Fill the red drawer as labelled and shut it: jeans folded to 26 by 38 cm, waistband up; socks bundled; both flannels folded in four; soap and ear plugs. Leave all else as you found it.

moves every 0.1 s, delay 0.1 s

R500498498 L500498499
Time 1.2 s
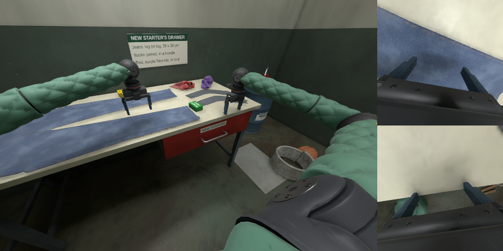C537 R569604427500600499586500550110e658571340 L430590404500600500587500550110e356548302 E470536

R501497498 L500497499
R501494498e495507504 L500494498e505499504
R500490498e495503504 L500490498e504494504
R500485498e495498504 L499485499e504490504
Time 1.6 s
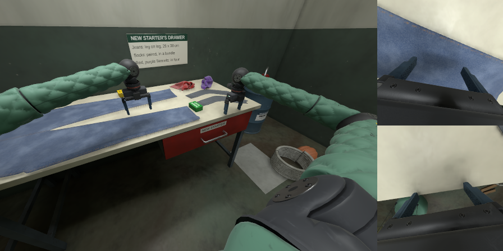C537 R569604427500600499586500550110e658571340 L430590404500600500587500550110e356548302 E470536

R501481498e495494504 L499482499e505486504
R501478499e495491504 L500478498e505483504
R501474499e495489505 L500474498e505479504
R500470498e494491506 L500470499e506479505
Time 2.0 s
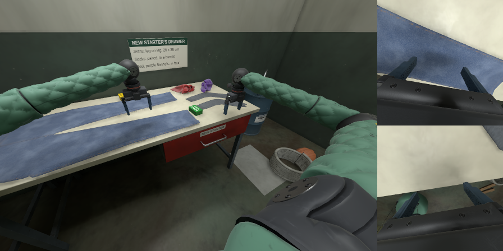C537 R569604427500600499586500550110e658570340 L430590403500600500587500550110e356548302 E470536

R501474498e494493505 L499474499e505482505
R500476498e494492505 L500475499e505481505
R501476498e495488504 L500476499e505479504
R501475498e495488504 L500476499e505479504
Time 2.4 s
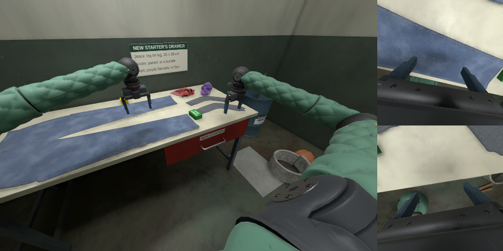C537 R569602427500600499586500550110e658571340 L430589404500600500587500550110e356548302 E470536

R501474498e495489504 L500475498e505480504
R500474498e495489505 L500474498e505480505
R501476498e495491505 L500476498e505481505
R501480498e495493504 L499479499e505483505
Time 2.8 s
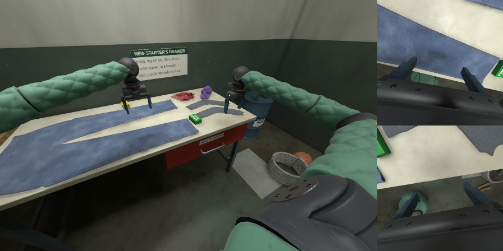C537 R569602427500600499586500550110e658570340 L430588403500600500587500550110e356547302 E470536

R501479498e495492504 L499479499e505483505
R500476498e495490505 L500476499e505481505
R501476498e495491505 L500477498e505482505
R501478498e494494505 L500478498e505483505
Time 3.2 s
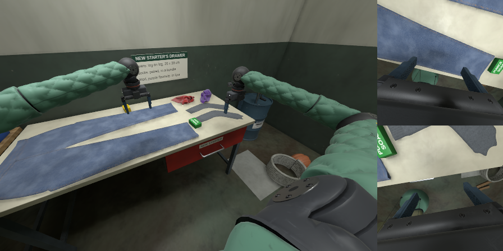C537 R569602427500600499586500550110e658570340 L430588403500600500587500550110e356547301 E470536

R501478498e494493505 L499478498e505482505
R500475498e494490505 L500475499e506479505
R501474498e495489505 L500475499e505478505
R501477497e495492505 L500477498e505481506
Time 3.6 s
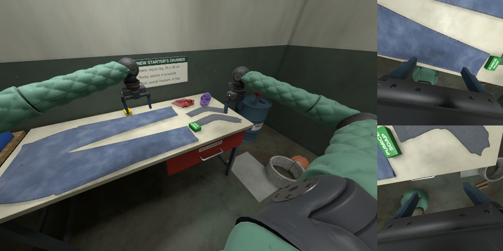C537 R569602427500600499586500550110e658570340 L431589403500600500587500550110e356547301 E470536

R501479498e495492505 L499478498e505483505
R500480498e494494505 L499479498e506485505
R501478498e494494505 L499479499e506484505
R501477498e494493505 L500478499e506482505
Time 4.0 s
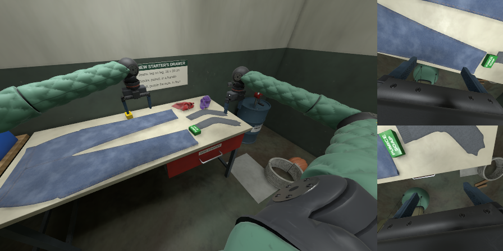C537 R569602427500600499586500550110e658570340 L430588403500600500587500550110e355547301 E470536

R501477498e494493505 L500477498e506482505
R501476498e494492505 L500476498e506481505
R501476497e494491505 L500476498e506481505
R501475497e494491505 L500476498e506480505
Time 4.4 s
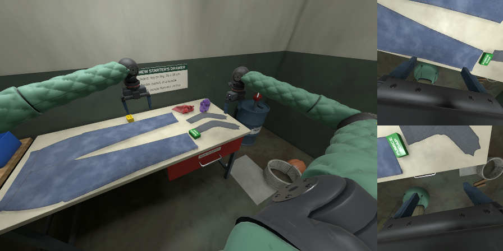C537 R569602427500600499586500550110e658570340 L430589403500600500587500550110e355548301 E470536

R500476498e494491505 L500476498e506480505
R500479498e494491505 L499478499e506481505
R501482498e495492504 L499482499e506483505
R501486498e495498504 L500486498e506488505
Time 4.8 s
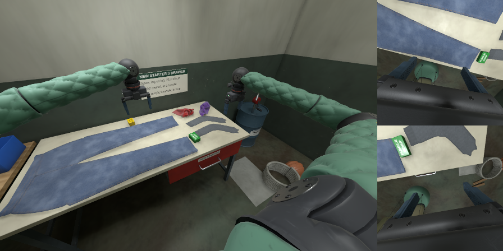C537 R569604427500600499586500550110e658570339 L430590403500600500587500550110e355548301 E470536

R501491497 L500492498
hold
R501497498
hold
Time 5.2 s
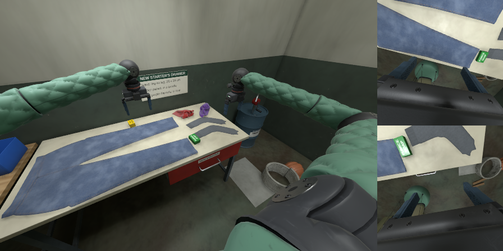C537 R569604427500600499586500550110e658570339 L430590403500600500587500550110e355548301 E470536

hold
hold
E503501
E521506
E551515
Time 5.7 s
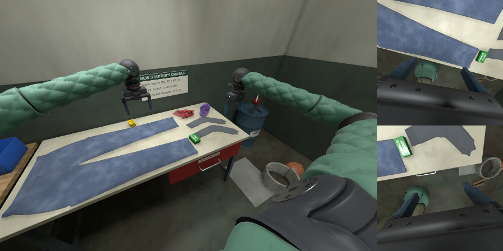C537 R572604426500600499587500549110e660569337 L433590404500600500587500549110e356548303 E471537

E582524
E601529
E597528
E572521
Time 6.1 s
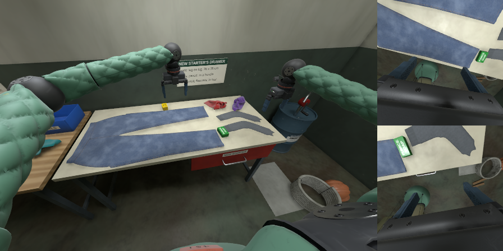C543 R637601388500600499599500515110e688567274 L500588417500600500599500515110e392546350 E492543

hold
hold
hold
hold
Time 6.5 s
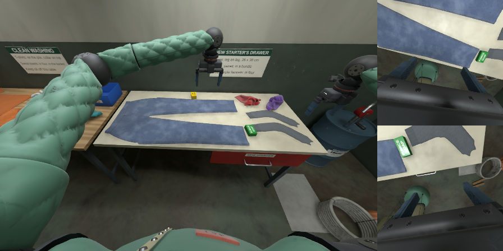C545 R658601368500600499600500501110e692567248 L526587416500600500600500501110e410545364 E500545

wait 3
B501501500
B504502499
B508505498
B513508498
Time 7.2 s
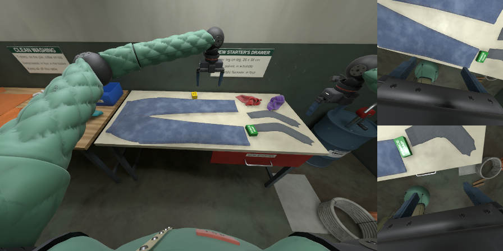C545 R658600368500600499600500501110e691567249 L526587416500600500600500500110e410545366 E500545

B517510498
B521512497
B524514496
B527516495
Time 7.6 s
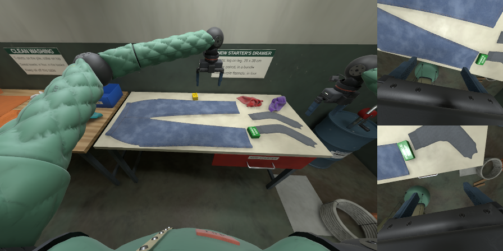C545 R658601368500600499600500501110e691567249 L526587416500600500600500501110e409545366 E500545

B530518495
B532519495
B534520495
B535520494
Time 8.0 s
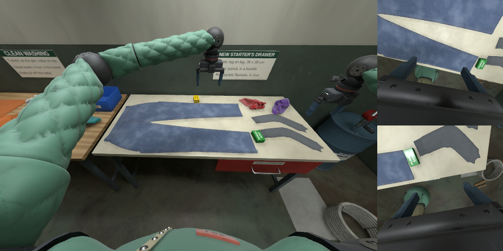C545 R658601368500600499600500501110e691567250 L526587416500600500600500500110e409545367 E500545

B535520494
B535521494
B535520495
B534520495
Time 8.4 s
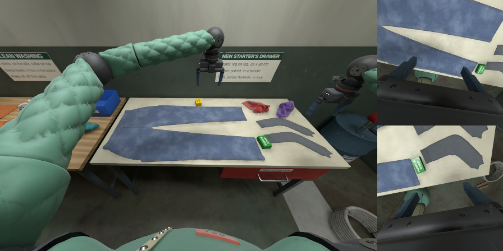C545 R658601368500600499600500501110e691566249 L526587416500600500600500500110e409545366 E500545

B531519495
B529517495
B527515496
B524514496
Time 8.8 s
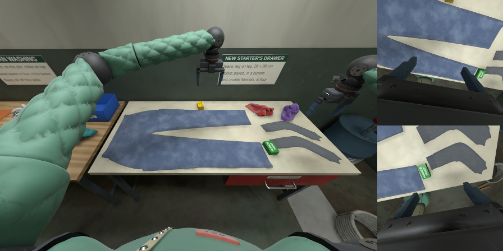C545 R658600368500600499600500501110e692566248 L526587416500600500600500501110e410545366 E500545

B520512497
B516509497
B511507498
B507505499
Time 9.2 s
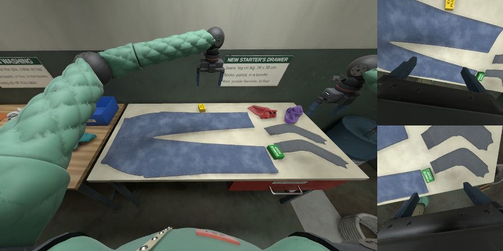C545 R658600367500600499600500501110e692566247 L526587415500600500600500501110e410545364 E500545

hold
hold
hold
hold
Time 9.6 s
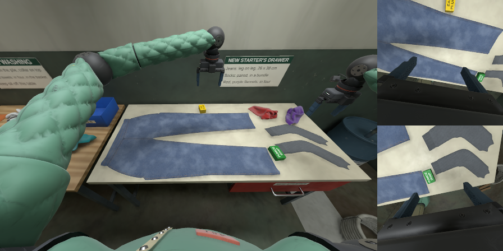C545 R658600367500600499600500501110e692566247 L526587416500600500600500500110e410545364 E500545

hold
hold
hold
hold
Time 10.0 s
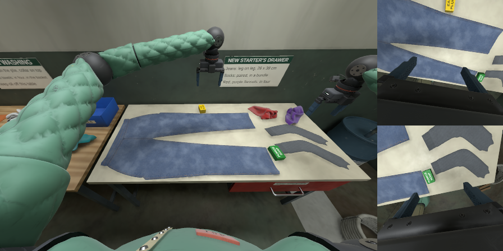C545 R658601368500600499600500501110e692567247 L526587416500600500600500501110e410545364 E500545

hold
L499498498
R499499498500500500496 L499499499500500500496
R495502505500496500500 L486504500500503500500
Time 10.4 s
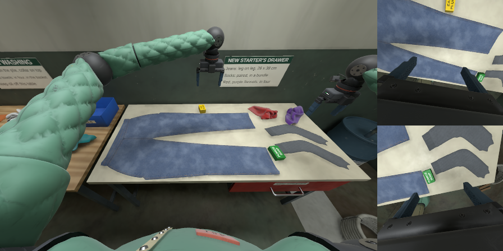C545 R658601368500600499600500501110e692567248 L526587416500600500600500500110e410545365 E500545

R490507517500491500492 L467511503499508499492
R486510527499487500500e484552544 L452517505499512499500
R484510530499485500496e485532544 L449519506499513499496
R484510530499485500500e487517541 L449518505499514499500
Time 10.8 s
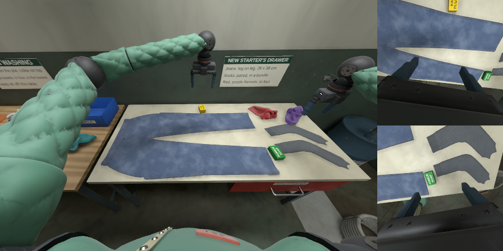C545 R654604376499600498599501514098e687581261 L513592418500600499599499488098e396550361 E500545

R486511528499485501496e488511538 L451517504499513499496
R487511527499486501500e487511538 L452517503499513499500
R487511528500486501496e486511537 L450517504499513499496
R486511529500486500500e483515539 L451517504499513499500
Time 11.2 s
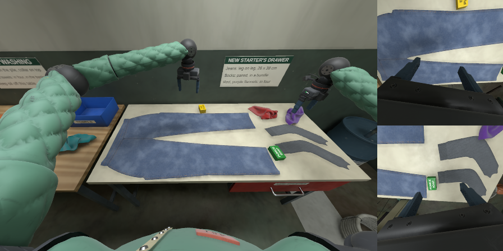C545 R649609388499600496594503535090e684583273 L493600420502600497595497470090e381555355 E500545

R485512530500485500496e481516540 L449519505499513500496
R485512530499485500500e481514539 L449519505499513500500
R486510529499486500496 L451518505499513499496
R486511529499485501500 L450518504499514499500e477510486
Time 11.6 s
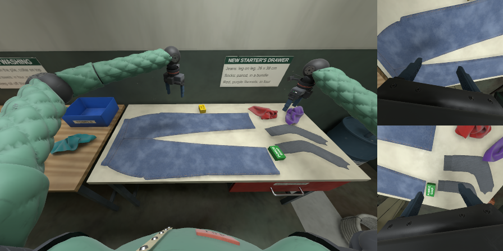C545 R644615401499600494584504554082e678587286 L473608422502600495588496452082e368559347 E500545

R485511528500485501496e481505536 L450517504499513499496e480508485
R486511529500485501500e481499535 L449517505499513499500e479508487
R486510529500486500496e479502536 L450518504499513499496e482510487
R485511529500486500500 L450518505500513499500e483509487
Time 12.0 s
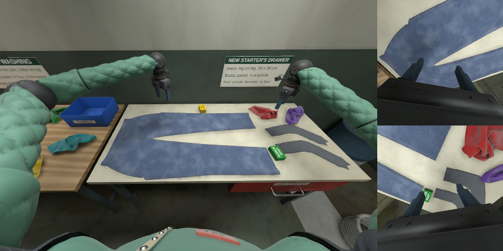C545 R638620413499600493571506570074e672588298 L453616424503600493577494437074e357561340 E500545

R485512529499485500496 L450519505500513500496
R486510529499485500500 L451518505499513500500
R486511530500485501500 L449518505499514500500
R487515526500487501500 L455520507499512499500
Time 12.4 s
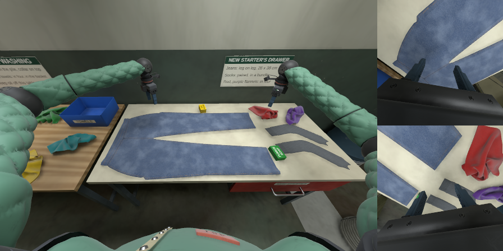C545 R633625426500600491555508583070e663590310 L433624426502600492563492423070e349564332 E500545

R487523522499488501495 L461525509499511499495e498510496
R488528521499488500500 L466529511499510499500e505511503
R488530521500488501500 L467530514500510499500e506513503
R488530520500488501500 L467531514500510499500e508516505
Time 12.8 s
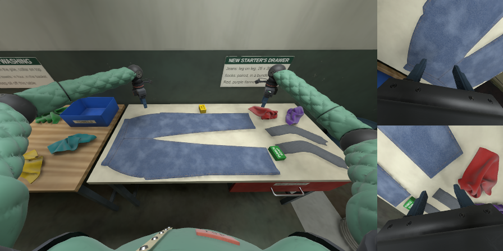C545 R628636436500599489539510592065e655594318 L417636431502599490550490414065e347568330 E500545

R488529520500488501495 L467529513500510498495e509516506
R488528520499488501500 L467529513499510498500e511515507
R487529520499488501500 L467530512499510499500
R487530520499488501500 L468529513500510499500
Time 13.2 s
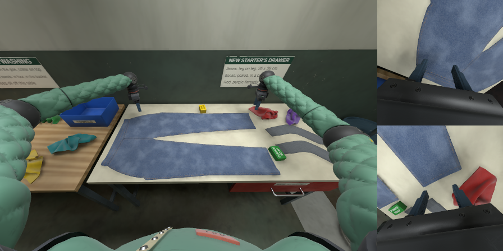C545 R623648444500599487522512597060e646597326 L404649437503599488537487408060e348573329 E500545

R488529520500488501495 L467530513500510499495
R489529520500488501500 L467530513500510499500
R489529520500488501500 L468530513500510499500
R491521515500491501500 L476522510500507499500
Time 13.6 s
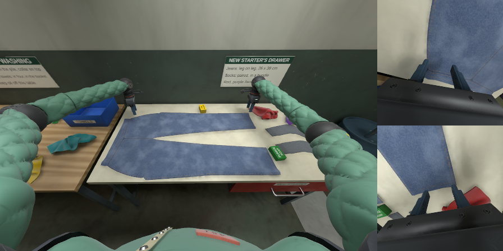C545 R619661453500599486505514599055e634599335 L391661442503599486523486404055e351579331 E500545

R495510506500495500500 L488510504500503500500
hold
hold
hold
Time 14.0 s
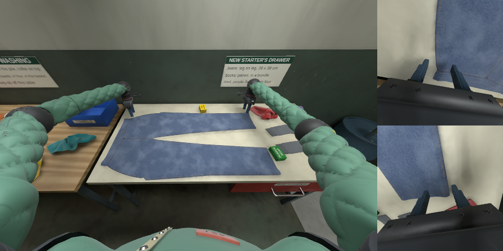C546 R617666456501599486498514599055e631600336 L386666444503599486518486403055e352580331 E500545

hold
hold
L501498500
hold
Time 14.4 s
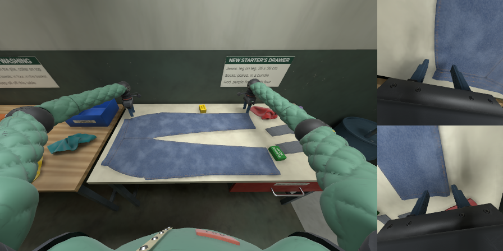C545 R617666456501599486498514599055e631600337 L386666444503599486519486403055e352580331 E500545

hold
hold
L500498498
R500500499 L500500498
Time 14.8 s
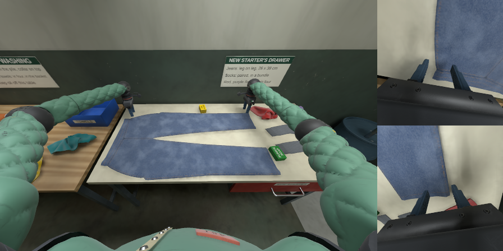C545 R617666456501599486498514599055e631600337 L386666444503599486519486403055e352580331 E500545

R501507499502500500500 L501507497502498501500e509505505
R501515499504500500500 L502514496504495501500e507507504
R502519498505500500500 L503518495505494501500
R501516498505500500500 L503517495505494501500
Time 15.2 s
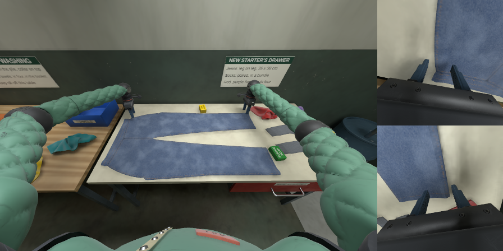C545 R617670456501599489498511599055e632602335 L387670443502599490523489403055e351581330 E500545

R501512498 L502513496
R500508499 L500506498
R499505500 L500504499
R499504499 L500504499
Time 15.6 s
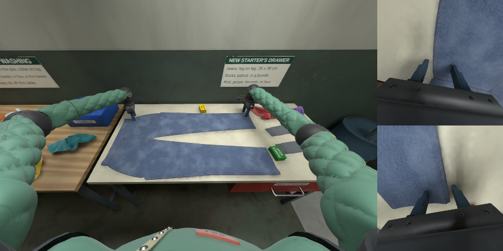C545 R618676456501600493498507600055e632605334 L387675443502600493527493404055e350583329 E500545

L500502499
hold
hold
hold
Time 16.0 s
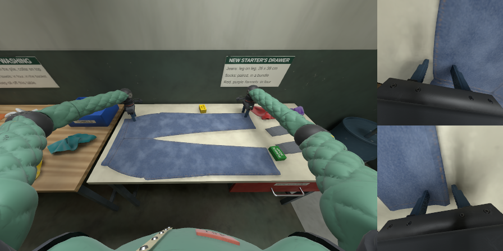C545 R617676456501600493498507600055e632605334 L387676443502600493527493404055e350584329 E500545

hold
hold
L500498498
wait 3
R501500499500500500495 L501498499500500500495
R501500498500500500482 L501499498500500500483
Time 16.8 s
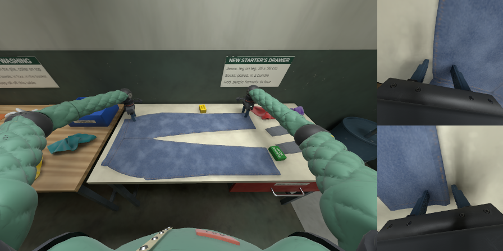C545 R617676456501600493498507600055e632605334 L387676442502600493527493404055e350584329 E500545

R501501497 L501499497
R500500495500501500487 L501499496500500500486
R500500494 L501499496
R500501495500500500490 L501499496500500500490
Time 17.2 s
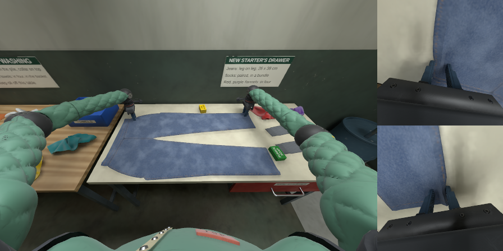C545 R618677455501600493499507600025e633605333 L387677442502600493527493404025e350584328 E500545

R500501496500500500490 L501499495500500500490
R500501495500500500492 L501500496500500500492
R500501495500500500493 L502500496500500500492
R501502495 L502500496
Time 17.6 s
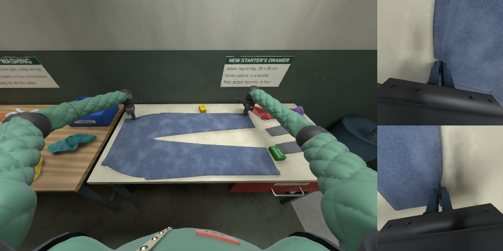C545 R617677454501600493499507600008e634606332 L388677441502600493527493404006e349584328 E500545

L501500496
hold
hold
hold
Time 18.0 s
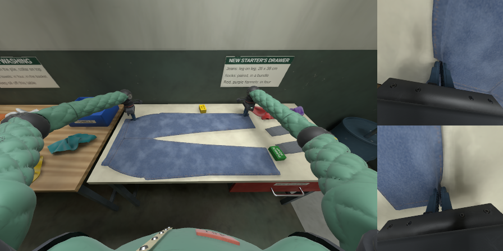C545 R618677454501600493499507600008e634606332 L388677440502600493527493404006e348584327 E500545

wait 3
R500496497 L501494498
R500490496 L501488497
R501485496 L500484496500500500495
R501483496500500500495e496492506 L500483495
R500483496 L500483495
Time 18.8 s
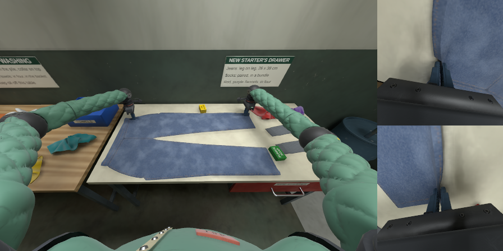C546 R618673452501600493499507600006e637604330 L388673439502600493527492404005e346582325 E500545

R500484496 L500484497
R500490498 L500490498
R501495499 L500495499
hold
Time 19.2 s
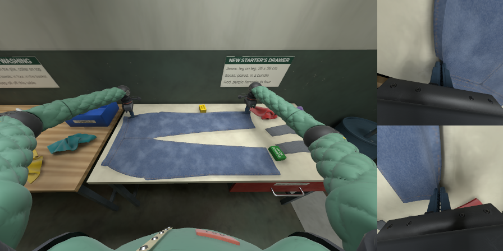C545 R617668452501600493499507600004e638603330 L388668438502600493527492404003e345580325 E500545

hold
hold
hold
hold
R500486494 L500488494501501501500e504495506
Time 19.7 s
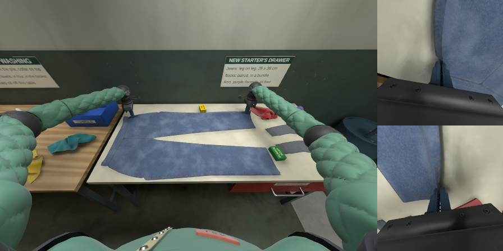C545 R618668452501600492499508600004e639602330 L388668438502600493527492404003e345580325 E500545

R501475489 L500478489500503501500
R502468486 L499471486500504501500
R502469484 L499472484500504500500
R501470484 L499473484500504500500
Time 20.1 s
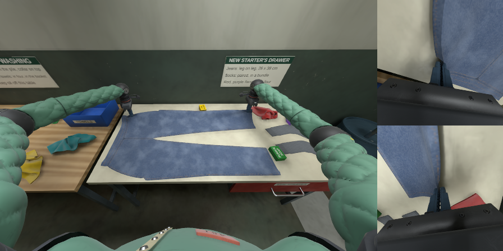C545 R618659447501600493499507600004e645600326 L388660434501600493523493403003e340575321 E500545

R501472483 L499476484500504501500
R501474482501500501500 L499478484500504501500
R501474480 L499478483501503501500
R501475478502500500500 L500478481501503500500
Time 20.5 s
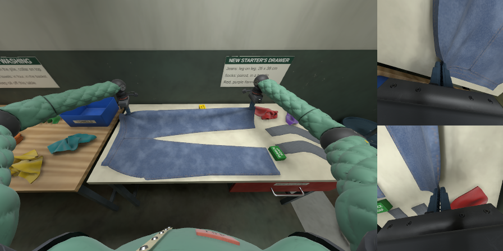C545 R618649441500600494499506600004e652598320 L388651428501600494518494402003e335571316 E500545

R501475477502500500500 L499478480502503500500
R501476475502500500500 L499480479502503500500e492493491
R501477475502500500500 L499481479502503500500e492492491
R501480474502500500500 L500483479502503500500
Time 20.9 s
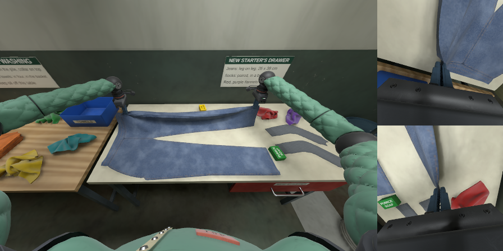C545 R618640432500600497498503600004e660595312 L388643420500600497514497401003e329568309 E500545

R501483473502500500500e513495486 L500485479502503500500
R501485472502500500500e514494484 L500487478502503500500
R501487471503500500500 L500488477503503500500
R501489470503500500500 L499489476503503501500
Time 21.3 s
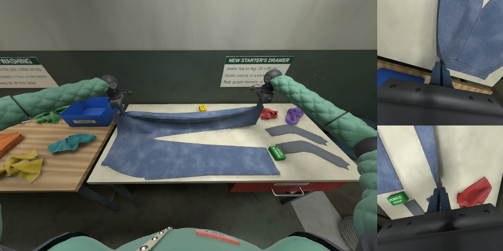C545 R618633421500600500498500600004e668592303 L388638412501600500510500401003e323565301 E500545

R501490470503500501500 L499490475503503501500
R501491469503500501500 L499491475502504501500
R501492469503500500500 L499492474502504500500
R501493468503500500500 L499493474503503500500
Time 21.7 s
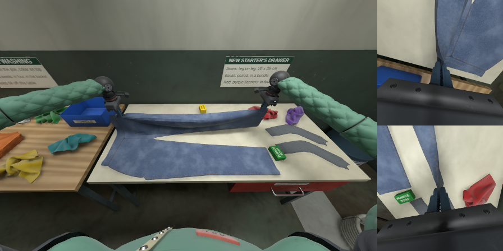C545 R618630410500600505498495600004e675590293 L388634403500600504505504400003e318564293 E500545

R501495468503500500500 L499495474503503500500
R501496468503500500500 L500496474503503501500
R501498468503501500500 L499498474503503501500e493496485
R501501468503500500500 L499500474503503501500
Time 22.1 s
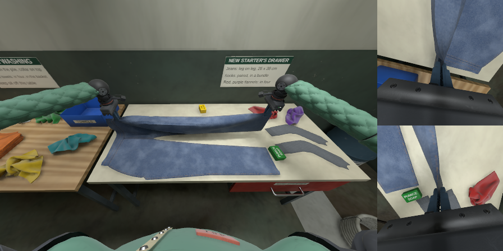C545 R618628397500600509498491600004e682585281 L389633393500600509501509400003e314563284 E500545

R501504469503500500500 L499501475503503501500
R501507469503500500500 L499503474503504501500
R501508469503500500500 L499504474503504501500
R501509469503500500500 L499505474503503500500
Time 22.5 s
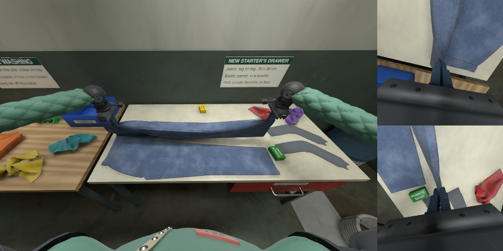C545 R618631385500599514499486599004e687580270 L388635383500599513496513401003e310562276 E500545

R501509470503500500500 L499506474503503500500
R501510471503500500500 L499507475504503501500
R501511471503500500500 L499508475504504501500
R501513472503500500500 L500510476503504501500
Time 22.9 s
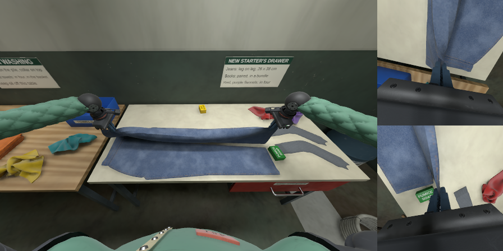C545 R619636374500598518498482598004e691573259 L389638374500598518492518402003e308562267 E500545

R501514473504500500500 L499512476503503501500
R501516474504500500500 L499515477503503501500
R501518473503500500500 L499517476503503501500
R500518474503500500500 L500517477503503501500
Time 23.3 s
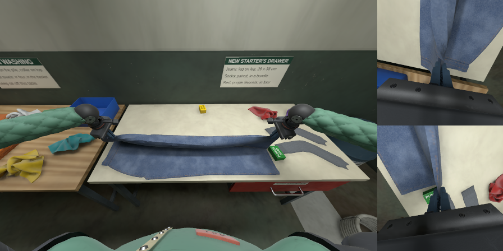C545 R619642364500597523498477597004e694566251 L389643365500598522487522403003e306561260 E500545

R500518476503500500500 L500518478503503501500
R501512484 L499511486502502501500
hold
L499499499
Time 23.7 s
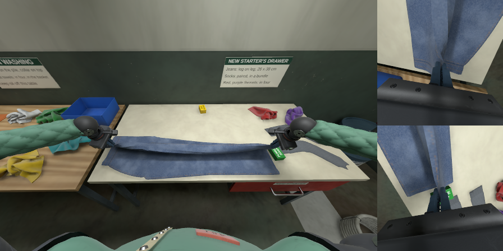C545 R619649357500597525498475597004e694562247 L389649358500597525484525405003e305562256 E500545

hold
hold
hold
hold
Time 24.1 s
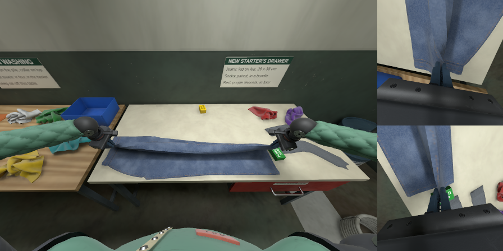C545 R619649356500597525498475597004e694562247 L389650358500597525484525404003e305561255 E500545

hold
hold
hold
hold
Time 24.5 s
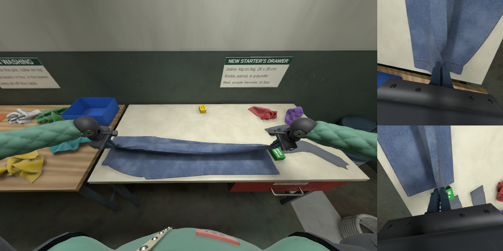C545 R619649356500597525498475597004e694562247 L389650358500597525484525404003e305561256 E500545

hold
hold
hold
hold
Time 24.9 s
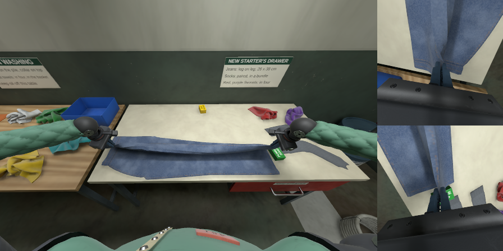C545 R619649356500597525498475597004e694562247 L389650358500597525484525404003e305561256 E500545

hold
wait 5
R501503492502500500500 L499503494502501501500
R501507485504500500500 L499507488504501501500
R501509481505500500500 L499509484504501501500
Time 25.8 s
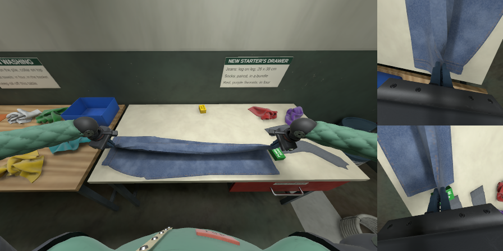C545 R619650354499596526498474596004e695559244 L389651357500596527483526405003e305561253 E500545

R500509481504500500500 L499510484504502501500
R501511483504500500500 L499511486504502501500
R501512484504500500500 L499512486504502501500
R501512485504500500500 L499511487504501501500
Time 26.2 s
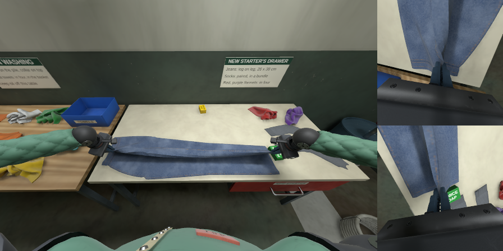C545 R619655348499595532498468595004e695554241 L389655351500595532481532407003e304561250 E500545

R501512484504500500500 L499512487504501501500
R501513484504500500500 L499512488504502501500
R501513485504500500500 L499512488505502501500
R500514486504501500500 L499513489505501501500
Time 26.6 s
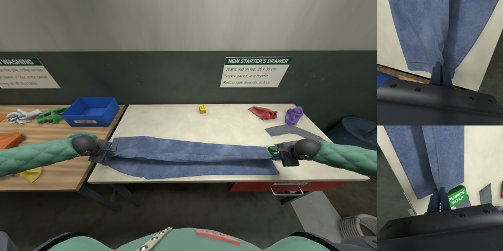C545 R619660342499593537498463593004e695551239 L389661347500593537478537409003e304561246 E500545

R500514487505501499500 L499514489504501501500
R500515487505500499500 L499514489504501501500
R501516487504500500500 L499514490504501501500
R501516488504500500500 L499514491504501501500
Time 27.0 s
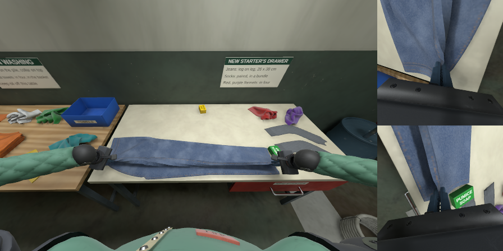C545 R619667338499590543499457590004e695550238 L389667343500590543477542412003e304561245 E500545

R500516489504500500500 L500515491504501501500
R500510492 L500509494
R500503496 L499503497
L499499499
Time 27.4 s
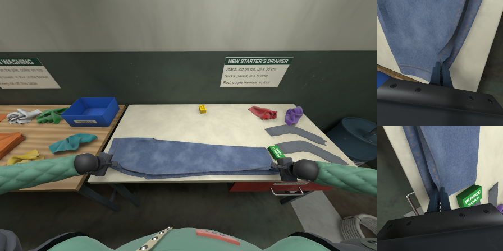C545 R619672334499588547499453588004e695551238 L389672341500588547475545414003e304562245 E500545

hold
hold
R500499496 L499499495
R500500494 L499500492
R501501493 L499501490
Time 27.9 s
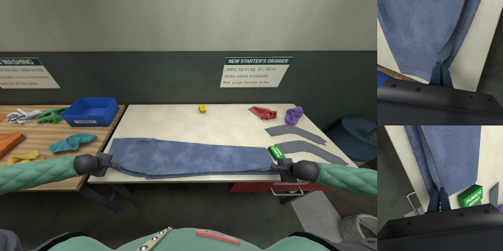C545 R619672333499588547499453588004e695551238 L389672339500588547476545414003e304562244 E500545

R501501493 L499501491
L499500494
hold
L500499498
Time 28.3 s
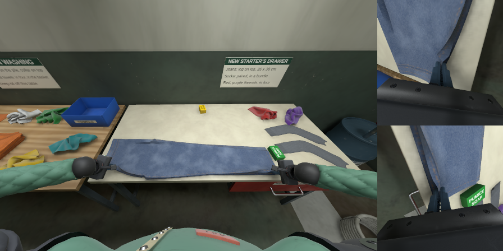C545 R620673332499589547499453589004e695550238 L389672337500588547475545414003e304561243 E500545

hold
R500498499500500500510 L500499498500500500510
R500497498500500500506 L500498498500500500507
R500497498500500500516 L500497498500500500511
R500497498
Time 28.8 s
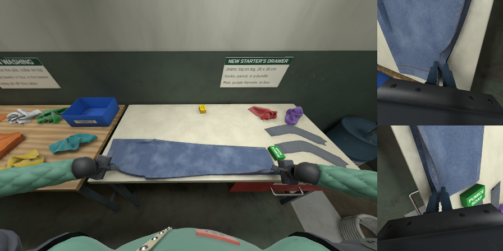C545 R620672332499589546499454589010e695550238 L389672337500588547475545414012e304561243 E500545

R500497498501500500520 L500497499500500500518
R500497498 L500497499
R500496498500500500505 L500496498500500500505
R500491494 L499492494
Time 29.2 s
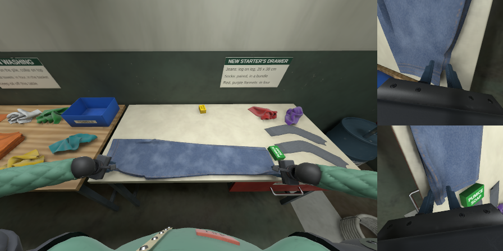C545 R620672331499588547499453588035e695549237 L389671337500589547476545414035e303560242 E500545

R500486490500500500505 L498486491500500500505
R500483488 L498483489
R501483490500501500503e499488491 L498483490500500500503
R504481499498506502500e499490494 L495481496498496498500
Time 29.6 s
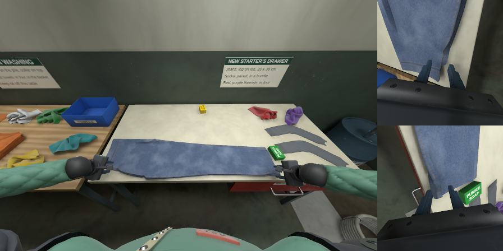C545 R620666328499588547499453588043e695542234 L388665333500589547475545414043e303557237 E500545

R509479509495510504503e499492497 L492479503495491497503
R512478513493513505500e499493499 L490477508494489496500
R512477515494513505503e500494497 L490478508494489495503
R512477514494514505500e500496498 L490477508494489495500
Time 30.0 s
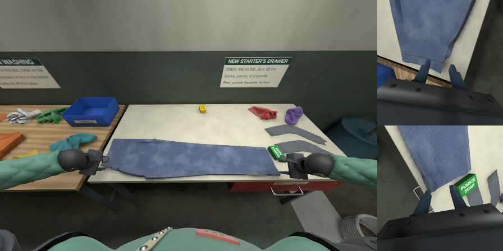C545 R624657332501592540517461591049e694538233 L384657336499592540490539409049e303554234 E500545

R513476514494514505503e500499498 L490477507494488495503
R512477513494513505500e500500500 L489477507494489496500
R513477514494513505503 L489477507494489496503
R512478513494513506500 L490477508494489496500
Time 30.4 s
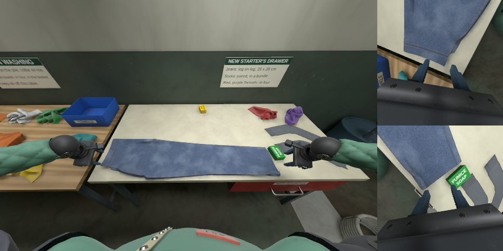C545 R629648338501595531537471588055e694536232 L380647339499595531508531405055e303552232 E500545

R511479513494513505500 L491479507494489496500
R507486508496508503500 L494486504496493497500
hold
hold
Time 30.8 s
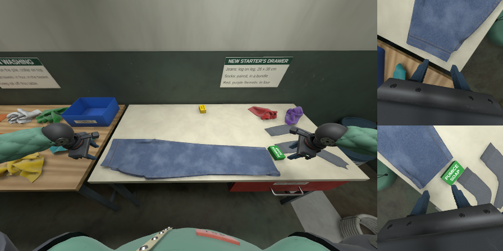C545 R632642342499597525549478585055e694536232 L377642341500597526519525405055e303552232 E500545

hold
hold
hold
R500498498 L499501500
hold
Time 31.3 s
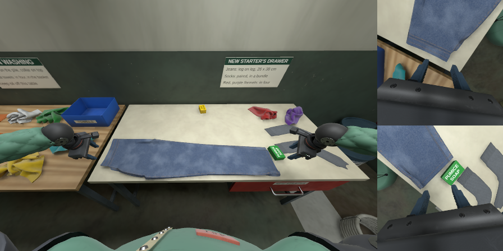C545 R632642342499597525548478585055e694536232 L378642341500597526519525405055e303552232 E500545

hold
hold
R497502500498506501500 L498502505498494499500
R495505500496512503500 L497505511496487498500
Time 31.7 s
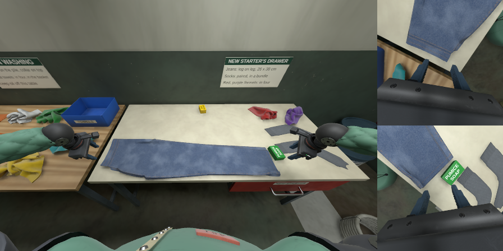C545 R632642342500597525549478584055e694537232 L377642341500597525519525405055e303552233 E500545

R493507501495514504500 L497507515495484497500
R493507502495514503503 L497507515495484497503
R494507501495515503500 L496507514495484496500
R495507500495514503500 L496506512495484496500
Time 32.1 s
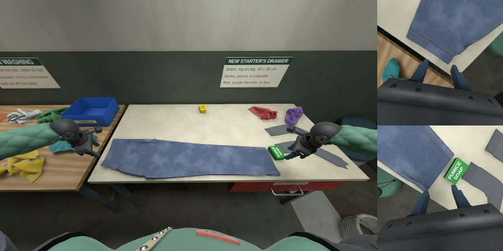C545 R629646342499598518566487574055e695544236 L376646347499598518541517410058e303556241 E500545

R495507499495514503500 L497506511495484497500
R494508499495514503500 L497506510495484497500
R495509500495514504500 L498507511495484497500
R496509501495514504500 L498507510495485497500e501505519
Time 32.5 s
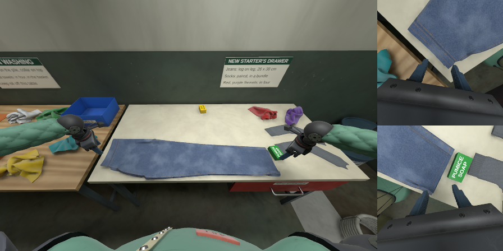C545 R627649343498599511580495560058e695550240 L375649352501599511561508421058e304559248 E500545

R496510500494514503500 L498507509496485497500
R496510500494514503503 L498506509496484497500
R496510500495514503500 L498507506495484497500
R497510500495514503500 L498507506495484497500
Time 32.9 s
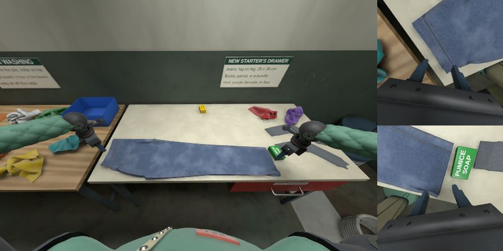C545 R626654343495600504590503543058e695556243 L374652356504600505577500436058e305560253 E500545

R497510499496513503500 L499507505496484496500
R497510500497512503500 L498507505496484497500
R498510500498511502500 L499506504497484497500
R498510500499509502500 L499507504498483498500
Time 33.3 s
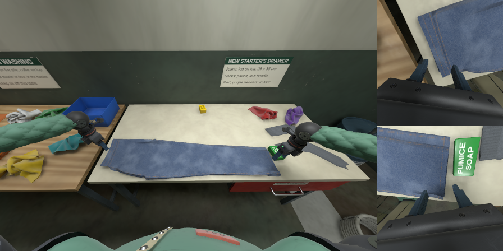C545 R625658343491600500596509525061e695560245 L373655358508600500589493456058e305562256 E500545

R497510500499508502500 L499507503499483498500
R498511500499508502500 L500506503499484498500
R498513500499508502500 L499506503499484498500
R499514500499509502500 L500507502498483498500
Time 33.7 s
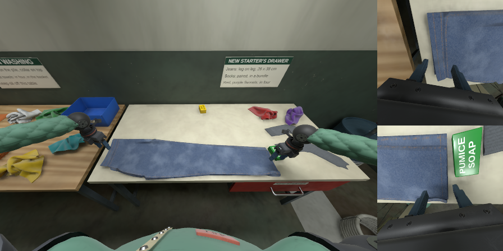C545 R624663344488599499598512513061e694563246 L373659360511599500597489479058e306563258 E500545

R499515500499508502500 L500508500498484498500
R499517499500507501500 L500508500499486498500
R500521499500504500500 L499509500500491499500
R500523499 L499509499
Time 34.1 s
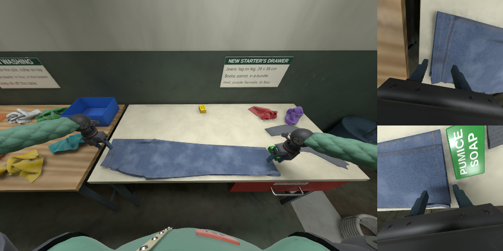C545 R623671344486599500599514502061e694567247 L373662361514599500599486500058e306564258 E500545

R500516499
L500501499
hold
hold
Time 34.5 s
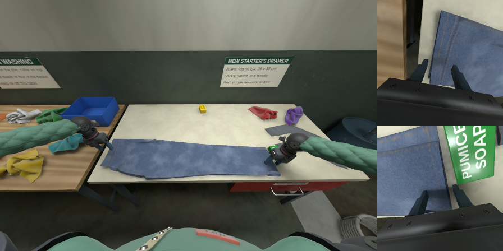C545 R623676344487599499599513502061e694569248 L373665361514599501599486501058e306565258 E500545

hold
hold
L501498500
hold
L500498499
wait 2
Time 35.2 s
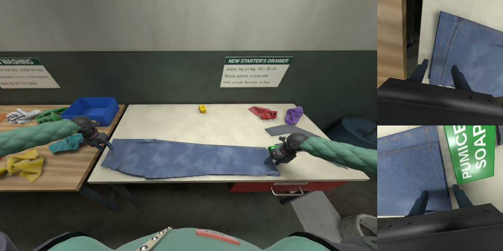C545 R623676344487599499599514502061e694569248 L373665361514599501599486501058e306565258 E500545

R499500499500500501491
R499501499500500501478
R498501499
R497500499501500500490
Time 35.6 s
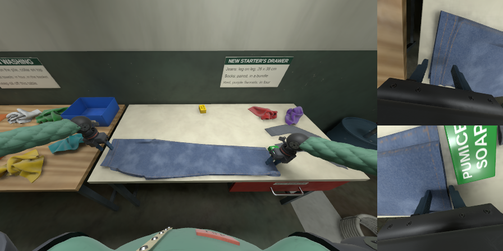C545 R623676344486599499599514502039e694569248 L373665361514599501599486501058e306565258 E500545

R495501499501500500490
R496500499500500500490
R495501499500500500490
R495501499500500500490
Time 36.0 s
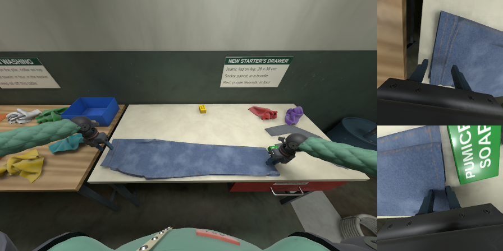C545 R622677344486599500599514502030e693570248 L373665361514599501599486501058e306565258 E500545

R495501499500500500490
R497501499500500500490
R498501499500500500490
R499502499500500501493
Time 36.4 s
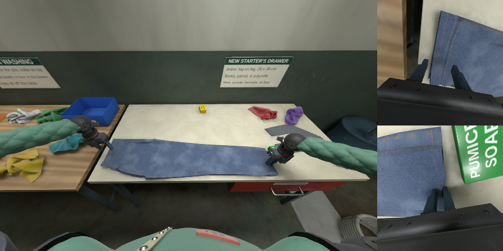C545 R620676344486599500599514502013e693571249 L373665361514599501599486501058e306565259 E500545

R499502499500500501494
R499502499500500500495
R499503498500500500495
hold
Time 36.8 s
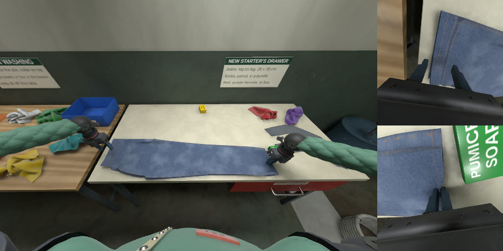C545 R620676344486599500599514502008e693571249 L373665361514599501599486501058e306565259 E500545

R500504498
hold
hold
R499498498
R498493498
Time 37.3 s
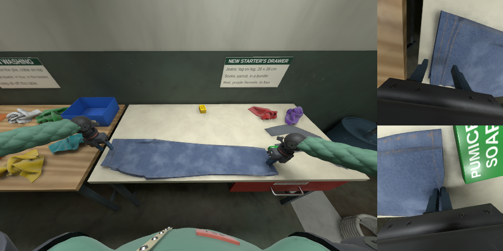C545 R620675344486599500599514502007e693571249 L373665361514599501599486501058e306565259 E500545

R498489498
R498487499
R498485499
R498485499
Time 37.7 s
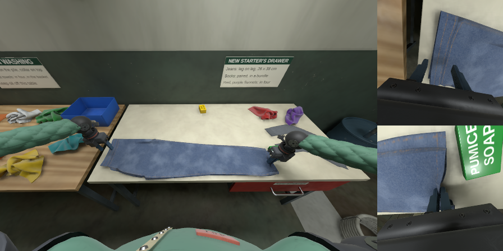C545 R619671344486599500599514502005e694569248 L373664361514599501599486501058e306565258 E500545

R498485499
R498486499
R499490499
hold
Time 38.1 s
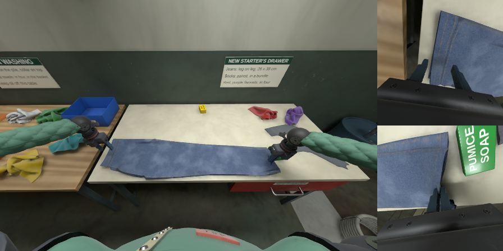C545 R618666344486599500599514502005e694567247 L373664361514599501599486501058e306565258 E500545

hold
hold
R494487499
R488474499
R484468499
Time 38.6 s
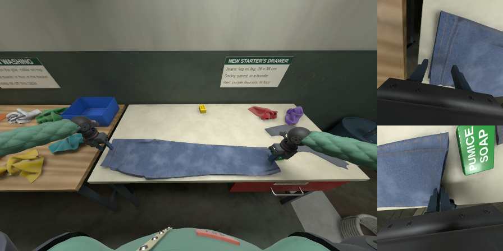C545 R616663344486599500599514502005e694565247 L373664361514599501599486501058e306565258 E500545

R482469499
R481472499
R481473500
R480474500500500499500
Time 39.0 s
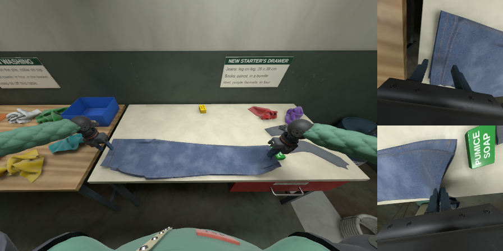C545 R609651344486599500599514502005e694566249 L373665361514599501599486501058e306565258 E500545

R478474500500500498500
R475475499500500498500e496517518
R475476499500500498500e495518520
R473477499500500498500e493521524
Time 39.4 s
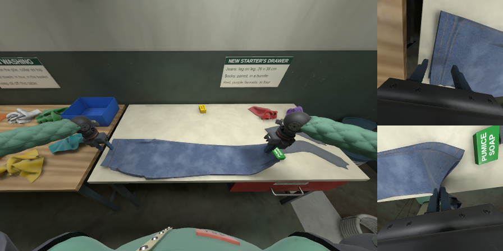C545 R600641344488599500599512502005e693571254 L373665361514599501599486501058e306565258 E500545

R473479499500500498500
R473481499500500498500
R472483500500500498500
R471486499500500498500
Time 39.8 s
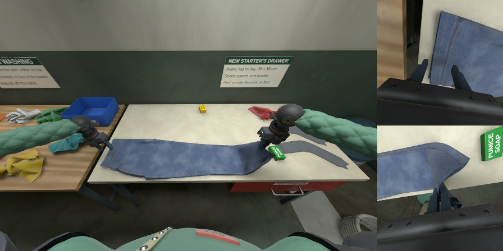C545 R589633344492600500600508502005e689579264 L373665361514599501599486501058e306565258 E500545

R471487499500500498500
R470488500500500497500
R468489500
R468491499500500498500
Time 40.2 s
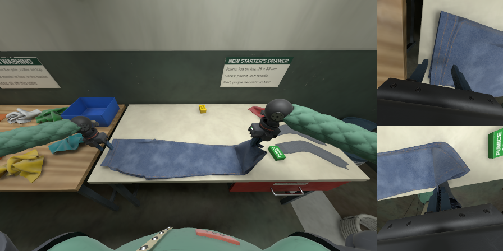C545 R576628344495600500600505502005e683590278 L373665361514599501599486501058e306565258 E500545

R468492499500500498500
R468493499500500498500 L501498499
R467494499500500498500e475513541
R468496500500500497500e478498543
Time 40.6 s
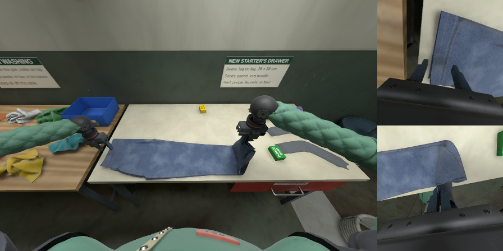C545 R563625344498600500600502501005e673598293 L373665361514599501599486501058e306564258 E500545

R469498500500500497500e480488543
R468502499500500497500e479486543
R468504499500500497500e476491541
R469505500500500497500e474491540
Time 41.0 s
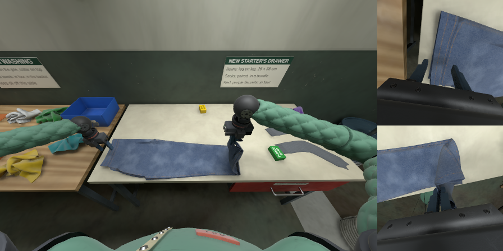C545 R549626344503600500600497501005e664593310 L373665361514599500599486501058e307564258 E500545

R469506500500500497500e474486540
R470507499500500497500e471486539
R470508499500500497500e470495535 Le501499507
R471509499500500497500e470494533
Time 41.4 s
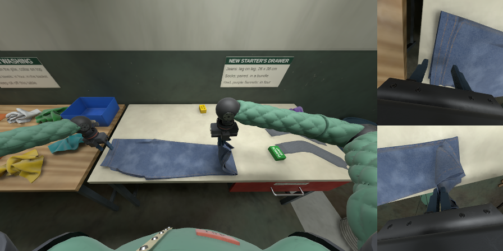C545 R536629344509600500600491501005e653589325 L373664360514599500599486501058e307564258 E500545

R472510499500500497500e470494531
R473511499500499497500e469494529
R473514499500500497500e468491529
R474516499501500497500e466494527
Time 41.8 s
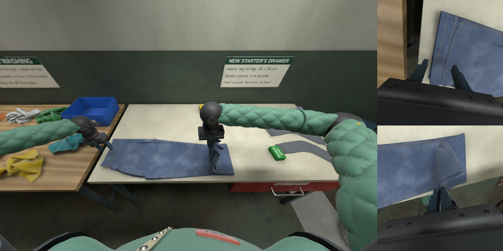C545 R524634344513599500599487502005e641585337 L373665360514599501599486501058e307563258 E500545

R474518499501500497500
R475519499500500497500e466508520
R476520499500500497500e466496522
R476520500500500497500e465494522
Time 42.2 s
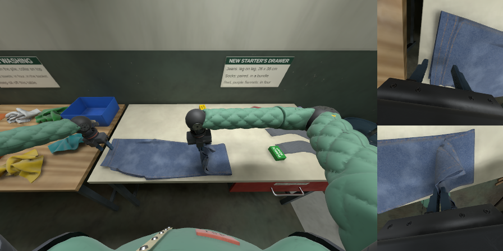C545 R514642344518598500598482501005e628586346 L374665360514599501599486501058e307563258 E500545

R476520499500500497500
R476521499500500496500
R478520500501500496500
R479521499500500496500
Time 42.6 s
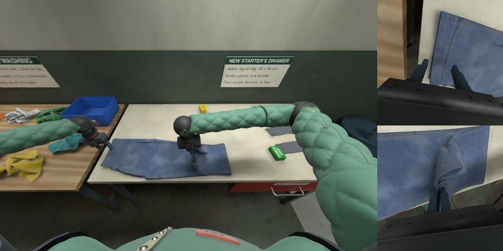C545 R504651344524597500597476501005e614588352 L374664360514599501599486501058e307563257 E500545

R479523499500500496500e464502514
R480524499501500496500e462493516
R481523500501499496500e464496513
R482525499500500496500e468510507
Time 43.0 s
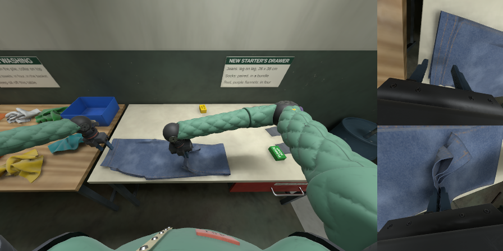C545 R495662344530595501595470501005e600588357 L374664360514599501599486501058e307563257 E500545

R485525499500500497500e471514504
R492516498500500498500
R498505499
hold
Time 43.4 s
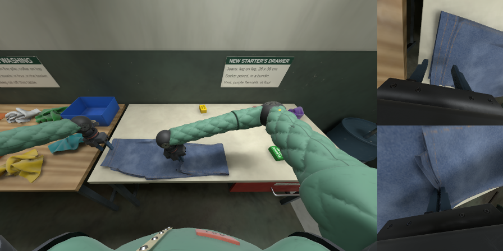C545 R490670344534594500594466501005e594592358 L374664360514599501599486501058e308563257 E500545

hold
hold
hold
R499498499500500500510
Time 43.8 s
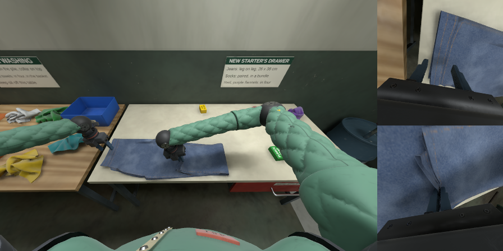C545 R490670344534594500594466501005e594592358 L374664360514599501599486501058e307563258 E500545

R499498499500500500515
R498498499
R499498499500500500510
R499498499
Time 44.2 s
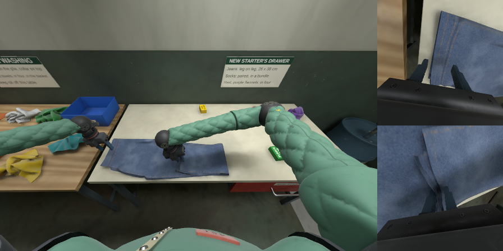C545 R489670344534594500594466502030e593592359 L374664360514599501599486501058e308563258 E500545

R499496499501500500505
R495491499
R492484499500500500505
R490481499e486481509
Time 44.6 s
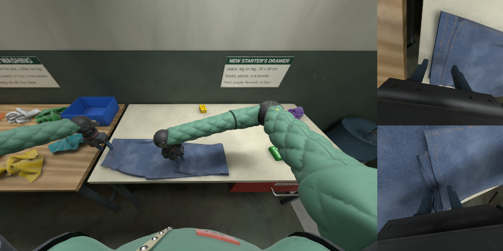C545 R487667344534594501594466501040e591591359 L374664360514599501599486501058e307563258 E500545

R491482499e484473511
R494488499e488479508
Re494493503
hold
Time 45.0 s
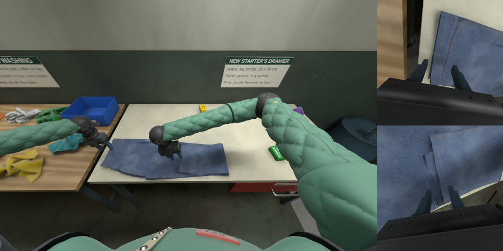C545 R484662344534594500594466501040e587583362 L374665360514599501599486501058e308563258 E500545

R502499499
hold
hold
R501498499
hold
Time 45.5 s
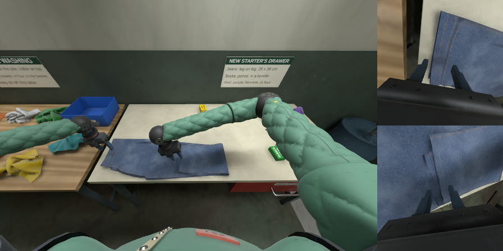C545 R484662344535594500594465501040e587583362 L374665360514599501599486501058e308563258 E500545

hold
hold
R510481501500500504504 L501500499
R519464502500500507509 L501502499
R526458503500500509500 L502503499
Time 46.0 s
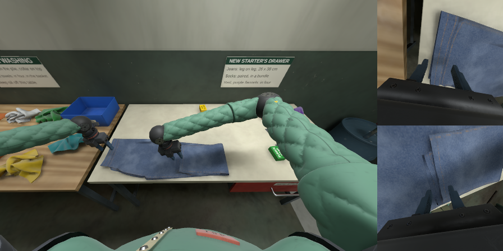C545 R487657345532595500595468502040e595579361 L374665360514599500599486501058e308563258 E500545

R528464502500500509506e543482490 L502503499500500500500
R530470502500500508500e544483488 L501504499
R532477502500500507500 L500503499
R536481503500500507500 L500503499
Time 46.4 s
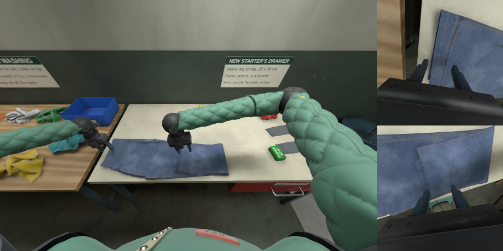C545 R498644346520598501598480502052e614572356 L374667360514599500599486501058e307564258 E500545

R540483503500500507505 L501503499
R543484502500500507500 L501503499
R546486502500500506500e554491468 L501502499
R547489503500500506500e554491464 L501502499
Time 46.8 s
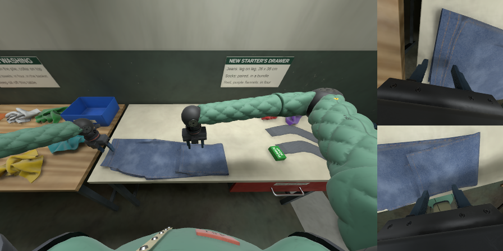C545 R514637347510600500600490502057e637569344 L374669360514599500599486501058e308565259 E500545

R546491503500500507505e552493460 L501503499
R547494502499500507500e551497456 L501503499
R546497502500500506504e546497456 L501503499
R545498502500501505500 L501503499
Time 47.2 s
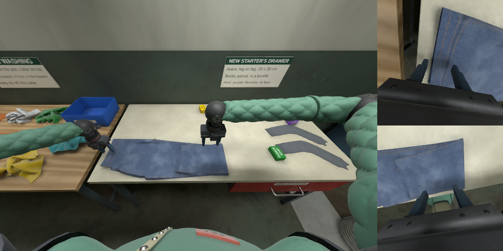C545 R532634349500600500600500502066e658566326 L374670360514599500599486501058e307565260 E500545

R544499502500500504503 L501503499
R545500502500500504500 L500503499
R545500502500500504504 L500503500
R545500502500500504500e530494455 L500503500
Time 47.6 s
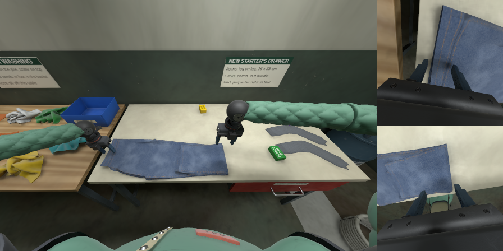C545 R550635350494600500600506502073e674565306 L374673360514599500599486501058e307566260 E500545

R545501502500500504504e526494456 L501503499
R545502502500500504500e524494456 L500502499
R546503502500500505503e521496455 L500503499
R546503501500500505500e518494457 L501503499
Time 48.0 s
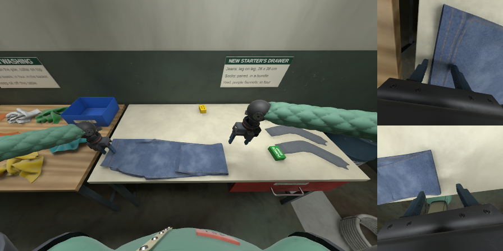C545 R569635352487599500599513502080e684562286 L373674361514599500599486501058e307566261 E500545

R544503501500500504500 L501503499
R528502501 L501501499500500500503
L500499499500500500503
hold
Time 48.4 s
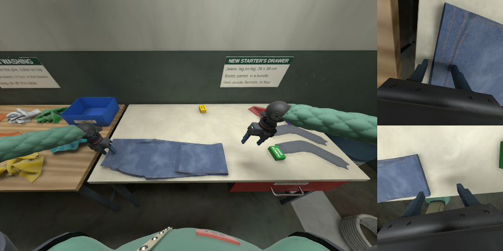C545 R582637353482598500598518502080e689560275 L373675361514599500599486501061e307567262 E500545

hold
L501499499
hold
R501499498 L501498499
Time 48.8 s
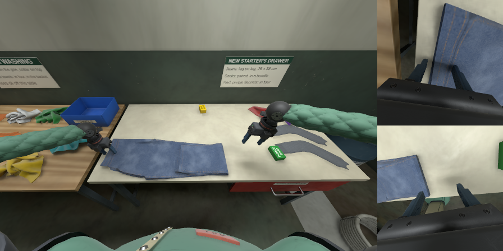C545 R583637353483599500598517502080e689560275 L373676361514599500599486501061e307567262 E500545

hold
hold
L501500499500500500491
L502502499500500500478
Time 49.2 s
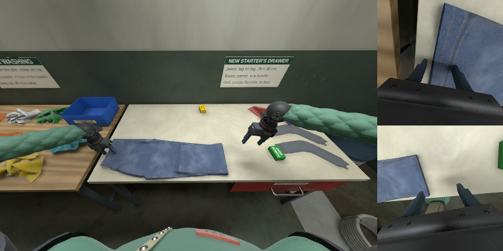C545 R583637353483599500599517502080e689560275 L373676361514599500599486501061e307567262 E500545

L503501499
L504501499500500500468
L504500499
L504501499500500500490
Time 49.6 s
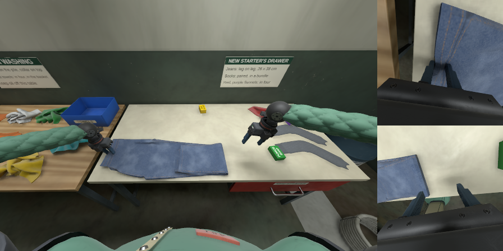C545 R582637353483599500598517502080e689560275 L374676361514599500599486501028e307567263 E500545

L504501499500500500490
L504501499500500500490
L505501499500500500490
L504502499500500500493
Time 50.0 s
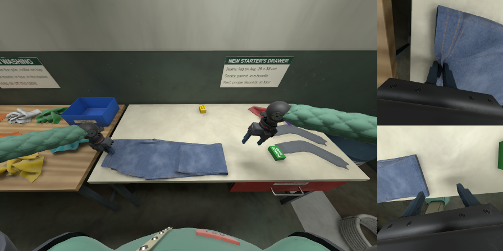C545 R582637353483599500598517502080e689560275 L376676361514599500599486501012e307568263 E500545

L502502499500500500494
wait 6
L502497498
L503491498
L504486499
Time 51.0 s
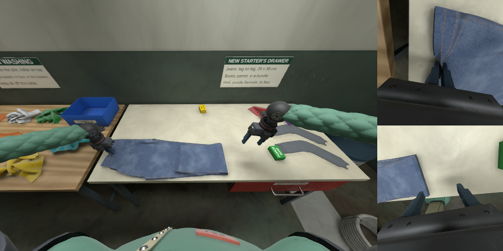C545 R582637353483599500598517502080e689560275 L377675361514599500599486501007e307567263 E500545

L504483500
L504482499
L503483499
L503483499
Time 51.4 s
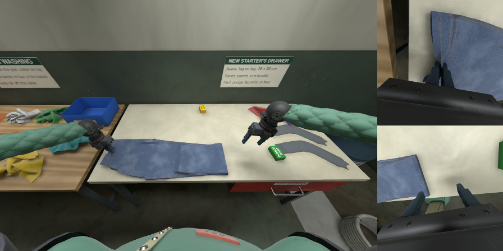C545 R583637353483599500599517502080e689560275 L378669361514599500599486501007e307566262 E500545

L503485499
L502490499
L501495500
hold
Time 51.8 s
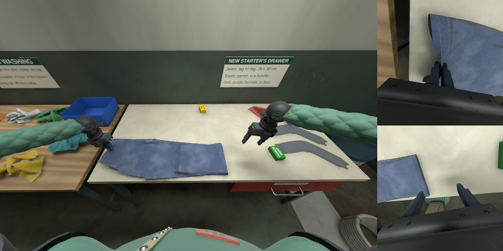C545 R583637353483599500598517502080e689560275 L379665361514599500599486501007e307565261 E500545

hold
hold
hold
R504499498 L508486498
R508500498501501501500 L515474499
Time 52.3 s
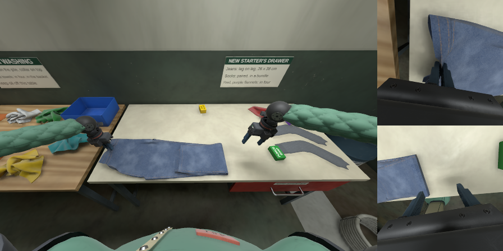C545 R583637353483599500599517502080e689560274 L380663361514599500599486501007e307565261 E500545

R510500497 L520467499
R510500497502500501497 L521469499
R509500497 L521470499
R509501497 L521472499
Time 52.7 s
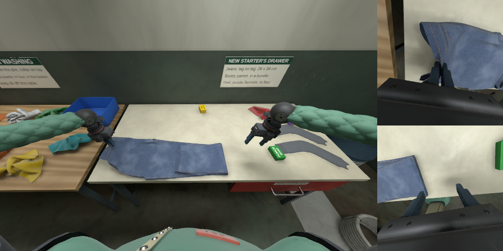C545 R586637352482598502598518502077e690560270 L388651361514599500599486501007e307564263 E500545

R509501498501500501500 L521473499
R509500498502500501500 L522473499500500501500e504496517
R509499497 L523473499500500502500e505496520
R509500497502500500497 L525472499e506499521
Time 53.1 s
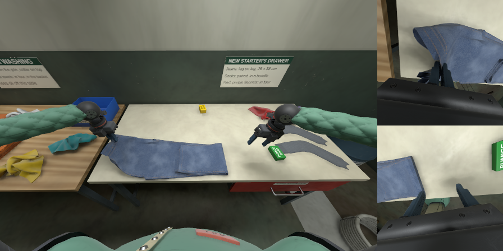C545 R590638351481598503598519502077e692559265 L397640361513599501599487501007e308562267 E500545

R509500497 L526473498500500502500
R508500497501500500500 L526474498
R508499498501501500500 L526474499500500502500
R509500498502501500500 L526476498
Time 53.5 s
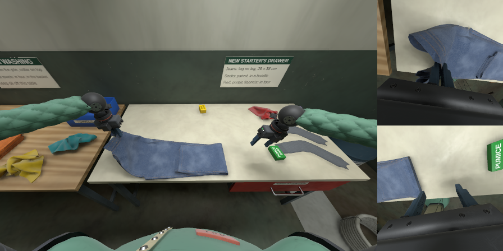C545 R593638351481598505598519502074e692559261 L407630361510599501599490501007e310562274 E500545

R509500497502500501500 L528478499500500502500
R508500497502500501497 L528480499
R509500497 L529482498500500502500
R509500497501500500500 L528484498
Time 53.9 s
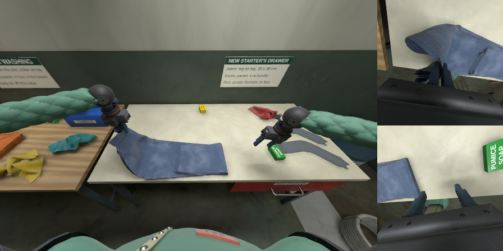C545 R597639350480598508598520502071e693558256 L419622360508600500600492502007e314562285 E500545

R509499497502500500500 L529486499500500502500e515499533
R509499497 L530487499e517499534
R510500497502500500500 L532488499500500501500e519501535
R511501497502500499497 L533488498500500501500e521501536
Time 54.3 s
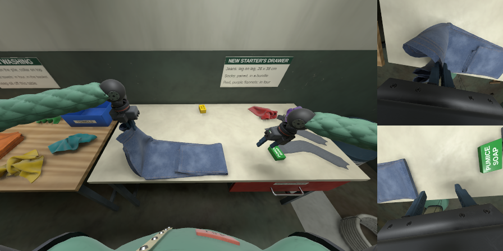C545 R601639349480597510598520503071e694557251 L432617360505600500600495502007e319562297 E500545

R511500497503500499500 L532489498500500502500
R511500496 L533489498
R511499496502501500500 L533490499500500501500
R510500497502501500497 L533492499500500501500
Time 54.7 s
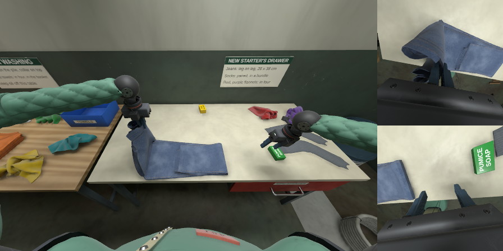C545 R606640348480597513598519503068e694556246 L446613360503600500600497502007e328562311 E500545

R510500497502500500500 L533494499500501502500
R510499497502500500500 L533495498500501502500e529499535
R510499497502500499500 L533497498500500502500e530499534
R510499497503500499500 L532499498e530502531
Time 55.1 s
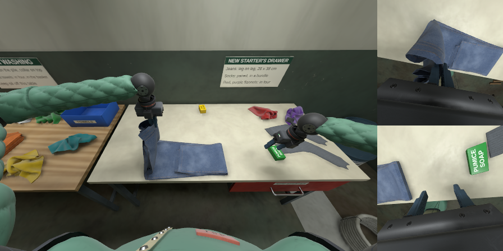C545 R610640347481597515598519503065e694555241 L459612360500600500600500501007e339562324 E500545

R510500497503501499500 L532501498500500502500e531504531
R510499497502501499496 L532502498500500502500e535502531
R509500496502500499500 L533504498500500503500
R510499497502500499495 L533505499
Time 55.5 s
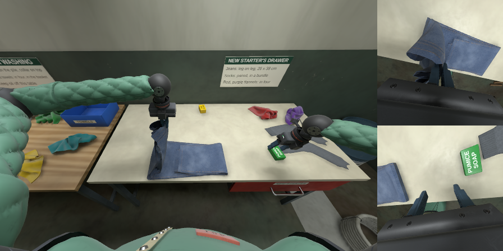C545 R614641347482597519598518503061e695554236 L473613360496600500600504501007e351562336 E500545

R510500497502500498500 L533507498500500502500
R510499497502500498500 L532508498501500502500
R509499496502500499500 L531508499501500503500
R510499496502501499497 L532509498500500503500
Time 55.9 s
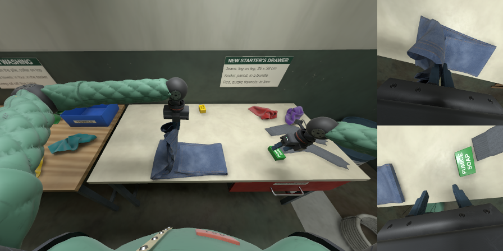C545 R619641346484596521599516504060e694553232 L487617360492600500600508501007e365565346 E500545

R511500497502501499500 L530509498500500502500
R511500497503501499500 L530510498500500502500e537505519
R511500497503500498500 L529511498500500502500
R511499496502500498500 L529513498500500503500
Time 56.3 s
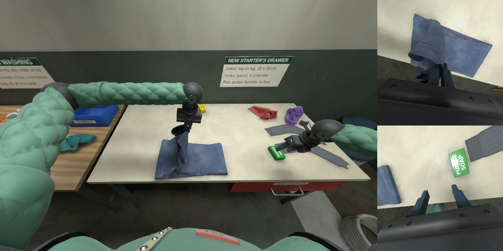C545 R623642345485596525599514503057e694552228 L499622359489599500599511501007e379567354 E500545

R511499497502500498500 L528515498501500503500
R512499497502501498496 L527517499501500503500
R511500497502501497500 L526518499500500502500
R511500496502500497495 L526519498500500502500
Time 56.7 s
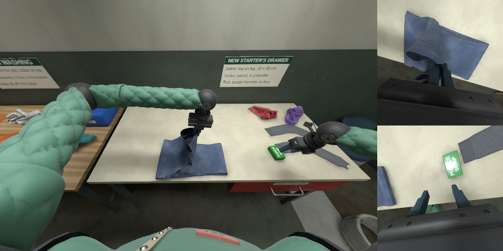C545 R628643344488595527599511503056e693551224 L511630359484599500599516502007e393571359 E500545

R511500496502500498500 L525520498500500503500
R512500496502501498500 L525521498500500503500e535511508
R512500497502501498500e500503496 L525521498500501503500e537511507
R511499497502500498497 L523520499501501503500e535510506
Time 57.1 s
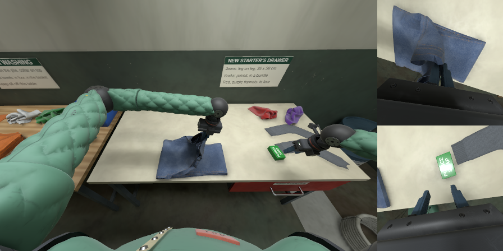C545 R633644343491595530600508502052e693550220 L521639359480598499598520501007e406576362 E500545

R511499497502500497500 L523522499501500503500e536511505
R510499496 L522522498500500503500
R509499497501501497500 L522523498500500504500
R510500497502501497497 L521524498500500504500
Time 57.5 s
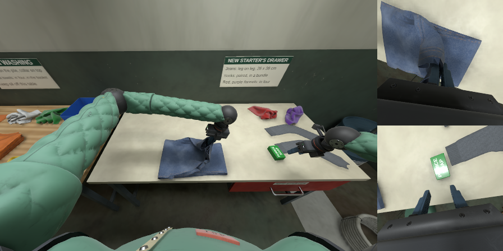C545 R638644342495595532600505502049e693550217 L531649359474597500597526501007e419580364 E500545

R509500497502500497500 L520524499501500504500
R509499497501500498500 L519525499500500504500
R508499497501501498500 L518525498500500504500
R507499497501501498500 L516525498500500504500
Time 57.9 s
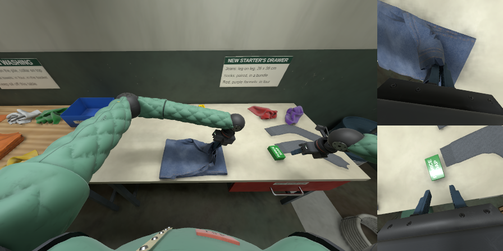C545 R642644341498594534600501502046e692549214 L539660359468595499595532501007e432586364 E500545

R504499498 L510515498
hold
hold
hold
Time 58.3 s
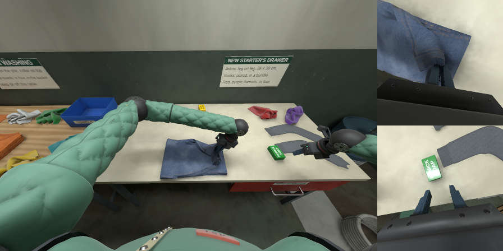C545 R643645341499594534600501501046e692549214 L541664358466594499594534501007e436588363 E500545

hold
hold
R498498499
R497498499
hold
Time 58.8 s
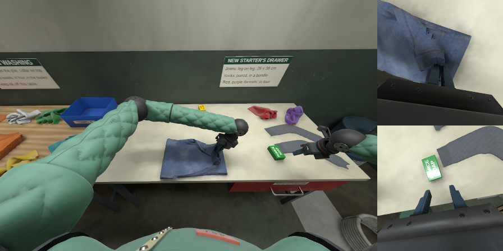C545 R643644341499594534600501501046e692549214 L542664359466594500594534501007e436588363 E500545

hold
hold
L500499499500500500503
L501499499500500500513
L502498499
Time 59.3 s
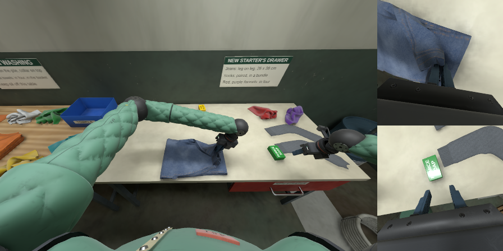C545 R643644341499594534600500501046e692549214 L542665359466594499594534501007e436589363 E500545

L502498499500500500523
L501498499
L501497499500500500508e508496501
L505490499e510495501
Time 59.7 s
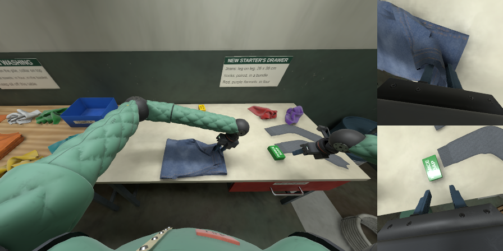C545 R643644341499594534600500501046e692549214 L543664359466594499594534501037e437588363 E500545

L509482499501500500507e513491502
L511479499e517481504
L510476499500500499503e516471506
L504472501500500494500e498475505
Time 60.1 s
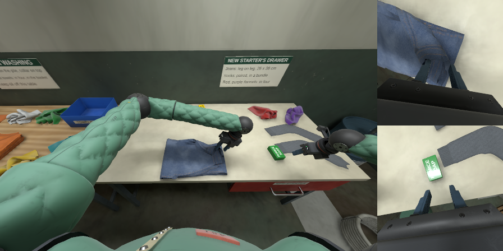C545 R643644341499594534600500501046e692549214 L547658359466594500594534501048e442580365 E500545

L497468501500500488500e478486503
L492465503500500485500e467491502
L492468502500500486500e470493501
L495479501500500491500e484497500
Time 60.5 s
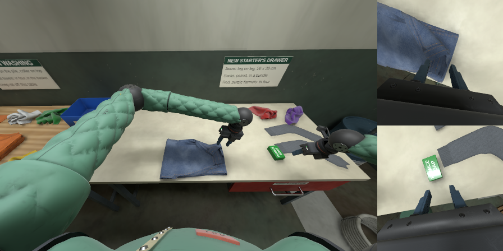C545 R642644341499594534600500501046e692549214 L546645360481598500598519501048e429574366 E500545

L499491499500500497503e498503499
Le505505499
hold
hold
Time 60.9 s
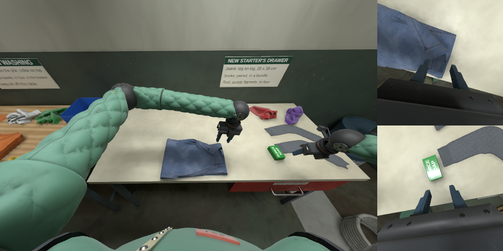C545 R643645341499594534600501501046e692549214 L546642360486599500599514501051e427574366 E500545

hold
hold
hold
L499499499
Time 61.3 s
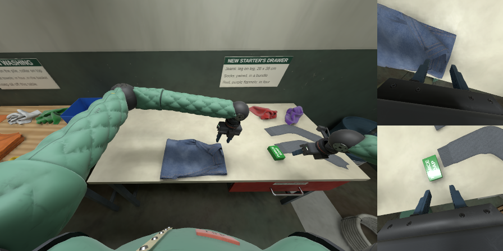C545 R643645341499594534600500501046e692549214 L545642360486599500599514501051e427574366 E500545

hold
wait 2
L498499499
hold
hold
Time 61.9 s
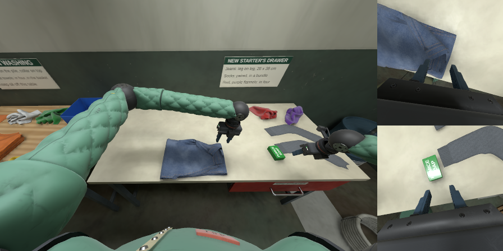C545 R643645341499594534600500501046e692549214 L545643360486599500599514501051e427575366 E500545

hold
L492506496500500498503
L486513493500500496508
L482518492500500494500
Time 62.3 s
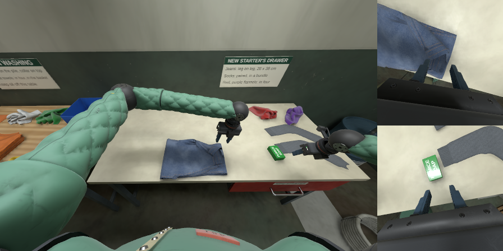C545 R643645341499594534600501501046e692549214 L543645359488599500599512501051e423577365 E500545

L484518493500500494506
L485520494500500494500e481514495
L489519495500500495503
L491520496500500496500
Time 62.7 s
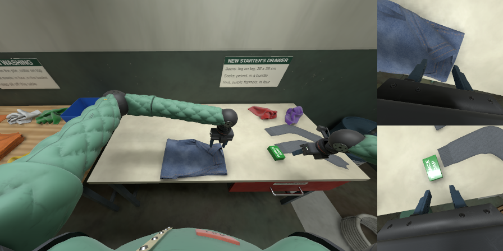C545 R643644341499594534600500501046e692549214 L538652357496600500600504501065e414582363 E500545

L493521496500500496500
L494522497
L495523498
L496524498
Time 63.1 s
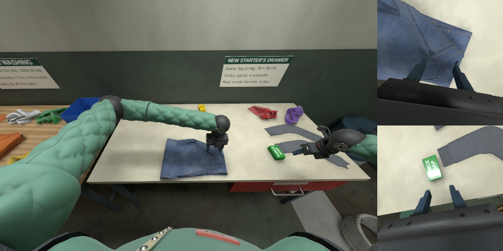C545 R643644341499594534600500501046e692549214 L535661356500600500600500501065e410588361 E500545

L497523498
L498514498
L499505499
hold
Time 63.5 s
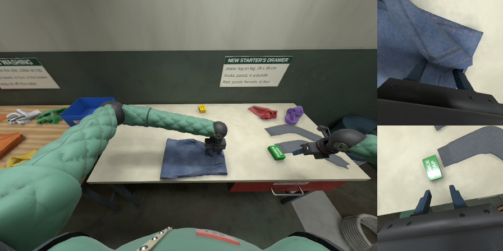C545 R643644341499594534600500501046e692549214 L535669355500600500600500501065e410592359 E500545

hold
L499498499500500500490
L499498499500500500490
L499499499500500500490
L499499499500500500490
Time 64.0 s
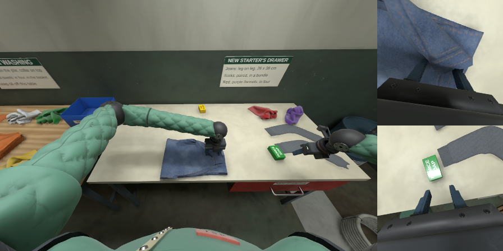C545 R643644341499594534600500501046e692549214 L535669355500600500600500501056e410592359 E500545

L499499499500500500490
L499498500500500500490
L499499500500500500503
L499499499
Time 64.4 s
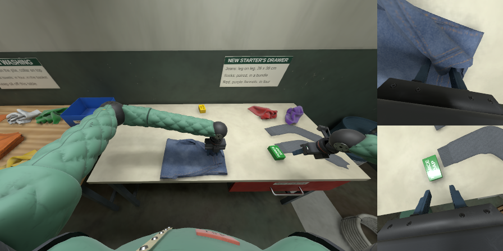C545 R643644341499594534600500501046e692549214 L534669356500600500600500501045e410592359 E500545

Le504498501
hold
hold
hold
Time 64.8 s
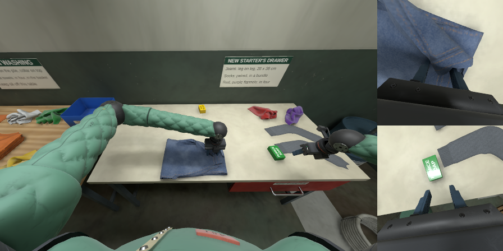C545 R643645341499594534600500501046e692549214 L534670355500600500600500501049e410592360 E500545

L499498499501500500490
L499498499501500500490
L499499499500500500490
L499499499500500500490
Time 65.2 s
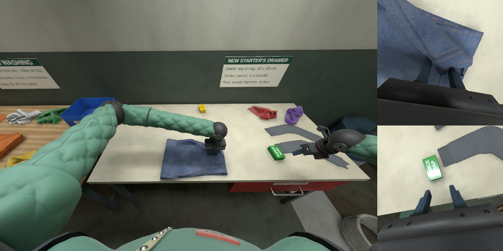C545 R643645341499594534600500501046e692549214 L534670355500600500600500501039e410592360 E500545

L499499499500500500490
hold
L499499499500500499490
L499499499500500499490
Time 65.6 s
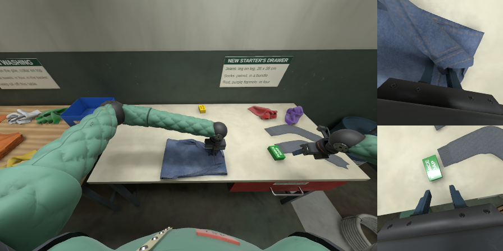C545 R643645341499594534600500501046e692549214 L534670355500600500600500501020e410592360 E500545

L499499499500500500495
hold
hold
hold
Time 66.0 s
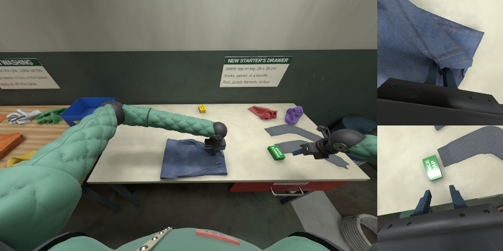C545 R643645341499594534600500501046e692549214 L534670355500600500600500501015e410592360 E500545

L499498499500500500492
L499498499500500500492
hold
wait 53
L500491501
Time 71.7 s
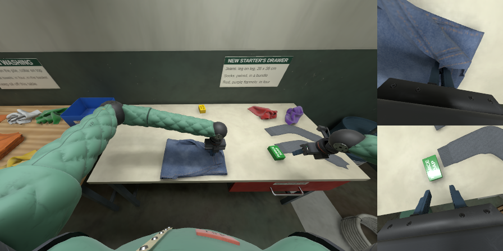C545 R643645341499594534600500501046e692549214 L534670355500600500600500501006e410592360 E500545

L501483503
L502479505
L502480506
L503482508
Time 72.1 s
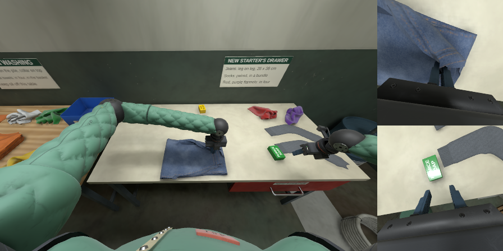C545 R643645341499594534600500501046e692549214 L535663357500600500600500501006e410588361 E500545

L503485509
L504487511
L505488514e509492504
L506490516e511493504
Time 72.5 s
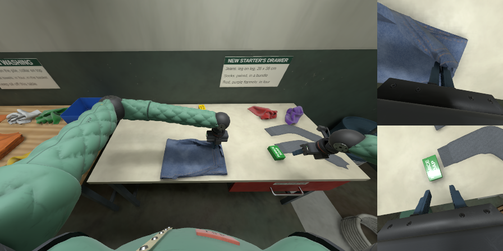C545 R643644341499594534600500501046e692549214 L537658362500600500600500501006e412585362 E500545

L506492516e510495503
L504494511
hold
hold
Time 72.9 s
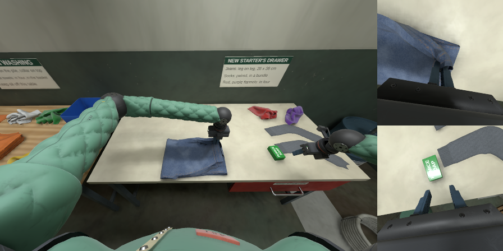C545 R643645341499594534600500501046e692549214 L539656367500600500600500501006e414583362 E500545

L499498499501500499500
hold
hold
L500502505
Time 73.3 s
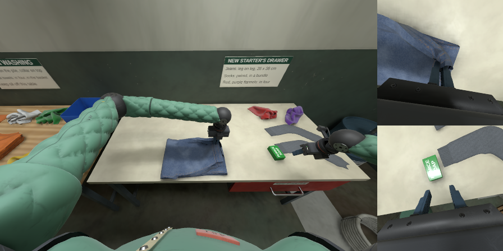C545 R643645341499594534600500501046e692549214 L539656367500600500600500501006e414584362 E500545

L500506511
L500508513
L501509513
L501510511
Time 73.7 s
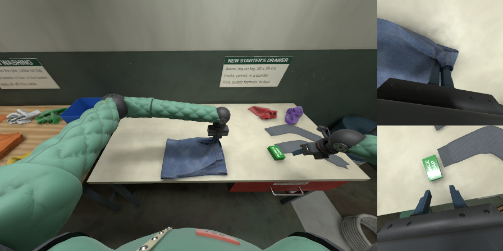C545 R643645341499594534600500501046e692549214 L540660372500600500600500501006e414585362 E500545

L501511510
L500513508
L500512507
L500508504
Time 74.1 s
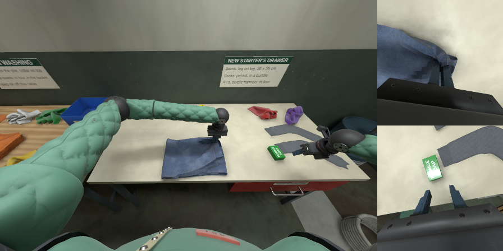C545 R643645341499594534600500501046e692549214 L540665376500600500600500501006e416588362 E500545

hold
hold
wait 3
L499498500500500500506
L499497501500500500517
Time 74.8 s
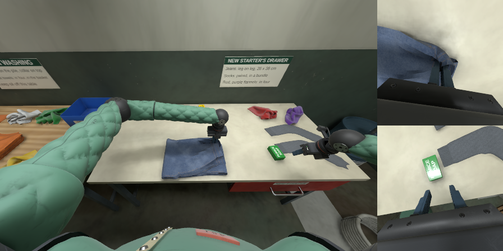C545 R643645341499594534600500501046e692549214 L540666377500600500600500501006e416589362 E500545

L499496501
L499496500500500500512
hold
L499497500
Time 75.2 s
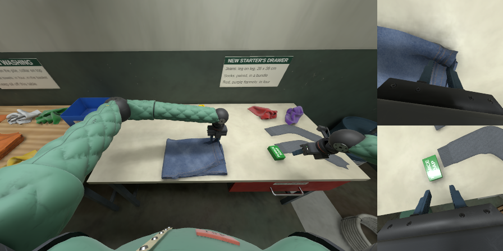C545 R643645341499594534600500501046e692549214 L540665377500600500600500501035e416588362 E500545

L499497500
hold
hold
hold
L498481505500500500511e504488504
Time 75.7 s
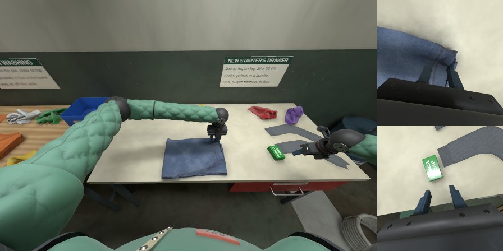C545 R643645341499594534600500501046e692549214 L540665377500600500600500501035e416588362 E500545

L496463510500500500518
L493455509501500499500
L489461502500500498506
L481463498500500496500
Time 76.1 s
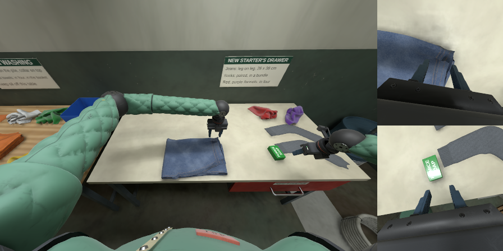C545 R643644341499594534600501501046e692549214 L538651380501600501600499501058e412579363 E500545

L473464497500500495504e470486496
L466466495500500495500e462487493
L462469494500500495505e461487491
L458473493500500496500
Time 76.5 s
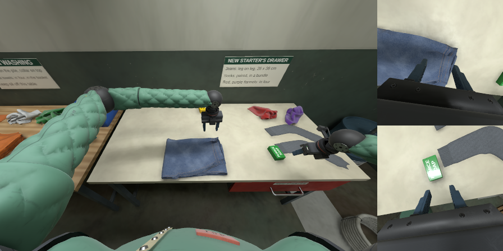C545 R643644341499594534600500501046e692549214 L527638379508600501600492501067e395573360 E500545

L457477493500500496505
L459485492499500495500
L460491492499500495503
L460494492499500495500
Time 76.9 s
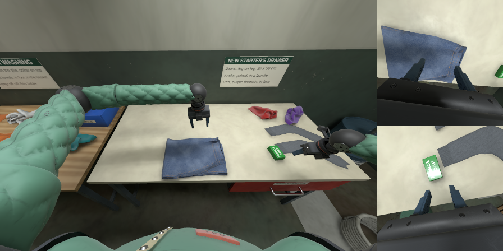C545 R643644341499594534600500501046e693549214 L511630377514599501599486501075e376572352 E500545

L460495491500500495504e460501477
L460495490500500495500e459499475
L460496489500500495503
L458497488500500495500
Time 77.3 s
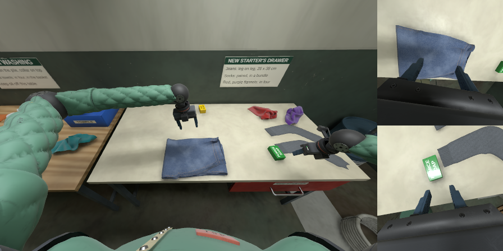C545 R644644341499594534600500501046e693549214 L495628373522598501598478501082e358572341 E500545

L457497487500500495504
L455497486500500494500
L456497486500500494504e461500461
L455499485500500495500e461496459
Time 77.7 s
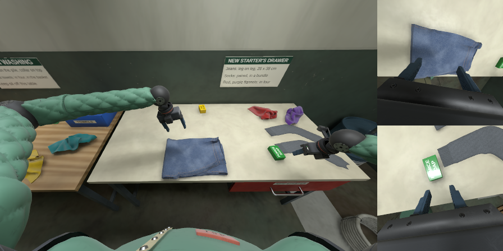C545 R644644341499594534600500501046e693549214 L477627368529596501596471501090e339572324 E500545

L458498486500500496500
L473499491499500497500
L489499496
hold
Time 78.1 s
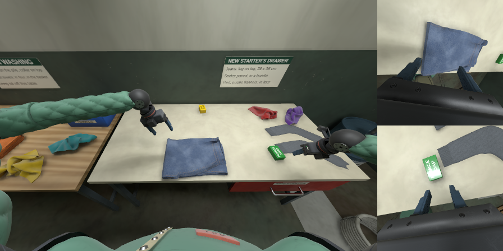C545 R644644342499594534600500501046e694549215 L464627364534594501594466501090e330571313 E500545

L500499500
hold
B497496500
B490490500
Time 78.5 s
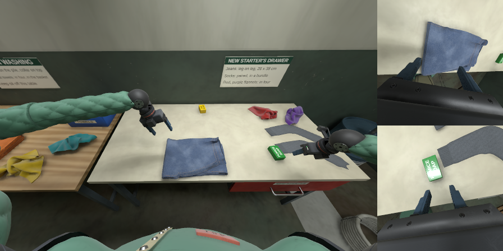C545 R644645341499594534600501501046e694549214 L464627364534594500594466501090e330571312 E500545

B483482500
L502497496501500500500 B477475500
B470468500
B464462500
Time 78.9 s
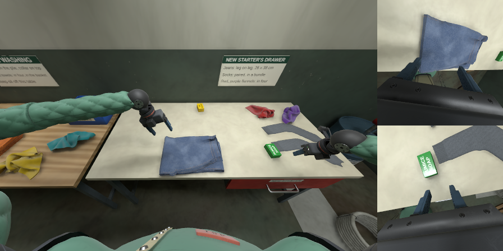C545 R645644340499594534600500501046e696549211 L465627363535594501594465501090e333571310 E500545

B460456500
B456453501
B452449501
B451448500
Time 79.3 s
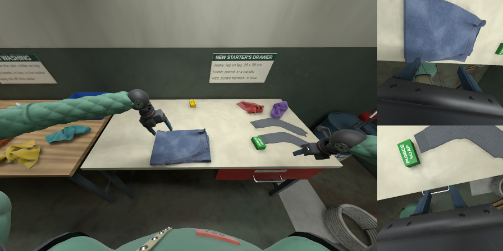C545 R644644341499594534600501501046e696549211 L464627364534594501594466501090e332571310 E500545

B450446500
B451447500
B452449500
B455452500
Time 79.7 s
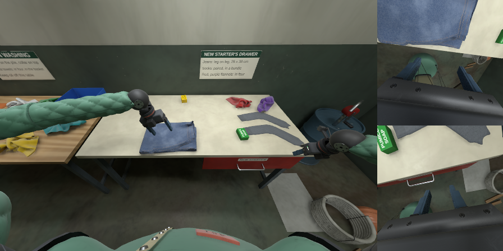C545 R644644342499594534600501501046e695549213 L464627364534594501594466501090e332571311 E500545

B458455501
B463460501
B470468500
B476474500
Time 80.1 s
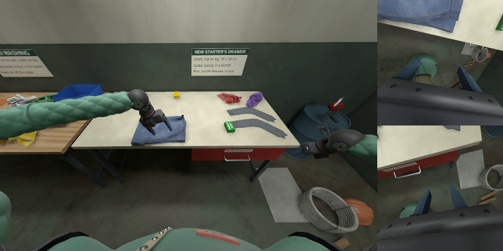C545 R643644342499594534600501501046e694549214 L463627365534594501594466501090e330571312 E500545

B483481500
B489488500
hold
hold
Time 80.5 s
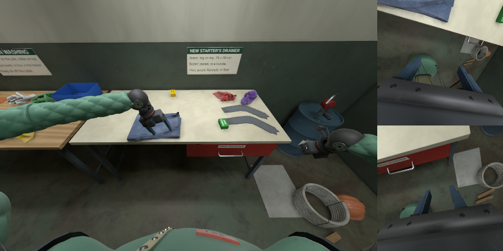C545 R643645342499594534600501501046e692549216 L463627365534594501594466501090e328571313 E500545

hold
hold
hold
R489503498503494497500
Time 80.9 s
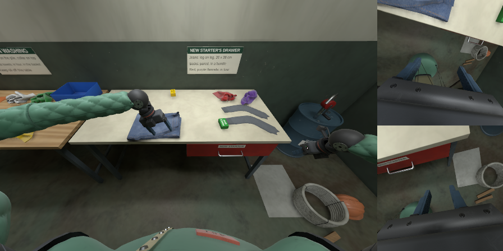C545 R644644341499594534600500501046e694549214 L464627364534594501594466501090e330571312 E500545

R476508500505489493497
R469510502506486492500
R470511503505486492500
R471512502505485492500
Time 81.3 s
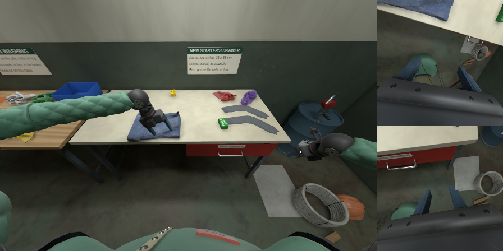C545 R635648342502592540598491516043e694550221 L464627364534594501594466501090e330571313 E500545

R472513503506485492500 L499499499
R473514503506486492500
R473515504506486491500
R473515505506486491500
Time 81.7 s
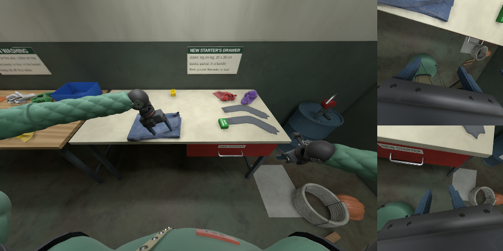C545 R624654344503588547591478535043e695553230 L464627364534594501594466501090e330571312 E500545

R472516506506485492500
R474517506506486492500
R474517506506486492497
R475517506506486492497
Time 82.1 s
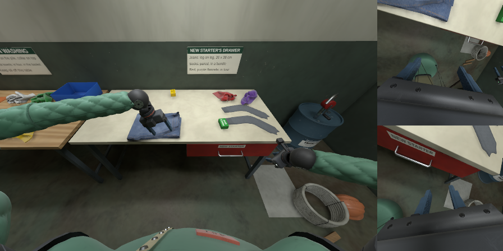C545 R614662347503583555579464550043e694559242 L464627364534594501594466501090e330571312 E500545

R475518506506485492500
R475519507506485491500
R476518508506486491500e495517534
R475519508506487491500e491520538
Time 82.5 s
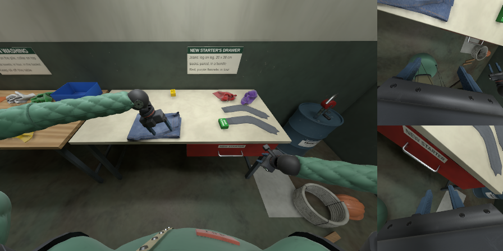C545 R604670350500578563562451561040e693565254 L464627364534594501594466501090e330571312 E500545

R475520509507488489500e490521541
R473524508507489488500e487527543
R473524509507490488497e485529543
R473525510507490488497
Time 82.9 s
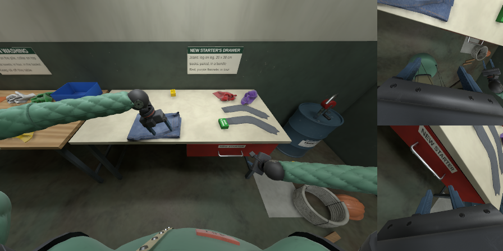C545 R594679353501572570543437565040e688575269 L464627364534594501594466501090e330571312 E500545

R473526511507489488500
R476526513507489488500
R479527514507489488500
R483527516507489488500e479524533
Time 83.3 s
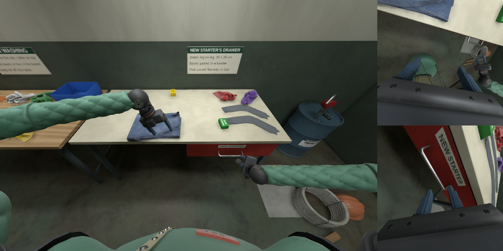C545 R584690359501564576521425563037e681587283 L464627364534594501594466501090e330571312 E500545

R486527519506490489500
R492525525505492492500
R496524527503495494500
R499514518
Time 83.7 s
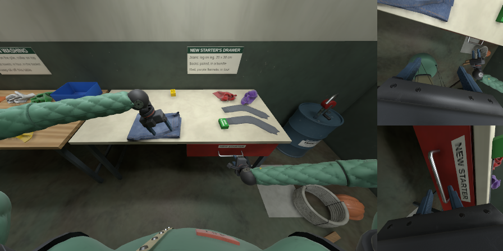C545 R579702368499558581502419558037e674595293 L464627363534594501594466501090e330571312 E500545

R499504506501499499500
hold
R500498498500500500500
hold
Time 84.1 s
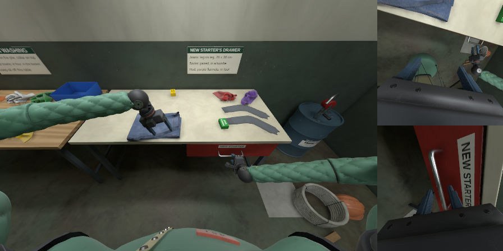C545 R579705371499557582499418557037e673596294 L464627363534594501594466501090e330571312 E500545

hold
hold
hold
hold
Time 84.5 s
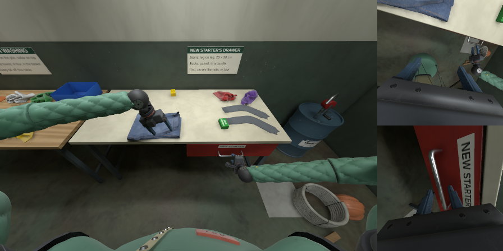C545 R579705371499557582500418557037e673595294 L464627363534594501594466501090e330571312 E500545

R501498499
hold
hold
hold
R500504505
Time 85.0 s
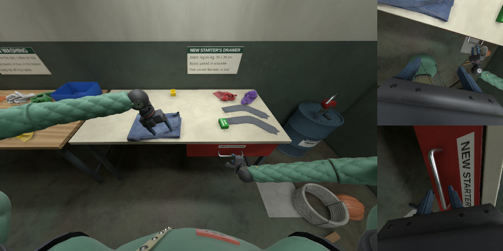C545 R579705371499557582500418557037e673595294 L464627363534594501594466501090e330571312 E500545

R500508511500500500497e492504512
R499510514e490505514
R499510514e490506513
R500510513e491507511
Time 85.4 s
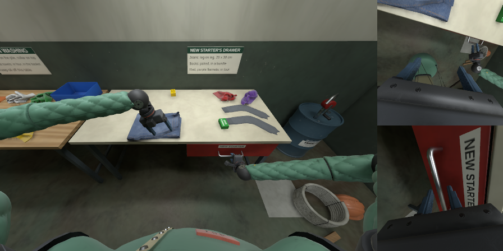C545 R579709376499557582500418557034e670597297 L464627363534594501594466501090e330571312 E500545

R500509512e491507511
R500505508
hold
hold
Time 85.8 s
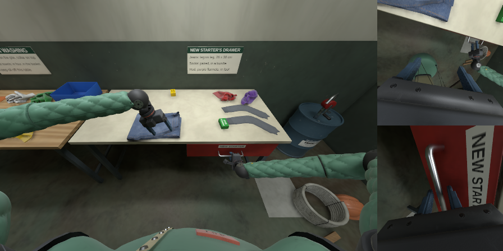C545 R579712380499557582500418557034e668598299 L464627363534594501594466501090e330571312 E500545

R500498499500500500483
hold
hold
R499499499
R499499499500500500483
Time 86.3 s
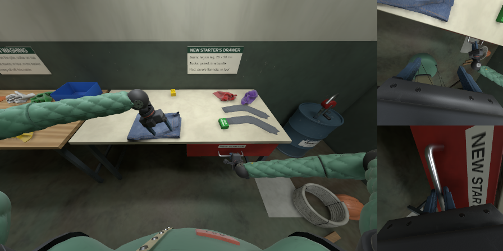C545 R579712380499558582500418558017e669598299 L464627363534594501594466501090e330571312 E500545

hold
hold
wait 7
R500499494
R500499489
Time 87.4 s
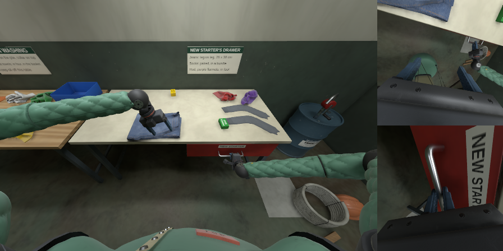C545 R579712380499557582499418557014e669598299 L464627363534594501594466501090e330571312 E500545

R500499485
R500499484
R500499479
R500499474e503501494
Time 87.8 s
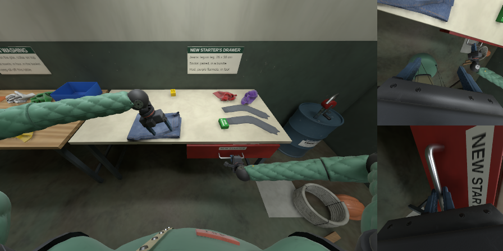C545 R579712374499557582499418557014e670599296 L464627363534594501594466501090e330571311 E500545

R500499470e504501492
R500499469e504501492
R500499469e504502491
R500499470e504502491
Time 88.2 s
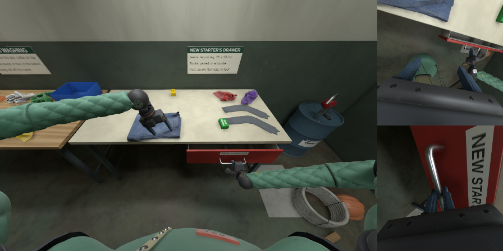C545 R579712362499557582499418557014e673599292 L464627363534594501594466501090e330571311 E500545

R500499471e503502491
R500499470e503502491
R500499471e503502492
R500499470e504502491
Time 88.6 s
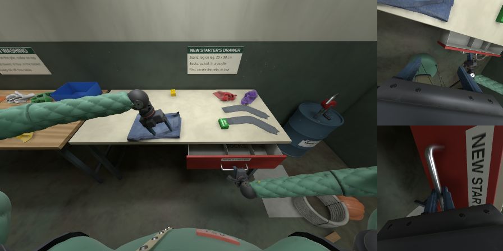C545 R579712350499557582499418557014e674600287 L464627363534594501594466501090e330571312 E500545

R500499470e503502491
R500499470e503502491
R500499470e503502492
R500499470
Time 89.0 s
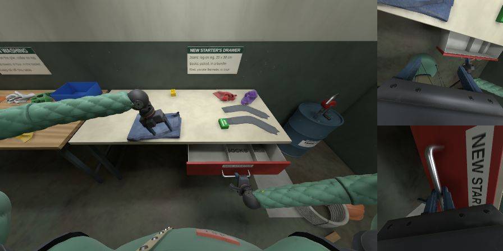C545 R579712339499557582499418557014e676601283 L464627363534594501594466501090e330571312 E500545

R500499470
R500499471
R500499470
R500499470e502501494
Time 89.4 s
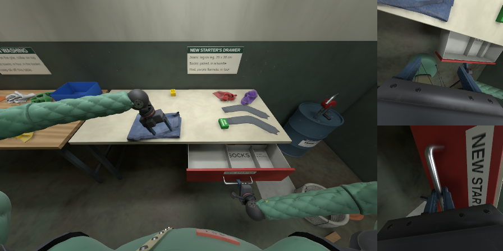C545 R579712327499557582499418557014e678602278 L464627364534594501594466501090e330571312 E500545

R500499470
R500499471
R500499470
R500499469
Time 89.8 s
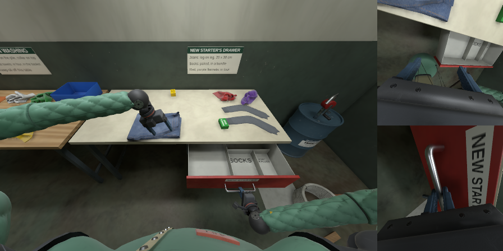C545 R580712316499557582499418557014e678603274 L464627364534594501594466501090e330571312 E500545

R500499470e501503494
R500499472e500503495
R500499482e500501498
R500499492
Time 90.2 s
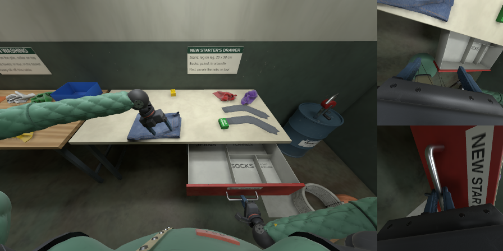C545 R580712305499557582499418557014e679604272 L464627364534594501594466501090e330571312 E500545

hold
hold
R500499494
R500499488
R500499483
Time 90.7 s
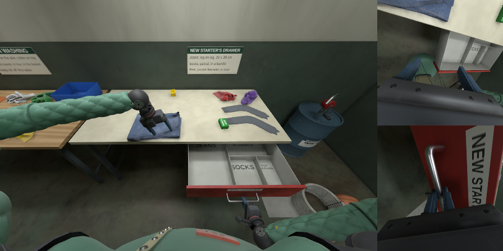C545 R580712304499557582499418557014e679605271 L464627364534594501594466501090e330571312 E500545

R500499482e502503490
R500499483e503503487
R500499483e502503487
R500499484
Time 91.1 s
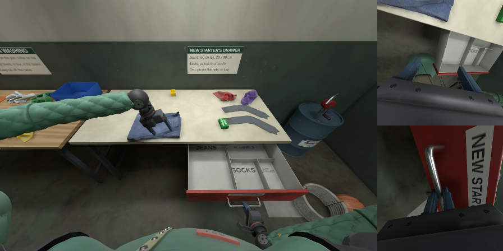C545 R580712298499557582499418557014e680606266 L464627364534594501594466501090e330571312 E500545

R500499483
R500499484
R500499484
R500499489
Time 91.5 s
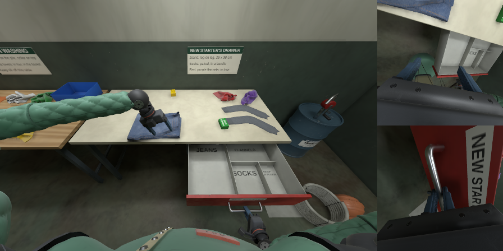C545 R580712292499557582499418557014e680607264 L464627364534594501594466501090e330571312 E500545

hold
hold
hold
R500499494
R500499489
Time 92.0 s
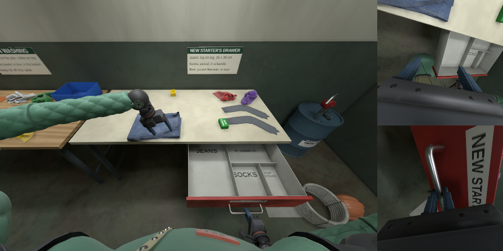C545 R580712290499557582499418557014e680607263 L464627364534594501594466501090e330571312 E500545

R500499485
R500499485
R500499486
R500499487
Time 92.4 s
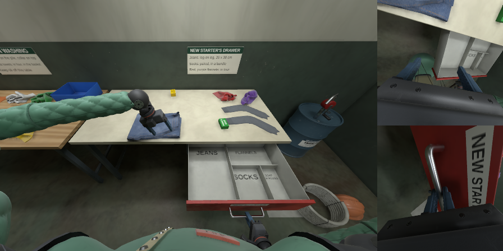C545 R580712285499557582499418557014e680608261 L464627364534594501594466501090e330571312 E500545

R500499490
hold
hold
hold
R500499494
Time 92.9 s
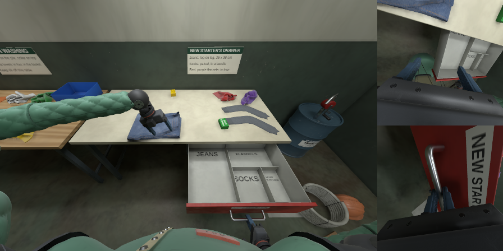C545 R580712283499557582499418557014e680609261 L464627364534594501594466501090e330571312 E500545

R500499489e498502503
R500499486e499502501
R500499487
R500499490
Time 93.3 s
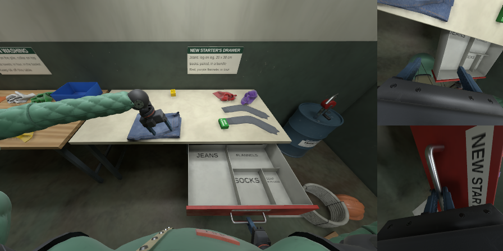C545 R580712279499557582499418557014e680609260 L464627364534594501594466501090e330571312 E500545

hold
hold
hold
R500499494
R500499489e501501491
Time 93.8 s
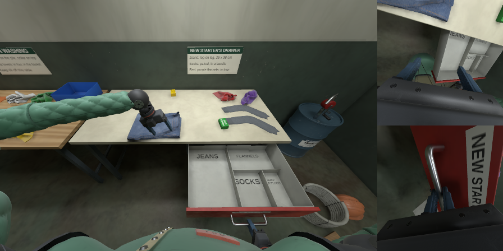C545 R580712278499557582499418557014e680610260 L464627364534594501594466501090e330571313 E500545

R500499485e501502487
R500499486e502501487
R500499491
hold
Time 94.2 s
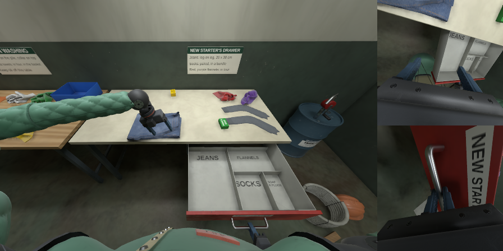C545 R580712274499557582499418557014e680610255 L464627364534594501594466501090e330571313 E500545

hold
R500499499
R500499498
R500499495
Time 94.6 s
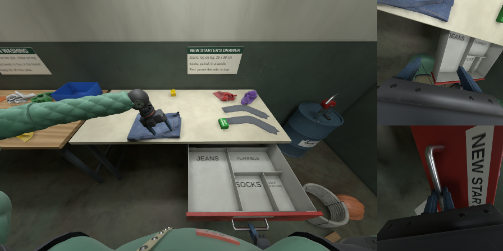C545 R580712273499557582499418557014e680610255 L464627364534594501594466501090e330571313 E500545

R500499492
R500499489
R500499489
R500499492
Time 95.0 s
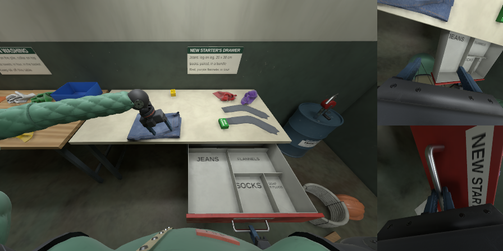C545 R580712271499557582499418557014e680611254 L464627364534594501594466501090e330571312 E500545

hold
hold
R500499495
R500499492
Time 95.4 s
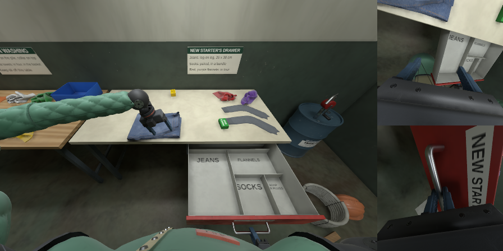C545 R580712269499557582499418557014e680611254 L464627364534594501594466501090e330571313 E500545

R500499490
R500499491
R500499493
hold
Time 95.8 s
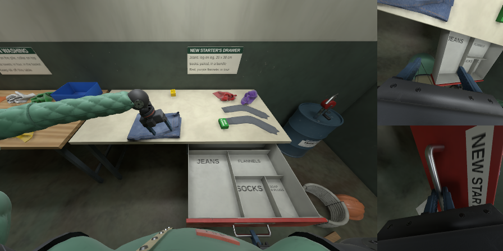C545 R580712267499557582499418557014e680612253 L464627364534594501594466501090e330571313 E500545

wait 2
R500499496
R500499493
R500499490
R500499489
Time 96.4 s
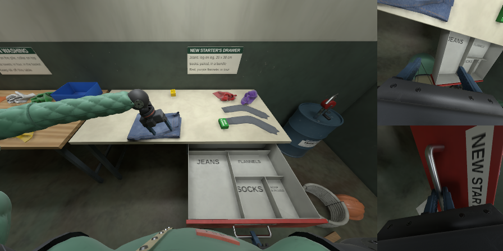C545 R580712266499557582499418557014e680612252 L464627364534594501594466501090e330571312 E500545

hold
hold
hold
R500500495
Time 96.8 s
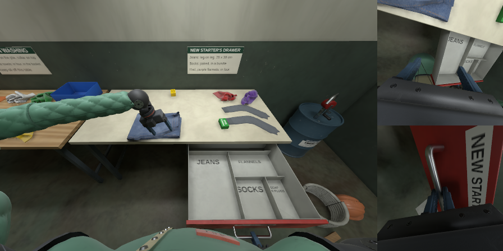C545 R580712265499556583499417556014e680612251 L464627364534594501594466501090e330571312 E500545

R500500500499500501510
R500500501499500500504
hold
hold
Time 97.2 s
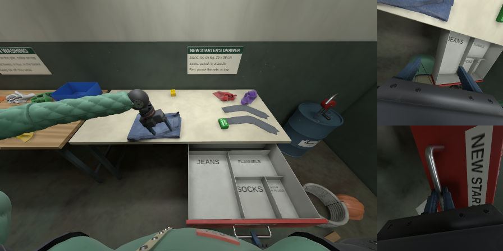C545 R580712266499557582499418557014e680612252 L464627364534594501594466501090e330571313 E500545

hold
hold
hold
hold
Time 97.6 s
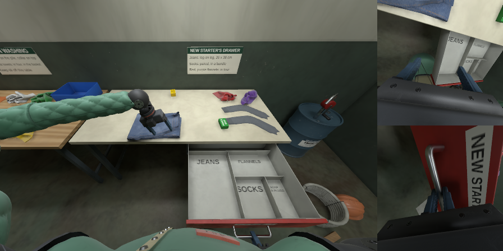C545 R580712266499557582499418557018e680612252 L464627364534594501594466501090e330571313 E500545

R499499500500501500518
hold
hold
hold
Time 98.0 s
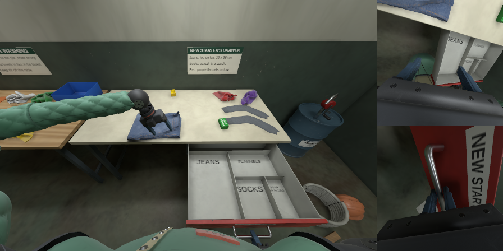C545 R580712266500557582500418557035e680612252 L464627364534594501594466501090e330571313 E500545

R500498498
R500494492e501497502
R500490486500500500503
R499488483
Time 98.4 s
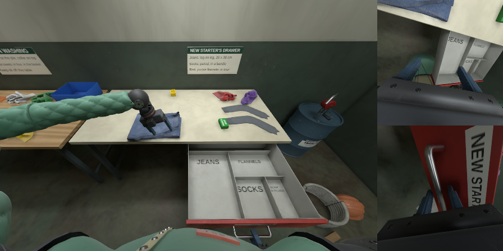C545 R580711264500557582500418557039e680612252 L464627364534594501594466501090e330571313 E500545

R499488482
R499487483
R499488484
R500492490e503496492
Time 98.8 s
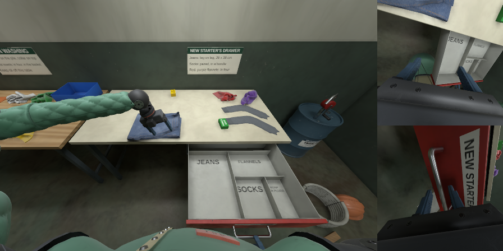C545 R580706258499558582500418558039e681611249 L464627364534594501594466501090e330571313 E500545

hold
hold
R499499499
hold
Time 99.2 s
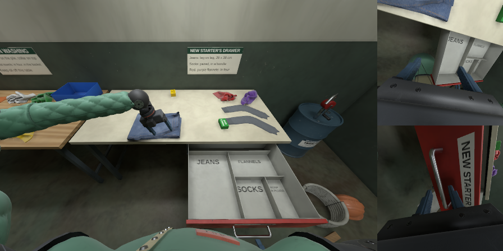C545 R580705256499558582500418558039e682610247 L464627364534594501594466501090e330571313 E500545

hold
hold
hold
R499499499
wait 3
R500498499 L499497499
R500493499e501492500 L499493499e501495502
R500486499e501485501 L499486499e501488502
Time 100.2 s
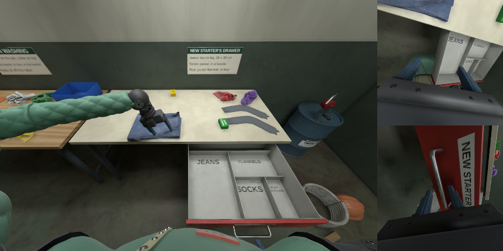C545 R580705256499557582500418557039e682610247 L464627364534594501594466501090e330571313 E500545

R499480499e501479501 L499479499e501482502
R499475499e501475501 L499474498e501478502
R499470499e502471500 L500470498e501476502
R500470499e502471500 L500470499e502475502
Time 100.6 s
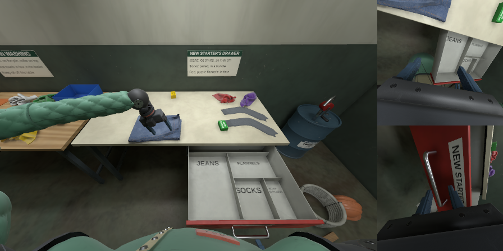C545 R580704256499558582500418558039e682608247 L464626364534594501594466501090e330570313 E500545

R499474499e501474501 L499474499e502477502
R499476500e501476502 L499476499e501478502
R499477500e500477502 L499477499e501478502
R500477499e501476501 L499477499e502479502
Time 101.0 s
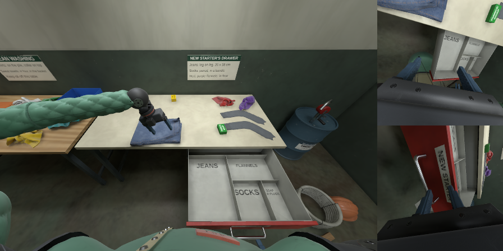C545 R580703256499558582500418558039e682608247 L464625364534594501594466501090e330570313 E500545

R499476499e501475501 L499476499e502478502
R499476499e501476501 L499476499e502478502
R499477499e500476502 L500477499e502478502
R500477499e501476501 L500477498e502479502
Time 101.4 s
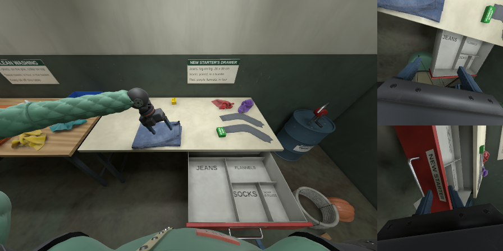C545 R580703256499558582500418558039e682608247 L464625364534594501594466501090e330570313 E500545

R500478499e500477502 L499477499e502479502
R499481499e499479503 L499481499e501480501
R499489499e499486503 L499489499e502487502
hold
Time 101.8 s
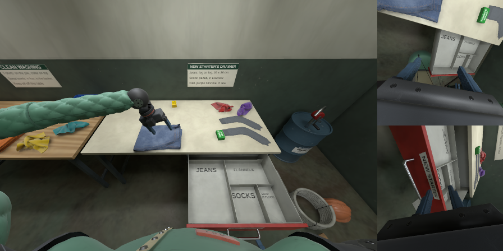C545 R580705256499557582500418557039e681610247 L464627364534594501594466501090e330571313 E500545

hold
hold
hold
hold
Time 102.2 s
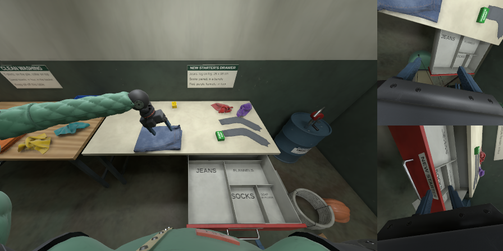C545 R580705256499558582500418558039e681610247 L464627364534594501594466501090e330572313 E500545

R497494519496497497503 L489503506500500500497
R495490538492494495505 L479507513500500501496
R494487549491493493500 L474510518
R493487548491492493500e507476518 L475511518500500501500
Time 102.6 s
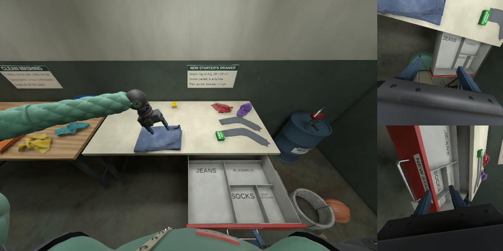C545 R579703268498564576491424564044e684603250 L458630369533594500594467501086e328572310 E500545

R491487548490492493500 L475511518
R491488546490493493504 L476510516500500501496
R490488546490493493500 L476510516
R489488546491493493500 L477511515501500501500e499501497
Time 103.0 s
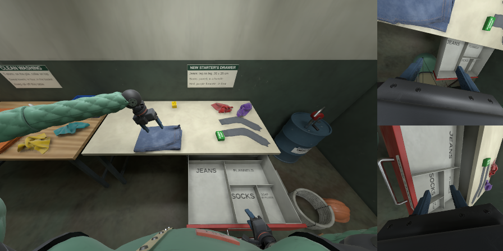C545 R575698288498575566476435573048e686596257 L448635376533595500595467501082e326572305 E500545

R489488545491492493500 L478512515501500501500e499500498
R488488545491492494506 L478512516500500501497
R487488545493490496500e494491531 L478512516500500501500
R486488544494489497503 L478512515
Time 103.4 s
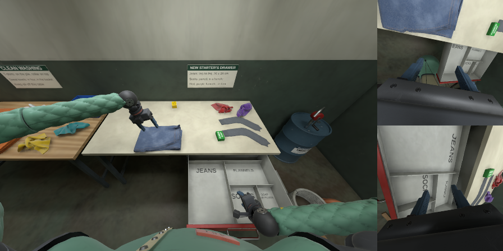C545 R570694307497583556462447576054e684593268 L439641383531595500595469501079e325573304 E500545

R484488544495488498500 L479512514500500501500
R481487544495488499503 L479513514
R479486544495488499500 L479513515501500501500
R478486543495488499503e487491539 L479513515501500501497
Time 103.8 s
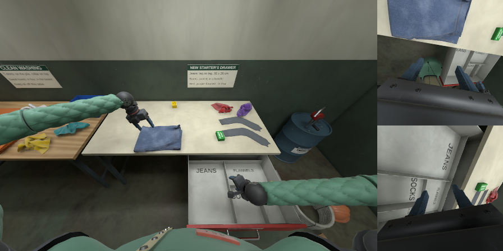C545 R563689325490587549448454572060e681590279 L430647389530595500595470501079e324574302 E500545

R475486543495487499500e484490544 L480513515
R474487543495487498503 L480514515500500501500
R473488541495488498500 L481514514
R472488543495488499504 L481513514
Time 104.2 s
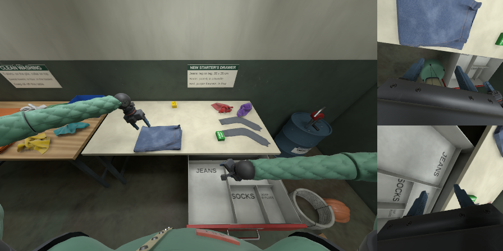C545 R552684343484590540435460565066e675586296 L422653396529596500596471501076e325576301 E500545

R471489541495487499500 L482513513e506504508
R470489541495487499503 L483514513500500501500
R470491539495488499500 L484515513
R471493539495488498500e468486546 L485515513501499501500
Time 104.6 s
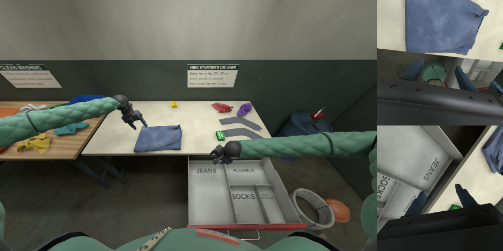C545 R540681360479593529424466555073e665582313 L415659401529596500596471501076e326577302 E500545

R471495539495488499500e465486545 L486515512
R471496539496488499500 L487515512501500501500
R471499536497489499500 L489515511
R469500537498489500503 L489515511500500501500
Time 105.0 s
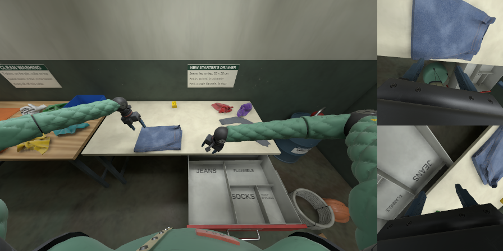C545 R528680375477595520415470543073e651578329 L410667407528596500596472501076e327579303 E500545

R469502536499489501500 L489516511
R469503535499490501500 L490517510500500501500
R467504535499490500500 L491517510
R467505534499490500500 L491516510501500502500
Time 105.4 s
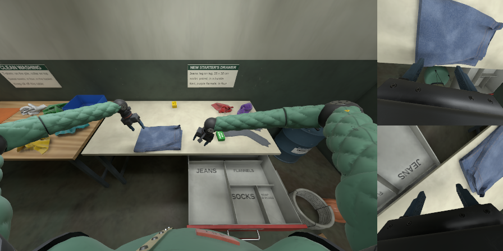C545 R514682391474596514409471531076e637578341 L405675411527596500596473501076e330583305 E500545

R466506533499490501500 L491517510
R465507534499490501500e452509526 L491518509e513510515
R464509533499490500500e449511525 L492518509
R463509532499490500500e447516522 L493517509500500501500
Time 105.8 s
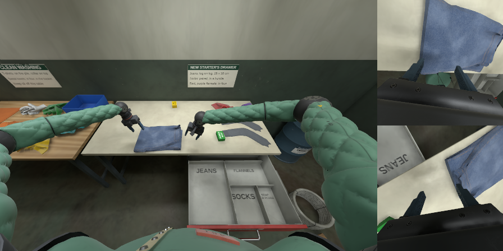C545 R500685405472596508406471518076e620579350 L401682416526597500597474501076e333585308 E500545

R461511532499490501500e445520519 L494519508
R462513531499490501500e444522516 L494519508
R462515530499490500500e441525513 L495519508501500501500
R464514527500491500500e441524511 L496517508
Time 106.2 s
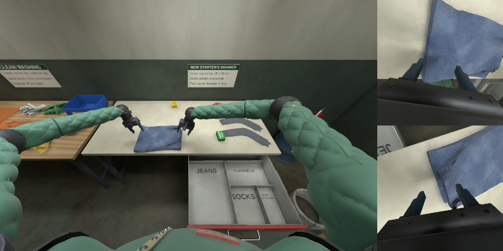C545 R484691418471596501404471504076e599586357 L399691419525597500597475501076e337589310 E500545

R477508517500494500500e458518506 L498510504
R492502505 L500503500
hold
hold
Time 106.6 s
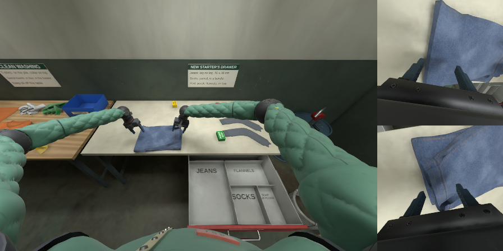C546 R478694422471596499404471499076e592589358 L398694420525597500597475501076e338590311 E500545

R502498499
hold
R501499501 L501499500
R502499501 L502499500
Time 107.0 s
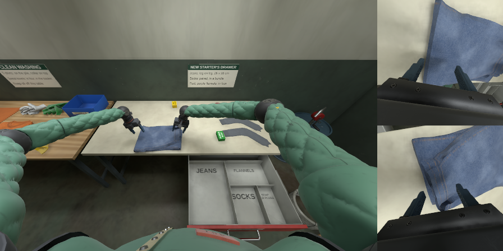C545 R478694423471596499404471499076e591589358 L398694421525597501597475501076e338590312 E500545

hold
hold
hold
hold
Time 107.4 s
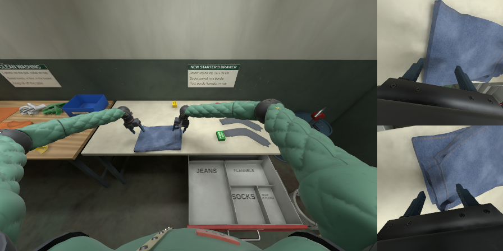C545 R478694423471596499404471499076e591589358 L398694421525597501597475501076e338590312 E500545

R500506498500500500503 L501506499500500501500
R499515498500500499506 L501514499500500502500
R498520498500500498500 L501520499500500502500
R498519498500500498503 L501519499500500502500
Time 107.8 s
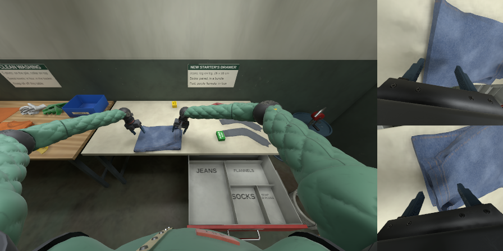C545 R477699423472596499404472499082e589592358 L398699421523597500597477501076e340593313 E500545

R499518498 L501519498500500502500
R500517498501500499500e481514499 L501517498
R500513498 L501513499
R500508498 L501508499
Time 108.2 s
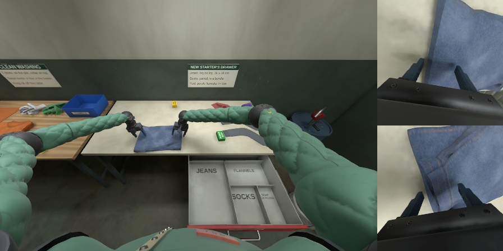C545 R477706422474596499404474499085e585596357 L399707420522598500598478501076e343597314 E500545

R501507498 L500506499
R501506499 L501506499500500501500
R501506499 L501506499
R501505499 L501505499
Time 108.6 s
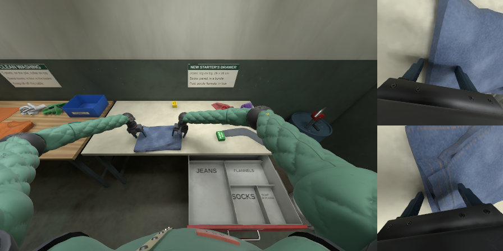C545 R477710423474596499404474499085e584598357 L399711421521598500598479501076e344598315 E500545

R501503499 L501503499
hold
hold
hold
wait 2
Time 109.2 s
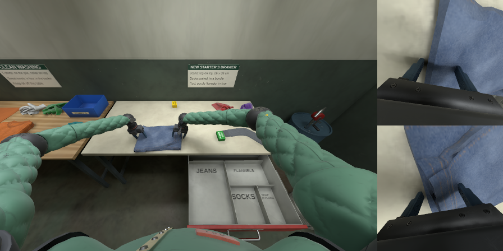C545 R477711423474596499404474499085e584599357 L399712421521598500598479501076e344599315 E500545

R501498498 L501497498
Le508502507
hold
hold
hold
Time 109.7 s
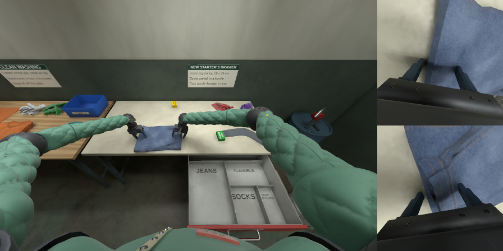C545 R477711422474596499404474499085e584599356 L399712420521598500598479501076e344598315 E500545

R500498499500500502490 L502498499500500498489
R498499499500500504479 L503499499500500496479
R498499498500500505500 L504499499500500494500
R497499498500500505487 L504499499500500494489
R497499499500500505500 L504498499501500494500
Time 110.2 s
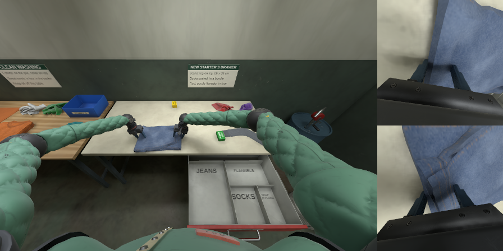C545 R476711422469595499405469499055e586601355 L399712420527596500596473501047e344600314 E500545

R497500499500500506490 L504499499501500495490
R497500499500500506500 L504500498500500495500
R498500499500501505490 L505499499500500494490
R497500499500500505490 L505499499500500494500
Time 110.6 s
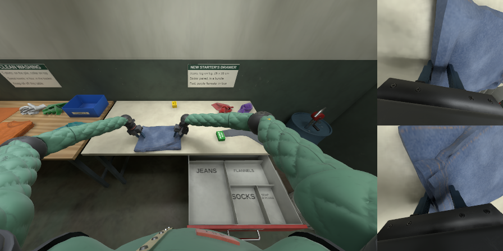C545 R474711422461592499408461499038e587605354 L401712421534594500594466501028e344602312 E500545

R498501499500500505490 L504500499500500494490
R498502499500500506490e493513496 L504500499500500494500
R500503499500501505490 L503500499500500495494
R500502499 L503500499500500497500
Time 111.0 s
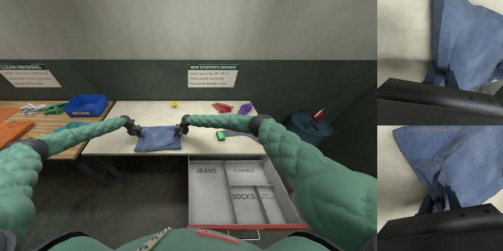C545 R473711423454589499411454499028e589607353 L402712421543590501590457501018e344605312 E500545

hold
hold
R501503499500500500490 L501500499500500500491
R501503499500500500490 L501500499500500500491
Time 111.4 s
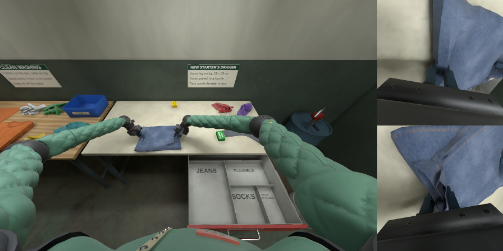C545 R472711423452588499412452500026e589608352 L402712421544590501590455501015e344605312 E500545

R502504498500500499490 L500500498500499501492
R502503498500500499490 L500500498500500501492
R502503499500500499490 L500501499500500501493
R502504499500500498490 L500501499
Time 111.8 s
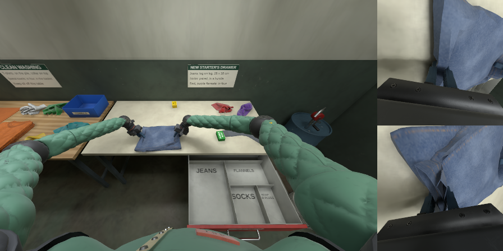C545 R472711423452587499413452500025e589608352 L402712421545589501589455501015e344605312 E500545

R502503499500500498490
R502503498500500499490 L500500498
hold
R502504499
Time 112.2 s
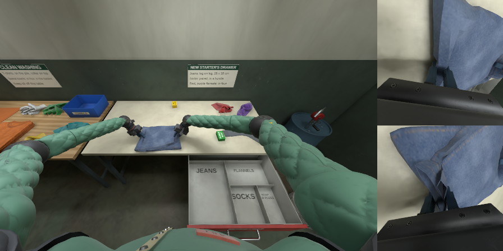C545 R472711423452588499412452500025e589608352 L402712421545589501589455501015e344605312 E500545

hold
hold
hold
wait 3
R501497498 L501494498
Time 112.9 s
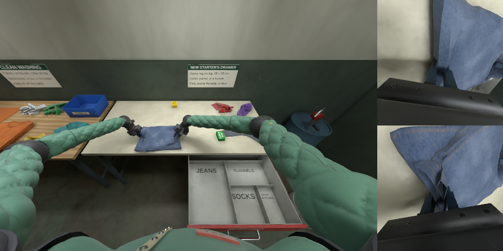C545 R472711423452587499413452500025e589608352 L402712421545589501589455501015e344605312 E500545

R500491498 L502488498
R500487499 L502484499e503495506
R500484499 L502483498e503494507
R500481498501500499490 L502481498
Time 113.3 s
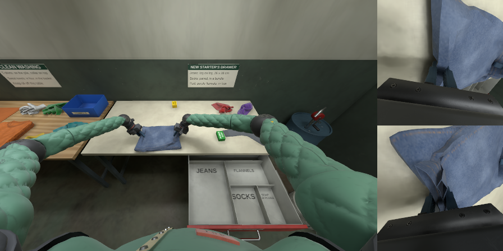C545 R472707422453588499412453500023e591605352 L403707420544590501590456501015e342602310 E500545

R500481498 L502481498
R500481499500500500500 L503481499
R500483499 L502483500
R500488499 L502488500
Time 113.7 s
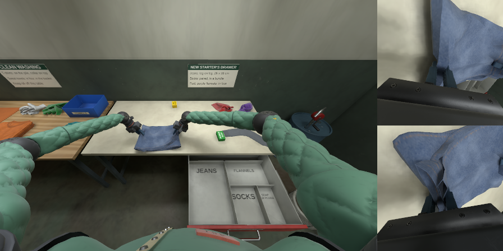C545 R471700422453588499412453500022e592602354 L404701420544590501590456501015e340599310 E500545

hold
hold
hold
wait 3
R502482495500501496500e492488507 L502482498500501503500
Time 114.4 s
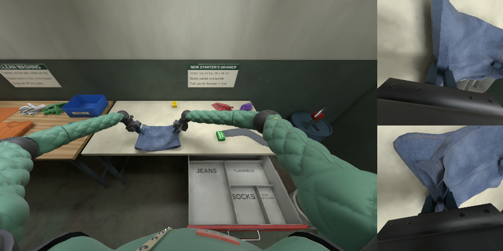C545 R471699422453588499412453500022e593601354 L404700420544590501590456501015e340599309 E500545

R502468492500503493500e494474511 L504467498500503505500
R503466489500504492500e495471511 L506465499500504506500
R505479485500505493500 L508478497500505505500
R508487482500506495500 L512488496500507504500
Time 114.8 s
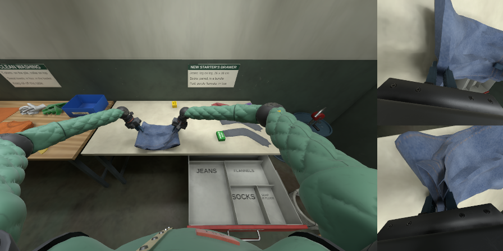C545 R472690419461592501408461503022e595590357 L406690420539592499592461497015e338593310 E500545

R511490479499508496500 L515490496501509503500
R516493475499509497500 L520493493501509503500
R519494472499509497500e513493498 L522493491501508503500
R522494470499509497500e516493497 L525493489501509503500e513500515
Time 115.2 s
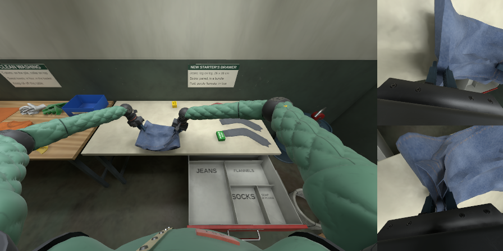C545 R476687410466594505407466514021e602584356 L412688418534594496593465486014e340592313 E500545

R524494468499508497500e518494495 L526493489500509503493
R526495466499508497500e521496493 L529495488500509503493
R526496465499509498500e520497493 L530496487500509503493
R525496467499509498500 L530496487501509503500
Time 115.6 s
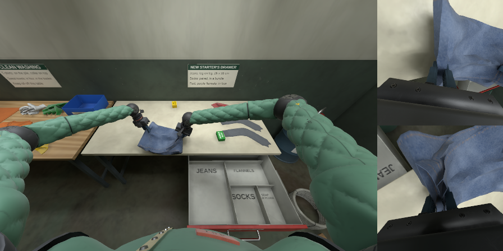C545 R485686398470595508408469526021e612581353 L423686414530595492591469474013e342591317 E500545

R525497466499509497500 L530496487501509503500
R524497467498508497500 L530496487501508503500
R522498468498509497500 L529497488501508503500
R520497468499509497500 L529497488501509502500
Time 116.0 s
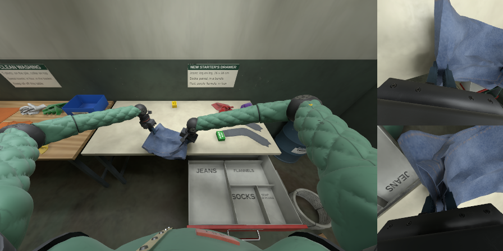C545 R495685385475596510412473538021e621580349 L435685409525596490589473463013e346591321 E500545

R519498469498509498500 L528498488501510502500e518503516
R519498470498509498500 L529499487502510502500e519502517
R520499469498510498490 L530498487502510502500
R520499468498510497500 L531498487502510502500
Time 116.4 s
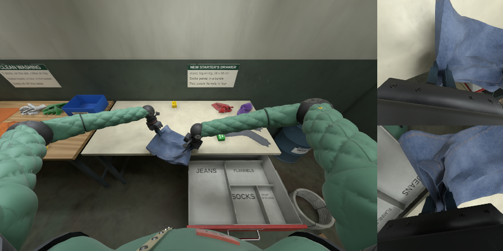C545 R502685373479597511417476550021e628582345 L446686405521597489583476450012e351592325 E500545

R519499468498509498500e512503492 L531498487502509502500
R519499468498510498500 L532498487502509502500
R519499469497510498500 L532498487502510503500
R519499469497510498500 L532498487502510503500e524502518
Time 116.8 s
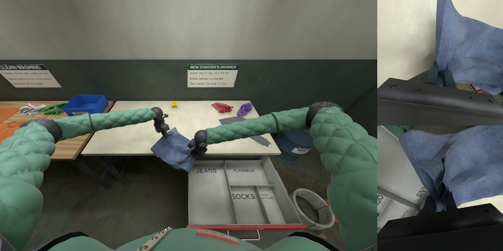C545 R509686360483598512424480562020e635583340 L459686400517598489576480439012e356593330 E500545

R519499469498509498500 L533499486502510502500
R517500469498509498500 L532499485502509502500
R517500470498510497500 L532500485502509502500
R516500471498510498500 L532499485502509502500
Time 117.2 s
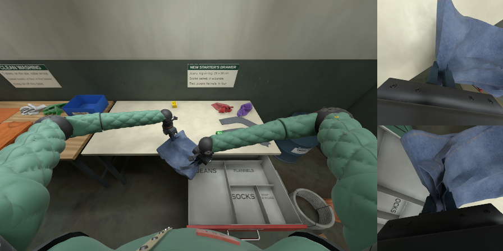C545 R516686348487599511433484572020e640586335 L472686394512599489568484428011e364594336 E500545

R515500471498509498500 L532500485502510502500e527504516
R514500472498509498500 L531500485502510502500e528503516
R514500472498510497500 L531499486502510502500e528504515
R513500472497510498500 L530500486502510502500e528505514
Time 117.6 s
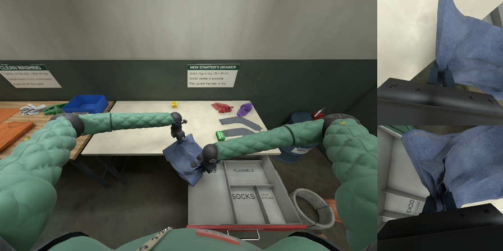C545 R522687337492599510443487581019e645590330 L485688389508599490557488419011e373595342 E500545

R511500473497510498500 L530500485502509502500e528505514
R510500474497509498500 L529500485503509502500e527504513
R510501475497509498500 L529500485503510501500
R510501476497510499500e506504491 L529501485503510501500
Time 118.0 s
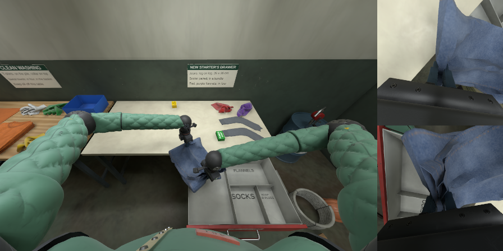C545 R527688327495600507454492589019e648593326 L498688383504600493546492412011e383596347 E500545

R509503476497510499500 L529502484504510501500
R508504476496510499500 L529503484504510501500
R508504476496510499500 L527504484503510500500
R508505477496510499500 L528504484503510500500
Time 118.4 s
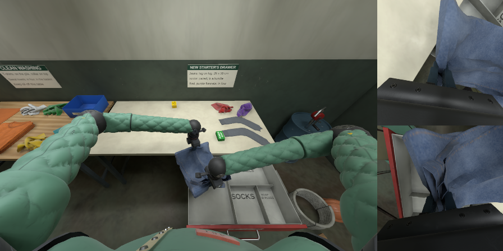C545 R531690318497600503467496594019e651596321 L510690377502600497533496406011e393599350 E500545

R507505478497510499500 L528505484504510501500
R506506478497510499500 L528506484504510501500e531505508
R506506478496510499500 L529506483504510501500e532504508
R506507479496510499500 L528506483504510501500e531505506
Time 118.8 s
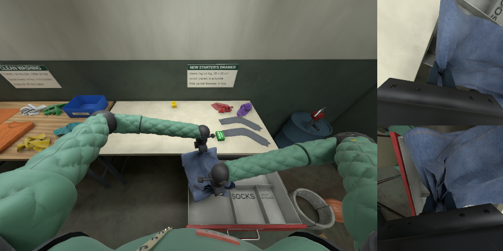C545 R534693309498600499481500598019e654600316 L522694370501600501519501402011e404601353 E500545

R506507480496511499500 L528506482503510501500e531507505
R505507480497510499500 L527507483503510500500e530507504
R503507482497509499500 L525507484503510500500
R501503488498506499500 L516503490503506500500
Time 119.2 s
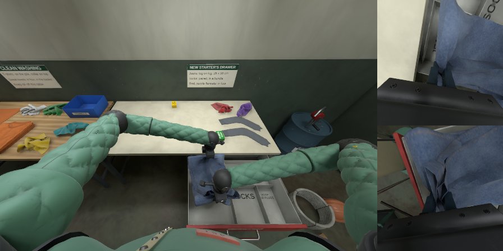C545 R537697302499600495495505600019e655604312 L534697364500600505505505400011e415603355 E500545

hold
R499498499
hold
hold
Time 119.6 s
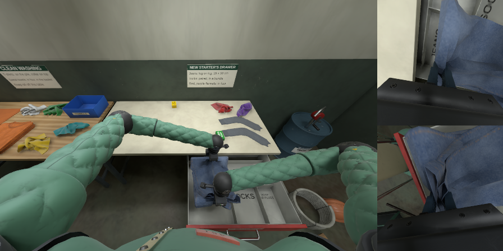C545 R537698300499600494499506600019e655605311 L536698362500600507501507400011e416603355 E500545

hold
hold
hold
hold
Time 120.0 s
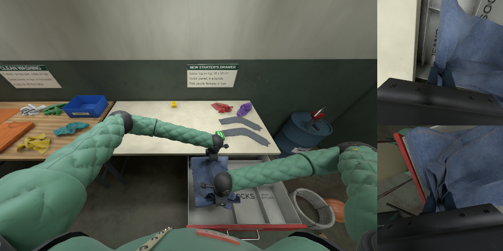C545 R537698300499600494499506600019e656605311 L537698362500600506501506400011e416603355 E500545

hold
hold
hold
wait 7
R500508498 L500508499
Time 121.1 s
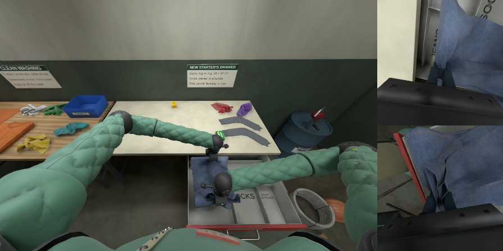C545 R537698300499600494499506600019e656605311 L536698362500600506501506400011e416603355 E500545

R501518499e497504500 L500518499
R501525499e496506501 L501525499
R500525499 L501524501
R500524498 L500524500
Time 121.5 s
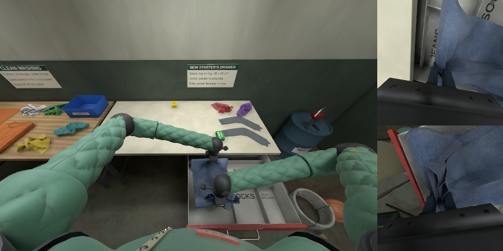C545 R538706300499600494499506600019e654608311 L537706362500600506501506400011e419609354 E500545

R500524498 L500523499
R500523498 L500522500
R499524498 L500523499e511512495
R499524499 L499523499e511511495
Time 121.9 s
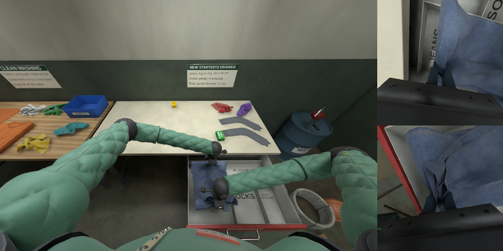C545 R538717300499600494499506600019e652613310 L537717362500600506501506400011e421614351 E500545

R499524498 L499523500500500500500
R499524499501500500500 L499524500
R499524498 L499524499
R499524498e493510501 L499523499500501500500
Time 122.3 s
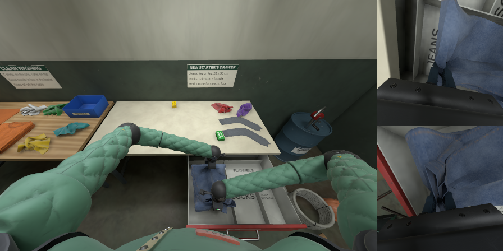C545 R538728300500600494499506600019e649618309 L537728363500600506501506400011e424620348 E500545

R499522498e493508502 L499522499
R499514498e495505502 L499513500500500500500
Re498501501
hold
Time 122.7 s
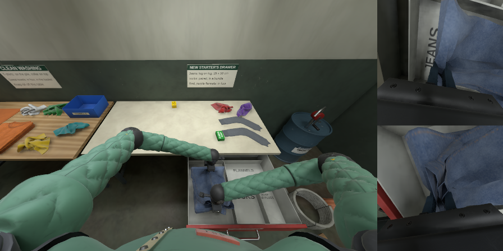C545 R538736300499600495499505600019e647621308 L537736363500600505501505400011e425623347 E500545

hold
hold
hold
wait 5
R499504499501500500500 L499504499500500500500
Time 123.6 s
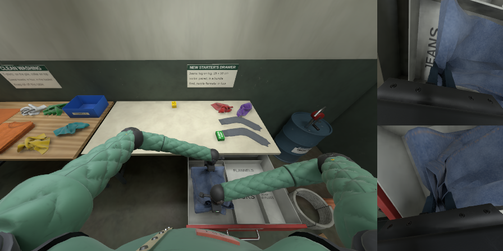C545 R538736300499600495499505600019e647621309 L537735363500600505501505400011e425623347 E500545

R499510499 L499511500
R499514499 L499514500499500500500
R499513499 L499513501
R499513499501501500500 L499513501e509506497
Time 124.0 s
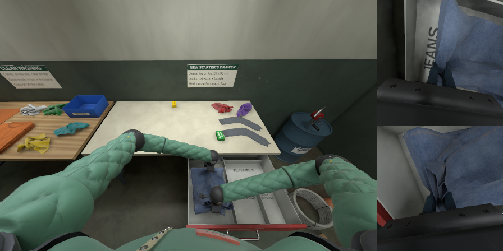C545 R538741300499600496499504600019e646624308 L537741363500600503501503400011e427626345 E500545

R499513498 L499513500500500500500
R499513498501500500500 L499512500499500499500
R499514499502500500500e493505502 L499513500
R499514498 L499514501499500500500
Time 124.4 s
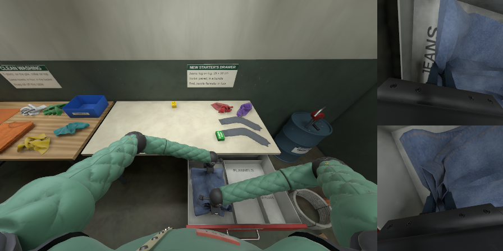C545 R538747300499600497499503600019e644627307 L537748363501600502501502400010e429629343 E500545

R499513497502500500500 L499514502499500500500
R500513496502500500500 L499513502498500500500
R500513496 L499512502
R500508498 L499507501
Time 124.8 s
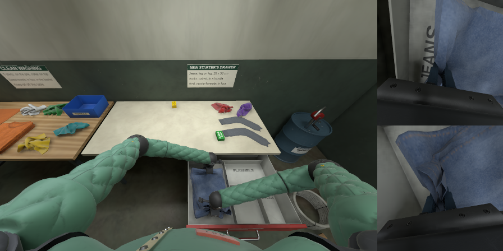C545 R538754299499600499499501600019e642630306 L537754365500600500501500400010e432632341 E500545

R500502499501501499500
R499499499
R499500499501500500500
hold
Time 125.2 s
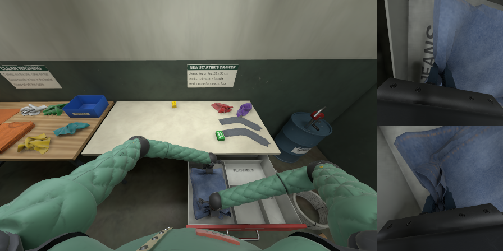C545 R538755299500600500499500600019e642631305 L537755365500600500501500400010e432632341 E500545

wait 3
L499499499
L498499499
hold
hold
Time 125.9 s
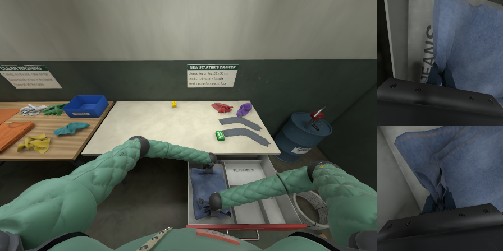C545 R538755299499600500499500600019e642631305 L537755365500600500501500400010e432633341 E500545

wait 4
R499498497499500500510 L499497501501500500510
R499497495497500500518 L499496503502500500523
R500497494497500500500 L499496505503500500500
R500496495497500499519 L499496504504500500540
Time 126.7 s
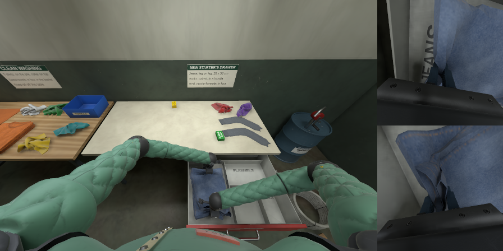C545 R538754298499600498499502600037e642630306 L537754366500600502501502400021e432632341 E500545

R499496495497500499500 L499495504504500500500
R499494495496500500513 L499494504504500500512
R499489495496500500500 L499488503504500500500e502493505
R500482495496500500512 L500482502504500500513
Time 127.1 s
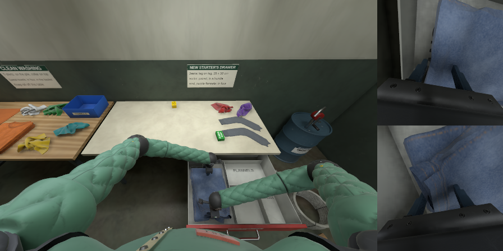C545 R538752296499600493499507600068e643629307 L537753368500600507501507400062e431630343 E500545

R500478496495500500500 L499478502505500500500
R500477496495500500500 L499478502505500500500
R499479498 L499479500
R499480500e503489507 L500480498
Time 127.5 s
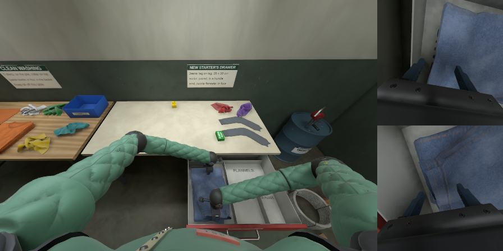C545 R538744294499599487499513599080e645625308 L537745369500599514501514401075e428626345 E500545

R499481501 L499480498499500500500
R499481500 L499480498
R500481500501500500500 L499480498e499490506
R500481501 L499481497
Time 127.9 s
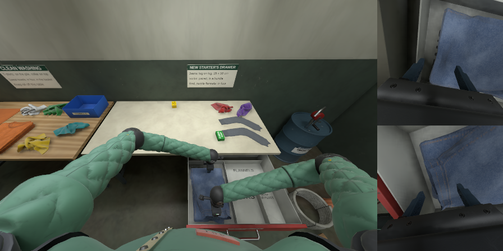C545 R538737295499599487499513599080e647621309 L537737368500599513501513401075e426622347 E500545

R499481501 L499480498499500500500
R498482500 L499482497
R499488500 L500488498
hold
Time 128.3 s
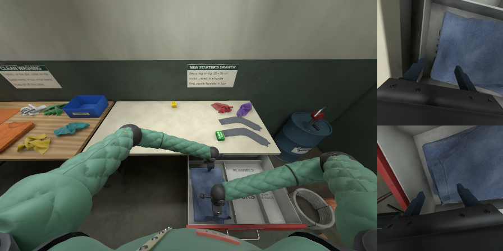C545 R538730295499599487499513599080e649618309 L537730368500599512501512401075e424619349 E500545

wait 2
L499498499
R499499499
R497500499
hold
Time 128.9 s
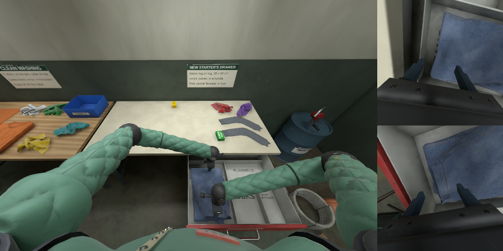C545 R538729296499599487499513599080e649618309 L537729368500599512501512401075e424619349 E500545

hold
hold
R502477500501502499500 L500475496500498500497
R505456501502504499497e515477500 L500452494500497500496e492479510
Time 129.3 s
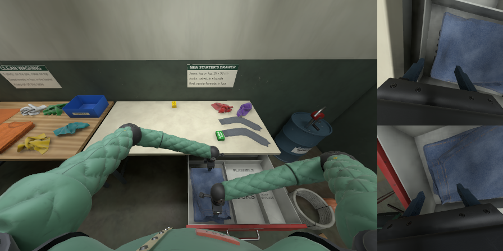C545 R537729296499599487499513599080e650617309 L537729367500599512501512401075e423618350 E500545

R508447502502504500500e520471499 L499441494499496499500e490473512
R509450502502504500500e520471497 L498445494499496499500e490476511
R511455503501505499496 L499451496499495500500e493481508
R513460506501506499496 L499456498499494500496e495483506
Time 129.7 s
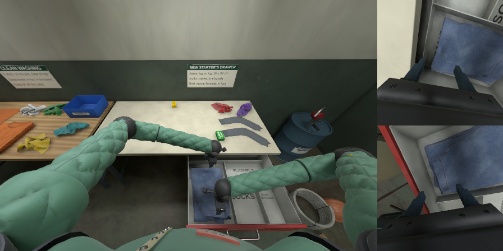C545 R541708297499600491505509599075e658606307 L537707365501599511507511401071e418607354 E500545

R516465510501509499500 L498461501499490499500e495488504
R519469514501513499500 L496465502499487499500e494490503
R523472520501515499500 L495468504498486499500e493493502
R527472526501515498495 L495469507498486499496e494492502
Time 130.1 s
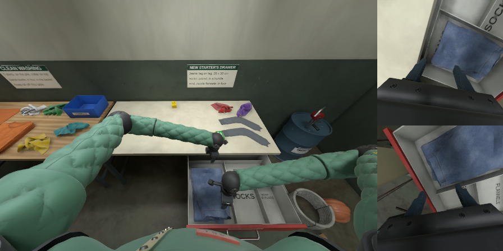C545 R548695302499600492520508598073e667596301 L536692366500600510522510403067e414602356 E500545

R529475530501514498500 L494472509499486499500e494493502
R531476535501514499500 L493473510499485499500e494492502
R533478539501514499500 L492474512499485499500e494494501
R534478541501514499496 L492475513499486499495
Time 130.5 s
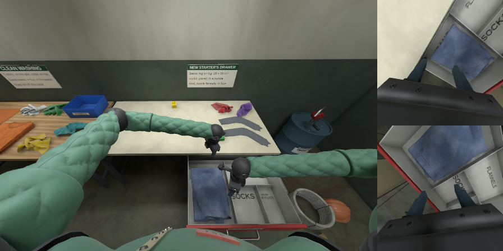C545 R561685316499600494540506591068e676584292 L534680370500600508542507409063e410598356 E500545

R534479543502515499500 L492478514499486499500
R534480543502515499500 L493480514499486499500
R534481544501514499500 L494481515499485499500
R533482542501514499496 L495482515499485499496
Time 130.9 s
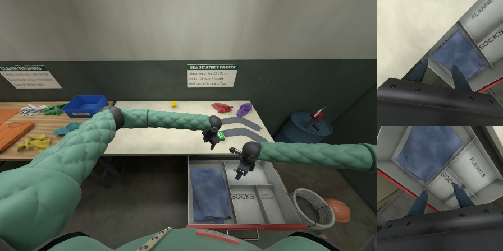C545 R575677334499600496558504581064e681576285 L531672376500600506559505420058e407597356 E500545

R530483540501514498500 L496484514500486499500
R528484539501514498500 L497484514500486499500
R527483540501515499500e501490503 L497485514499484499500
R527484539501515500497 L498486515499484499500e506496503
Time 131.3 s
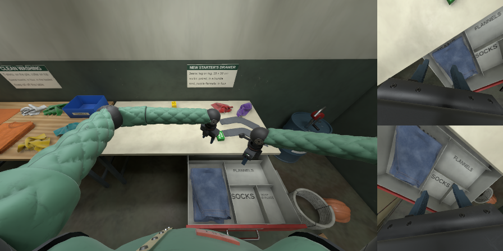C545 R588671351500600497573503568060e683571282 L530666383500600505575503434054e406596356 E500545

R527484539501514499500 L498487515499484500500
R527484540501514499500 L498486516500484500497
R526484541501515499500 L498486517500484500500
R525485539501514500500 L499486518500485499496
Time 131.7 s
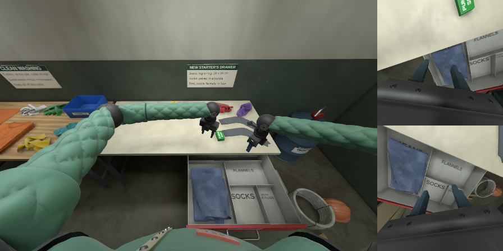C545 R599665368499600498586502551057e683568283 L529661390499600504588502453051e407594357 E500545

R525485540501514500500 L499488518499485499500
R524486541501514499497e492498519 L498489518499484499500
R524487542501514499500e490497523 L498489518499484500500
R524487542501514499500 L499490519500485500500
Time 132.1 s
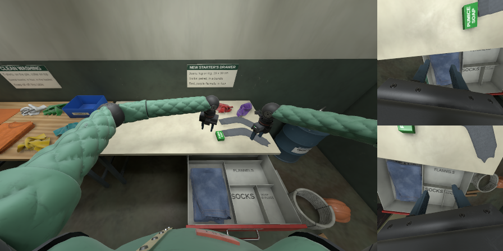C545 R609659385499600498594501533057e681567288 L529656398500600502597501474049e408593357 E500545

R524488543501515499500 L499490521500484499500
R523488544501515499500 L499492521500484499497
R523489543501514499500 L499493521499485500500
R522489544501514500496 L500494521500485500500
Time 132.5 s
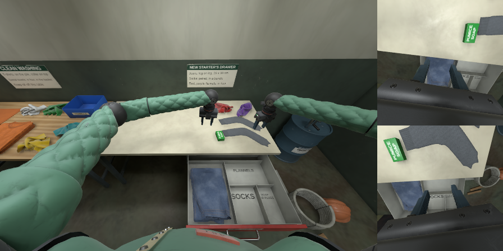C545 R620655403500600499599500512054e677567296 L529653406500600501600500496046e411593358 E500545

R523490545501514500500e481503533 L500494522500484499500e518498504
R521491542501513499500e479502534 L500496521500485499500
R513493527501509499500 L499497514500490500500
hold
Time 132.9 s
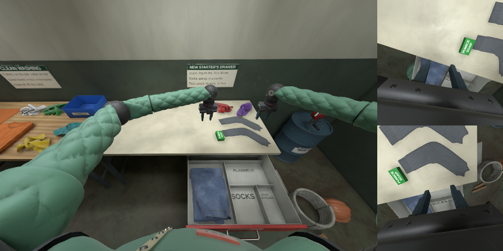C545 R629652421500600499600500493050e671567304 L529652415500600500599500517046e415592358 E500545

hold
hold
hold
hold
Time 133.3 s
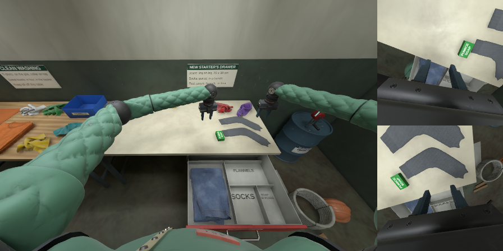C545 R629652421500600500600500492050e672567304 L529652416500600500598500519046e415592359 E500545

B500503500
R499499500 B502512500
B504525500
L495497499500500499500 B506538499
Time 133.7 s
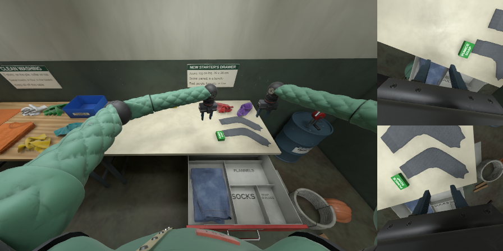C545 R628653422499600500600501492050e667567305 L528652416499600500598501518046e410592359 E500545

B508550499
B510559499
B511564499
B511566500
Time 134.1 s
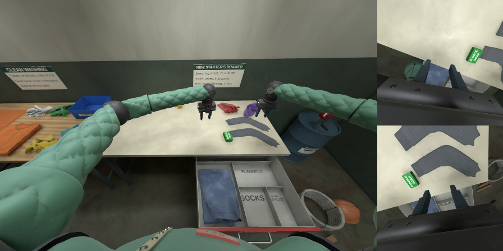C545 R627652421500600500600500492050e666567304 L527651415500600500598500519046e408592358 E500545

B510564501
B509560502
B507551502
B505539502
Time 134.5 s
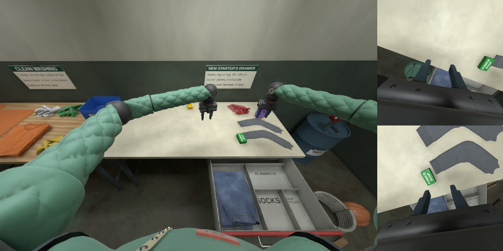C545 R630652422500600500600500492050e671567304 L530652416500600500598500518046e415592359 E500545

B503527502
B502515501
hold
B502500499
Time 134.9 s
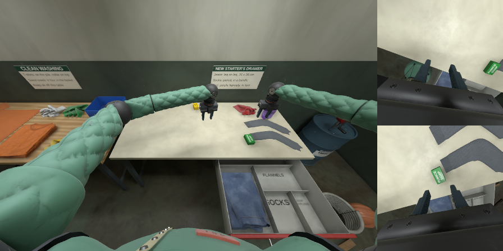C545 R631652421500600500600500492050e674567304 L531651415500600500598500518046e418592358 E500545

B505501496
B507501494
B509502493
B511503492
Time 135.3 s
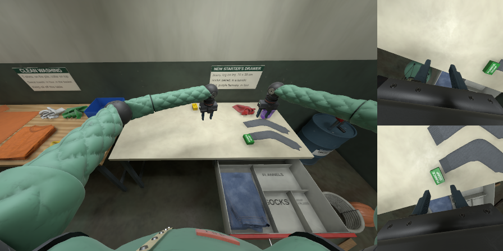C545 R629653422500600500600500492050e670567305 L529652416500600500598500518046e414592360 E500545

B513504489
B514504488
B516504487
B518504485
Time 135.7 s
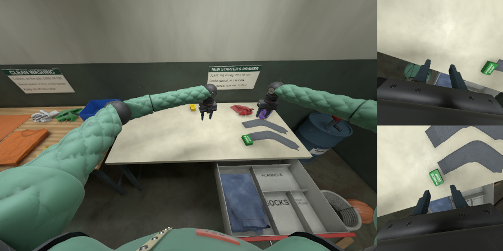C545 R629652422500600500600500492050e672567304 L529652416500600500598500518046e416592360 E500545

L500499499 B520505484
B522506483
B523507482
B524507482
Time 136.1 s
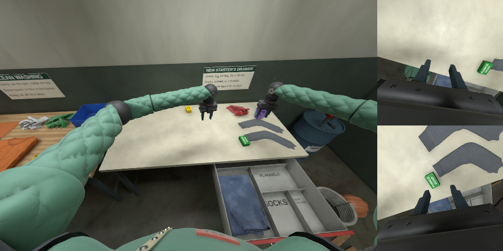C545 R629652422500600500600500492050e671567305 L529652416500600500598500518046e415592360 E500545

B525507480
B526507479
B527508479
B528508479
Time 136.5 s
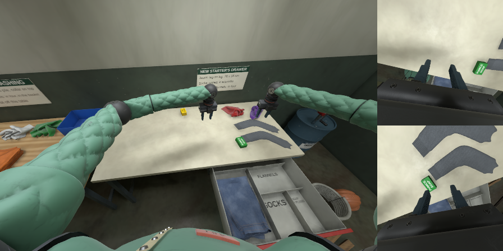C545 R629652422500600500600500492050e672567305 L529652416500600500598500518046e416592360 E500545

B529508477
B529508477
B529508478
B529508477
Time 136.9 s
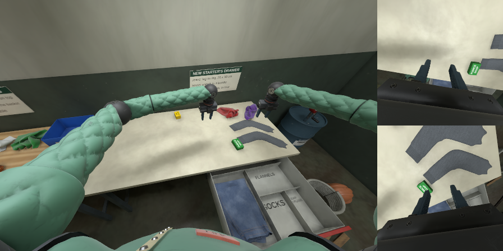C545 R629652422500600500600500492050e672567304 L529652416500600500598500518046e416592360 E500545

B529508477
B529508477
B529508477
B528508478
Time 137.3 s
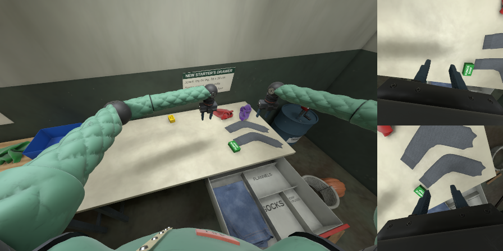C545 R629652422500600500600500492050e672567304 L529652416500600500598500518046e416592361 E500545

B527508479
B527507479
B525507481
B524507481
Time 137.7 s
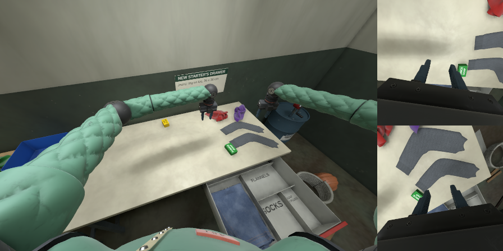C545 R629652422500600500600500492050e672567304 L529652415500600500598500518046e416592360 E500545

B522506482
B521506483
B520506485
B518505486
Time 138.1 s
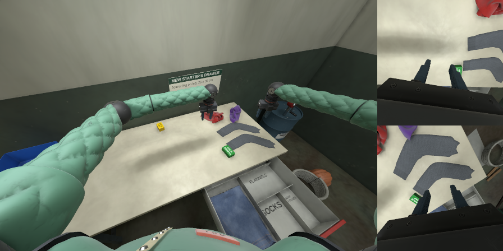C545 R629652422500600500600500492050e672567304 L529652415500600500598500518046e415592360 E500545

B516504487
B514504488
B513504490
B511503492
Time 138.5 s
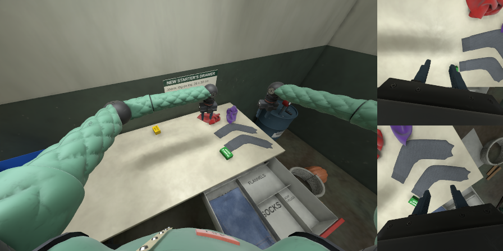C545 R629652421500600500600500492050e672567304 L529652415500600500598500518046e415592359 E500545

B509502493
B506502495
B504502497
hold
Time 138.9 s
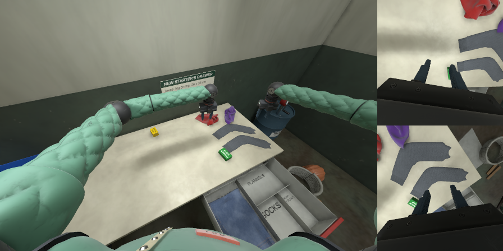C545 R629652421500600500600500492050e671567304 L529652415500600500598500518046e415592358 E500545

hold
hold
hold
hold
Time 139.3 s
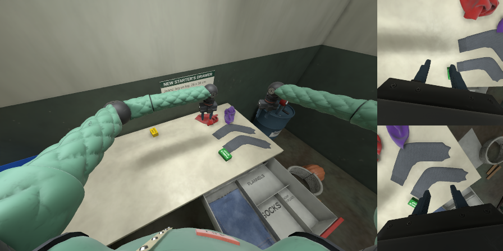C545 R629652422500600500600500492050e672567304 L529652416500600500598500518046e415592359 E500545

hold
R499500499 L498501499
R499506498e494512509 L498506498e509510501
R499513498e494521509 L499514498e509518501
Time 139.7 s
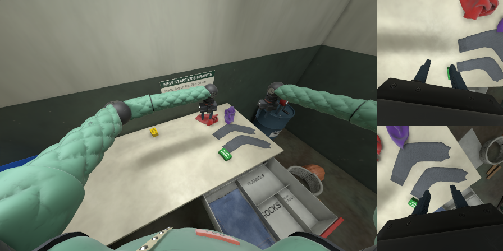C545 R629653422500600500600500492050e671568304 L529652416500600500598500518046e415593358 E500545

R499521498e493528509 L499521499e510525501
R499526499e493529510 L499526500e510527500
R499526499e493528510 L499526499e510527500
R499522499e493527509 L499523498e509525500
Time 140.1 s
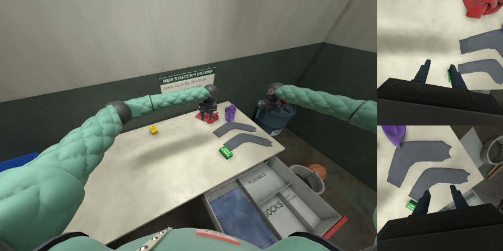C545 R629654422500600500600500492050e671569305 L529654416500600500598500518046e415594358 E500545

R499516499e494524509 L499516499e509521501
R498517498e494525509 L499517499e509522501
R498519498e494527509 L499520498e509525501
R499521499e493528509 L499522498e509526501
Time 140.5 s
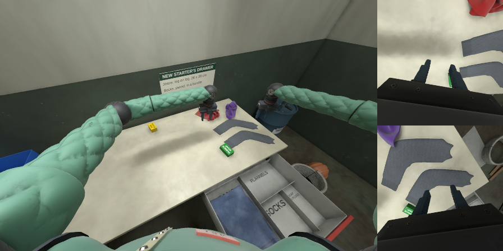C545 R629654422500600500600500492050e671569305 L529653416500600500598500518046e415594358 E500545

R500521499e493528509 L499522499e509526501
R499519499e494527508 L499519500e509524501
R499514499e494525508 L499515499e508521502
R499507499e494517508 L499507499e508514502
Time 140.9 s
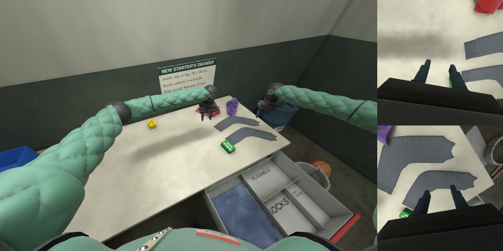C545 R629653422500600500600500492050e671569305 L529653416500600500598500518046e415593359 E500545

hold
hold
hold
L499500498
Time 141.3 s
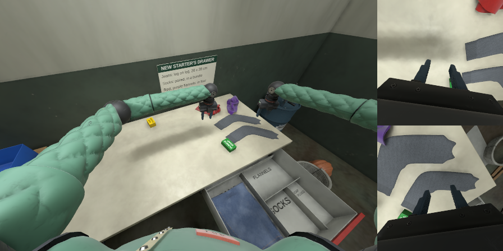C545 R629651422500600500600500492050e672567305 L529651416500600500598500518046e415592359 E500545

hold
R504501506500501500500 L510501503500497499500
R512504517500503501500 L527504510501492499500
R517507525500505502500 L539508514501489499500
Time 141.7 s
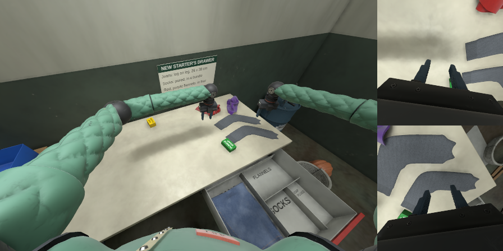C545 R631652424500600500600500491050e670568307 L532652417501600500598499521046e421593360 E500545

R519510526501505502500 L540511515501488499500
R516511523501505501500 L535513514501488498500e549506500
R514513520501505501500 L531514512501488498500
R510514517501505501500 L526515510502488498500
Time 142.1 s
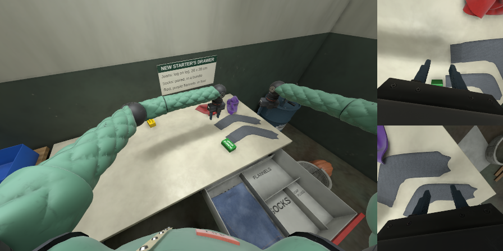C545 R638658434497600500599503484050e664571313 L548658423502600501593498537046e437595359 E500545

R509517515501505501500 L522517508502488498500
R507518512501505501500 L518519507502487498500
R507520509501506501500 L514521505501487498500
R504521506501505501500e481516518 L510522503501489498500
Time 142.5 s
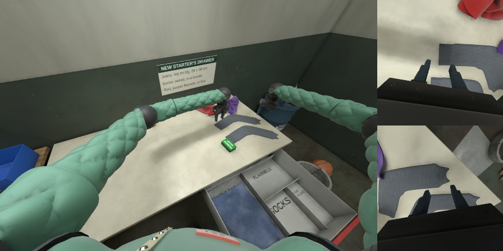C545 R642666441495600501597505477050e660576318 L557666427504600503584495553046e447600357 E500545

R502522502500504501500e481515517 L504523501501491498500
R499525500 L501526499501494499500
R499529499 L499529499
R499523499 L499523498e519509494
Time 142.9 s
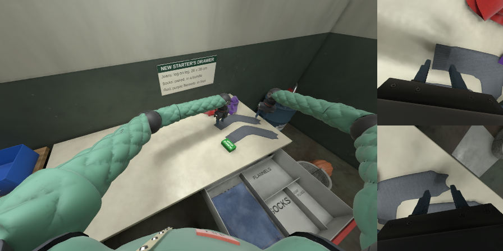C545 R643677442493600501596507472050e656581320 L559677428505600504578493562046e451605355 E500545

R500511498 L499511499
hold
hold
R498497499
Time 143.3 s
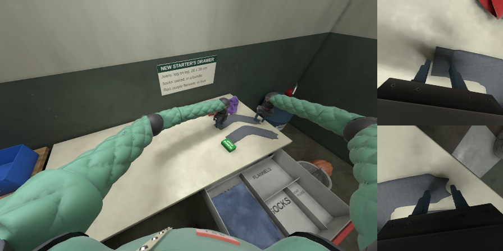C545 R643682442493600501596507472050e655583320 L559682428505600504578493562046e451606354 E500545

hold
hold
R498497500 L498498499
L498498499
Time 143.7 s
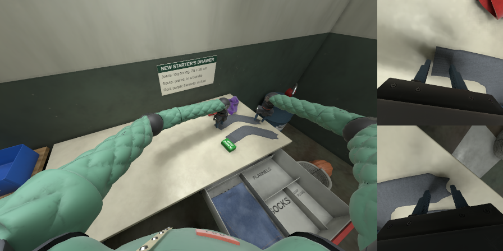C545 R643682442493600501596507472050e655583321 L559681428505600504578493562046e451606354 E500545

hold
hold
R499500499 L499501499
R499503499 L499504499
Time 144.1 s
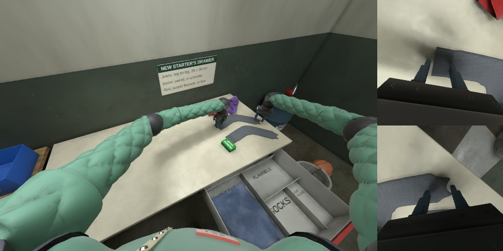C545 R643681442493600502596507472050e655583321 L559682428505600504578493562046e451606354 E500545

R499506499 L499506499
R499505499 L499505499
R499502499
hold
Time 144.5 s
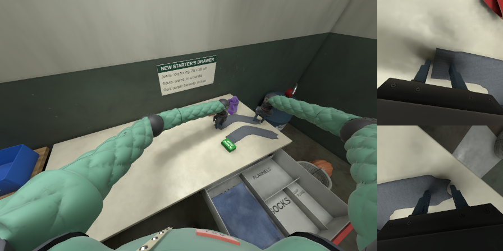C545 R642684442494600501596507472050e654584321 L559684428505600504578493562046e452607354 E500545

R499498498501500500503
R499498498
hold
hold
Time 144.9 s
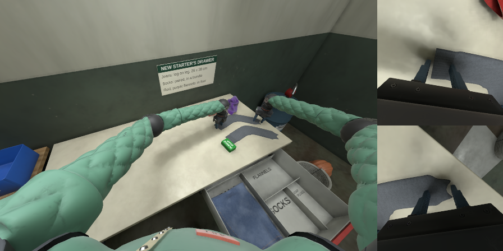C545 R643684442493600502596507472052e655584321 L559684428505600504578493562046e452607354 E500545

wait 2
R498499499500500500487 L500499500500500499488
R496499500500500501474 L502500501501500499476
R494499500 L503500501
R493500501501500501463 L503500501501500499490
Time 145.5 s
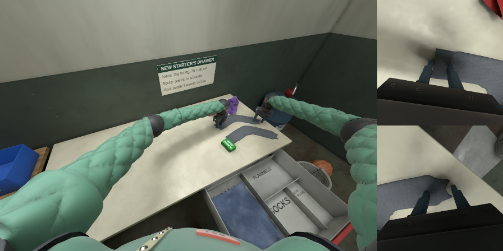C545 R642684443493600502596507472039e654585322 L559684429506600505578492562022e453607354 E500545

R493500501501500501500 L503500501501500498490
R495499500500500501493 L502500501501500498493
R494500500500500502494 L503501501501500499493
R495500500500500501495 L503501501501500499500
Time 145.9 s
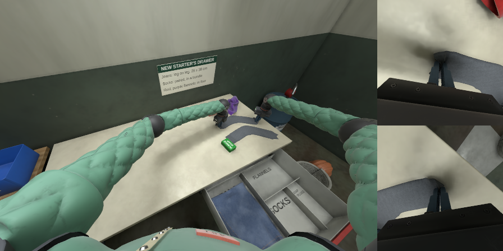C545 R640684444491600502596509472004e654585322 L561684430508600506578490562005e454608354 E500545

hold
R497500500500500500500
L499501499
hold
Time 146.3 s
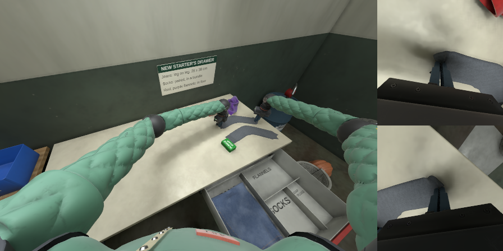C545 R639684444490599503595510472003e653586323 L561684430508599507578489562005e454608354 E500545

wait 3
R499495499 L499495499
R499489499 L499489499
R498484499e494496506 L500485499
R498481498 L500482498
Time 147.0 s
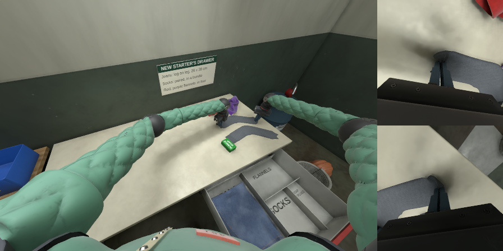C546 R639682443490599502595510472003e654583321 L561682430508599506578490562005e453606354 E500545

R499480498 L499481499
R499482498 L499483499
R499489499 L499489499
R499495499
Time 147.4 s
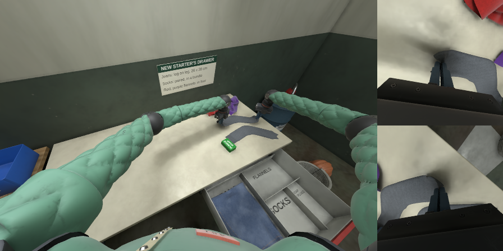C545 R639676444490599503595510472003e656581321 L562676430508599507578489562005e452605355 E500545

hold
hold
hold
hold
R499497498
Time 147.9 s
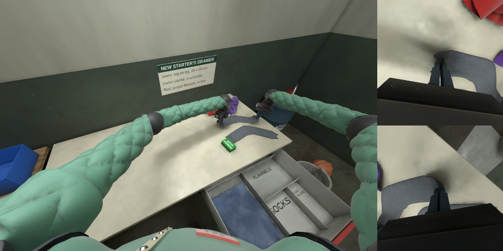C545 R639676443490599502595510472003e656581320 L561676430508599506578489562005e452604355 E500545

R500497498 L499498498
hold
hold
hold
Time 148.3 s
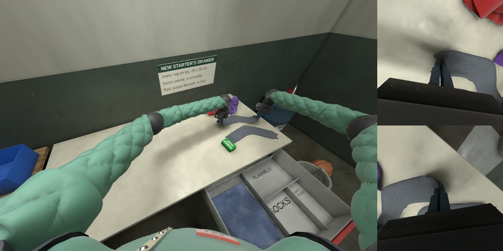C545 R639675443490599503595510472003e656580320 L561676430508599507578489562005e451604355 E500545

R502487492 L502487493500501500500e510493501
R504476485501501500500 L504477488
R507472481 L506473484
R507477480500501500500 L507478482500501500500
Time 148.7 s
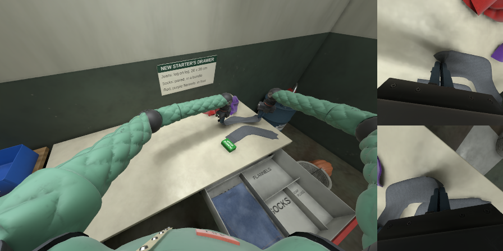C545 R641669438490599504595510471003e662577314 L563669426508599507578489561005e449602356 E500545

R508484480 L508484482
R509491478499501500500 L508491482500501500500
R510496476 L509496479500501500500
R511496473500501500500e510498486 L510496477500501500500
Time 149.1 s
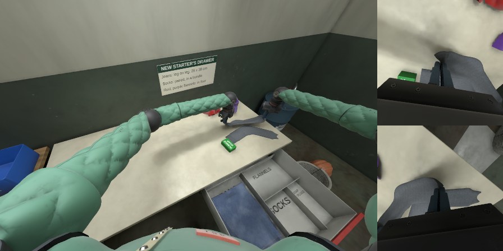C545 R645665430491600503595510470003e668575307 L567665419508599507579489560005e449602357 E500545

R511496471500502500500e510497485 L510496475500502500500e511502498
R511495470e510498484 L510496474e511502498
R510496472e509500485 L510497475e512503497
R511497474500501500500 L510498477499501500500
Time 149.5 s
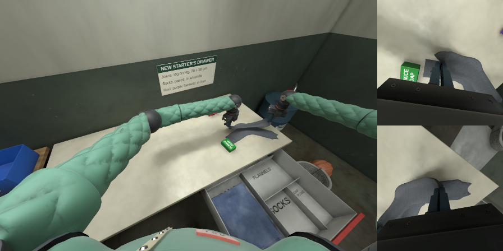C545 R649664419491599503594510468003e675572297 L571665409508599507580489559005e449603357 E500545

R510500476500502500500 L509499480499502500500
R508503478 L508502481
R507510480 L507511483500501500500
R507518481500501500500 L506519484
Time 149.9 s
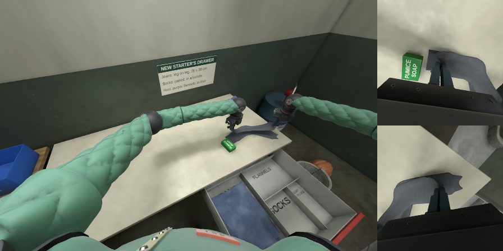C545 R653666411491599504594510467003e679571289 L575667402508599506581490557005e451605355 E500545

R506523484 L504524487
R504524487 L503524489500501500500e512512493
R503525490 L502526491e512511493
R502523492 L502523493
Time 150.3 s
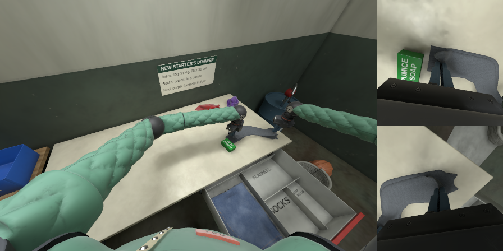C545 R656677405490599504593510466003e680574286 L577677398508599506582490557005e452610353 E500545

R501514495500501500500 L501514495
hold
L499498499
hold
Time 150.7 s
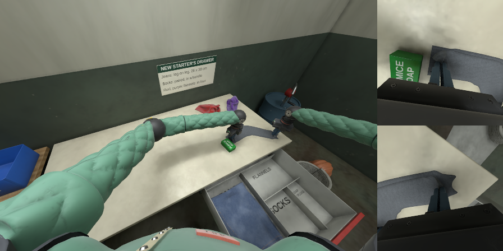C545 R656681404490599504593510465003e680575286 L577681397508599506582490556005e453612352 E500545

hold
hold
R499499499 L500499499
R499499500
L499499499
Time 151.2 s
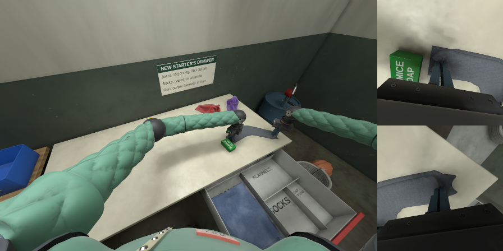C545 R656681404490599504593510465003e680575286 L578682397508599506582490556005e453612352 E500545

hold
hold
hold
R500497498500500500515 L498497499500500500508
R501497498500500500532 L498496498500500500521
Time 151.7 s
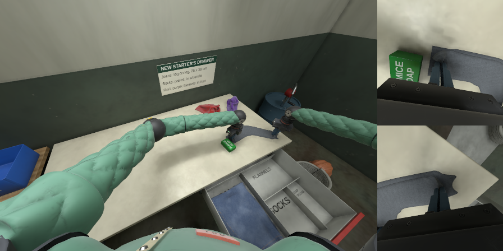C545 R656681404490599504593510465003e680575286 L577682397508599506582490556005e453612352 E500545

R502496498 L497496498
R502495498500500500536 L497495497501500499503
R503492497e497499507 L497487498
R504489497500500500512 L497479498500500500500
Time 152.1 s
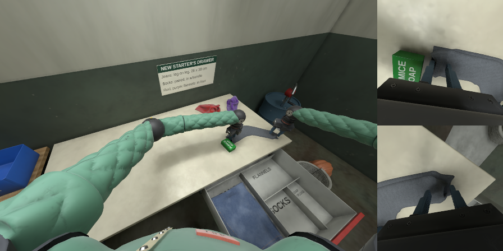C545 R657680404490599503593510465046e680574286 L577679396509599506582489556028e451612352 E500545

R505487497 L497474498
R504488496 L495474497500500500504
L482476498500500501500e490490506
R500495499 L467480498499500501500e478492506
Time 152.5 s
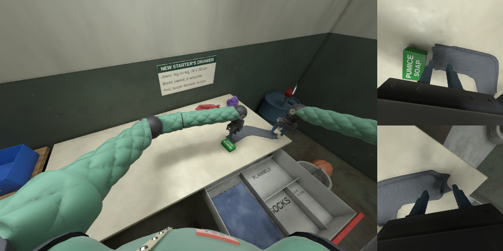C545 R659676403490599504593511465058e681572284 L573670396508599506582490556032e447608355 E500545

L459483498498500502500e471494504
L457482498498500502505e470495503
L458482497e471494503
L459483497499500502500e471493502
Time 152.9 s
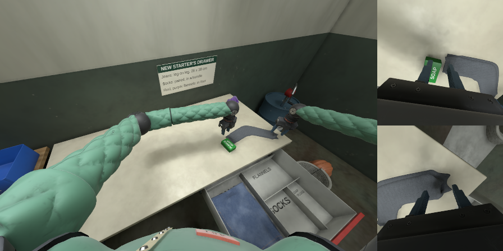C545 R660676403490599503593510465058e681572284 L557663395506600504582492557037e432605356 E500545

L459482497499500502500
L459483497498500502504
L458483498498500502500
L458483498498500502500
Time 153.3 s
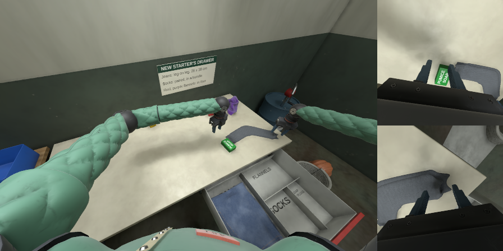C545 R660676403490599504593510465058e681572284 L541656394504600503582495557041e417602356 E500545

L458482497e470491498
L458482497499500502504e472489498
L460483498499500502500e474491497
L462484497498500502500e476491497
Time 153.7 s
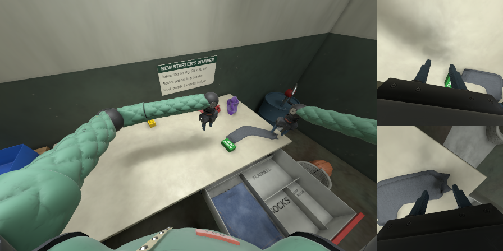C545 R660676403490599504593510465058e682572284 L524650394501600501582498557045e402598354 E500545

L475489498e487495498
hold
hold
hold
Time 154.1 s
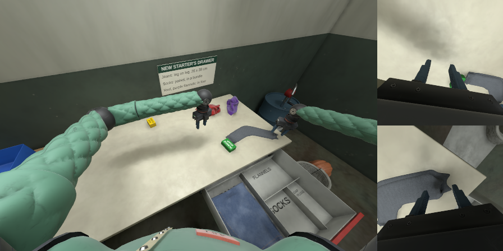C545 R660676403490599504593510465058e682573284 L518648393500600500582500557045e398597353 E500545

R498502499
R497506499500500500504
R496509500
R497508500
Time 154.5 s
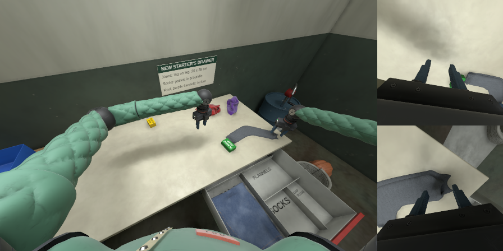C545 R660679404490599503593511465062e681574285 L518648393500600500582500557045e397596353 E500545

R498507499
R499506499
R499505499
R499504499
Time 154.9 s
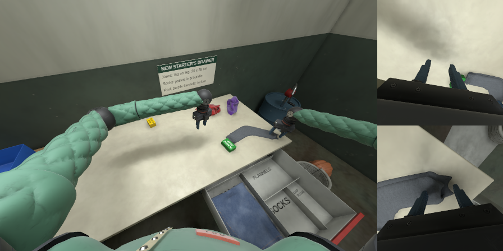C545 R659683404490599503593511465062e680575286 L518648393500600500582500557045e397596353 E500545

R499502499
R499500499
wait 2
R497499500501500501484
R495499500501500502469
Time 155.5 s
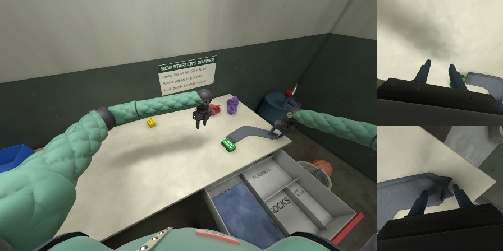C545 R659684404490599504593511465063e680576286 L518648393500600500582500557045e398596353 E500545

R493499501502499503500
R493500502502499504465
R494499501502500504500
R495499500501500503492
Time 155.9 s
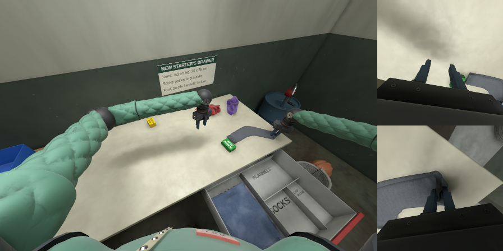C545 R657684405485599506592516466016e680576286 L518648393500600500582500557045e398597353 E500545

R494499501501500503492
R494500501501500503500
hold
hold
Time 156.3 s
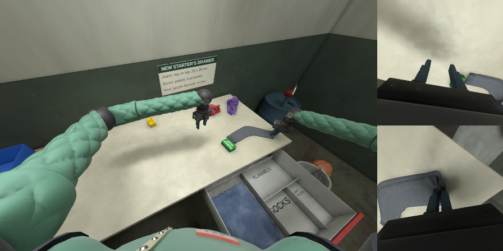C545 R656684405481598507592520466007e680577286 L518648393500600500582500557045e398597354 E500545

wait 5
R497493499
R496486500500500499500
R495482500
R496481500499500498500
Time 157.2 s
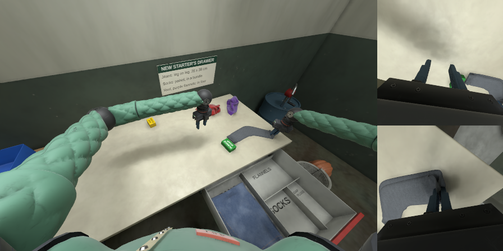C545 R654681405482598507592520466007e681576285 L518648393500600500582500557045e397596353 E500545

R496481500
R496482500
R498488499500500499500
hold
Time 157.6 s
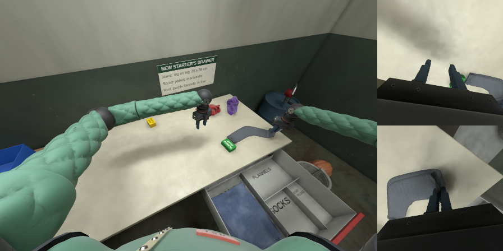C545 R653675406483598506592518466007e681574285 L518648393500600500582500557045e398596353 E500545

hold
hold
R492489497499497499500e496498510
R485479496498494497500
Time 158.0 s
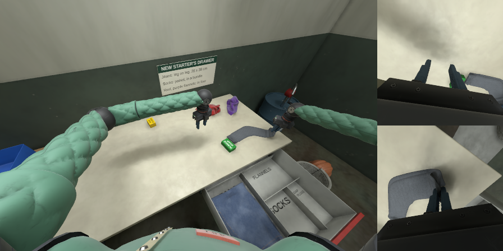C545 R652673405484599505593517467007e681573285 L518648393500600500582500557045e397596353 E500545

R481475496498493496500
R480478495499493496500
R479482495499492497500
R478483496499492497500
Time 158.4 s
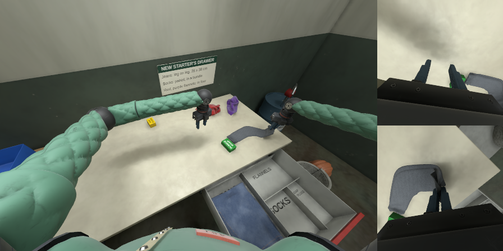C545 R645665404489599502597511477007e682570285 L518647393500600500582500557045e398596353 E500545

R476485496499491497500
R476487496499490496500
R473488496500489496500
R473488496500489497500
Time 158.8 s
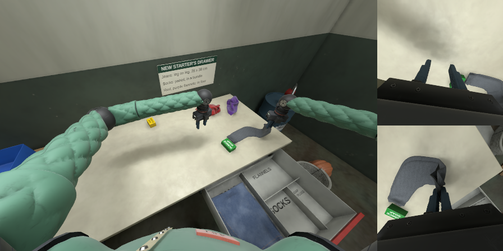C545 R635660403494600500599506490007e681569288 L518647393500600500582500557045e398596353 E500545

R472489496500489497500e493499515
R472491496500490496500
R472494496500490496500
R472496497501490496500
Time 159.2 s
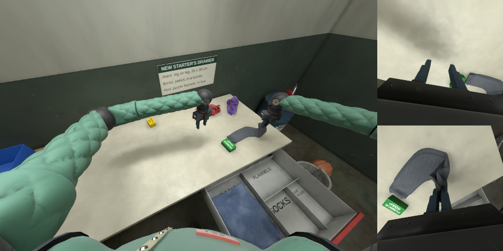C545 R624657401499600500600501505007e679568291 L518647393500600500582500557045e398596353 E500545

R472498496501489496500
R472501496501489496500
R472503496501489496500
R474505496501490495500e489505519
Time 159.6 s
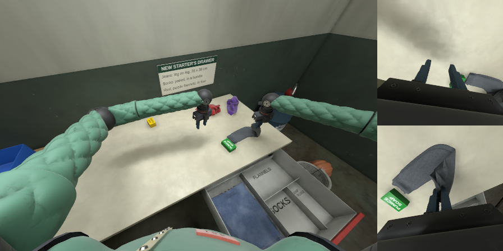C545 R613658400505600502598495520007e677570296 L519647393500600500582500557045e398596353 E500545

R473507496501489495500e489504519
R474508496502489495500e488507519
R474509496502489496500e488508518
R475510496501490496500e487509519
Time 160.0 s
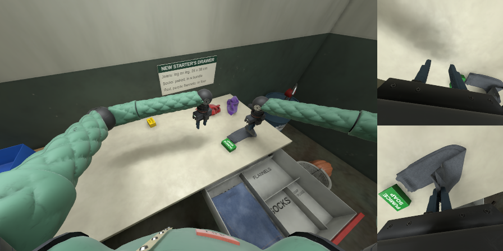C545 R603662399511599505593488535007e674571301 L519647393500600500582500557045e398596353 E500545

R476510496501492495500e486509520
R476512496502494495500e485511520
R476513497503494496500e485511519
R477514496502494496500e485510519
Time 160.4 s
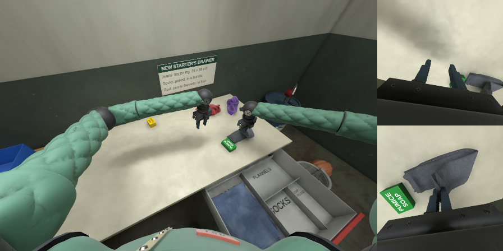C545 R593667398516598509588481544007e669574307 L519647393500600500582500557045e398596353 E500545

R479515496502494496500
R481517497502495496500
R483520498502495496500
R487520498502496497500
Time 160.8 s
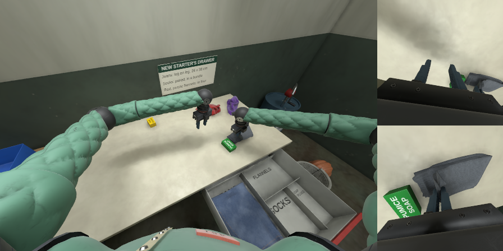C545 R586675397521597513583475550007e665578313 L519647393500600500582500557045e398596353 E500545

R492513498501497499500
R497504498
hold
hold
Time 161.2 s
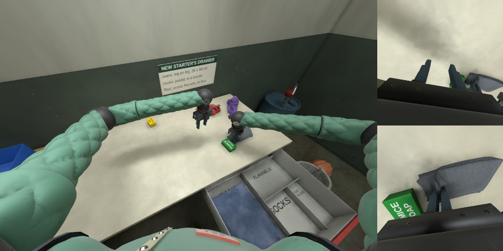C545 R584679397522597514581474552007e663580314 L519647393500600500582500557045e398596353 E500545

hold
R499497499500500500509
R498497499500500500524
R497496498
R497496498
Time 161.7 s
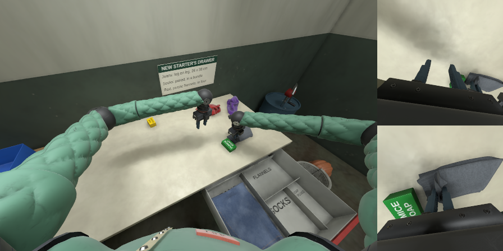C545 R584679397521597514581474552030e663580314 L519647393500600500582500557045e398596353 E500545

hold
hold
hold
R498483498499500501506
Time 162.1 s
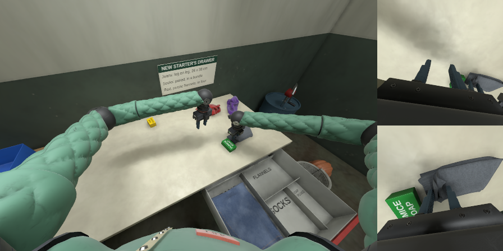C545 R583678396521597514581474552031e663579314 L519647393500600500582500557045e398596353 E500545

R497470498498500503512
R498468499497501505500e503487500
R501478500497501505511e502491500
R509485505496502506500
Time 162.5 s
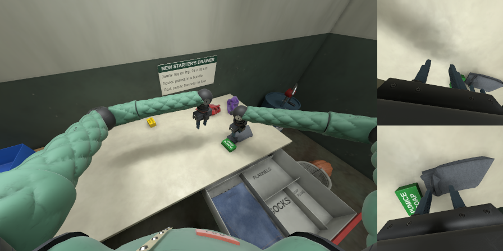C545 R583668396516598511583481552047e666575312 L519647393500600500582500557045e398596353 E500545

R518490510496503507505
R527492515495503508500 L499499499
R530494516495503508503
R530495517496503508500
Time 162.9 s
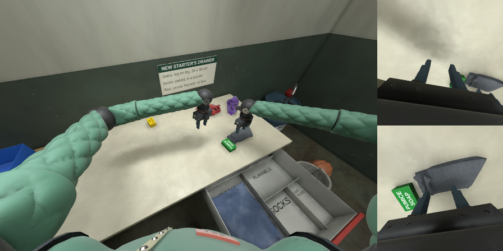C545 R593665402506600503587494550055e669573308 L519647393500600500582500557045e398596353 E500545

R527497515496504508503
R525499515496504507500
R523503514497503506500
R522506513497503506500e495504506
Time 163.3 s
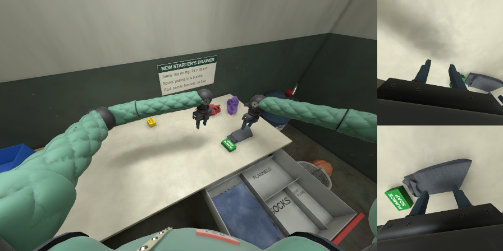C545 R604665409495600498589505545058e670574306 L519647393500600500582500557045e398596353 E500545

R522509513497504507504
R522511514497504507500
R521513512498503506500
R513508508499502503500
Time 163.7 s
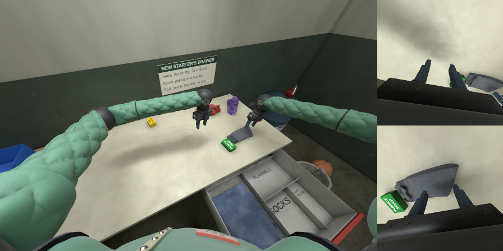C545 R613671414485599493590516540062e669576307 L519647393500600500582500557045e398596353 E500545

R505502502
R499498499
R499497498500500500500
hold
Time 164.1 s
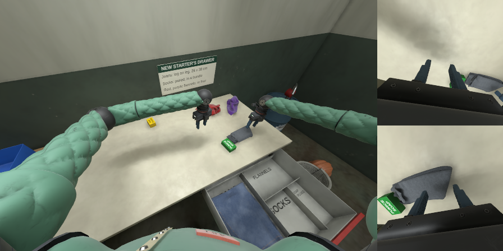C545 R614672415484599493590517540062e669577307 L518647393500600500582500557045e398596353 E500545

hold
R499507498500502501500
R498514497499504502497
R497518496499505502500
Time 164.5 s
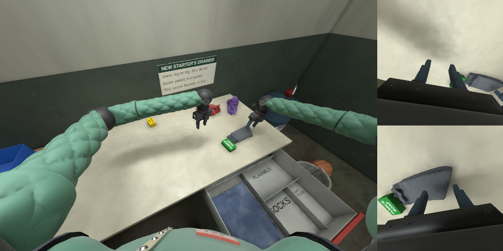C545 R614675415482598493591519537061e668579307 L518647393500600500582500557045e398596353 E500545

R497516497500505502500
R498513497500503501500
R499508498
R499505499
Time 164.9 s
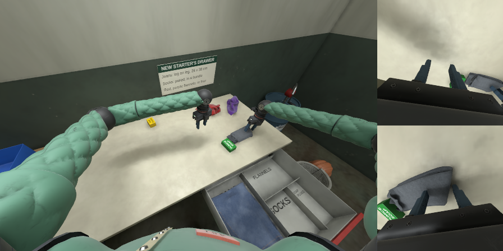C545 R613681414480598493592521533059e668581307 L518647393500600500582500557045e398596353 E500545

R499505499
hold
hold
hold
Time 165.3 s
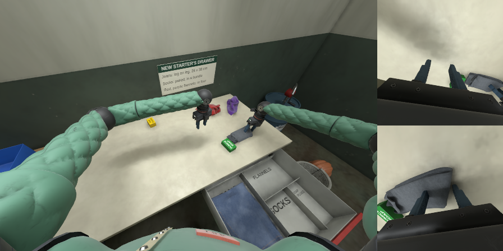C545 R614683414480598493592521533059e667582307 L518647393500600500582500557045e398596353 E500545

R498499498499500502486
R496499498499500504471
R495500498498500506500
R495499498498500506490e492506509
R495499498498500506490
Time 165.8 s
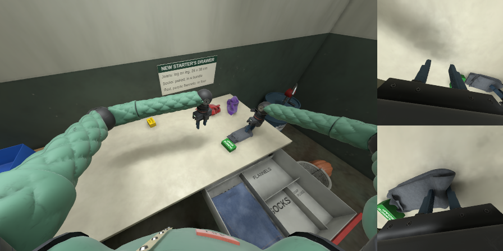C545 R613683414474596491591527532025e667583307 L518647393500600500582500557045e398596353 E500545

R495499498498500506490
R495500497498500506490
R496500497498500505492
R497500497499500503493
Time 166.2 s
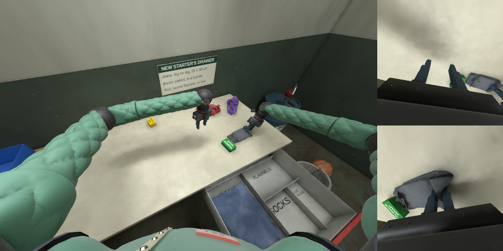C545 R611683413466593488588536531011e667585307 L518648393500600500582500557045e398596353 E500545

R498500498500500501494
R499500498500500500495
R499500499500500500495
hold
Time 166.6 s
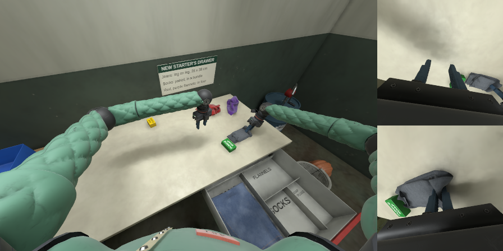C545 R610683413464593488587538531010e667585307 L518647393500600500582500557045e398596353 E500545

hold
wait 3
R497492497501500496500
R495484497502499494500
R493479496503499493500
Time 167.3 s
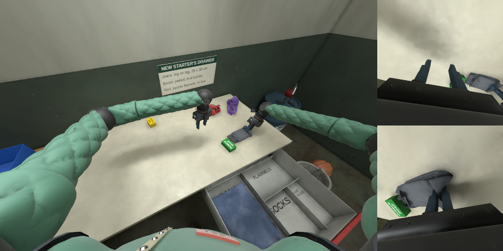C545 R609681413468594489588534532010e667583306 L518648393500600500582500557045e398596353 E500545

R492480495502499493500
R491481495503499492500
R490482495503498491500
R488483493504498491500
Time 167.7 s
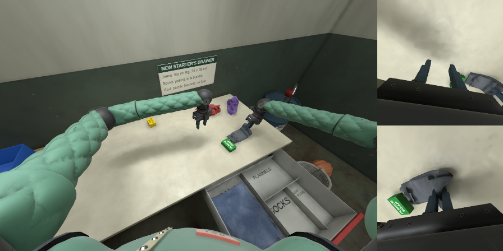C545 R606674411479597492591523535010e669579306 L518647393500600500582500557045e398596353 E500545

R487484493504498491500e496491509
R486488492504498490500
R485490492504498490500
R483493491504497490500
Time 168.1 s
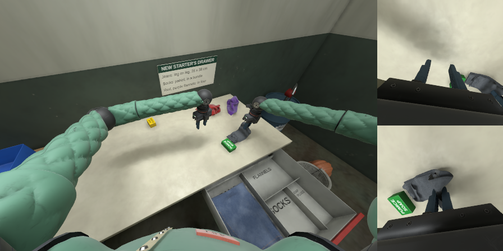C545 R601669408492600498592508539010e669575307 L518648393500600500582500557045e398596353 E500545

R484494491504497490500
R483496490504497489500
R483497490504497489500
R483498491505497489500
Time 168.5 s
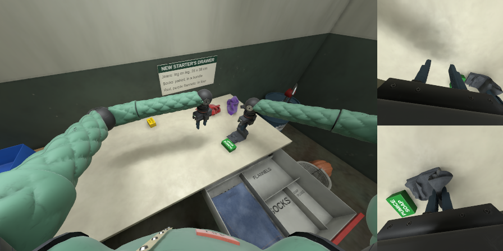C545 R595668405507600504590492543010e668574310 L519648393500600500582500557045e398596353 E500545

R484501491505497489500
R485505491505497489500
R485507491505497489500
R486509491506497489500
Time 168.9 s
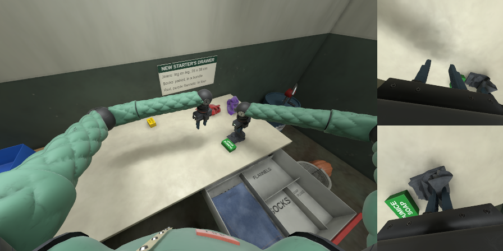C545 R589670402522597511586475545009e664575314 L519648393500600500582500557045e398596353 E500545

R486509491506497490500e485506517
R487510492506497490500
R488510493505497490500
R492507495503498493500
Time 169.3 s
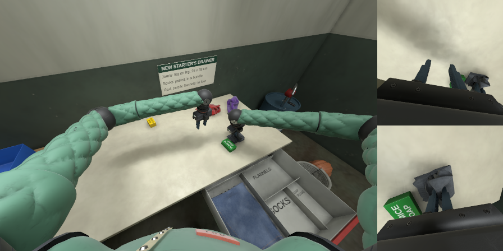C545 R584675399535592520579460546009e660577319 L519647393500600500582500557045e398596353 E500545

hold
R499499499501500500500
hold
hold
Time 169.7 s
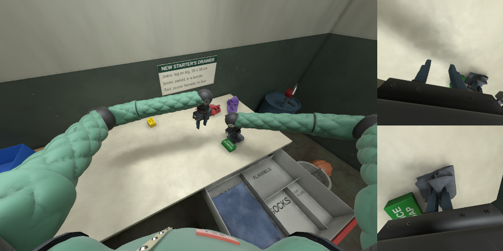C545 R583676398537590522578457546009e659578319 L519647393500600500582500557045e398596353 E500545

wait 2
R499498499
R498498498
R494499496
R491500495499500500510
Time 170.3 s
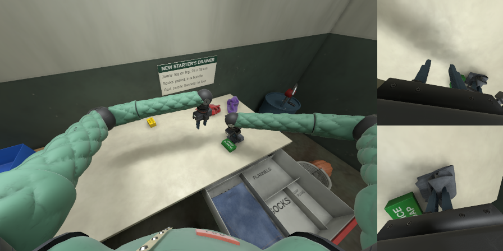C545 R582676398536591522578457546009e659578320 L519647393500600500582500557045e398596353 E500545

R492498495499500502500
R494495496498500503512
R495494496498500503500
R495494497498500503511
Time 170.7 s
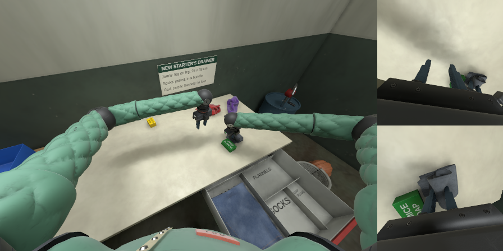C545 R580675397533592520579461547021e659578319 L519647393500600500582500557045e398596353 E500545

R495495497498500504500
R494494497498500504500
R491493495498500504500
R489491493497500505504
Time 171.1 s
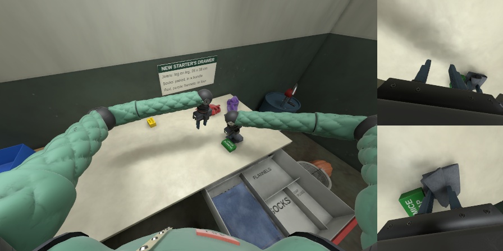C545 R577673395528594517581467548032e660578319 L519647393500600500582500557045e398596353 E500545

R487491493497500505500
R490489495497498505508
R497485498496494504500
R505482501495490504508
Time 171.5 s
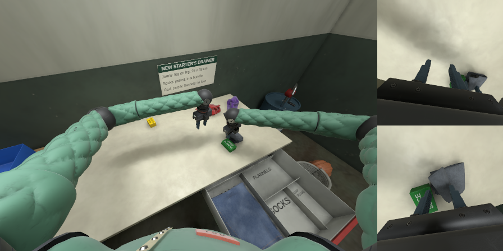C545 R574669394521597513581475552044e661577317 L519647393500600500582500557045e399596353 E500545

R507481502495488504500e505488497
R508481502495488504508
R507480503495488503500
R508482503495488503507
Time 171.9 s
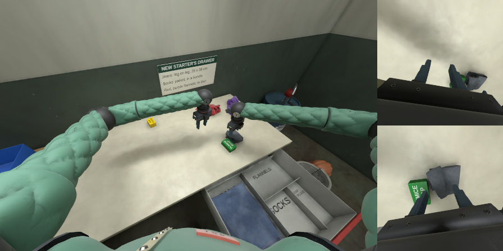C545 R577662395514599509572484567060e665571314 L519648393500600500582500557045e398596353 E500545

R508488504496487503500
R510493504497486504508
R510495504497485504500
R511495504497484503507
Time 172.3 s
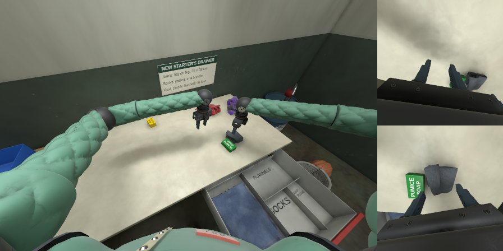C545 R582659397507600506558491581075e667569311 L519648393500600500582500557045e398596353 E500545

R510495504497484503500
R510496505496485503508
R510496505496485504500
R508496503497487503500e499498502
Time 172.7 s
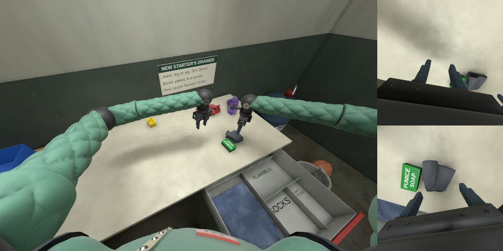C545 R586658399501600501539499592090e669569310 L519648393500600500582500557045e398596353 E500545

R505496501
R500497499500498500500
hold
hold
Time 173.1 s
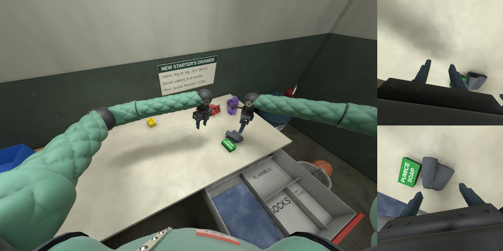C545 R587657400500600500533500594090e669568309 L519648393500600500582500557045e398596353 E500545

hold
R500499500498506502497
R500499501496512504495
R500500502495515504500
R500501501495515504497
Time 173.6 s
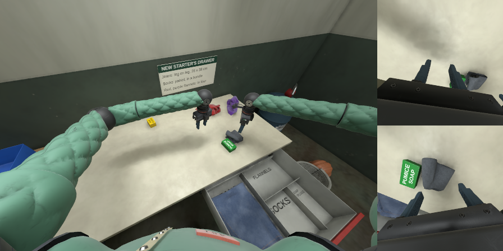C545 R588658400496600497543505590085e669569309 L519648393500600500582500557045e398596353 E500545

R500502501495515505500
R500503501495515505500
R500505500495514504500
R500506500495514504496
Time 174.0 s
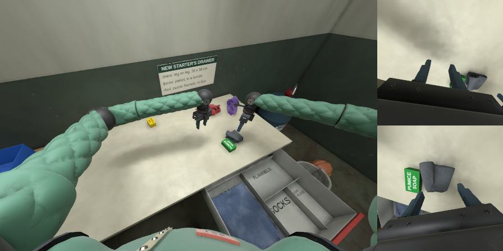C545 R588659401489599491560514579082e668571309 L519648393500600500582500557045e398596353 E500545

R500506500496515505500e495506506
R499506500496515505497
R499507500495514504500
R499509500495514504500
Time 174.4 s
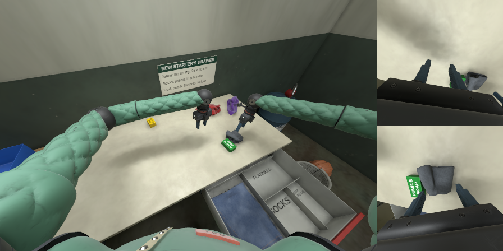C545 R588662402480597487574523563075e669572309 L519647393500600500582500557045e398596353 E500545

R500510500495515504500
R500511499496514505497
R499512499497511504500
R499515499498508502500
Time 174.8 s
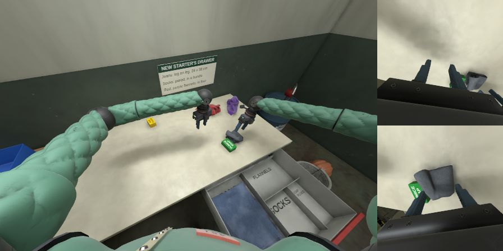C545 R588667402471595486583532545072e669576307 L519647393500600500582500557045e398596353 E500545

R498520499499504501500
R499523499
R499516499
R499505499
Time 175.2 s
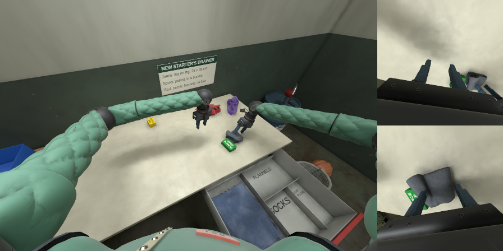C545 R588676402469594486585534540072e667580308 L519647393500600500582500557045e398596353 E500545

hold
hold
hold
R499500499
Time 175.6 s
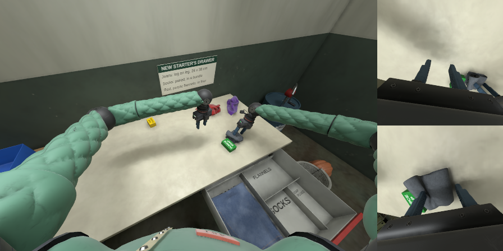C545 R588677402469594486585534541072e667580308 L519647393500600500582500557045e398596353 E500545

R499503499
R499504499e493503509
R499504499
R499504499
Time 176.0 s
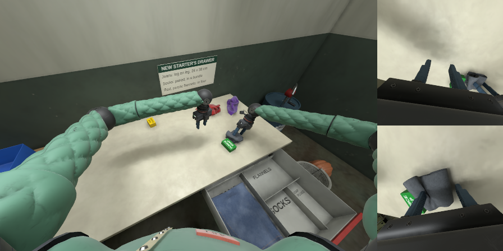C545 R588679402469594486585534541072e667580309 L519647393500600500582500557045e398596353 E500545

R499504498
R499502499
hold
hold
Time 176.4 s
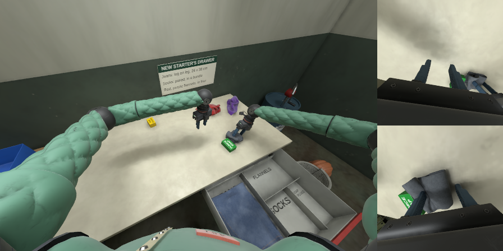C545 R588681402469594486585534541072e666581309 L519647393500600500582500557045e398596353 E500545

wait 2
R498499498499500502489
R497499498498500505479
R496500497497500506500
R496500497497500506483
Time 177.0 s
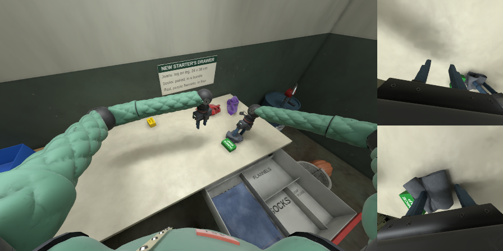C545 R587681402465592484583538540052e666582309 L519647393500600500582500557045e398596353 E500545

R496499498497500505500
R497500498498500505490
R496500498498500506500
R496500497498500506490
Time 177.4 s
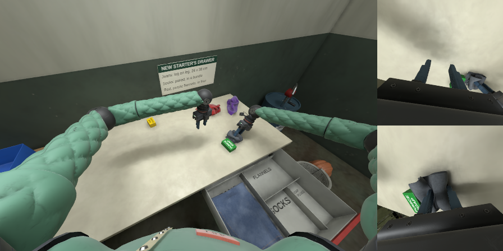C545 R586681401458589480580546538032e666584308 L519647393500600500582500557045e398596353 E500545

R496500498497500506490
R497501498497500505495
hold
R498499498500500501500
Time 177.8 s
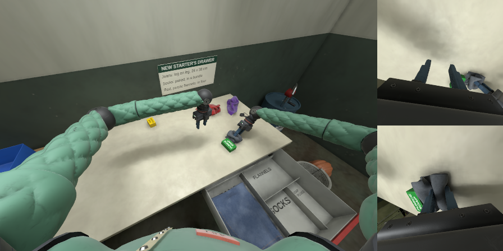C545 R585681401451584477576554536023e665586308 L519647393500600500582500557045e398596353 E500545

R498500498500500500490
R499500498500500500490
R499500499500500500492
R499500499500500499492
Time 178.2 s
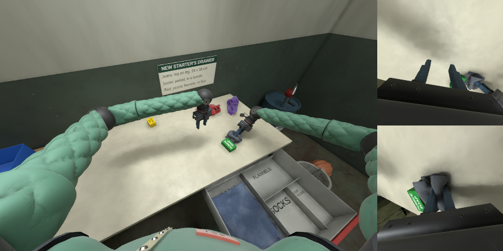C545 R585681401450584477575555536014e665587308 L519647393500600500582500557045e398596354 E500545

R499501499500500499493
R499501499501500499493
R499501499501500499493
hold
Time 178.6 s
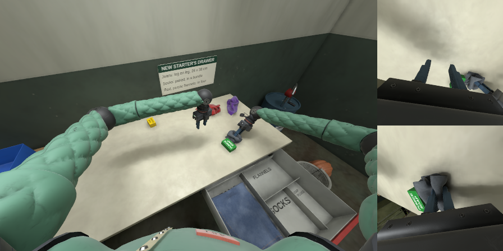C545 R585681401450584477576555536014e666586308 L519647393500600500582500557045e398596353 E500545

hold
hold
R500495499
R501489500
R502486500
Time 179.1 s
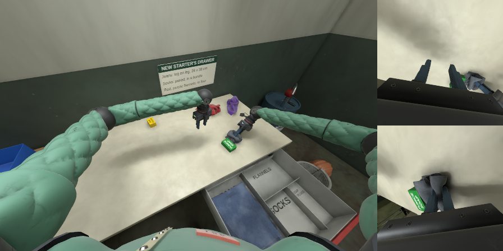C545 R585679401451584477576554536013e666586308 L519647393500600500582500557045e398596353 E500545

R501484500500500500500e497495506
R501483499
R501482500
R501483500
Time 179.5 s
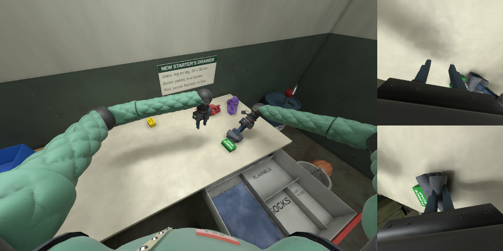C545 R586674401451584477576554536013e667583307 L519647393500600500582500557045e398596353 E500545

R500483500
R500484500
R500484500
R500489499
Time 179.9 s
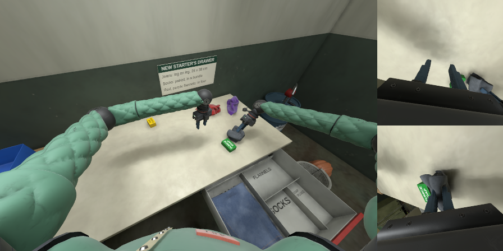C545 R587668401451584477576554536013e668581306 L519647393500600500582500557045e398596353 E500545

hold
hold
hold
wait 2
R508491486
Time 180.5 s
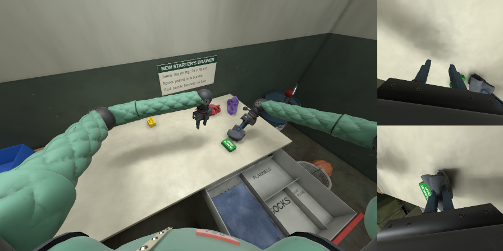C545 R587667401451584477576554536013e669580306 L519647393500600500582500557045e398596353 E500545

R517485474
R523483467
R522485466500500499500e516489476
R520488466e514490477
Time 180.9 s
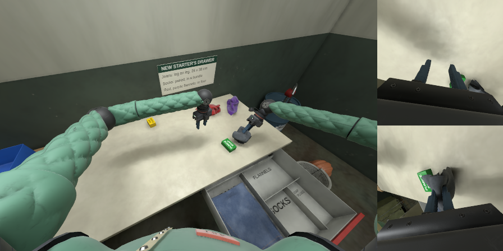C545 R595662390451584478576554536013e676575294 L518647393500600500582500557045e398596353 E500545

R520491466e514490475
R518495466500499499500
R518497465
R518500463
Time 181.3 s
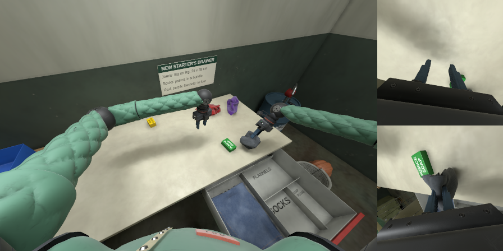C545 R603660376453585478577552537013e683571281 L518647393500600500582500557045e398596353 E500545

R518501462
R517502462500500500500
R516502462500500499500
R516503463
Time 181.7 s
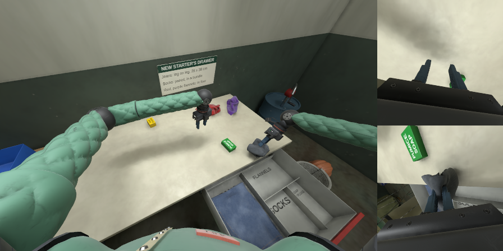C545 R610661361453586478577552537013e688567267 L518647393500600500582500557045e397596354 E500545

R516504463500500499500
R516505462
R516505462
R516506463
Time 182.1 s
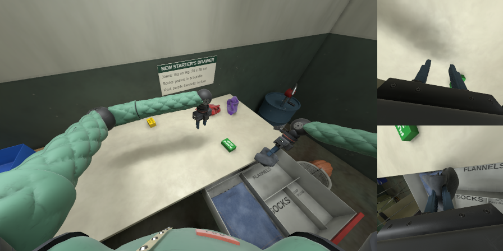C545 R617664346454586478578551537013e692563254 L518647394500600500582500557045e398596354 E500545

R516506463500500499500
R515507463
R514507464
R515509464501500499500
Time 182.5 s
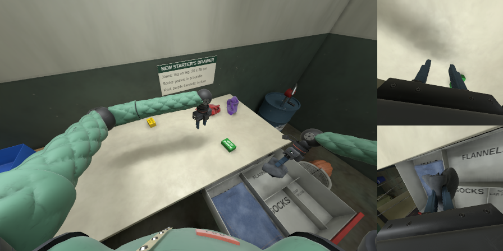C545 R624667332455586478578550537013e693558242 L518647394500600500582500557045e397597354 E500545

R516510462
R516512460
R516514461500500499500
R515517461e500494483 Le506502501
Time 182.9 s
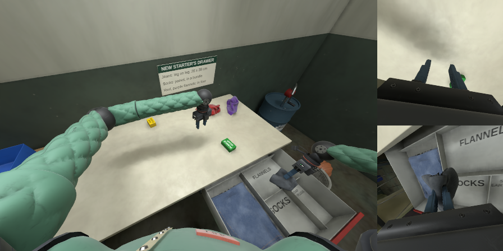C545 R631673316456587479579549537013e694552231 L518647394500600500582500557045e397597354 E500545

R515519462
R514520465500500499500
R513521467
R511523471501500499500
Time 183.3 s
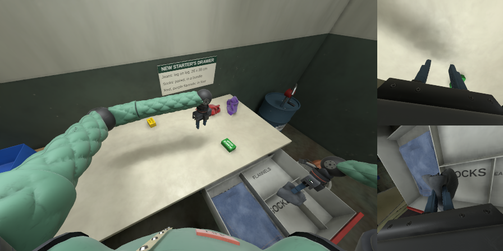C545 R637682302457588479579548537013e693549225 L518647394500600500582500557045e397597354 E500545

R510524475501500499500
R508527479
R507529483500499498500
R506534486501500498500
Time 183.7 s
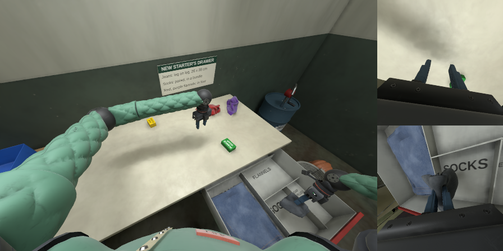C545 R641693293458588480580547538013e693550226 L518648394500600500582500557045e398597354 E500545

R504536489501500498500
R503540489501500498500
R503539493501500498500
R507538498502500497500
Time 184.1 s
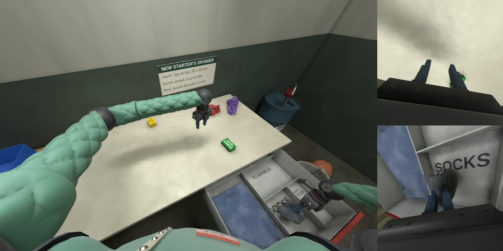C545 R643709290460589481581545538013e694556234 L518648394500600500582500557045e397597354 E500545

R511537503502500496500
R516532507502500495500
R519527509502500495500
R514517506502500496500
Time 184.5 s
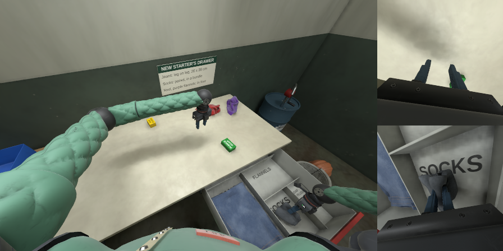C545 R649724292465592483583539539013e693564242 L518648394500600500582500557045e397597354 E500545

R505506502
hold
hold
hold
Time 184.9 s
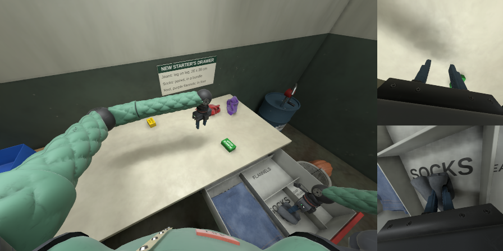C545 R651726293466593484584537540013e693565242 L518647394500600500582500557045e397597354 E500545

hold
hold
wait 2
R500497500500500499510
R501497500501500499521
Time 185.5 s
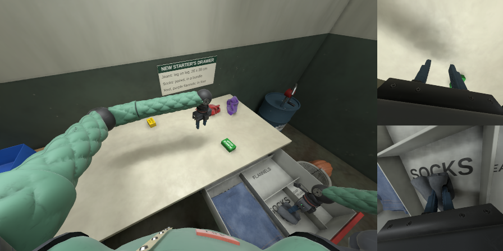C545 R651726293466593484584537540013e693565242 L518648394500600500582500557045e397597354 E500545

R501497500501500498500
R501497500501500498535
R501496501501500498500
R501495500501500498505
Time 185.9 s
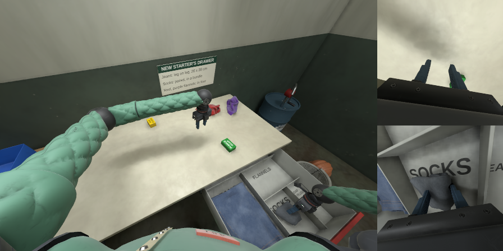C545 R651725293468594485585535540050e693564242 L518648394500600500582500557045e397597354 E500545

R503489501502500497500
R505481502502500495505
R506477503503500494500
R506477502503500495500
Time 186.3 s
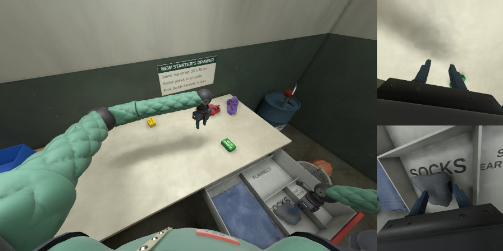C545 R653719294474596488587529541060e693560237 L518648394500600500582500557045e397597354 E500545

R502475502503500495500
R499473502502500495500
R497473503502500495500
R497473502502500495500e500492486 Le506502501
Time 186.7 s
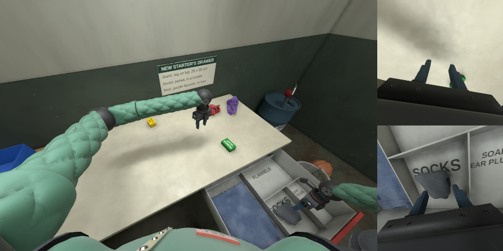C545 R654709296481598491588521542060e694553231 L518648394500600500582500557045e397597354 E500545

R497472503503500495500
R496474503503500495500
R497483501
R498493500
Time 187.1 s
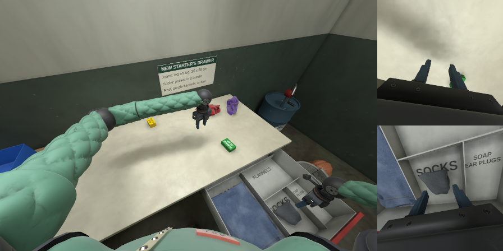C545 R653700297487599494589514543060e693549225 L518648394500600500582500557045e398597354 E500545

hold
hold
R499499499500500499500
R499498498
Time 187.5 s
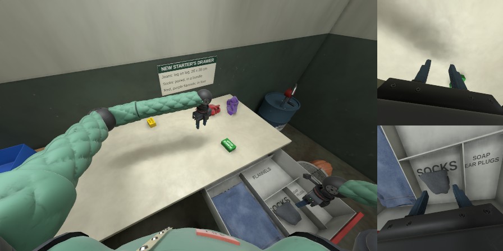C545 R653700297487599494589514542060e693549224 L518648394500600500582500557045e398597354 E500545

R497487503501500499500 L498498500
R494469511501500497500 L498498502500502500500
R490455518502500495497 L498498505500503500500
R487450521503500495500 L498499506500503500500
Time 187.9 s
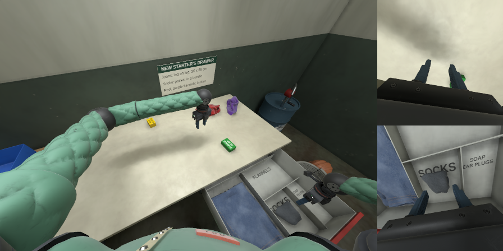C545 R651690301491600496590510543060e693546221 L518648395500600500584500555045e397597354 E500545

R488453523503500495500 L497499507500503500500
R488457525502500495500e500504500 L497498507500503500500
R487464527502499496500 L498498507501503500500
R486468528502499497500 L498499507501503500500
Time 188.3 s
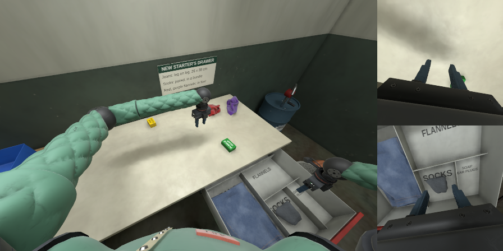C545 R646672312498600499590502543057e693545218 L517647399500600500586500551045e398596355 E500545

R485472530501498498497 L498499508501503499500
R485474533 L497498509501504499500e504495503
R485475535500497499500 L497498509502504499500
R484475538500497500500 L497498510502504499500
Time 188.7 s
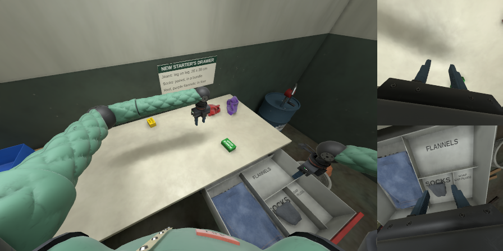C545 R640661325500600500589500546054e693549225 L517647403501600501588498547045e398594355 E500545

R484476540500497500500 L497499510501504499500
R483477542500497500500 L497498511501505500500
R483479543500497500500 L497498511502504500500
R483479545501497500500 L497498511502504499500
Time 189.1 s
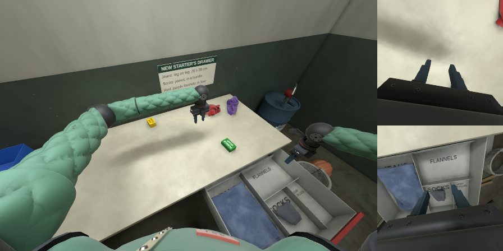C545 R634653342500600500587500550054e694555239 L516647407502600503591497541045e398593355 E500545

R482480545501497500497 L496498512501504499500
R481481547 L496498513501505499500
R482484547500498500500e491514553 L497498513502504499500
R482485547500497500500 L497498513502504499500
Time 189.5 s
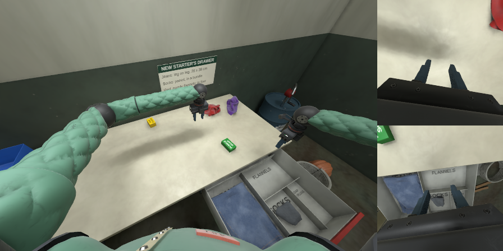C545 R627646362499600500585501553051e691561256 L515648413503600505593495535045e398592355 E500545

R482485548501497499500 L497498513502504499500
R482487547501497499500 L497498513501504499500
R482488547500497500500 L497498513501504499500
R482490546500497500500 L496498514502505499500
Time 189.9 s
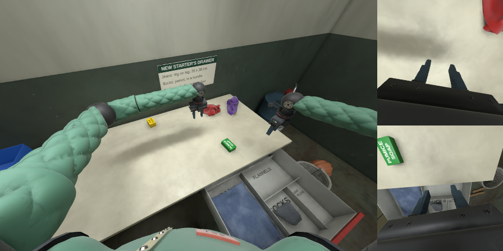C545 R620641381500600500583500556051e686565275 L514647418505600506595494530045e399592356 E500545

R481492545501497500500 L496499514502505499500
R481492544503497499500e479508546 L496499514502505499500e508496504
R481492545504497500500e479506544 L496499514502506499500
R481492545504497500500e477507544 L496499515502506499500
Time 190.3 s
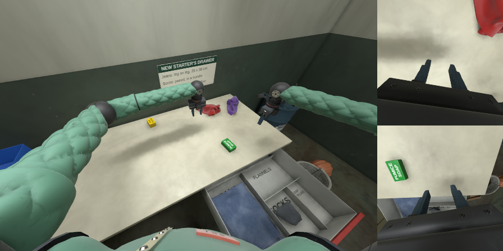C545 R613638400500600502580499560051e679567291 L513648424506599508597492522045e399590356 E500545

R481494545503497500500e475507544 L496501516502506499500
R481494545504497500500 L496501516503506499500
R481495544504497500500 L496502516503506499500
R481494544504497499500 L496502516502506499500
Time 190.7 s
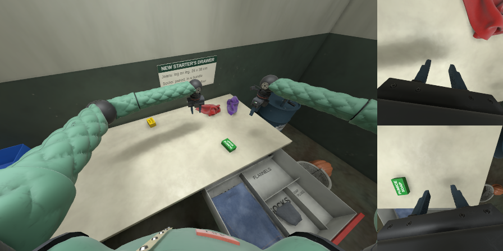C545 R605637419499600506577497563051e671569306 L511649431508599511599490513045e400589356 E500545

R480494545504497499500 L496502517502506499500
R480494545504497500500 L495503517502506499500
R480495545503497500500e465505540 L495504517502506499500
R481495545503497500500e463503540 L495504517502506498500
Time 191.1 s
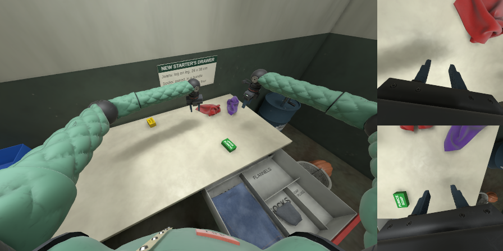C545 R598635438499599510575494566051e659571320 L510651439511599512599489504045e402590356 E500545

R480495545504497499500e461504539 L495504518503506498500
R480496545504497499500e458506539 L495505518503506499500
R480496545504497500500e456506538 L495505519502506499500
R480497546504497500500e453506537 L495504519502506499500
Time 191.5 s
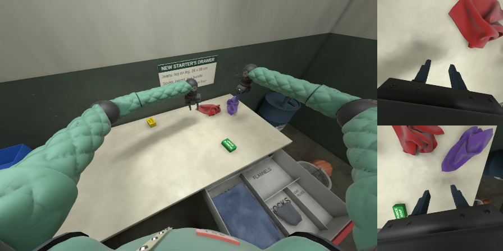C545 R590635457498599514572491569051e646571333 L509654447513598514599487495045e404590356 E500545

R484497536504498500500e459505532 L496503515502505499500
R491498518
hold
R500497497
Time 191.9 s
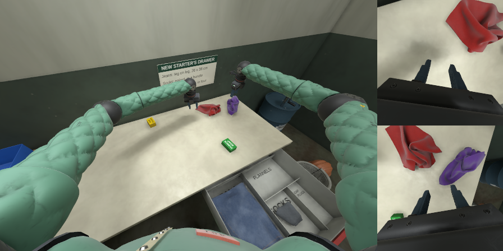C546 R586635466498598517570489570051e639571339 L508655450515598514599486491045e406590356 E500545

hold
hold
L498500500
L498500500
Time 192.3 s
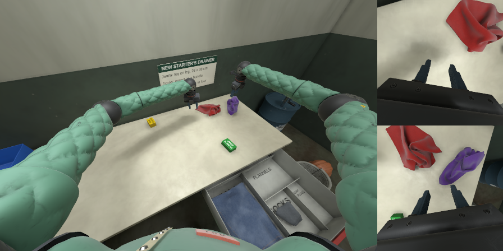C545 R586634466498598518570489570051e638571339 L508655451515598515599486491045e405590357 E500545

hold
L499498499
hold
hold
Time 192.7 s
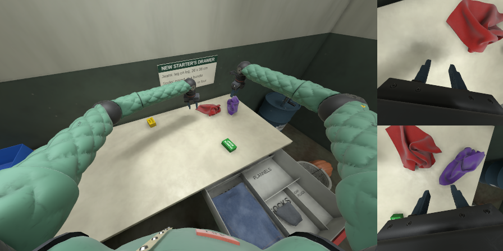C546 R586634466498598518570489570051e639571339 L508655451515598515599486491045e405590356 E500545

hold
B503501500
B507502499
B511503498
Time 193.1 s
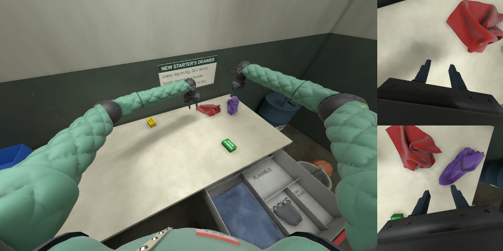C545 R586634467498598518570489570051e638571340 L507655451515598515599486491045e405591357 E500545

B515504498
B518504498
B519505498
B520505498
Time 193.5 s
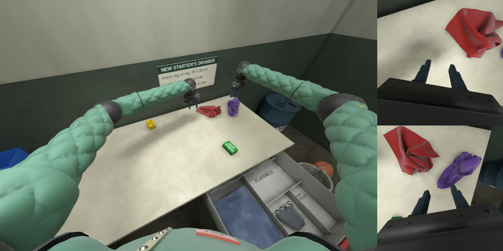C546 R586635466498598518570489570051e638571339 L508655451515598514599486491045e406590356 E500545

B519505497
B517504498
B512503499
B508502499
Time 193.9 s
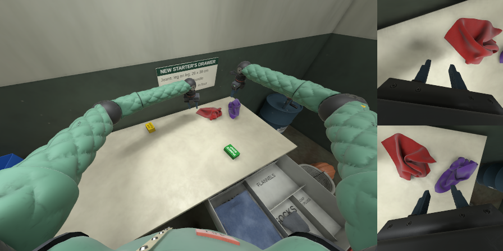C546 R586634466498598518570489570051e639571338 L508655450515598514599486491045e405590356 E500545

hold
hold
hold
hold
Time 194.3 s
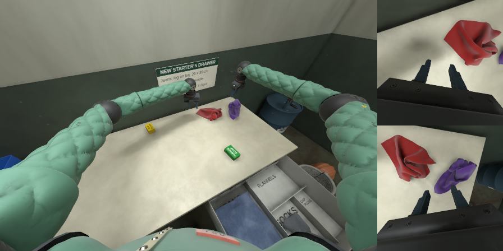C546 R586634466498598518570489570051e639571339 L508655451515598515599486491045e405590356 E500545

hold
hold
hold
hold
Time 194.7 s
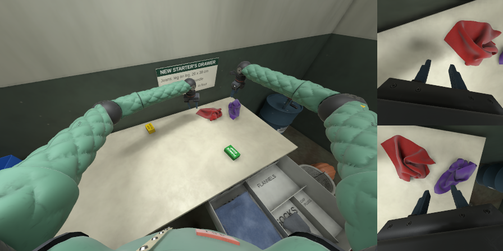C546 R586635466498598518570489570051e638571339 L508655451515598514599486491045e405590356 E500545

hold
R501498489498500500500 L507505510498496499500
R502500480495500499500 L515513523496493499500
R504501476494499499500 L520518527495491499500
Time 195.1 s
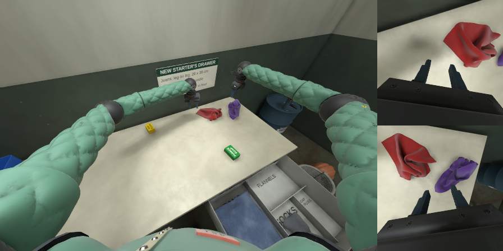C545 R587634463499599515570491570051e641571338 L511658456515598512599485496045e414592358 E500545

R501502476494499499500 L517517525495491498500
R500501474494499499500 L513517521495491498500
R497500473493499499500 L510516517495491498500
R498500472493500499500e499502500 L507516510495490498500
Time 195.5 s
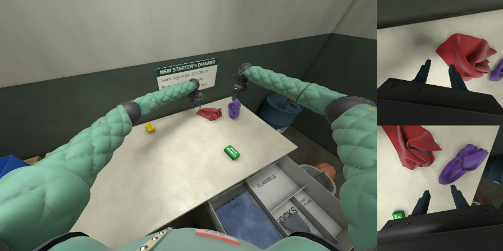C546 R587636452500600506569496572051e644572334 L516666465516598506598483510045e431593359 E500545

R496501472494500500500e499502501 L503516506496491499500
R496502472496500500500 L501518502498494499500
R496504471 L500518499
R494504470 L499519497500500500500
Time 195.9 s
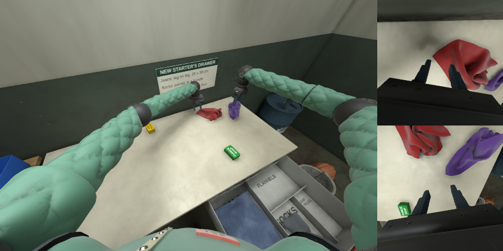C546 R586638441500600500569500572051e649572330 L518674467517598503596482519045e440596359 E500545

R493504471 L498518498
R494502480 L499511498
hold
R499498498
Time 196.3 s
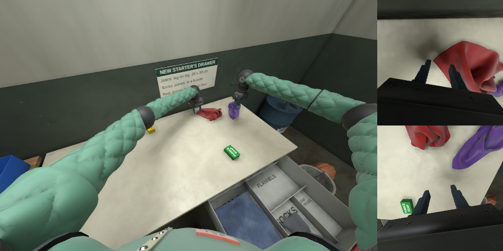C545 R584639434500600500569500572051e653573327 L517679467517598503597483519045e442599358 E500545

hold
hold
R499498499
L499498497
L499501497500500501500
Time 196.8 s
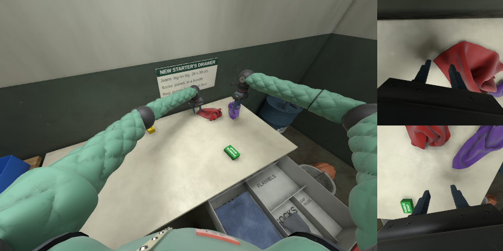C546 R584639433500600500569500572051e653573326 L517679467517598503597483519045e442599358 E500545

L499503498500500502500
L500504498500500503500
L499504498499500503500
L499504497499500502500
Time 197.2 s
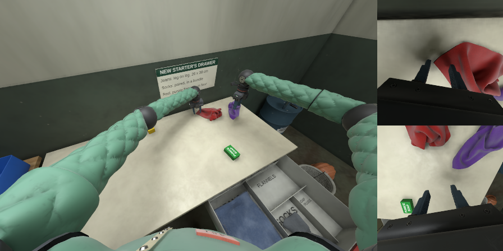C546 R584639434500600500569500572051e653573326 L518682467513599502597487519045e447598358 E500545

L498502497
hold
L499497497
hold
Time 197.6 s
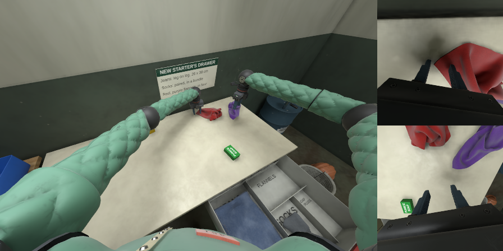C546 R584639434500600500569500572051e653573326 L517683467512599502597487519045e448599357 E500545

hold
L500497497501500498489
L501498498501500495478
L501499498501500494500
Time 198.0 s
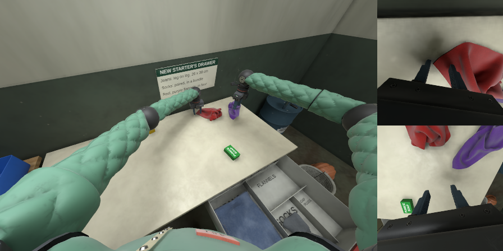C545 R584639434500600500569500572051e653573326 L518683467515599503597484519045e447600357 E500545

L502498498502500493466
L503498498502500493500
L502497499502499493494e514500500
L503498499501500493494
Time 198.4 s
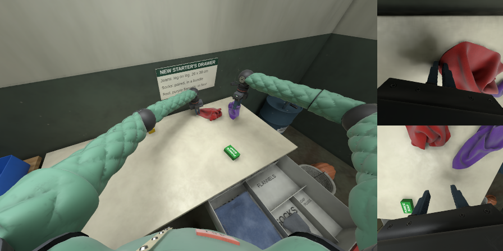C546 R584639434500600500569500572051e653573326 L520684467524597505595475519003e443602357 E500545

L501498499501500494500
L501498498501500496500
L500498498
hold
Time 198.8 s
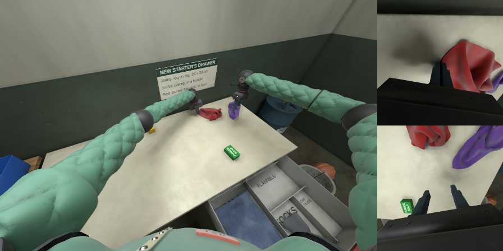C545 R584640434500600500569500572051e653573327 L520684468530595506593470519003e440603356 E500545

hold
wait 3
L499491498
L500483498
L500479499500500501500
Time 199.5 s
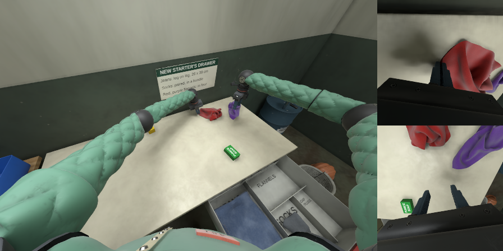C546 R584640434500600500569500572051e653573326 L520682468530595506593470518003e439602357 E500545

L499479499
L500478499500500501500
L499479499500500501500
L500479499
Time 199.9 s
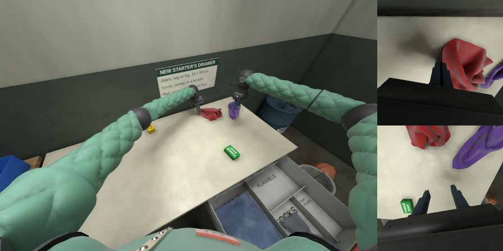C546 R584640434500600500569500572051e653573326 L521675468528596506594471519003e437599358 E500545

L500481498500500501500
L500486498
hold
hold
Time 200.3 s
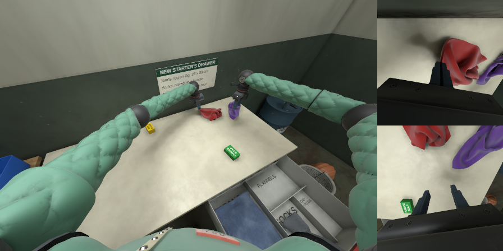C545 R584640434500600500569500572051e653573326 L521669468527596506594472519003e436597359 E500545

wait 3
L499497498
hold
L499497498
hold
hold
R500497496500495502500 L502480497501501501500
R502496493499490505500 L504462495502502503500e509481506
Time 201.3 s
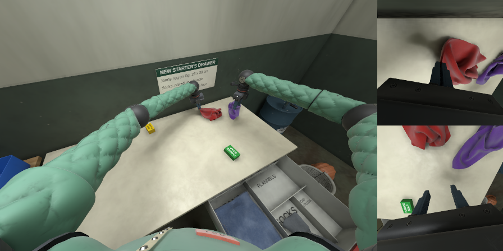C546 R584640433500600500569500573051e653573326 L521669468527596506594472519003e435596359 E500545

R504495491498487506500 L505451494502503503500e507475508
R503494491498487506500 L503454492502503503500
R502494492499488506500 L504455492502503503500
R501495493499488506500 L503455492502503504500
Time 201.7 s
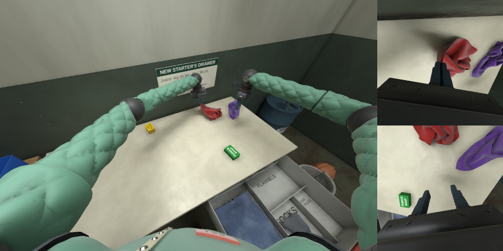C545 R586638431492600497554507584051e656574323 L524650466523597508596476514003e430587362 E500545

R500496495498488506500e495502505 L503457492501503503500
R499495497498488506500 L503457491502503503500
R498494498499488507500 L501457489503505504500e506478505
R497494497500489508500 L499456487503507505500e505476505
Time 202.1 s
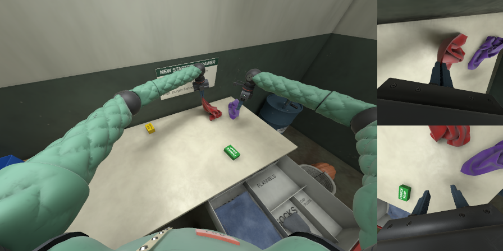C546 R586636429484598492538514591051e657573322 L525633462518598510598481509003e427578363 E500545

R496494496500490508500 L496455485503508504500e501479504
R494494496500490508500 L494454483503508504500e498480503
R492494496500490508500 L490455482504508504500e493481502
R491494496500490508500 L488457480504508505500e491481501
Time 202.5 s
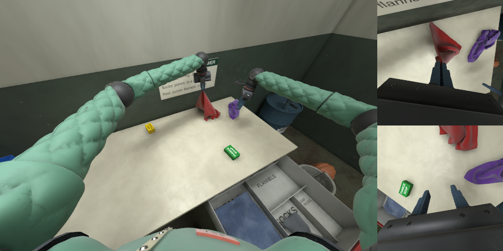C545 R585635428474596489522517596051e658575321 L524615457513598513599487497003e420568364 E500545

R491494495500490508500 L486458479503508505500e490482500
R490494494500490508500 L486459477503508505500e490481500
R489494493499490509500 L485462476503508504500e487482499
R488493493500490509500 L484465475503508504500
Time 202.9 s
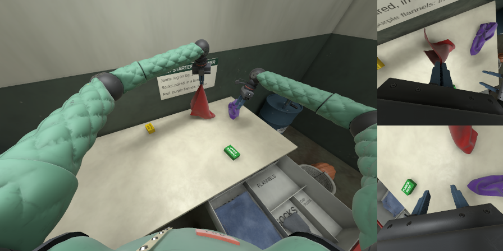C546 R581633426464592484506519598051e657577321 L519599448508598518599494485003e410560363 E500545

R488494494500491508500 L485470475503508504500
R488494494501491508500 L485473474502508505500
R486494493502492509500 L483477473501509505500
R485494491503493510500 L481477472501509504500
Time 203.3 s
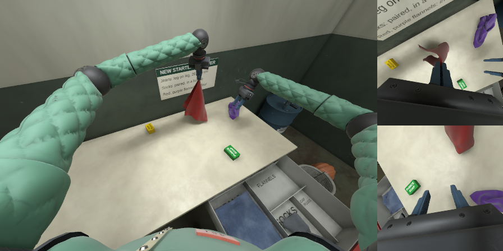C545 R577632424456587479491518598051e657580321 L513587438504598521597501474003e402554361 E500545

R482494490503493510500 L480478469501509504500
R481493490503493510500 L478479467501508504500e481490494
R479494489503493509500 L476481465501508504500e477490492
R478493489503493509500 L474482465501508504500
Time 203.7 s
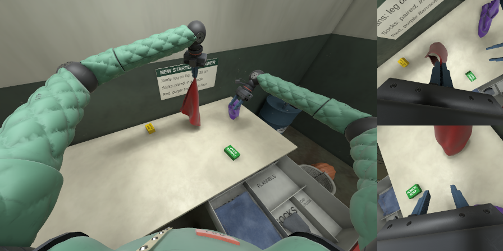C545 R570629421446581478479512597051e657583319 L505579426501597523592508462003e390549358 E500545

R476493488503493510500 L473483463501509504500
R476495488503494510500 L473486462501509504500
R475494487503494510500e492512504 L471489460501508504500
R476495487503494509500e492510505 L472491462501507504500
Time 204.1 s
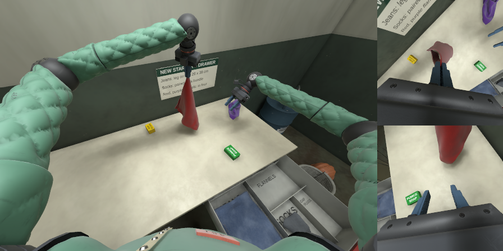C545 R561628416438575476469504595051e657587318 L495573411499597525586514452003e378546352 E500545

R484495491502496506500 L481494474500505503500
hold
hold
hold
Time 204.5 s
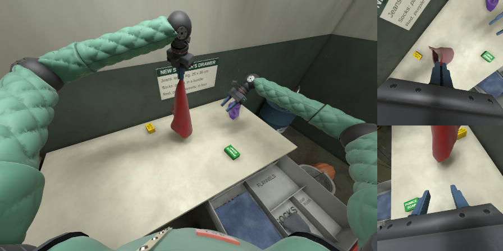C545 R556626414434571475464500593051e657588319 L489571403497597526583517447003e374545350 E500545

hold
hold
R497497498 L497498497
L497498497
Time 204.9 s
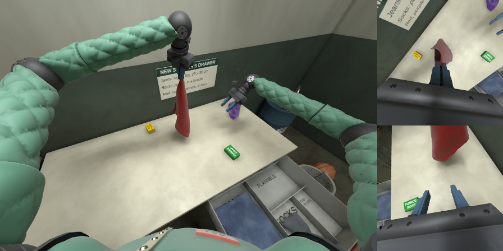C545 R556627414434570475464500593051e657588318 L489571403497597525583517447003e373545350 E500545

R498498498
hold
hold
hold
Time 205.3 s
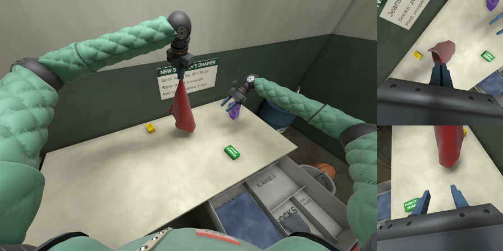C545 R556627414434571475464500593051e657588318 L488571403497597525583517447003e373545350 E500545

hold
L498499498
hold
hold
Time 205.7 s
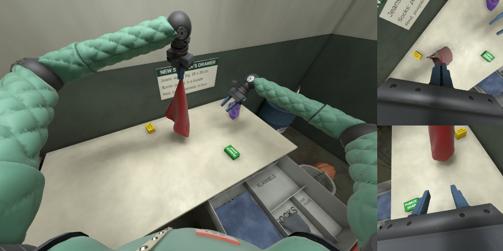C545 R555627414434571475464500593051e657588318 L488572403497597525583517447003e373545350 E500545

hold
hold
hold
hold
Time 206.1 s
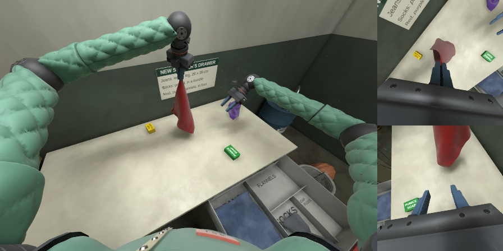C545 R555627414434571475464500593051e657588318 L488572403497597525583517447003e373545350 E500545

hold
hold
hold
hold
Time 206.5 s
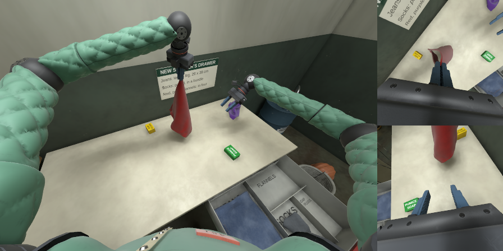C545 R555627414434571475464500593051e657588318 L488572403497597525583517447003e373545350 E500545

hold
hold
hold
hold
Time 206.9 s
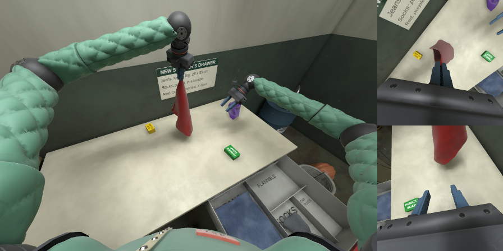C545 R555627414434571475464500593051e657588318 L488572403497597525583517447003e373545350 E500545

hold
R499499497 L497498498500507501500
R500499495500501501500 L495498498500514503500
R500499493499502502500 L494498498500517504500
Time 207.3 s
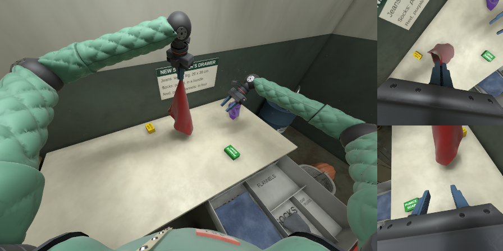C545 R555627413434570475464500593051e658588317 L488572403497597526579517442003e372545349 E500545

R499499493499503502500 L495498498500518505500e500499500
R499500493499503501500 L495498498500518505500e498497499
R499500494499502501500 L494498498500517505500
R499500494499502502500 L493499498499517505500
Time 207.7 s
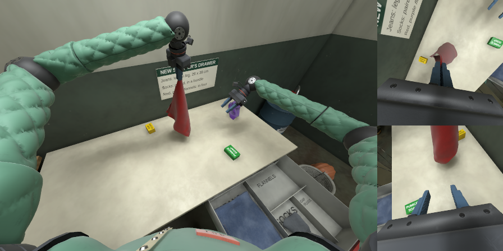C545 R556627411431569476468500595051e659589315 L486572403497597526561522424003e370544348 E500545

R499499494499502502500 L494499498499517504500
R499499494499502501500 L494498498500517504500
R498499494499502501500 L495498497500517504500
R498500494499503502500 L495498497500518505500
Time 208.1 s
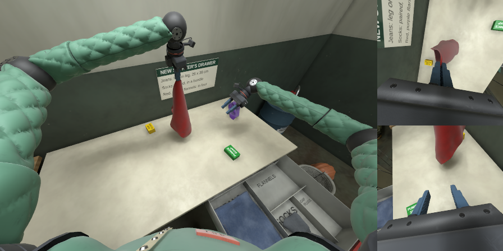C545 R556628409429567477470501596051e661590313 L484572402497597526539525411003e368543347 E500545

R499500494499503502500 L495498498499517505500
R499499494499502502500 L494498498499517505500
R498499495499502501500 L494499498500517504500
R497500495499502501500 L494499498500517504500
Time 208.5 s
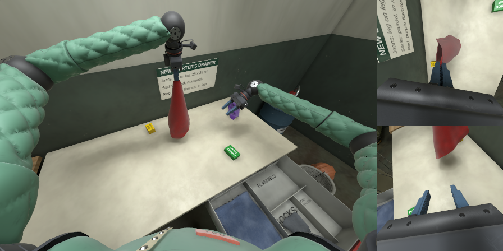C545 R555628407426564479474502596051e662591310 L482572402497597525514526404003e367543346 E500545

R497500495499502501500 L493499498500518504500e499499499
R497499495499502502500 L494498498499517505500
R498499495499503502500 L494498498499517505500
R498500495499503502500 L495499498500517505500
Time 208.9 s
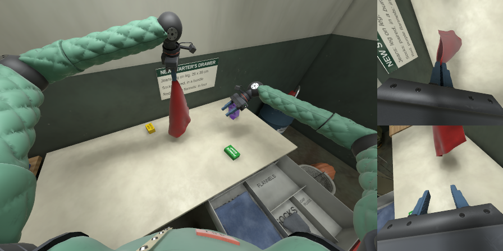C545 R555629406425562480477503597051e664592308 L480572402497597525489525404003e365542345 E500545

R498500496 L495499498500517504500
R496500496500502501500 L494498497500518504500
R496499496500502502500 L493498498499518504500
R497500495500502502500 L494498498499517505500
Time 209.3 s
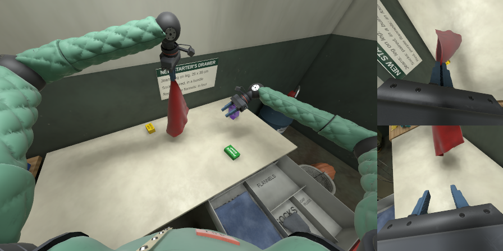C545 R554629404423561482480503598051e665593307 L478572401498597526464523410003e363542344 E500545

R497499496501502502500 L495498498500517505500
R497499496501502501500 L495498498500517504500
R497500495501502501500 L494499498500517504500e499499499
R496499496500502502500 L494499497499517505500
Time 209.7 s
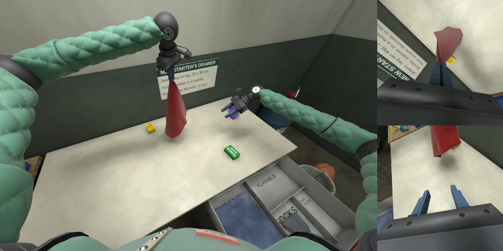C545 R553630403421559485483502598051e666593305 L477572401498597525441519421003e361541342 E500545

R496499496500502502500 L494498497500517505500
R496499496501502502500 L494498498500517504500
R496500496501503501500 L494499498499517504500
R496500496500503501500 L495499498499517504500
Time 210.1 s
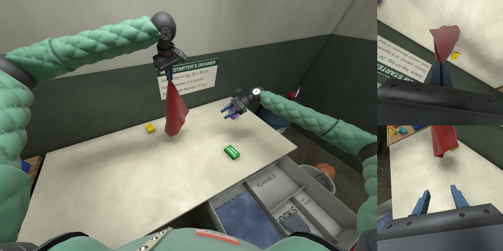C545 R552630402419557488486501599051e667594303 L475571401497597526423514438003e360540341 E500545

R496500496500502502500 L495499498500517504500
R496500496500502502500 L494498498500517505500
R496500496501502501500 L494498498500518505500
R496499496501502501500e498501502 L494498498499518505500
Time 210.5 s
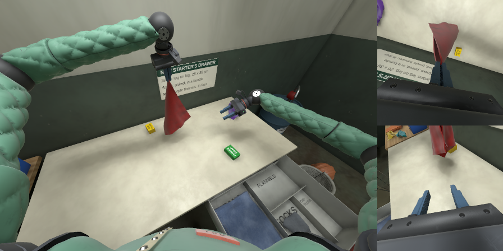C545 R551631401417555490489501599051e668595301 L473571400497597525409508459003e358540340 E500545

R496499496501502502500 L494499498499517504500
R496499497500502502500 L494499498500517504500
R495500497500502501500 L495499498500516504500e500501500
L496498498500511503500e502498501
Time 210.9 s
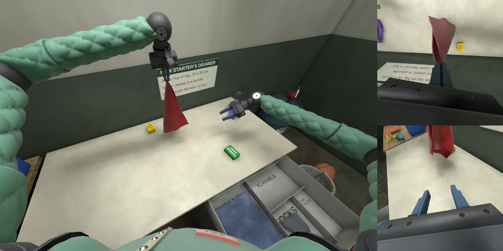C545 R549631400416553493492500600051e669595300 L471572400497597526401502483003e357540339 E500545

R498499498
hold
hold
hold
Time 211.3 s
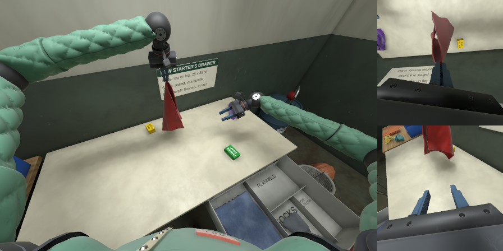C545 R549632400416553494493500600051e669595300 L471572400497597525401500489003e356539339 E500545

hold
L499499499
R500499499
hold
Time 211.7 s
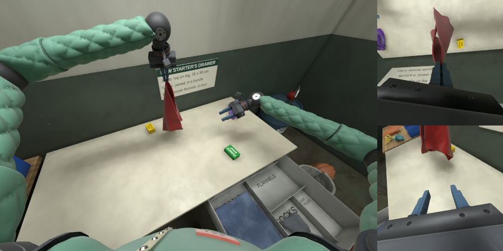C545 R549632400416553494493500600051e669595300 L471572400497597525401500489003e357539339 E500545

L499498499
hold
hold
hold
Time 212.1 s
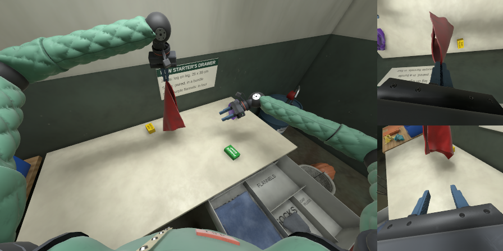C545 R549632400416553494493500600051e669595300 L471572400497597525401500489003e357539339 E500545

hold
hold
hold
hold
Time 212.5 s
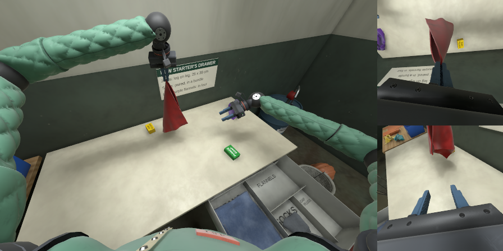C545 R549632400416553494493500600051e669595300 L471572400497597525401500489003e357539339 E500545

hold
hold
hold
hold
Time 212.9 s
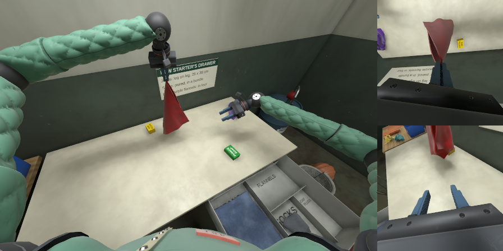C545 R549632400416553494493500600051e669595300 L471572400497597525401500489003e357539339 E500545

hold
hold
hold
hold
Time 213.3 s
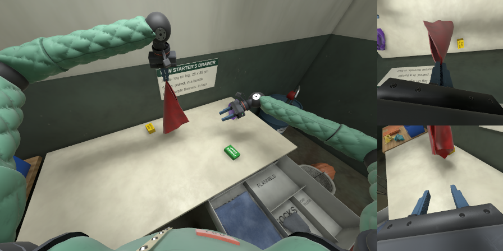C545 R549632400416553494493500600051e669595300 L471572400497597525401500489003e357539339 E500545

hold
hold
hold
hold
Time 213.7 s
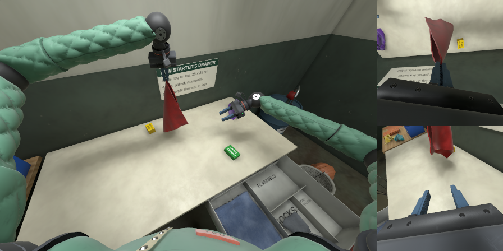C545 R549632400416553494493500600051e669595300 L471572400497597525401500489003e357539339 E500545

hold
hold
hold
hold
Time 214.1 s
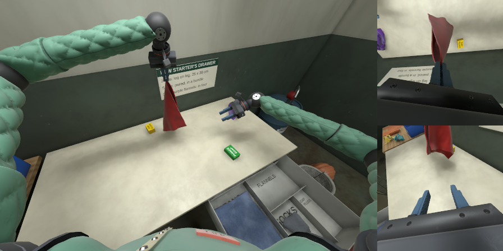C545 R549632400416553494493500600051e669595300 L471572400497597525401500489003e357539339 E500545

hold
hold
hold
hold
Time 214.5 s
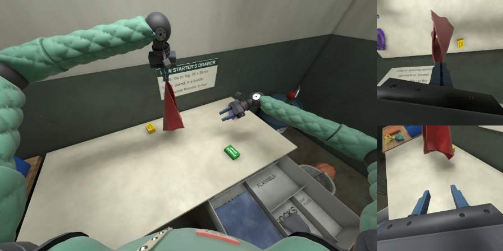C545 R549632400416553494493500600051e669595300 L471572400497597525401500489003e357539339 E500545

hold
hold
hold
hold
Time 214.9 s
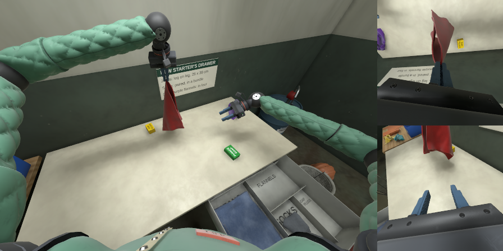C545 R549632400416553494493500600051e669595300 L471572400497597525401500489003e357539339 E500545

hold
hold
hold
hold
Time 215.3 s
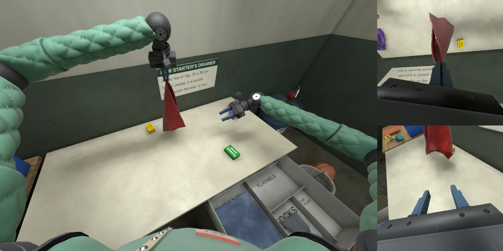C545 R549632400416553494493500600051e669595300 L471572400497597525401500489003e357539339 E500545

hold
hold
hold
hold
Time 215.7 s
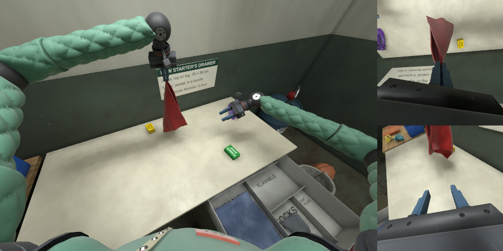C545 R549632400416553494493500600051e669595300 L471572400497597525401500489003e357539339 E500545

hold
hold
hold
hold
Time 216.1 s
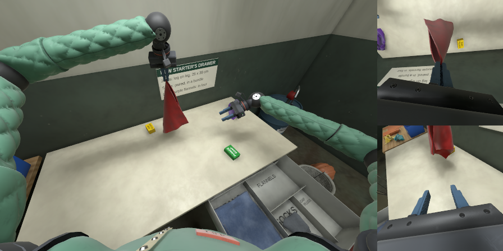C545 R549632400416553494493500600051e669595300 L471572400497597525401500489003e357539339 E500545

hold
hold
hold
hold
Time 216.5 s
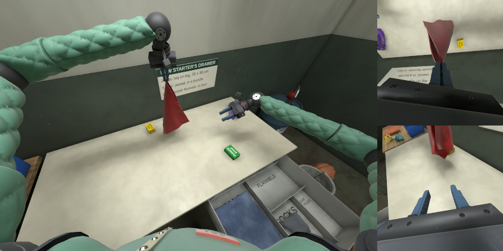C545 R549632400416553494493500600051e669595300 L471572400497597525401500489003e357539339 E500545

hold
R487498495500501504496
R475499492500502508492
R468500490500502510500
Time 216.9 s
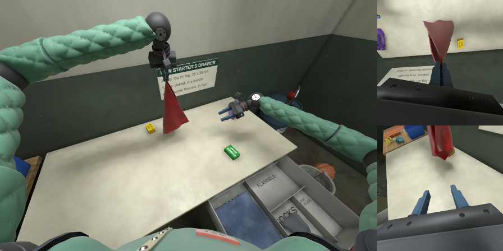C545 R544632398413549495494500600044e668598299 L471572400497597525401500489003e357539339 E500545

R468499491500502509496e488519506
R469499492500502509500e488518506
R469500492500502509496
R470500493500503510500
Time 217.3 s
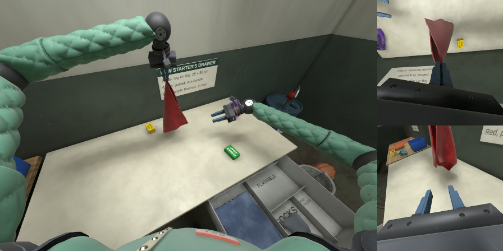C545 R532632395407537497497499600036e664605300 L471572400497597525401500489003e357539339 E500545

R469500494499503510497
R469501495500502507500
R469501496500501505500e481518512
R468501496e481513516
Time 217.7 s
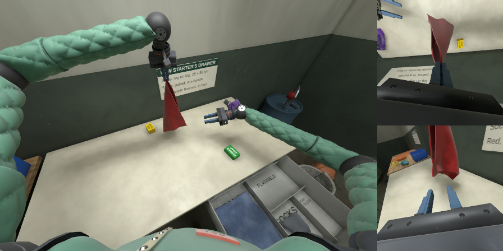C545 R519633394404527500499500600033e659613301 L471572400497597526401500489003e357539339 E500545

R469502498500500501495e481510517
R468502499e479510519
R471502500e480509518
R481501500
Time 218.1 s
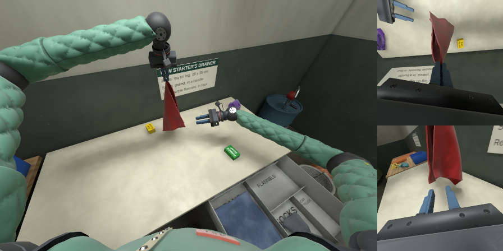C545 R507635393403526499499500600028e653616307 L471572400497597525401500489003e357539339 E500545

hold
hold
hold
hold
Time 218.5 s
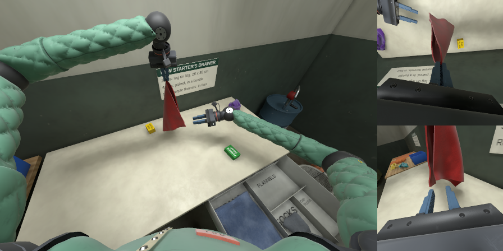C545 R506635393403526500499500600028e652616308 L471572400497597526401500489003e357539339 E500545

hold
R499499499
hold
hold
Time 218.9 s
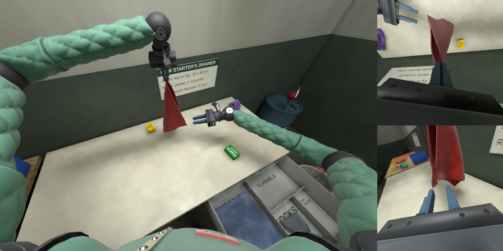C545 R506635393403526500499500600028e652617308 L471572400497597525401500489003e357539339 E500545

hold
hold
hold
hold
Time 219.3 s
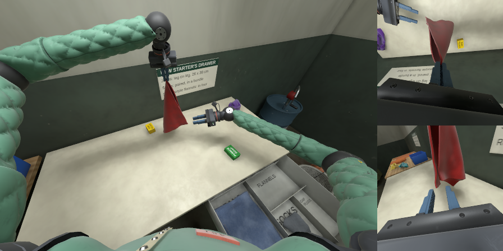C545 R506635393403526500499500600028e652617308 L471572400497597525401500489003e357539339 E500545

hold
hold
hold
hold
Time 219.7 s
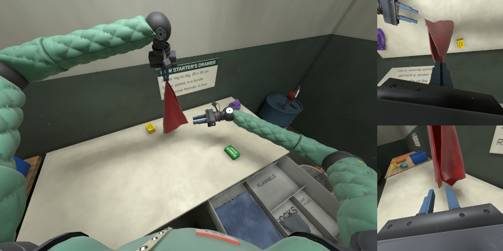C545 R506635393403526500499500600028e652617308 L471572400497597525401500489003e357539339 E500545

hold
hold
hold
hold
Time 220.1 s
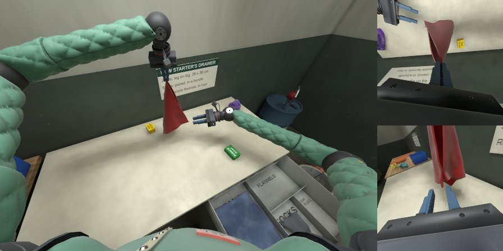C545 R506635393403526500499500600028e652617308 L471572400497597525401500489003e357539339 E500545

hold
hold
hold
hold
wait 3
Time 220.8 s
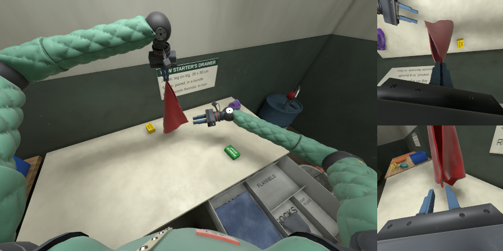C545 R506635393403526500499500600028e652617308 L471572400497597525401500489003e357539339 E500545

hold
hold
hold
hold
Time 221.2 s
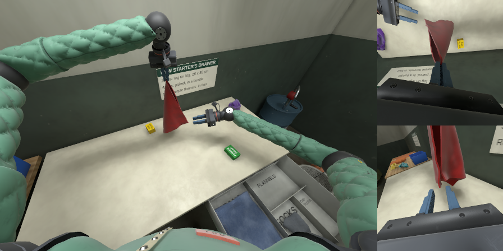C545 R506635393403526500499500600028e652617308 L471572400497597525401500489003e357539339 E500545

hold
hold
hold
hold
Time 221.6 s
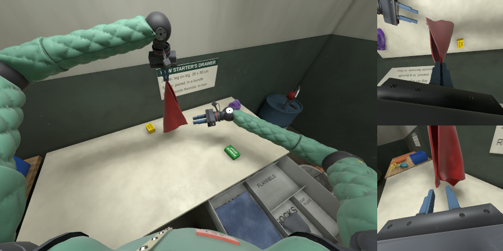C545 R506635393403526500499500600028e652617308 L471572400497597525401500489003e357539339 E500545

hold
hold
hold
hold
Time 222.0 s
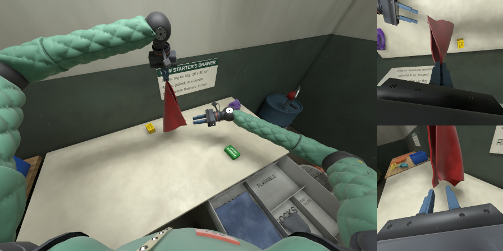C545 R506635393403526500499500600028e652617308 L471572400497597525401500489003e357539339 E500545

hold
hold
hold
hold
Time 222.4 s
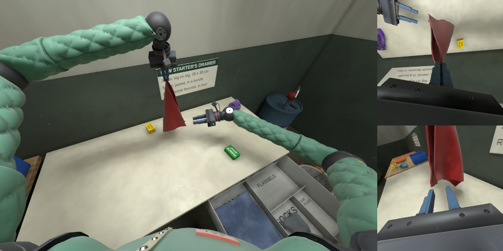C545 R506635393403526500499500600028e652617308 L471572400497597525401500489003e357539339 E500545

hold
hold
hold
hold
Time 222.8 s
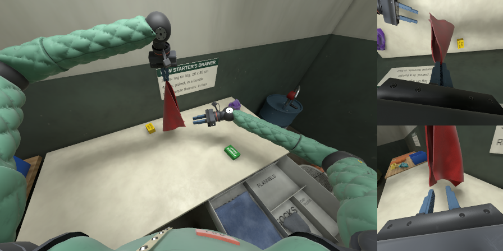C545 R506635393403526500499500600028e652617308 L471572400497597525401500489003e357539339 E500545

hold
hold
hold
hold
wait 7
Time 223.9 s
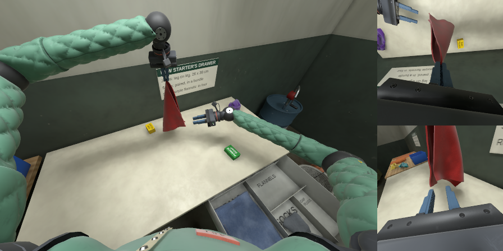C545 R506635393403526500499500600028e652617308 L471572400497597525401500489003e357539339 E500545

hold
hold
hold
hold
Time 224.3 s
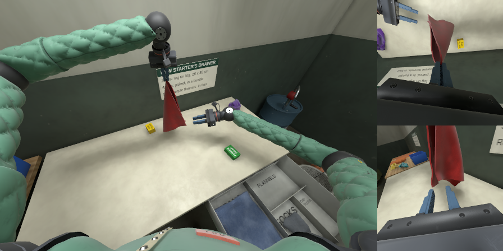C545 R506635393403526500499500600028e652617308 L471572400497597525401500489003e357539339 E500545

hold
hold
hold
hold
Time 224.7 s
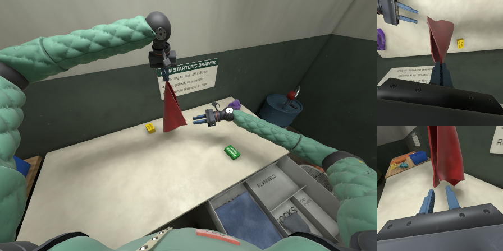C545 R506635393403526500499500600028e652617308 L471572400497597525401500489003e357539339 E500545

hold
hold
hold
hold
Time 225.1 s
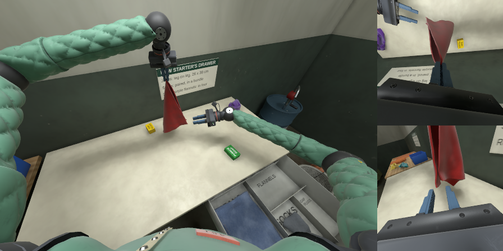C545 R506635393403526500499500600028e652617308 L471572400497597525401500489003e357539339 E500545

hold
hold
hold
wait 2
R501503498500501499500 L500504499
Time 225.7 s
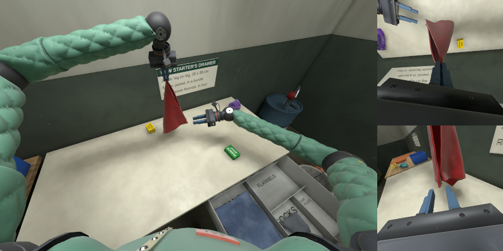C545 R506635393403526500499500600028e652617308 L471572400497597525401500489003e357539339 E500545

R502508497500503498500 L500510499
R503512496500503497500 L499514498
R502511496500503498500 L499514498
R503511496500503498500 L499514498
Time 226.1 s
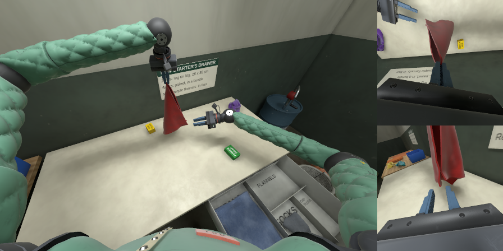C545 R507639393404529503503500600028e653616306 L471577400497597526401500489003e357541339 E500545

R503511496500503497500 L500514499
R503511497500503497500 L499513499
R502511497500503497500e500499501 L499514498
R503511497500503498500e500499501 L499514498
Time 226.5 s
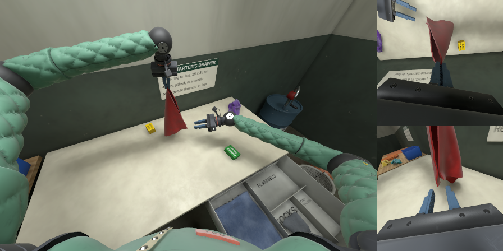C545 R508645392406532507508500600028e655616305 L471583400497597526401500489003e356545339 E500545

R503509497500503498500 L500513499
R501507497 L500507499
hold
hold
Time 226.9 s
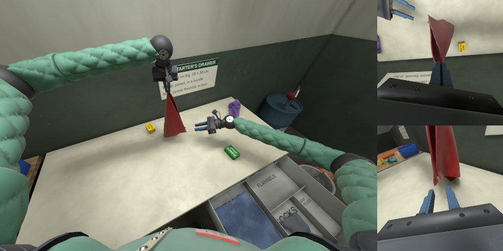C545 R509648391406534510510500599028e656615304 L471587400497597525401500489003e356547339 E500545

R500498499
hold
hold
hold
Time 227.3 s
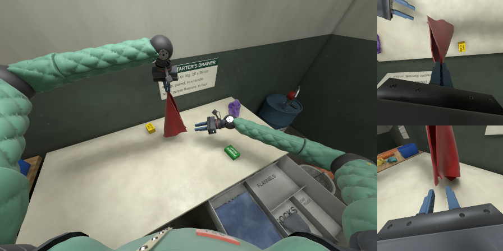C545 R509648391406534510510500599028e656615304 L471587400497597525401500489003e356547339 E500545

hold
hold
hold
hold
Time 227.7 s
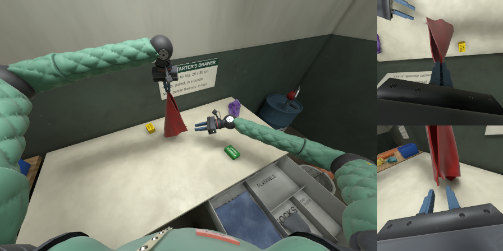C545 R509648391406534510510500599028e656615304 L471587400497597525401500489003e356547339 E500545

hold
hold
hold
hold
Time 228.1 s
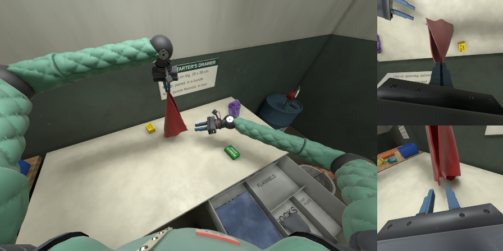C545 R509648391406534510510500599028e656615304 L471587400497597525401500489003e356547339 E500545

hold
hold
hold
hold
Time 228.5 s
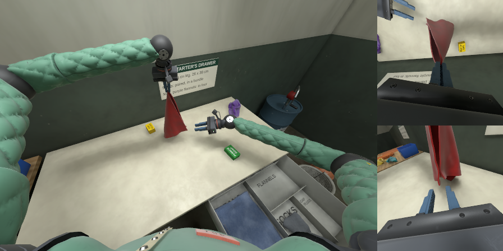C545 R509648391406534510510500599028e656615304 L471587400497597525401500489003e356547339 E500545

hold
hold
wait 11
R493501497500502500500
R487504494500504501500
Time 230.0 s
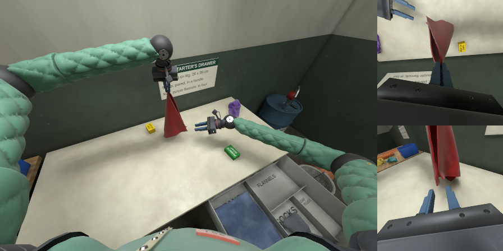C545 R509648391406534510510500599028e656615304 L471587400497597525401500489003e356547339 E500545

R483505493501505501500
R483505493501505501497
R483504493501505502500
R484504493500505502500
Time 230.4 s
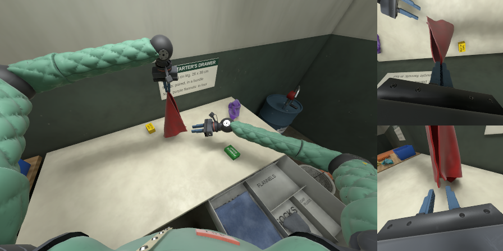C545 R503650389407532516517500599028e654617305 L471587400497597525401500489003e356547339 E500545

R490501495
hold
hold
R500499499
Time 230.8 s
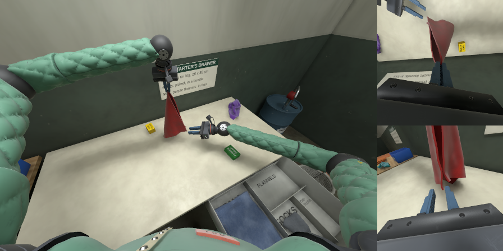C545 R499651387407531520521500598025e654617306 L471587400497597525401500489003e356547339 E500545

hold
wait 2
R493500500
R488501502e488503512
R484501502e486503514
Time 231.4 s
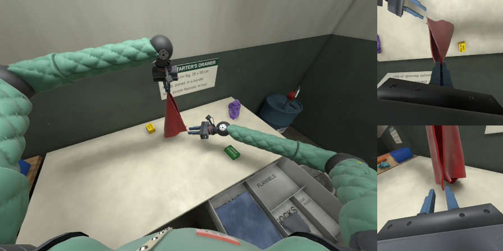C545 R497652388407531520520500598025e652617307 L471587400497597526401500489003e356547339 E500545

R485500503
R485501502
R487500502
R491500500
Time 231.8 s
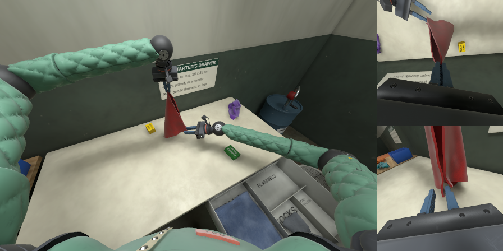C545 R492653389407531520520500598025e648618311 L471587400497597525401500489003e356547339 E500545

hold
R499498499
R500498499500500500488
hold
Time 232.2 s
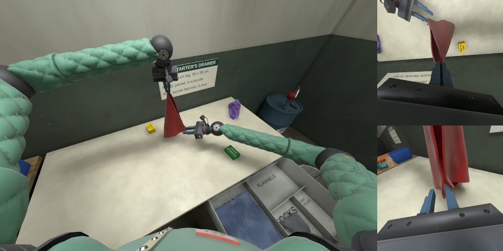C545 R491653389407531520521500598025e648618312 L471587400497597526401500489003e356547339 E500545

R500499499
hold
R499498499500500500487
R499498499
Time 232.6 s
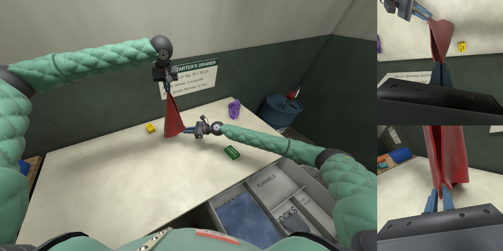C545 R491653390407531519520500598003e648618312 L471587400497597525401500489003e356547339 E500545

hold
hold
hold
hold
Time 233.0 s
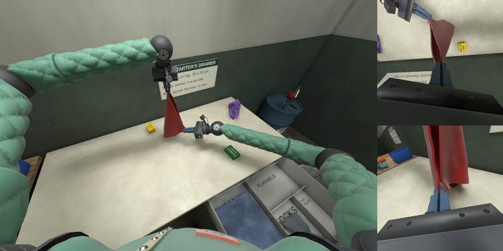C545 R491653390407531519520500598003e647618312 L471587400497597525401500489003e356547339 E500545

hold
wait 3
R504494497501498497500 L495497497499495498500
R508489494501497494500 L491496496498490496500
R509485493501496493500 L489496495497487495500
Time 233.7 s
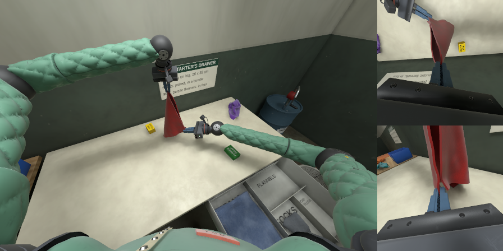C545 R492652389407533518519499598003e649614313 L470587400498597524401501485003e355547338 E500545

R508486492501495493500 L490497494497487495500
R508487493501495493500 L490497493497488495500
R509485494501496493500e504480509 L490496493497487495500e493503494
R508485494501496493500 L490497494497487495500e494503495
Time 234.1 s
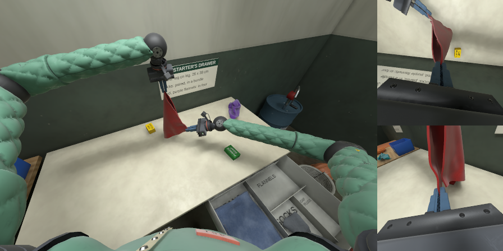C545 R496647387410541513513496599003e653605315 L466586398501598520406507467003e351548335 E500545

R509485494500495493500 L490497494498487495500e493503494
R508486495500495493500 L490498493498487495500
R508485496501495493500 L490499492497487495500
R507483496501495493500 L491498491497488495500
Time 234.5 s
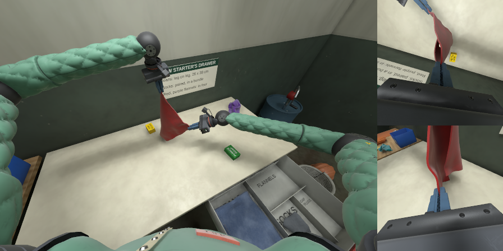C545 R499641385414550508506495600003e655597318 L462585396504598517415513449003e347549331 E500545

R507485496501496493500 L491499490497488495500
R507484497501496494500 L492499490497488495500
R508484498501496494500 L492499490497487495500
R507484498501495493500 L493498489497487495500
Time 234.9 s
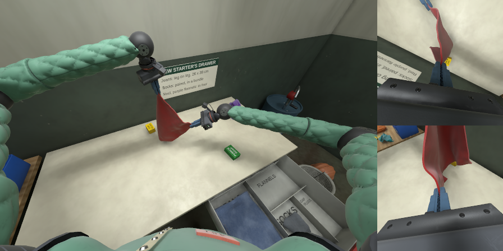C545 R502635384418557504500493600003e657590319 L458585392509599514426516435003e342551327 E500545

R507484498501495493500 L493498489497487495500
R506483499501495493500e496483511 L492499489497487495500
R506483499501496493500e496484510 L492499489498488495500
R506482499501496493500e495486510 L493499488498487495500
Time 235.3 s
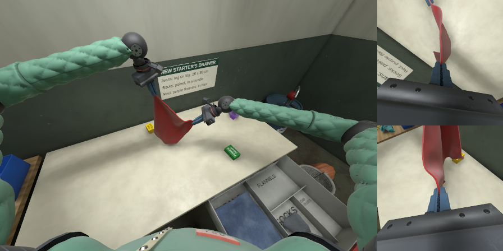C545 R505629384424565500493492599003e656583322 L455586388513598512441518422003e337552322 E500545

R506483499500495493500e495487510 L493499488497487495500
R506483499500495493500e493488511 L494500487497488495500
R506483500501496493500e493490510 L494499488497488495500
R505484500501496493500e494489510 L495500487497487495500
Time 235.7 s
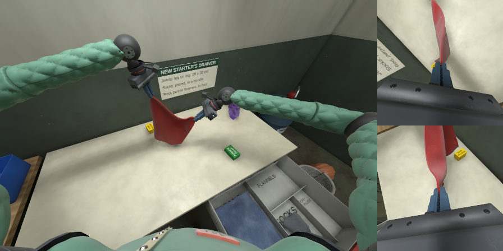C545 R508623384431572496486492599003e656578325 L453586384518598512457519412003e333554316 E500545

R505485500501495493500e493487511 L495500487497487496500
R504486501501495494500 L496501487497488496500
R504486501501495493500 L497502486497487495500
R503488501501496493500 L497505486497487495500
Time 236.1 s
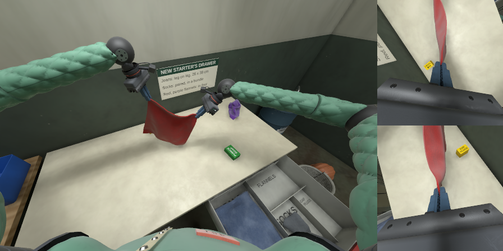C545 R510617385438578493479492597003e654572328 L451587379522597511475517405003e329555311 E500545

R503488502501496493500 L497506486497487495500
R503489502501496494500 L498508486498488495500
R503489502501495493500 L498508486498487495500
R502489501501495493500 L499509486497488495500
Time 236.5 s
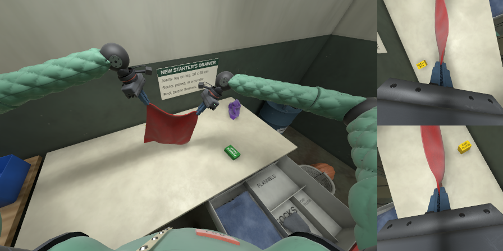C545 R511613386446584491473493596003e651567331 L449590374527595512494515401003e325557305 E500545

R501488501501496493500 L499508486497487495500e494504490
R500489501501496493500 L500508486497488495500
R500489500501495493500 L501508486497488495500
R500489500500495494500 L501508486497487495500
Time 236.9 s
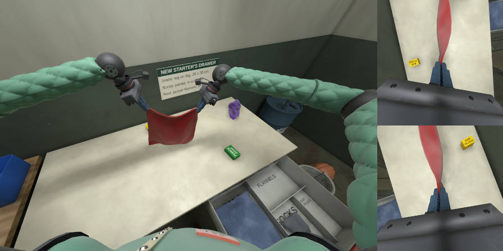C545 R511609387456589489466495594003e647562336 L449594368532594514513510401003e322559299 E500545

R500488501500496494500 L502508486497487495500
R499489501501496493500 L502508487498487495500
R499489501501496493500 L503509486498487495500
R499489502501496493500e484486513 L503509486497487495500
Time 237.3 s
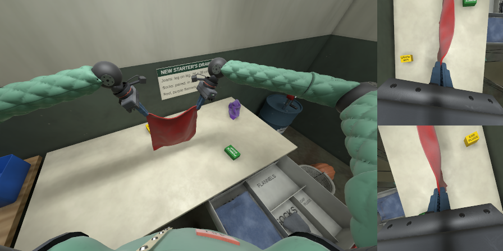C545 R510605388465593487460498592003e642557340 L449598363536592517532505405003e319561294 E500545

R499489502501496494500 L503507487497489495500e498504494
R499492500501497496500 L503504491498493497500
hold
hold
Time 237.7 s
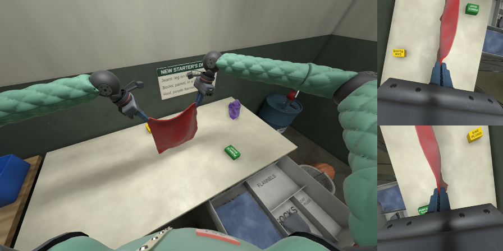C545 R510602389473595487456500590003e640552342 L450602359538590518544500410003e318562291 E500545

hold
hold
hold
R501498499 L501499499
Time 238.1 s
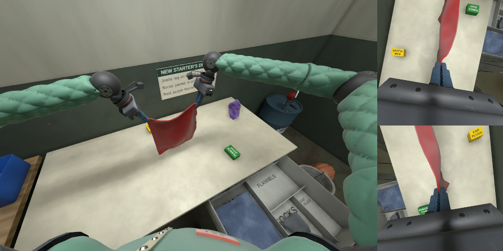C545 R510602389472595487456500590003e639552342 L450602359538591518544500410003e318561291 E500545

R502498499 L502499499
L503499499
hold
hold
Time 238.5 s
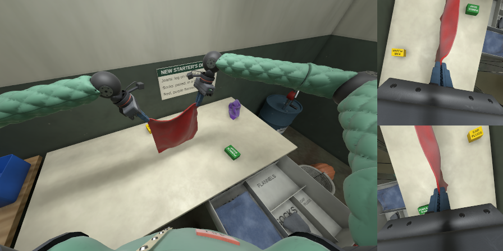C545 R510602389472595487456500590003e640552342 L451602360538591518544500410003e318562292 E500545

hold
R501499498
hold
hold
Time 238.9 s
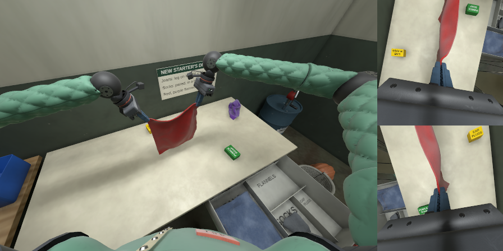C545 R510602389472595487456500590003e640552342 L451602359538591518544500410003e318562292 E500545

hold
hold
hold
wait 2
R503509500 L499509498
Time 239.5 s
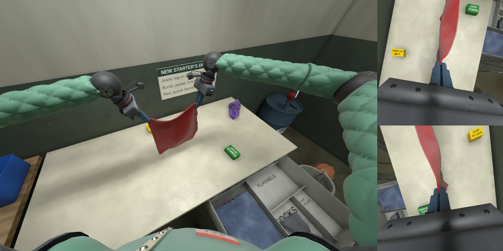C545 R510602389472595487456500590003e640552342 L451602359538591518544500410003e318562292 E500545

R504520502 L496520498
R503525504499500500500 L496525500499500500500
R501523506498500499500 L496522504498500499500
R497520510496500498500 L495519509497500498500
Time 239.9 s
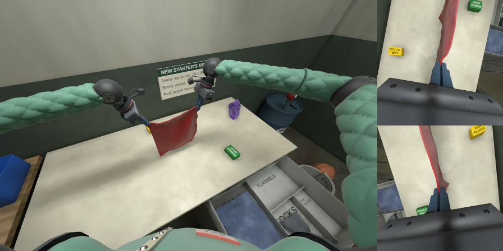C545 R511611391473595485456501590003e639558343 L449611360539591517544498410003e317565290 E500545

R494518514496499498500 L493518513496499498500
R492518516496500498500 L492518516496499498500
R492518516496500498500 L492517517496500498500
R493517516496500498500 L493517515496500498500
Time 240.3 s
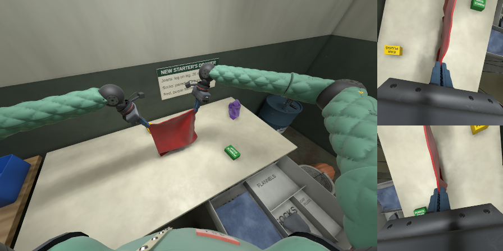C545 R508619397476595479456509589003e632562347 L445619367542590512544491411003e318568290 E500545

R494517515497500498500 L493517515497500499500e504505508
R494517515498500499500 L493517515498500499500
R493517515498500499500e476510512 L493517515498500499500
R493517515497500499500e474508513 L493517515497500499500
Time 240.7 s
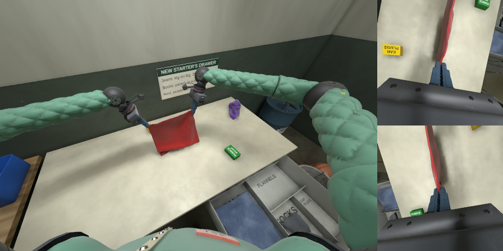C545 R504627404478594475456513589003e624565351 L442627373544590508544487411003e319570291 E500545

R492517515497500498500 L493517515497500499500
R493518515 L493518516498500499500
R493517516499500499500 L493517516498499499500
R494517516499500499500 L493517515
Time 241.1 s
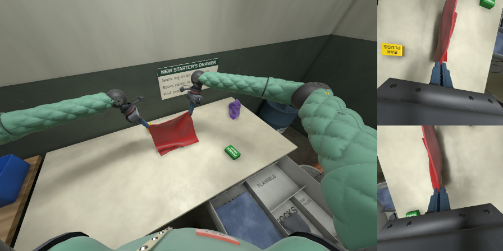C545 R501634411480594471456517588003e617568354 L439634380545589504544482412003e321573293 E500545

R493517515499500499500 L493516515499500499500
R493517515499500499500 L493517516
R492517516 L493516516499500500500
R493517516499500500500e471511509 L493517515499500500500
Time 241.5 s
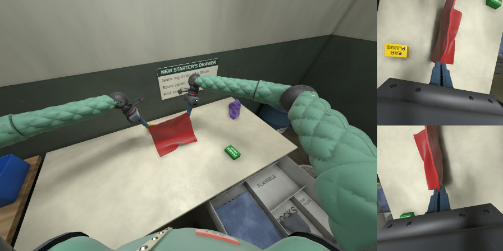C545 R498642417481593470456520588003e608572357 L436642387546589503543480412003e322576295 E500545

R493518515 L493517515
R494518515 L493518515
R493518514502500500500 L493518515502500501500
R494518514503500501500 L493518514
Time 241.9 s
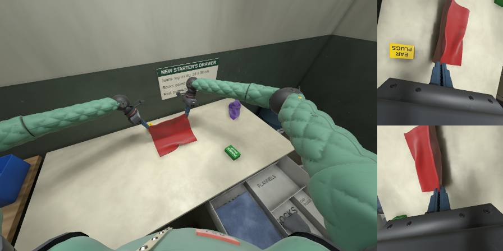C545 R495650424481593469456520588003e601576359 L432650393546589503543480412003e325579297 E500545

R494518513 L494517513503500501500
R497511508 L496511508e507504510
Le506502509
R501498499501500500500
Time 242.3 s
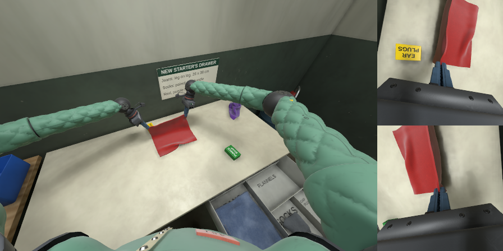C545 R493656428480594471456518588003e597579359 L430656397546589505543483411003e326580298 E500545

hold
L501498499
hold
L501499500
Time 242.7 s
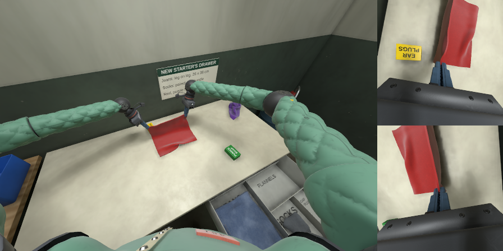C545 R493655428480594471456517588003e597579360 L430655397546589505543483411003e326580299 E500545

L502499500
L502498500
hold
hold
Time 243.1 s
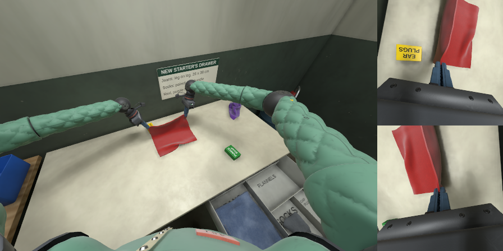C545 R493655428480594471456518588003e597579359 L431655398546589505543483411003e326580299 E500545

hold
hold
R497496507503500502500 L497496507503500502500
R494493514506500503500e487499503 L494494514506500503500
R493492518508500504500e486499504 L494492518507500504500
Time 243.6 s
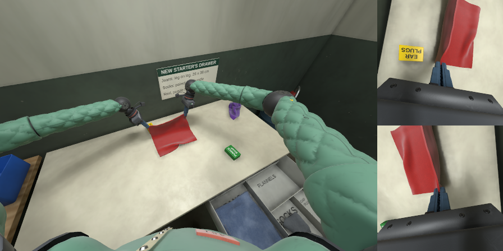C545 R491655431478594475456513589003e596579360 L429655401544590508543487411003e326580299 E500545

R494492518508500504500e488499503 L494492518507500504500
R494494518507501504500 L494493518507500504500
R494494518508501504500 L493493518508500504500
R494495518507500503500 L493494518507500504500
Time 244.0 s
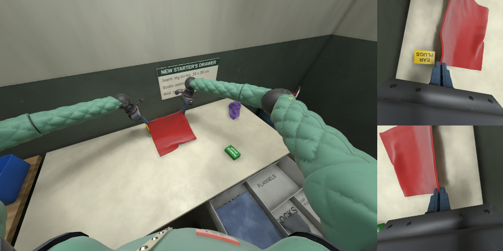C545 R488652439473595485456501590003e595578360 L426652408539591517544499410003e327579301 E500545

R494494518507500503500 L494495518506499503500
R493494519506500503500 L494495519506499503500
R494495518506500503500 L494495519506500503500
R494496519506500503500 L494495519506500503500
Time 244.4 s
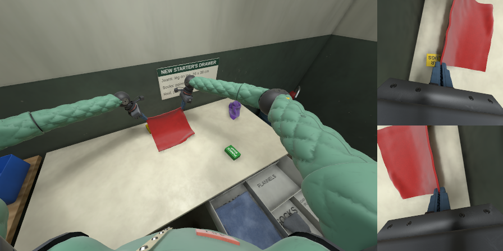C545 R485651447469595493455492589003e591578361 L423651417535590525544508411003e328579303 E500545

R495496517506500503500 L495496517506500503500
R497497511504500502500 L497497510
Re486502502 L499497504
L500498500501500500500
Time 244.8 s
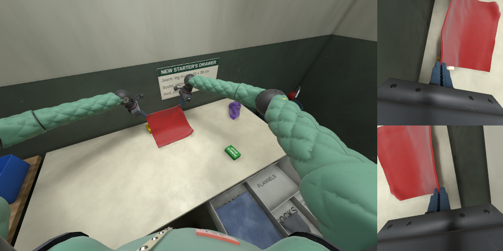C545 R484651452467594497456487589003e589579361 L421651421533590530544513411003e329579304 E500545

R501497498501500500500
hold
hold
hold
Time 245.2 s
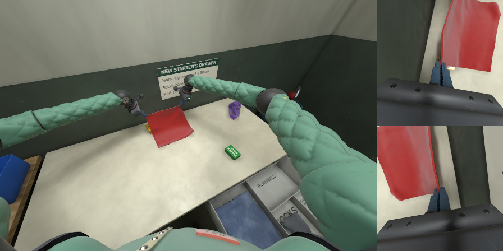C545 R484651452467594498456486589003e589578362 L421651422533590530544514411003e329579304 E500545

hold
L501498498
hold
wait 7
R503488494 L504488494
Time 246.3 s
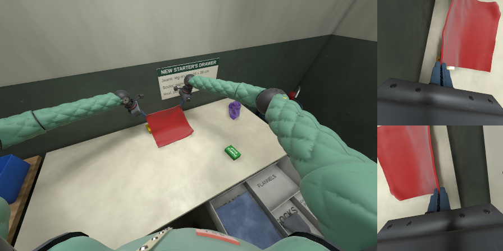C545 R484651452467594498456486589003e589578361 L421651421533590530544514411003e329579304 E500545

R505479490 L506478489499500500500e501493504
R507472487499500500500 L507472486
R508473486 L507472486499500500500
R507473486e502490502 L507475486499500499500
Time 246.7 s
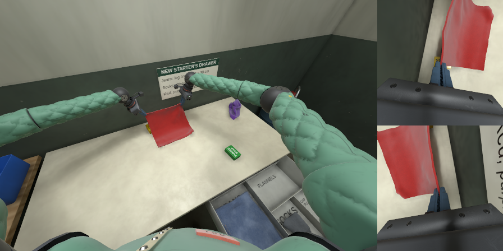C545 R485643448467594497456487589003e595574361 L423643418533590529544513411003e327575302 E500545

R507474487499500500500 L507475488499500499500
R506474487 L507475487
R507476487498500499500 L507475487499500500500
R508475487 L508474486
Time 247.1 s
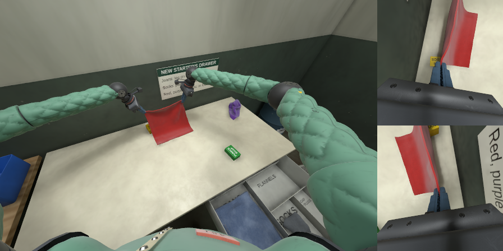C545 R488633443467594496456488589003e601568360 L426633413534590528544512411003e325572300 E500545

R507474486 L508474486499500500500
R507474485e504491500 L508474486
R508475486e504489500 L507475486499500500500
R507475486 L507475486e501493503
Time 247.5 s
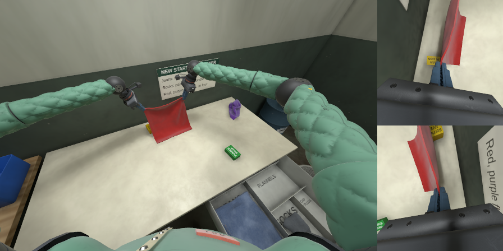C545 R490623438468595495456489589003e607563359 L428623407534590528544511411003e323569299 E500545

R507476486499500500500 L507475486e501493503
R507475486 L507476486e501493503
R508475485 L508476485499500499500
R508475485 L508475485
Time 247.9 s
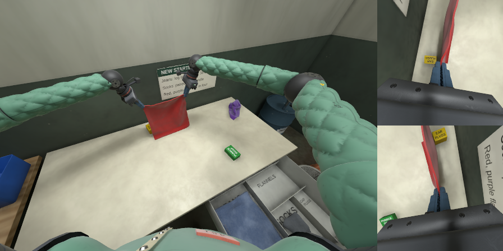C545 R493614433468595495456490589003e612558357 L431614402534590527544510411003e322565298 E500545

R508475485 L508475485
R507476485 L508475486
R508477487499500500500 L507476487
R506485491 L505485490
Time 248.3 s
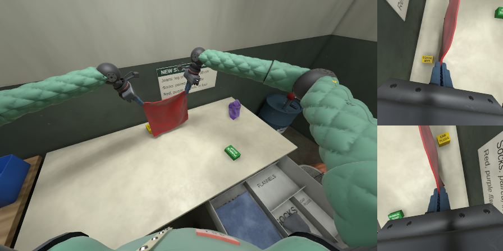C545 R495604427468595495456490589003e617554355 L433604397534590527544509411003e321562297 E500545

hold
R500498498
hold
L501498499
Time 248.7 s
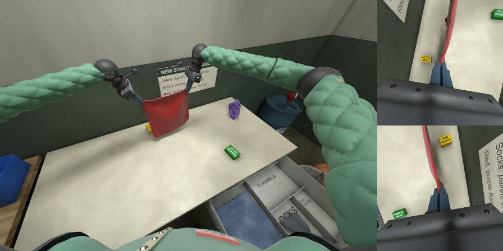C545 R496602426468595494456491589003e617554355 L434602395535590526544509411003e321562297 E500545

hold
hold
hold
hold
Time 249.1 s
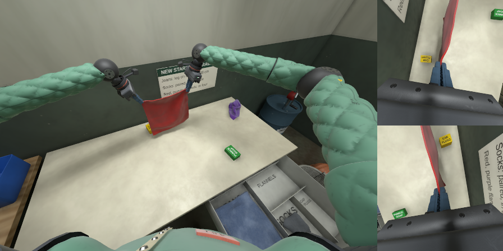C545 R496602426468595494456491589003e617554355 L434602395535590526544509411003e321562296 E500545

R501499499
hold
R502501498 L503501498
R506509493499500499500 L507509493499500500500
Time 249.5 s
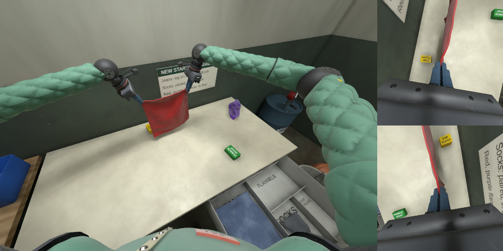C545 R496602426468595494456491589003e617554355 L434602395535590526544509411003e321562297 E500545

R510517488498500499500e500510500 L510517488498501499500
R512520485498500499500e504510498 L512520485498501499500
R513518485 L512517485498500499500e504508505
R514515482499500500500 L514515482e503504505
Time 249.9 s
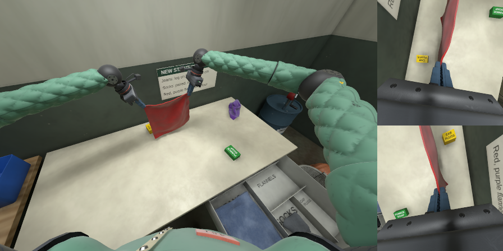C545 R500609422470595492456494589003e622556353 L438609391536590524544506410003e321565297 E500545

R515512480 L515511480e503505504
R516512478 L515512478e503507504
R516509479 L516510478
R515511479 L515511479
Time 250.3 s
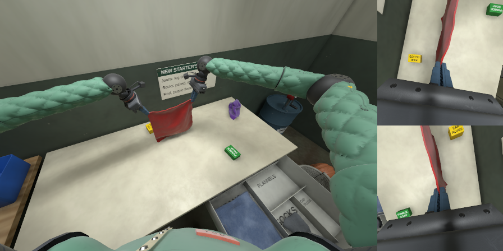C545 R505615414470595491456494590003e629559349 L443615383536590523544505410003e321566296 E500545

R514512479 L515511479
R514513479 L514513480
R514513480 L513514480
R514514481 L513515480
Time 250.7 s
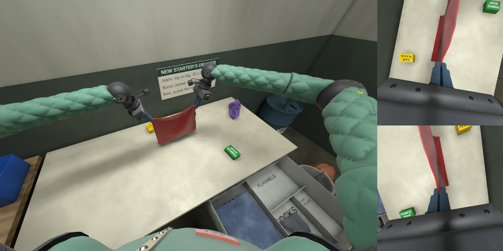C545 R511620406470595491456494590003e636562344 L449620376536590523544505410003e321569297 E500545

R513515481 L513514481
R512516481 L513516481
R512517481 L513516481
R512517481e509508492 L512516481
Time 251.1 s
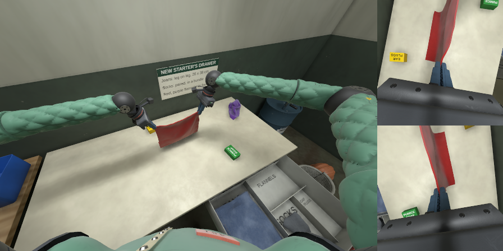C545 R516627399470595491456494590003e642566339 L454627368536590523544505410003e322573297 E500545

R511517481e509507492 L511516481
R511517481 L510518481
R511518481 L511518481
R510518482 L511518481
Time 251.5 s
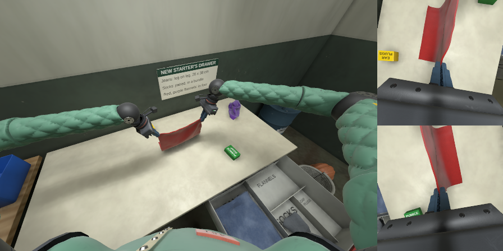C545 R520635391470595491456494590003e647569335 L458635361536590523544505410003e323577298 E500545

R510518482 L510518482
R510519482 L509519482
R510518482 L509518482e505510505
R510517482e506507493 L509518482
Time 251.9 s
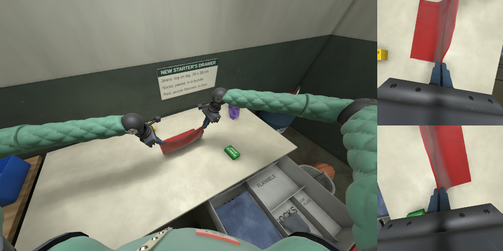C545 R524643384470595491456495590003e651572331 L461643354536590523544505410003e324582298 E500545

R509517482 L510517482
R509517482 L510517481
R510518481 L509518480
R509517481 L509517481
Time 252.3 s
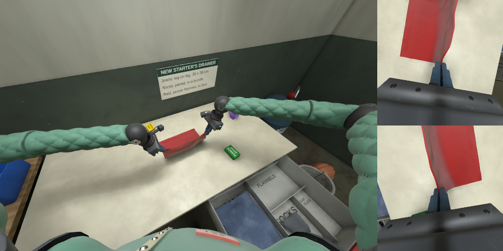C545 R527651378470595491456494590003e655575326 L465651347536590523544505410003e326586299 E500545

R508516482 L508516483
R505509490 L505509490
hold
hold
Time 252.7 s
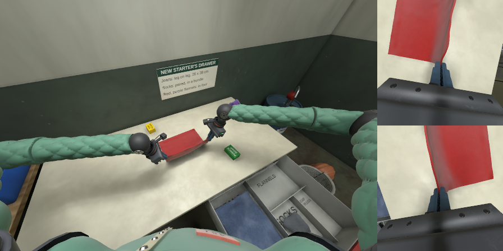C545 R530656372470595491456494590003e657577324 L468656342536590523544505410003e327590299 E500545

hold
hold
hold
hold
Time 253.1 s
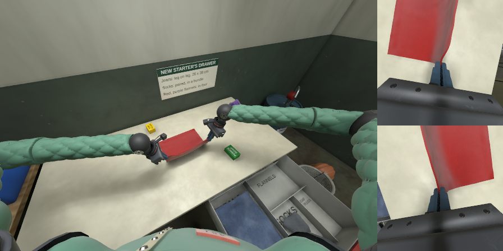C545 R530656372470595491456495590003e657577324 L467656342536590523544505410003e327590299 E500545

L500499499
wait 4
R496496507498500499500 L497496506498500499500
R493493515496500498500 L493493514496500498500
R490493519494500497500 L491493519495500497500
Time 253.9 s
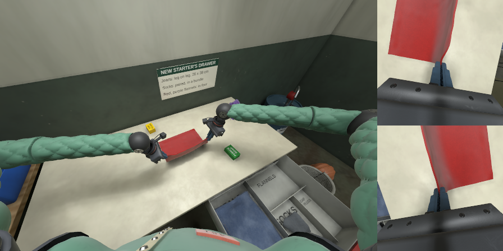C545 R528655376471595488456498590003e654577327 L466655345537590521544502410003e326588299 E500545

R490495520494500497500e476499523 L491495519494500497500
R490495520495500497500e475498523 L491496519494500497500
R491496519495500497500e476500521 L491496518494500497500
R491498518495500497500e474503521 L491498517495500498500
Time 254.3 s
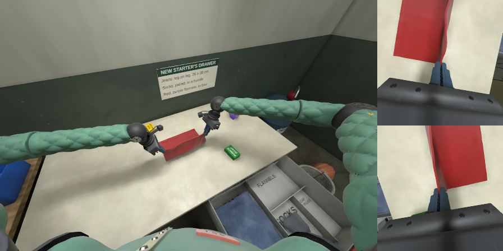C545 R524654384475595481456507589003e646576334 L463654352541590513544493410003e325585297 E500545

R491500518495500497500e473503521 L492500518495500499500
R491502518496500497500e473503520 L492502518495500499500
R491505519496500496500 L492504519494500499500
R492506519496500496500 L491506518494500499500
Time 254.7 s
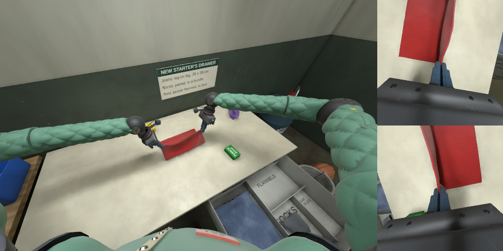C545 R520655392480594474456515589003e637576341 L459655360543590506544485411003e325583299 E500545

R491507519496499496500 L491507518494500500500
R492508518496499497500 L491508517495500500500
R492508517496500497500 L492508517495501500500e508502512
R493509516496500496500 L493509516494501500500
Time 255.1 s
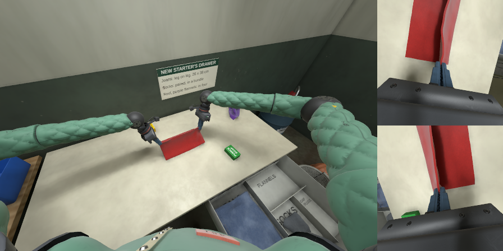C545 R517659399484593468456523587003e627578347 L455659368544590498543477413003e327584301 E500545

R492510516496500496500 L494509516494501500500
R492512516496500496500 L493511516494500500500
R493512515496500496500e466507515 L492512516494500500500
R493513514496499496500e466508513 L493513515494501500500
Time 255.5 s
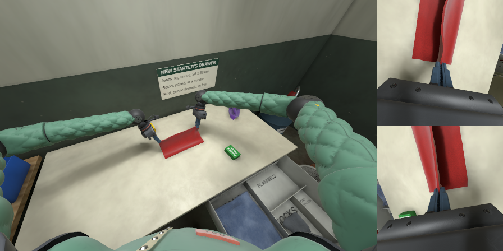C545 R513664406490592462458530585003e616580352 L452664375544589490542469415003e330586304 E500545

R493514514496499497500e464510513 L494515514494501500500
R494516512496500497500 L494516513494501500500
R495516512496500496500 L495516512494501500500
R495517511496499495500 L495516511494501500500
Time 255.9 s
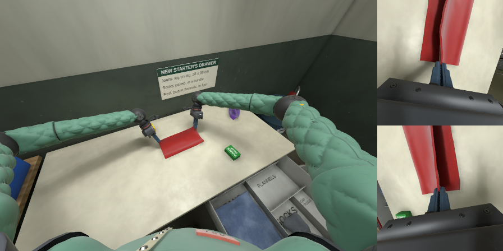C545 R510671412494590456459538583003e605583356 L449671381544588481541462417003e334589308 E500545

R496517510496499495500 L495517510494501501500
R496518509496499495500 L496518509494501500500
R497517508496499496500 L497517507494501500500
R498511504 L498511504496501500500
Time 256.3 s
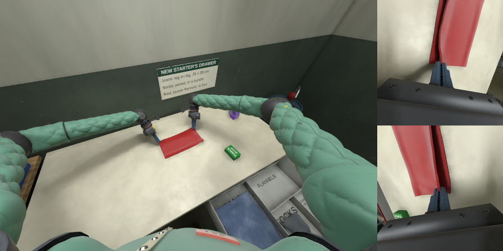C545 R508679416501587450460546580003e593588358 L447679385544585472539454420003e339594312 E500545

R500503501499500499500 L500503501
hold
R501498498
hold
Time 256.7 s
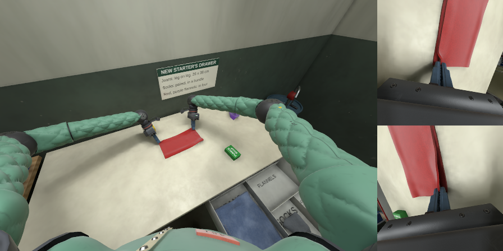C545 R508680416502586450461547579003e592589358 L447680385544585471539453421003e340594313 E500545

hold
R501499500
hold
hold
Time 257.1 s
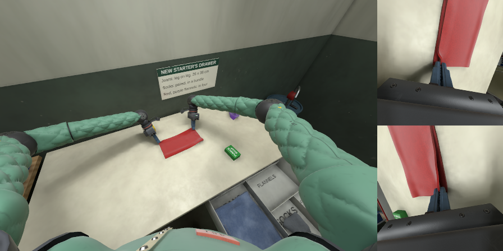C545 R508680417502586450461547579003e591589358 L447680385544585471539453421003e340594312 E500545

R501499499
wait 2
R501498500500500500510 L500498500500500500506
R500497502500500500513 L500498502500500500513e507501508
R500497503 L500497503
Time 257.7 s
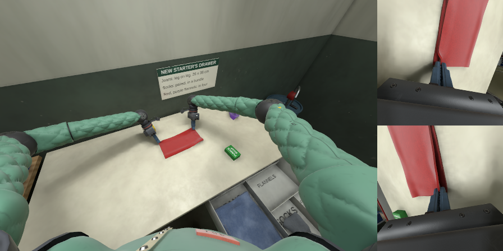C545 R508680417502586450461547579016e591589359 L446680386544585471539453421003e340594313 E500545

R500497502500500500508 L500497503500500501521
R500497502 L499498502
R499496503500500500503 L499497502500500501503
R498493506501500501500e483499504 L497493505
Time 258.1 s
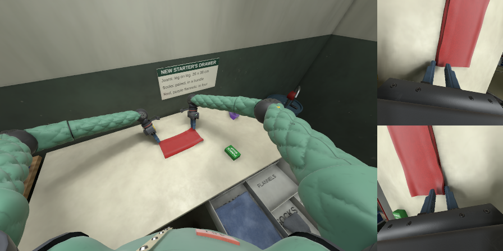C545 R508679419502586449461547579027e589589359 L446679387543586471539453421027e340593314 E500545

R498489509502500501503 L495489508501500501503
R497487512502500501500 L493486510502500501500
R497488511502500501500 L493487509503500501500
R498492506 L496491506
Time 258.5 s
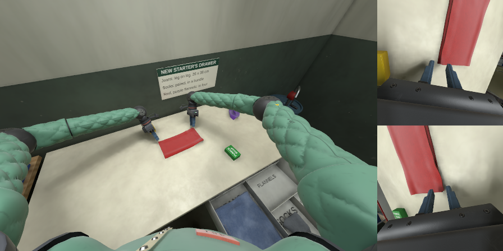C545 R506675424500587451460545580030e587586360 L443675391542587473540456420030e339591314 E500545

hold
hold
R502498499
hold
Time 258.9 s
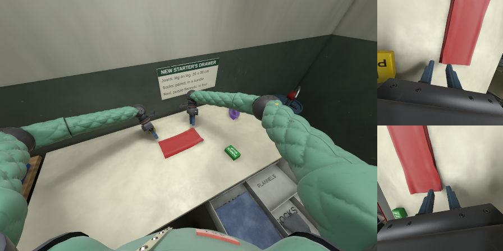C545 R506675424500588452460544580030e587585360 L443675392542587473540456420030e339590314 E500545

hold
hold
R501498498
hold
R501498499
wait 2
R503489498503506500503 L498488497
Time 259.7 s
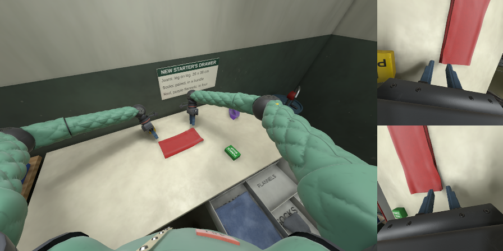C545 R506674424500588452460544580030e587585360 L443675392542587473540456420030e339590314 E500545

R505480498506512499506 L496477496
R507475498508515499500 L494471494
R506477497508515500503e519489497 L494472492e495490499
R507481497507515500500e518490497 L493474492e496489499
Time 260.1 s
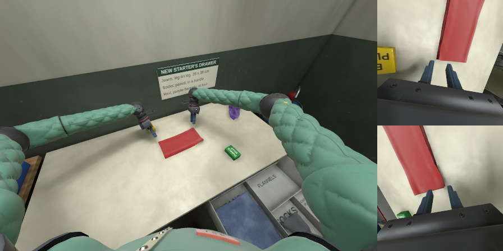C545 R508667424494591460474537589039e599580358 L441666390542587474540456419030e336586311 E500545

R506484497506515499500 L492476493
R506488496506516499500 L492479492500499500500
R506492495505516499503 L491480491501497501503
R507494495503516498500 L491481488502495502500
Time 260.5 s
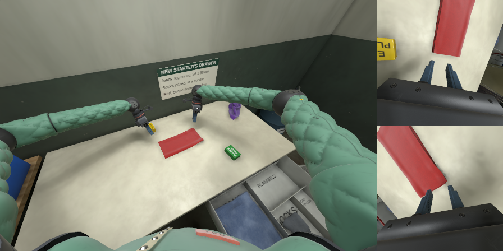C545 R510662423488595471496529596042e609576356 L437658387542587474541457420030e331581307 E500545

R506495494501516497500 L490482487503494502500
R507496494501517497500e504498499 L489482486504493502500
R507497493501517497500 L488483485504492502500
R507496493501516498500 L488483484503492502500
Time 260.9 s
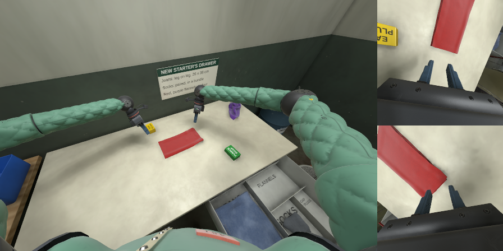C545 R512661421486596476519526595042e615574354 L433651382541589482549462422033e324577299 E500545

R508497492501516498503 L488483483503493502500
R509497492501517497500 L488484481503493503503
R508497491500517497504 L487485479504493503500
R508497491500516497500e504499498 L486486479504493502500
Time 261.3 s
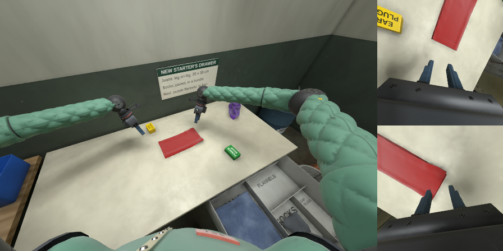C545 R515660418485597481542524587046e620573352 L427644375540591491559467426036e318572288 E500545

R507498490501516498500e505497498 L485486478503493502500
R507498490501516497500 L485487476503492502500
R509498490501517497500 L484488475504492502500
R509497489501517497500 L484489473504493502500
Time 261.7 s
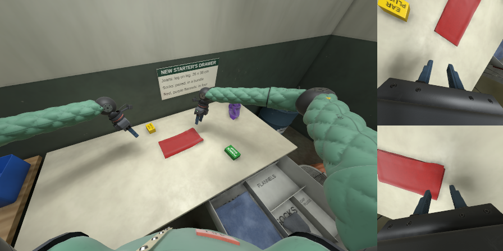C545 R518660415485598486562521575046e625570350 L421640366537593500568473432036e312567274 E500545

R509498488501516497503 L484489473503493503503
R509498488501516498500 L483490472503493503500
R509498487501516498504e506497497 L482492471503492502500
R510499486500517497500 L481494469504492502500
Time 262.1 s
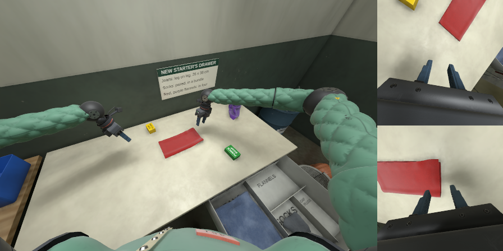C545 R521659411486599491579517559050e631569347 L413636356534594509575479438039e307562259 E500545

R509498487500515497500 L482495470504493502500
R506499491500510498500 L488496480
hold
L501499500
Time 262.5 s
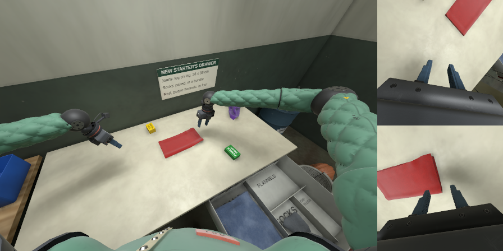C545 R524659407488599494589514544050e633567347 L407634347531594515580483443039e305558249 E500545

hold
hold
hold
R501497497 L501497497
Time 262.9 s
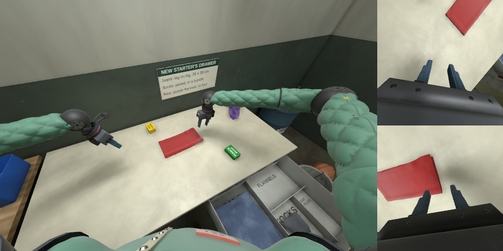C545 R524659407488599493589514544050e633567346 L407635347531594515580483443039e305558248 E500545

L502497497
hold
R501499499
hold
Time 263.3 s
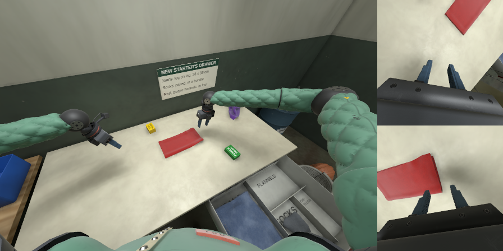C545 R524659407488599493589514544050e633567346 L407634347531594515580483443039e305558248 E500545

hold
R495510498
R489521498501500500500
R485529497
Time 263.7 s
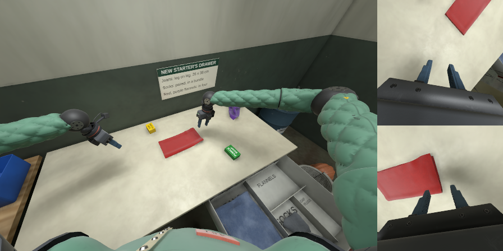C545 R522662407488599493589514544050e631570347 L407634346531594515580483443039e305558248 E500545

R485527497501500499503e478517510
R486527497e478514510
R486525497
R492520498
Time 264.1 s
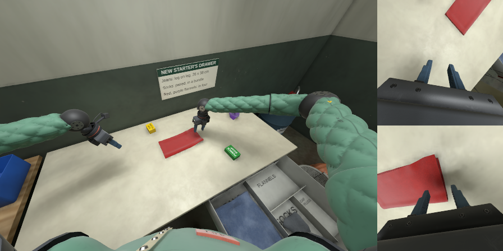C545 R516674406489599494589513544053e625576350 L407635346531594515580483443039e305558248 E500545

R497513499
R501509499
R501509499
R501508499
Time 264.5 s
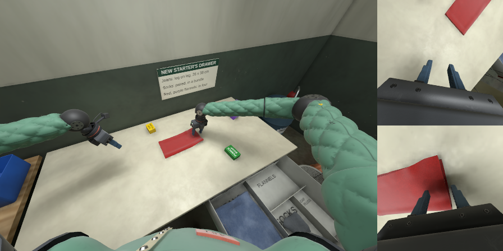C545 R514680406489599494589512544053e623579350 L408634346531594515580483443039e305558248 E500545

R501507499
R501504499
R501501499
hold
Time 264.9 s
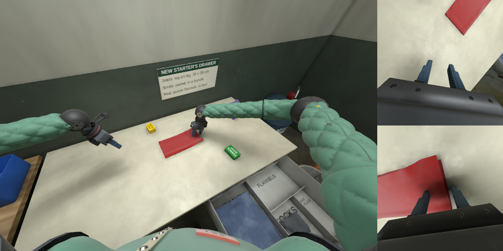C545 R514683406489599494589512544053e622580350 L408634346531594515580483443039e305558248 E500545

hold
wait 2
R501499500
R501500500
hold
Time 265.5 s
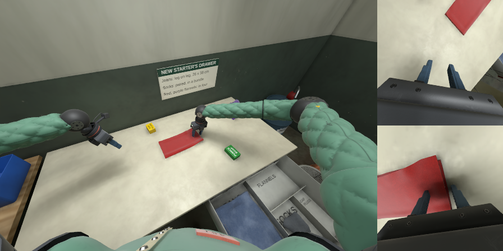C545 R515683406489599494589512544053e622581350 L408634346531594515580483443039e305558248 E500545

hold
hold
R499499499499500503486
R498499499498500505473
R498499498497500507500
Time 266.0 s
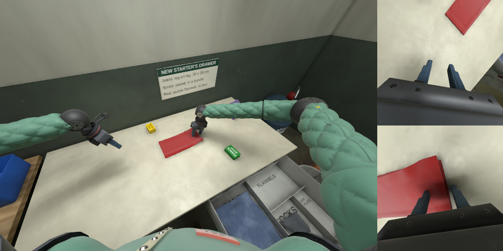C545 R514683406486599493588516544050e623582349 L408634346531594515580483443039e305558248 E500545

R497500497496500508463
R497499497496500508500e499510498
R497500497497500507493
R497500497497500507493
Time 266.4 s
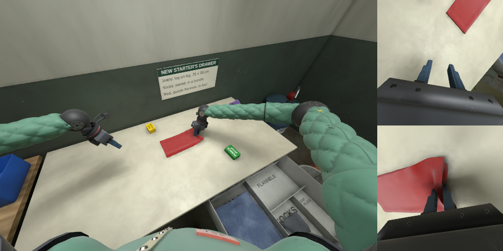C545 R512683405475596488586528543012e625585347 L407634346531594515580483443039e305558248 E500545

R498501497497500507494
R498501498498500504494
R500501498499500502495
R500501498500500500495
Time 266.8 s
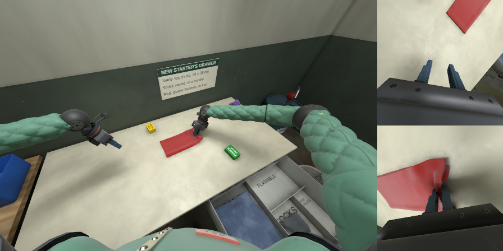C545 R511684405469594485584534542010e626587346 L407634347531594515580483443039e305558248 E500545

R500501498500501500495
hold
hold
hold
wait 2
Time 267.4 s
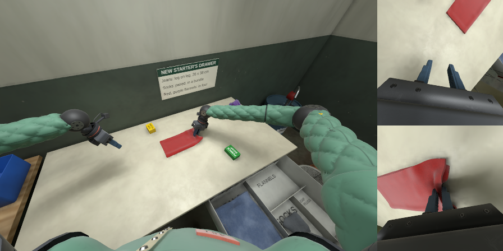C545 R511683405469594485584534542010e626587346 L407635347531594515580483443039e305558248 E500545

R499496497
R498490497500500499500
R498485497
R498483497501500499500
R498483498501500499500
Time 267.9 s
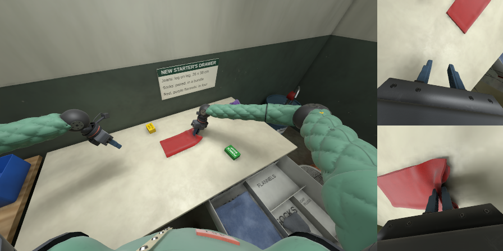C545 R511680404470594485585533542010e627585346 L407634346531594515580483443039e305558248 E500545

R498483498501500499500e494491506
R497484498
R498485497500500499500
R499490498500500499500
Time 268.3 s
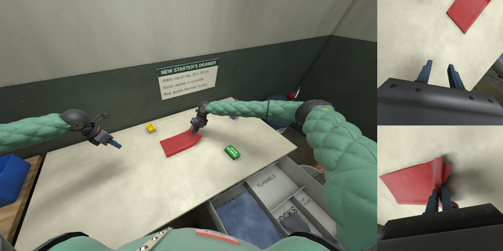C545 R509674404472595486585532542010e627581347 L407634346531594515580483443039e305558248 E500545

hold
hold
hold
hold
R496490496501500498500 L498497496
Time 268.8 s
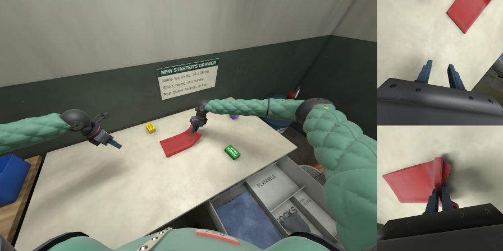C545 R509672403472595486585531542010e627580348 L408634346531594515580483443039e305558248 E500545

R491482494502500496500 L496496493
R488478493503500495500 L495496492
R488480492503500495500 L495496492
R487482491503500495500 L495496492
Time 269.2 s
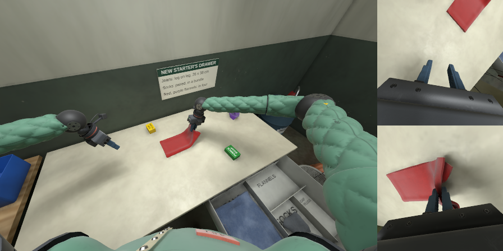C545 R505665401478597489587524543010e624575350 L405634344531594515580483443039e305557244 E500545

R486484492502500494500e481487512 L496496492
R486485492502500494500e479486513 L496496492
R485486491503500494500 L496496493
R485488490504500493500 L496496493
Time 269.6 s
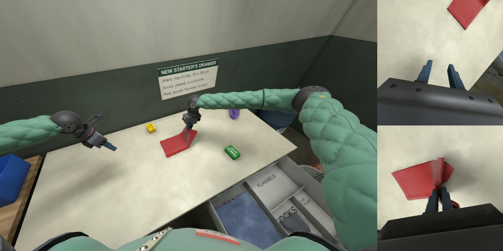C545 R498659398486599493589516544010e618569354 L403632341531594515580483443039e304555240 E500545

R484489489504500493500 L496495493
R482489489503500493500 L496496492
R482491488503500493500 L495496492
R482493488504500492500 L496496493
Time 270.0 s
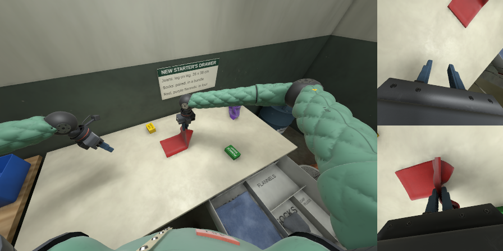C545 R491655394496600498590505544010e609565359 L401631339531594515580483443039e304553236 E500545

R482495488504499492500e468492512 L496496493
R483497489504500492500e465491512 L496496493
R483499489504500493500 L496496493
R482502489504500493500 L497496493
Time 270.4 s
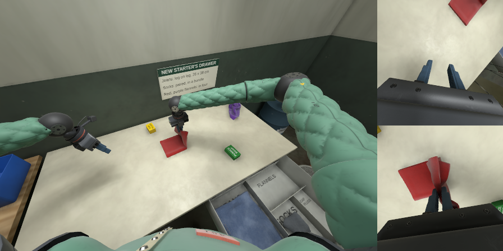C545 R484655390507600504589492544010e598561363 L399631336531594515580483443039e305552232 E500545

R482504489503500493500 L497496493
R483505489504500492500 L496496493
R483506489504500492500 L496496493
R483507489504500493500 L496496493
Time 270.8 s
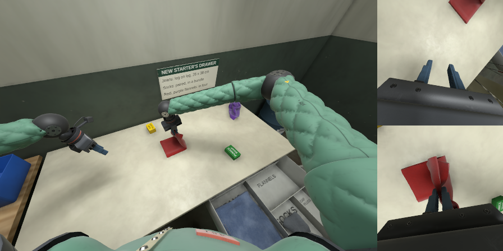C545 R476658385518598509588480543010e585560366 L397630334531594515580483443039e305550228 E500545

R483508489504500493500e463503505 L496496493
R485509490504500493500e462503504 L496496492e500502494
R485509490503500493500e463505503 L495495492
R486511490503500493500e463509502 L495495492
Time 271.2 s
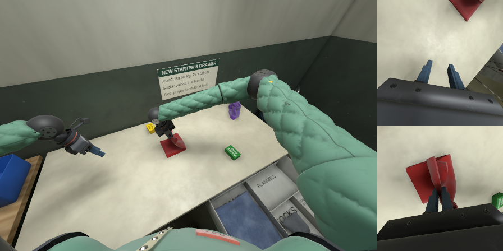C545 R470662382527595513585470542010e572561368 L395629331531594515580483443039e305549224 E500545

R486513491504500493500e463509501 L495495491
R487515492504500493500e463510500 L495496491
R488514492503500494500 L496495492
R493509494502500496500 L498497495
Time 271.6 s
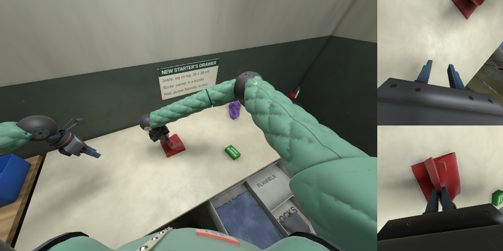C545 R464668379537591518582459540010e559564368 L393627328531594515580483443039e306548219 E500545

L500498497
hold
hold
hold
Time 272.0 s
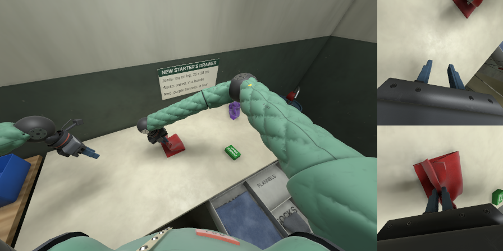C545 R463669378538591518581458540010e557564368 L393627328531594515580483443039e306547218 E500545

hold
L500499499
L500499500
L501499500
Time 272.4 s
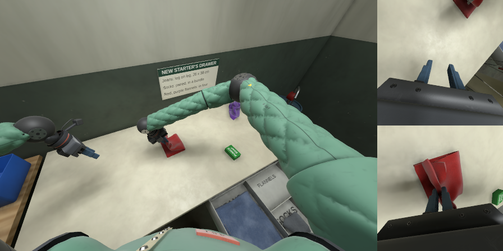C545 R463669378538591518581458540010e557564368 L392627328531594515580483443039e306547218 E500545

hold
hold
hold
R500500498503498495500
R498502497505497490500
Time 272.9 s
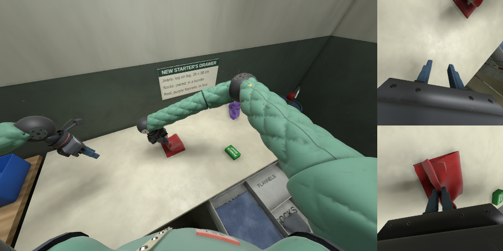C545 R463669378538591519581458540010e555564368 L393627328531594515580483443039e306548218 E500545

R497503497507497488500
R497502497507497488500
R498502497506497488500
R498503498506497488500
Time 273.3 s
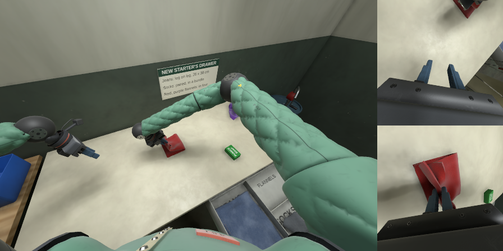C545 R462671377551581528571441539009e542564367 L393627328531594515580483443039e306548218 E500545

R499504498507498489500e462504493
R498504497507498488500
R498504497507498488500
R498506497507498488500
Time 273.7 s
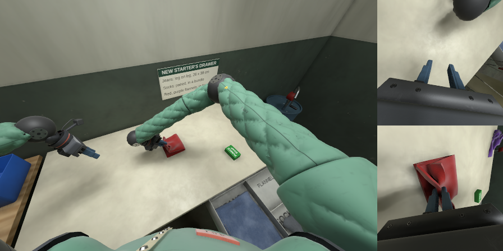C545 R461673377563568537558427535009e529565364 L393627328531594515580483443039e306548219 E500545

R498506498507498489500
R498505498507498490500
R499503498505498493500
hold
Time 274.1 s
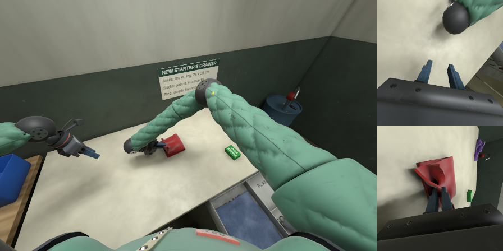C545 R460676376571554545546416529009e520568361 L393627328531594515580483443039e306548219 E500545

hold
hold
hold
R504498501
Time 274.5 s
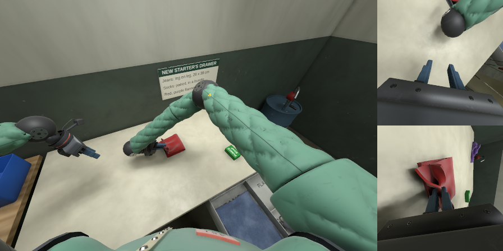C545 R460676376572553546544415529009e519568361 L393627328531594515580483443039e306548219 E500545

R507497502
R509497504
R508498503
R508501503
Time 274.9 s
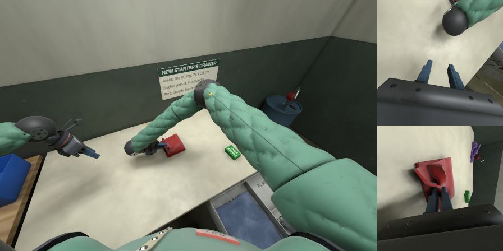C545 R462676378572553546544415529009e522567362 L393627328531594515580483443039e306548219 E500545

R507504503e498504499
Re495504498
hold
hold
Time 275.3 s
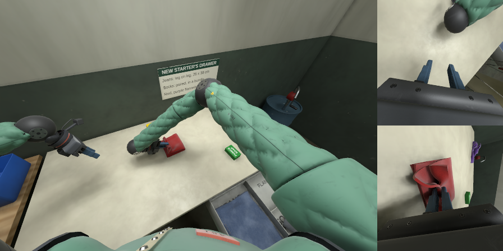C545 R464677379572553546544415529009e522567362 L393627328531594515580483443039e306547219 E500545

hold
hold
hold
R504491500497501505500
R507482502494502509500
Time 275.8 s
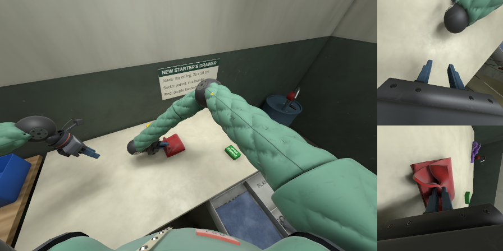C545 R464677379571553545545415529009e524566362 L393627328531594515580483443039e306548219 E500545

R510478504493503511500
R511478504493503511500
R511480504494502511500e532487507
R512482505494502511500e532489506
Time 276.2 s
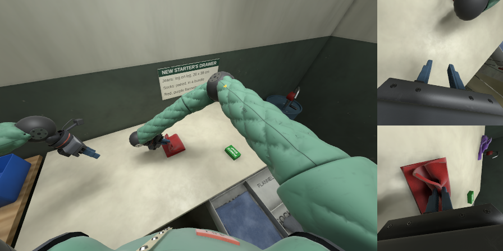C545 R467669380564568537558426535009e539559366 L393627328531594515580483443039e306548219 E500545

R513482506494502511500e533490505
R515483507494502511500
R517484507494502511500
R518487507494502510500
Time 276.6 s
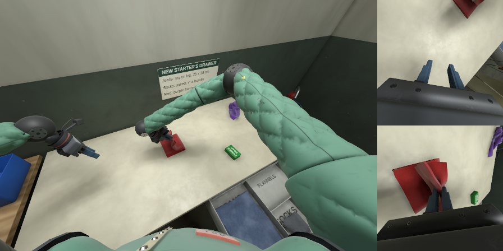C545 R473662383553580530570439539009e556554368 L393627328531594515580483443039e306548218 E500545

R518488508495502510500
R519489509495502510500
R519490509495502509500
R519492508496502509500
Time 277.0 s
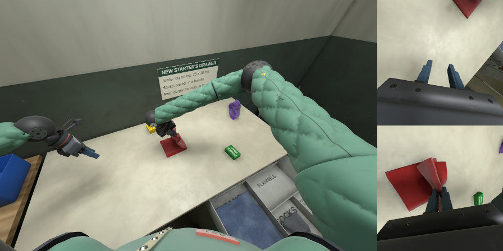C545 R480658387542588522578453541009e572553368 L392627328531594515580483443039e306548218 E500545

R513495505497502506500
hold
hold
hold
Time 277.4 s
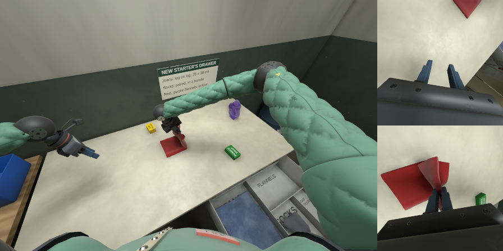C545 R483657389536592518582460541009e578553367 L392627328531594515580483443039e305547218 E500545

hold
hold
hold
R501498499
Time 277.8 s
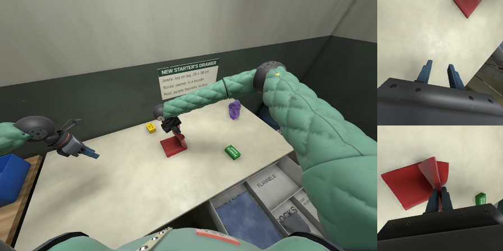C545 R484657389536591518582459541009e578553367 L392627328531594515580483443039e306547218 E500545

hold
hold
R500499498501500499500
R493501495502499496500e478499503
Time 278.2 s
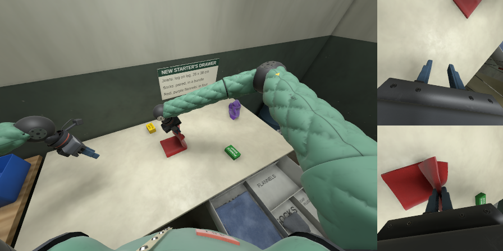C545 R483657389537591518582459540009e578553367 L392627328531594515580483443039e306547218 E500545

R486504490504498493500
R482506488505498491500
R481508488505498491500
R483508490505498490500
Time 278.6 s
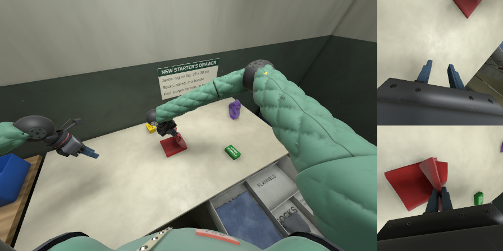C545 R477659385546585524575448540009e563553369 L392627328531594515580483443039e306547218 E500545

R486510490505498490500
R486511490506498489500
R487513491507498488500
R487514492507498488500
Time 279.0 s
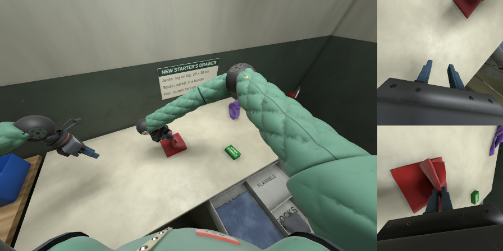C545 R471664382558575532565434537009e547556368 L393627328531594515580483443039e306548218 E500545

R488515492507498488500e452516492
R490516493507498488500e452515490
R491516494507497488500
R493517495507497489500
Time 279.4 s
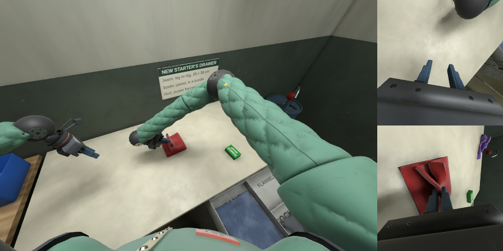C545 R466672380569560541551420531009e529562364 L393627328531594515580483443039e306548218 E500545

R494518495507497490500
R497511497505498493500
hold
R501499499
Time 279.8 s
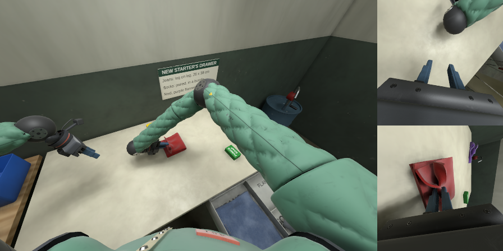C545 R464677379573550547542413527009e521567361 L393627328531594515580483443039e307548219 E500545

hold
hold
hold
R501497499500500500510
R502496499500500500513
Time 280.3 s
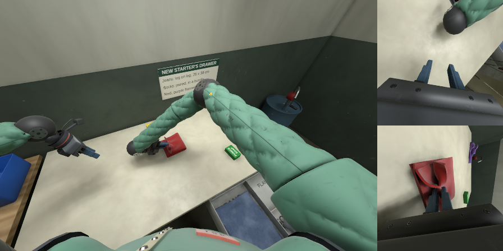C545 R464677379573550546542413527009e521567361 L393627328531594515580483443039e306548219 E500545

R502495500
R501496499
R498497497
R494499495
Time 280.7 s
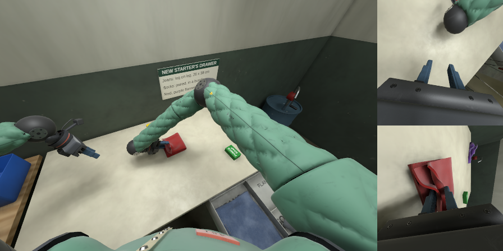C545 R464676379573550546542413527022e521566361 L393627328531594515580483443039e306548219 E500545

R491499494
R491500494
R492500494
R492500494
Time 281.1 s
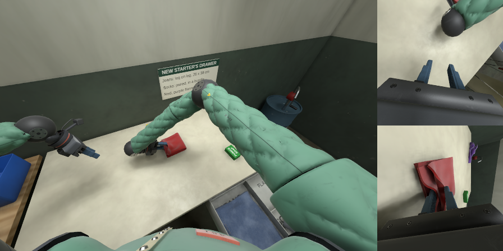C545 R461676377573550546542413527022e518568360 L393627328531594515580483443039e306548219 E500545

R492499494
R491499494e486505494
R491499494e486504494
R491498494e486505494
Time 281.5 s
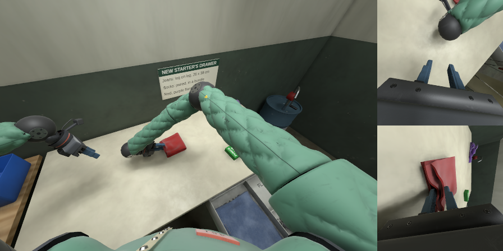C545 R457677374573550546542413527022e514569359 L393627328531594515580483443039e306548219 E500545

R491499493
R491498493500500501503
R493496494499501502500
R495493496498501504506
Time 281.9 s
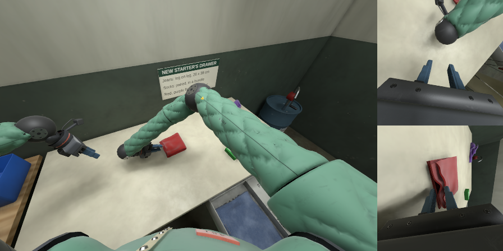C545 R453676372573551546543414527022e512570358 L393627328531594515580483443039e306548219 E500545

R495491496497501506500
R495491495496501506508
R495491495496501505500
R496491496497501505500
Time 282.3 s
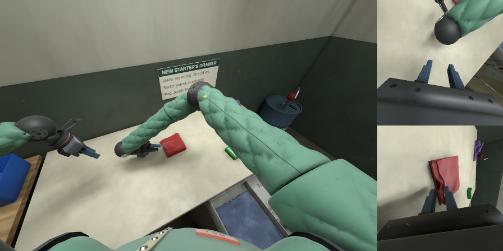C545 R450674371570558542549419531030e515568359 L393627328531594515580483443039e306548219 E500545

R498494497
hold
hold
hold
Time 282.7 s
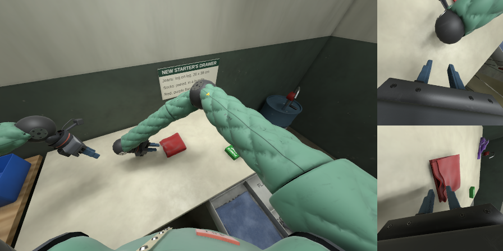C545 R449672370568561541552421532030e516567360 L393627328531594515580483443039e306548219 E500545

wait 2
R505489502497500506504
R509480504493501512507e529486511
R513476507492502514500
R513479506492502514505
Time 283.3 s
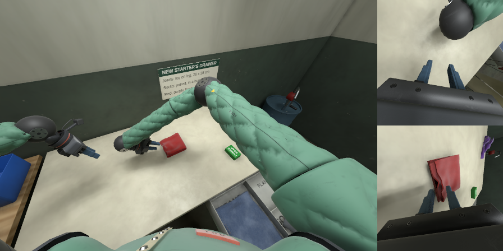C545 R451667371561570536560429536037e528562364 L393627328531594515580483443039e307548219 E500545

R514482507492502514500
R515486507492501514500
R517489508492502514500
R518492509492502514505
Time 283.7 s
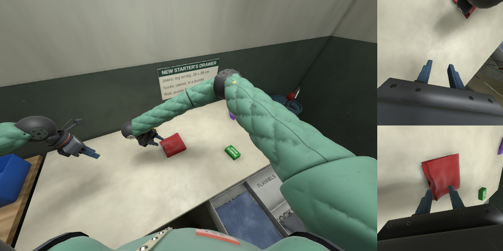C545 R456661374546585527573447542040e547560368 L393627328531594515580483443039e306548219 E500545

R521494511492502514500
R523495511493502514503e548506501
R524495511493502514500e549507498 Le500501504
R524496511493502515500e550510496
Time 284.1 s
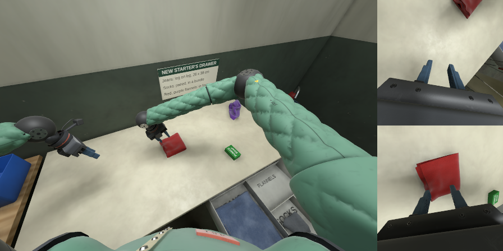C545 R464658379529594516583467544048e569560368 L393626328531594515580483443039e306547218 E500545

R525496512492502515500
R523499511493501514505
R522500511493501514500
R521504509493501515504
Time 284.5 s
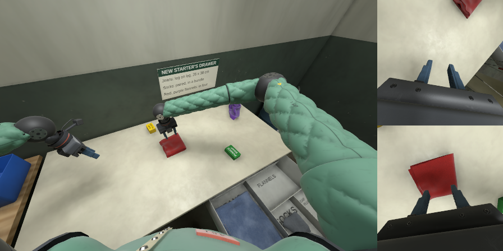C545 R473658384509599505589489545053e590565365 L392627328531594515580483443039e305547218 E500545

R521509509492500515500
R521513509493500515503
R520517509493500514500e532526485
R519518508494500514500e527526485
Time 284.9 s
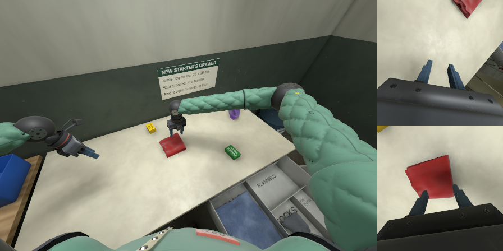C545 R481663388489599494589513544060e607575358 L392627328531594515580483443039e305547218 E500545

R512512505496500509500
hold
hold
hold
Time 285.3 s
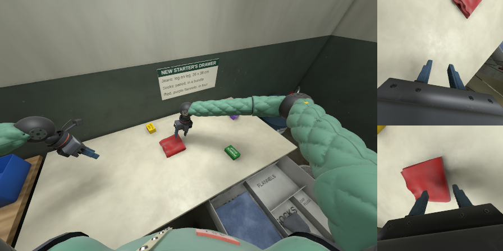C545 R485668390478597489587524543060e611579356 L392627328531594515580483443039e305547218 E500545

R498508498
R496518498501500499503
R494524497501500498500
R494523498501500498500
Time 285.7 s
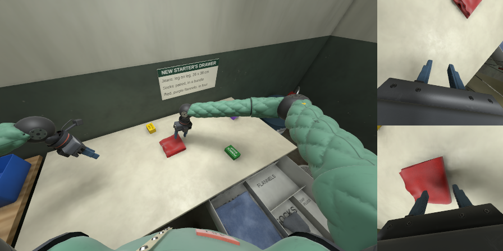C545 R484672390480597490587523543062e609583356 L392627328531594515580483443039e305547218 E500545

R496519497
R500514499501500499500e490507502
R501511499e492505502
R501509499
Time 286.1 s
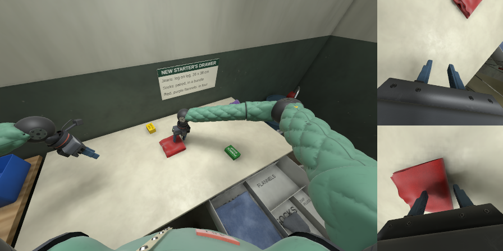C545 R482680389482598491588521544063e606585356 L392627328531594515580483443039e305547218 E500545

R501505499
hold
hold
hold
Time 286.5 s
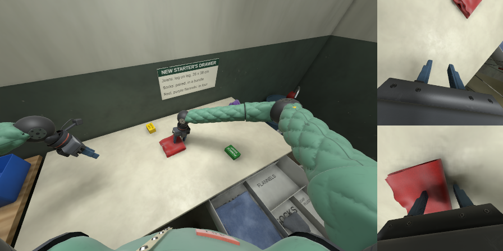C545 R482682390482598491588521544063e606586356 L392627328531594515580483443039e305547218 E500545

R499499498499500503487
R498499497497500506474
R499500497496500508500
R498500498496500508465
R499500498496500508500
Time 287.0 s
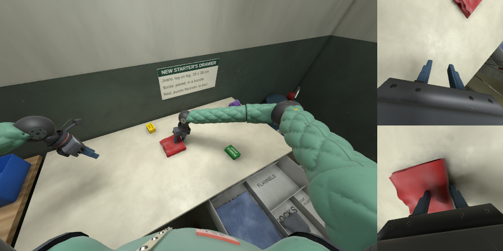C545 R481682389474596487586530543029e609590354 L392627328531594515580483443039e305547218 E500545

R498500498497500508490
R497501498497500508490
R498501498497500507490
R499501498498500505490
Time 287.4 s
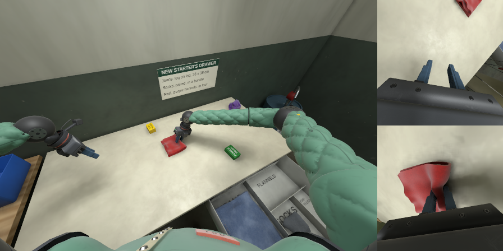C545 R480683389463591482582541541017e612595351 L392627328531594515580483443039e305547218 E500545

R500501499499500502492
R500501498500500500492
R500501498500500500492
hold
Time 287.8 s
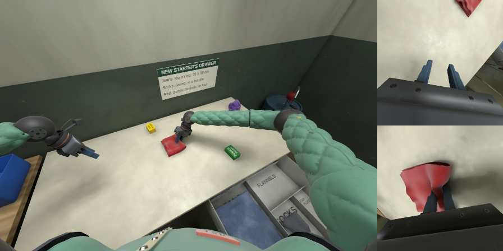C545 R480683389461590481580544540016e612596351 L392627328531594515580483443039e305547218 E500545

hold
hold
R499495498500500499500e494495504
R497488497501500498500
R496484497501500497500
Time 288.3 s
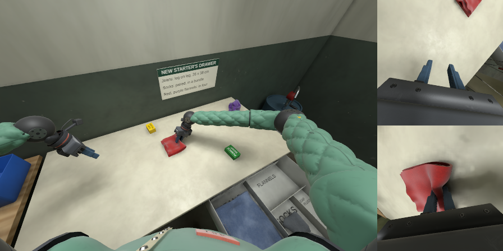C545 R479682388461590481581543540016e612594352 L392627328531594515580483443039e305547218 E500545

R497484497501500498500
R497483497501500498500
R498483497501500498500
R497483497501500498500
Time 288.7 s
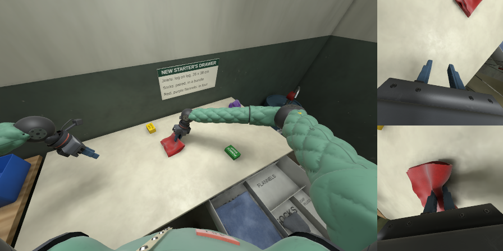C545 R478676387464592482582540541015e611590353 L392627328531594515580483443039e305547218 E500545

R498484498501500498500
R498489498
hold
hold
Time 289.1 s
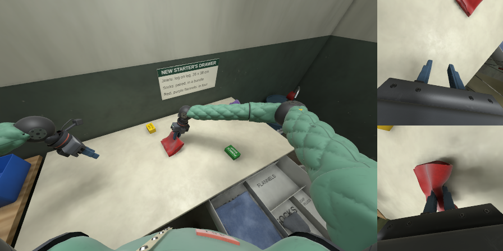C545 R477671387466593483583538541015e610588354 L392627328531594515580483443039e305547218 E500545

hold
R499481496501500499500e495489505
R497464494501500498500e496479507
R498455493502500498500e498475507
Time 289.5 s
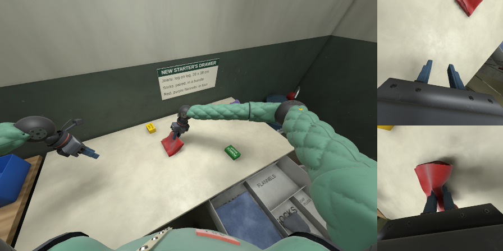C545 R476666386467593484583537541015e610583355 L392627328531594515580483443039e305547218 E500545

R502461492501500498500e499480505
R506462492501500497500e503481503
R510464491501500497500e504480502
R518468488501500497500e510479499
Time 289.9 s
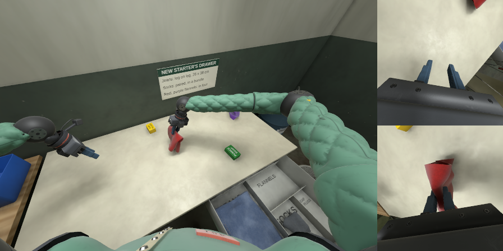C545 R477650383470594485584533542015e614574356 L392627328531594515580483443039e305547218 E500545

R525468486502500496500
R532471483502500496500
R535474482501500496500
R537479482501500496500
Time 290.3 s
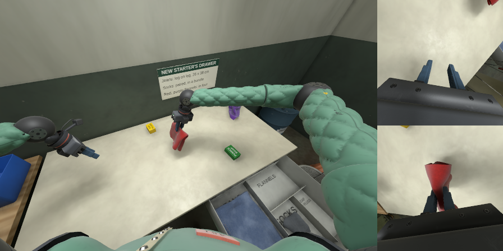C545 R487638377474596488586528543015e624565352 L392627328531594515580483443039e305547218 E500545

R536484483501500496500e526486487
R536490484e524489486
R535493485
R535496484
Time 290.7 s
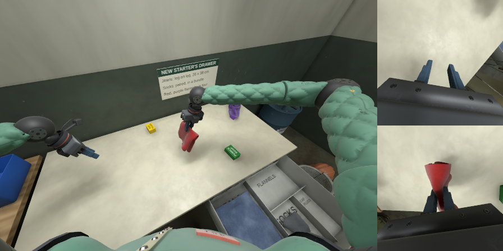C545 R502633371478597489587525543015e637560345 L392627328531594515580483443039e305547218 E500545

R536495484
R537495485
R539496485e529496476
R539497485e528496475
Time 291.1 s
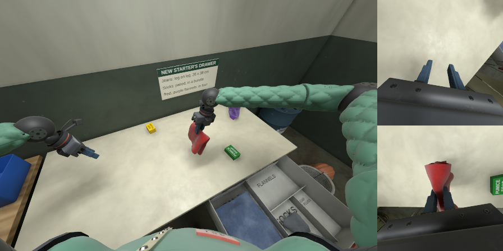C545 R516631365478597489587525543015e650559335 L392627328531594515580483443039e305547218 E500545

R540496485e530496472
R540496485e528498471
R540497485e527498470
R540497485e527499468
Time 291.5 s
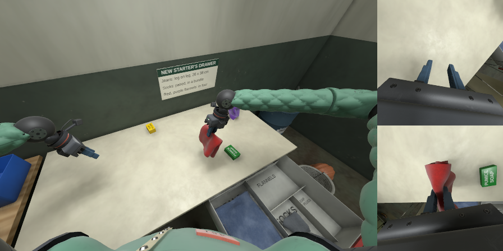C545 R532630359478597489587525543015e663558322 L391627328531594515580483443039e305547218 E500545

R540498485e526498467
R541497484
R541498484
R540498484
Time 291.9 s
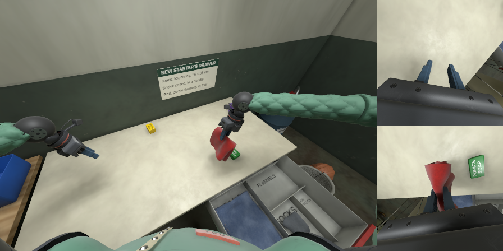C545 R548630354478597489587525543015e675557306 L391627329531594515580483443039e304547218 E500545

R540499484
R539499483
R538498483e519495461
R539499482
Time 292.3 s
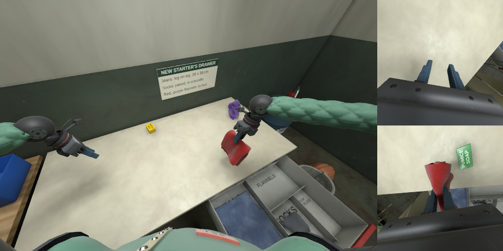C545 R564629347478597489587525543015e684556288 L391627329531594515580483443039e304547219 E500545

R539499481
R540501479
R541503479
R543504478
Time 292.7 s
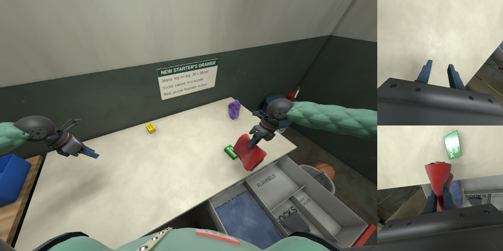C545 R580630340478597489587525543015e691556267 L391627329531594515580483443039e304547219 E500545

R542505477
R541506477
R539508477
R537509479
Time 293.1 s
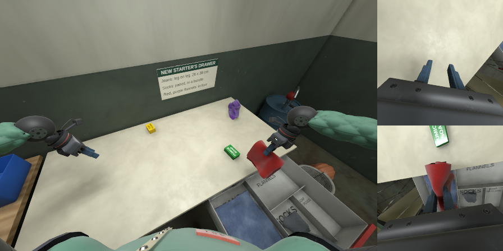C545 R596632331477597489587525543015e695555246 L391627329531594515580483443039e304547220 E500545

R534510480
R530511483
R526512486501500499500
R521514489
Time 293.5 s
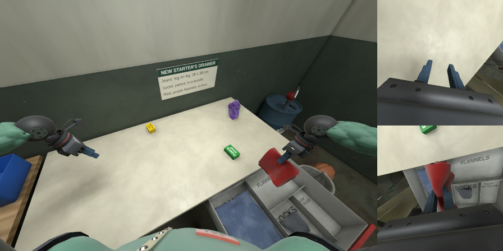C545 R610637324477597489587525543015e695554231 L391627329531594515580483443039e304547220 E500545

R516517491
R514524492
R513530493
R511537494e500505505 Le499501503
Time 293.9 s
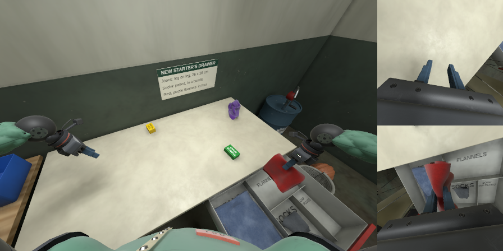C545 R617646321478597489587525543015e695553227 L391627330531594515580483443039e304548220 E500545

R509542495
R507546496
R505545496
R502528498
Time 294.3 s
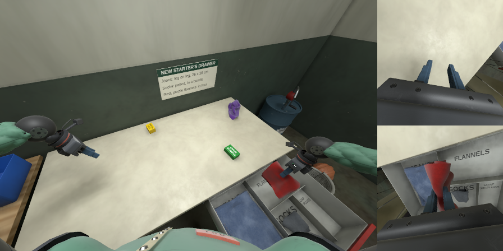C545 R620664319478597489587525543015e695555232 L391627330531594515580483443039e304548220 E500545

R501510499
hold
hold
hold
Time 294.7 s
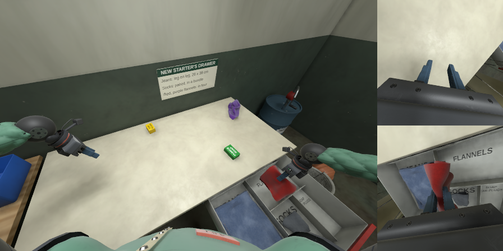C545 R621669319478597489587525543015e695556233 L391627329531594515580483443039e304547220 E500545

hold
R499499500
R499499500
hold
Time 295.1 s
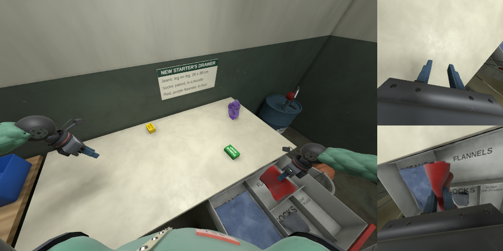C545 R620669319478597489587524543015e695556234 L391627330531594515580483443039e304548220 E500545

hold
hold
R503505501499500501500
R506512503498500503500
R507516504498500504500
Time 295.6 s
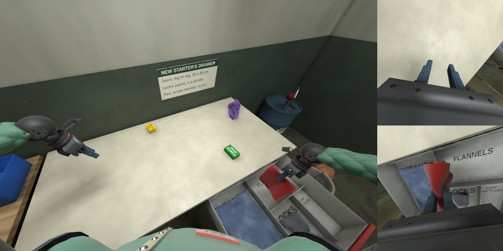C545 R622672320476596488586527543015e695556236 L391627330531594515580483443039e304548220 E500545

R507516503498500505500
R507517502498500505500
R506516502498500505500
R505516502498500505500
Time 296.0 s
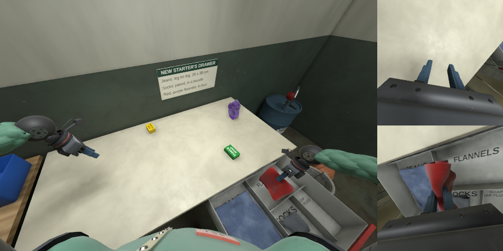C545 R624679321469594485584534542015e695558240 L391627329531594515580483443039e304547220 E500545

R506516502498500505500
R506516503498500505500
R505516503498500505500
R504516502497500505500
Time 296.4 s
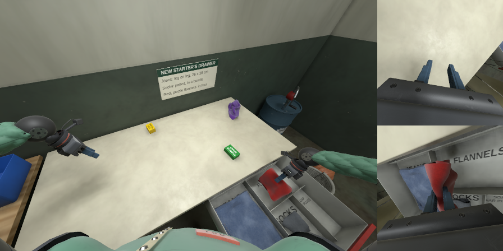C545 R626686323463591482581542541015e695560245 L391627329531594515580483443039e304547220 E500545

R505516501497500505500
R504517502498500505500
R504517501498500504500
R503517500498500504500e497507520
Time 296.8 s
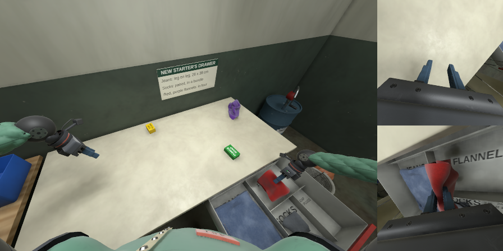C545 R628694323457588479579548539015e694562250 L391627329531594515580483443039e304547220 E500545

R503517501498500504500e497505520
R504517502499500504500
R503517500498500503500
R503517500498500503500
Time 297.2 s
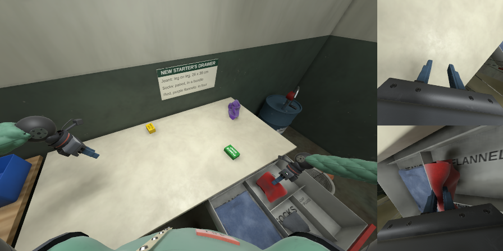C545 R630702324452585476576553538015e693565257 L391627329531594515580483443039e304547220 E500545

R504516502499500504500
R505517502499500503500
R506516502499500503500
R506516502499500502500
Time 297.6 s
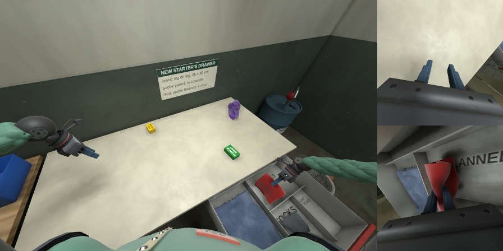C545 R632709325449582475573557537015e691569263 L391627329531594515580483443039e304547220 E500545

R507516503499500502500
R507516503499500502500
R507516503499500502500
R507516502
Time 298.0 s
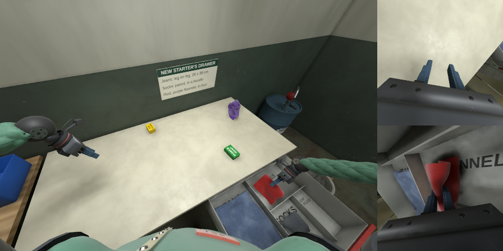C545 R635716326446580474572560536015e689573267 L391627329531594515580483443039e304547219 E500545

R507516503499500501500e494509516
R508516503e493511518
R507514503500500501500
R504509501500500501500
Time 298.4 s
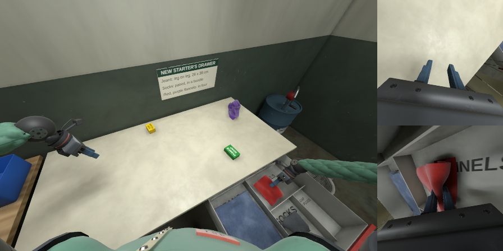C545 R638724328445579473571561535015e687577273 L391627329531594515580483443039e304547219 E500545

hold
hold
hold
hold
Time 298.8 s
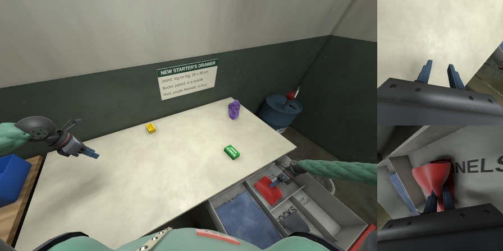C545 R638725328445579473571561535015e687578273 L391627329531594515580483443039e304547219 E500545

R496488498500500499500
R493478497501500498500
R491471496501500498500
R490471495501500498500
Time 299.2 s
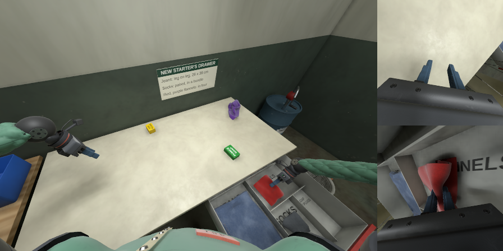C545 R636718327447581474572559536015e689574268 L391627329531594515580483443039e304547219 E500545

R490472495502500497500
R490472495502500497500
R491472496502500497500
R490471496502500496500
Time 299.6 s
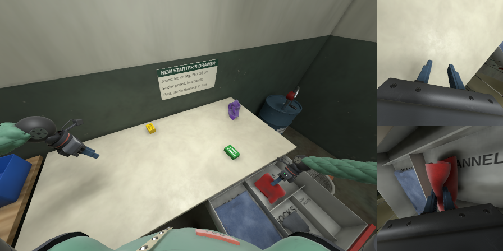C545 R632707326451584476575555537015e692568260 L391627329531594515580483443039e304547220 E500545

R490472495502500496500
R490473495502500496500
R489475495502500496500
R487475494502500496500
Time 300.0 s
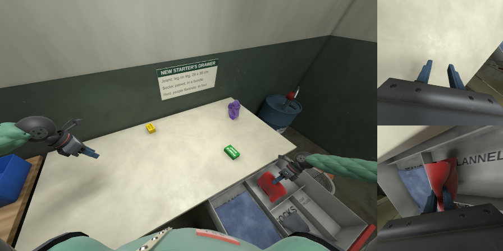C545 R628696324456587479578549539015e694563252 L391627329531594515580483443039e304547220 E500545

R484477492501500496500
R483477491501500497500
R480478490502500497500
R479480489502500497500
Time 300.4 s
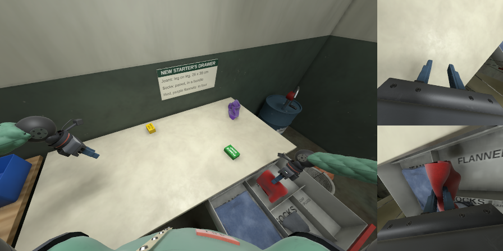C545 R621687321460590480580544540015e694561246 L391627329531594515580483443039e304547220 E500545

R478486488501500497500
R477491488501500497500
R476496488501500497500
R475499488502500497500
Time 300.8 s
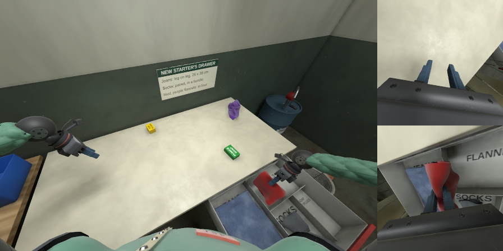C545 R612684316464591482582540541015e695560245 L391627329531594515580483443039e304548220 E500545

R475504488
R476506487501500498500
R485505491
R494501496501500499500
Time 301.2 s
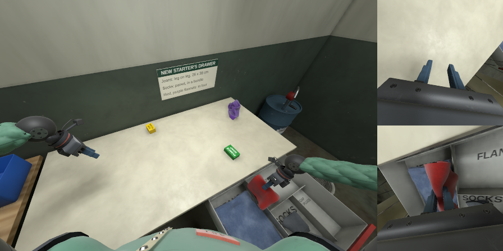C545 R603686312466593483583538541015e694562249 L391627329531594515580483443039e304547220 E500545

hold
hold
hold
hold
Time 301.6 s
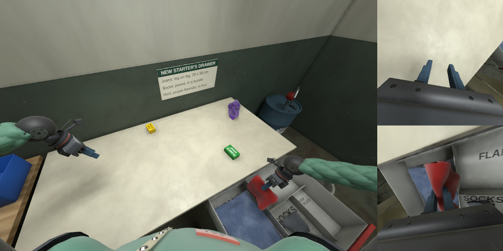C545 R603686312466593483583538541015e694562249 L391627329531594515580483443039e304547220 E500545

hold
R501500499
hold
hold
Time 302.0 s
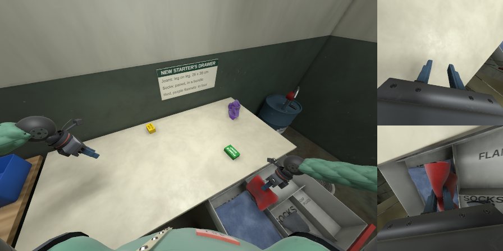C545 R603686312466593483583538541015e694562249 L391627329531594515580483443039e304547220 E500545

hold
hold
hold
hold
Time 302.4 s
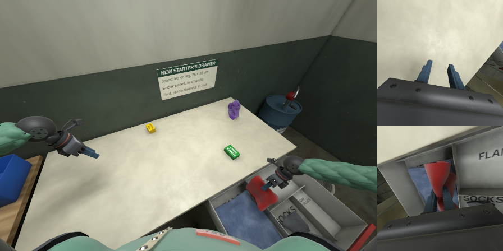C545 R603686312466593483583538541015e694562249 L391627329531594515580483443039e304547220 E500545

hold
hold
hold
hold
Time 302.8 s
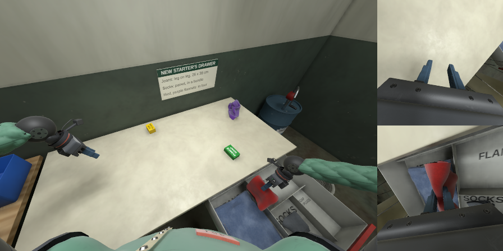C545 R603686312466593483583538541015e694562249 L391627329531594515580483443039e304547220 E500545

hold
hold
hold
hold
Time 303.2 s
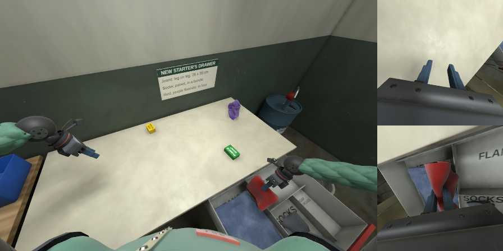C545 R603686312466593483583538541015e694562249 L391627329531594515580483443039e304547220 E500545

hold
hold
hold
hold
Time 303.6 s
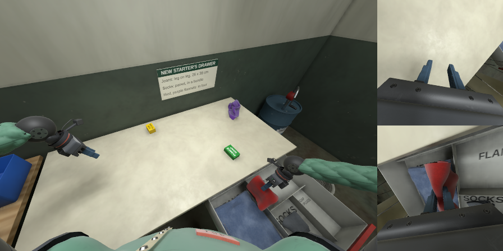C545 R603686312466593483583538541015e694562249 L391627329531594515580483443039e304547220 E500545

R492495495500500500500
R484491492
R480491491500500501500
R482495492499500502500e499502510
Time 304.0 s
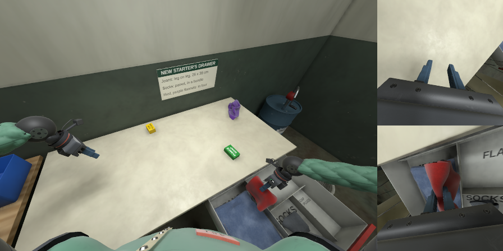C545 R598684309466592483583538541015e694562249 L391627329531594515580483443039e304547220 E500545

R484499493499500502500e499501513
R487502494499500502500
R489509493499500502500
R491515493499500502500
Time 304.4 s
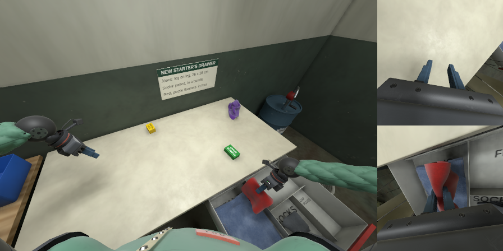C545 R592685307463591481581542540015e694563253 L391627329531594515580483443039e304547220 E500545

R496517497499500502500
R503515501499500503500
R510513504
R514512506499500502500
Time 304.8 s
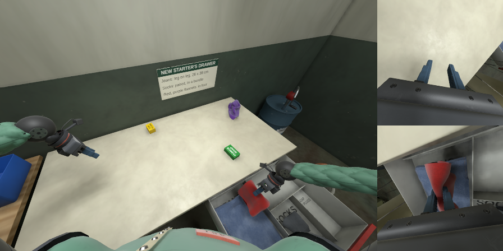C545 R593692307460589480580545540015e693565257 L391627329531594515580483443039e304547220 E500545

R516509507499500502500
R516506507499500502500
R516504507499500502500
R517503507499500503500
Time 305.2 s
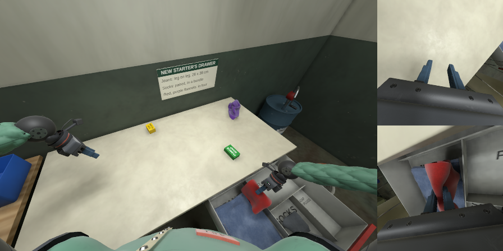C545 R599695310457588479579548539015e693565257 L391627329531594515580483443039e304547220 E500545

R517502508499500503500
R517502508499500502500
R517502508499500502500
R517502507499500503500
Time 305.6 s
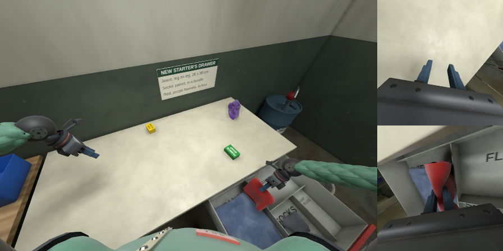C545 R606697314454586477577551539015e693565256 L391627329531594515580483443039e304547220 E500545

R517504507498500503500
R516505507498500503500
R515506507498500504500
R515507506498500504500
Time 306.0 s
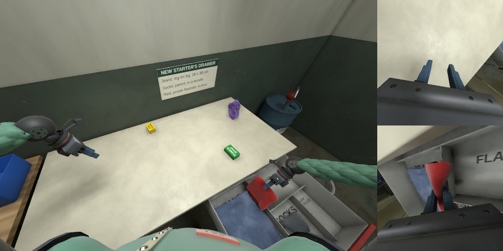C545 R613699317450583475574556537015e693566257 L391627329531594515580483443039e304547220 E500545

R514508506498500504500
R514509506498500504500
R513510506498500504500
R513510505498500504500
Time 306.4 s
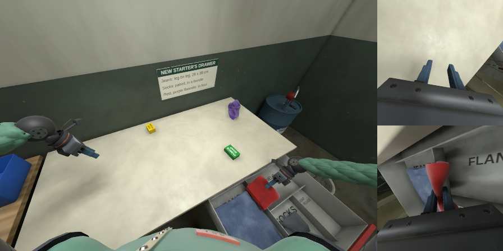C545 R619703320446579473571561535015e692568260 L391627329531594515580483443039e304547220 E500545

R512511505499500504500e496506515
R512512505499500503500
R511512505498500503500
R509512504498500503500
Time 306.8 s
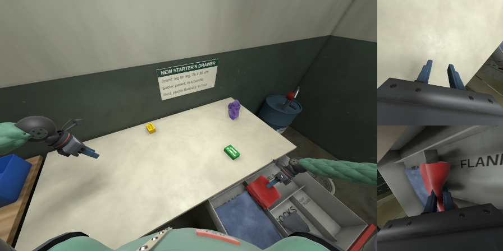C545 R624709322442576471568565534015e690571265 L391627329531594515580483443039e304547220 E500545

R506507502
R502502501500500501500
hold
hold
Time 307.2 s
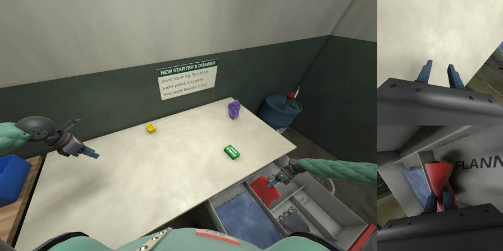C545 R625711323440575470567567533015e690572267 L391627329531594515580483443039e304547219 E500545

R500498499
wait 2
R505502501
R509505504
R511506505
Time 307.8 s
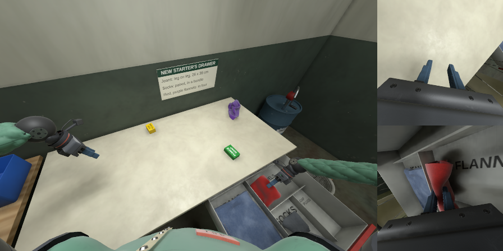C545 R627712324440575470567567533015e690573267 L391627329531594515580483443039e304547220 E500545

R512507505
R512507504
R511507505
R510508505
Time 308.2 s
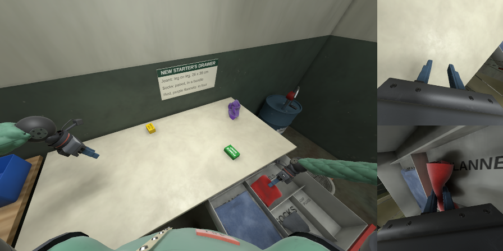C545 R631715326440574470567567533015e689575269 L391627329531594515580483443039e304547219 E500545

R511509505
R510509504
R509509504
R508510504
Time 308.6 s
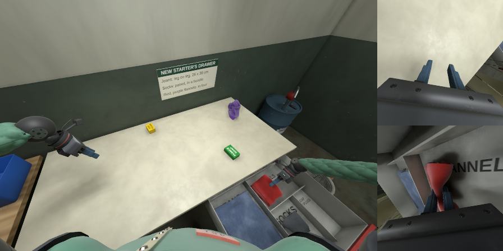C545 R636719328440574470567567533015e687578272 L391627329531594515580483443039e304547219 E500545

R508511503e495506512
R507512502500500499500
R505511502501500499500
R503507501
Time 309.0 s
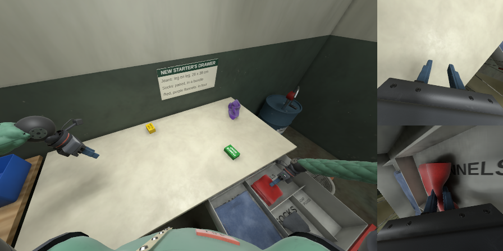C545 R639724330441575470567566533015e686580275 L391627329531594515580483443039e304547219 E500545

hold
hold
hold
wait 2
R499498499
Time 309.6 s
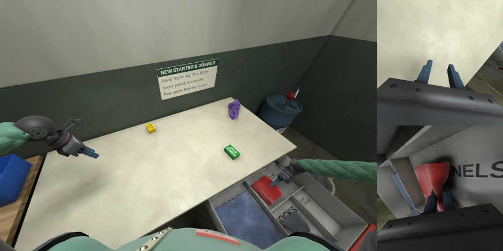C545 R639726330441575471567566534015e686580276 L391627329531594515580483443039e304547219 E500545

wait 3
R499498499500500498510
R499498499501500497519
R499497500502500497500
R501497500502500497503
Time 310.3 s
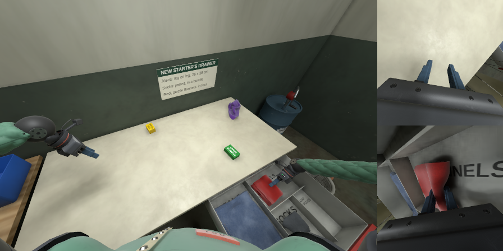C545 R639726330443577472569564535034e686579275 L391627329531594515580483443039e304547219 E500545

R504497502502500495500
R508498503503500494500
R510498504504500494500
R511499504504500493503
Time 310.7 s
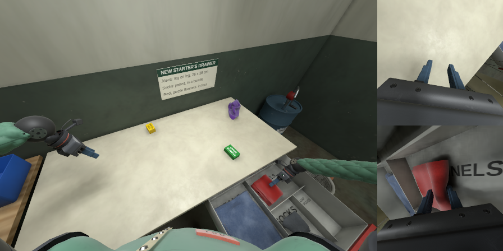C545 R641725331449582474573557537035e687577273 L391627329531594515580483443039e304547219 E500545

R510497505503500493500
R511495505503500492500
R511493505504500492500
R510493504504500493503
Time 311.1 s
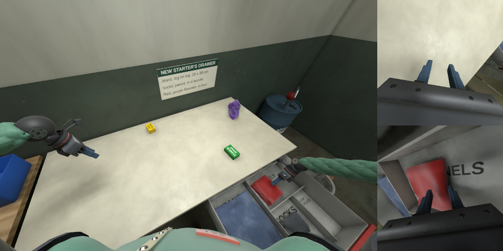C545 R646724333458588478579548539038e688574271 L391627329531594515580483443039e304547219 E500545

R507491503503500495500
R503490501502500496500
R502488500502500497500e501493500
R501488500501500497503e502491497
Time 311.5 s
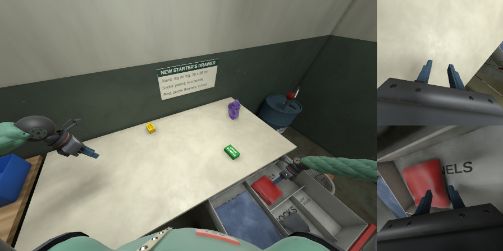C545 R648721334464592482582540541041e689571269 L391627329531594515580483443039e304547219 E500545

R501488500501501497500e502493496
R500488500501500497500
R501487500502500497500
R501489500
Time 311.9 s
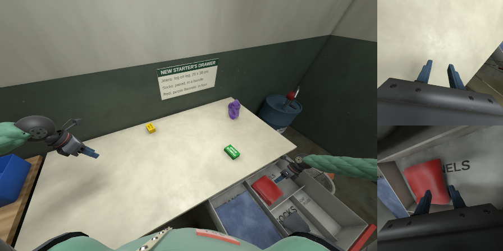C545 R649716335468593484583536542044e690568266 L391627329531594515580483443039e304547219 E500545

R501493499501500499500
R500496500
hold
hold
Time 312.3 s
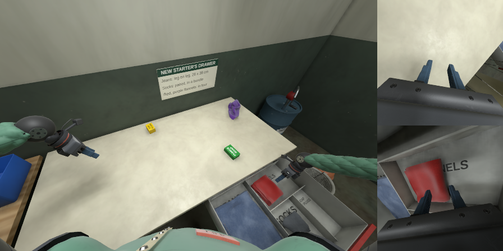C545 R649714335469594485584534542044e691567264 L391627329531594515580483443039e304547220 E500545

R498483498501500497500
R497468497502500495500
R497458496503500495500
R496459496502500495500
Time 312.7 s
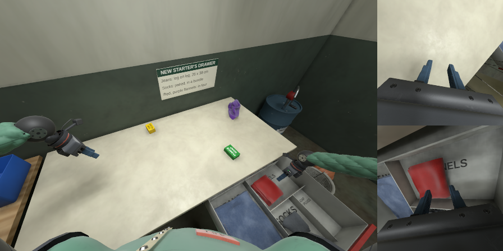C545 R648704334474596487586529543044e693563256 L391627329531594515580483443039e304547219 E500545

R496460497502500495500
R496461499502500495500
R496462500502500496500
R495462501502500497500
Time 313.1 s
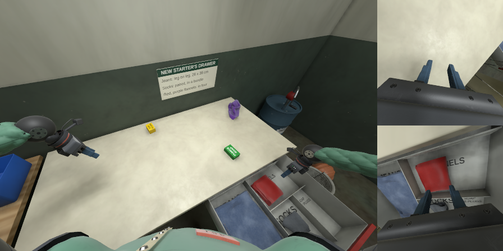C545 R647689334481598490588522543044e695559245 L391627329531594515580483443039e304547220 E500545

R493460503502500497500
R493460505502500496500
R492461506501500496500
R493463506501500497500
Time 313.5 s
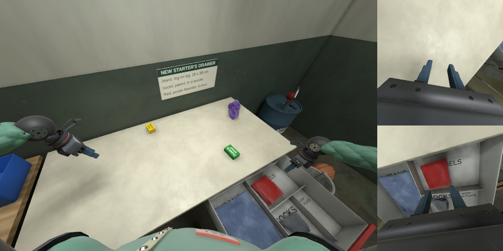C545 R644673336486599493589516544044e695557238 L391627329531594515580483443039e304547220 E500545

R495476505501500498500
R498490501
hold
hold
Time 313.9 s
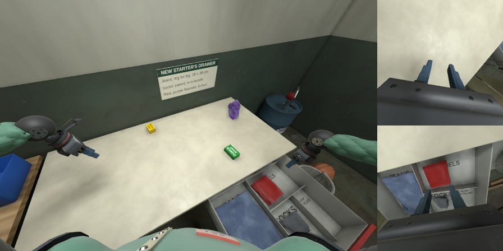C545 R643667337488599494589514544044e695556237 L391627329531594515580483443039e304547220 E500545

R500499499
hold
R495493507501498500500
R488484521502496499500
R483477532503495498503
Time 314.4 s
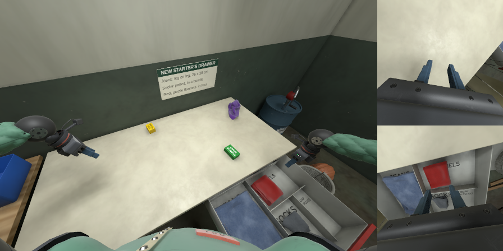C545 R641664341488599495588513546044e695557240 L391627329531594515580483443039e304548220 E500545

R482475536504494498500
R481476537504494498500
R481479536504494498500e496498537
R481482536504494498500e495496540
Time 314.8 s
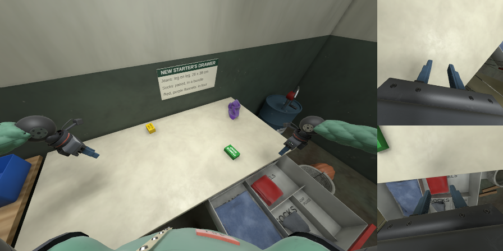C545 R634656356491600499584508554047e694557252 L391627329531594515580483443039e304547220 E500545

R482484537504494498500
R482489537504494498500
R481492537503493498500
R481496537503493498500
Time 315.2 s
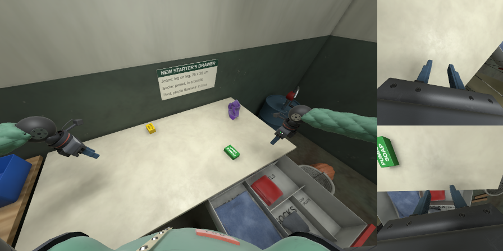C545 R626652371494600503579503562047e691557267 L391628329531594515580483443039e304547220 E500545

R481498538502492498500e487498546
R480499539502492498500e484496549
R480498540502491498500e482499548
R481499539502492498500e482500544
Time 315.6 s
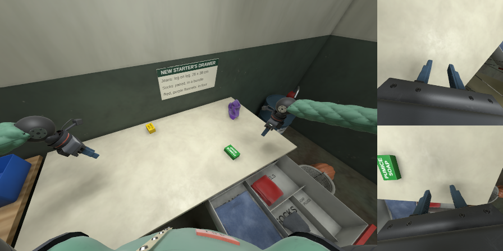C545 R618651388496600505571499571047e686555284 L391627329531594515580483443039e304547219 E500545

R481499539502492498500
R481499539502492497503
R482500539502491497500
R482500540502491498500
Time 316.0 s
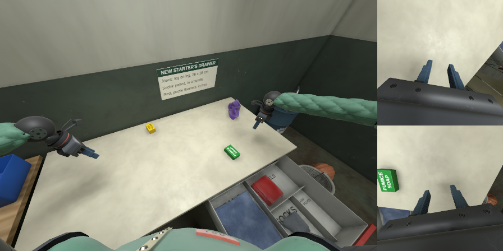C545 R610651404499600506562496579050e678556301 L391627329531594515580483443039e304547219 E500545

R482501540502492498500e475501540
R483500540502492498500e473501540
R484500539502492498500e472501539
R485503539501493498500
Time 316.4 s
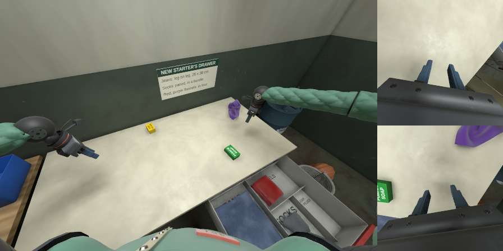C545 R603652421501600508552493585050e668556315 L391627328531594515580483443039e304547218 E500545

R486506539501493498500
R487509540501493498500
R489512539501494498500
R490514540501494498500e462513537
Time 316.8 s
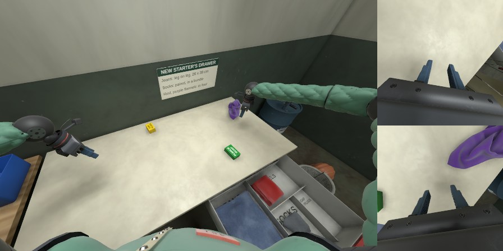C545 R598655438503600509543491590050e656559329 L391626328531594515580483443039e304547218 E500545

R491515540501493498500e460511536
R493511531501495498500e466511529
R497505515501497499500
R501501503
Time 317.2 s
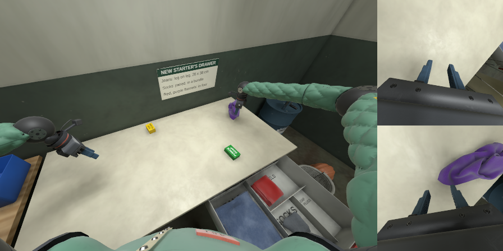C545 R595661450504600509536490593050e646562337 L391627328531594515580483443039e305547217 E500545

hold
hold
hold
hold
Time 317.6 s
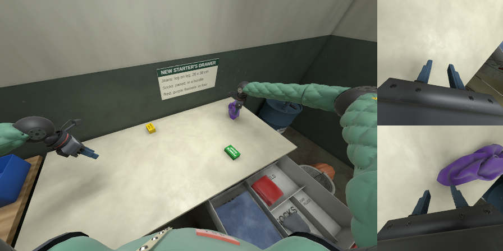C545 R595661450504599510536489593050e646562338 L391627328531594515580483443039e304547218 E500545

hold
R502499499
hold
hold
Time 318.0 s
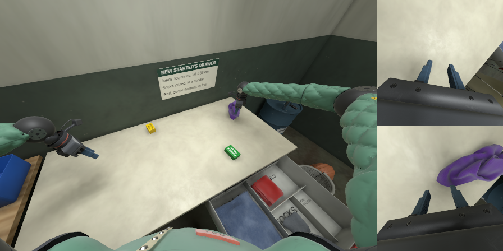C545 R595661450504599510536489593050e646562337 L391627328531594515580483443039e305547217 E500545

hold
R501509500500497500497
R501520502500493500496
R501527502500491500500
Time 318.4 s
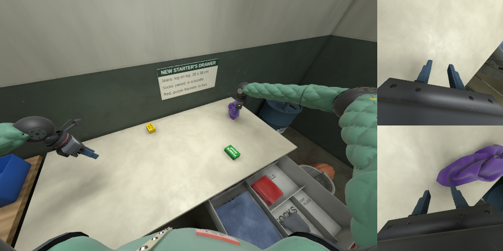C545 R595665451504599510532490594048e645565338 L391627328531594515580483443039e305547218 E500545

R502526502500491500496
R502525501500491500500e486516509
R502523502501492500500
R500518501501495500500
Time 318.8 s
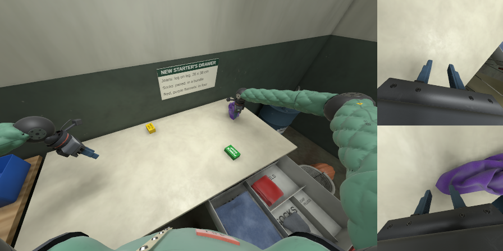C545 R595676452502599510520490597044e642570340 L391627328531594515580483443039e305547217 E500545

R501512500
R501509500
R501509499
R501509500
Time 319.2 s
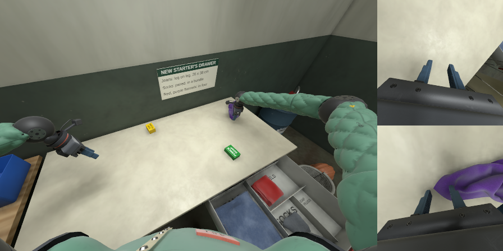C545 R595681452502599510518490598044e640573340 L391627328531594515580483443039e305547217 E500545

R501508500
hold
hold
R501499499
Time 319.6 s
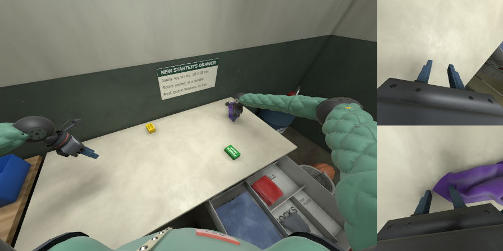C545 R595684452502599510518489598044e639575341 L391627328531594515580483443039e305547217 E500545

hold
R501499499501500500489
R501499500503500500500
R501499501506500499478
R501499502508500499500
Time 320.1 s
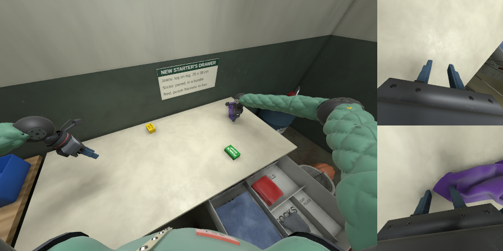C545 R595684453503599514518485597024e641575340 L391627328531594515580483443039e305547218 E500545

R502499502509500498490e501498499
R502499501509500498490
R501499502509500498493
R501500502508500499494
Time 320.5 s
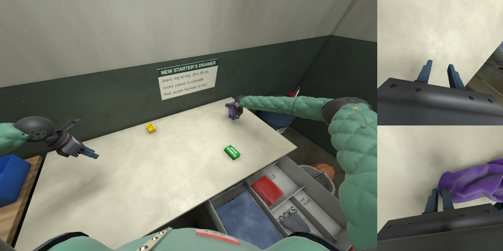C545 R596684454506596527518473595006e643573338 L391627328531594515580483443039e305547218 E500545

R501500502508500499500
hold
R501500500502500500500
hold
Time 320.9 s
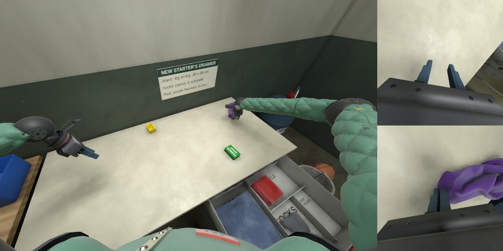C545 R596684455506594533517466592004e645573337 L391627328531594515580483443039e305547218 E500545

hold
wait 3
R501494499
R501486499500500500500
R501481498499500500500
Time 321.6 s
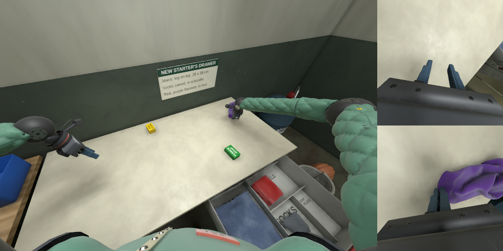C545 R596682455506594533517466592004e646572336 L391627328531594515580483443039e305547218 E500545

R500480497
R500481497499500501500e498491503
R500480497499500501500e499491502
R501480498499500500500
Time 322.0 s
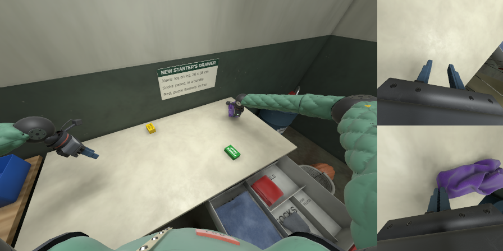C545 R595674454506595532518467593004e648567336 L391627328531594515580483443039e304547218 E500545

R501484497498500500500
R501488499
hold
hold
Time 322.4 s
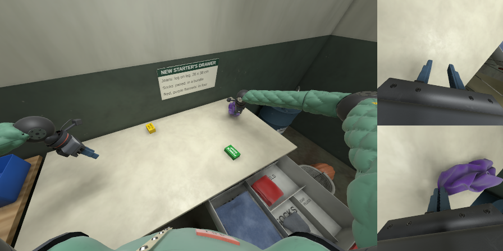C545 R596670454506595530518469593004e648566335 L391627328531594515580483443039e305547218 E500545

hold
R500498499
R501494500
R502481503499499500500
R504469506
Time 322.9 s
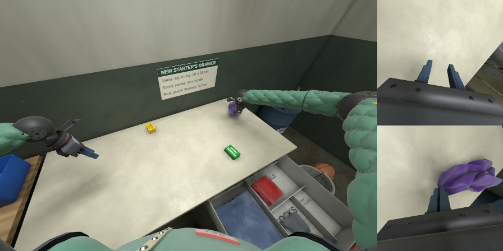C545 R596667454506595530517470594004e649565335 L391627328531594515580483443039e304547217 E500545

R503462507498499500500e494487507
R503463506498499500500e493486508
R502462506498499500500e494487506
R503462505498499500500e494487506
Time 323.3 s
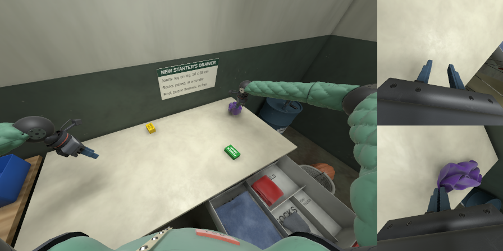C545 R596652457505596527516472595004e649558335 L391627328531594515580483443039e305547217 E500545

R502464504498499500500
R502462503498499501500
R501464501498499500500
R501461500498499500500
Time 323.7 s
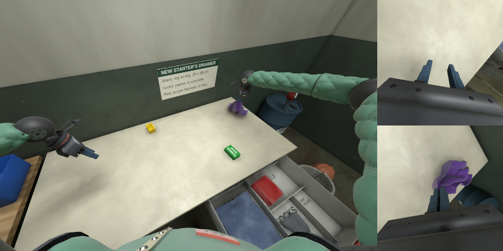C545 R597637459505597525514475596004e649552335 L391627328531594515580483443039e304547218 E500545

R500461499498498500500e495487504
R500460498498497501500e495484504
R499457498498497501500
R499460496498497500500
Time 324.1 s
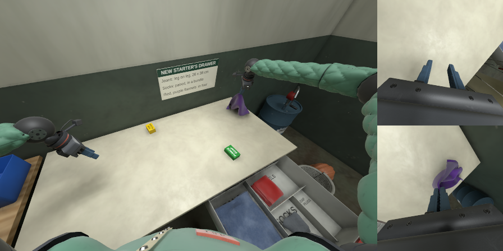C545 R596621459503597522511478597004e650545334 L391627328531594515580483443039e304547217 E500545

R498458496498497500500
R497459495498498500500e494487504
R496460495498497500500e493484504
R496462495499497500500e493484504
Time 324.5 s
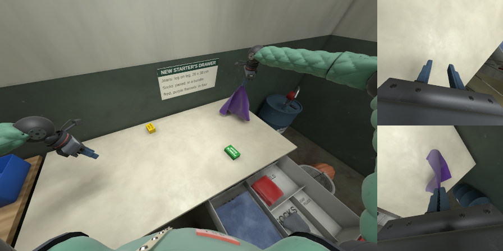C545 R595605458503598520507480598003e650538333 L391627328531594515580483443039e304547218 E500545

R495464495499497500500
R495466494498497501500
R494470493498497501500
R494473492498497501500
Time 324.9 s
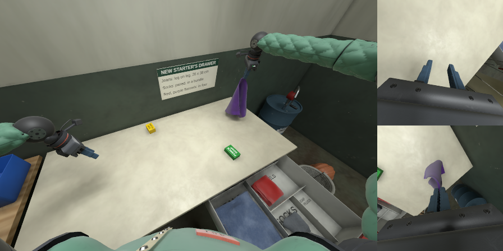C545 R592591456501598518503482598003e650533333 L391627328531594515580483443039e305547218 E500545

R491475489498496501500
R487475485498495501500e495491503
R483477481498494501500e496489501
R480477477498494501500
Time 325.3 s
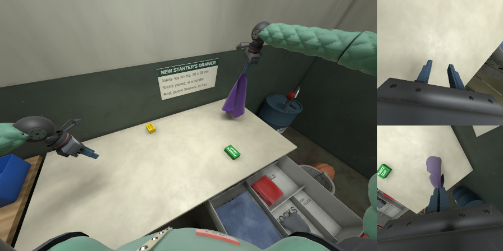C545 R587582450499599515496485599003e650529331 L391627328531594515580483443039e304547217 E500545

R478478474497495502500
R476479473497495502500
R474482471497494502500
R472485471498494502500
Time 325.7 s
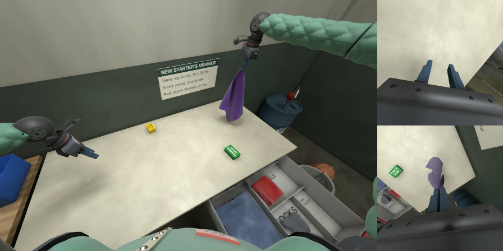C545 R576574440496599511489488599003e652526329 L391627328531594515580483443039e305547218 E500545

R472487470498495502500e496493502
R471489471497495501500
R472492474497495501500
R473496476498495502500
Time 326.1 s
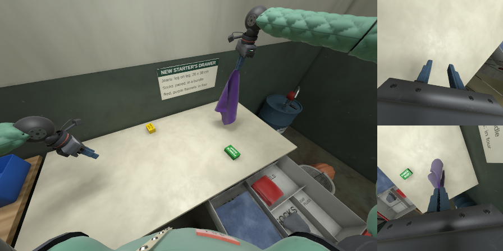C545 R564570429494599508482491598003e651523329 L391627328531594515580483443039e305547218 E500545

R474499477498495503500
R474499477497495503500
R473498477497495502500e491499508
R472498477498495502500e490496508
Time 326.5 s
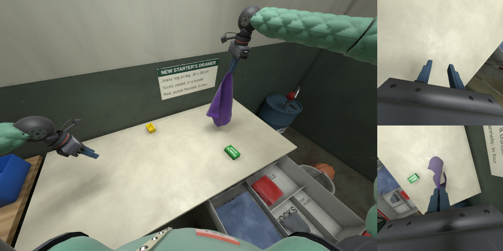C545 R553570419490599504475494597003e650523330 L391627328531594515580483443039e305547218 E500545

R471498476498495502500
R471499476497496503500
R471499477497496503500
R471499478498495503500
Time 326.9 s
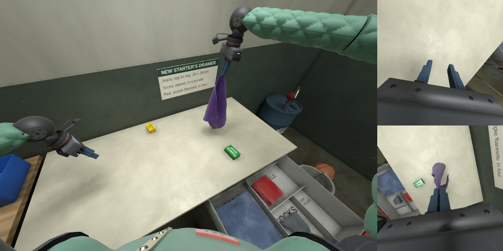C545 R540570410487599500469496595003e648523333 L391627328531594515580483443039e305547218 E500545

R471498478498495502500e486499512
R471498478497495502500e485498512
R470498478497496502500e484499513
R470499479498496503500e484502513
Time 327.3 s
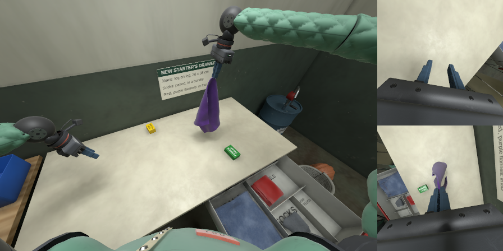C545 R528570402484599496463498593003e643522336 L391627328531594515580483443039e305547218 E500545

R470500479498496503500e484502513
R471502479498497503500
R470502479498497503500
R471502479498497503500
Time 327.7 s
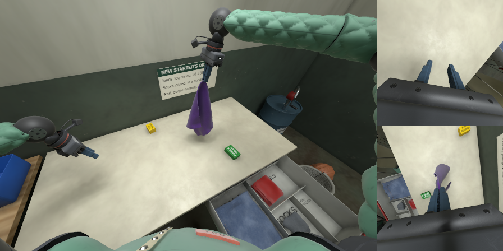C545 R515570394481598492459499591003e638522340 L392627328531594515580483443039e305547218 E500545

R470503479498497503500e481503514
R474503482498497502500e482501513
R484501488
hold
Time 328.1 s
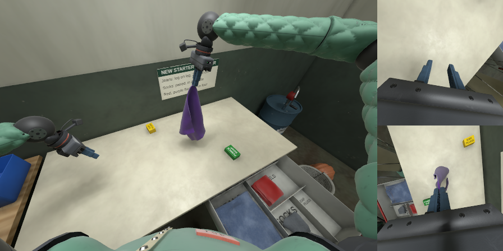C545 R505572387479597489455501589003e633523344 L392627328531594515580483443039e305547218 E500545

hold
R503498499500500501500
hold
R501499499
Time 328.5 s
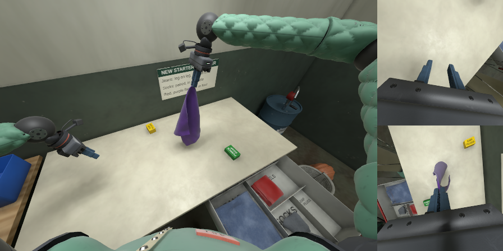C545 R505572387478597489455500589003e633523344 L392627328531594515580483443039e305547218 E500545

hold
hold
hold
hold
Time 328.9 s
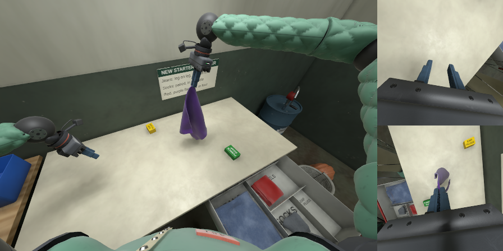C545 R505572387478597489455500589003e633523344 L392627328531594515580483443039e305547218 E500545

hold
hold
hold
hold
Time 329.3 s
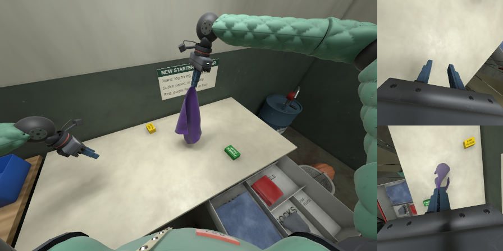C545 R505572387478597489455500589003e633523344 L392627328531594515580483443039e305547218 E500545

hold
hold
hold
hold
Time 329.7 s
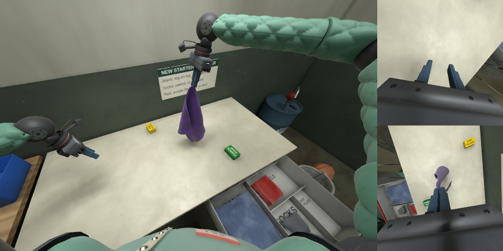C545 R505572387478597489455500589003e633523344 L392627328531594515580483443039e305547218 E500545

hold
hold
hold
hold
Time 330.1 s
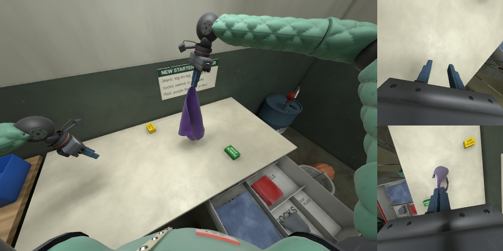C545 R505572387478597489455500589003e633523344 L392627328531594515580483443039e305547218 E500545

hold
hold
hold
hold
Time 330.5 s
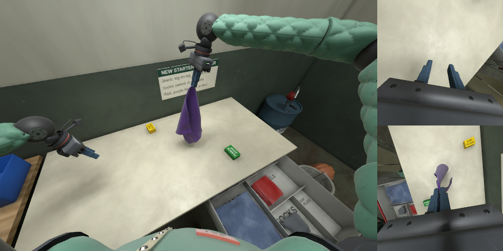C545 R505572387478597489455500589003e633523344 L392627328531594515580483443039e305547218 E500545

hold
hold
hold
hold
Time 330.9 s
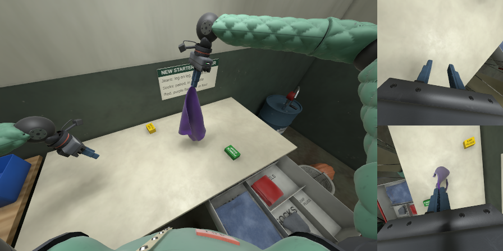C545 R505572387478597489455500589003e633523344 L392627328531594515580483443039e305547218 E500545

hold
hold
hold
hold
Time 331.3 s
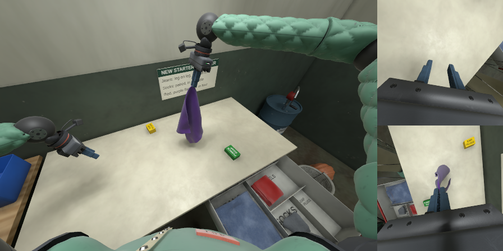C545 R505572387478597489455500589003e633523344 L392627328531594515580483443039e305547218 E500545

hold
hold
hold
hold
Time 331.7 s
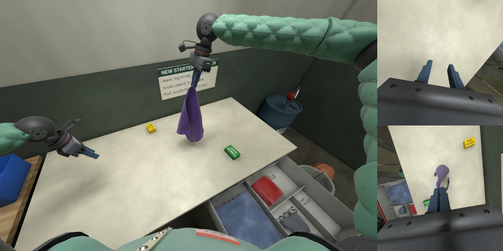C545 R505572387478597489455500589003e633523344 L392627328531594515580483443039e305547218 E500545

hold
hold
hold
hold
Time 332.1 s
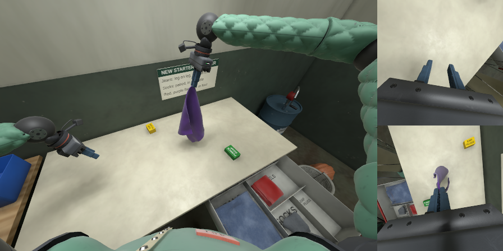C545 R505572387478597489455500589003e633523344 L392627328531594515580483443039e305547218 E500545

hold
hold
hold
hold
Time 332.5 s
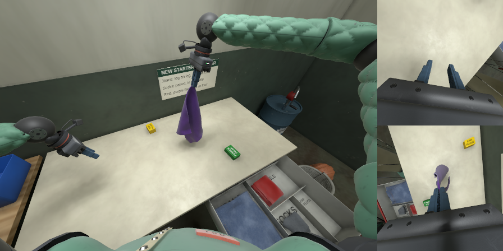C545 R505572387478597489455500589003e633523344 L392627328531594515580483443039e305547218 E500545

hold
hold
hold
hold
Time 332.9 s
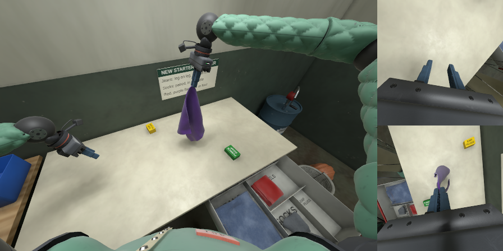C545 R505572387478597489455500589003e633523344 L392627328531594515580483443039e305547218 E500545

hold
hold
hold
hold
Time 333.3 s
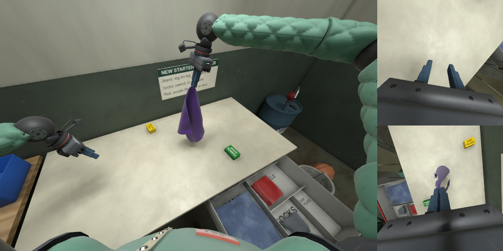C545 R505572387478597489455500589003e633523344 L392627328531594515580483443039e305547218 E500545

hold
hold
hold
hold
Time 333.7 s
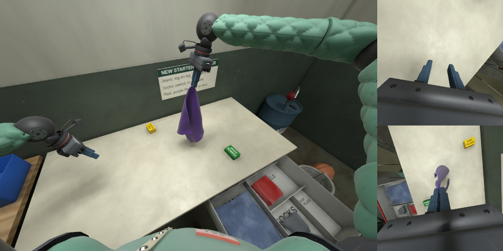C545 R505572387478597489455500589003e633523344 L392627328531594515580483443039e305547218 E500545

hold
hold
hold
hold
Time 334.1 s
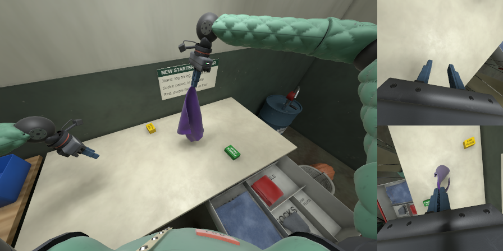C545 R505572387478597489455500589003e633523344 L392627328531594515580483443039e305547218 E500545

hold
hold
hold
hold
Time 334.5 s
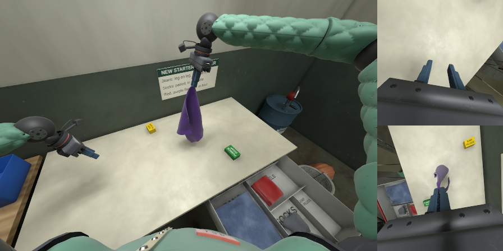C545 R505572387478597489455500589003e633523344 L392627328531594515580483443039e305547218 E500545

hold
hold
hold
hold
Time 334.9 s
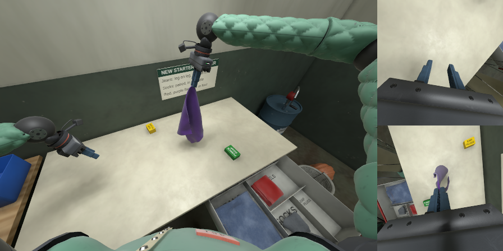C545 R505572387478597489455500589003e633523344 L392627328531594515580483443039e305547218 E500545

hold
hold
hold
hold
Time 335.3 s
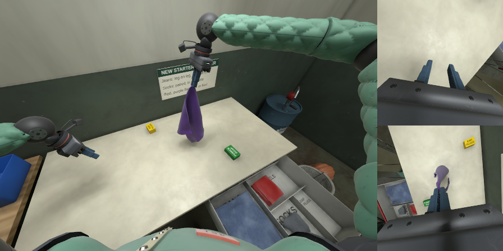C545 R505572387478597489455500589003e633523344 L392627328531594515580483443039e305547218 E500545

hold
hold
hold
hold
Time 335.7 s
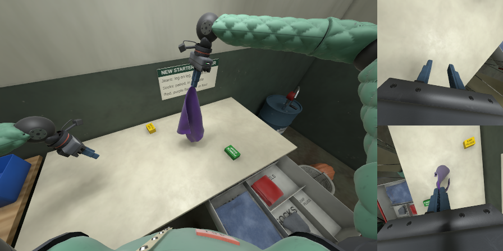C545 R505572387478597489455500589003e633523344 L392627328531594515580483443039e305547218 E500545

hold
hold
hold
hold
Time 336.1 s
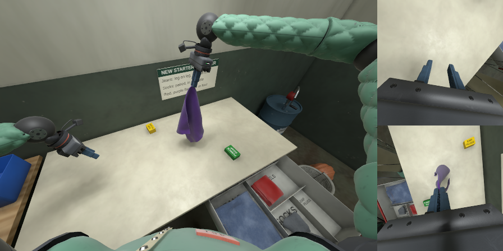C545 R505572387478597489455500589003e633523344 L392627328531594515580483443039e305547218 E500545

hold
hold
hold
hold
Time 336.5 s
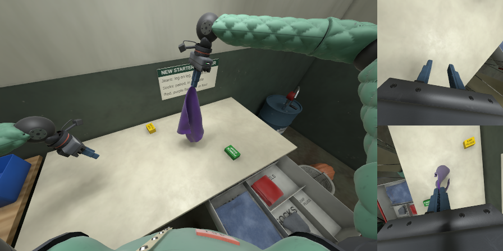C545 R505572387478597489455500589003e633523344 L392627328531594515580483443039e305547218 E500545

hold
hold
hold
hold
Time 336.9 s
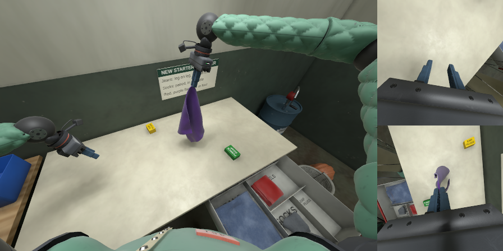C545 R505572387478597489455500589003e633523344 L392627328531594515580483443039e305547218 E500545

hold
hold
hold
hold
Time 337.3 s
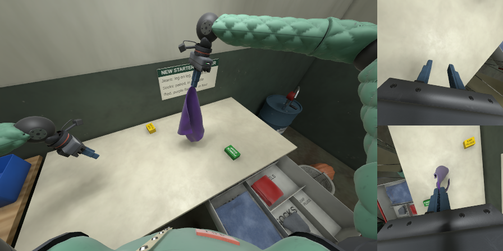C545 R505572387478597489455500589003e633523344 L392627328531594515580483443039e305547218 E500545

hold
hold
hold
hold
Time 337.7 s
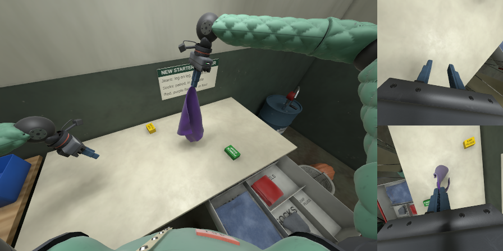C545 R505572387478597489455500589003e633523344 L392627328531594515580483443039e305547218 E500545

hold
hold
hold
R501498499500505500500 L512501507502499499500
R501498499500511500500 L522504515504499497500
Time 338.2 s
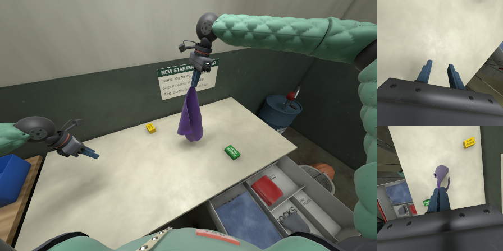C545 R505572387478597489457500591003e633523344 L393628329531594516581483443039e305548220 E500545

R501499499501514500500 L528505518505500496500
R502499499500514500500 L527505518505500496500
R502498498500513500500 L527504517505500496500
R501498498500513500500e499495499 L528504516505499495497
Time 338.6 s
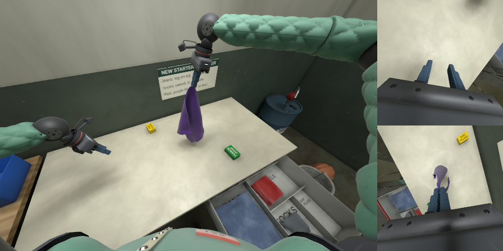C545 R505572387477597494476500597003e635522342 L404630337537590522580482442039e304552231 E500545

R501498498500513500500 L527504515505499495500
R501498498500514501500 L527504515505500495500
R501498499500513501500 L526503515505500496500
R501499499500513500500 L527504514505499496500
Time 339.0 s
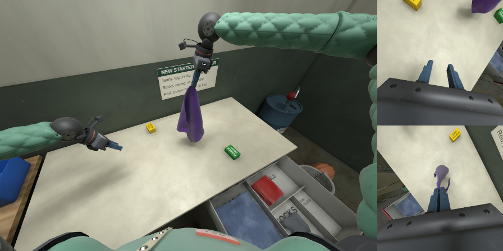C545 R505572387476597499495500600003e636519341 L415632344542586528579481441036e304556241 E500545

R501499499500513500500 L526504514505499496500
R501499498501514500500e497493500 L526504514505499496500
R501498498500514500500 L525503513506499496500
R501497498500513500500 L525503511507498496497
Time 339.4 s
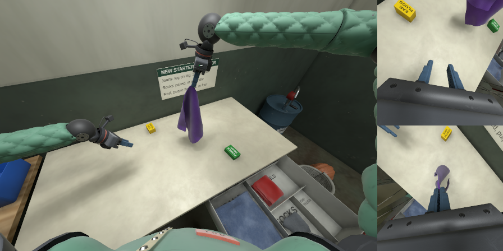C545 R505572387476597503514500599003e636516339 L425634350547581535578480441036e305561251 E500545

R501499499500513500500 L525503510508497497500
R502499499500513500500 L525503510508496498500
R502499498500513500500 L525503510508495498500e507515527
R501499498500513500500 L524503509508495497500e508514526
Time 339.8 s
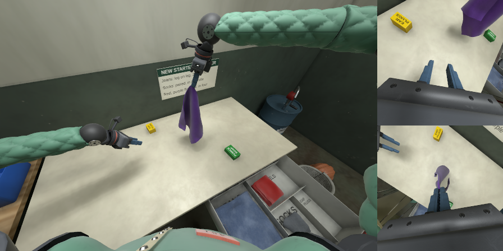C545 R505572387478597508533500595003e636514339 L434637355547575546581484443033e307566260 E500545

R501498499501514500500 L525503508508496497500
R501499499500514500500e494494502 L524503507508496498500
R501499498500513501500 L525503507509496498500
R501499498500513501500 L525503506509496497500
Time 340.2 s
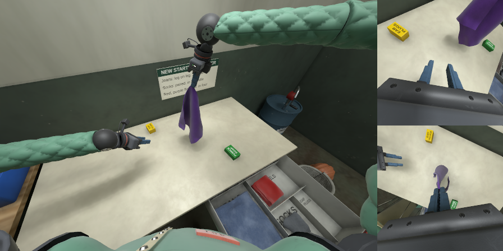C545 R504573387479597512550500586003e635511338 L444638358547568557583487446033e310573269 E500545

R501499499500513500500 L526503506508496497500
R501500499500513500500 L525502506508495498497
R501500499500513500500 L526502506508495498500
R502500498501514500500e493494502 L527502506509496497500
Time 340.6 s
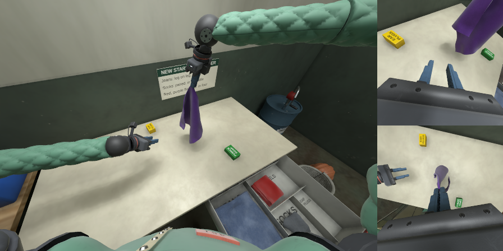C545 R504573387482597516565500576003e634509338 L454640361545559567586490451030e315584277 E500545

R501500498500514500500 L527502506509495498500
R501501498500514500500 L527503506509494499500
R501505499500513500500 L529503505510494499500e525538524
R501508499500513500500 L529502505511493499500e527539523
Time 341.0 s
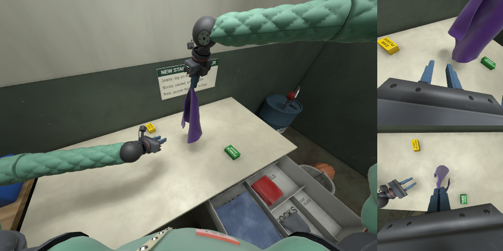C545 R504574387486597519579500561003e632506338 L465642365541549577590494456030e324599285 E500545

R501510499500513500500 L529501504511493499500
R501511498501513500500 L530502503510493499500
R501513498500513500500e491501506 L532502502510493499500
R501513498500513500500 L530501502510493499500
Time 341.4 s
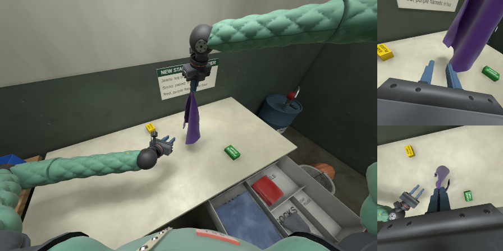C545 R504580387489597521589500545003e629505339 L477643366534536587593498464030e336617292 E500545

R501507499 L519501501
R501502498500503500500 L508500499503498500500
hold
hold
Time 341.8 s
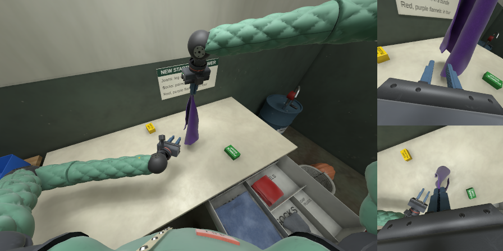C545 R504582386491597522592500538003e628505340 L482643367530531590595500468030e342624294 E500545

hold
hold
L501499500
L501499500e501496505
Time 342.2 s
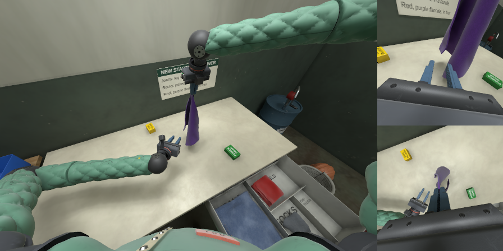C545 R504582387491597522592500538003e628505340 L482643367530531590595500468030e342624294 E500545

R501499499
hold
hold
hold
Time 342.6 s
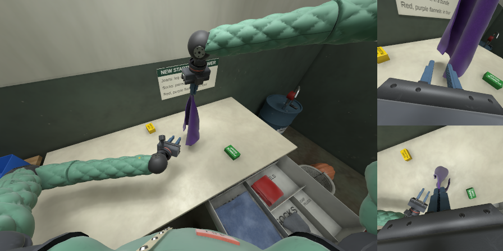C545 R504582387491597522592500539003e628505340 L482643367530531590595500468030e342623295 E500545

hold
hold
hold
hold
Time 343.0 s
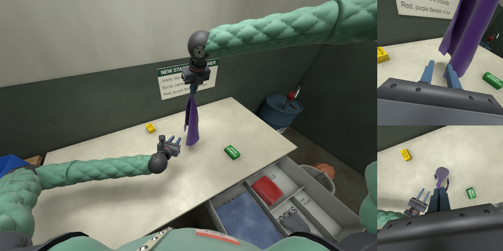C545 R504582387491597522592500539003e628505340 L482643367530531590595500468030e342623295 E500545

hold
hold
hold
hold
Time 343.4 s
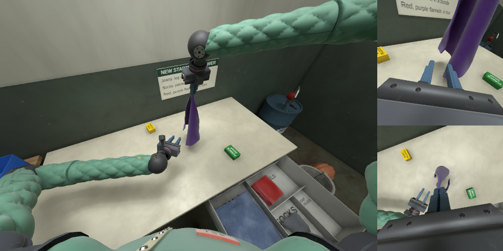C545 R504582387491597522592500539003e628505340 L482643367530531590595500468030e342623295 E500545

hold
hold
hold
hold
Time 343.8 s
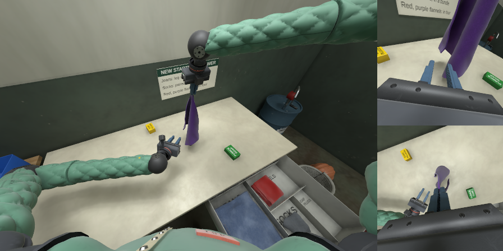C545 R504582387491597522592500539003e628505340 L482643367530531590595500468030e342623295 E500545

hold
hold
hold
hold
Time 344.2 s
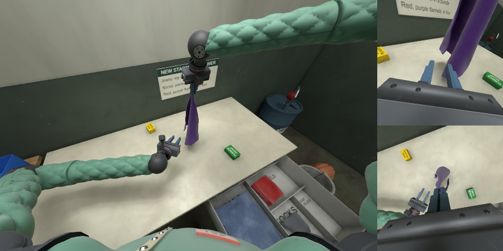C545 R504582387491597522592500539003e628505340 L482643367530531590595500468030e342623295 E500545

hold
hold
hold
hold
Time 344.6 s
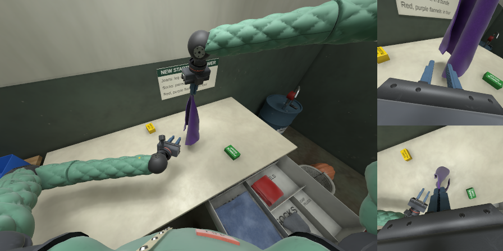C545 R504582387491597522592500539003e628505340 L482643367530531590595500468030e342623295 E500545

hold
hold
hold
hold
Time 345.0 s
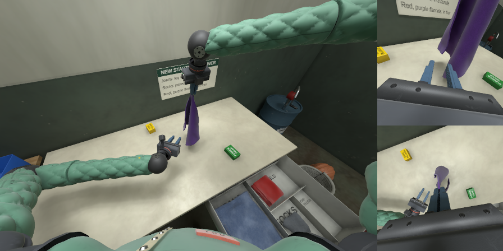C545 R504582387491597522592500539003e628505340 L482643367530531590595500468030e342623295 E500545

hold
hold
hold
hold
hold
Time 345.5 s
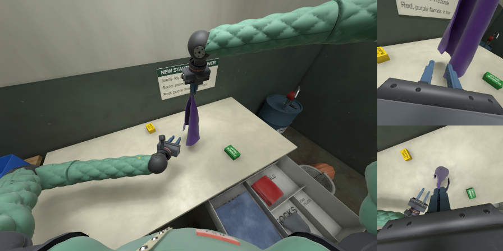C545 R504582387491597522592500539003e628505340 L482643367530531590595500468030e342623295 E500545

hold
hold
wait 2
L505501505
L509503510500499500500
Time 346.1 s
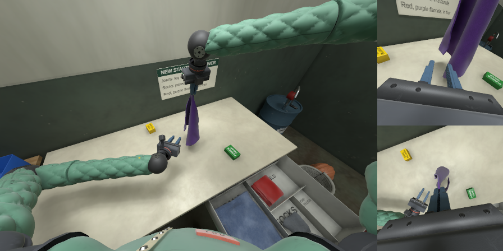C545 R504582387491597522592500539003e628505340 L482643367530531590595500468030e342623296 E500545

L511504513
L511503512500499500500
L509503513
L509503513500499500500
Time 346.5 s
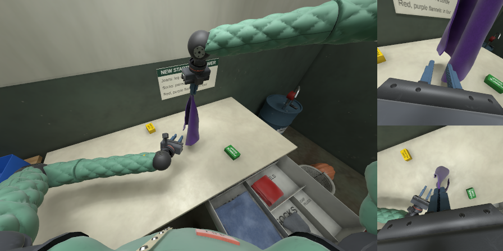C545 R504582387491597522592500539003e628505340 L486645373529531591595500470030e347626299 E500545

L508503513e512502513
L508503513500499501500e512502513
L508502513500499501500e511502512
L508503514500499500500e511502511
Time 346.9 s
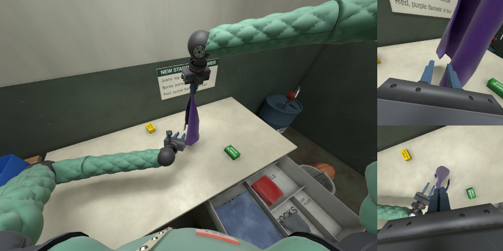C545 R504582387491597522592500539003e628505340 L489647379528531591596500471030e351627303 E500545

L507502514
L507502515
L506502515
L505503515
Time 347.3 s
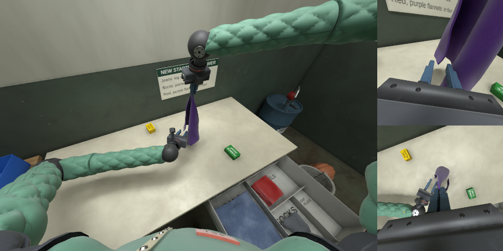C545 R504582386491597522592500539003e628505340 L491649385527531591596500471030e355628306 E500545

L505502515
L505501514e508498510
L503500508
L501499503
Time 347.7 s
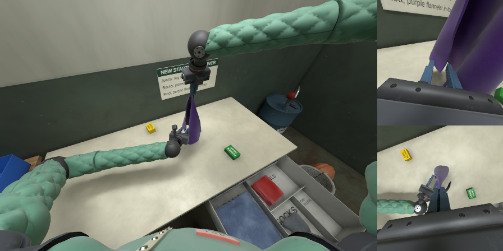C545 R504582386491597522592500539003e628505339 L493650391527531591596500471030e357628309 E500545

L500499499500500500497
hold
hold
hold
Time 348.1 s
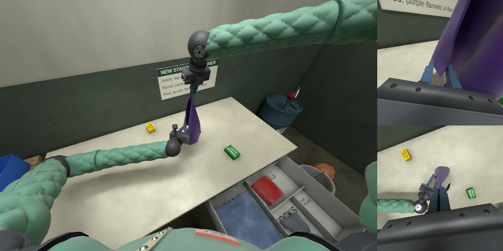C545 R504582386491597522592500539003e628505340 L493650392527531591596500471027e357628309 E500545

hold
hold
hold
hold
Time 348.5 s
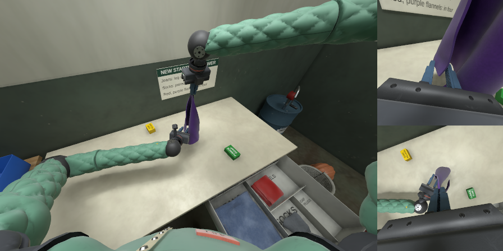C545 R504582386491597522592500539003e628505339 L493650392527531591596500471027e357628309 E500545

hold
hold
hold
hold
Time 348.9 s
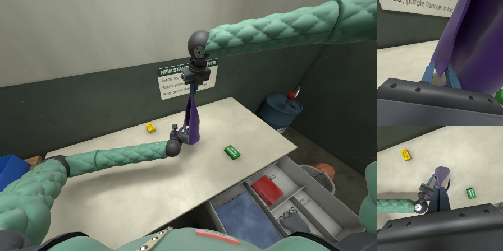C545 R504582386491597522592500539003e628505340 L493650392527531591596500471027e357628309 E500545

hold
hold
hold
hold
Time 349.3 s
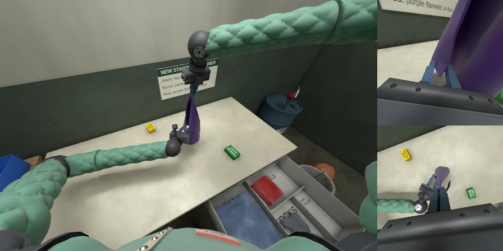C545 R504582386491597522592500539003e628505340 L493650392527531591596500471027e357628309 E500545

hold
hold
hold
hold
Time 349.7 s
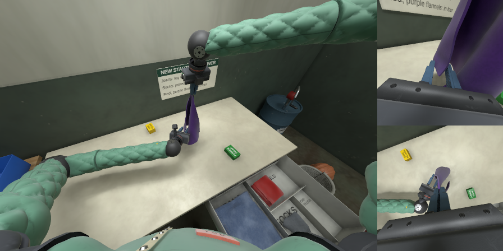C545 R504582386491597522592500539003e628505339 L493650392527531591596500471027e357628309 E500545

hold
hold
hold
hold
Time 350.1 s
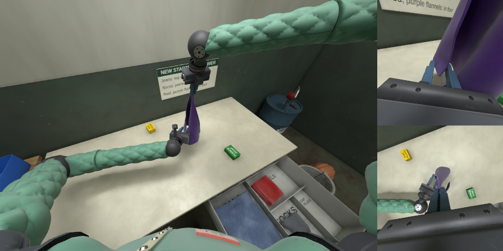C545 R504582386491597522592500539003e628505339 L493650392527531591596500471027e357628309 E500545

hold
hold
hold
hold
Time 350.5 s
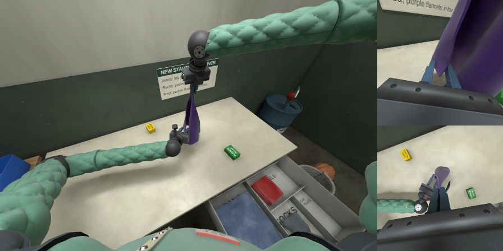C545 R504582386491597522592500539003e628505340 L493650392527531591596500471027e357628309 E500545

hold
hold
hold
hold
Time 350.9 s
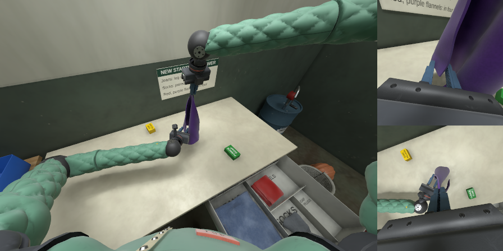C545 R504582386491597522592500539003e628505340 L493650392527531591596500471027e357628309 E500545

hold
hold
hold
hold
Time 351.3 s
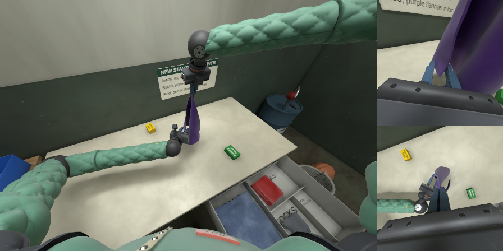C545 R504582386491597522592500539003e628505340 L493650392527531591596500471027e357628309 E500545

hold
hold
hold
L501499499500500500487
hold
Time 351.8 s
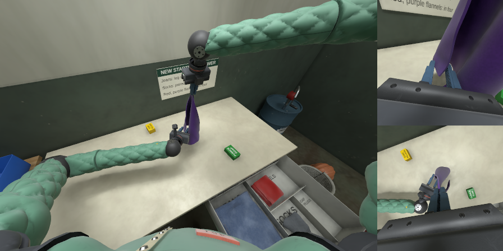C545 R504582386491597522592500539003e628505340 L493650392527531591596500471027e357628309 E500545

hold
hold
L500498499500500500493
L500498499500500500493
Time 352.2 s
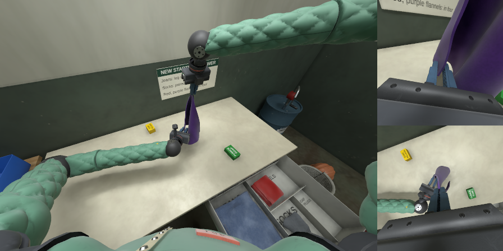C545 R504582386491597522592500539003e628505340 L493650392527531591596500471005e357628309 E500545

hold
hold
hold
hold
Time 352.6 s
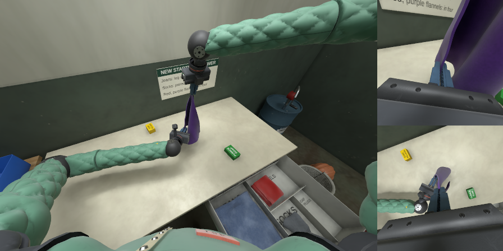C545 R504582386491597522592500539003e628505340 L493650392527531591596499471004e357628309 E500545

hold
hold
hold
hold
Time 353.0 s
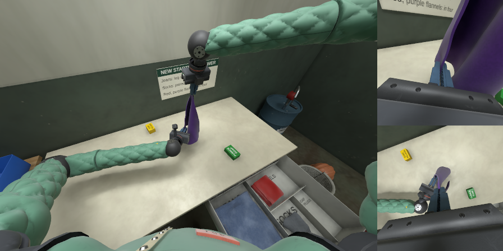C545 R504582386491597522592500539003e628505340 L493650392527531591596500471004e357628309 E500545

hold
hold
hold
hold
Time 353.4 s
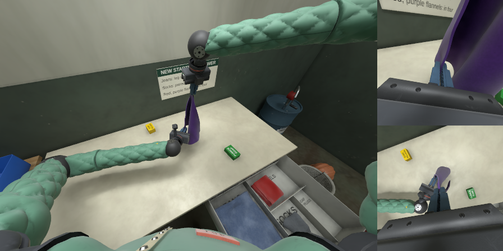C545 R504582386491597522592500539003e628505340 L493650392527531591596500471004e357628309 E500545

hold
hold
hold
hold
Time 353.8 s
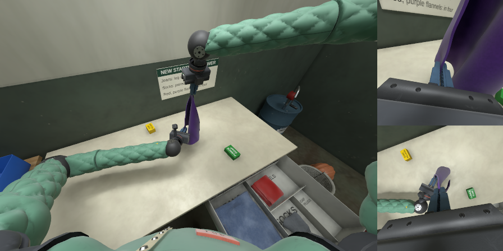C545 R504582386491597522592500539003e628505340 L493650392527531591596499471004e357628309 E500545

hold
hold
hold
hold
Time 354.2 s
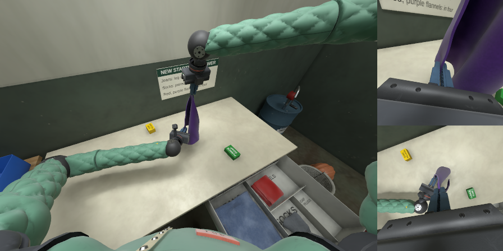C545 R504582386491597522592500539003e628505340 L493650392527531591596500471004e357628309 E500545

hold
hold
hold
hold
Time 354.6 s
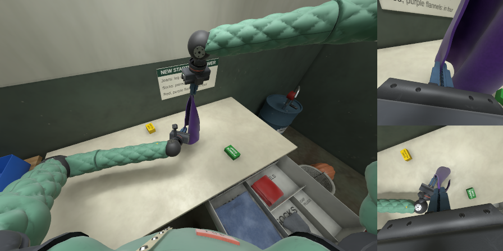C545 R504582386491597522592500539003e628505340 L493650392527531591596500471004e357628309 E500545

hold
hold
hold
hold
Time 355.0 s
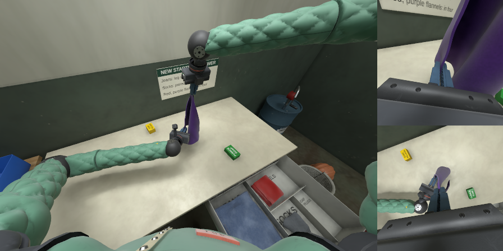C545 R504582386491597522592500539003e628505340 L493650392527531591596500471004e357628309 E500545

hold
hold
hold
hold
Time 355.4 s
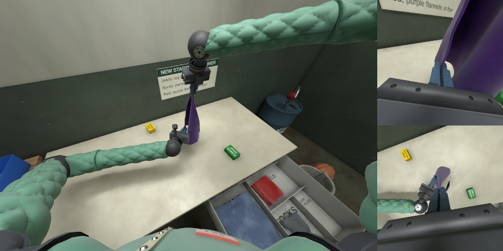C545 R504582386491597522592500539003e628505340 L493650392527531591596500471004e357628309 E500545

hold
hold
hold
hold
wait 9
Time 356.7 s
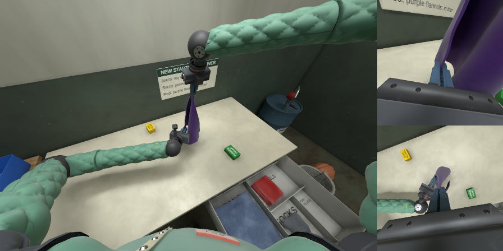C545 R504582386491597522592500539003e628505340 L493650392527531591596500471004e357628309 E500545

hold
hold
hold
hold
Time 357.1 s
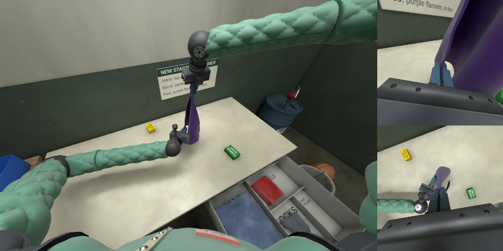C545 R504582386491597522592500539003e628505340 L493650392527531591596499471004e357628309 E500545

hold
hold
hold
hold
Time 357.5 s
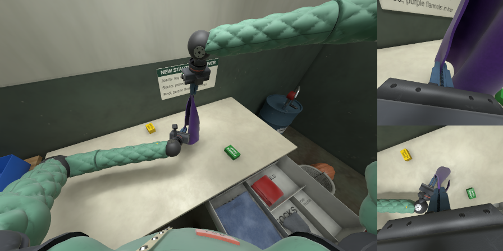C545 R504582386491597522592500539003e628505340 L493650392527531591596500471004e357628309 E500545

hold
hold
R504497496500495501500 L493494499498503502500
R508496493501490501500 L486490500496505504500
R510496492501487501500 L482486500495506505500
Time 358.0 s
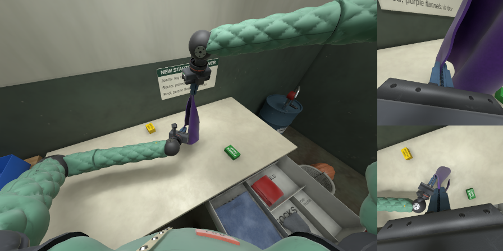C545 R505582385489597522590500545003e631506338 L490649392529534589595501468004e353624309 E500545

R509497492500486500500 L484486498495507505500
R508497494500487500500 L484486498495507504500e480468503
R508497495500487501500 L483486498495506504500e480467503
R507498496500487501500 L484485496494506504500
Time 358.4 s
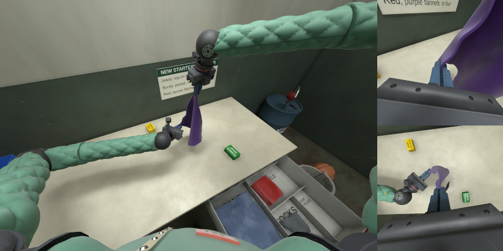C545 R509581383484597519579501561003e637509336 L483643392535542584591504460004e344611309 E500545

R508499497500486501500 L485485495494506505500
R508500497500486501500e509509497 L486484494495507505500
R508500497500487501500e507509498 L485484494495507505500
R507499498501487500500 L484483494494507504500
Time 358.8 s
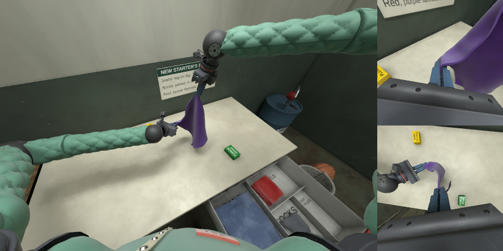C545 R512581382480597516566502575003e641512333 L477637390539551577587507451004e336599308 E500545

R507500499501487500500 L485483493494506504500
R506501500500486501500 L485482492495506505500
R506501500500487501500 L487483492495507505500
R506501501500487501500 L487482492494507505500
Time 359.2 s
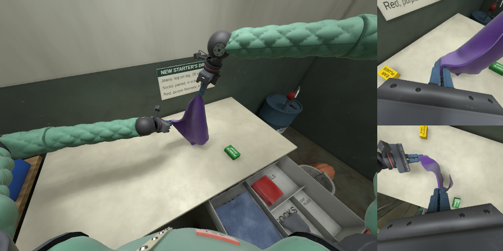C545 R514582383476596512550502586003e645517332 L471631387542559569582508443004e330586305 E500545

R506500502501487501500 L487481491494506505500
R505501502501486501500e501509502 L488481489495506504500
R505502502500486500500 L487481489495507504500
R505502502500486500500 L488482489494507505500
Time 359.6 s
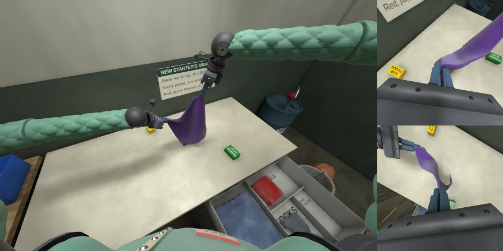C545 R516583384474596508533501595003e647520331 L465624383544567560576508435004e325576302 E500545

R504502503500487501500 L488482489494506505500
R504503503501487501500 L490483489495506505500e494478497
R503506503501487501500 L491484489495507505500
R502508503500487501500 L492485488494507505500
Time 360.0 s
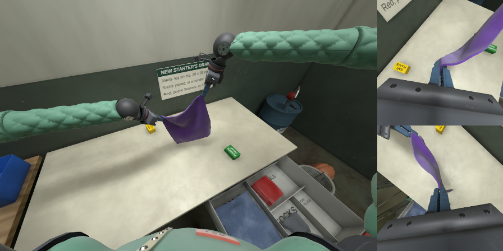C545 R517585386472596503514501599003e648524332 L460617379544574551569508428004e322566299 E500545

R501508504500487500500 L492486487494506504500
R500510505500487500500e492512510 L492487487495506504500
R499511505501486501500e491511510 L493486487495507505500
R499511505501486501500 L495486487494507505500
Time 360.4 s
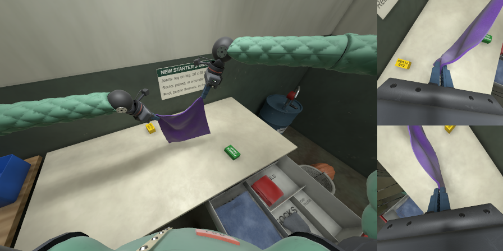C545 R517589388471596497495501600003e646528334 L457612374544580541561506421004e320560296 E500545

R499511504501486501500 L496486488494506505500
R498511504500487501500 L496486488495506505500
R496511505500487501500 L496486487495507505500
R495512504500487500500 L497485487495507504500
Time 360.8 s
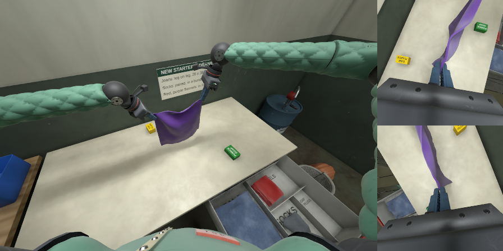C545 R515595391471595492476501597003e644533337 L455607370541586530553504416004e319556295 E500545

R495512504501487500500 L498486487494506504500
R494512504501487501500e487512512 L499486487494506505500
R494511504501487501500e486510512 L500486488495506505500
R497506502500492500500 L501490492497504503500
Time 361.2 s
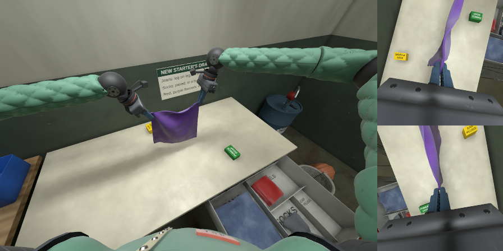C545 R513600393472595487458500591003e640536341 L454602365538590520546501411004e320553297 E500545

R500502499500497500500 L501496496
hold
hold
hold
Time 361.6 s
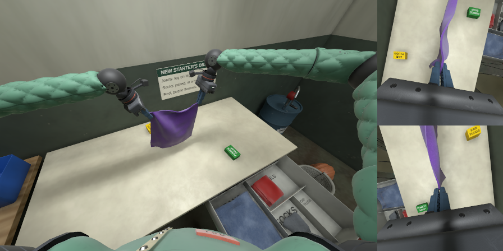C545 R512601393472595486455500590003e639537341 L454601364538591519545500411004e320553297 E500545

hold
hold
R502498499
L502498498
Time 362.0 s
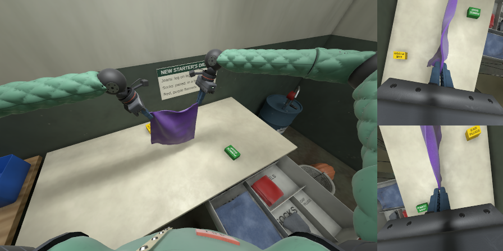C545 R512601393472595486456500590003e639537341 L454601364538591519545500411004e320553297 E500545

hold
hold
hold
hold
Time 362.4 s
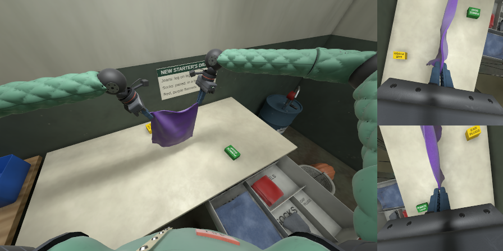C545 R513601393472595486456500590003e639536341 L454601364538591519545500411004e320553297 E500545

hold
hold
hold
hold
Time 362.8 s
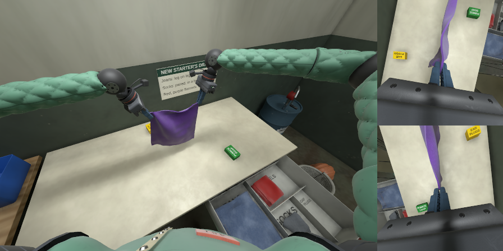C545 R513601393472595486456500590003e639536341 L454601364538591519545500411004e320553297 E500545

hold
hold
hold
hold
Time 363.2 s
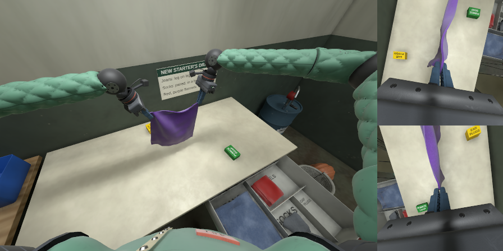C545 R513601393472595486456500590003e639536341 L454601364538591519545500411004e320553297 E500545

hold
hold
hold
hold
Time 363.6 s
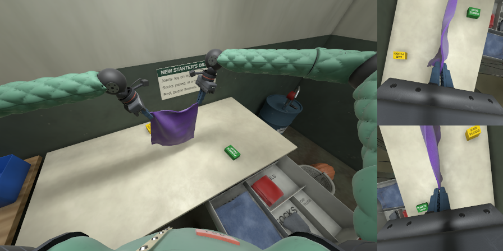C545 R513601393472595486456500590003e639536341 L454601364538591519545500411004e320553297 E500545

hold
hold
hold
hold
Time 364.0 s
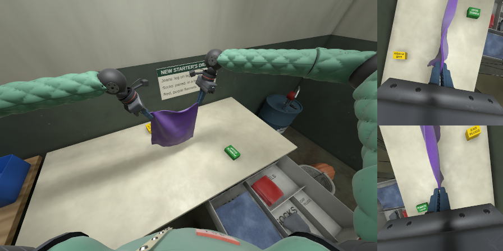C545 R513601393472595486456500590003e639536341 L454601364538591519545500411004e320553297 E500545

hold
hold
hold
hold
R503496509 L502498509500500501500
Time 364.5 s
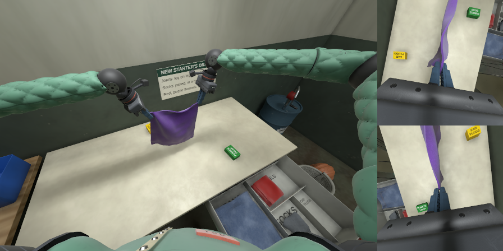C545 R513601393472595486456500590003e639536341 L454601364538591519545500411004e320553297 E500545

R505494519 L503497518
R506494525 L504497523499500501500e512498521
R506495524500500499500e491504507 L504498524499500502500e513497521
R505495524501500499500e485500510 L504498524e512498522
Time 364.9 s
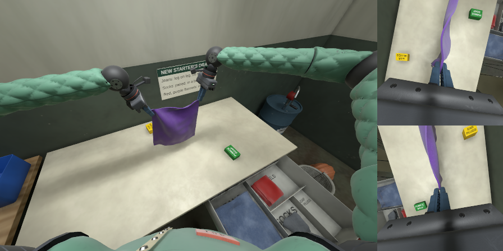C545 R514600401473595486455500589003e637537343 L455601371537591518545499411004e324552303 E500545

R505496523e485501510 L502498522500500502500
R504496523e485501510 L502497521500500502500
R504498523 L501498522499500502500
R503499526501500499500 L502499525499500502500
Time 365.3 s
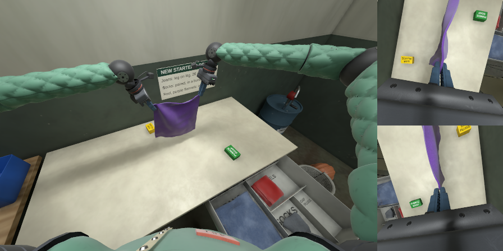C545 R515598411473595487455500589003e633536345 L455600381534593517544500410004e328551309 E500545

R502500528 L501501528499500503500
R501503529 L500504528499500503500
R501504528e478507514 L499506527499499503500e517501519
R501505523501500499500e478504513 L499508522499500503500e515501518
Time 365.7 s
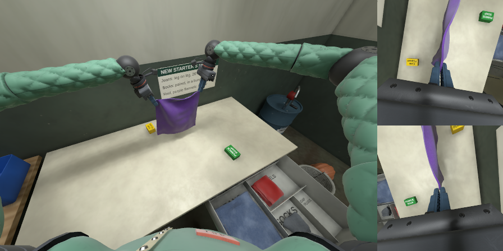C545 R516599423474596487455500589003e627538349 L455602393531594515544499410004e333551315 E500545

R501506515 L500509515499500503500
R503511504 L502513504
R504514494 L505515495
R507518487 L507518487
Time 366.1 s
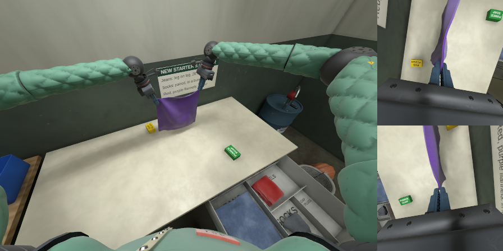C545 R516603428475596487455500589003e625539350 L455607397528595513545499411004e335552318 E500545

R509519483 L509519482
R511517481 L510516481
R510514480e508508496 L510513481
R511512479e509505495 L510511480
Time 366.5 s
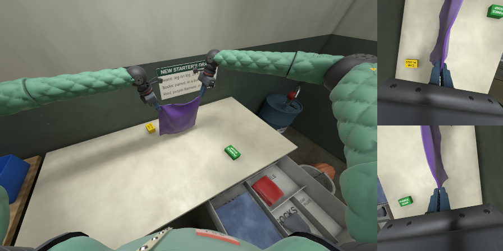C545 R519611421475596488455500589003e631543347 L458615391528595514545500411004e335555318 E500545

R511510479 L510510479
R511510478 L511510478
R511510477 L511510479
R511511478 L511510480e506506506
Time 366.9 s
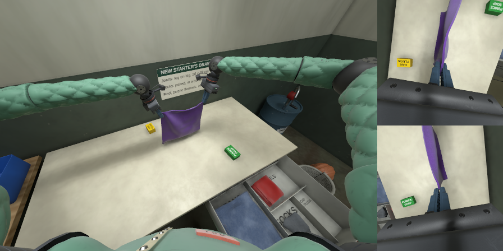C545 R523616413475596488455500589003e638544343 L462620383528595514545500411004e335558318 E500545

R511512479 L510511481e506505506
R510513480 L510512481e504505505
R510513481 L509514481
R510514481 L509514481
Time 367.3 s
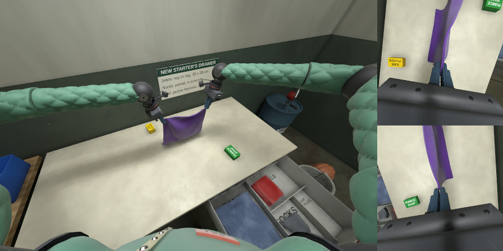C545 R527622405475596488455500589003e643547339 L465625376528595514545500411004e335559318 E500545

R510515481e508508494 L509514481
R509515481 L509514481
R508515481 L508515482
R509515481 L508515483
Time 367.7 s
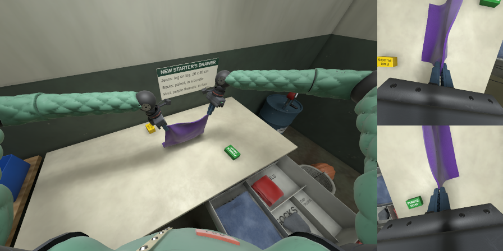C545 R531628398475596488455500589003e648549335 L469631369528595514545500411004e336563319 E500545

R509516482 L508516482499500501500
R509516483 L508516483499500502500
R508516482e505507497 L508516483499500502500
R508517482 L508516483499500502500
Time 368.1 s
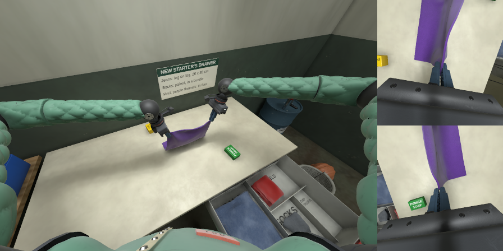C545 R534635391475596488455500589003e652552331 L472638362526596513545500411004e338567321 E500545

R508516483 L508517483499500502500
R508518482 L508517483499500502500
R508517483 L508516484499500502500e512509510
R508517483 L507517483499500503500
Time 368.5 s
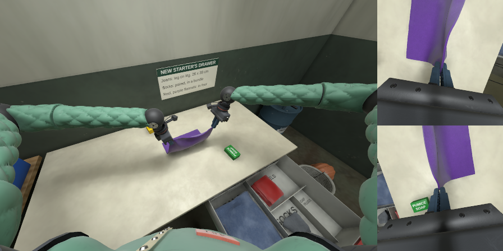C545 R538643384475596488455500589003e656555328 L475646356523597511545500411004e342571324 E500545

R508516483 L507517483
R508516483 L508516482499500502500
R507515482 L508516482
R508516482 L508516482499500502500
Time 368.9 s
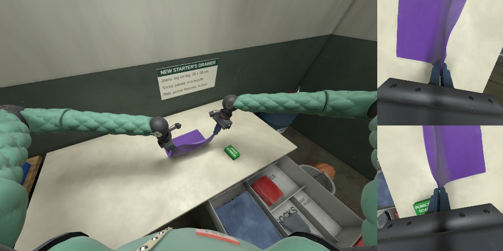C545 R541651378475596488455500589003e659559324 L479653349520597510545500411004e345577327 E500545

R507515483e502506497 L507515484
R505509489e501503499 L505509489
R501502496
L499499499
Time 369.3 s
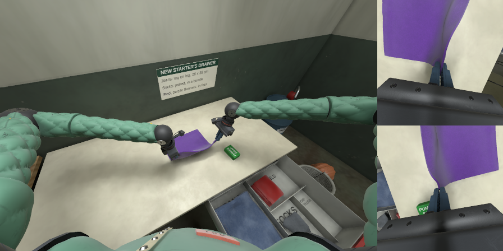C545 R543656373475596488455500589003e661560322 L481659344519598509545500411004e348580329 E500545

hold
hold
hold
R499499499 L499499499
R498499499 L498499499
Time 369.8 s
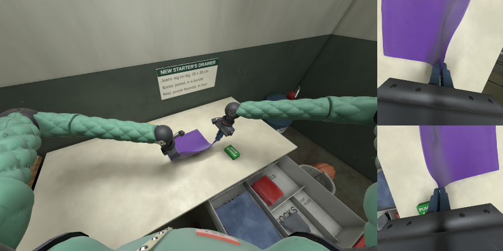C545 R543656373475596488455500589003e661560322 L481659344519598509545500411004e348580329 E500545

hold
hold
hold
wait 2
R494496506499500499500 L495496504498500500500
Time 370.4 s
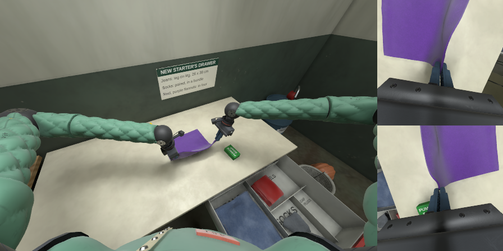C545 R543656373475596488455500589003e661560322 L481659344519598509545500411004e347580328 E500545

R489494513497500498500 L491494509497500500500
R486493517497500497500 L488494513496500500500e493489497
R487495516497500497500 L488496512495501499500e495490497
R487495516497500497500 L489496512495501499500
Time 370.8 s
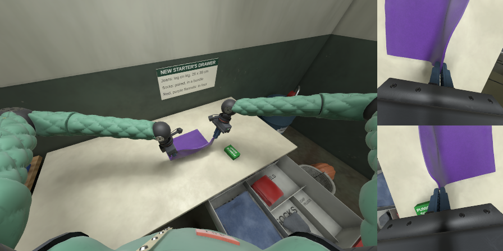C545 R539654378478596484455504589003e654559329 L477657348519598505545496411004e345576327 E500545

R488497516496500497500 L489496512496500499500
R488498516497500497500 L489497513496500499500
R489499516497500498500 L490499514495500499500
R489501516496500498500 L490501513495500499500
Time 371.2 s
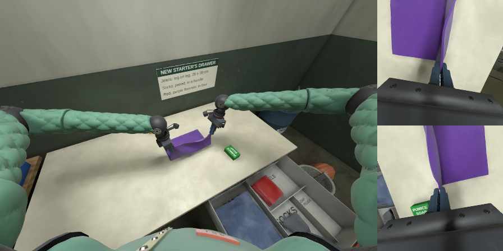C545 R534654385482596479456511589003e646559336 L473657354521598498544489411004e342574324 E500545

R489503517496500497500 L490503514495500499500
R488504517496500497500e472504521 L490505514495500499500
R489505517496500497500 L490505515495500499500
R490506516496500497500 L490506515495500499500
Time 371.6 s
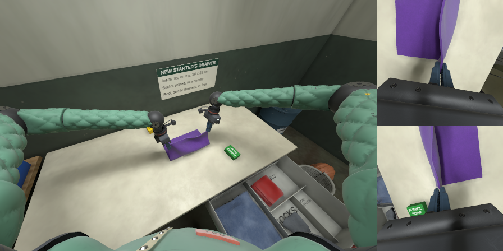C545 R530655392485595473456518588003e637560343 L469658360522597491544482412004e341575323 E500545

R490507515496500497500 L490506514496500499500e504501503
R491508515496500497500 L491507513496500499500
R492509515496500497500 L492507513495501499500
R492510514496500497500 L492509513495501498500
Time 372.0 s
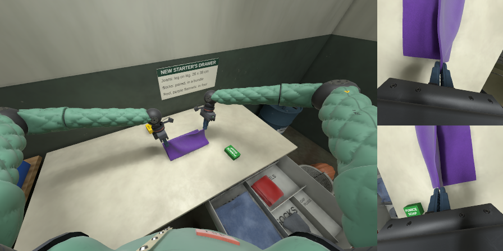C545 R525659399489594467457526587003e627563349 L465662366524596484543475413004e342575323 E500545

R491510514496500497500 L492508514495500498500
R492511514496500497500 L492510513495500498500
R492512513496500497500 L493511512495500498500
R493513512495499497500e464514515 L493512511495500498500
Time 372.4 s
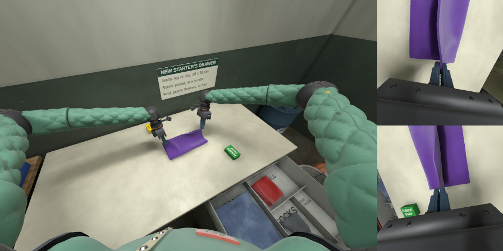C545 R522664405493592461458533585003e617567354 L461666372526594476542467415004e343578323 E500545

R493513512495499497500 L493512511495500499500
R494514512496500497500 L494512510495500499500
R495515510496500497500 L495513510495500498500
R496515509496500497500 L495513509495500498500
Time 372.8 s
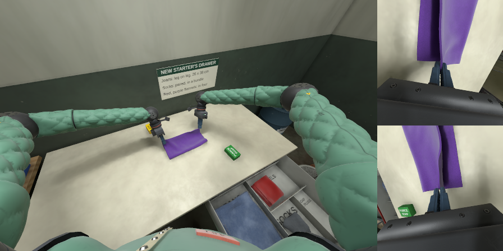C545 R519671411497589454459541582003e607572357 L458672377529591469541459418004e345582324 E500545

R495516509495499497500 L495513508494501498500
R495517509495499496500 L496514507494501499500e514511510
R496517507496500496500 L497514507495500499500e514511510
R499510504498500498500 L498507504e511507508
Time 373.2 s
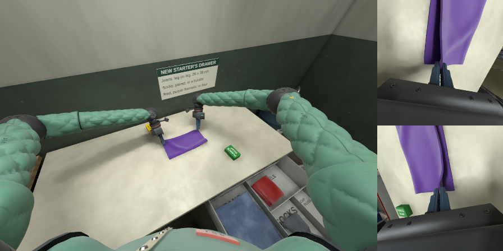C545 R517678415502585448461549578003e595578360 L456678380531587462539452422004e348585326 E500545

L500502500499500500500e508506505
R502498499 L501497499
hold
hold
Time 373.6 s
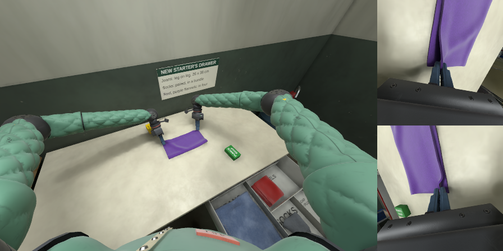C545 R516680415503585447461550577003e594579360 L456680381531586460539450423004e349586326 E500545

R500499499
L501499500
R501499499 L502499500
R502499499
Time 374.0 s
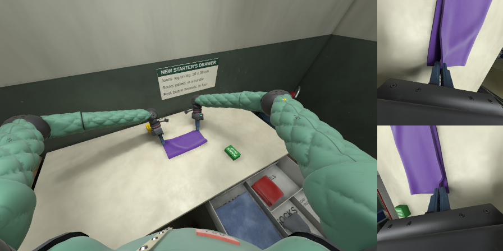C545 R516680415503585447461550577003e594579360 L456680381531586460539450423004e349586326 E500545

hold
hold
hold
R500498500500500500506 L500498500500500500505
R500498500500500500513 L500498501500500500512
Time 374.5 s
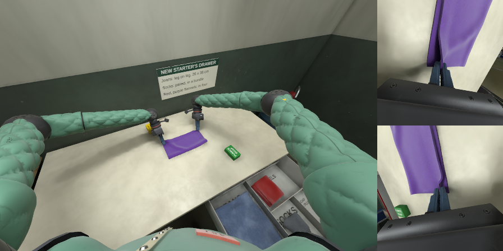C545 R517680415503585447461550578003e594579360 L456680382531586460539450423004e349586326 E500545

R500497500 L500497501
R501497500500500500509 L500497501500500500518
R501496500
R500496500500500500503 L499497501500500500503
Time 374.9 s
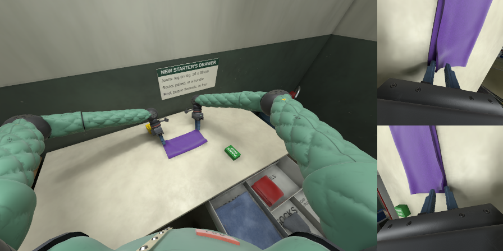C545 R516680416503585447461550577024e594579360 L456680382531586460539450423024e349586326 E500545

R499492504501500501500 L497494505502500500500
R498489508503500501503e487498504 L494491510503500500503
R497486510504500502500 L492490512504500501500
R497487510503500502500 L492491512504499501500
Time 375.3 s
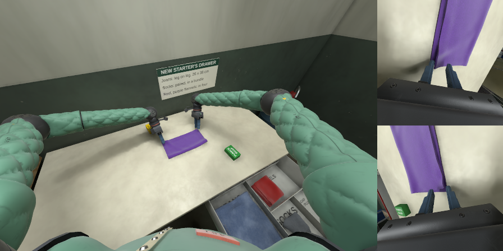C545 R515676418502586449461548579030e593576361 L454677385531587462539452421030e348584326 E500545

R499491506502500501500 L496493507
hold
hold
hold
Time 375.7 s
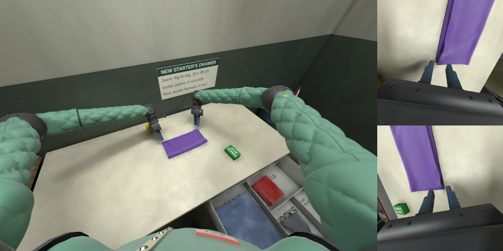C545 R515674421501587451460545580030e593575361 L452675388531588465540455420030e347583326 E500545

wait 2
R502498498 L501498498
hold
L501498498
hold
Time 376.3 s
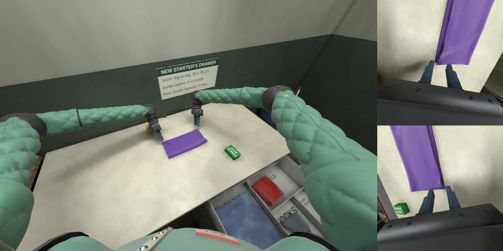C545 R515674421501587451460545580030e594575361 L452675388531588465540455420030e347583325 E500545

hold
R499486497503506500503 L496483496e500494502
R498474496507511499504 L491468493e493486497
R497467495509514499500 L487458491e488482493
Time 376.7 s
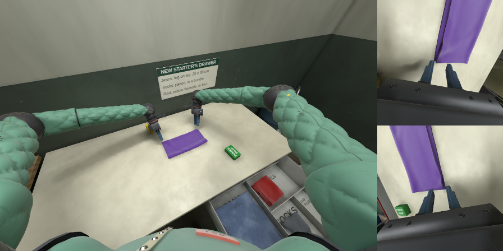C546 R514669420498589455467542584034e599571360 L450669386531588465540455420030e345579323 E500545

R495471492509514499500 L486463489
R495478492508515499500 L483467490501499501500
R494485492507515498503e506489499 L482472490502497501500
R492491491506514496500 L481475487504495501500
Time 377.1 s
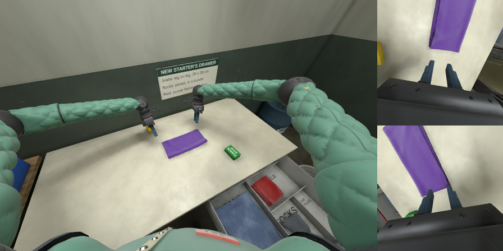C545 R512660418492594467486532594037e607563359 L443656383531589467542456420030e337573317 E500545

R490492489506514495500 L480476484505494501503
R489492486505515494500 L478477480506493501500
R489492483505515494500 L477478479506492501500
R487493481505514494500 L476479477506492501500
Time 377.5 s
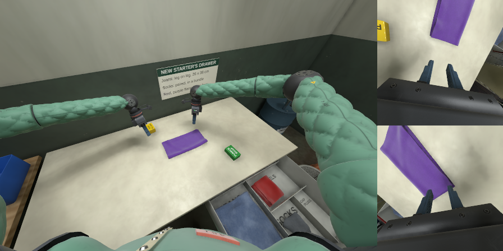C545 R507658413494597476508525597037e608557358 L434648376532592478550464422033e326568303 E500545

R486494481505514495503 L476480475506492502500
R484495481504514495500e485491506 L475482474506492502500e480487465
R484496480504515494504e483491506 L475484474506492501500
R482496480505514494500e479490507 L475485474506492501500
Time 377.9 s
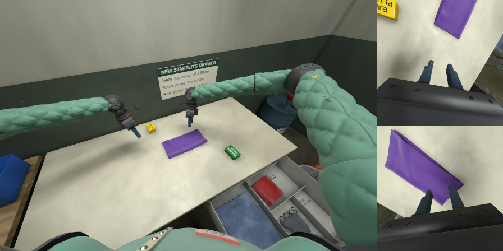C545 R501656405498599483530516594041e605551360 L424640366532594490560472425033e316562286 E500545

R482498478505514494500 L475485473506493501503
R481497479505514495500 L476486473505493502500
R481497478504515495500 L476486473505492502500
R480499479504515496503 L478488474504493501500
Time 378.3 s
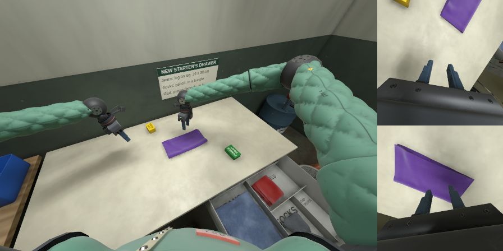C545 R493655397504599490550507586041e599546362 L413635356531595502568479430036e309559266 E500545

R478500479505515497500e473495507 L478489474503494500500
R477502478505515498500 L478490474502495500500
R476504478505515498500 L478490474501495501500
R473507476505516498500 L479490472501495501503
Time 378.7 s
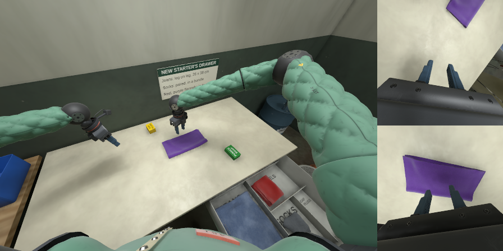C545 R483657389506600496568499574044e590543365 L404631345530595507574482435036e306556248 E500545

R471508476505515498500 L479490472501495501500
R471509475505515498500e463505506 L479492471501495500500
R471510475505515498503e460506506 L480493472501495500500
R468511474506516498500e458508505 L480493471501495501500e500492458
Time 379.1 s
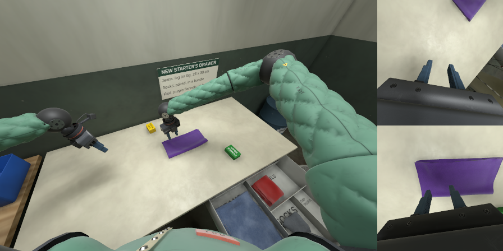C545 R471661379509600502582491557046e576544367 L395628334529595511579483441039e305553228 E500545

R470510476505514499500e460510504 L482493473501496501500e502494461
R481509483503509499500 L489498481
R493500494 L497496493501499500500
hold
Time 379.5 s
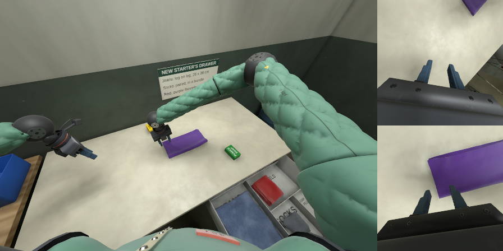C545 R463665373512599505589487544047e566546369 L390627327528595514581484444039e306551217 E500545

hold
hold
hold
hold
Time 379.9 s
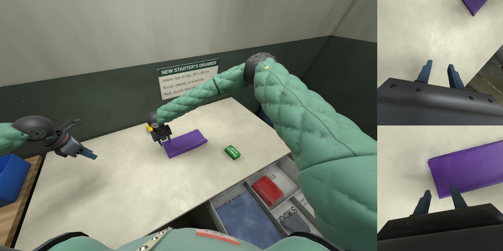C545 R463665373511599505589488544047e566546368 L390627327528595514581485444039e306551216 E500545

hold
R502511499
R504524499
R505533498
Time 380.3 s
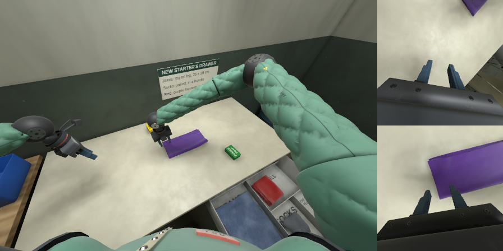C545 R463669373511599505589488545047e566550369 L390627327528595514581485444039e306551217 E500545

R504531499e493524500
R503523499e491518500 Le500502506
R501515498e491512500
R501513498
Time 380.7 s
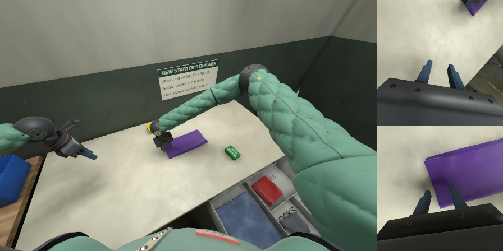C545 R464680372511599505589488545047e564556368 L390627327528595514581485444039e306552216 E500545

R501509499
R501506500
hold
hold
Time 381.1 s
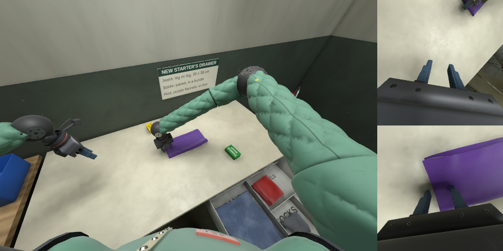C545 R464683373511599505589487544047e563558368 L390627327528595514581485444039e306552216 E500545

L501499499
R501499499501500500488
R502499499502500498500
R503499500503500495476
R504498500503500493500
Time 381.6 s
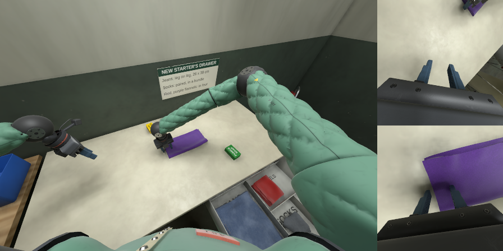C545 R464683373513599507588485544035e561557368 L390627327528595514581485444039e306552216 E500545

R504499500503500493490
R504499501504500493490
R504500501504500493492
R504500501504500493493
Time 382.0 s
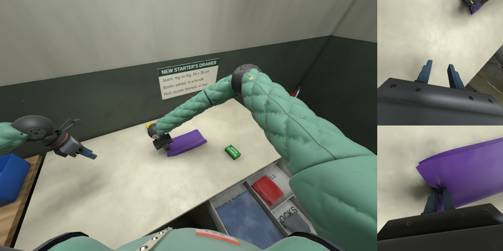C545 R466683374523597512586474543011e555555368 L390627327528595514581485444039e306552216 E500545

R504500501503500493495
R504500500502500495495
R503500500501500498495
hold
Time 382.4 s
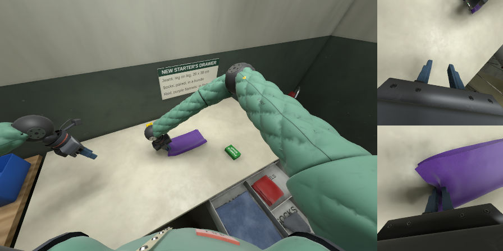C545 R467683374531594515584466542010e551555368 L390627327528595514581485444039e306552217 E500545

hold
hold
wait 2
R503495500e499499500
R504489500500500501500e502494500 Le500497505
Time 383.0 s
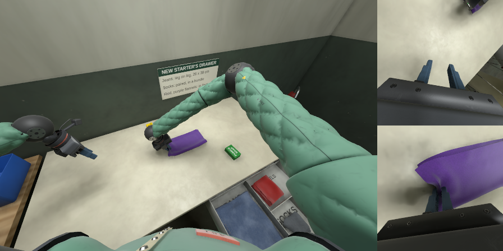C545 R467683374531594515584466542010e551554368 L390627327528595514581485444039e306552216 E500545

R505485501499500502500e505494501
R505483501
R505484501
R504483501500500501500
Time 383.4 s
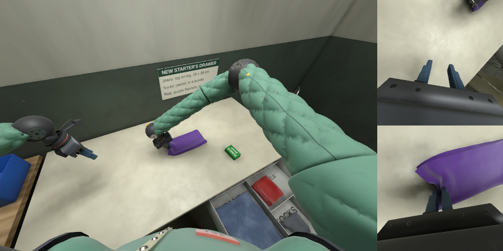C545 R468678375529595514584467542009e554550368 L390627327528595514581485444039e306551216 E500545

R504484501
R505485501499500501500
R503490500
hold
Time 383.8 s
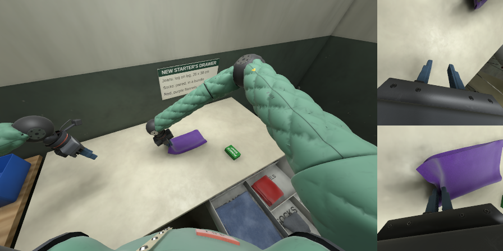C545 R470672376528595514585469543009e558547368 L390627327528595514581485444039e306551216 E500545

hold
R501498499
R501498499
hold
hold
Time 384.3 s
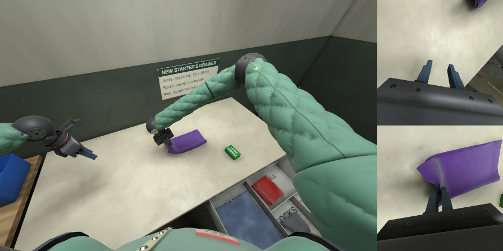C545 R470672375528595513585469543009e558547368 L390627327528595514581485444039e306551216 E500545

hold
R505494501499500502500
R509489503499500504500e514497500
R512486505498501505500e519495500
R512487504498501505500 Le500501506
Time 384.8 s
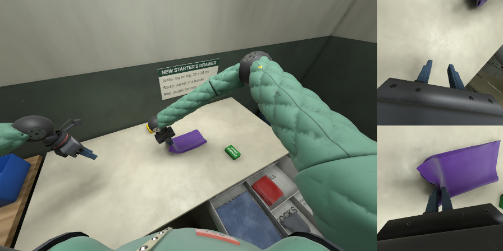C545 R472669377524596512586473543009e564545368 L390628327528595514581485444039e306551216 E500545

R511488504498500505500
R511489503498500505500
R510486505498500504500
R510488504498500504500
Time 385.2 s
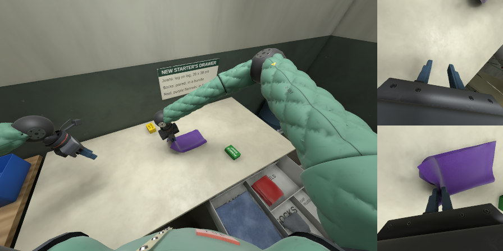C545 R476664379518598509588480544009e574542368 L390627327528595514581485444039e306551216 E500545

R507491502
hold
hold
hold
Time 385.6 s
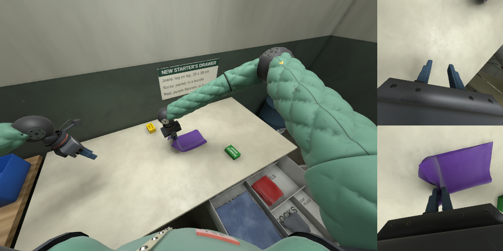C545 R478662380516598508588482544009e577542367 L390627327528595514581485444039e306551216 E500545

hold
hold
hold
R510490504497500505500e516501498
R519483508495500510500e539500494
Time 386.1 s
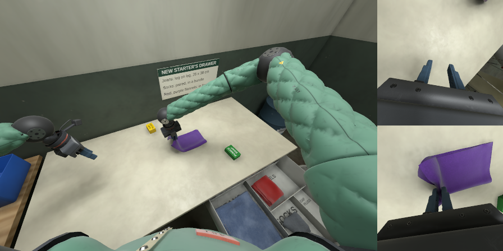C545 R479661380514599506588484544009e580541367 L390627327528595514581484444039e306551216 E500545

R524480512494500513500e550503491
R525484510494500513500e547510490
R524487511494500513500e547512488
R524492511494500513500
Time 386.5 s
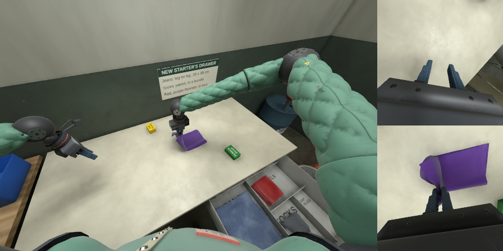C545 R488655385496600498589504545010e600542362 L390627327528595514581485444039e305551216 E500545

R523496512493500514500
R524498513493500514500
R525503512493500514500
R526506512493500515500e535531483
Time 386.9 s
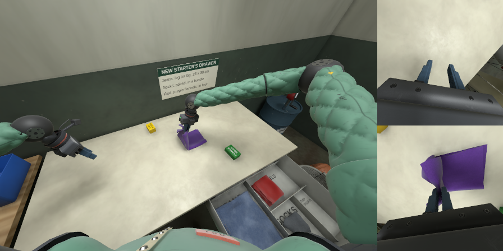C545 R497654390477597488586526543010e619551355 L390627327528595514581485444039e305551216 E500545

R525507511493500515500
R523508510493500515500
R521510510493500515500
R520511510492501516500
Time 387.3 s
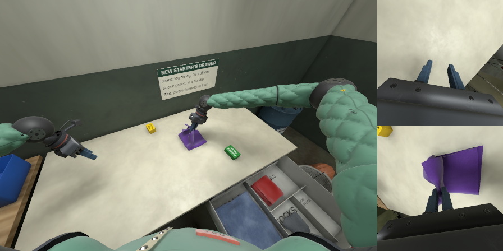C545 R507659395457588478578548539010e632565347 L389627327528595514581485444039e305551216 E500545

R519513508493500516500
R518515507493500515500
R516516507493500515500
R515516506492501516500e502539488
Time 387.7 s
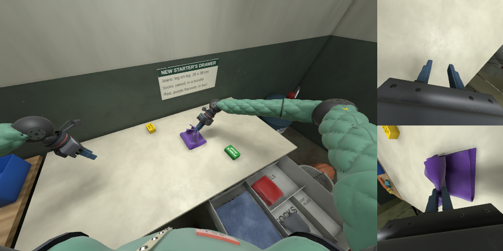C545 R513665399440574470566568533010e639581340 L389627327528595514581485444039e305551216 E500545

R513517505493501516500
R512518504493500516500
R510520503493500516500
R508519503493500514500
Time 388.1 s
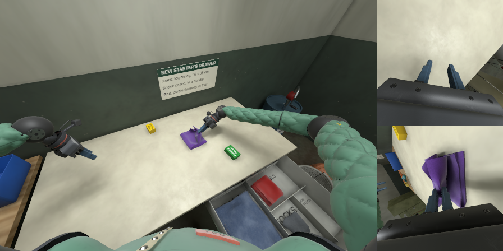C545 R518673401425555463549584525010e639596334 L389627327528595514581485444039e305551216 E500545

R505512501495500509500
R502504500498500504500
hold
hold
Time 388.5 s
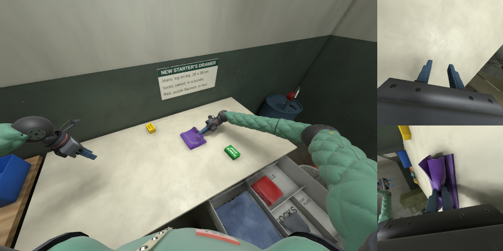C545 R519676402421547461542588521010e638602333 L389627327528595514581485444039e305551216 E500545

hold
hold
R502498499500500500510
R502497499500500500512
R501496500
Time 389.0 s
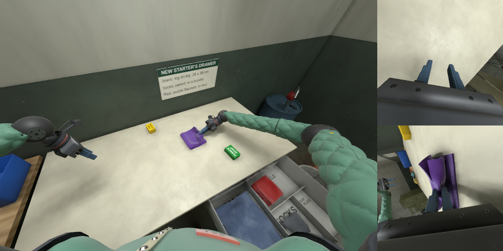C545 R520676402421547461542588521020e638602333 L389627327528595514581485444039e305551216 E500545

R501496500
R504498501
R508499502e497499503
R510500503e496499504
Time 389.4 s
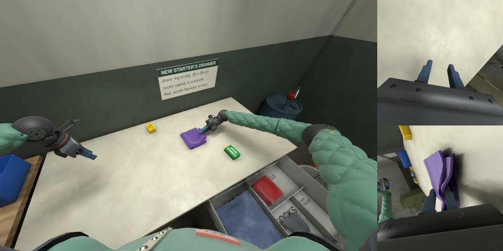C545 R520675403421547461542588521022e638602333 L389627327528595514581485444039e305551216 E500545

R510500504
R509500504
R510500503
R511499504
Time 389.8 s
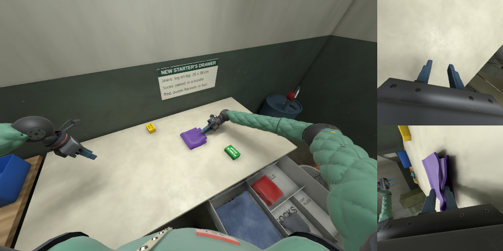C545 R524676404421547461542588521022e639601333 L389627327528595514581485444039e305551216 E500545

R512499505
R513499505
R513498505500500499503
R510495504501500498500
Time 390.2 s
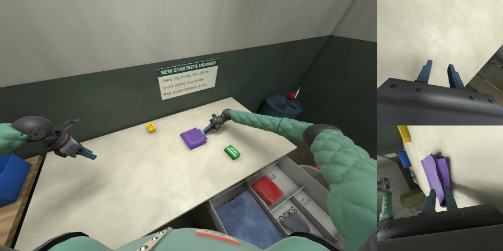C545 R529676407421547461542588521022e639601332 L389627327528595514581485444039e305551216 E500545

R506492502503500496500
R505491501503500494500
R505490501503500494505e500485507
R506490502503500494500
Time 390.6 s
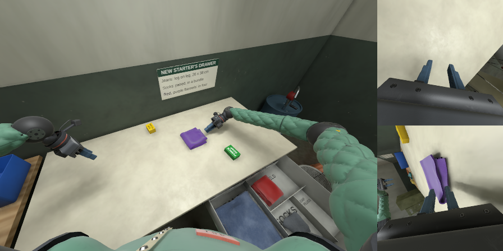C545 R531673408424553462547585524030e641596333 L389627327528595514581485444039e305551216 E500545

R506490502503500495500
R504493501502500497500
hold
hold
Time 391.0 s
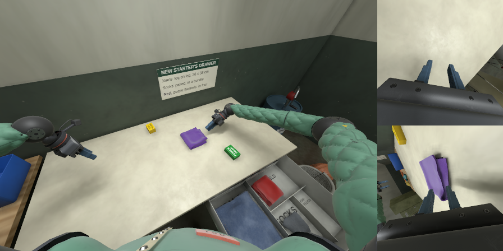C545 R533670409427559464552581526030e643592333 L389627327528595514581485444039e305551216 E500545

R500499499
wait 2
R498489497503500494503
R495480495506500488507
R491474495508500485500
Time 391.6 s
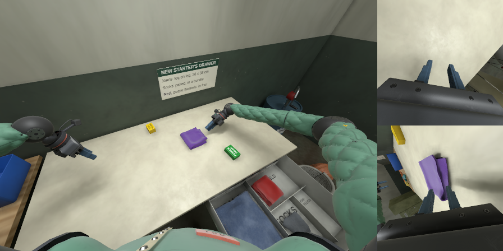C545 R532668408431563466556577528031e644586334 L389627327528595514581485444039e305551216 E500545

R491479494507500486503
R489481494507500486500e492467515
R488486493507500485503
R486489492507500485500
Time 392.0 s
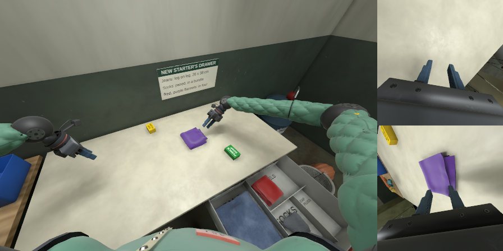C545 R527660406445579473571561535043e643573339 L389627327528595514581485444039e305551216 E500545

R484492491507500486500
R481493489507499486500
R479494488507500486505
R476495487507500485500e467474524
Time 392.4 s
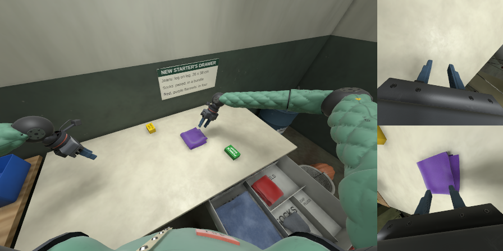C545 R520658403463591482581542541048e636562345 L389627327528595514581485444039e305551216 E500545

R477496487507500485500
R476496487507500485500
R478498487507500486506
R479501488507500486500
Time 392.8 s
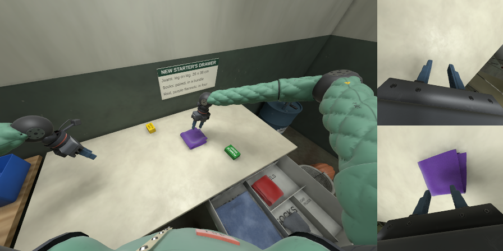C545 R510656398483598491588519543054e623551353 L389627327528595514581484444039e305551216 E500545

R481505489507500486504e454484521
R481510489507500485500e450489521
R480515488507500485504e447495520
R480520488507500485500e443500519
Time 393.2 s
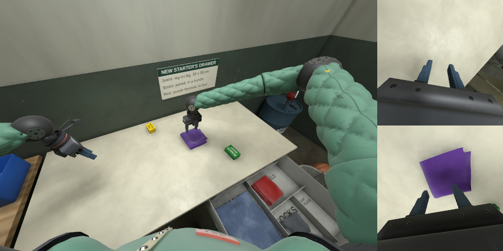C545 R502661394503600501590497544062e605546361 L389627327528595514581485444039e305551216 E500545

R482520490507499486500e445503516
R489511494505499492500
R497503496502500497500
hold
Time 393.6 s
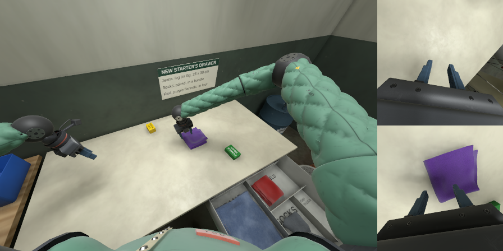C545 R496667391519598509587479544062e592546365 L390627327528595514581484444039e306551216 E500545

R502499499
R501501500
R501509500500498500500
R502517500500497500500
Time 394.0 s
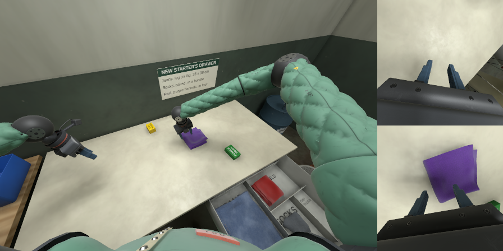C545 R496667391519598509587479544062e591547365 L390627327528595514581485444039e305551216 E500545

R503522501500496500500
R504522501500497500500
R503518500e491514502
R502513500
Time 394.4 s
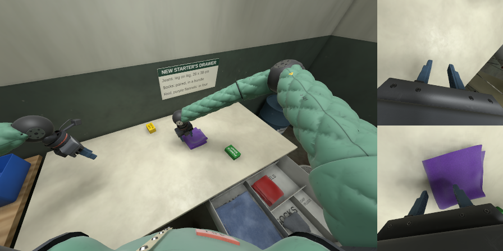C545 R497677391519598510585479548062e590553365 L390627327528595514581485444039e306551216 E500545

R501510499
R501511498
hold
R501501499
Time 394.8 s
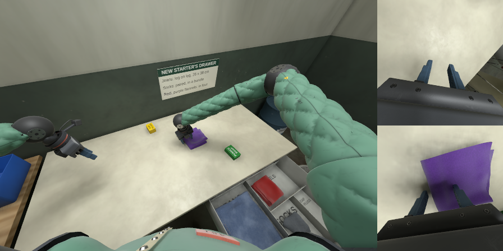C545 R497682391519598510585479548062e589556366 L390627327528595514581485444039e306551216 E500545

hold
hold
R502499500502499498488
R503499501503499495475
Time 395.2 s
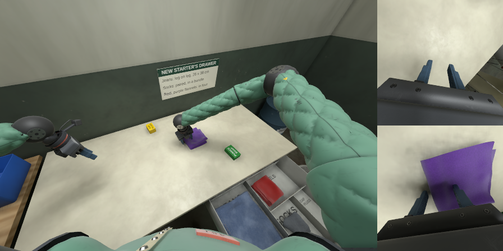C545 R497682391520597511585478548062e589556366 L390627327528595514581485444039e306551216 E500545

R503499501504500493500
R504499501505500492466
R503499501505500492500
R504500501504500492490e485510502
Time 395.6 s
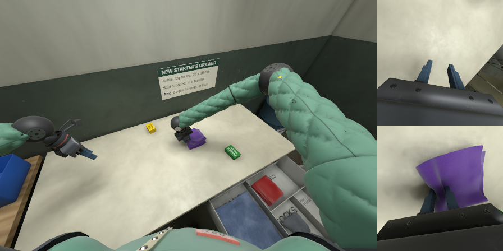C545 R499682392530594517582466547026e582554367 L390627327528595514581485444039e306551216 E500545

R504501501504500493490e489515501 Le500502506
R505502501504500494491e490515501
R504502500503500496491e491511501
R502501499501500498493
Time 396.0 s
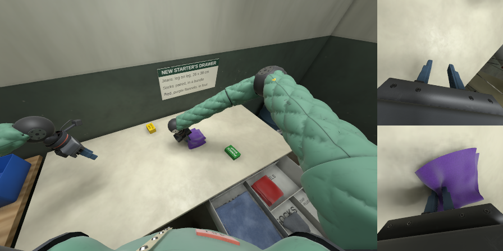C545 R500682393538590522578457544012e580557367 L390627327528595514581485444039e306552216 E500545

R502501499500500499494
R501502498500500500495
R501502498500500501495
R501502498500500501495
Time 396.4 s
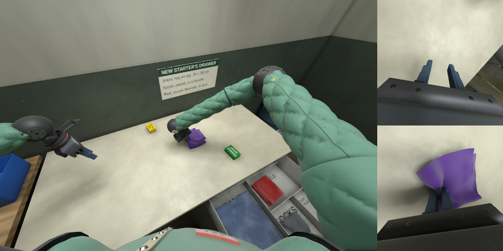C545 R500682393539590522578456544010e579557367 L390627327528595514581485444039e306552216 E500545

hold
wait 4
R503496499499500501500
R504490500
R505486500498500501500
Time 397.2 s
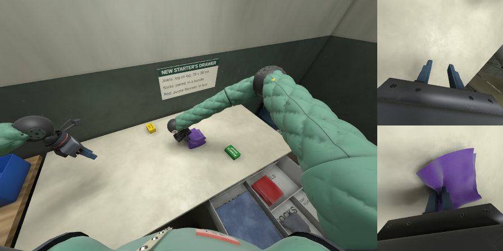C545 R500681393538590522578456544010e581556367 L390627327528595514581485444039e306552216 E500545

R506484501499500501500
R506483501
R505483501500500501500
R505483501499500501500
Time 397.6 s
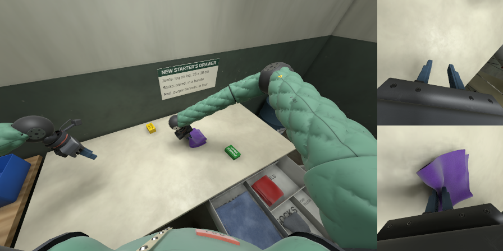C545 R502675394537591521579458545010e585552366 L390627327528595514581485444039e306552216 E500545

R505485501499500501500e505492499
R504489501e500495500
Re495501501
hold
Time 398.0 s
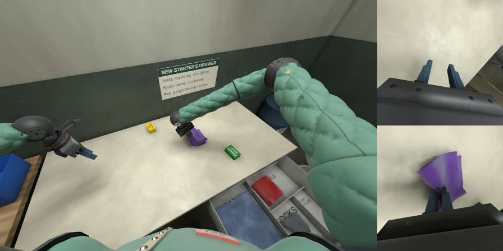C545 R503670395536591520579459545010e587549366 L390627327528595514581485444039e306551216 E500545

hold
hold
hold
R497504497
R493511495
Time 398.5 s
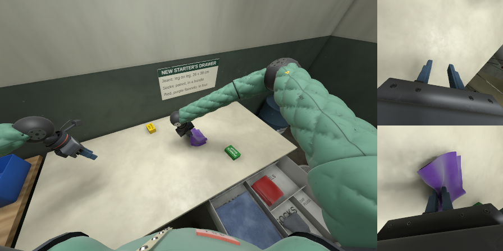C545 R503671394536591520579459545010e587550366 L390628327528595514581485444039e306552216 E500545

R491514493
R492513494
R492513494e487512502
R492513494500500501510e486511502
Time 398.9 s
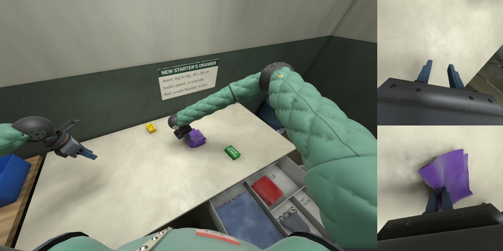C545 R500677392536591520579459545010e583555367 L390628327528595514581485444039e306552216 E500545

R495507496499500504509e497510500
R499500498497500506527
R502498500496500508500
R501499499496499508537
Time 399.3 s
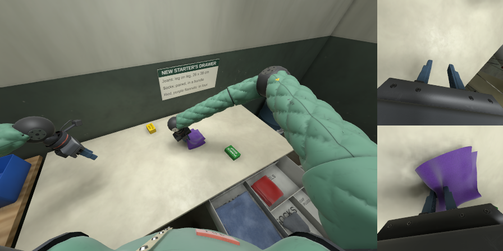C545 R498680391531594517582465546027e586558366 L390628327528595514581485444039e306552216 E500545

R501497500496500508500
R500497499496500507519
R501497499496500507500
R500497499496500507500
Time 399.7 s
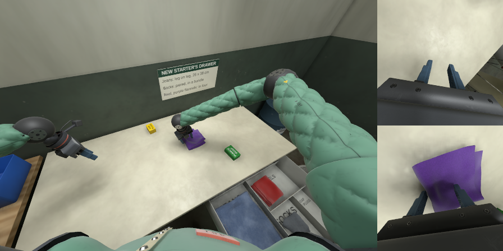C545 R497680391521597512585476548075e592560365 L390628327528595514581485444039e305552216 E500545

R501498500497500505500
R501499499
hold
hold
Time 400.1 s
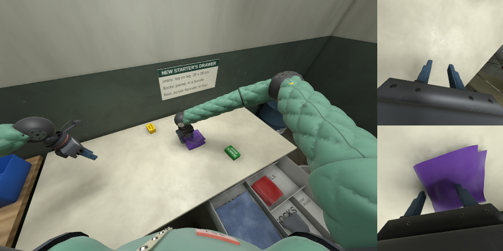C545 R497680392515599508586483549075e595561364 L390628327528595514581485444039e305552216 E500545

R501501498
R501504498500499501500
R502506498
R502505498
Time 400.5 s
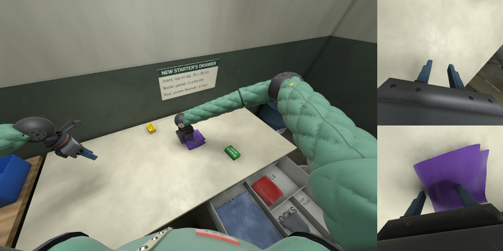C545 R498681391514599508585483549075e596562364 L390628327528595514581485444039e306552216 E500545

R502505498500499501500
R501504498e496505501
R501502498e493502502
Re493501502
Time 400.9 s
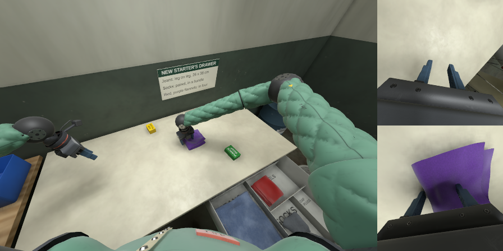C545 R498682391514599508585484550075e596562364 L390627327528595514581485444039e305552216 E500545

hold
hold
hold
hold
R503500500500500499488
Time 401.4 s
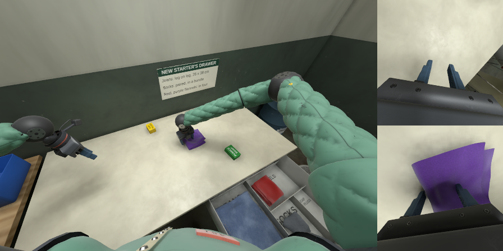C545 R498682391514599508585484550075e595561364 L390627327528595514581485444039e306552216 E500545

R505501501501500498477
R506500502502500496500
R506500502503500495468
R505499502504500494500
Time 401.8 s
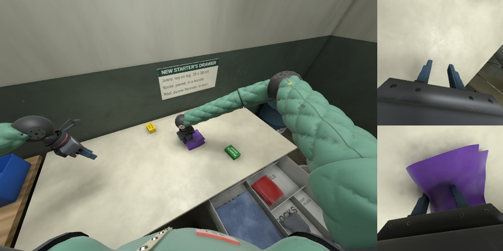C545 R499683392519598511584478550041e593560365 L390627327528595514581485444039e305552216 E500545

R505500502505500493490
R506500502505500492490
R506500502505500491490
R506500503505500491490
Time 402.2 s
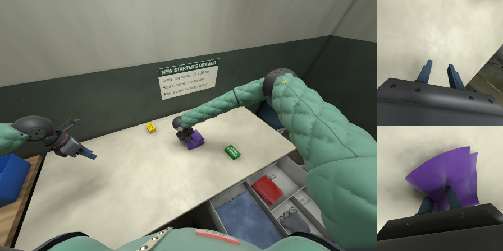C545 R501683393530594517581466548025e588558366 L390627327528595514581485444039e306552216 E500545

R506501502506500491490
R505501502504500494490
R504501501502500497490
R503501501500500499490
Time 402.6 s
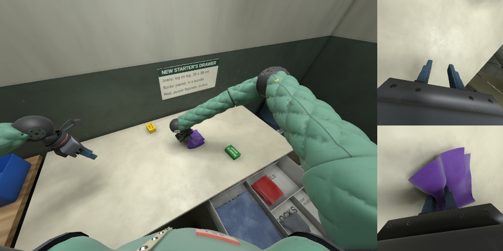C545 R503682394538590522577456546020e583558367 L390627327528595514581485444039e306552217 E500545

R503501500500500500490
R502501500500500500490
R502501499501500500491
hold
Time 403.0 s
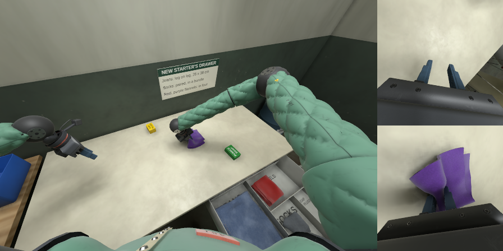C545 R503682394538590522577456546019e583558367 L390627327528595514581485444039e306552216 E500545

R502501499500500500500
hold
hold
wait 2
R503495500
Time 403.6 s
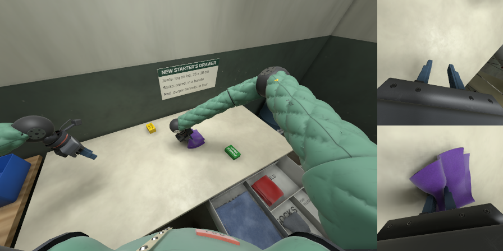C545 R503682394538590522577456546019e583558367 L390627327528595514581485444039e306552216 E500545

R504488500e501494500
R504483500500500501500e502490500
R504482500499500501500e502489500
R504482500e503492500
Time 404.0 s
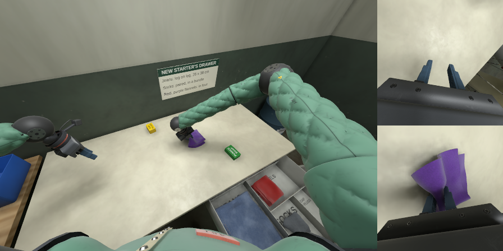C545 R504677394537590522578457546019e585553366 L390627327528595514581485444039e306552216 E500545

R504483500e503495500
R502488500e501497500
Re497501501 Le500498507
hold
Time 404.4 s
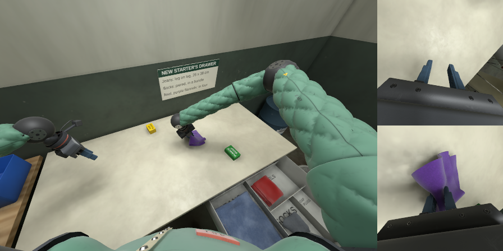C545 R504674394537590521578457546019e587552366 L390628327528595514581485444039e306551216 E500545

hold
hold
R501498499
R502491499
R504474499501500499500
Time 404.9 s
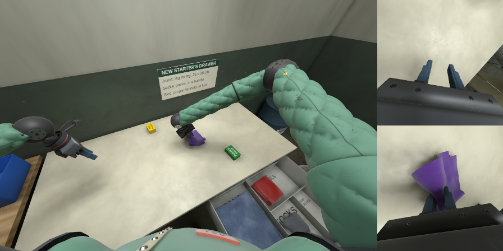C545 R505674394537590521578457546019e587551366 L390628327528595514581485444039e306551216 E500545

R506460499501500498500e504475498
R508457498501500497500e502474498
R511461498501501497500e504476497
R514465498501501497500e505478497
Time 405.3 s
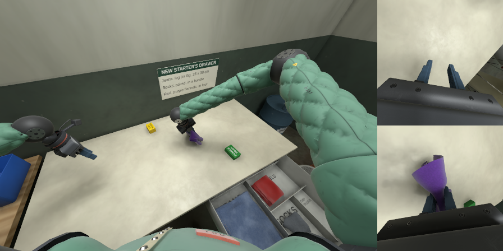C545 R507658394539589523576455546019e591538364 L390627327528595514581484444039e306551216 E500545

R519473497501501497500e508484496
R524474496501501497500e514483494
R531477494501501497500e520484492
R536476492e523484490
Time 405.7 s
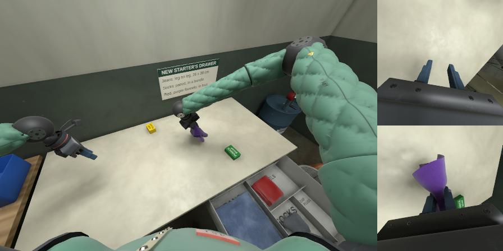C545 R515647393543587523575451544019e598530361 L390627327528595514581484444039e306551216 E500545

R540479491501501498500e528484488
R543481489501501497500e529488487
R544484489501501497500e529489486
R543489489500501497500e533503486
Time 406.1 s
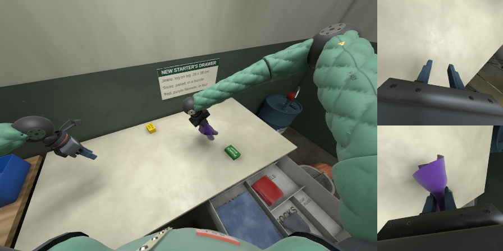C545 R531639390546586524574448542019e612523355 L390627327528595514581485444039e305551216 E500545

R543492490501502497500e541512484
R540496489e535513485
R540498489501500498500e528505485
R538498489501500498500e529509484
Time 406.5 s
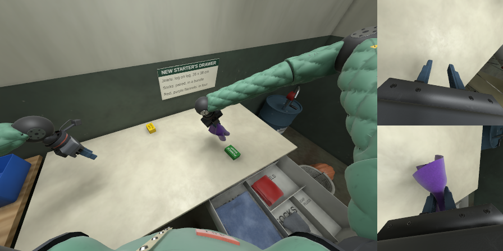C545 R547637386549584524574446540019e628526348 L389627327528595514581485444039e305551216 E500545

R539499488501500497500e535519481
R539498487
R540499487501500498500
R539499487501500498500
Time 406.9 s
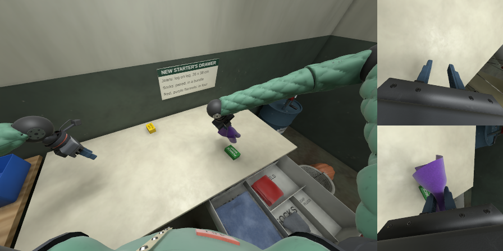C545 R563636381551582525572443540018e644530338 L389627327528595514581484444039e305551216 E500545

R539499487501500498500e532514475
R539498486501500498500e535519471
R541499485501500498500e534513469
R541500485501500498500
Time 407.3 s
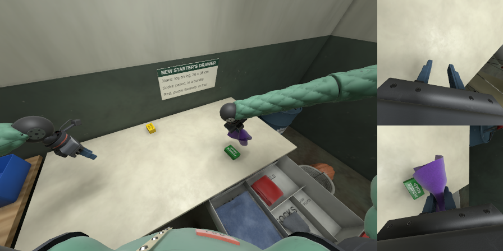C545 R579637376553581526571441540018e659535325 L389627327528595514581485444039e305551216 E500545

R539498486501500498500e529514468
R539499485501500498500e531519464
R539499485501500498500e528513464
R540499485501500498500
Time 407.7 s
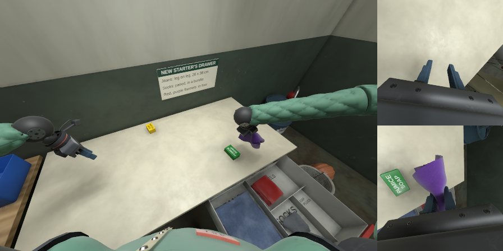C545 R595637371555579527569439539018e672540310 L389627328528595514581485444039e305551217 E500545

R540499485501500498500e525516460
R539499485501500498500e525517458
R540499483501500498500e522515457
R539499484501500498500e520515457
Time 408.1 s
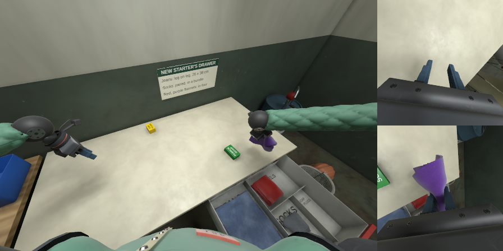C545 R610636365556578528568437538018e683546291 L389627328528595514581485444039e304551217 E500545

R539500483501500497500e519518455 Le498501506
R541501482501500497500e517514454
R542503481502500497500e515510453
R542504480e512510451
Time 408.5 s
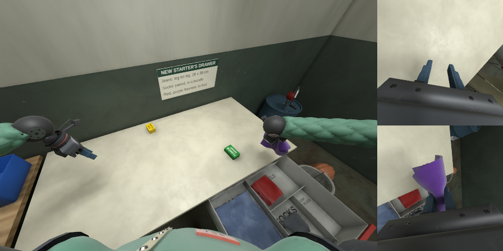C545 R626637358559576529566435537018e690552271 L389627328528595514581485444039e304551217 E500545

R543506479501500498500e511512448
R542507479501500497500
R541508480502500497500
R537509482502500497500
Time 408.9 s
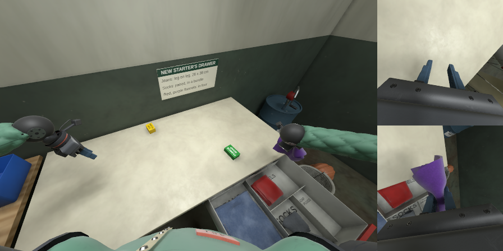C545 R644640351561573530564432536018e694556249 L389627328528595514581485444039e304552218 E500545

R534510484501500497500
R529511486501500497500
R525513488501500498500
R520515491501500498500
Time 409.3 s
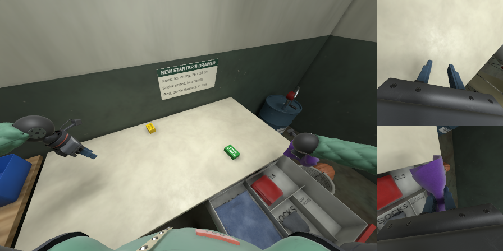C545 R657645345564570531561429535018e695558237 L389627328528595514581485444039e304552218 E500545

R517519493501500498500
R515527493501500497500
R513533494501500497500
R511538495502500498492
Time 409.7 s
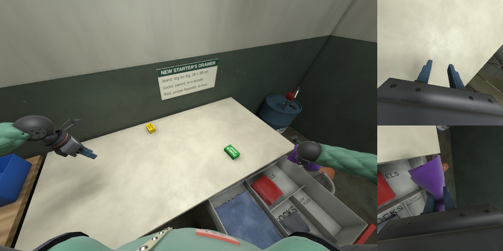C545 R664655342566568532559426534016e695558237 L389627329528595514581485444039e304552218 E500545

R509542496502500498492
R506546496501499498492
R503539498501499498500
R502522498
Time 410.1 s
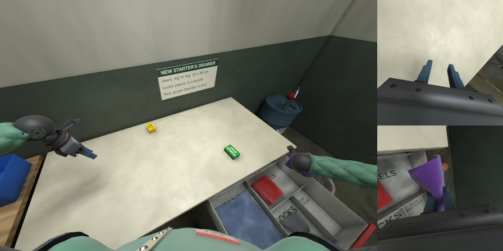C545 R668673341568565534556424532016e694560248 L389627328528595514581485444039e304552218 E500545

R500505499
hold
hold
hold
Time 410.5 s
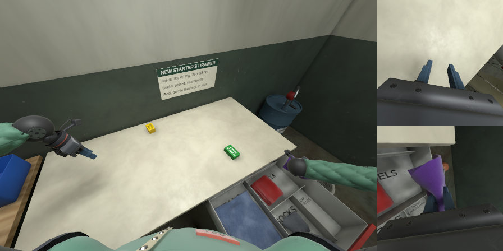C545 R668677341568565534556424532016e694560249 L389627328528595514581485444039e304552218 E500545

hold
hold
hold
R500498499500500499500
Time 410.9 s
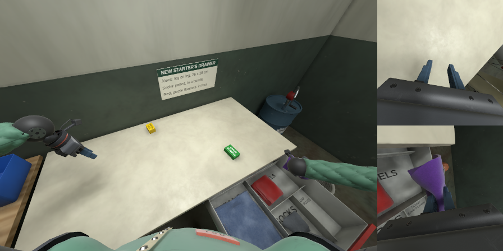C545 R668677341568565534556424532016e694561249 L389627328528595514581485444039e304552218 E500545

R499498500
hold
hold
R500499499
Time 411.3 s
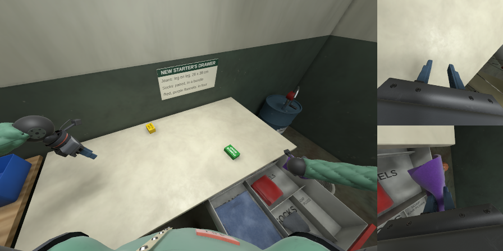C545 R668677341569564534556423532016e694561250 L389627328528595514581485444039e304552218 E500545

hold
hold
hold
hold
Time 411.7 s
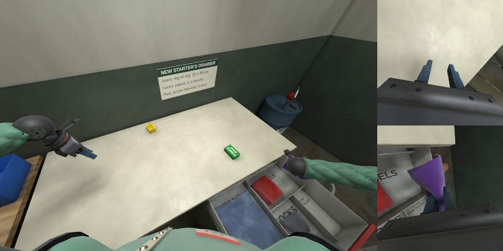C545 R668677341569564534556423532016e694561250 L389627328528595514581485444039e304552218 E500545

hold
hold
hold
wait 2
R505490502
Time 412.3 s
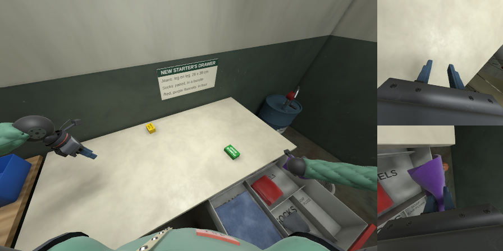C545 R668677341569564534556423532016e694561250 L389627328528595514581485444039e304552218 E500545

R510481504
R514477505
R515480505
R515485507
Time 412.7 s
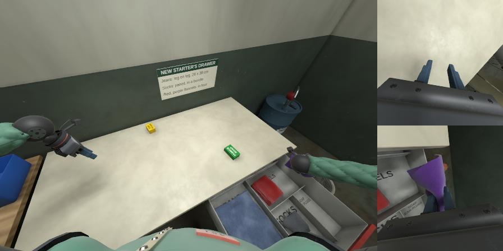C545 R672670343568564534556424532016e695559243 L389627328528595514581485444039e304552218 E500545

R516490508
R518495509
R521498509
R523500510
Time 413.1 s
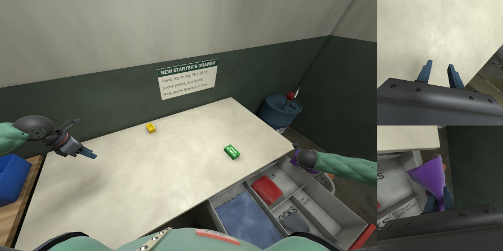C545 R679667347569564534556424532016e695559241 L389627328528595514581485444039e304552218 E500545

R524500510
R521500509
R517501508
R510505505
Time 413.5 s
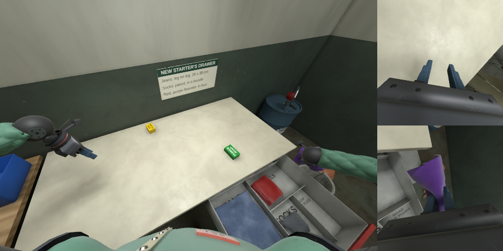C545 R688668351569564534556424532016e695558241 L388627328528595514581485444039e304552218 E500545

R504510502
R500516500
R498521500
R496518499
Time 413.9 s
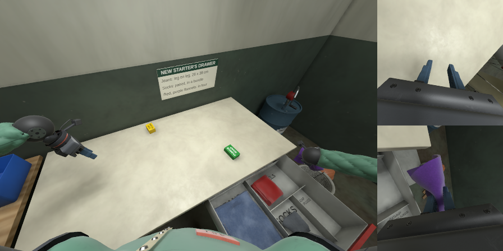C545 R690674352569564534556423532016e694560246 L389627328528595514581485444039e304552218 E500545

R492512497
R485507492
R480505489
R477504488
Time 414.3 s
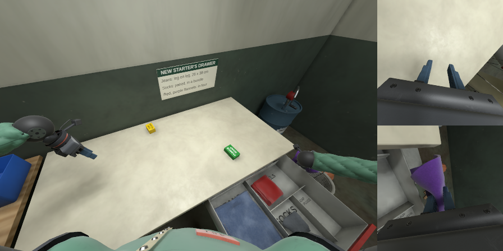C545 R686679350569564534556423532016e694561249 L388627328528595514581485444039e304552217 E500545

R477505489
R479508490
R482509492
R483512492500500499500
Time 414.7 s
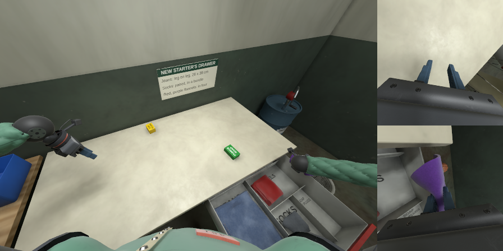C545 R678683347569564534556423532016e694562253 L389627328528595514581485444039e304552218 E500545

R483513492e497510514
R485514493501500499500e496512516
R487515492
R488515495501500499500
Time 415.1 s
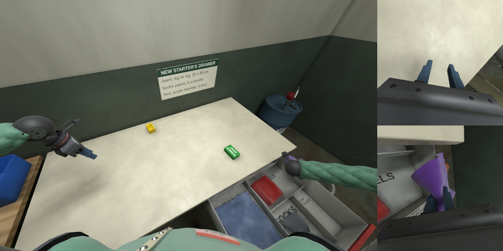C545 R671689344569563534555423532016e692566258 L389627328528595514581485444039e304552218 E500545

R490516495
R491518496500500499500
R492519496
R493520496501500499500
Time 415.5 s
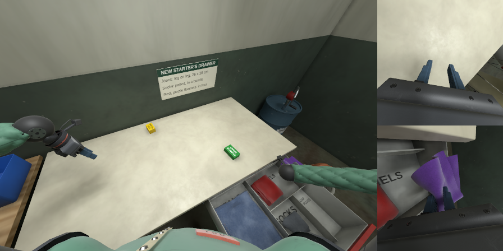C545 R667696342570563534554422531016e691570265 L389627328528595514581485444039e304552218 E500545

R495519497
R497512497500500499500
hold
R500499499
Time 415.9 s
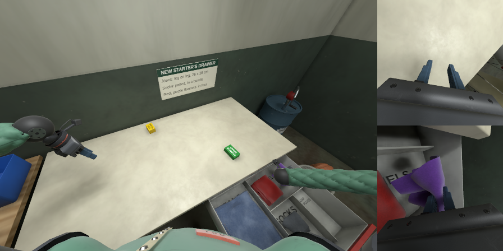C545 R665703341570562535554422531016e689574269 L389627328528595514581485444039e304552217 E500545

hold
hold
hold
hold
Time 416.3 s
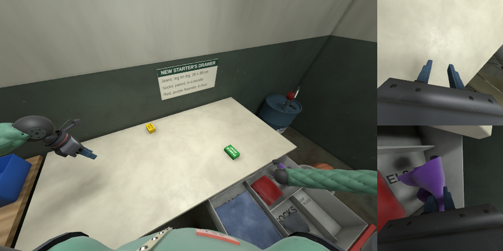C545 R665703341570562535554422531016e689574269 L389627328528595514581485444039e304552218 E500545

hold
hold
hold
hold
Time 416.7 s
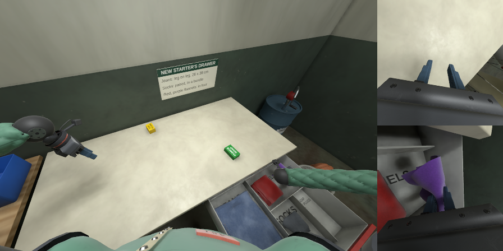C545 R665703341570562535554422531016e689574269 L389627328528595514581485444039e304552218 E500545

hold
hold
hold
hold
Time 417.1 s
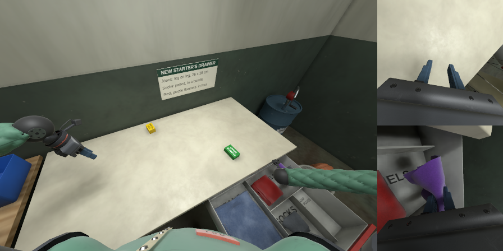C545 R665703341570562535554422531016e689574269 L389627328528595514581485444039e304552218 E500545

hold
hold
hold
hold
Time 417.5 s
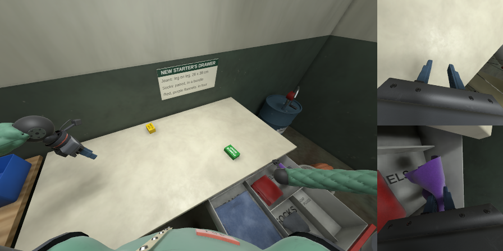C545 R665703341570562535554422531016e689574269 L389627328528595514581485444039e304552218 E500545

hold
hold
hold
hold
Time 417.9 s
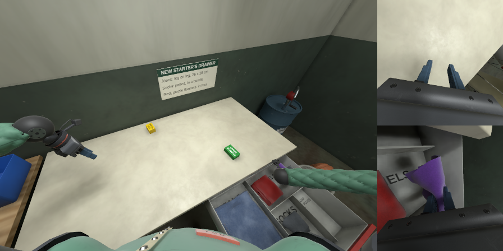C545 R665703341570562535554422531016e689574269 L389627328528595514581485444039e304552218 E500545

hold
hold
hold
hold
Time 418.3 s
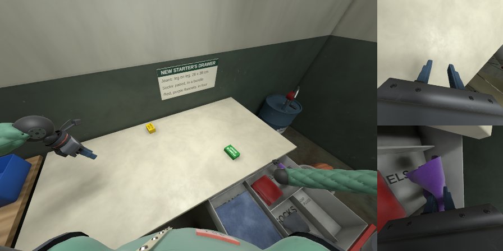C545 R665703341570562535554422531016e689574269 L389627328528595514581485444039e304552218 E500545

hold
hold
hold
hold
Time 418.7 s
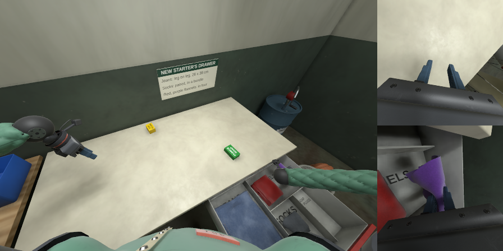C545 R665703341570562535554422531016e689574269 L389627328528595514581485444039e304552218 E500545

hold
hold
hold
hold
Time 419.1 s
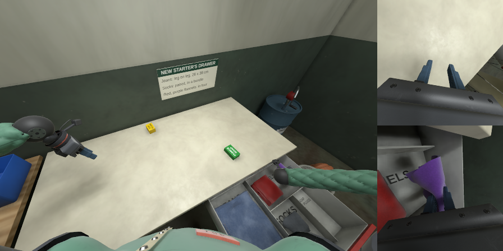C545 R665703341570562535554422531016e689574269 L389627328528595514581485444039e304552218 E500545

hold
hold
hold
hold
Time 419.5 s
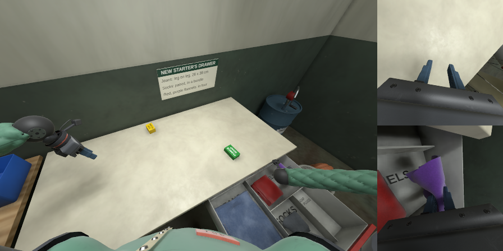C545 R665703341570562535554422531016e689574269 L389627328528595514581485444039e304552218 E500545

R505495502501500498500
R510493504502500496500
R512493505503500495500
R512495505503500495500
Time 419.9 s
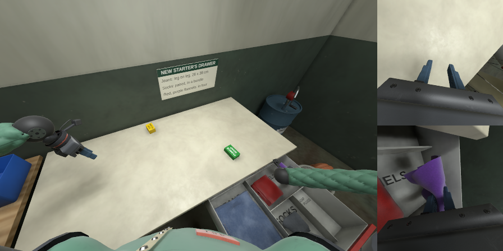C545 R668702342572559535551419530016e689574268 L389627328528595514581485444039e304552218 E500545

R512497505502500495500
R512498505502500495500e498501508
R511501505502500495500e497503510
R510504505503500496500e496505511
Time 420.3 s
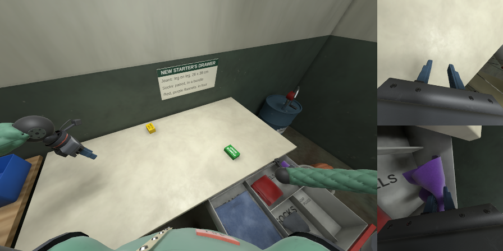C545 R673701345576554537546416527015e689574270 L389627328528595514581485444039e304552218 E500545

R506508502502500497500
R502510500
R497511497
R494511496
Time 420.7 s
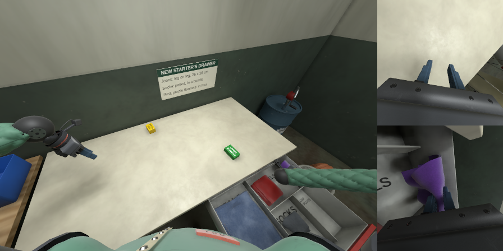C545 R675705346577551538544414526015e687577273 L389627328528595514581485444039e304552217 E500545

R492508496e496512505
R491505495e497512501
R490503493
R488502493
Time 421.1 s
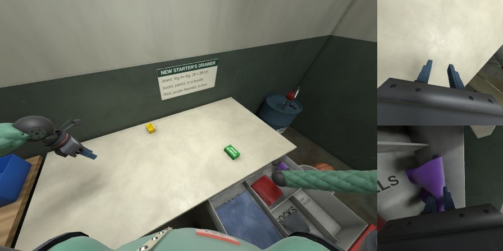C545 R671709344578551538544414526015e686581274 L389627328528595514581485444039e304551217 E500545

R487502494
R488502494
R488503494500500500500
R488504494500500501500
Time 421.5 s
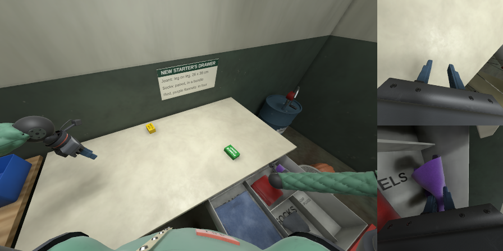C545 R667710342577551538544414526015e685583275 L389627328528595514581485444039e304552218 E500545

R488504494499500501500
R489503494499500501500
R494502496500500501500
hold
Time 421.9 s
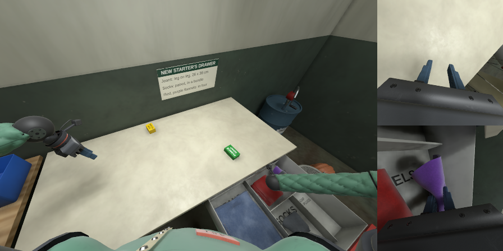C545 R662712340576553537545415527015e685584276 L389627328528595514581485444039e304552217 E500545

R500499499
hold
hold
R496500497500500500500
R492502495499500501500
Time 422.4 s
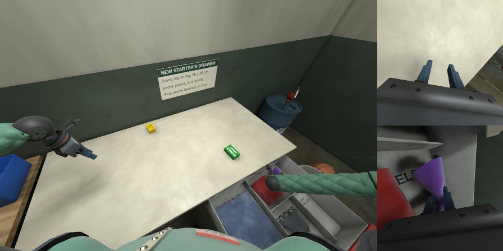C545 R661713339576553537546415527015e685585276 L389627328528595514581485444039e304552218 E500545

R490504494499500502500
R490505495499500502500
R491506495499500502500
R492507496499500502500
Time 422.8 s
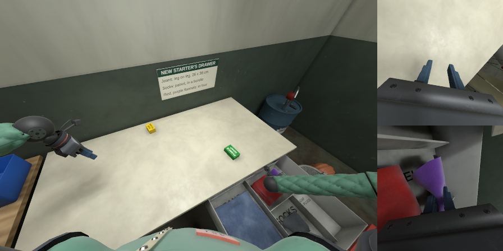C545 R657715337575556536548417528015e684586277 L389627328528595514581485444039e304552218 E500545

R493508496499500503500
R494509496498500504500e497502507
R496510497498500504500
R498510499498500505500
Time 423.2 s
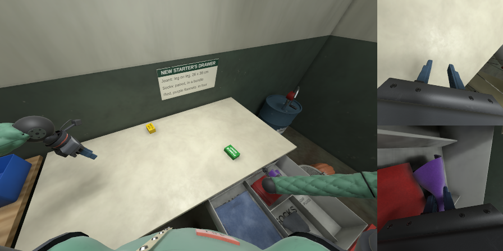C545 R655719336572560535552420530015e683587279 L389627328528595514581485444039e304552218 E500545

R499511498497500507500
R500510499497500508500
R500506499
R500501499499500502500
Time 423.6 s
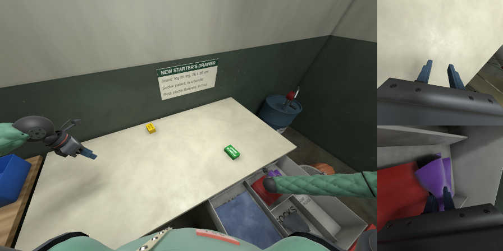C545 R655723336567566533558425532015e683587278 L389627328528595514581485444039e304552217 E500545

hold
R500499500
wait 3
R501500499
hold
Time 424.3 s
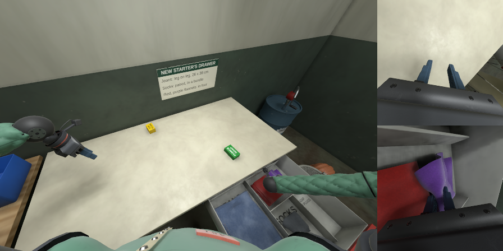C545 R655723336567567533558426533015e683587278 L389627328528595514581485444039e304552217 E500545

hold
hold
R503500501499500501500
R506501502
R509501503499500502500
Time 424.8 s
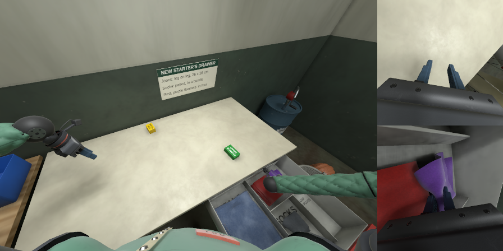C545 R656724336566567532559426533015e684587278 L389627328528595514581485444039e304552217 E500545

R508501503
R505500502
hold
hold
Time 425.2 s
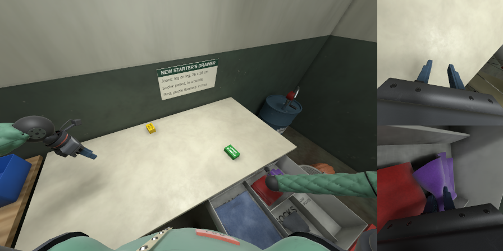C545 R658724337566568532559427534015e684586277 L389627328528595514581485444039e304552217 E500545

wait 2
R501498500500500500505
R501498500500500500510
R502497500500500500508
R502497500500500500510
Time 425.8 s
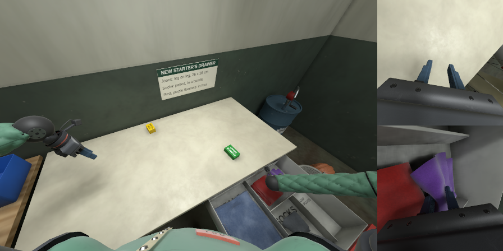C545 R658724338566568532559427534026e684586277 L389627328528595514581485444039e304552217 E500545

R502496500
R500496500
R496496497
R492496495
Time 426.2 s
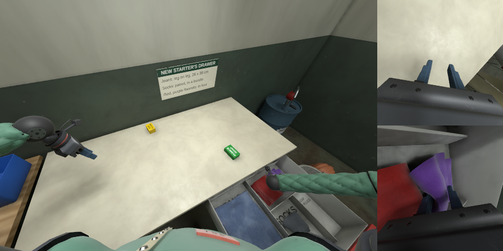C545 R658723338566568532559427534036e684585276 L389627328528595514581485444039e304552217 E500545

R489496493
R488496494
R488496493
R488495493
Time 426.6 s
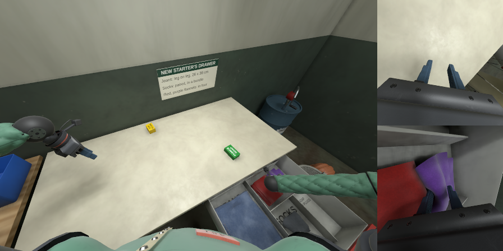C545 R654721335566568532559427534036e684586276 L389627328528595514581485444039e304552218 E500545

R488496493500500501500e499499504
R489496494499500502503
R490496495499500502503
R490496495499500502500
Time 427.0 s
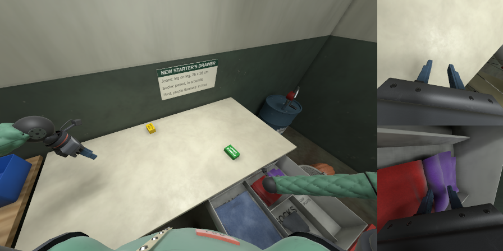C545 R649720333564570531561428534039e684586277 L389627328528595514581485444039e304552218 E500545

R489496494499500503500
R490496494
R494497496
hold
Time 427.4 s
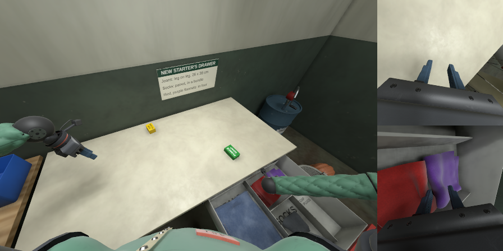C545 R645719331563572531563430535039e684585276 L389627328528595514581485444039e304552218 E500545

hold
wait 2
R495484497497500506504
R492470494495500511509
R494461494494500514500
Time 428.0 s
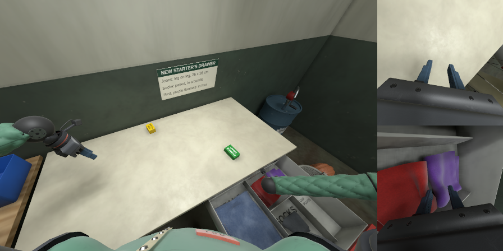C545 R644715330559576529566435537047e687580271 L389627328528595514581485444039e304551217 E500545

R497463496494500514505
R500462499493500514500
R502463501493500513506
R504463502494500513500
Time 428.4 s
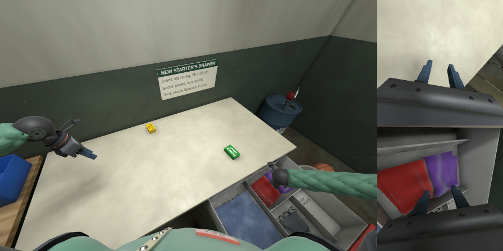C545 R643700330543588521577452542058e693568257 L389627328528595514581485444039e304552218 E500545

R504463502494500513504
R505462503494500513500
R503463504494500512504
R501463507494500512500
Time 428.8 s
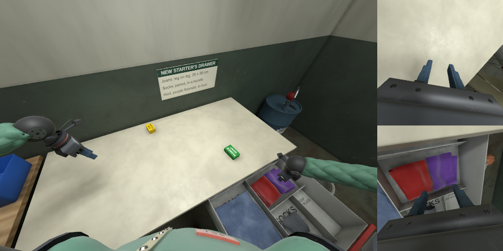C545 R644685331526596513584471546066e695559243 L389627328528595514581485444039e304552218 E500545

R500463510494500511504
R499463513495500511500
R498466514495500511500
R498479509
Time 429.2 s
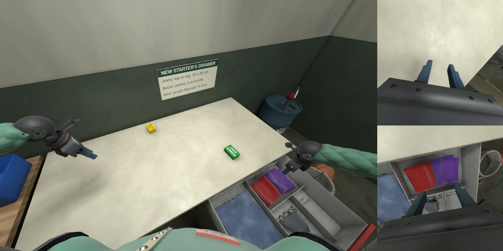C545 R644671336510599505587488547071e695556238 L389627328528595514581485444039e304552218 E500545

R500491503499500503500
R500498499
R500498499500500500500
hold
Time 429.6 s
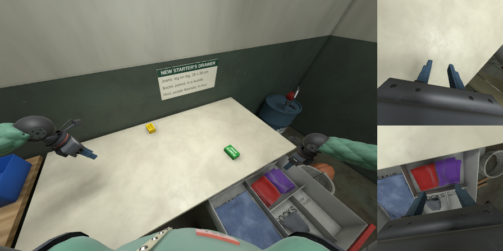C545 R643667337506600503588494548071e695556237 L389627328528595514581485444039e304552218 E500545

hold
R487492506501499501500
R474485512501499502504
R468482516501499503500
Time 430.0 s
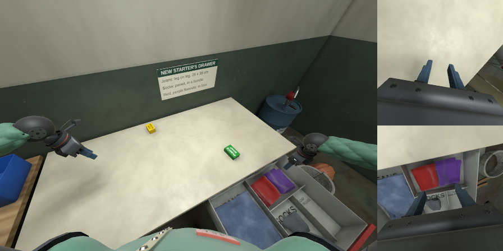C545 R640665339505600504587494548071e695556240 L389627328528595514581485444039e304552218 E500545

R468484516502499503503
R467485515502499503500
R466487514502499503500
R467489514502499504500
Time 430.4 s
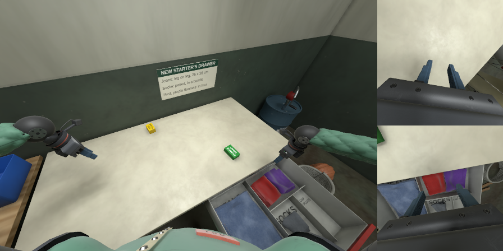C545 R627659346501600506587496549076e695558248 L389627328528595514581485444039e304552218 E500545

R467491514502499504504e497503529
R467494514501499503500
R464494515502499503500
R464497514502499503500
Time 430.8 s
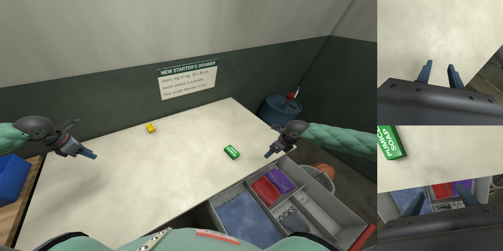C545 R613656352496600508586499550080e693559259 L389627328528595514581485444039e304552218 E500545

R466499513
R467501512502499501500
R465502512502499501503
R466504511502500501500
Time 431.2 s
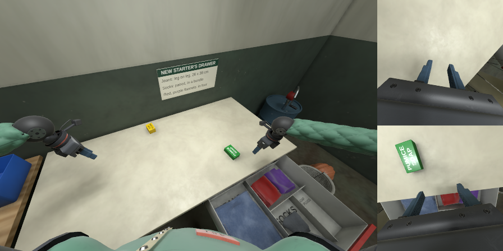C545 R599656357494599510586500551080e690562272 L389627328528595514581485444039e304552217 E500545

R465505511502500502504e487507537
R465507511e486506538
R466508511502499501500
R465510510502499501500
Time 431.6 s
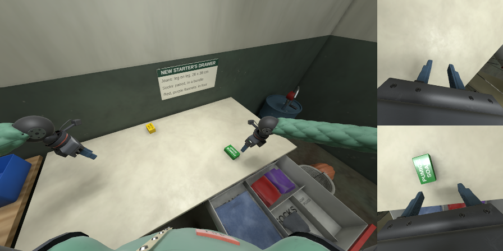C545 R585659362492599512586500552084e684566286 L389627328528595514581485444039e304551217 E500545

R467511509502499501500
R478507505
R493502501501500501500
R501499499
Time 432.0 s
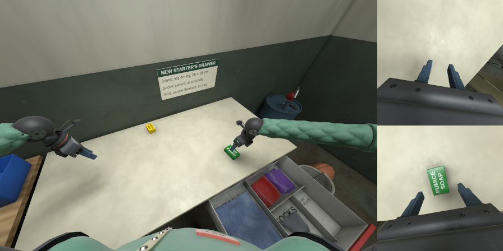C545 R574663365491599514585500553084e680569294 L389628328528595514581484444039e305551217 E500545

hold
R501501499
R499509501
R498518502500499500496
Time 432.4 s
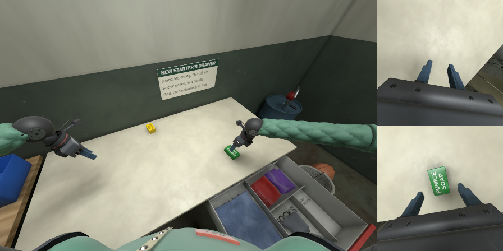C545 R574664366491598515585500552084e680570295 L389627328528595514581485444039e304551217 E500545

R497523502e492508513
R498522501
R498519501
R499515501
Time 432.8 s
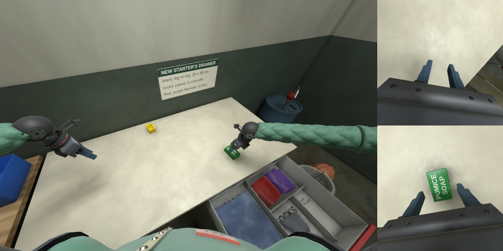C545 R572673366491599514585500553080e678573298 L389627328528595514581484444039e304551217 E500545

R499514501
R500514501
R500514501500500500497
R499513502
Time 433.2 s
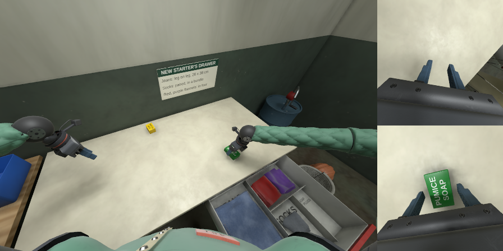C545 R572679367491599514585500553080e676576300 L389627328528595514581485444039e304551217 E500545

R499508500
hold
hold
hold
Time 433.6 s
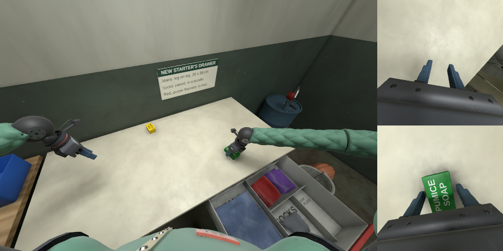C545 R571682368491599514585500553077e676577300 L389627328528595514581485444039e304551217 E500545

R501499500
hold
hold
hold
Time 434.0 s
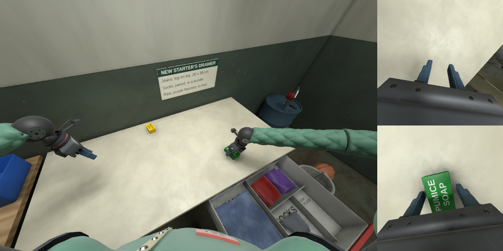C545 R571682368491599514585500553077e675577301 L389627328528595514581485444039e304551217 E500545

R501499499500500500460
R501499499500500500460
R501499499500500500460
R501499499500500500460
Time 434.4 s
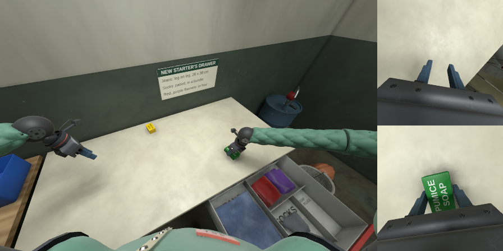C545 R571682368491599514585500553056e675577301 L389627328528595514581485444039e304551217 E500545

R501499499500500500490
R501499499500500500490
R501499499500500500490
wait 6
R501499498
hold
hold
hold
R503481498
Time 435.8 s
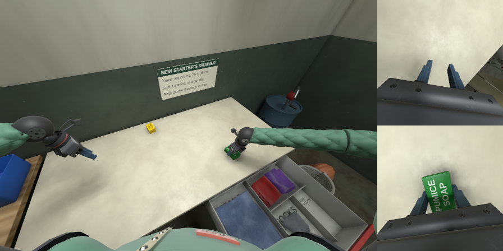C545 R571682368491599514585500553056e676577301 L389627328528595514581485444039e304551217 E500545

R505464496e507484493
R507459493501502500500e510480489
R510468491500505500500e509485488
R516476489500509500500
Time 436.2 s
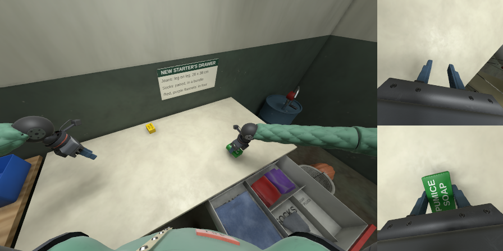C545 R573670366491598515586500552056e679571295 L389627328528595514581485444039e304551216 E500545

R522479488500512500500
R528482485500513500500
R533484483500514500500
R538486481500515500500
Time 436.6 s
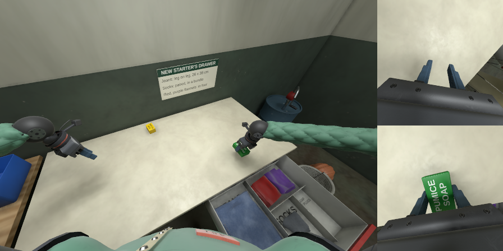C545 R583662361494599516593500537056e686567283 L389627328528595514581485444039e304551217 E500545

R541487480500515500500
R543489480500514500500
R542491480500514500500
R539494480500514500500
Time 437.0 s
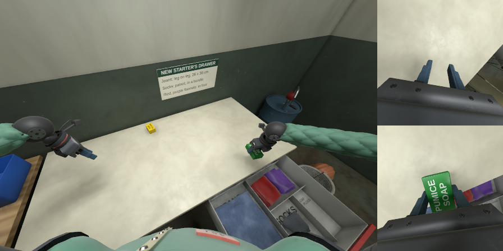C545 R599658353497598517599500517056e692562264 L389627328528595514581485444039e304552217 E500545

R539496481500514500500
R538498481500515500500
R537499482500515500500
R537499482500515500500
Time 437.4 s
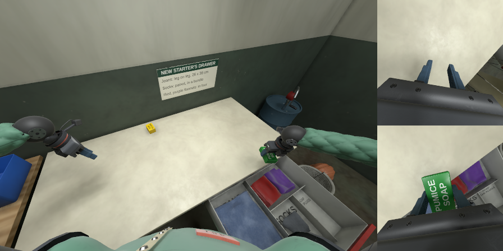C545 R615657346501598517600500496056e695558248 L389627328528595514581485444039e304552218 E500545

R538499481500515500500
R538500481500515500500
R539501481500515500500e499493468
R538501481500515500500e500494470
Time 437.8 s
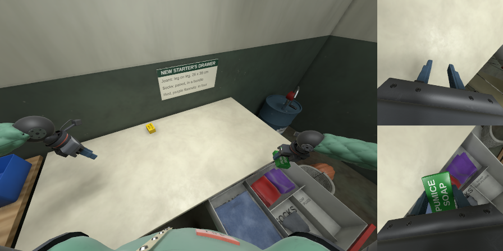C545 R630658339504598517597500474056e695554233 L389627328528595514581485444039e304552218 E500545

R538501480500515499500e499495470
R537501481500515499500e498494472 Le498497505
R537503481500515500500
R536503482500514500500
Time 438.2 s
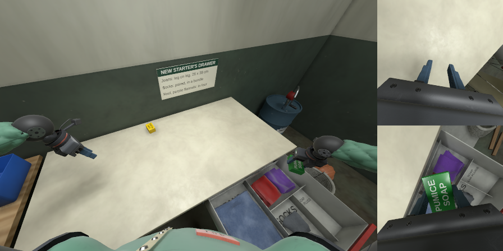C545 R646658331508598516589500454056e695551220 L389627329528595514581485444039e304551218 E500545

R533504481500514500500
R531502481500515500500
R531503481500515500500
R528505482500514500500e497499484
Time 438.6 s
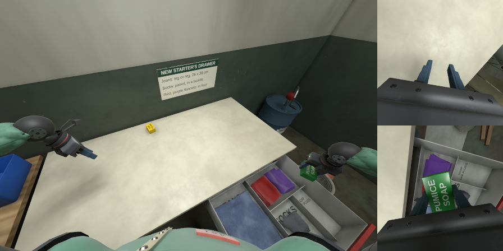C545 R660661324511599513577500437056e693548211 L389627329528595514581485444039e304551218 E500545

R526507482500513499500
R524510482500511499500
R523516481500510500500
R522522483500510500500
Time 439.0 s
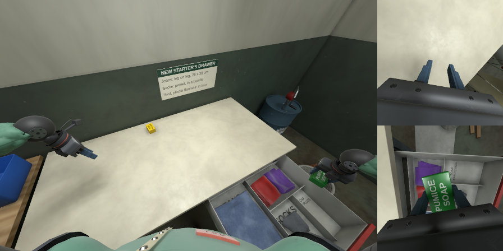C545 R671665317513598511565500424056e692548206 L389627329528595514581485444039e304551219 E500545

R521528483500510500500
R520532483500510500500
R519534483500510500500e502505508
R517536484500509500500e503506511
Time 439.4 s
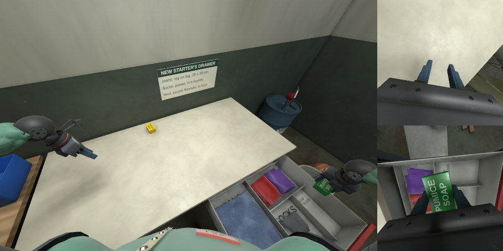C545 R679678311514599509554500416056e692548208 L388627329528595514581485444039e304551219 E500545

R516535484500509500500e503506514
R510521490e502504510
R503507495500502499500
hold
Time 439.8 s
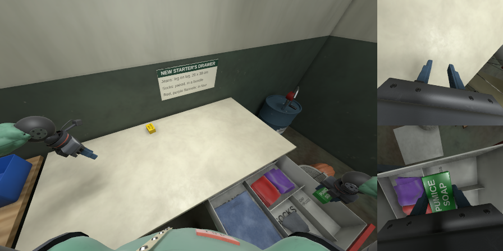C545 R685690306515599507545500411056e693550211 L388627329527595514581485444039e303551219 E500545

hold
hold
hold
R499498500
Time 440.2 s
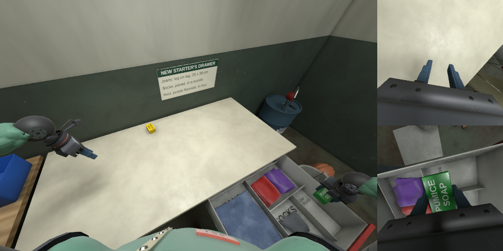C545 R685690306516598507545500411056e693550211 L389627329528595514581485444039e304551219 E500545

R498497500
R498497500
hold
hold
R500511499
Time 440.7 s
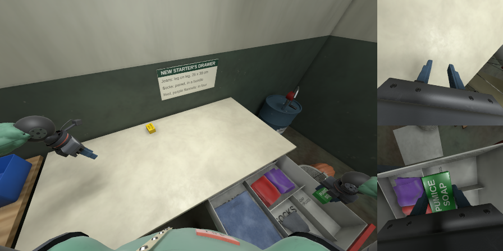C545 R684689306516598507545500411056e693550211 L388627329528595514581485444039e304551219 E500545

R501524499
R502532500
R502531500
R501531500
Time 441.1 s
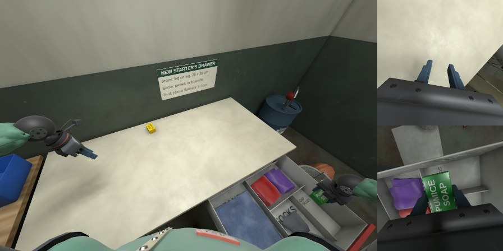C545 R685700306516598507545499411056e694553221 L388627329528595514581485444039e304551219 E500545

R501529498
R501526498
R499523499
R499522499
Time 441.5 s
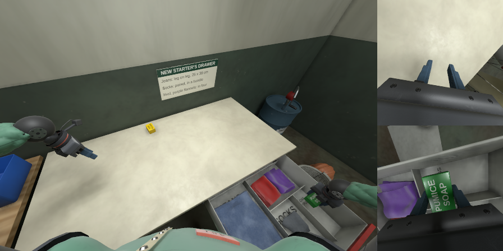C545 R686712306516598507545500411056e695557231 L388627329528595514581485444039e304551218 E500545

R499521499
R499522499
R499521499
R499516500
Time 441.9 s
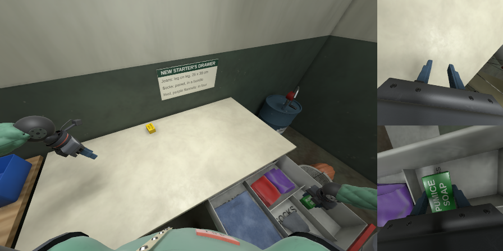C545 R686722306516598507545499411056e695561240 L388627329528595514581485444039e304551218 E500545

R499511499
R500509498
R499508499
R499504500
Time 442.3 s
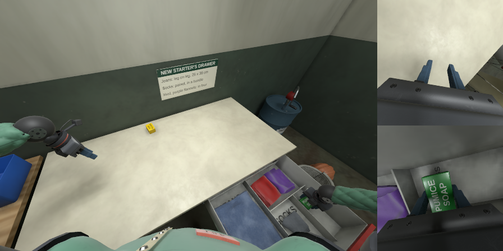C545 R686728306516598507545500411056e694564244 L388627328528595514581485444039e304551218 E500545

hold
hold
hold
hold
R499498499500500501514
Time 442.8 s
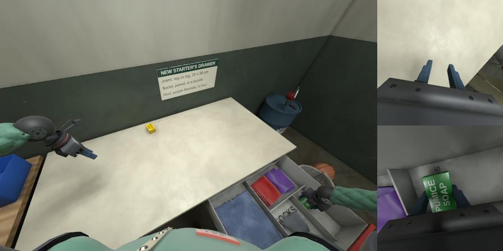C545 R686729306516598507545500411056e694564245 L388627328528595514581485444039e304551218 E500545

hold
hold
hold
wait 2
R500488499
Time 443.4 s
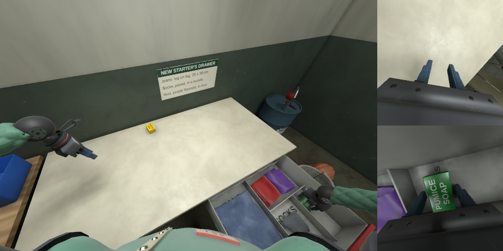C545 R686729306515599507545500411070e694564245 L388627328528595514581485444039e304551218 E500545

R499478499
R499472499
R498473500
R498482499
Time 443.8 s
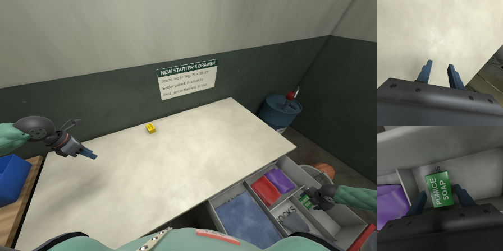C545 R685721306515599507545500411070e695559237 L388627328528595514581485444039e304551218 E500545

hold
R499499500
hold
hold
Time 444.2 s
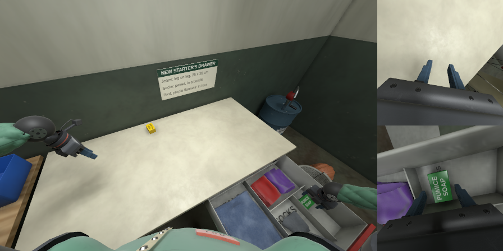C545 R685718306515599507545500411070e695559236 L389627329528595514581485444039e304551219 E500545

hold
hold
R499498498
hold
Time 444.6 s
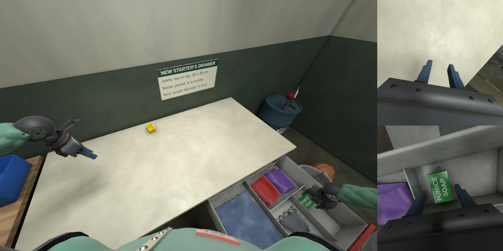C545 R685718306515599507545500411070e695558235 L388627329528595514581485444039e304551218 E500545

hold
hold
R499476499
R498453499
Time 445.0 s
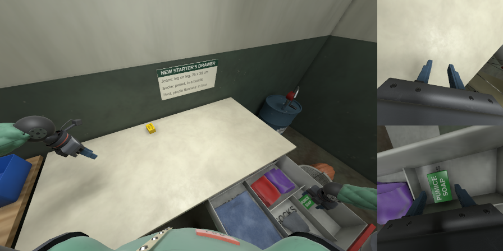C545 R685716305515599507545500411070e695557233 L388627328528595514581485444039e304551218 E500545

R497441498
R494446499
R493449500501499499500
R491454501500496499500
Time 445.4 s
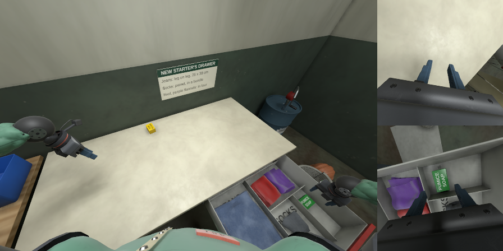C545 R683693306515598508545500411070e694549216 L389627329528595514581485444039e304551219 E500545

R485456504500493500500
R479457508500490501500
R471457513500488500500
R465458517500487500500
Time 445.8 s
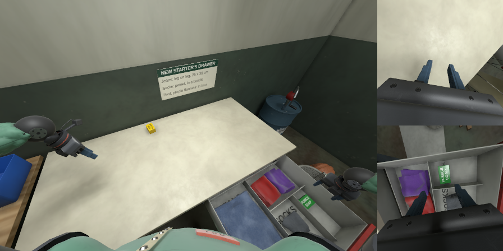C545 R675676309514599510556500417070e692544208 L388627329528595514581485444039e304551219 E500545

R460462520500488500500
R457466522500488500500
R455470524500487500500
R455474523500487500500
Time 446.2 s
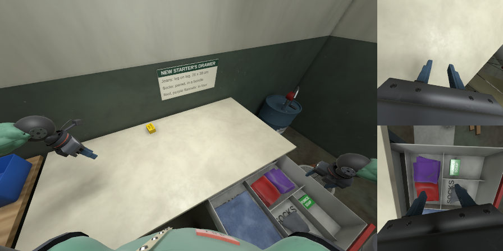C545 R658662318513598512570500429070e693544211 L389628329528595514581485444039e304551219 E500545

R456479521500488500500e504513524
R458485519500489500500
R457487519500489501500
R458489519500490501500
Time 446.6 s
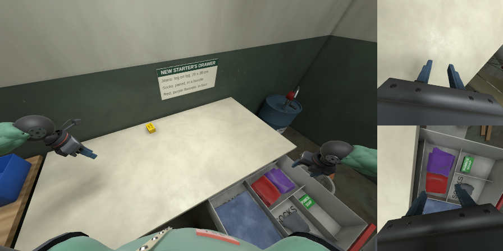C545 R640655326510599514581500441070e695548221 L389627329528595514581485444039e304551218 E500545

R457490520501490500500
R456490520500489500500
R455490520500489500500
R453491521500489500500
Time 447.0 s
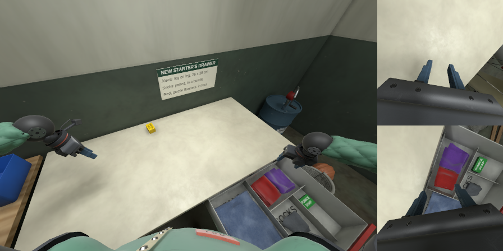C545 R623651334508599515589500454070e695554236 L389627329528595514581485444039e304551218 E500545

R452491521501490500500
R452491521500490500500
R451492521500489501500e491516556
R452493521500489501500e488514557
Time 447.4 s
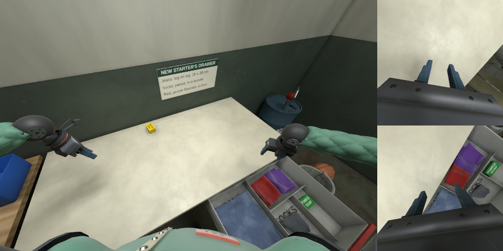C545 R603648343506599516595500468070e693561256 L389627328528595514581485444039e304551218 E500545

R451493521501489500500e486514558
R452494520500490500500e483514558
R450494521500490500500
R451495521500490500500
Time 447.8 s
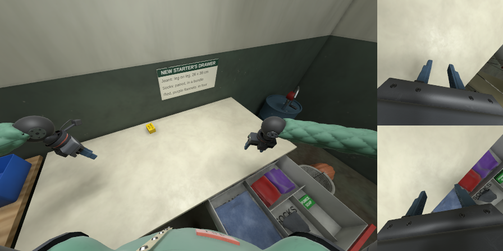C545 R583646352503599517598500482070e687567280 L389627328528595514581485444039e304551218 E500545

R450495521500489500500
R452495520500489501500
R450496520501489501500e470509554
R452497519501490500500
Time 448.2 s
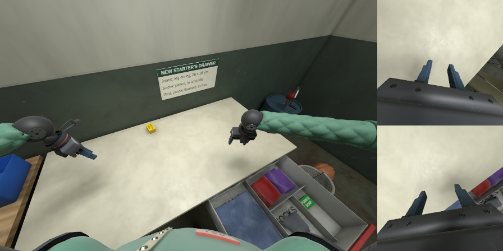C545 R562645361500599517600500498070e676572301 L389627328528595514581485444039e304551217 E500545

R453497520500490500500
R452498520500490501500
R453499519500491501500
R452499518501492500500e461507544
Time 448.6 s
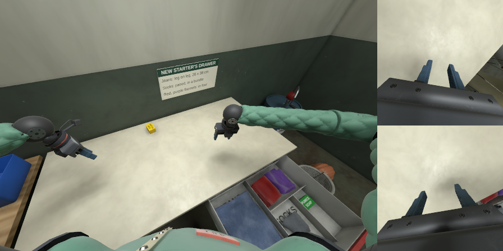C545 R542644369498599517599500512070e662576320 L389627328528595514581485444039e305551217 E500545

R453499518501493500500e460504542
R452499518500493500500
R451499517500493501500
R452499517501493501500
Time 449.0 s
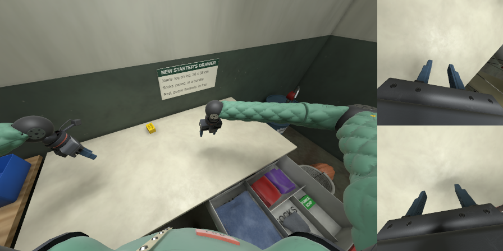C545 R523644377496599516598500522070e646578336 L389627327528595514581485444039e305551216 E500545

R452500517501493500500e454506533
R452500517500493500500e453502532
R452499517500493500500
R452499517500493501500
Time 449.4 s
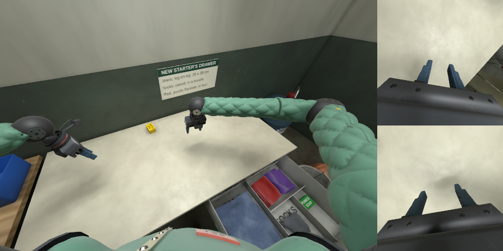C545 R503645384495599516595500531070e628579348 L389627327528595514581485444039e305551216 E500545

R451500517501493501500
R452500517501494500500e450503523
R452500517501493500500e450502521
R454500518501493501500e451502518
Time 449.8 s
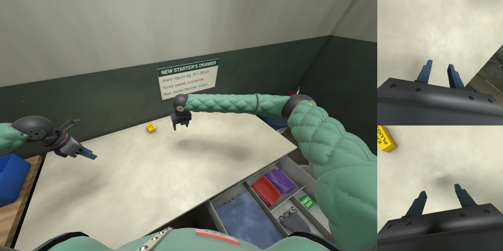C545 R482645391494599516591500540070e609580357 L390627327528595514581485444039e305551216 E500545

R454501517500493501500e450503516
R454501517500494500500
R455501517501494500500
R456503518501494501500
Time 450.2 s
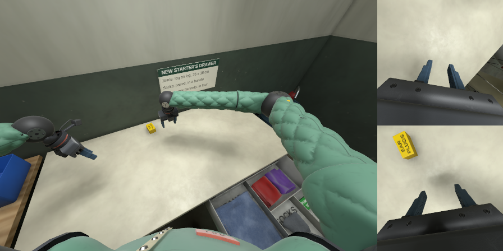C545 R463647399492599515587500549070e590581362 L390627327528595514581485444039e306551216 E500545

R456506519501495501500e449505508
R456510519500496500500e446506506
R456514519501496500500e446509503
R456518519501496501500e443512501
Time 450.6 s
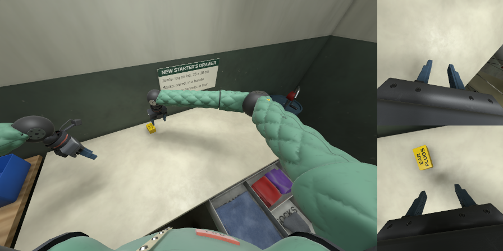C545 R444651407491599514584500555070e570583365 L390627327528595514581485444039e306551216 E500545

R458521519501497501500e444513498
R461520518500497501500e445512496
R475512511e461509496
R491503504501499500500e481506497
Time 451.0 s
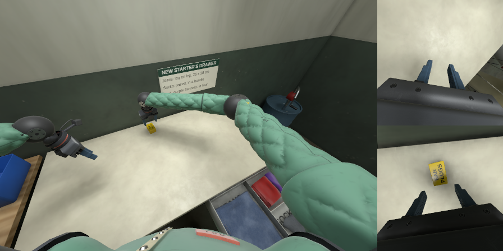C545 R429660414490599513581501558070e553587364 L390628327528595514581484444039e306551216 E500545

Re492505498
hold
R501500500
R499511504
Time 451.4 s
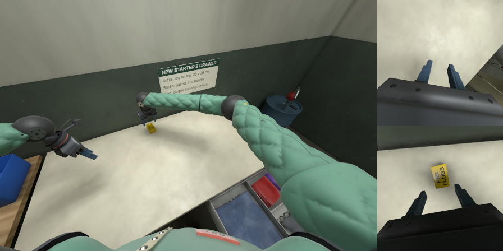C545 R429659414490599514581500558070e552587364 L390627327528595514581485444039e306551216 E500545

R497522507500501500503
R496528509e478514494
R496528510
R498523508
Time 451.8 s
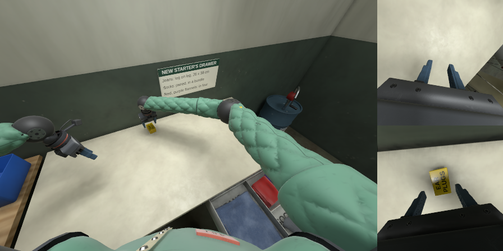C545 R427670418491599514582500557073e548592362 L390627327528595514581484444039e306551216 E500545

R499517503
R500514501
R500513501501501501497
R499514502
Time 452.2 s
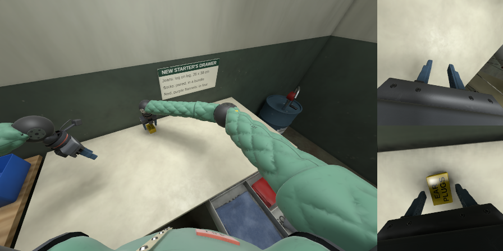C545 R426678420490599514582500557073e545596360 L391627327528595514581485444039e306551216 E500545

R499512502500500500500
R500507501
R500502499
hold
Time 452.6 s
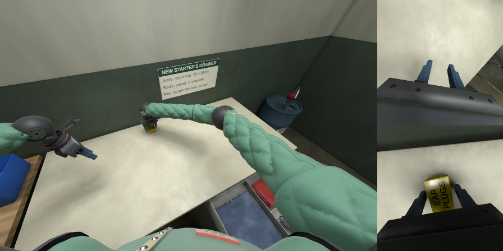C545 R426682421490599514582500557070e543598359 L390627327528595514581485444039e306551216 E500545

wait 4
R501498499
R502498499
hold
hold
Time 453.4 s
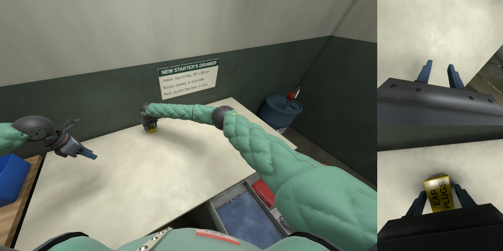C545 R426682421490599514582500557070e543598359 L390627327528595514581485444039e306551216 E500545

hold
R501498499500500500460
R501498499500500500460
R501498499500500500460
R501498499500500500460
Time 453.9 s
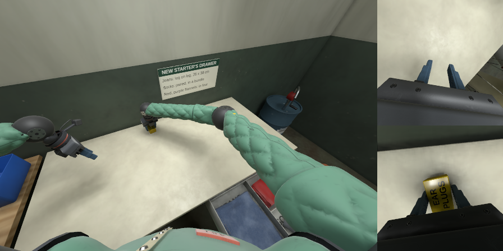C545 R426682421490599514582500557049e543598359 L390627327528595514581485444039e306551216 E500545

R501498499500500500490
R501498499501500500490
R501498499501500500490
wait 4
R504477496e500490503
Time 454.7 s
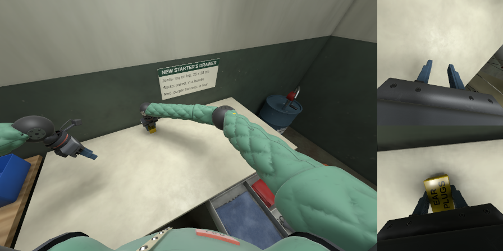C545 R426682421491599514582500557048e543598359 L390627327528595514581485444039e306551216 E500545

R507457493e508480508
R512452492500501501500e514479509
R516462488e516486506
R522467485499502500500e521488505
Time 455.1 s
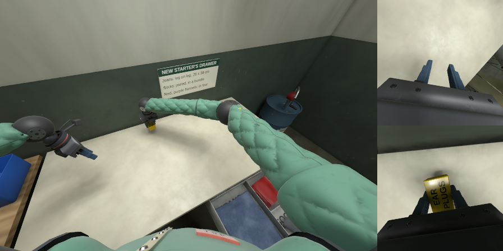C545 R429667418490598515583500556048e552590363 L391627327528595514581485444039e306551216 E500545

R529471482499503500500e529489504
R537475480500504500500
R543476477500503500500
R545479475499503500500
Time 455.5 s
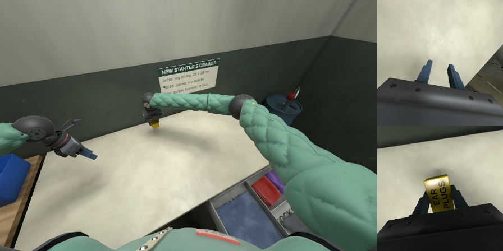C545 R442656411491598516585500553048e570585364 L390627327528595514581485444039e306551216 E500545

R548482475499503500500e544494497
R549486475499504499500e544494495
R547490476499504499500e541496493
R546493476499505500500e541499491
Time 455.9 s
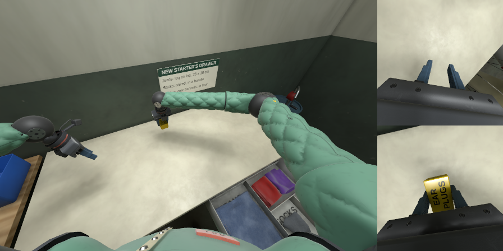C545 R460650401491598515587500549048e589582362 L390627327528595514581485444039e306551216 E500545

R546495478500505500500e539499490
R545497479500506500500
R544497480499506500500
R545498481499507500500
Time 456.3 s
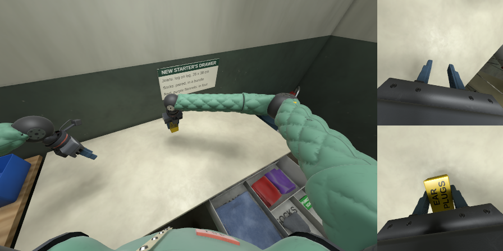C545 R478648393492598516591500542048e608582357 L390627327528595514581485444039e306551216 E500545

R545497482500507500500e537498485
R546497481500507499500
R547497481500506499500
R546497482499506500500
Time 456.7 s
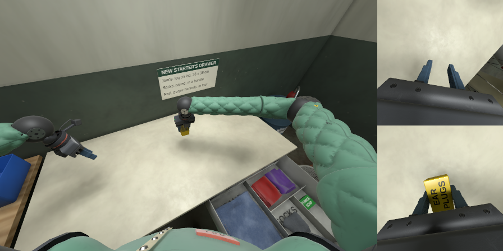C545 R496648385494598517594500533048e624581349 L390627327528595514581485444039e305551216 E500545

R547497482500506500500e539497477
R547498482500507500500e537496476
R547498482500507500500e537496474
R546498482499507500500e536497473
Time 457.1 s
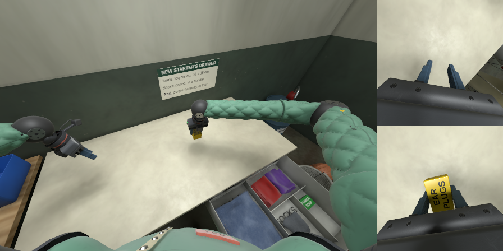C545 R515647379496598517597500524048e642579339 L389627327528595514581485444039e305551216 E500545

R546498482499506500500e536496471
R547499481500506500500e537495468
R547498481500506500500
R547498481500507499500
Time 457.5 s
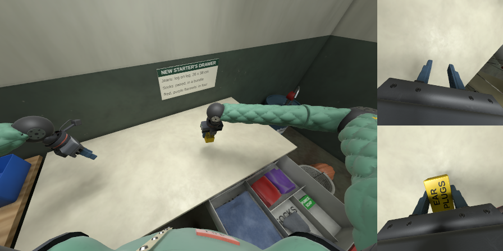C545 R534647371497598517599501516048e658577325 L389627327528595514581485444039e305551216 E500545

R546498481500507499500
R546499481500507500500
R546499481500507500500e532490460
R545499480500507500500e527489461
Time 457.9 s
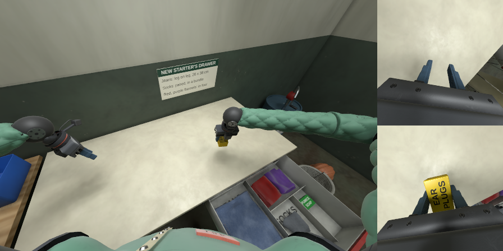C545 R552647364499598518600500506048e671574308 L389627328528595514581485444039e305551217 E500545

R546499479500508500500e527491457
R546500479499509500500e526491456
R546501479499510500500e523491456
R546500479500510500500e521490454
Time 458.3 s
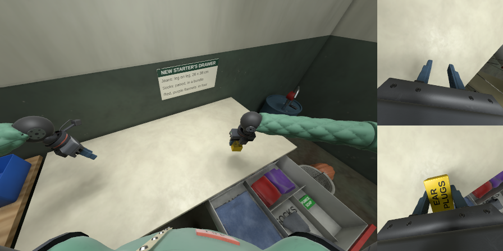C545 R570647356501599517600500494048e682570290 L389627328528595514581485444039e304551217 E500545

R547501479500510500500e520488452
R547501479500510500500e518488451
R547502478500510500500e515486452
R547503478500510500500
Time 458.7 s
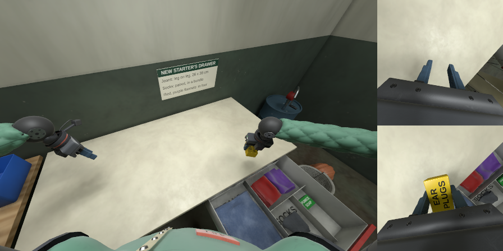C545 R589648348503599517598500480048e691564268 L389627328528595514581485444039e304551217 E500545

R547502479500510499500
R546503478500510499500
R546504478500510500500
R546504478500510500500
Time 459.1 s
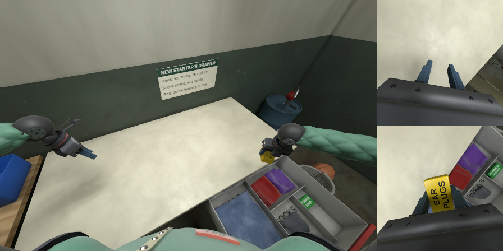C545 R608649340506598516594500466048e695558247 L389627328528595514581485444039e304551218 E500545

R546504477500510500500
R545504477500510500500
R544505477500510500500
R544505477500510500500
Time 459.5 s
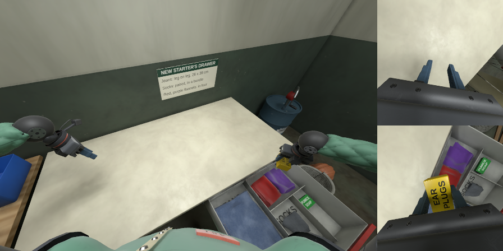C545 R627651331508599515588500453048e695551228 L389627328528595514581485444039e304551218 E500545

R542505477500510500500e497488463
R541506477500510499500
R542507477500510499500
R539507477500510500500
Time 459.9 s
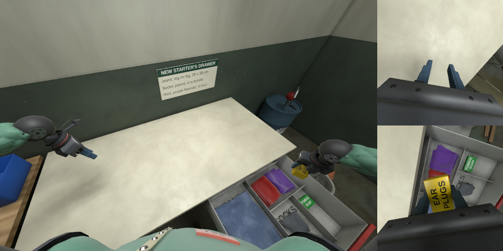C545 R644655322510598514580500441048e693546214 L389627329528595514581485444039e304551219 E500545

R539507476500510500500
R537507477500509500500e494491476
R537508476500510500500e494492476
R535509476500510500500e494495479
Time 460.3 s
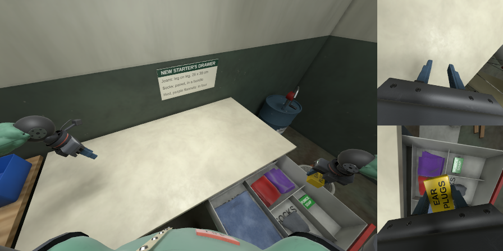C545 R661658313512599512571500430048e691541202 L389627329528595514581485444039e304551219 E500545

R533511476500509499500
R532517476500508499500
R529519478500507500500
R518513486500505500500
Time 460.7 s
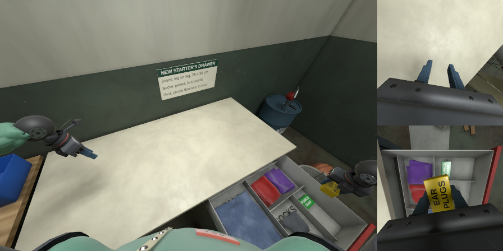C545 R674664304514598511562500422048e689538197 L389627329528595514581485444039e304551219 E500545

R507504494
hold
hold
hold
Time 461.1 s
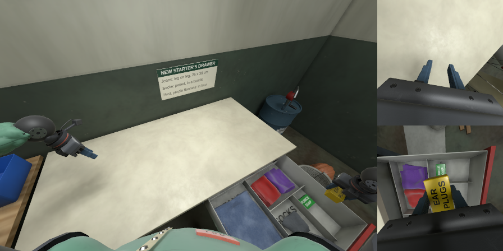C545 R677667301514598510559500420048e689538196 L389627329528595514581485444039e304551219 E500545

hold
R499499499
R498499500
hold
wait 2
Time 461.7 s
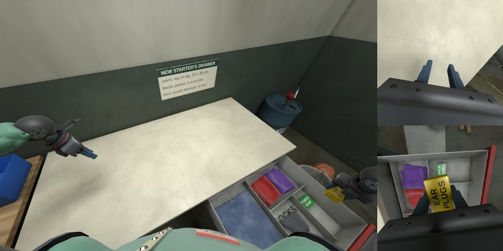C545 R677667301514598510559500420048e689538197 L388627329528595514581485444039e304551219 E500545

R512512490500503500500
R524525480500506500500
R529534476501508500500e501503501
R528535476501508500500e502506504
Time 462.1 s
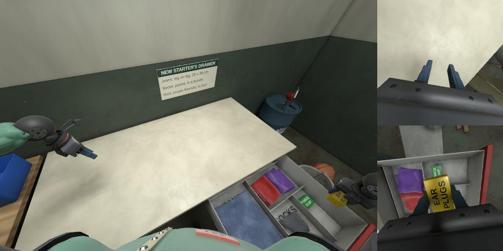C545 R685676295515598509554500416048e689538197 L389627329528595514581485444039e304551219 E500545

R527536476500508500500e503508507
R525533477500508500500e503507509
R516521485500505500500
hold
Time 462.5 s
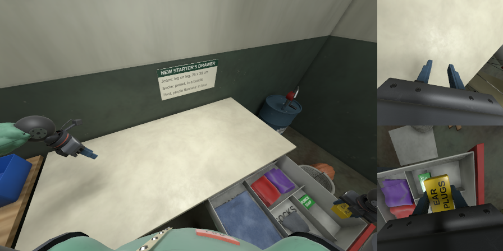C545 R694689287515599508545500411048e690541200 L388627329528595514581485444039e303551219 E500545

hold
R498498499
hold
hold
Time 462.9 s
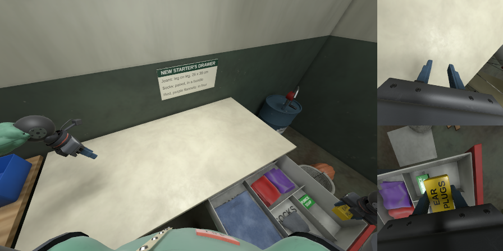C545 R695689287515599508545500411048e690541200 L388627329528595514581485444039e304551219 E500545

R499511500
R499524501
R500532501
R500531501
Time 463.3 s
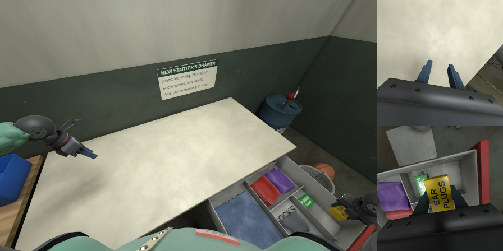C545 R695698288515599508545500411048e692544207 L389627329528595514581485444039e304551219 E500545

R500530500
R499529500
R500526500
R499522500
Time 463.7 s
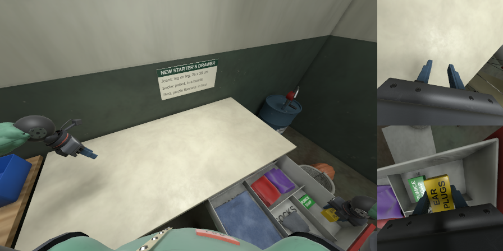C545 R695711288515599508545500411048e694550218 L388627329528595514581485444039e304551219 E500545

R499521499
R499521499
R499521499
R499520499
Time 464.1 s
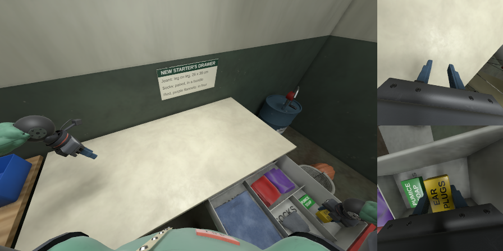C545 R695720288515599508545500411048e695554226 L388627329528595514581485444039e304551219 E500545

R500516499
R499512499
R500509499
R499508499
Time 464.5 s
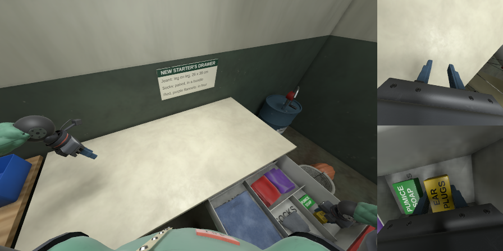C545 R695726288515598508545500411048e695558232 L388627329528595514581485444039e304551218 E500545

R499505499
hold
hold
hold
R499498500500500500514
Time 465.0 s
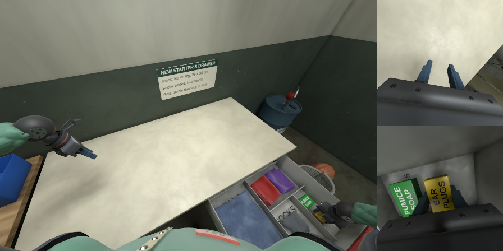C545 R695728288515598508545500411048e695559234 L388627329528595514581485444039e304551219 E500545

hold
hold
hold
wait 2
R499483499
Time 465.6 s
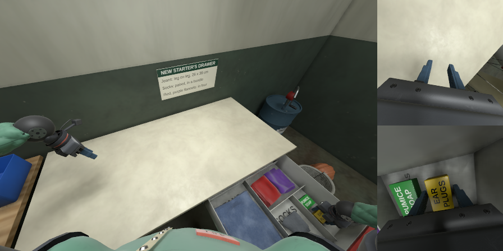C545 R694728288515599508545500411062e695559234 L388627329528595514581485444039e304551219 E500545

R499469498e500481477 Le501500503
R499460497
R497461498
R497461500
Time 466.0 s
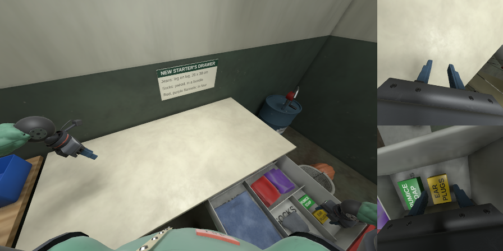C545 R694718287515599508545500411062e694551223 L388628329527595514581485444039e304552218 E500545

R497461500
R497461500
R496462499500500500497
R495462500
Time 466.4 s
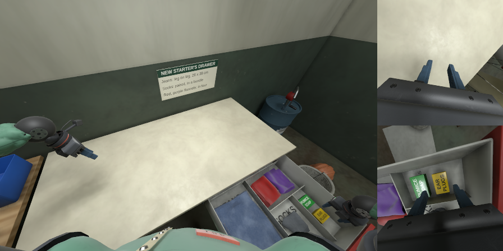C545 R693702288515599508545500411062e693543211 L388628329528595514581485444039e304552219 E500545

R495463500
R494463499500498500500
R493464499500497500496
R490464499500495501500
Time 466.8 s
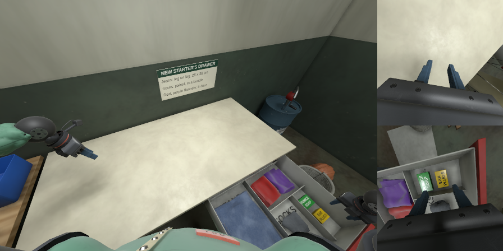C545 R691687288515599508546500411056e690536202 L388628329528595514581485444039e304552219 E500545

R487465498499494501500
R485465497499493501500e491485480
R483465497499493501495e490487479
R481466496499494502500e490486480
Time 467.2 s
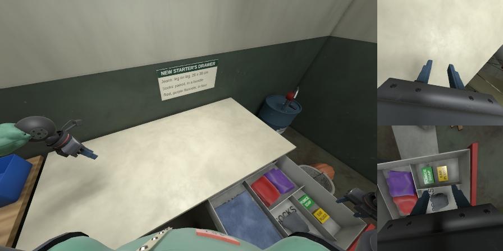C545 R686672287513599508554500416051e686528193 L389628329528595514581485444039e304552219 E500545

R481469496500494502500
R487479497500496501500
R494492499
hold
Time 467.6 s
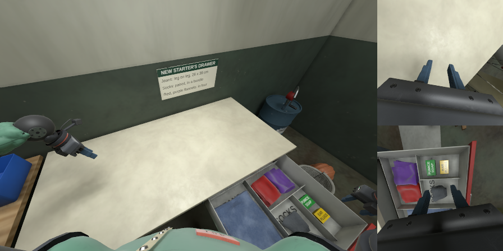C545 R680661286511599508559500420050e684524189 L389627329528595514581485444039e304552219 E500545

hold
hold
hold
hold
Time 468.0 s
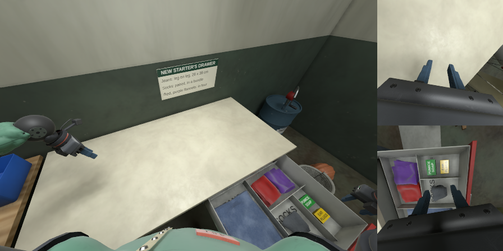C545 R680662286511599508559500419050e683524188 L388627329528595514581485444039e304552219 E500545

R500499498
hold
hold
hold
B498499500
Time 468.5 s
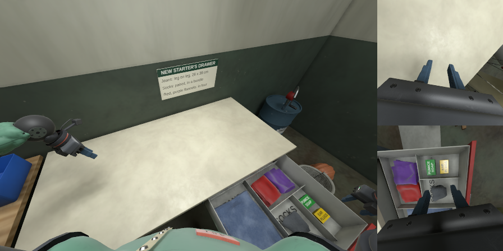C545 R680662286511599508559500419050e684524188 L389627329528595514581485444039e304552219 E500545

B493496499
B485492498
B477487496
B469482495
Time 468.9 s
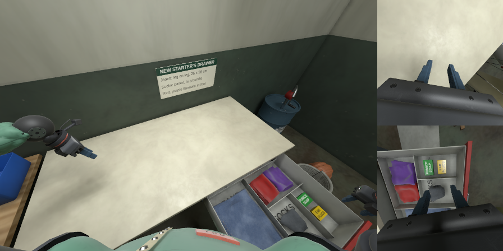C545 R680661285511599508559500419050e684523186 L389627328528595514581484444039e305552217 E500545

B461478494
B455475493
B449471492
B444468491
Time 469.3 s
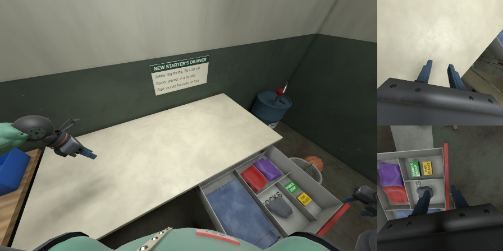C545 R680661285511599508559500419050e684523187 L389627328528595514581485444039e304552218 E500545

R500499500 B440466491
B438465490
B436464490
B436464490
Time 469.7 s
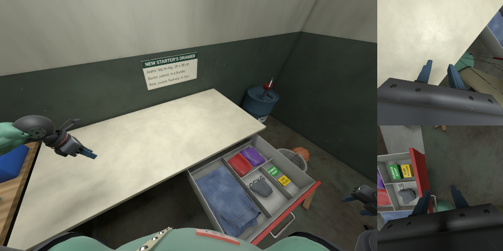C545 R680661286511599508559500419050e683523188 L389627329528595514581485444039e304552219 E500545

B436464490
B437465490
B441468490
B446470491
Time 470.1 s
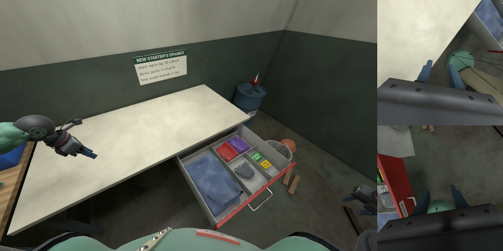C545 R679662287511599508559500419050e683524189 L388627329527595514581485444039e303552220 E500545

B451472492
B456475493
B463480494
B472484496
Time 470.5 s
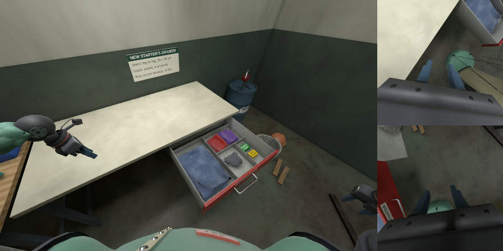C545 R679662287511599508559500419050e683524190 L388627330527595514581485444039e303552220 E500545

B480488497
B488493498
hold
hold
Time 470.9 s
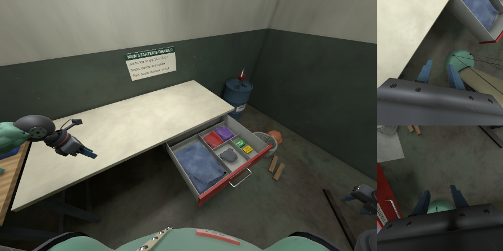C545 R679662287511599508559500419050e683524190 L388627330527595514581485444039e303552220 E500545

hold
hold
hold
hold
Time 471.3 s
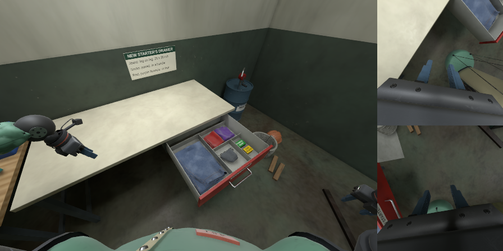C545 R680661286511599508559500419050e684523188 L389627329528595514581485444039e304552219 E500545

hold
hold
hold
R494499502501493499500
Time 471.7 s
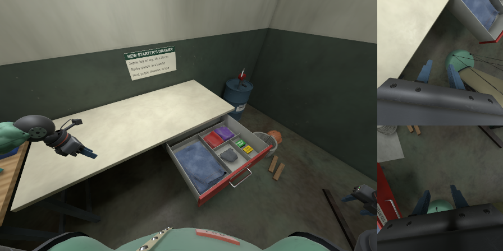C545 R680662286511599508559500419050e684524189 L388627329528595514581485444039e304552219 E500545

R489499504502486498497
R486499505502483497500
R487499505502484497500
R486499505503483497500
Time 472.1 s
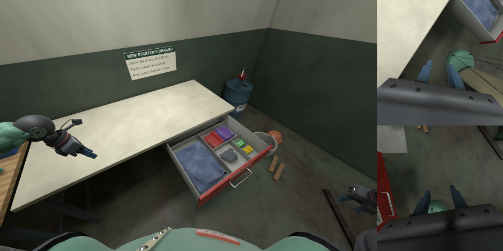C545 R675662288512598513575499434047e684523190 L389627329528595514581485444039e304552219 E500545

R486500506503483497500
R486500505502483497500e502501503
R485501506502483498500e502504503
R486501505502483498500
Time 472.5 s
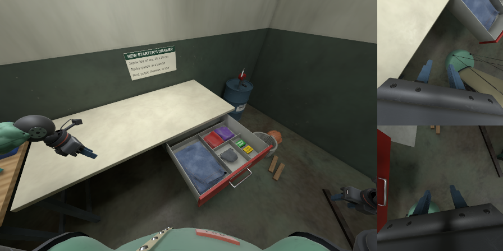C545 R669662291512597519589498454047e684523191 L389627329528595514581485444039e304552219 E500545

R486501506503483497497
R485500506503483497500
R485501506502483497500
R485501505502483497500
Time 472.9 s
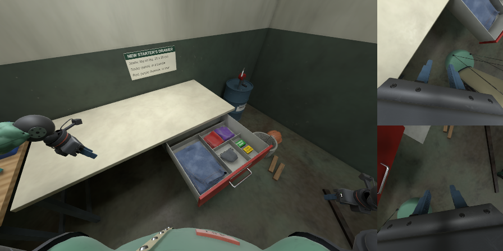C545 R664663294510596525597496477047e685523194 L389627329528595514581485444039e304552219 E500545

R485501505502483497500
R485502505503483498500
R485502506503483498500
R485502505502483497500
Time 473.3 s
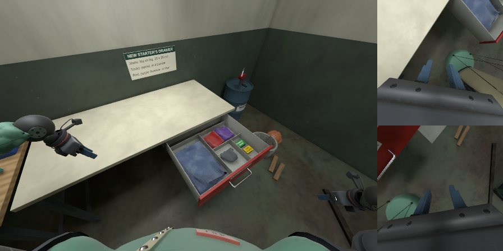C545 R658664296507595531600492501044e686523197 L389627329528595514581485444039e304552219 E500545

R484502505502483497497e504504507
R485502505502483498500
R485502506503483498500
R485503506503483497500
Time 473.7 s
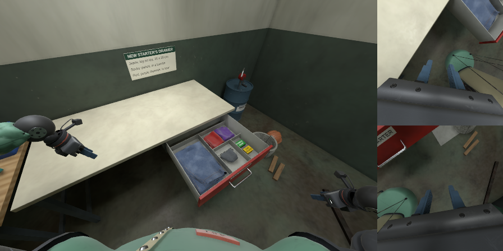C545 R651666299503594535596488525041e688524200 L389627329528595514581485444039e304552219 E500545

R484503506503483497500
R483503505503484497500
R484503504504484497500
R483504504506484496500
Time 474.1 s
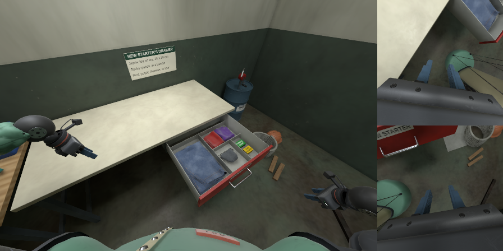C545 R645667301498592539587482546041e689526204 L389627329528595514581485444039e304552219 E500545

R483505504507485496497
R483507504508485496500
R483508503508485496500
R482510503508485496500
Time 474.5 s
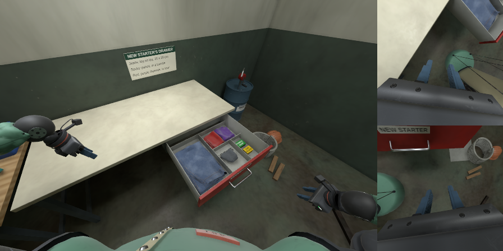C545 R638670303494588548574472561038e690532205 L389627329528595514581485444039e304552219 E500545

R481511503508485496500
R482512503508485496500
R482512503508485496500e503522504
R482513502507485496500
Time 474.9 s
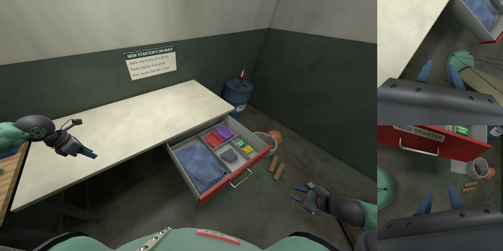C545 R630676305488583555558461572038e692540207 L389627329528595514581485444039e304552219 E500545

R482514503508484496500
R481515503508485496500
R482515504507485496500
R482516504507485496500
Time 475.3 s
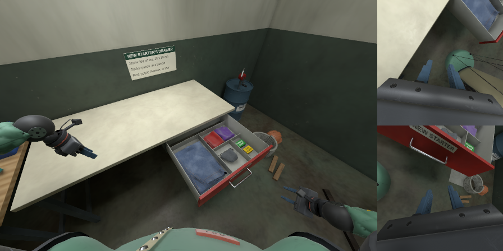C545 R623682307480577560538450578038e693548212 L389627329528595514581485444039e304552219 E500545

R483516505507485496500e504515527
R482516506508485496500e505514534
R482517506508485496500e504514537
R482517508508485496500e503516537
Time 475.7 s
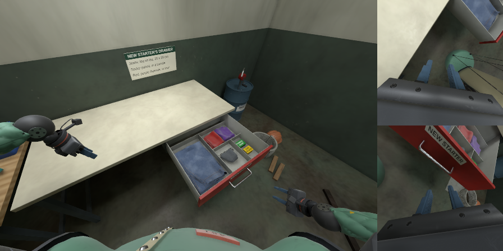C545 R615689309471572563518440578038e695554224 L389627329528595514581485444039e304552219 E500545

R483517510507485496497e502516537
R483517511507484496500
R484517512508485495500
R484517515509487494500
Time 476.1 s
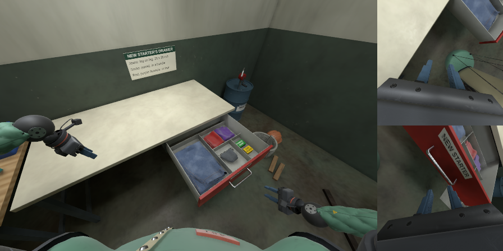C545 R609697314462567563498431572035e695561238 L389627329528595514581485444039e304552218 E500545

R482518517511489493500e496525535
R481519520512490492500
R479521522512490492500
R479521526512489492500
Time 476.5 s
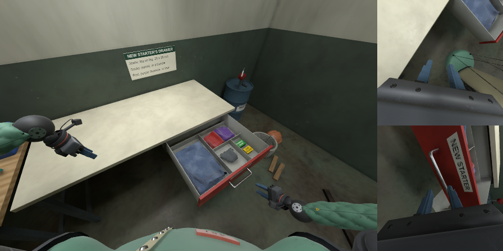C545 R601705322458561567480422559035e693572252 L389627329528595514581485444039e304552218 E500545

R482519523511491493500
R488512514507494495500
hold
hold
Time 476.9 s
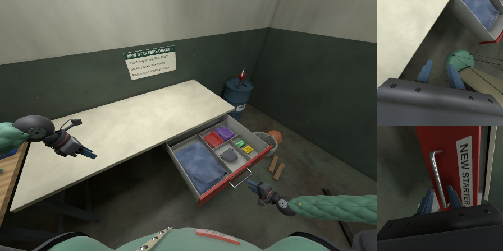C545 R596711328456557569469418548035e690579260 L389627328528595514581485444039e304552217 E500545

hold
R496504506
R491510514
R488514518
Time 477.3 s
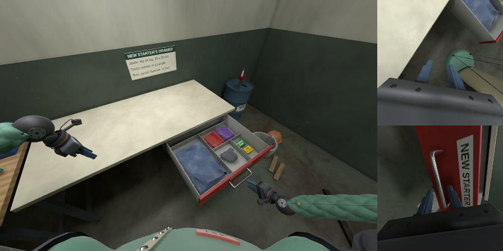C545 R594713332456557569469418548035e689582264 L389627329528595514581485444039e304552218 E500545

R490513516
R490513516
R490511514
R494507509
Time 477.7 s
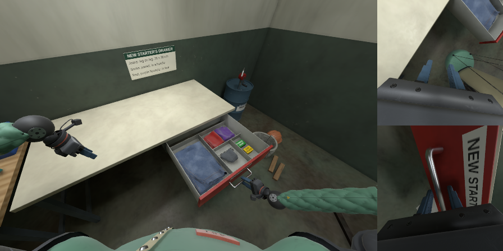C545 R590719338456557569469418548035e686588271 L389627328528595514581485444039e304552217 E500545

hold
hold
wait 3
R501500500
hold
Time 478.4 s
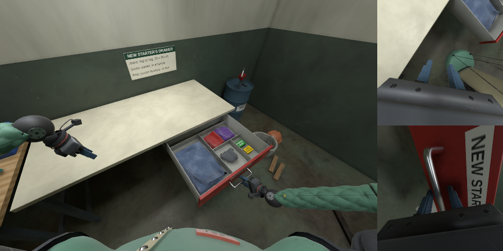C545 R589719339456558569469418548035e685589272 L389627328528595514581485444039e304552218 E500545

hold
hold
R501499499500500500465
hold
hold
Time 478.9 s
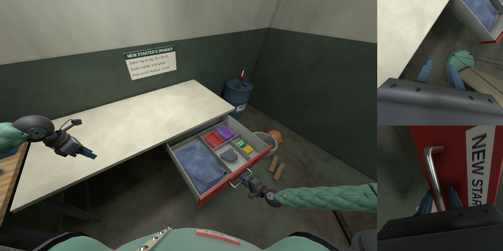C545 R589719339456558569469418548021e685589272 L389627328528595514581485444039e304552218 E500545

hold
hold
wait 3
R497497504
R494497509e496502511
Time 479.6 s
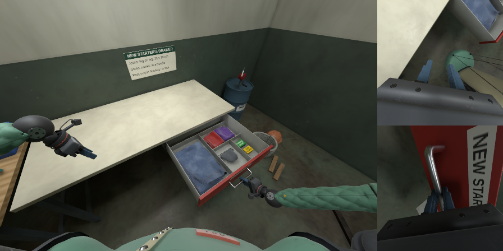C545 R589720339456558569469418549014e685589272 L389627328528595514581485444039e304552218 E500545

R491497513
R489497516
R489497516
R489497517
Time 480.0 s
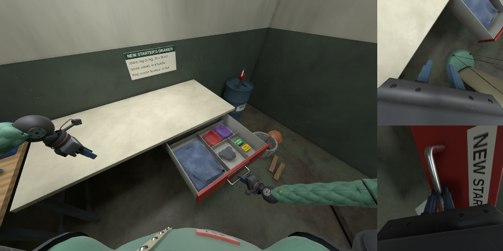C545 R586720345456558569469419549014e683590277 L389627328528595514581485444039e304552218 E500545

R487497520
R484497524
R483497526e489507522
R483497526e488506524
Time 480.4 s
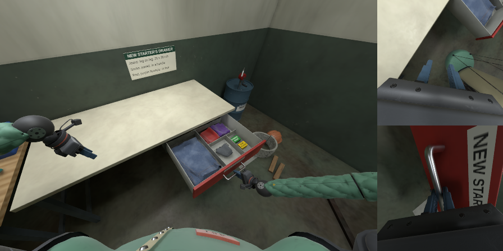C545 R580720354456558569469419549014e679593284 L389627328528595514581485444039e304552218 E500545

R483497526e488506523
R483497525e488506522
R483497525e487506522
R483497525e487506521
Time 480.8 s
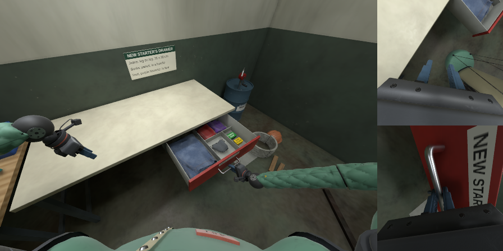C545 R573720364456558569469419549014e675595292 L389627328528595514581485444039e304552217 E500545

R483497526e486506522
R483497526e486505522
R484497524e485505522
R484497525e485505521
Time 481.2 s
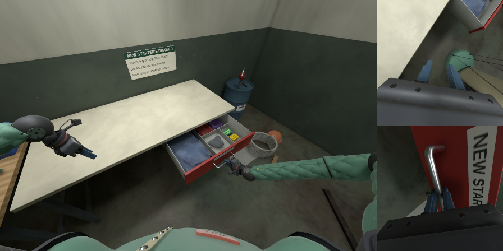C545 R567720374456558569469419549014e670597301 L389627328528595514581485444039e304552217 E500545

R483497525e484505521
R484497525e484504521
R483497525e483505521
R483497525e483504521
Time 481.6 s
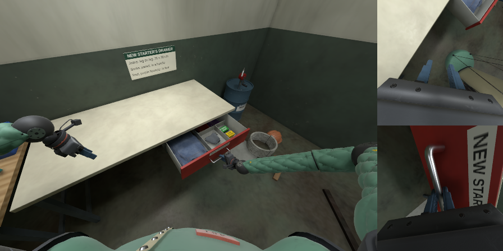C545 R560720385456558569469419549014e663598309 L389627328528595514581485444039e304552217 E500545

R484497524e483504520
R484497525e482504521
R484497524e482504520
R483497525e481504520
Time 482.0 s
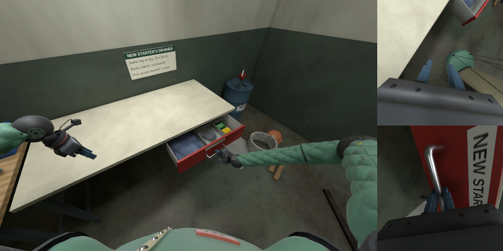C545 R553720395456558569469419549014e657599317 L389627328528595514581485444039e305552216 E500545

R483497525e480504519
R483497525e480504519
R484497524e481502518
R484497524e480504518
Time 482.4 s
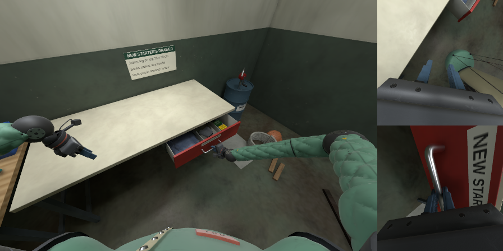C545 R547720406456558569469419549014e649599324 L389627328528595514581485444039e305552216 E500545

R484497524e479504518
R484497524e478504518
R484497524e478504517
R484497524e478504516
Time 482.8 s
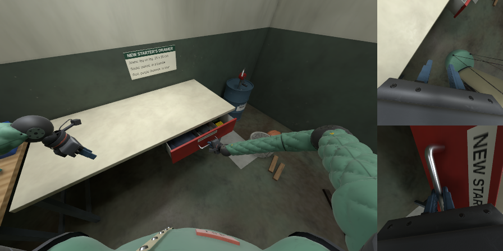C545 R540720416456558569469419549014e642600331 L389627327528595514581485444039e305552216 E500545

R486497521e480504514
R489497516e483504511
R491497514e485504509
R491497514e485504509
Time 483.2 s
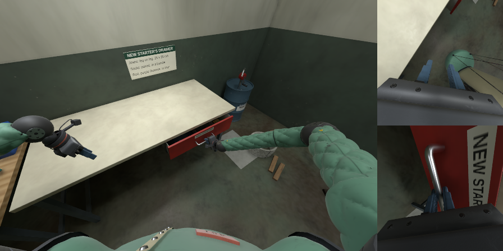C545 R535720424456558569469419549014e635601335 L389627327528595514581485444039e305552216 E500545

R490497514e484504510
R490497513e484504509
R492497511e486504508
R494497509e488504506
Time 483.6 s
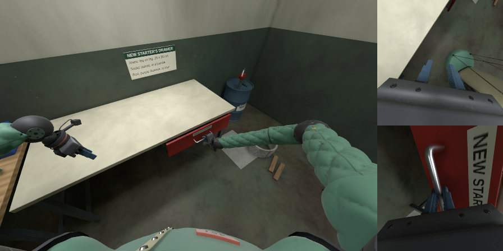C545 R531720430456558569469419549014e630601339 L389627327528595514581485444039e305552216 E500545

R495497506e490504505
R495497506e489505505
Re492504504
R498497501
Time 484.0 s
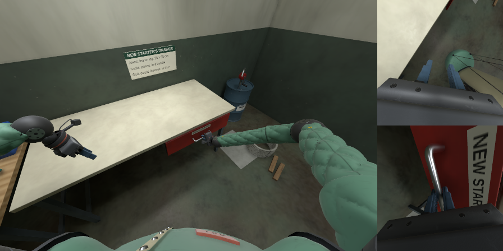C545 R530720432456558569469419549014e628601340 L389627327528595514581485444039e305552216 E500545

hold
hold
R498497501
R497497502
R497497503
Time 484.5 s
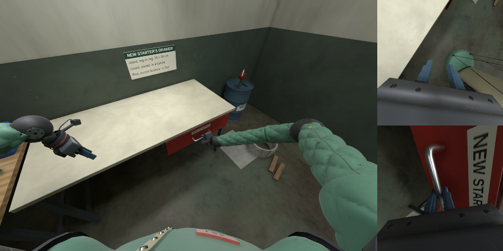C545 R529719433456558569469418549014e628601340 L389627327528595514581485444039e305552215 E500545

R497497503
R497497503
R497497503
R497497502
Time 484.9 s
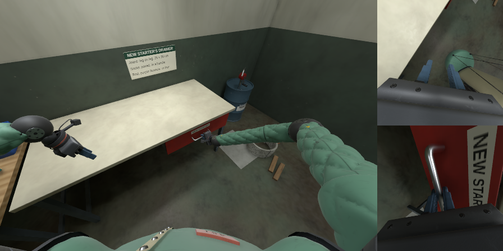C545 R528719434456558569469418549014e626601341 L389627327528595514581485444039e305552215 E500545

R497497502
hold
hold
R498497502501500501507
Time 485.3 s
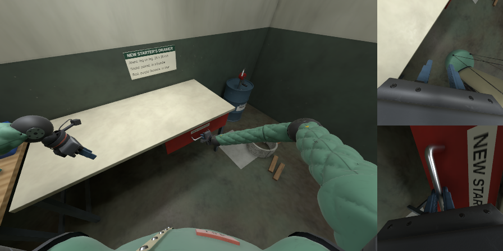C545 R528720435456558569469419549014e626601341 L389627327528595514581485444039e305552216 E500545

R498497502501500501510
R498497501
R499498500500500500519
R502500497500500500500
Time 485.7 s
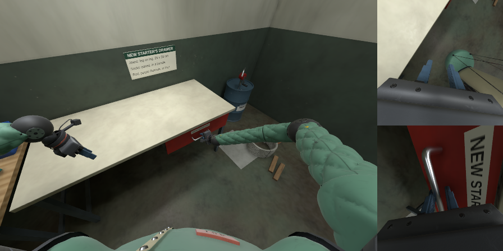C545 R528719435456558569469418549036e626602341 L389627327528595514581484444039e305552216 E500545

hold
hold
R502498499
hold
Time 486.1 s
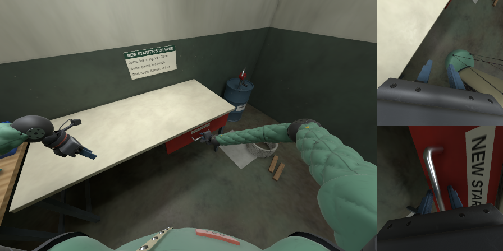C545 R528719435456557569469418548036e627602341 L389627327528595514581485444039e305552216 E500545

hold
R506491490
R512483482e514485497
R516479477e519481495
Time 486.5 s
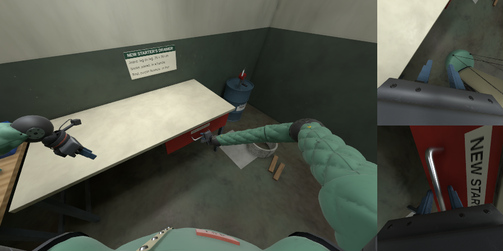C545 R531716431456557569469418548036e631599339 L389627327528595514581484444039e305552215 E500545

R514480476500500500505
R515482476
R516482476500500500506
R516483476
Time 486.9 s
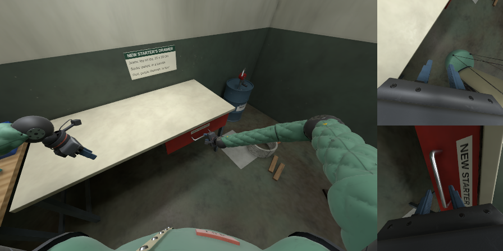C545 R536709422456558569469418548045e640592336 L389627327528595514581485444039e305552216 E500545

R516482476500500500504
R515483476e518486490
R515482476500499501504e518487489
R515481477
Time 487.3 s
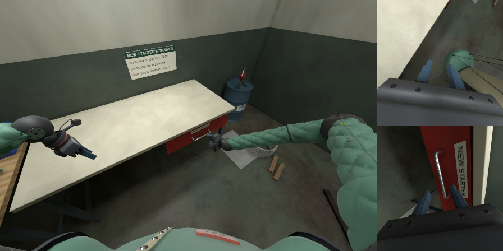C545 R542702412456558569469418548053e649585331 L389627327528595514581485444039e305552216 E500545

R514480477500500500505
R514479478
R513479479500500500504
R514479478
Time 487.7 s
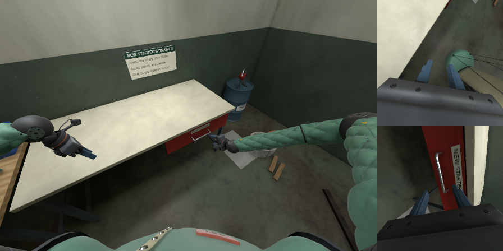C545 R548694404456558569469418549062e657579324 L389627327528595514581485444039e305552216 E500545

R513477479500500500504
R513477480e519491480
R513477480500500501504e520494477
R513476479
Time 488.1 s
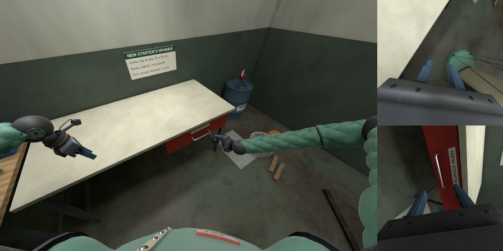C545 R553685395457558569469418549070e666575315 L389627328528595514581485444039e305552216 E500545

R511476482501499500500
R507484488
hold
hold
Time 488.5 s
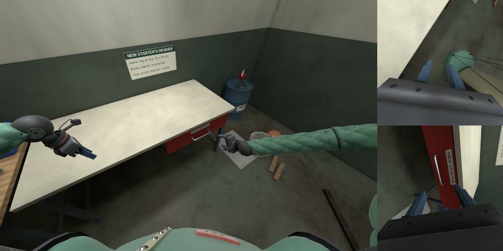C545 R556679391456557569469418548070e670571311 L389627328528595514581485444039e304552217 E500545

hold
hold
hold
hold
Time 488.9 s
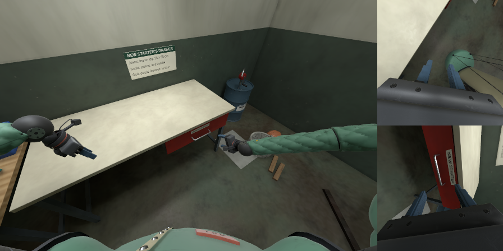C545 R556679390456557569469418548070e671571310 L389627328528595514581485444039e305552216 E500545

hold
hold
hold
hold
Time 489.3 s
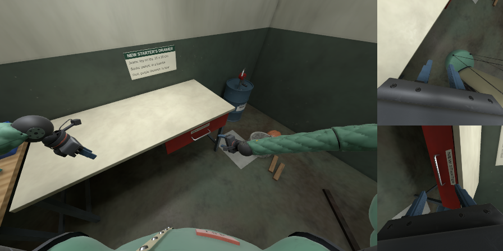C545 R556679391456557569469418548070e670571310 L389627328528595514581485444039e305552216 E500545

hold
hold
hold
hold
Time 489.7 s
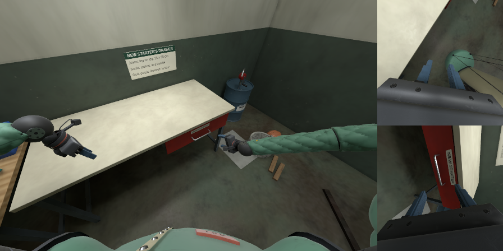C545 R556679390456557569469418548070e670571310 L389627328528595514581485444039e304552216 E500545

done
